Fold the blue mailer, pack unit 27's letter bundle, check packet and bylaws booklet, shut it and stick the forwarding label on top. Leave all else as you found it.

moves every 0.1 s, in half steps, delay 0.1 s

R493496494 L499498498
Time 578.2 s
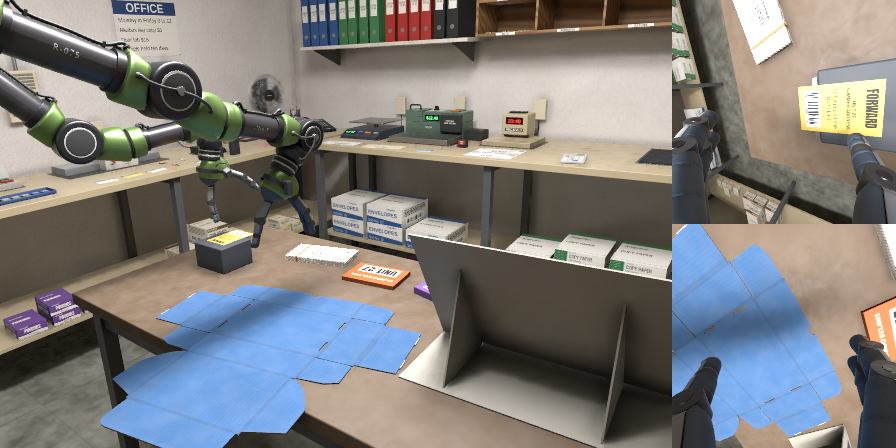C518 R467599542500600500579500561126t500425646i512574647m488574647e424513494 L424599620538588529431548446126t500575645i512426647m488426647e347542559

R509504498508512494500 L491498495495490494500
R530518505520528487500 L479500494488472486500
R542528500529546486500 L465500490482456478500
R543528490530558490500 L460498486476448474500
R532520476528564498500 L455494483474446474500
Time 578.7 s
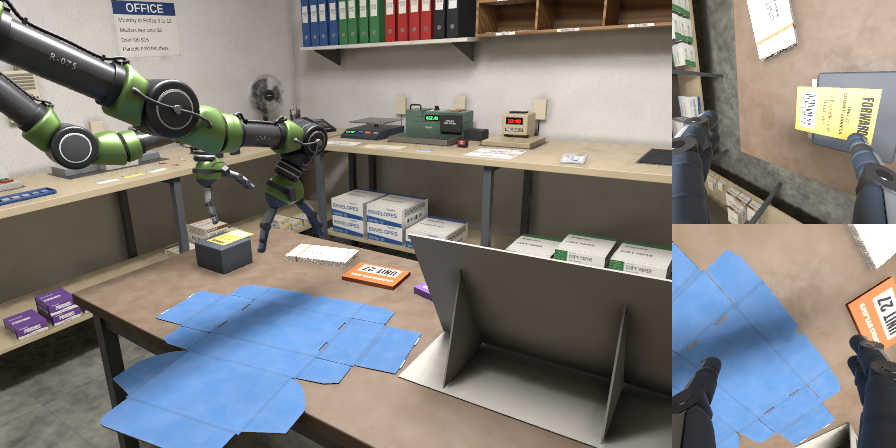C518 R472603543506599510588490547126t500425646i512574647m488574647e423520489 L421599619540587530444549433126t500575645i512426647m488426647e343545558

R521512464526566504500 L452490478470446474500
R512506453526566510500 L450488473468448476500
R501498446528566512500 L450484466465448477500
R490488441528564517500 L447478461463450477500
R478478435529562521500 L445474454461452478500
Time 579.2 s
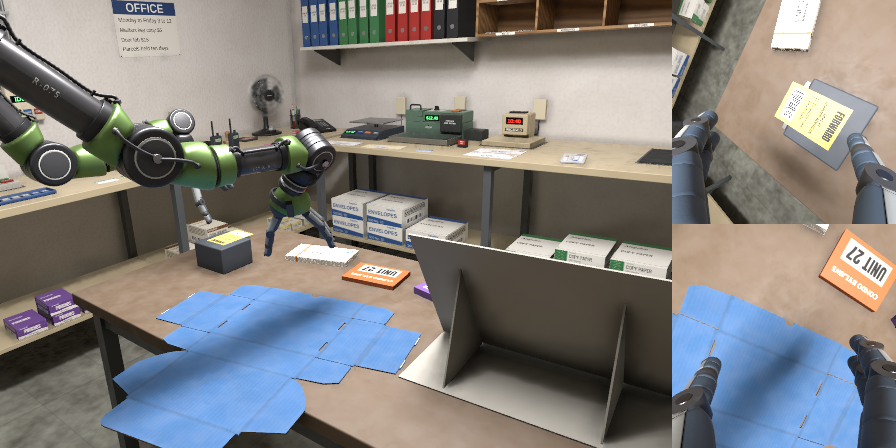C518 R476605534510596525599491495126t500425646i512574647m488574647e417542469 L411597613544586527487536408126t500575645i512426647m488426647e328555553

R465466429531560524500 L443468447458454479500
R450454423529558527500 L440464441454456480500
R434442420531554530500 L438458434451460481500
R421432420530548532500 L436452427449462483500
R410424423530540532500 L436446421448466485500
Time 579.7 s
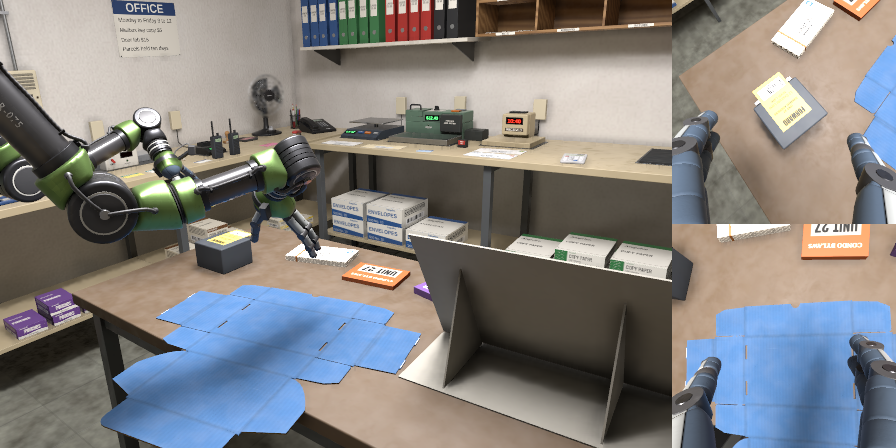C518 R468597521507591540591511459126t500425646i512574647m488574647e405555454 L400590602550585516517508402126t500575645i512426647m488426647e318561546

R405420428528534531500 L434440414448470485500
R401420433525528528500 L435436410448476487500
R399420439523522528500 L436434408450480487500
R399420445522516525500 L439434409451484490500
R400418450522514525500 L441434410455488491500
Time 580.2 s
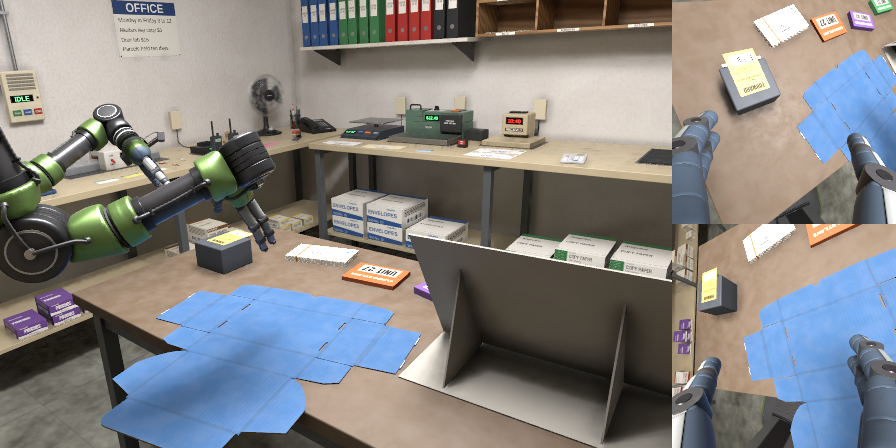C518 R446579506498582557573540444126t500425646i512574647m488574647e381565438 L386576582558581493536467413126t500575645i512426647m488426647e304566532

R405422455518512522500 L446436415459492492500
R412428459517508520500 L450440423462496493500
R431446471512504514500 L461454441473498494500
R460468482 L477474466482500497500
hold
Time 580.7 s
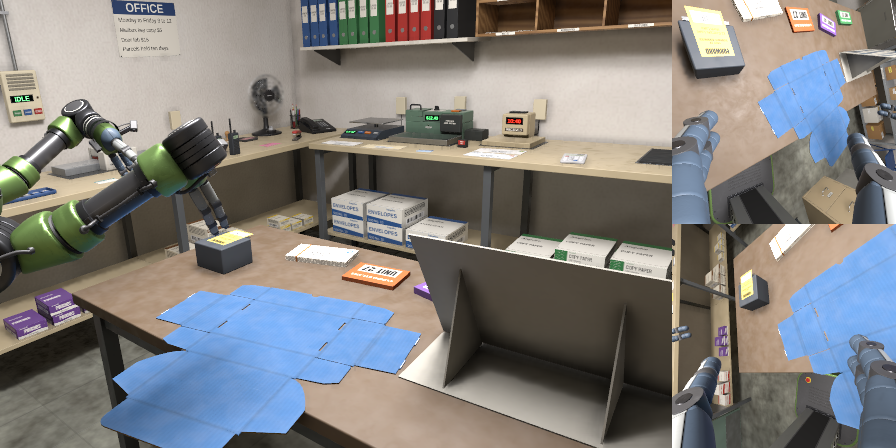C518 R429565499492575566564554445126t500425646i512574647m488574647e368567434 L377565567562575477537446425126t500575645i512426647m488426647e298567523

hold
L500500500500500500500
hold
L497498497
hold
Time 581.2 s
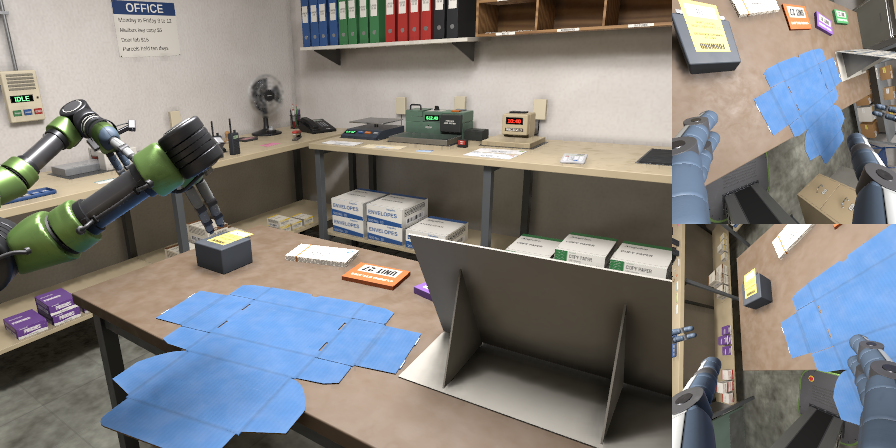C518 R429565499492575566564555446126t500425646i512574647m488574647e368567434 L377565567562575476537445425126t500575645i512426647m488426647e298567523

R497498497
R497498497
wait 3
R496498499
R496488499e498490499 L498488499e500490500
R498476499e498476499 L498476499e500476500
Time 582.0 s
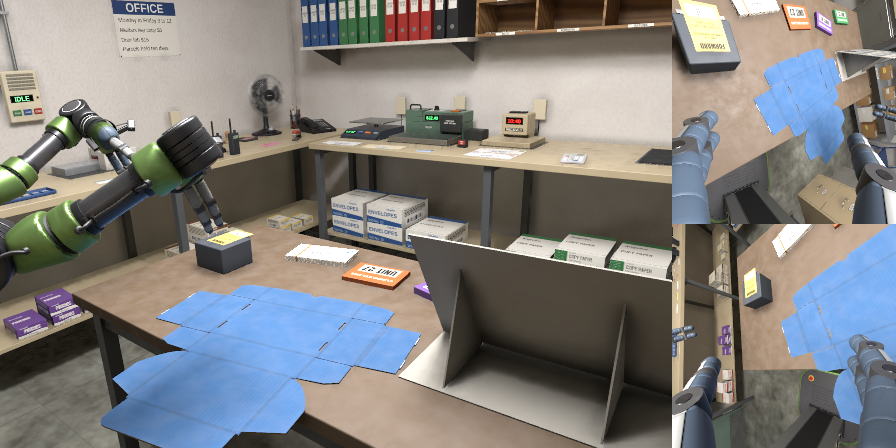C518 R429565498492575566564555446126t500425646i512574647m488574647e367567434 L377565567562575476537445425126t500575645i512426647m488426647e298567523

R499466498e500468500 L498466499e500468500
R499472498e500472500 L499472498e500472500
hold
hold
hold
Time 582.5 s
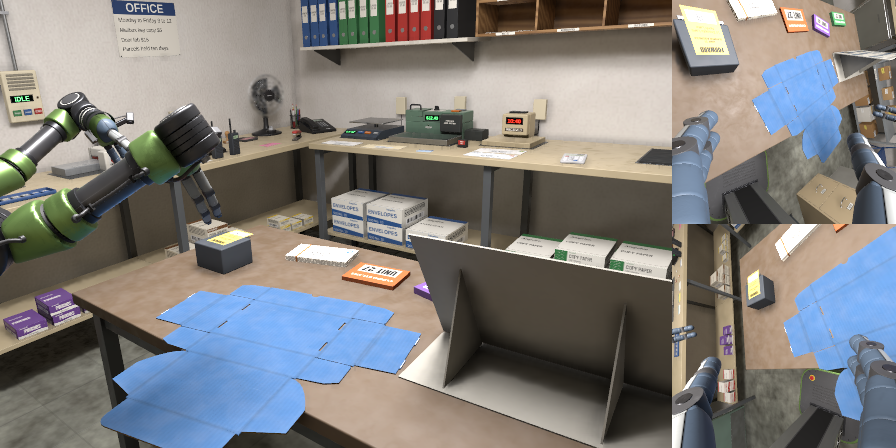C518 R429560498492575566564555446126t500425646i512574647m488574647e367562434 L377560567562575476537445425126t500575645i512426647m488426647e298562523

L498498499
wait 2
B499501499
B496505494
B492510487
B488516480
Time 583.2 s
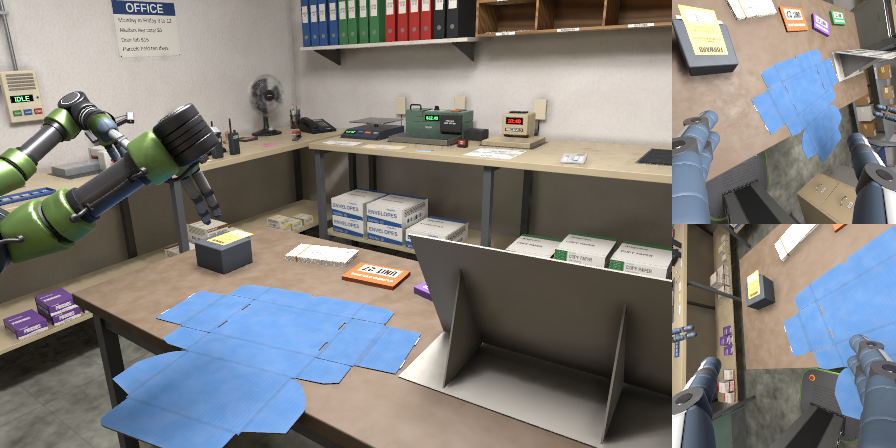C518 R428560497492575566563555445126t500425646i512574647m488574647e366562433 L377560566562575475537445425126t500575645i512426647m488426647e298562524

B484522474
B480528467
B477533460
B474537454
B471541449
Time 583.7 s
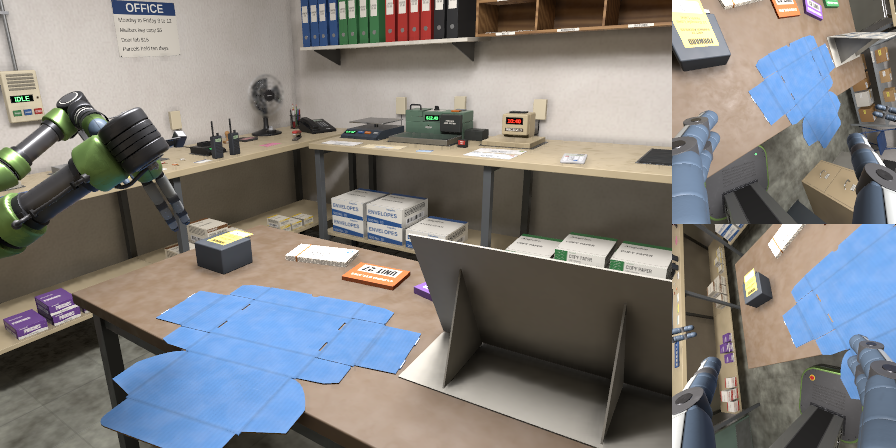C518 R413560488501575566555555437126t500425646i512574647m488574647e343562433 L372560563558575468526445421126t500575645i512426647m488426647e288562531

B468546445
B466550440
B463554435
B461557432
B460559429
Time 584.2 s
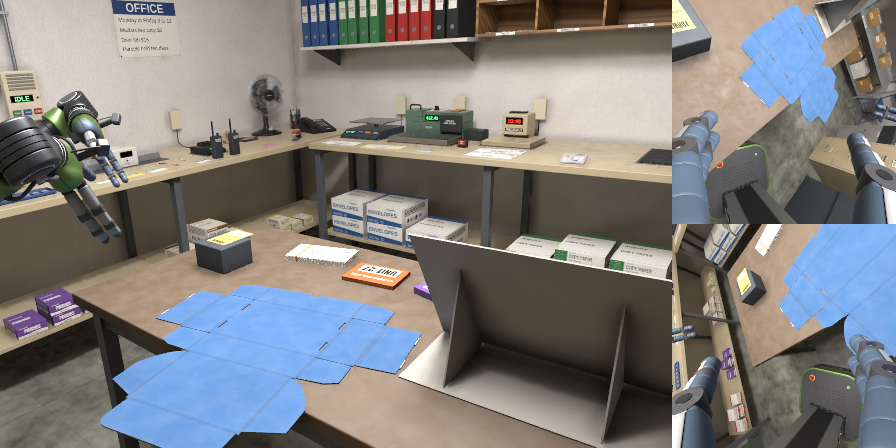C518 R390560478514575565542555428126t500425646i512574647m488574647e314562437 L364560560551575457510445417126t500575645i512426647m488426647e276562543

B459561427
B458563425
B458564424
B458564423
B458563423
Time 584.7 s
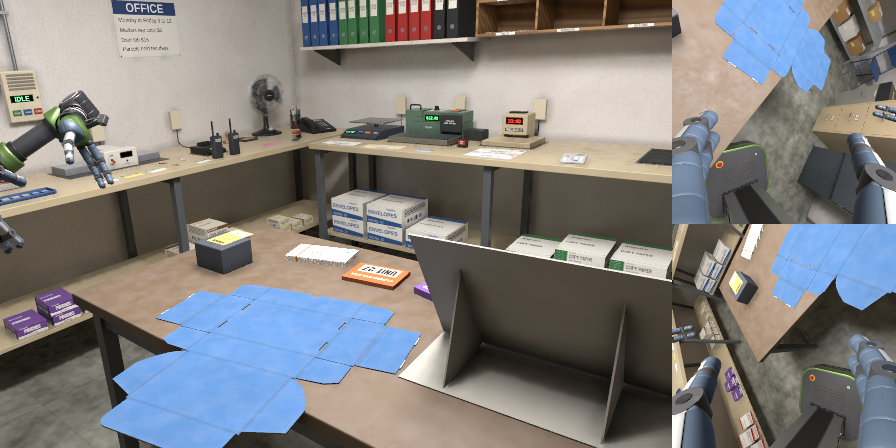C518 R355560472531575559522555419126t500425646i512574647m488574647e272562452 L351560558537575445488445417126t500575645i512426647m488426647e263562565

B458563425
B459562426
B460560429
B461557431
B463554435
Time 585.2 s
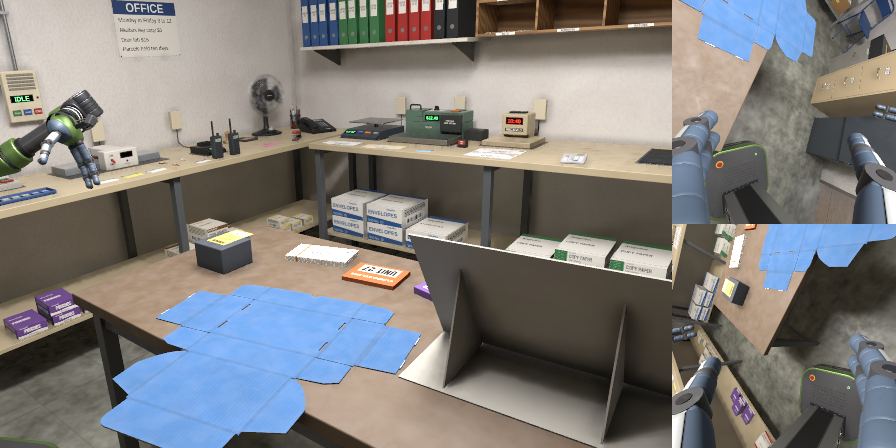C518 R317560477546575548498555416126t500425646i512574647m488574647e229562484 L338560560520575437465445424126t500575645i512426647m488426647e255562594

B465551438
B468547443
B470543448
B473538454
R501500498 B476533459
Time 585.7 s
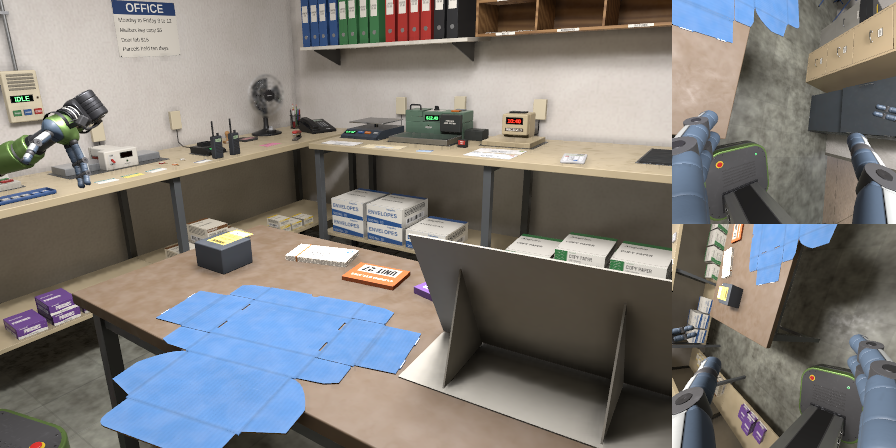C518 R294560485554575538482555418126t500425646i512574647m488574647e210562506 L331560564508575434452445432126t500575645i512426647m488426647e255562610

B480528465
B483523472
B487517479
B491511485
B496506492
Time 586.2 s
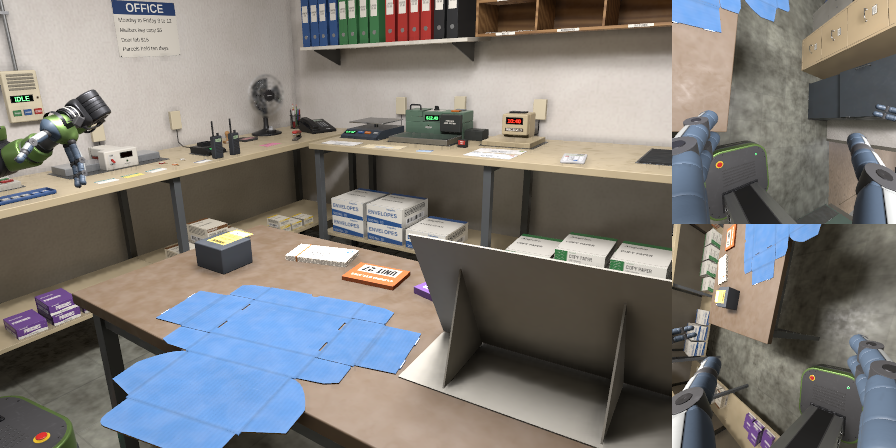C518 R282560492558575532474555421126t500425646i512574647m488574647e200562523 L327560566501575433445445437126t500575645i512426647m488426647e257562622

B499503497
B500505499
B499510497
B498516494
B498522492
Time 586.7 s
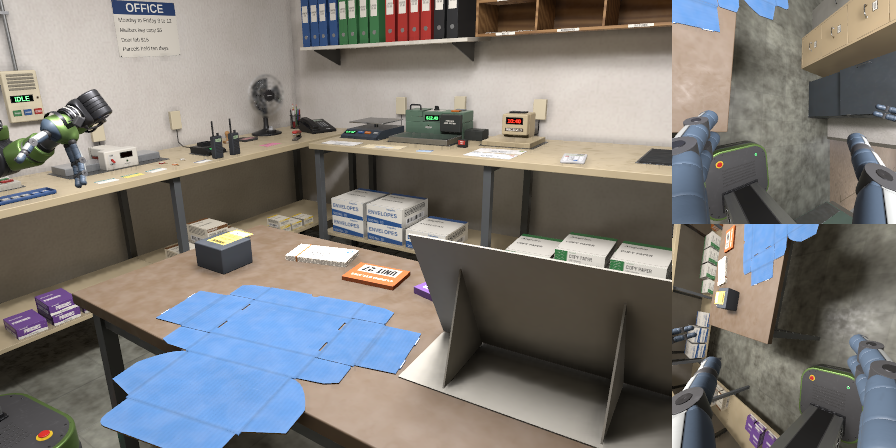C518 R282560494559575532472555421126t500425646i512574647m488574647e200562529 L328560567500575434443445438126t500575645i512426647m488426647e259562625

B497527491
B497532490
B497536487
B497541485
B496545484
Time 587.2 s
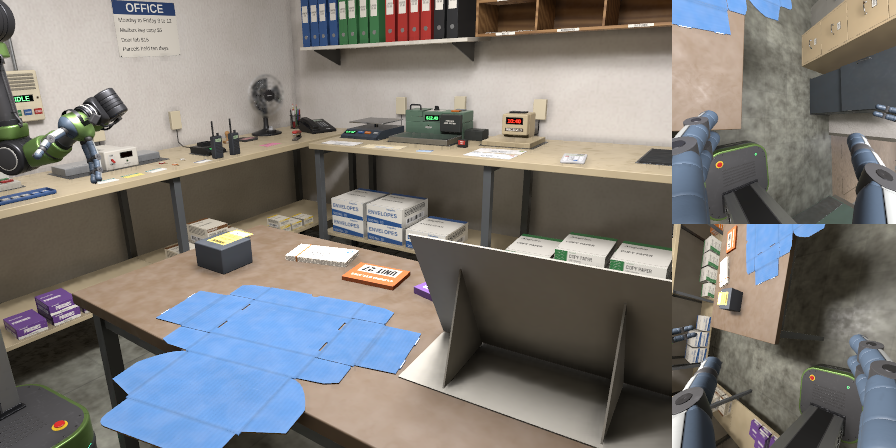C518 R285560505560575529469555422126t500425646i512574647m488574647e204562540 L333560577498575434441445440126t500575645i512426647m488426647e265562635

B496550483
B496554482
B496558480
B495560479
B495563478
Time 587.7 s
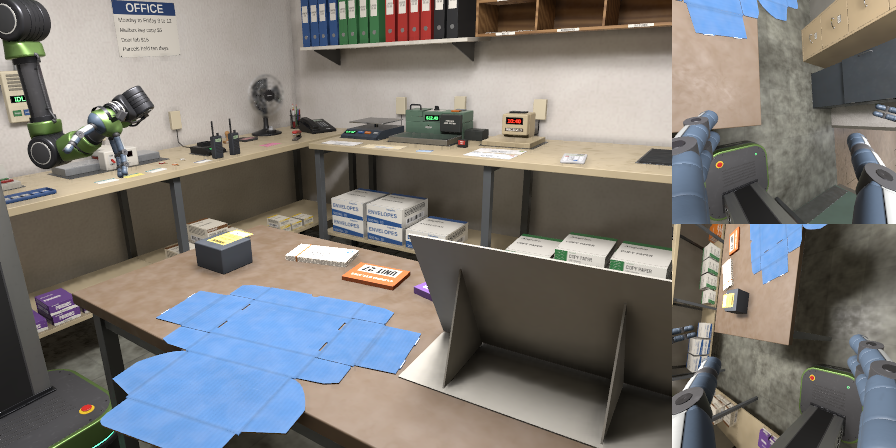C518 R292560525562575525464555424126t500425646i512574647m488574647e213562564 L345560593493575434438445444126t500575645i512426647m488426647e280562655

B495566477
B495569476
B495571475
B495573475
B495574474
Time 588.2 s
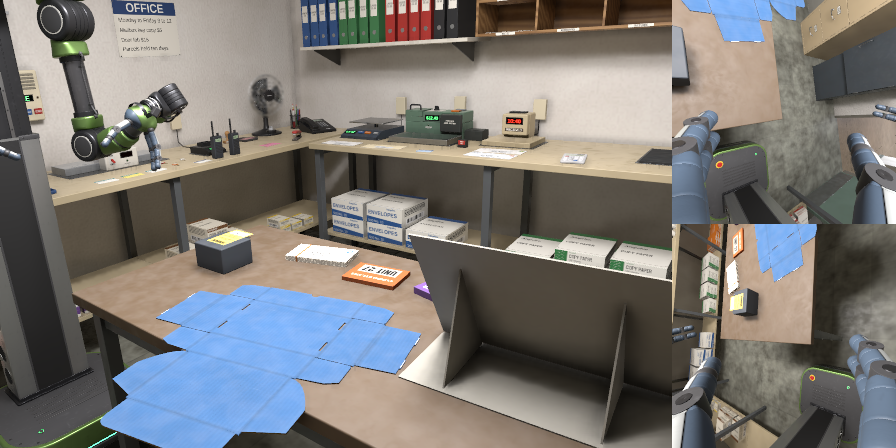C518 R304560551564575519457555428126t500425646i512574647m488574647e230562601 L363560614487575435433445450126t500575645i512426647m488426647e307562684

B494574474
B494574474
B494575474
B495575474
B495574474
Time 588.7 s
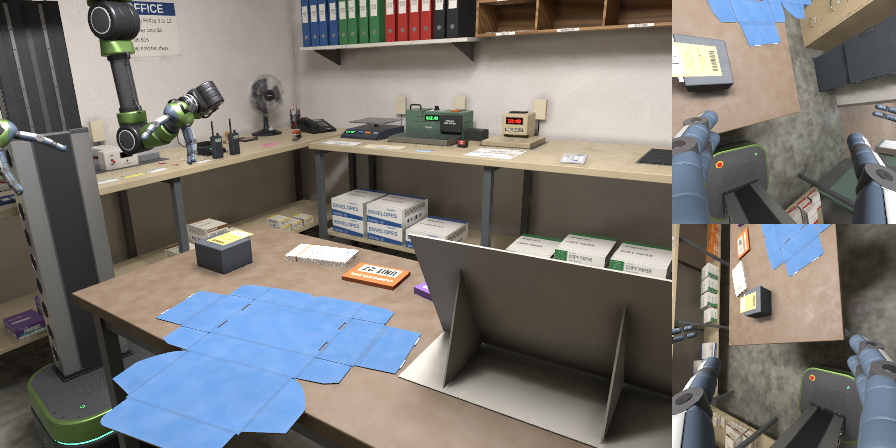C518 R317560574565575514451555432126t500425646i512574647m488574647e245562627 L381560632482575436429445456126t500575645i512426647m488426647e328562704

B495572475
B495571475
B495569476
B495567477
B495564478
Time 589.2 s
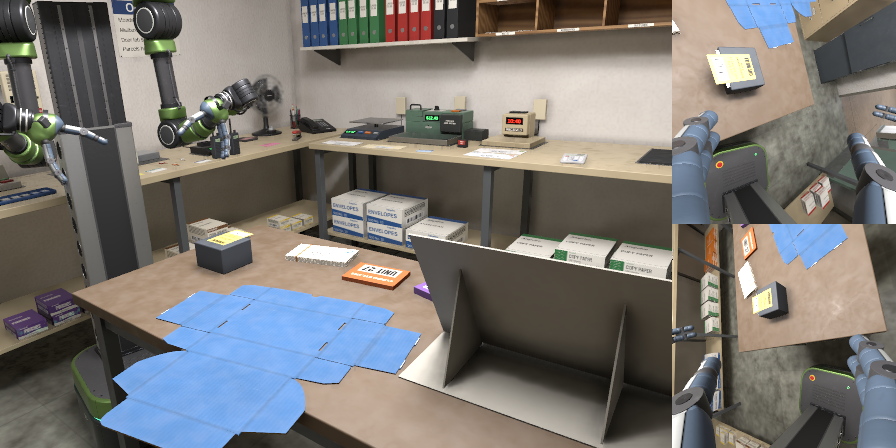C518 R333560597566575508445555437126t500425646i512574647m488574647e266562656 L402560649476575438425445463126t500575645i512426647m488426647e356562726

B495561479
B495557480
B496554481
B496550482
B496546484
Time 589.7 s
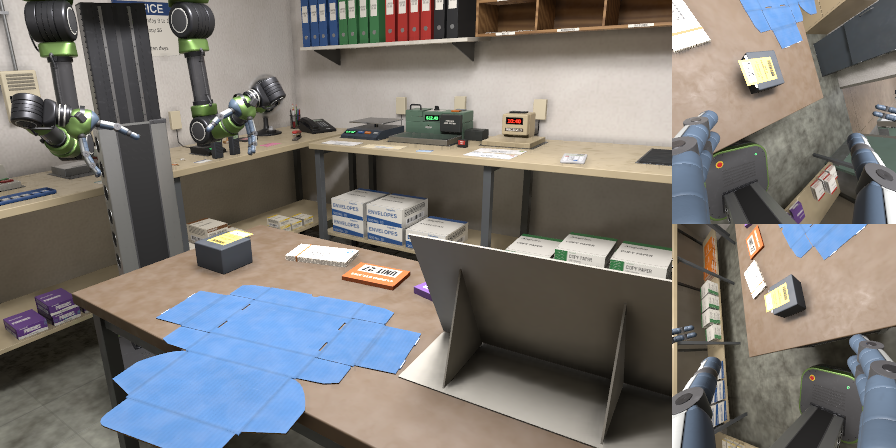C518 R347560615566575503441555441126t500425646i512574647m488574647e286562679 L420560662471575440423445469126t500575645i512426647m488426647e380562742

B496541486
B497537487
B498532488
B498527490
B498522493
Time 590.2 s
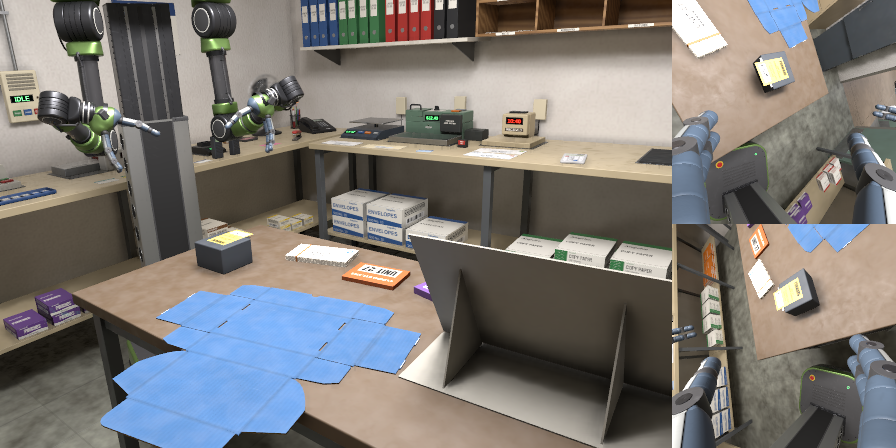C518 R357560626566575500438555444126t500425646i512574647m488574647e300562694 L432560669468575441421445472126t500575645i512426647m488426647e397562752

B498517495
B499511496
B500506498
B500503498
B500504497
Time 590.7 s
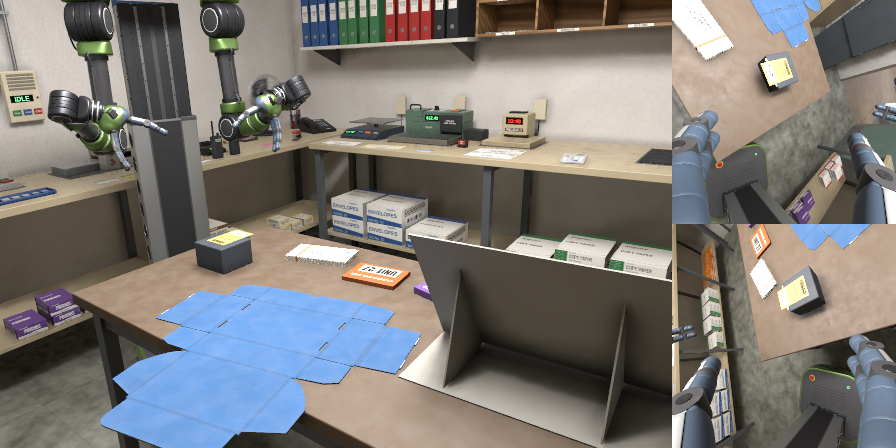C518 R361560630566575499437555445126t500425646i512574647m488574647e305562699 L436560671468575442421445474126t500575645i512426647m488426647e404562755

B499509493
B499515490
B499520487
B499524484
B498529480
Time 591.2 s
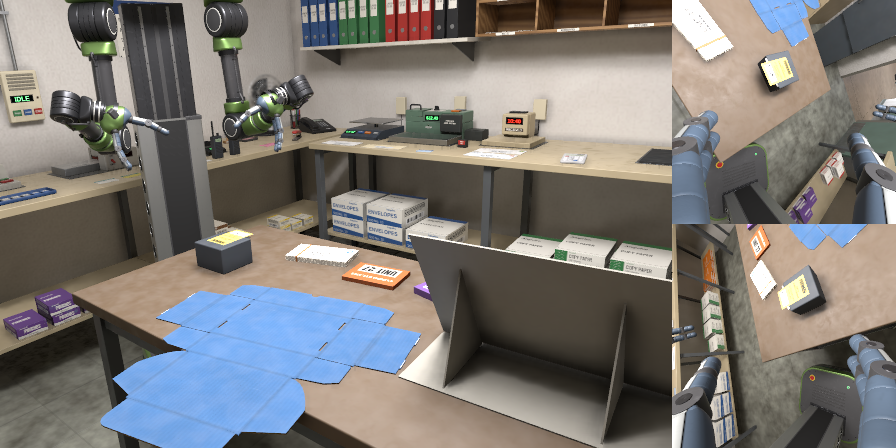C518 R362560632566575497436555447126t500425646i512574647m488574647e308562703 L438560672466575443420445476126t500575645i512426647m488426647e408562756

B498533477
B499538474
B499542471
B499546468
B498549465
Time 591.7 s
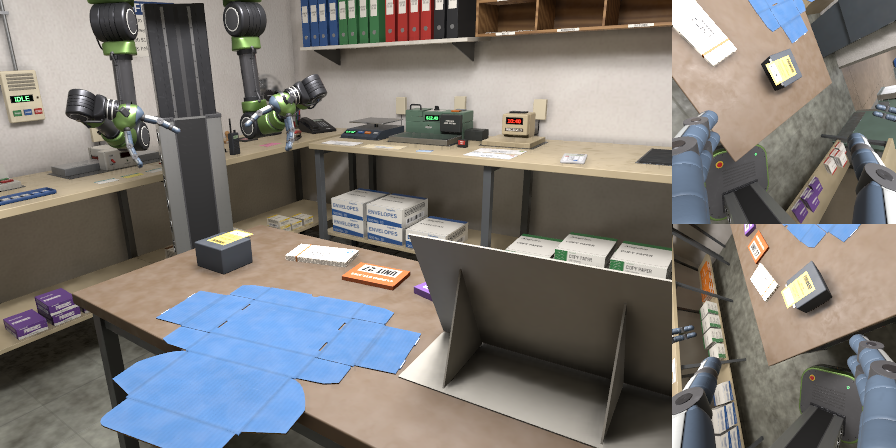C518 R368560641566575491431555453126t500425646i512574647m488574647e320562715 L447560673461575446418445483126t500575645i512426647m488426647e424562760

B498553463
B498556461
B499560459
B499563456
B499565454
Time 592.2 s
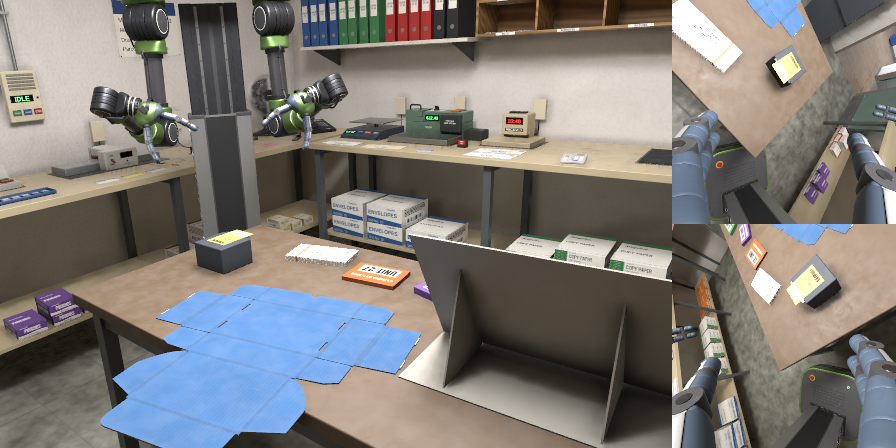C518 R379560654564575481425555464126t500425646i512574647m488574647e345562736 L463560673453575453416445496126t500575645i512426647m488426647e455562763

B498567453
B498570452
B498572451
B499573449
B499574448
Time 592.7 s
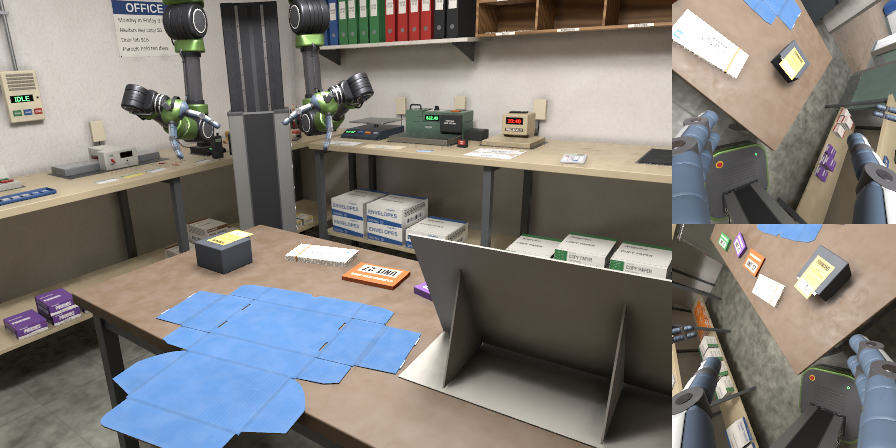C518 R392560665560575471420555476126t500425646i512574647m488574647e368562750 L478560671446575461417445510126t500575645i512426647m488426647e481562761

B499575448
B499575448
B499575448
B499575447
B499575448
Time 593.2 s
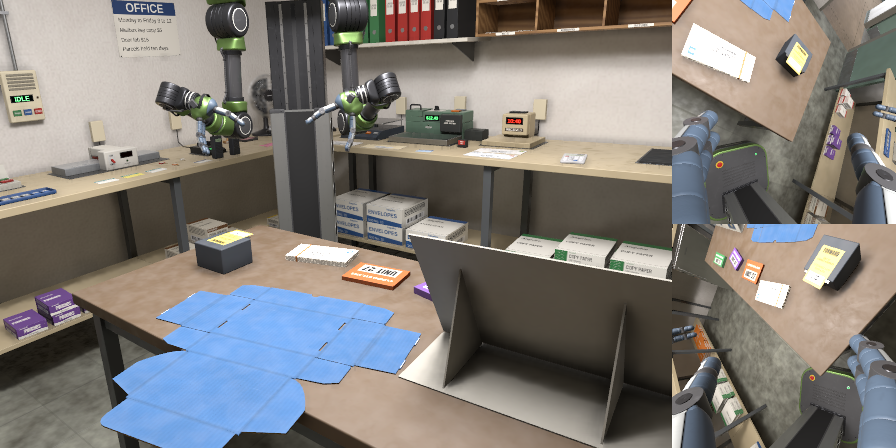C518 R410560675553575460417555492126t500425646i512574647m488574647e402562763 L496560665440575472420445525126t500575645i512426647m488426647e515562753

B499575448
B499574449
B499572450
B498570451
B498568453
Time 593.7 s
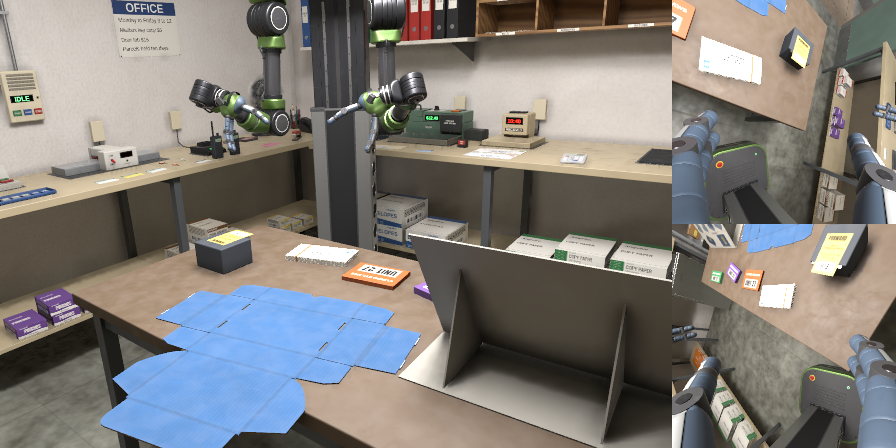C518 R430560682545575451417555507126t500425646i512574647m488574647e438562770 L512560656436575483426445539126t500575645i512426647m488426647e547562739

B498565454
B499563456
B499560458
B499558460
B498554463
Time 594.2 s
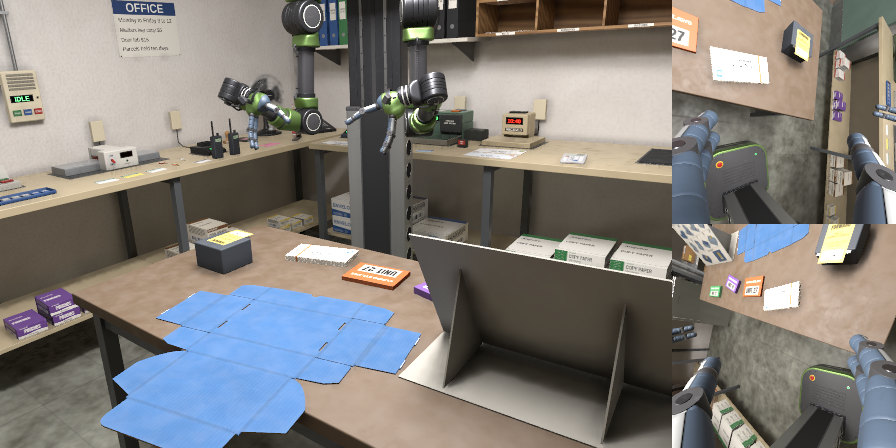C518 R447560685537575445419555520126t500425646i512574647m488574647e470562770 L524560647434575494433445550126t500575645i512426647m488426647e573562722

B498550465
B498546468
B499543470
B499539473
B499534476
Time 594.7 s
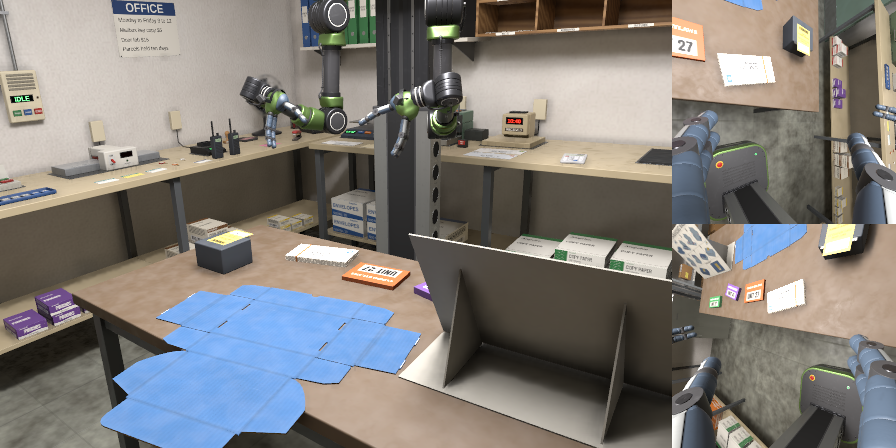C518 R460560685530575441422555530126t500425646i512574647m488574647e494562767 L532560638433575502440445558126t500575645i512426647m488426647e590562707

B498529480
B498525483
B499520486
B500516489
B500511492
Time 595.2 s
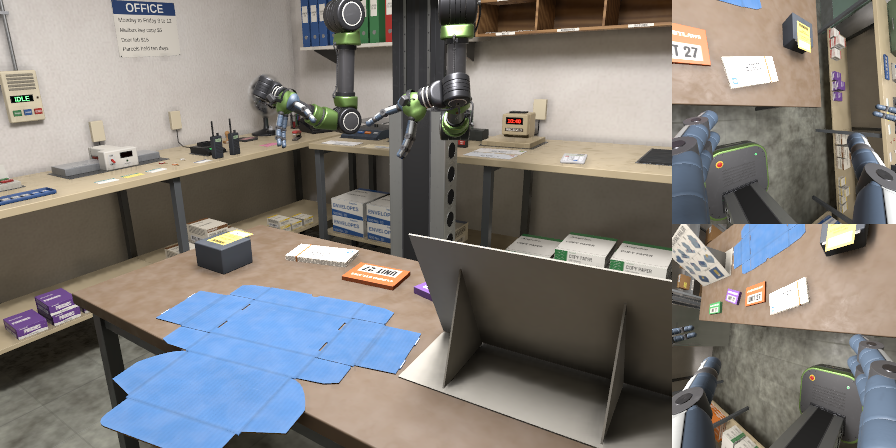C518 R467560685526575439424555535126t500425646i512574647m488574647e508562764 L536560633434575506444445562126t500575645i512426647m488426647e599562697

hold
B501502499
B506501502
B514503504
B522505506
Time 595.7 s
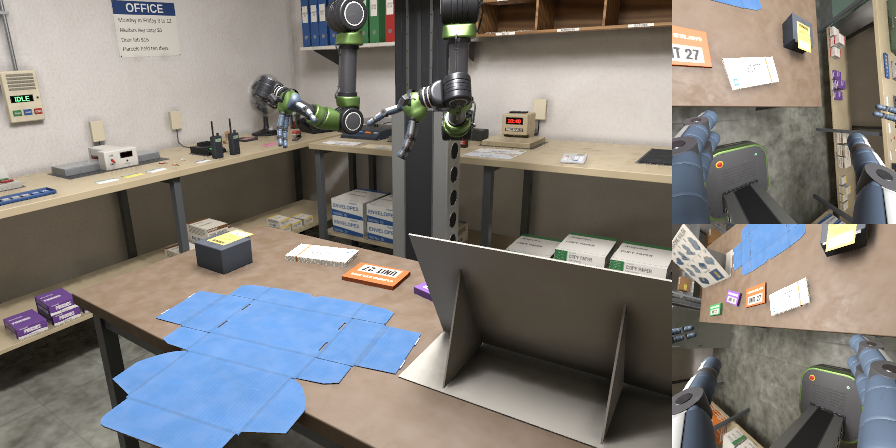C518 R468560683525575438424555535126t500425646i512574647m488574647e509562761 L536560631434575506444445562126t500575645i512426647m488426647e600562693

B529507508
B536509510
B542511512
B548512514
B552513515
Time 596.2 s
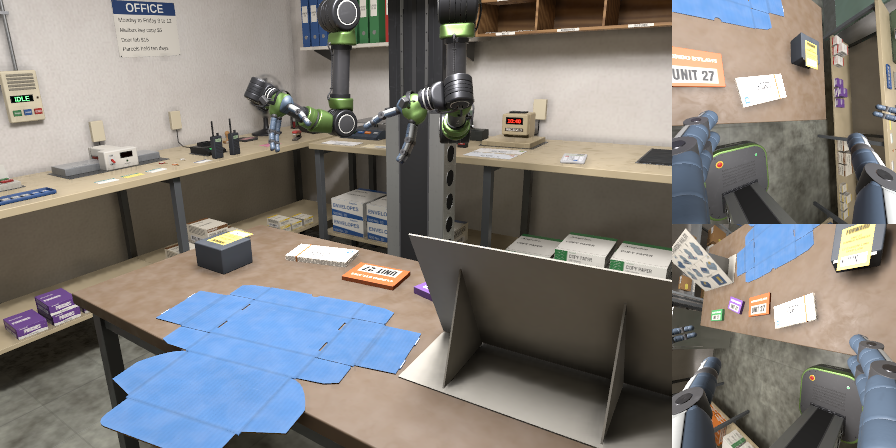C518 R462560660528575440423555532126t500425646i512574647m488574647e501562740 L533560610434575504442445560126t500575645i512426647m488426647e594562676

B556513516
B559514517
B562515518
B564516518
B564516518
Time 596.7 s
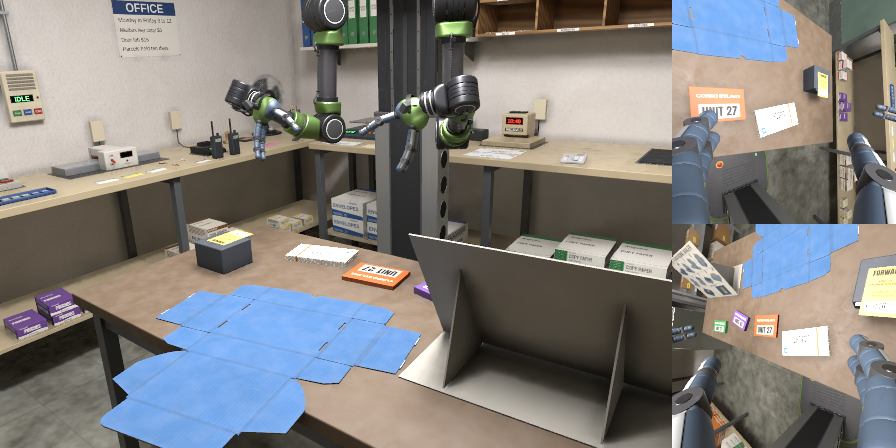C518 R456560628531575441421555528126t500425646i512574647m488574647e492562714 L529560583434575500438445557126t500575645i512426647m488426647e588562654

B563516519
B562516518
B560515517
B557514516
B553513516
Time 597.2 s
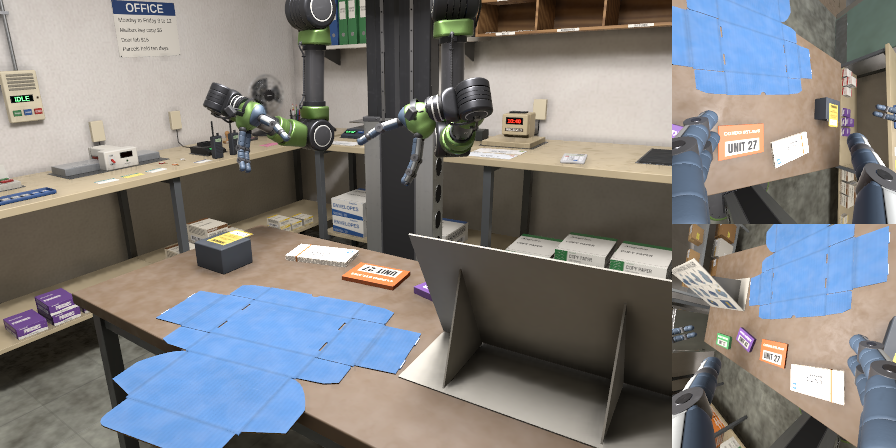C518 R452560587535575444419555522126t500425646i512574647m488574647e480562672 L528560546434575496435445552126t500575645i512426647m488426647e581562619

B548512514
B542510512
B536508510
B530507509
B523506507
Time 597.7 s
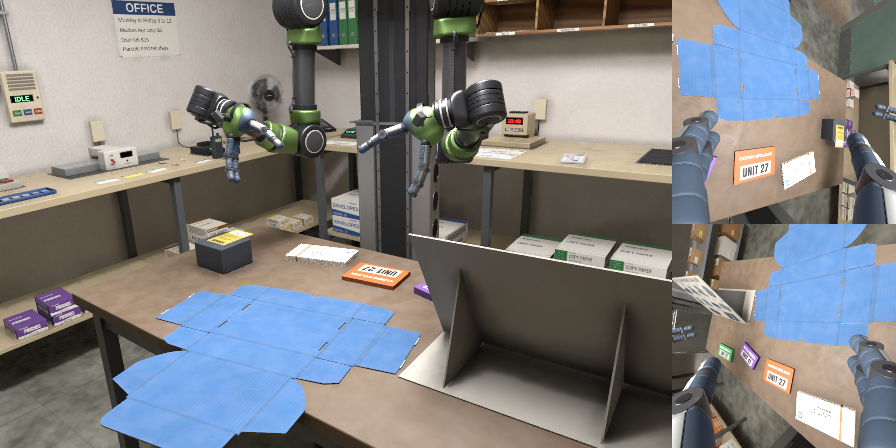C518 R450560562538575445419555519126t500425646i512574647m488574647e475562648 L528560525434575493433445549126t500575645i512426647m488426647e578562600

B515504504
B507501502
hold
hold
hold
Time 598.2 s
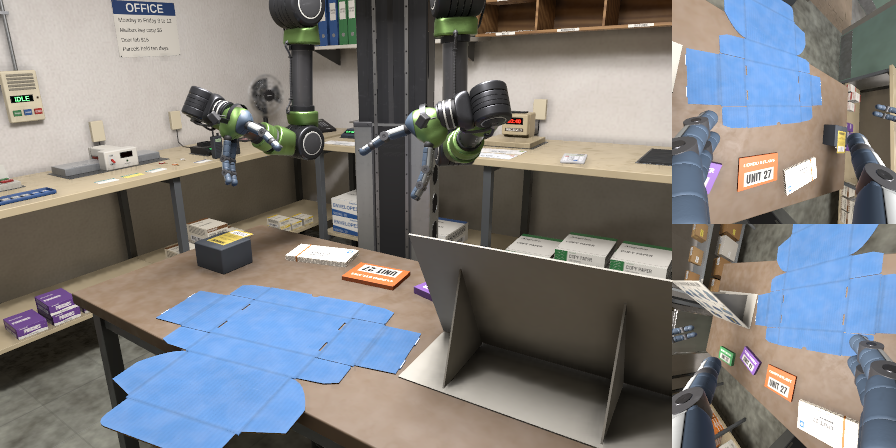C518 R450560558538575446418555518126t500425646i512574647m488574647e475562644 L528560521434575492432445549126t500575645i512426647m488426647e577562597

hold
hold
hold
hold
hold
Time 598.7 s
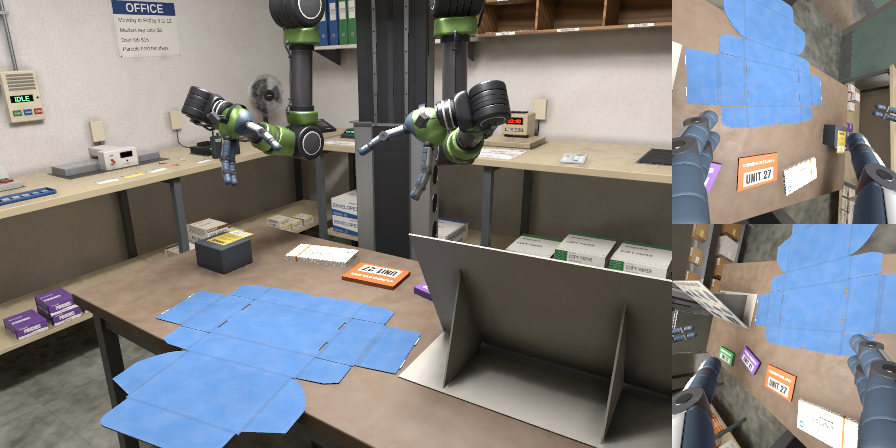C518 R450560557538575446418555518126t500425646i512574647m488574647e474562643 L528560521434575492432445549126t500575645i512426647m488426647e577562596

R471492535501518504500 L526492476489476488500t500498500i500502500m500502500
R437488565502536507500 L549488446478452477500t500490500i500510500m500510500
R411484590503550511500 L571484421470434466500t500488500i500512500m500512500
R404484599503554511500 L578482413470428462500t500489500i500511500m500511500
R404484599505554512500 L579482409473426459500t500489500i500511500m500511500
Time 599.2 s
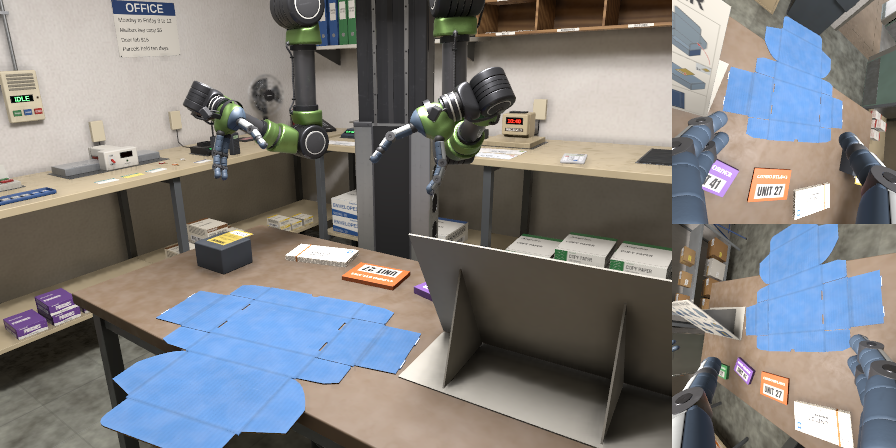C518 R438558569521577440422551537126t500425646i512574647m488574647e480562647 L538559510453581465413462531108t500563646i512438647m488438647e577562599

R403484596507556511500 L580482405476424455500t500489500i500511500m500511500
R403484596507556511500 L579482402479424452500t500489500i500511500m500511500
R403482596507556511500 L580482401484426449500t500489500i500511500m500511500
R403482596509554511500 L580482399488426449500t500489500i500511500m500511500
R406484593510554509500 L581482397495426446500t500489500i500511500m500511500
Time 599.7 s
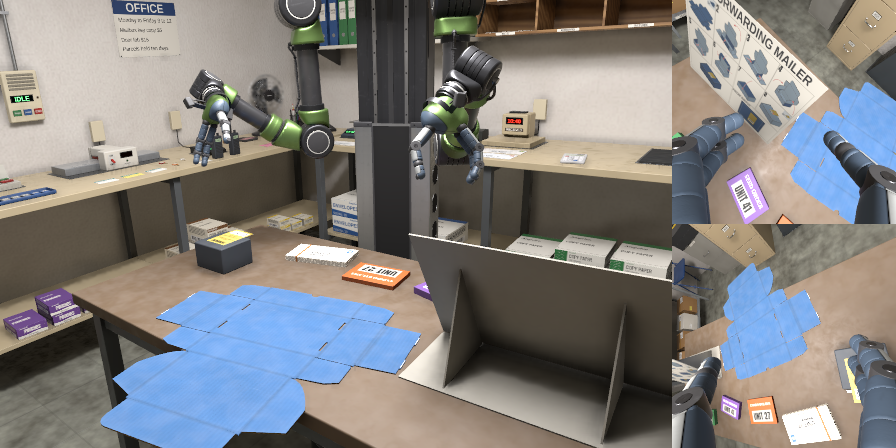C518 R417555588492580440439544566126t500425646i512574647m488574647e484562647 L555556489506582443401496484075t500547646i512455647m488455647e577562593

R412484586510550509500 L581482395499426446500t500489500i500512500m500512500
R423488575508544507500 L580480392506428445500t500489500i500512500m500512500
R447490551507530504500 L580480392512428447500t500488500i500512500m500512500
L580482392517430451500t500496499i500503499m500503499
L576482399519436456500t500487497i500510498m500510498
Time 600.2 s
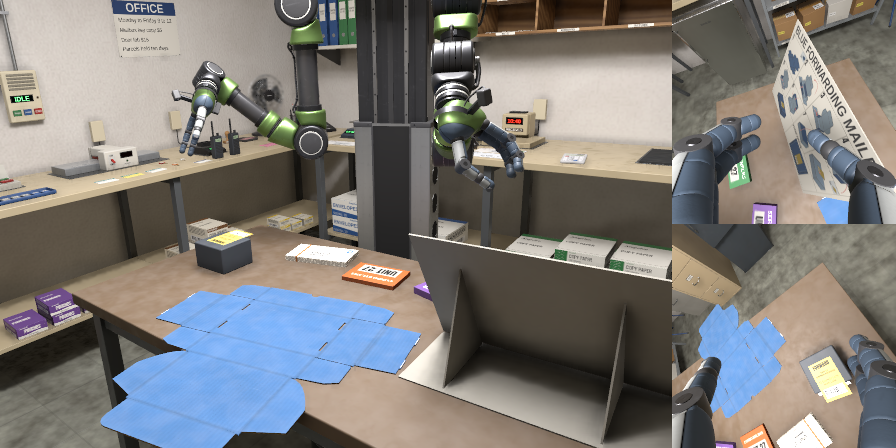C518 R403553602475582449458538582126t500425646i512574647m488574647e481562646 L572553470556573461423529443044t500531646i512470647m488470647e571558573

R501498504 L568484412520446462500t500496499i500503499m500503499
L546488443514464475500t500488497i500510498m500510498
L525492472508480486500t500502501i500500501m500500501
hold
hold
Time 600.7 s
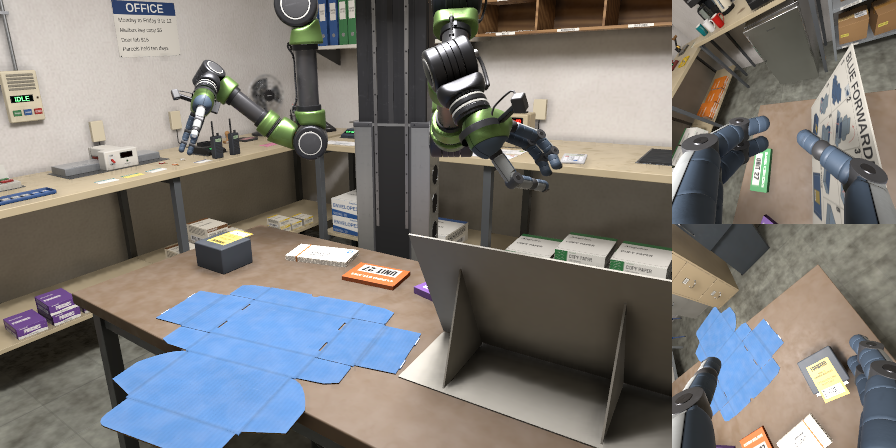C518 R402552602474582450459537583126t500425646i512574647m488574647e481562646 L583551456578562489451549428030t500523644i512476646m488476646e566547551

hold
hold
hold
R500500500
R501500498
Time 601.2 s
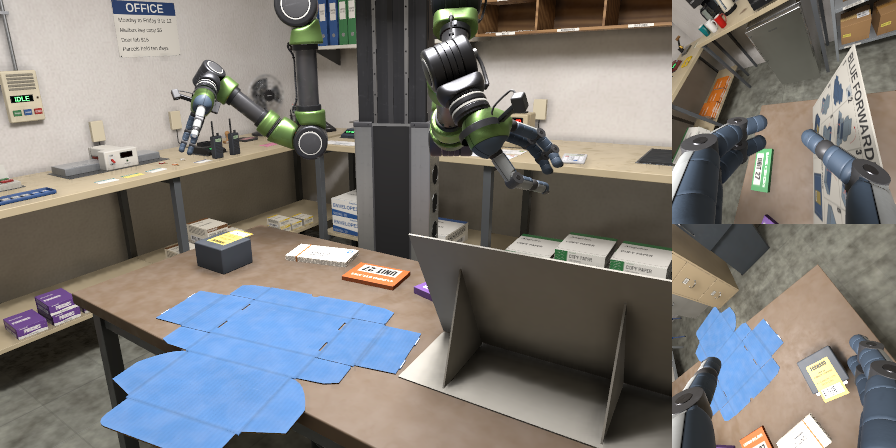C518 R402552602474582450459537583126t500425646i512574647m488574647e481562646 L583550456578561489451550428035t500527645i512475647m488475647e565547550

hold
hold
hold
B501500500
B508497498
B520491495
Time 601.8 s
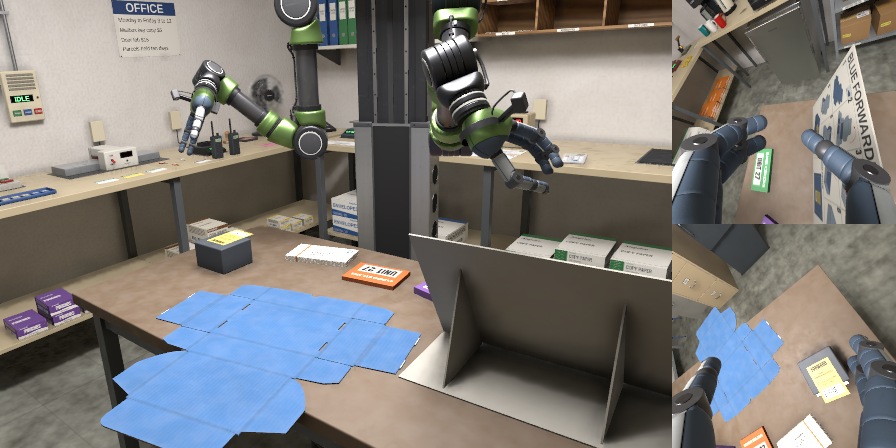C518 R402553602474582450459537583126t500425646i512574647m488574647e481562646 L583550456578561489451549428035t500527645i512475647m488475647e565547550

B533486492
B540483490
B540483490
R493502496500500500500 B532486492
B518493496
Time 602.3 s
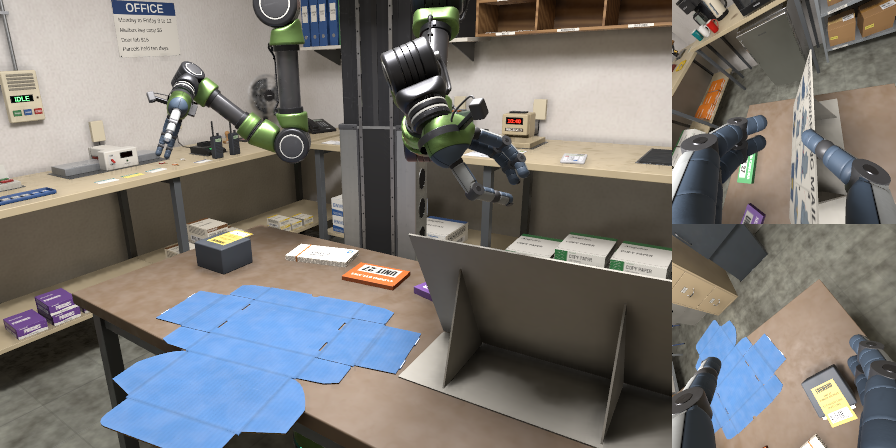C518 R384554591473583451462537584126t500425646i512574647m488574647e466562634 L560551439578561487449550430035t500527645i512475647m488475647e547547535

hold
hold
hold
hold
hold
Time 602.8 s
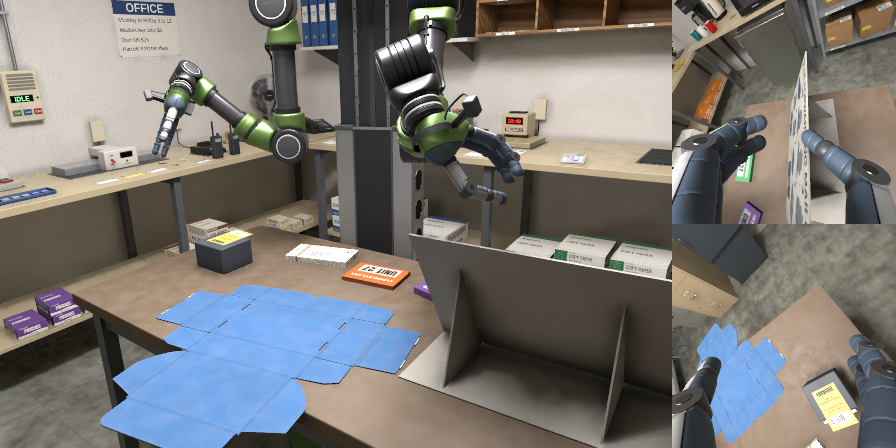C518 R387552593471582450461538584126t500425646i512574647m488574647e465562633 L562550442577562486448549430035t500527645i512475647m488475647e547547535

hold
hold
hold
R508496509
hold
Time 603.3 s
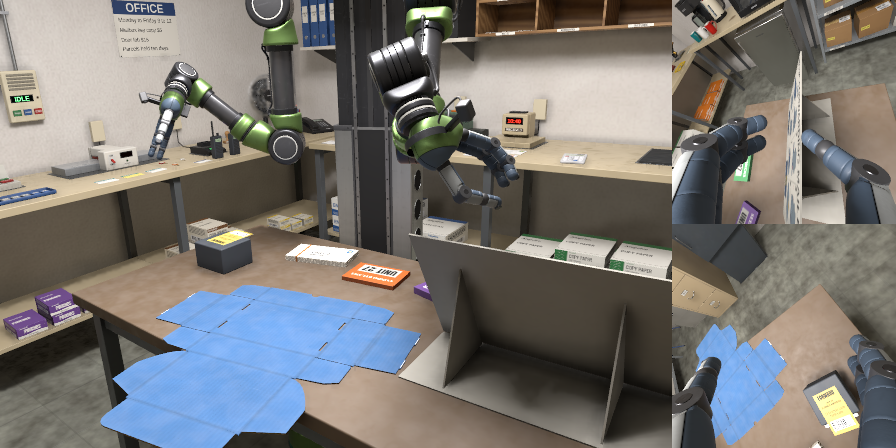C518 R384553591472582451461537584126t500425646i512574647m488574647e465562633 L560550440578561486449550430035t500527645i512475647m488475647e546547534

hold
hold
L496504501
L482528503
L471556506
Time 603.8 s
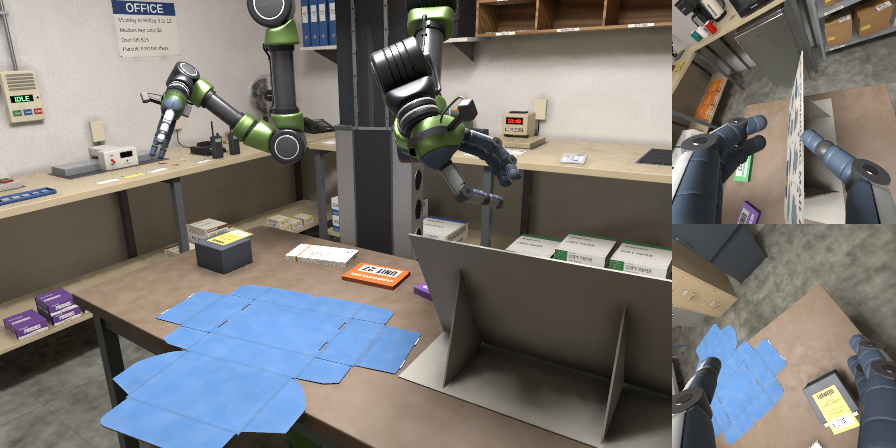C518 R385553591472582451461537584126t500425646i512574647m488574647e465562633 L560551440578561486449550430035t500527645i512475647m488475647e546547534

L477580506
L493588504
L513582500
L524572497
L521546498
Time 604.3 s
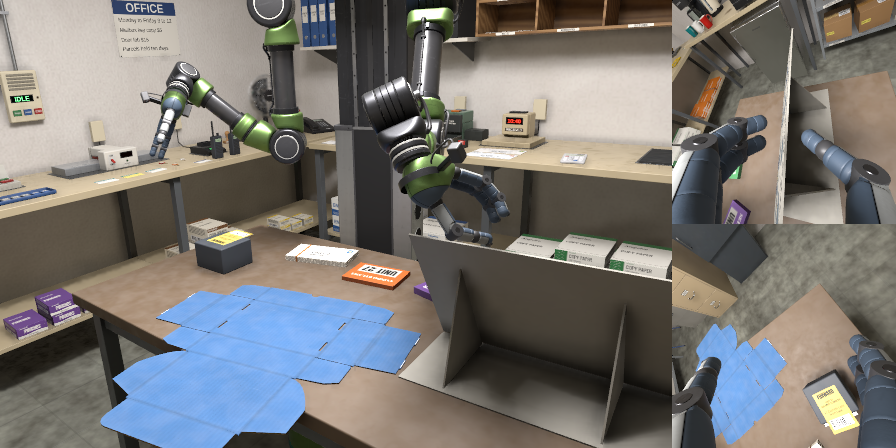C518 R385553592472582451461537584126t500425646i512574647m488574647e465562633 L558568440578561487449550430035t500527645i512475647m488475647e547550540

L515524500
L506506502
hold
hold
hold
hold
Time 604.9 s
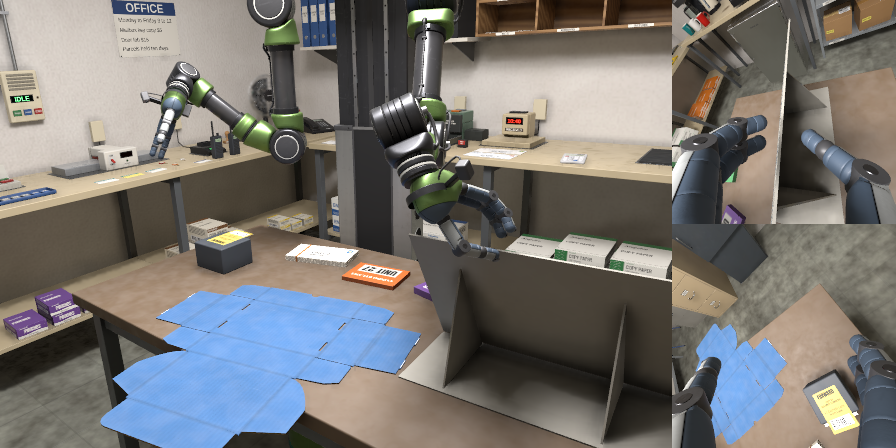C518 R385553591472582451461537584126t500425646i512574647m488574647e465562633 L560571440578561486449550430035t500527645i512475647m488475647e548550540

L501496502
hold
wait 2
L518512501
L536528498500498500500
L551540496
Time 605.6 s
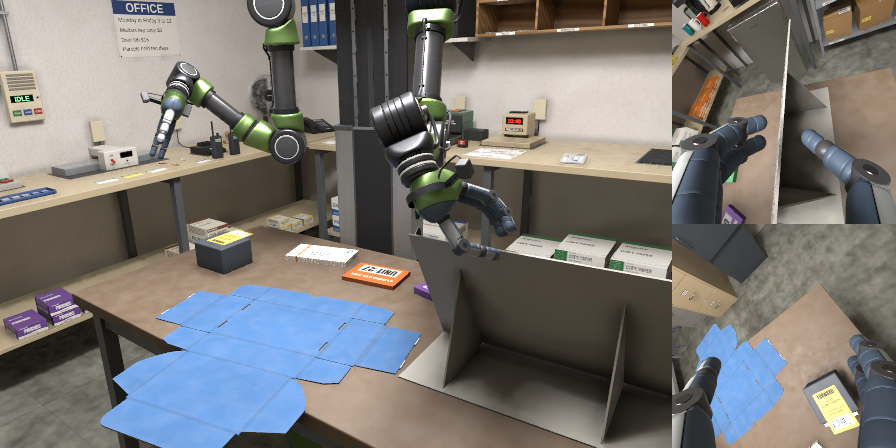C518 R385553591472582451461537584126t500425646i512574647m488574647e465562633 L560571440578561486448549430035t500527645i512475647m488475647e548551541

L554542493
L554542493
L552540494
L537528496
L521514500
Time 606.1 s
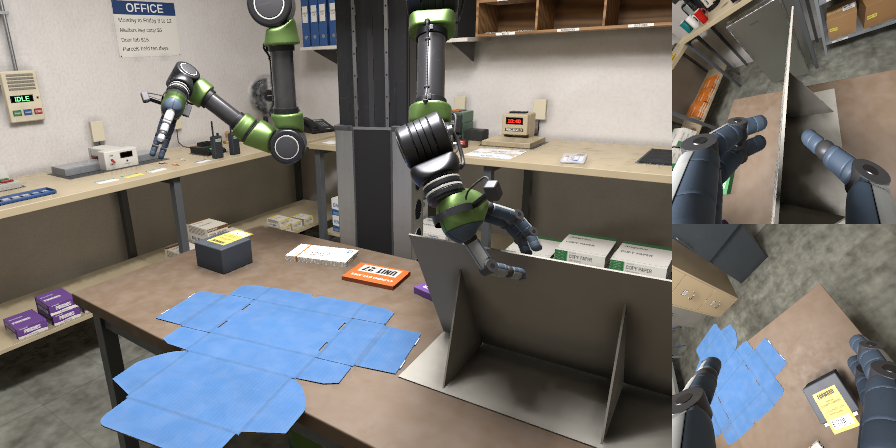C518 R385553591472582451461537584126t500425646i512574647m488574647e465562633 L571579438578561487449550430035t500527645i512475647m488475647e552552542

hold
hold
hold
Lt500497500i500504500m500504500
Lt500496500i500505500m500505500
Lt500496500i500505500m500505500
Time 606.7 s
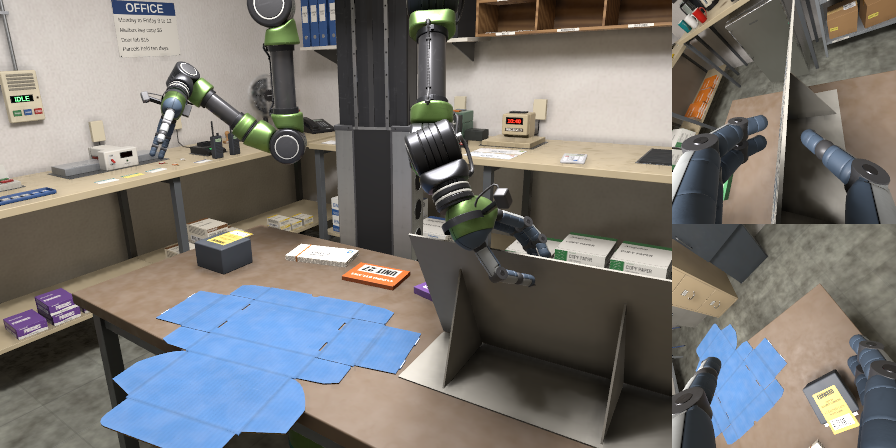C518 R385553591472582451461537584126t500425646i512574647m488574647e465562633 L573581438578561487449550430032t500525645i512476647m488476647e553552542

Lt500496500i500505500m500505500
Lt500496500i500505500m500505500
Lt500496500i500505500m500505500
Lt500496500i500505500m500505500
Lt500496500i500505500m500505500
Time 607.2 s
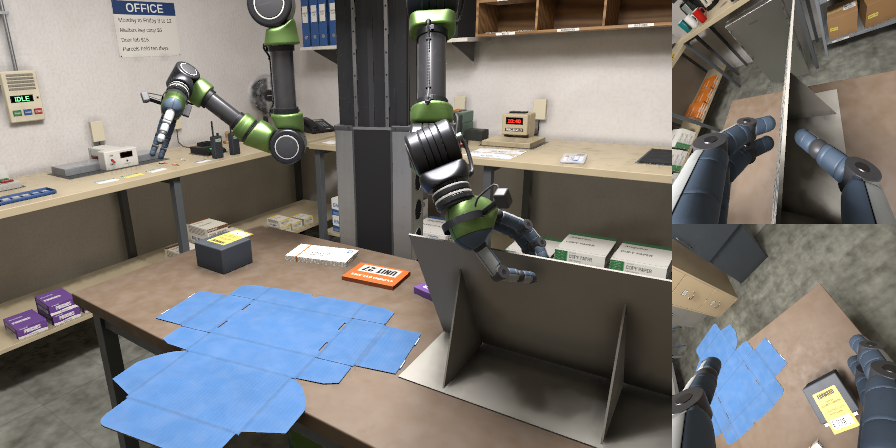C518 R385553591472582451461537584126t500425646i512574647m488574647e465562633 L573581438578561487449550430017t500519645i512484647m488484647e553552542

Lt500496500i500505500m500505500
Lt500496500i500505500m500505500
Lt500496500i500505500m500505500
Lt500496500i500505500m500505500
Lt500496501i500505500m500506500
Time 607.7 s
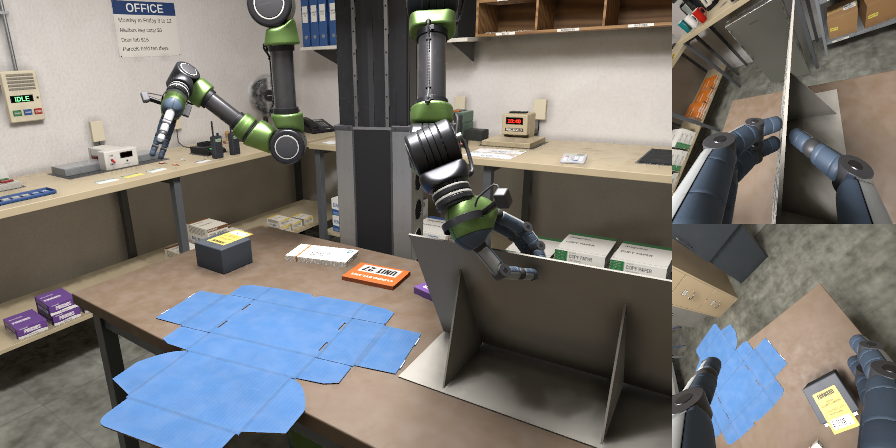C518 R385553591472582451461537584126t500425646i512574647m488574647e465562633 L573581438578561487449550430006t500513645i512490647m488490647e553552542

Lt500496500i500500499m500500499
Lt500495500m500499499
L500500500t500498499i500502499m500503499
Lt500491496i500510497m500511497
Lt500483490i500518492m500519492
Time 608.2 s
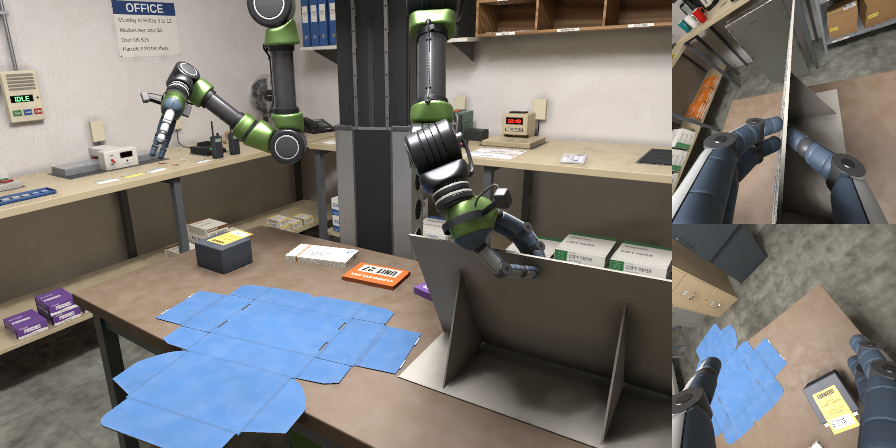C518 R385553591472582451461537584126t500425646i512574647m488574647e465562633 L573581438578561487449550430000t500509645i512491647m488491647e553552542

Lt500477486i500522489m500523488
Lm500521489
Li500520490
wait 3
L505496506498500501500
L513490519492500506500
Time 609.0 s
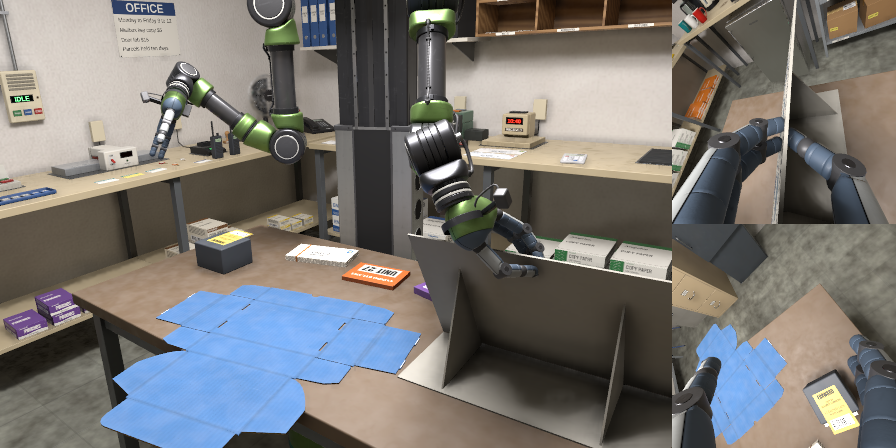C518 R385553591472582451461537584126t500425646i512574647m488574647e465562633 L573581438578561487449549429000t500508644i512494646m488494647e553552542

L524480532486500511500
L534474546481500513500
L540472554478500517500
L541472558476500516500
L543474559476500518500
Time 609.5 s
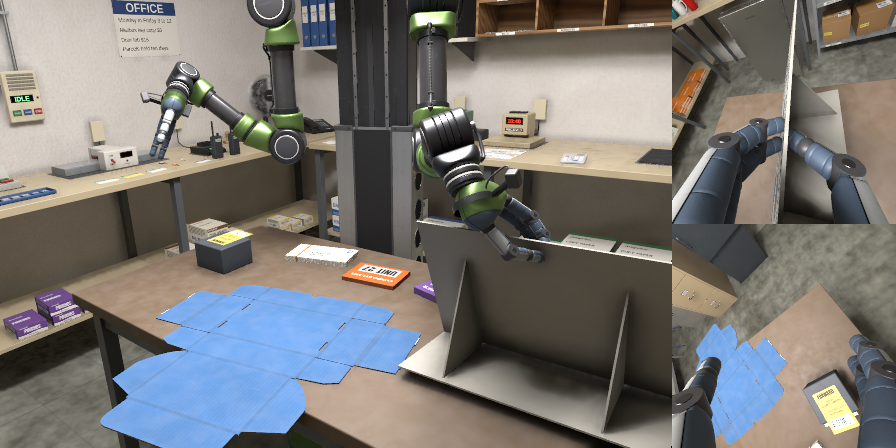C518 R385553592472582451461537584126t500425646i512574647m488574647e465562633 L579577446572566479445535424000t500508644i512494646m488494647e557557554

L541476558476500516500
L540474556478498517500
L528468540485496510500
L515462521490492505500
L505468504496480501500
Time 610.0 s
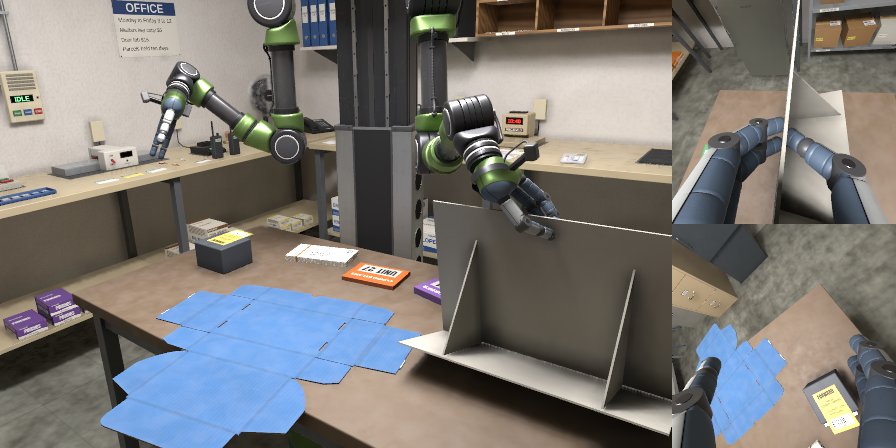C518 R385553592472582451461537584126t500425646i512574647m488574647e465562633 L586572455566569471443520420000t500507644i512494646m488494647e560560566

L501478496500468500500
L500488492500458500500
L500492492500454500500
L500496492500454500500
L502498492500454500500
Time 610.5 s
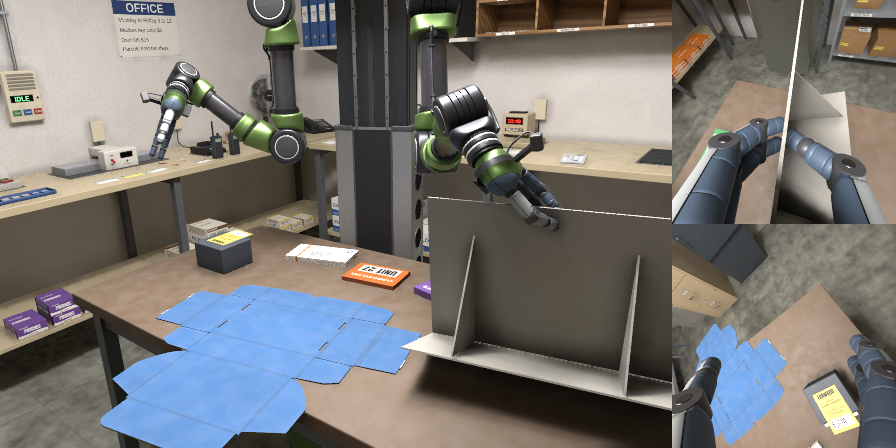C518 R385553591472582451461537584126t500425646i512574647m488574647e465562633 L586569454571570487464520409000t500507644i512494646m488493647e558559559

L502504492498458499500
L500510494498464499500
L500518494500476500500
L498524491502488499500
L497524474511496499500
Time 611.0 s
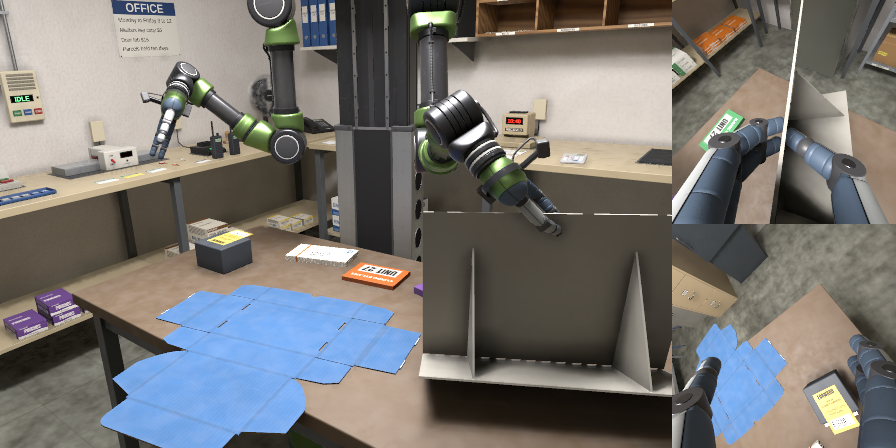C518 R385553591472582451461537584126t500425646i512574647m488574647e465562633 L586572452572569506489520403000t500507644i512494646m488493647e556555549

L494522457518500497500t500478487m500522488
L494518442524500497500
L493522438526502497500
L493526438528500498500
L495530440527500500500
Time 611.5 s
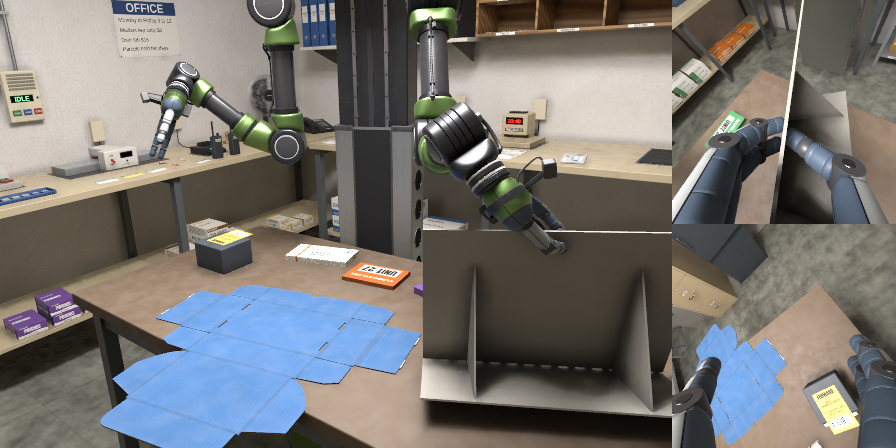C518 R385553592472582451461537584126t500425646i512574647m488574647e465562633 L585576441574566517490535407000t500507644i512494646m488493647e554547533

L496532443527500500500
L499532448525500499500
L502524465
L503514484510502501500
L502506499
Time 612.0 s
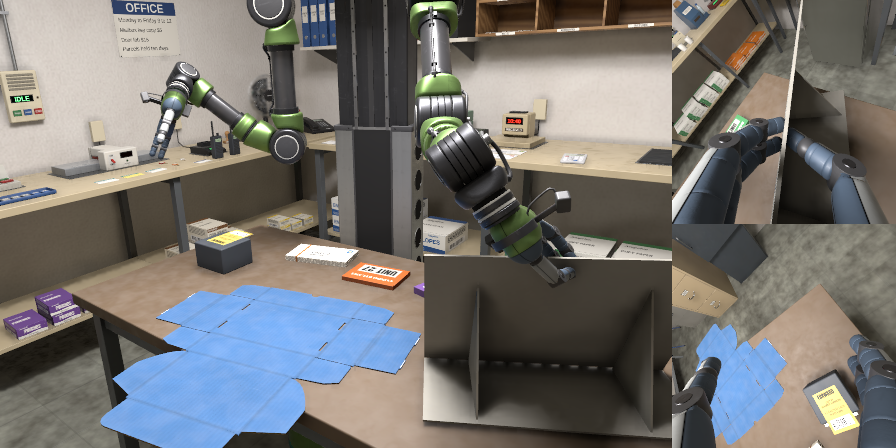C518 R385553591472582451461537584126t500425646i512574647m488574647e465562633 L584581431574561527491549413000t500507644i512494646m488493647e553535518

hold
hold
hold
Lt500489495i500510496m500511495
Lt500499500i500501500m500501500
Lt500501500i500499500m500499500
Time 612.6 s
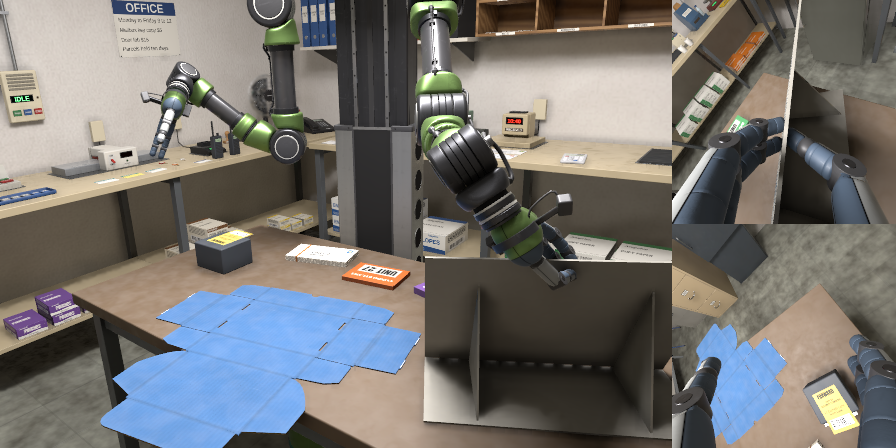C518 R385553592472582451461537584126t500425646i512574647m488574647e465562633 L584581432574561527490550414000t500508644i512494646m488493647e553535518

Lt500502500i500497500m500497500
Lt500503499i500496499m500496499
Lt500508500i500491500m500491500
Lt500519500i500483500m500483500
Lt500514501
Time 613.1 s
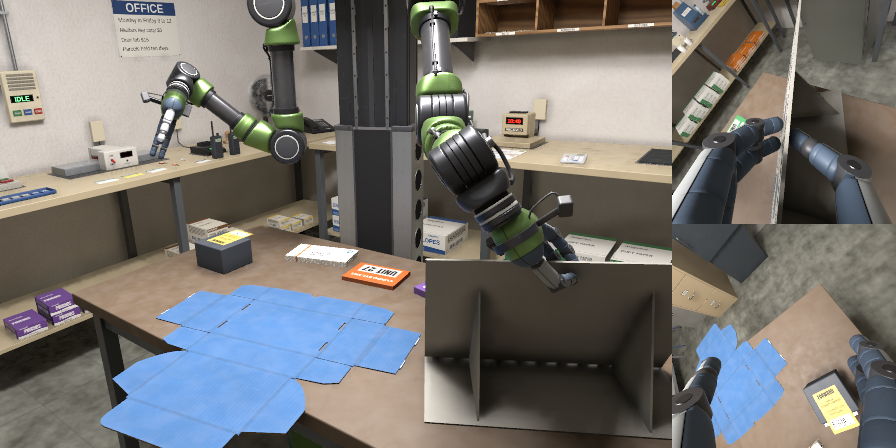C518 R385553591472582451461537584126t500425646i512574647m488574647e465562633 L584581432574561527490550414007t500513645i512489646m488488646e553535518

hold
hold
hold
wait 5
L490490499
L471474491
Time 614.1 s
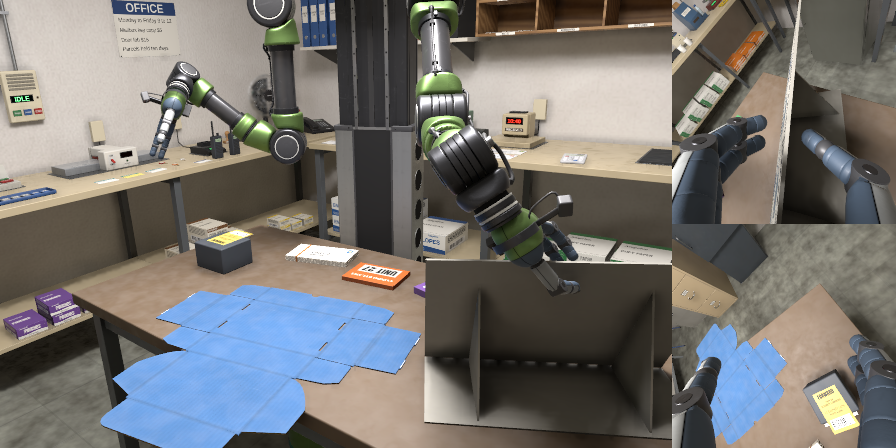C518 R385553591472582451461537584126t500425646i512574647m488574647e465562633 L584581432574562527490550414036t500527645i512474646m488474647e553535518

L450458485
L439450480
L441446482
L446440484
L462434489
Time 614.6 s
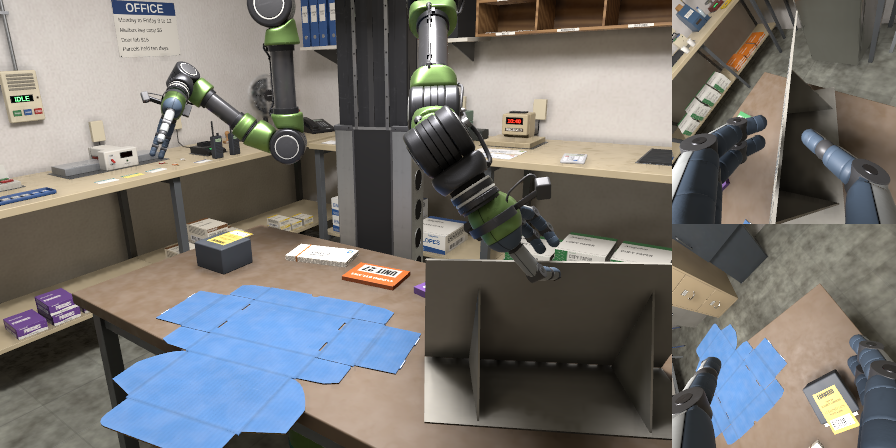C518 R385553591472582451461537584126t500425646i512574647m488574647e465562633 L574573428574561527490550414036t500527645i512474646m488474647e549530514

L476424495
L492418500
L499414502
L501428502
L501454502500498500500
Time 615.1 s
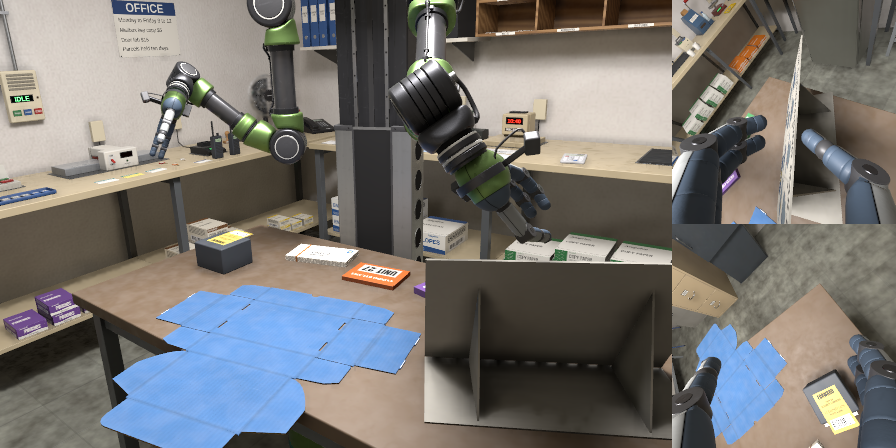C518 R385553591472582451461537584126t500425646i512574647m488574647e465562633 L570556427574562526490549414036t500527645i512474646m488474647e546526511

hold
hold
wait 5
L501498504
hold
hold
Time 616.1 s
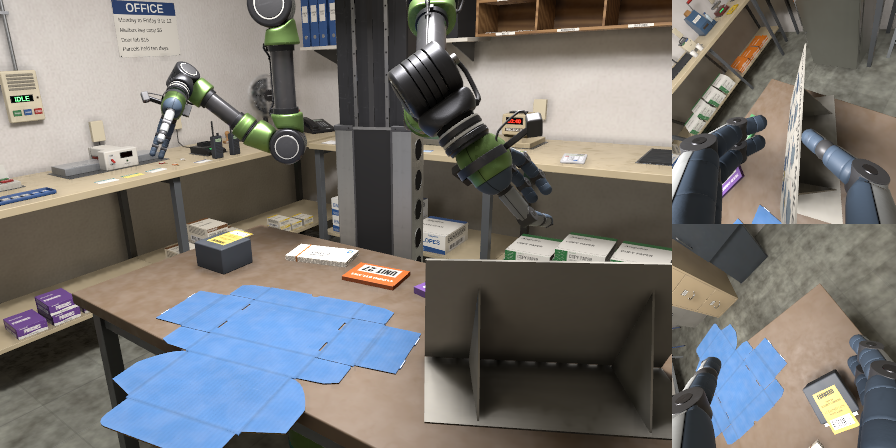C518 R385553591472582451461537584126t500425646i512574647m488574647e465562633 L570554427574562527491549414036t500527645i512474646m488474647e546526511

hold
Li500499500
Lt500507502i500493502m500493502
Lt500523504i500477504m500479503
Lt500535503i500467503m500463502
Lt500539498i500461498m500462498
Lt500527496i500472496m500475497
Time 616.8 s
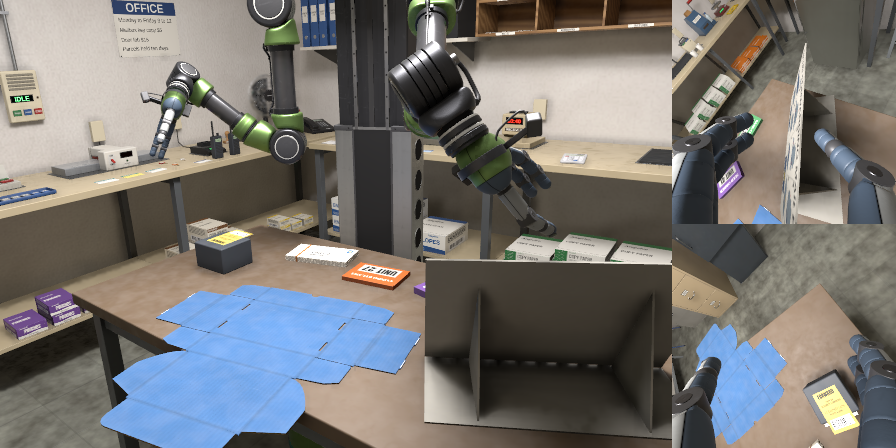C518 R385553591472582451461537584126t500425646i512574647m488574647e465562633 L570554427574562527491549414090t500554650i512448651m488447651e546526511

Lm500486496
hold
Lt500502499m500496499
hold
hold
hold
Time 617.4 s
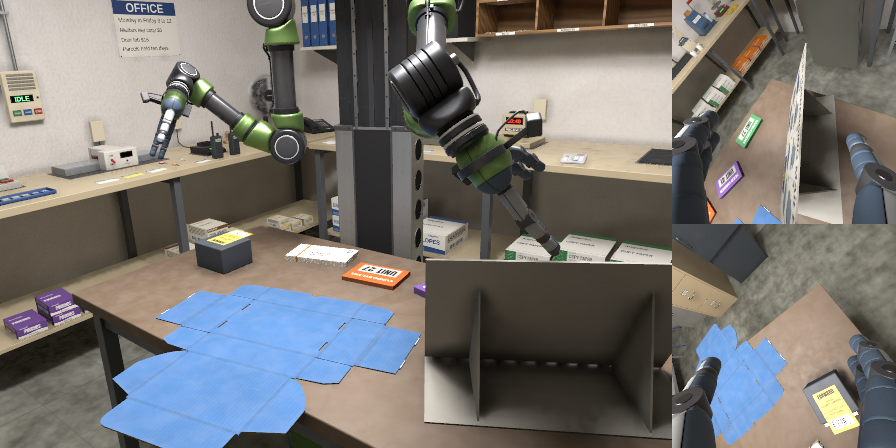C518 R385553591472582451461537584126t500425646i512574647m488574647e465562633 L570554427574562527491549414126t500575645i512427647m488426646e546526511

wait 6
R495518488503494497500t500504500i500496500m500496500 L494500527493514508500t500496500i500504500m500505500
R490536472504488493500t500512500i500488500m500488500 L486500554487528517500t500488500i500512500m500512500
R485552458507482492500t500512500 L481500580481540523500t500488500i500512500m500512500
R484562449507478490500t500511499i500490499m500490499 L476498601482554526500t500489500i500511500m500511500
R485572439510474488500t500511499i500489499m500489499 L471500619488566526500t500489500i500511500m500511500
R490578428512472487500t500511500i500489500m500489500 L467510626496578522500t500489500i500511500m500511500
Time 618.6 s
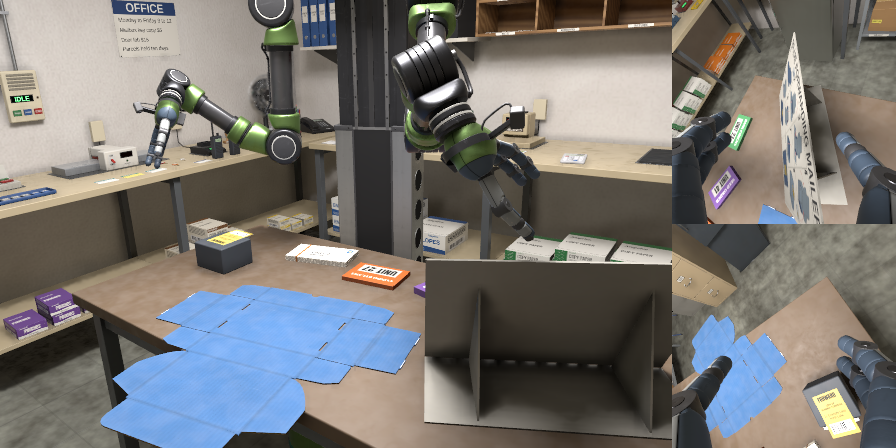C518 R383560585479585451456536582106t500438646i512561647m488561647e461562633 L567554436570571507469540414106t500562646i512440647m488439647e549541526

R496580422512470487500t500512500i500488500m500488500 L461522624504584516500t500489500i500511500m500511500
R503580420514468488500t500513497i500487497m500487497 L458542613511586512500t500489499i500511498m500511498
R509578419514468489500t500512493i500488493m500488493 L456558600518584510500t500489494i500511493m500511494
R518578420514468489500t500513486i500487486m500487486 L454576584522584511500t500488489i500512488m500512488
R524576419514468489500t500512487i500488487m500488487 L452586571526584512500t500487485i500512486m500512486
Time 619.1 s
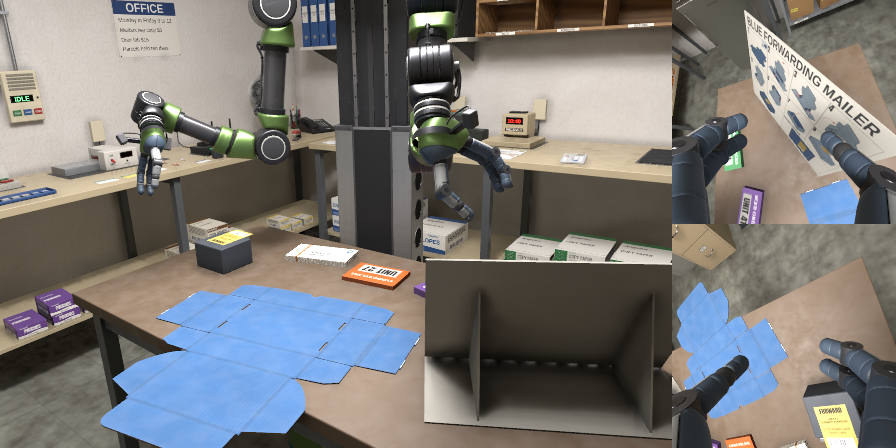C518 R383577570498590457442534574067t500457643i512541643m488541643e452562630 L559560459554579472422534447070t500545644i512458645m488457645e555557555

R532576422515468490500t500511491i500489491m500489491 L451598560526584516500t500489489i500511490m500511490
R538574422515468490500t500510497i500490497m500490497 L451604552525582520500t500489494i500510495m500511495
R544572423517466492500t500509499i500494499m500494499 L451610546525578528500t500490498i500509498m500510498
R549568427515466492500i500495500m500495500 L450614542523576536500t500494500i500505500m500506500
R556566431517466492500t500502499i500498500m500498500 L451616540522570546500t500495500i500505500m500505500
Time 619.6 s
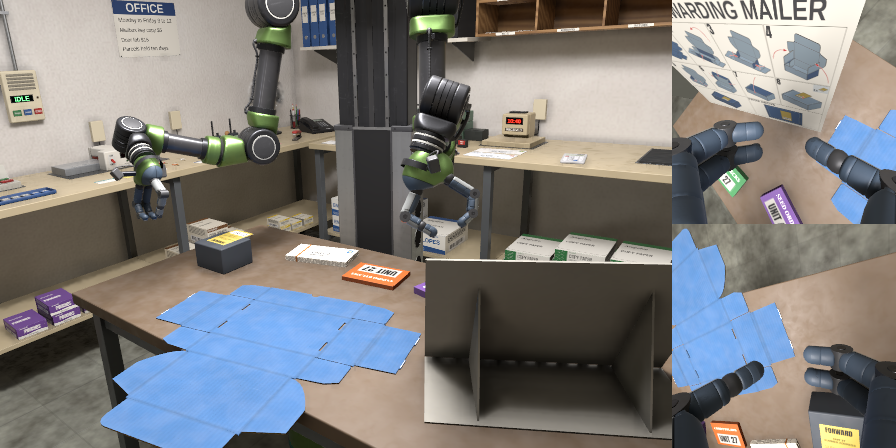C518 R390594552514594470427530562032t500476630i512524631m488524631e442560622 L546583472521591463404526511032t500525630i512476631m488476631e559561571

R561564437517468492500t500506497i500494498m500494498 L452614536520566554500t500496498i500503499m500503499
R559556442514468494500t500502499i500499499m500499499 L456608535518556558500t500498500i500502500m500502500
R555550454514472496500t500505498i500496499m500496499 L462594530516544557500
R541532468509480497500t500498501i500500501m500500501 L475564522513528541500
L486532512
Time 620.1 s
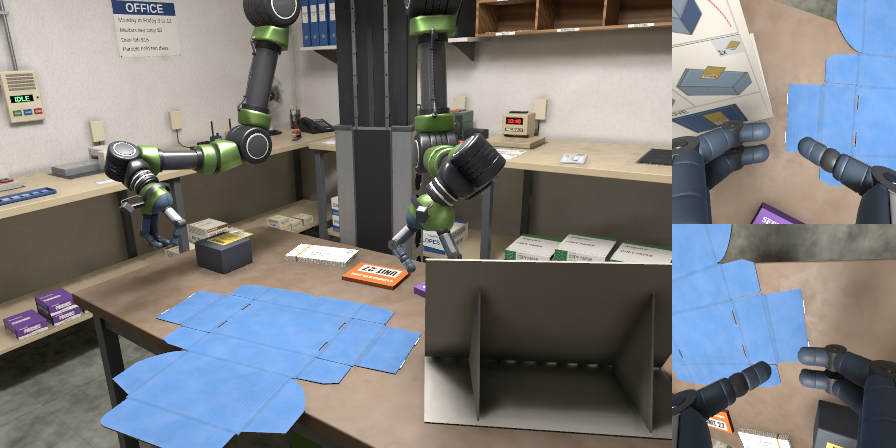C518 R401606541523596484417528548023t500480628i512520630m488520630e439558614 L537604479477594475413492549025t500521629i512479630m488480631e561561570

R509504497 L496510505
Rt500499501
hold
hold
hold
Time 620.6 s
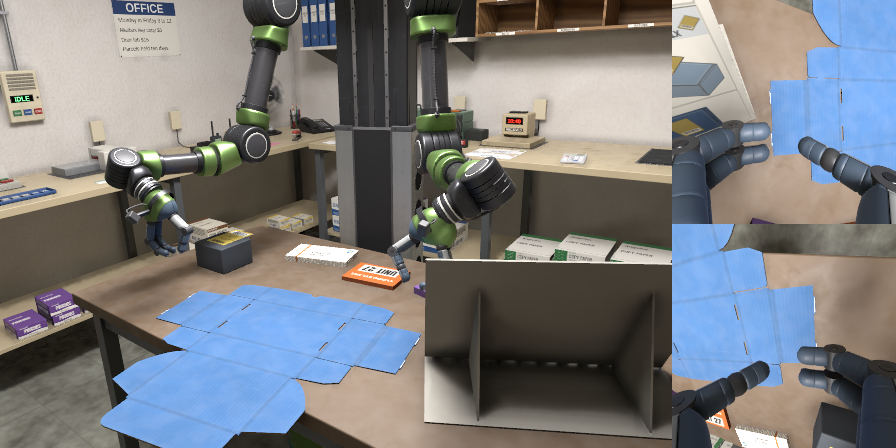C518 R404608539525596488415528545025t500478629i512520630m488520630e438557612 L535608481466592480418481554025t500521630i512479631m488480631e561561568

hold
L500500500499500502500
hold
hold
hold
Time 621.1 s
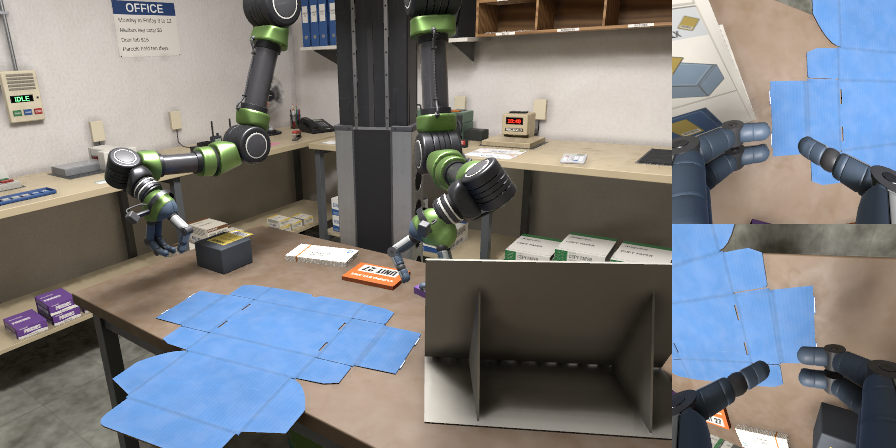C518 R404608539525596488415528545025t500478629i512520630m488520630e438557612 L534608480465592480418481554025t500521630i512479631m488480631e561561568

B499497502
B496490506
B493482511
B492482511
hold
hold
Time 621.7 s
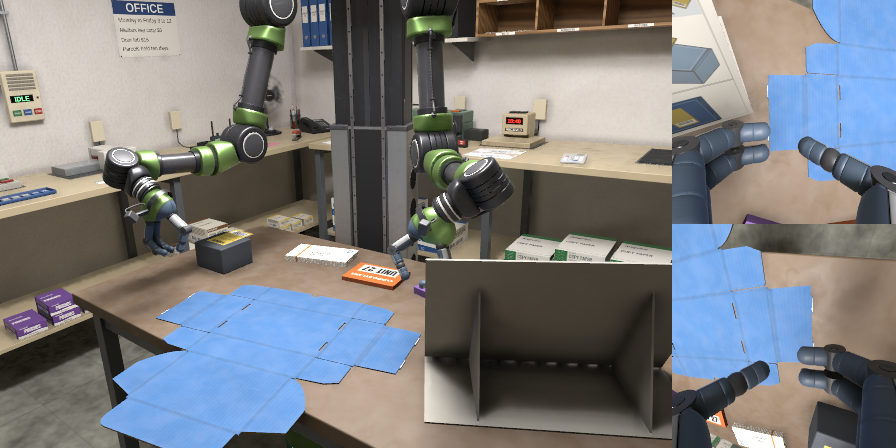C518 R402608541525596488414528543025t500478629i512520630m488520630e434557615 L534608486466592479417481552025t500521630i512479631m488480631e558561575

hold
L509506490
hold
hold
hold
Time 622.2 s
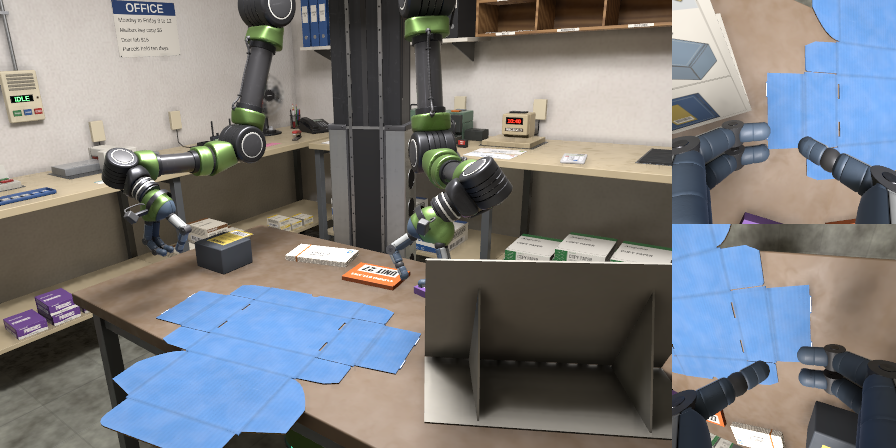C518 R402608540525596489414527543025t500478629i512520630m488520630e435557615 L535609485466592479417481552025t500521630i512479631m488480631e559561574

hold
hold
hold
hold
hold
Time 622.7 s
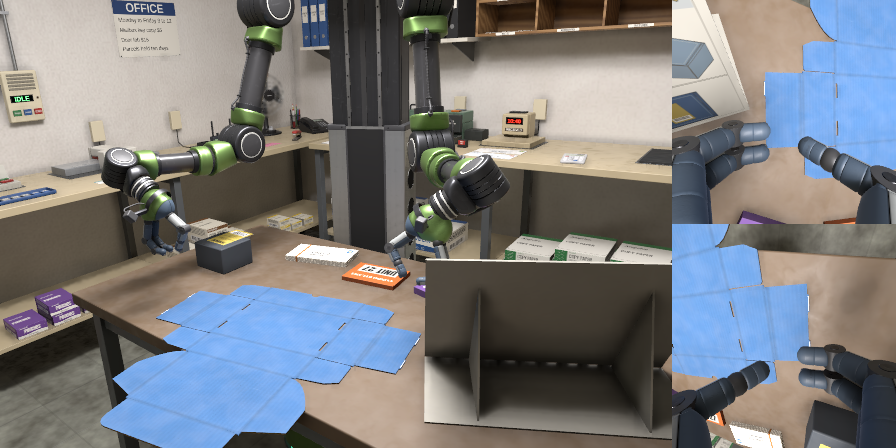C518 R402608541525596488414528543025t500478629i512520630m488520630e435557615 L534608486466592479417481552025t500521630i512479631m488480631e558561574

hold
R501542504 L501540504506500502500
R501586504 L500584506510500503500
R501622504 L501618504513500504500
R501626502499498502500 L501624502513498504500
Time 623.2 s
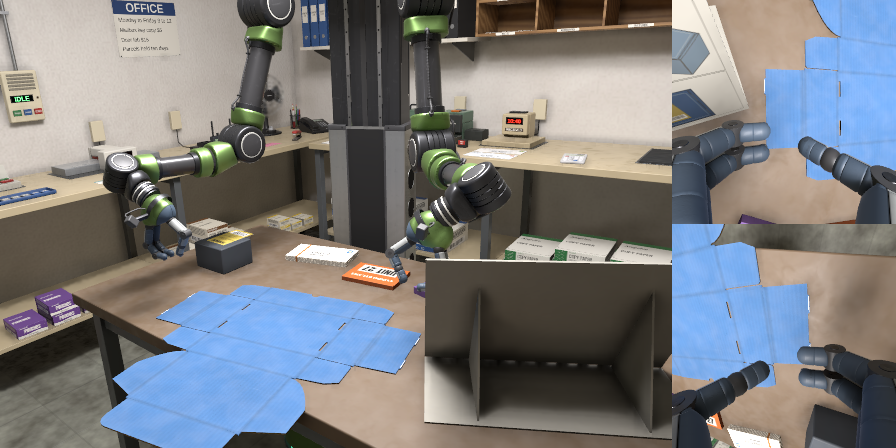C518 R402613541525596488414528543025t500478629i512520630m488520630e434557615 L534613486465592481417479551025t500521630i512479631m488480631e559561573

R501616502 L501612502512498501500
R501602504 L501598502508498500500
R501584504 L503580505
R501566504 L501562504
R501540502 L501540502500500500500
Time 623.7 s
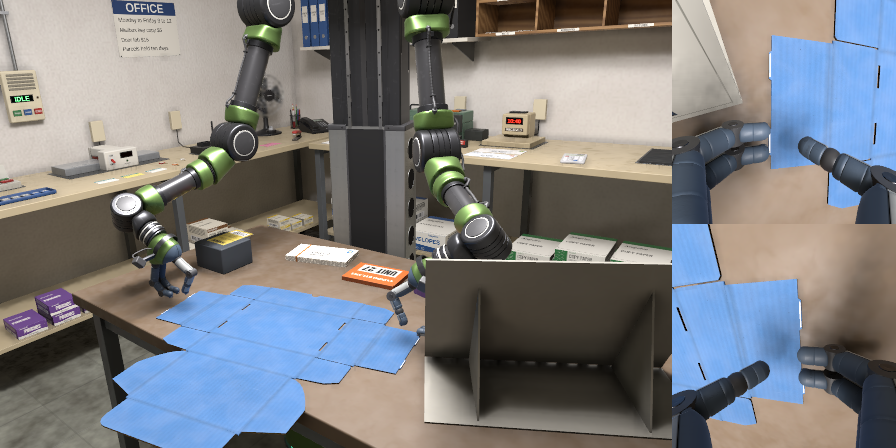C518 R402637541525596488414528542025t500478629i512520630m488520630e430555611 L534636486464592488417474549025t500521630i512479631m488480631e560559565

hold
hold
Lm500498501
L499502504
Ri500501501
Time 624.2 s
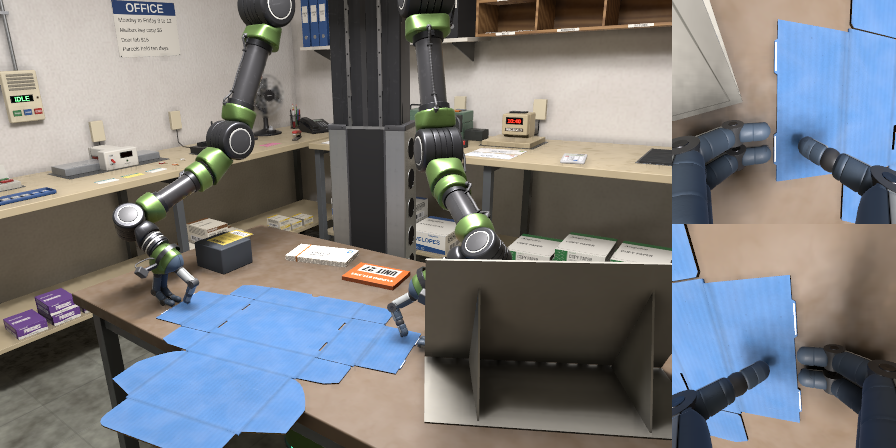C518 R402642541524596488413527542024t500478629i512520630m488520630e428553609 L534641486464592488417474549024t500521630i512479631m488481629e560558562

R504502499m500501501 L496502505m500497502
R511502497499500498500 L489502509m500497502
R516502494 L484500512
R518502495i500501501m500501501 L482500511m500497503
R516500503 L489500517
R516502517 L495502530
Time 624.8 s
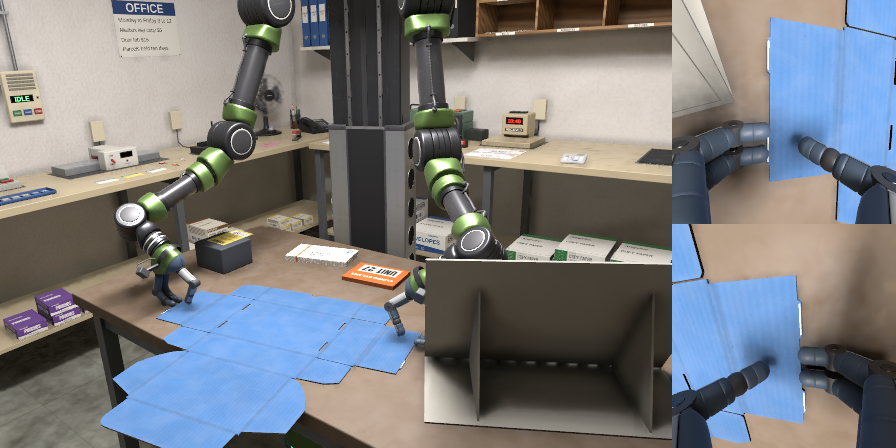C518 R403641540524596488413527542026t500478629i512521630m488521630e429554609 L533641487464593488417474549026t500521630i512479631m488478630e559558564

R516502538 L500504550m500501502
R516504557501498498500 L506504571501498502500m500503501
R515504569i500498500m500498500 L508506586m500505501
R515504575501496498500i500497500m500497500 L508506592501496502500m500506501
R514502571 L505506587m500507501
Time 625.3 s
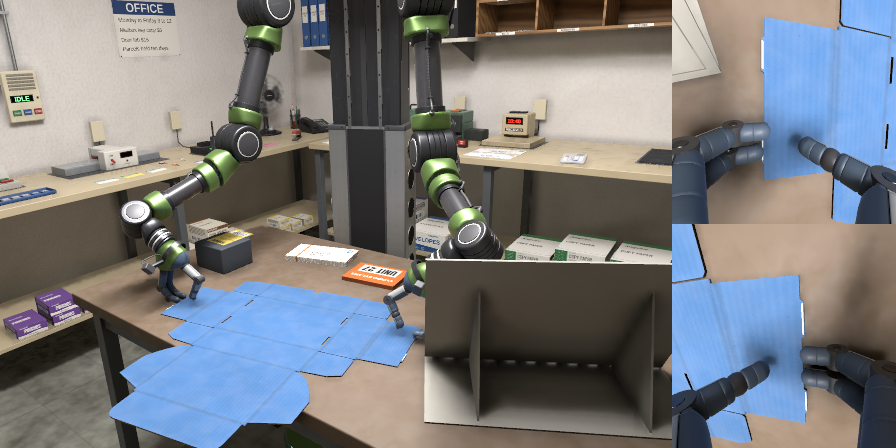C518 R405641548524596488413527542027t500478629i512522631m488522631e435557617 L534640497465593487416475549028t500521630i512479631m488474631e558561577

R513504560 L504506576m500508500
R510504545501498498500i500496500m500496500 L504506557m500509500
R506506529 L504508537m500510499
R501506517 L506506516m500511499
R499504512m500496500 L510504507m500511498
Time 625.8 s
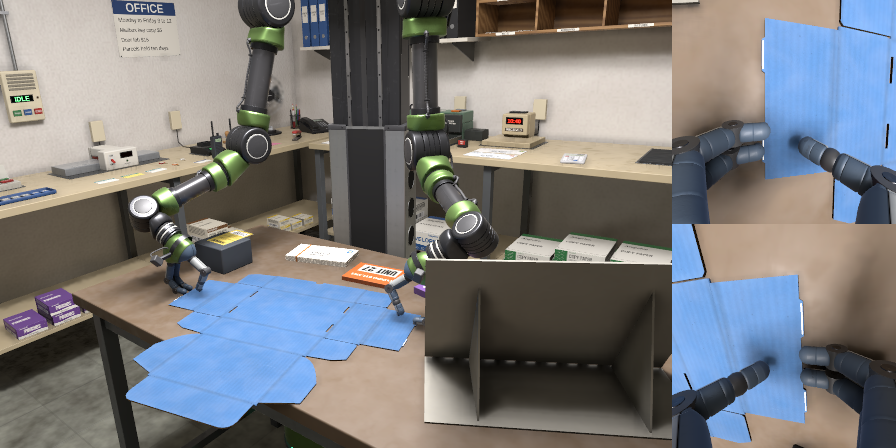C518 R405641558524596488412527540026t500478629i512521631m488521631e438559622 L535640508465593486416475548027t500521630i512479631m488476632e557562587

R497504510i500497500 L509500498508498500500m500510498
Ri500498500 L501494488514498496500m500508498
L493492475523498492500m500505498
R503502505i500501500m500501500 L486492464529500488500
L482500463531500486500m500502498
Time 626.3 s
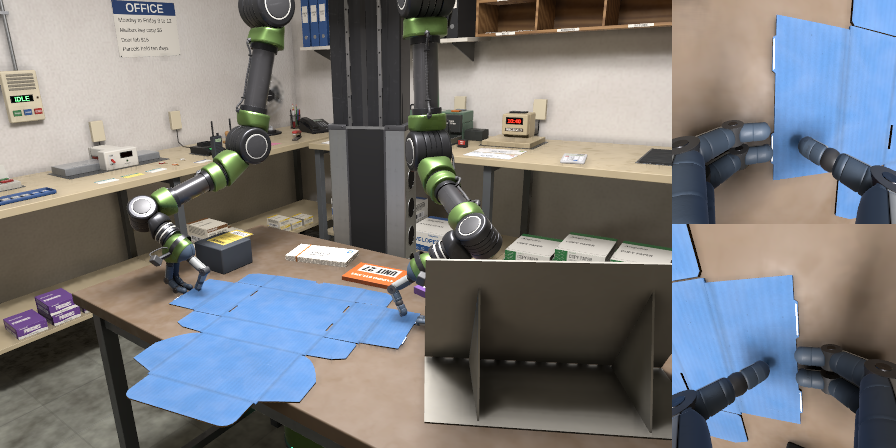C518 R404642559524596489412527540022t500478629i512518631m488518631e438559622 L536640506467594492415474546023t500521630i512479631m488483631e558562583

Rm500502500 L479504465531500486500m500501498
Ri500502500m500503500 L480510475524500488500m500500499
Rm500503501 L485510487m500500499
Rm500503501 L490508497m500500499
Ri500501501m500503501 Lm500500499
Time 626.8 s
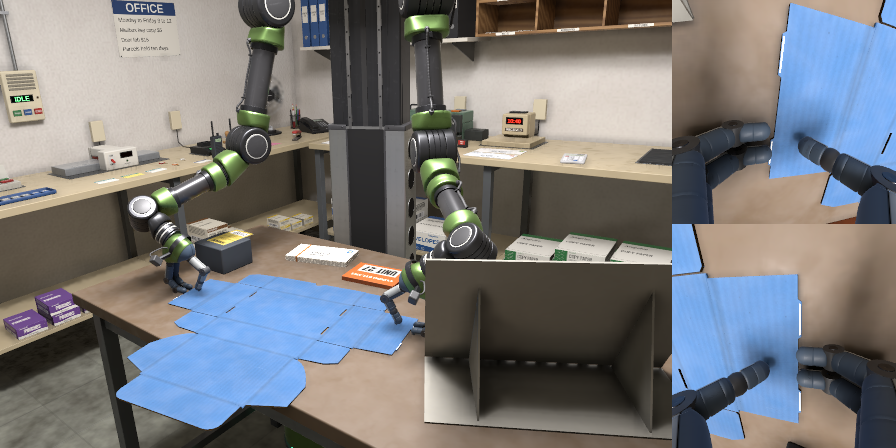C518 R404642559524596489412527540024t500478629i512520630m488519630e438559622 L533642500475596511413472540024t500521630i512480630m488481630e558559566

Ri500501501m500503501 L499502504500500500500
Rm500503501
Rm500503501 Lm500500501
hold
Ri500502501
Rm500503501 L506494502500506500500
L511488497500510500500m500499500
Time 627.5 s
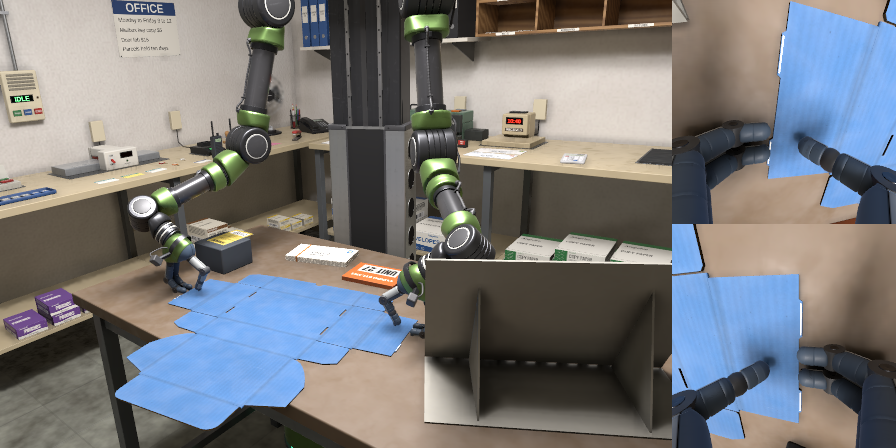C518 R404642559524596489412527540025t500478629i512520630m488520630e438559622 L533642500475596511413473540024t500521630i512480630m488481630e558559566

L506482485500510500500
Rm500504502 L499482475
L486490469
L478500468
L478512477
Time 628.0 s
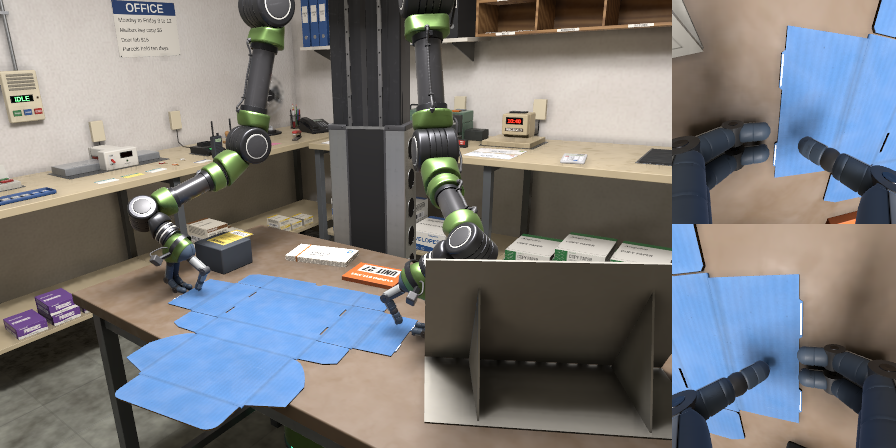C518 R404642559524596489412527540025t500478629i512520630m488520630e438559622 L533639496476596513415473545025t500521630i512479631m488480630e558558562

L479518487
R506502500499506498500i500502502 L482516499
R511502499499510498500 L482508505
R514502496499510498500 L483502509
R514502496 L488500513
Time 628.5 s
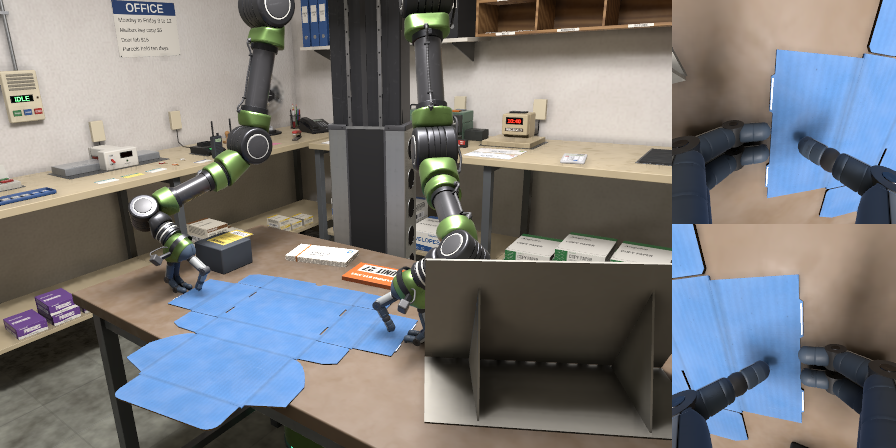C518 R405641559524596488414527543026t500478629i512521631m488522631e438559622 L528642494476596512415473545025t500521630i512480630m488480630e557556557

R513504498501500498500 L498500520501498502500
R511504499501496498500m500500501 L507502531501494502500m500502500
R508504500501492498500i500497500 L513502541501492502500i500503500
R508506502499490498500i500496500m500497501 L516502544500492500500i500504500m500504500
R505506504i500495500 L513504533
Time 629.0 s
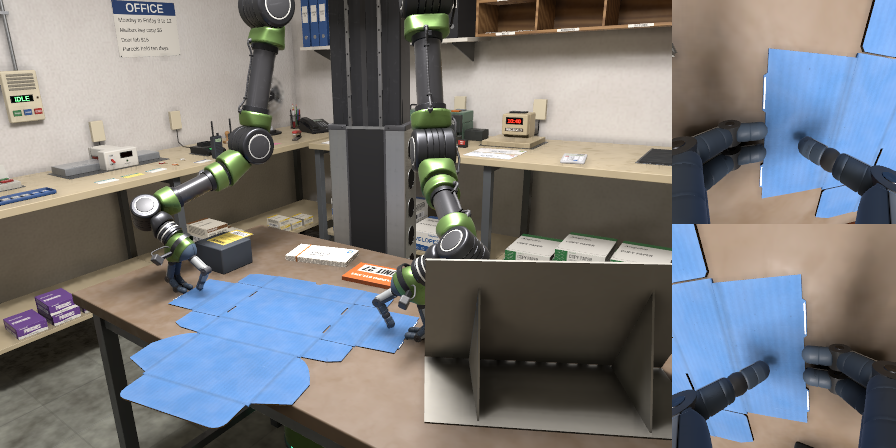C518 R405641558524596488413527542029t500478629i512524631m488524631e439559622 L530641499475596511413473542028t500521630i512477631m488477631e557559565

R501506502m500496500 L511506520502496501500i500505499m500505499
R498506506i500495499m500496500 L510506507i500505499m500505499
R494506505i500495499m500496500 L510504503i500505499m500505499
R496504505 L508504502i500504499
L505502504
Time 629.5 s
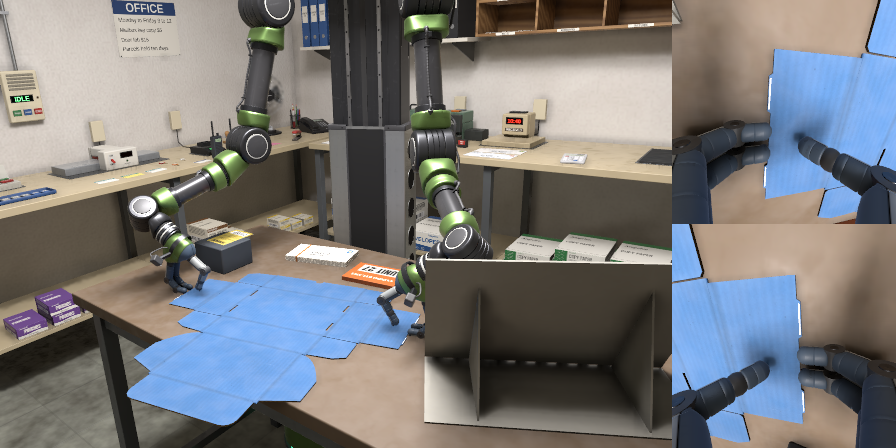C518 R404642559524596488413527540023t500478629i512519630m488519630e438559622 L532642500475596511412473540023t500521630i512482630m488482630e558559566

Li500501500
Rm500501501 Li500499500m500499500
Ri500500501m500502501
Ri500501501 Li500498501m500498501
R506502502m500503501 L499502504i500497501m500497501
R508502500i500502500 L494502505
R513502498m500503501 L490502505i500496501m500496501
R518504497i500502500m500503501 L488502507
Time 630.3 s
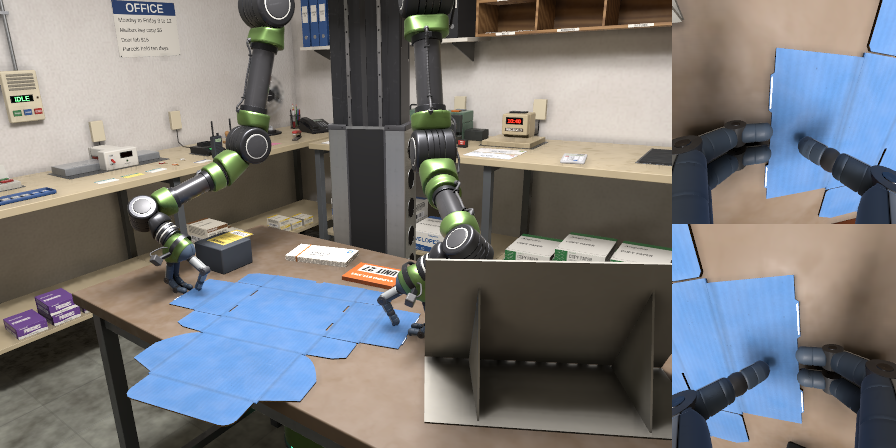C518 R404641559524596488412527540024t500478629i512519631m488519631e438559622 L532642500476596511412473540024t500521630i512481630m488481630e558559566

R518504497 L489502507m500498501
L492502506499502502500
R511504499
R508502500i500496500 L497502503m500503501
R508500500m500497500 L497498503501500502500i500503501
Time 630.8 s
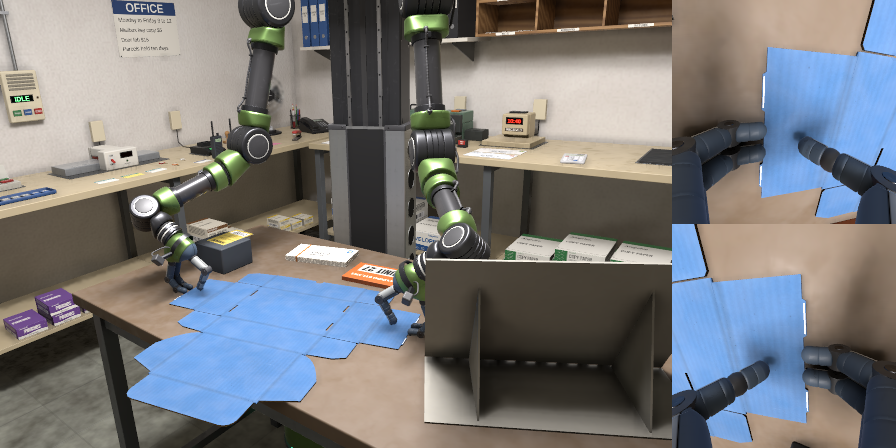C518 R405641558524596488412527540029t500478629i512524631m488524631e439559622 L531641501476596511413473541028t500521630i512476631m488476631e557559567

R506496502499500496500i500495500m500496500 L498494501503500505500i500504500m500504500
R506492502498500491500i500494499m500495500 L499490502504500507500i500505500m500505500
R506486502495500488500i500493499 L499486502505500512500i500506499m500506499
R503480503491500483500i500493498m500494499 L501482502508500517500m500507498
R503476503488500478500i500492498m500494498 L501478504510500522500i500507498
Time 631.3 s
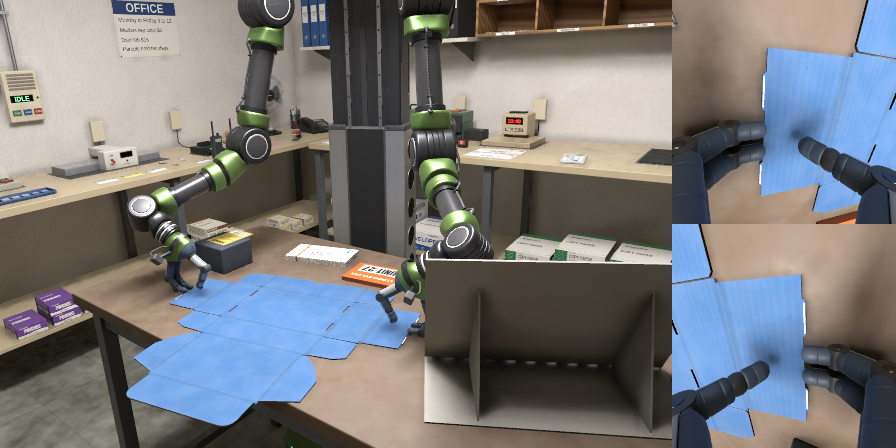C518 R406640558528595487414531540028t500478629i512524632m488524632e438559622 L531640500472595513414469540028t500521630i512476632m488476633e558559566

R506474502487500473500i500492497m500493498 L498476506513500527500i500507497m500507497
R508474500488500471500i500492497m500493498 L496474507512500529500i500508497m500508497
R511470497488500476500i500492497m500493497 L492472506512500524500i500508497m500508497
R516470496i500492497 L489470509i500508497m500508497
R520466496i500492497m500493498 L484468512
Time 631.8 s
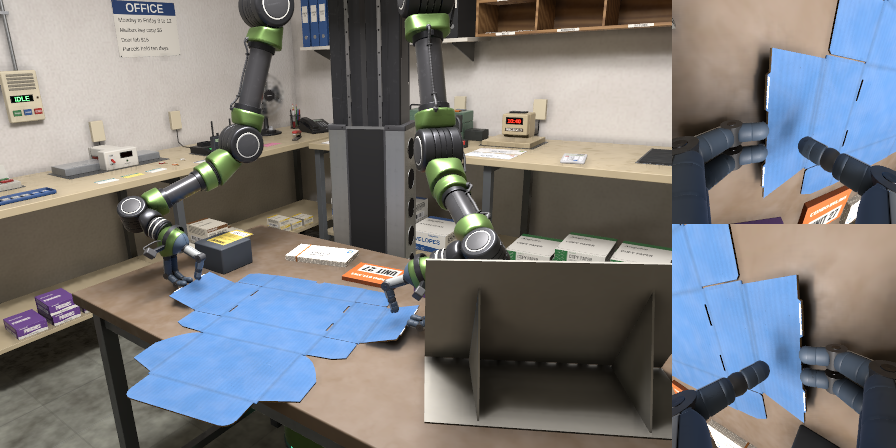C518 R406634558543588479420548537026t500478629i512521631m488521630e433558620 L531634500457588520420453537026t500521630i512479631m488479630e560557561

R525466493499498496500i500493498 L479466515
R529464492 L476466518501502502500
R533466489i500496500m500497501 L472466519i500503500m500503500
R539470487i500498501m500499501 L465470521i500501501
R549474481500500500500i500500501m500501502 L455474526m500500502
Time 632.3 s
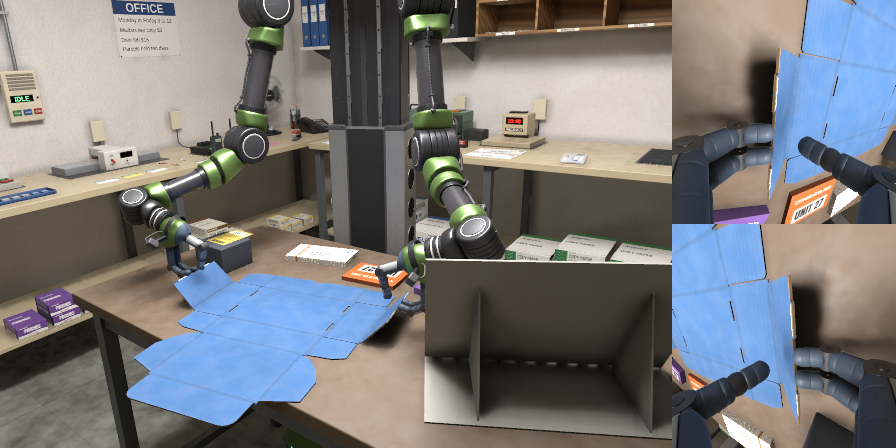C518 R410627556545587479421550536020t500478629i512516628m488516629e436559622 L527627502455587521421451537021t500521630i512484628m488484628e559559565

R557478477501500504500i500503501m500503501 L447480530499500498500i500497502m500497502
R562484475503500509500i500505501m500504501 L443486531495500490500i500496501m500496501
R564492473506500514500 L438494532492500485500i500496501m500496501
R564502473509500519500i500503501 L438502532489500480500
R543506481 L458506521
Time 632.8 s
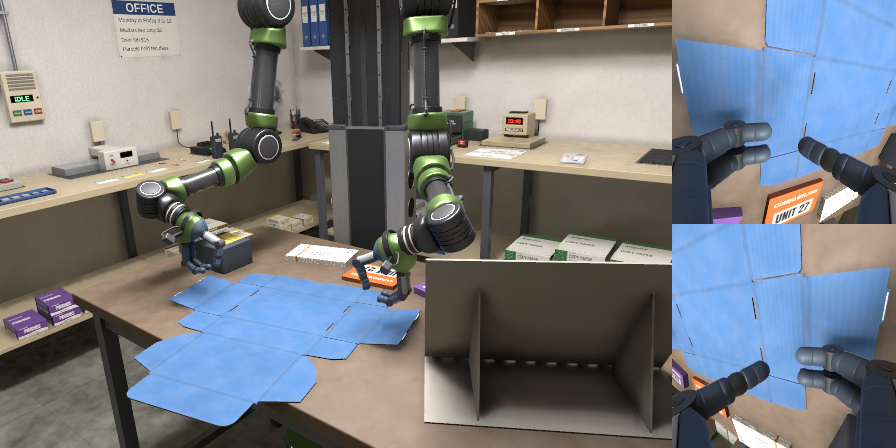C518 R421624551540590482418544537024t500478629i512519630m488519630e445561626 L515624508461590519419456538024t500521630i512480630m488481630e556561574

R509506498502500507500m500501500 L494506505497498495500
R468508516497502495500 L531508486502498507500
R441518529494500486500 L558518473506500514500
R432532534491500481500 L568532468509500519500
R434546533491500481500 L568546468509500519500
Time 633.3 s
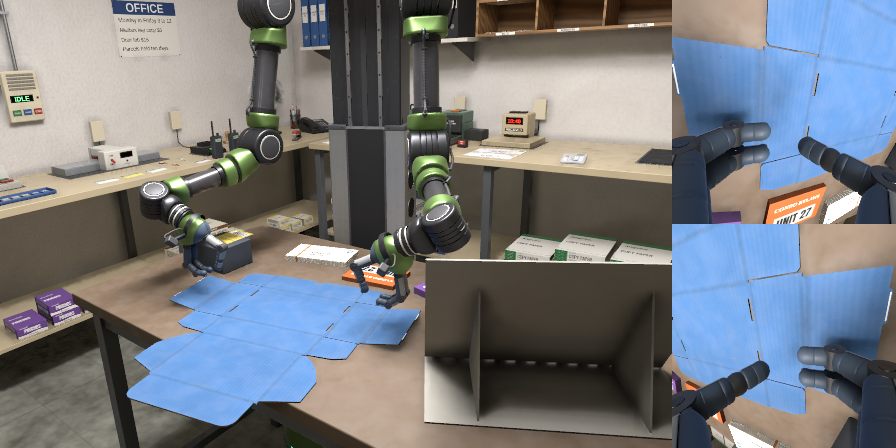C518 R419627552540590482418544538025t500478629i512520631m488520631e445561626 L517627507460590518418456538025t500521630i512480631m488480631e556561575

R449544524492500485500 L553544476506500514500
R470530516 L533530489
L515512498501500502500
hold
hold
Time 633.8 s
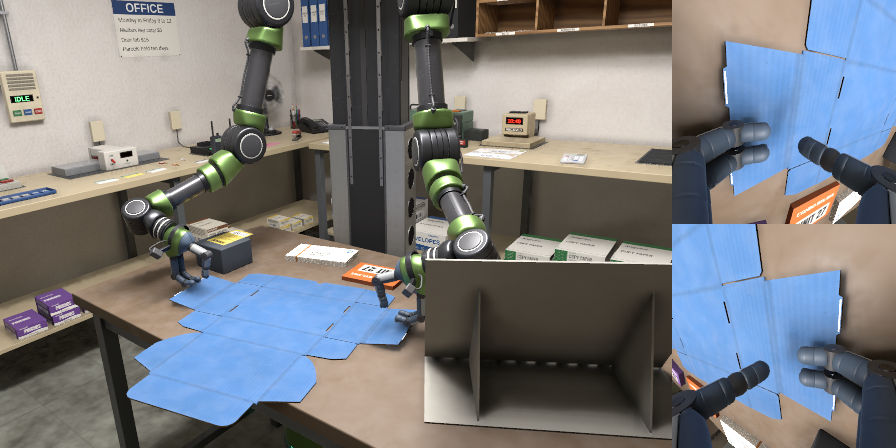C518 R411633556547585478422552536025t500478629i512520631m488520631e435558621 L525633503453586521422448536025t500521630i512480631m488480631e559558563

hold
R485498508505500510500 L517498491497502491500
R470500516509502517500 L533500481491502483500
R460510522513502527500 L545510476487502473500
R460522522514502529500 L542524479486500471500
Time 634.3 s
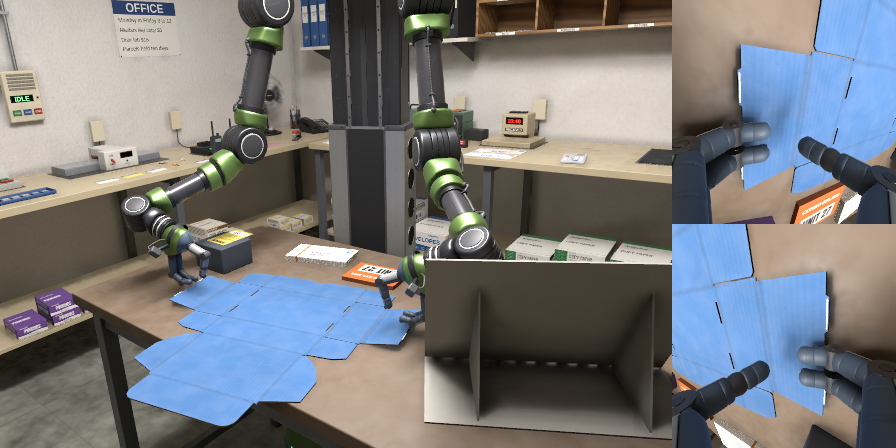C518 R408634557542589481420546538025t500478629i512520631m488520631e435558621 L528633501458589520420454538025t500521630i512480631m488480631e559558563

R473534515513500527500 L531534488487500473500
R487536509508500521500 L514536494489500480500
R502530501506500514500 L499530502493500488500
R511520497 L490520505496500493500
R517510492 L485510510
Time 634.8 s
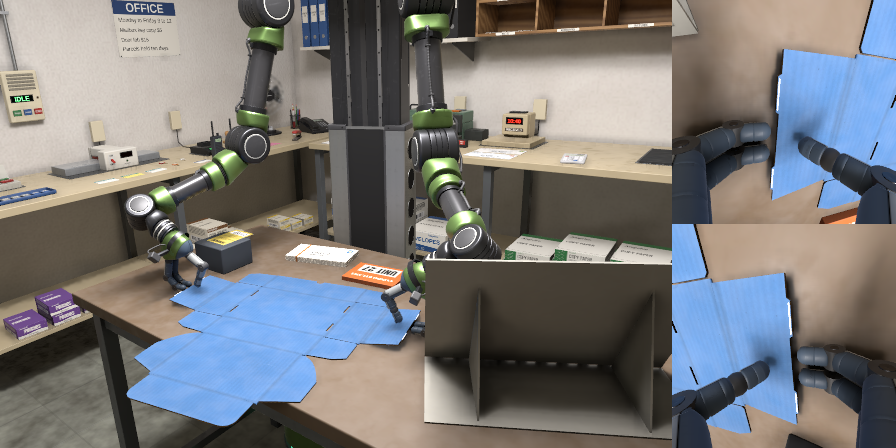C518 R404640559527595487414530541025t500478629i512520631m488520631e438559622 L533640499473595513414470541025t500521630i512480631m488480631e558558564

R519504493 L482502511
R519498493499500498500 L482498511499500502500
R519492493496500493500 L483492509502500507500
R514480494492500483500 L487480509508500517500
R512466495487500475500 L489466507513500527500
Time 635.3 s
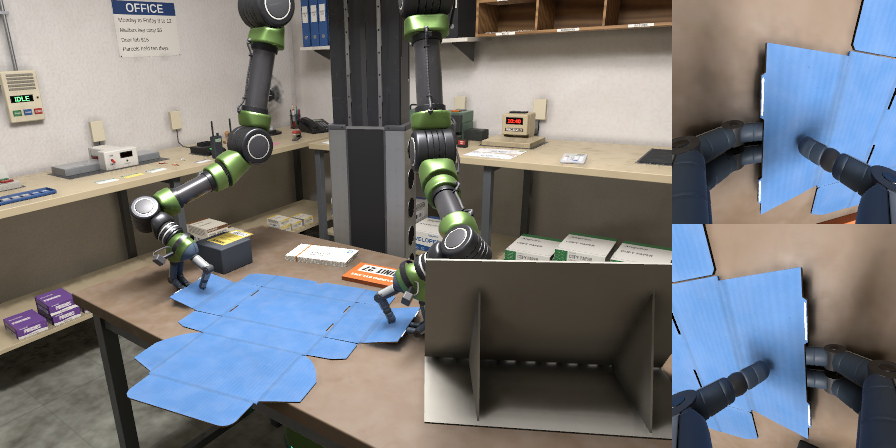C518 R408640558529595487414532541025t500478629i512520631m488521631e439559622 L529640501472595513414469541025t500521630i512480631m488480631e558559566

R512454495486500471500 L489454507514500529500
R518448495485500473500 L485448508513500527500
R526448491491500481500 L478448512509500519500
R533450489 L470450516
R540454485 L462456522501500502500
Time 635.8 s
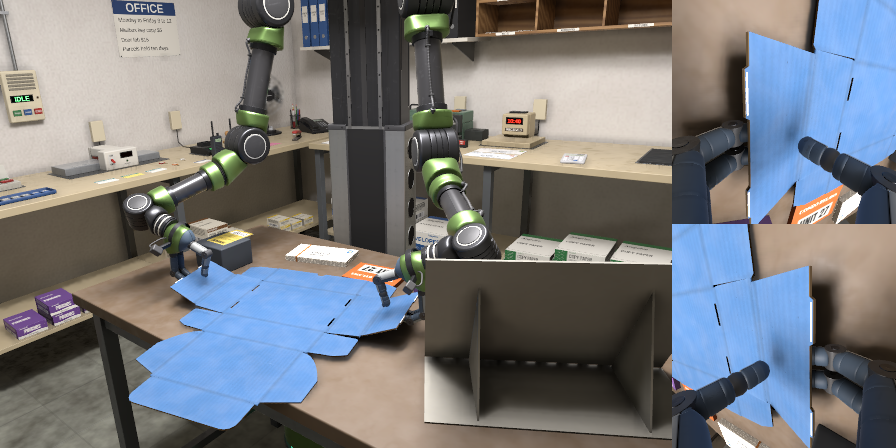C518 R411631556544587479421549537025t500478629i512521631m488521631e437559622 L526631502456587521421451537025t500521630i512479631m488480631e559558564

R545460482501498502500 L455462524499500498500
R551470477504500507500 L450472527496500493500
R555480477505500512500 L446480526493500488500
R557492475508500517500 L444492527492500483500
R553500476507500519500i500498499 L448500526492500483500i500502499
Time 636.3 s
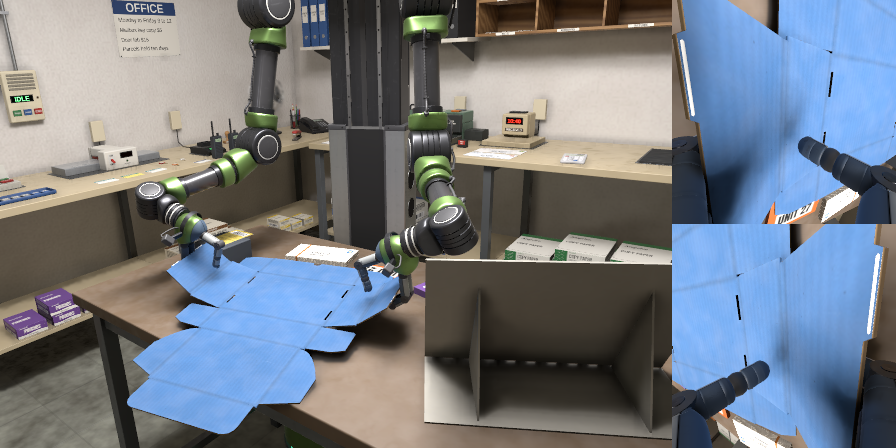C518 R421625552541589481419545538026t500478629i512522631m488521631e444561626 L516625507460590519419455538026t500521630i512478631m488479631e556560572

R524504490503500511500i500497499m500499500 L477502514495500490500i500503499m500501499
R488506507498500499500 L513504498499500502500
R453512524495500488500 L548512479505500512500i500503499
R436524531492500483500i500498499m500499500 L565524469508500517500
R432538532491500481500 L570538467509500519500i500502499
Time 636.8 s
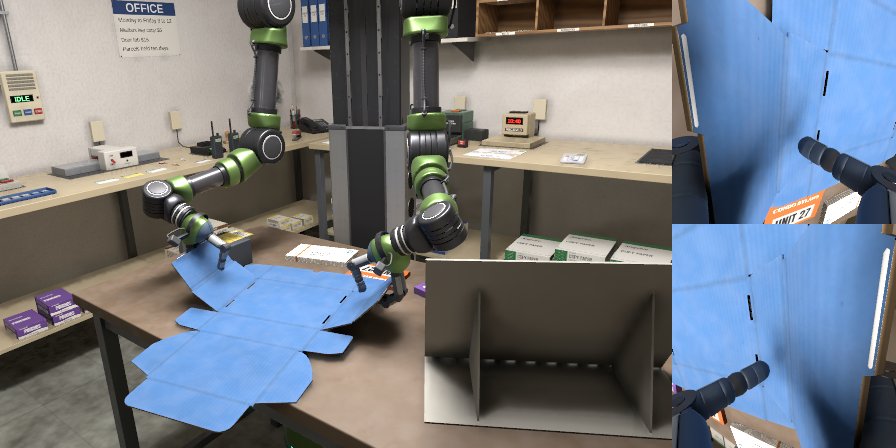C518 R421626552538591482418542538025t500478629i512520630m488521631e447561627 L516626507462591518418458539025t500521630i512480631m488480630e556561575

R439548530491500483500i500501500 L563546471508500517500
R458538523 L543538481505500512500i500499500
hold
hold
hold
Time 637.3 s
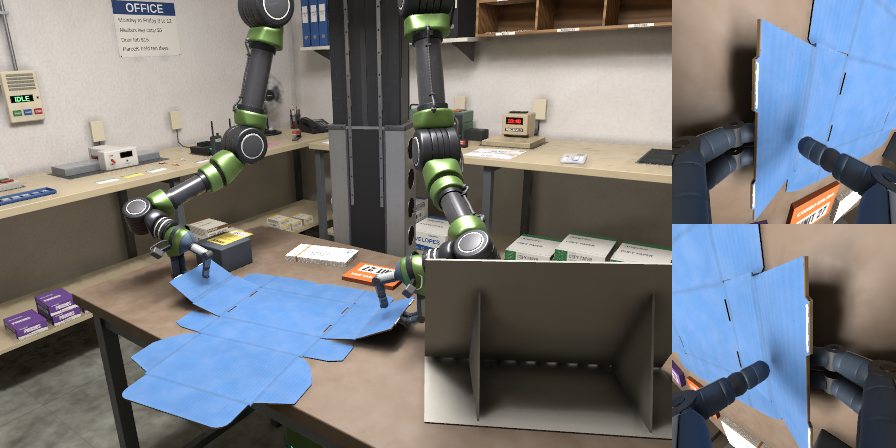C518 R412633556547586478423552536025t500478629i512520630m488520631e436558621 L525633502453586522423448537025t500521630i512480630m488480630e559558562

hold
hold
R498492501496502493500t500505500i500495500m500495500 L502498501505502506500t500495500i500505501m500504501
R495486503494502486500 L504498501507502512500
R494484505491502481500t500505500m500495500 L504498499506502516500t500495500i500505500m500505500
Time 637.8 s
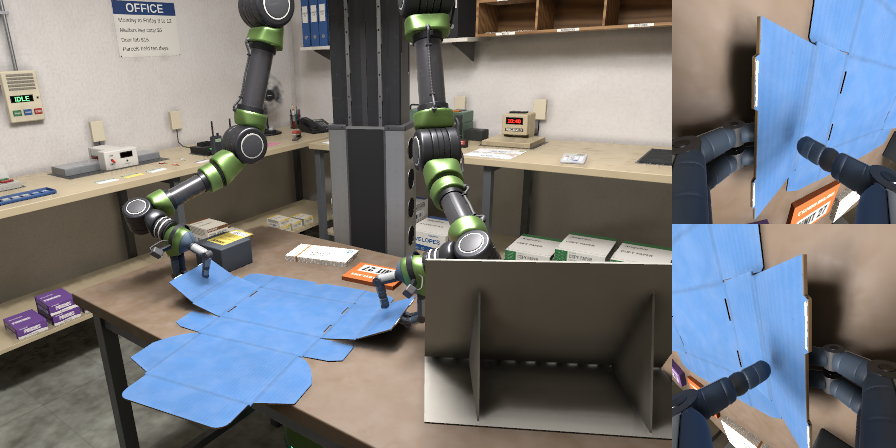C518 R412633556548585477423553536021t500481629i512518630m488518631e435558621 L525633503452585523423447536021t500519630i512481631m488481631e559558562

R496490505489502480500t500505500i500495500m500495500 L504498501501502517500t500495500i500506500m500506500
R499494504t500505500i500495500m500495500 L504496501497502512500t500495500i500506500m500505500
R499496502494500492500t500505500m500495500 Lt500495500i500506500m500505500
Rt500505500i500495500m500495500 Lt500495500i500506500m500505500
R499498502498500499500t500505500i500495500m500495500 Lt500495500i500503499m500505500
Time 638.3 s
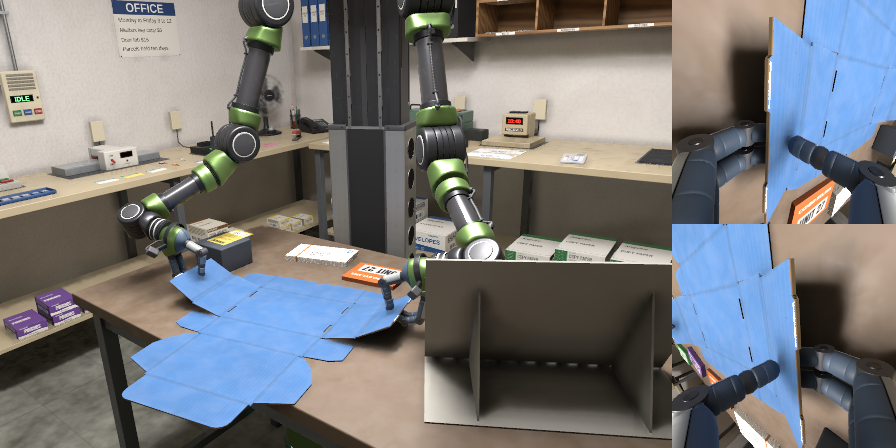C518 R411631556556578472430563534006t500488629i512512630m488511631e431557620 L526633502445580524429440537006t500512630i512489631m488488631e560556557

Rt500505500i500495500m500495500 Lt500495500i500500499m500505500
R502500501t500501500i500498500m500499500 L499500502t500499499i500502499m500503499
R507502498504500507500t500503497i500498498m500497497 L494498507500500494500t500496497i500505498m500503498
R514504496510500515500t500507495i500495497m500494496 L486496511500498487500t500493495i500508496m500506496
R519506493514500523500t500510493i500493496m500492495 L480496517496498480500t500490493i500509495m500508495
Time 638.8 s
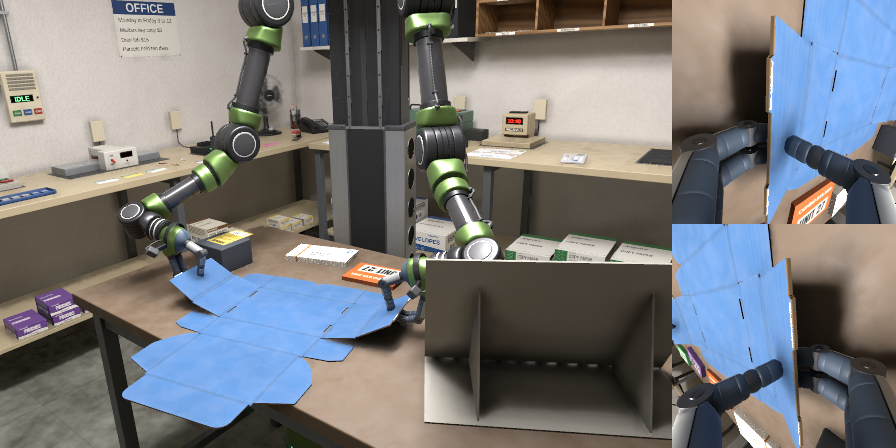C518 R411631556554580473428560535000t500492628i512509630m488508630e432557620 L525633503447582524427442537000t500508629i512491631m488492631e560557559

R523508492515498527500t500508494 L479496521493498475500t500492494
R528504490514498529500t500507496i500493496 L476498524490498472500t500493495
R530498490516498532500 L476494526488498469500t500493496
R533494489516498532500 L474494526486498469500i500508497
R532494491514498531500 L476494524486498469500
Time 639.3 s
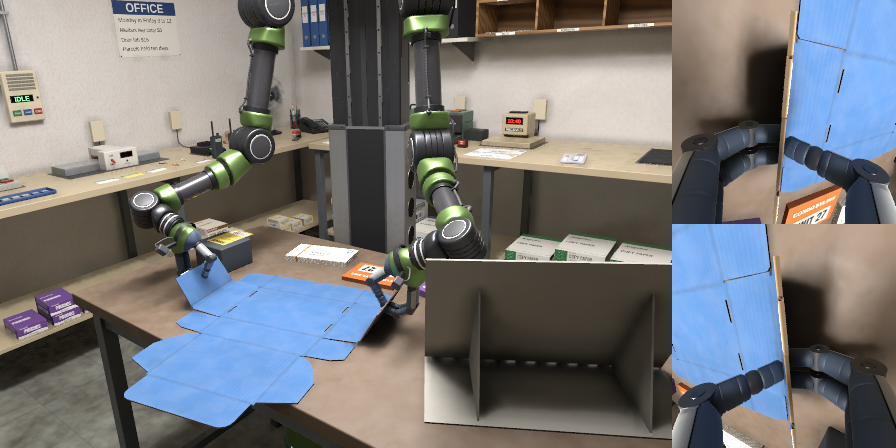C518 R415632554538591482418542539000t500493627i512508629m488508630e440560623 L522632506462591518418458539000t500507628i512492629m488492630e557560569

R532496491514498529500 L474496524486498471500
R532498491514500529500 L475496522486498471500
R530500490514500531500 L473498521486498471500
R531502488514500531500 L473502521486500471500
R533504489514500531500 L471504521486500471500
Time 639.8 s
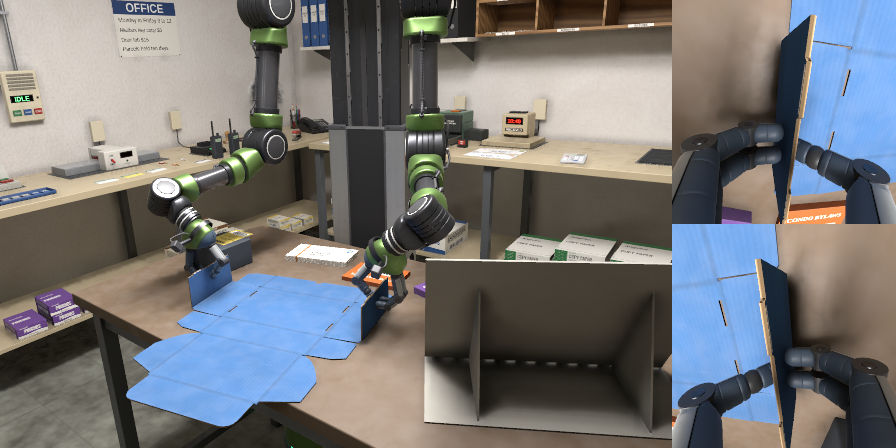C518 R419631552517598492411519541000t500492629i512509630m488509630e449561628 L518631509483598508411481541000t500508629i512491630m488491630e555562580

R533506487512500529500 L472508519485500473500
R528506491509500519500 L477506514489500480500
Lt500489492
R509502498501500502500
R506502502t500511492
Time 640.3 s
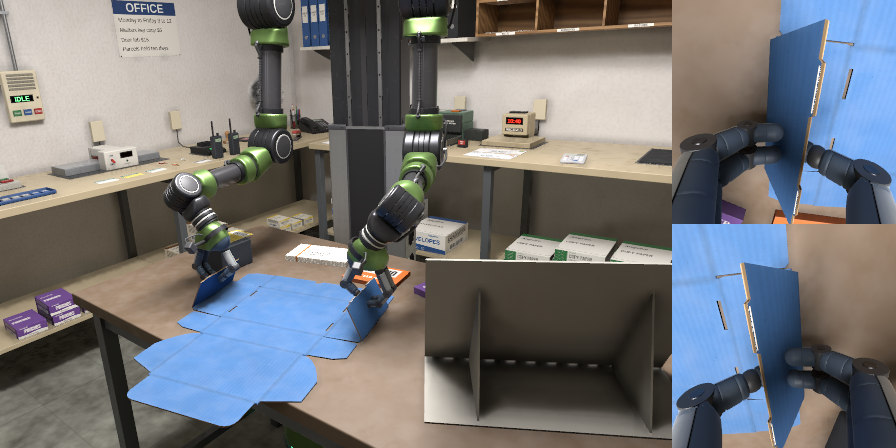C518 R423632550501600499409502542002t500490630i512510630m488510630e452562630 L514632511499600500409499542002t500510631i512491630m488491630e555562585

hold
hold
R494498505493500488500t500506496i500496498m500495498 L506498500507500512500
R485494508490500478500t500499500i500499500m500499500 L516494496512500522500
R476492512486500469500t500498500i500501500m500501500 L523492492516500532500
R473492513485500466500t500497500i500503500m500503500 L526492489515500534500
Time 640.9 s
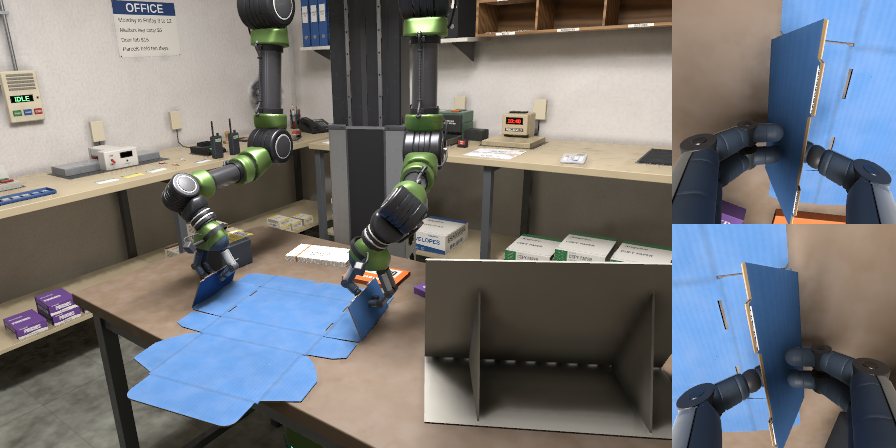C518 R423631551506600497409506542003t500490631i512510630m488510630e452562630 L515631511494600502409494541002t500509630i512491630m488491630e555562585

R473494513483500466500t500497499i500504500m500504500 L526494489515500534500
R475496515483500466500t500492499i500509500m500508500 L526496489515500534500
R475496513483500466500t500485499i500518500m500518500 L526500489517500534500
R478496512485500466500t500481499i500522502m500521501 L526502491517500534500
R478496510485500466500t500486500i500515502m500519502 L526504489515500534500
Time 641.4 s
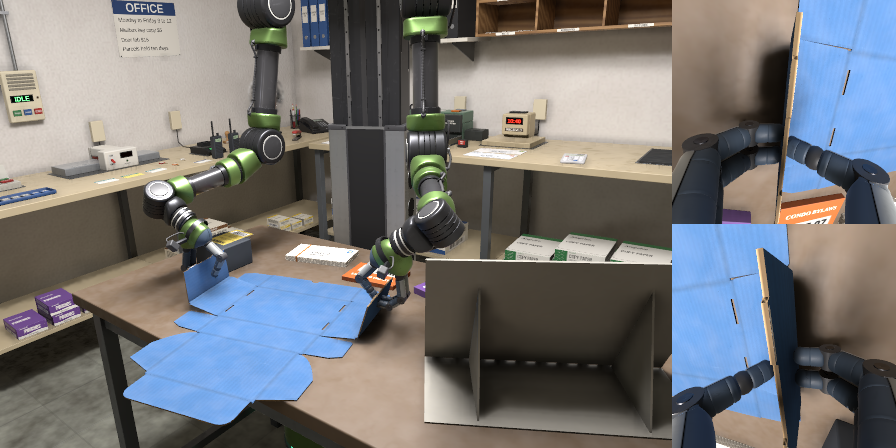C518 R418630553529595486414532539022t500480630i512520630m488519630e446561626 L519630509471595513414469539000t500507628i512492630m488492630e556561578

R480492513485500473500i500505500m500506500 L526504491514500531500
R475472515487498502500 L519502493510500524500
R468446522489496536500m500497499
R476424531496488562500
R494412540500480569500
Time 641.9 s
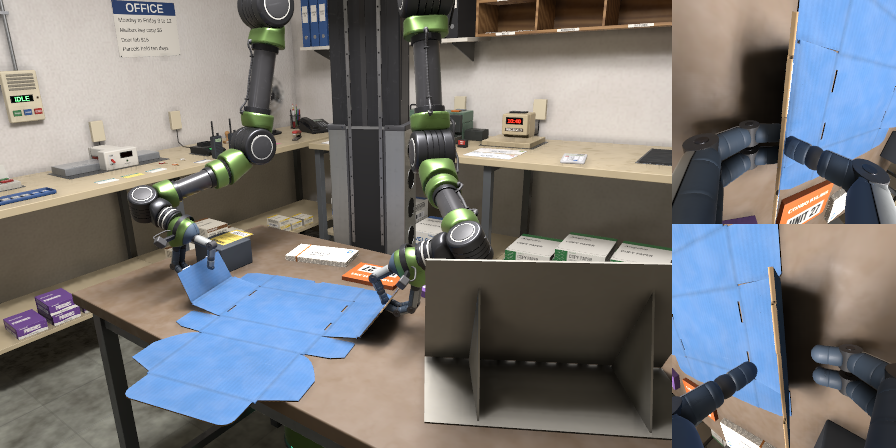C518 R413627555537590477417543535049t500467630i512532631m488533631e443560626 L523631507453586521422449536000t500507628i512492630m488492630e558560569

R523416549500470569500
R552428555497462566500
R585452552497454553500
R611472548502450542500 L500498500
R627490542507446531500 L499488502499500498500
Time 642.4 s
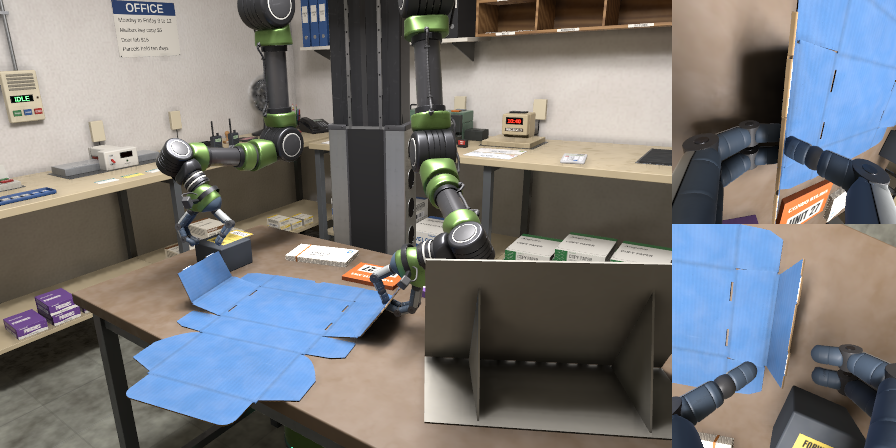C518 R417611564497598479401500515049t500467630i512532631m488532631e461562641 L523631507453586521422448536000t500507628i512492630m488492630e558560569

R635502536513446527500 L497476503498500493500t500492495i500507497
R637512530516444524500 L494460505497500491500
R637520522518444522500 L492450506495500488500
R637528509517442526500 L490442505493500488500
R636538499514440529500 L489438507493500488500
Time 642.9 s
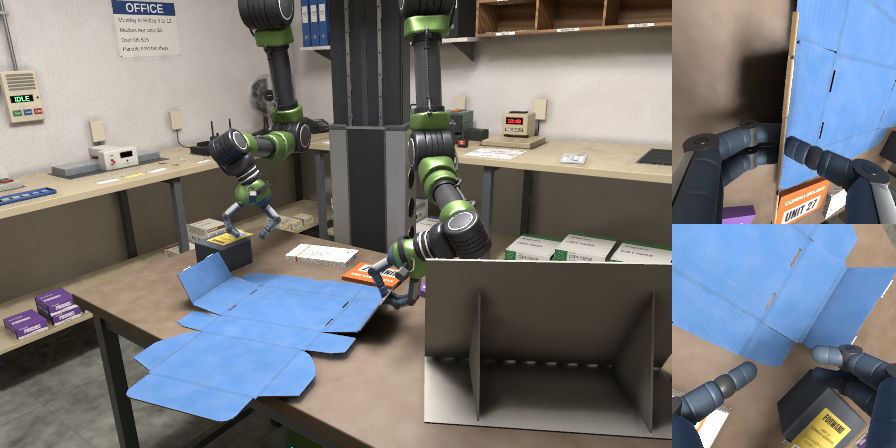C518 R444612571483597483405479475049t500467630i512532631m488532631e464559658 L523626507457588520420453536000t500507628i512492631m488492630e557560572

R631552489502440536500 L488438507493500488500
R619566485487440538500 L487440509493500488500
R591582487475442536500 L487444509495500488500
R562590493473448529500 L489450509495500488500
R532588499478462518500 L489458507497500491500
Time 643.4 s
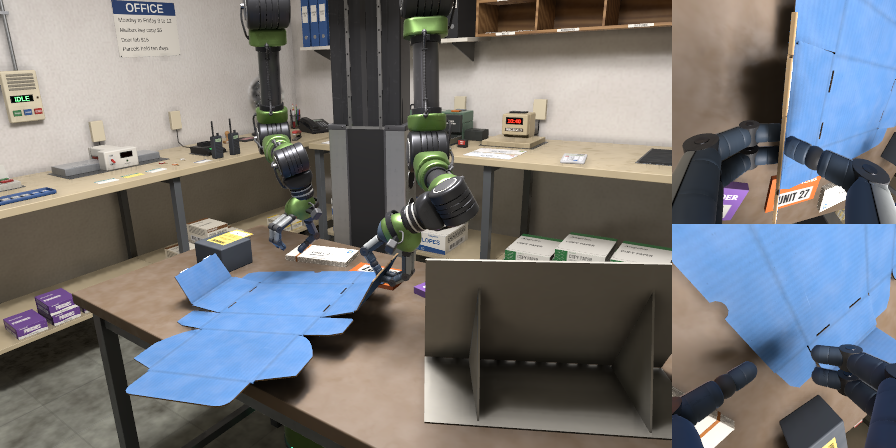C518 R469622569467590472432457441049t500467630i512532631m488532631e450560657 L520614508466593515416462538000t500507628i512492631m488492630e556561579

R515576500487478509500 L491466508496500493500
R504552501 L492478506
L497488503
hold
hold
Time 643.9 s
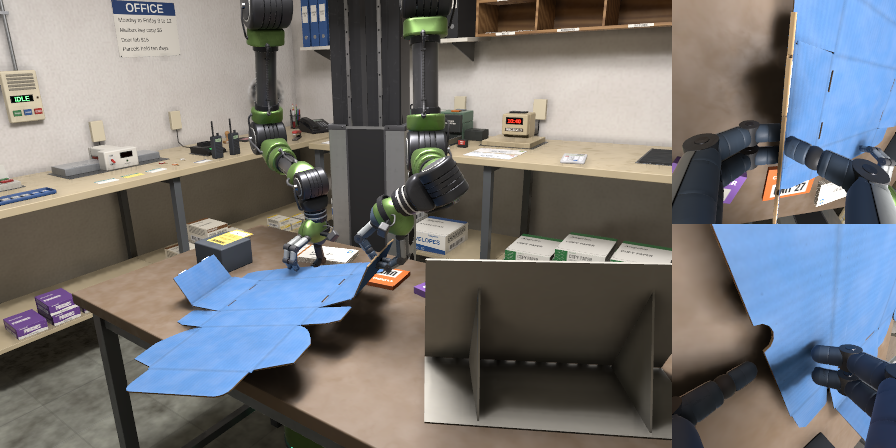C518 R473636568465584458447446435049t500467630i512532631m488532631e447559656 L519608509470595513414468539000t500507628i512492631m488492630e556562581

hold
Lt500493496i500508496m500508495
hold
hold
R499500504
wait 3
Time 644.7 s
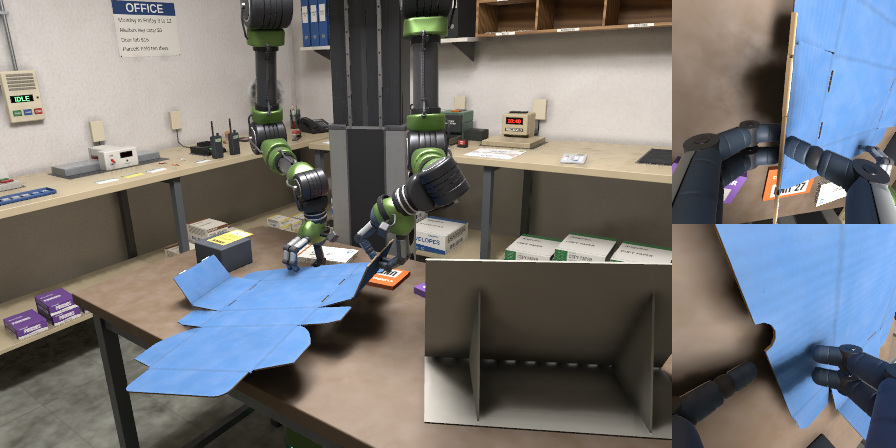C518 R473636569466584458446446435049t500467630i512532631m488532631e447559657 L519608509470595513414467539000t500507628i512492631m488492630e556562581

R495498488497500503500
R489498474494500507500
R482498461492500506500
R481498459493500504500 L502502501
R486498469495500503500 L506520500503500505500
L511542497505500510500
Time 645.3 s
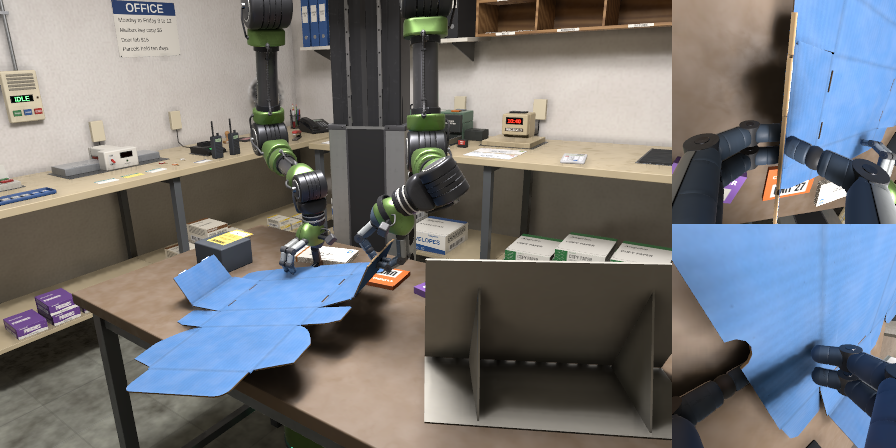C518 R470636562463581455448442437049t500467630i512532631m488532631e449560654 L519608509470595513414467539000t500507628i512492631m488492630e556562581

L516560496508500515500
L516566494508500517500
L516566494506500516500
L514562496506500514500
L511554497505500512500
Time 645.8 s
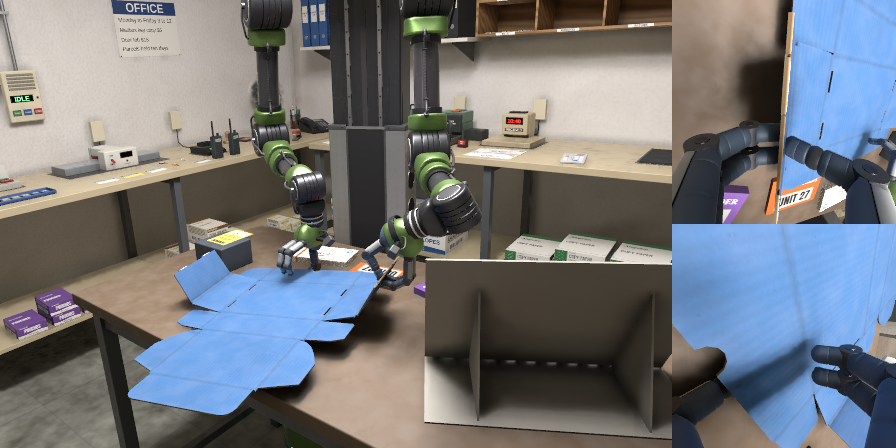C518 R469636561463581455448441438049t500467630i512532631m488532631e450560653 L521619508462591518417458537000t500507628i512492631m488493630e557561577

L509546498503500509500
L506530500502500507500
hold
Rt500501499 L499504502
hold
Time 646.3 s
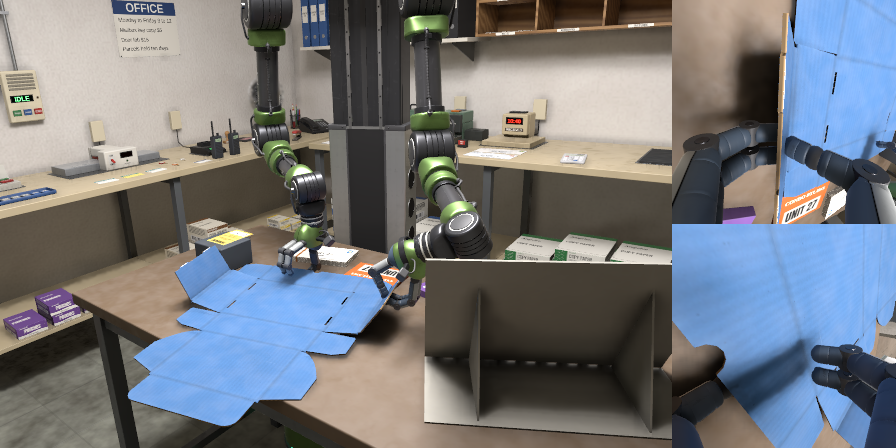C518 R469636561463581455448441438049t500466630i512532631m488532631e450560653 L523628507455587520421451536000t500507628i512492631m488493630e558560571

hold
hold
Lt500493496i500509494m500507496
hold
R499498502 L499498504
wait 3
Lt500495497i500507496m500505497
Lt500498499i500502499m500502499
Rt500500501 Lt500501500i500499500m500499500
Lt500502500i500498500m500498500
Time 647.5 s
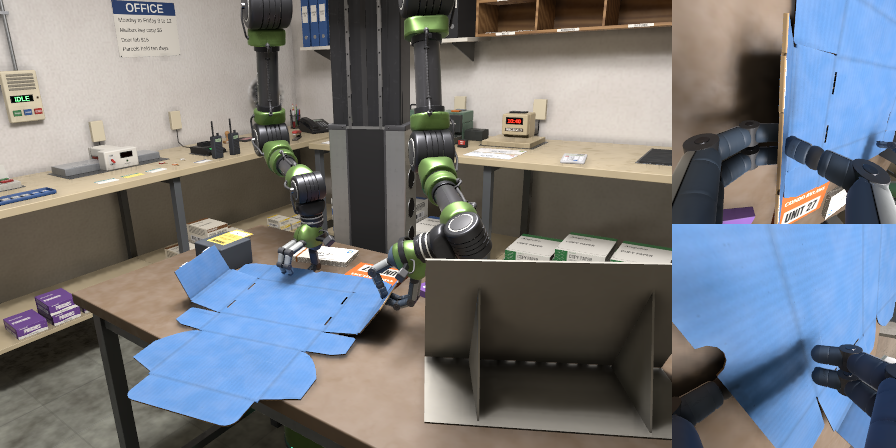C518 R469636561463581454449441438048t500467629i512532631m488532631e450560653 L523628507455587520421451536000t500508629i512491631m488492630e558560572

Lt500503500i500497500m500497500
Lt500504500i500496500m500496500
Lt500513500i500489499m500488500
Rt500500499 Lt500519500i500483499m500483500
Lt500519501i500483500m500482501
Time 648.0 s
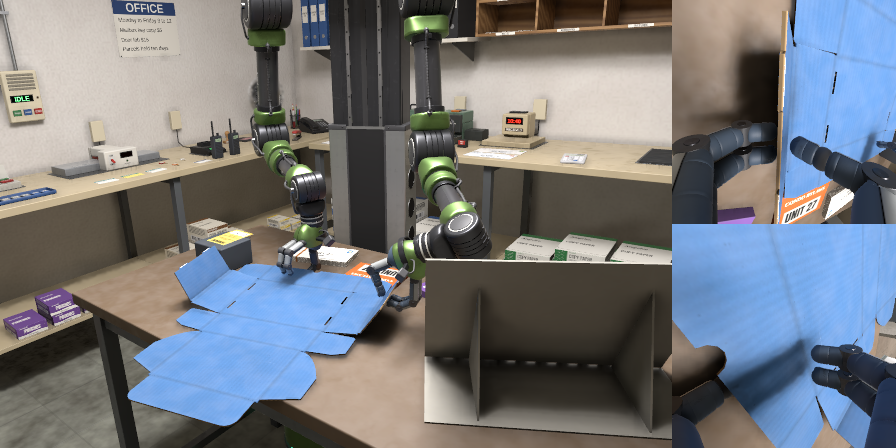C518 R469636561463581455448441438049t500467630i512532631m488532631e450560653 L523628507455587520421451536023t500521629i512481631m488481630e558560572

Li500487500m500487501
R499500502 Li500493500
hold
L502494501499500498500
L512462493488500486500
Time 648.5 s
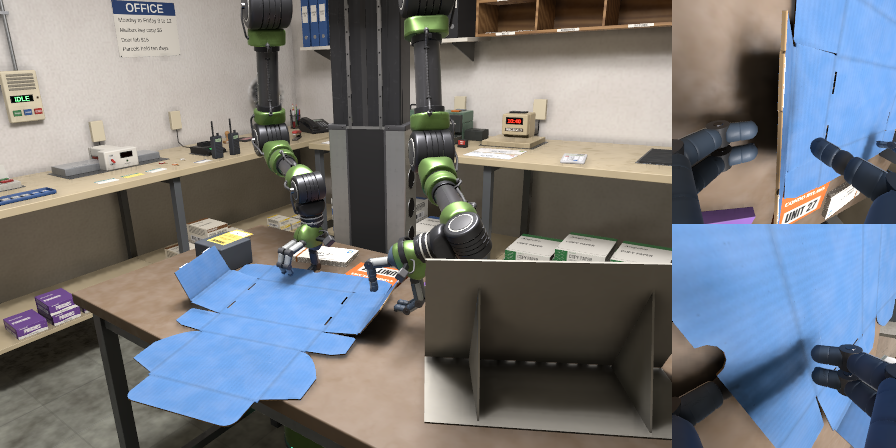C518 R469636561463581455448441438049t500467629i512532631m488532631e450560653 L523628507456587520421451536048t500533630i512468631m488468631e558560572

L518426489478500477500
L492404493482500476500
L453408503495500482500
L411438518502500486500
Rt500501500 L388470527500500485500
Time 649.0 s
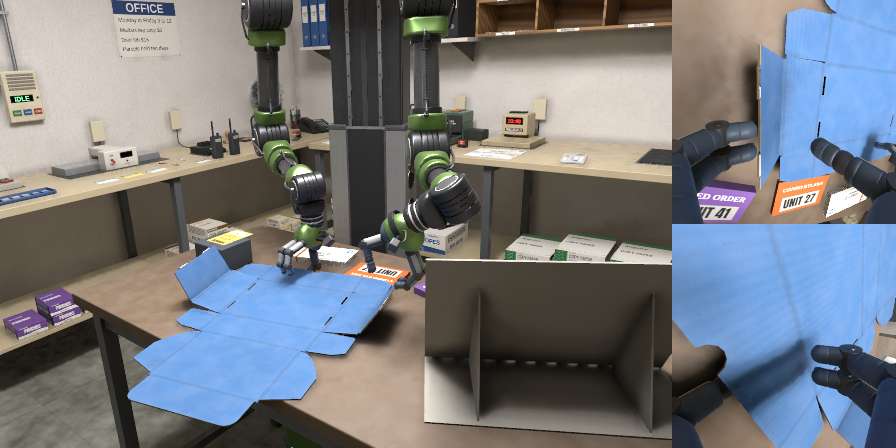C518 R469636561463581454448441438049t500467629i512532631m488532631e450560653 L521614506467594513415465540048t500533630i512468631m488468631e557561578

L375496536495500482500
L372510539491500481500
L373520542489498480500
L377530543489498480500
L386550541489498480500
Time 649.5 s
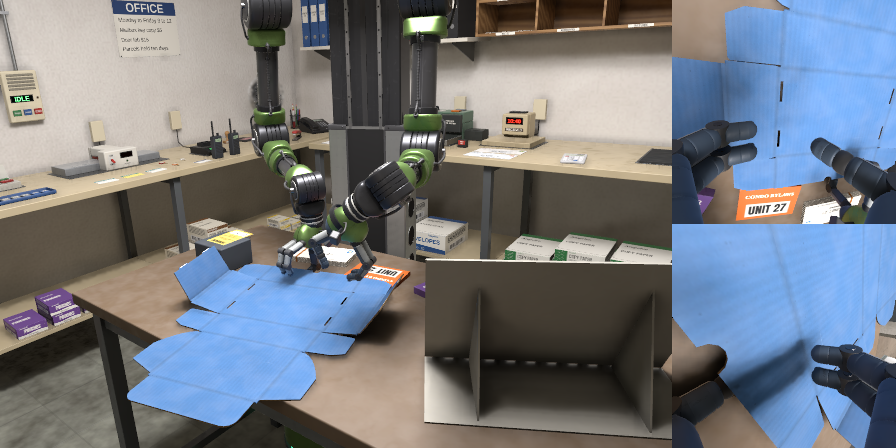C518 R469636561463581455448441438048t500467629i512532631m488532631e450560653 L496614512481598509411479540048t500533630i512468631m488468631e553562581

L397570538489500480500
L417590534489500480500
L435600529489500480500
L460600522492500485500
L478592512495500490500
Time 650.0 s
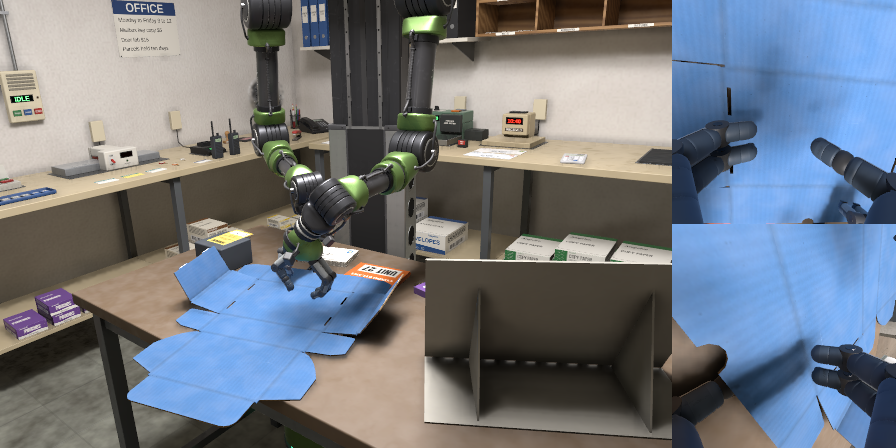C518 R469636561463581455448441438048t500467629i512532631m488532631e450560653 L476632519497600502409497541048t500533630i512468631m488468631e547561578

Rt500500501 L492578506
R499496502 L499564502
R493488508502504499500 L502540501
R486476511503508497500
R479460500506514493500t500501499
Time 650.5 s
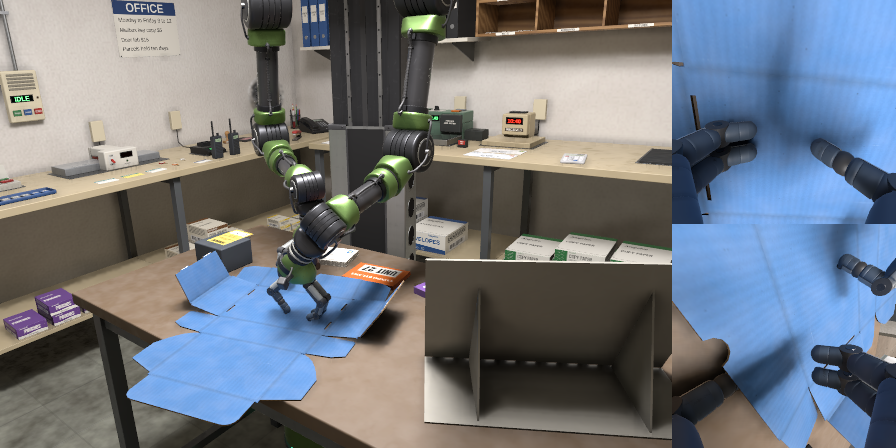C518 R468636562462581455448441438050t500465631i512532631m488532631e450560654 L475642520499600501409499541048t500533629i512468630m488468630e544560575

R476450482509520492500t500502498
R472448462512524489500t500504498
R469454449514528488500t500505497 Lm500499502
R465466442513528485500t500507497 Lt500501502i500500501
R465478435513528485500t500507497 Lm500498502
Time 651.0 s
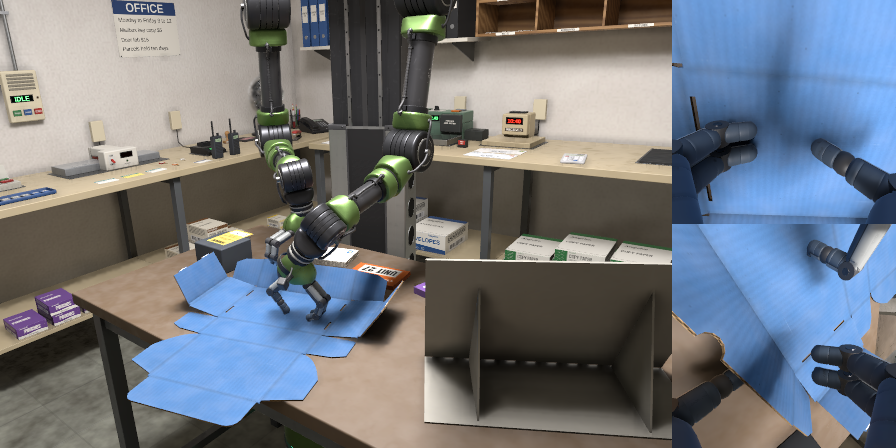C518 R462627556462587468434451444052t500464630i512532631m488532631e454561648 L475642520498600500409498541048t500533629i512468630m488469630e544560575

R465494435511528484500t500507498
R465510435511528484500t500507498
R464524439511528484500 Lt500500502i500499502m500497502
R468532447509528484500t500505499
R475526463505522489500 Lt500500502
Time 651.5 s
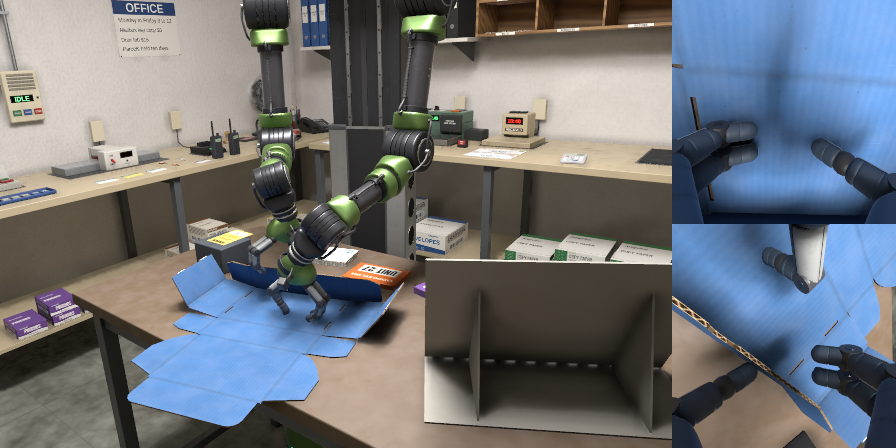C518 R456628545467592481420462453048t500468628i512532631m488532631e457562635 L475642519498600500409498540047t500533629i512469630m488469630e544560575

Rt500504500 Lm500496502
hold
R499504498500502500500t500502501
Rt500501501 Lm500496502
hold
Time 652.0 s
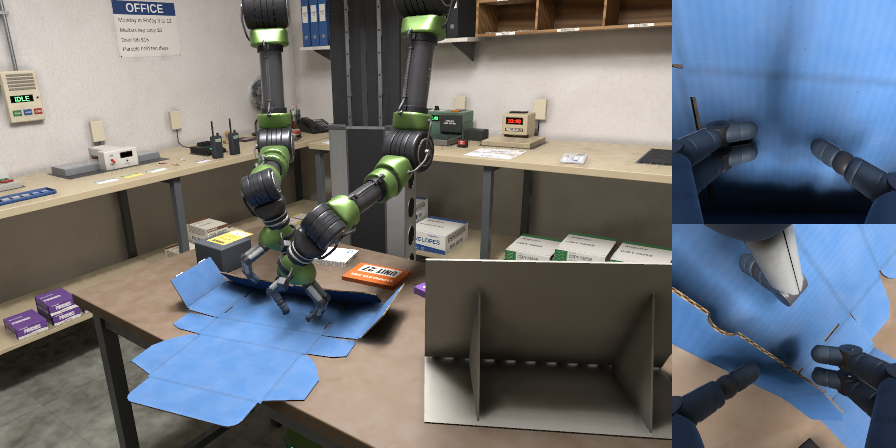C518 R454630542470594485415466459046t500470629i512532631m488532631e456562629 L475642519498600500409498540047t500533629i512468631m488469631e544560575

Rt500500501 Li500498501
R498478501 Lm500495502
R496438505500502500500t500499501 Lt500501502
R493408510505514489500t500499501
R490398518510530474500
R485412537512544460500
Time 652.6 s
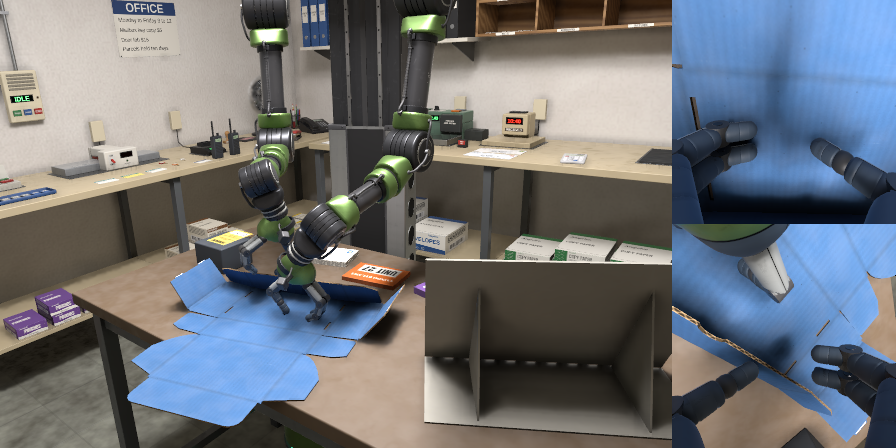C518 R453621543472595487413469462047t500468630i512532631m488532631e456562629 L475642519498600500409498541047t500533630i512468631m488468631e544560575

R480432561508552452500t500499500 Lm500495502
R475458584503554449500 L514504515
R473478598501554448500t500499499 L523488528499500498500
R471492610501556448500 L536482548
R472498617498558449500 L545482566501498498500t500501501i500501500
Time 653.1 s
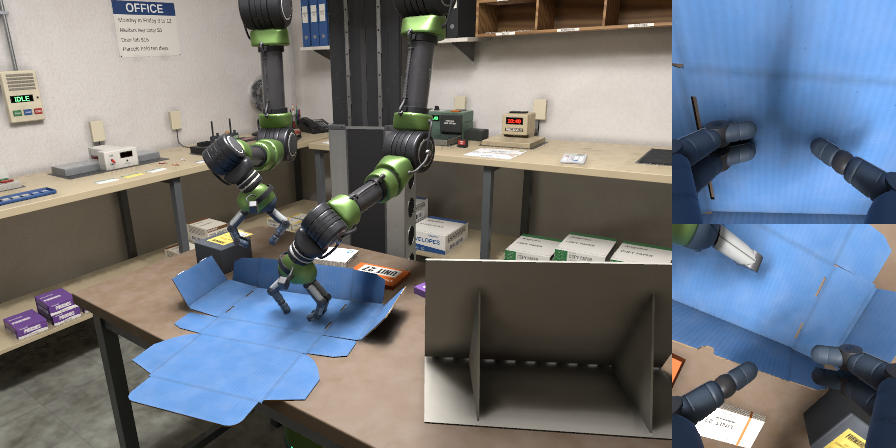C518 R449610557503600496400503495048t500467630i512532631m488532631e459562642 L476641522499600500409499541051t500534631i512467631m488465632e547561579

R475514612496556451500 L551488574500498500500t500500499i500501499m500502499
R480536594490554449500 L554496577500496500500t500499498m500504498
R485566564493544448500 L546510564
R488592534498532445500 L531528545
R485586495503518455500 L516532524
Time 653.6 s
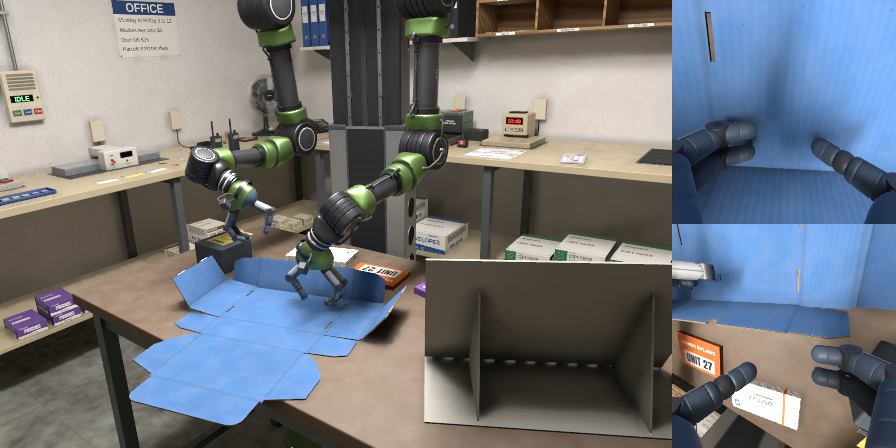C518 R445614575534593486411536528049t500467629i512532631m488532631e470560650 L485640535499600500408499539049t500533630i512468631m488467631e557562590

R474558461504508472500
R467526434
R468512419 Lt500501501
R478504412i500503502 Li500501501m500501501
R493500410 Lt500502502
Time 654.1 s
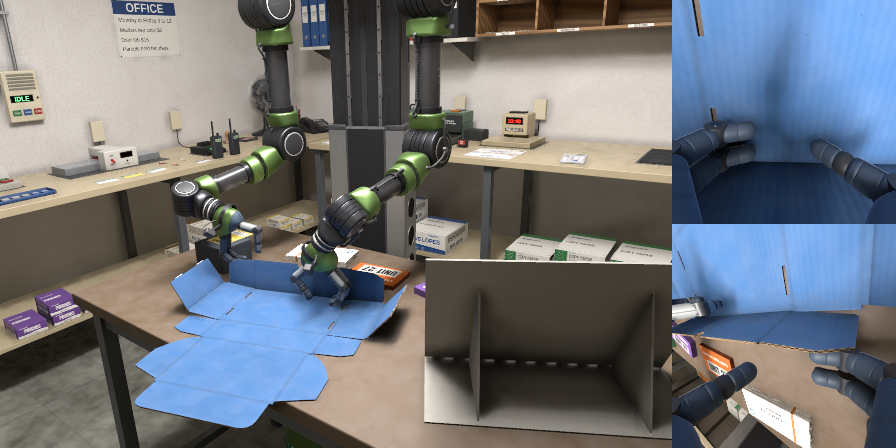C518 R440625567551585484423553536048t500467629i512531630m488532631e457562637 L487642537499600500408499538048t500532628i512467630m488467630e559562592

R510504411i500502501 L505514506501500498500
R523514415 Li500502501
R536524421i500499500 Lm500500502
R548530429 Lt500503503i500501502
R560530445i500496500 Li500501502
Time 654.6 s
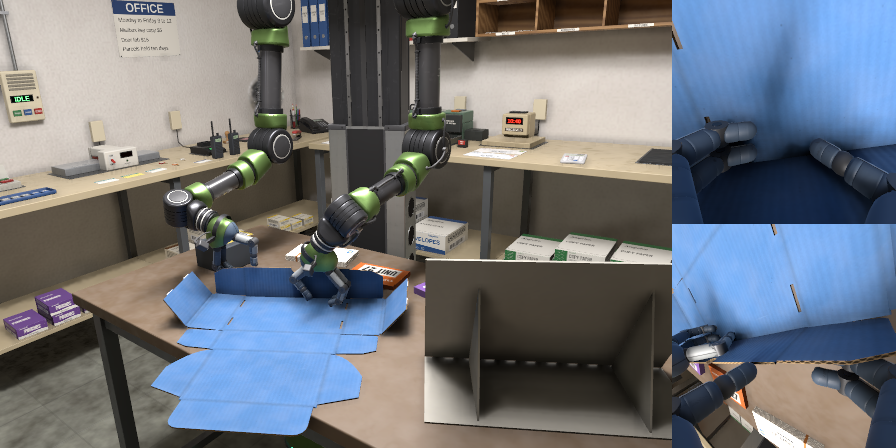C518 R442627551551585484423553536050t500467629i512536631m488532631e451562630 L487642537499600500407499537047t500532628i512468630m488468630e558562592

R573532465 Lt500504503m500500502
R578520492i500493499
R580512518
R565504528i500493499 Lt500505502m500498501
R539500522
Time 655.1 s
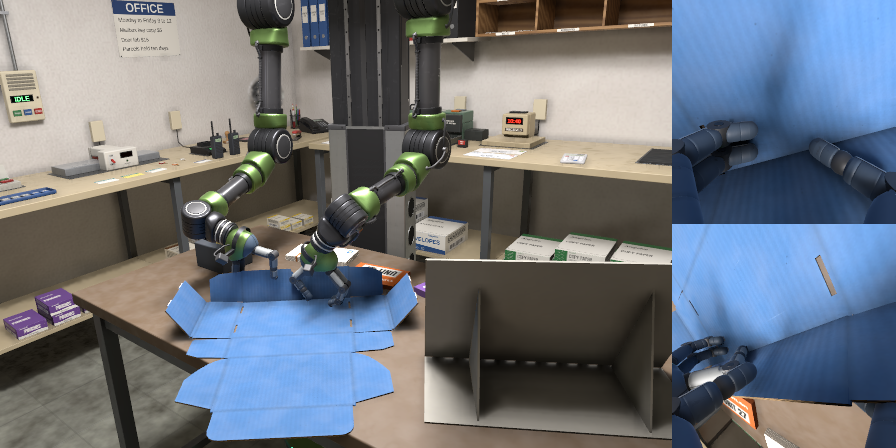C518 R456632545550585484423553536049t500467629i512533631m488532631e453562630 L487642536499600500407499537045t500531629i512469631m488469631e558562592

R505490506i500500499 Lt500505502
R477480487i500502500 Li500499501
R456466481i500503500 Lt500504503m500497502
R444454484
R443438496 Lm500496502
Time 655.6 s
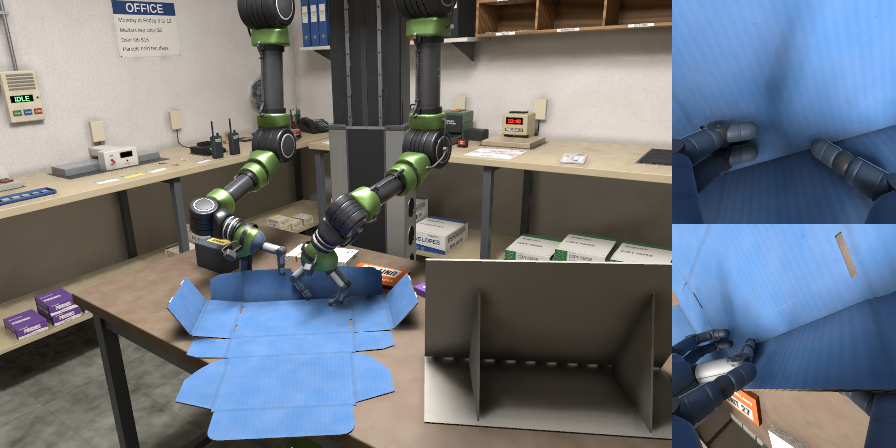C518 R457630546551585484423553535048t500467629i512532631m488532631e454562632 L487642537498600500407499538047t500533629i512469631m488469630e559562592

R447422511 Li500498501
R459428517i500496498 Lt500505502
R477450514i500494498 Lm500496501
Ri500493498
Ri500497499 Li500498501
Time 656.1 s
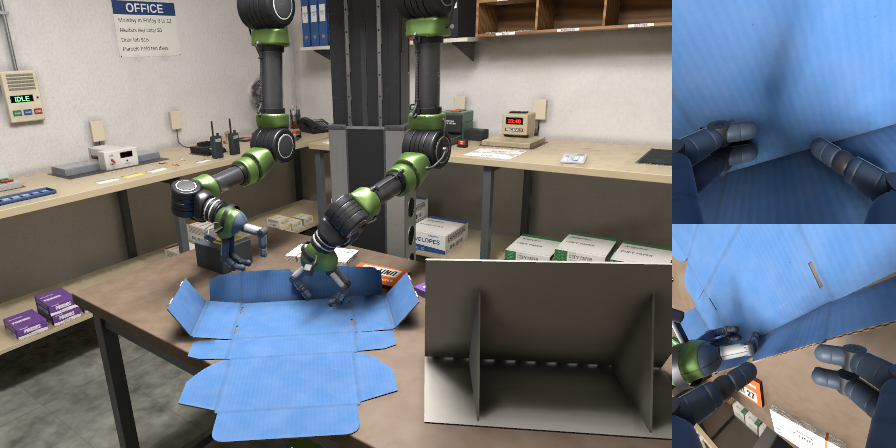C518 R448618547551585483423553536049t500467629i512533631m488532631e454562633 L487642536498600500407498537047t500533630i512469631m488469630e558562592

Ri500500501 Li500498501m500496501
Ri500501501 Lm500496502
R507494496501500504500i500501500 L506504508
R529480473507500519500 L506466508m500496502
R553474447512500537500 L505420506t500505503i500498501
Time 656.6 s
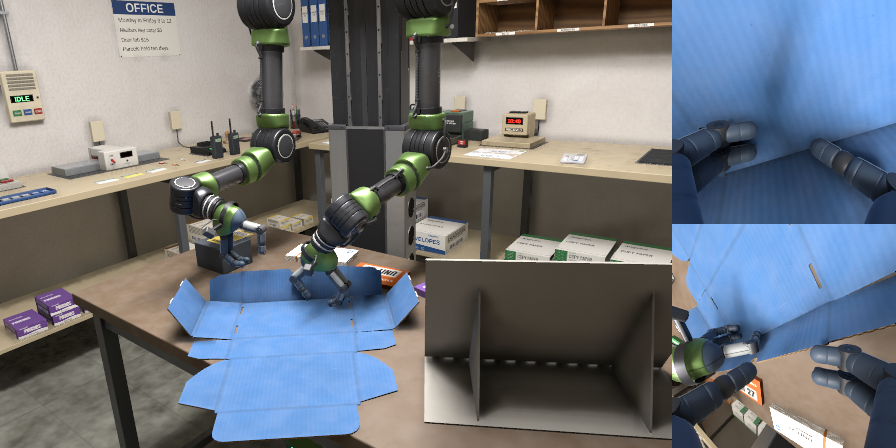C518 R448617547550585484423552535048t500467629i512532631m488532631e454562633 L487642537498600500407498538048t500533629i512468631m488468630e559562592

R566500432515498548500 L501378498500500500500t500502501m500499500
R566540434515498555500 L507364498503500505500t500497499i500501500m500502499
R541584454515498555500 L533376510511500518500t500496498i500501499m500503499
R518610474514498552500 L565396521519498533500
R502614492511498541500 L598426535525498543500
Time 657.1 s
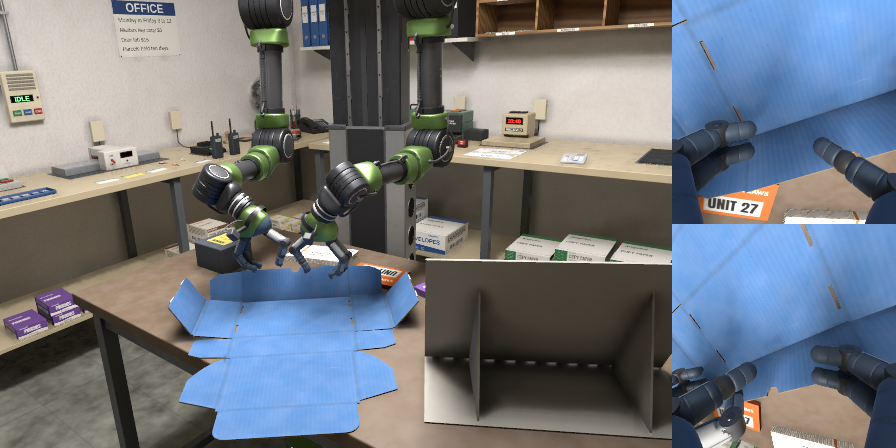C518 R458623535518598495410518538048t500467629i512532630m488532631e454562627 L489619538494600503408493538050t500534630i512468631m488467631e563561599

R500604500508498529500 L618452545528498548500
R499586502503500518500 L621484550527500550500
R499566502 L609514547525500549500
R499542502 L574562530519500541500
L537592509514498529500
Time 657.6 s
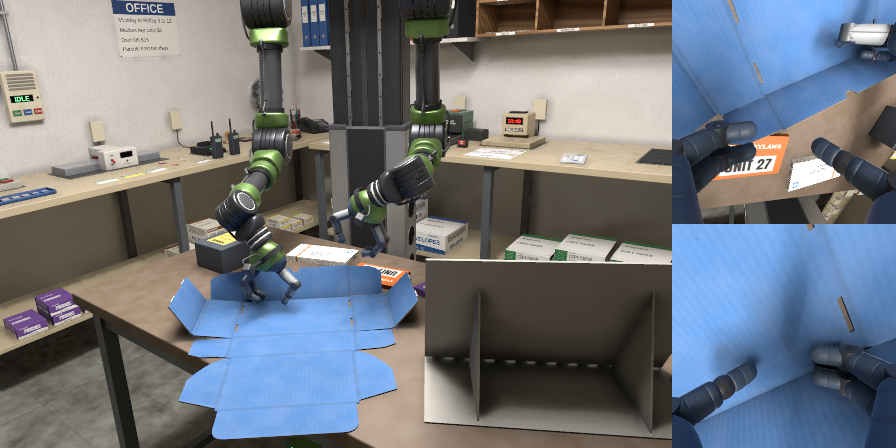C518 R458641535501600500408501538048t500467629i512532630m488532631e454561623 L509612546465592519415460533049t500534630i512468631m488467631e562559613

R499514504 L504582474
Rt500500502 L484550443
Ri500501501 L470518424
L461506422
L448502428500500500500
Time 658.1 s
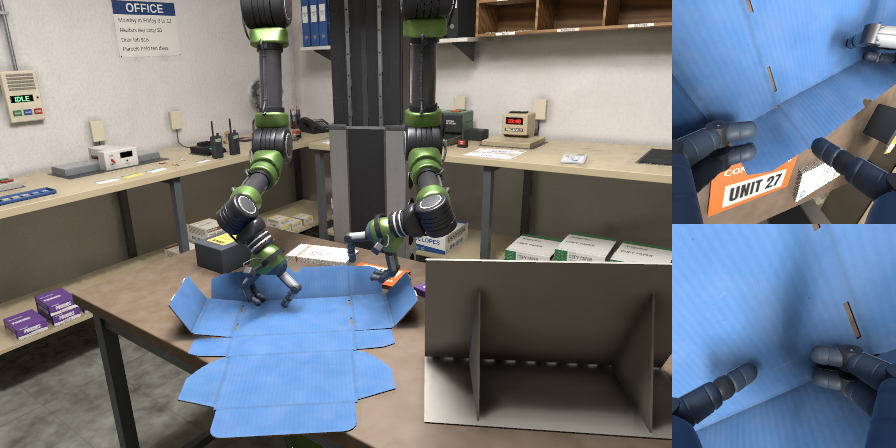C518 R458642535501600499408501538048t500467628i512532630m488532630e454561623 L512625541453585524421447530049t500534630i512468631m488467631e558561604

Rt500499503m500499502 L437502439
Ri500500502 L426510453
L421518464
L419528478
Rt500498502 L419530493
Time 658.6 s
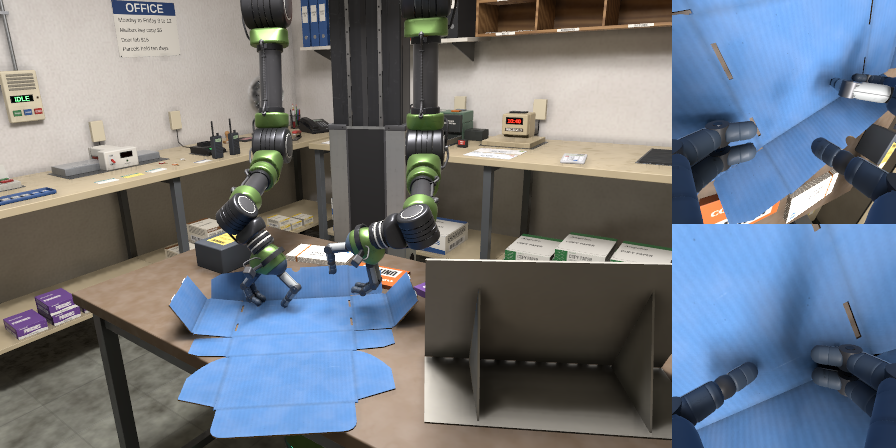C518 R458642535501600499408501538047t500468629i512532631m488532630e454561623 L499627529453585525421447530049t500534630i512468631m488467631e557562590

Ri500501501 L425530515
L434526539
L451518560
L469508570
L484502554
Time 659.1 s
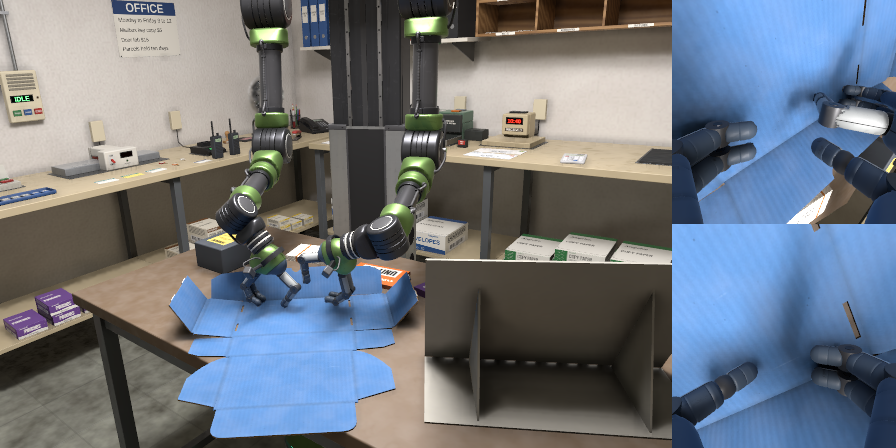C518 R458642535501600499408501538047t500467629i512532631m488532630e454561623 L484632532453585525420447530049t500534630i512468631m488467631e555562587

L495496524
L502486486
L510474459
L520460447
Rt500498503m500500502 L532446449
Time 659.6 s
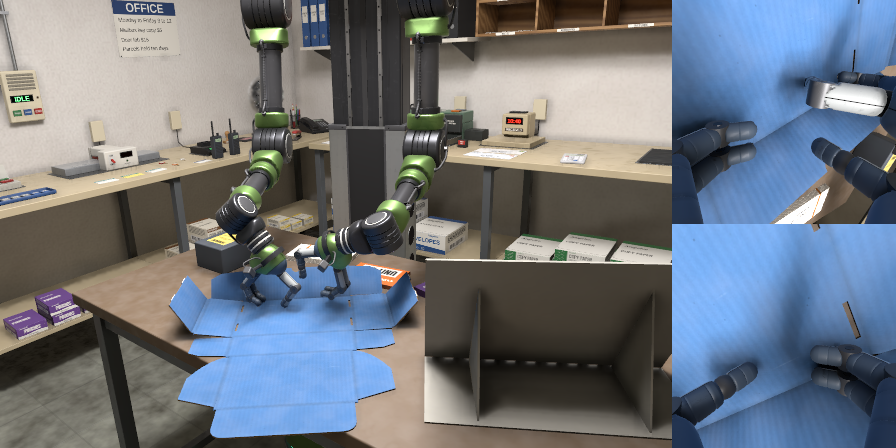C518 R458642535501600499408501538047t500467629i512532631m488532630e454561623 L483631536453585524420447530049t500534630i512468631m488467631e557562590

L543432467
Ri500502502 L547426483
Rt500497502i500502501 L535446496
Rm500500501
Rt500497502
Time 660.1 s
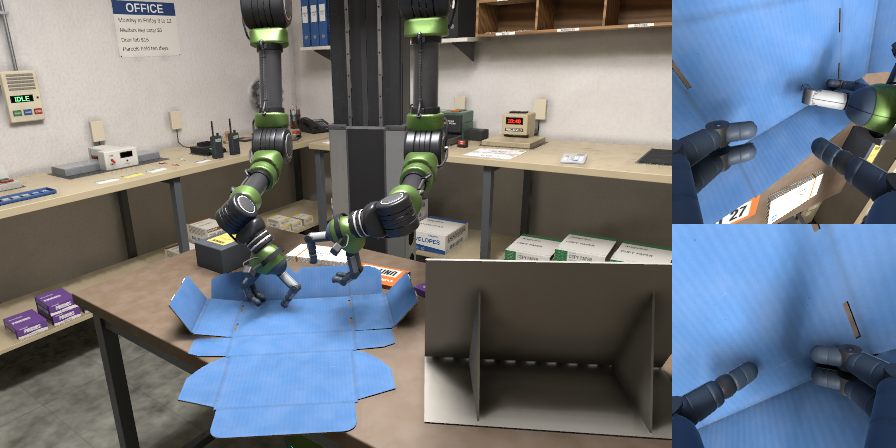C518 R458642535501600499408502538047t500467630i512532631m488532631e454561623 L491618530453585524421447530049t500534630i512468631m488467631e557562591

L500498500
hold
Rt500499502i500501501m500500501 Lt500499499i500501500m500501499
R493492496501500498500t500509500i500491500m500491500 L497490480499500498500t500491499i500509500m500509499
R482454482500500494500t500503499i500498499m500498499 L496474449496500493500t500498500i500501500m500501500
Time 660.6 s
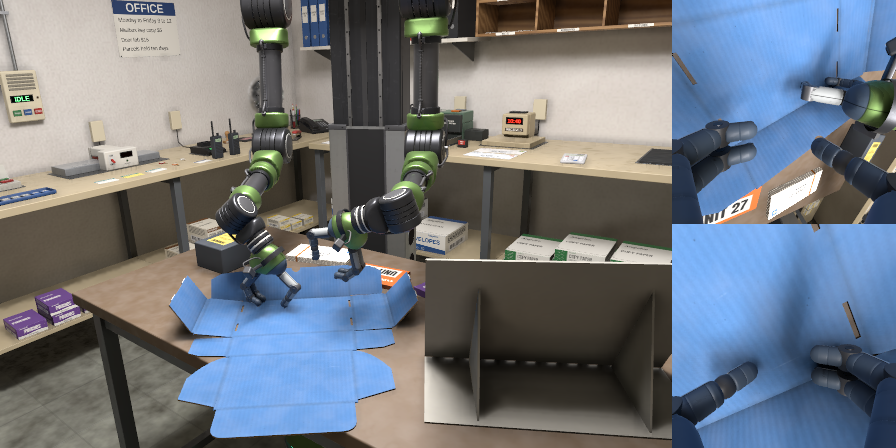C518 R458642535501600499408502538047t500467630i512532631m488532631e454561623 L491617530453585524421447530048t500533630i512468631m488468631e557562591

R461424463497500491500t500508497i500495498m500495498 L495466417493500489500t500495498i500504499m500504499
R441406445493500488500t500511495i500492497m500492497 L499470399491500487500t500495500i500505500m500505500
R422416439494500486500t500511496i500491498m500491498 L507488393489500486500t500495500i500505500m500505500
R410428438494500486500t500502502i500497501m500497501 L515504392490500485500t500496501i500505500m500505500
R394448450496500486500t500497503i500501502m500501502 L523524394490500485500t500500501i500501500m500501500
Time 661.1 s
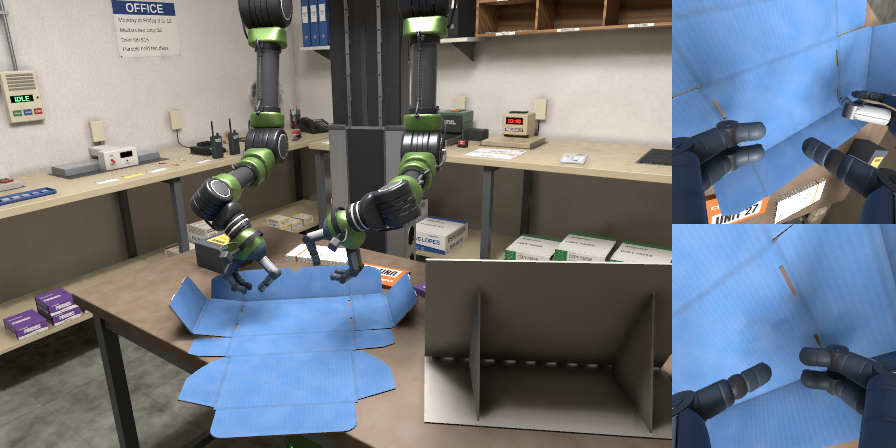C518 R448628526509599496408510538022t500481625i512521628m488521628e451560618 L491613512459589520417455532032t500525629i512476630m488476630e553561579

R381470467496500486500t500501501i500498501m500498501 L528538398490502485500t500496498i500503499m500503499
R372494489496500486500t500498501i500501501m500501501 L532552407489502486500t500498500i500502500m500503500
R369510507493500488500t500503499i500498499m500498499 L533560416489502486500t500496498i500503499m500503499
R374528517493500488500t500499502i500500501m500500501 L532568428491500487500t500501501i500500501m500500501
R384542520493500488500t500499501 L528574441491500487500t500497499i500502499m500502499
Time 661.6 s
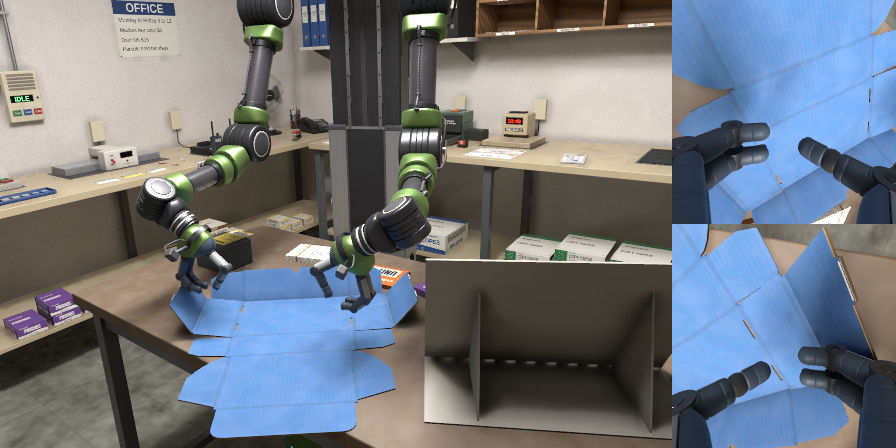C518 R421625521520598492410522537023t500480628i512520630m488521630e437554604 L498624490470594514413466536025t500521628i512479630m488479630e549556558

R409558517495500490500 L521576458493500489500t500501501i500500501m500500501
R441572510496500493500 L512576474494500492500
R471574506 L506570487t500501501
R491568503 L503560497
R501548504 L504542501
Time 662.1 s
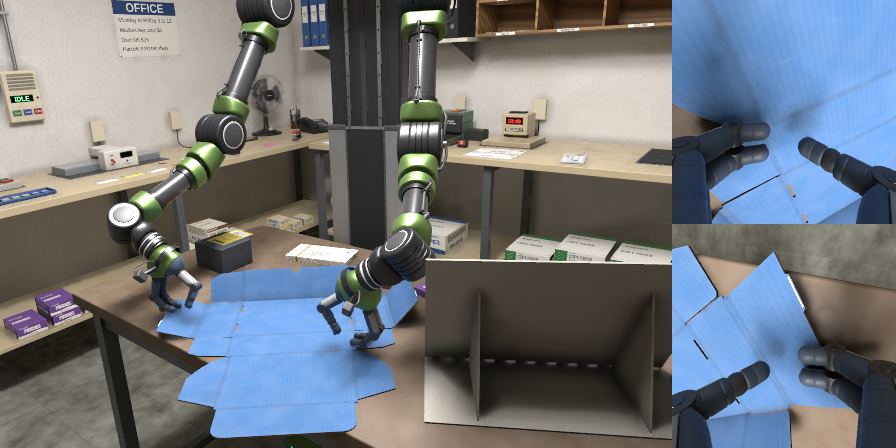C518 R408637522526596489411528537025t500479629i512521631m488521631e426547596 L501638484474596512411472537025t500522629i512479631m488479631e548552548

R503526505 L503522505498500499500
hold
hold
hold
Ri500502501 L498502506i500498501m500498501
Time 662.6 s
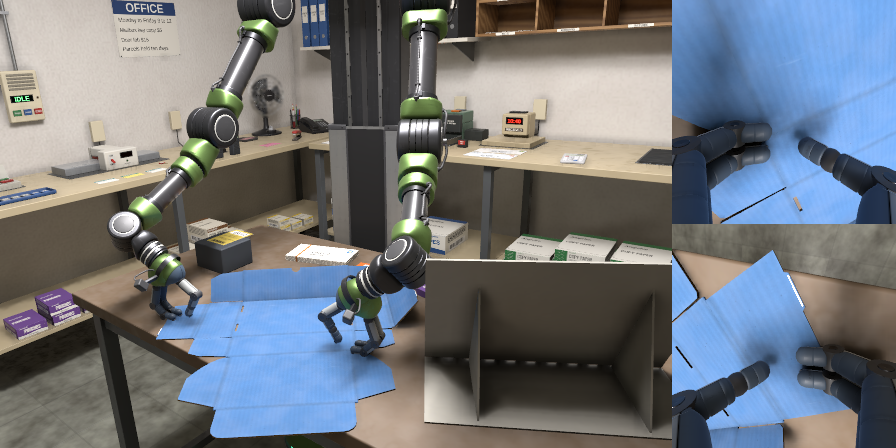C518 R408641522524596489411527537023t500479629i512519630m488519630e421542591 L501641484475596510411473537024t500521629i512481630m488481630e547550545

Ri500503501 L492478519502494501500
Rm500503502 L487454538502490501500
Ri500504502 L476448566500482500500
Rm500503503 L467462590500476500500
Rm500504503 L459480609500472500500
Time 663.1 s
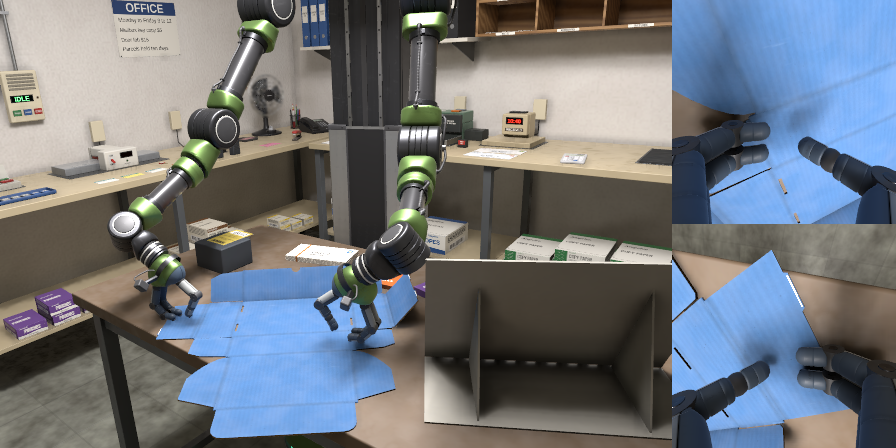C518 R408641522524597490411526537023t500479629i512519629m488519629e422543591 L499635490475596509409474532025t500521629i512479631m488479631e548555555

Ri500504503 L458490615500470500500m500501500
Rm500504503 L458492615500470500500
Ri500505503 L458494615501470498500
Rm500504504 L458494613501472498500
L460500607499472498500
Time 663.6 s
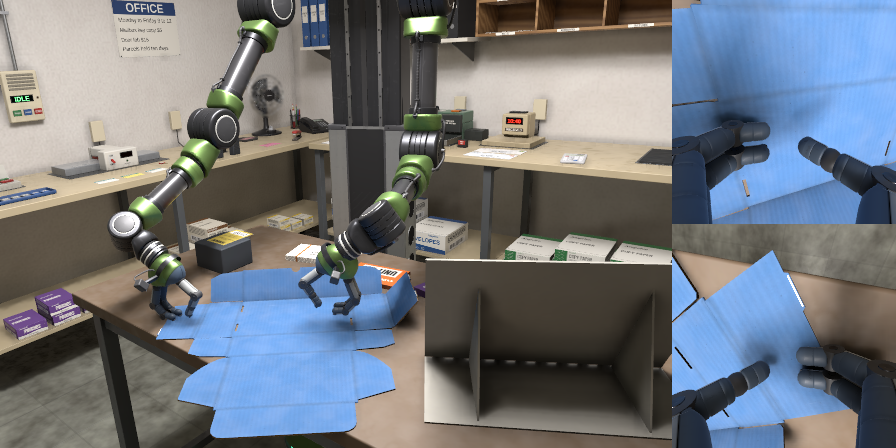C518 R408641522524597490411526537024t500479629i512519630m488519630e422543591 L490633513475597503404475512025t500521629i512479631m488480631e554562583

Ri500505503m500505504 L467514590498476499500
L473530569500480500500
Ri500506503 L483544543
R504508507 L492546521
R503508520499506498500 L498536508499504502500
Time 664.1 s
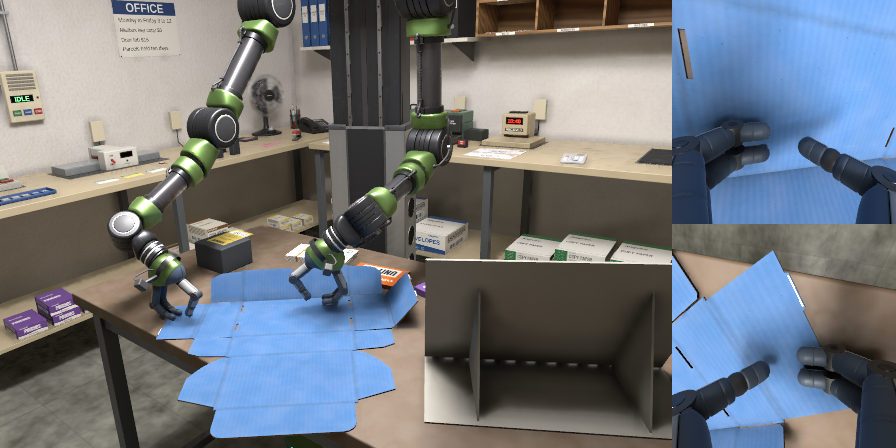C518 R408641522524596490411526537024t500479629i512520630m488519630e422543591 L484639528476597500403476498025t500521629i512479631m488480631e561562596

R502506534499512498500m500506503 L499518504499510502500
R502506555499518496500i500506503 L499506504500518500500
R504506572501522496500i500506503 L498502506500522500500i500500501m500499501
R506506579501524496500m500506503 L496502505500524500500
R507506581501524498500m500506503 L496502507500526500500m500498501
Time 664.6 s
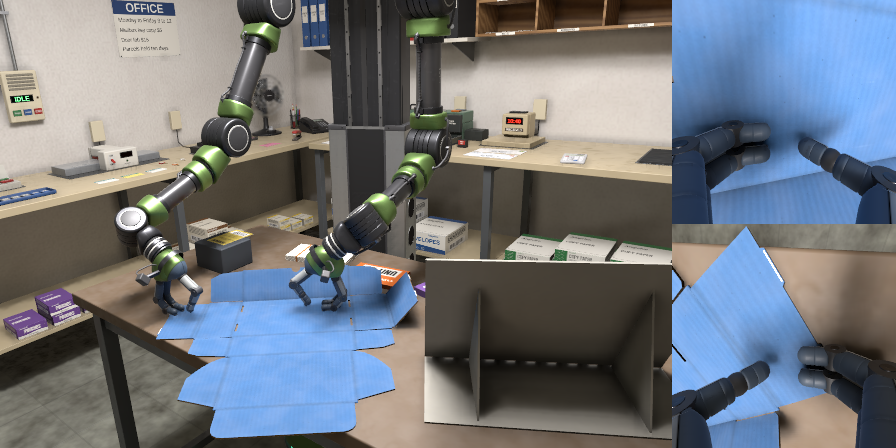C518 R407641529523596487415527545025t500478629i512521631m488520631e427550601 L484641529476597502403476507024t500521629i512480630m488481630e560562595

R510508580501526498500 L496502507500526500500
R510508580501526498500m500506503 L496502507500526500500
R512506579501526498500m500503501 L496504505500526500500i500499501
R515506577501526498500m500501500 L494504505500526500500
R515504575501526498500i500502501m500501501 L494502505502526501500
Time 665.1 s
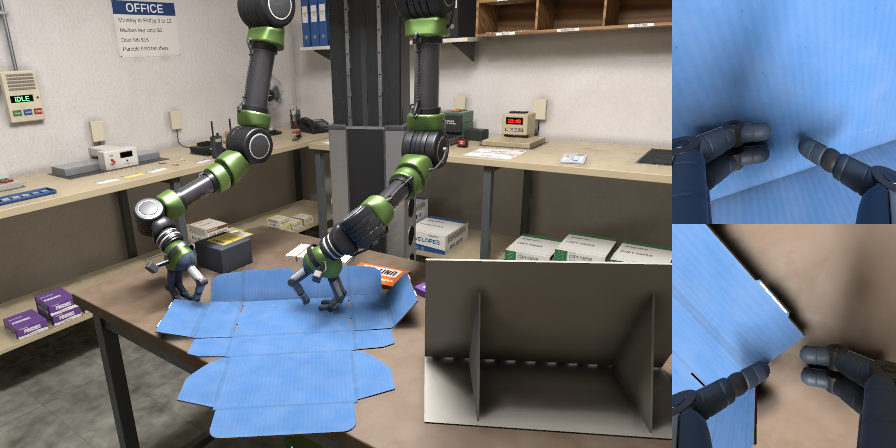C518 R408641544521596483424527559027t500478629i512523632m488522632e439559619 L483641530477597505406476524025t500521629i512480630m488480630e557562591

R516504574501526498500i500501501 L494502505502526501500
R517504568501524498500m500501501 L494502505501524502500i500499502m500498502
R516502557501520498500i500501501 L494502505499522502500
R513502539501514498500m500501500
L497504503500508500500
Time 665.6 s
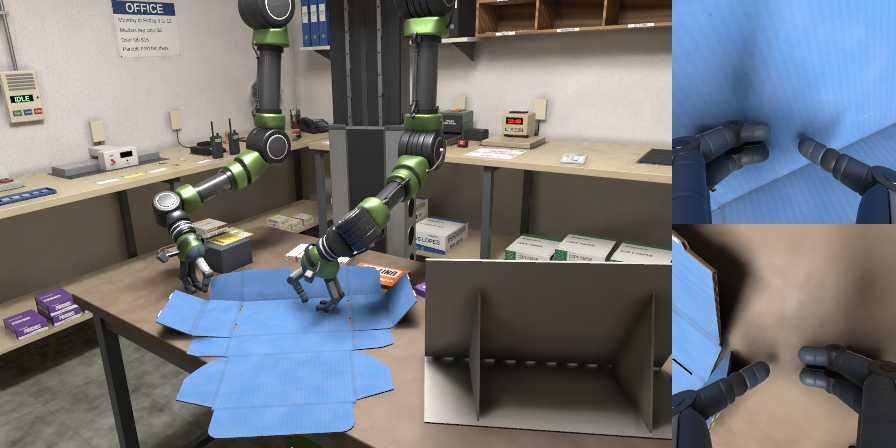C518 R410641557518596480435527571026t500478629i512521631m488521631e450562631 L482641531478597509411476539025t500521629i512479631m488480631e555562587

L499504502
Ri500502501
hold
Ri500502501
R498482506t500490501i500511501m500510501
R488446511t500485500i500517500m500515500
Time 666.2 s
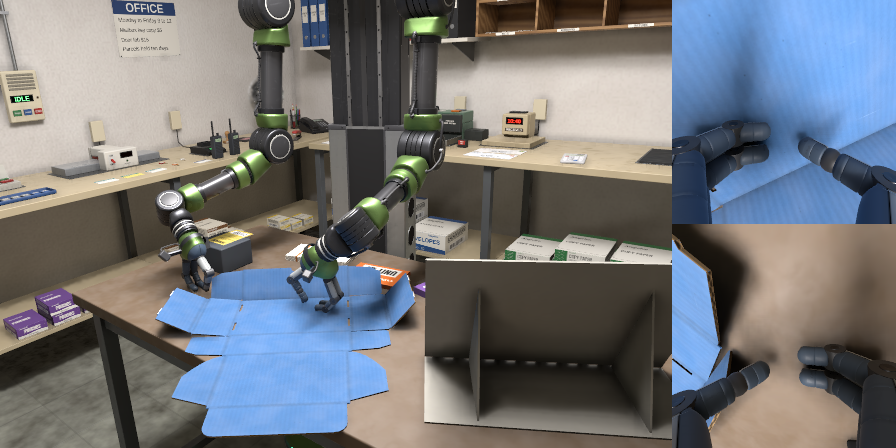C518 R411641559518596480436527572026t500478629i512521631m488521631e452562633 L482641531478597510412476540025t500521629i512480631m488480631e554562586

R488416513501490502500t500485500i500516500
R497406512507470511500t500492499i500505499m500505499
R516418509512450516500t500500499i500498500m500499500
R529434507517436522500t500503500i500496500m500498500
R538444505515430525500
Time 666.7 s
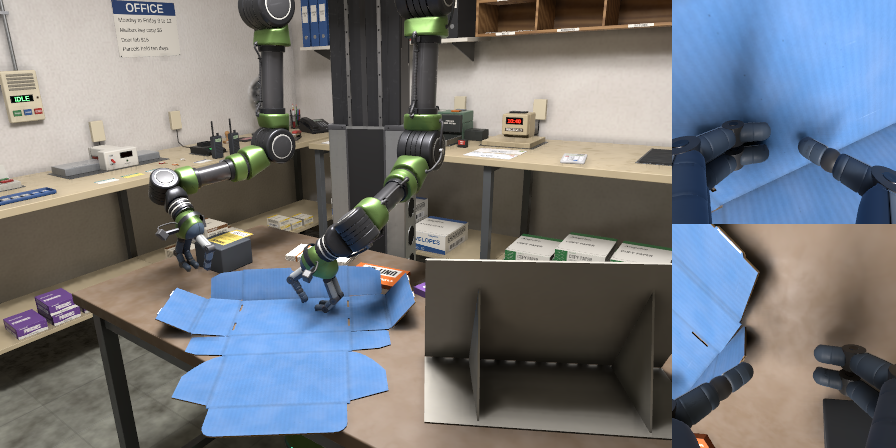C518 R411625561514598488420518557051t500465629i512533631m488533631e453562634 L482641531478597510412476540025t500521629i512480631m488479631e554562586

R543452504512428531500
R544454505504430537500
R544458507499432539500
R546462507494434542500
R550468507489434543500
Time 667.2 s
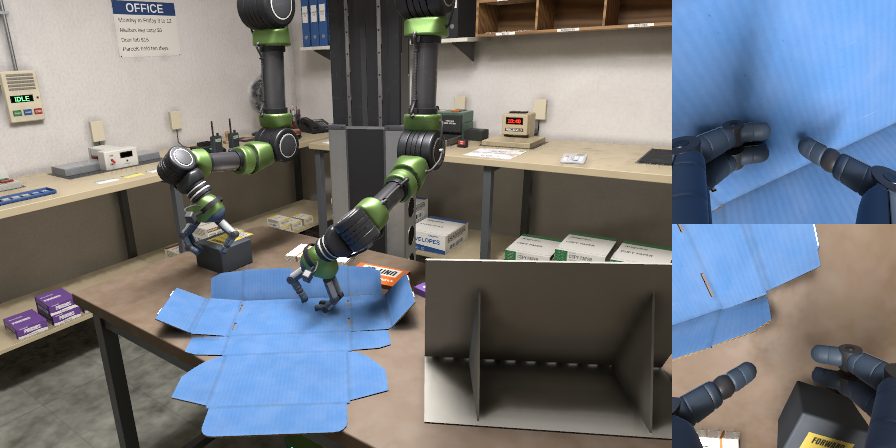C518 R418617562495600495402496517049t500466629i512532631m488533631e456562636 L482641531478597510412476540025t500521629i512480631m488480631e554562586

R555478504488434540500
R560490501491432539500
R561502499494430534500
R562514495497426530500
R560522495501424525500 Li500498501
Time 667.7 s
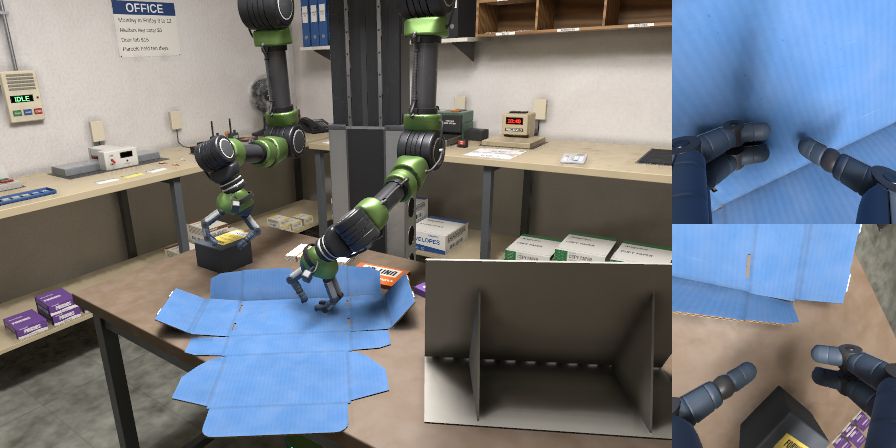C518 R429614562473594480410468471049t500466629i512532631m488533631e461561647 L481641531478597509412476540025t500521629i512480631m488480631e554562586

R561526493503424520500
R560528495503424518500
R560528495499424516500 Lm500497502
R556530494493424517500
R550534492485424514500
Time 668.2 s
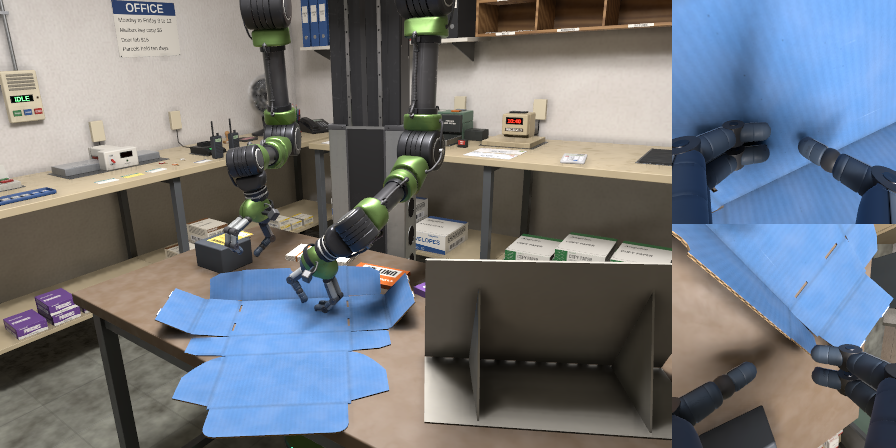C518 R441619560474590466443457430049t500466629i512532631m488533631e459561652 L481641531478597510412476540025t500521629i512480630m488480630e554562586

R540544485482434511500
R532556476483448508500
R520562466486468504500
R512564466493484502500
R507552477
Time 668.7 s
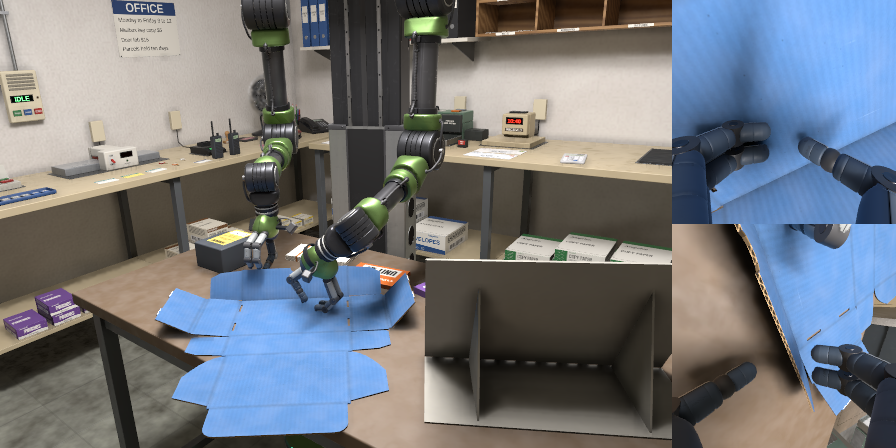C518 R449631554485584448478446419049t500466629i512532631m488533631e457560654 L481641531478597510412476540025t500521629i512480631m488480631e554562586

R506538500500502500500
R510524522500510500500
R517512534500518500500
R524504538500524500500
R530500538500528500500
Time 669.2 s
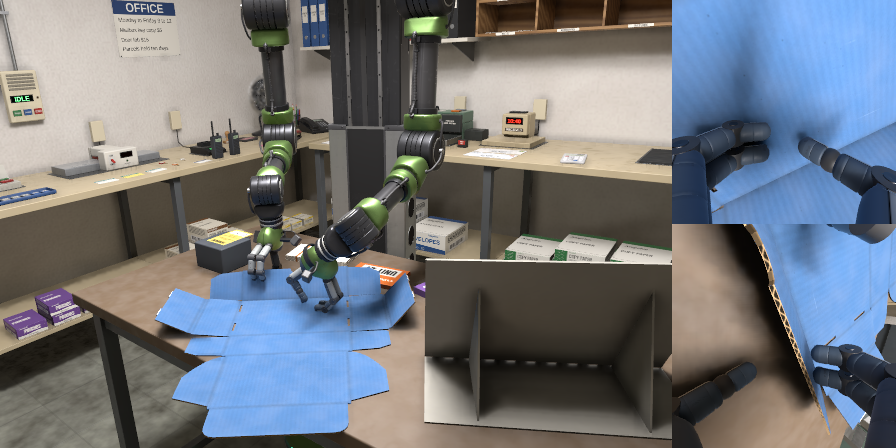C518 R451636556482584449473446420049t500466629i512532631m488533631e457560654 L481641531478597510412476540025t500521629i512480630m488480631e554562586

R533498535500530500500m500498499 Lm500497502
R534500533500530500500
R535500531500528500500m500497499
R536500532499528498500
R537500530499528498500 Li500498502
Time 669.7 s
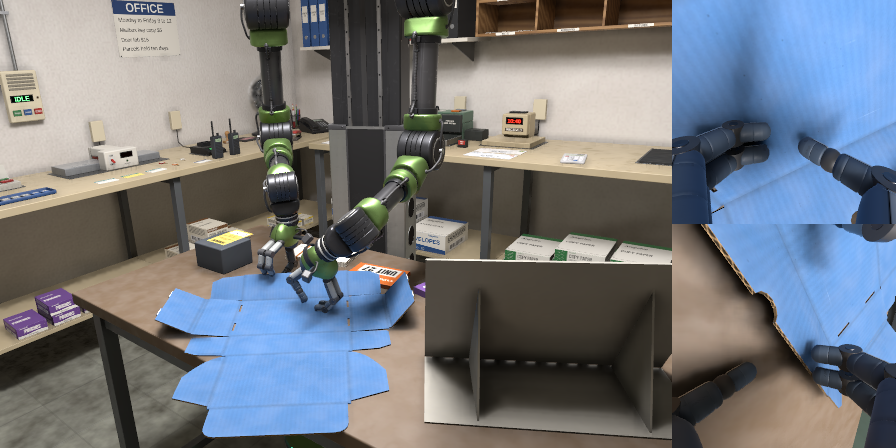C518 R457636563472584453458445428049t500466629i512532631m488533631e453559659 L481641531478597510412476540025t500521629i512480630m488480631e554562586

R536500527501528498500 Lm500496502
R530500519500522500500i500499499
R519500512m500501500
Ri500498499
hold
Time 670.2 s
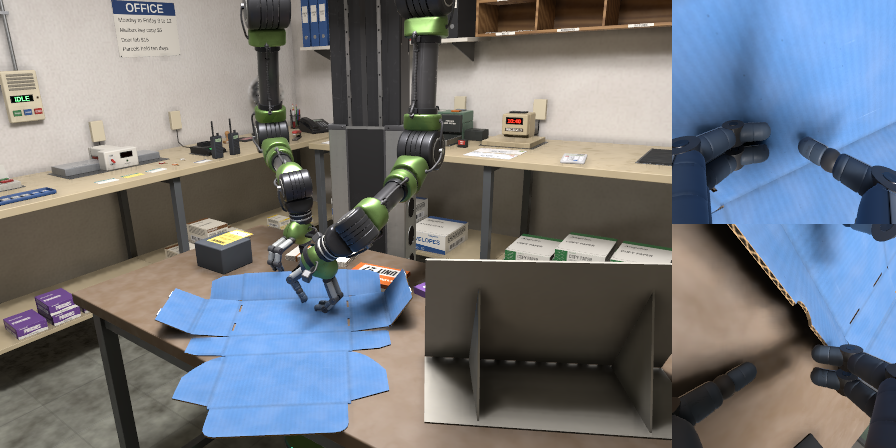C518 R463636567465584458447445436049t500466629i512532630m488532630e450559660 L481641531478597510412476540025t500521629i512480631m488480631e554562586

Ri500499500
Ri500500501
hold
hold
R502498499
Ri500500499
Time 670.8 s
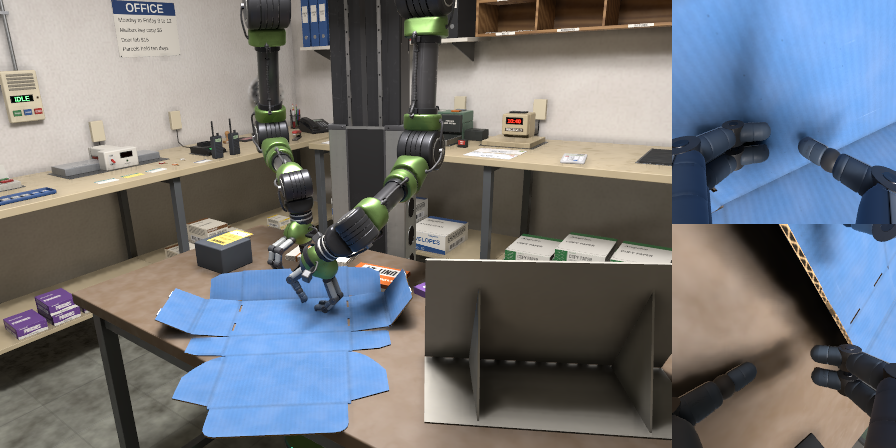C518 R463636567465584458447445435049t500466629i512532631m488532630e450559660 L481641531478597509412476540025t500521629i512480631m488480631e554562586

Li500498501
hold
R500500500
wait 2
R501466504500492500500t500509500i500492500m500492500
R496436505498482501500t500503500i500499500m500499500
R479418500495464503500t500505498i500497499m500497499
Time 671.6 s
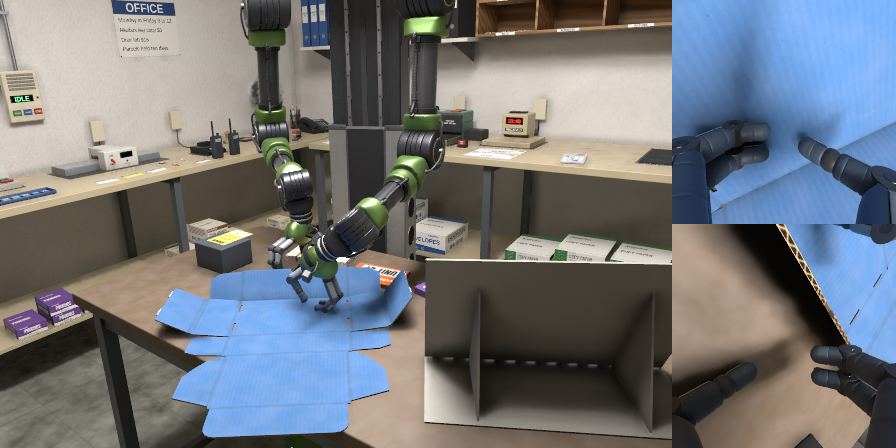C518 R463635567466584458447445435045t500468629i512530630m488531630e450559660 L481641531478597510412476540025t500521629i512480631m488480631e554562586

R457424491493448504500t500505500i500495500m500495500
R433442478492438506500t500504501i500495501m500496501
R422464468490434505500t500504501i500496501m500496501 Li500498501
R426496455490434505500t500504500i500495500m500495500
R436526448491436503500t500502499i500499499m500499499
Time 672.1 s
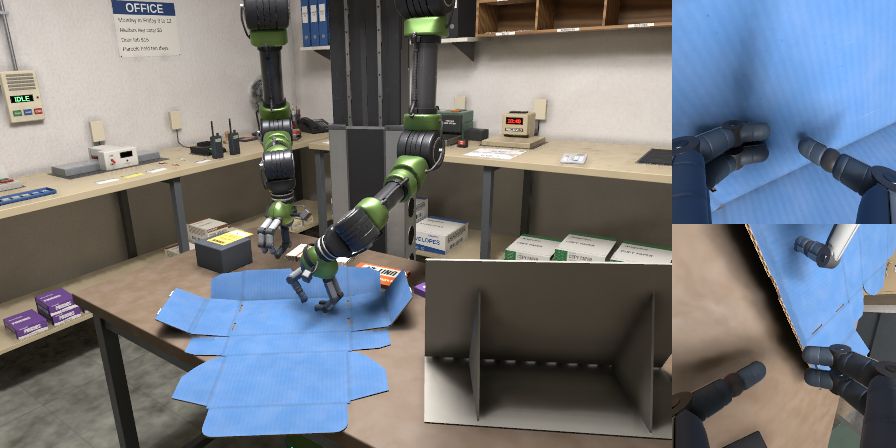C518 R454621564481581444473441424032t500475630i512524631m488525631e454557667 L481641531478597510412476540025t500521629i512479631m488479631e554562586

R456548443493448502500t500506497i500495498m500496498
R475558445495466503500t500501500i500499500m500499500 Lm500497502
R490556451498482501500t500504498i500496499m500496499
R497548460t500499502i500500501m500499501
R501532475t500502500i500498500m500499500
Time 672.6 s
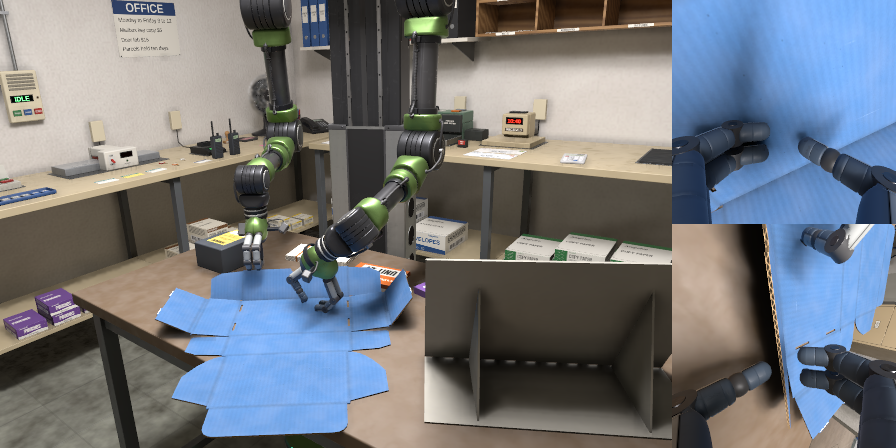C518 R446631552500578437500437422022t500481628i512519630m488520630e460560656 L481641531478597510412476540025t500521629i512479631m488479631e554562586

R501516488t500498502i500501501m500500501
hold
hold
hold
Rt500505500i500495500m500495500
Li500499501
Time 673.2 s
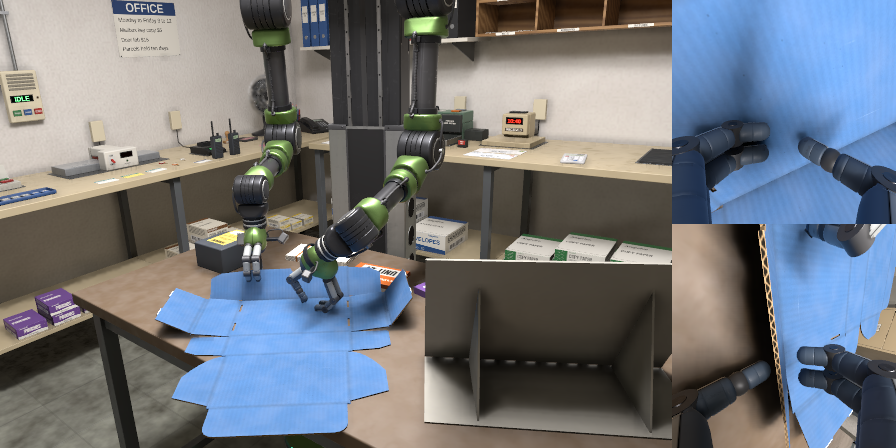C518 R446634549500578437500437422024t500479630i512520630m488520630e459560654 L481641531478597510412476540025t500521629i512479631m488479631e554562586

Rt500505500i500495500m500495500 Lm500498502
Rt500505500i500495500m500495500
Rt500505500i500495500m500495500
Rt500505500i500495500m500495500
Rt500505500i500495500m500495500
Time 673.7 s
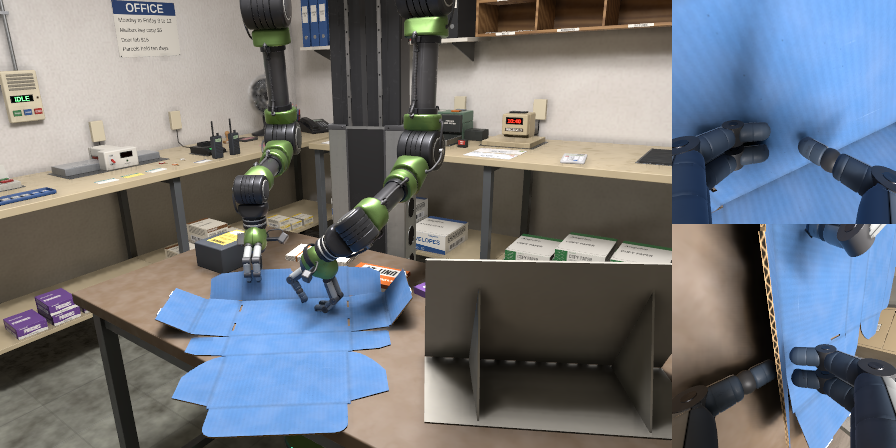C518 R446634549500578437500437422007t500488630i512512631m488512631e459560654 L481641531478597510412476540025t500521629i512480631m488480631e554562586

Rt500505500i500495500m500495500
Rt500505500i500495500m500495500
Rt500502498i500499499m500499499
Rt500507494i500495496m500495496
Rt500511491i500492494m500492494
Rt500512491i500490494m500491494
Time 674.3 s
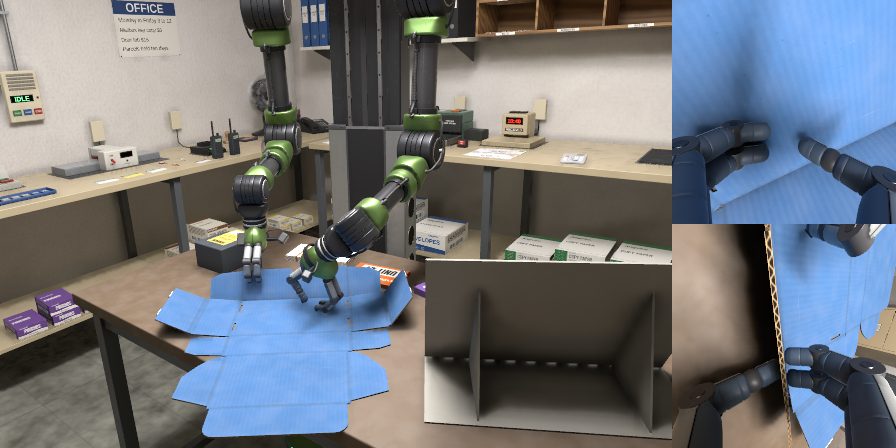C518 R446634549500578437500437422000t500492629i512508631m488508630e459560654 L481641531478597510412476540025t500521629i512480631m488480631e554562586

Rm500491495
hold
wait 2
Lm500497502
R504498507500504500500
R508498517500510500500
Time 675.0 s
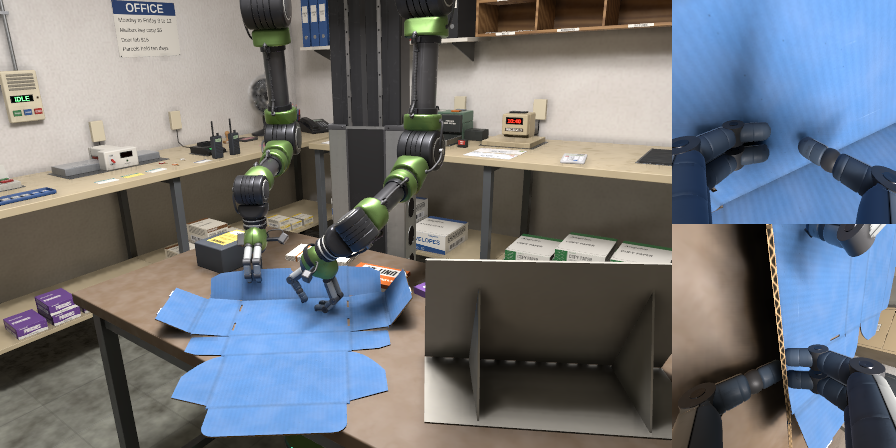C518 R446634549500578437500437422000t500493628i512507630m488507630e459560654 L481641531478597510412476540025t500521629i512480630m488480630e554562586

R515498525500516500500 Li500498502
R518498530500520500500 Lm500497503
R522498532500520500500
R523498530500522500500
R523498528500522500500 Lm500497502
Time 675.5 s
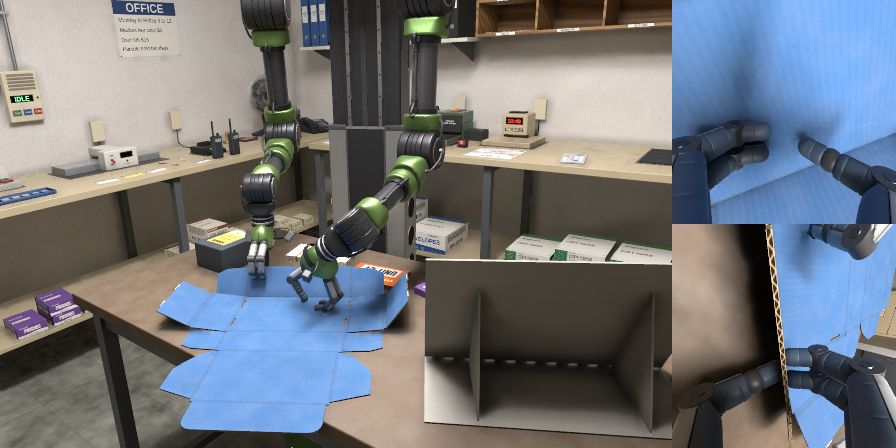C518 R449634554493578438491437422000t500493628i512507630m488507630e459559658 L482641531478597510412476540025t500521629i512480631m488479631e554562586

R525498528500522500500 Li500497501
R525498528500522500500
R526500526500522500500
R527500527498522499500
R528500525498522499500
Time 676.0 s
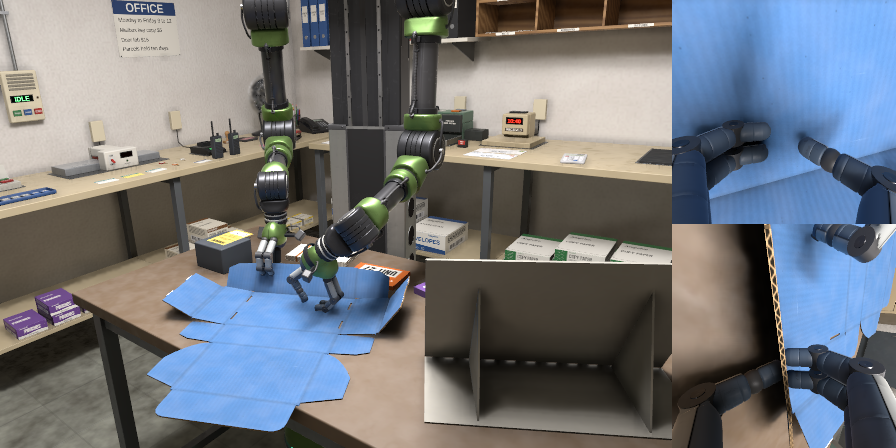C518 R453634560483578440479437425000t500493628i512507630m488507630e456558663 L482641531479597510412476540025t500521629i512480631m488479631e554562586

R528498525500522500500
R529498523500520500500 Lm500499502
R523498519500516500500
R516500511500510500500
Lm500500502
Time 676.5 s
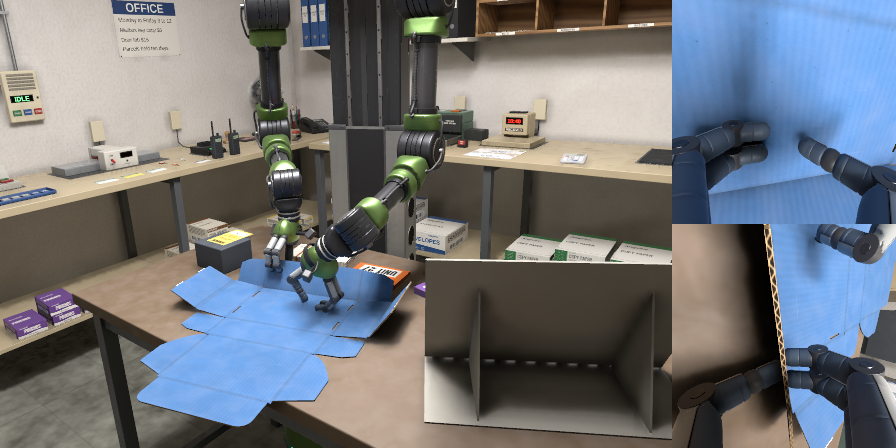C518 R458634564474578442469437429000t500493628i512507630m488507630e451557666 L482641531479597510412476540026t500521629i512479631m488478631e554562586

hold
hold
hold
R500496500501504498500t500505497i500495498m500495498 L490482497497500495500t500509500i500488500m500490501
R498494499502508499500t500501500i500499500m500499500 L476464491495500488500t500512500i500483500m500485501
R496492499502512499500t500499500i500501500m500501500 L454466478492498483500t500510500m500485500
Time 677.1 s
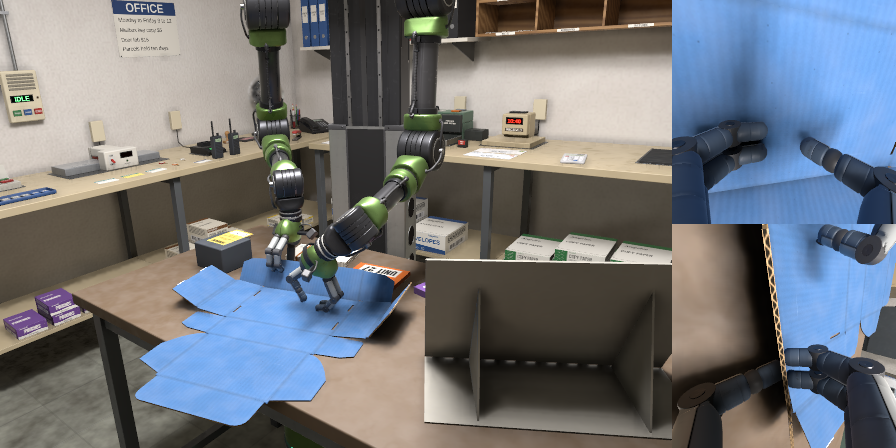C518 R458634565473578444466438430000t500492629i512507630m488508630e450557666 L480639530481598509411479541040t500528629i512470631m488472632e554562586

R496490499504512499500t500498500i500503500m500503500 L438482471491498481500i500496499m500495499
R496490499503512497500t500497499i500504499m500504499 L431510467489498480500i500502500m500501499
R496492499505512497500t500492499i500508500m500508499 L432526469489498480500
R496492499503512497500t500481500i500516501m500515500 L452542479491498483500
R496492499502512499500t500479501i500520501m500518501 L474546490494498486500
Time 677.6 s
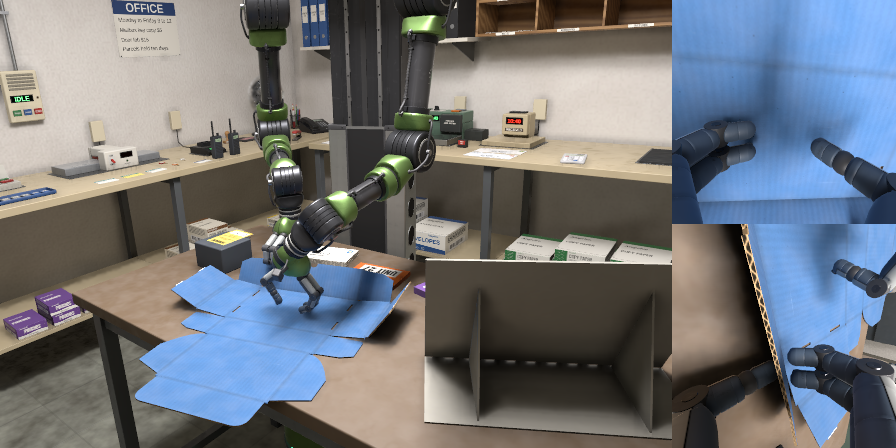C518 R457632564470580448459440431017t500482629i512516630m488517630e451558664 L468640524495600502409495540049t500533629i512467631m488467631e543560576

R496492499502512499500m500515501 L492536498497500491500i500501500
R496492499504512499500 L501524502i500500501
R497492497505512497500
R495492494505512497500 Lt500501502
R493492494503512497500i500501500
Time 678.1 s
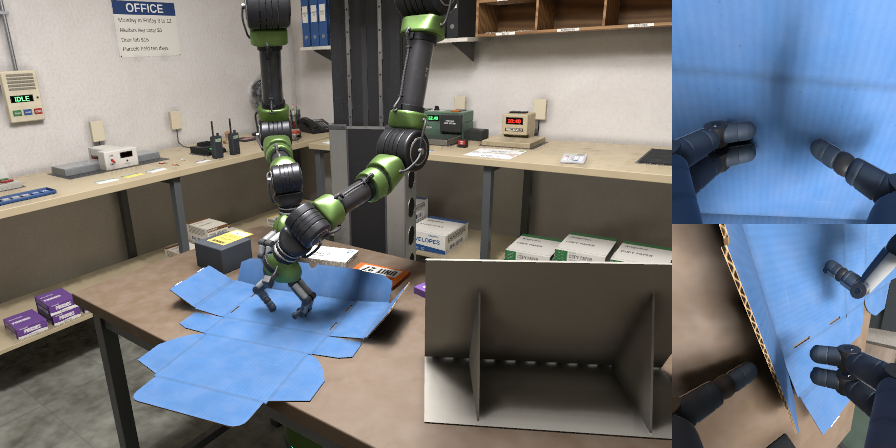C518 R457630564467582452453442433047t500467629i512531631m488531631e452558662 L466642523499600500408499540048t500532628i512467629m488467629e540559574

R493492494505512497500 Lt500501503i500501502m500501502
R489486488508516494500
R484478476511520491500 Lt500502503
R476474462512524489500 Lt500502503i500502502m500501502
R472476454512528489500 Li500502503m500501503
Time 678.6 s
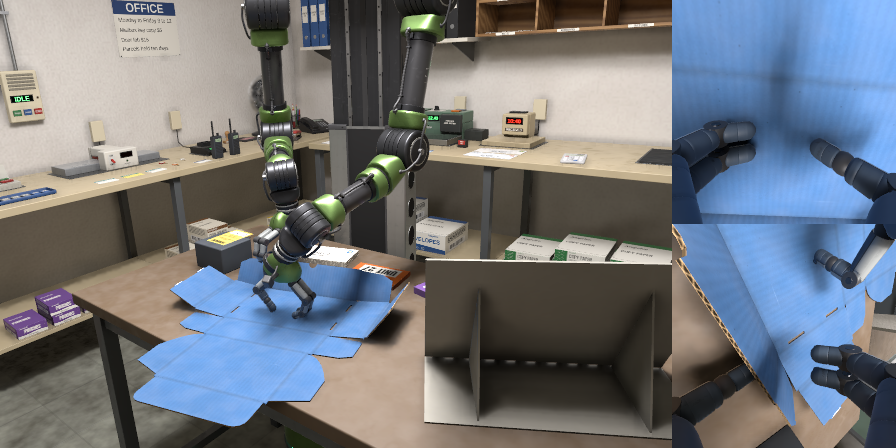C518 R454627562465586462442448437048t500466630i512532631m488532631e454560656 L466642523498600500408498540048t500532628i512467630m488467630e541559574

R466484446512532489500 Lt500503504
R465494442512532487500t500501500 Lm500501503
R464508439512532487500
R463520441510530486500
R466532446508532486500t500502500
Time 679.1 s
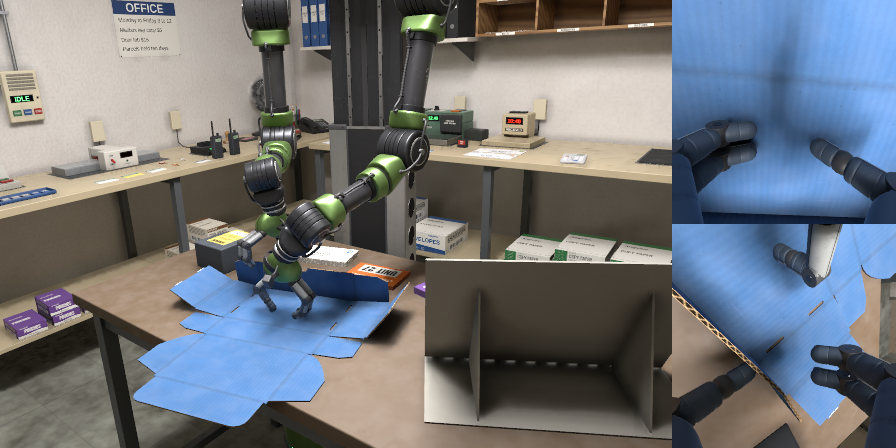C518 R449626552466591475427458446049t500466630i512532631m488532631e457562644 L467642523498600500408498540048t500532630i512468631m488468631e541559574

R469534455508532488500
R481514473505524491500 Lt500503503
R490486493502516494500t500503500
R500460506500516492500
R502448515501528488500 Lt500504502
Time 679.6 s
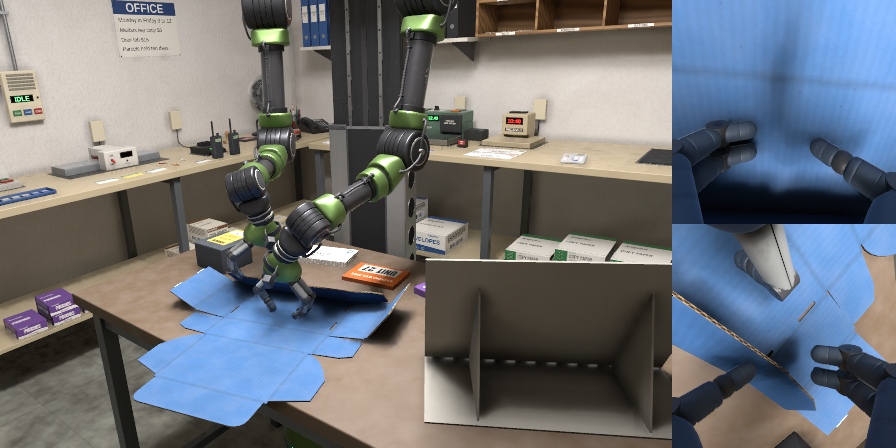C518 R445628546470594485415466459048t500466630i512532631m488532631e456562632 L466642523498600500408498540048t500532630i512468631m488468631e541559574

R503444520500544479500
R502448521500558473500t500502499 L503520503i500502501
R499452525497568468500t500501499 L495494503
R498454529493570467500t500499500 L480468504t500504502i500501501
R498458535491572468500 L451460510t500504502
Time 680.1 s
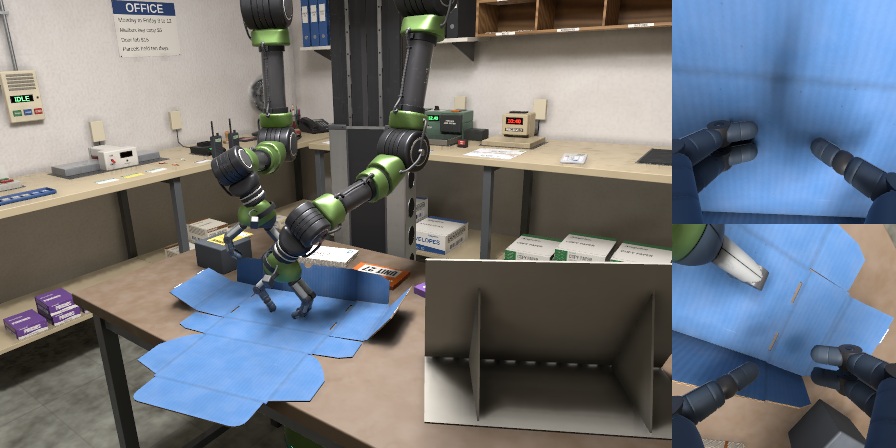C518 R445618551482598493402481491046t500469629i512532631m488532631e456562636 L466642523499600501408499540048t500534630i512469631m488468632e541559574

R498460541486572469500 L424460517t500500499i500499499m500500499
R500468548484572470500t500499500 L409476527t500498498m500500498
R501476552479572471500 L401488531t500497498
R505488554478572475500 L398494528
R509500553475572478500 L400500527
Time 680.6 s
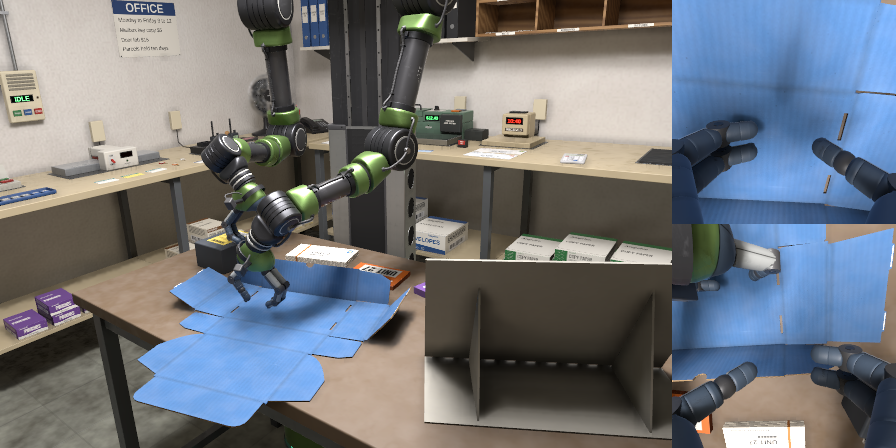C518 R445611559500599487409505542048t500467629i512532631m488532631e462561651 L450636527500600501408499540049t500534630i512468631m488468631e533557571

R514510550474572482500 L414516522
R517518547472572483500 L434532518
R522522546469572486500 L461544511
R520524544470568489500 L483544508
R515518534478550496500 L497532503
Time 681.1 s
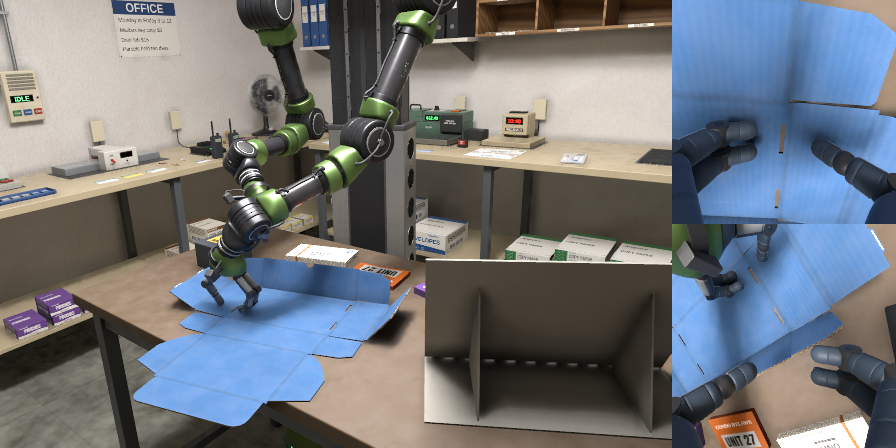C518 R448613568502595468443527577048t500467629i512532631m488532631e476553673 L435641531500600501408499540048t500533629i512468631m488468631e519551566

R506510521488528499500
hold
Lt500501502m500500501
Lt500502502
hold
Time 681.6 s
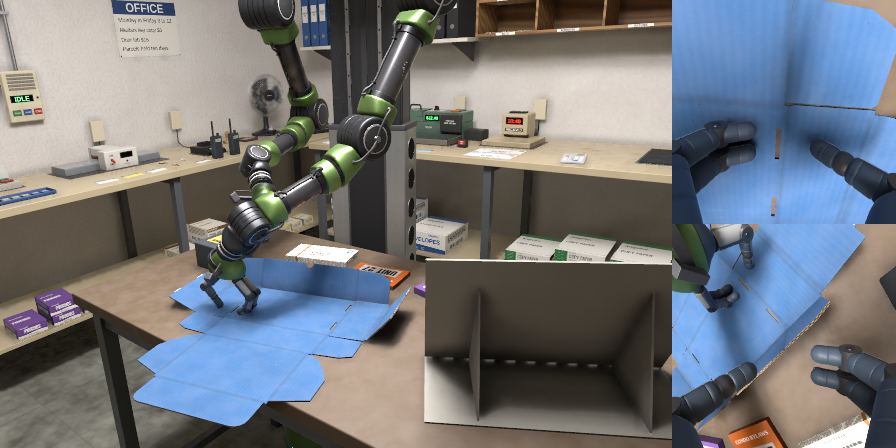C518 R449615572497592461457534584048t500467629i512532631m488532631e478547683 L434642531499600501408499540047t500532628i512467630m488468630e516549565

Li500501502m500501502
Lt500503503
R499502498
L506518502i500501502
hold
Lt500504503m500501502
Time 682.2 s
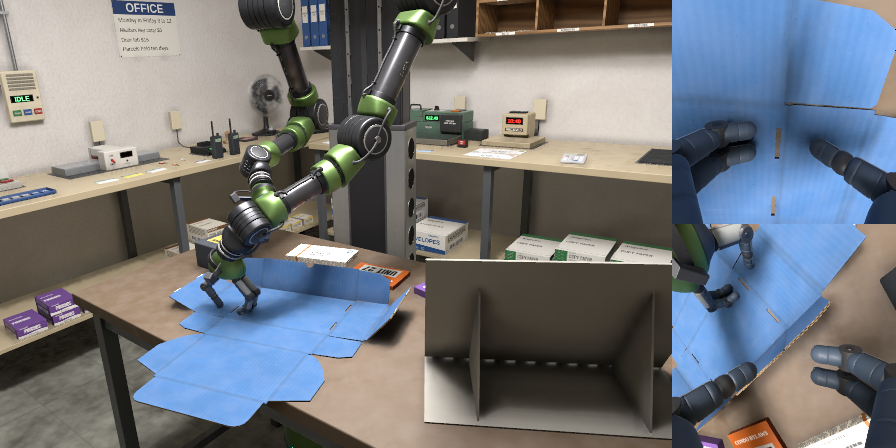C518 R449615572497592461457534584048t500467629i512532631m488532631e478547683 L434642531498600500408498540047t500532629i512468630m488468630e516549565

hold
Li500501502
Lt500505503
R497512497498500501500
R491534495491498503500
R488556492486498506500 Lm500500502
R484568489486500506500
R486570485488500505500
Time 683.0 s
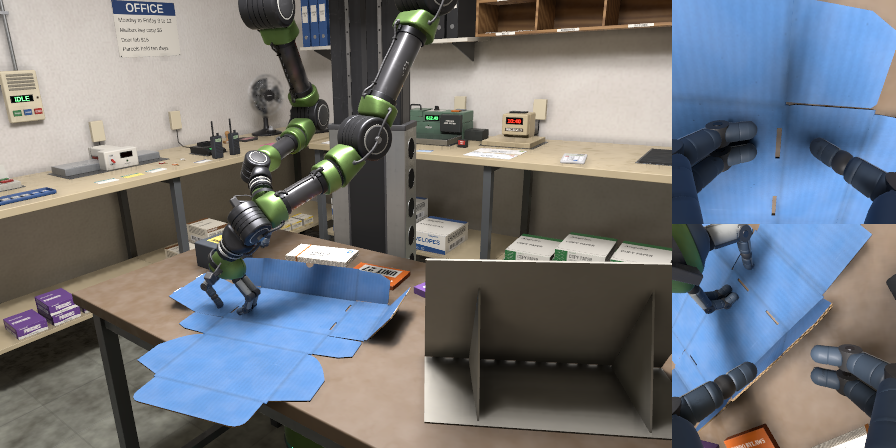C518 R448621571495590456455537581048t500467629i512532631m488532631e479548681 L434642531498600500408498540047t500532630i512468631m488468631e517549565

R487570481 Lt500505503
R489558482499492504500
R491538489502480507500 Lt500506503
R491516495505466512500
R492506500506460514500
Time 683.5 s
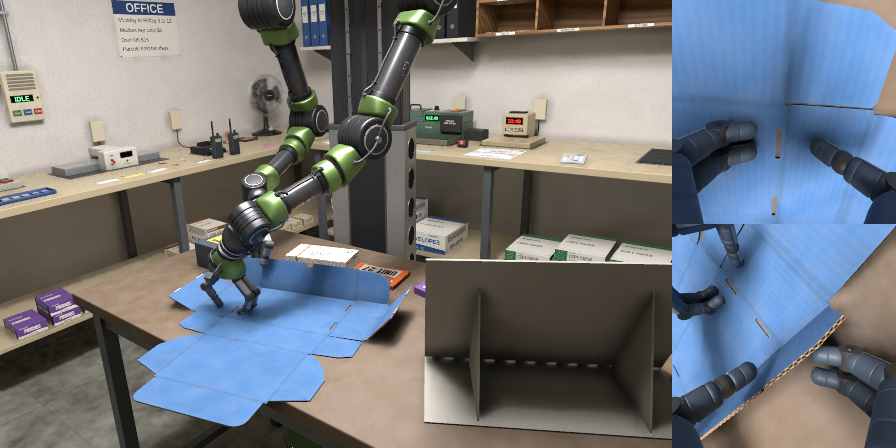C518 R446632568494588453451539578048t500467629i512532631m488532631e478551675 L434642531498600501408498540047t500532630i512468631m488468631e517549565

R490500497508456515500 Lt500506502
R490498497509456513500 Lm500499502
R489496495511456514500 Lt500506502
R490496493511456514500 Lt500506502
R489496488509456513500
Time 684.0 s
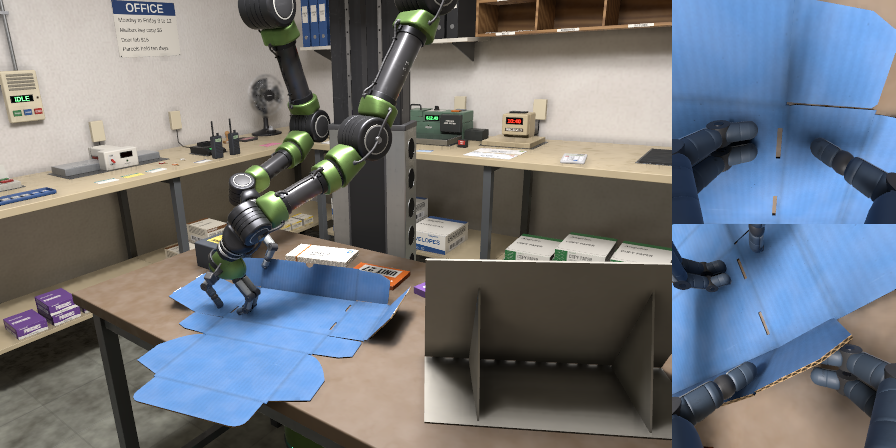C518 R445632568499590456427529561048t500467629i512532631m488532631e479554667 L434642531498600500408498540047t500533629i512469631m488469631e517549565

R491496489509456513500 Li500499502m500498502
R491496487509456513500
R491496487509456513500
R492496485509456513500
R494496486509456513500 Lt500506503m500497502
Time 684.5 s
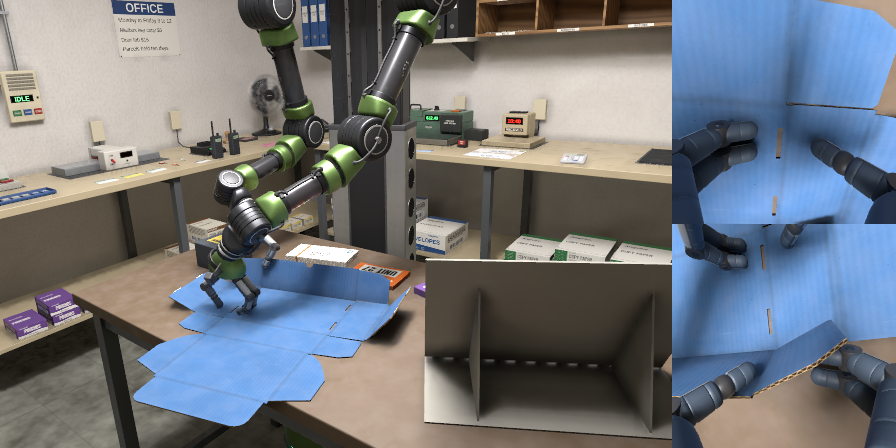C518 R443631566503592462409518537048t500467629i512532631m488532631e474557660 L434642531498600500408498540047t500533629i512469631m488469631e517549565

R494496486509456513500
R496496486509456513500 Lt500507503
R496496484509456513500 Li500498502
R498496485509456513500
R498496485509456513500 Lm500497502
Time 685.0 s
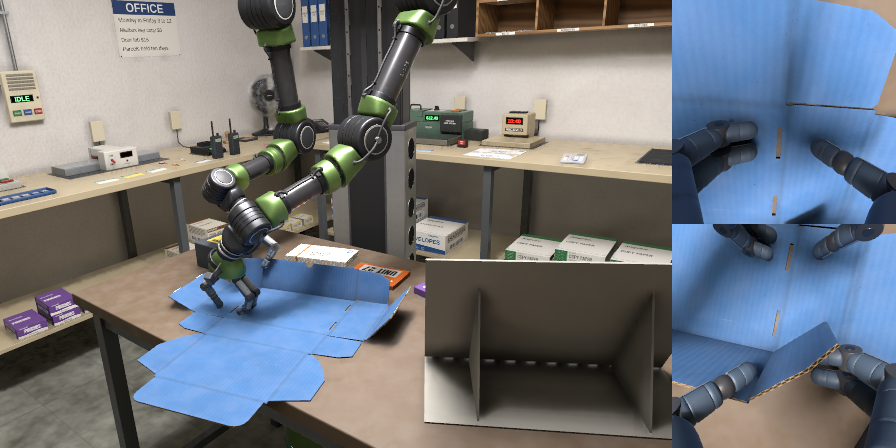C518 R442630563505595468401507508048t500467629i512532631m488532631e467560653 L434642531498600500408498540047t500533629i512468631m488469631e517549565

R498496485509456513500t500501500
R500498485509454513500 Lm500496502
R502498486509454513500
R501498488507462511500
hold
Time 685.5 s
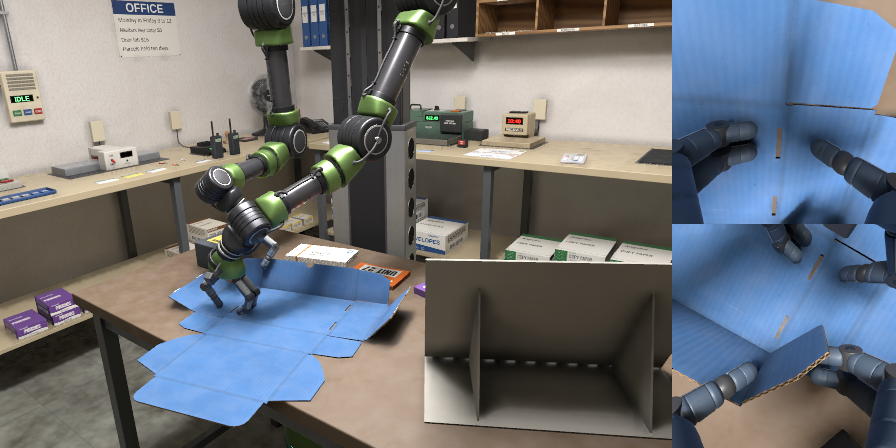C518 R442630560504597476404497473047t500467629i512532631m488532631e460562644 L434642531498600500408498540047t500533629i512468631m488468630e517549565

Rt500499500
Lt500508503
Li500497502m500496502
hold
R500502500499502498500
R499502504497512491500
R500502508494524484500 Lm500496502
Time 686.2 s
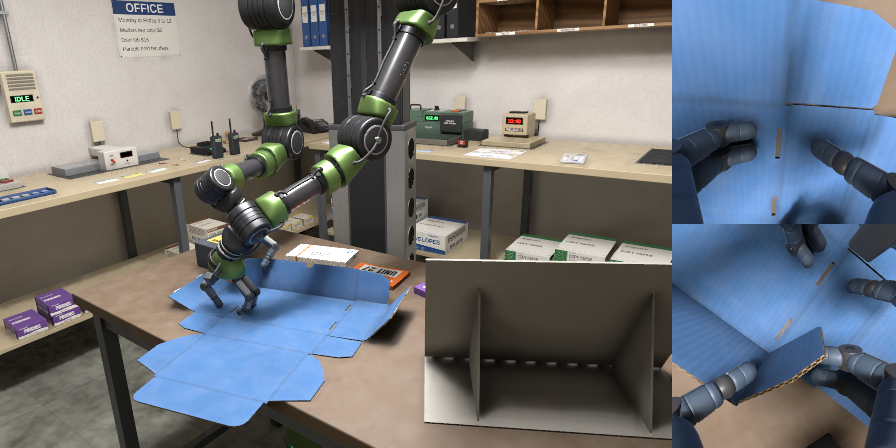C518 R443629560504597477406497467048t500467629i512532631m488532631e460562644 L434642531498600501408498540048t500533629i512468630m488468630e517549565

R499502510494532479500
R499502512492536477500 L506518502499500498500
R497502512492538477500
R499502512493538475500i500499499 Lm500495502
R499502512495538475500 Lt500509503
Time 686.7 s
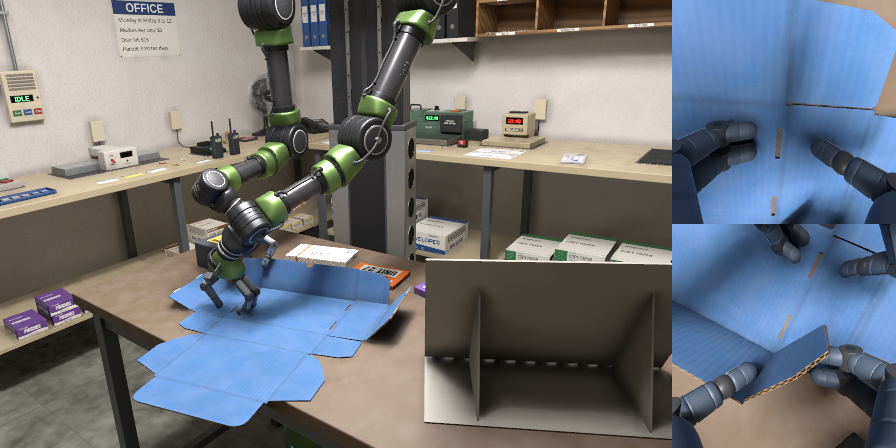C518 R443630562512595471401509487048t500467629i512532631m488532631e463561647 L434642531498600500408498540048t500533629i512468631m488468630e517549565

R499500512497536474500
R500496515506530473500
R500492515515524469500
R502488515520518466500i500500501
R502488515523516465500 L508514500
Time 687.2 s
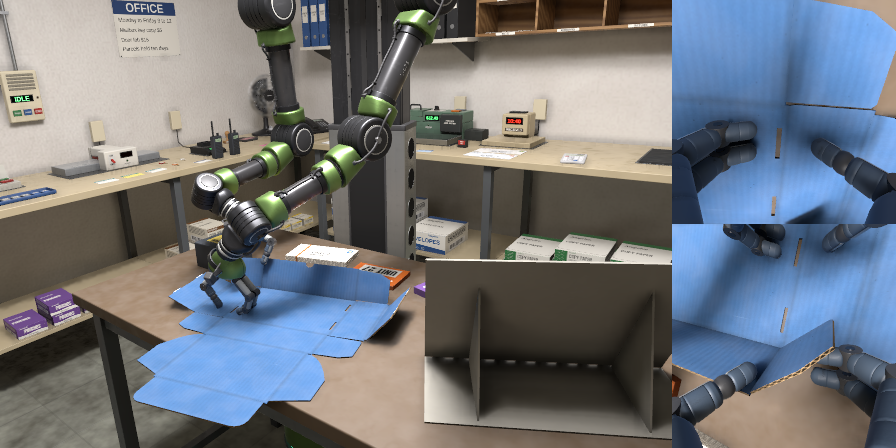C518 R443629564522592468404527511048t500467629i512532630m488532631e466561648 L434642531498600500408498540048t500533629i512468631m488468630e517549565

R501488517523516465500 L520490497
R501486517525516466500 L535466494
R503486518525516466500 L565462492
R505486518522516467500 L590466491t500499500i500501499m500502499
R506490516516512475500 L612484494t500494498i500502498m500504498
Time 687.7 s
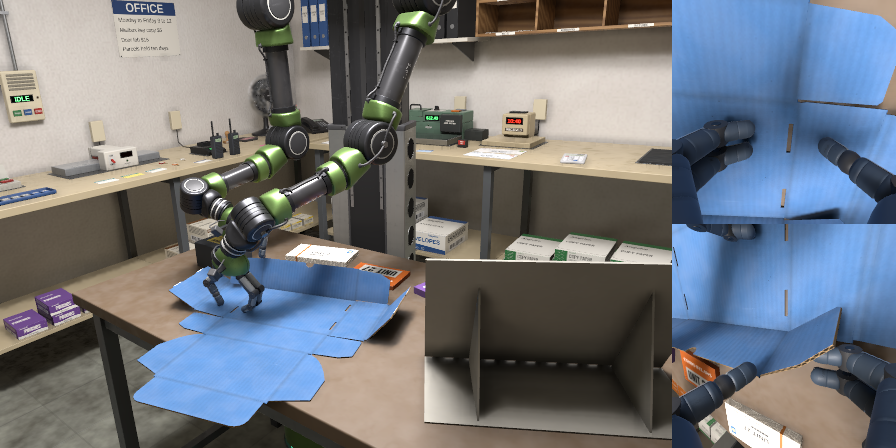C518 R443627568542588480416546528048t500467629i512532631m488532631e463562643 L438639529499600500408499540059t500541632i512466632m488464632e523553568

L621492494t500493498
L619496494500498500500
L617498493t500497499m500501500
L615500492
L609502493
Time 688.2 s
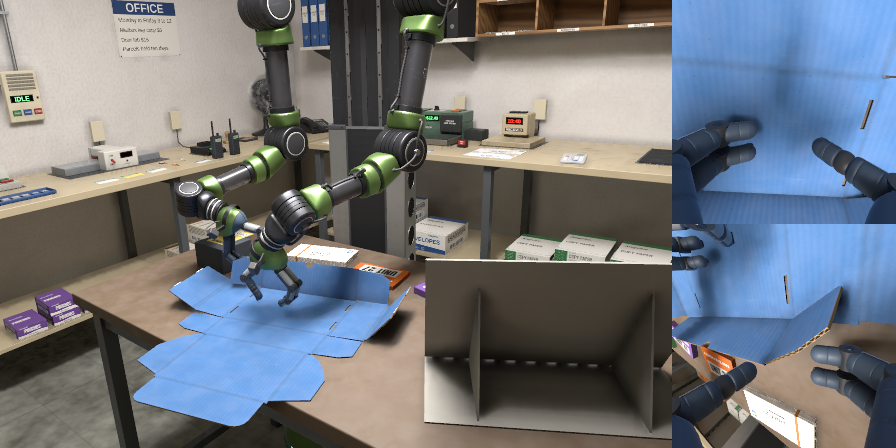C518 R444625570551585483423553536048t500467629i512532631m488532631e462562642 L461636528499600500408499539050t500534630i512468630m488467630e541560576

L591518496
L570534498
L542546500
R501500498 L519546499
R497500480 L506534500
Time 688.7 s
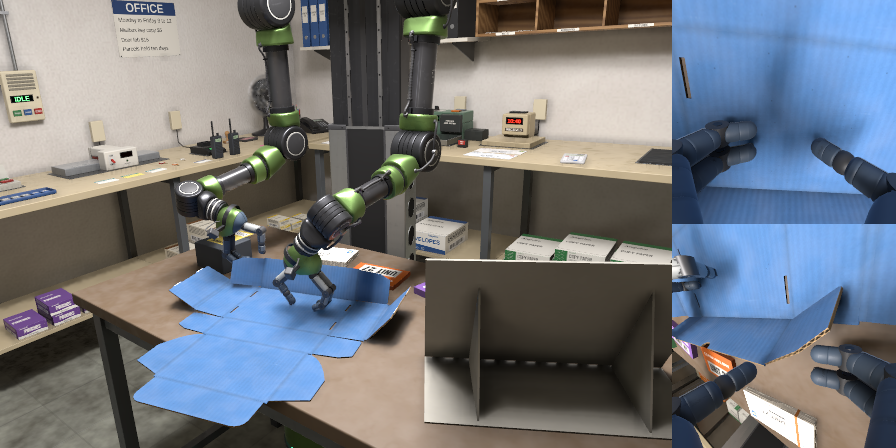C518 R444625570550585483423553535048t500467629i512532631m488532631e462562642 L479642527499600500408499539049t500533630i512468630m488468631e550561582

R495500461 L504522501
R496500443
R501500434
R510504430 Lt500500502i500500502m500500502
R521506429
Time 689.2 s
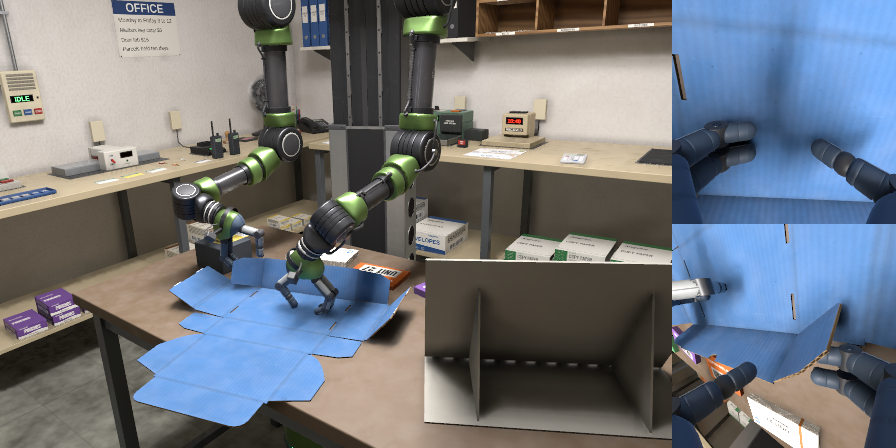C518 R444625561550585483423553535048t500467629i512532631m488532631e457562637 L479642527498600500408498539049t500533628i512468629m488468629e550561582

R529510431
R536514436 Lt500500503m500500503
R540518441i500500499 Li500500503
R548522450
R557524469
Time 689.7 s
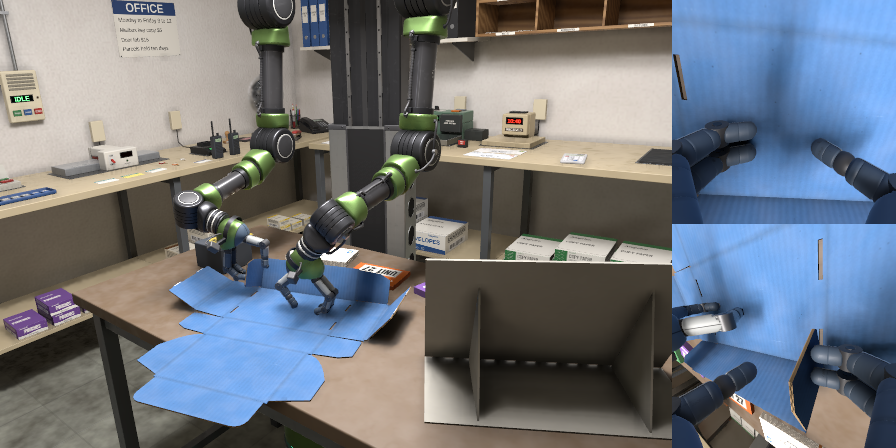C518 R450628548550585484423553535048t500467629i512532631m488532631e453562631 L479642527498600500408498539048t500533629i512468630m488468630e550561582

R565524490
R567520514i500500501
R561516526 Lt500500503
R541508523
R519502512
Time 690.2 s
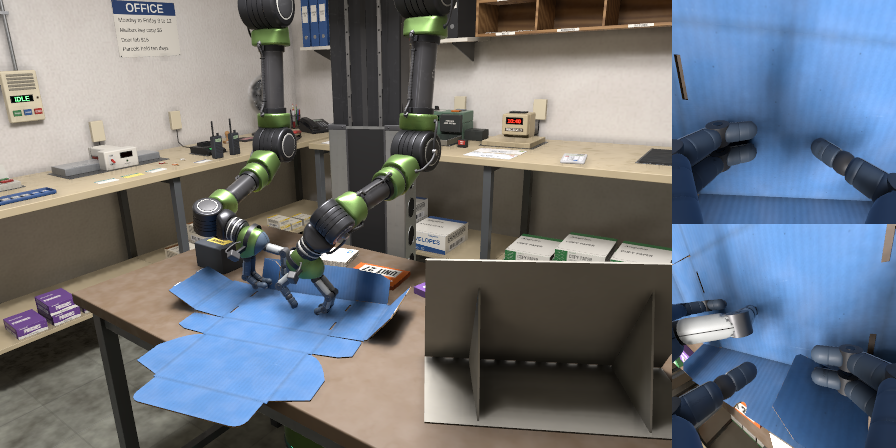C518 R462632547550585483423553535049t500467629i512532631m488532631e455562634 L479642527498600500408498539048t500533629i512468631m488468630e550561582

R490486493 Lm500500502
R470474483
R453458484m500499499
R447446497 L504518501
R451428519 L507486498
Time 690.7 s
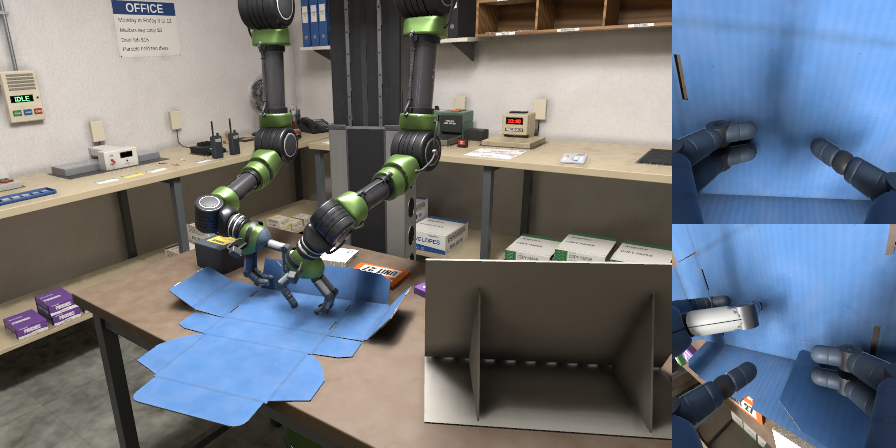C518 R460629547550585483423553535048t500467629i512532631m488532631e456562635 L479642527498600500408498539048t500533630i512468631m488468631e550561582

R461418534 L509450497501498498500
R477434535m500501501 L512414493499492502500t500500501
R492460519 L517390499498484506500t500500499i500500499m500500499
R508474481504500507500 L536394511496472513500t500500497i500500498
R517480442506500514500 L555410527494462519500t500500498
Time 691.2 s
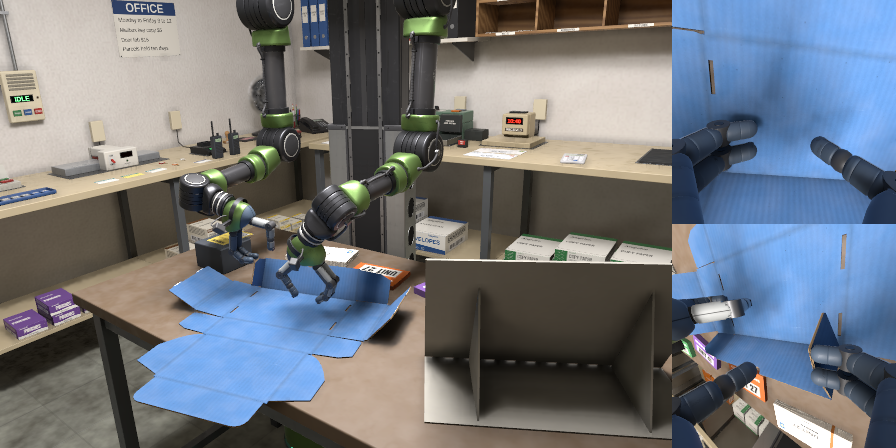C518 R453616551550585483423553535048t500467629i512532631m488532631e458562638 L480631526497600500407497536049t500533632i512468632m488468632e553562585

R529494410508500521500 L575436541493454523500m500500499
R537514396507500525500 L588460553491450524500
R544530394507500525500 L599476561489448524500
R546536395507500525500 L602484566486448525500
R550538400507500525500 L598486564485450523500
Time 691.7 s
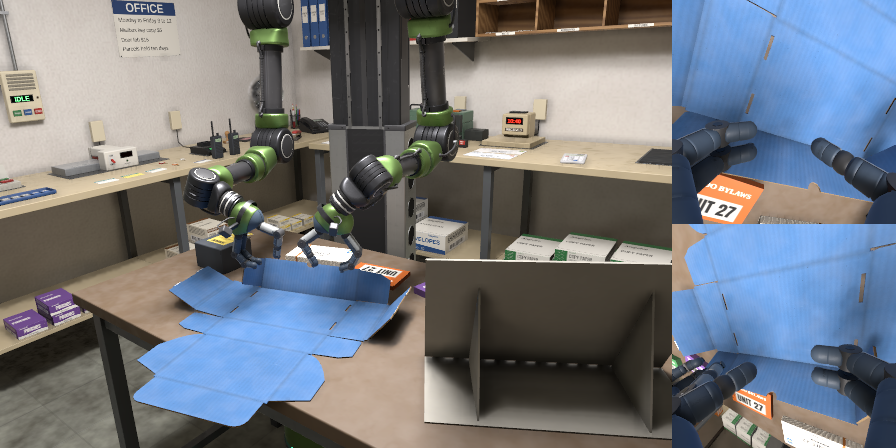C518 R459617533537592489416538538048t500467629i512532631m488532631e453561625 L497618534482598490402482503048t500533630i512468631m488468631e572557615

R559540405507500525500 L593488561486452521500
R574544420507498525500 L580490553487456517500
R587544432507498525500 L568492545488464513500
R596544443505498525500 L543496530491476508500
R599544446505500526500 L525498516
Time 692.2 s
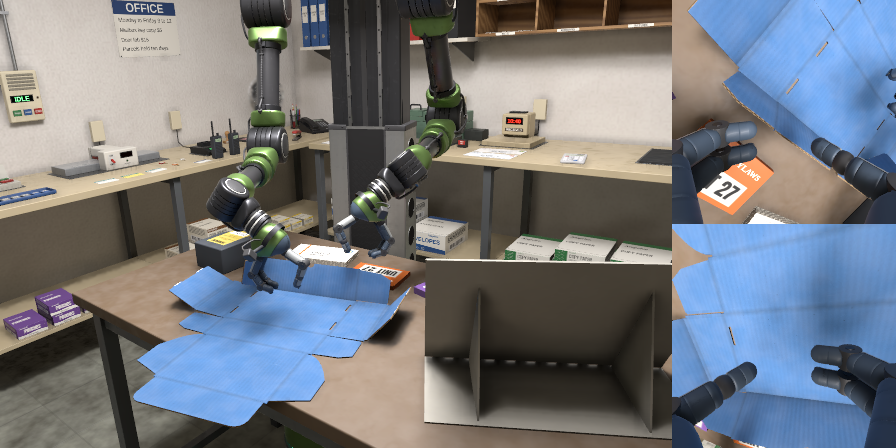C518 R470625517522597494411522539048t500467629i512532631m488532631e453558611 L512616545475594476408469477048t500533630i512468631m488468631e580546637

R601544449505500525500
R598546452505500525500
R580552461504498520500
R560558474502498513500
R533558487502500509500
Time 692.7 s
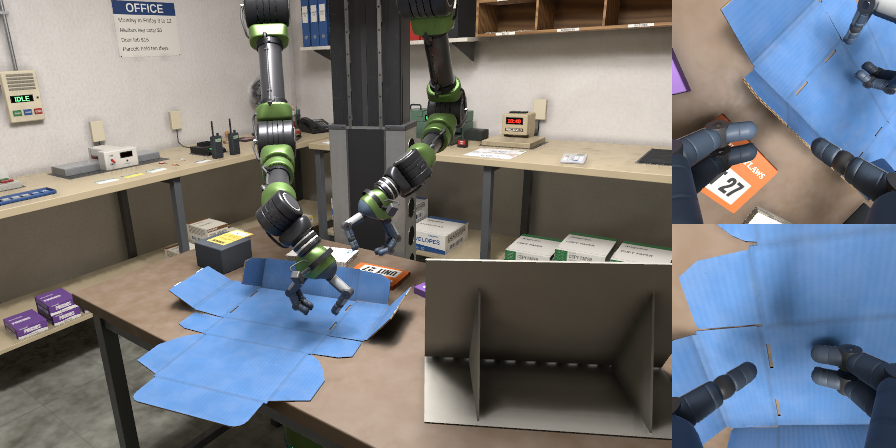C518 R491636505503600499408503539048t500467629i512532631m488532631e463551592 L515616546475593473409467473048t500533630i512468631m488468631e581544641

R514552496
R504536501
hold
hold
Rt500499502
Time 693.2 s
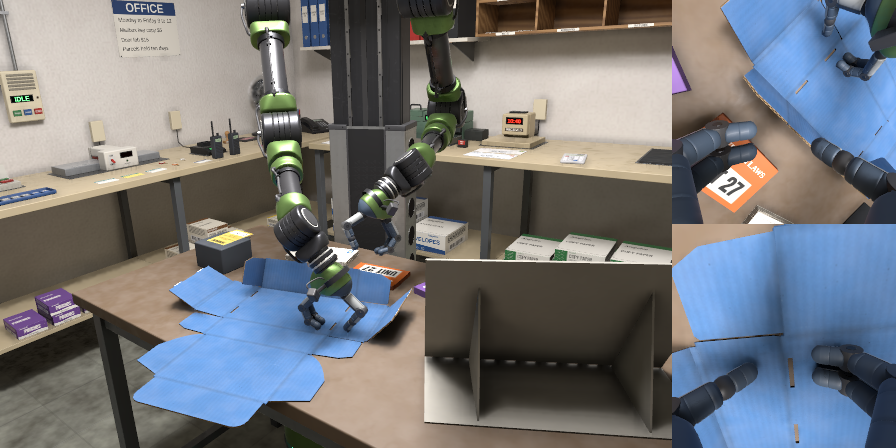C518 R494642504500600499408501539048t500468628i512532630m488533630e465547586 L515615547475593472409467473048t500533630i512468631m488468631e581543641

hold
Rm500499501
R496518507
Rt500498503m500499502
L499500496
Ri500499502
Rt500497503
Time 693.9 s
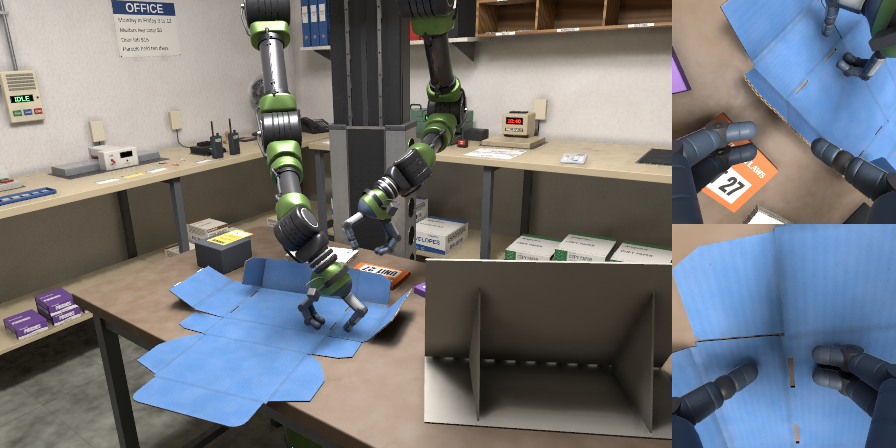C518 R495642504501600499408501539048t500468629i512533630m488533630e465547586 L515616547475593472409467473048t500533630i512468631m488468631e581544641

Rt500497503m500498501
Ri500499501m500498501
Rt500497503m500498502
R496520505502500501500i500499501
Rt500496503 L499512496502500499500
L498532491508500494500
Rt500496503i500499501 L496552484511498491500
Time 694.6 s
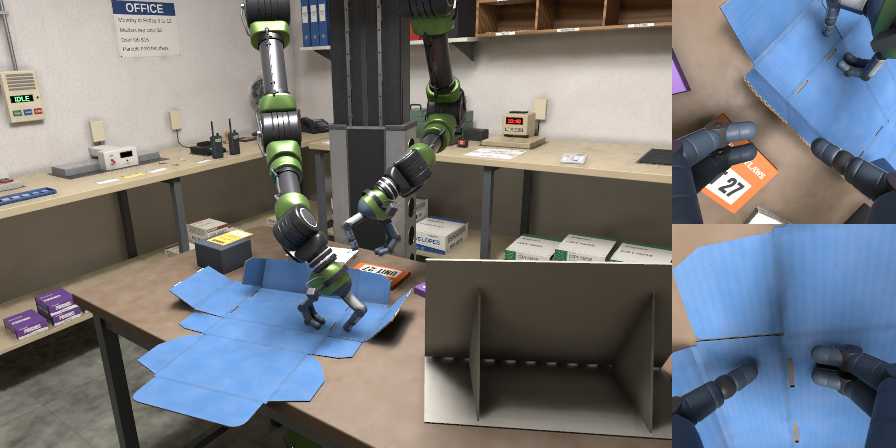C518 R494642504501600499408502539047t500468629i512532630m488532630e465547586 L515617546475593473409468473048t500533630i512468631m488468631e580545640

L494564479511498491500
R498520506 L493564475509500492500
L491564472
Rt500496503 L492554477503508497500
L496536484499522496500
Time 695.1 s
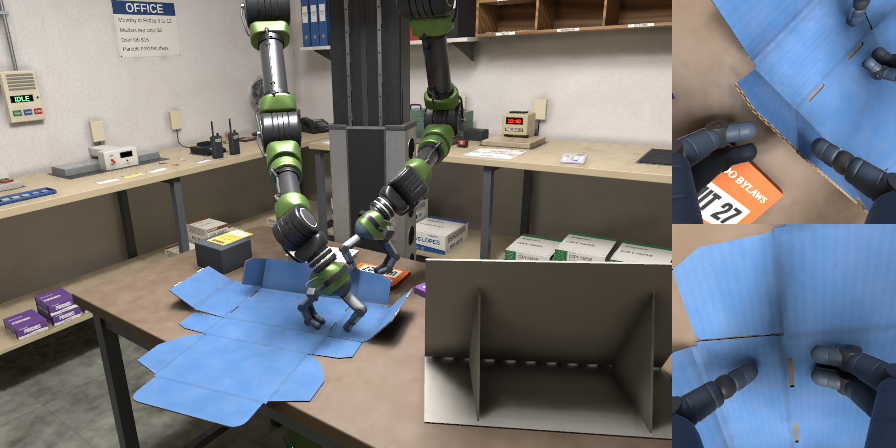C518 R494642504501600499408502539047t500468629i512532631m488532631e465547586 L514629542480596479408474471048t500533630i512468631m488468631e577549633

L503516490497536495500
Rt500495503m500499501 L506506493498544493500
L505500489498546491500
L504500487500546492500
L501500484500546492500
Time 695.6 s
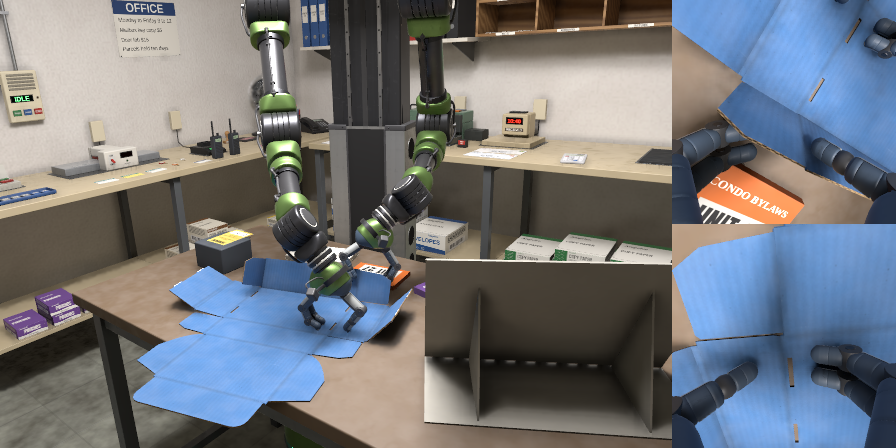C518 R494642504501600499408502539047t500467630i512532631m488532631e465547586 L515632540479596483402479499048t500533630i512468630m488468631e569554627

Rm500500502 L499498483500546492500
L497498482498548491500
L496498484496546493500
Rt500494503 L496498484493546494500
L496498484489546495500
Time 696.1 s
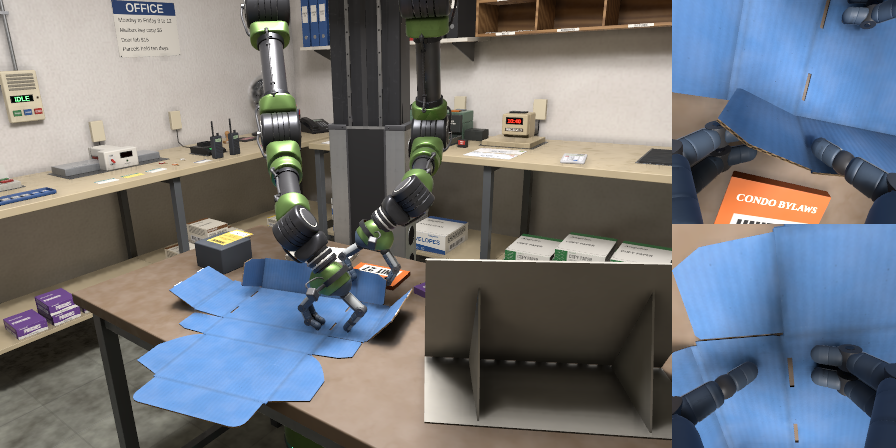C518 R494642503501600499408502539047t500468630i512532631m488532631e465547586 L514631538480597488405484528049t500533630i512468630m488468631e565557620

L494496484487546496500
L492498485485544495500i500501500
L492496485483544495500t500499500
L492496485483544495500
Rt500494503 L491496487483544495500
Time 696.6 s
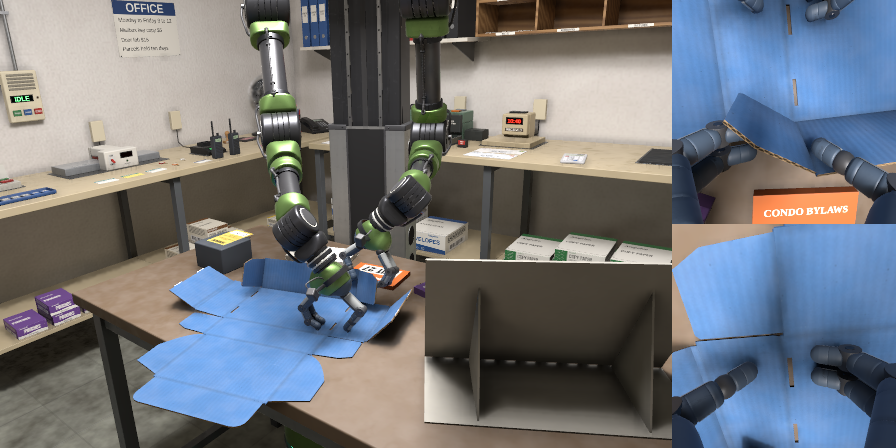C518 R494642503501600499408502539047t500467629i512532631m488532631e465547586 L513631535479596483421493560048t500533630i512468630m488468631e564559613

L491496487483544493500
Rm500501502 L489496488483544493500
Ri500500502 L491496489484544491500
L489496488487544488500
Rt500493503i500500501 L489496488492544485500i500500501
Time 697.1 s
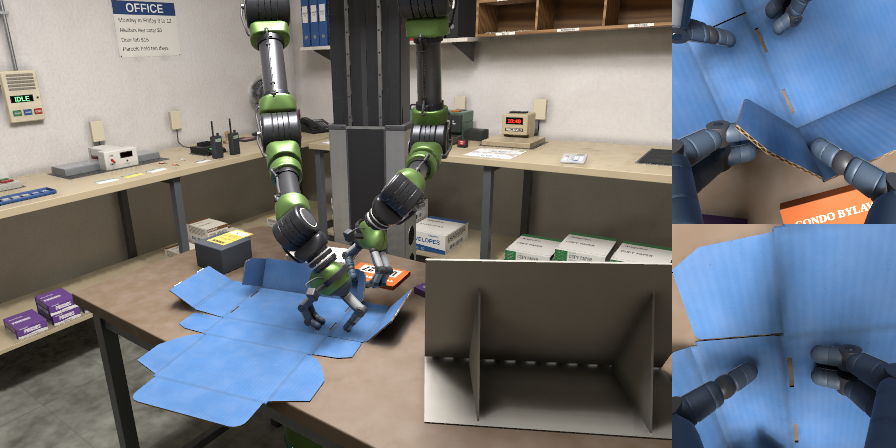C518 R494642503501600499408502539047t500467630i512532631m488532631e465547586 L511630533478595479441504580048t500533630i512468630m488468631e564560610

L490496491496536486500
L493498494498524491500t500500499
Ri500501501
Lt500501500
Li500499500
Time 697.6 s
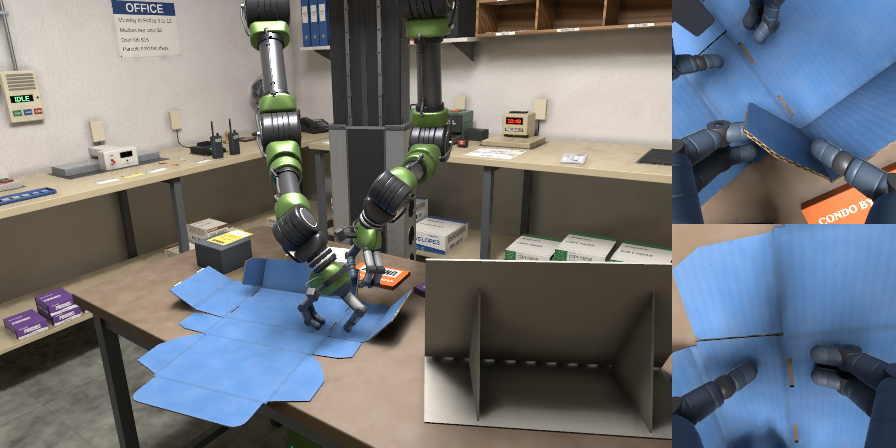C518 R494642503501600499408502539047t500467629i512532631m488532631e465547586 L510629532480596480458510590047t500533629i512468631m488468631e563561604

Rm500502501 Li500499499
L500500500499498502500
L502502501507488506500
Rm500502502 L505502504514474510500
L509502505519466512500i500501500
L510502507521462513500
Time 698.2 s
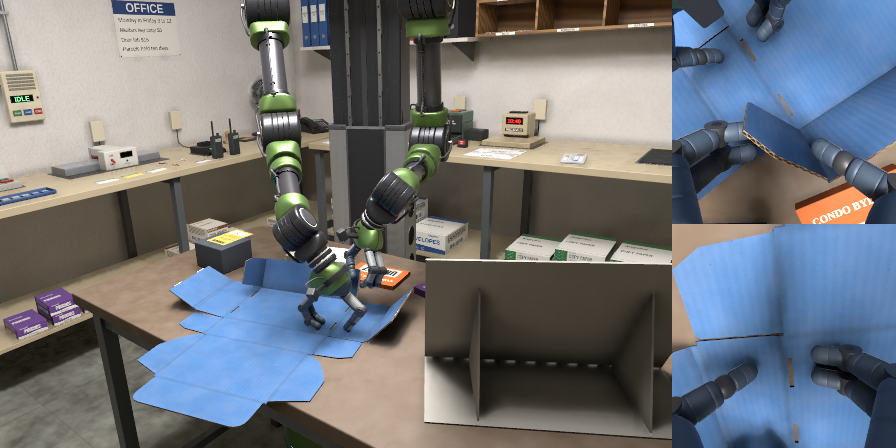C518 R494642503502600499408502539047t500467629i512532630m488532630e465547586 L510629532479596482451505587049t500533629i512467631m488468631e563561605

Rt500492503 L512502508523460515500
L512502510523460515500
L512500510525462514500
L511498512528466510500i500501500
Ri500502502m500503502 L511494512533468510500
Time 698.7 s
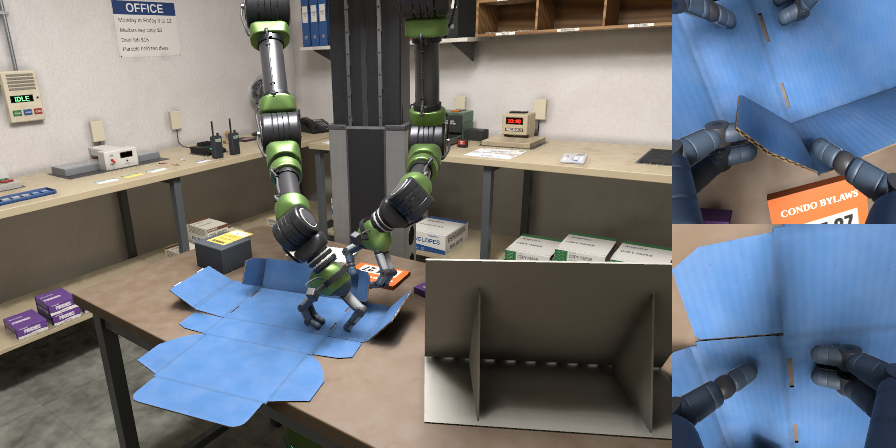C518 R494642503502600499408502539047t500467629i512532630m488532630e465547586 L512629534472596492429486569049t500533629i512468631m488468631e562560608

R495516509 L511492514537472509500
R482492518 L512490516539474508500
R464468531 L512488516540474506500
R438462555 L511486518540474506500
R417466576t500500501i500500499m500499499 L511486520536476506500
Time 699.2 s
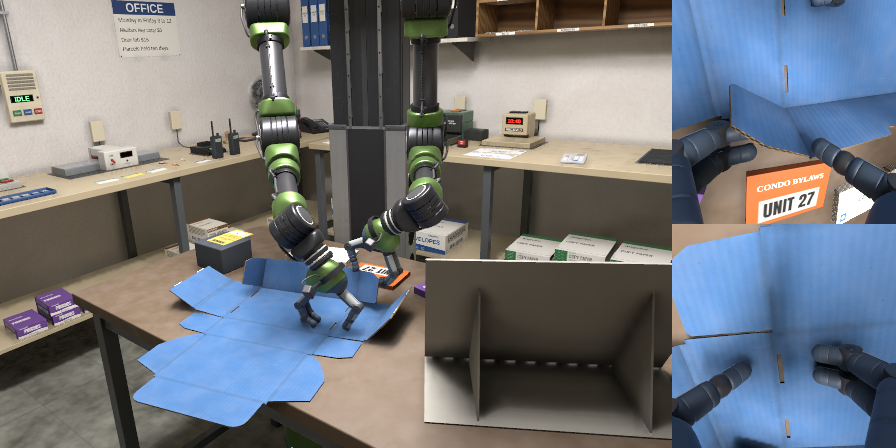C518 R491640506501600500408501539056t500460632i512533632m488534632e463550590 L515628537467594511419466547048t500533629i512468631m488468631e559561607

R406482593t500505498i500499499 L507490519525484505500
R402492598t500507498i500499499m500498499 L503494511514492502500
R403496596t500505497i500499499 L501498504
R404500592
R415514581t500501499
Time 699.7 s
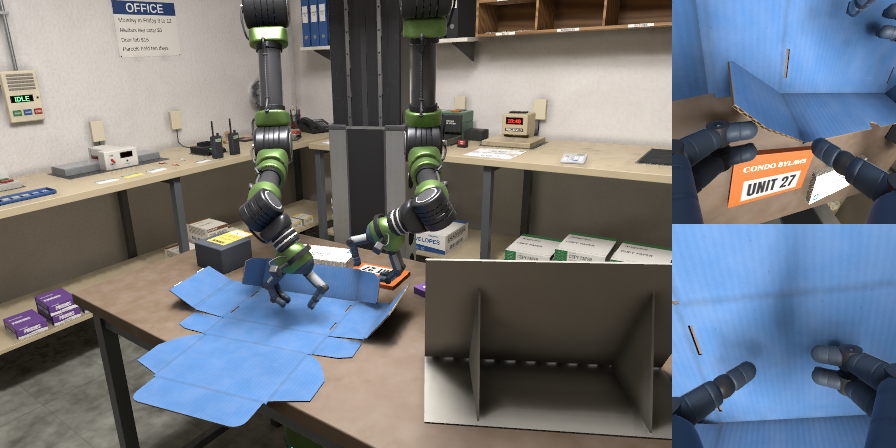C518 R472637523501600499408501539049t500466630i512532631m488532631e457559612 L516626540463591521416458534048t500533629i512468631m488468631e558561605

R432528567
R457544546
R478550525 L498500499499500502500
R493538508 L490500485503498509500
L478498468508498517500
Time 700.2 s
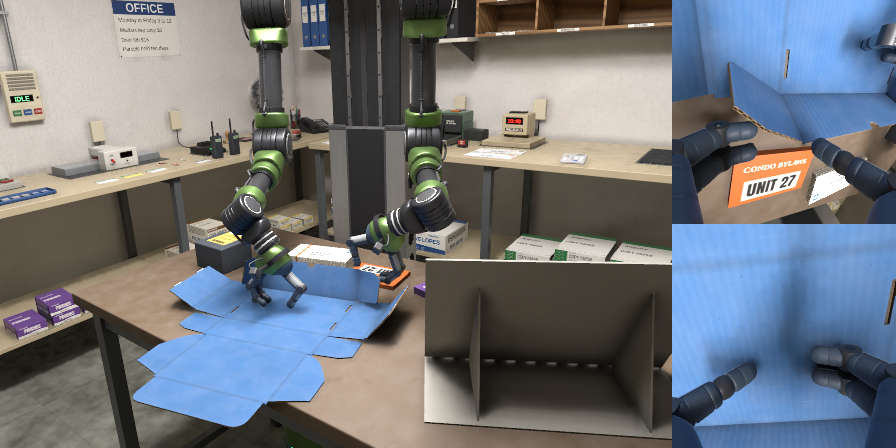C518 R461642534501600499408501539048t500466629i512532630m488532630e455561623 L515626540463590521416457534048t500533629i512468631m488468631e558561605

L466498454509498519500
R499522504502502501500t500501502 L452498452508500515500
Ri500500502 L442502458503500509500
L434506464
Rt500501503m500499502 L429510473
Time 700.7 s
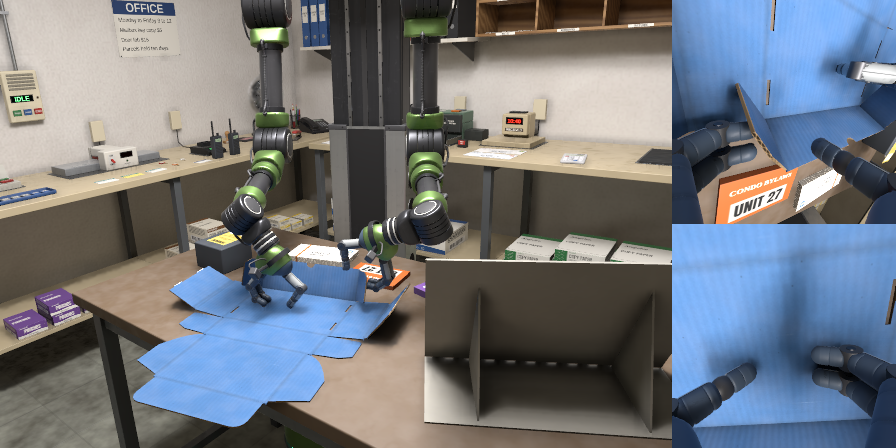C518 R461642534501600499408502539049t500467628i512532629m488532629e455561623 L507626532454585525421448531048t500533629i512468631m488468631e557562595

L425514478
Ri500500503m500499503 L426520489
L429524500
Rt500500503 L437524521
L448522541
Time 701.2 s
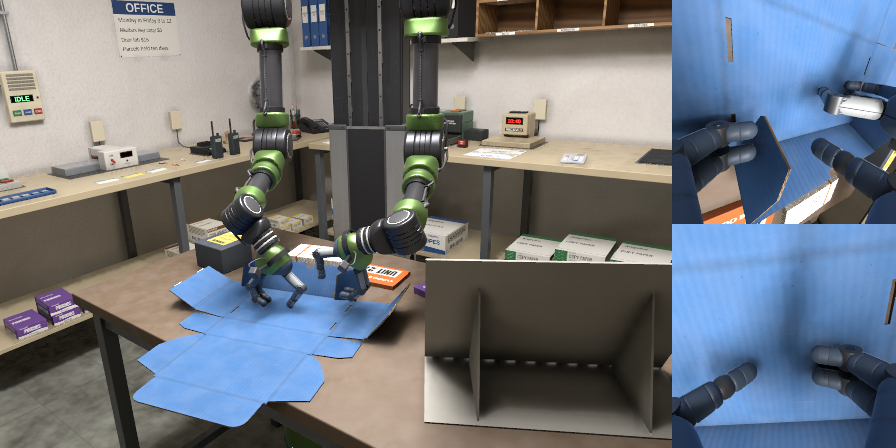C518 R461642534501600499408502539048t500467629i512532630m488532630e455561623 L493629529454585525421448531049t500533629i512468631m488467631e556562587

L465518561
Ri500501502 L478514567m500501500
L490508549
L495502524
L504488487
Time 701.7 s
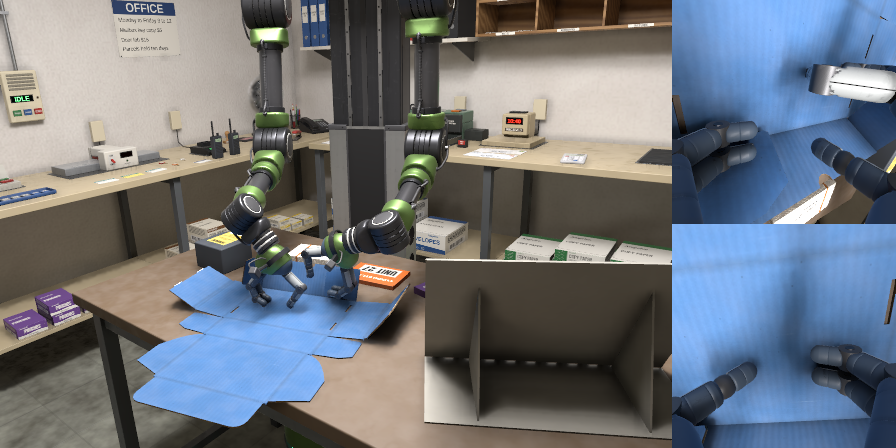C518 R461642534502600499408502539048t500467630i512532631m488532630e455561623 L487632540453585524421448532048t500533629i512468631m488468631e558562594

L509474461
L523458451
L533444458
L549428481
L556418502
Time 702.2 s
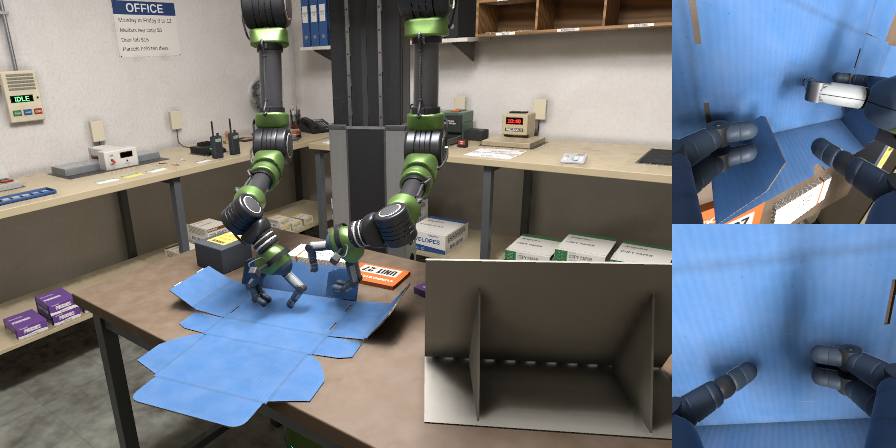C518 R461642534502600499408502539048t500467630i512532631m488532630e455561623 L491625533453585524421447531048t500533629i512468631m488468631e557562592

L542436513
L522464509
hold
hold
Ri500502502
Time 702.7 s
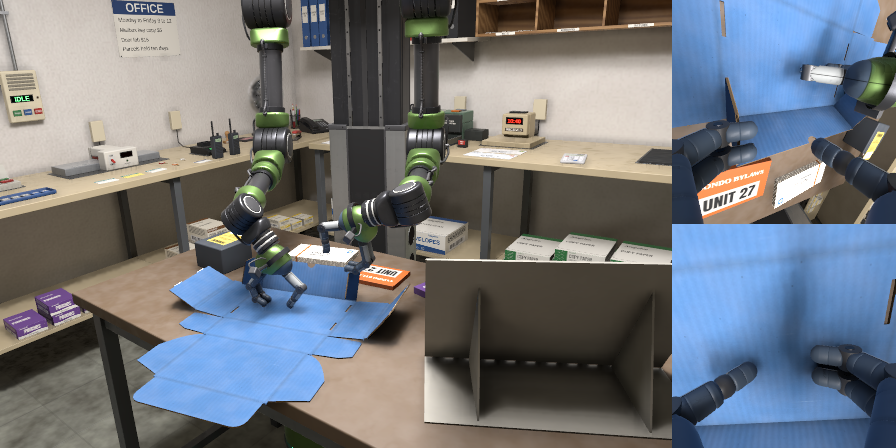C518 R461642534502600499408502539048t500467630i512532631m488532630e455561623 L497615535453585524421447531048t500533629i512468631m488468631e559562597

hold
hold
hold
hold
hold
R488486490501500498500t500508501i500492501m500491501 L492486464499500496500t500491500i500508500m500508500
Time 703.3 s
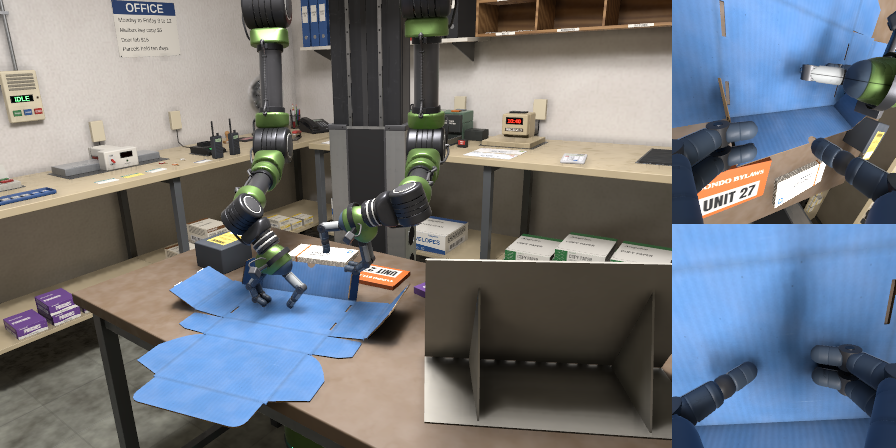C518 R461642534502600499408502539048t500467630i512532631m488532631e455561623 L497615535453585525421447531048t500533629i512468631m488468631e559562597

R474448476498500493500t500503499i500498500m500497500 L488472430497500491500t500498500i500501500m500501500
R451422454495500488500t500511495i500493497m500493497 L485470395493500488500t500492497i500506498m500506498
R432408440493500488500t500518490i500486494m500487494 L487480383491500487500t500495500i500505500m500505500
R416418440494500486500t500518491i500485495m500486495 L494496379489500486500
R404428442493500488500t500500504i500497502m500497502 L500508379489500486500t500497502i500504501m500504501
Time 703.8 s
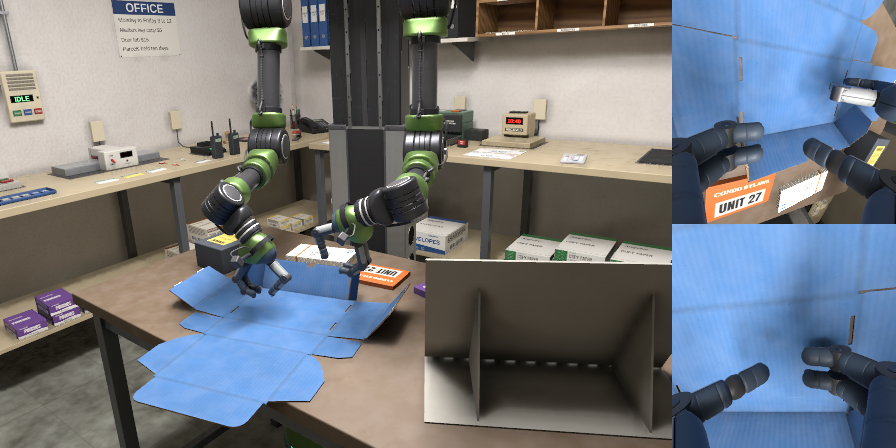C518 R453631526508600496408509539021t500483624i512520627m488520627e453561619 L495612518459588522418453533033t500525629i512475630m488475630e555562585

R391452459496500486500t500497506i500501503m500501503 L511526384489500486500t500498500i500502500m500502500
R378476476496500486500t500492507i500504504m500504504 L522542390489500486500t500491495i500507497m500507497
R400494493 L522540419493500489500t500497498i500502499m500502499
R439500501497500495500t500497501i500502501 L516526455t500493497i500505498m500505498
L506510485497500497500t500503503i500499502m500499502
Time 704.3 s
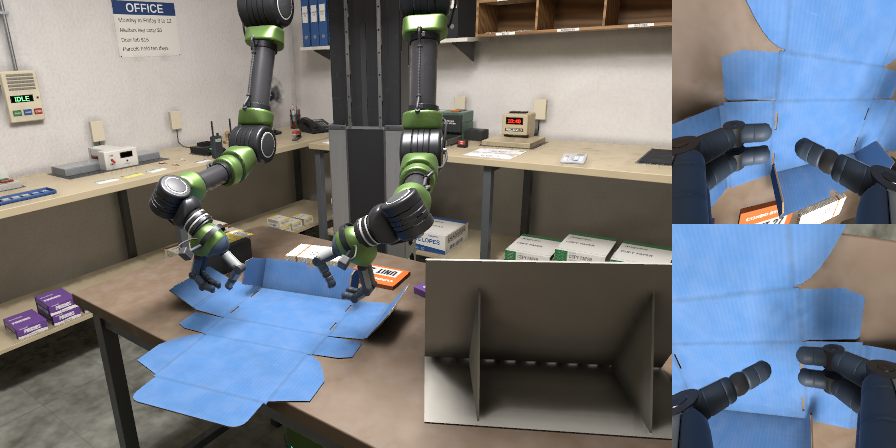C518 R432623519517598493410518539023t500479629i512520631m488520631e443557608 L498618496467593517414463536021t500518627i512481629m488481629e551558565

hold
hold
hold
L499500502
hold
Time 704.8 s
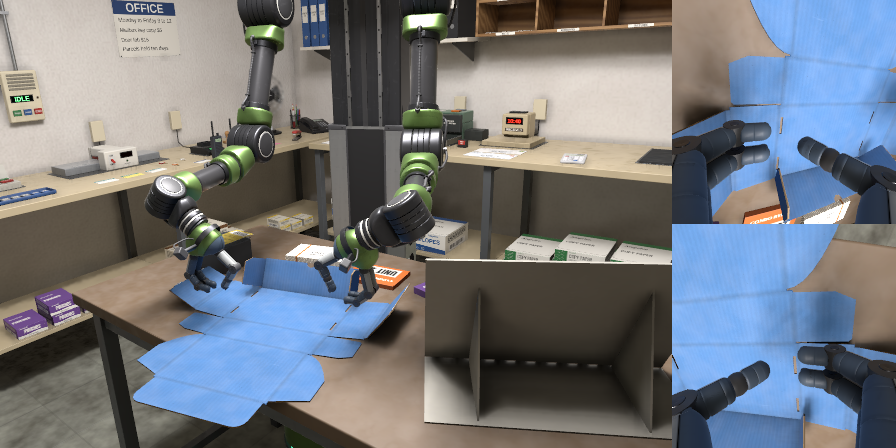C518 R431623520517598493410519538025t500479629i512521631m488520631e442556607 L499618495467593516414464536024t500521630i512480631m488480631e551558563

R467512507499500496500 L510524480497500497500
R406536516495500488500 L528566441493500489500
R368560521492500485500 L537600419489500486500
R389576517494502486500 L529606431491500487500
R436580510 L515592463
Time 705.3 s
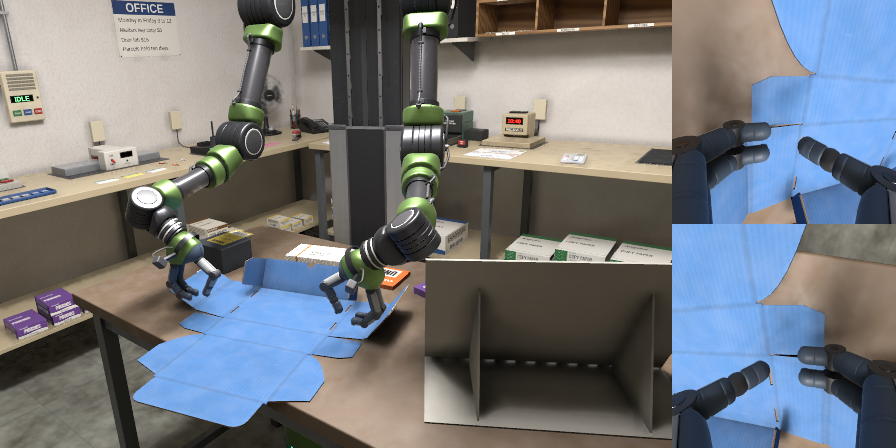C518 R415631521524597490411526538025t500479629i512521631m488520631e432551600 L503631484473595512412470537024t500521630i512480631m488480631e549553550

R477572506499500498500 L507572490
R496556505 L506550502
L505528506
R503512505
Li500499500m500499500
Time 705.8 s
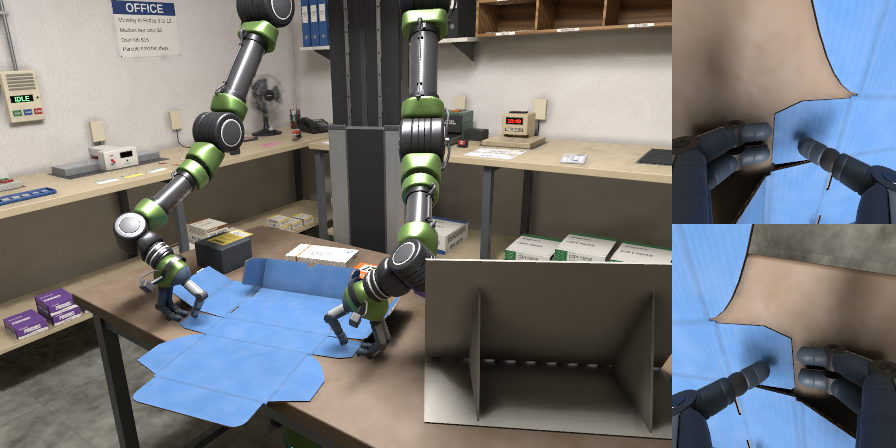C518 R411641522525596489411527538024t500479629i512520630m488520630e425545593 L504642482474596511412472538023t500521630i512481631m488481630e548549543

hold
Li500498500
Rm500502501
R510504501 L494504505i500498501m500498501
R517504499i500502501 L488504507
R520504496m500503501 L485504510i500498501m500498501
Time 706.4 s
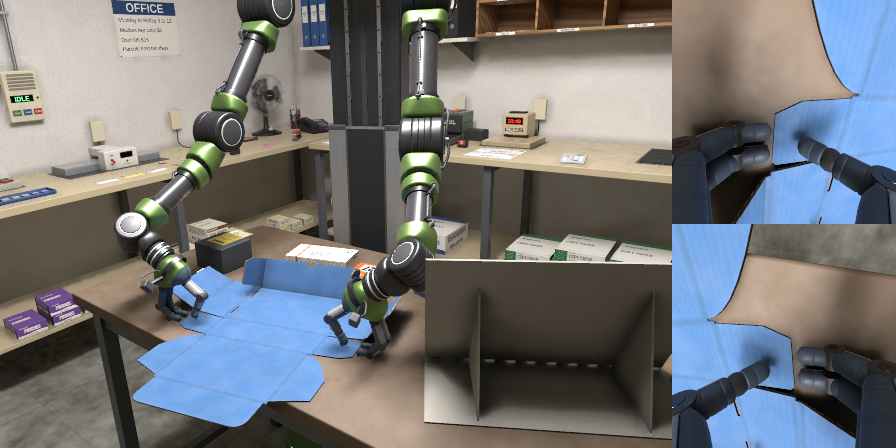C518 R412642522524596489411526538024t500479629i512520630m488520630e425545593 L504642482475596510411473538024t500521630i512480630m488480630e548549543

R522504496 L483504509
R518504497 L486504511i500499501m500499501
hold
Rm500499501 L493502508
R508502502i500498501 L494502507i500502501m500502501
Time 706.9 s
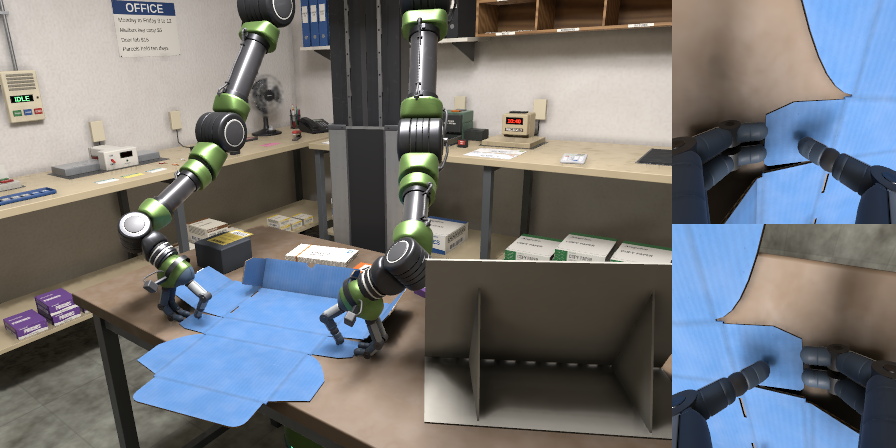C518 R414641521524596489411526538027t500479629i512523630m488523630e426546593 L502641483475596510411473538027t500521630i512477630m488477630e547549544

R508498502499500496500i500497501m500498501 L496498505
R507494504498500493500m500497501 L498494506503500505500i500503501m500503501
R505490504495500490500i500496501 L498490506501500511500i500504501m500504501
R505486506489500488500i500495500m500496500 L498484506501500517500i500504500
R505480506484498485500m500495499 L500480506499502523500i500505499m500505499
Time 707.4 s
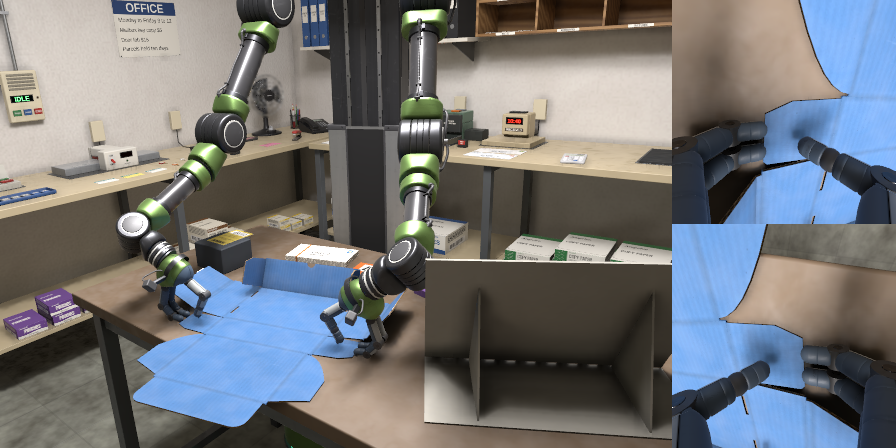C518 R414641521527596488412530538028t500479629i512523632m488523632e426546594 L502641483473596511412471537028t500521630i512476633m488476632e547550545

R505476504478498481500i500494498m500494499 L500474506500502529500i500506498m500506498
R507472504477498479500m500494498 L498472508501502532500
R510470503476498476500i500493497m500494498 L496470507500502534500i500507497m500506498
R513468500480498482500m500493498 L491470508501502525500m500507498
R518468497i500493496m500493498 L486468511i500507497m500507498
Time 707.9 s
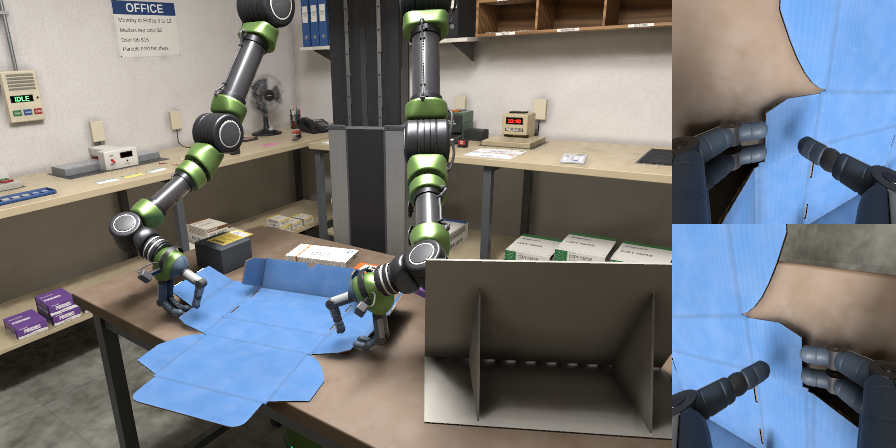C518 R414636521539588475417546531027t500479629i512522632m488522631e423546596 L502635483455589511420454539027t500521630i512478632m488478631e551550545

R523466494 L481466513i500506497
R527464493i500494497 L476464516i500506497
R531464493i500499500 L472466517
R534466491501500498500i500503501 L470468518i500501500
R543470488i500504502m500497501 L463472520i500497502m500502502
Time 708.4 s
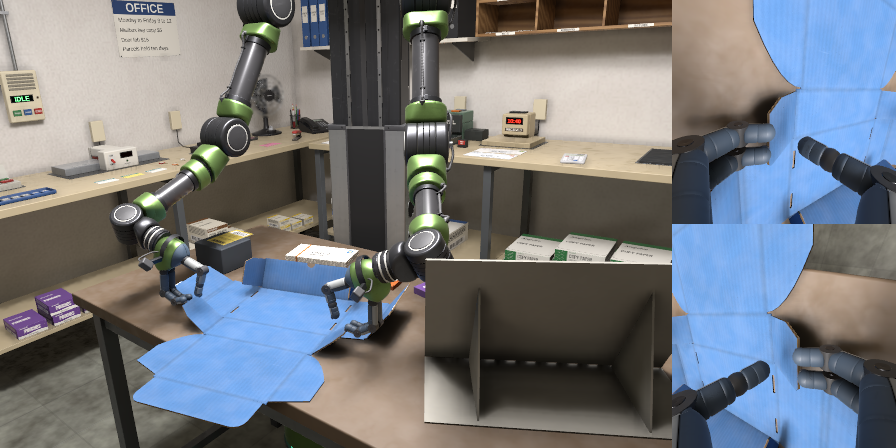C518 R417628519542586472418549529022t500479629i512516629m488518629e427550600 L499628484451587511422451539021t500521630i512484629m488482628e551552549

R551476484m500498502 L455476524i500496502
R558482482502500501500i500502501m500501503 L448482528500500500500i500496501m500499503
R560488480503500505500m500503504 L443488529497500497500i500496502m500497504
R548496485m500506505 L455496524497500495500i500495502m500495505
Rm500508507 L472502519i500494503m500493506
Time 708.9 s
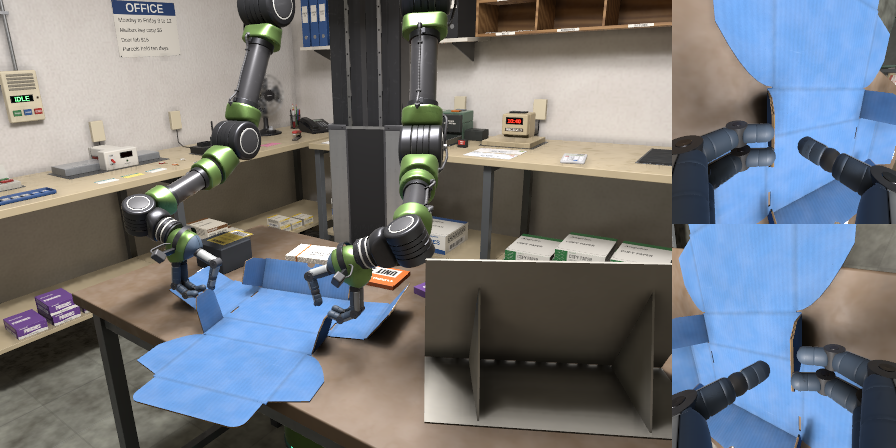C518 R426623515540587473417548529021t500479629i512520631m488512626e433553603 L490623488452587510421453540020t500521630i512483629m488486627e549555555

Rm500511507 Li500496502m500491507
R506506502500502500500m500512508 Li500499500m500489508
Rm500514509 Li500501499m500487508
Rm500516509 Lm500485509
Li500501500m500483509
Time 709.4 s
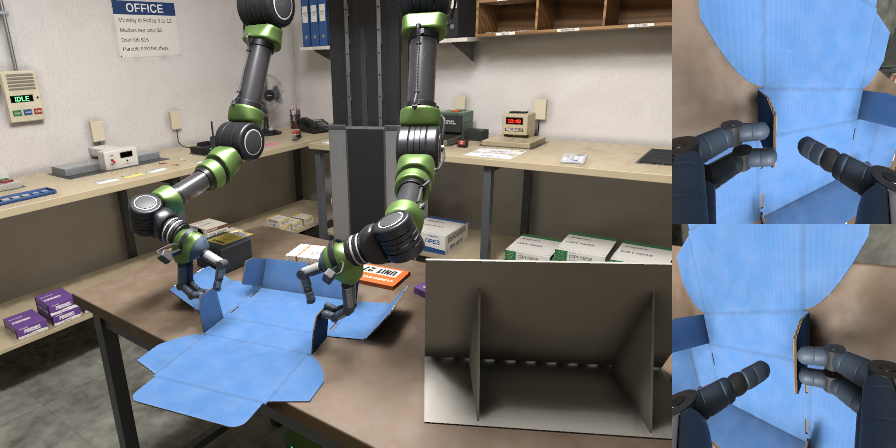C518 R428624515540588473417547531027t500479629i512521631m488525635e436554604 L487622489454588510421454540021t500521630i512479630m488487627e548556557

Rm500498497 Lm500482510
Rm500494496 Lm500481510
R503496503 Lm500480510
Rm500497498 Lm500479510
Lm500478510
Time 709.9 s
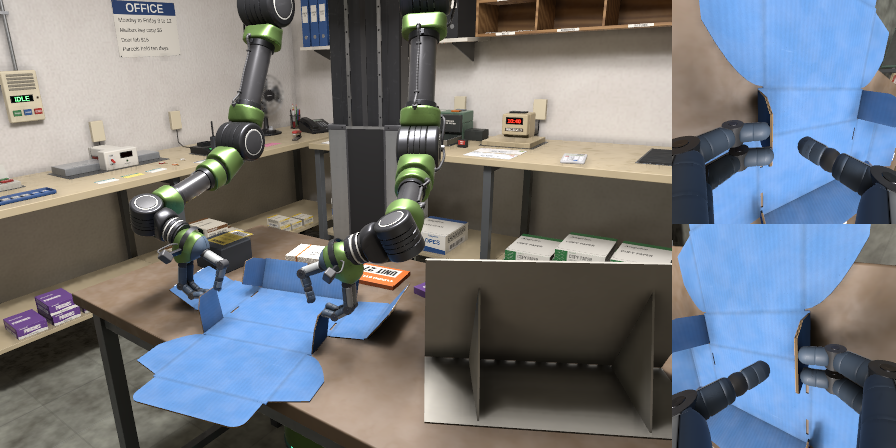C518 R429623515540588473417547530026t500479629i512521631m488522631e436554604 L488622489454588510421454540023t500521630i512479631m488484627e548556557

Lm500478511
Ri500499500 Lm500478511
Lm500478511
Lm500477511
R502500501 L496514507502504501500i500502499m500476511
R507500498i500499499 L495512509504518499500
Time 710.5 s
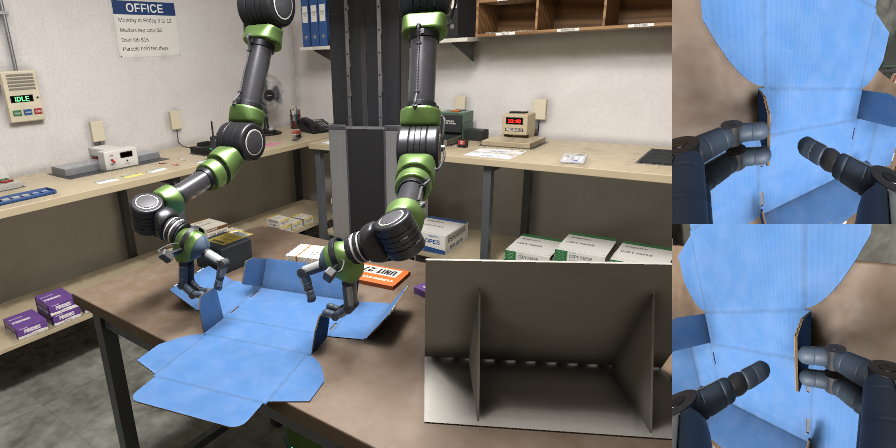C518 R429623515540588473417547530025t500479629i512521631m488521631e436554604 L488621489454588510420454540024t500521630i512478631m488482628e548556557

R511500497 L495512511506532495500
R514502494501500502500 L492512514506542493500i500503499
R517502492501500504500 L487514517504540493500
R519504491503500505500 L482516520502528494500i500505499m500476509
R517502492501500504500 L481508515499514496500i500504499m500499499
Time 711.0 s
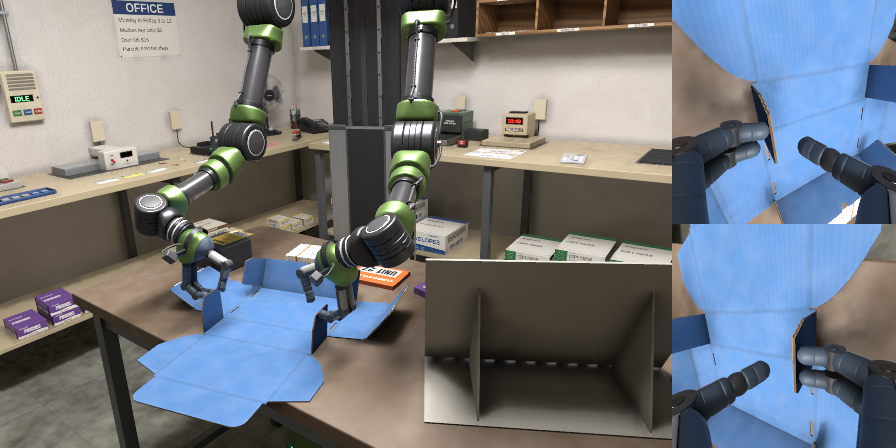C518 R431624514538588474416545531025t500479629i512520630m488521631e437554604 L486623491462590522428456554032t500521630i512479631m488465638e544551548

R513500498 L488498511m500515493
R508498502499500502500 L495496509498502499500m500517493
Ri500499501 Lm500511495
Li500501500
L500500500
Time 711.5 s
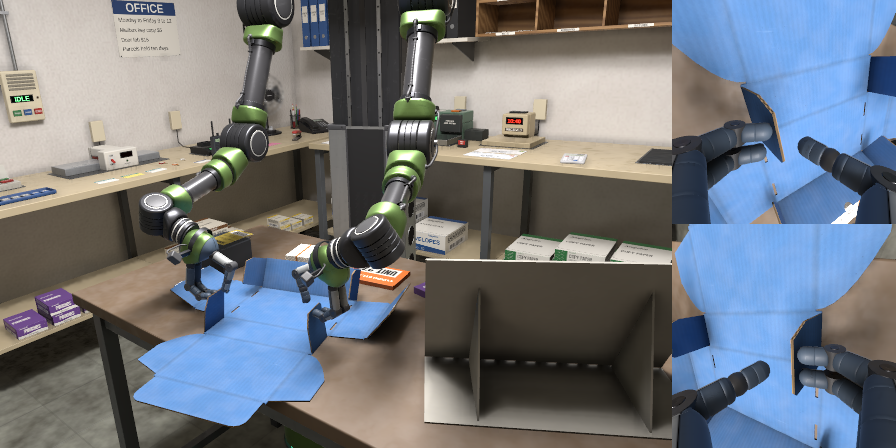C518 R433624513537589474416544531025t500479629i512520631m488521631e438555605 L485624493464590523430457558025t500521630i512481630m488478631e542550547

Li500499500m500501500
Li500499500m500501500
Ri500500499
hold
L501498504
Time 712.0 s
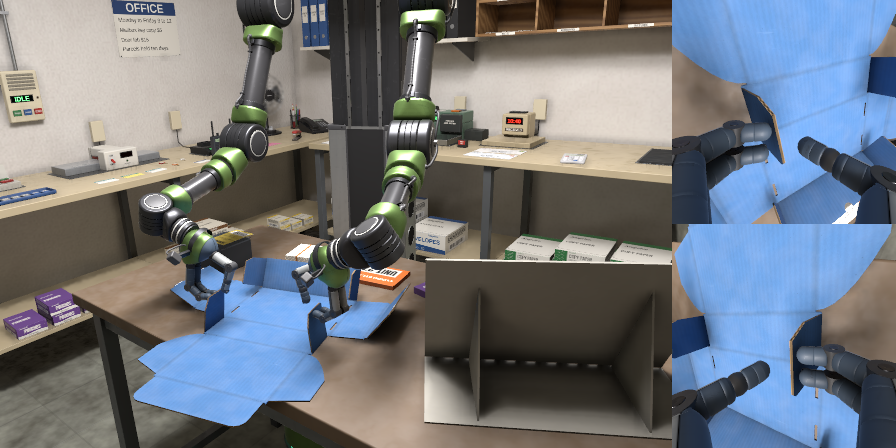C518 R433624513537589474416544531025t500479629i512520631m488521631e438555605 L484624492464590523430457558024t500521630i512480630m488479631e542550547

L503496505i500499501
hold
L503498505
Ri500500501
hold
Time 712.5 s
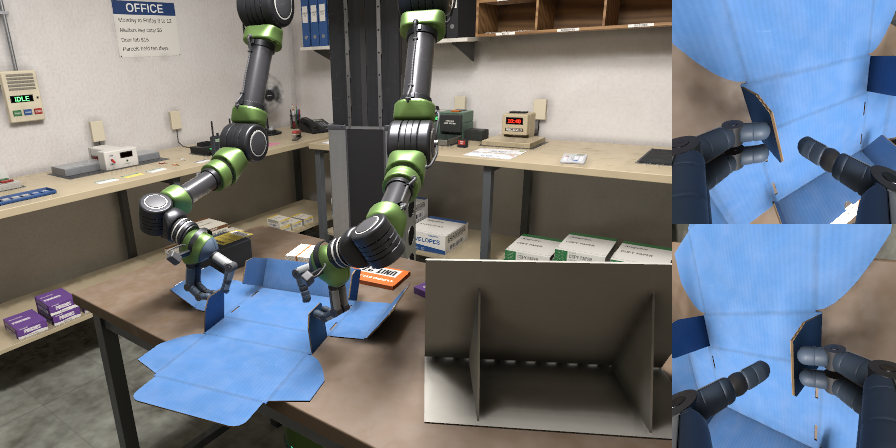C518 R433624513537589474416544531025t500479629i512521631m488521631e438555605 L485624493464590523430457558025t500521630i512479631m488479631e543551547

hold
R522512496501500504500 L482512511494490498500
R541524489502502507500 L461524520490480497500
R555538483 L446538528490472499500i500501499
R555544483 L442546527491470502500
R549552483501500502500 L449554523494470505500
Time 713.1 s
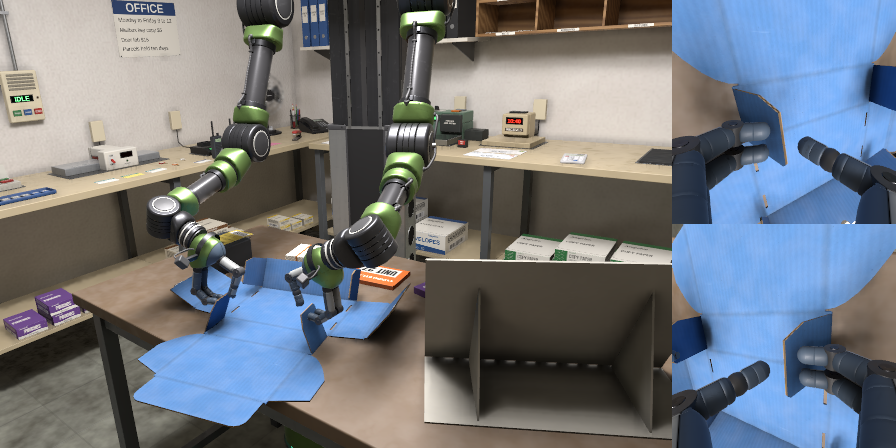C518 R438627511534590475415541532025t500479629i512521631m488521630e440555604 L480627495463592516425460553025t500521630i512479631m488479631e542553553

R538556484 L458558515496472505500
R526542491 L474544511499480504500
R513524498 L488524505499488502500
L497508503
hold
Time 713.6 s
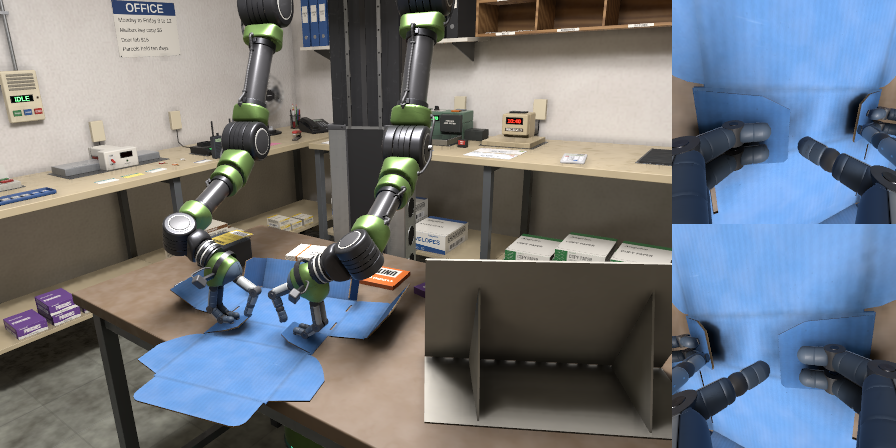C518 R445637509533591475414540532025t500479629i512520631m488521630e441553599 L472637497459591508418460540024t500521630i512480630m488479630e541555557

R501498502m500499501
hold
R495488503502500501500 L504478501499500496500
R484470506505500506500 L510440501498500487500
R472456510511502514500 L517412520494500477500
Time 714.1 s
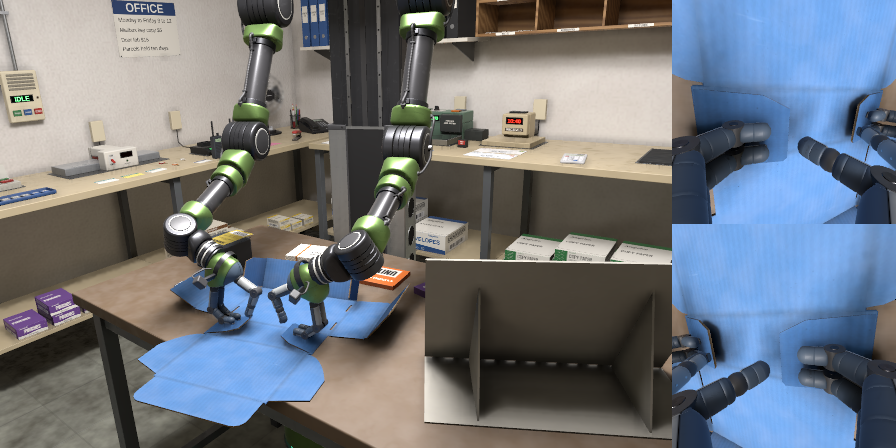C518 R445637509533591476414540532025t500479629i512520631m488520631e441553599 L472636497459591507417460540024t500521630i512480630m488480630e542555557

R461452513517502522500m500501500 L518406551493500473500
R452462513525502528500 L516428586494498471500
R447476511530502534500 L512460608496498472500
R439492507531500536500 L509496617496498472500
R436504504532498534500 L507528617496498472500
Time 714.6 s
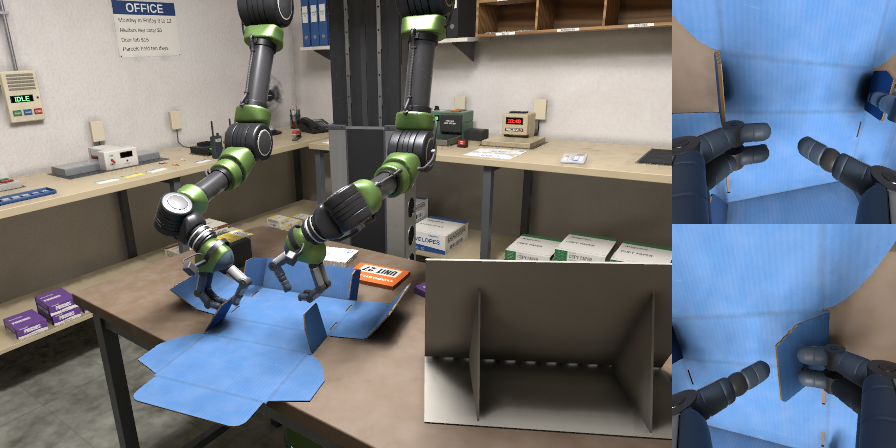C518 R437629511519597487410523537025t500479629i512520631m488520631e442554601 L475621508476597504412477541024t500521630i512480630m488480631e547560573

R445508502527498529500 L506552606495498474500
R466504502 L506570592497498474500
L505580568496498478500
L504582543498498485500
L502576521498500491500
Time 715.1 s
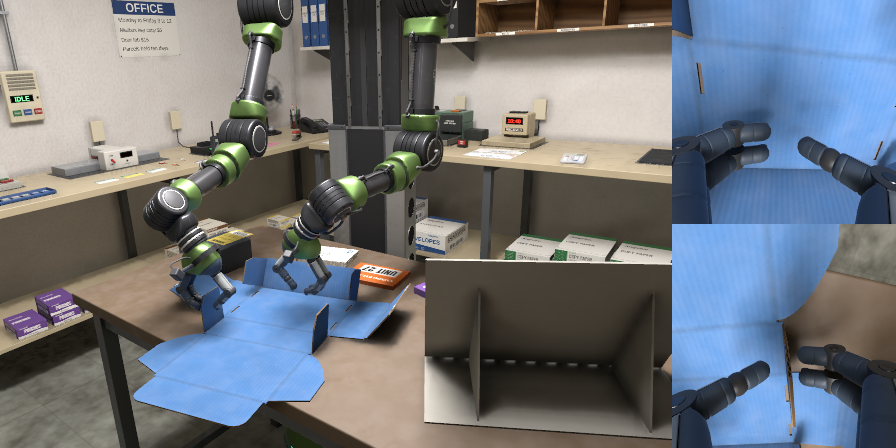C518 R427630512502600503408500538025t500479629i512520631m488520631e440551594 L477632528495600501408495540024t500521630i512480630m488480631e552562585

L502566509
L501548502
hold
L504518501t500502502
Li500499501
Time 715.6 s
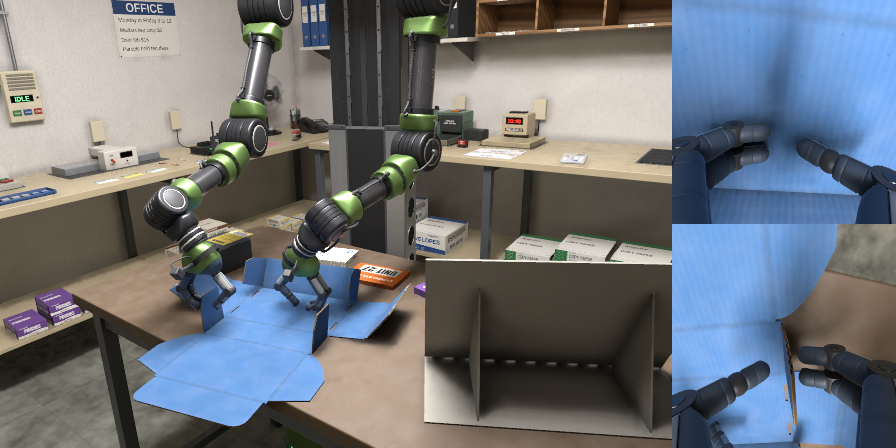C518 R427630512501600503408500538025t500479629i512520631m488520631e440550594 L476642531499600500408499540023t500520628i512480630m488479630e550561584

Lt500503503
Lm500500502
Lt500504504i500499502
R500500500
Rt500505500i500494499m500495499 L504518499498498493500
L504520499496498486500t500505505
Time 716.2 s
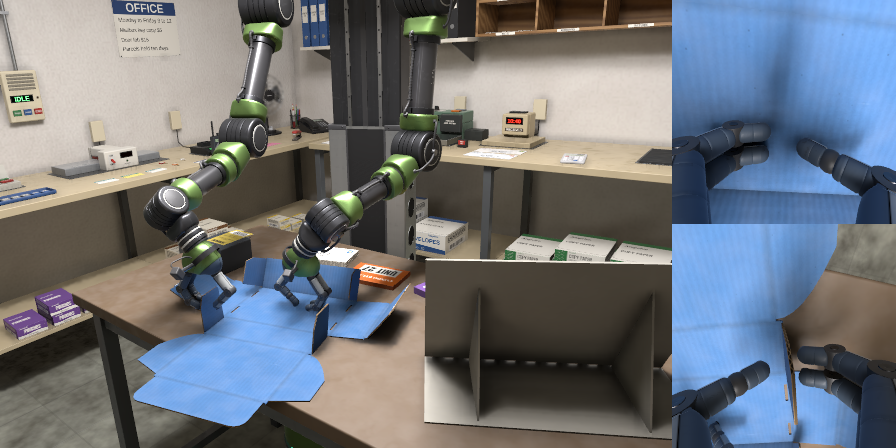C518 R427630512501600503408500538025t500479629i512520631m488520631e440550594 L476642531499600500408499540023t500520628i512480630m488479630e550562583

Rt500505500m500495500 L504520499492500483500m500500502
Rt500505500i500495500m500495500 Lt500506506i500498502m500500502
Rt500505500i500495500m500495500
R501500498t500505500i500495500m500495500 Lt500508507i500499501
Rt500505500i500495500m500495500
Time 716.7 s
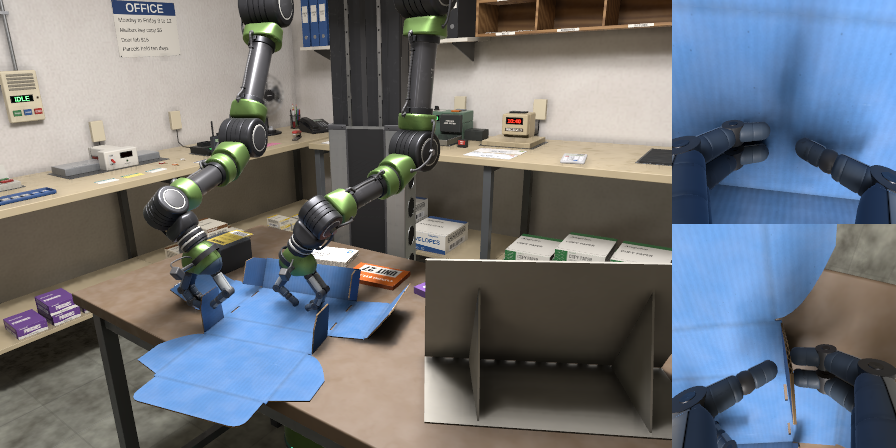C518 R426630512501600503408500538010t500486629i512513631m488513631e440550594 L476642531505600497409505540023t500519627i512479631m488479631e549561583

Rt500505500i500495500m500495500 Lt500509507
R502496501493500504500t500505500i500495500m500495500
R504492507478500510500t500499500i500501500m500495500 Lt500510508m500501500
R508488515466500515500t500505496i500496497m500496497 Lt500511508i500499500
R510486522457500519500t500511491i500491494m500493494 Li500500499
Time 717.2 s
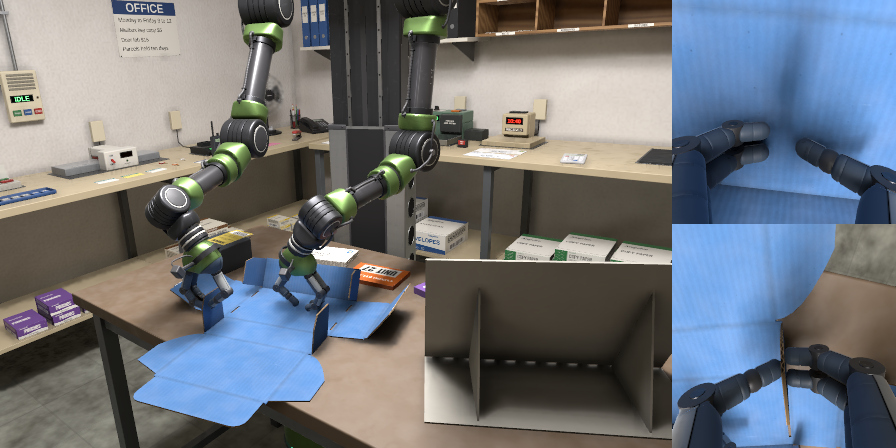C518 R427630512500600499408500538000t500491630i512508631m488508631e441552597 L476642531505600497409505540023t500519627i512479631m488479631e549561583

R512484524455502518500t500516487i500488492m500490492 L506522500499498496500t500512509
R513484525454502520500t500514489i500490494 Lm500500499
R515484527459502517500t500514490i500489494 Lt500513509
R518486530467502513500 Lt500514509
R522488538477504508500m500489494 Lt500515509
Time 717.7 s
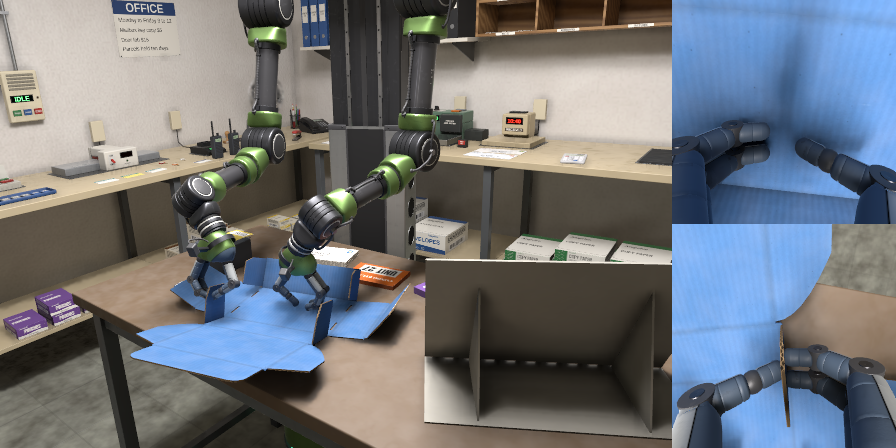C518 R428627516487594470408500539000t500493628i512507630m488507630e450560619 L476642531505600498408505540022t500519628i512479631m488480631e549561583

R526490545487508500500m500489493
R531496551495510496500 Lt500516509
R532504553498512493500
R535514552500512492500 Lt500517509
R533522551500512492500
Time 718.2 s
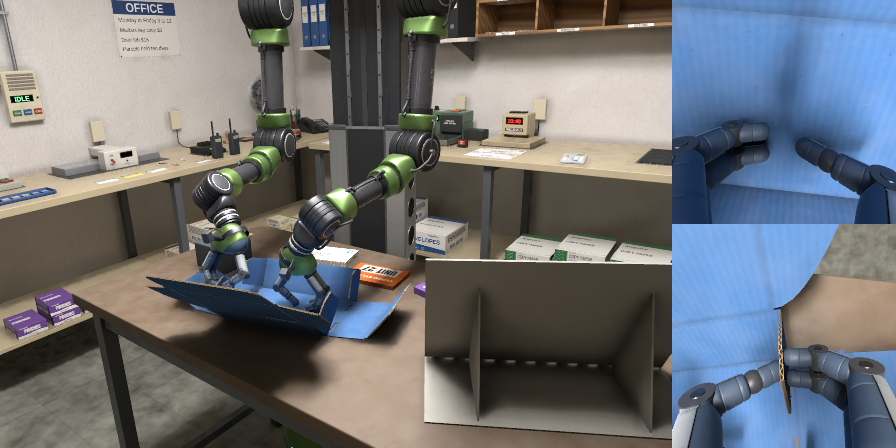C518 R433625524482590460410502544000t500493628i512507630m488508631e455562634 L476642531505600498408505540022t500519628i512479631m488480630e549561583

R531532549502512492500m500487490 Lt500517509
R528540546 Lt500517509
R523538536504506495500 Lt500518509
R514528523
R507518511
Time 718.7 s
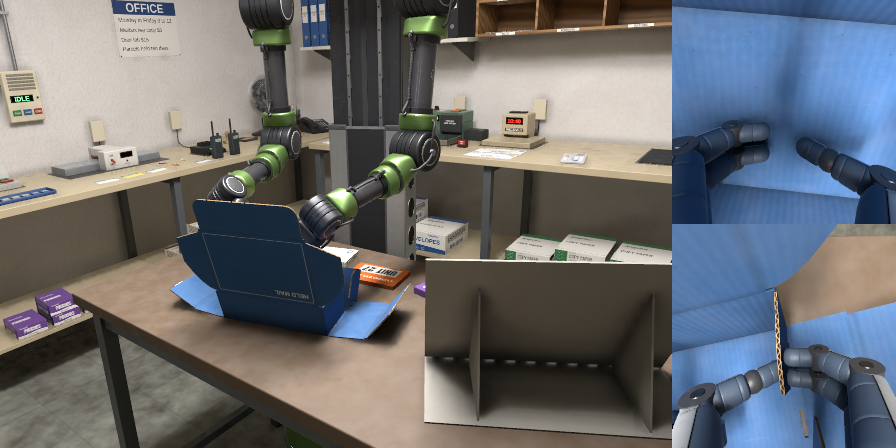C518 R438630533483591462414505550000t500493628i512508630m488508631e459562643 L476642531504600497408505540023t500520629i512479631m488480630e549561583

hold
Lt500518508
Lt500519508
Rt500512492i500490496m500488491 L504518499t500523507i500496500m500496500
Rt500510494i500492497m500489492 L506478500t500533505i500489500m500488500
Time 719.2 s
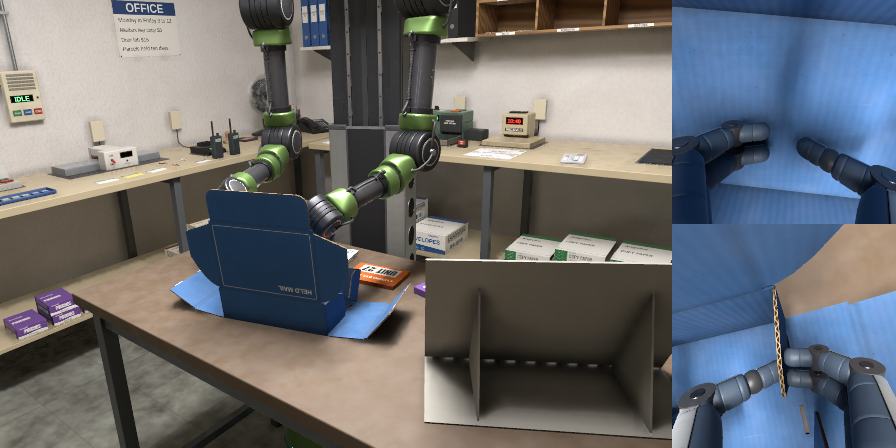C518 R439632534483591462414505551000t500493628i512508630m488508631e459562644 L477642531504600498408505540024t500520629i512479631m488480630e549561583

Rt500508495i500493497m500490492 L506434500t500535504
Rt500507496i500494498m500491493 L506390500502496501500t500531502
Rm500492494 L506364502503492509500t500500498
R501516502t500506497i500495499 L505368525507488519500t500489496
R500528500 L503390553511484526500t500487495
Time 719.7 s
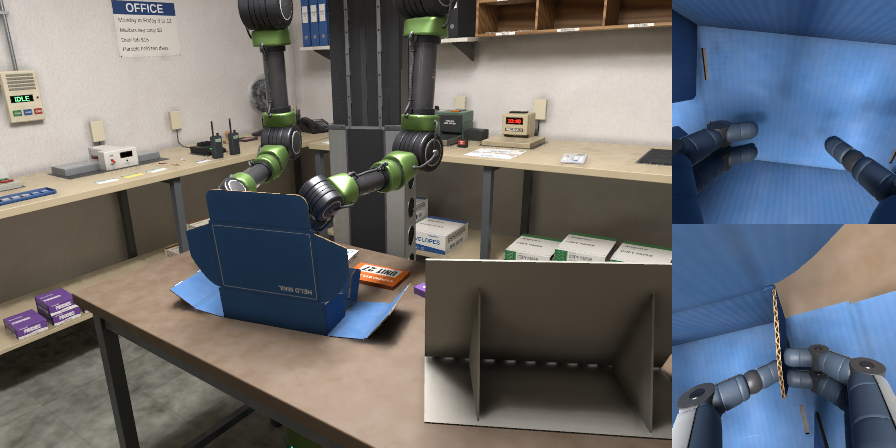C518 R439632534483591462414505551000t500492628i512508630m488508630e459562644 L477625531503600499407503537060t500545634i512468631m488468631e554562587

R500538500501498498500t500505498i500496499 L496424591511482533500
R499540498m500493495 L490458618513480535500t500495498
R498530499m500493496 L486480638511480534500
Rm500494498 L483492641510480536500t500499500
L485512633510480536500
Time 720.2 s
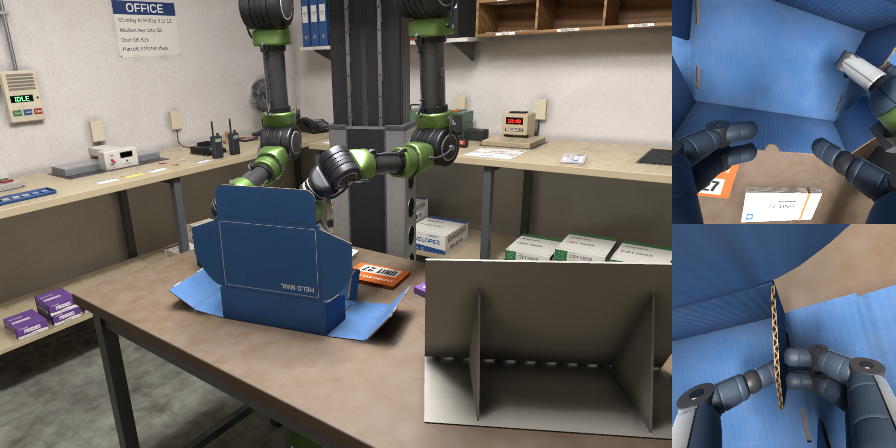C518 R439636534484591462414506550000t500492629i512507630m488507628e458562642 L476613548483598504405482526049t500534629i512468631m488468631e566561599

Rm500495498 L488538617508480536500
R500514500 L494572577506484529500
L499598539504488522500
L499604510502492513500
L499592498
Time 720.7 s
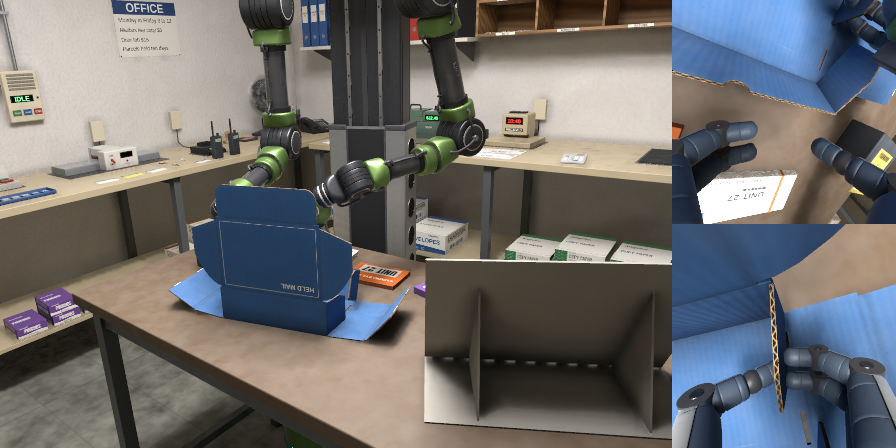C518 R439637534484591462414506550000t500492629i512507630m488507628e458562642 L473624569460591505409459513048t500533630i512468631m488468631e583557605

L492560483
L488528471
Rm500495499 L483506459
L480496454
L480494454
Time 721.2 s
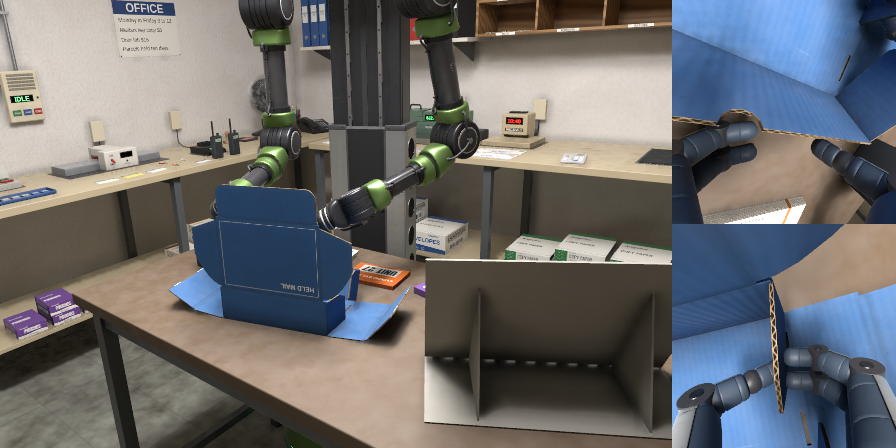C518 R439637534484591462414506550000t500492629i512507630m488507628e458562642 L471633566458591505410458511048t500533630i512468631m488468631e578559604

R500512500498500499500 L481494457
R500510500488500505500 L486498469
R502510501476500510500
R501510502466500515500 L498500493
R501510502462500516500
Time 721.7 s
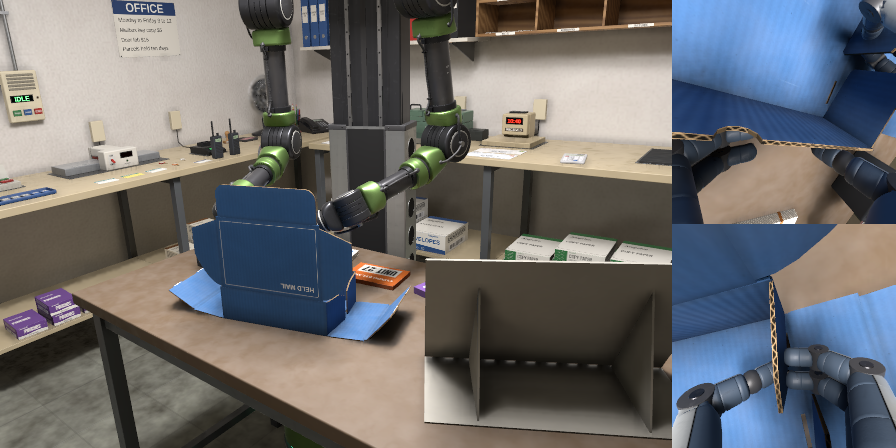C518 R439637534482589457414507550000t500492629i512508630m488508629e459562644 L468632558458591505410458511048t500533630i512468631m488468631e572560602

R499508502462500516500
R499508502462500516500
R499508502459500517500t500506496i500495497m500496499
R499508502462500516500
R499506502471500512500
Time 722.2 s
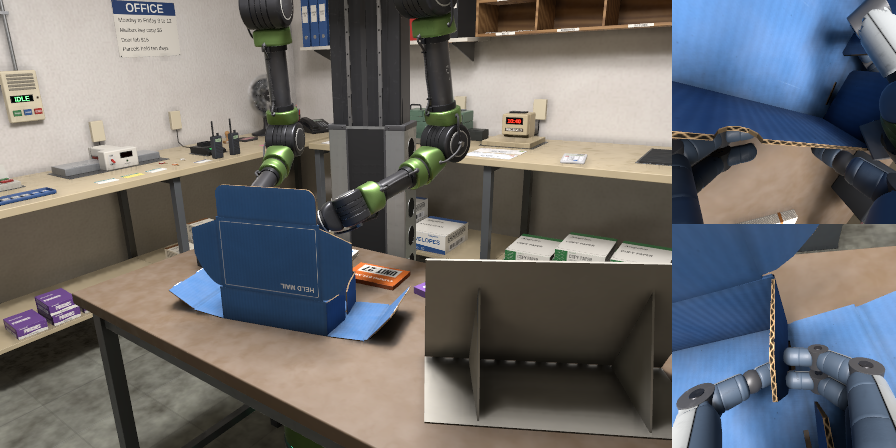C518 R439637533472569433412510547000t500491629i512508631m488508629e461561652 L468632558458591505410458511048t500533630i512468631m488468631e572560602

hold
R499504502 Lt500499500
hold
hold
hold
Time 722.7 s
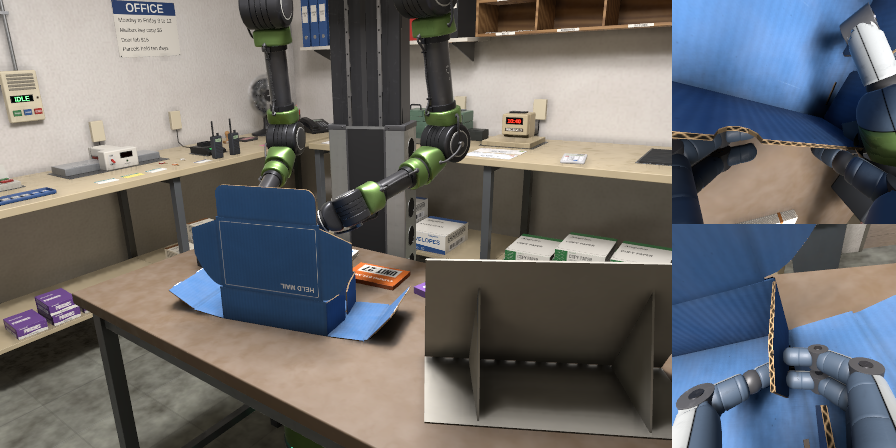C518 R438637533469561427412511546000t500491629i512507631m488508629e461560653 L468632558458591505410458511048t500533630i512468631m488468631e572560602

hold
hold
L498502499
hold
hold
Lt500501500
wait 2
R498510499498500499500t500510493i500492494m500493498
R497514497496500501500t500515490i500489492m500489496 L504496501
R497514497i500488492 L522468509
Rt500514490 L542434514496502499500
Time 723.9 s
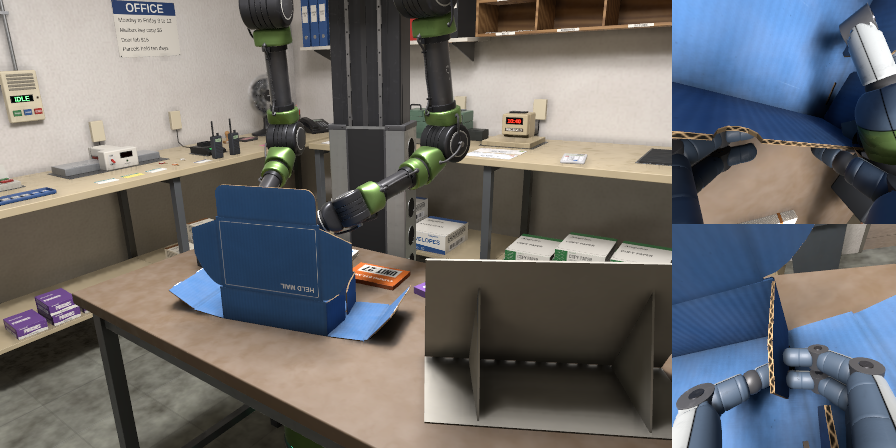C518 R438637533469561427412511546000t500492628i512507630m488508629e461561652 L468632558458591505410458511048t500533629i512468631m488468631e572560602

Ri500489494m500488495 L553402505494506500500
L554386487489508501500
L561394457487510500500
L572412434487510500500
L582440414487510500500
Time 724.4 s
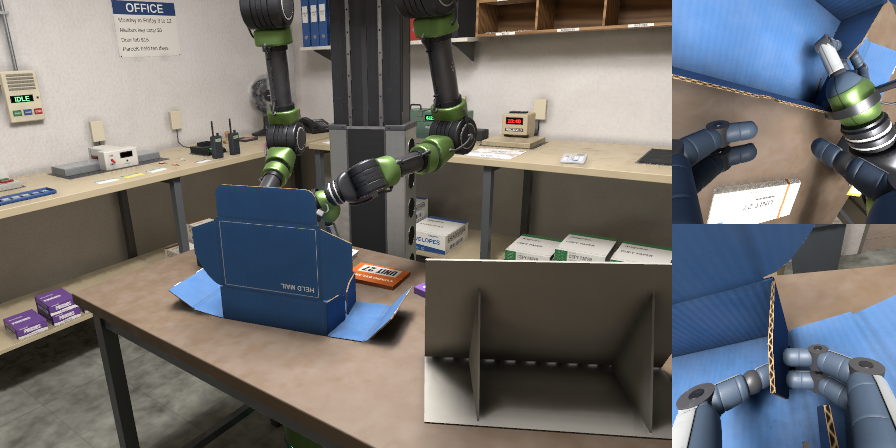C518 R438637533469561427412510546000t500492628i512507630m488508629e461561652 L479613556458591501411458518048t500533629i512468631m488468631e579557611

L589462403487512500500
L591476398485512500500
L592482394485512500500
L593484392485510502500
L593486392487510502500
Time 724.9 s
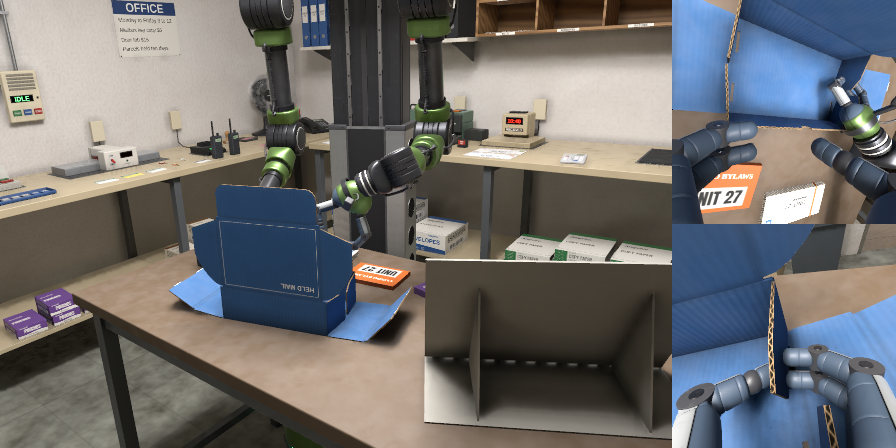C518 R438637533468561427412510546000t500492628i512507630m488508629e461561652 L500604534456590495414459530048t500533629i512468631m488468631e564559614

L593496392487510502500
L591510391487512502500
L590528393487512502500
L585546398487512502500
L575570410487510502500
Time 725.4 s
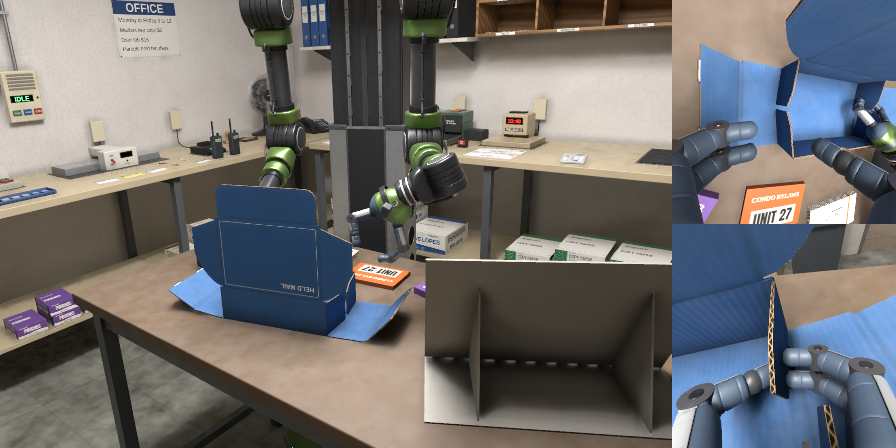C518 R438637533469561427412510546000t500492628i512507630m488508629e461561652 L517606515453588491417460539048t500533629i512468631m488468631e557561601

L561592426487510502500
L541614452489508503500
L523620473491506502500
L507592490496504501500
L501550498
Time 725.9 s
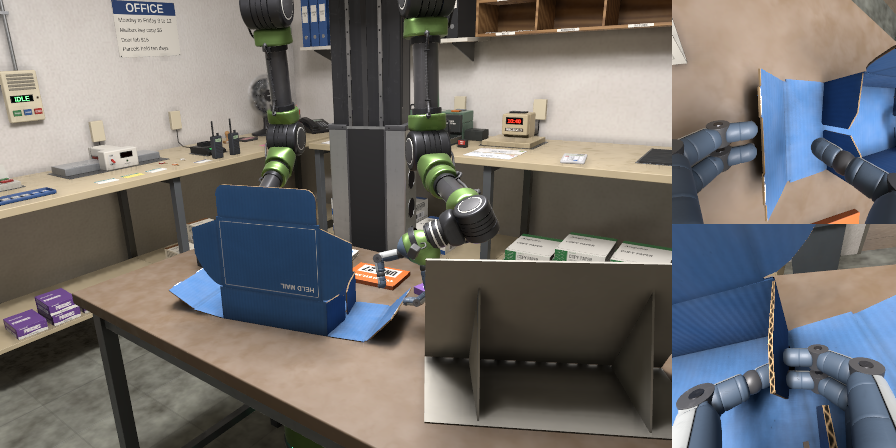C518 R438637533469561427412510546000t500492628i512507630m488508629e461561652 L527626503450586487421461547048t500533629i512468631m488468631e557562585

hold
hold
hold
L498500499
L491508503499498498500
L474520509498498493500
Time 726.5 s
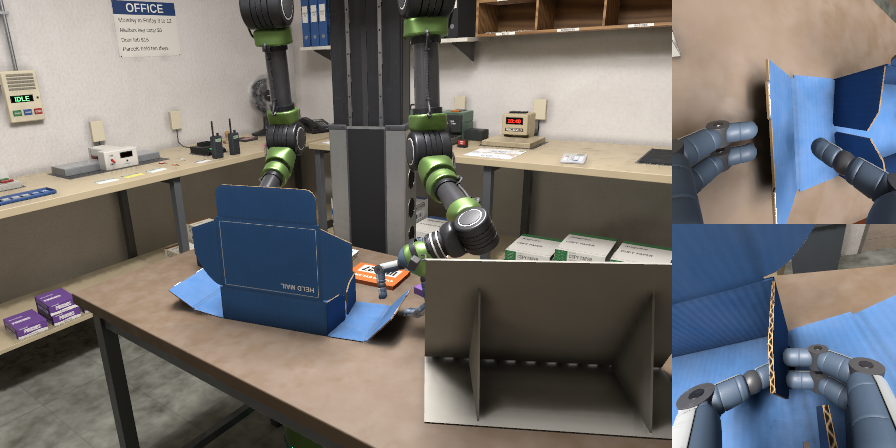C518 R438637533468561427412510546000t500492628i512507630m488508629e461561652 L527630503450586487421462548048t500533629i512468631m488468631e558562583

L460532515495496488500
L451538517494496486500
L446536520492494483500
L442528520491492481500
L446510521
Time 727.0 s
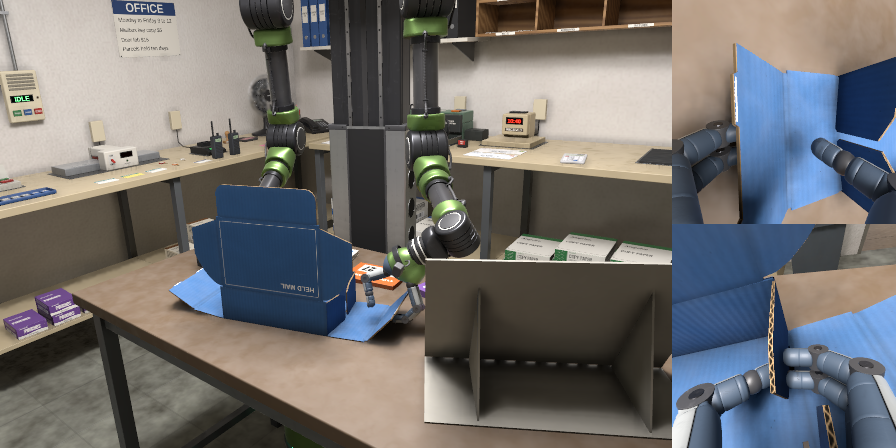C518 R438637533468561427412510546000t500492628i512507630m488508629e461561652 L520636505457589483417469547048t500533629i512468631m488468631e557562587

L455486518
L466462515502502507500
L473448513508506517500
L473444513511510526500
L473444513512512529500i500503500
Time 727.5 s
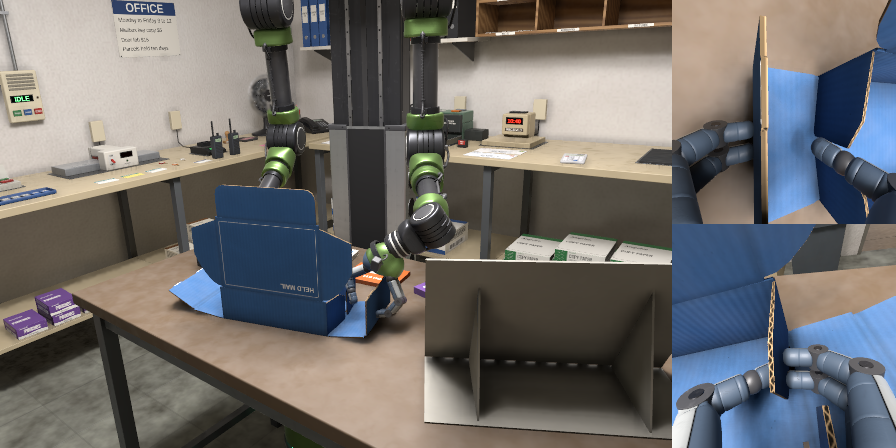C518 R438637533468560427412510546000t500492628i512507630m488508629e461561652 L512633509460590481416473546050t500533629i512466631m488466631e557562593

L466446515510510528500m500505500
L461450518510510524500i500504499
L475454507508506517500i500504499m500507500
L511456484i500501499m500508500
L548460464501500502500i500499500m500508500
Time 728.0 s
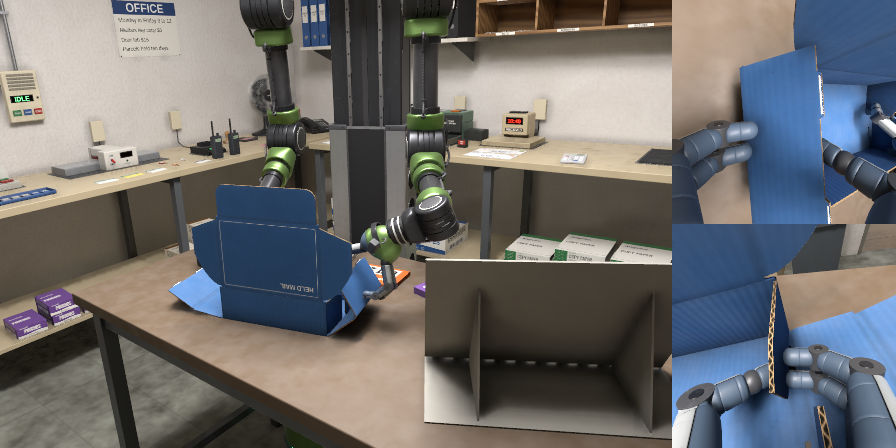C518 R438637533468560427412510546000t500492628i512507630m488508629e461561652 L506621511445583490425455549049t500533629i512469630m488465631e557562591

L576464449499498498500
L590476450497498495500
L596486451498498493500m500501500
L599496456498498493500m500497500
L596506458497498491500
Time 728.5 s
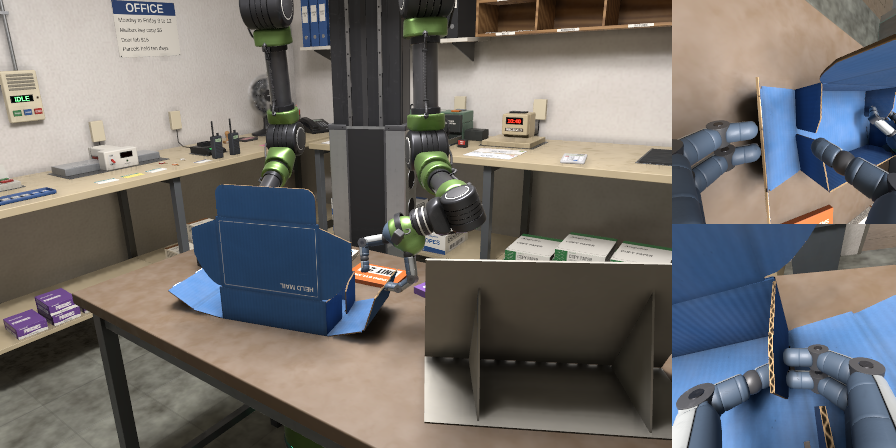C518 R438637533468560427412510546000t500492628i512507630m488508629e461561652 L522615502446583489424457549046t500533629i512468630m488472631e557562583

L576528468497498491500m500497500
L543558481
L514568496500498494500
L500550500
hold
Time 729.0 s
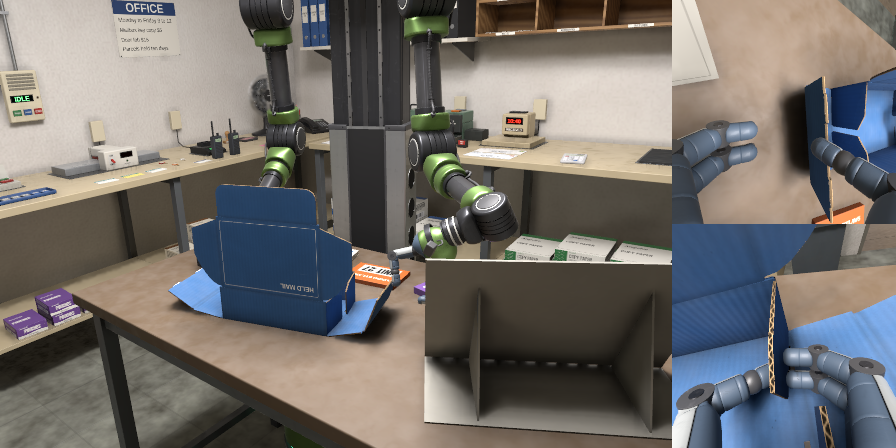C518 R438637533468560427412510546000t500492628i512507630m488508629e461561652 L534623497450585487422461548048t500533629i512468630m488468631e559561578

hold
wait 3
L498500499
L496500499
hold
hold
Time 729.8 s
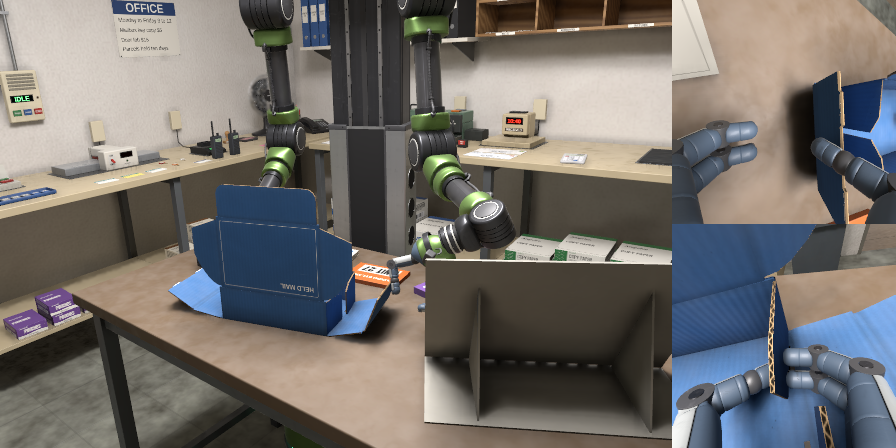C518 R438637533469560427412510546000t500492628i512507630m488508629e461561652 L533625497451586487421462548048t500533629i512468630m488468631e559561578

hold
L495522503
L488542505
L476550512
L464540516
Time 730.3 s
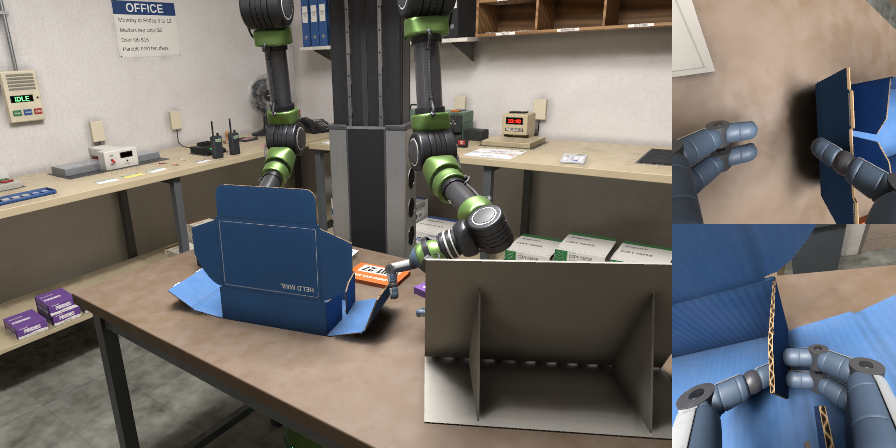C518 R438637533469560427412510546000t500492628i512507630m488508629e461561652 L532630498450586487421462548048t500533629i512468630m488468631e559561577

L450516521
L443494525
L441476524
L441466524
L443462525499498502500t500499500
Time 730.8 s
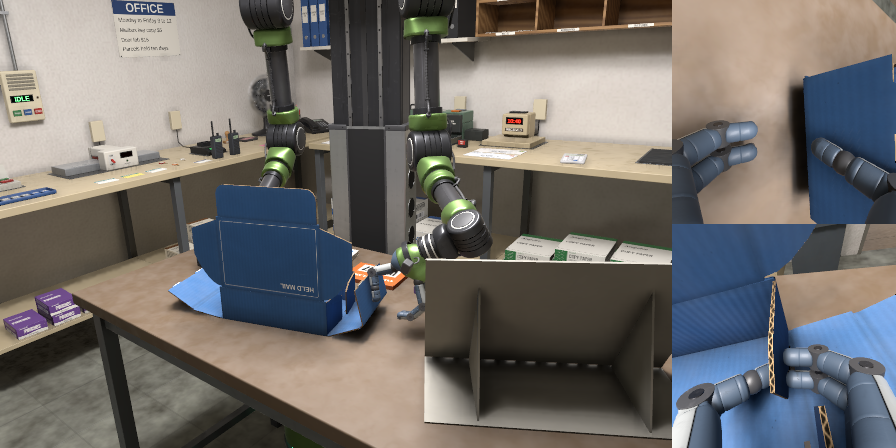C518 R438637533469560427412510546000t500492628i512507630m488508629e461561652 L522630502451586487421462548048t500533629i512468630m488468631e557562581

L443462525499500502500
L440468526501500504500t500501501
L436472525502502507500
L436478525503504509500t500503501
L434484524505504512500t500504501
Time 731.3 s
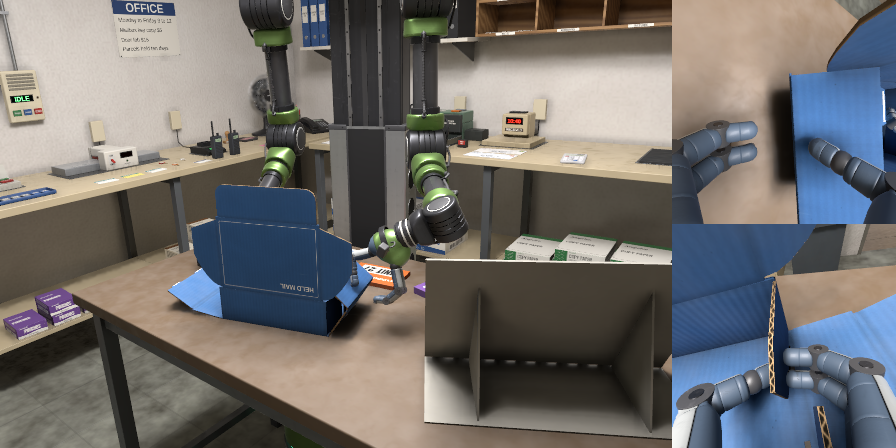C518 R438637533469560427412510546000t500492628i512507630m488508630e461561652 L510623507449585488422460548046t500531629i512468630m488468631e557562588

L434490526505506512500
L433494528505504512500
L434498526503504509500t500503501
L440504526502502507500t500502501
L455524518500500500500
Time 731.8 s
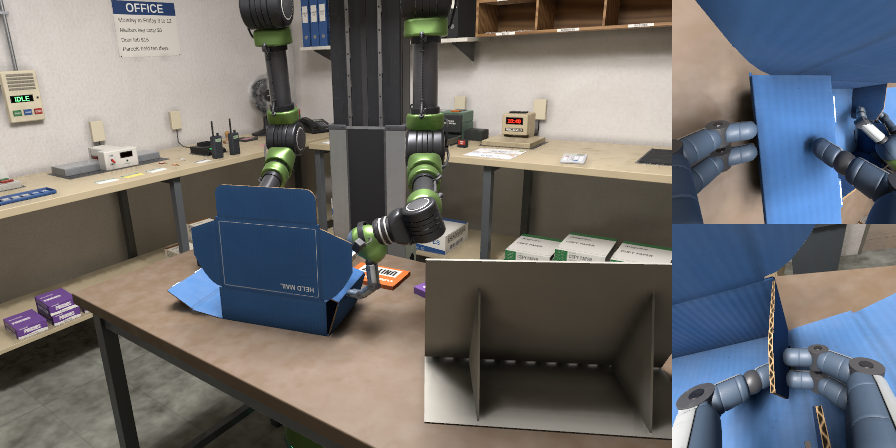C518 R438637532469560427412510546000t500492628i512507630m488508630e461561652 L496621513442581492427452549050t500535630i512467630m488468631e557562590

L473546513497496491500
L488564507492494483500
L494568505491492481500t500499500
L495552503t500498500i500503500
hold
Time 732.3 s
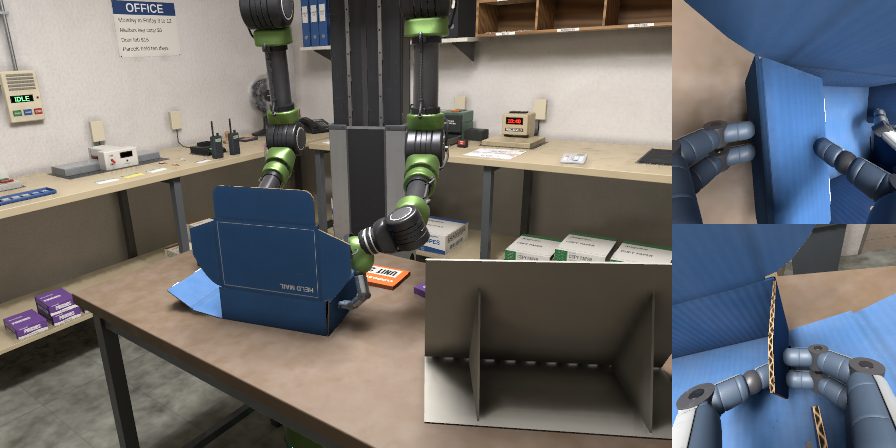C518 R438637532469560427412510546000t500492628i512507630m488508630e461561652 L493630514449585488422460548051t500535630i512467630m488467631e557562591

Lt500498500
L500506500t500498500
Lm500502500
Li500503501
hold
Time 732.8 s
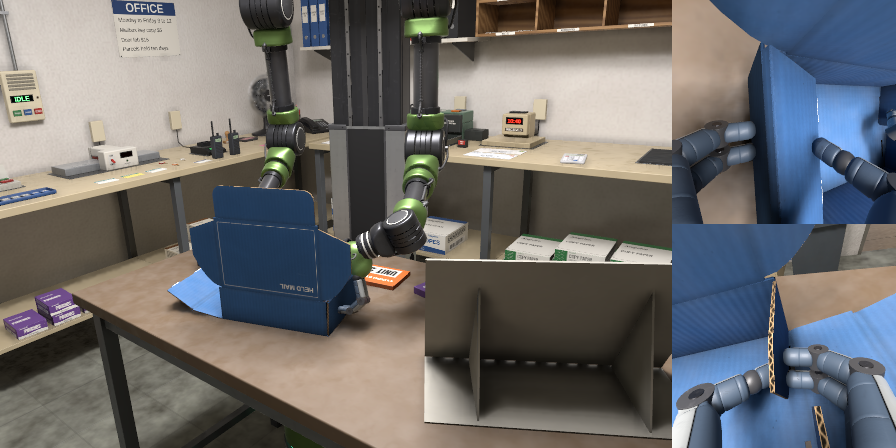C518 R438637532469560427412510546000t500492628i512507630m488508630e461561652 L493633514450586486421462548049t500534630i512467630m488468631e557562591

hold
L499508502498498491500t500492497i500506498m500506498
L500518506494492477500t500485494i500511496m500511497
L499524504490488464500t500481491i500515494m500514495
L498526499488486457500t500486494i500513496
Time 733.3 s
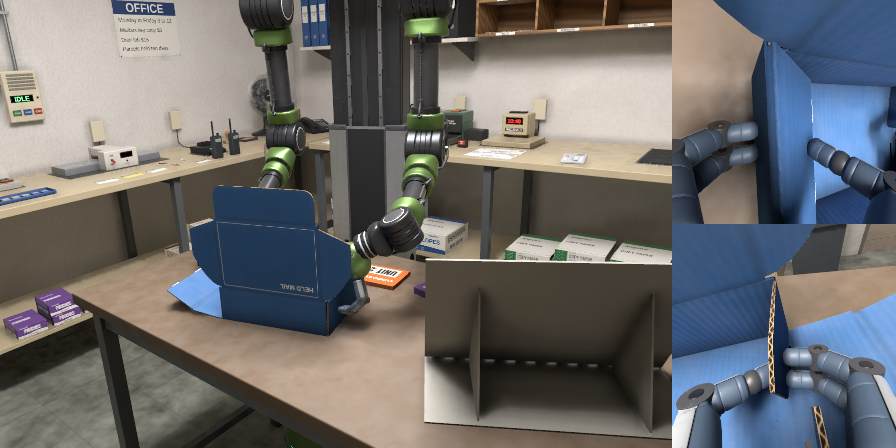C518 R438637532469560427412510546000t500492628i512507630m488508630e461561652 L493634514457589484417468546037t500525627i512471629m488471629e557562592

L496524493488484455500t500490497i500515497m500514497
L495524488488484455500i500514498m500513498
L496522486488484455500t500495500i500513497m500512498
L494524484488486455500t500494498i500510498
L496520484490490464500
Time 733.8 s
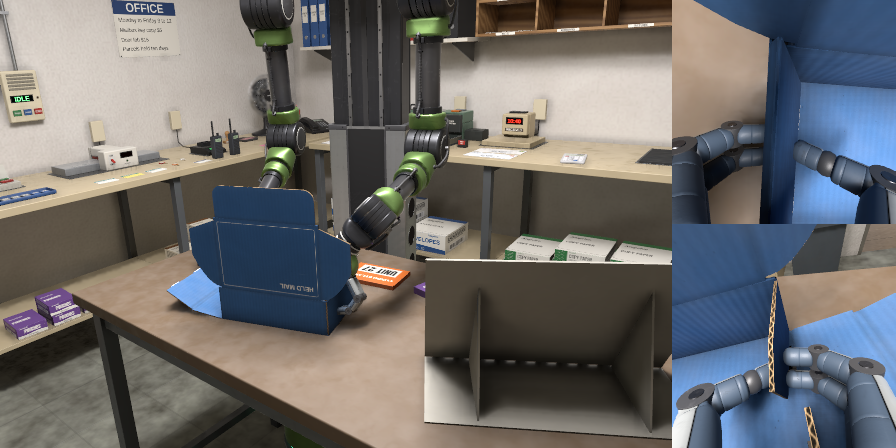C518 R438637532469560427412510546000t500492628i512508630m488508630e461561652 L495638513489596473407500538017t500514623i512480627m488481627e558562593

L498516485492494477500t500495499
L503512490t500494500i500511498m500510498
L505510491m500510498
L505508491m500510498
L505508491t500494499i500511498m500510498
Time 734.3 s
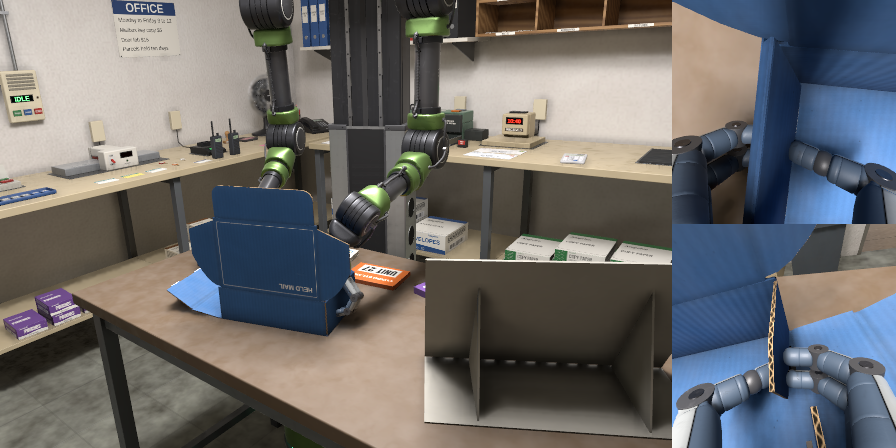C518 R437637533468560427412510546000t500492628i512508630m488508630e461561652 L495639511502595469407513534011t500511622i512483627m488483627e557562591

L505508491m500510498
Lt500493498
hold
Lt500491497i500509497
hold
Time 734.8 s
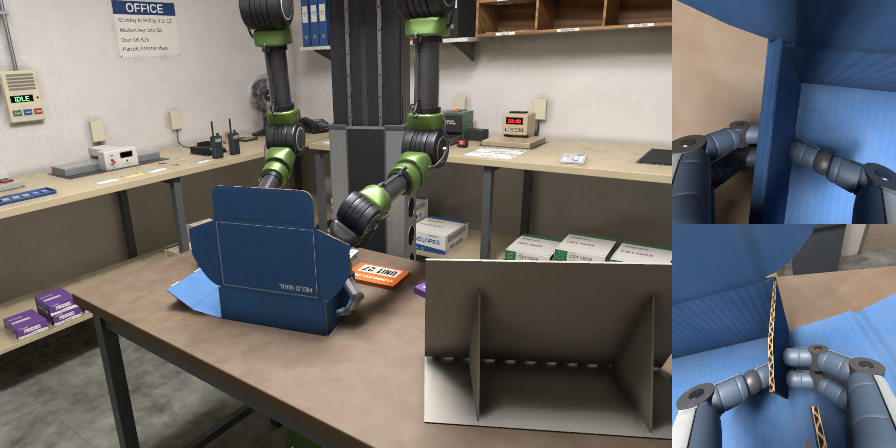C518 R437637533468560427412510546000t500492628i512507630m488508630e461561652 L496639511502595469407513534009t500512623i512486628m488486627e557562591

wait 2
Rm500489494
Rt500507496i500494497m500494497
Rt500499500i500499500m500499500
Rt500498500i500502500m500501500
Rt500497500i500503500m500503500
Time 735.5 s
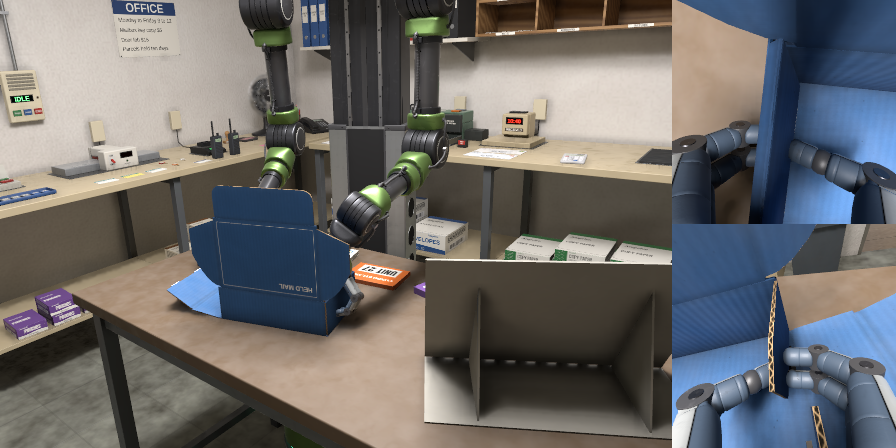C518 R438637533469560427412511546000t500491629i512508630m488508630e461561652 L496639511502595469407514534008t500511624i512486627m488486627e557562591

Rt500497500i500504500m500505500
Rt500494500i500507500m500507500 Lt500491496i500510497m500509498
hold
Rm500503501
Rt500498501
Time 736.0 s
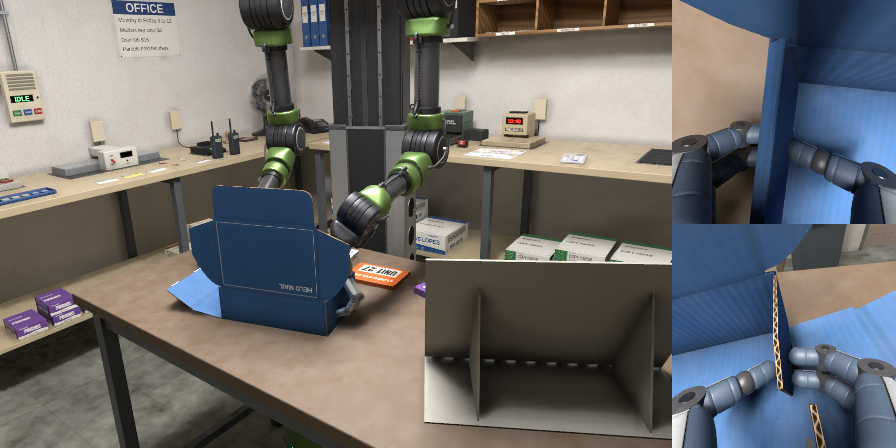C518 R438638533469562428412510546013t500485629i512514630m488515630e461561652 L496639511502595469407514534007t500510624i512486627m488487628e557562591

hold
hold
hold
R502498499499498498500
R502482499504498495500
R504462499512496489500
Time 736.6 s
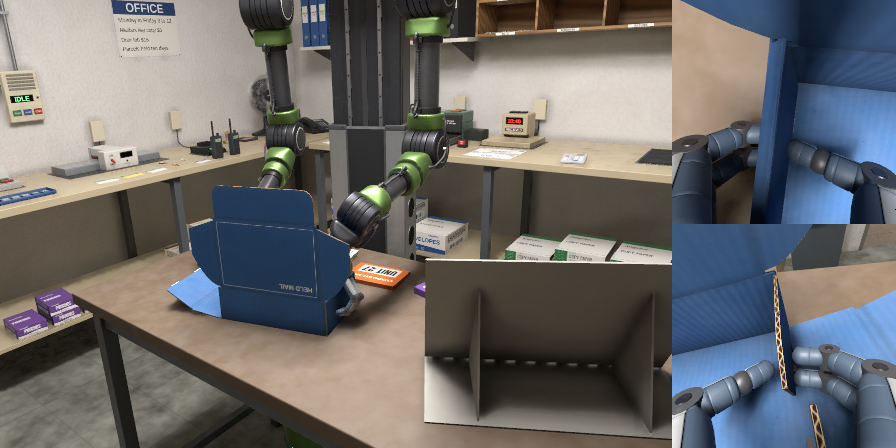C518 R438638533470563428412511546016t500483630i512516630m488516631e461561652 L496639511502595469407514534006t500510624i512487628m488487628e557562591

R504444501519496485500
R505434506526494483500 Lt500491495m500510496
R504430507530494482500
R503426505533494481500
R503426505533496481500 L501508496
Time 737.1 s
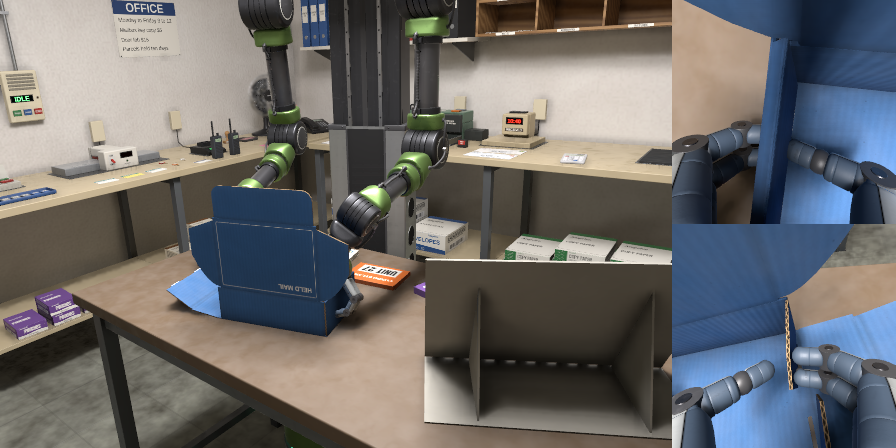C518 R439628534479574436411513545016t500483630i512516630m488516631e463560654 L496639511502595469407514534005t500509623i512487627m488487628e557562591

R501440504528496483500
R501466504517498491500
hold
hold
hold
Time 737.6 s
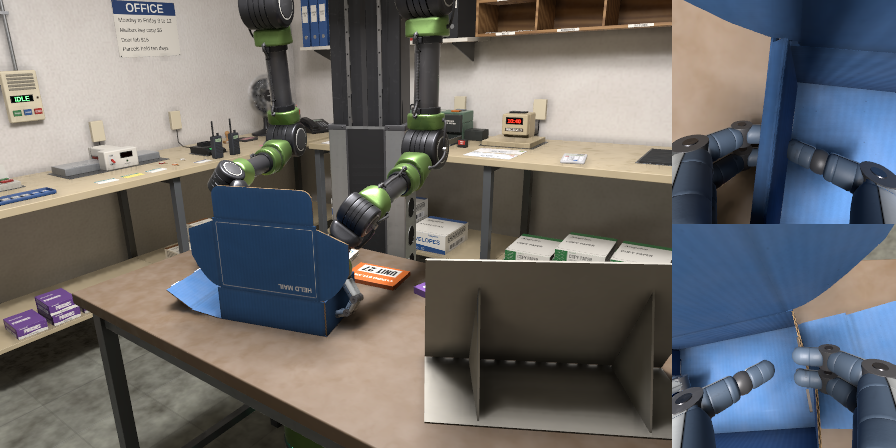C518 R440617535488586449412515545016t500483630i512516630m488516631e462561650 L496639511502595469407514534005t500509623i512487627m488487628e557562591

R500500500
hold
hold
R499502498
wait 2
R500500500
hold
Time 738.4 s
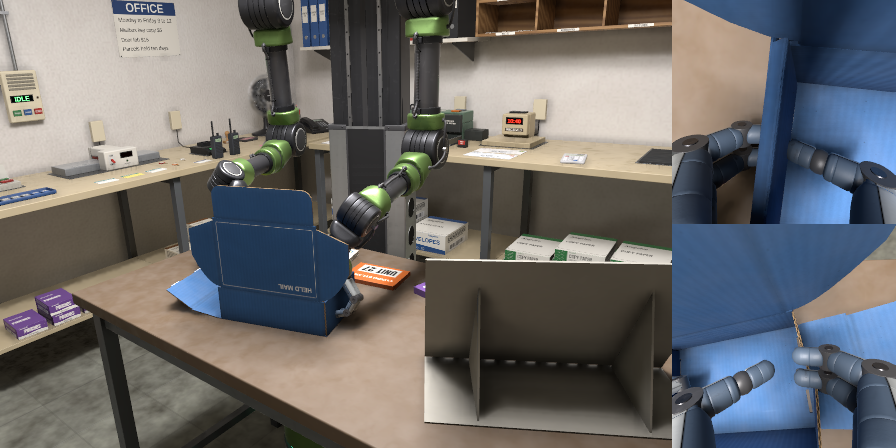C518 R440618535488586449412515545016t500483630i512516630m488516631e462561650 L496639511502595469407514534005t500509623i512487627m488487628e557562591

hold
R508500502501498498500t500501500m500499500
R541492508496492493500t500505500i500495500m500495500
R581482516491484487500m500495500
R615476521489480482500t500505500m500495500
R627472523487478480500t500505500i500495500m500495500
R632476520488476478500t500505500i500495500m500495500
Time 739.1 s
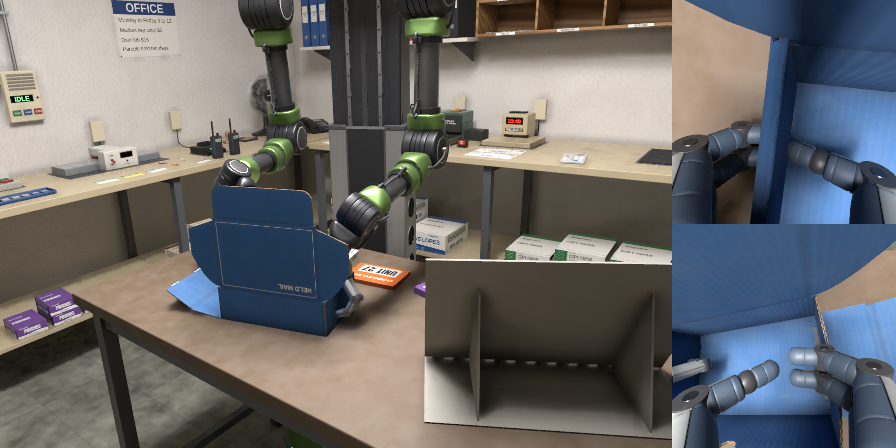C518 R453615537499584446410522537006t500488630i512511630m488511631e462560657 L496639511502595469407514534005t500509623i512487627m488487628e557562591

R631480514490476476500t500505500i500495500m500495500
R632488504490474476500t500504500i500495500m500496500
R632496491490476476500t500504498i500497499m500497498
R629506480492476477500t500509493i500493496m500493495
R626512471493476475500t500514489i500490493m500488493
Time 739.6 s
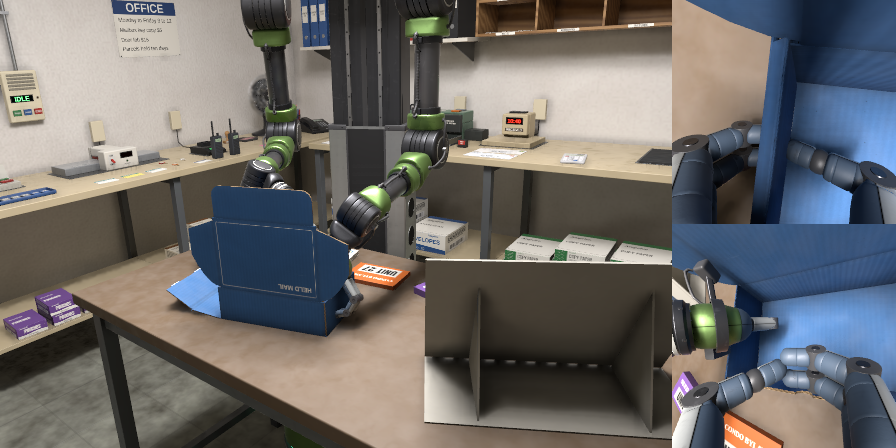C518 R480612538521578441410539519000t500495629i512505630m488505630e457559658 L496639511502595469407514534005t500509623i512487627m488487628e557562591

R616516468494480477500
R606514467495482482500t500507496i500495497m500494497
R590512470t500501500i500499500m500499500
R574512476t500498502i500502502m500501501
R545522482t500497501m500501501
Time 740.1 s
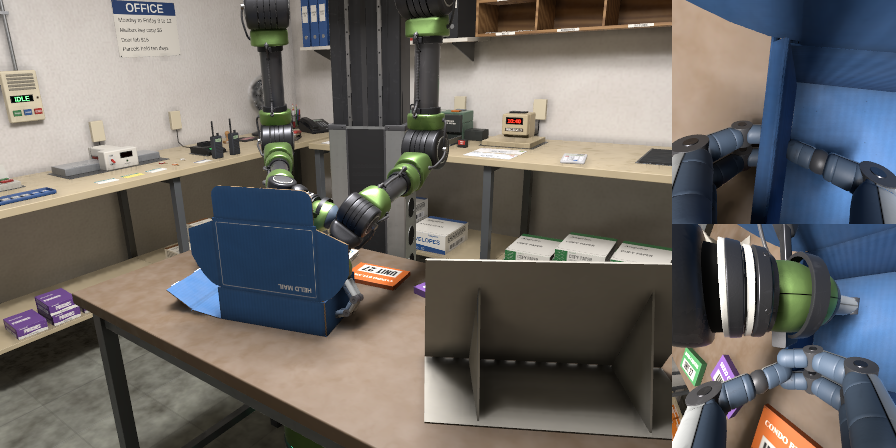C518 R501614533537573442413550507000t500498627i512503629m488503629e455561649 L496639511502595469407514534005t500509623i512487627m488487627e557562591

R522532483
R503536484501500498500
R494534486t500501500
R490530491t500501500
R487532494 L503506497
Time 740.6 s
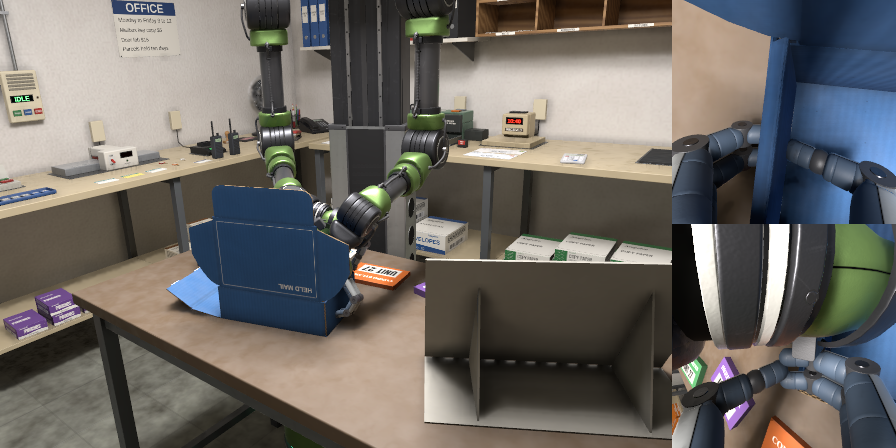C518 R507620529538572443414551507000t500495628i512505630m488500627e455562643 L496639510502595469407514534004t500508623i512487627m488488627e557562591

R489536495i500499500m500504503
R490540497t500501500m500506504 L503506497
R494542498t500500501 L504506495
R496544501t500500501
R498546501t500499501m500508506 L503506497t500491494i500509498m500509498
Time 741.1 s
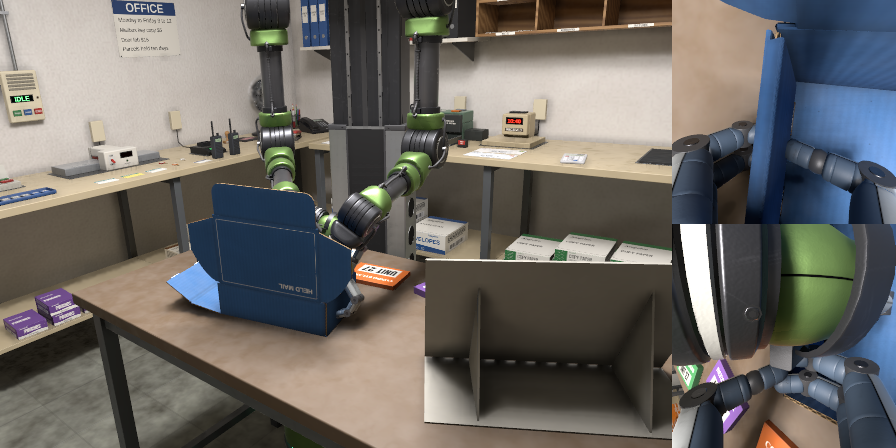C518 R505622529539572443414551507000t500495626i512504630m488498624e456562642 L496639510502595469407514534003t500508623i512488627m488488627e557562591

R497548503m500509507
Rm500511508
R501500498500500500500t500499503 L499502496
R501498498t500498503i500501500m500514509
Rt500495504i500503500m500516508
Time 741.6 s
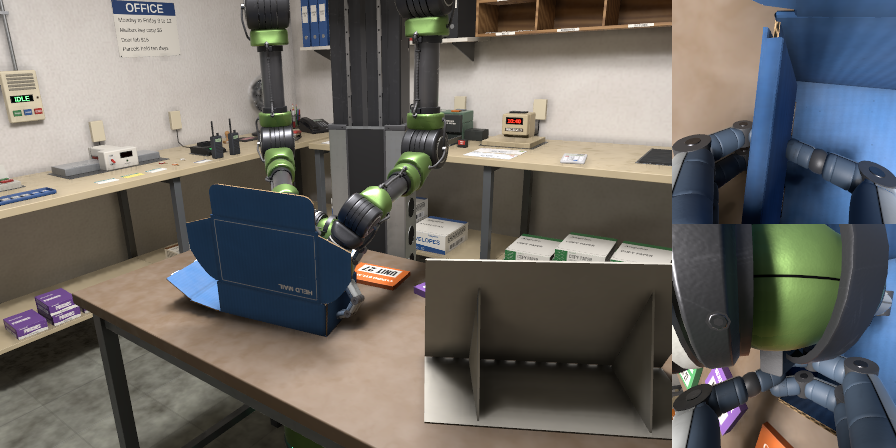C518 R505623528539572443415552507000t500493624i512504630m488495622e456562641 L496640510502595469407514534003t500509624i512488629m488488628e557562591

Rt500492504i500504501m500516508
Rm500515508 Lt500490493i500510496m500510496
Rt500492504 Lt500491495i500508497m500508497
Ri500501500 Lt500494497i500506499m500506499
Rt500499501m500514509 L502502499t500495498i500504499m500504499
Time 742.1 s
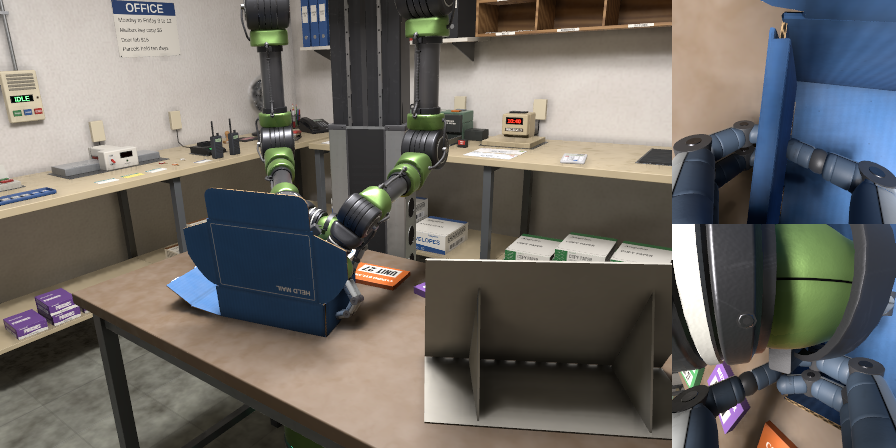C518 R505622528540572443415552507000t500487628i512507631m488501624e456562641 L496640510503595469407514534003t500509624i512488629m488489629e557562591

Rt500501501m500514511 Lt500496498i500503499m500503499
Rt500502500m500515511 Lt500497499i500503500m500503500
Rt500502500m500515512 Lt500498499i500502500m500502500
Rt500502500m500516513
Rm500518514 Lt500498499
Rt500502500 Li500502499m500502499
Rm500520514 Li500501500m500501500
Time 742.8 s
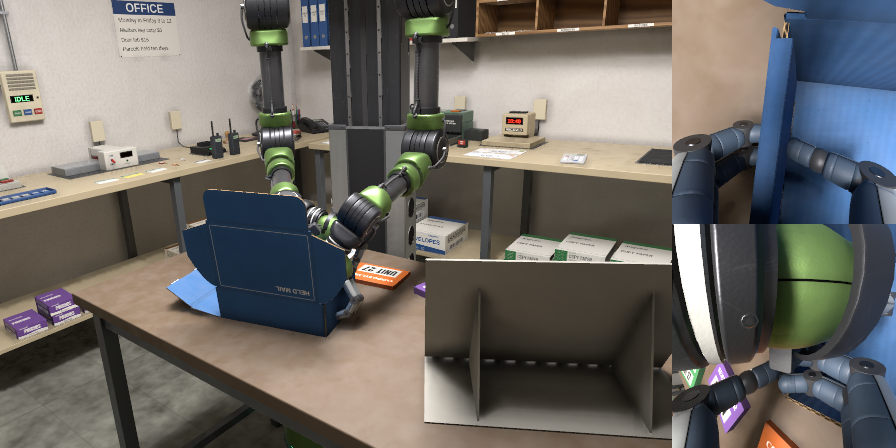C518 R505621528540572443415552507000t500488629i512508631m488502625e456562642 L496639510502595469407514534005t500510625i512488630m488488630e557562591

Rm500521514 Lt500499500
Rt500501501m500523515
Rm500524515
R499514496m500525515 Lm500502500
Ri500501500m500528515
R497488497t500491500i500509500m500537513 Lt500499500m500501500
R492444498501500502500t500483500i500517500m500547510 Lt500501500i500499500m500500499
R483424501t500479500i500518500m500555506 Lt500502500i500498500m500498500
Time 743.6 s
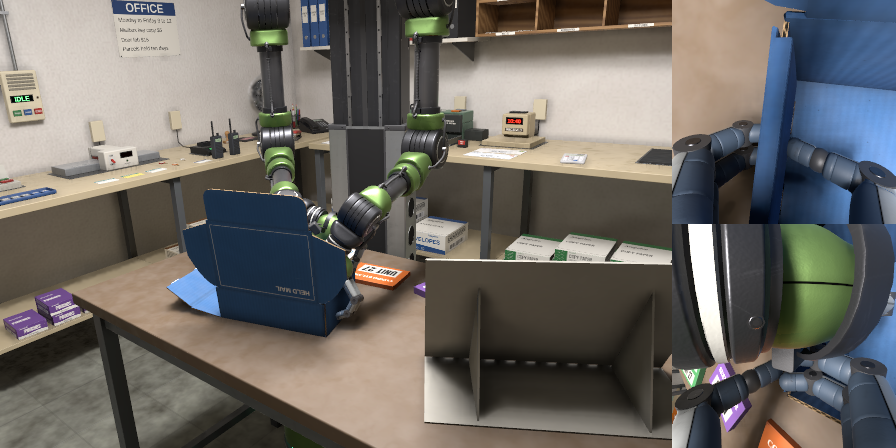C518 R505620528540572443415552507002t500489630i512510631m488504628e456562642 L496639510502595469407514534006t500510626i512487630m488487631e557562591

R482438503i500517500m500544496 Lt500503500i500497500m500497500
R488466507499502502500t500491500m500500495 Lt500503500i500496500m500496500
Ri500507500m500481496
Ri500505500m500482497 Lt500503501
R501498502i500501500m500488498 Lt500504502m500498500
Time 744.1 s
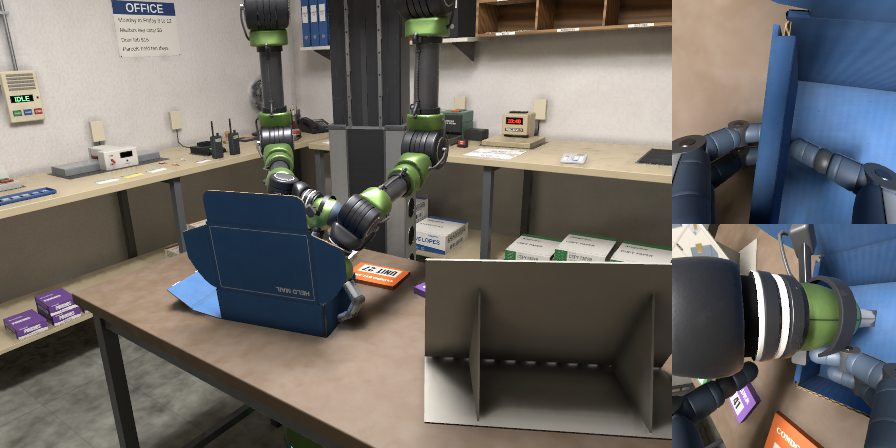C518 R502610529538573443414551508052t500467630i512532631m488540632e455562646 L496640510503595469407514534014t500514626i512483631m488483630e557562591

Rt500499499 Lt500504503i500499500m500499500
Ri500499500
R492496506
R462488528 Lt500501501
R426482551502500501500
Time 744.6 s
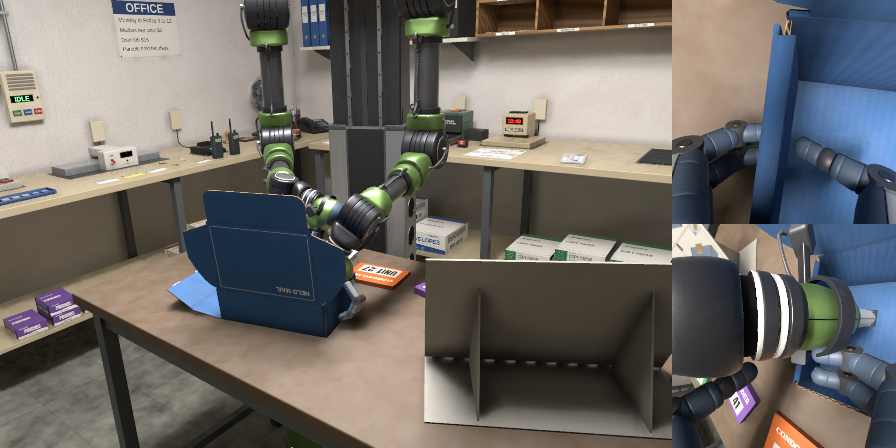C518 R502610529538573443414551508048t500467629i512533631m488532631e455562646 L496640510503595469407514534019t500518629i512482631m488482630e557562591

R394484560503500503500
R380486554507502504500 L499492502
R371490541507502504500 L501470504
R368494532509504505500 L504444507502500501500
R365496527508504507500 L507414512508502502500
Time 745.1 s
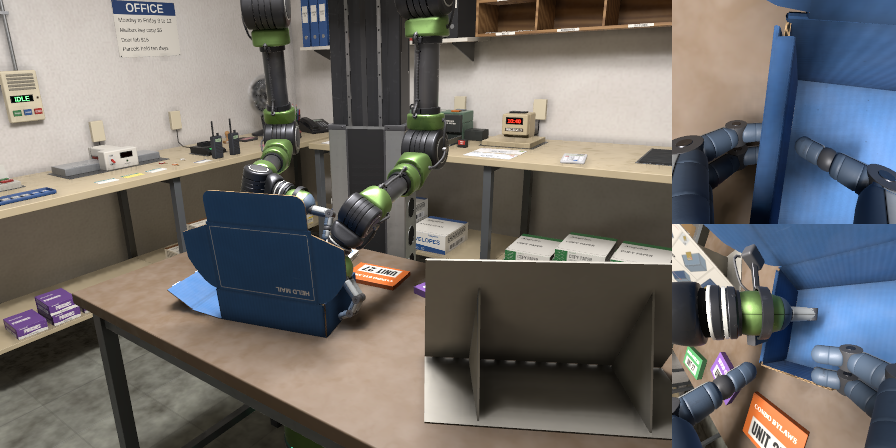C518 R480607539537575445414549510049t500466629i512533631m488532631e461560655 L496638510502595469407514534020t500519630i512482631m488482630e558562592

R365496527508504507500 L505400518515502505500
R365494527508502507500 L491406537529504509500
R365496527508502507500 L481426549539504509500
R363498526508502507500 L481456542533504508500
R363504526508504507500
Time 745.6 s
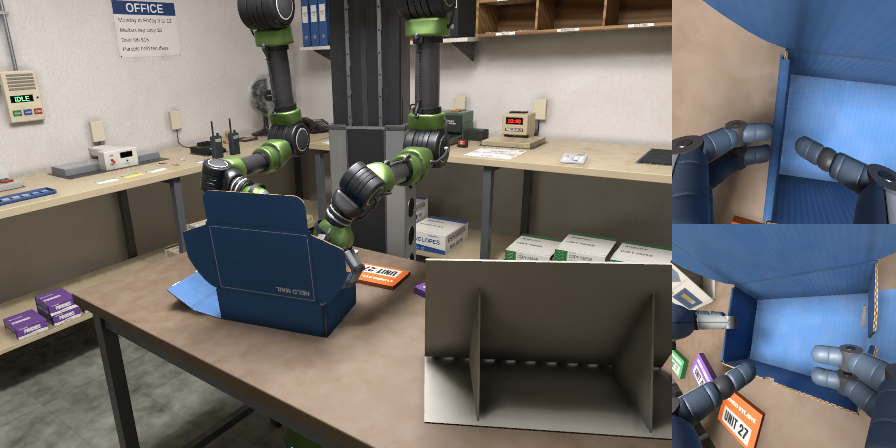C518 R455606543533579448412546514049t500466629i512532631m488532631e464561649 L495621515498598482407505537020t500519630i512482631m488482630e558562592

R363510526509504505500
R365518527509504505500 L499498504
R367522525509504505500
R367524525510504507500
R365524525510504507500
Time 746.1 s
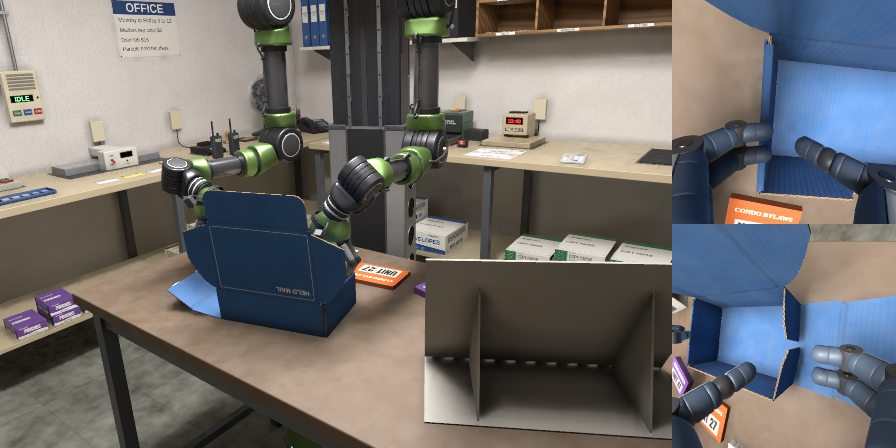C518 R427609548530582452411543518049t500466629i512532631m488532631e458562637 L494619518496599490408500538020t500519630i512482631m488482630e557562591

R376522524
R414516516505502504500
R455508510
hold
hold
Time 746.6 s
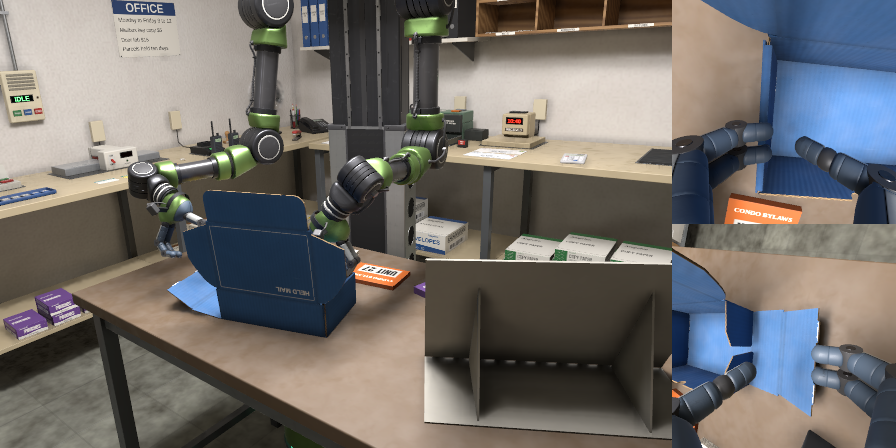C518 R405613552527585455411539522049t500466629i512532631m488532631e446561629 L493619518496599490408500538020t500519630i512482631m488482630e557562591

hold
hold
hold
hold
L503500503
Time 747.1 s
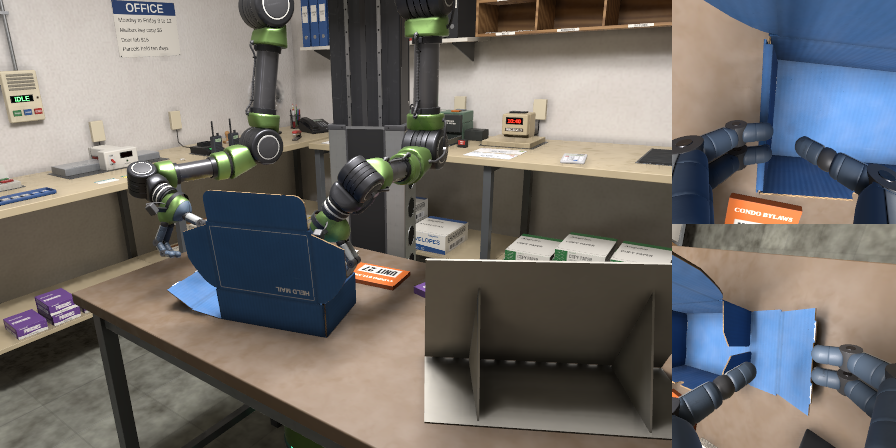C518 R405613552526586455410539522049t500466629i512532631m488532631e446561629 L494619518496599490408500538020t500519630i512482631m488482630e557562591

hold
hold
hold
hold
L497506495
L494514492500502500500
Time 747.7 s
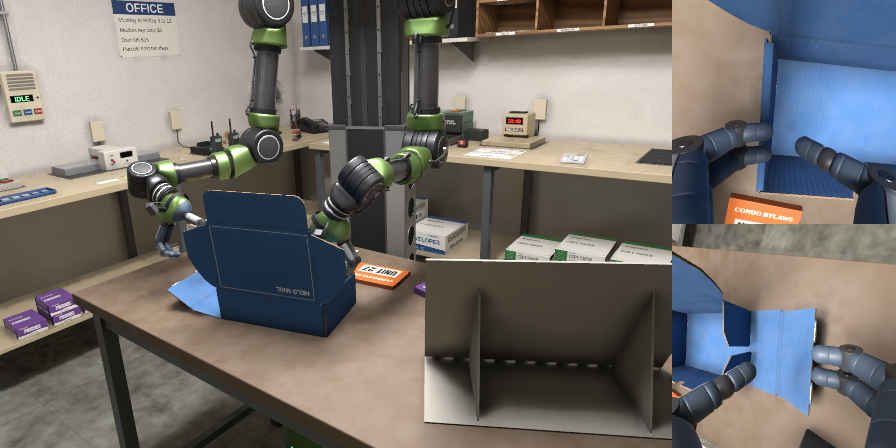C518 R405613552526586455410539522049t500466629i512532631m488532631e446561629 L494619519496599490408500538020t500519630i512482631m488482630e557562591

L496520493
L497524497
L500530500
L502534501
L501540502m500499502
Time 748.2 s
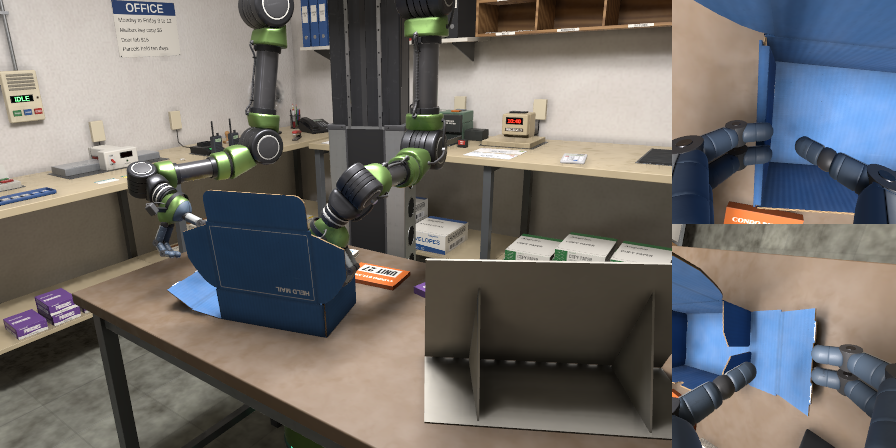C518 R405613552526586455410539522049t500466629i512532631m488532631e446561629 L493623517496599491408500539019t500519630i512482631m488483629e556562589

L501548502
L501546504m500498506
Li500498505m500498507
Li500497506
L498540506i500496507m500497509
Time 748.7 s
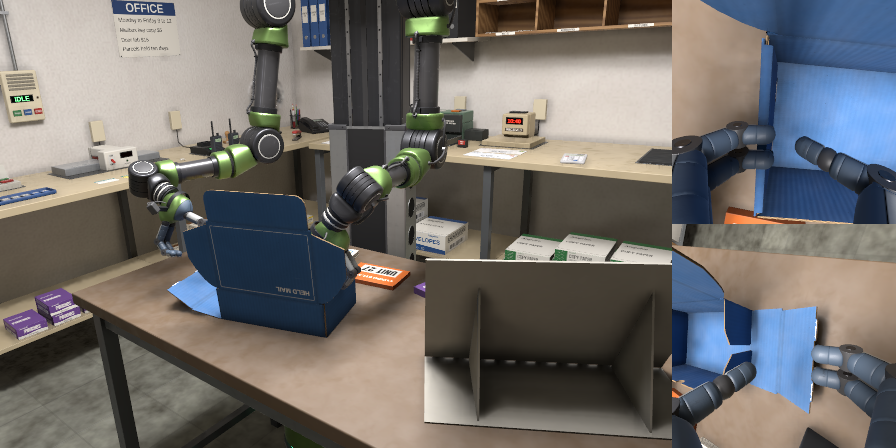C518 R405613553526586455410539522049t500466629i512532631m488532631e446561629 L493624517497599489408502539017t500519630i512484626m488485623e556562589

Li500496508m500496510
Li500495509m500496512
R499514498 L498528506502500507500t500503500i500491510m500492513
R497540497 L499506504503502511500i500490510m500491513
R497564497 L491490510501502517500i500489509m500488514
R497576497 L473482521500504521500i500490507m500488513
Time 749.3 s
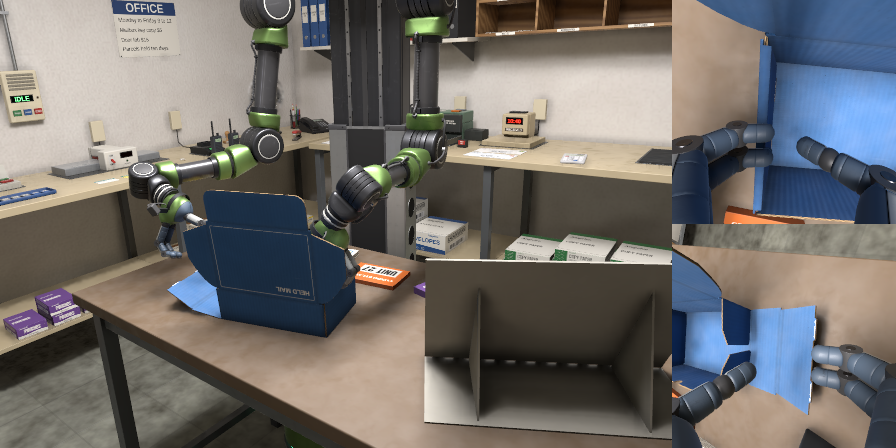C518 R405615553526586455410539522049t500466629i512532631m488532631e445561629 L493623517496599489408501539021t500521630i512482630m488483627e556562589

R501578498502502501500 L450490533498504527500i500492504
R502578501 L428514547498504529500i500500499
R503564503 L420540553497504530500i500505495m500500499
L423562554498504529500i500506495m500506494
R501516504 L441576543497504524500i500504496m500507493
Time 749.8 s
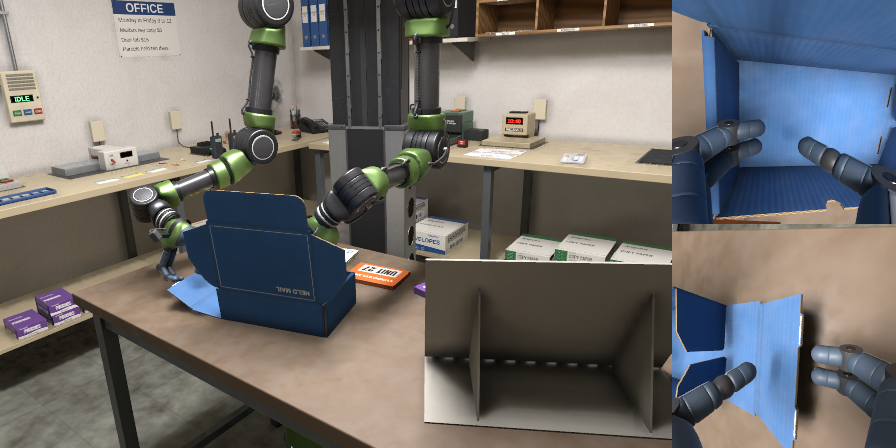C518 R405632552526586456411539523049t500466629i512532631m488532631e441560626 L480625524479597488410485542030t500522630i512477633m488473638e559562593

L463582527499502518500m500505494
L481578513499500512500
L494568505m500501498
L499550502
hold
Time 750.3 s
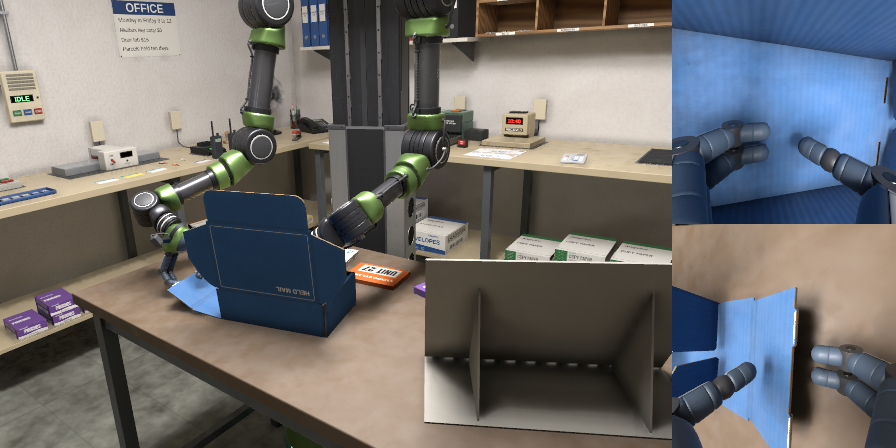C518 R405633552526586456411538523049t500466629i512532631m488532631e441560626 L473639529469594488413477543025t500522630i512479631m488479631e558562591

L503518503
L501516504m500497504
Lm500496505
hold
R505502497 Lm500495506
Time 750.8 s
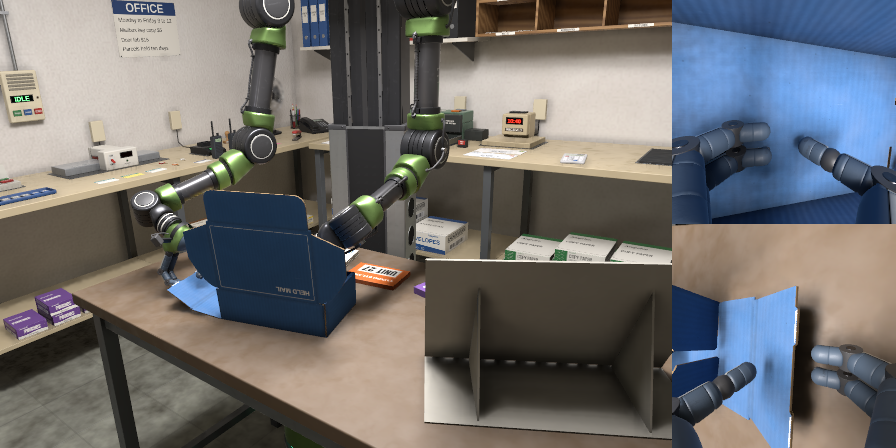C518 R405633553526586456411538523049t500466629i512532631m488532631e441560626 L474641528470594487412478543024t500522630i512479630m488482627e557562590

R517510491499500502500 Lm500495507
R534516483 Lm500494508
R541510481499500498500 Lm500493508
R541496481498498493500 Lm500493508
R536476484495496488500 Lm500492509
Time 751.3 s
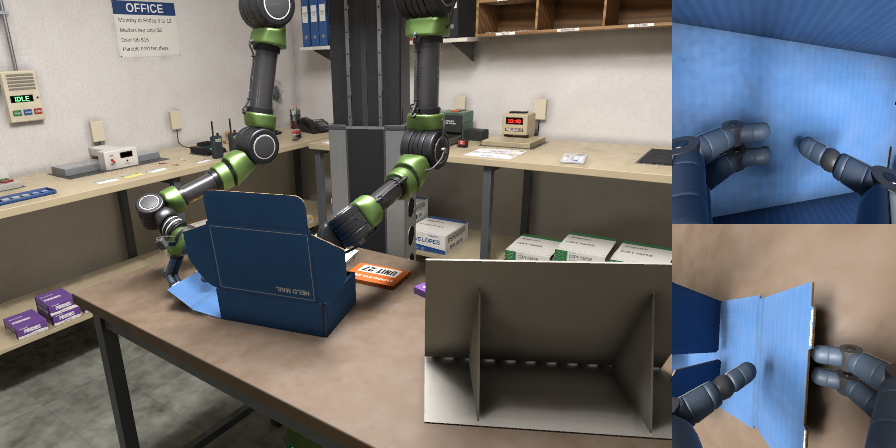C518 R410635550526586455411539523049t500466629i512532631m488532631e443561627 L474641528470595487412478543024t500522630i512479630m488482628e557562590

R533460487494494486500 Lm500491509
R536454486494494486500
R542456483 Lm500490509
R550464479 Lm500489509
R555474477 Lm500489510
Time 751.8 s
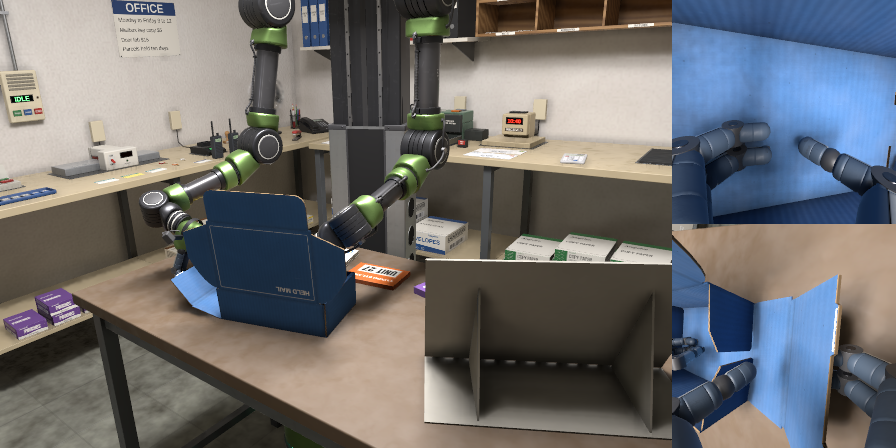C518 R417628547534582454413546519049t500466629i512533631m488532631e445561627 L474641528470595487412478543024t500522630i512479630m488482628e557562590

R557484475i500499500 Lm500488510
R552496478 Lm500487510
R517506492499502502500 L501518504
R476516510502502507500i500498500 Lm500486510
R451532519505504512500 Lm500486510
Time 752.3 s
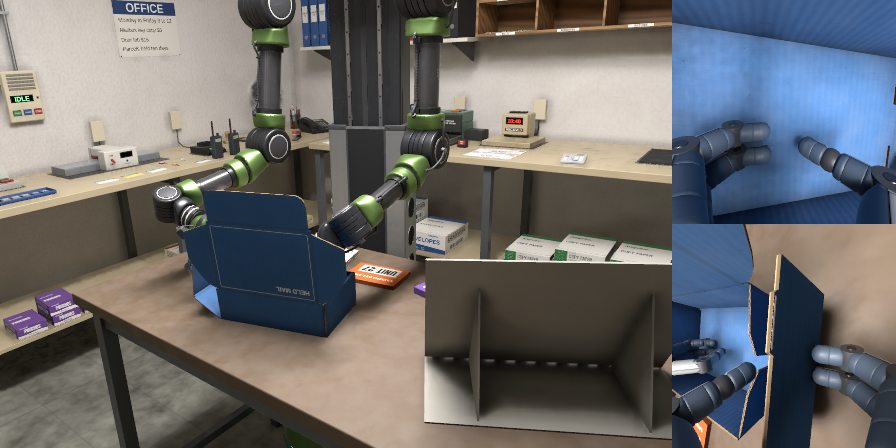C518 R426624543534582454413546519050t500466629i512533631m488534631e450562630 L474641529470594487412478543024t500522630i512479630m488482629e557562590

R444544521508506517500 Lm500485510
R462554514508508521500
R487556502510510524500 Lm500484511
R517548491511510526500i500500499
R537532482512510524500i500501500 Lm500483510
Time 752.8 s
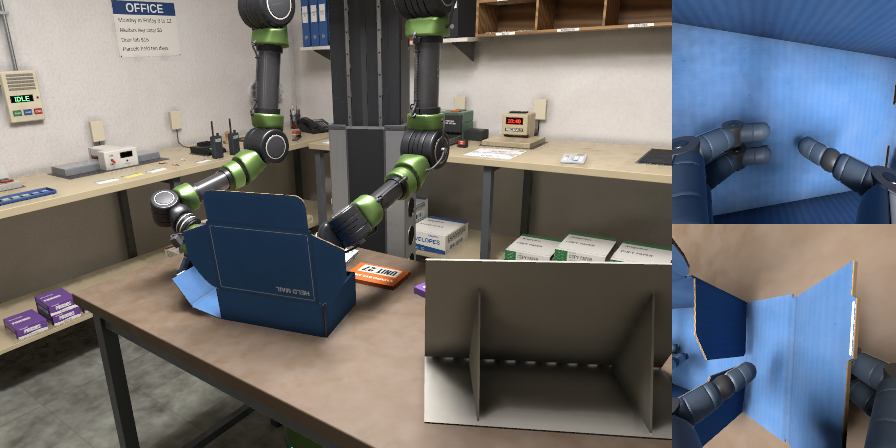C518 R418633546522587456410535524048t500466629i512531631m488532631e449562630 L474641529470594487412478543024t500522630i512479630m488482629e557562591

R539502482 Lm500483510
R534476485501502502500t500501500i500499500
R528456490493496488500 Lm500483510
R526446491490490476500i500497500 Lm500482510
R528446491488488471500
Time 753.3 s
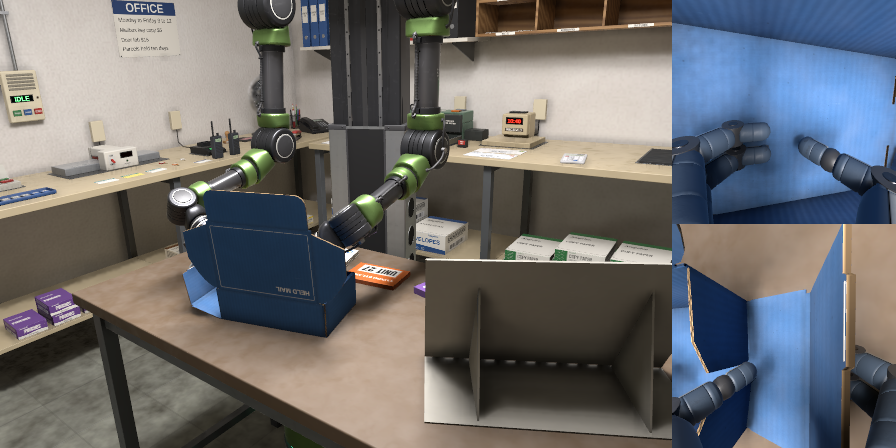C518 R424634544513590459408526529050t500467629i512535631m488533631e454562634 L473640529470594487412478543024t500522630i512479630m488481630e557562591

R531446488488488471500i500496499
R538450486489490474500i500495499m500497499 Lm500482510
R536452486492492479500
R502454494495496488500m500497500
R457456504499498496500i500496500
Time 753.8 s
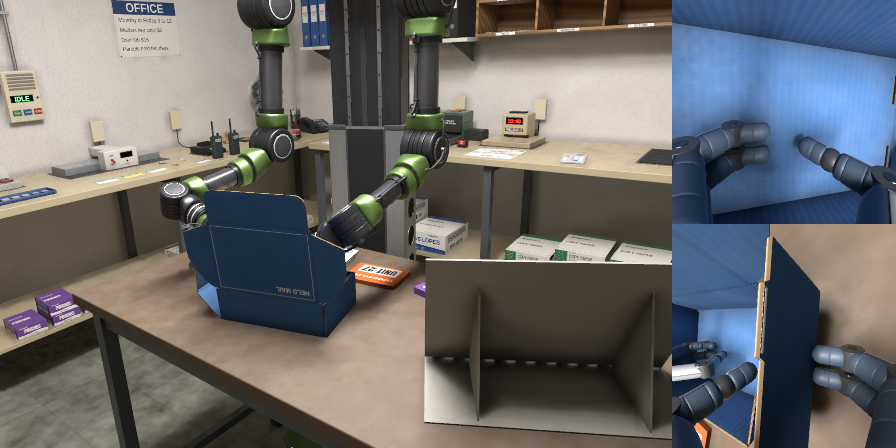C518 R430623542531583454412544520049t500467629i512533630m488533630e453562632 L473640529470595487412478543025t500522630i512479630m488481630e557562591

R418460517501502502500m500498500 Lm500481510
R403470525503502505500m500500501
R398480534502502507500m500501500
R399490539502502507500i500501500 Lm500480510
R400500541503502509500i500502501
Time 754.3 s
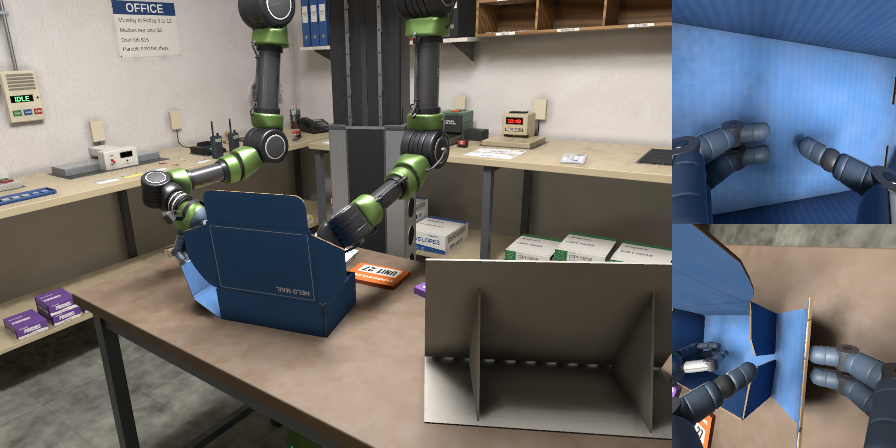C518 R416615545531583454412544520046t500467629i512529630m488531631e448561629 L473640529470594487412478543024t500522630i512479630m488481630e557562591

R407512539503502511500i500502500
R436540527503502509500i500502500
R469566512505502506500 Lm500479509
R495560503504502501500
R502538499
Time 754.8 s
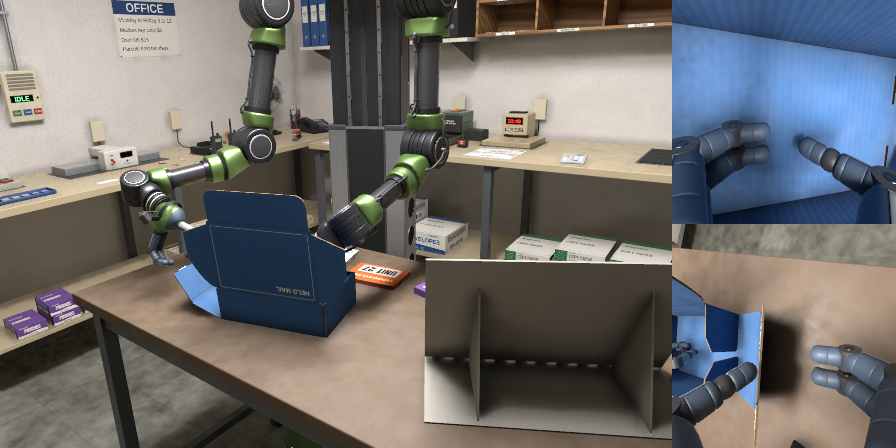C518 R400620552526585455410539522048t500467629i512532631m488532631e440560626 L473640529470594487412478543025t500522630i512479630m488481630e557562591

hold
Rt500499501
hold
Rt500498501
Rt500498501
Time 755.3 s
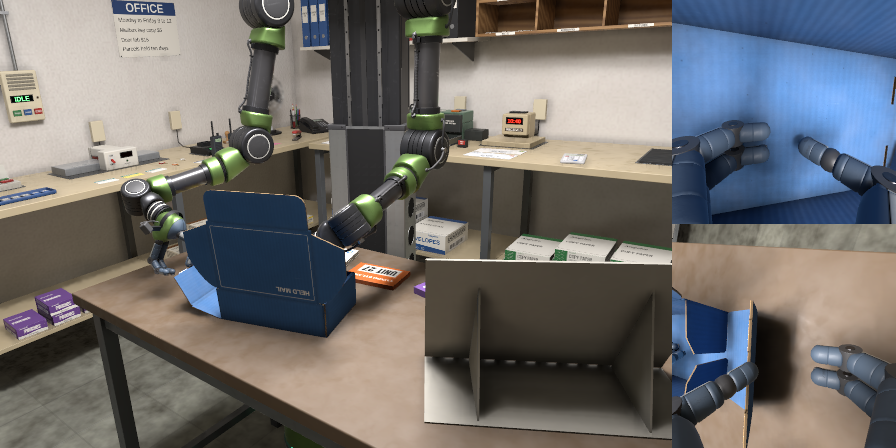C518 R400625552526586455410538522047t500468629i512532631m488532631e439560625 L473640529470595487412478543025t500522630i512479630m488480630e557562591

hold
Rt500498501
hold
hold
hold
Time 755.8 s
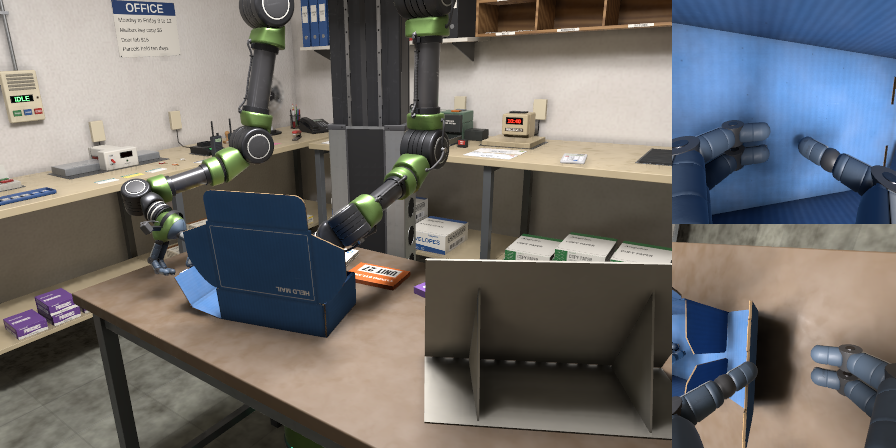C518 R400625552526586455410538523048t500467630i512532631m488532631e439560625 L473640529470595487412478543025t500522630i512479630m488480630e557562591

R491512503
R481526507
R479548508
R489560503
R515548492
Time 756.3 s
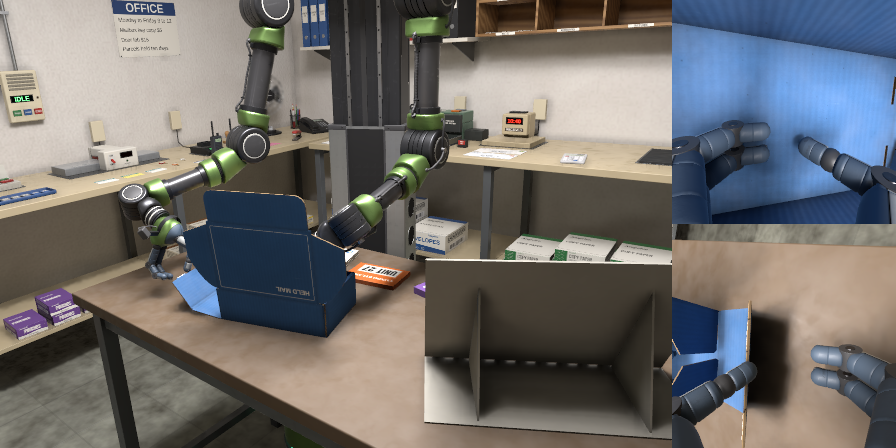C518 R397631553526586455411539522048t500467630i512532631m488532631e436559624 L473640529470594487412478543025t500522630i512479630m488480630e557562591

R541526483
R562508473t500495502
R574500470t500490504
R579496467t500485507 Lm500483509
R580494469t500482509 Lm500486509
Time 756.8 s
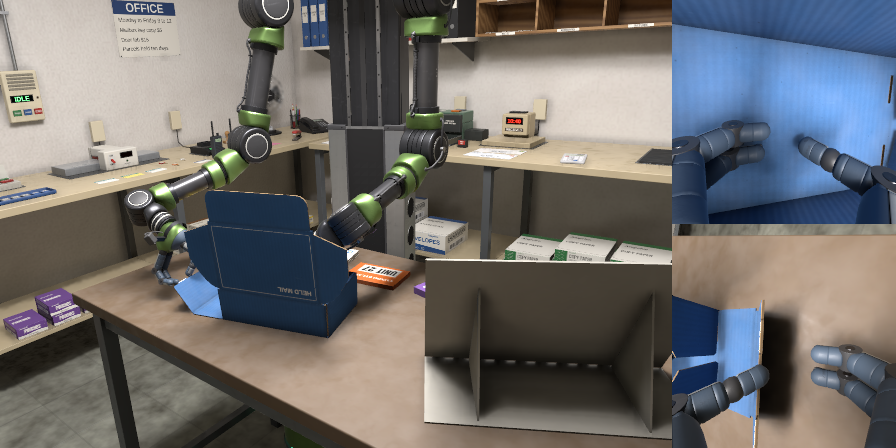C518 R404630550526585455411539522035t500479621i512532631m488532631e440560625 L473640529470595487412478543027t500522630i512479630m488476630e557562590

R578492469t500478511
R576490470t500481509 Lm500487509
R557464471t500491503 Lm500486509
R557466475498500499500t500495502 Lm500486510
R557468475497500495500t500498501
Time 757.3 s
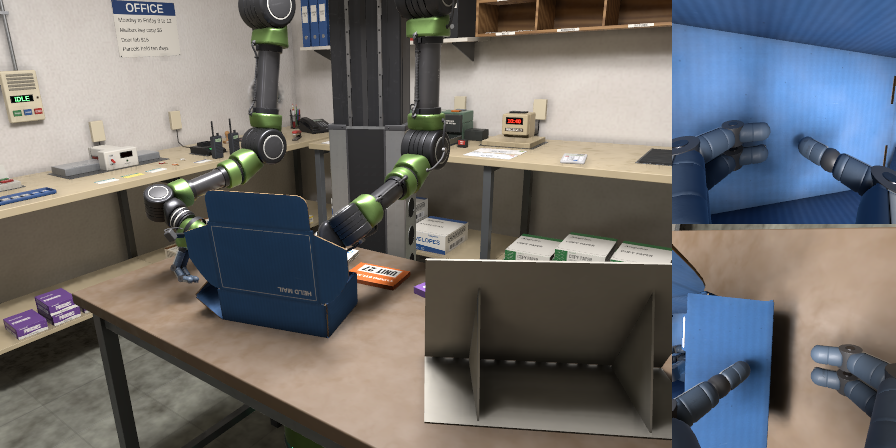C518 R417627544526586456410538522056t500459632i512532631m488532631e447561628 L474640528470595487412478543026t500522630i512479630m488479630e557562591

R560474474496498493500t500501500
R562480473497496491500t500502499
R563486471495494488500t500503499 Lm500487509
R563490471495496488500t500503499
R561494470495496488500t500504499
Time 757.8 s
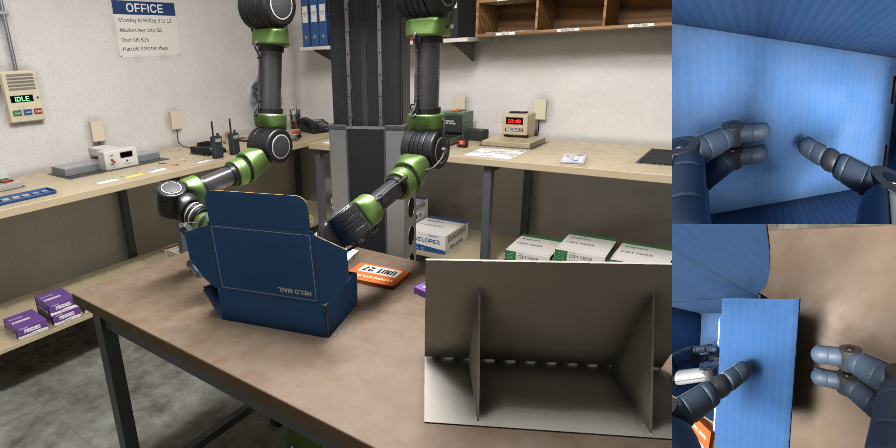C518 R430622539532583454412544520053t500462631i512532631m488532631e451562631 L474640528470595487412478543026t500522630i512479630m488479630e557562591

R560500472t500503499
R554508474497498495500t500503499 Lm500488510
R541528483501500502500
R524548490503504509500
R511562497506506516500t500502499i500499500
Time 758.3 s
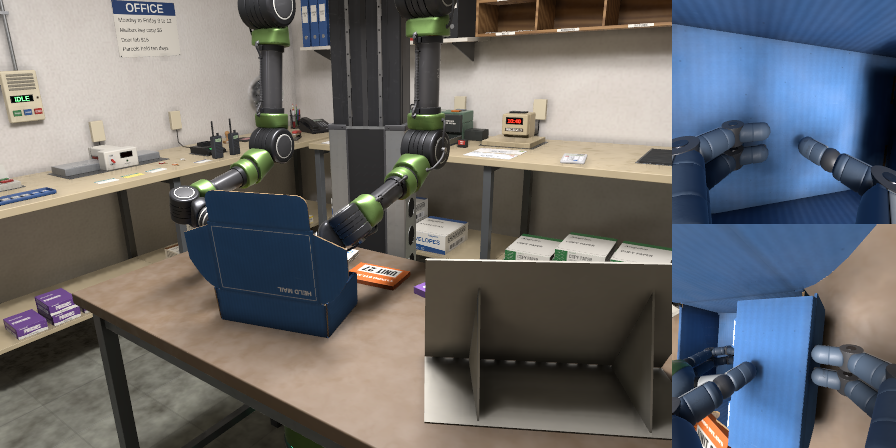C518 R441623534535581454414547518050t500466630i512533630m488532630e453562631 L474640528470595487412478543025t500522630i512479630m488479631e557562591

R504564499507508519500 Lm500488509
R502548501t500502500
R500528500
hold
hold
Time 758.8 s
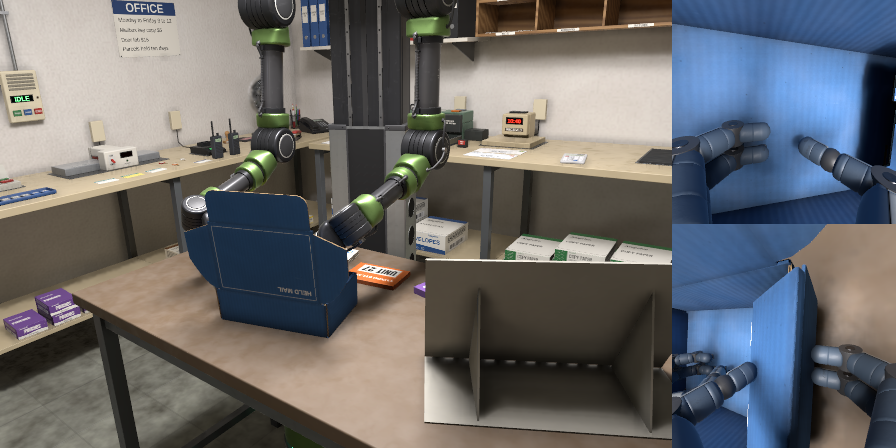C518 R442633534526586455411539523047t500468629i512532630m488532630e454562632 L474640528470595487412478543025t500522630i512479630m488479631e557562591

hold
R499512502509506513500i500496500m500496500
R501520502515510525500i500495500m500495500
R500526500520514537500i500495500m500495500
R495524494523514540500i500498500m500495500
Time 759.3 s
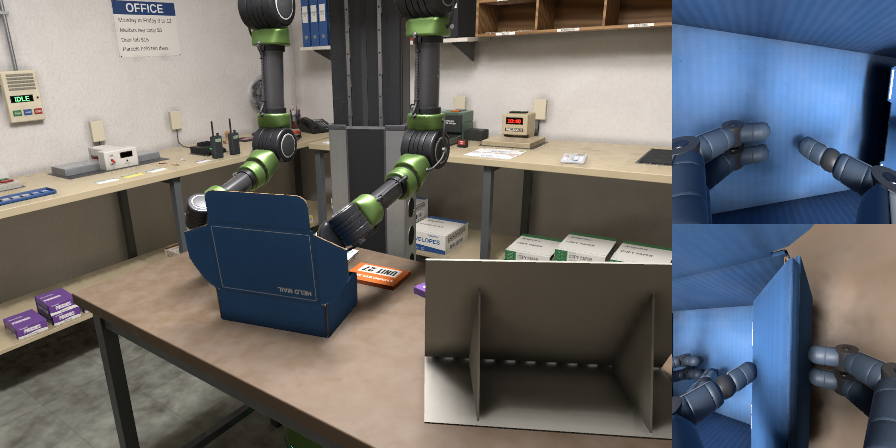C518 R441635535517590459409530527044t500468629i512529631m488529630e455562633 L474640528470595487412478543025t500522630i512479630m488479631e557562591

R490522491523516540500t500504499i500498499m500498499
R487520488523516540500t500511496i500494498m500495498
R487520488523514540500t500517492i500489496m500490496
R487516488522514540500t500516492i500489496m500490496
R488510492515510527500t500514494i500489496m500489496
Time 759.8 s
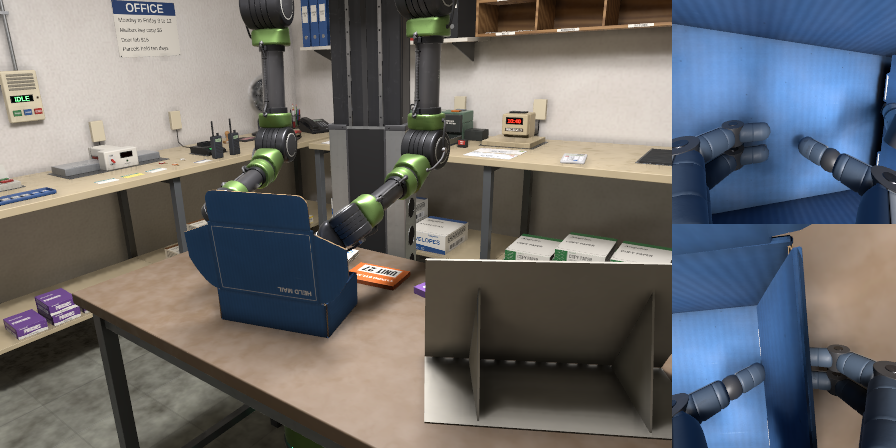C518 R439640534487596475408497539026t500478625i512521628m488521628e456562634 L474640528470595487412478543025t500522630i512479630m488479631e557562591

R487506496508506515500t500511497i500490498m500490498
R488502499i500490498m500490498
R488502499t500509497i500491498m500490498
R490500497t500509497i500491498m500491498
R492500498t500510496i500492498m500491498
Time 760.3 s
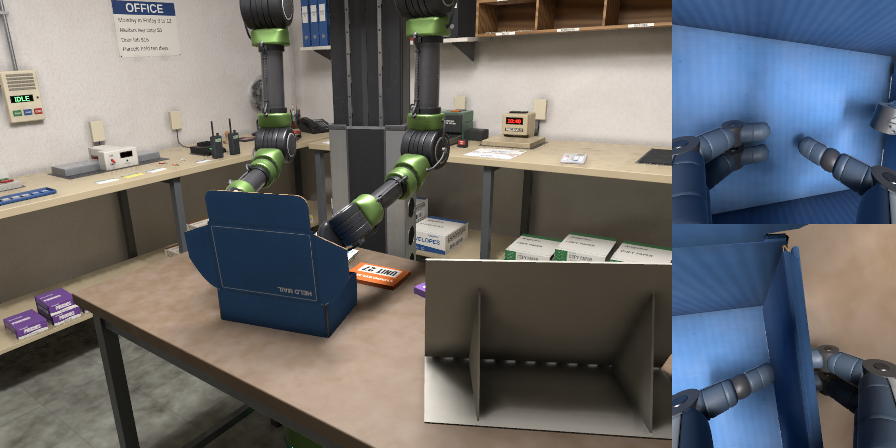C518 R437640534476595481410486542011t500485624i512513626m488513627e455562633 L474640528470595487412478543025t500522630i512479630m488479631e557562591

Rt500510496i500492499
Rt500510496i500492499m500492498
Rt500510495m500492498
Rt500511494i500492497m500491497
Rt500511494i500491497m500491497
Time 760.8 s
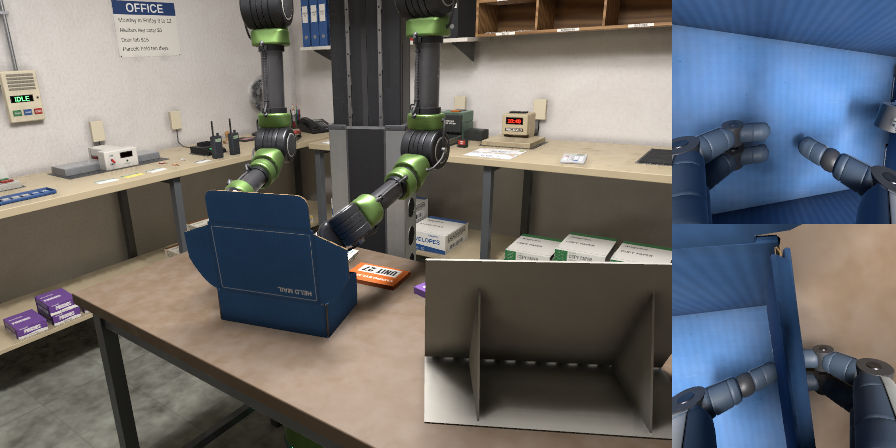C518 R436640534476595481410486542006t500487626i512511627m488511627e455562633 L474640528470595487412478543025t500522630i512479630m488479631e557562590

Rm500491497
Rt500511493m500491497
hold
L500498506500504508500t500495500i500505500m500502503
L500454508497508518500m500504501
L494412519494510527500t500495500i500505500m500506500
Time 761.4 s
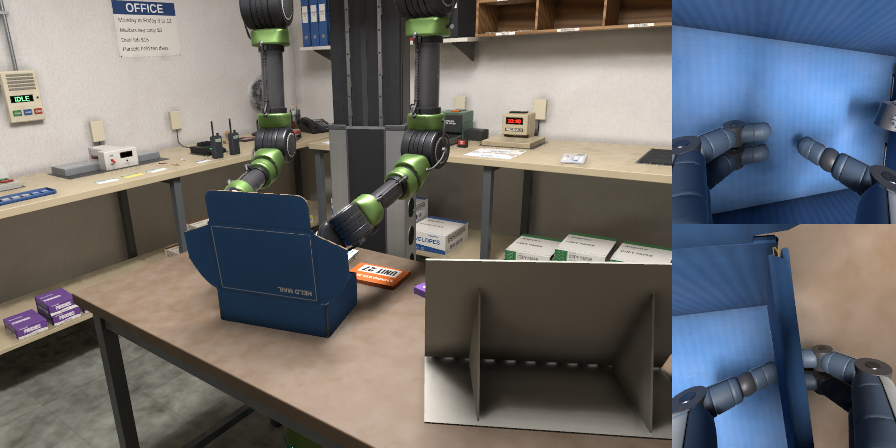C518 R436640534476595480410486542005t500488626i512510628m488510628e455562633 L474640529469594487413477544022t500519630i512481631m488480632e557562591

L485376535492510533500t500495500i500505500m500507498
L474374559492512533500t500495500i500505500m500507499
L460386578492512533500t500495500i500505500m500506499
Rt500509495i500494499m500493498 L439412586492510533500t500495500i500505500m500505500
Rt500508496i500495499m500495499 L418444588494510534500t500495500i500505500m500505500
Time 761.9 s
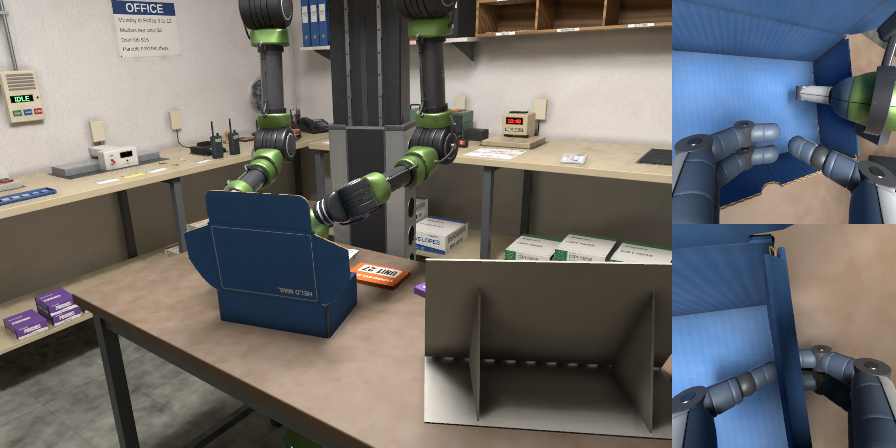C518 R436640534477595481410487542005t500488626i512509628m488510628e455562632 L467616540447583485425461553004t500511630i512489631m488490631e567561601

L405476582497508530500t500495500i500505500m500505500
Rt500510494i500494498m500493498 L403500575498508527500t500496500i500505500m500505500
Rt500512492i500493497m500492497 L410510563498506520500t500496497i500503498m500503498
Rt500513491i500492496m500491496 L422514552t500491494i500507496m500507496
L442518535500502506500t500486489i500511493m500511493
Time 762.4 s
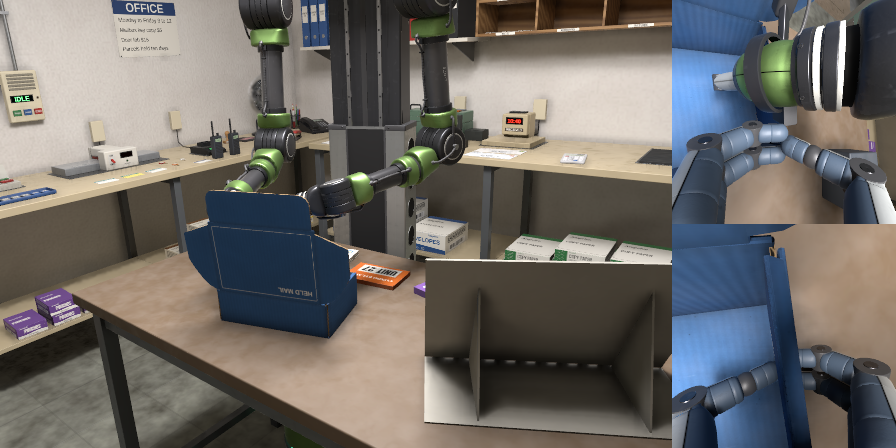C518 R436640534477595481410487542004t500488627i512509628m488510628e455562632 L449614553433573486434451557000t500505628i512495630m488495630e568561598

Rt500513491i500491497m500490496 L464528516t500488491
L482534499t500493496i500505497m500506497
L493534489t500499500i500501500m500502500
L498532487t500502502i500498501m500499501
R499502502 L503530488t500503502i500498502m500498501
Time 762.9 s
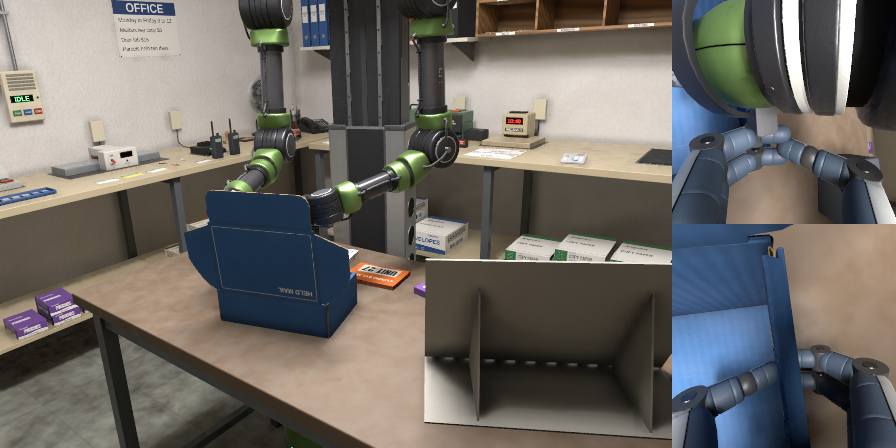C518 R436640534477595481410487542004t500488627i512509628m488509628e455562632 L443620555432572487435449557000t500504627i512496629m488499628e563562594

L505530491t500501501i500499501
L506534493
R498502501 L506538495
L505542497t500500501i500501500m500493505
L504544501t500501501
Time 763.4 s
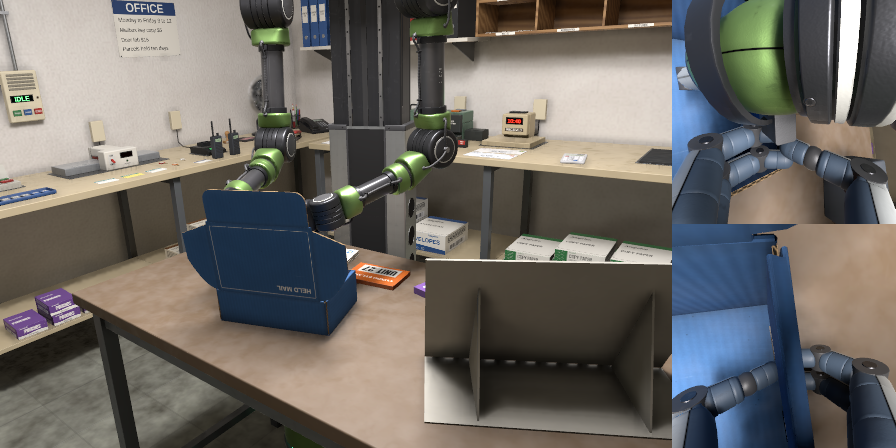C518 R436640534477595480410487542004t500488627i512509628m488509628e455562632 L443621553432572487436449557000t500505627i512495630m488502625e562562593

L504546501m500491506
L503546503t500501502
Lm500489508
Lt500501503
Lt500501503m500487509
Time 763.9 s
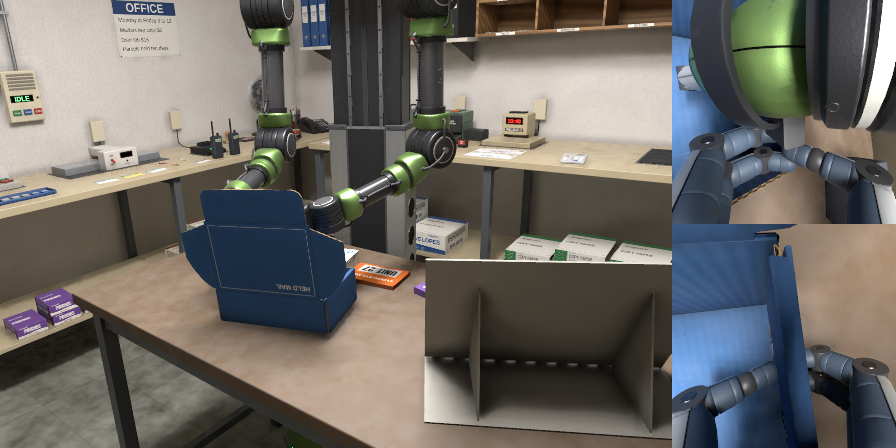C518 R436640534477595480410487542004t500488627i512509628m488509628e455562632 L443623553431572488436448556000t500507624i512496630m488505622e561562593

Lt500502503
Rt500514490i500492497m500492497
Lm500486510
Rt500512492i500493498m500493498 L505538506t500502504m500485510
Rt500509494i500495499m500495499
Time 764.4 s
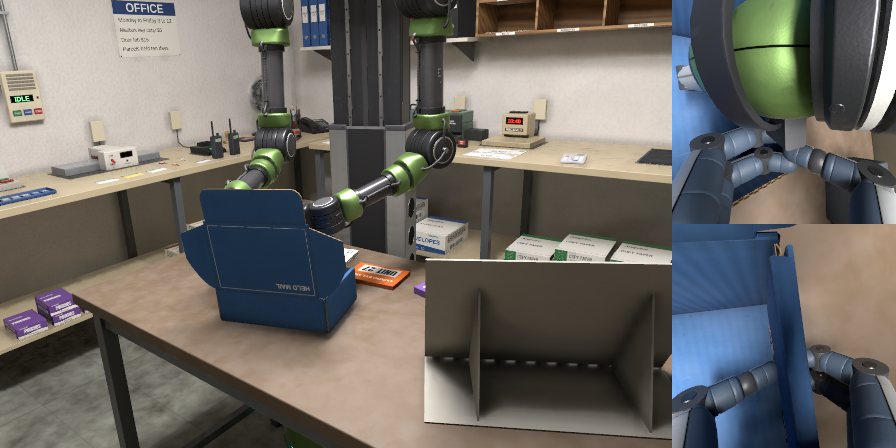C518 R436640534477595481410487542004t500488627i512509628m488509628e455562632 L443623553431572488436448556000t500507623i512497629m488506621e561562593

Rt500508495i500497500m500497500 Lt500503504
Rt500506496i500498500 Lm500484510
Rt500505497m500498500
Rt500503498i500499500m500499500
R498500501i500499500 Lm500484511
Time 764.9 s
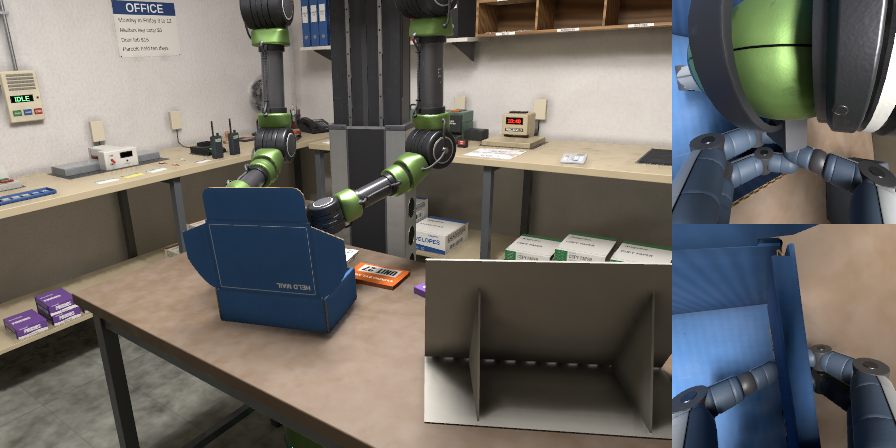C518 R436640534477595481410487542005t500488627i512510630m488510630e455562632 L443623553431572488436448556000t500508623i512497629m488506620e561562593

Rt500502499i500499500m500499500
hold
Ri500499500
hold
Rt500502499m500499500
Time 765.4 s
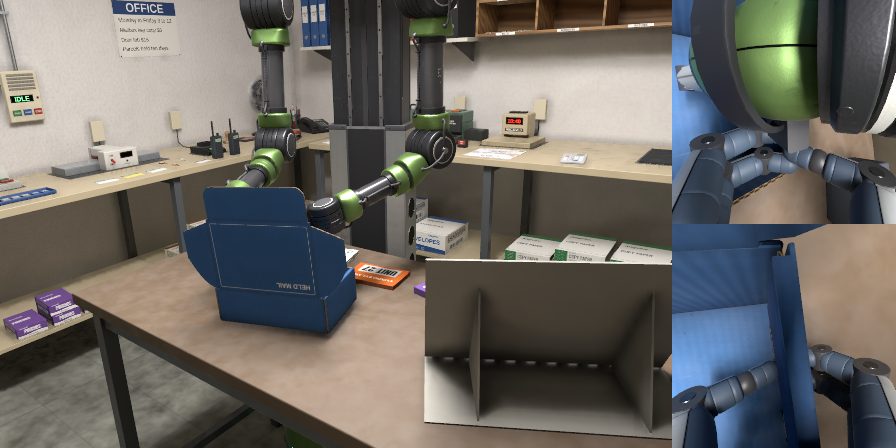C518 R436640534477595481410487542006t500487628i512510631m488510630e455562632 L443623553431572488436448556000t500508623i512497629m488506620e560562593

hold
Rt500503499
hold
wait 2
R496502499
hold
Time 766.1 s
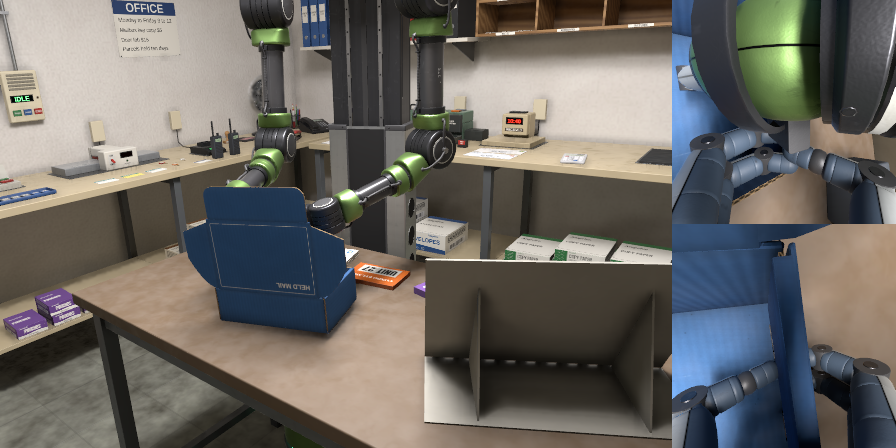C518 R436640534477595481410487542006t500487628i512510631m488511631e455562632 L443624553431572488436448556000t500508623i512497629m488506620e560562592

hold
hold
Rt500501500 L510504507t500505505i500497501m500482511
Rt500499500i500499500m500499500 L520474510t500513505i500489501m500476511
Rt500498500i500502500m500502500 L543454504497500497500t500523506i500481501m500466511
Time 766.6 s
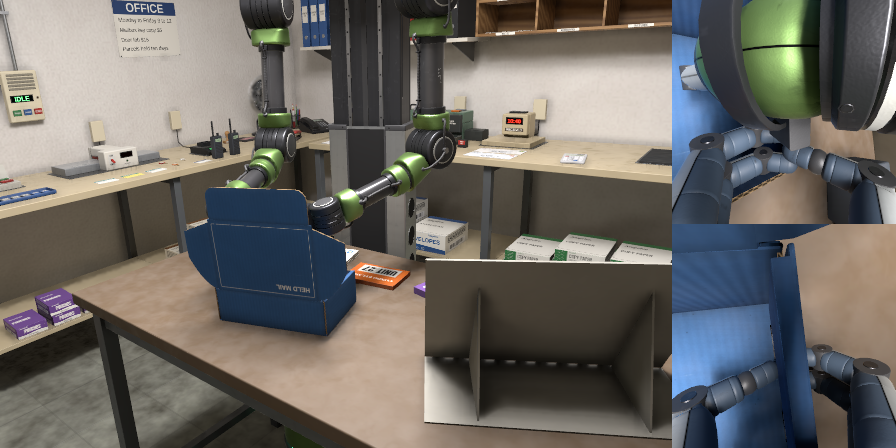C518 R436641534477595481410487542007t500487628i512510631m488510631e455562632 L444622553432572488435449556000t500509624i512494630m488501623e562562593

Rt500497500i500503500m500503500 L566442495498498493500t500524504i500481500m500470508
Rt500496500i500505500m500505500 L592432479499494483500t500514501i500487500m500481502
R503494503t500495500i500506500m500506500 L607432469501490469500t500504500i500493500m500492500
R505472506t500498501 L613434458502488457500t500499501m500498500
R504446507t500499501 L613436448506484452500t500498501m500501500
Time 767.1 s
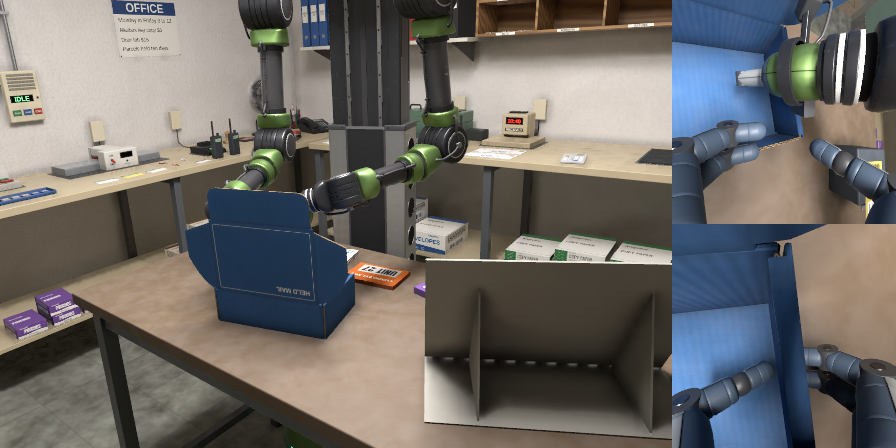C518 R436639534477595481410487542018t500481629i512517631m488517631e455562633 L462610549443581486427458554042t500531628i512475630m488470631e572560603

R505418512504498495500 L611436441509482448500t500498501m500502500
R508402515508498486500 L606440444510480451500m500502499
R528404519514496473500 L579456459507484462500t500498500m500502499
R548420521518496466500 L546478478504490478500
R545450516517496472500 Lm500502500
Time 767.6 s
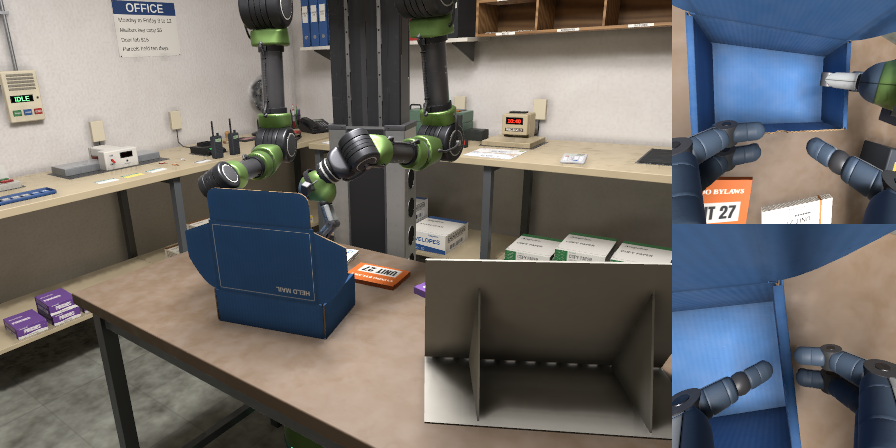C518 R438623536486598485409493540019t500481629i512518631m488518631e456562635 L480600540469594486413478544038t500529629i512474630m488472631e569560605

L504498499
R511492505 Lt500499500
Lm500501500
R501500502
hold
hold
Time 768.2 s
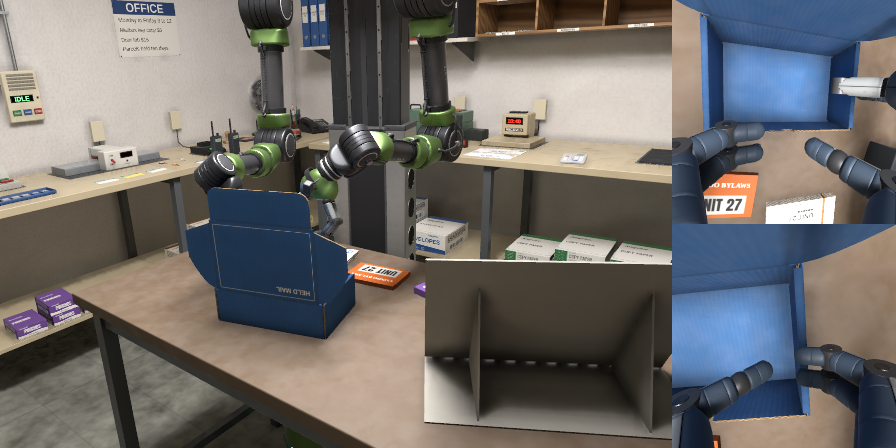C518 R443619538496599491408500539020t500481629i512518631m488518631e455562633 L481600539472595486412480543036t500527629i512474630m488474631e569560604

hold
R504500501
hold
R503500503
L501500502
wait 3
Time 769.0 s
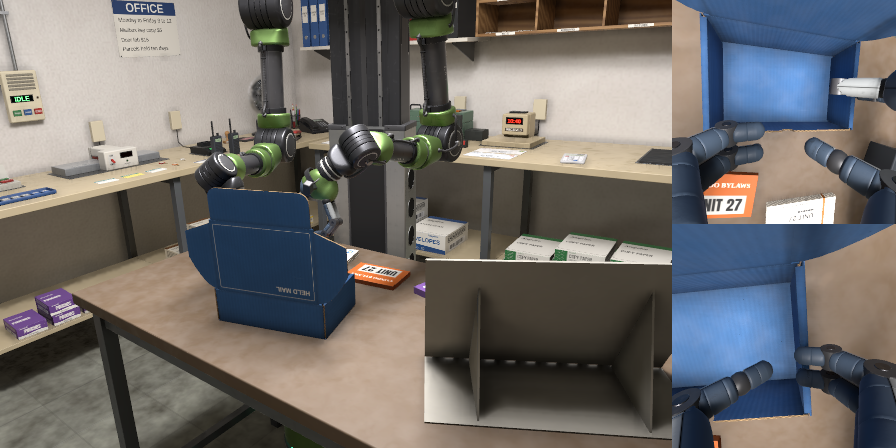C518 R444619538496599491408500539020t500481629i512518631m488518631e455562633 L481600539472595486412480543036t500527629i512474630m488474631e569560604

R499506496
R497514491
R497522491
R498526493
R501530498
R500532500498500499500
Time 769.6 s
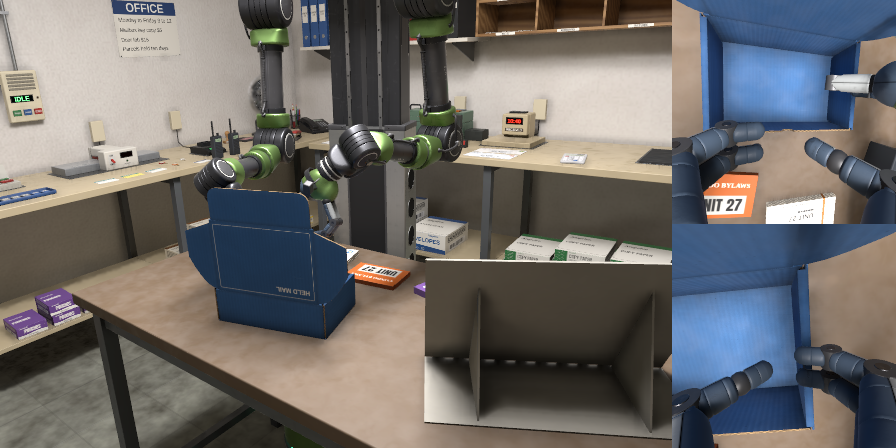C518 R443623537496599491408500539019t500481629i512518631m488517630e455562631 L481600539472595486412480543036t500527629i512474630m488474631e569560604

R501540502
R501548502m500502504
R503548503i500502502
Ri500503504m500504508
Ri500503506m500505510
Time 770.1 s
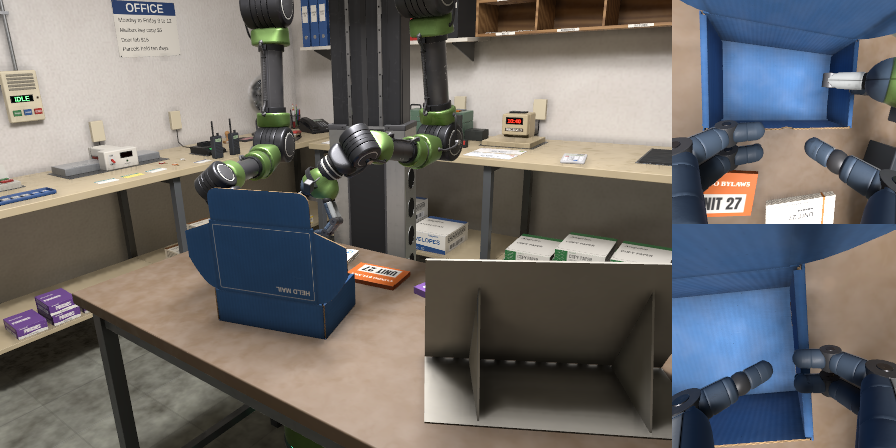C518 R442624537494599490408499539017t500481629i512516626m488515623e454562630 L482599540472595486412480543036t500527629i512474630m488474631e569560604

Rm500505512
R499502496500500500500t500498500i500506508m500508513
Ri500507509m500509514
Ri500508508m500510513
R497512497i500507505m500510510 L499500498
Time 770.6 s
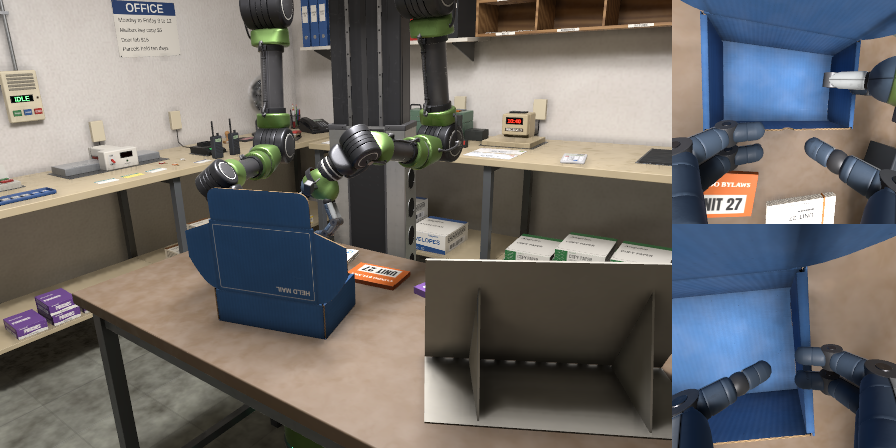C518 R443623536493599491408497539021t500480629i512519631m488517629e455562630 L482600539472595486412480543036t500527629i512474630m488474631e569560604

Rm500510509
R496514501m500510508
R496514501i500505502m500511508
R498512501i500504501
R498510501i500504500m500511507
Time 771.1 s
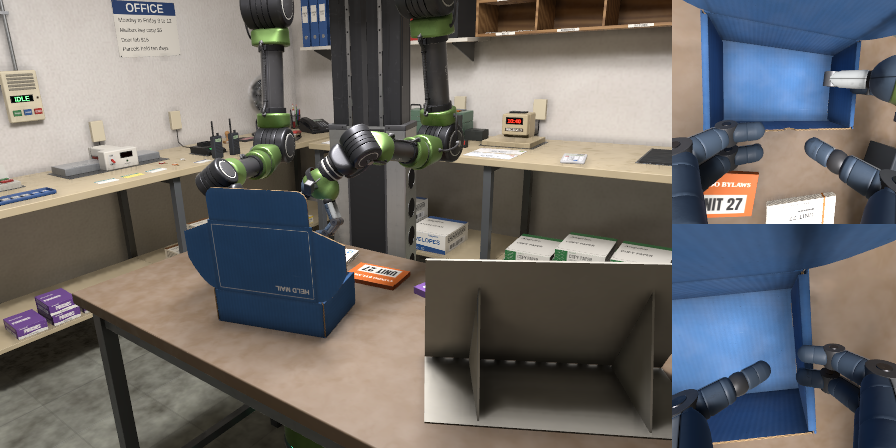C518 R443622536493599491408497539023t500479629i512521633m488518632e455562630 L482600539471595486412480543036t500527629i512474630m488474631e569560604

R499510502i500503500m500512506
R499508502i500501499
R499506504i500498498
R499504504i500496498m500510505
R499504504i500497498m500509504
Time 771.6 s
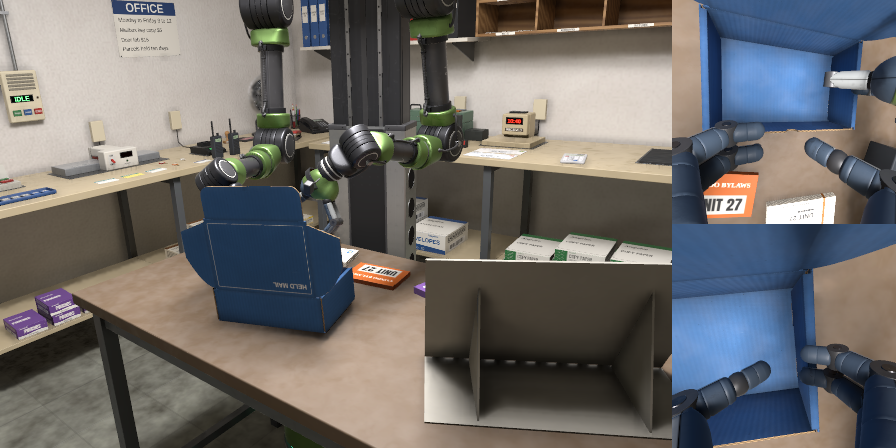C518 R443622536493599491408498539026t500479629i512523632m488522633e455562630 L482600539472595486412480543036t500527629i512474630m488474631e569560604

R501504502i500498499m500507503
Rm500505502
Rm500503502
Rm500502501
R499504504m500501501
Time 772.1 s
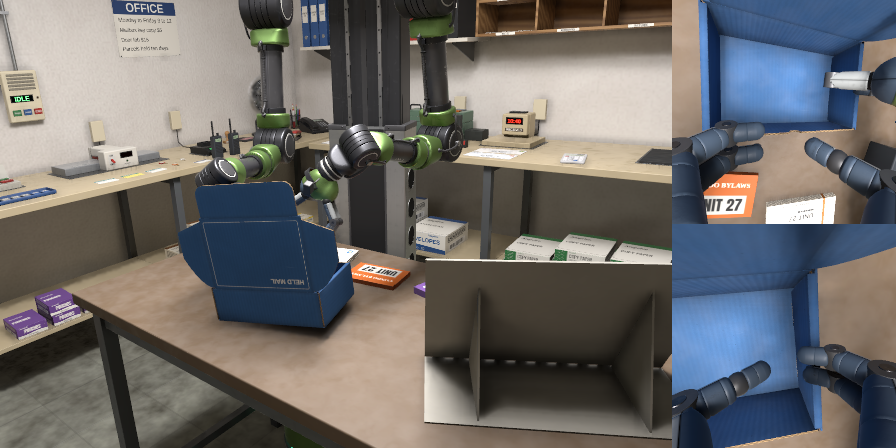C518 R443622536494599490408498539026t500479629i512520631m488524633e455562631 L482600539472595486412480543036t500527629i512474630m488474631e569560604

Rm500501500
Rm500501500
Rm500501500
Rm500500501
R501494504t500497500i500503500m500503500 L502502509498508499500t500506500i500493500m500494500
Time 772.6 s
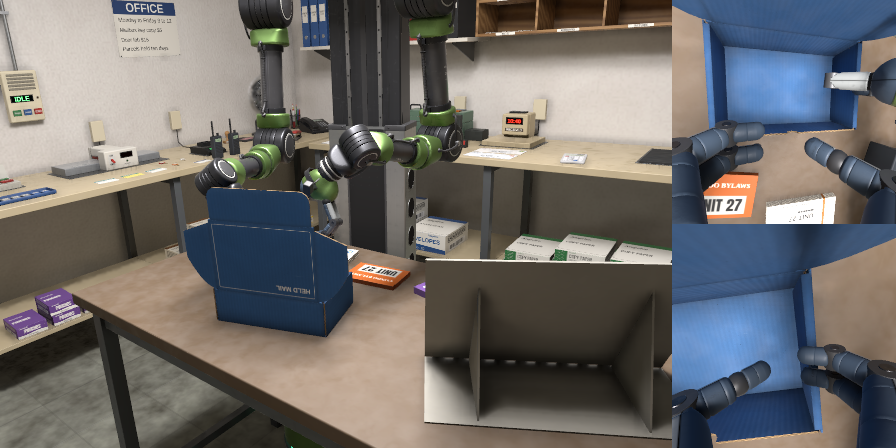C518 R443622536494599490408498539025t500479629i512520631m488522632e455562631 L481600539472595486412480543036t500527629i512474630m488474631e569560604

R502470507m500504500 L501512532497530495500t500514512i500485512m500485512
R503442509 L500524556495554490500t500522516i500482515m500482515
R502416515498498501500m500500499 L499532573493572489500t500524513i500479512m500479512
R500406521493490510500m500498499 L499534581491578489500t500525506i500476506m500476506
R499418533486474527500 L501534582490580491500t500519502i500477502m500477502
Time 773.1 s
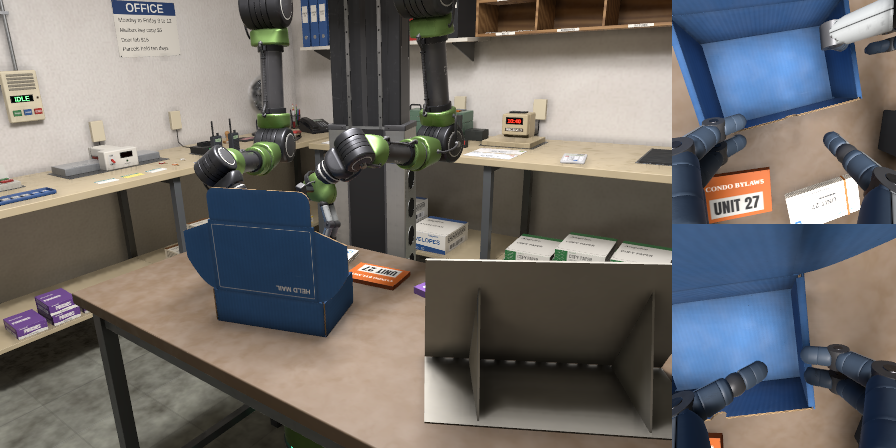C518 R443613537494599489408498539031t500476629i512523631m488525632e455562632 L481604548473596491427486567085t500553645i512451645m488451646e569560603

R495436544479458544500 L500534584490580491500t500513500m500483500
R491454558476444553500 L501532582490580493500t500507500i500491500
R486464567479438558500 L500534584488580492500t500504500
R483474572486436561500 L501534582487580494500
R478482575493434560500 L501534582487580496500
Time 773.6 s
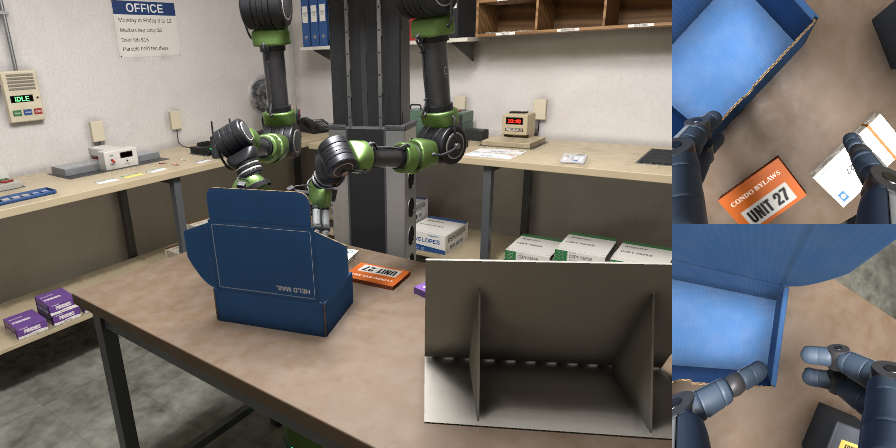C518 R441601547470590469405472509030t500476629i512523631m488524631e459562647 L481611564476597497475496597124t500571645i512430647m488431647e569561600

R475488578501434561500 L501534582486580498500
R472490579506432558500 L501534582485580500500
R468488578510432557500 L501534582487578502500
R463482577515432556500 L501530573489570503500
R455474574520434558500 L502520551493548502500
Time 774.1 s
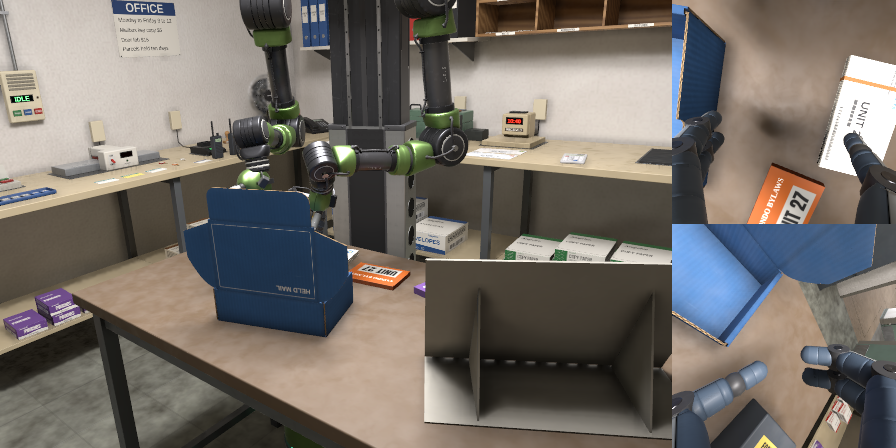C518 R434598562455574451430436468030t500476629i512523631m488524631e462557666 L481618581476597501531507595124t500571645i512430647m488431646e569561595

R448466570524436559500
R441460564529438559500
R437454558533440558500
R432446553538442555500
R429440548544444555500
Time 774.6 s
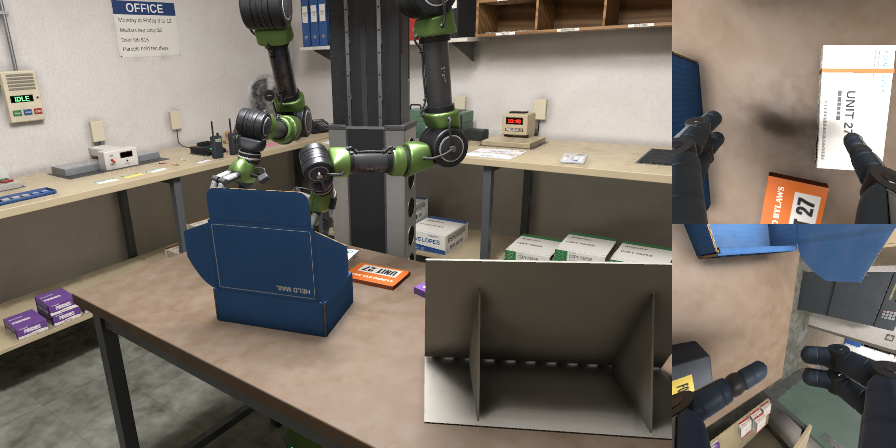C518 R421589577451564441488428431030t500476629i512523631m488524631e468551680 L481620586476597502545509589124t500571646i512430647m488431646e569561594

R425434542549448554500
R424430538556452552500
R421426535560456549500
R418424532567462547500
R416422531573468542500
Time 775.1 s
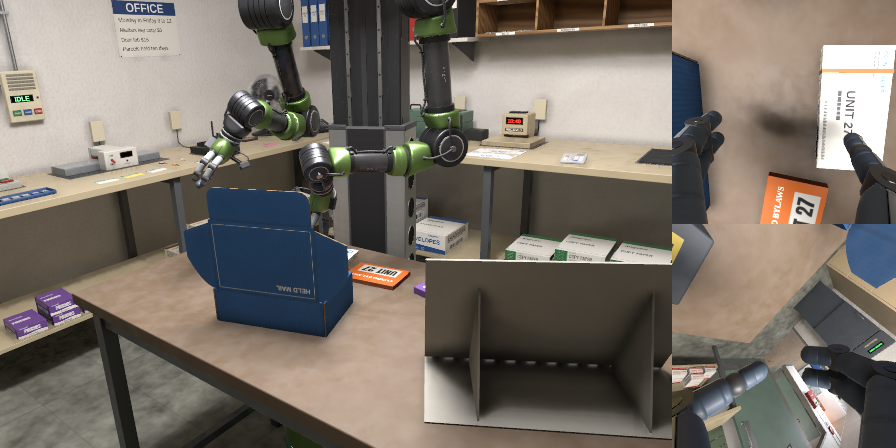C518 R407577584448567447533459415030t500476629i512523631m488524631e472551678 L481620586476597502545509589124t500571646i512430647m488431646e569561594

R414420529577476537500
R414418529581486530500
R415420527582496524500
R418422524583504516500
R429432521573510507500
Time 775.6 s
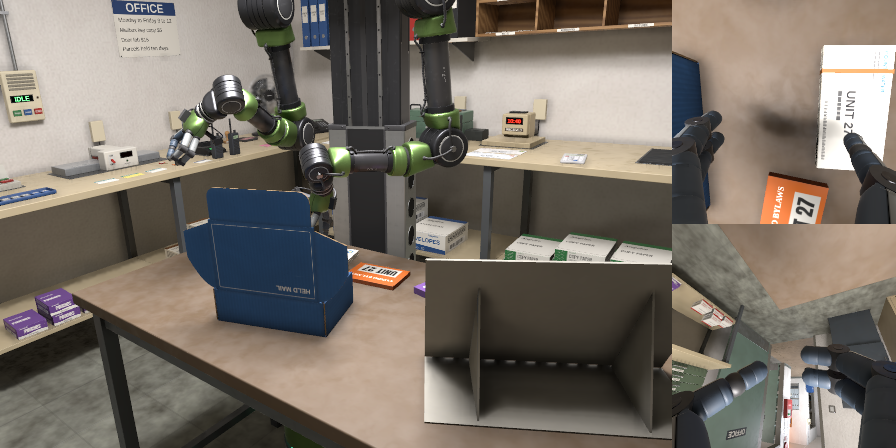C518 R389561591438575479549517414030t500476629i512523631m488524631e468558660 L481620586476597502545509589124t500571646i512430647m488431646e569561594

R454454514549510502500
R479476508
hold
hold
hold
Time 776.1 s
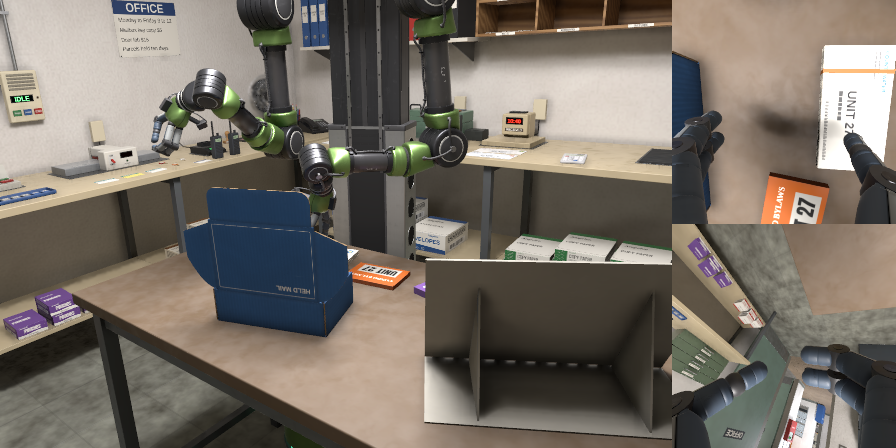C518 R382554594436577503545541420030t500476629i512523631m488524631e460562644 L481620586476597503545509589124t500571646i512430647m488431646e569561594

hold
hold
hold
R500498500
hold
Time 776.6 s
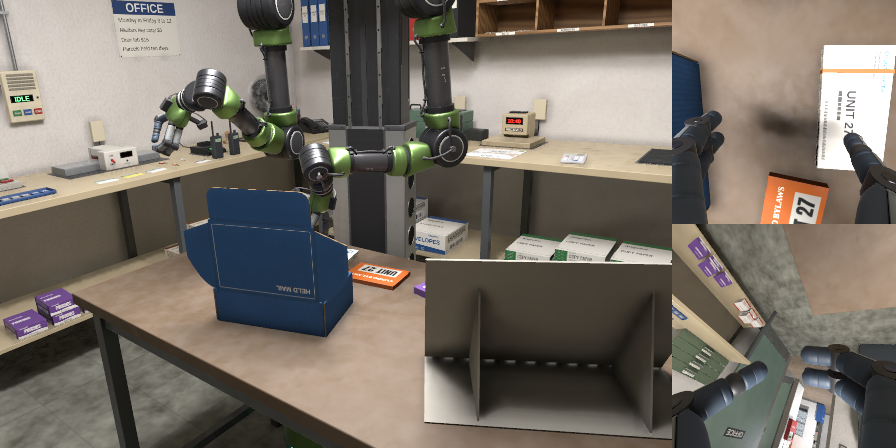C518 R381553594436577503544541420030t500476629i512523631m488524631e460562644 L481620586476597503545509589124t500571646i512430647m488431646e569561594

R499498502
hold
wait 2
B498499500
B489496504
B474491509
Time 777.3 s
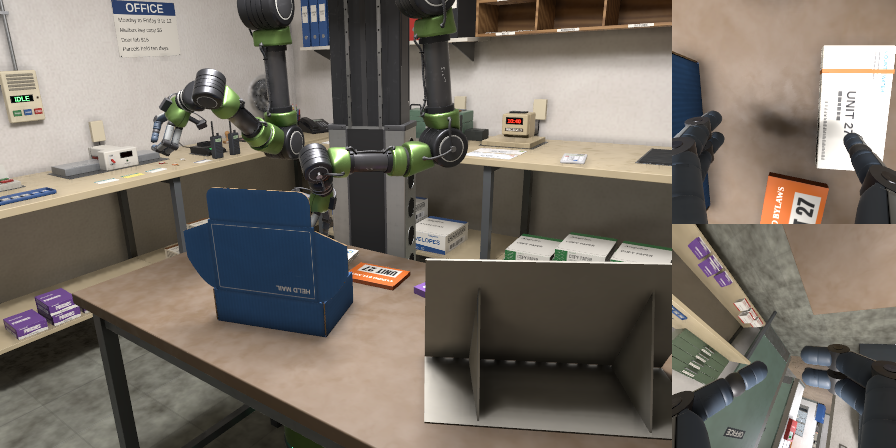C518 R381554594436577503544541420030t500476629i512523631m488524631e460562644 L481620586476597503545509589124t500571646i512430647m488431646e569561594

B459485515
B451482518
B451482518
B459485515
R497502489502500501500 B472490510
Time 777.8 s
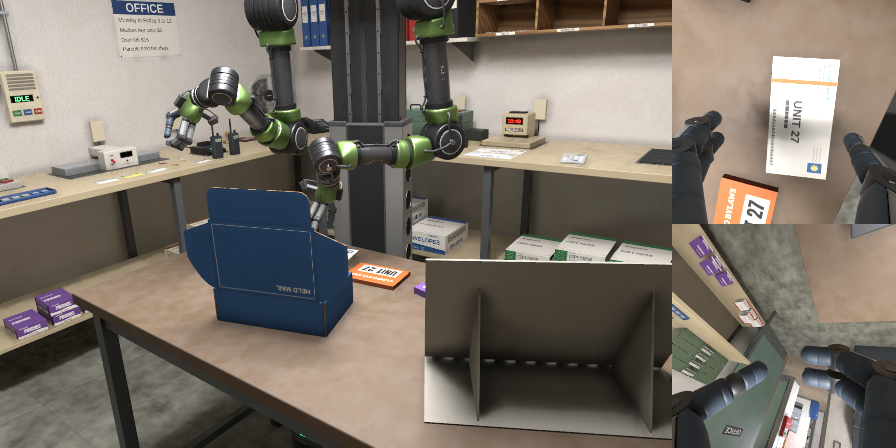C518 R386553612436576499549540422030t500476629i512523631m488524631e462562662 L486619609475597501540510591124t500571646i512430647m488431646e573561617

R497504480
hold
hold
hold
hold
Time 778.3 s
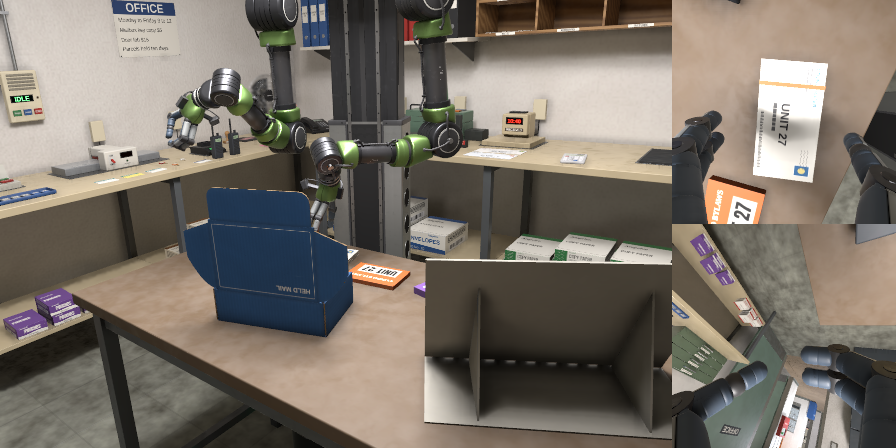C518 R386554611435576500550542424030t500476629i512523631m488524631e461562667 L486620610476597501539509592124t500571646i512430647m488431646e573561626

hold
hold
hold
hold
hold
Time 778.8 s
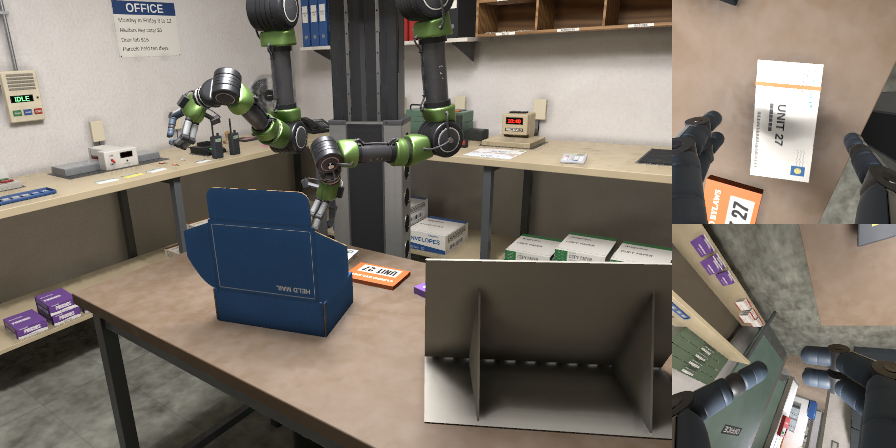C518 R386553614435576499550541423030t500476629i512523631m488524631e461562668 L486620612476597501539509592124t500571646i512430647m488431646e573561626

hold
hold
hold
L499530502504502493500
L498560501508502486500
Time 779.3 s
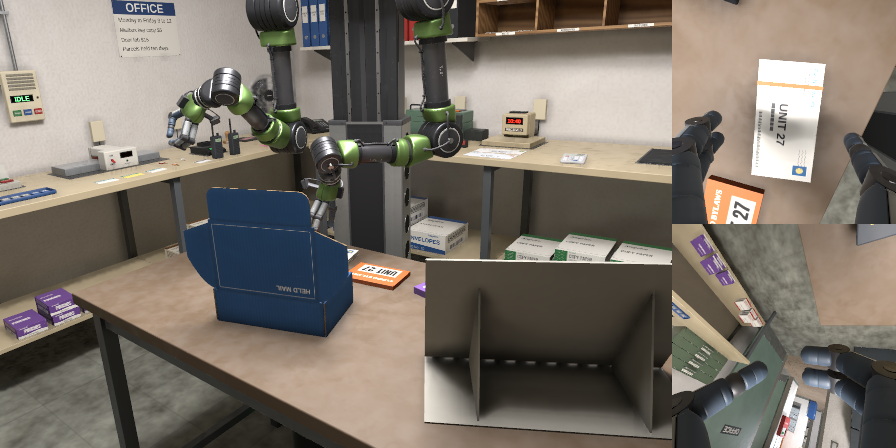C518 R386553613435576499549541424030t500476629i512523631m488524631e461562668 L486620612476597501539509592124t500571646i512430647m488431646e573561626

L498582499511502484500
L498580499508502488500
L500570500
L502556501
L503536503
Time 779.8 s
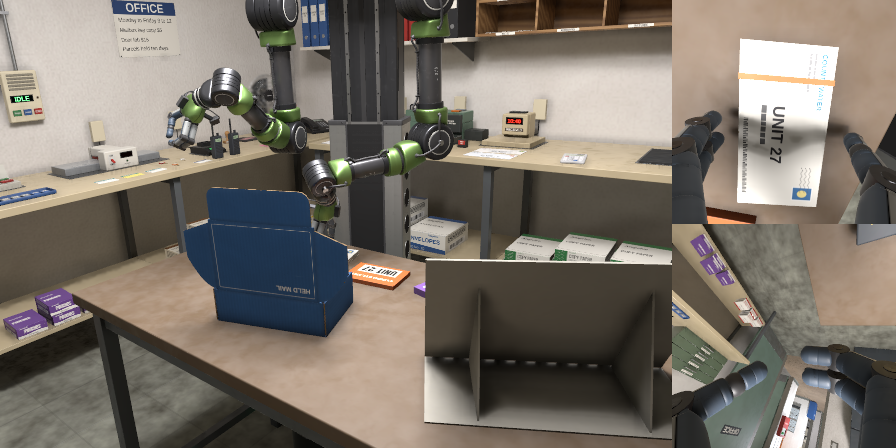C518 R386554613435576499550541424030t500476629i512523631m488524631e461562668 L486636611484599507541500591124t500571646i512430647m488431646e566562623

L503518503500500500500
hold
hold
hold
Lt500492500i500508500m500509500
Lt500488500i500511500m500512500
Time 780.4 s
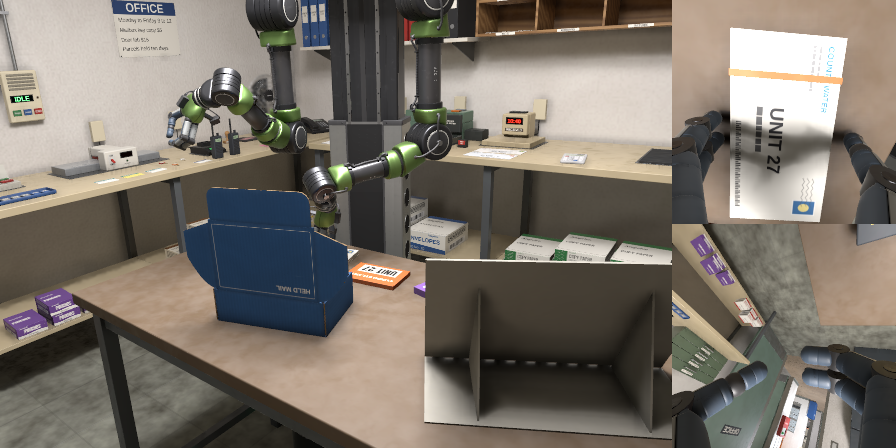C518 R386554613435576499550541424030t500476629i512523631m488524631e461562668 L486638612484599507541500591120t500569646i512432647m488433647e565562623

Lt500489500i500511500m500512500
L502500501t500489500i500510500m500512500
Lt500489500i500511500m500500501
Lt500497500i500511499m500498500
Lt500498500i500501500m500504500
Lt500493501i500504501m500510501
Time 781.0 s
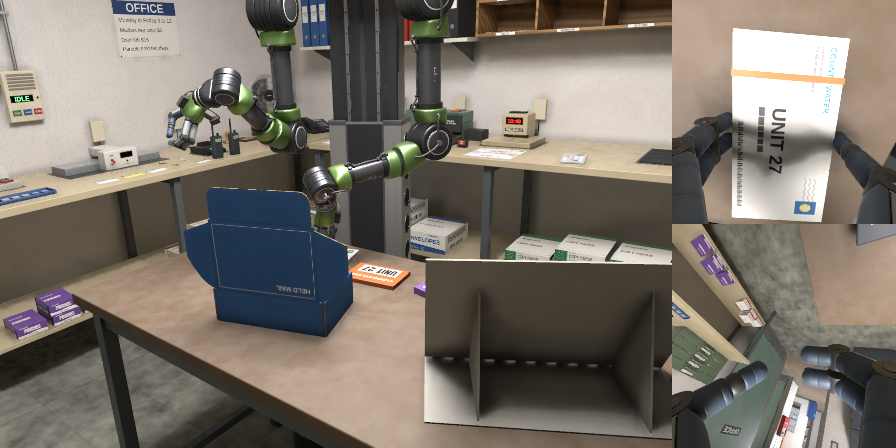C518 R386553613435576499550541424030t500476629i512523631m488524631e461562668 L486638612484599506541501591097t500557645i512444646m488442647e565562623

Lt500488501i500506501m500512501
Li500509501
Lt500488501i500510501m500512501
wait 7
L501488502495500509500
L503464503483500522500
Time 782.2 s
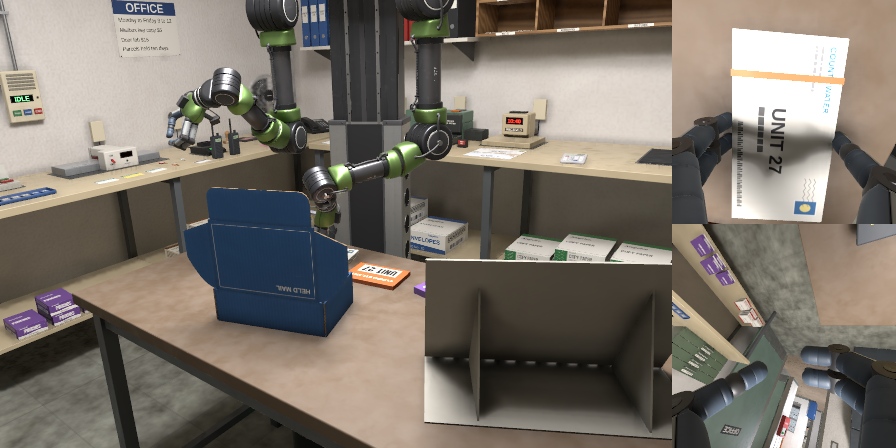C518 R386554613435576499550541424030t500476629i512523631m488524631e461562668 L486638612484599506541501591095t500556646i512443647m488444647e565562623

L504436501475502534500
L505412497472504540500
L503408484472518538500
L498420470473540529500
L493440454471562521500
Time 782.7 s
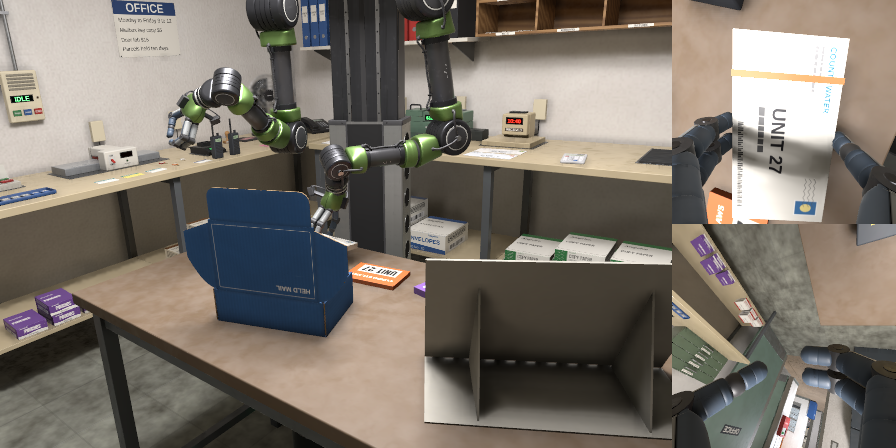C518 R386553613435576499549541424030t500476629i512523631m488524631e461562668 L486623609460591491545528585095t500556646i512444647m488444647e581560628

L489456445468574516500
L487464438466576515500
L486470433464576514500
L489474432464578510500
L488476430463578504500
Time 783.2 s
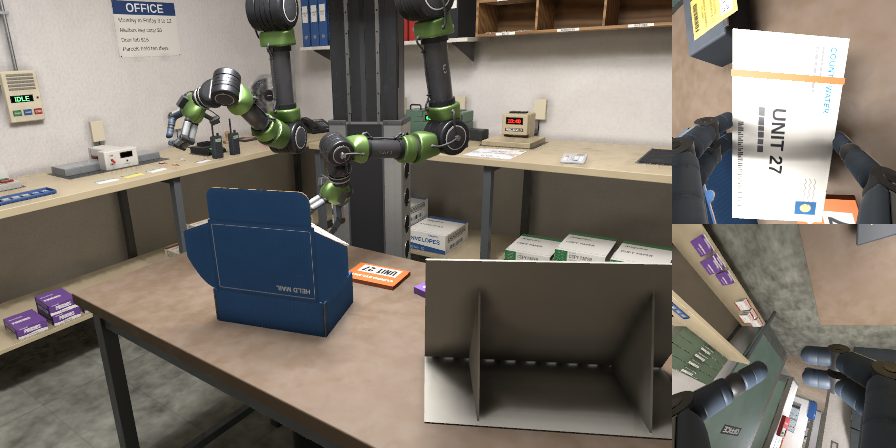C518 R386554613435576499550541424030t500476629i512523631m488524631e461562668 L483616598447585495573548548095t500556646i512444647m488444647e578560629

L486478429464578496500
L484480428467576486500
L482482428467576478500
L481482430469576472500
L481482430470576468500
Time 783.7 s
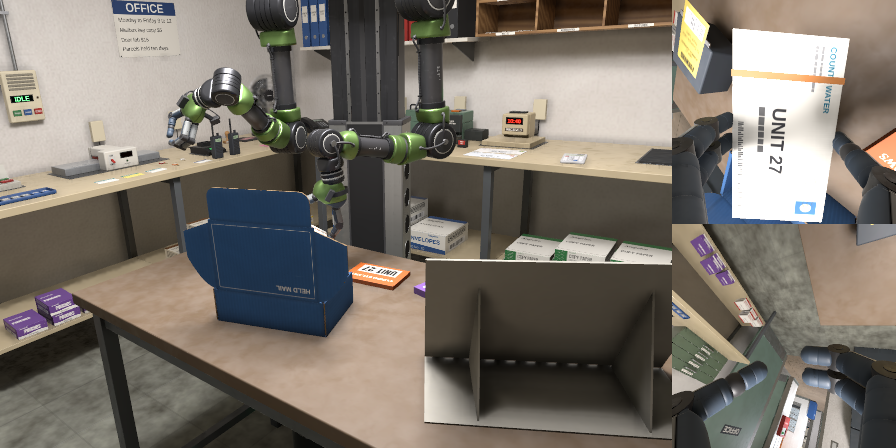C518 R386553613435576499550541424030t500476629i512523631m488524631e461562668 L480612583452588503587548490095t500556646i512444647m488444647e568562625

L481482432470574466500
L482484434473574465500
L482484434475574463500
L482484434477574464500
L482484434479576465500
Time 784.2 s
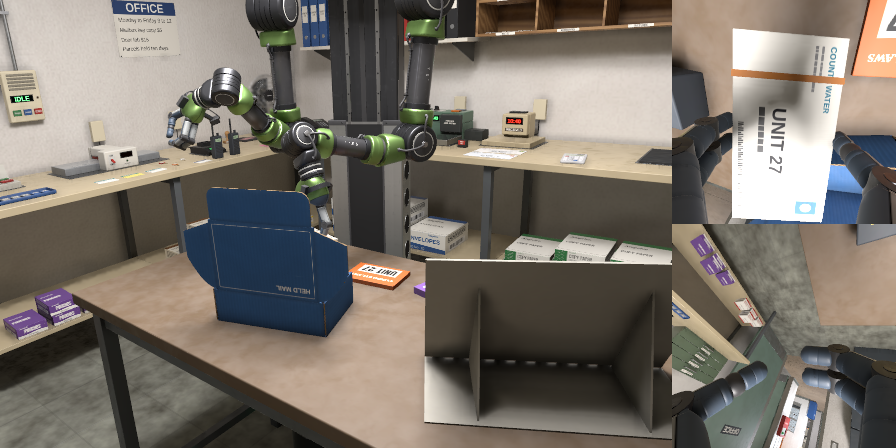C518 R386553613435576499550541424030t500476629i512523631m488524631e461562668 L476609568477597505576521438095t500556646i512444647m488444647e553562617

L484484435483578466500
L484486435487578465500
L484486433493578467500
L484486433497580468500
L483488430500580473500
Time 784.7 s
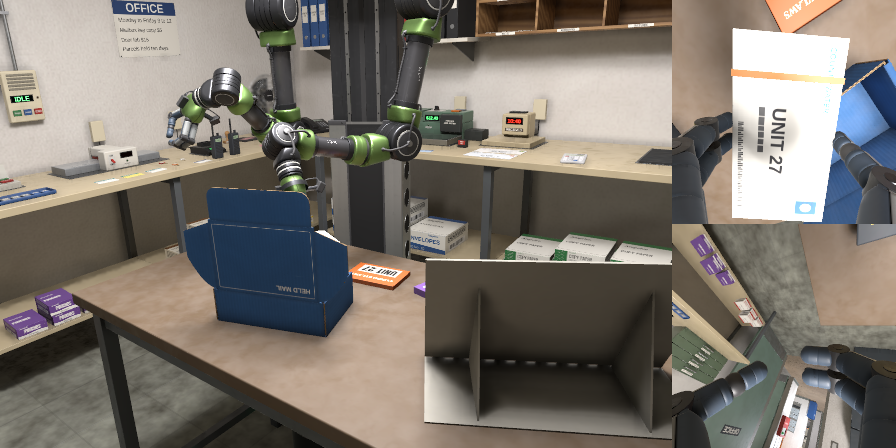C518 R386554613435576499550541424030t500476629i512523631m488524631e461562668 L473606554504600501533500406095t500556646i512444647m488444647e542560611

L483488430502582478500
L484492426503582484500
L485494423503580490500
L485510425501566496500
L486532433498542499500
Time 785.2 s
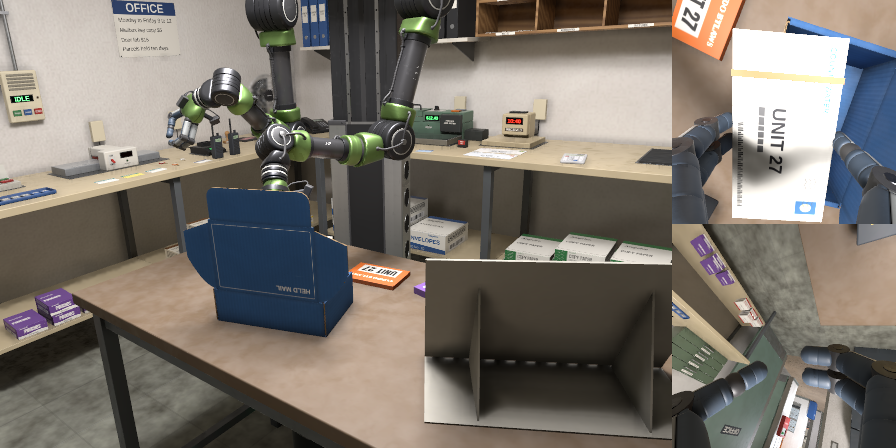C518 R386554613435576499550541424030t500476629i512523631m488524631e461562668 L469605537517598496472501404095t500556646i512444647m488444647e536557605

L489542453
L495532474
L498514491499500502500
hold
hold
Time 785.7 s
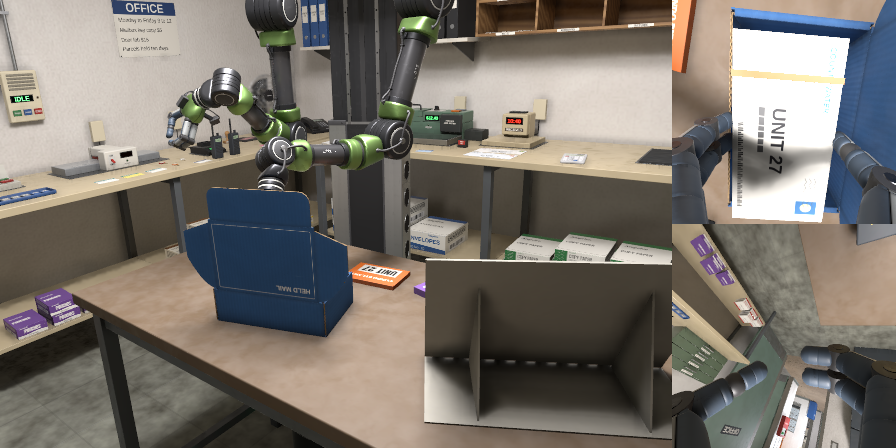C518 R386554613435576499550541424030t500476629i512523631m488524631e461562668 L468611531517598494464500407095t500556646i512444647m488444647e535556602

hold
L502498501
hold
hold
L502496501
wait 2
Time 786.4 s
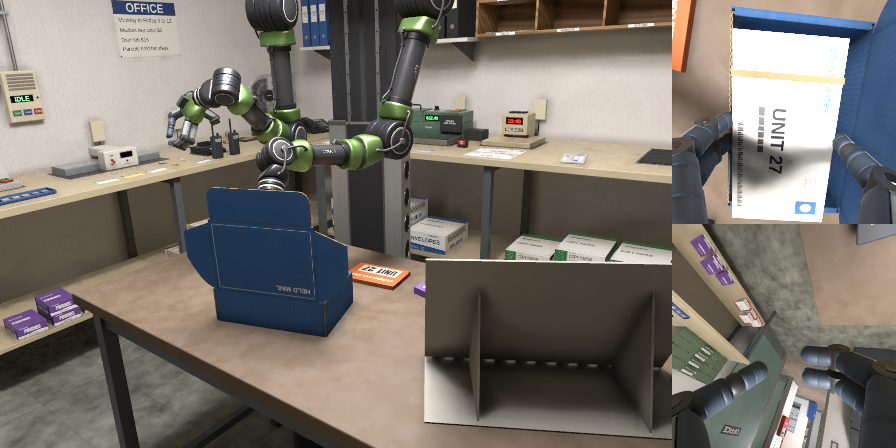C518 R386554613435576499550541424030t500476629i512523631m488524631e461562668 L468611531516598494464500407095t500556646i512444647m488444647e535556602

hold
L498526491
L495556482
L495582482
L496588486
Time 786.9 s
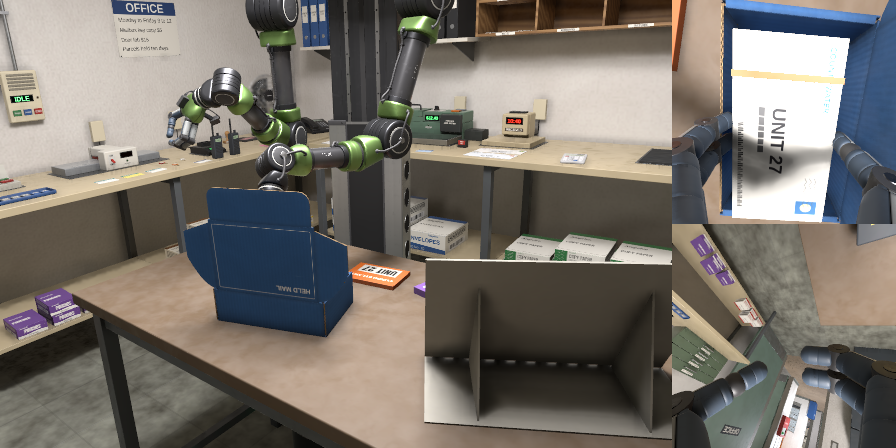C518 R386554613435576499550541424030t500476629i512523631m488524631e461562668 L467618529517598494464500407095t500556646i512444647m488444647e533555600

L499588496
L500586500
L501576502
L501562502
L501538502
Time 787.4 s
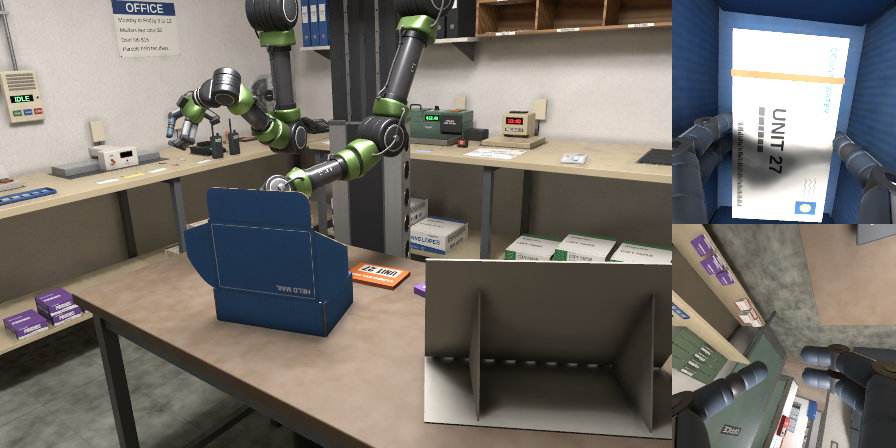C518 R386553613435576499550541424030t500476629i512523631m488524631e461562668 L467634528517598494464500407095t500556646i512444647m488444647e530554598

L502518501
hold
hold
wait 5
Lt500494501i500505501m500505501
Lt500501500i500500501m500500501
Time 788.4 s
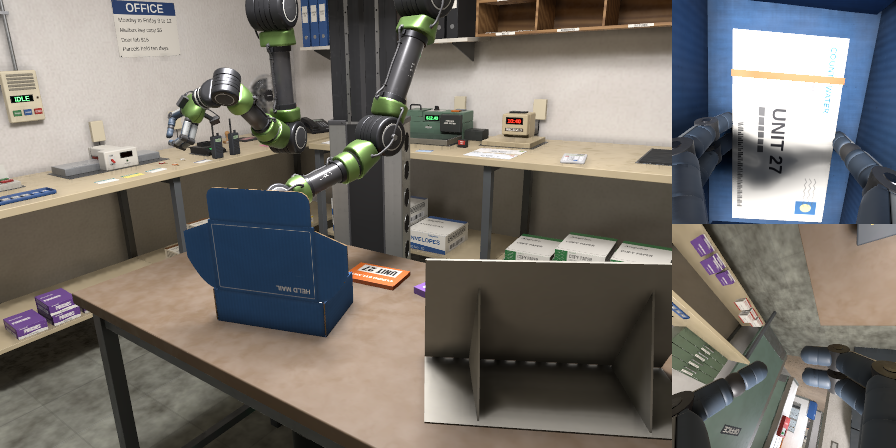C518 R386554613435576499550541424030t500476629i512523631m488524631e461562668 L467637528516598494464500407095t500556646i512444647m488444647e529553597

Lt500501500i500498500m500498500
Lt500503500i500497500m500497500
Lt500503500i500496500m500496500
Lt500507500i500494500m500493500
Lm500493500
hold
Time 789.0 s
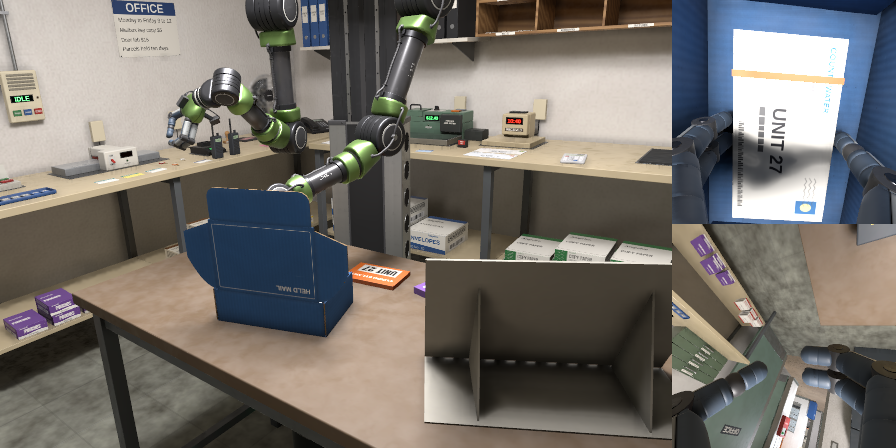C518 R386554613435576499550541424030t500476629i512523631m488524631e461562668 L467637528516598494464500407106t500561646i512438647m488439647e529553597

Lt500501500m500499500
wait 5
L503486503
L503462503
L503432505
L503406505
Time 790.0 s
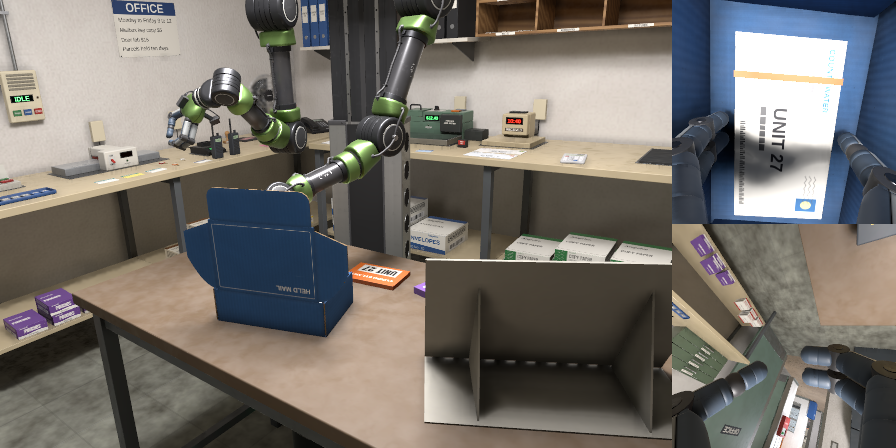C518 R386554613435576499550541424030t500476629i512523631m488524631e461562668 L467636528516598494464500407113t500565646i512436647m488435647e530554598

L507388511
L509376517
L522372525498492508500
L541376529493480523500
L572394524492464533500
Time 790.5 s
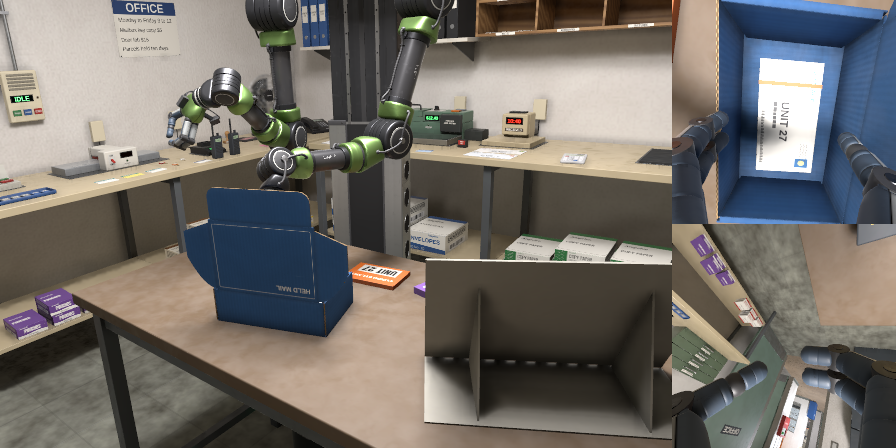C518 R386554613435576499550541424030t500476629i512523631m488524631e461562668 L468614530515599493465499406113t500565646i512436647m488435647e535556602

L604422514496450536500
L627450500501440532500
L640472492505434526500
L644486486506430521500
L644494484507428519500
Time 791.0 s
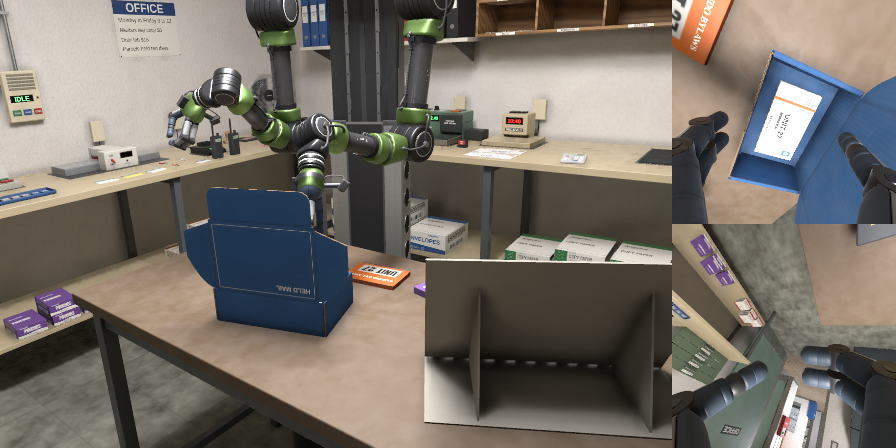C518 R386553613435576499550541424030t500476629i512523631m488524631e461562668 L487598533495600492499492400113t500565646i512436647m488435647e552561612

L642498484508426517500
L642498484508424517500
L643500482506422516500
L643500482504422516500
L643500482502420513500
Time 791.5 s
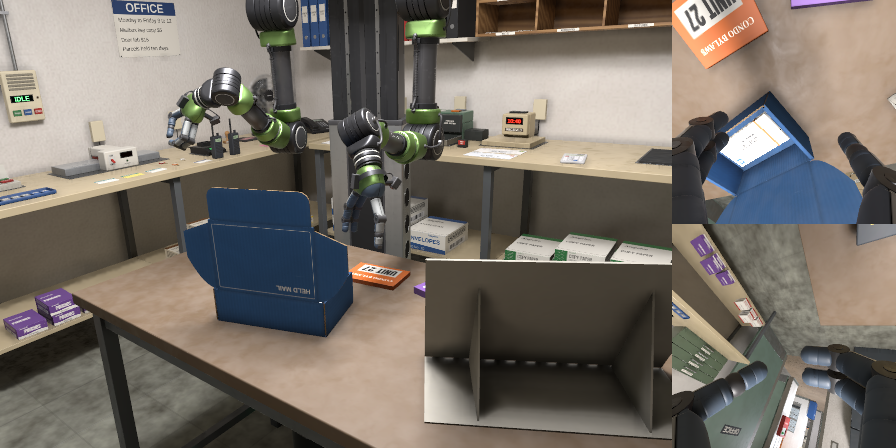C518 R386553613435576499550541424030t500476629i512523631m488524631e461562668 L516597529485599493549501413113t500565646i512436647m488435647e560562620

L642500484502418513500
L642500484502418513500
L642502484500416513500
L642500484499416510500
L642500486499416510500
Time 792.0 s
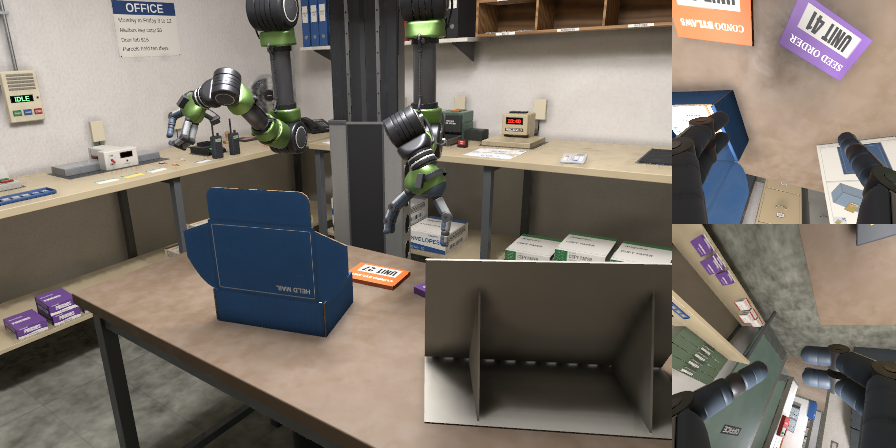C518 R386553613435576499550541424030t500476629i512523631m488524631e461562668 L548597525481597483591511459113t500565646i512436647m488435647e562562623

L642500486498418508500
L641500483498418508500
L641500483496418505500
L641500483496420505500
L641502483499420504500
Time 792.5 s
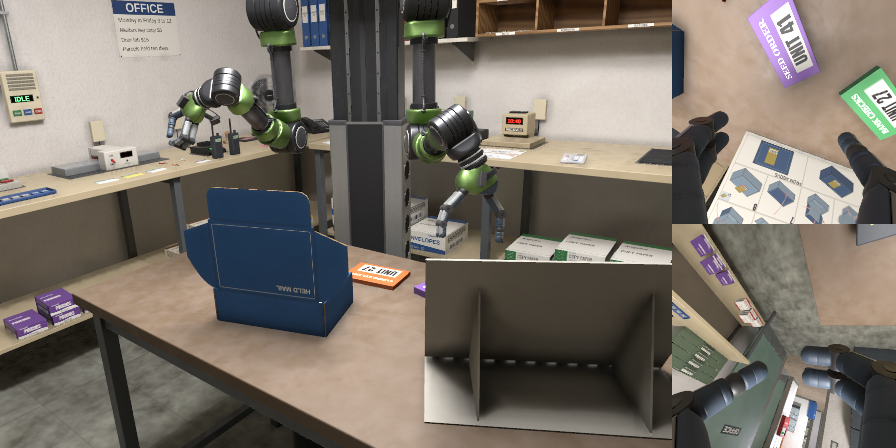C518 R386553613435576499550541424030t500476629i512523631m488524631e461562668 L574597522486595473598517510113t500565646i512436647m488435647e561562619

L639506483501422504500
L637514482503424503500
L635526482510428503500
L618548483520434504500
L590576485534442506500
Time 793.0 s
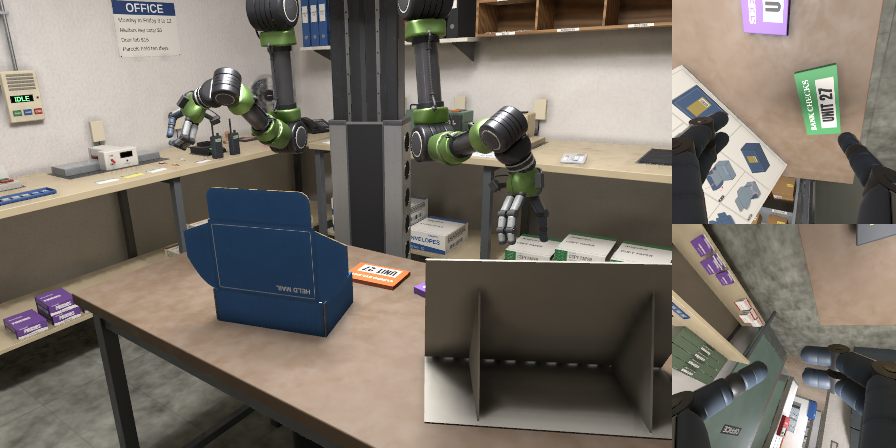C518 R386553613435576499550541424030t500476629i512523631m488524631e461562668 L605600517500596471574519564113t500565646i512436647m488435647e568560601

L557596490540456506500
L528602496540474506500
L510584501532490505500
L501550502
L499520504
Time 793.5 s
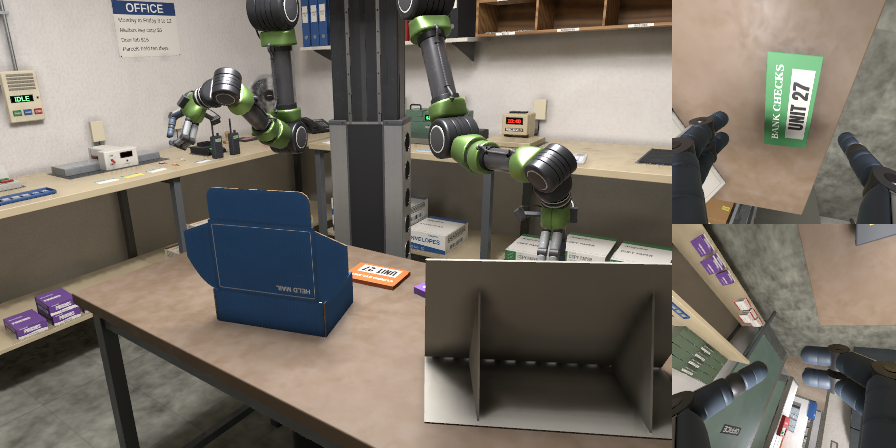C518 R386553613435576499550541424030t500476629i512523631m488524631e461562668 L615618516501600494556504583113t500565646i512436647m488435647e575554585

hold
hold
hold
hold
hold
L498498501
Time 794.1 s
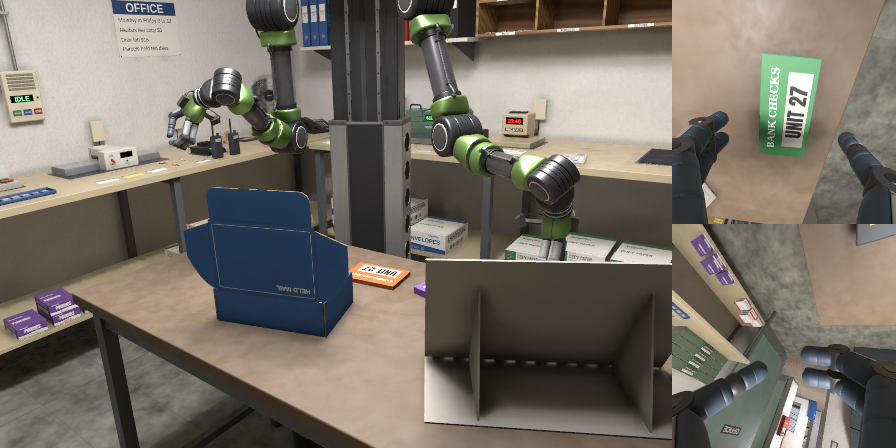C518 R386553613435576500549541424030t500476629i512523631m488524631e461562668 L615621516500600497556502583113t500565646i512436647m488435647e575553583

L495498503
hold
hold
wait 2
L503528503502500501500
L507558504504500499500
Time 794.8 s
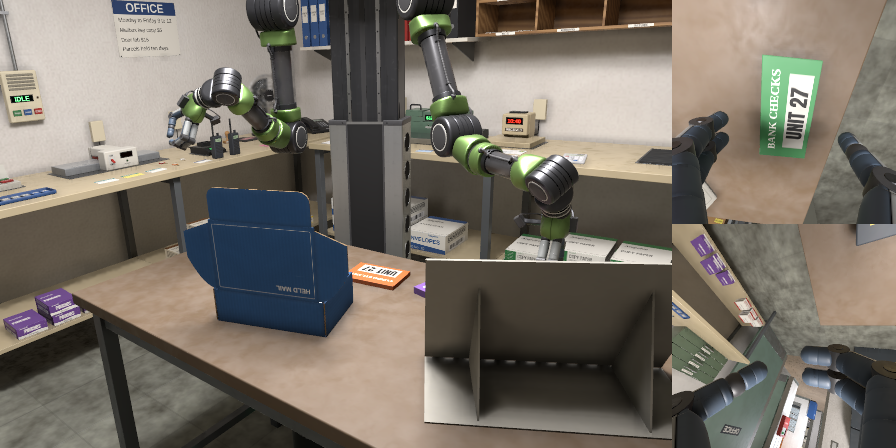C518 R386553613435576499549541424030t500476629i512523631m488524631e461562668 L615620516500600497556502583113t500565646i512436647m488435647e575553584

L509578505
L505578504
L503568503502500501500
L499556504
L499534504
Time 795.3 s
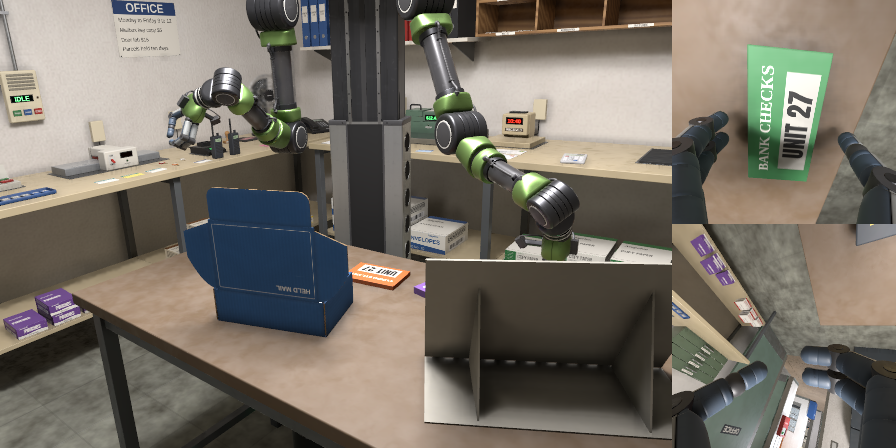C518 R386553613435576499549541424030t500476629i512523631m488524631e461562668 L616634517500600500556500583113t500565646i512436647m488435647e577551579

hold
L499502502498500499500
hold
L499498502
hold
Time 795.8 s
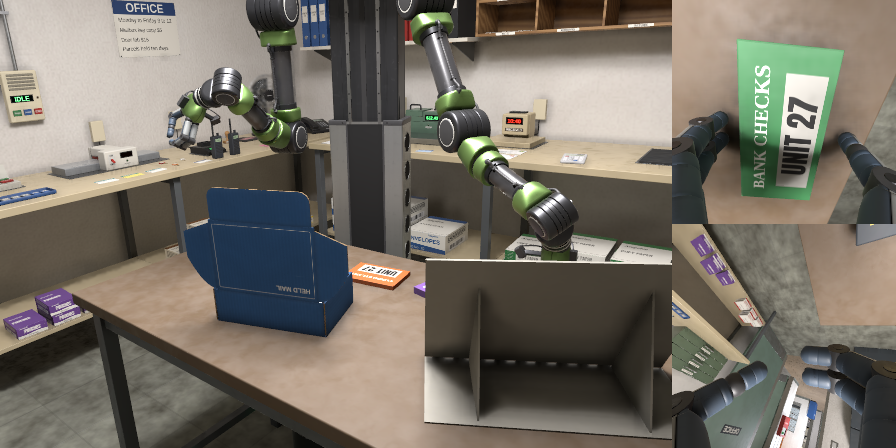C518 R386553613435576499549541424030t500476629i512523631m488524631e461562668 L616639517500600500556500583113t500565646i512436647m488435647e578549577

Lt500492500i500507500m500507500
Lt500488500i500511500m500511500
Lt500488500i500510500m500511500
L499498502t500488500i500511500m500511500
Lt500488497i500511500m500511500
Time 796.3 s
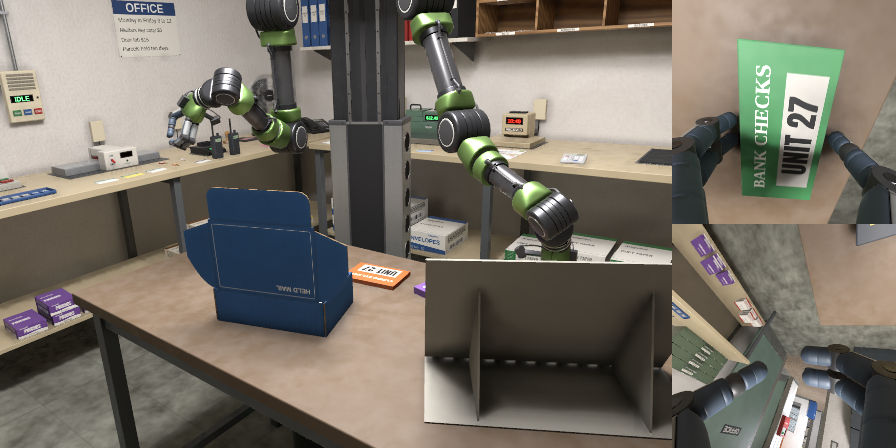C518 R386553613435576500549541424030t500476629i512523631m488524631e461562668 L616639517500600500556500583091t500553646i512446647m488446647e578549577

Lt500488493i500511497m500511496
Lt500493494i500511492m500511492
Lt500495502i500501501m500501501
Lt500490504i500502503m500502504
Lt500485502i500505504m500505504
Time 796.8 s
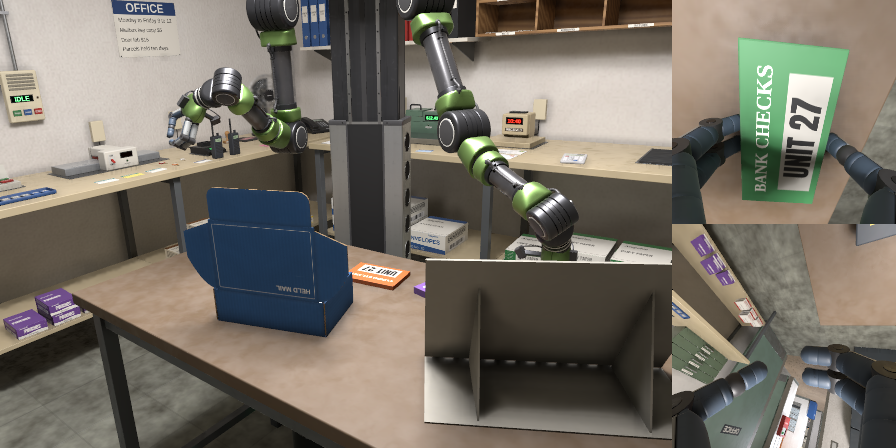C518 R386553613435576500549541424030t500476629i512523631m488524631e461562668 L616639517500600500556500583077t500546642i512452645m488452644e578549577

Li500509501m500510501
Li500512500m500512500
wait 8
L499484502
L499460502
L495428503500502500500
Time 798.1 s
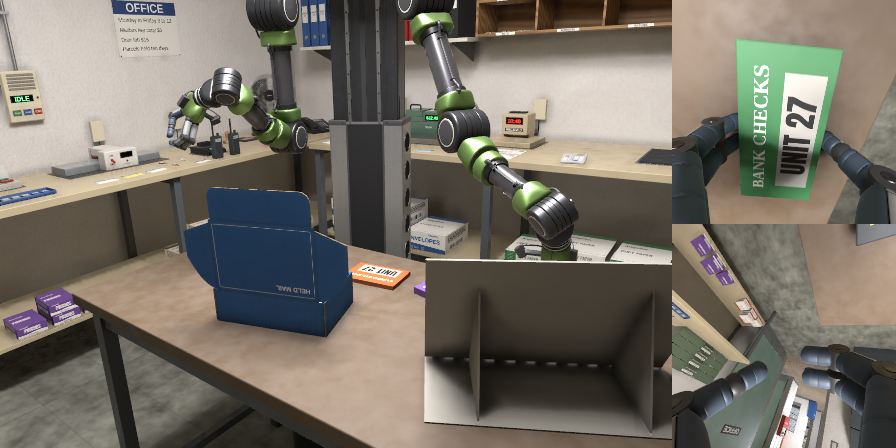C518 R386553613435576500549541424030t500476629i512523631m488524631e461562668 L616638517500600500556500583075t500543644i512451647m488451647e578549577

L486404504500506500500
L460398509500522500500
L423406513500546500500
L391426516500568500500
L370444518500580500500
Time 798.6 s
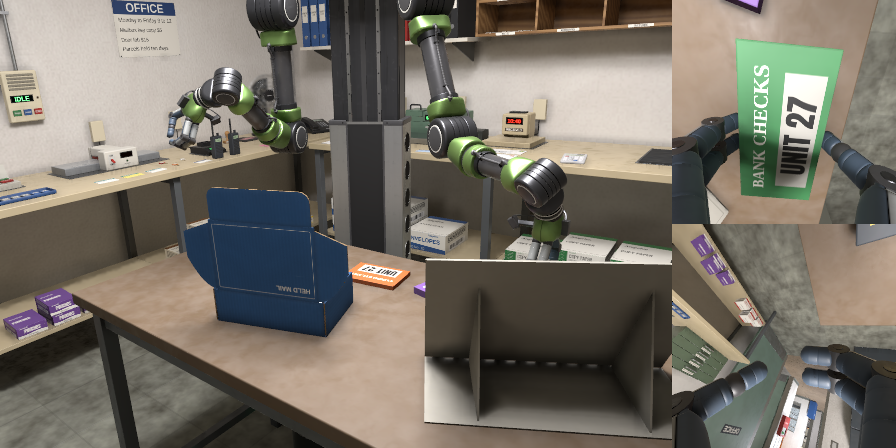C518 R386553613435576500549541424030t500476629i512523631m488524631e461562668 L609620517500600500568500573075t500543644i512451647m488451647e573554585

L359460519500584500500
L356472520500584500500
L354480519500584500500
L356484520500584500500
L354484519500584500500
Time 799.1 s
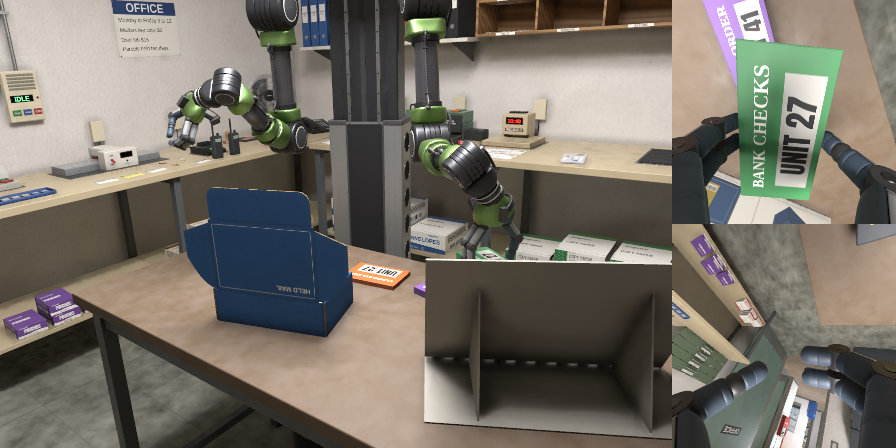C518 R386553613435576500549541424030t500476629i512523631m488524631e461562668 L580613521500600500597500523075t500543644i512451647m488451647e562560602

L354484519499586502500
L354484519499586502500
L354484519499586502500
L354484519499584502500
L354484519501584502500
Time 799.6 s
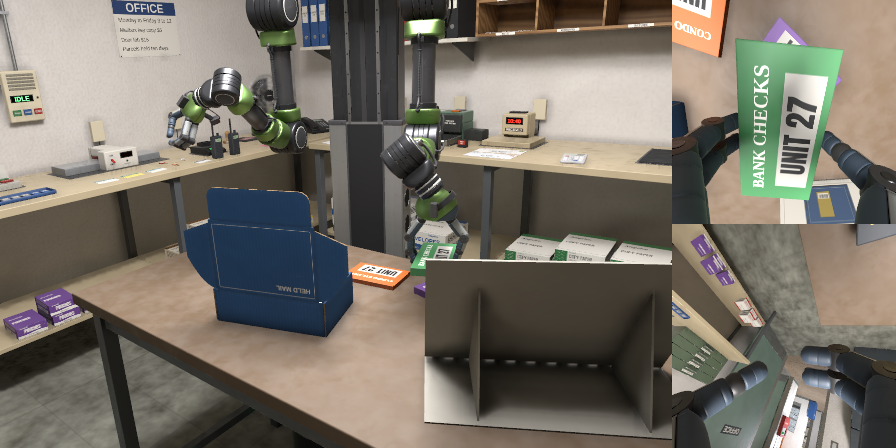C518 R386553613435576500549541424030t500476629i512523631m488524631e461562668 L550610524501600500593499462075t500543644i512451647m488451647e559562613

L355484517501584502500
L355482517499584502500
L355484517499584502500
L355484517499584502500
L353484517501584502500
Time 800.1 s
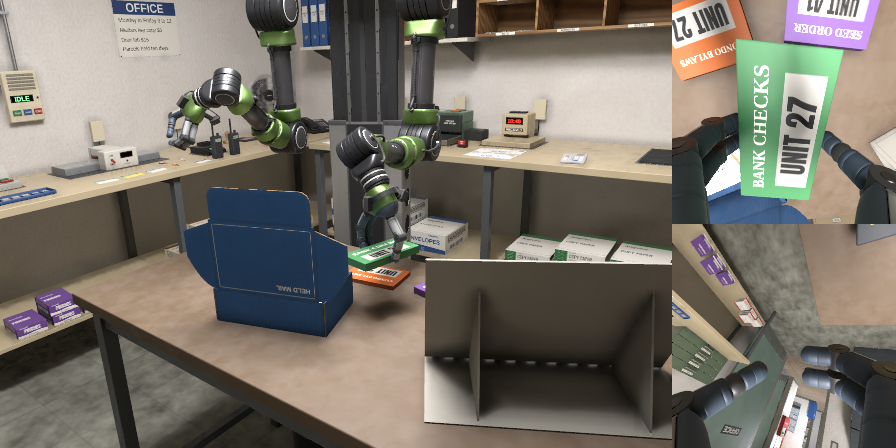C518 R386553613435576500549541424030t500476629i512523631m488524631e461562668 L517607528501600500550499413075t500543644i512451647m488451647e556562614

L353484517501586502500
L353484517501586502500
L353484517499586502500
L356488516499582502500
L356494514499578502500
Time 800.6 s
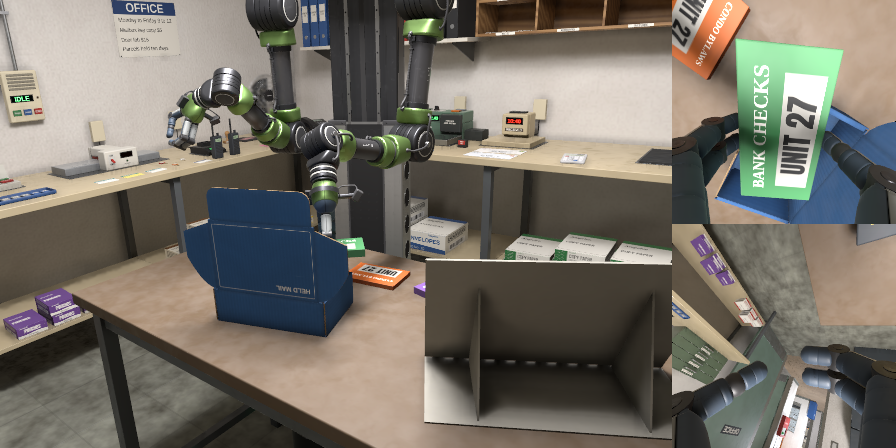C518 R386553613435576500549541424030t500476629i512523631m488524631e461562668 L490604531501600500497500400075t500543644i512451647m488451647e551561610

L373512506501562502500
L403538496501538502500
L440546491
L471536493
hold
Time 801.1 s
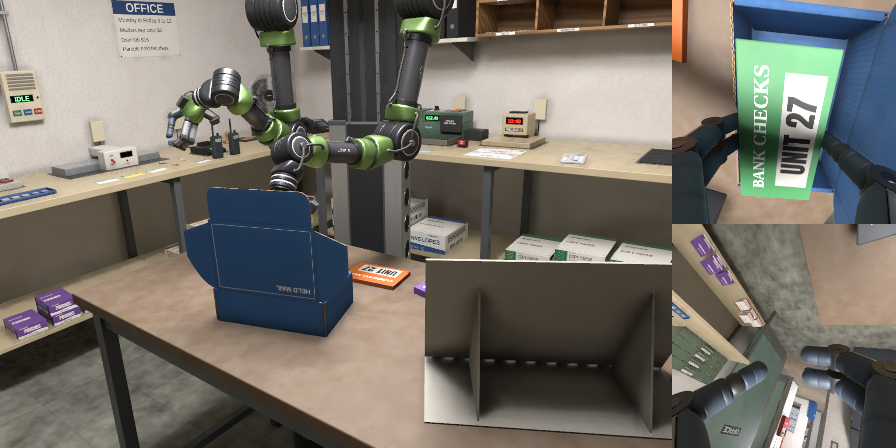C518 R386554613435576499550541424030t500476629i512523631m488524631e461562668 L468609531501600500464500407075t500543644i512451647m488451647e541558604

hold
L504498501499500502500
hold
hold
L499522489
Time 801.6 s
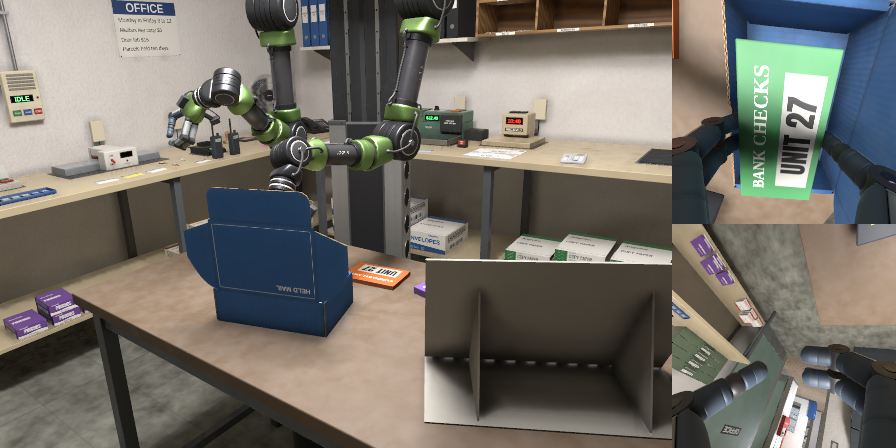C518 R386553613435576499550541424030t500476629i512523631m488524631e461562668 L468611531500600500464500407075t500543644i512451647m488451647e540558603

L496548480
L494570477
L494578484
L498578493
L500574500
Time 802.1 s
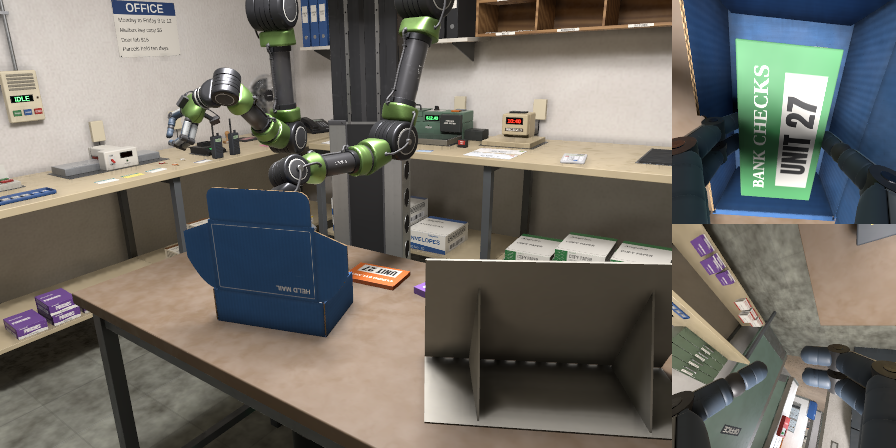C518 R386554613435576499550541424030t500476629i512523631m488524631e461562668 L467622527500600500464500407075t500543644i512451647m488451647e538557601

L501562502
L501550502
L501532502
hold
hold
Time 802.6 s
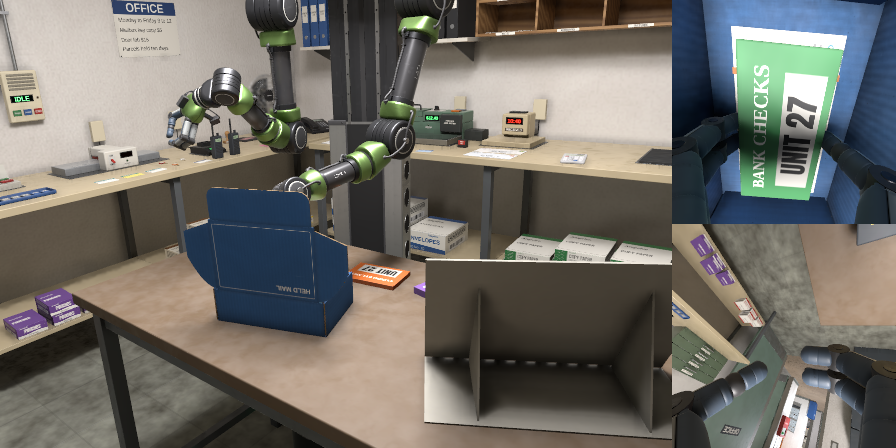C518 R386554613435576499550541424030t500476629i512523631m488524631e461562668 L466634527500600500464500407075t500543644i512451647m488451647e536556599

L502498501
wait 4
L504498501
hold
hold
Lt500494499i500505500m500505500
Lt500499500i500500501m500500501
Lt500501501i500498500m500498500
Lt500503502i500497500m500497500
Lt500504502i500497500m500497500
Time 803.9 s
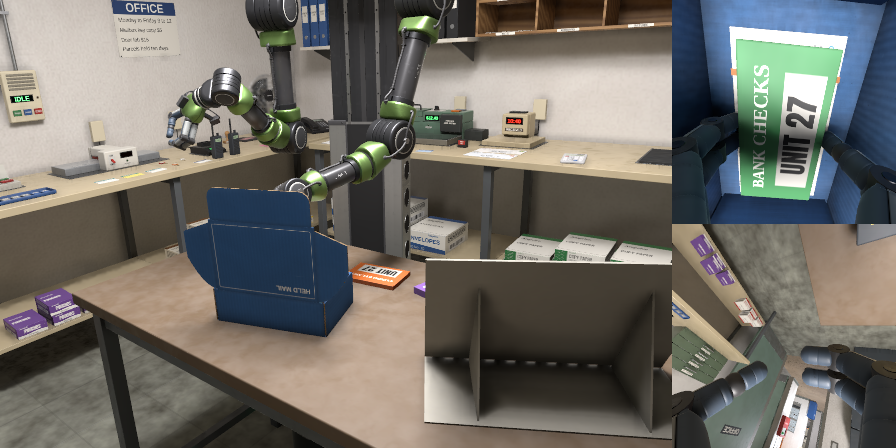C518 R386554613435576499550541424030t500476629i512523631m488524631e461562668 L467634527500600500464500407078t500545644i512450647m488450647e536556599

Lt500510501i500493500m500493500
Lt500517500i500485500m500485500
Lt500521500i500483501m500481500
Lt500514500i500488500m500485499
Lt500511499i500493499m500493499
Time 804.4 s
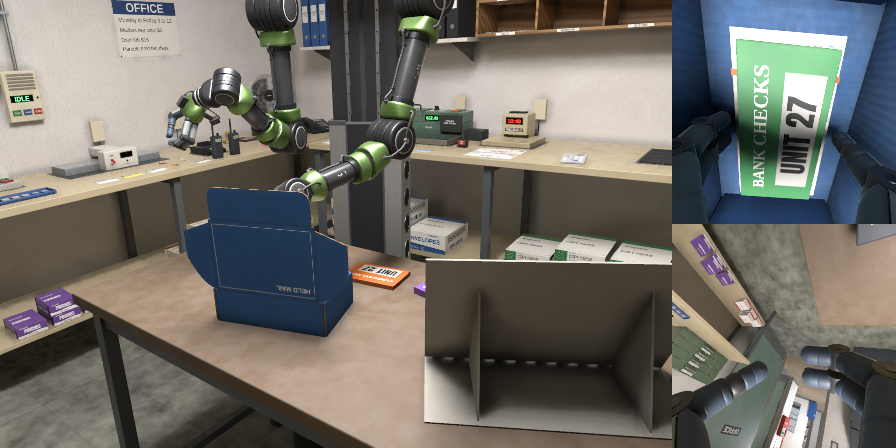C518 R386554613435576499550541424030t500476629i512523631m488524631e461562668 L467634527500600500464500407111t500563646i512435647m488434647e536556599

hold
hold
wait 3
Lt500502499
L502486501t500503499
L503462503
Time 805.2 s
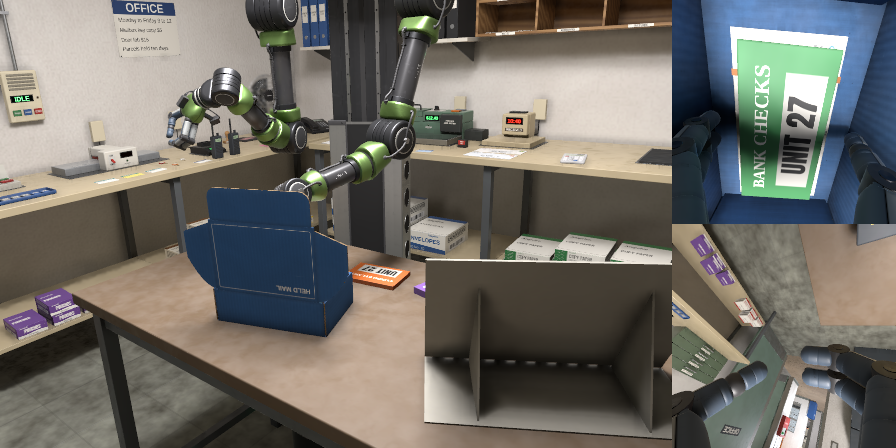C518 R386554613435576499550541424030t500476629i512523631m488524631e461562668 L467634527500600500464500407126t500572646i512428647m488427646e536556599

L503434505
L504412507
L506394514t500501500
L512380524t500499500
L528386540501504498500
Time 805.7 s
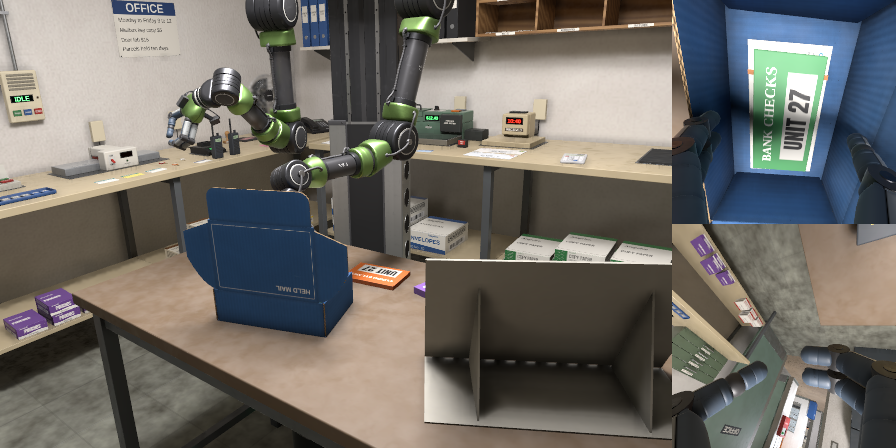C518 R386554613435576499550541424030t500476629i512523631m488524631e461562668 L467621528500600500464499407126t500575645i512428647m488427646e539557602

L550404557499506496500
L577436571498510491500
L595464580497510491500
L607488582497512489500
L613504582497512489500
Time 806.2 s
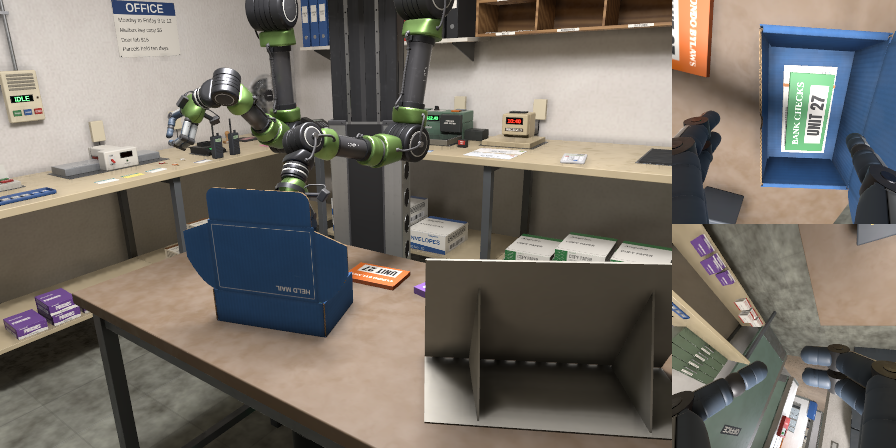C518 R386554613435576499550541424030t500476629i512523631m488524631e461562668 L477603539503600498460499408126t500574645i512428647m488427646e549561611

L614514580497512491500
L614520580495510490500
L613522577495510490500
L613524577495510490500
L609530576497512491500
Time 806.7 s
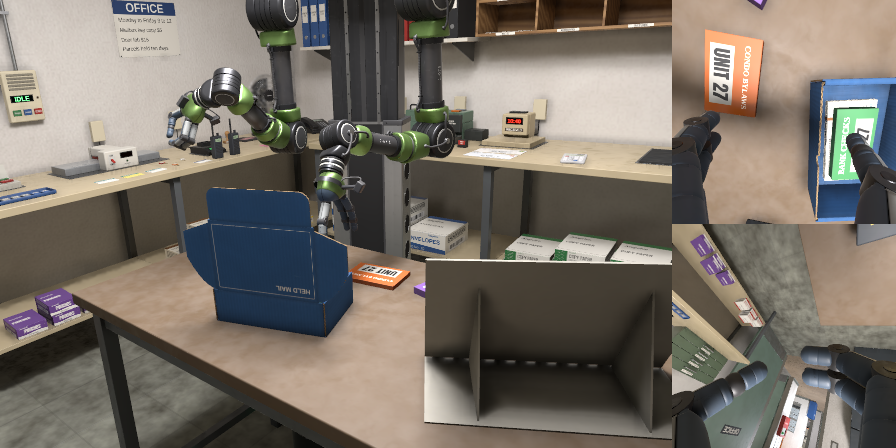C518 R386553613435576499550541424030t500476629i512523631m488524631e461562668 L500606556509599494453499412126t500574645i512428647m488427646e570561628

L607538576497510491500
L590550562496508493500
L562564543
L535562523
L514544510
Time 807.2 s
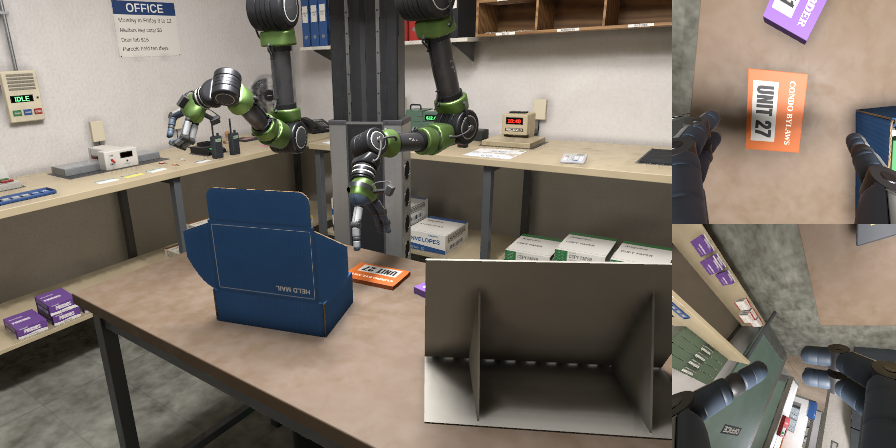C518 R386553613435576499549541424030t500476629i512523631m488524631e461562668 L521614569514598490447500415126t500574645i512428647m488427646e589555643

hold
hold
hold
hold
L499530502
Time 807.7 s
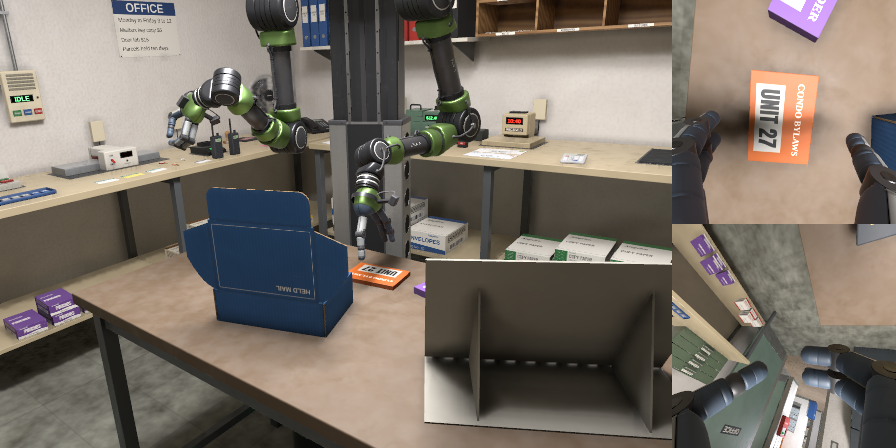C518 R386553613435576499550541424030t500476629i512523631m488524631e461562668 L522620570515598490447500415126t500574645i512428647m488427646e590554644

L499560504
L499582504
L499582502
L500572500
L500558500
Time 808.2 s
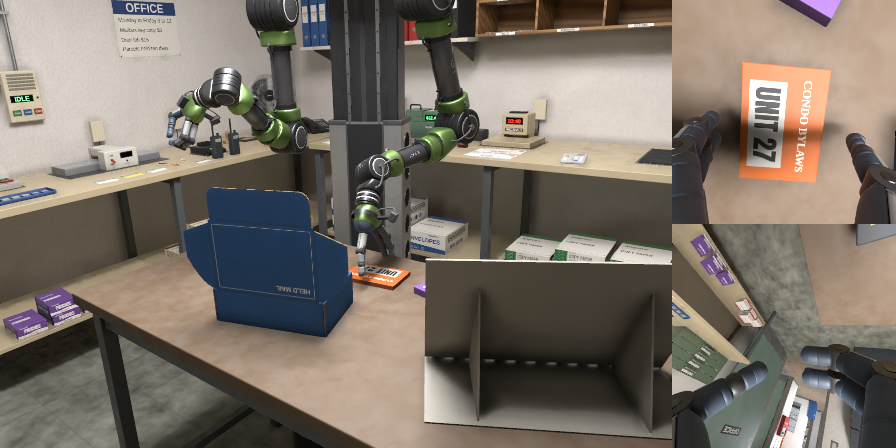C518 R386553613435576499550541424030t500476629i512523631m488524631e461562668 L522632571515598491447500415126t500574645i512428647m488427646e589555643

L501536502
L501518502
hold
hold
hold
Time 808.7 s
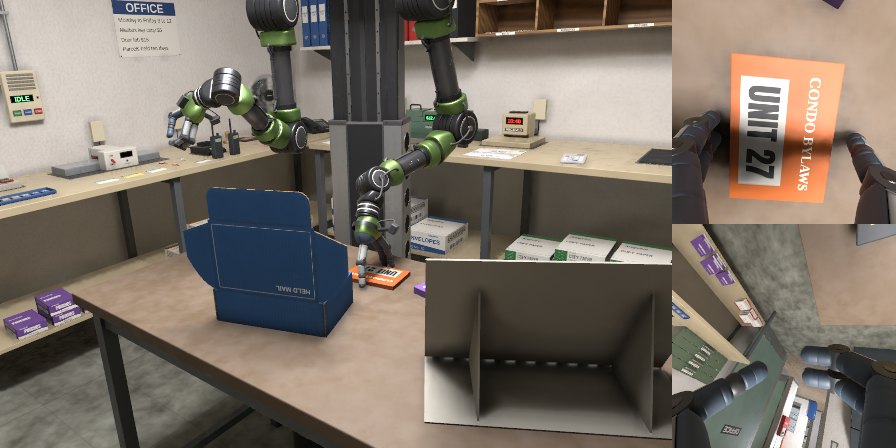C518 R386553613435576499549541424030t500476629i512523631m488524631e461562668 L522638571515598490447500415126t500574645i512428647m488427646e587556642

Lt500495500i500504500m500505500
Lt500487500i500512500m500513500
Lt500487500i500512500m500512500
Lt500488500i500511500m500512500
Lt500488500i500511500m500513500
Lt500498501i500501501m500502501
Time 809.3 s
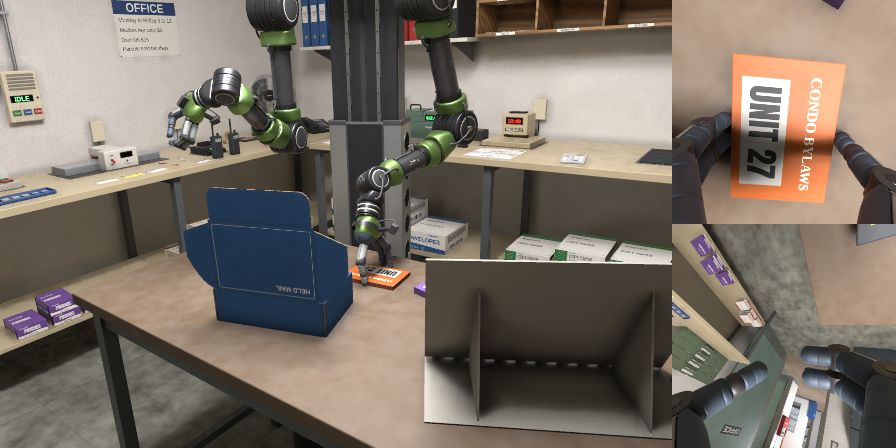C518 R386553613435576499549541424030t500476629i512523631m488524631e461562668 L522638571515598491447500415101t500559645i512441647m488441646e587556642

Lt500494501i500504501m500503501
Lt500489502i500508502m500507502
Lt500488501i500509501
Lt500488501i500511501m500510501
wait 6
L500496500
L500476500
L500452500
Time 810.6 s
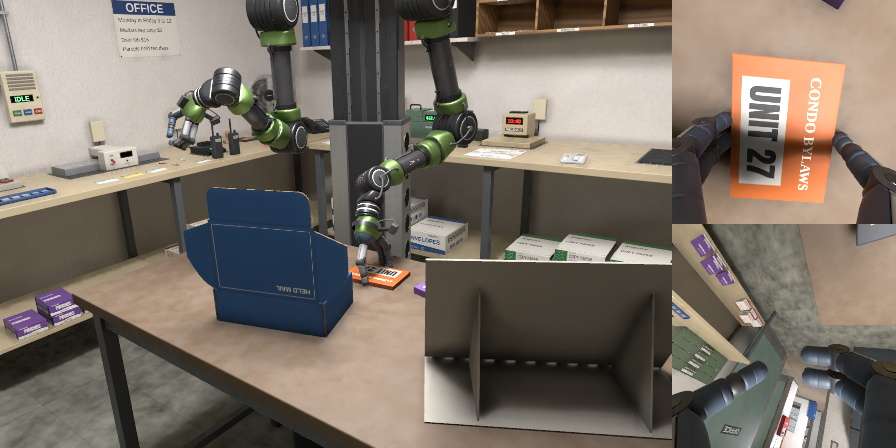C518 R386553613435576499549541424030t500476629i512523631m488524631e461562668 L522638571515598491447500415100t500558646i512441647m488441646e587556642

L496422499
L489406495
L467402478500496500500
L441410460502492501500
L417424442500490500500
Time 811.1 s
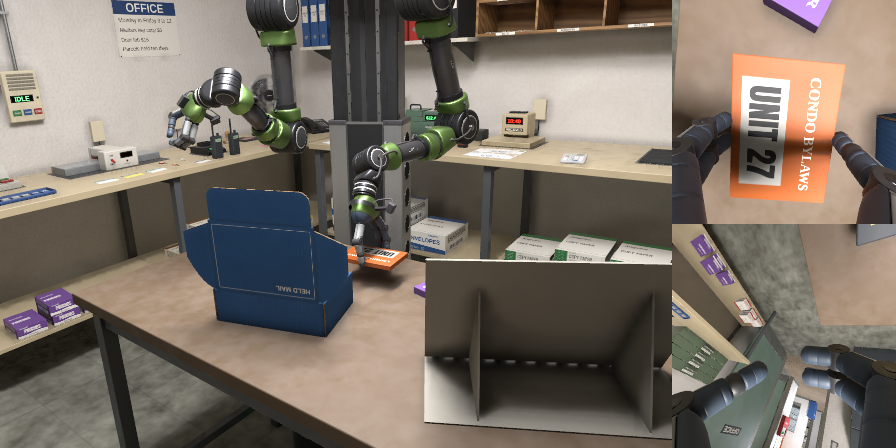C518 R386553613435576499549541424030t500476629i512523631m488524631e461562668 L518621568515598491448500414100t500558646i512441647m488441646e586557641

L403438434500490500500
L396450429500488500500
L392458426500488500500
L391462426500488500500
L391466426500488500500
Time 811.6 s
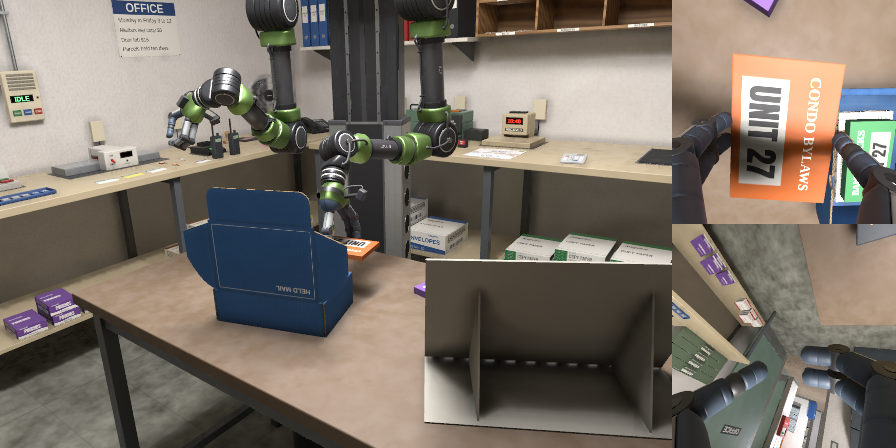C518 R386553613435576499550541424030t500476629i512523631m488524631e461562668 L499611554515599492455500411100t500558646i512441647m488441646e570561628

L391468426500488500500
L393472424500488500500
L395478425500490500500
L401488427499492502500
L420512439
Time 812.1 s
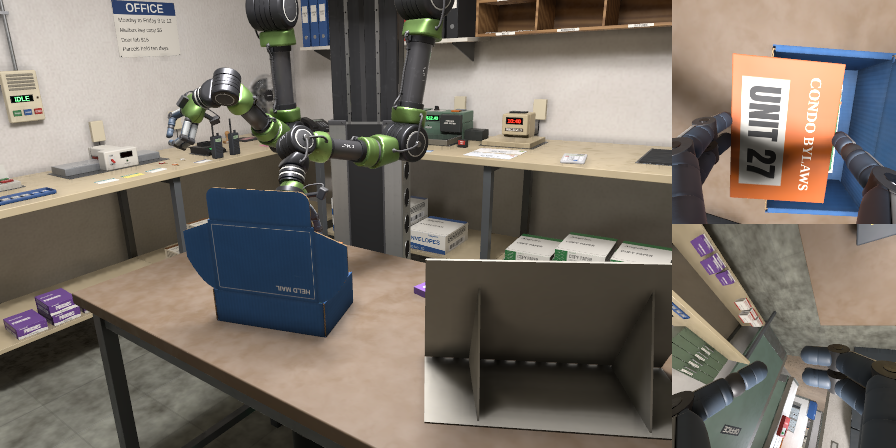C518 R386554613435576499550541424030t500476629i512523631m488524631e461562668 L477606539517598494462501407100t500558646i512441647m488441646e546560610

L445534452
L473536473
hold
hold
hold
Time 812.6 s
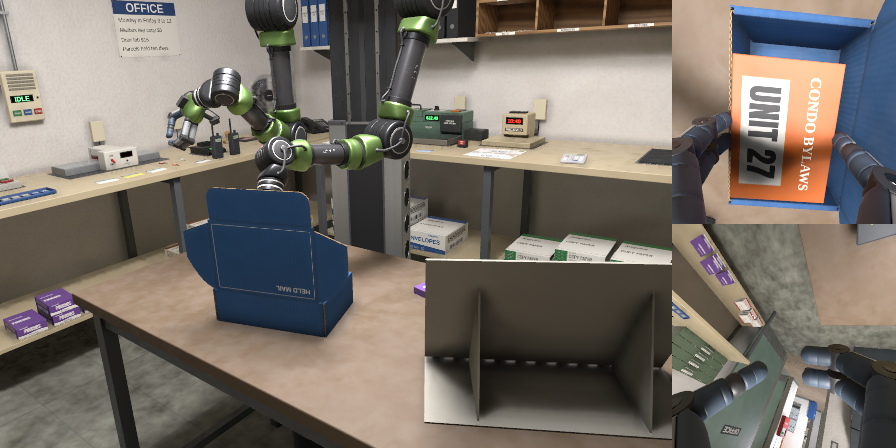C518 R386554613435576499550541424030t500476629i512523631m488524631e461562668 L467611531516599494464501407100t500558646i512441647m488441646e535556602

hold
hold
L499526489
L496552480
L496574478498498499500
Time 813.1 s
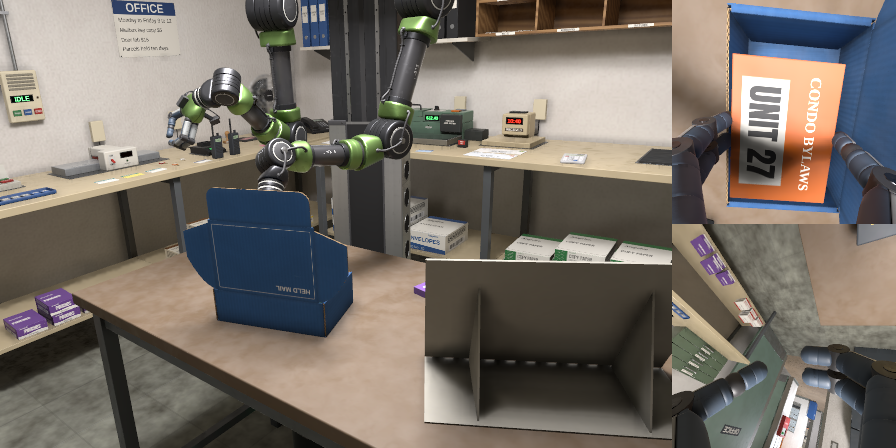C518 R386554613435576499550541424030t500476629i512523631m488524631e461562668 L467613530516599494464500407100t500558646i512441647m488441646e535556602

L496578486
L499572496
L500558500
L501536502
hold
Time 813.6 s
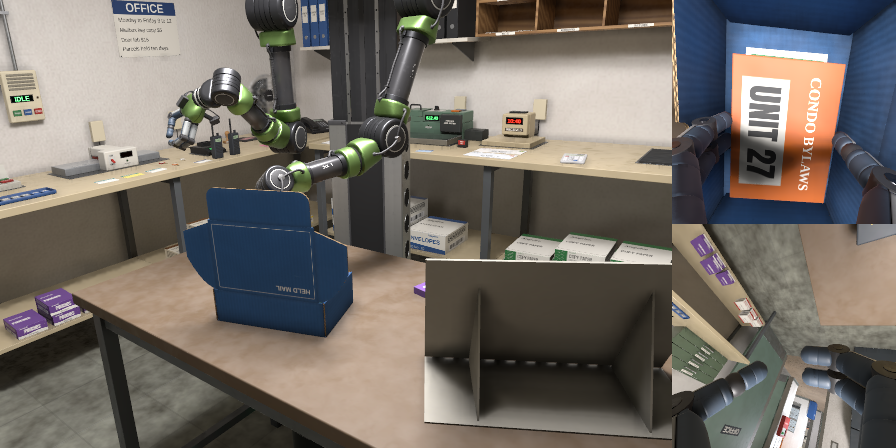C518 R386554613435576499550541424030t500476629i512523631m488524631e461562668 L466628527516598494464500407100t500558646i512441647m488441646e531554599

hold
L502500501
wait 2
Lt500494501i500505501m500505501
Lt500501500i500501500m500500501
Lt500502500i500499500m500498500
Lt500503500i500497500m500498500
Lt500503500i500496500m500497500
Lt500507500i500494500m500494500
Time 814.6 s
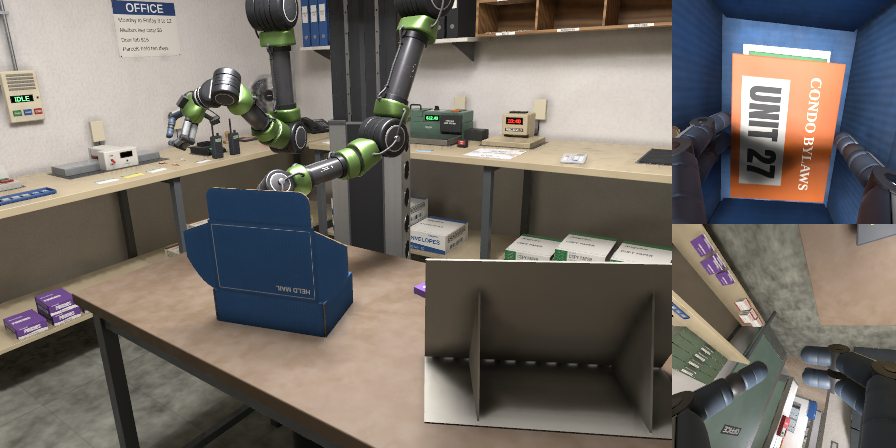C518 R386554613435576499550541424030t500476629i512523631m488524631e461562668 L466629527516598493464500407106t500561646i512438647m488438647e531554598

Li500497500
Li500498500m500498500
hold
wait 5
L501488502
L501470502
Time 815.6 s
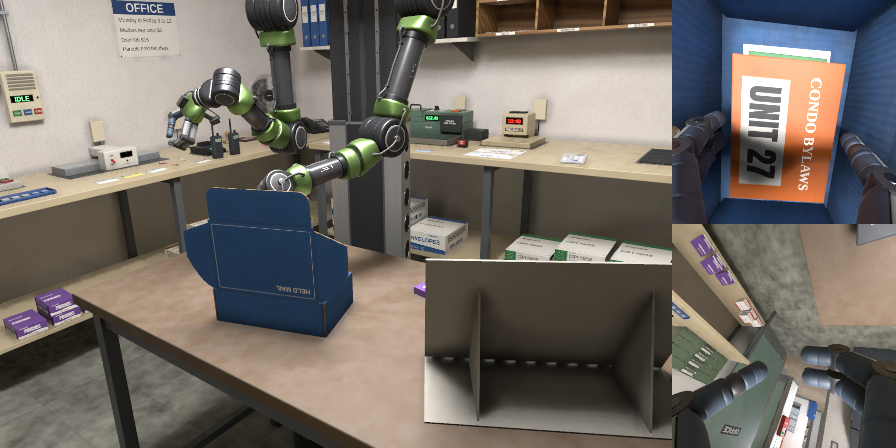C518 R386554613435576499550541424030t500476629i512523631m488524631e461562668 L466629527516598493464500407117t500568645i512433647m488433646e531554598

L503448505
L506430508
L506416514
L510406522
L512418524
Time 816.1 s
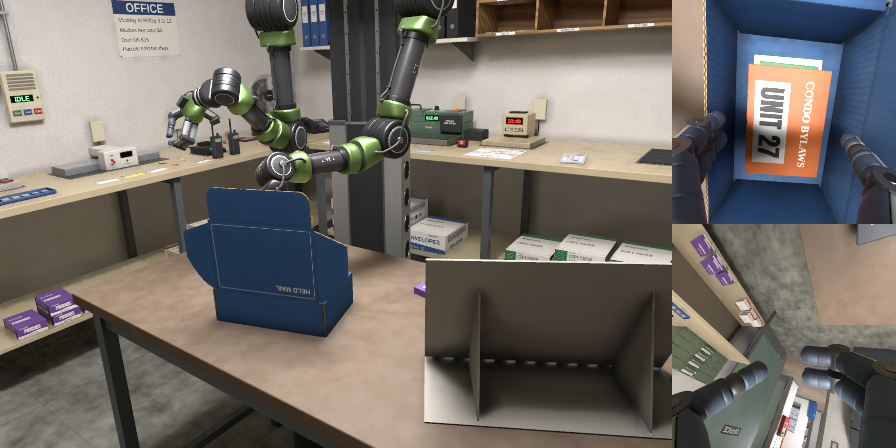C518 R386554613435576499550541424030t500476629i512523631m488524631e461562668 L467617529516599493464499407117t500568645i512433647m488433646e533555600

L509446517
L505476510
hold
hold
hold
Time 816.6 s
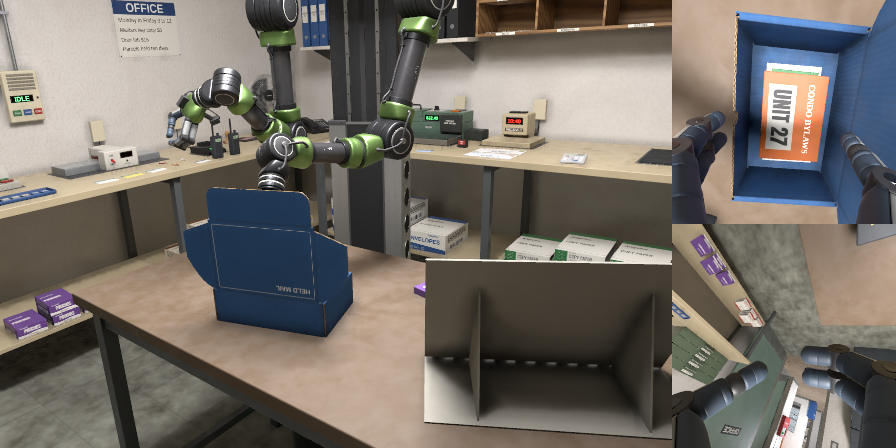C518 R386554613435576499550541424030t500476629i512523631m488524631e461562668 L468608531516598493464499407117t500568645i512433647m488433646e535556602

R507512475474496488500 L513496491510480515500t500496500i500504500m500505500
R513528450451492477500 L526492483520458531500t500488500i500512500m500512500
R518540426431494467500 L537490473529440544500t500488500i500512500m500512500
R521544416424498461500 L540488472532434547500t500489500i500511500m500512500
R520544412426502455500 L541488473533432545500t500488500i500512500m500512500
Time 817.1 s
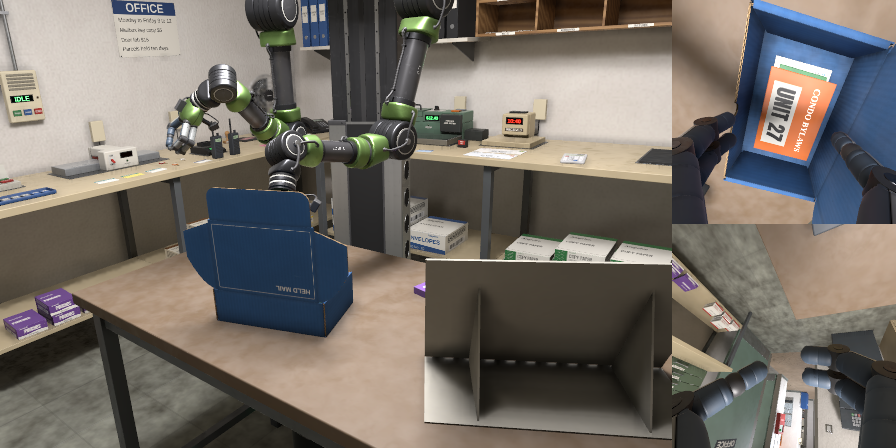C518 R387559604446581477555514418030t500476629i512523631m488524631e462562668 L471608529500600506486506401095t500556646i512444647m488445647e537557601

R520546412427506449500 L541488473535432544500t500488498i500512498m500512497
R518546411433510445500 L541490475536430542500t500489494i500512494m500512492
R518548411437514439500 L541492475536430540500t500488487i500513487m500513485
R518548411444518435500 L541492475537430538500t500488486i500512486m500512487
R517548413447518432500 L541490475539432539500t500489490i500510490m500511492
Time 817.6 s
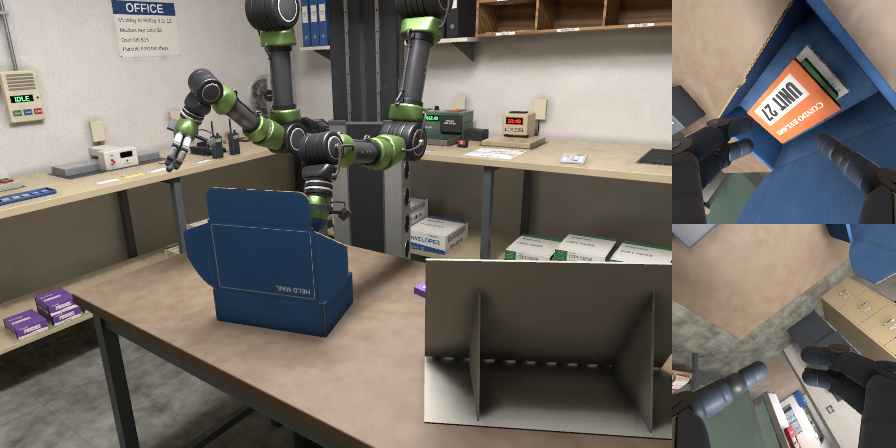C518 R392568585472575440543454422030t500476629i512523631m488524631e461562664 L478606523462590521528532410055t500538637i512465638m488466635e544558598

R517546413455520428500 L541490475541432537500t500489495i500510495m500509497
R517546415460520425500 L541490475542432535500t500500499i500499499m500500499
R518544418465522423500 L541492475544432534500t500496498i500503499m500504499
R518544420469520420500 L540492477544432534500t500499499i500501500m500501500
R516542424476520418500 L540492477547434533500t500495498i500504499m500503499
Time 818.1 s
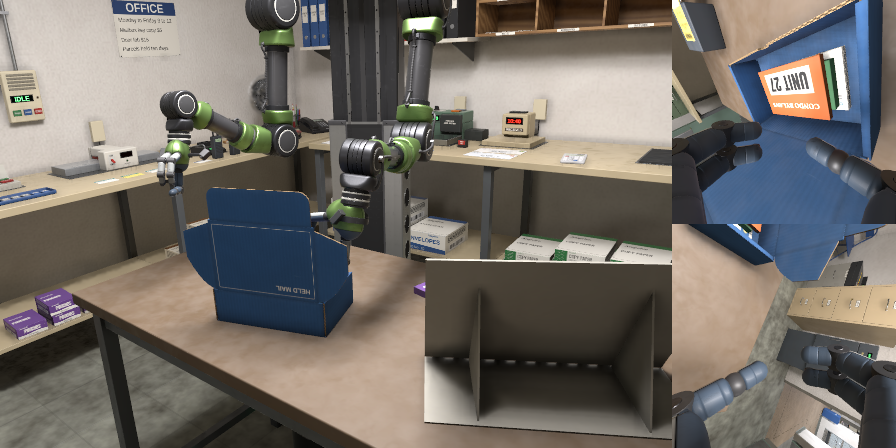C518 R396578566497562421499421438030t500476629i512523631m488524631e454562657 L486603518431570518552565445037t500528629i512473630m488474630e550558597

R516540425483518416500 L540492477547434531500t500494498i500505499m500504499
R515538427488518415500 L540490477550434529500t500498501i500503501m500502501
R515538429492518414500 L541490475552436530500t500500501i500501501m500501501
R514536431496518413500 L541490475554438530500t500497500i500503500m500503500
R516534434503516413500 L543490475554438530500t500500501i500501500m500500501
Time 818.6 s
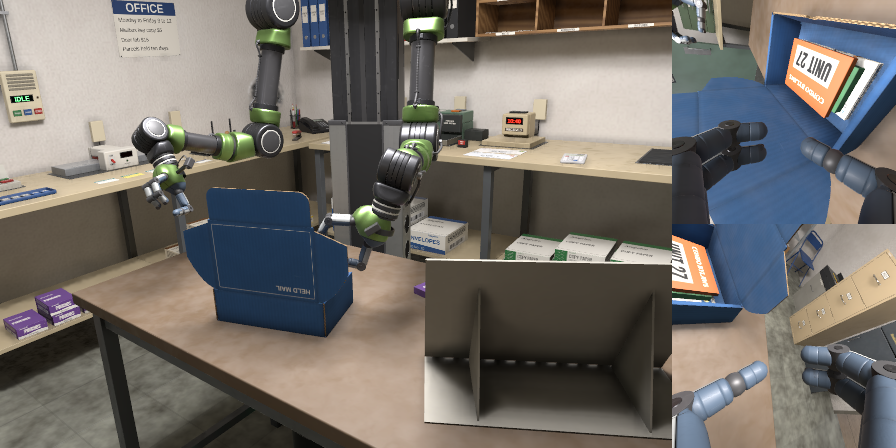C518 R399586550519548414445433450030t500476629i512523631m488524631e444560648 L493601512413549501549587497030t500524629i512477631m488477631e554559596

R517532436507514414500 L543490475556440529500t500501501i500499500m500499500
R516530440511512414500 L543490475559442528500i500499500
R516528444516510417500 L541488473562444529500m500499500
R516526444521508423500 L541488473565446528500
R525528438516504444500 L542488471567450528500
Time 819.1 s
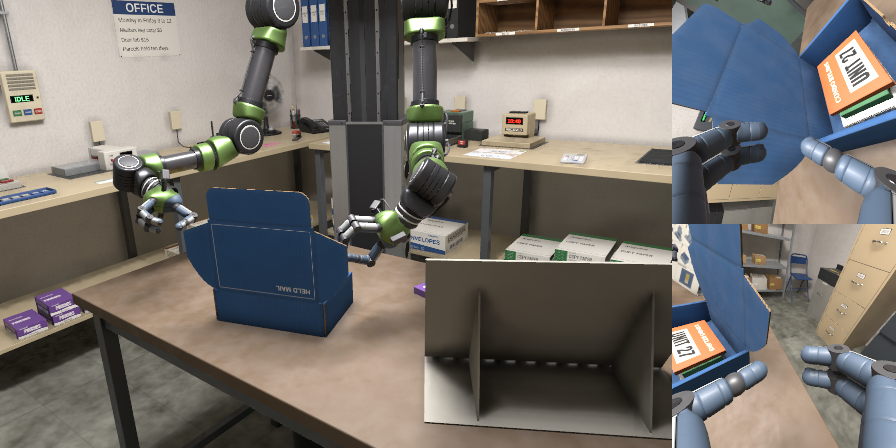C518 R402593537537537415413481454030t500476629i512523631m488524631e431555636 L501599506408534479520585549030t500524630i512477630m488477631e558558595

R530528434 L542488471567452526500
R527522450 L543486469569456527500
R519510472 L543486467571458527500
L542486464576464527500
L540488464577468527500
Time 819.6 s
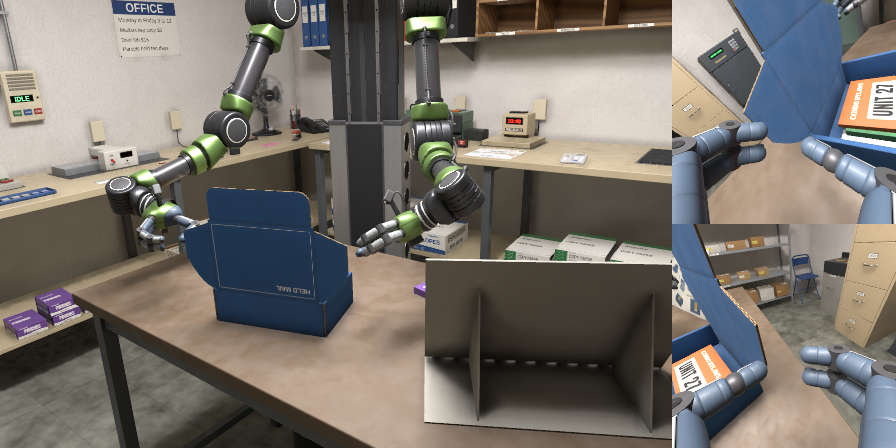C518 R407597527543534416411500455030t500476629i512523631m488524631e424548625 L511596498412531464480545587030t500524630i512477630m488477631e562556588

L537488461576474525500
L528492456573478522500
L497502453552488515500
L467514457
L460514472
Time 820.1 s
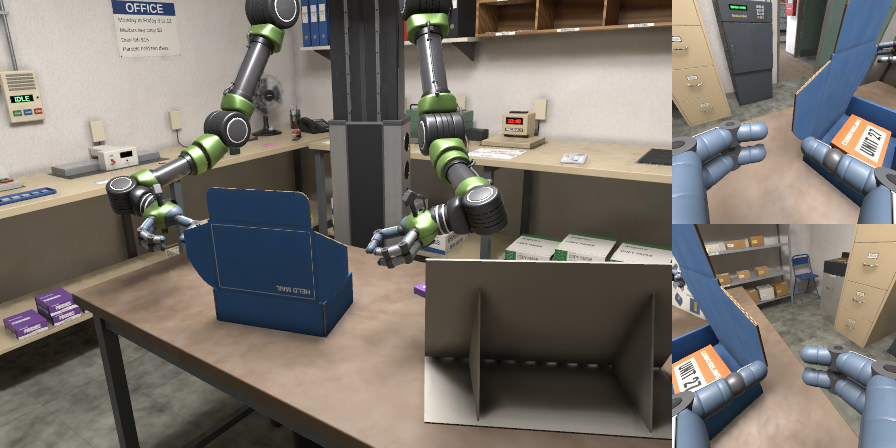C518 R407597527542534416411500455030t500476629i512523631m488524631e424548625 L514596489412534467465500594030t500524630i512477630m488477631e564549573

L472508488
hold
hold
hold
hold
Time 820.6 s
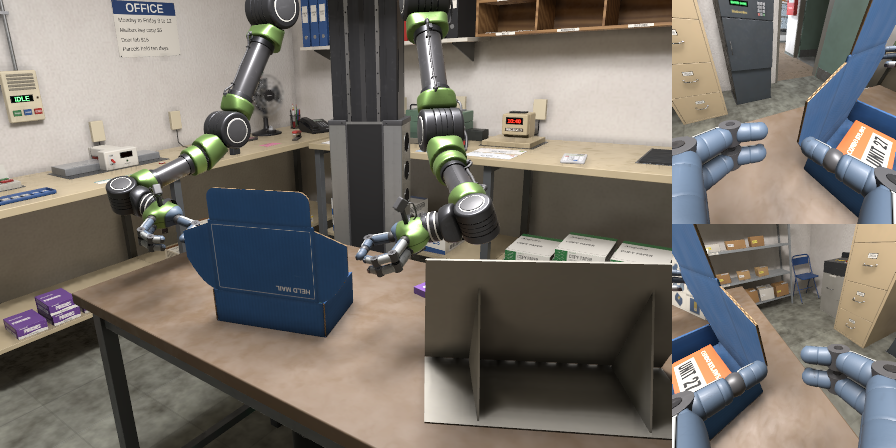C518 R407597527542534416411500455030t500476629i512523631m488524631e424548625 L510597487412534467465500594030t500524630i512477630m488477631e563547570

hold
R517498492 L483498508500498500500
R535498487 L466498515
R549498481 L450498521
R554498480 L448498522
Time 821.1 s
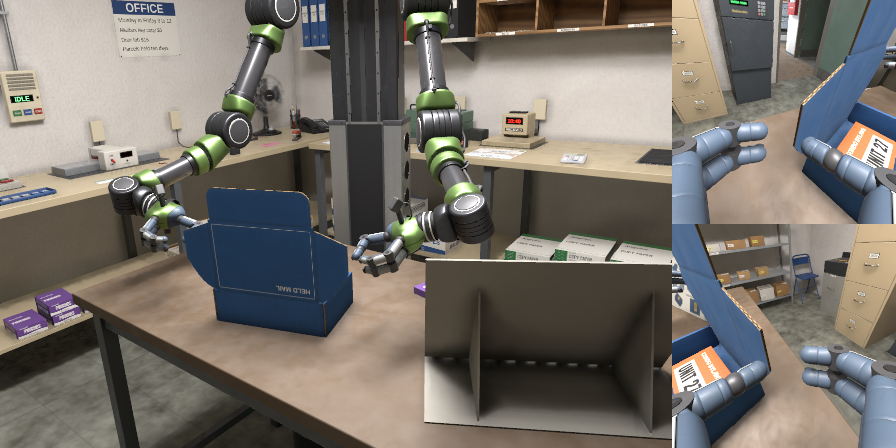C518 R410597525542534416411500455030t500476629i512523631m488524631e425548625 L507597488412534466464500593030t500524630i512477630m488477631e562548571

R554498480 L448498520
R547498481 L453498519
R533500489 L467498513
R518500495
hold
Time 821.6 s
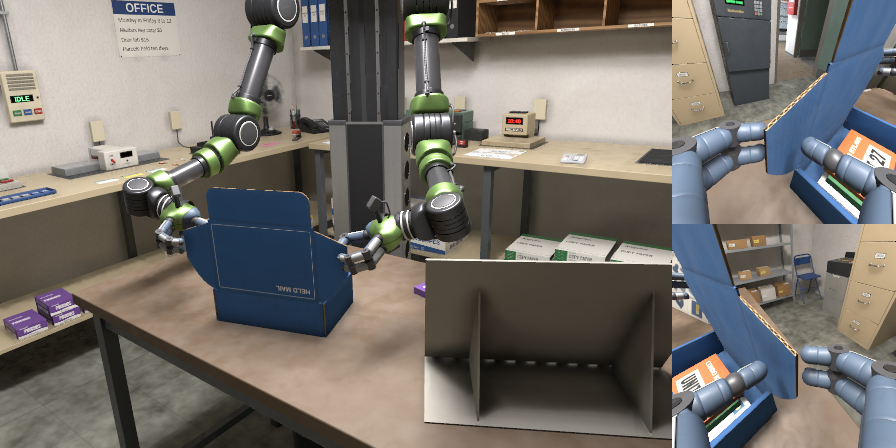C518 R419597521542534416411500455030t500476629i512523631m488524631e430551625 L497598491412534466464500593030t500524630i512477630m488477631e558550576

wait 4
R501496502
hold
hold
hold
Rt500504500i500495500m500495500 Lt500496500i500504500m500504500
R501498504t500505500 Lt500495500i500505500m500505500
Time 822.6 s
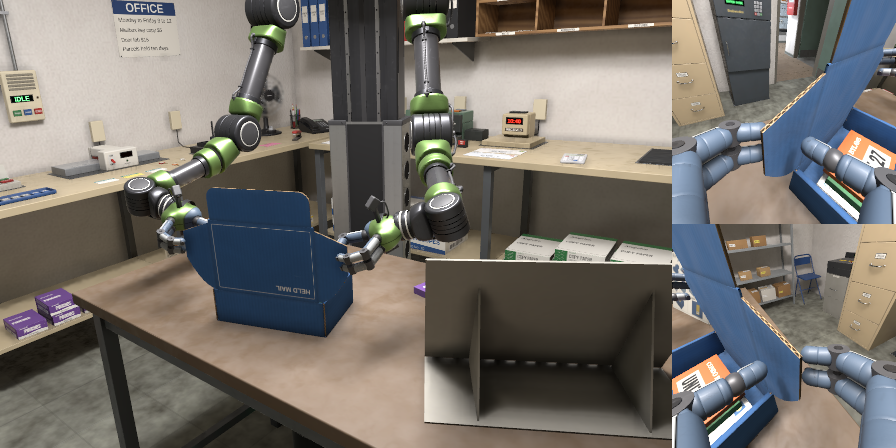C518 R420597521542534416411500455030t500476629i512523631m488523631e431551625 L497598491412534466464500593030t500524630i512477630m488477631e558551576

Rt500505500i500494500m500494500 L501498502t500495500i500505500m500505500
Rt500505500i500494500m500494500 Lt500495500i500505500m500505500
Rt500505500i500494500m500494500 Lt500495500i500505500m500505500
R501498502t500505500i500494499m500494499 Lt500495500i500505500m500505500
Rt500505500i500494499m500494499 Lt500495500i500505500m500505500
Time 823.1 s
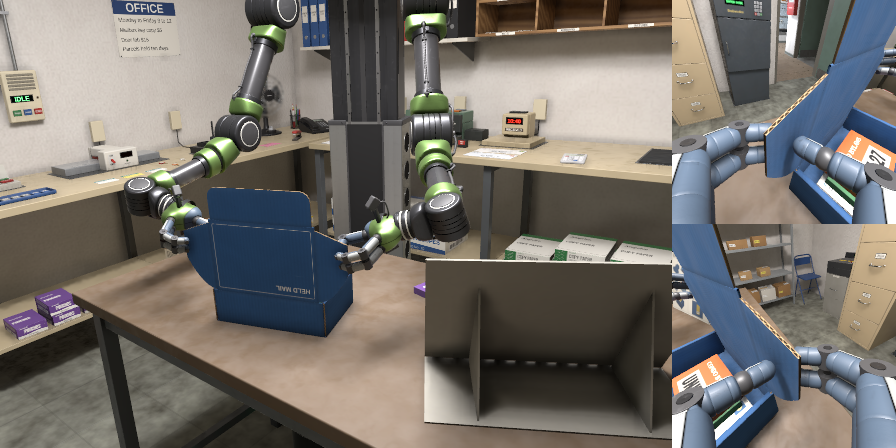C518 R420597522542534416411500455012t500485629i512513631m488514631e431551626 L497598491412534466464500593013t500515630i512486630m488485631e558551576

Rt500505500i500495500m500494500 Lt500495500i500505500m500505500
Rt500499500i500495500m500500499 Lt500501500i500505500m500500499
Ri500495500 Lt500501500i500505500
Rt500501499i500498500m500498499 Li500505500
Rt500507497i500498498m500494498 Lt500499500i500500499m500501500
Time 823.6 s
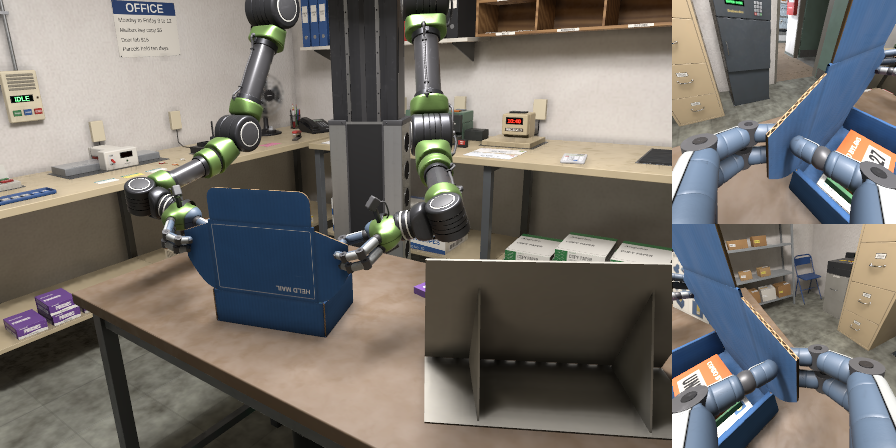C518 R420597522542534416411500455007t500486630i512507631m488513631e431551626 L497598492412534466464500593008t500514630i512493631m488486630e558551576

Rt500512493i500495496m500491496 Lt500494497i500502498m500505499
Rt500515491i500492494m500488494 Lt500489493i500506496m500508496
Rt500513492i500491494 L501498504t500487491i500509494m500510494
R501498504500500500500 L503498505t500490493i500509494
R500498506i500491494 L504498507t500490494i500510494m500508496
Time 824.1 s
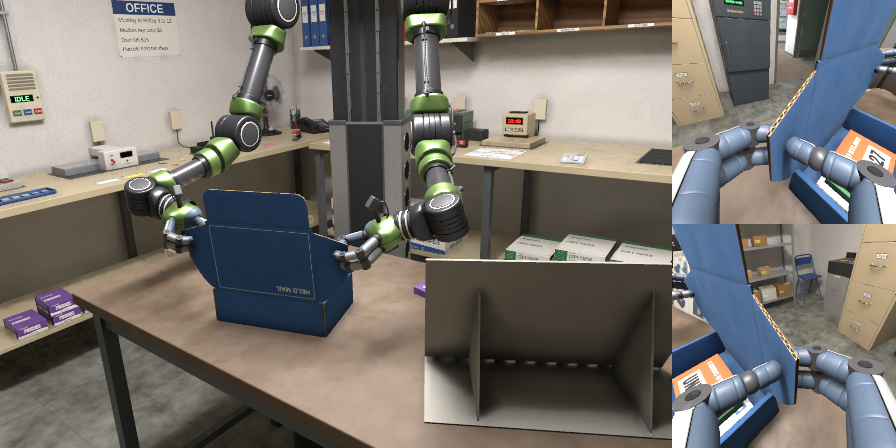C518 R420597522543534416411500454001t500490628i512506630m488509630e431551626 L497598492412534466464500593001t500509627i512493630m488490629e558551576

R503498509500504500500 L505498510500496500500
R505498512500510500500 L505498512500492500500
R508498517500514500500 L506498516500486500500t500490495
R511498520500518500500 L504498522500482500500
R516498524502522501500 L502498528501478498500
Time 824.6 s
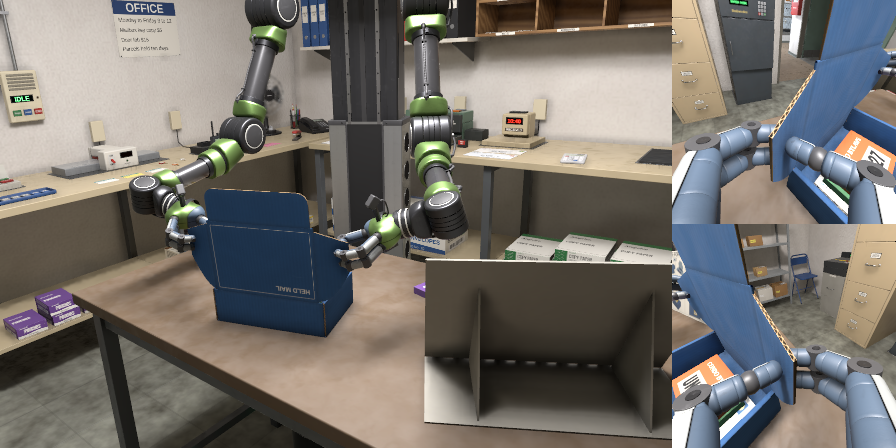C518 R421597523539535415409500458000t500490628i512506630m488509630e433553629 L498598493414534463460500592000t500509627i512494630m488490629e558553580

R520498525502528501500 L499496533501472496500
R526498524504532501500 L496496536501468496500i500510494m500508496
R531498524504536501500 L493496538503464497500
R535498523506536500500 L490498541503464497500
R539500524504536499500 L487500544503464497500
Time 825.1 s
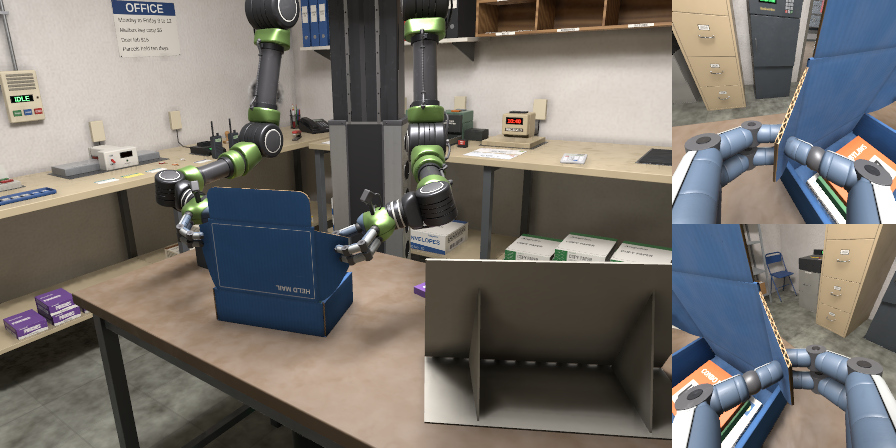C518 R425597527521537409403500478000t500492627i512506629m488508629e444559642 L498597499424537446442500582000t500508627i512494629m488491629e559559597

R540502520502532501500t500509495m500491495 L483502543501468498500
R538502513498530499500 L481502536498470501500
R538500507496526501500 L478502531498474501500
R537502503498524499500 L475502528498476501500i500512494
R537504503498520499500 L476504526500480500500
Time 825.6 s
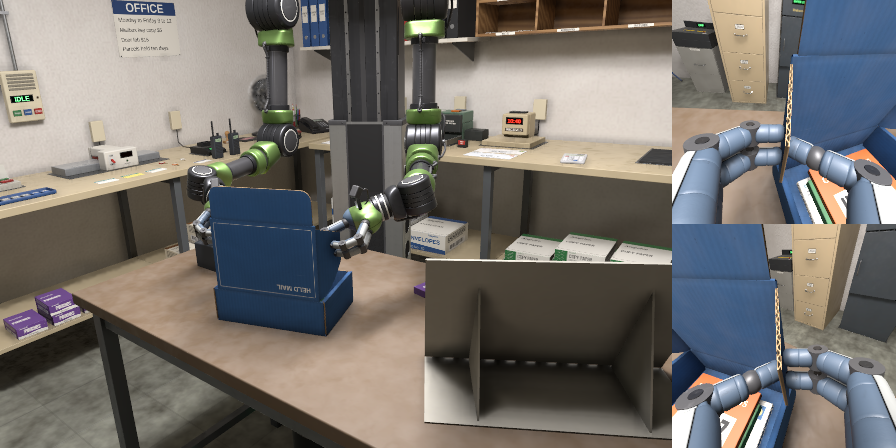C518 R432598530499538407400500502000t500491628i512507629m488507629e456562657 L494598506439538430424500565000t500508628i512493629m488493628e560562617

R534506504500516500500 L476506526498486499500
R530512511498506501500i500488495m500493496 L483512528498494501500
R526516518496498501500 L490518533495502503500t500490493i500513494m500505498
R524524526493492502500t500511492i500489496 L500524535494508505500
R520532531491488502500 L504532537493512504500
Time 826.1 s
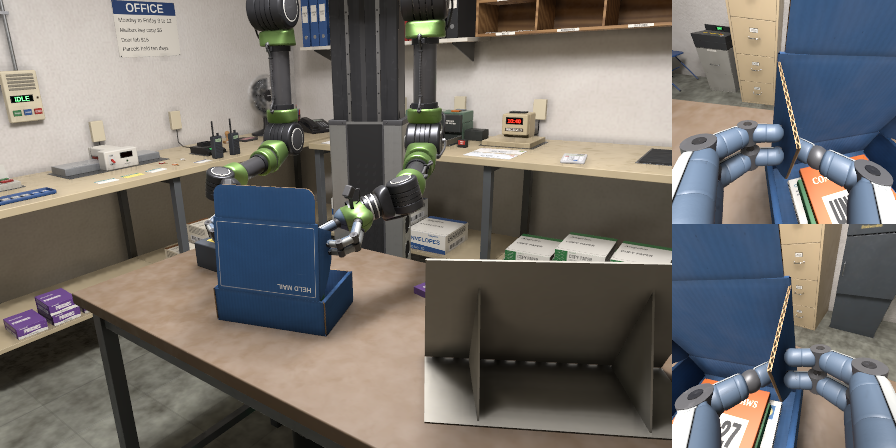C518 R436599532492536407400501508001t500490630i512509629m488507629e459562662 L492599511443535425420499560001t500510629i512491629m488493629e562562622

R519538533489486501500 L508538538490514505500
R516542532485486502500t500512491i500487495m500494497 L508542536489514507500
R515542527485484502500i500488496 L505544531487516509500
R514544523483484501500 L505544526486516511500
R513540519483486501500i500487495 L502540521486514511500
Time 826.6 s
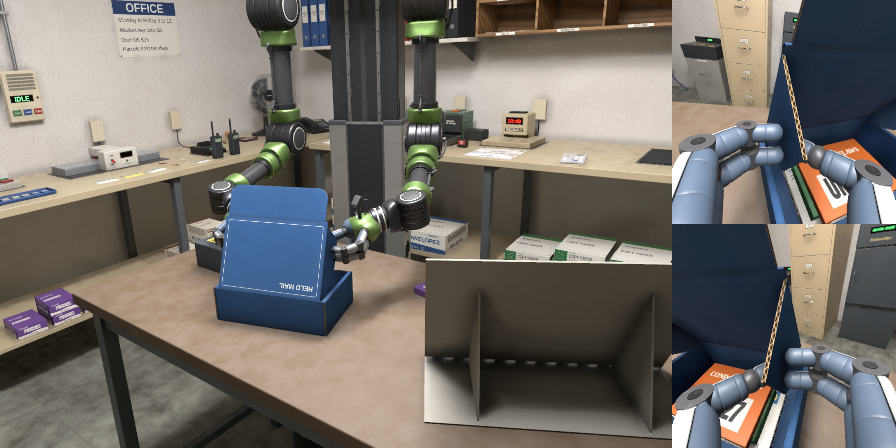C518 R439605539499526403400500501001t500490630i512510629m488507629e460562665 L495605517436526428425500566001t500510630i512490629m488493629e562562625

R512538514484488499500i500488496 L501538519488512511500t500488491m500504498
R510526507489492501500 L496526513
Rt500512490i500487495 L495518509
Ri500489497 L494508505498504499500
hold
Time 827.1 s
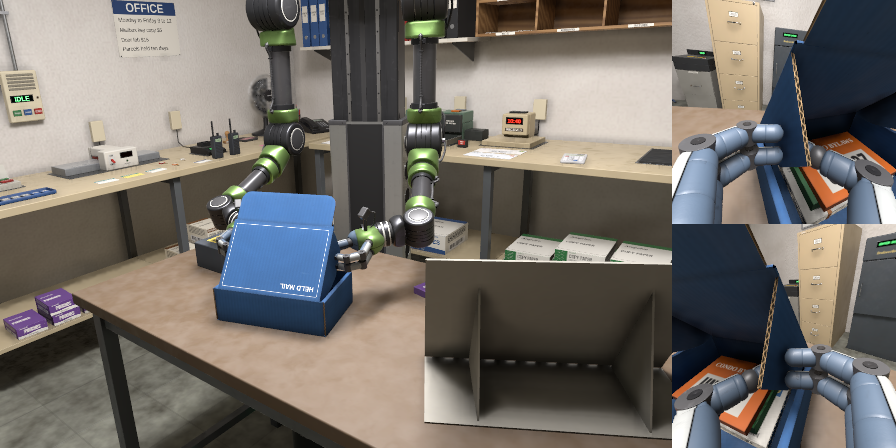C518 R440610542504517401400500496002t500490630i512510629m488507629e459562662 L496610520431517429428499570002t500510630i512491629m488492629e561562623

R505504497
L493504502
Rt500507495i500494499m500496498
Rt500500501i500499500m500499500
Rt500499500i500501500m500501500
Rt500497499i500502500m500503500 L493504502
Rt500497499i500503500m500505500
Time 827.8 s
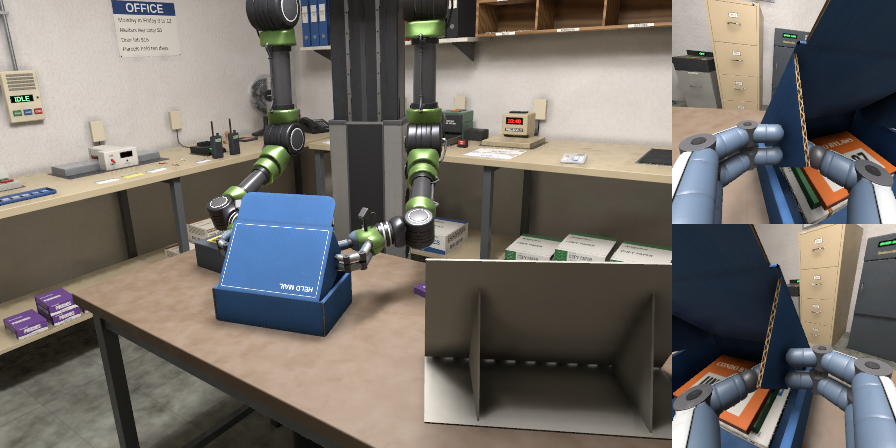C518 R440610542504517402400500496004t500488631i512511629m488508629e459562662 L496611520431516429428499570001t500510630i512491629m488492629e561562622

Rt500492499i500507501m500509501
Rt500485499i500516501m500517501
Rt500479504i500529508m500523506 Lt500487490
Rt500475515i500531516m500532517
Rt500483514i500518514m500523515
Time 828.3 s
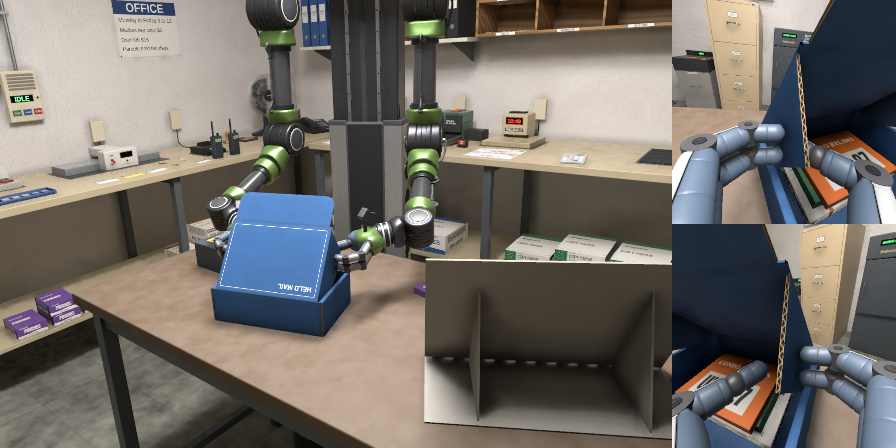C518 R441611541505518402400500495036t500473630i512528632m488525632e459562662 L495611520431517430429500570001t500510630i512492629m488492629e561562622

Rt500491509i500505508m500511508
Rt500496503i500498503m500501502
hold
Rt500498501
R504498514m500499500
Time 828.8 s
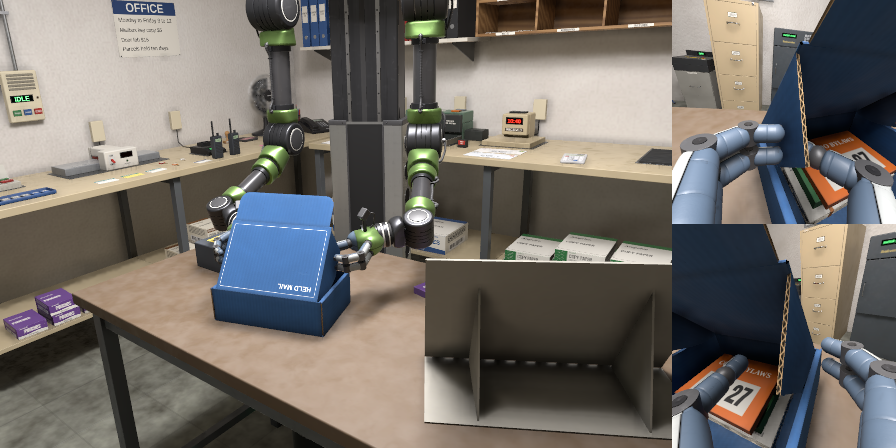C518 R441611541505518402400500495075t500454645i512545646m488546646e459562662 L495611520431517430429500570001t500510630i512492629m488492629e561562622

R509498532
R512494558502500501500
R508484578507498504500
R491460581516494509500
R464430571529492515500
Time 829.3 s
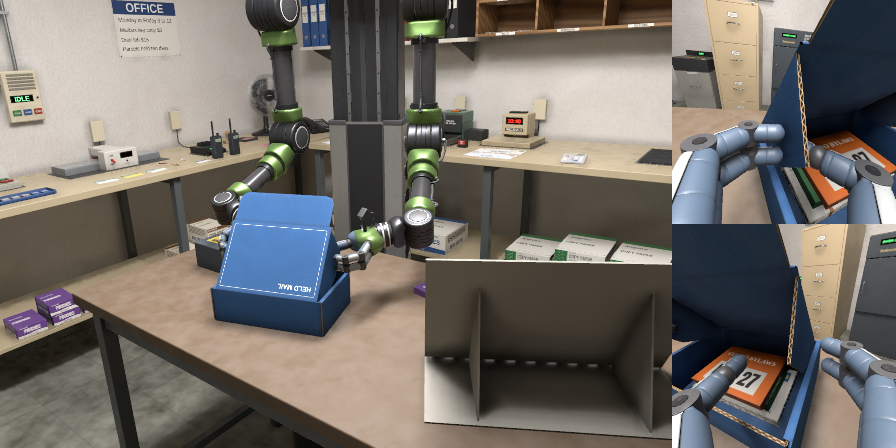C518 R442610550506520402400499494075t500453645i512545646m488546646e463562668 L495611520431517430429500570001t500510630i512492629m488492629e561562622

R442406554538490520500
R432390540545490524500
R441378524546492526500
R462368508546494528500
R493364489543496530500 Lt500487489m500504499
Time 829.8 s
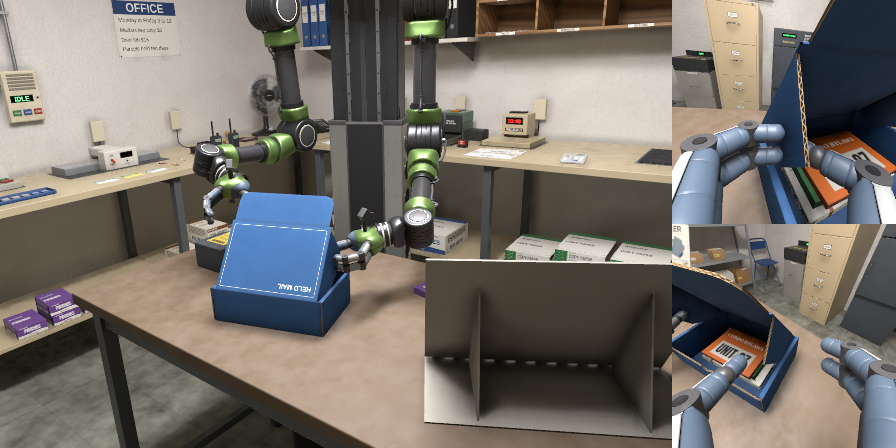C518 R432590560507546412402487485075t500453645i512545646m488546646e468561672 L495611520431516430429500570001t500510630i512492629m488492629e561562622

R519364472543496530500
R544380457541498531500
R568406439541498531500
R589438426535500531500
R604464418529502529500
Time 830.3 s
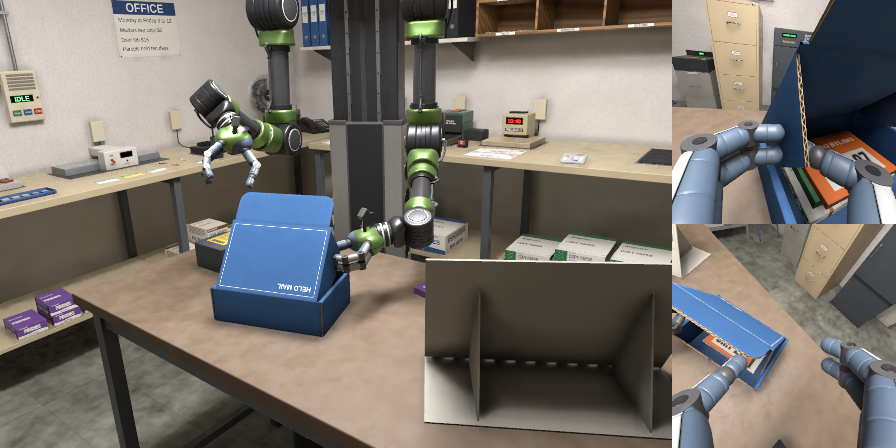C518 R438567552496571430407472477075t500453645i512545646m488546646e457562659 L495611520431517430429500570001t500510629i512492629m488492629e561562622

R608484417521502527500
R604498422518502522500
R586514436518502516500 Li500512496
R556536458520502510500
R533550487517498505500
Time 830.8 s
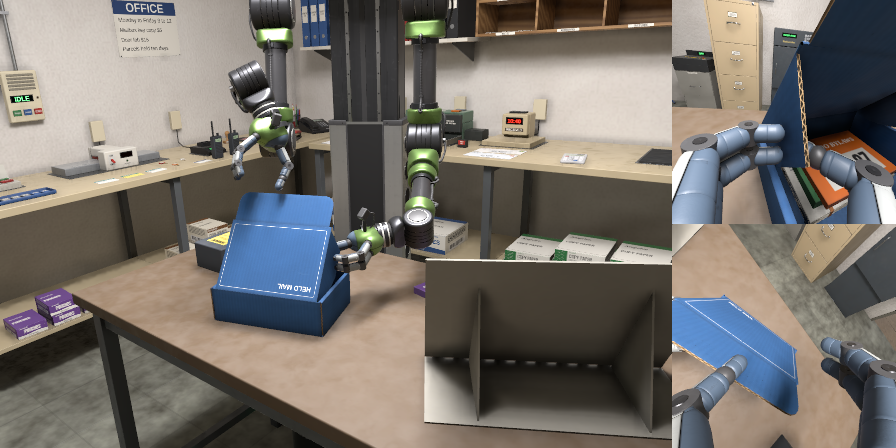C518 R458566537481580443412460473075t500453645i512545646m488546646e456559639 L495611520431517430429500570001t500510629i512492629m488492629e561562622

R522552517510494503500
R518548537500490500500 Lt500486488
R517548542495484496500
R511554539492480491500
R508562529493478488500
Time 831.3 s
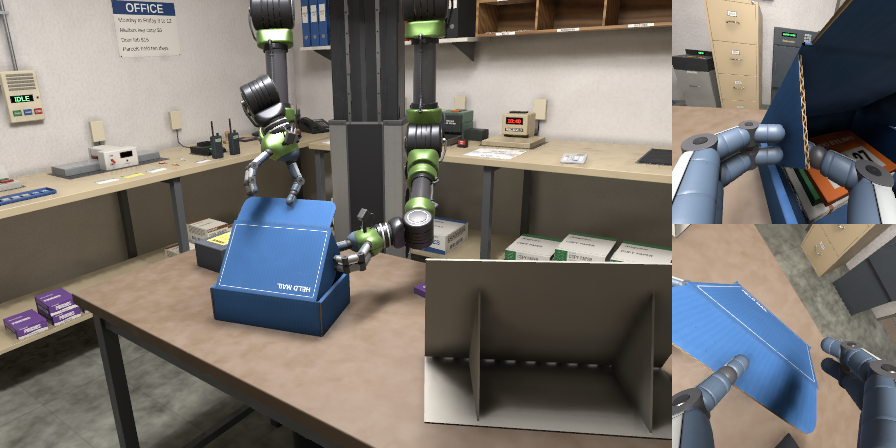C518 R463576540485582444415461465072t500456645i512545646m488546646e458561644 L495611520431517430429499570001t500510630i512492629m488492630e561562622

R503570518496478486500
R498572506496478484500t500495500
R492570491499478481500
R489568480501478475500t500494500
R486562471506480473500t500494500
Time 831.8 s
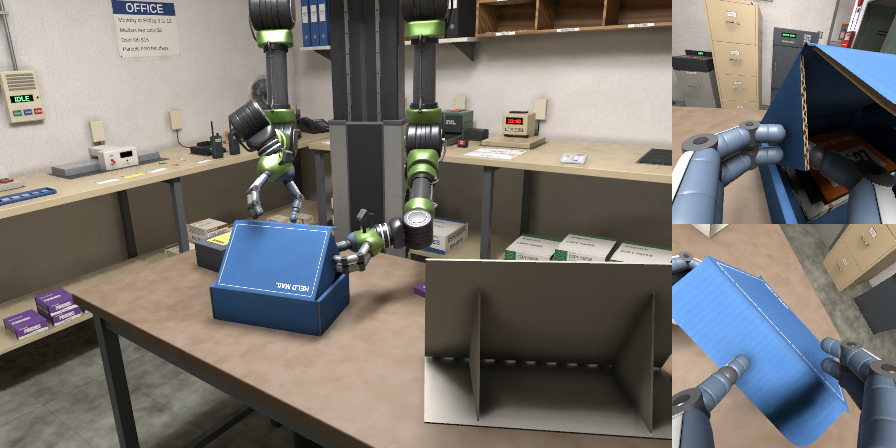C518 R464588541502581442417469454073t500456645i512545646m488546646e457561649 L495611520431517430429500570001t500510630i512492629m488493630e561562622

R484554464513484470500t500495500
R484538468516488475500
R490522478
Rt500500501
R499504498501500498500i500499500m500499500 Lt500485487i500511497
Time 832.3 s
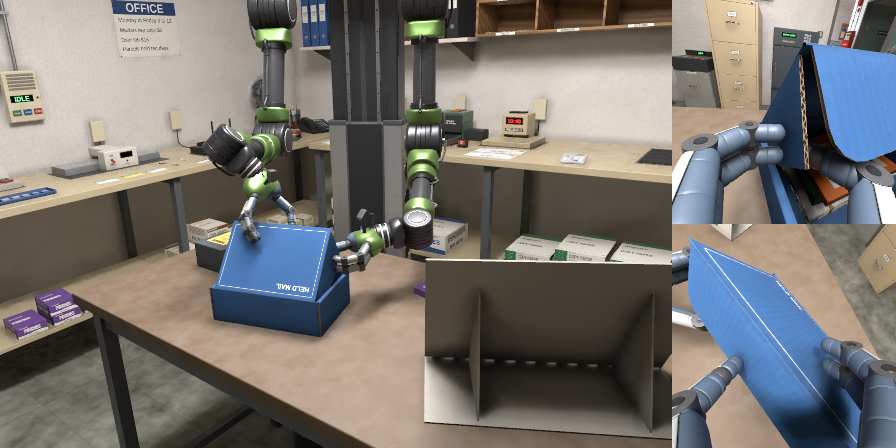C518 R462597535522584450418488444079t500449645i512545646m488546646e453559637 L495611520431517430429500570001t500510630i512492629m488492630e561562622

Rt500506500i500496500m500496500
Rt500508500i500495500m500495500
hold
Rm500495500
hold
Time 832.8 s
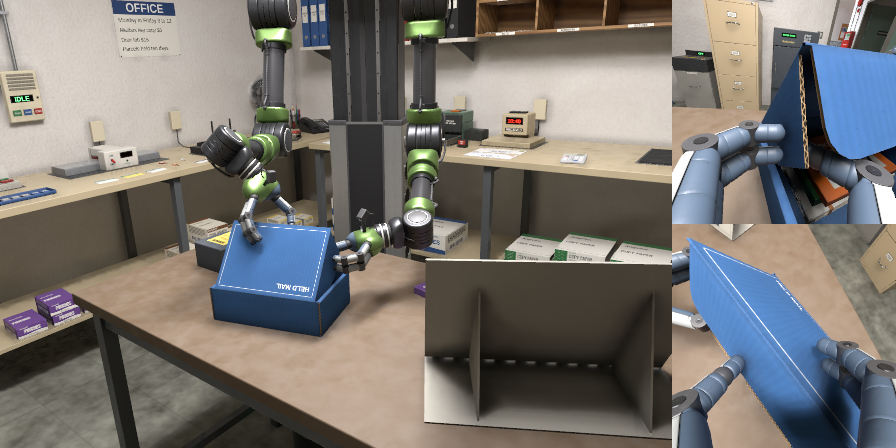C518 R462597535522584450418489444075t500451645i512541646m488545646e453559637 L495611520431516430429500570001t500510630i512492629m488492630e561562622

hold
R499500502t500504500i500501500m500497500 Lt500492494i500506499m500502499
Rt500502500i500502500 Lt500501500i500501500m500501500
Rm500498500 Lt500502500i500499500m500498500
Rt500501500i500502500 Lt500502500i500497500m500497500
Ri500502500m500498500 Lt500503499i500496500m500495500
Lt500507499i500492500m500491500
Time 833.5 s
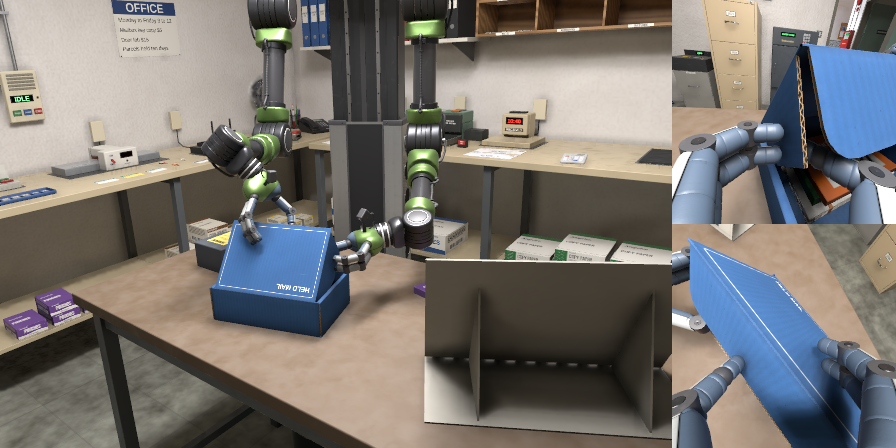C518 R462597535522584450418488444076t500451645i512543646m488546646e453559637 L495611520430517430429500571007t500513630i512490630m488490630e561562622

Lt500511500i500488501m500487501
Rm500497500 Lm500490500
Lt500505500i500493501
hold
hold
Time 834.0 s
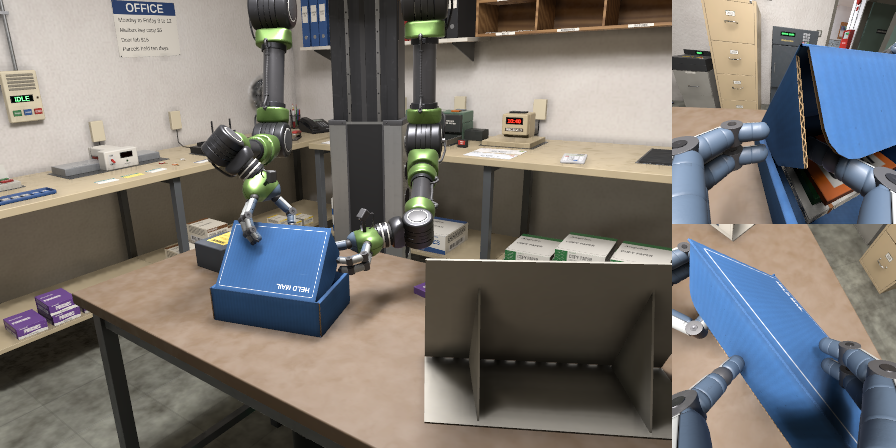C518 R462597535522584450418488444077t500450645i512543646m488546646e453559637 L495611520430517430429500571029t500524630i512478631m488478630e561562622

hold
L505498512
L514498529
L531498545
Rm500498500 L549496552
L573488536504498495500
Rm500499500 L594482505512494487500
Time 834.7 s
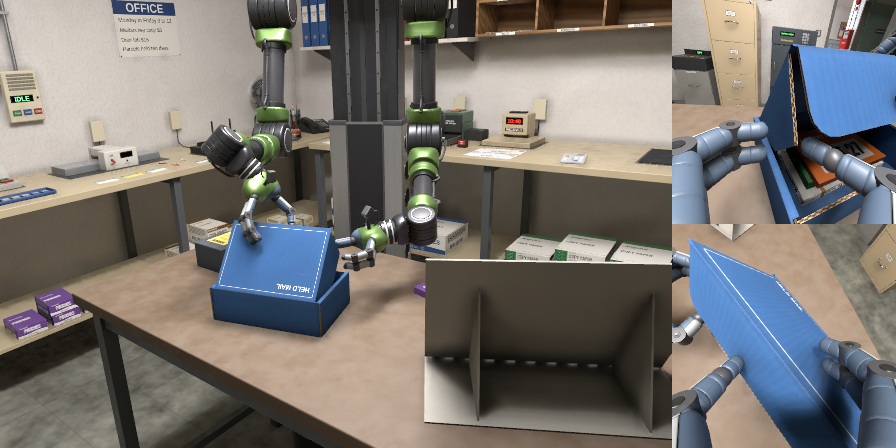C518 R462597535522584450418488444077t500450645i512543646m488546646e453559637 L499611526430517430429500571030t500524629i512477631m488478630e562562628

L594476459523488480500
Rm500497500 L573474415531486474500
Rt500503501i500499500m500496500 L535474383536484469500
Rt500504501 L496476365539484468500
L459484365539482468500
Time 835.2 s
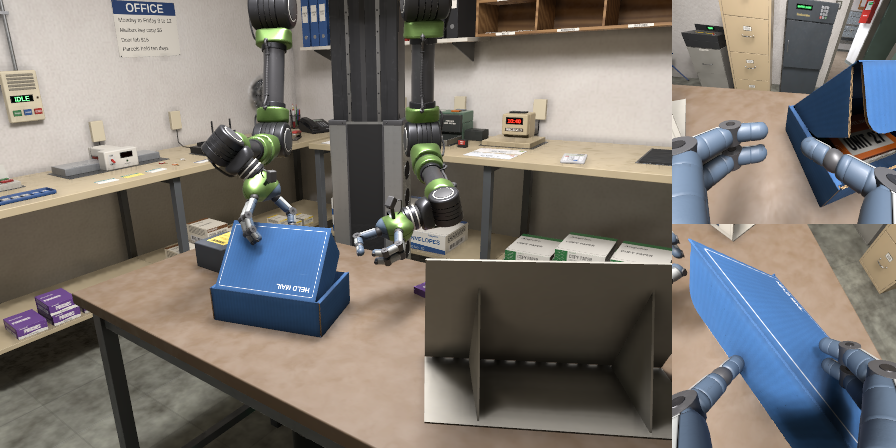C518 R462597535522584450418488444077t500450645i512543646m488546646e453559637 L515607517439537430425499566030t500524629i512477631m488478630e561562627

Ri500499500 L428492376540482470500
L399502403540482470500
L376512434541484473500
R497502503498502501500t500503500 L359522460541484473500
R494508507496504505500 L353530475543484475500
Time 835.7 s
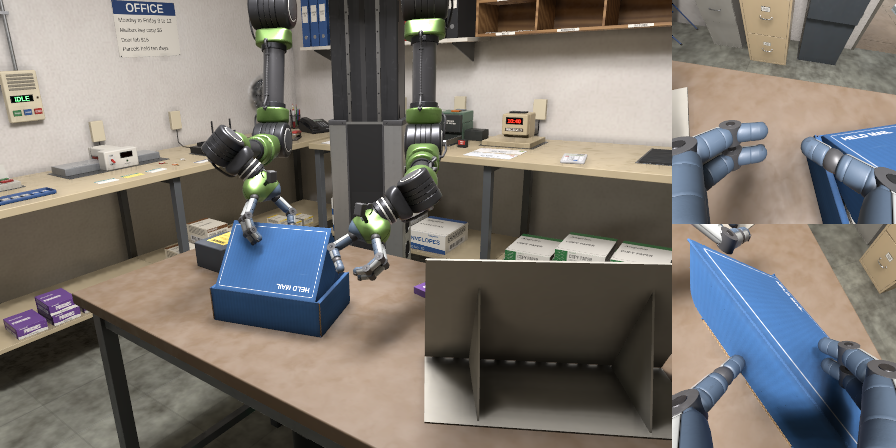C518 R462597535522584450418488444076t500451645i512542646m488545646e453559637 L498608493460570441417499555030t500524629i512477631m488478630e554559597

R493512510495504511500 L354534492540484477500
R494516515494504513500m500498500 L359540510535486481500
R497516516494504515500m500498500 L368544530527490485500
R499518516494504515500 L380546539
R500516513494504513500 L399542545
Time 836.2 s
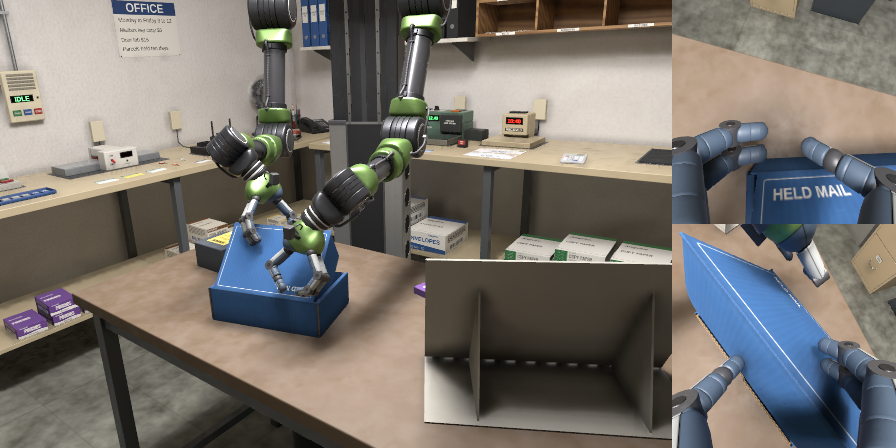C518 R461600537515583447418481446076t500451645i512542646m488545646e455560642 L469617493476588458411498546030t500524629i512477631m488478630e538550582

L419540547
L448536547
L476530545
R499508504496502505500 L497522537
R503516511494504513500 L506512523
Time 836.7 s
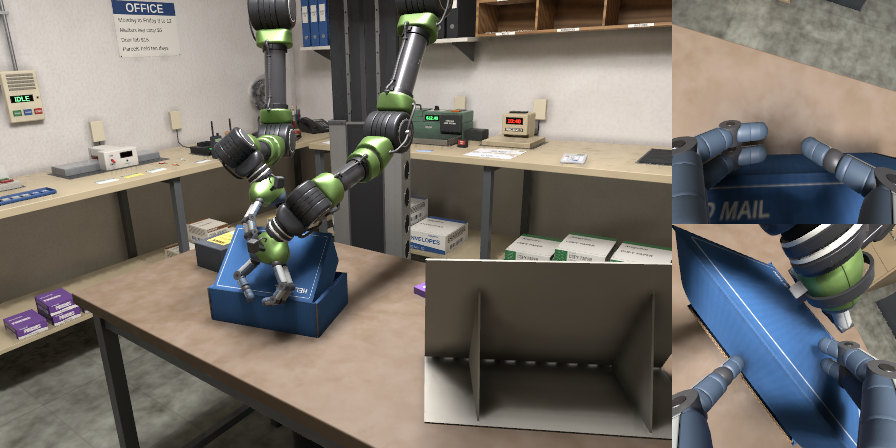C518 R461601538511583445418476447076t500451645i512542646m488545646e455561644 L456624501477588459411498546030t500524629i512477631m488478630e533549583

R506526516490508520500
R507532519489508524500t500503500i500501500 L503504509
R506530514490508520500t500502500m500499500
hold
Rt500501500i500501500 Lm500500501
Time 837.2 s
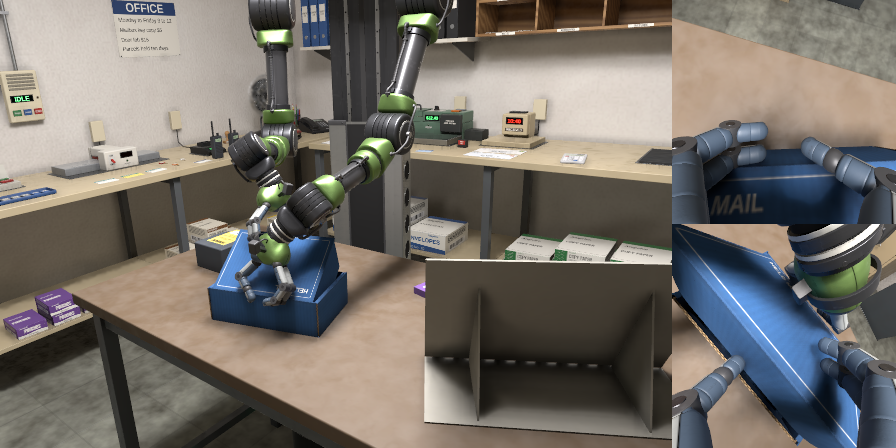C518 R462606540500580441420464452076t500451645i512543646m488545646e457562651 L456625503477588459412498547030t500524629i512477631m488477630e534550584

hold
hold
R503516505499506510500i500501500m500500501 Lm500501500
R505530510501510517500
R509538513509514519500
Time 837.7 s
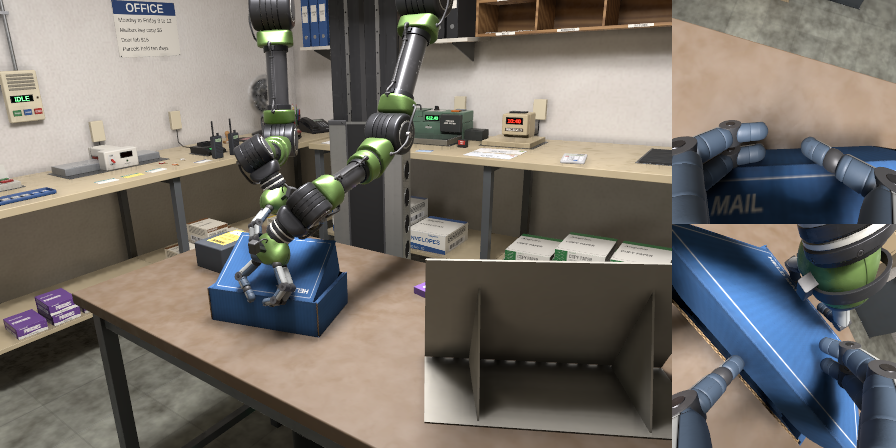C518 R463608541495580440421460454077t500450645i512544646m488545647e457562652 L456625503477588459412498547030t500524629i512477631m488476631e534550584

R507534512518514516500t500503501i500499500m500497500 Lm500502499
R505526510529512507500t500505501i500497500m500495500
R502516507538508499500t500507500i500496500m500494499
R502512507544506492500m500493500
R503510511545504488500t500505500
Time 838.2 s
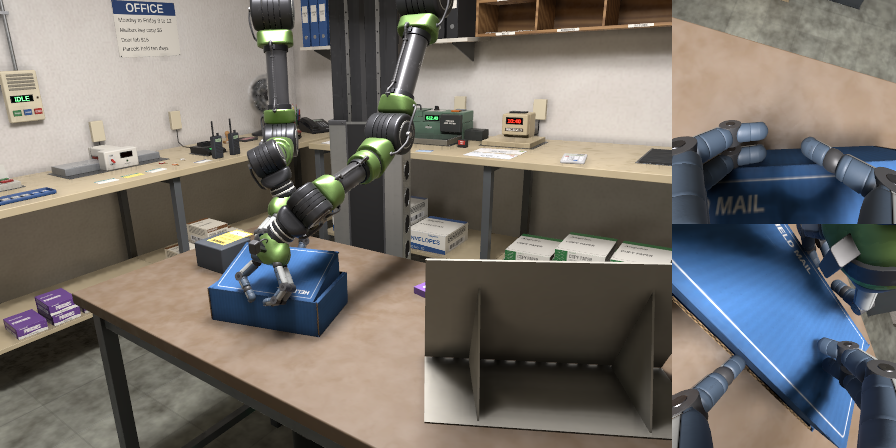C518 R464614543485589457420464452074t500453645i512541646m488547646e458561645 L456625503477588459412498547030t500524629i512477631m488477630e534550584

R506520516541504489500m500494500
R505530518533502489500t500503500
R506540516517502492500t500498500i500505500m500499500
R503542511503500497500t500497500
R503534509
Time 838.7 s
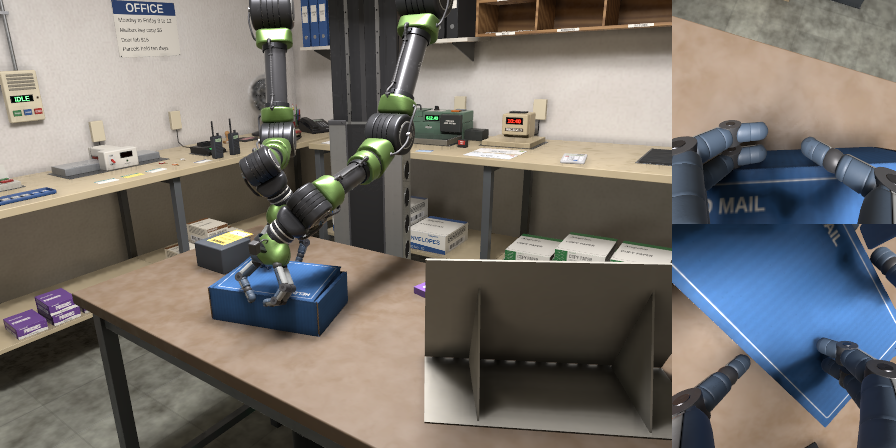C518 R465619546490597476418478447072t500456645i512542647m488547646e458559637 L456626503477588459411498546030t500524629i512477631m488477630e534550585

hold
Rm500497501
Ri500501500
R498506501m500494501
hold
R499496504499500498500m500493501 L502490501501500502500
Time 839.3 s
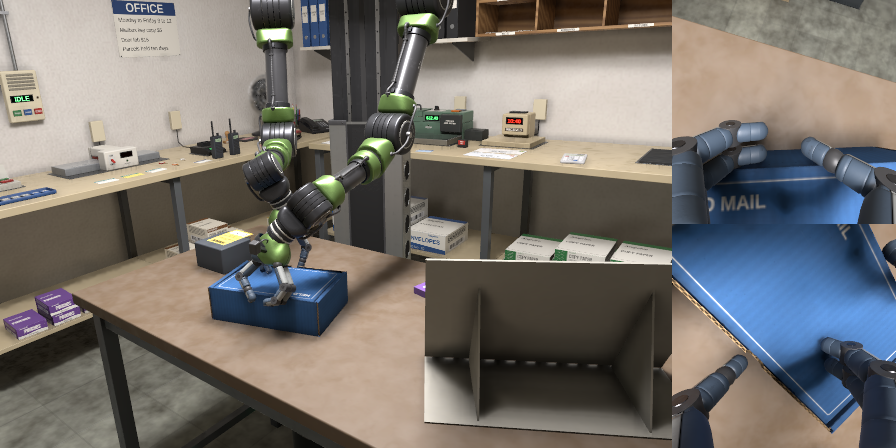C518 R465622547489596474418476447076t500454645i512545646m488549646e458559638 L456626503477588459411498547030t500524629i512477631m488477630e534550584

R497476510492502500500m500493502 L503468497503500505500
R497454516484502504500m500492501 L511440491505500510500
R498430520477502506500m500497500 L522416488507500512500
R499412523474500509500m500502500 L548410487508502515500m500499500
R500402527469500512500 L576418491510502515500
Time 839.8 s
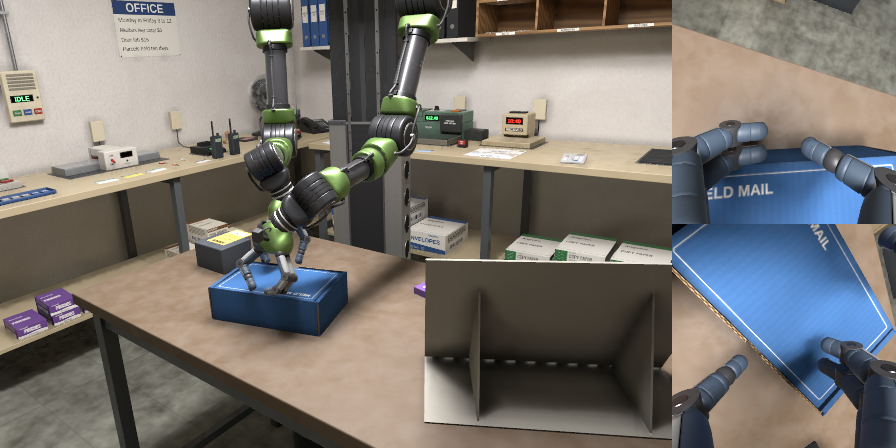C518 R464615549487593466419470450073t500454645i512545646m488542647e458561644 L458616502472588462412492547029t500524629i512477631m488478630e536551585

R499414523474500511500m500503500 L598428492509502517500
R499444516 L612436494509502517500
R500474506 L619440494509504517500
R499492502498500501500 L621444494511504518500
L601454497511502514500
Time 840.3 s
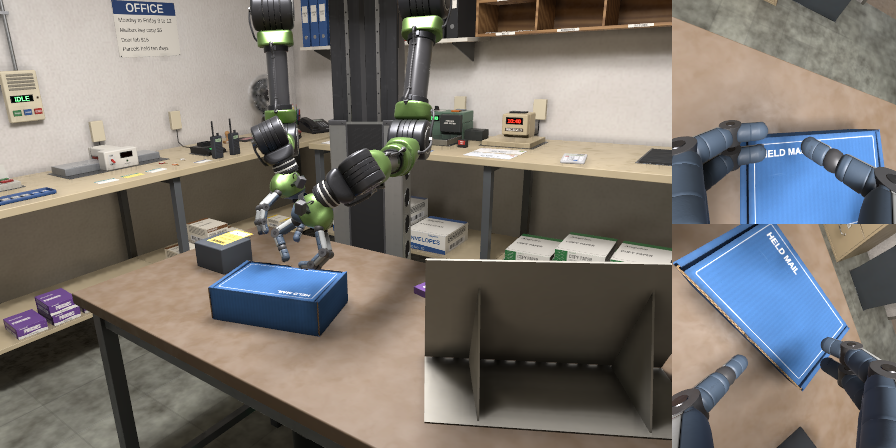C518 R464602552482587454420459455075t500454645i512545646m488545647e458562655 L479602500461586469415478547030t500524629i512477631m488477630e547555589

L565470500
hold
hold
L499498502500500500500
hold
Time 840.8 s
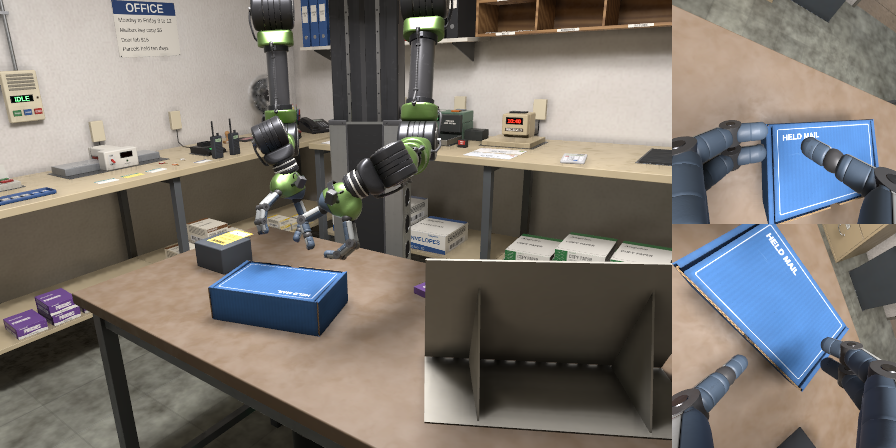C518 R464601552482587453421459455075t500454645i512545646m488545647e458562655 L489597500456586472416472547030t500524629i512477631m488477630e552557591

hold
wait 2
Rt500498501i500502501m500502500
Rt500491502i500509502m500509501
Rt500485502i500514502m500519501
Rt500480501i500522500m500520501
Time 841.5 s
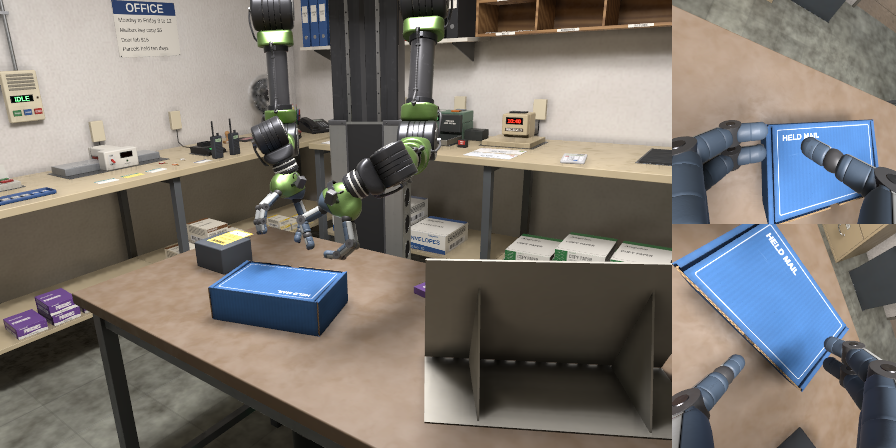C518 R464602552482587453421459455092t500445647i512554648m488554648e458562655 L489597500456585472416472547030t500524629i512477631m488477630e552557591

Rt500481499i500516499m500519499
Rt500487498i500514498m500512498
hold
Ri500504499
hold
R489496507490492505500t500508500i500492500m500492500 L520490510499496502500t500495500i500505500m500505500
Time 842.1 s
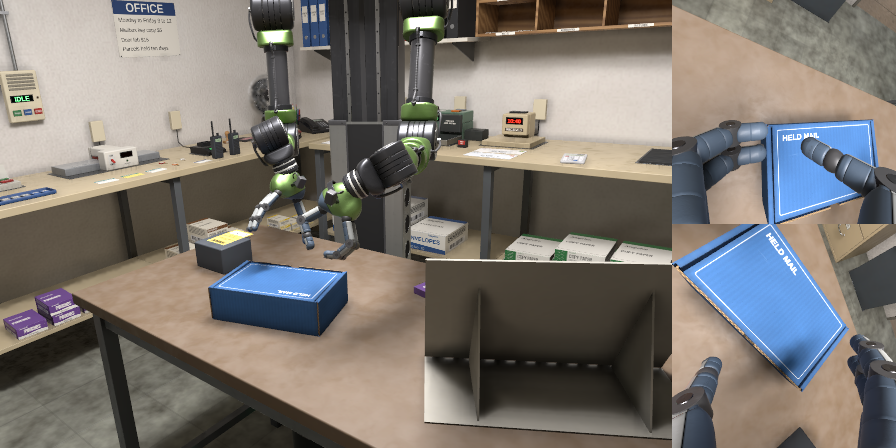C518 R464602552482587453421459455126t500426646i512574647m488574647e458562655 L489597500456585472416472547030t500524629i512477631m488477630e552557591

R470492518473482513500t500511500i500488500m500488500 L558472523499488502500
R452486529458472523500t500511500i500489500m500489500 L592456540499478504500t500495500i500505500m500505500
R439482536449464531500t500510499i500490499m500489499 L610444549498474506500t500495500i500505500m500505500
R436478539451462540500t500510499i500489499m500489499 L616442553498472506500t500495500i500505500m500505500
R435480537455460545500t500510500i500489500m500489500 L616442551498472506500t500495500i500505500m500505500
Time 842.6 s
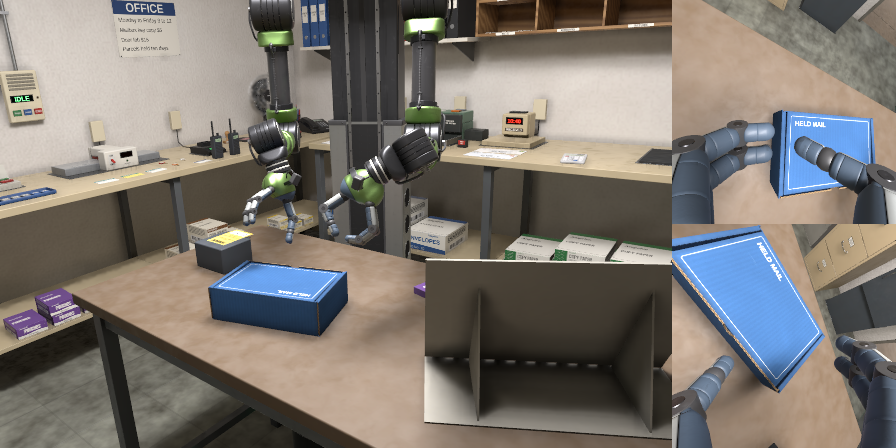C518 R456599555481571433434440455100t500440646i512558647m488558647e458562668 L503590506457584467412470537017t500517629i512484631m488483630e557560600

R433480534460462549500t500512500i500488500m500488500 L617444549500472506500t500495500i500505500m500505500
R433482530466462552500t500512500i500487500m500487500 L617446547500472506500t500495500i500505500m500505500
R435480531468462557500t500511500i500488500m500488500 L617444547498472506500t500495500i500505500m500505500
R436480531474464561500t500511500i500488500m500488500 L617444549498472506500t500495500i500505500m500505500
R450484529480470553500t500512500i500488500m500488500 L617442549498470506500t500495500i500505500m500505500
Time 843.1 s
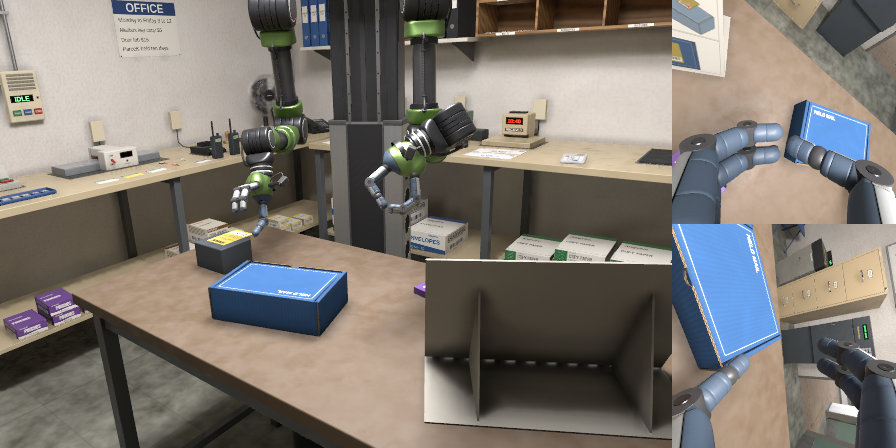C518 R442595561483544412473412462066t500457646i512540647m488540646e462558687 L527579515461582458408466519002t500510629i512491631m488491631e561562617

R467490519t500512500i500488500m500488500 L617442549498470506500t500498500i500502500m500502500
R485496510495492515500t500512500i500488500m500489500 L617444549498470506500t500497498i500503498m500503499
Rt500503499i500497500m500498500 L617444547497472503500t500492495i500506496m500506497
Rt500510497i500492498m500492498 L617446547497472503500t500488491i500510494m500509494
Rt500503500i500498500m500498500 L617444547497472503500t500491494i500508496m500507496
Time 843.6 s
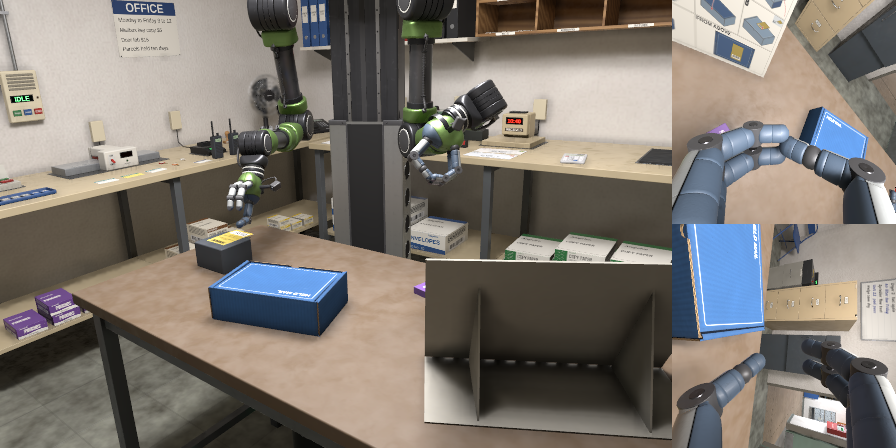C518 R437593564485534407495406466037t500472645i512526647m488526646e467556693 L552567525467580449407462501000t500504627i512496629m488496629e559562628

Rt500510498i500492499m500493499 L617444549497472503500t500496497i500504498m500504498
R501498502t500500501i500500501m500500501 L615444547496472505500t500500501i500501500m500500501
Rt500504499i500496499m500496499 L608448544497472503500t500502502i500499501m500499501
Rt500497502i500502501m500502501 L599454540497476503500
Rt500497501 L576464531499482502500
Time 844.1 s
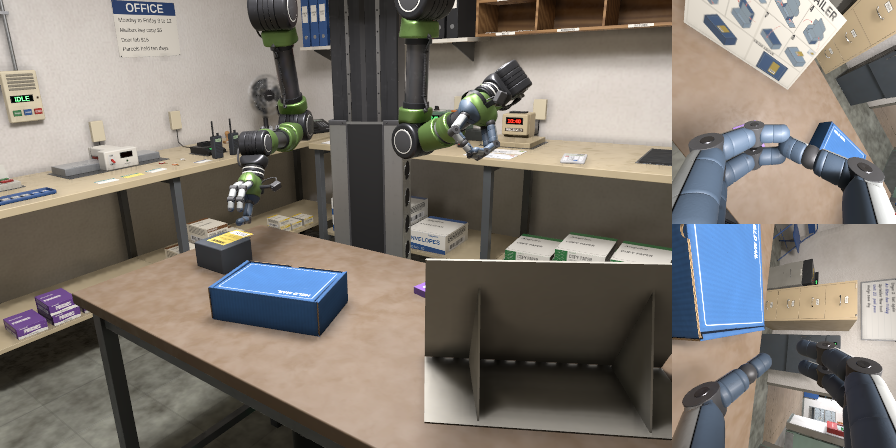C518 R437593564485534407494406466025t500479644i512521646m488521646e467556693 L577555536476577441411459482000t500504628i512496630m488495630e556562627

Rt500497501m500502501 L547478518499488502500
L521490508500494500500
hold
Lm500501500
hold
Lt500499500i500501500
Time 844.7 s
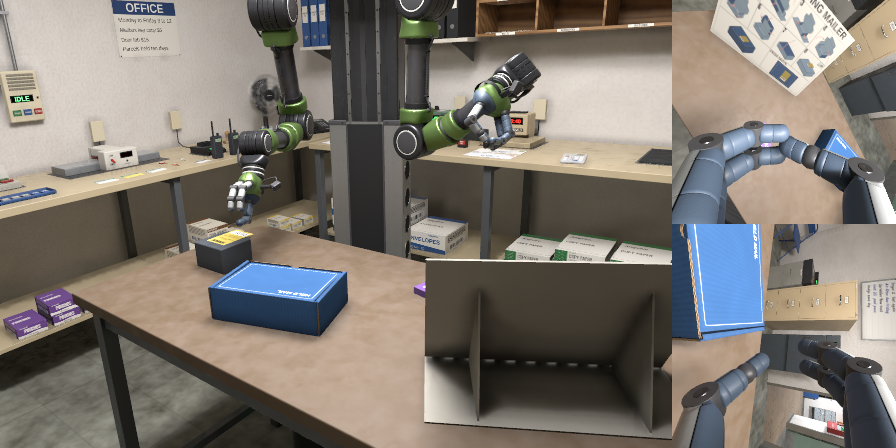C518 R437593564485534407494406466029t500476645i512522647m488523647e467556693 L583552538479577439412458478000t500504628i512496630m488495630e556562626

hold
R500500500
hold
R498500499
hold
hold
R499500502
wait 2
B499500499
B496502491
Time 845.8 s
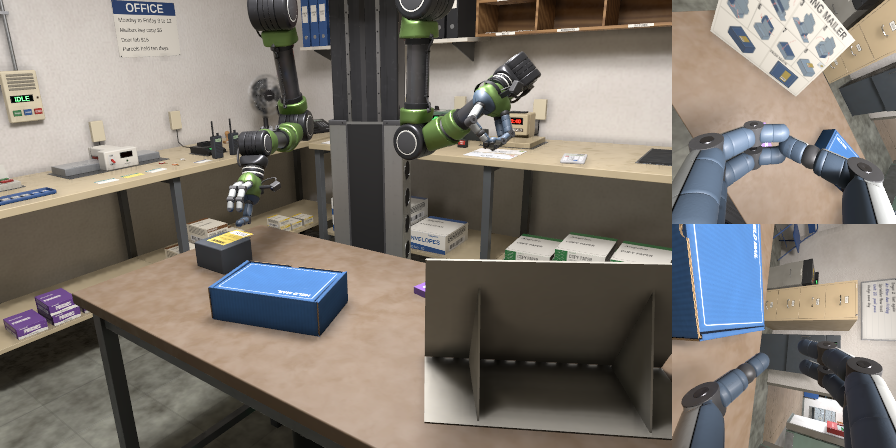C518 R437593563485534407494406466029t500476645i512522647m488523647e467556692 L583552538479577439412458478000t500504629i512496631m488495631e556562626

B490507478
B482512462
B475516449
B470519438
B466522430
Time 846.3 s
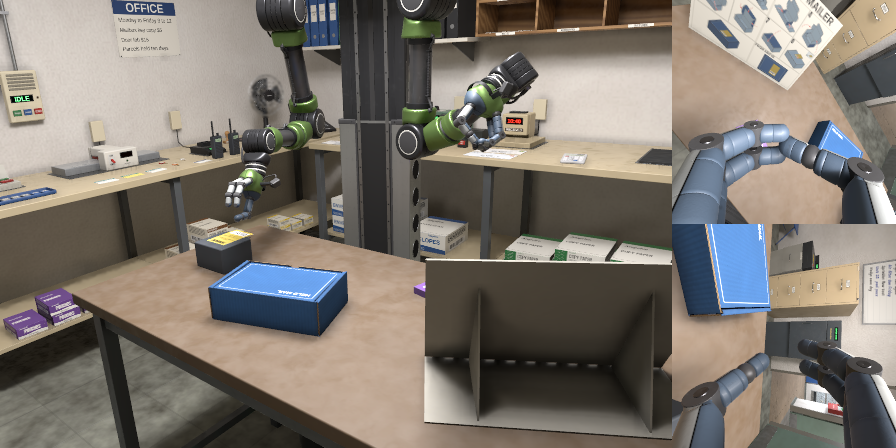C518 R433593582472534410489406467029t500476645i512522647m488523647e481556706 L574552536470577443410458491000t500504629i512496631m488495631e560562627

B464524424
B464524423
B466524425
B468522430
B471519438
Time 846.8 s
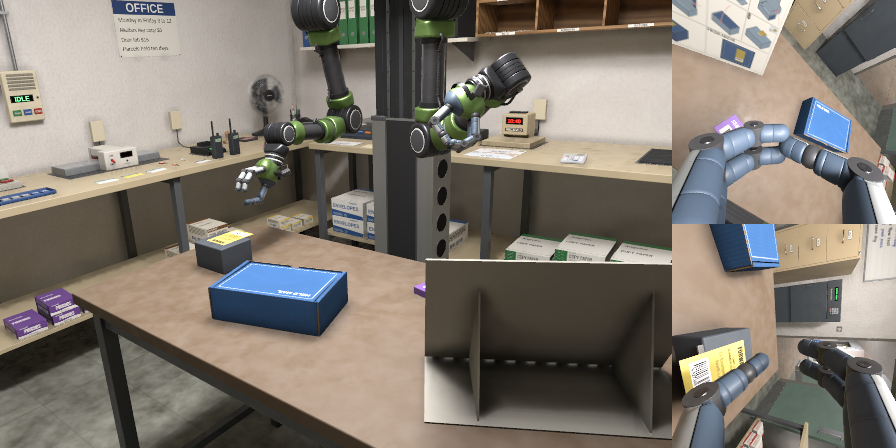C518 R434593615451534420482406471029t500476645i512522647m488523647e507556722 L559552537458577452410458513000t500504629i512496631m488495631e567562628

B476515449
B482511463
B490507478
hold
hold
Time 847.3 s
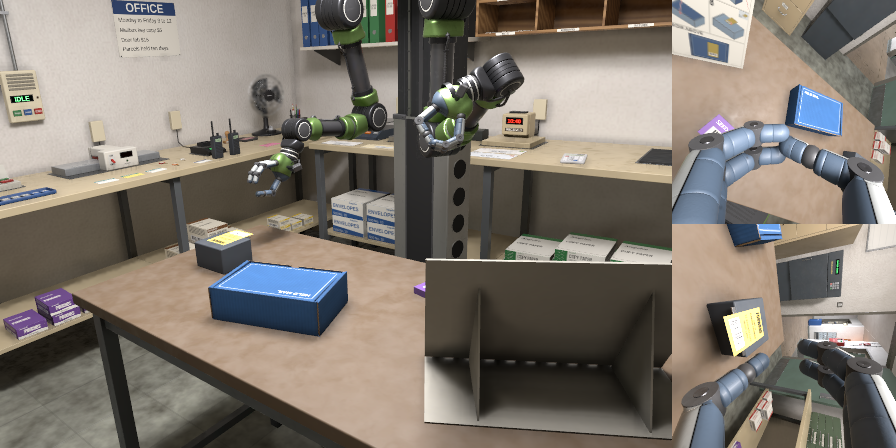C518 R439592634440534428478406474029t500476645i512522647m488523647e529556730 L552552538451577458413458526000t500504629i512496631m488495631e573562627

hold
hold
hold
hold
hold
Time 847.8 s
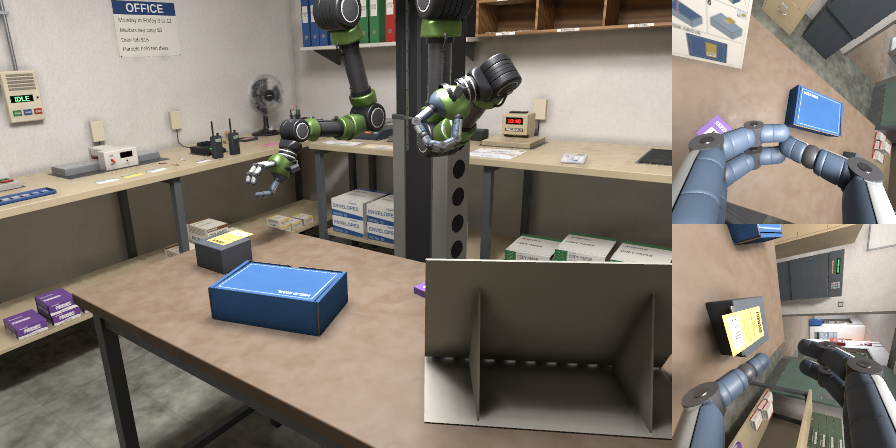C518 R438593633440534428478406473029t500476645i512522647m488523647e528556730 L551552538451577458413458525000t500504629i512496631m488495631e572562627

hold
hold
hold
hold
hold
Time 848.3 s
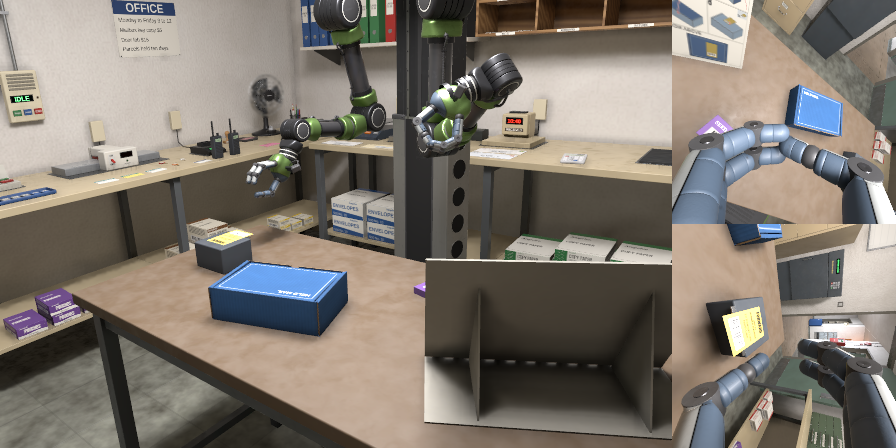C518 R438593634440534428478406473029t500476645i512522647m488523647e528556730 L551552538451577458413458525000t500504629i512496631m488495631e572562627

R500528500
R498554499
R498574499
R498570499
R499550502
hold
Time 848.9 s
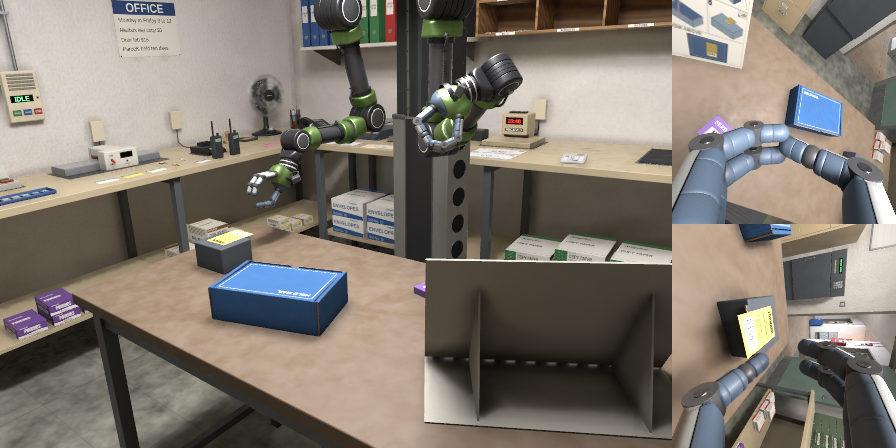C518 R437604633440534427478406474029t500476645i512522647m488523647e527557729 L551552538451577458413458525000t500504629i512496631m488495631e572562627

hold
hold
hold
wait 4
R499528498
R497558495
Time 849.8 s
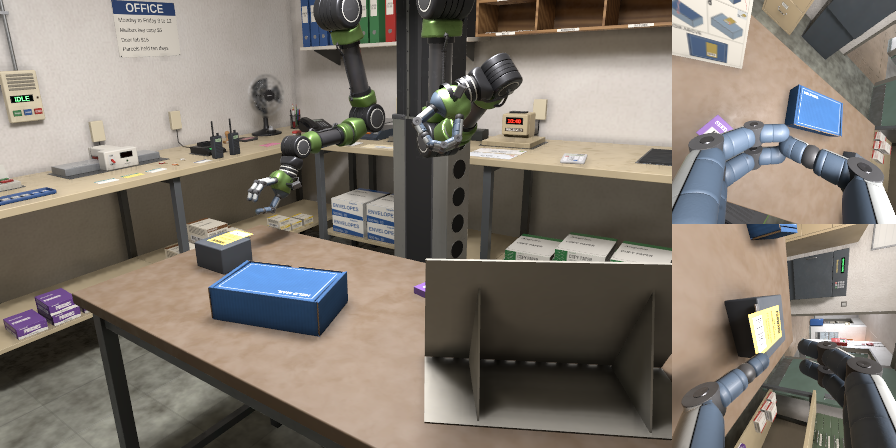C518 R437606633440534428478406473029t500476645i512522647m488523647e527557729 L551552538451577458413458525000t500504629i512496631m488495631e572562627

R493582489
R488584484500498500500
R476568470
R465548456500498500500
R459526448
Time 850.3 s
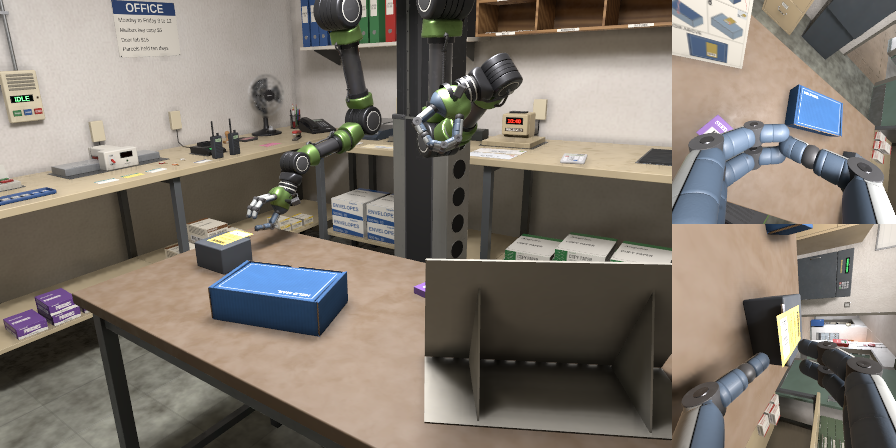C518 R435621630441534427478406473029t500476645i512522647m488523647e521559723 L551552538451577458413458525000t500504629i512496631m488495631e572562627

R462514453
R474506469
hold
R497498495
R502498501
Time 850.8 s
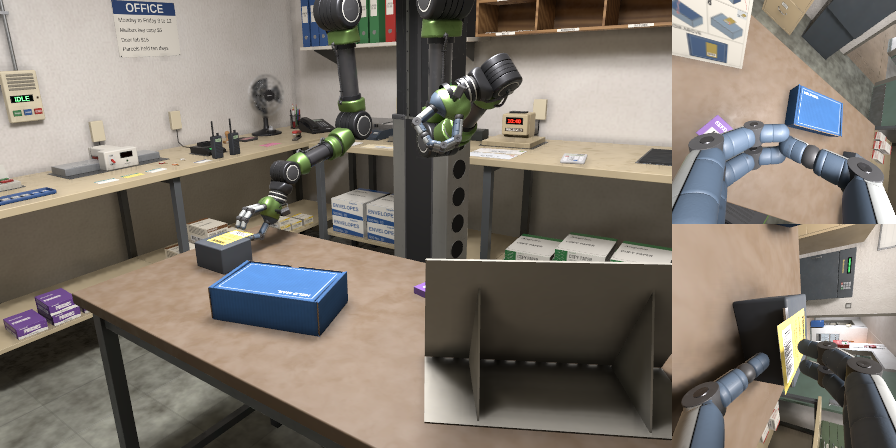C518 R429624622441534427479406473029t500476645i512522647m488523647e515561717 L551552538451577458413458525000t500504629i512496631m488495631e572562627

hold
hold
hold
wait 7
Rt500501500i500498500m500498500 L463524491503504497500
Rt500505500i500494500m500495500 L424550482508508494500
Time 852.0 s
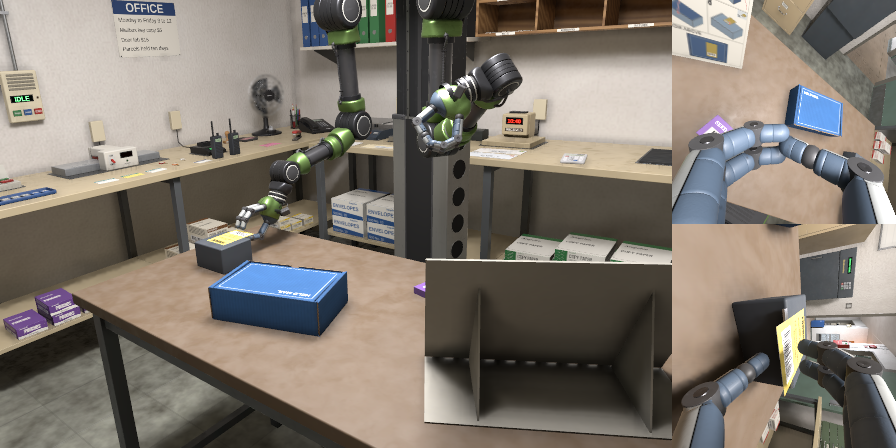C518 R429623622441534427478406473029t500476645i512522647m488523647e515561717 L551552538451577458413458525000t500504629i512496631m488495631e572562627

Rm500495500 L393572474511512491500
Rt500505500i500494500m500495500 L383580472511514491500
Rt500505500i500494500m500495500 L380580469511514491500
Rt500505500i500494500m500495500 L380582469511514491500
Rt500505500i500494500m500495500 L379580470511514491500
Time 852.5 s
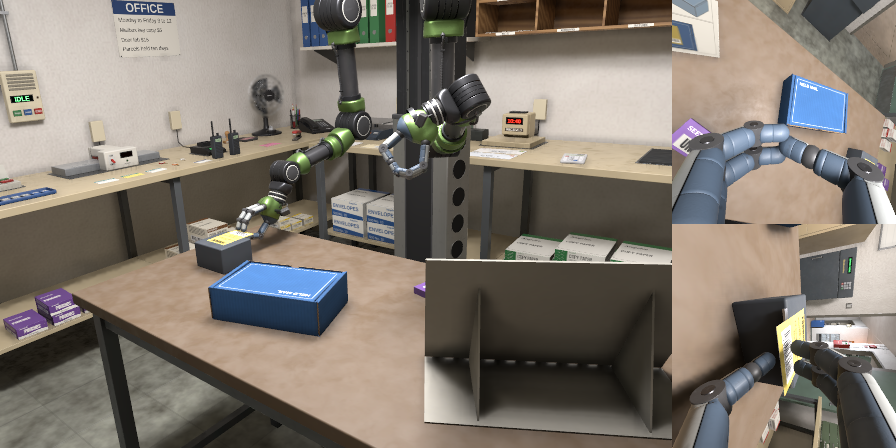C518 R429623622441534427478406473013t500484645i512513647m488515647e515561717 L527569531453583470413462530000t500504629i512496631m488495631e574562622

Rt500505500i500494500m500495500 L381580471511514491500
Rt500505500i500494500m500495500 L379580470511514491500
R501498502t500505500i500494500m500495500 L379580470511512491500
R503488505t500505500i500499499m500494500 L379580470512512489500
R505478506t500505500m500495500 L379580470512512489500
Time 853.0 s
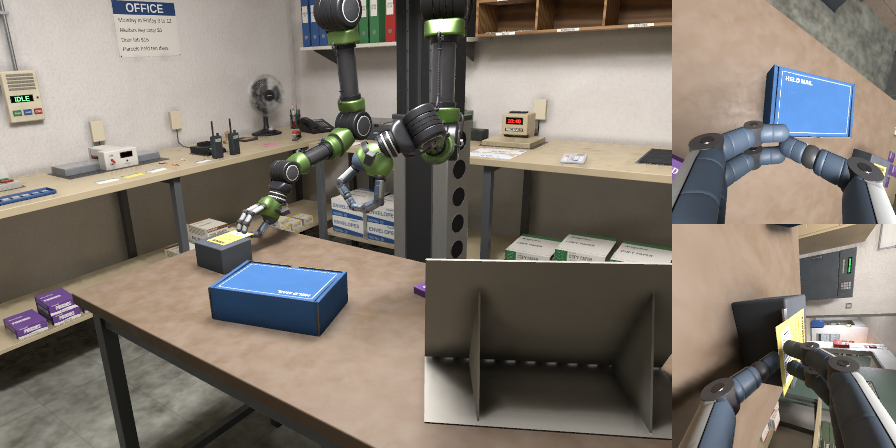C518 R429623622441534427478406473001t500490646i512508648m488509647e515561717 L505584526457588480413465535000t500504629i512496631m488495631e571562612

R506466508t500504498i500494497m500497498 L381578471510514488500
R506458508t500508495i500490496m500494496 L385576472509512490500
R506456508t500511493i500488495m500491494 L393570474509512492500
R507452511i500490496m500492496 L408560479509510492500
R511444514t500510495i500490496 L438540486
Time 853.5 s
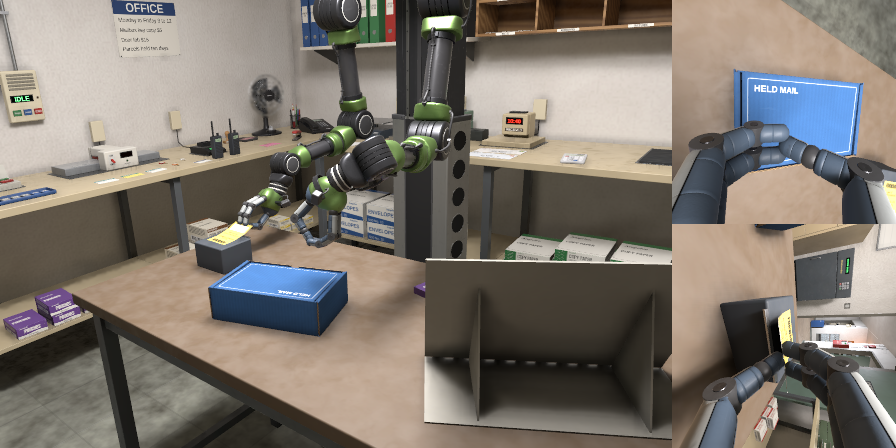C518 R430616623441535427478406473000t500493644i512505646m488506645e517561719 L481600520463592491414469540000t500504629i512496631m488495631e561557595

R514430517
R519412512498498501500
R527402502498496501500
R534408462494490505500
R538428422494484507500
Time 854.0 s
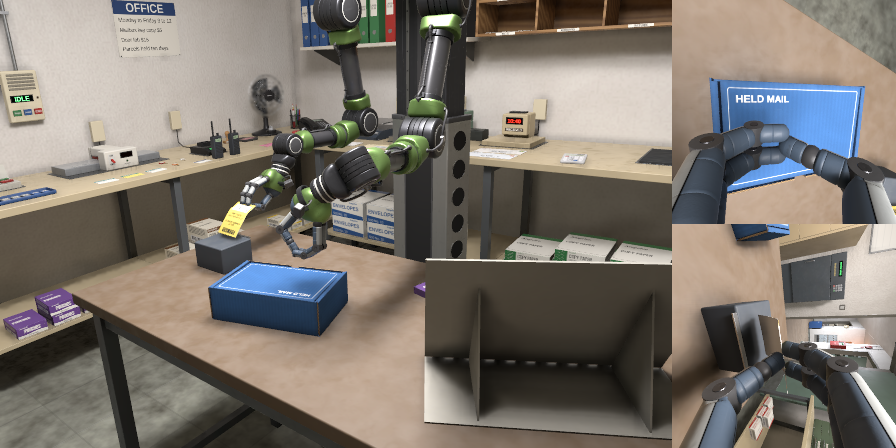C518 R434599624442533425479406474000t500493644i512505646m488506645e521559724 L476604518464593493414470542000t500504629i512496631m488495631e555554589

R540454385492480506500 L499500502
R539474368495478503500
R540486359496478501500
R538492359498480499500
R538496359498482499500
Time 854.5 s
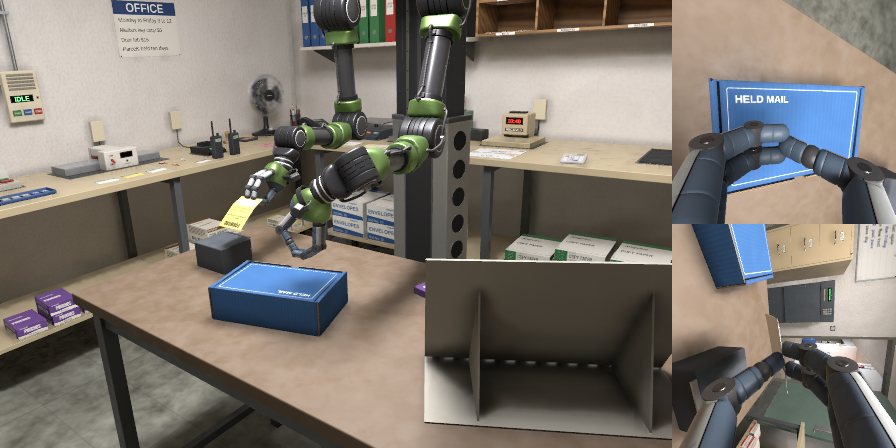C518 R441593600452529418485404475000t500493644i512505646m488506645e512561718 L475604518464593493414470542000t500504629i512496631m488495631e555554589

R538498359501484498500
R538498359502486499500
R536496358505488497500
R536498358505490497500
R538498359507490496500
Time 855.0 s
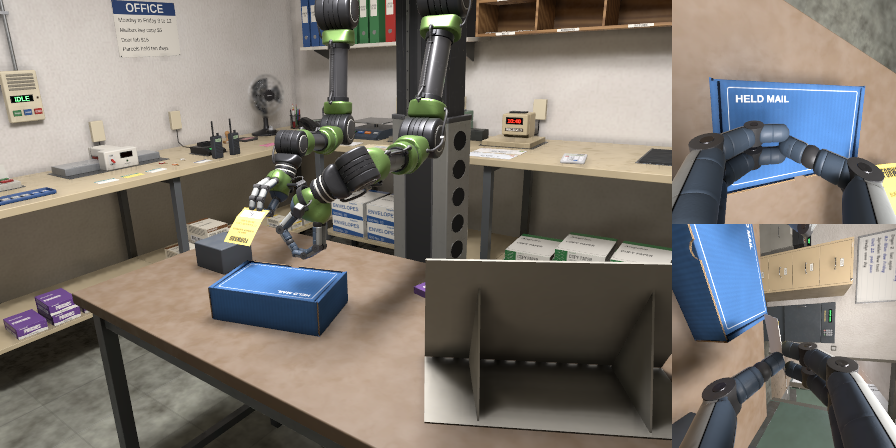C518 R449592571460531414487405472000t500493644i512505646m488506645e501561697 L475604518464593493414470542000t500504629i512496631m488495631e555554589

R537502361509492497500
R535506368512494495500
R529522390509496497500
R522536419
R516534455
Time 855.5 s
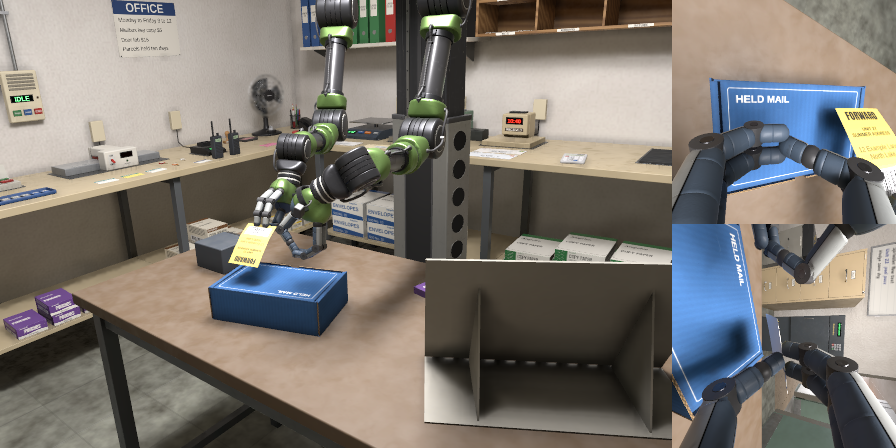C518 R456595543465537414486407466000t500493644i512505646m488506645e495554671 L475604518464593493414470542000t500504629i512496631m488495631e555554589

hold
hold
hold
hold
hold
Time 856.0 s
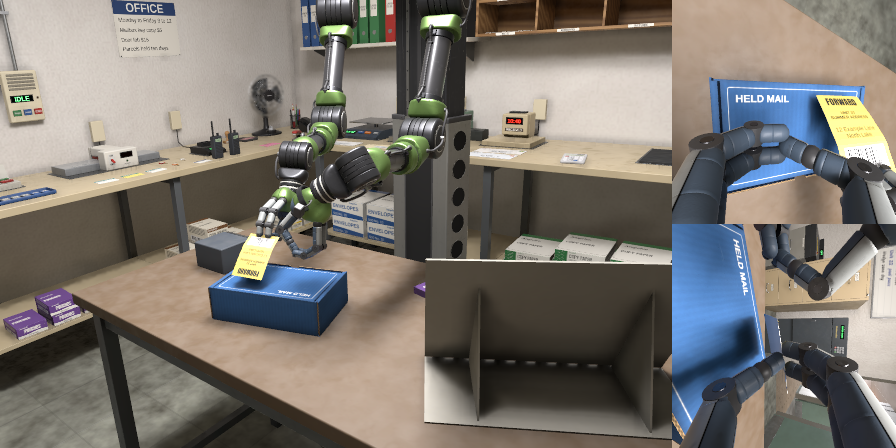C518 R457598539465538414486407465000t500493644i512505646m488506645e495551665 L475604518464593493414470542000t500504629i512496631m488495631e555555589

hold
hold
hold
L499498504
hold
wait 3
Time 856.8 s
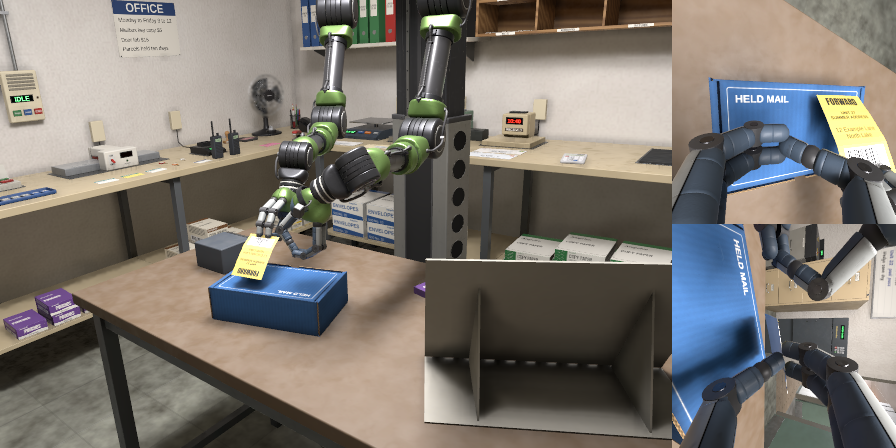C518 R457599539465538414486407465000t500493644i512505646m488506645e495551665 L475604518464593493414470542000t500504629i512496631m488495631e555554589

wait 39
R504506501
R508514502502498499500
R508524502504498499500
R506530502505498497500 L494498505
R502534501505500497500 L467504511
R501536502507500498500 L434512518
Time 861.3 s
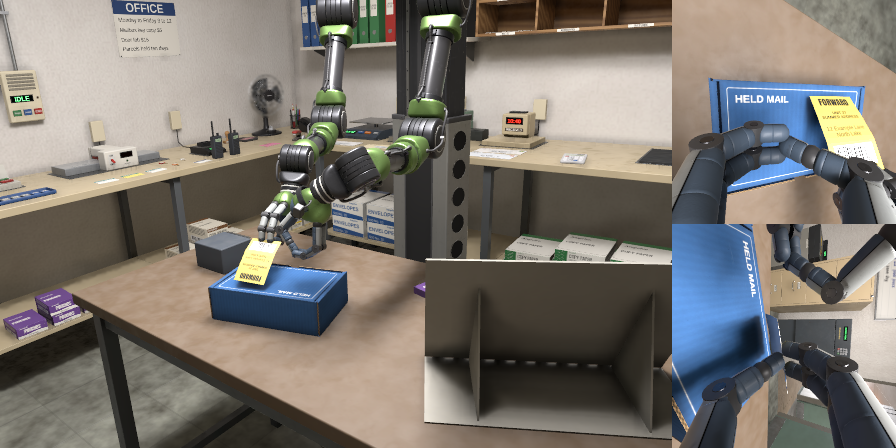C518 R458603539466540415485408463000t500493644i512505646m488506645e495551663 L475604518464593493414470542000t500504629i512496631m488495631e555554589

R502536507509500497500 L409516525
R504536514512500495500 L398520528
R505532518512500495500 L400524529
R508530523512500495500 L409534527
R510526524512500495500 L436546521
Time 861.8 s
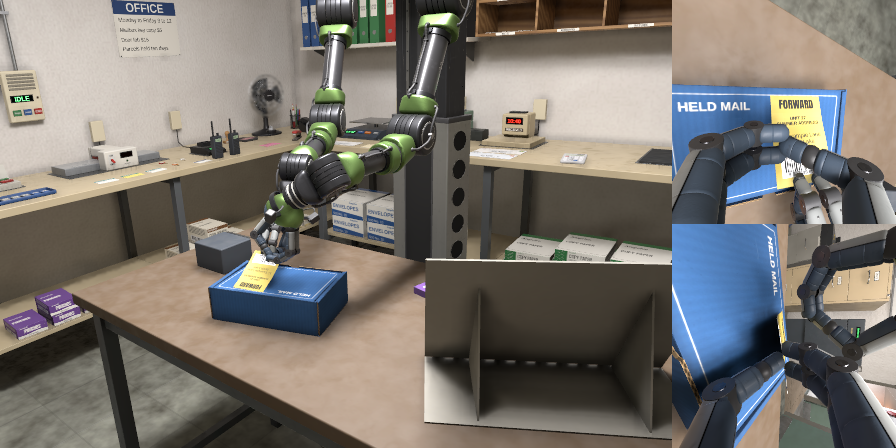C518 R459610540467546417483411457000t500493644i512505646m488506645e494549661 L458608522464593493414470542000t500504629i512496631m488495631e547551586

R510526524512500495500 L463554512
R507518519509500497500 L486552506
L496544505
R503500505502500499500 L499534502
L501528502500498500500
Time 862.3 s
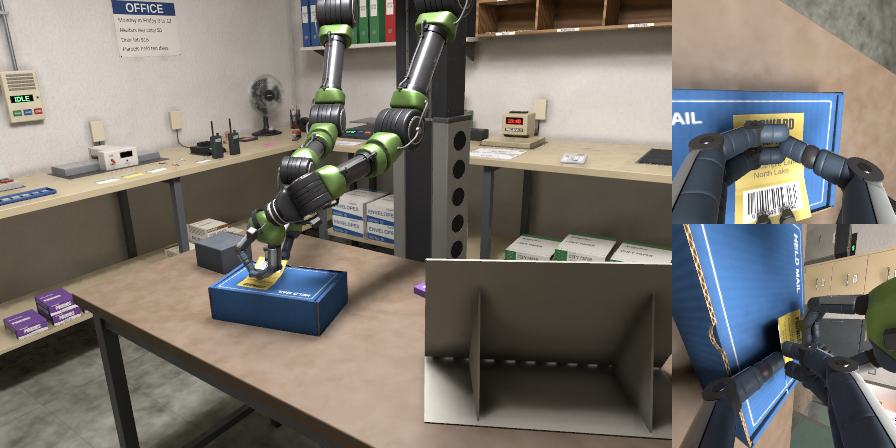C518 R460615544469553421481415451000t500493644i512505646m488506645e494549661 L450619524464593493414470542000t500504629i512496631m488495631e540547583

L501522502
L501518504
hold
hold
hold
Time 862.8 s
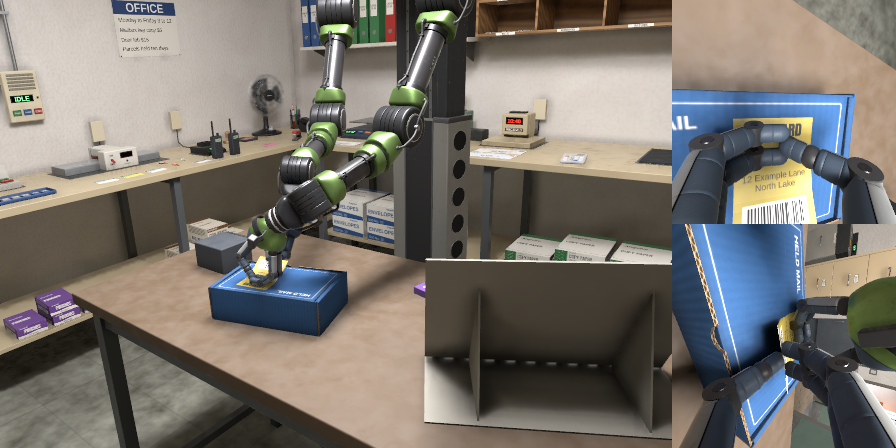C518 R461615544469553421481415451000t500493644i512505646m488506645e494549661 L450622524465593493414470541000t500504629i512496631m488497629e539546581

hold
hold
hold
Lt500500499m500498501
hold
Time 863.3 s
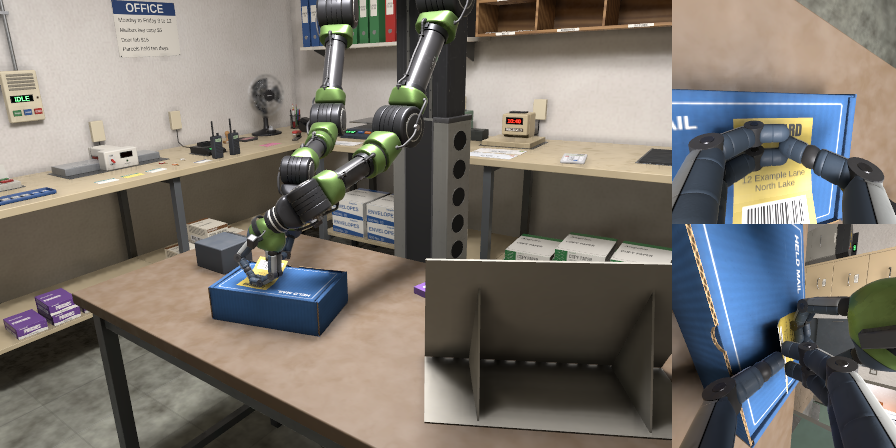C518 R460615544469553421481415451000t500493644i512505646m488506645e494549661 L450622524465593493413471541000t500504629i512496631m488497629e539545581

Li500502499
Rt500508497i500493498m500494498 Lm500499502
Rt500503499i500498499m500498499
Rt500499500i500501500m500501500
Rt500498500i500502500m500502500
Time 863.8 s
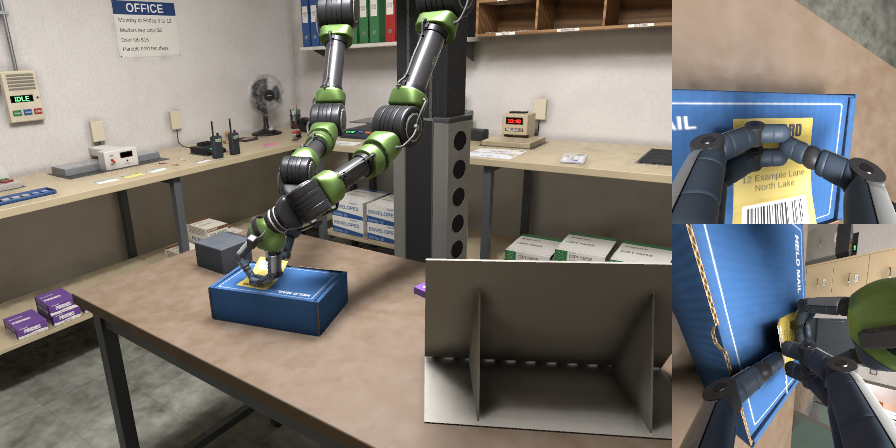C518 R460615544469553421481415451000t500492645i512505647m488507646e494549661 L450622524465593493413471541000t500505628i512497630m488497628e539545581

Rt500497500i500503500m500503500
Rt500496500i500505500m500505500 Lm500498502
Rt500493500i500508500m500506500
Rt500492500m500505501
Rt500493500
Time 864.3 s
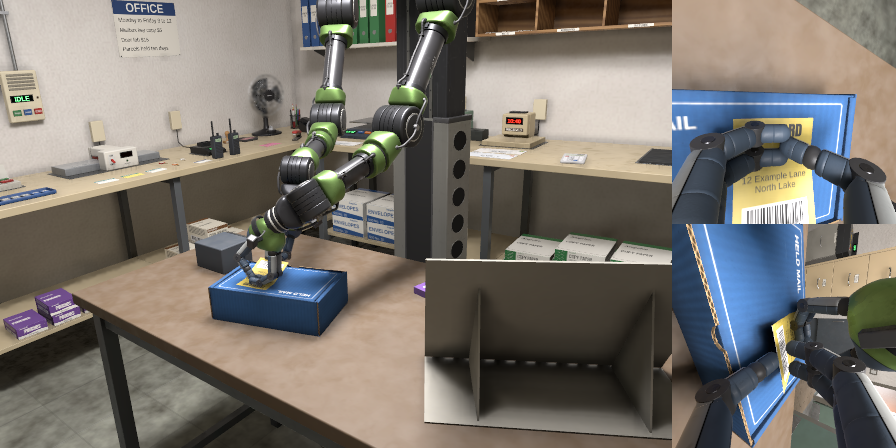C518 R460615544469553421481415451012t500484645i512513647m488513646e494549661 L450622524465593493413471541000t500505628i512497630m488497628e539545581

hold
Rt500498500m500501500
Rt500499501
Rt500500501m500501500
hold
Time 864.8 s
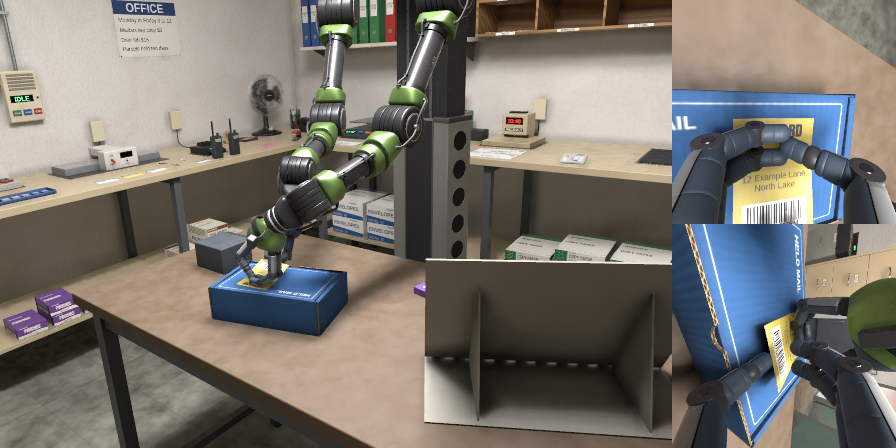C518 R460615544469553421481415451018t500480646i512515647m488515646e494549661 L450622524465593493413471541000t500505628i512497630m488497628e539545581

R499500504t500502500
R502500509
R504500516t500502500
R508500523t500502499
R511500533t500502499
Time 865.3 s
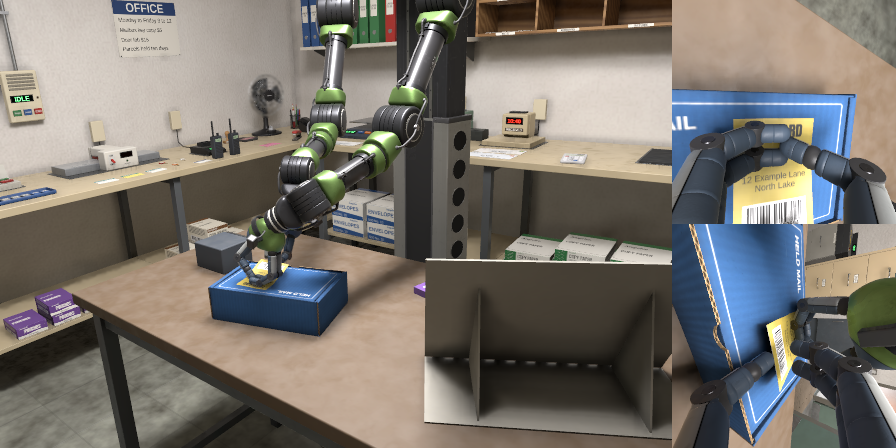C518 R461615544469553421481415451016t500481646i512515647m488515646e494550661 L450622524465594493413471541000t500505628i512497630m488497628e539546581

R515500540t500502499 L503514505
R515496542t500502500 L503514505
R515498540t500501500
R517498542
R519498547
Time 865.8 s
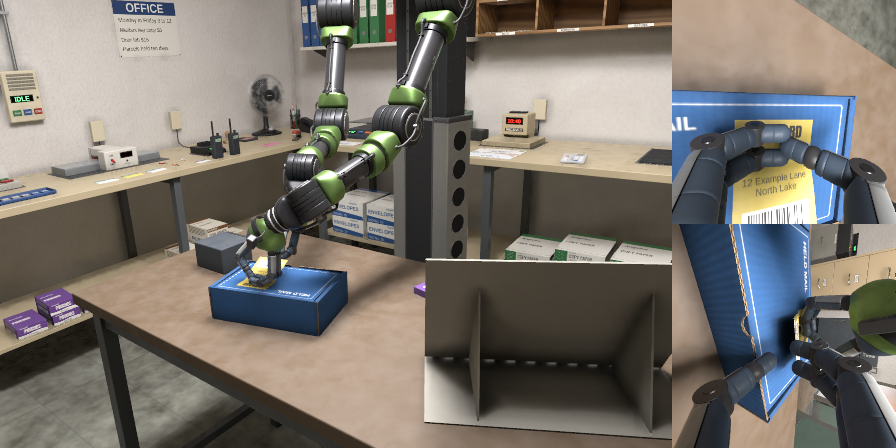C518 R464614553469553421480415451014t500484646i512515647m488515646e497555671 L449622524465593493413471541000t500505628i512497630m488498628e538545581

R520498552 Lt500500499m500496503
R518496551 Lt500500499
R517496547 Lt500500499
R512496531 Lt500500501
Lt500500501
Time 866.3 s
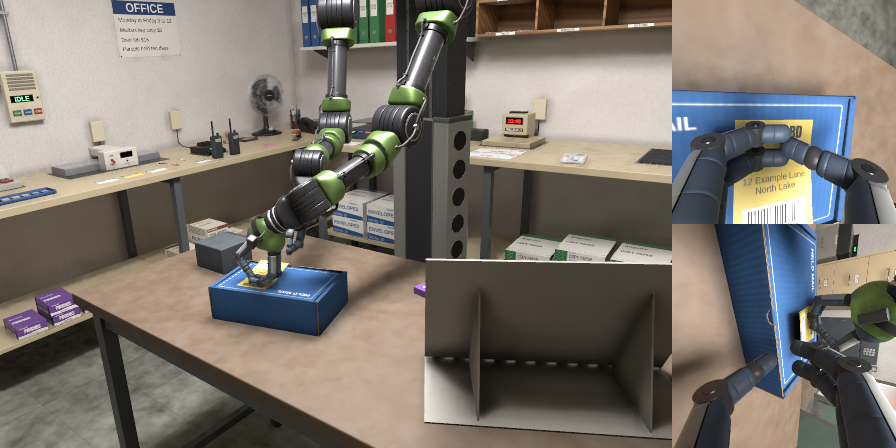C518 R467614562469553421480415451014t500484646i512515647m488515646e499558680 L450622524465593493413471541000t500506627i512497630m488498628e538545581

Lt500499500
hold
R499500502
hold
R503496511t500492500i500508500m500508500 L503506505
R506488529t500489500i500511500m500511500 L503490505
R497478547 L504476507
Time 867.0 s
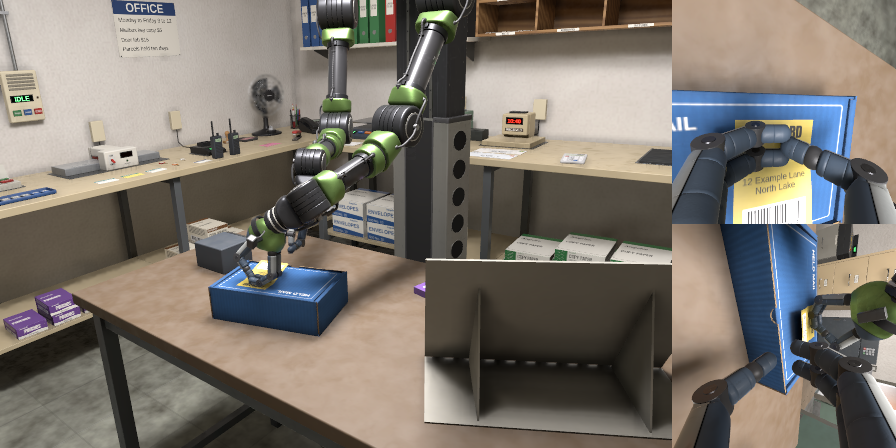C518 R468613564469553421480415451021t500480646i512518647m488518646e500559684 L449622524465593493413471541000t500506628i512497630m488498628e539546581

R474468559 L505464510
R448458562 L512460524
R425454563 L519472547
R413454560 L521494554m500501500
R411458555 L517516547
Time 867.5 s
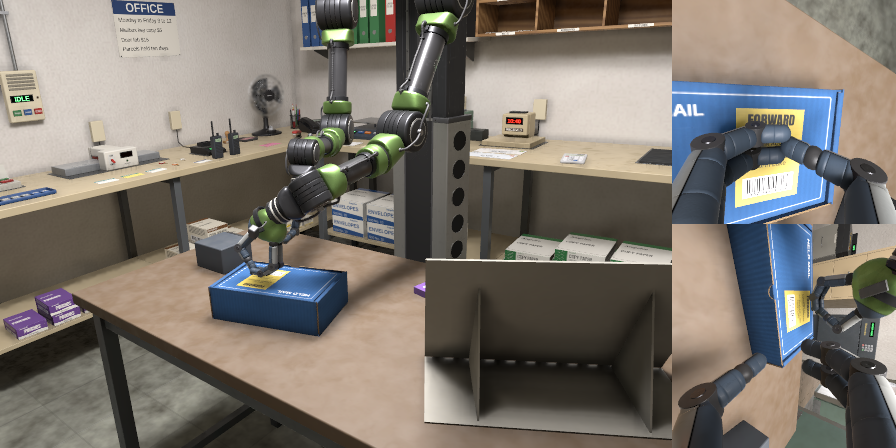C518 R460606575469553421480415451035t500473646i512526647m488526646e500561693 L451616528464593493414470541000t500506628i512497630m488494630e544551589

R417464546 L510530528
R430468540 L506538514
R447476530 L503532505
hold
R489494509 L501502502
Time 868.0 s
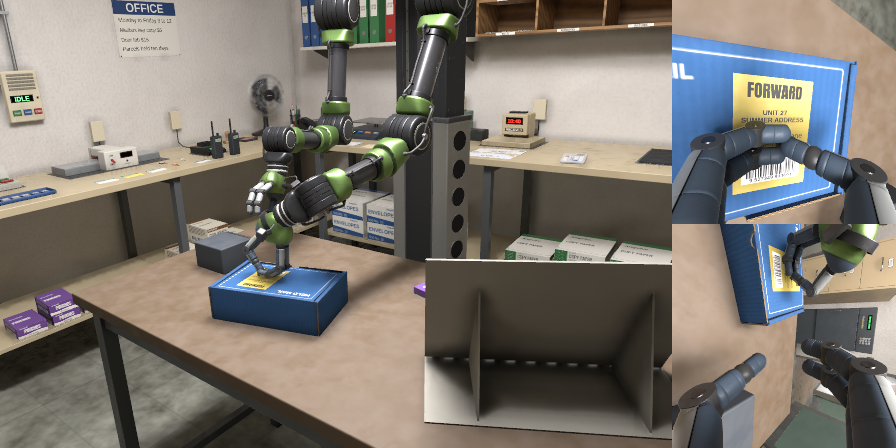C518 R445600583469553421480415451036t500473646i512526647m488526646e499561695 L453622533464593493414470541000t500506628i512497630m488496630e546552591

L501488502m500500501
L503474505
L504464507m500501500
L510464524t500499500
L521478550
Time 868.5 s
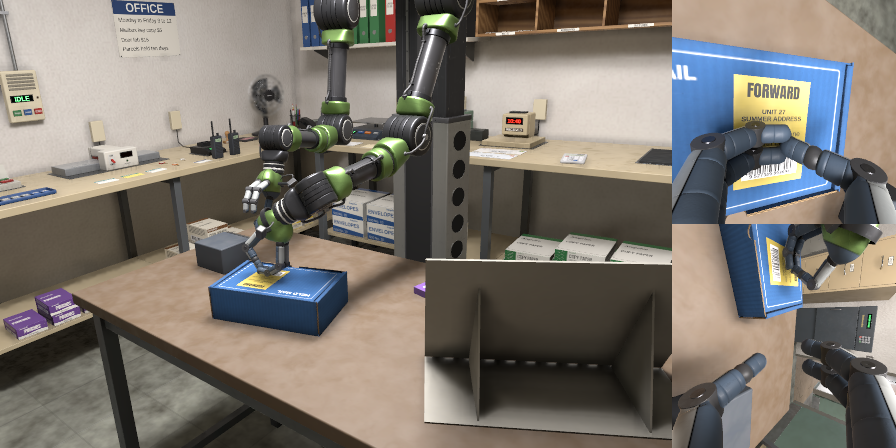C518 R444600584469553421480415451036t500473646i512526647m488526646e499561695 L453619533464593493414470541000t500506628i512497630m488496630e546553591

L524496559
R501498502 L521516550
L512530529
L504536514
L503532505
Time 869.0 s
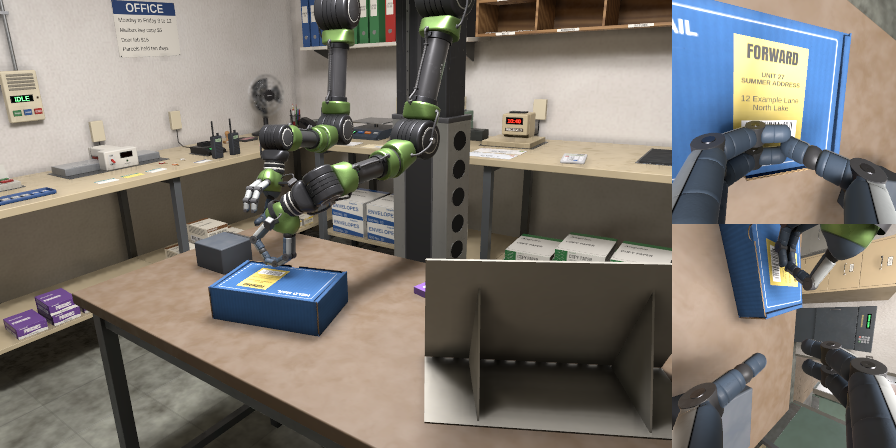C518 R444599584469553421480415451036t500473646i512526647m488526646e499561695 L457619542464593493414470541000t500506628i512497630m488496630e552557599

hold
L501508502
L501506502
hold
hold
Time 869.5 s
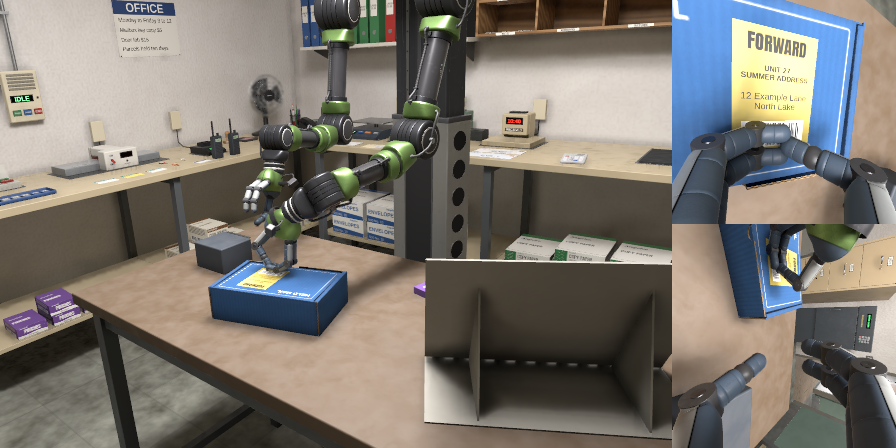C518 R444599584469553421480415451036t500473646i512526647m488526646e499561695 L457622542464593493414470541000t500506628i512497630m488497629e552556598

L501486502
L501462502
L505436504
L512416503
L524406505
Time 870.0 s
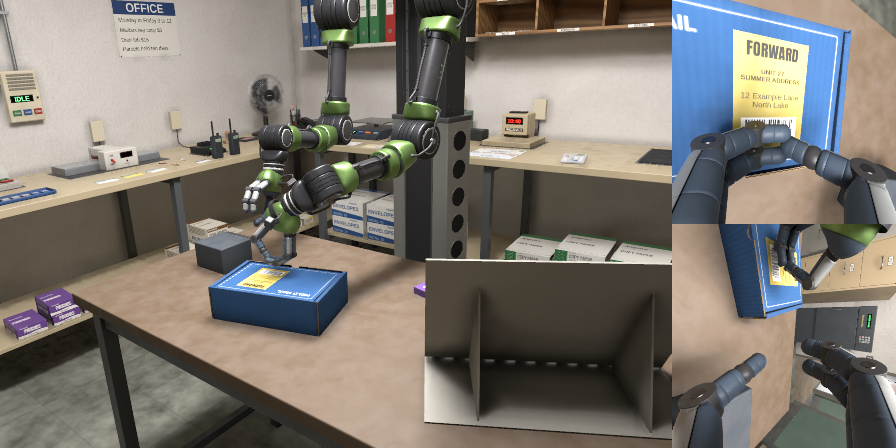C518 R444599584469553421480415451036t500473646i512526647m488526646e499561695 L457614542464593493414470541000t500506628i512497630m488496630e553557600

L530406505
L524430503t500498500
L514462502
hold
Lt500499500m500500499
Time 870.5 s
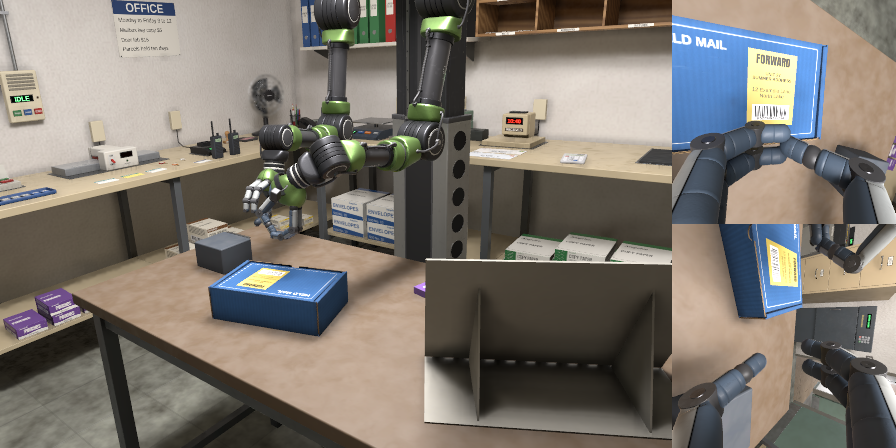C518 R444599584469553421480415451036t500473646i512526647m488526646e499561695 L461602543464593493414470541000t500505629i512497630m488496630e556558602

Li500501500
hold
Lm500501500
Lt500503503i500497503m500498503
L501498502t500520515i500481514m500482514
Lt500544520i500458519m500456519
Lt500557514i500445513m500447515
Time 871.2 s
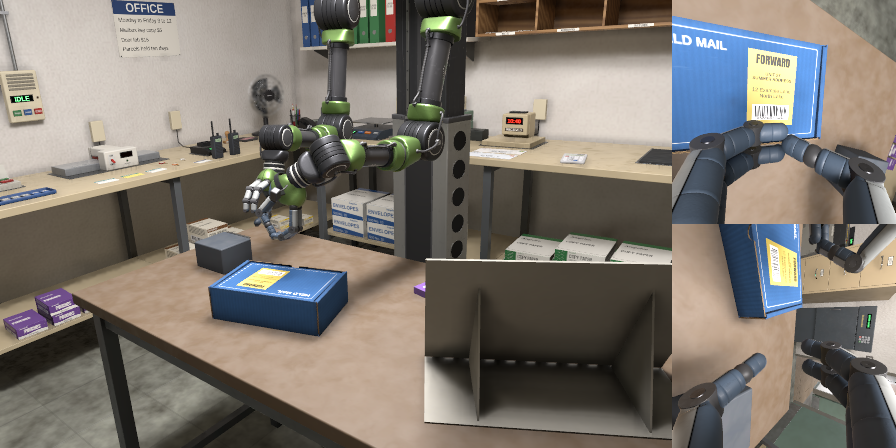C518 R444599584469553421480415451036t500473646i512526647m488526646e499561695 L461602543464593493414470541002t500510634i512492636m488491635e556558602

Lt500549503i500456504m500456504
Lt500528497i500472497m500473497
Lt500514496i500484497m500483496
Li500489497
Lt500502499i500495499m500496499
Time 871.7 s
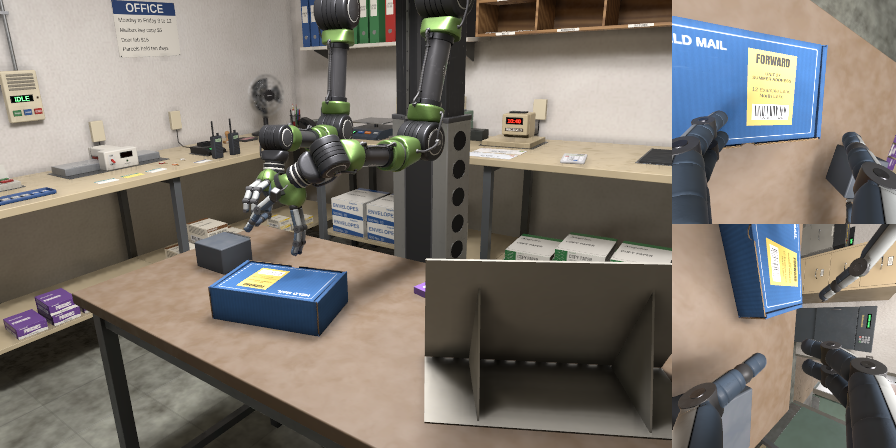C518 R444599584469553421480415451036t500473646i512526647m488526646e499561695 L461602543464593493414470541123t500572647i512432648m488432648e556558602

R493492525495512490500 L524490488497492497500t500492499i500509499m500509499
R477480562487532473500 L562474468495476490500t500488500i500511500m500511500
R465470598481550459500 L596460449494462486500t500489499i500510499m500510499
R460464615477560451500 L613452442493454481500t500489499i500510499m500510499
R460462622476562449500 L618452439494452479500t500489500i500511500m500511500
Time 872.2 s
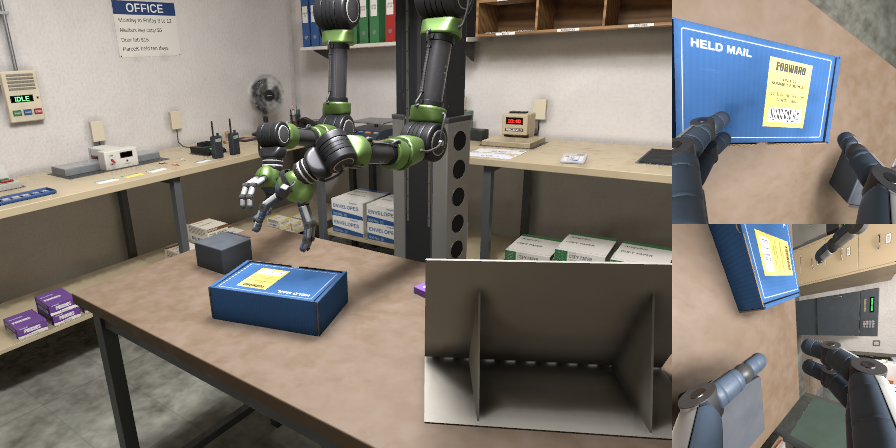C518 R441597591464553423465416459036t500473646i512526647m488526646e501562700 L468599538469594488409474532108t500563646i512438647m488438647e559559604

R458464621476564449500 L619452437494452477500t500487500i500512500m500512500
R456464619477564449500 L618452433496452478500t500487500i500512500m500512500
R455464618477564449500 L618454433498452479500t500488500i500512500m500512500
R456462619476564449500 L620454433498452479500t500488500i500512500m500512500
R458460621474564448500 L620454433501452477500t500488500i500512500m500512500
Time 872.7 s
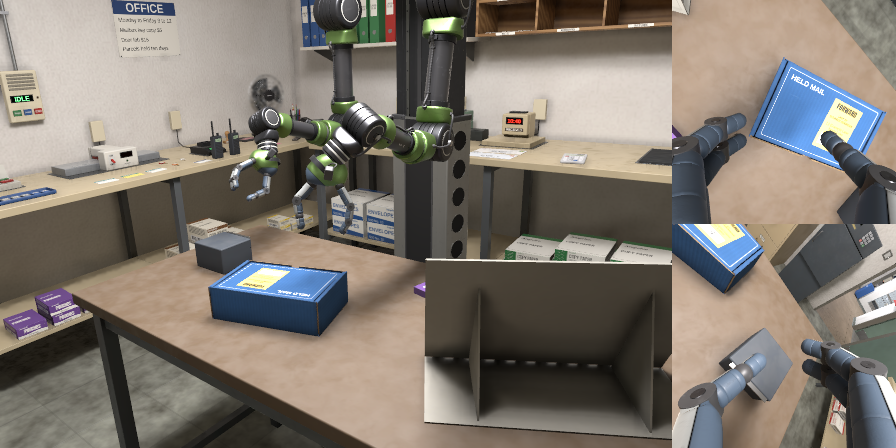C518 R431590616451557433426433497036t500473646i512526647m488526646e508562710 L493589525489597478401488501072t500545645i512456647m488456647e564560606

R462458622473562450500 L620452433501452477500t500488500i500512500m500512500
R464456623471562450500 L620452431502452478500t500493500i500507500m500507500
R467454624471560452500 L620450431504452478500t500496499
R473450626470560454500 L620452431506452479500t500496500i500504500m500504500
R477446627469558457500 L619452431508452479500i500503499m500503499
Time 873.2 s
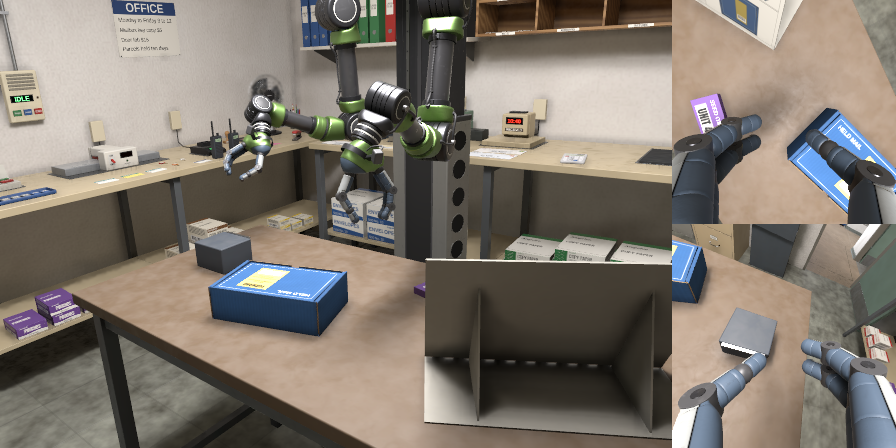C518 R423581641446564445416467544036t500473646i512526647m488526646e515561711 L518580511510597479406503467045t500531645i512469647m488469647e564559600

R483444626466556459500 L619454431508454479500t500492499i500507499m500507499
R488442626465554463500 L620452431510454480500t500499500i500502500m500502500
R492442625465552464500 L620452431512454481500t500494498i500505499m500505499
R497438624464550466500 L620452431512452481500t500502501i500500501m500500501
R498438625463548470500 L620452431514452481500
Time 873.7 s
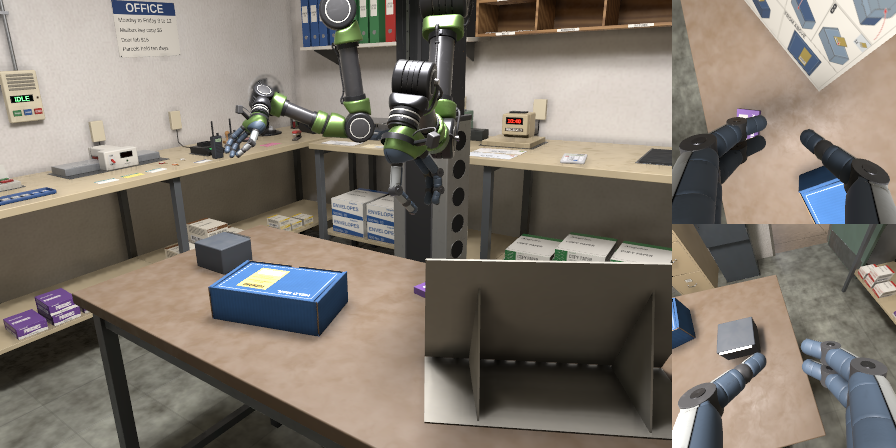C518 R419570667446568450436505577036t500473646i512526647m488526646e520561707 L543570497529596492423518439033t500525645i512475646m488475646e563554585

R501438623464544473500 L620452431513452483500
R502438621465540477500 L620452431515454486500i500499500m500499500
R502442613468532480500 L620452431517454486500
R500448604472526483500 L620452431516454488500
R499460579481518488500 L620452431518454489500
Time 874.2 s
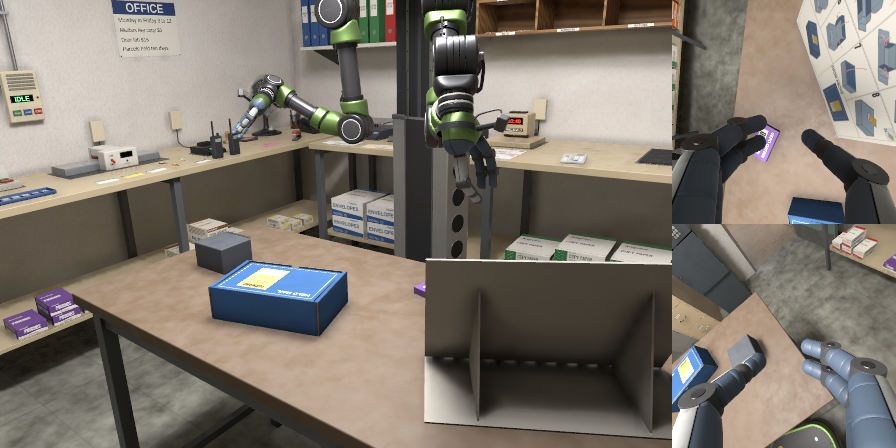C518 R419557692444566450465536587036t500473646i512526647m488526646e516561702 L568561483538591514450534420036t500527646i512474647m488474647e566543565

R500478548 L618452433517454491500
L612454437517458492500
R500498506 L603458443514462494500
R499500502500500500500 L577470458510472495500
R499500504 L546480478
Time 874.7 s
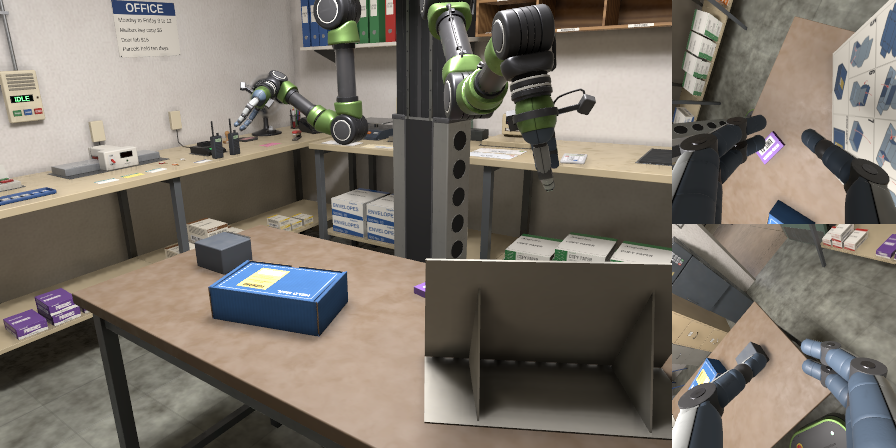C518 R419552701443564449474545585036t500473646i512526647m488526646e511562703 L592552469535585538479547414036t500527646i512474647m488474647e575524545

hold
R498500506
L499498504500500500500
hold
hold
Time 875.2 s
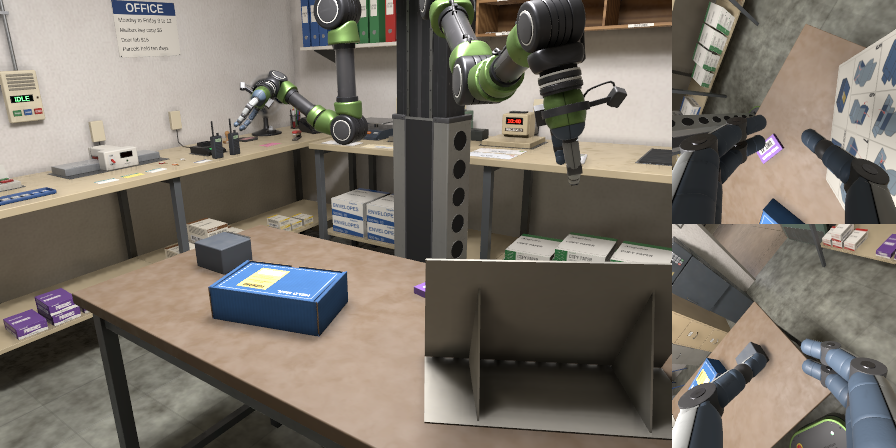C518 R419552702443564449474545585036t500473646i512526647m488526646e511562703 L597550466534584543486549414036t500527646i512474647m488474647e578517541

L501498502
hold
hold
R498502506 L500496506
L500496508
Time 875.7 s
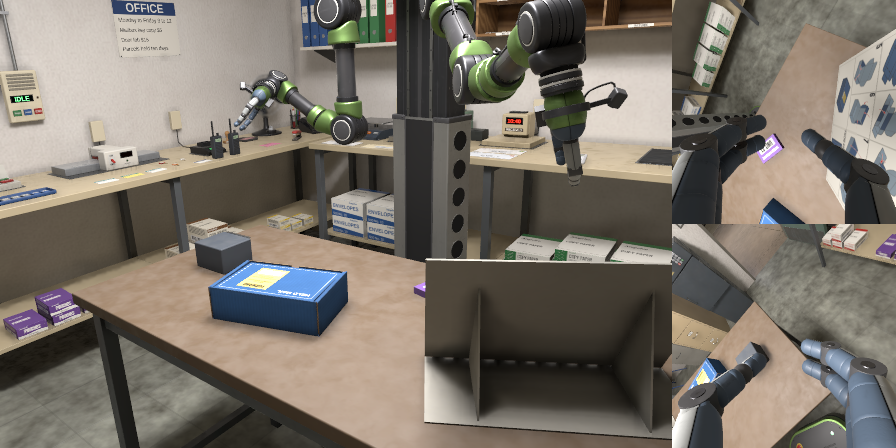C518 R419552701443564449474545585036t500473646i512526647m488526646e511562703 L597550466534584543486550414036t500527646i512474647m488474647e578517541

hold
R501500504
hold
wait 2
B504502500
B513507500
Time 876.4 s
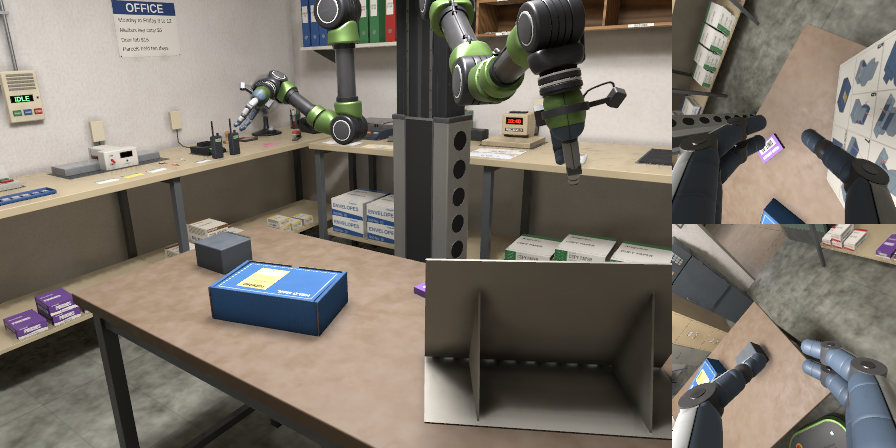C518 R419552702443564449474545585036t500473646i512526647m488526646e511562703 L597550467534584543486550414036t500527646i512474647m488474647e578518541

B525513500
B537520499
B546525499
B552528499
B553528499
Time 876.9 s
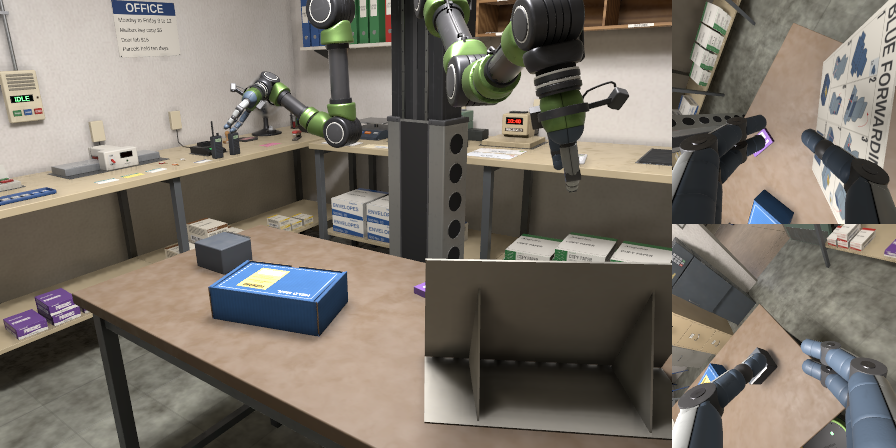C518 R412552685443564449474545585036t500473646i512526647m488526646e505562689 L590549450534584543486549414036t500527646i512474647m488474647e571518526

B551527499
B544524499
B535519499
B524513499
B512506500
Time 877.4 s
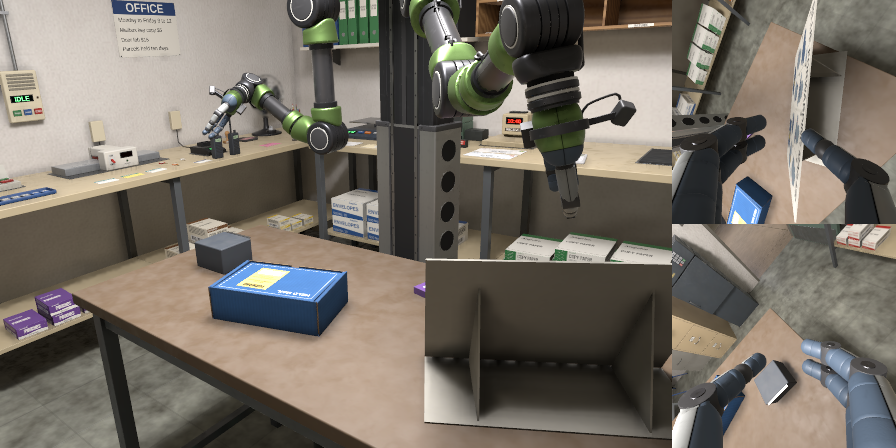C518 R401553660443565449475545586036t500473646i512526647m488526646e494562663 L578550424534584543485550415036t500527646i512474647m488474647e560518501

hold
hold
hold
L498498499
hold
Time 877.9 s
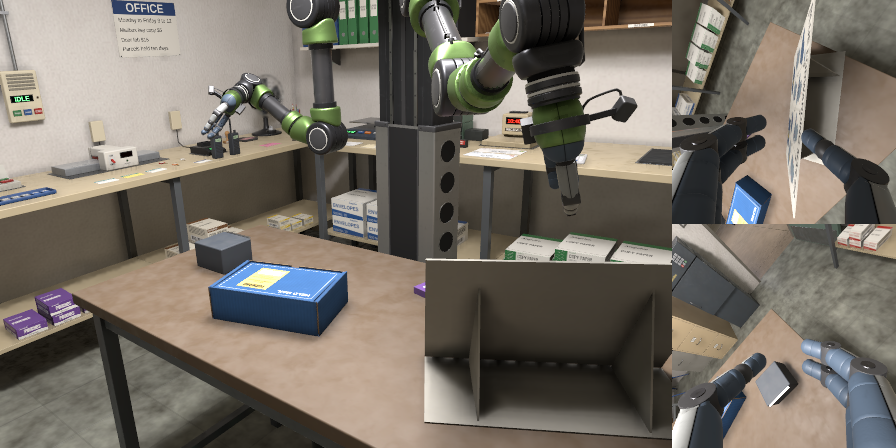C518 R401552661443564449475545585036t500473646i512526647m488526646e492562661 L578549425534584543485549414036t500527646i512474647m488474647e559518498

hold
hold
hold
hold
hold
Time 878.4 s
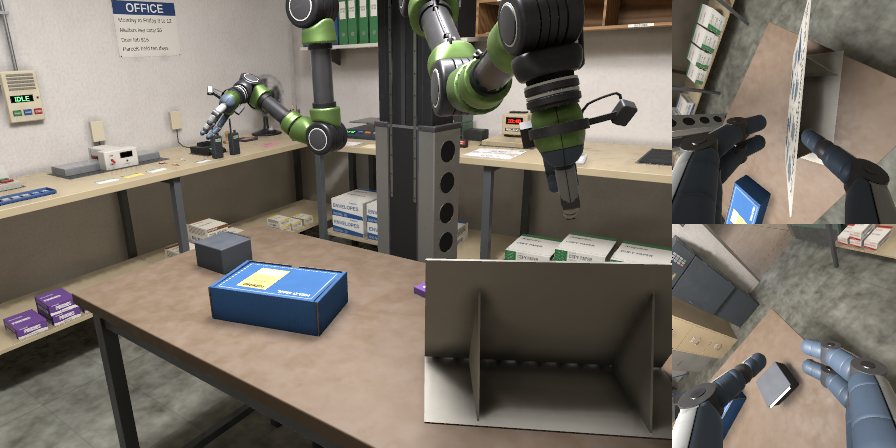C518 R400552659443565449475545586036t500473646i512526647m488526646e492562660 L578550423534584543485550415036t500527646i512474647m488474647e558517498

hold
hold
L492538493
L487574488
L494596498
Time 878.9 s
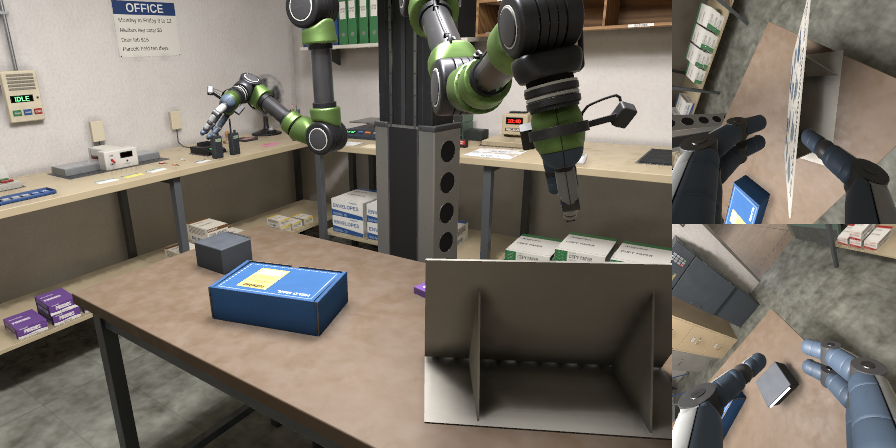C518 R400552659443564449475545586036t500473646i512526647m488526646e492562660 L577554422534584543485550415036t500527646i512474647m488474647e558518498

L505588512
L511560518498500501500
hold
hold
hold
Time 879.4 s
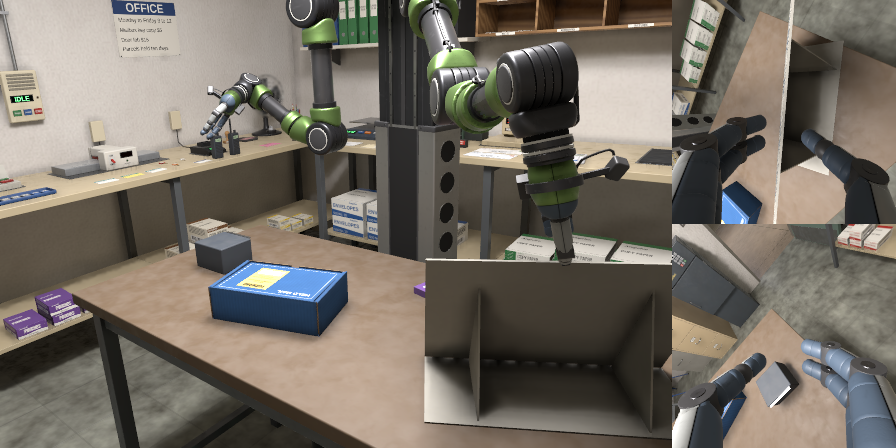C518 R401552659443564449475545586036t500473646i512526647m488526646e492562660 L578566424533584543485549414036t500527646i512474647m488474647e558522501

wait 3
L501498502
hold
hold
L499498502
hold
hold
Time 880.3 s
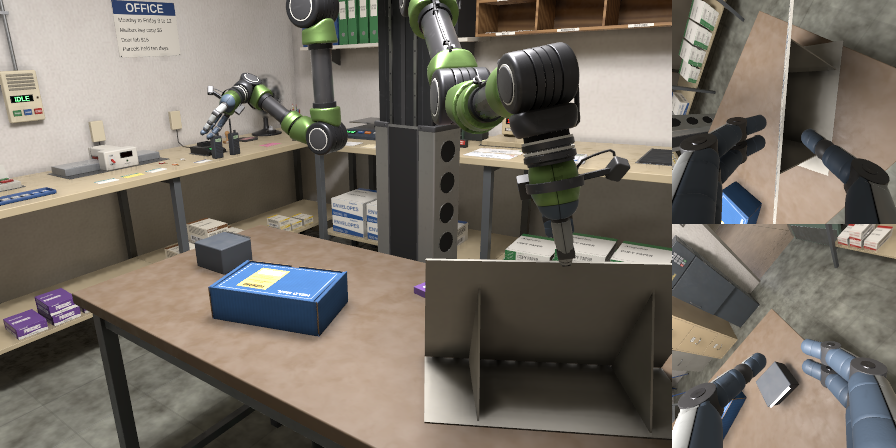C518 R401552659443564449475545586036t500473646i512526647m488526646e492562660 L578567423533584543485549414036t500527646i512474647m488474647e559522501

hold
L509516513
L518534522
L526552533
L526556533
L525558535
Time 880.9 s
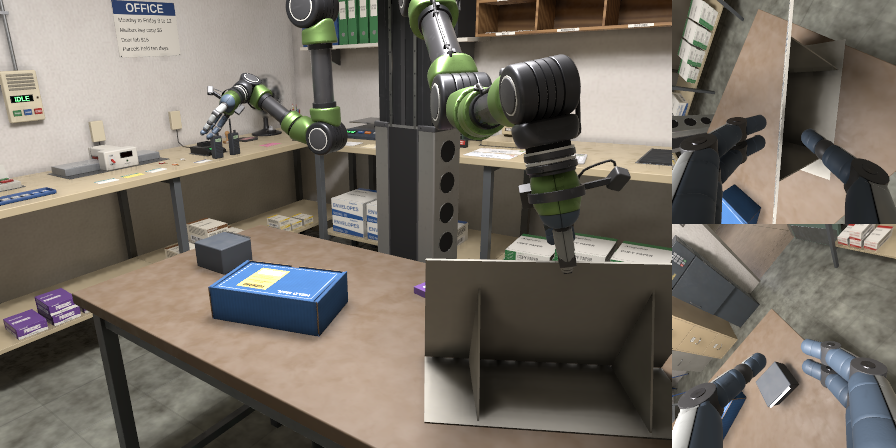C518 R400553659443565449475545586036t500473646i512526647m488526646e492562660 L580571426533584543485549414036t500527646i512474647m488474647e560525503

L524554532
L518540524
hold
hold
hold
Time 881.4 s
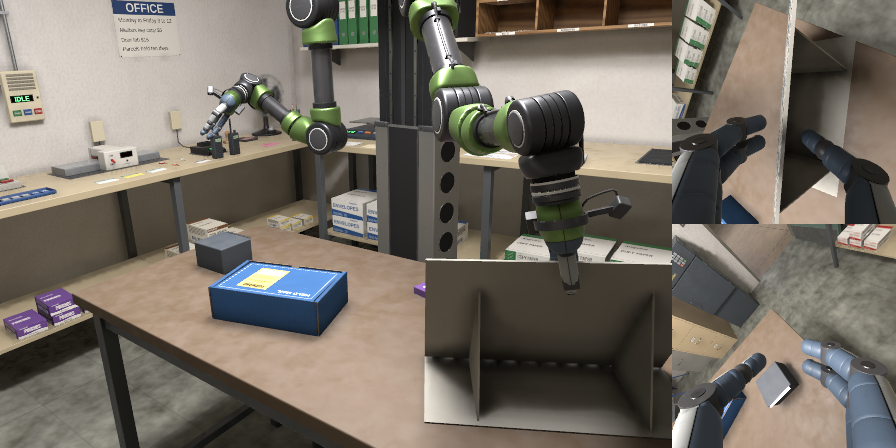C518 R401552659443564449475545586036t500473646i512526647m488526646e492562660 L584581431533584543485549414036t500527646i512474647m488474647e561531508

L499498504
hold
Lt500494500i500505500m500505500
hold
Lt500494500i500505500m500505500
Lt500494500i500505500m500505500
Lt500494500i500505500m500505500
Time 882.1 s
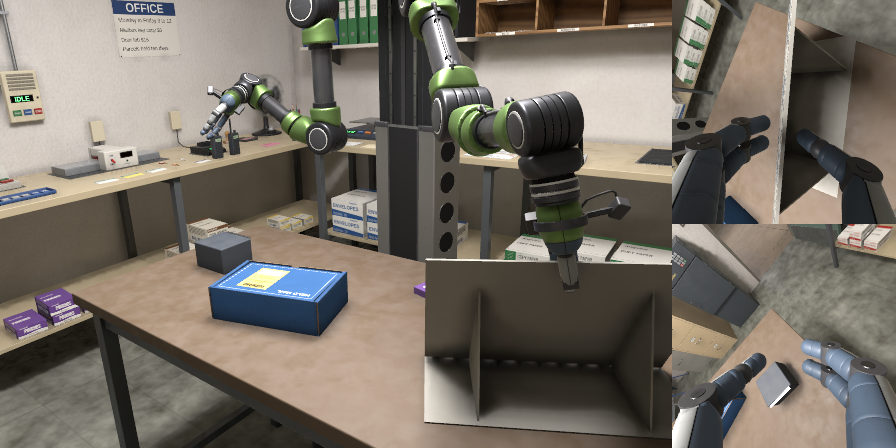C518 R401552659443564449475545586036t500473646i512526647m488526646e492562660 L584581431533584543485549414026t500521646i512478647m488478647e561531509

Lt500494500i500505500m500505500
Lt500494500i500505500m500505500
Lt500494500i500505500m500505500
Lt500494500i500505500m500505500
Lt500494500i500505500m500506500
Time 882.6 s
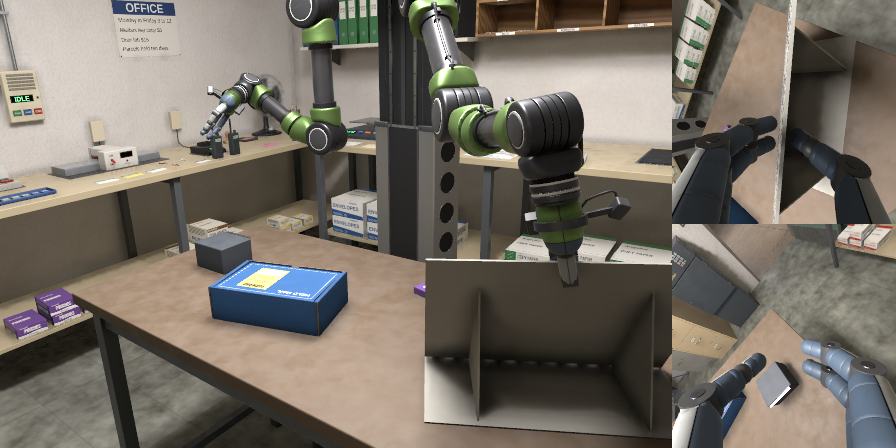C518 R401552659443564449475545586036t500473646i512526647m488526646e492562660 L584582431533584543485549414010t500512646i512485647m488485647e561531509

Lt500495500i500506500m500506500
Li500506500m500506500
Lt500498499i500501499m500501499
Lt500489494i500508496m500508496
Lt500480488i500515492m500515492
Lt500474484i500520490m500520490
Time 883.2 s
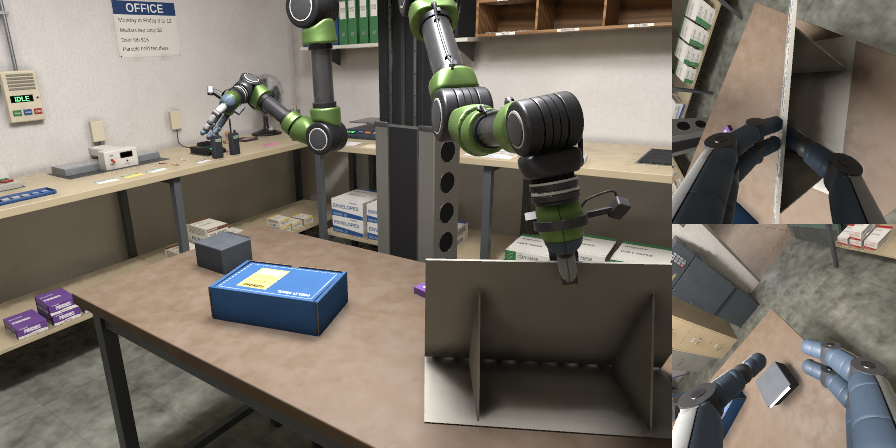C518 R401552659443564449475545586036t500473646i512526647m488526646e492562660 L584581431533584543485549414000t500507646i512491647m488491647e561531509

Lt500476485m500520490
hold
hold
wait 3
L502492513496500501500
L507482533487500502500
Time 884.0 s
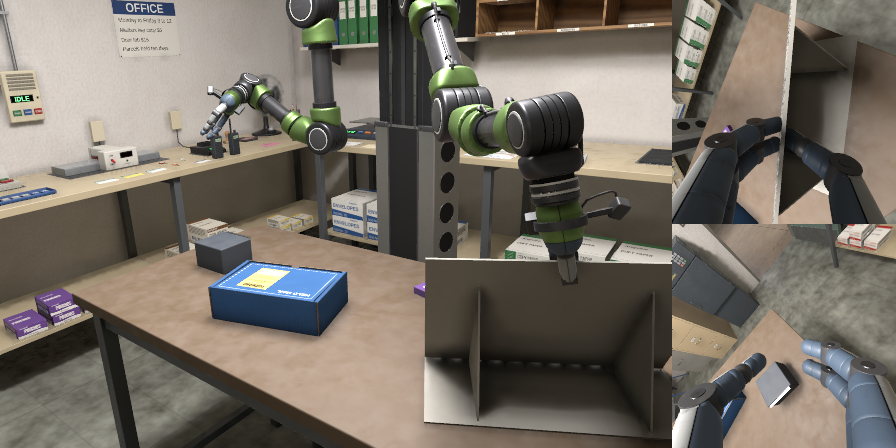C518 R401552659443564449475545586036t500473646i512526647m488526646e492562660 L584582431533584543485549414000t500505645i512491646m488491646e561531508

L511474555478500504500
L512468570472500504500
L513468577469500505500
L513470581469500505500
L513470577471500506500
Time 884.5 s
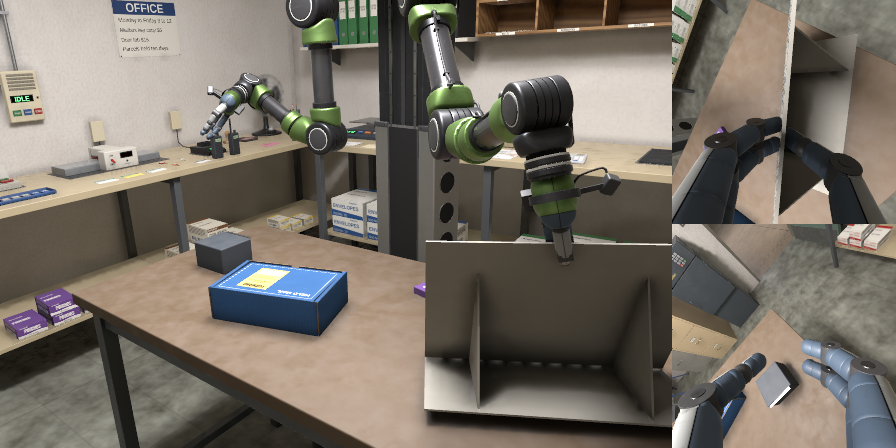C518 R401552659443564449475545586036t500473646i512526647m488526646e492562660 L585577440531590530484536408000t500505645i512491646m488491646e562544522

L511470568474500505500
L509468553480504503500
L505462533489512501500
L503466520496524501500
L500478515500534500500
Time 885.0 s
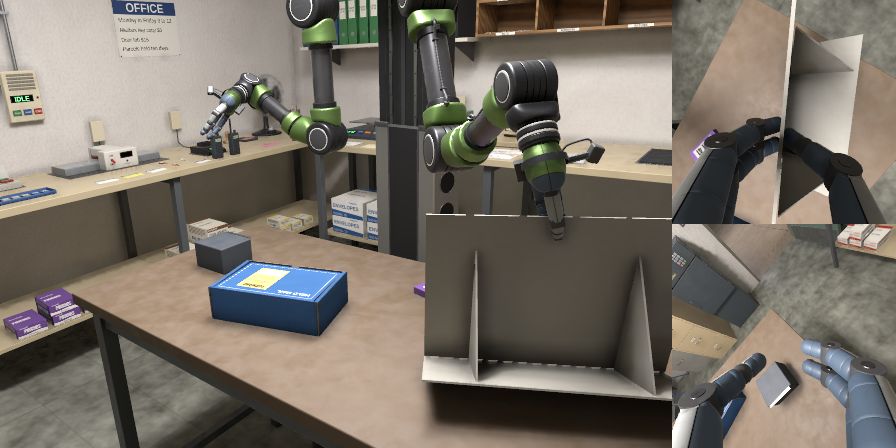C518 R401552659443565449475545586036t500473646i512526647m488526646e492562660 L587572452529595513481519404000t500505644i512491646m488491646e562553538

L498490514500544500500
L498494514500548500500
L495496515500550500500
L496500513500550500500
L497508512500542500500
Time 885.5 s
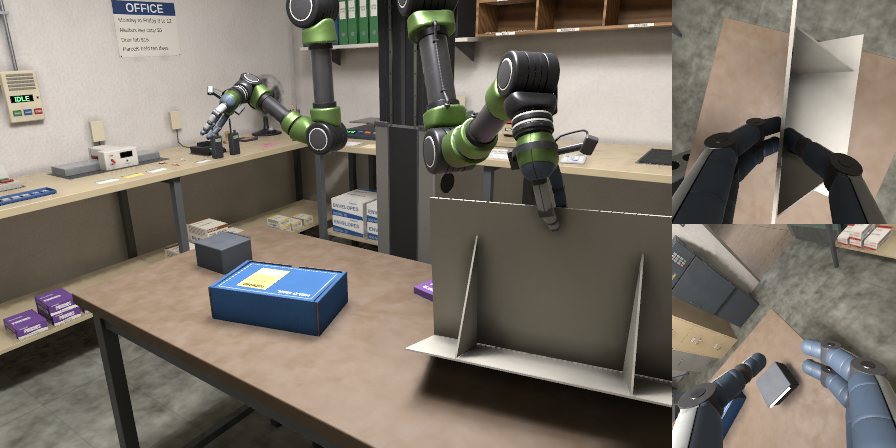C518 R401552659443564449475545586036t500473646i512526647m488526646e492562660 L587569454532595503451519415000t500505644i512491646m488491646e563555542

L498518508
L492526498504512499500
L483526480510504495500
L469522464516502488500
L460520453519500485500
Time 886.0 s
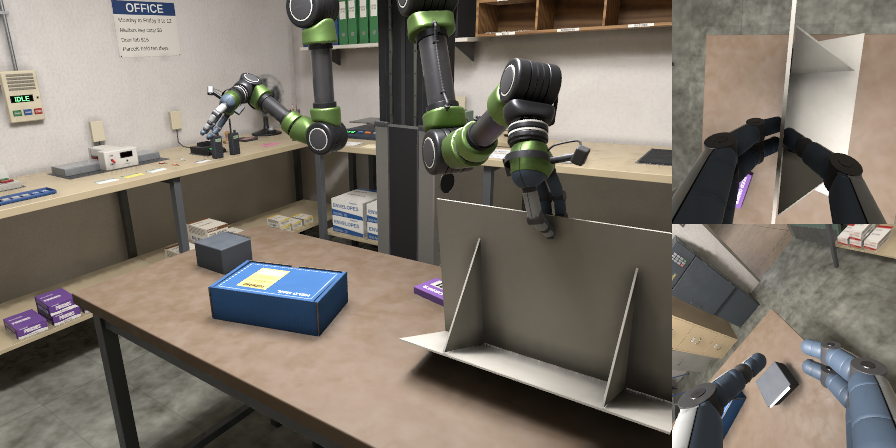C518 R401552659443564449475545586036t500473646i512526647m488526646e492562660 L586573454533594500439521424000t500505644i512491646m488491646e563555543

L457522450522500482500
L457524448522500482500t500477487i500520490
L457528450522500482500
L458530450522500483500
L468526461517500486500
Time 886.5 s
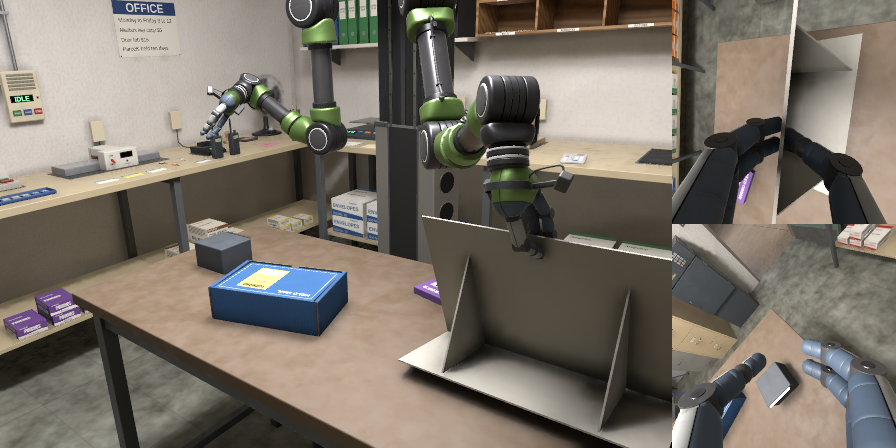C518 R400553659443565449475545586036t500473646i512526647m488526646e492562660 L577578443544589514442540429000t500505645i512491646m488491646e558549530

L482516478511500491500
hold
L499500502
hold
hold
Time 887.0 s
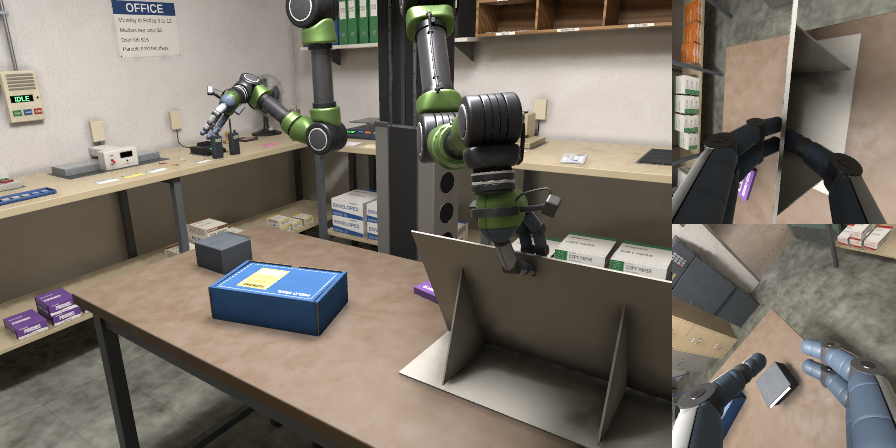C518 R401552659443564449475545586036t500473646i512526647m488526646e492562660 L573581438550584521446550433000t500505645i512491646m488491646e555544523

L501500502t500483491i500515493m500516493
Lt500494497i500505498m500506498
Lt500501500i500499500m500499500
Lt500502500i500498500m500498500
L501498504t500502500i500497500m500497500
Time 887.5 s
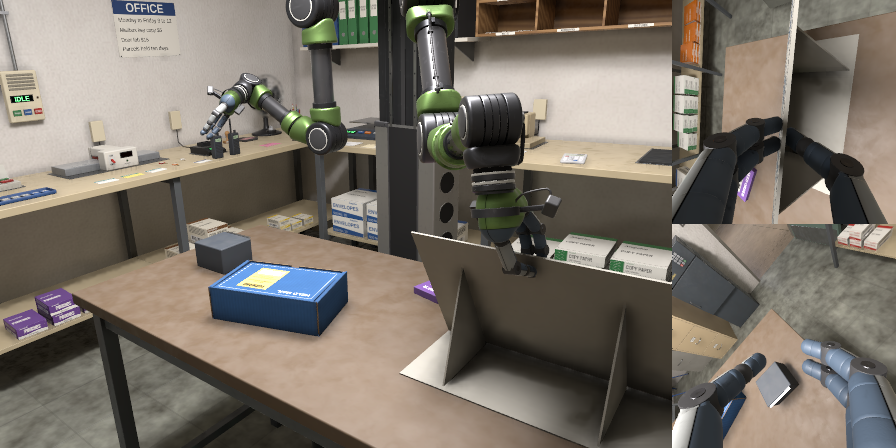C518 R400553659443565449475545586036t500473646i512526647m488526646e492562660 L573582438550584521445550432001t500508645i512490646m488490647e555544523

Lt500503500i500496500m500496500
Lt500514500i500488500m500488500
Lt500521499i500485500m500486500
Lt500515500i500489500
Lt500507500
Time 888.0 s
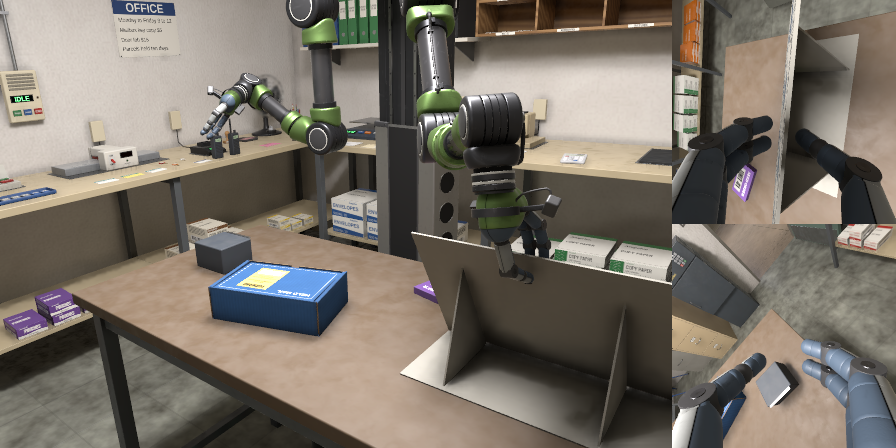C518 R401552659443564449475545586036t500473646i512526647m488526646e492562660 L573582438550584521445549432029t500524645i512478646m488478647e555545523

hold
Li500499500
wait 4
L498494501
L487474496
L473452492
L464434487
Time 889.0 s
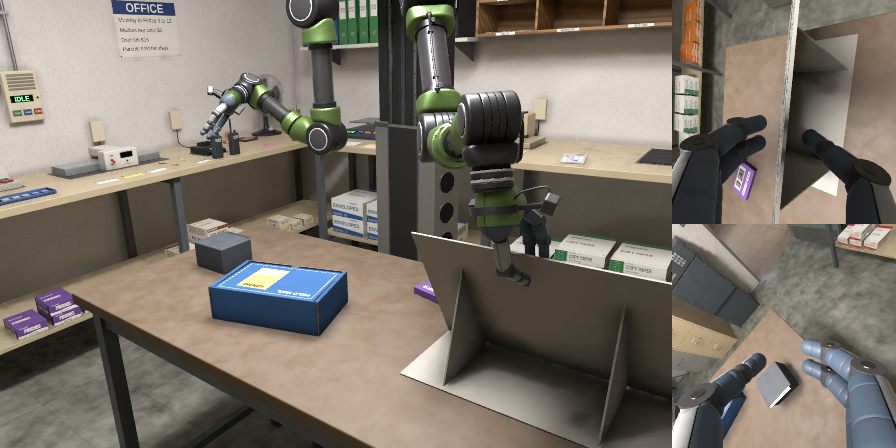C518 R401552659443564449475545586036t500473646i512526647m488526646e492562660 L572579438550584521445549432036t500527645i512474646m488474647e555544522

L460428488
L462426487
L467424490
L479420494
L492416500
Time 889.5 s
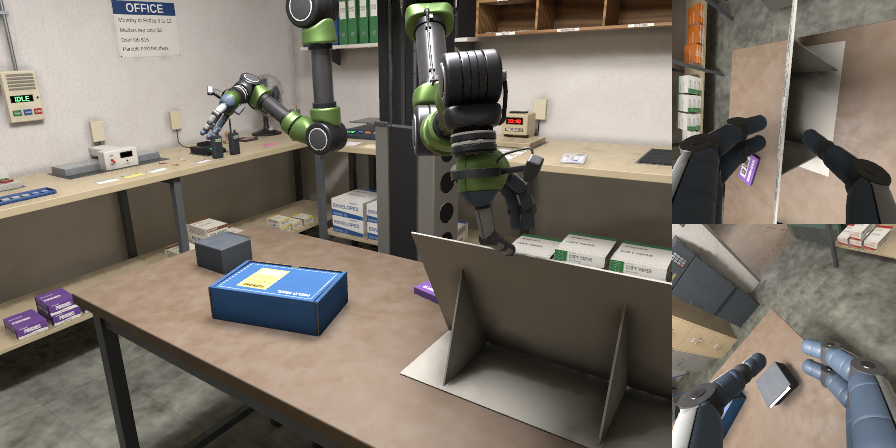C518 R400553659443564449475545586036t500473646i512526647m488526646e492562660 L564564435550584521445549432036t500527645i512474646m488474647e551539516

L498412501
L501418502
L501438502
hold
hold
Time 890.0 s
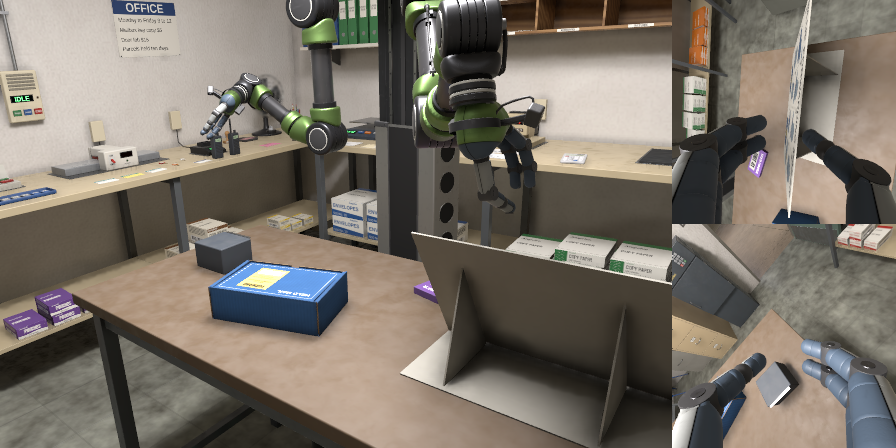C518 R401552659443564449475545586036t500473646i512526647m488526646e492562660 L564550435550584521445549432036t500527645i512474646m488474647e551535512

hold
hold
hold
hold
hold
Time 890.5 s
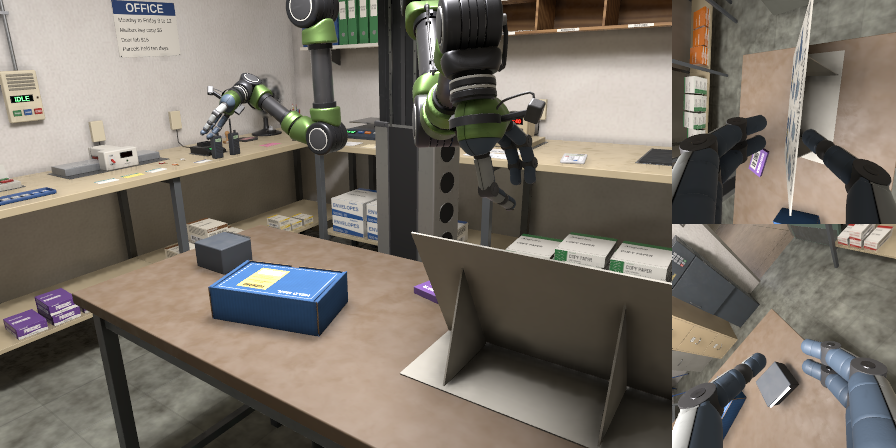C518 R401552659443564449475545586036t500473646i512526647m488526646e492562660 L564549434550584521445549432036t500527645i512474646m488474647e551534511

hold
hold
hold
hold
hold
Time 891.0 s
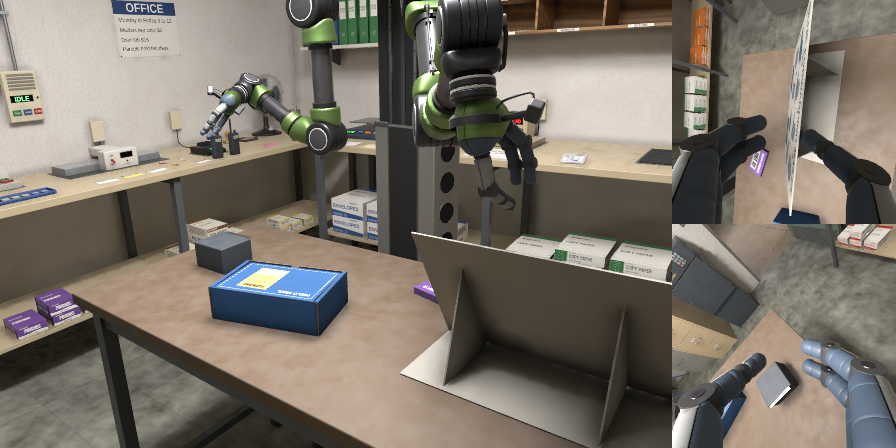C518 R401552659443564449475545586036t500473646i512526647m488526646e492562660 L564549434550584521445549432036t500527645i512474646m488474647e551534511

done
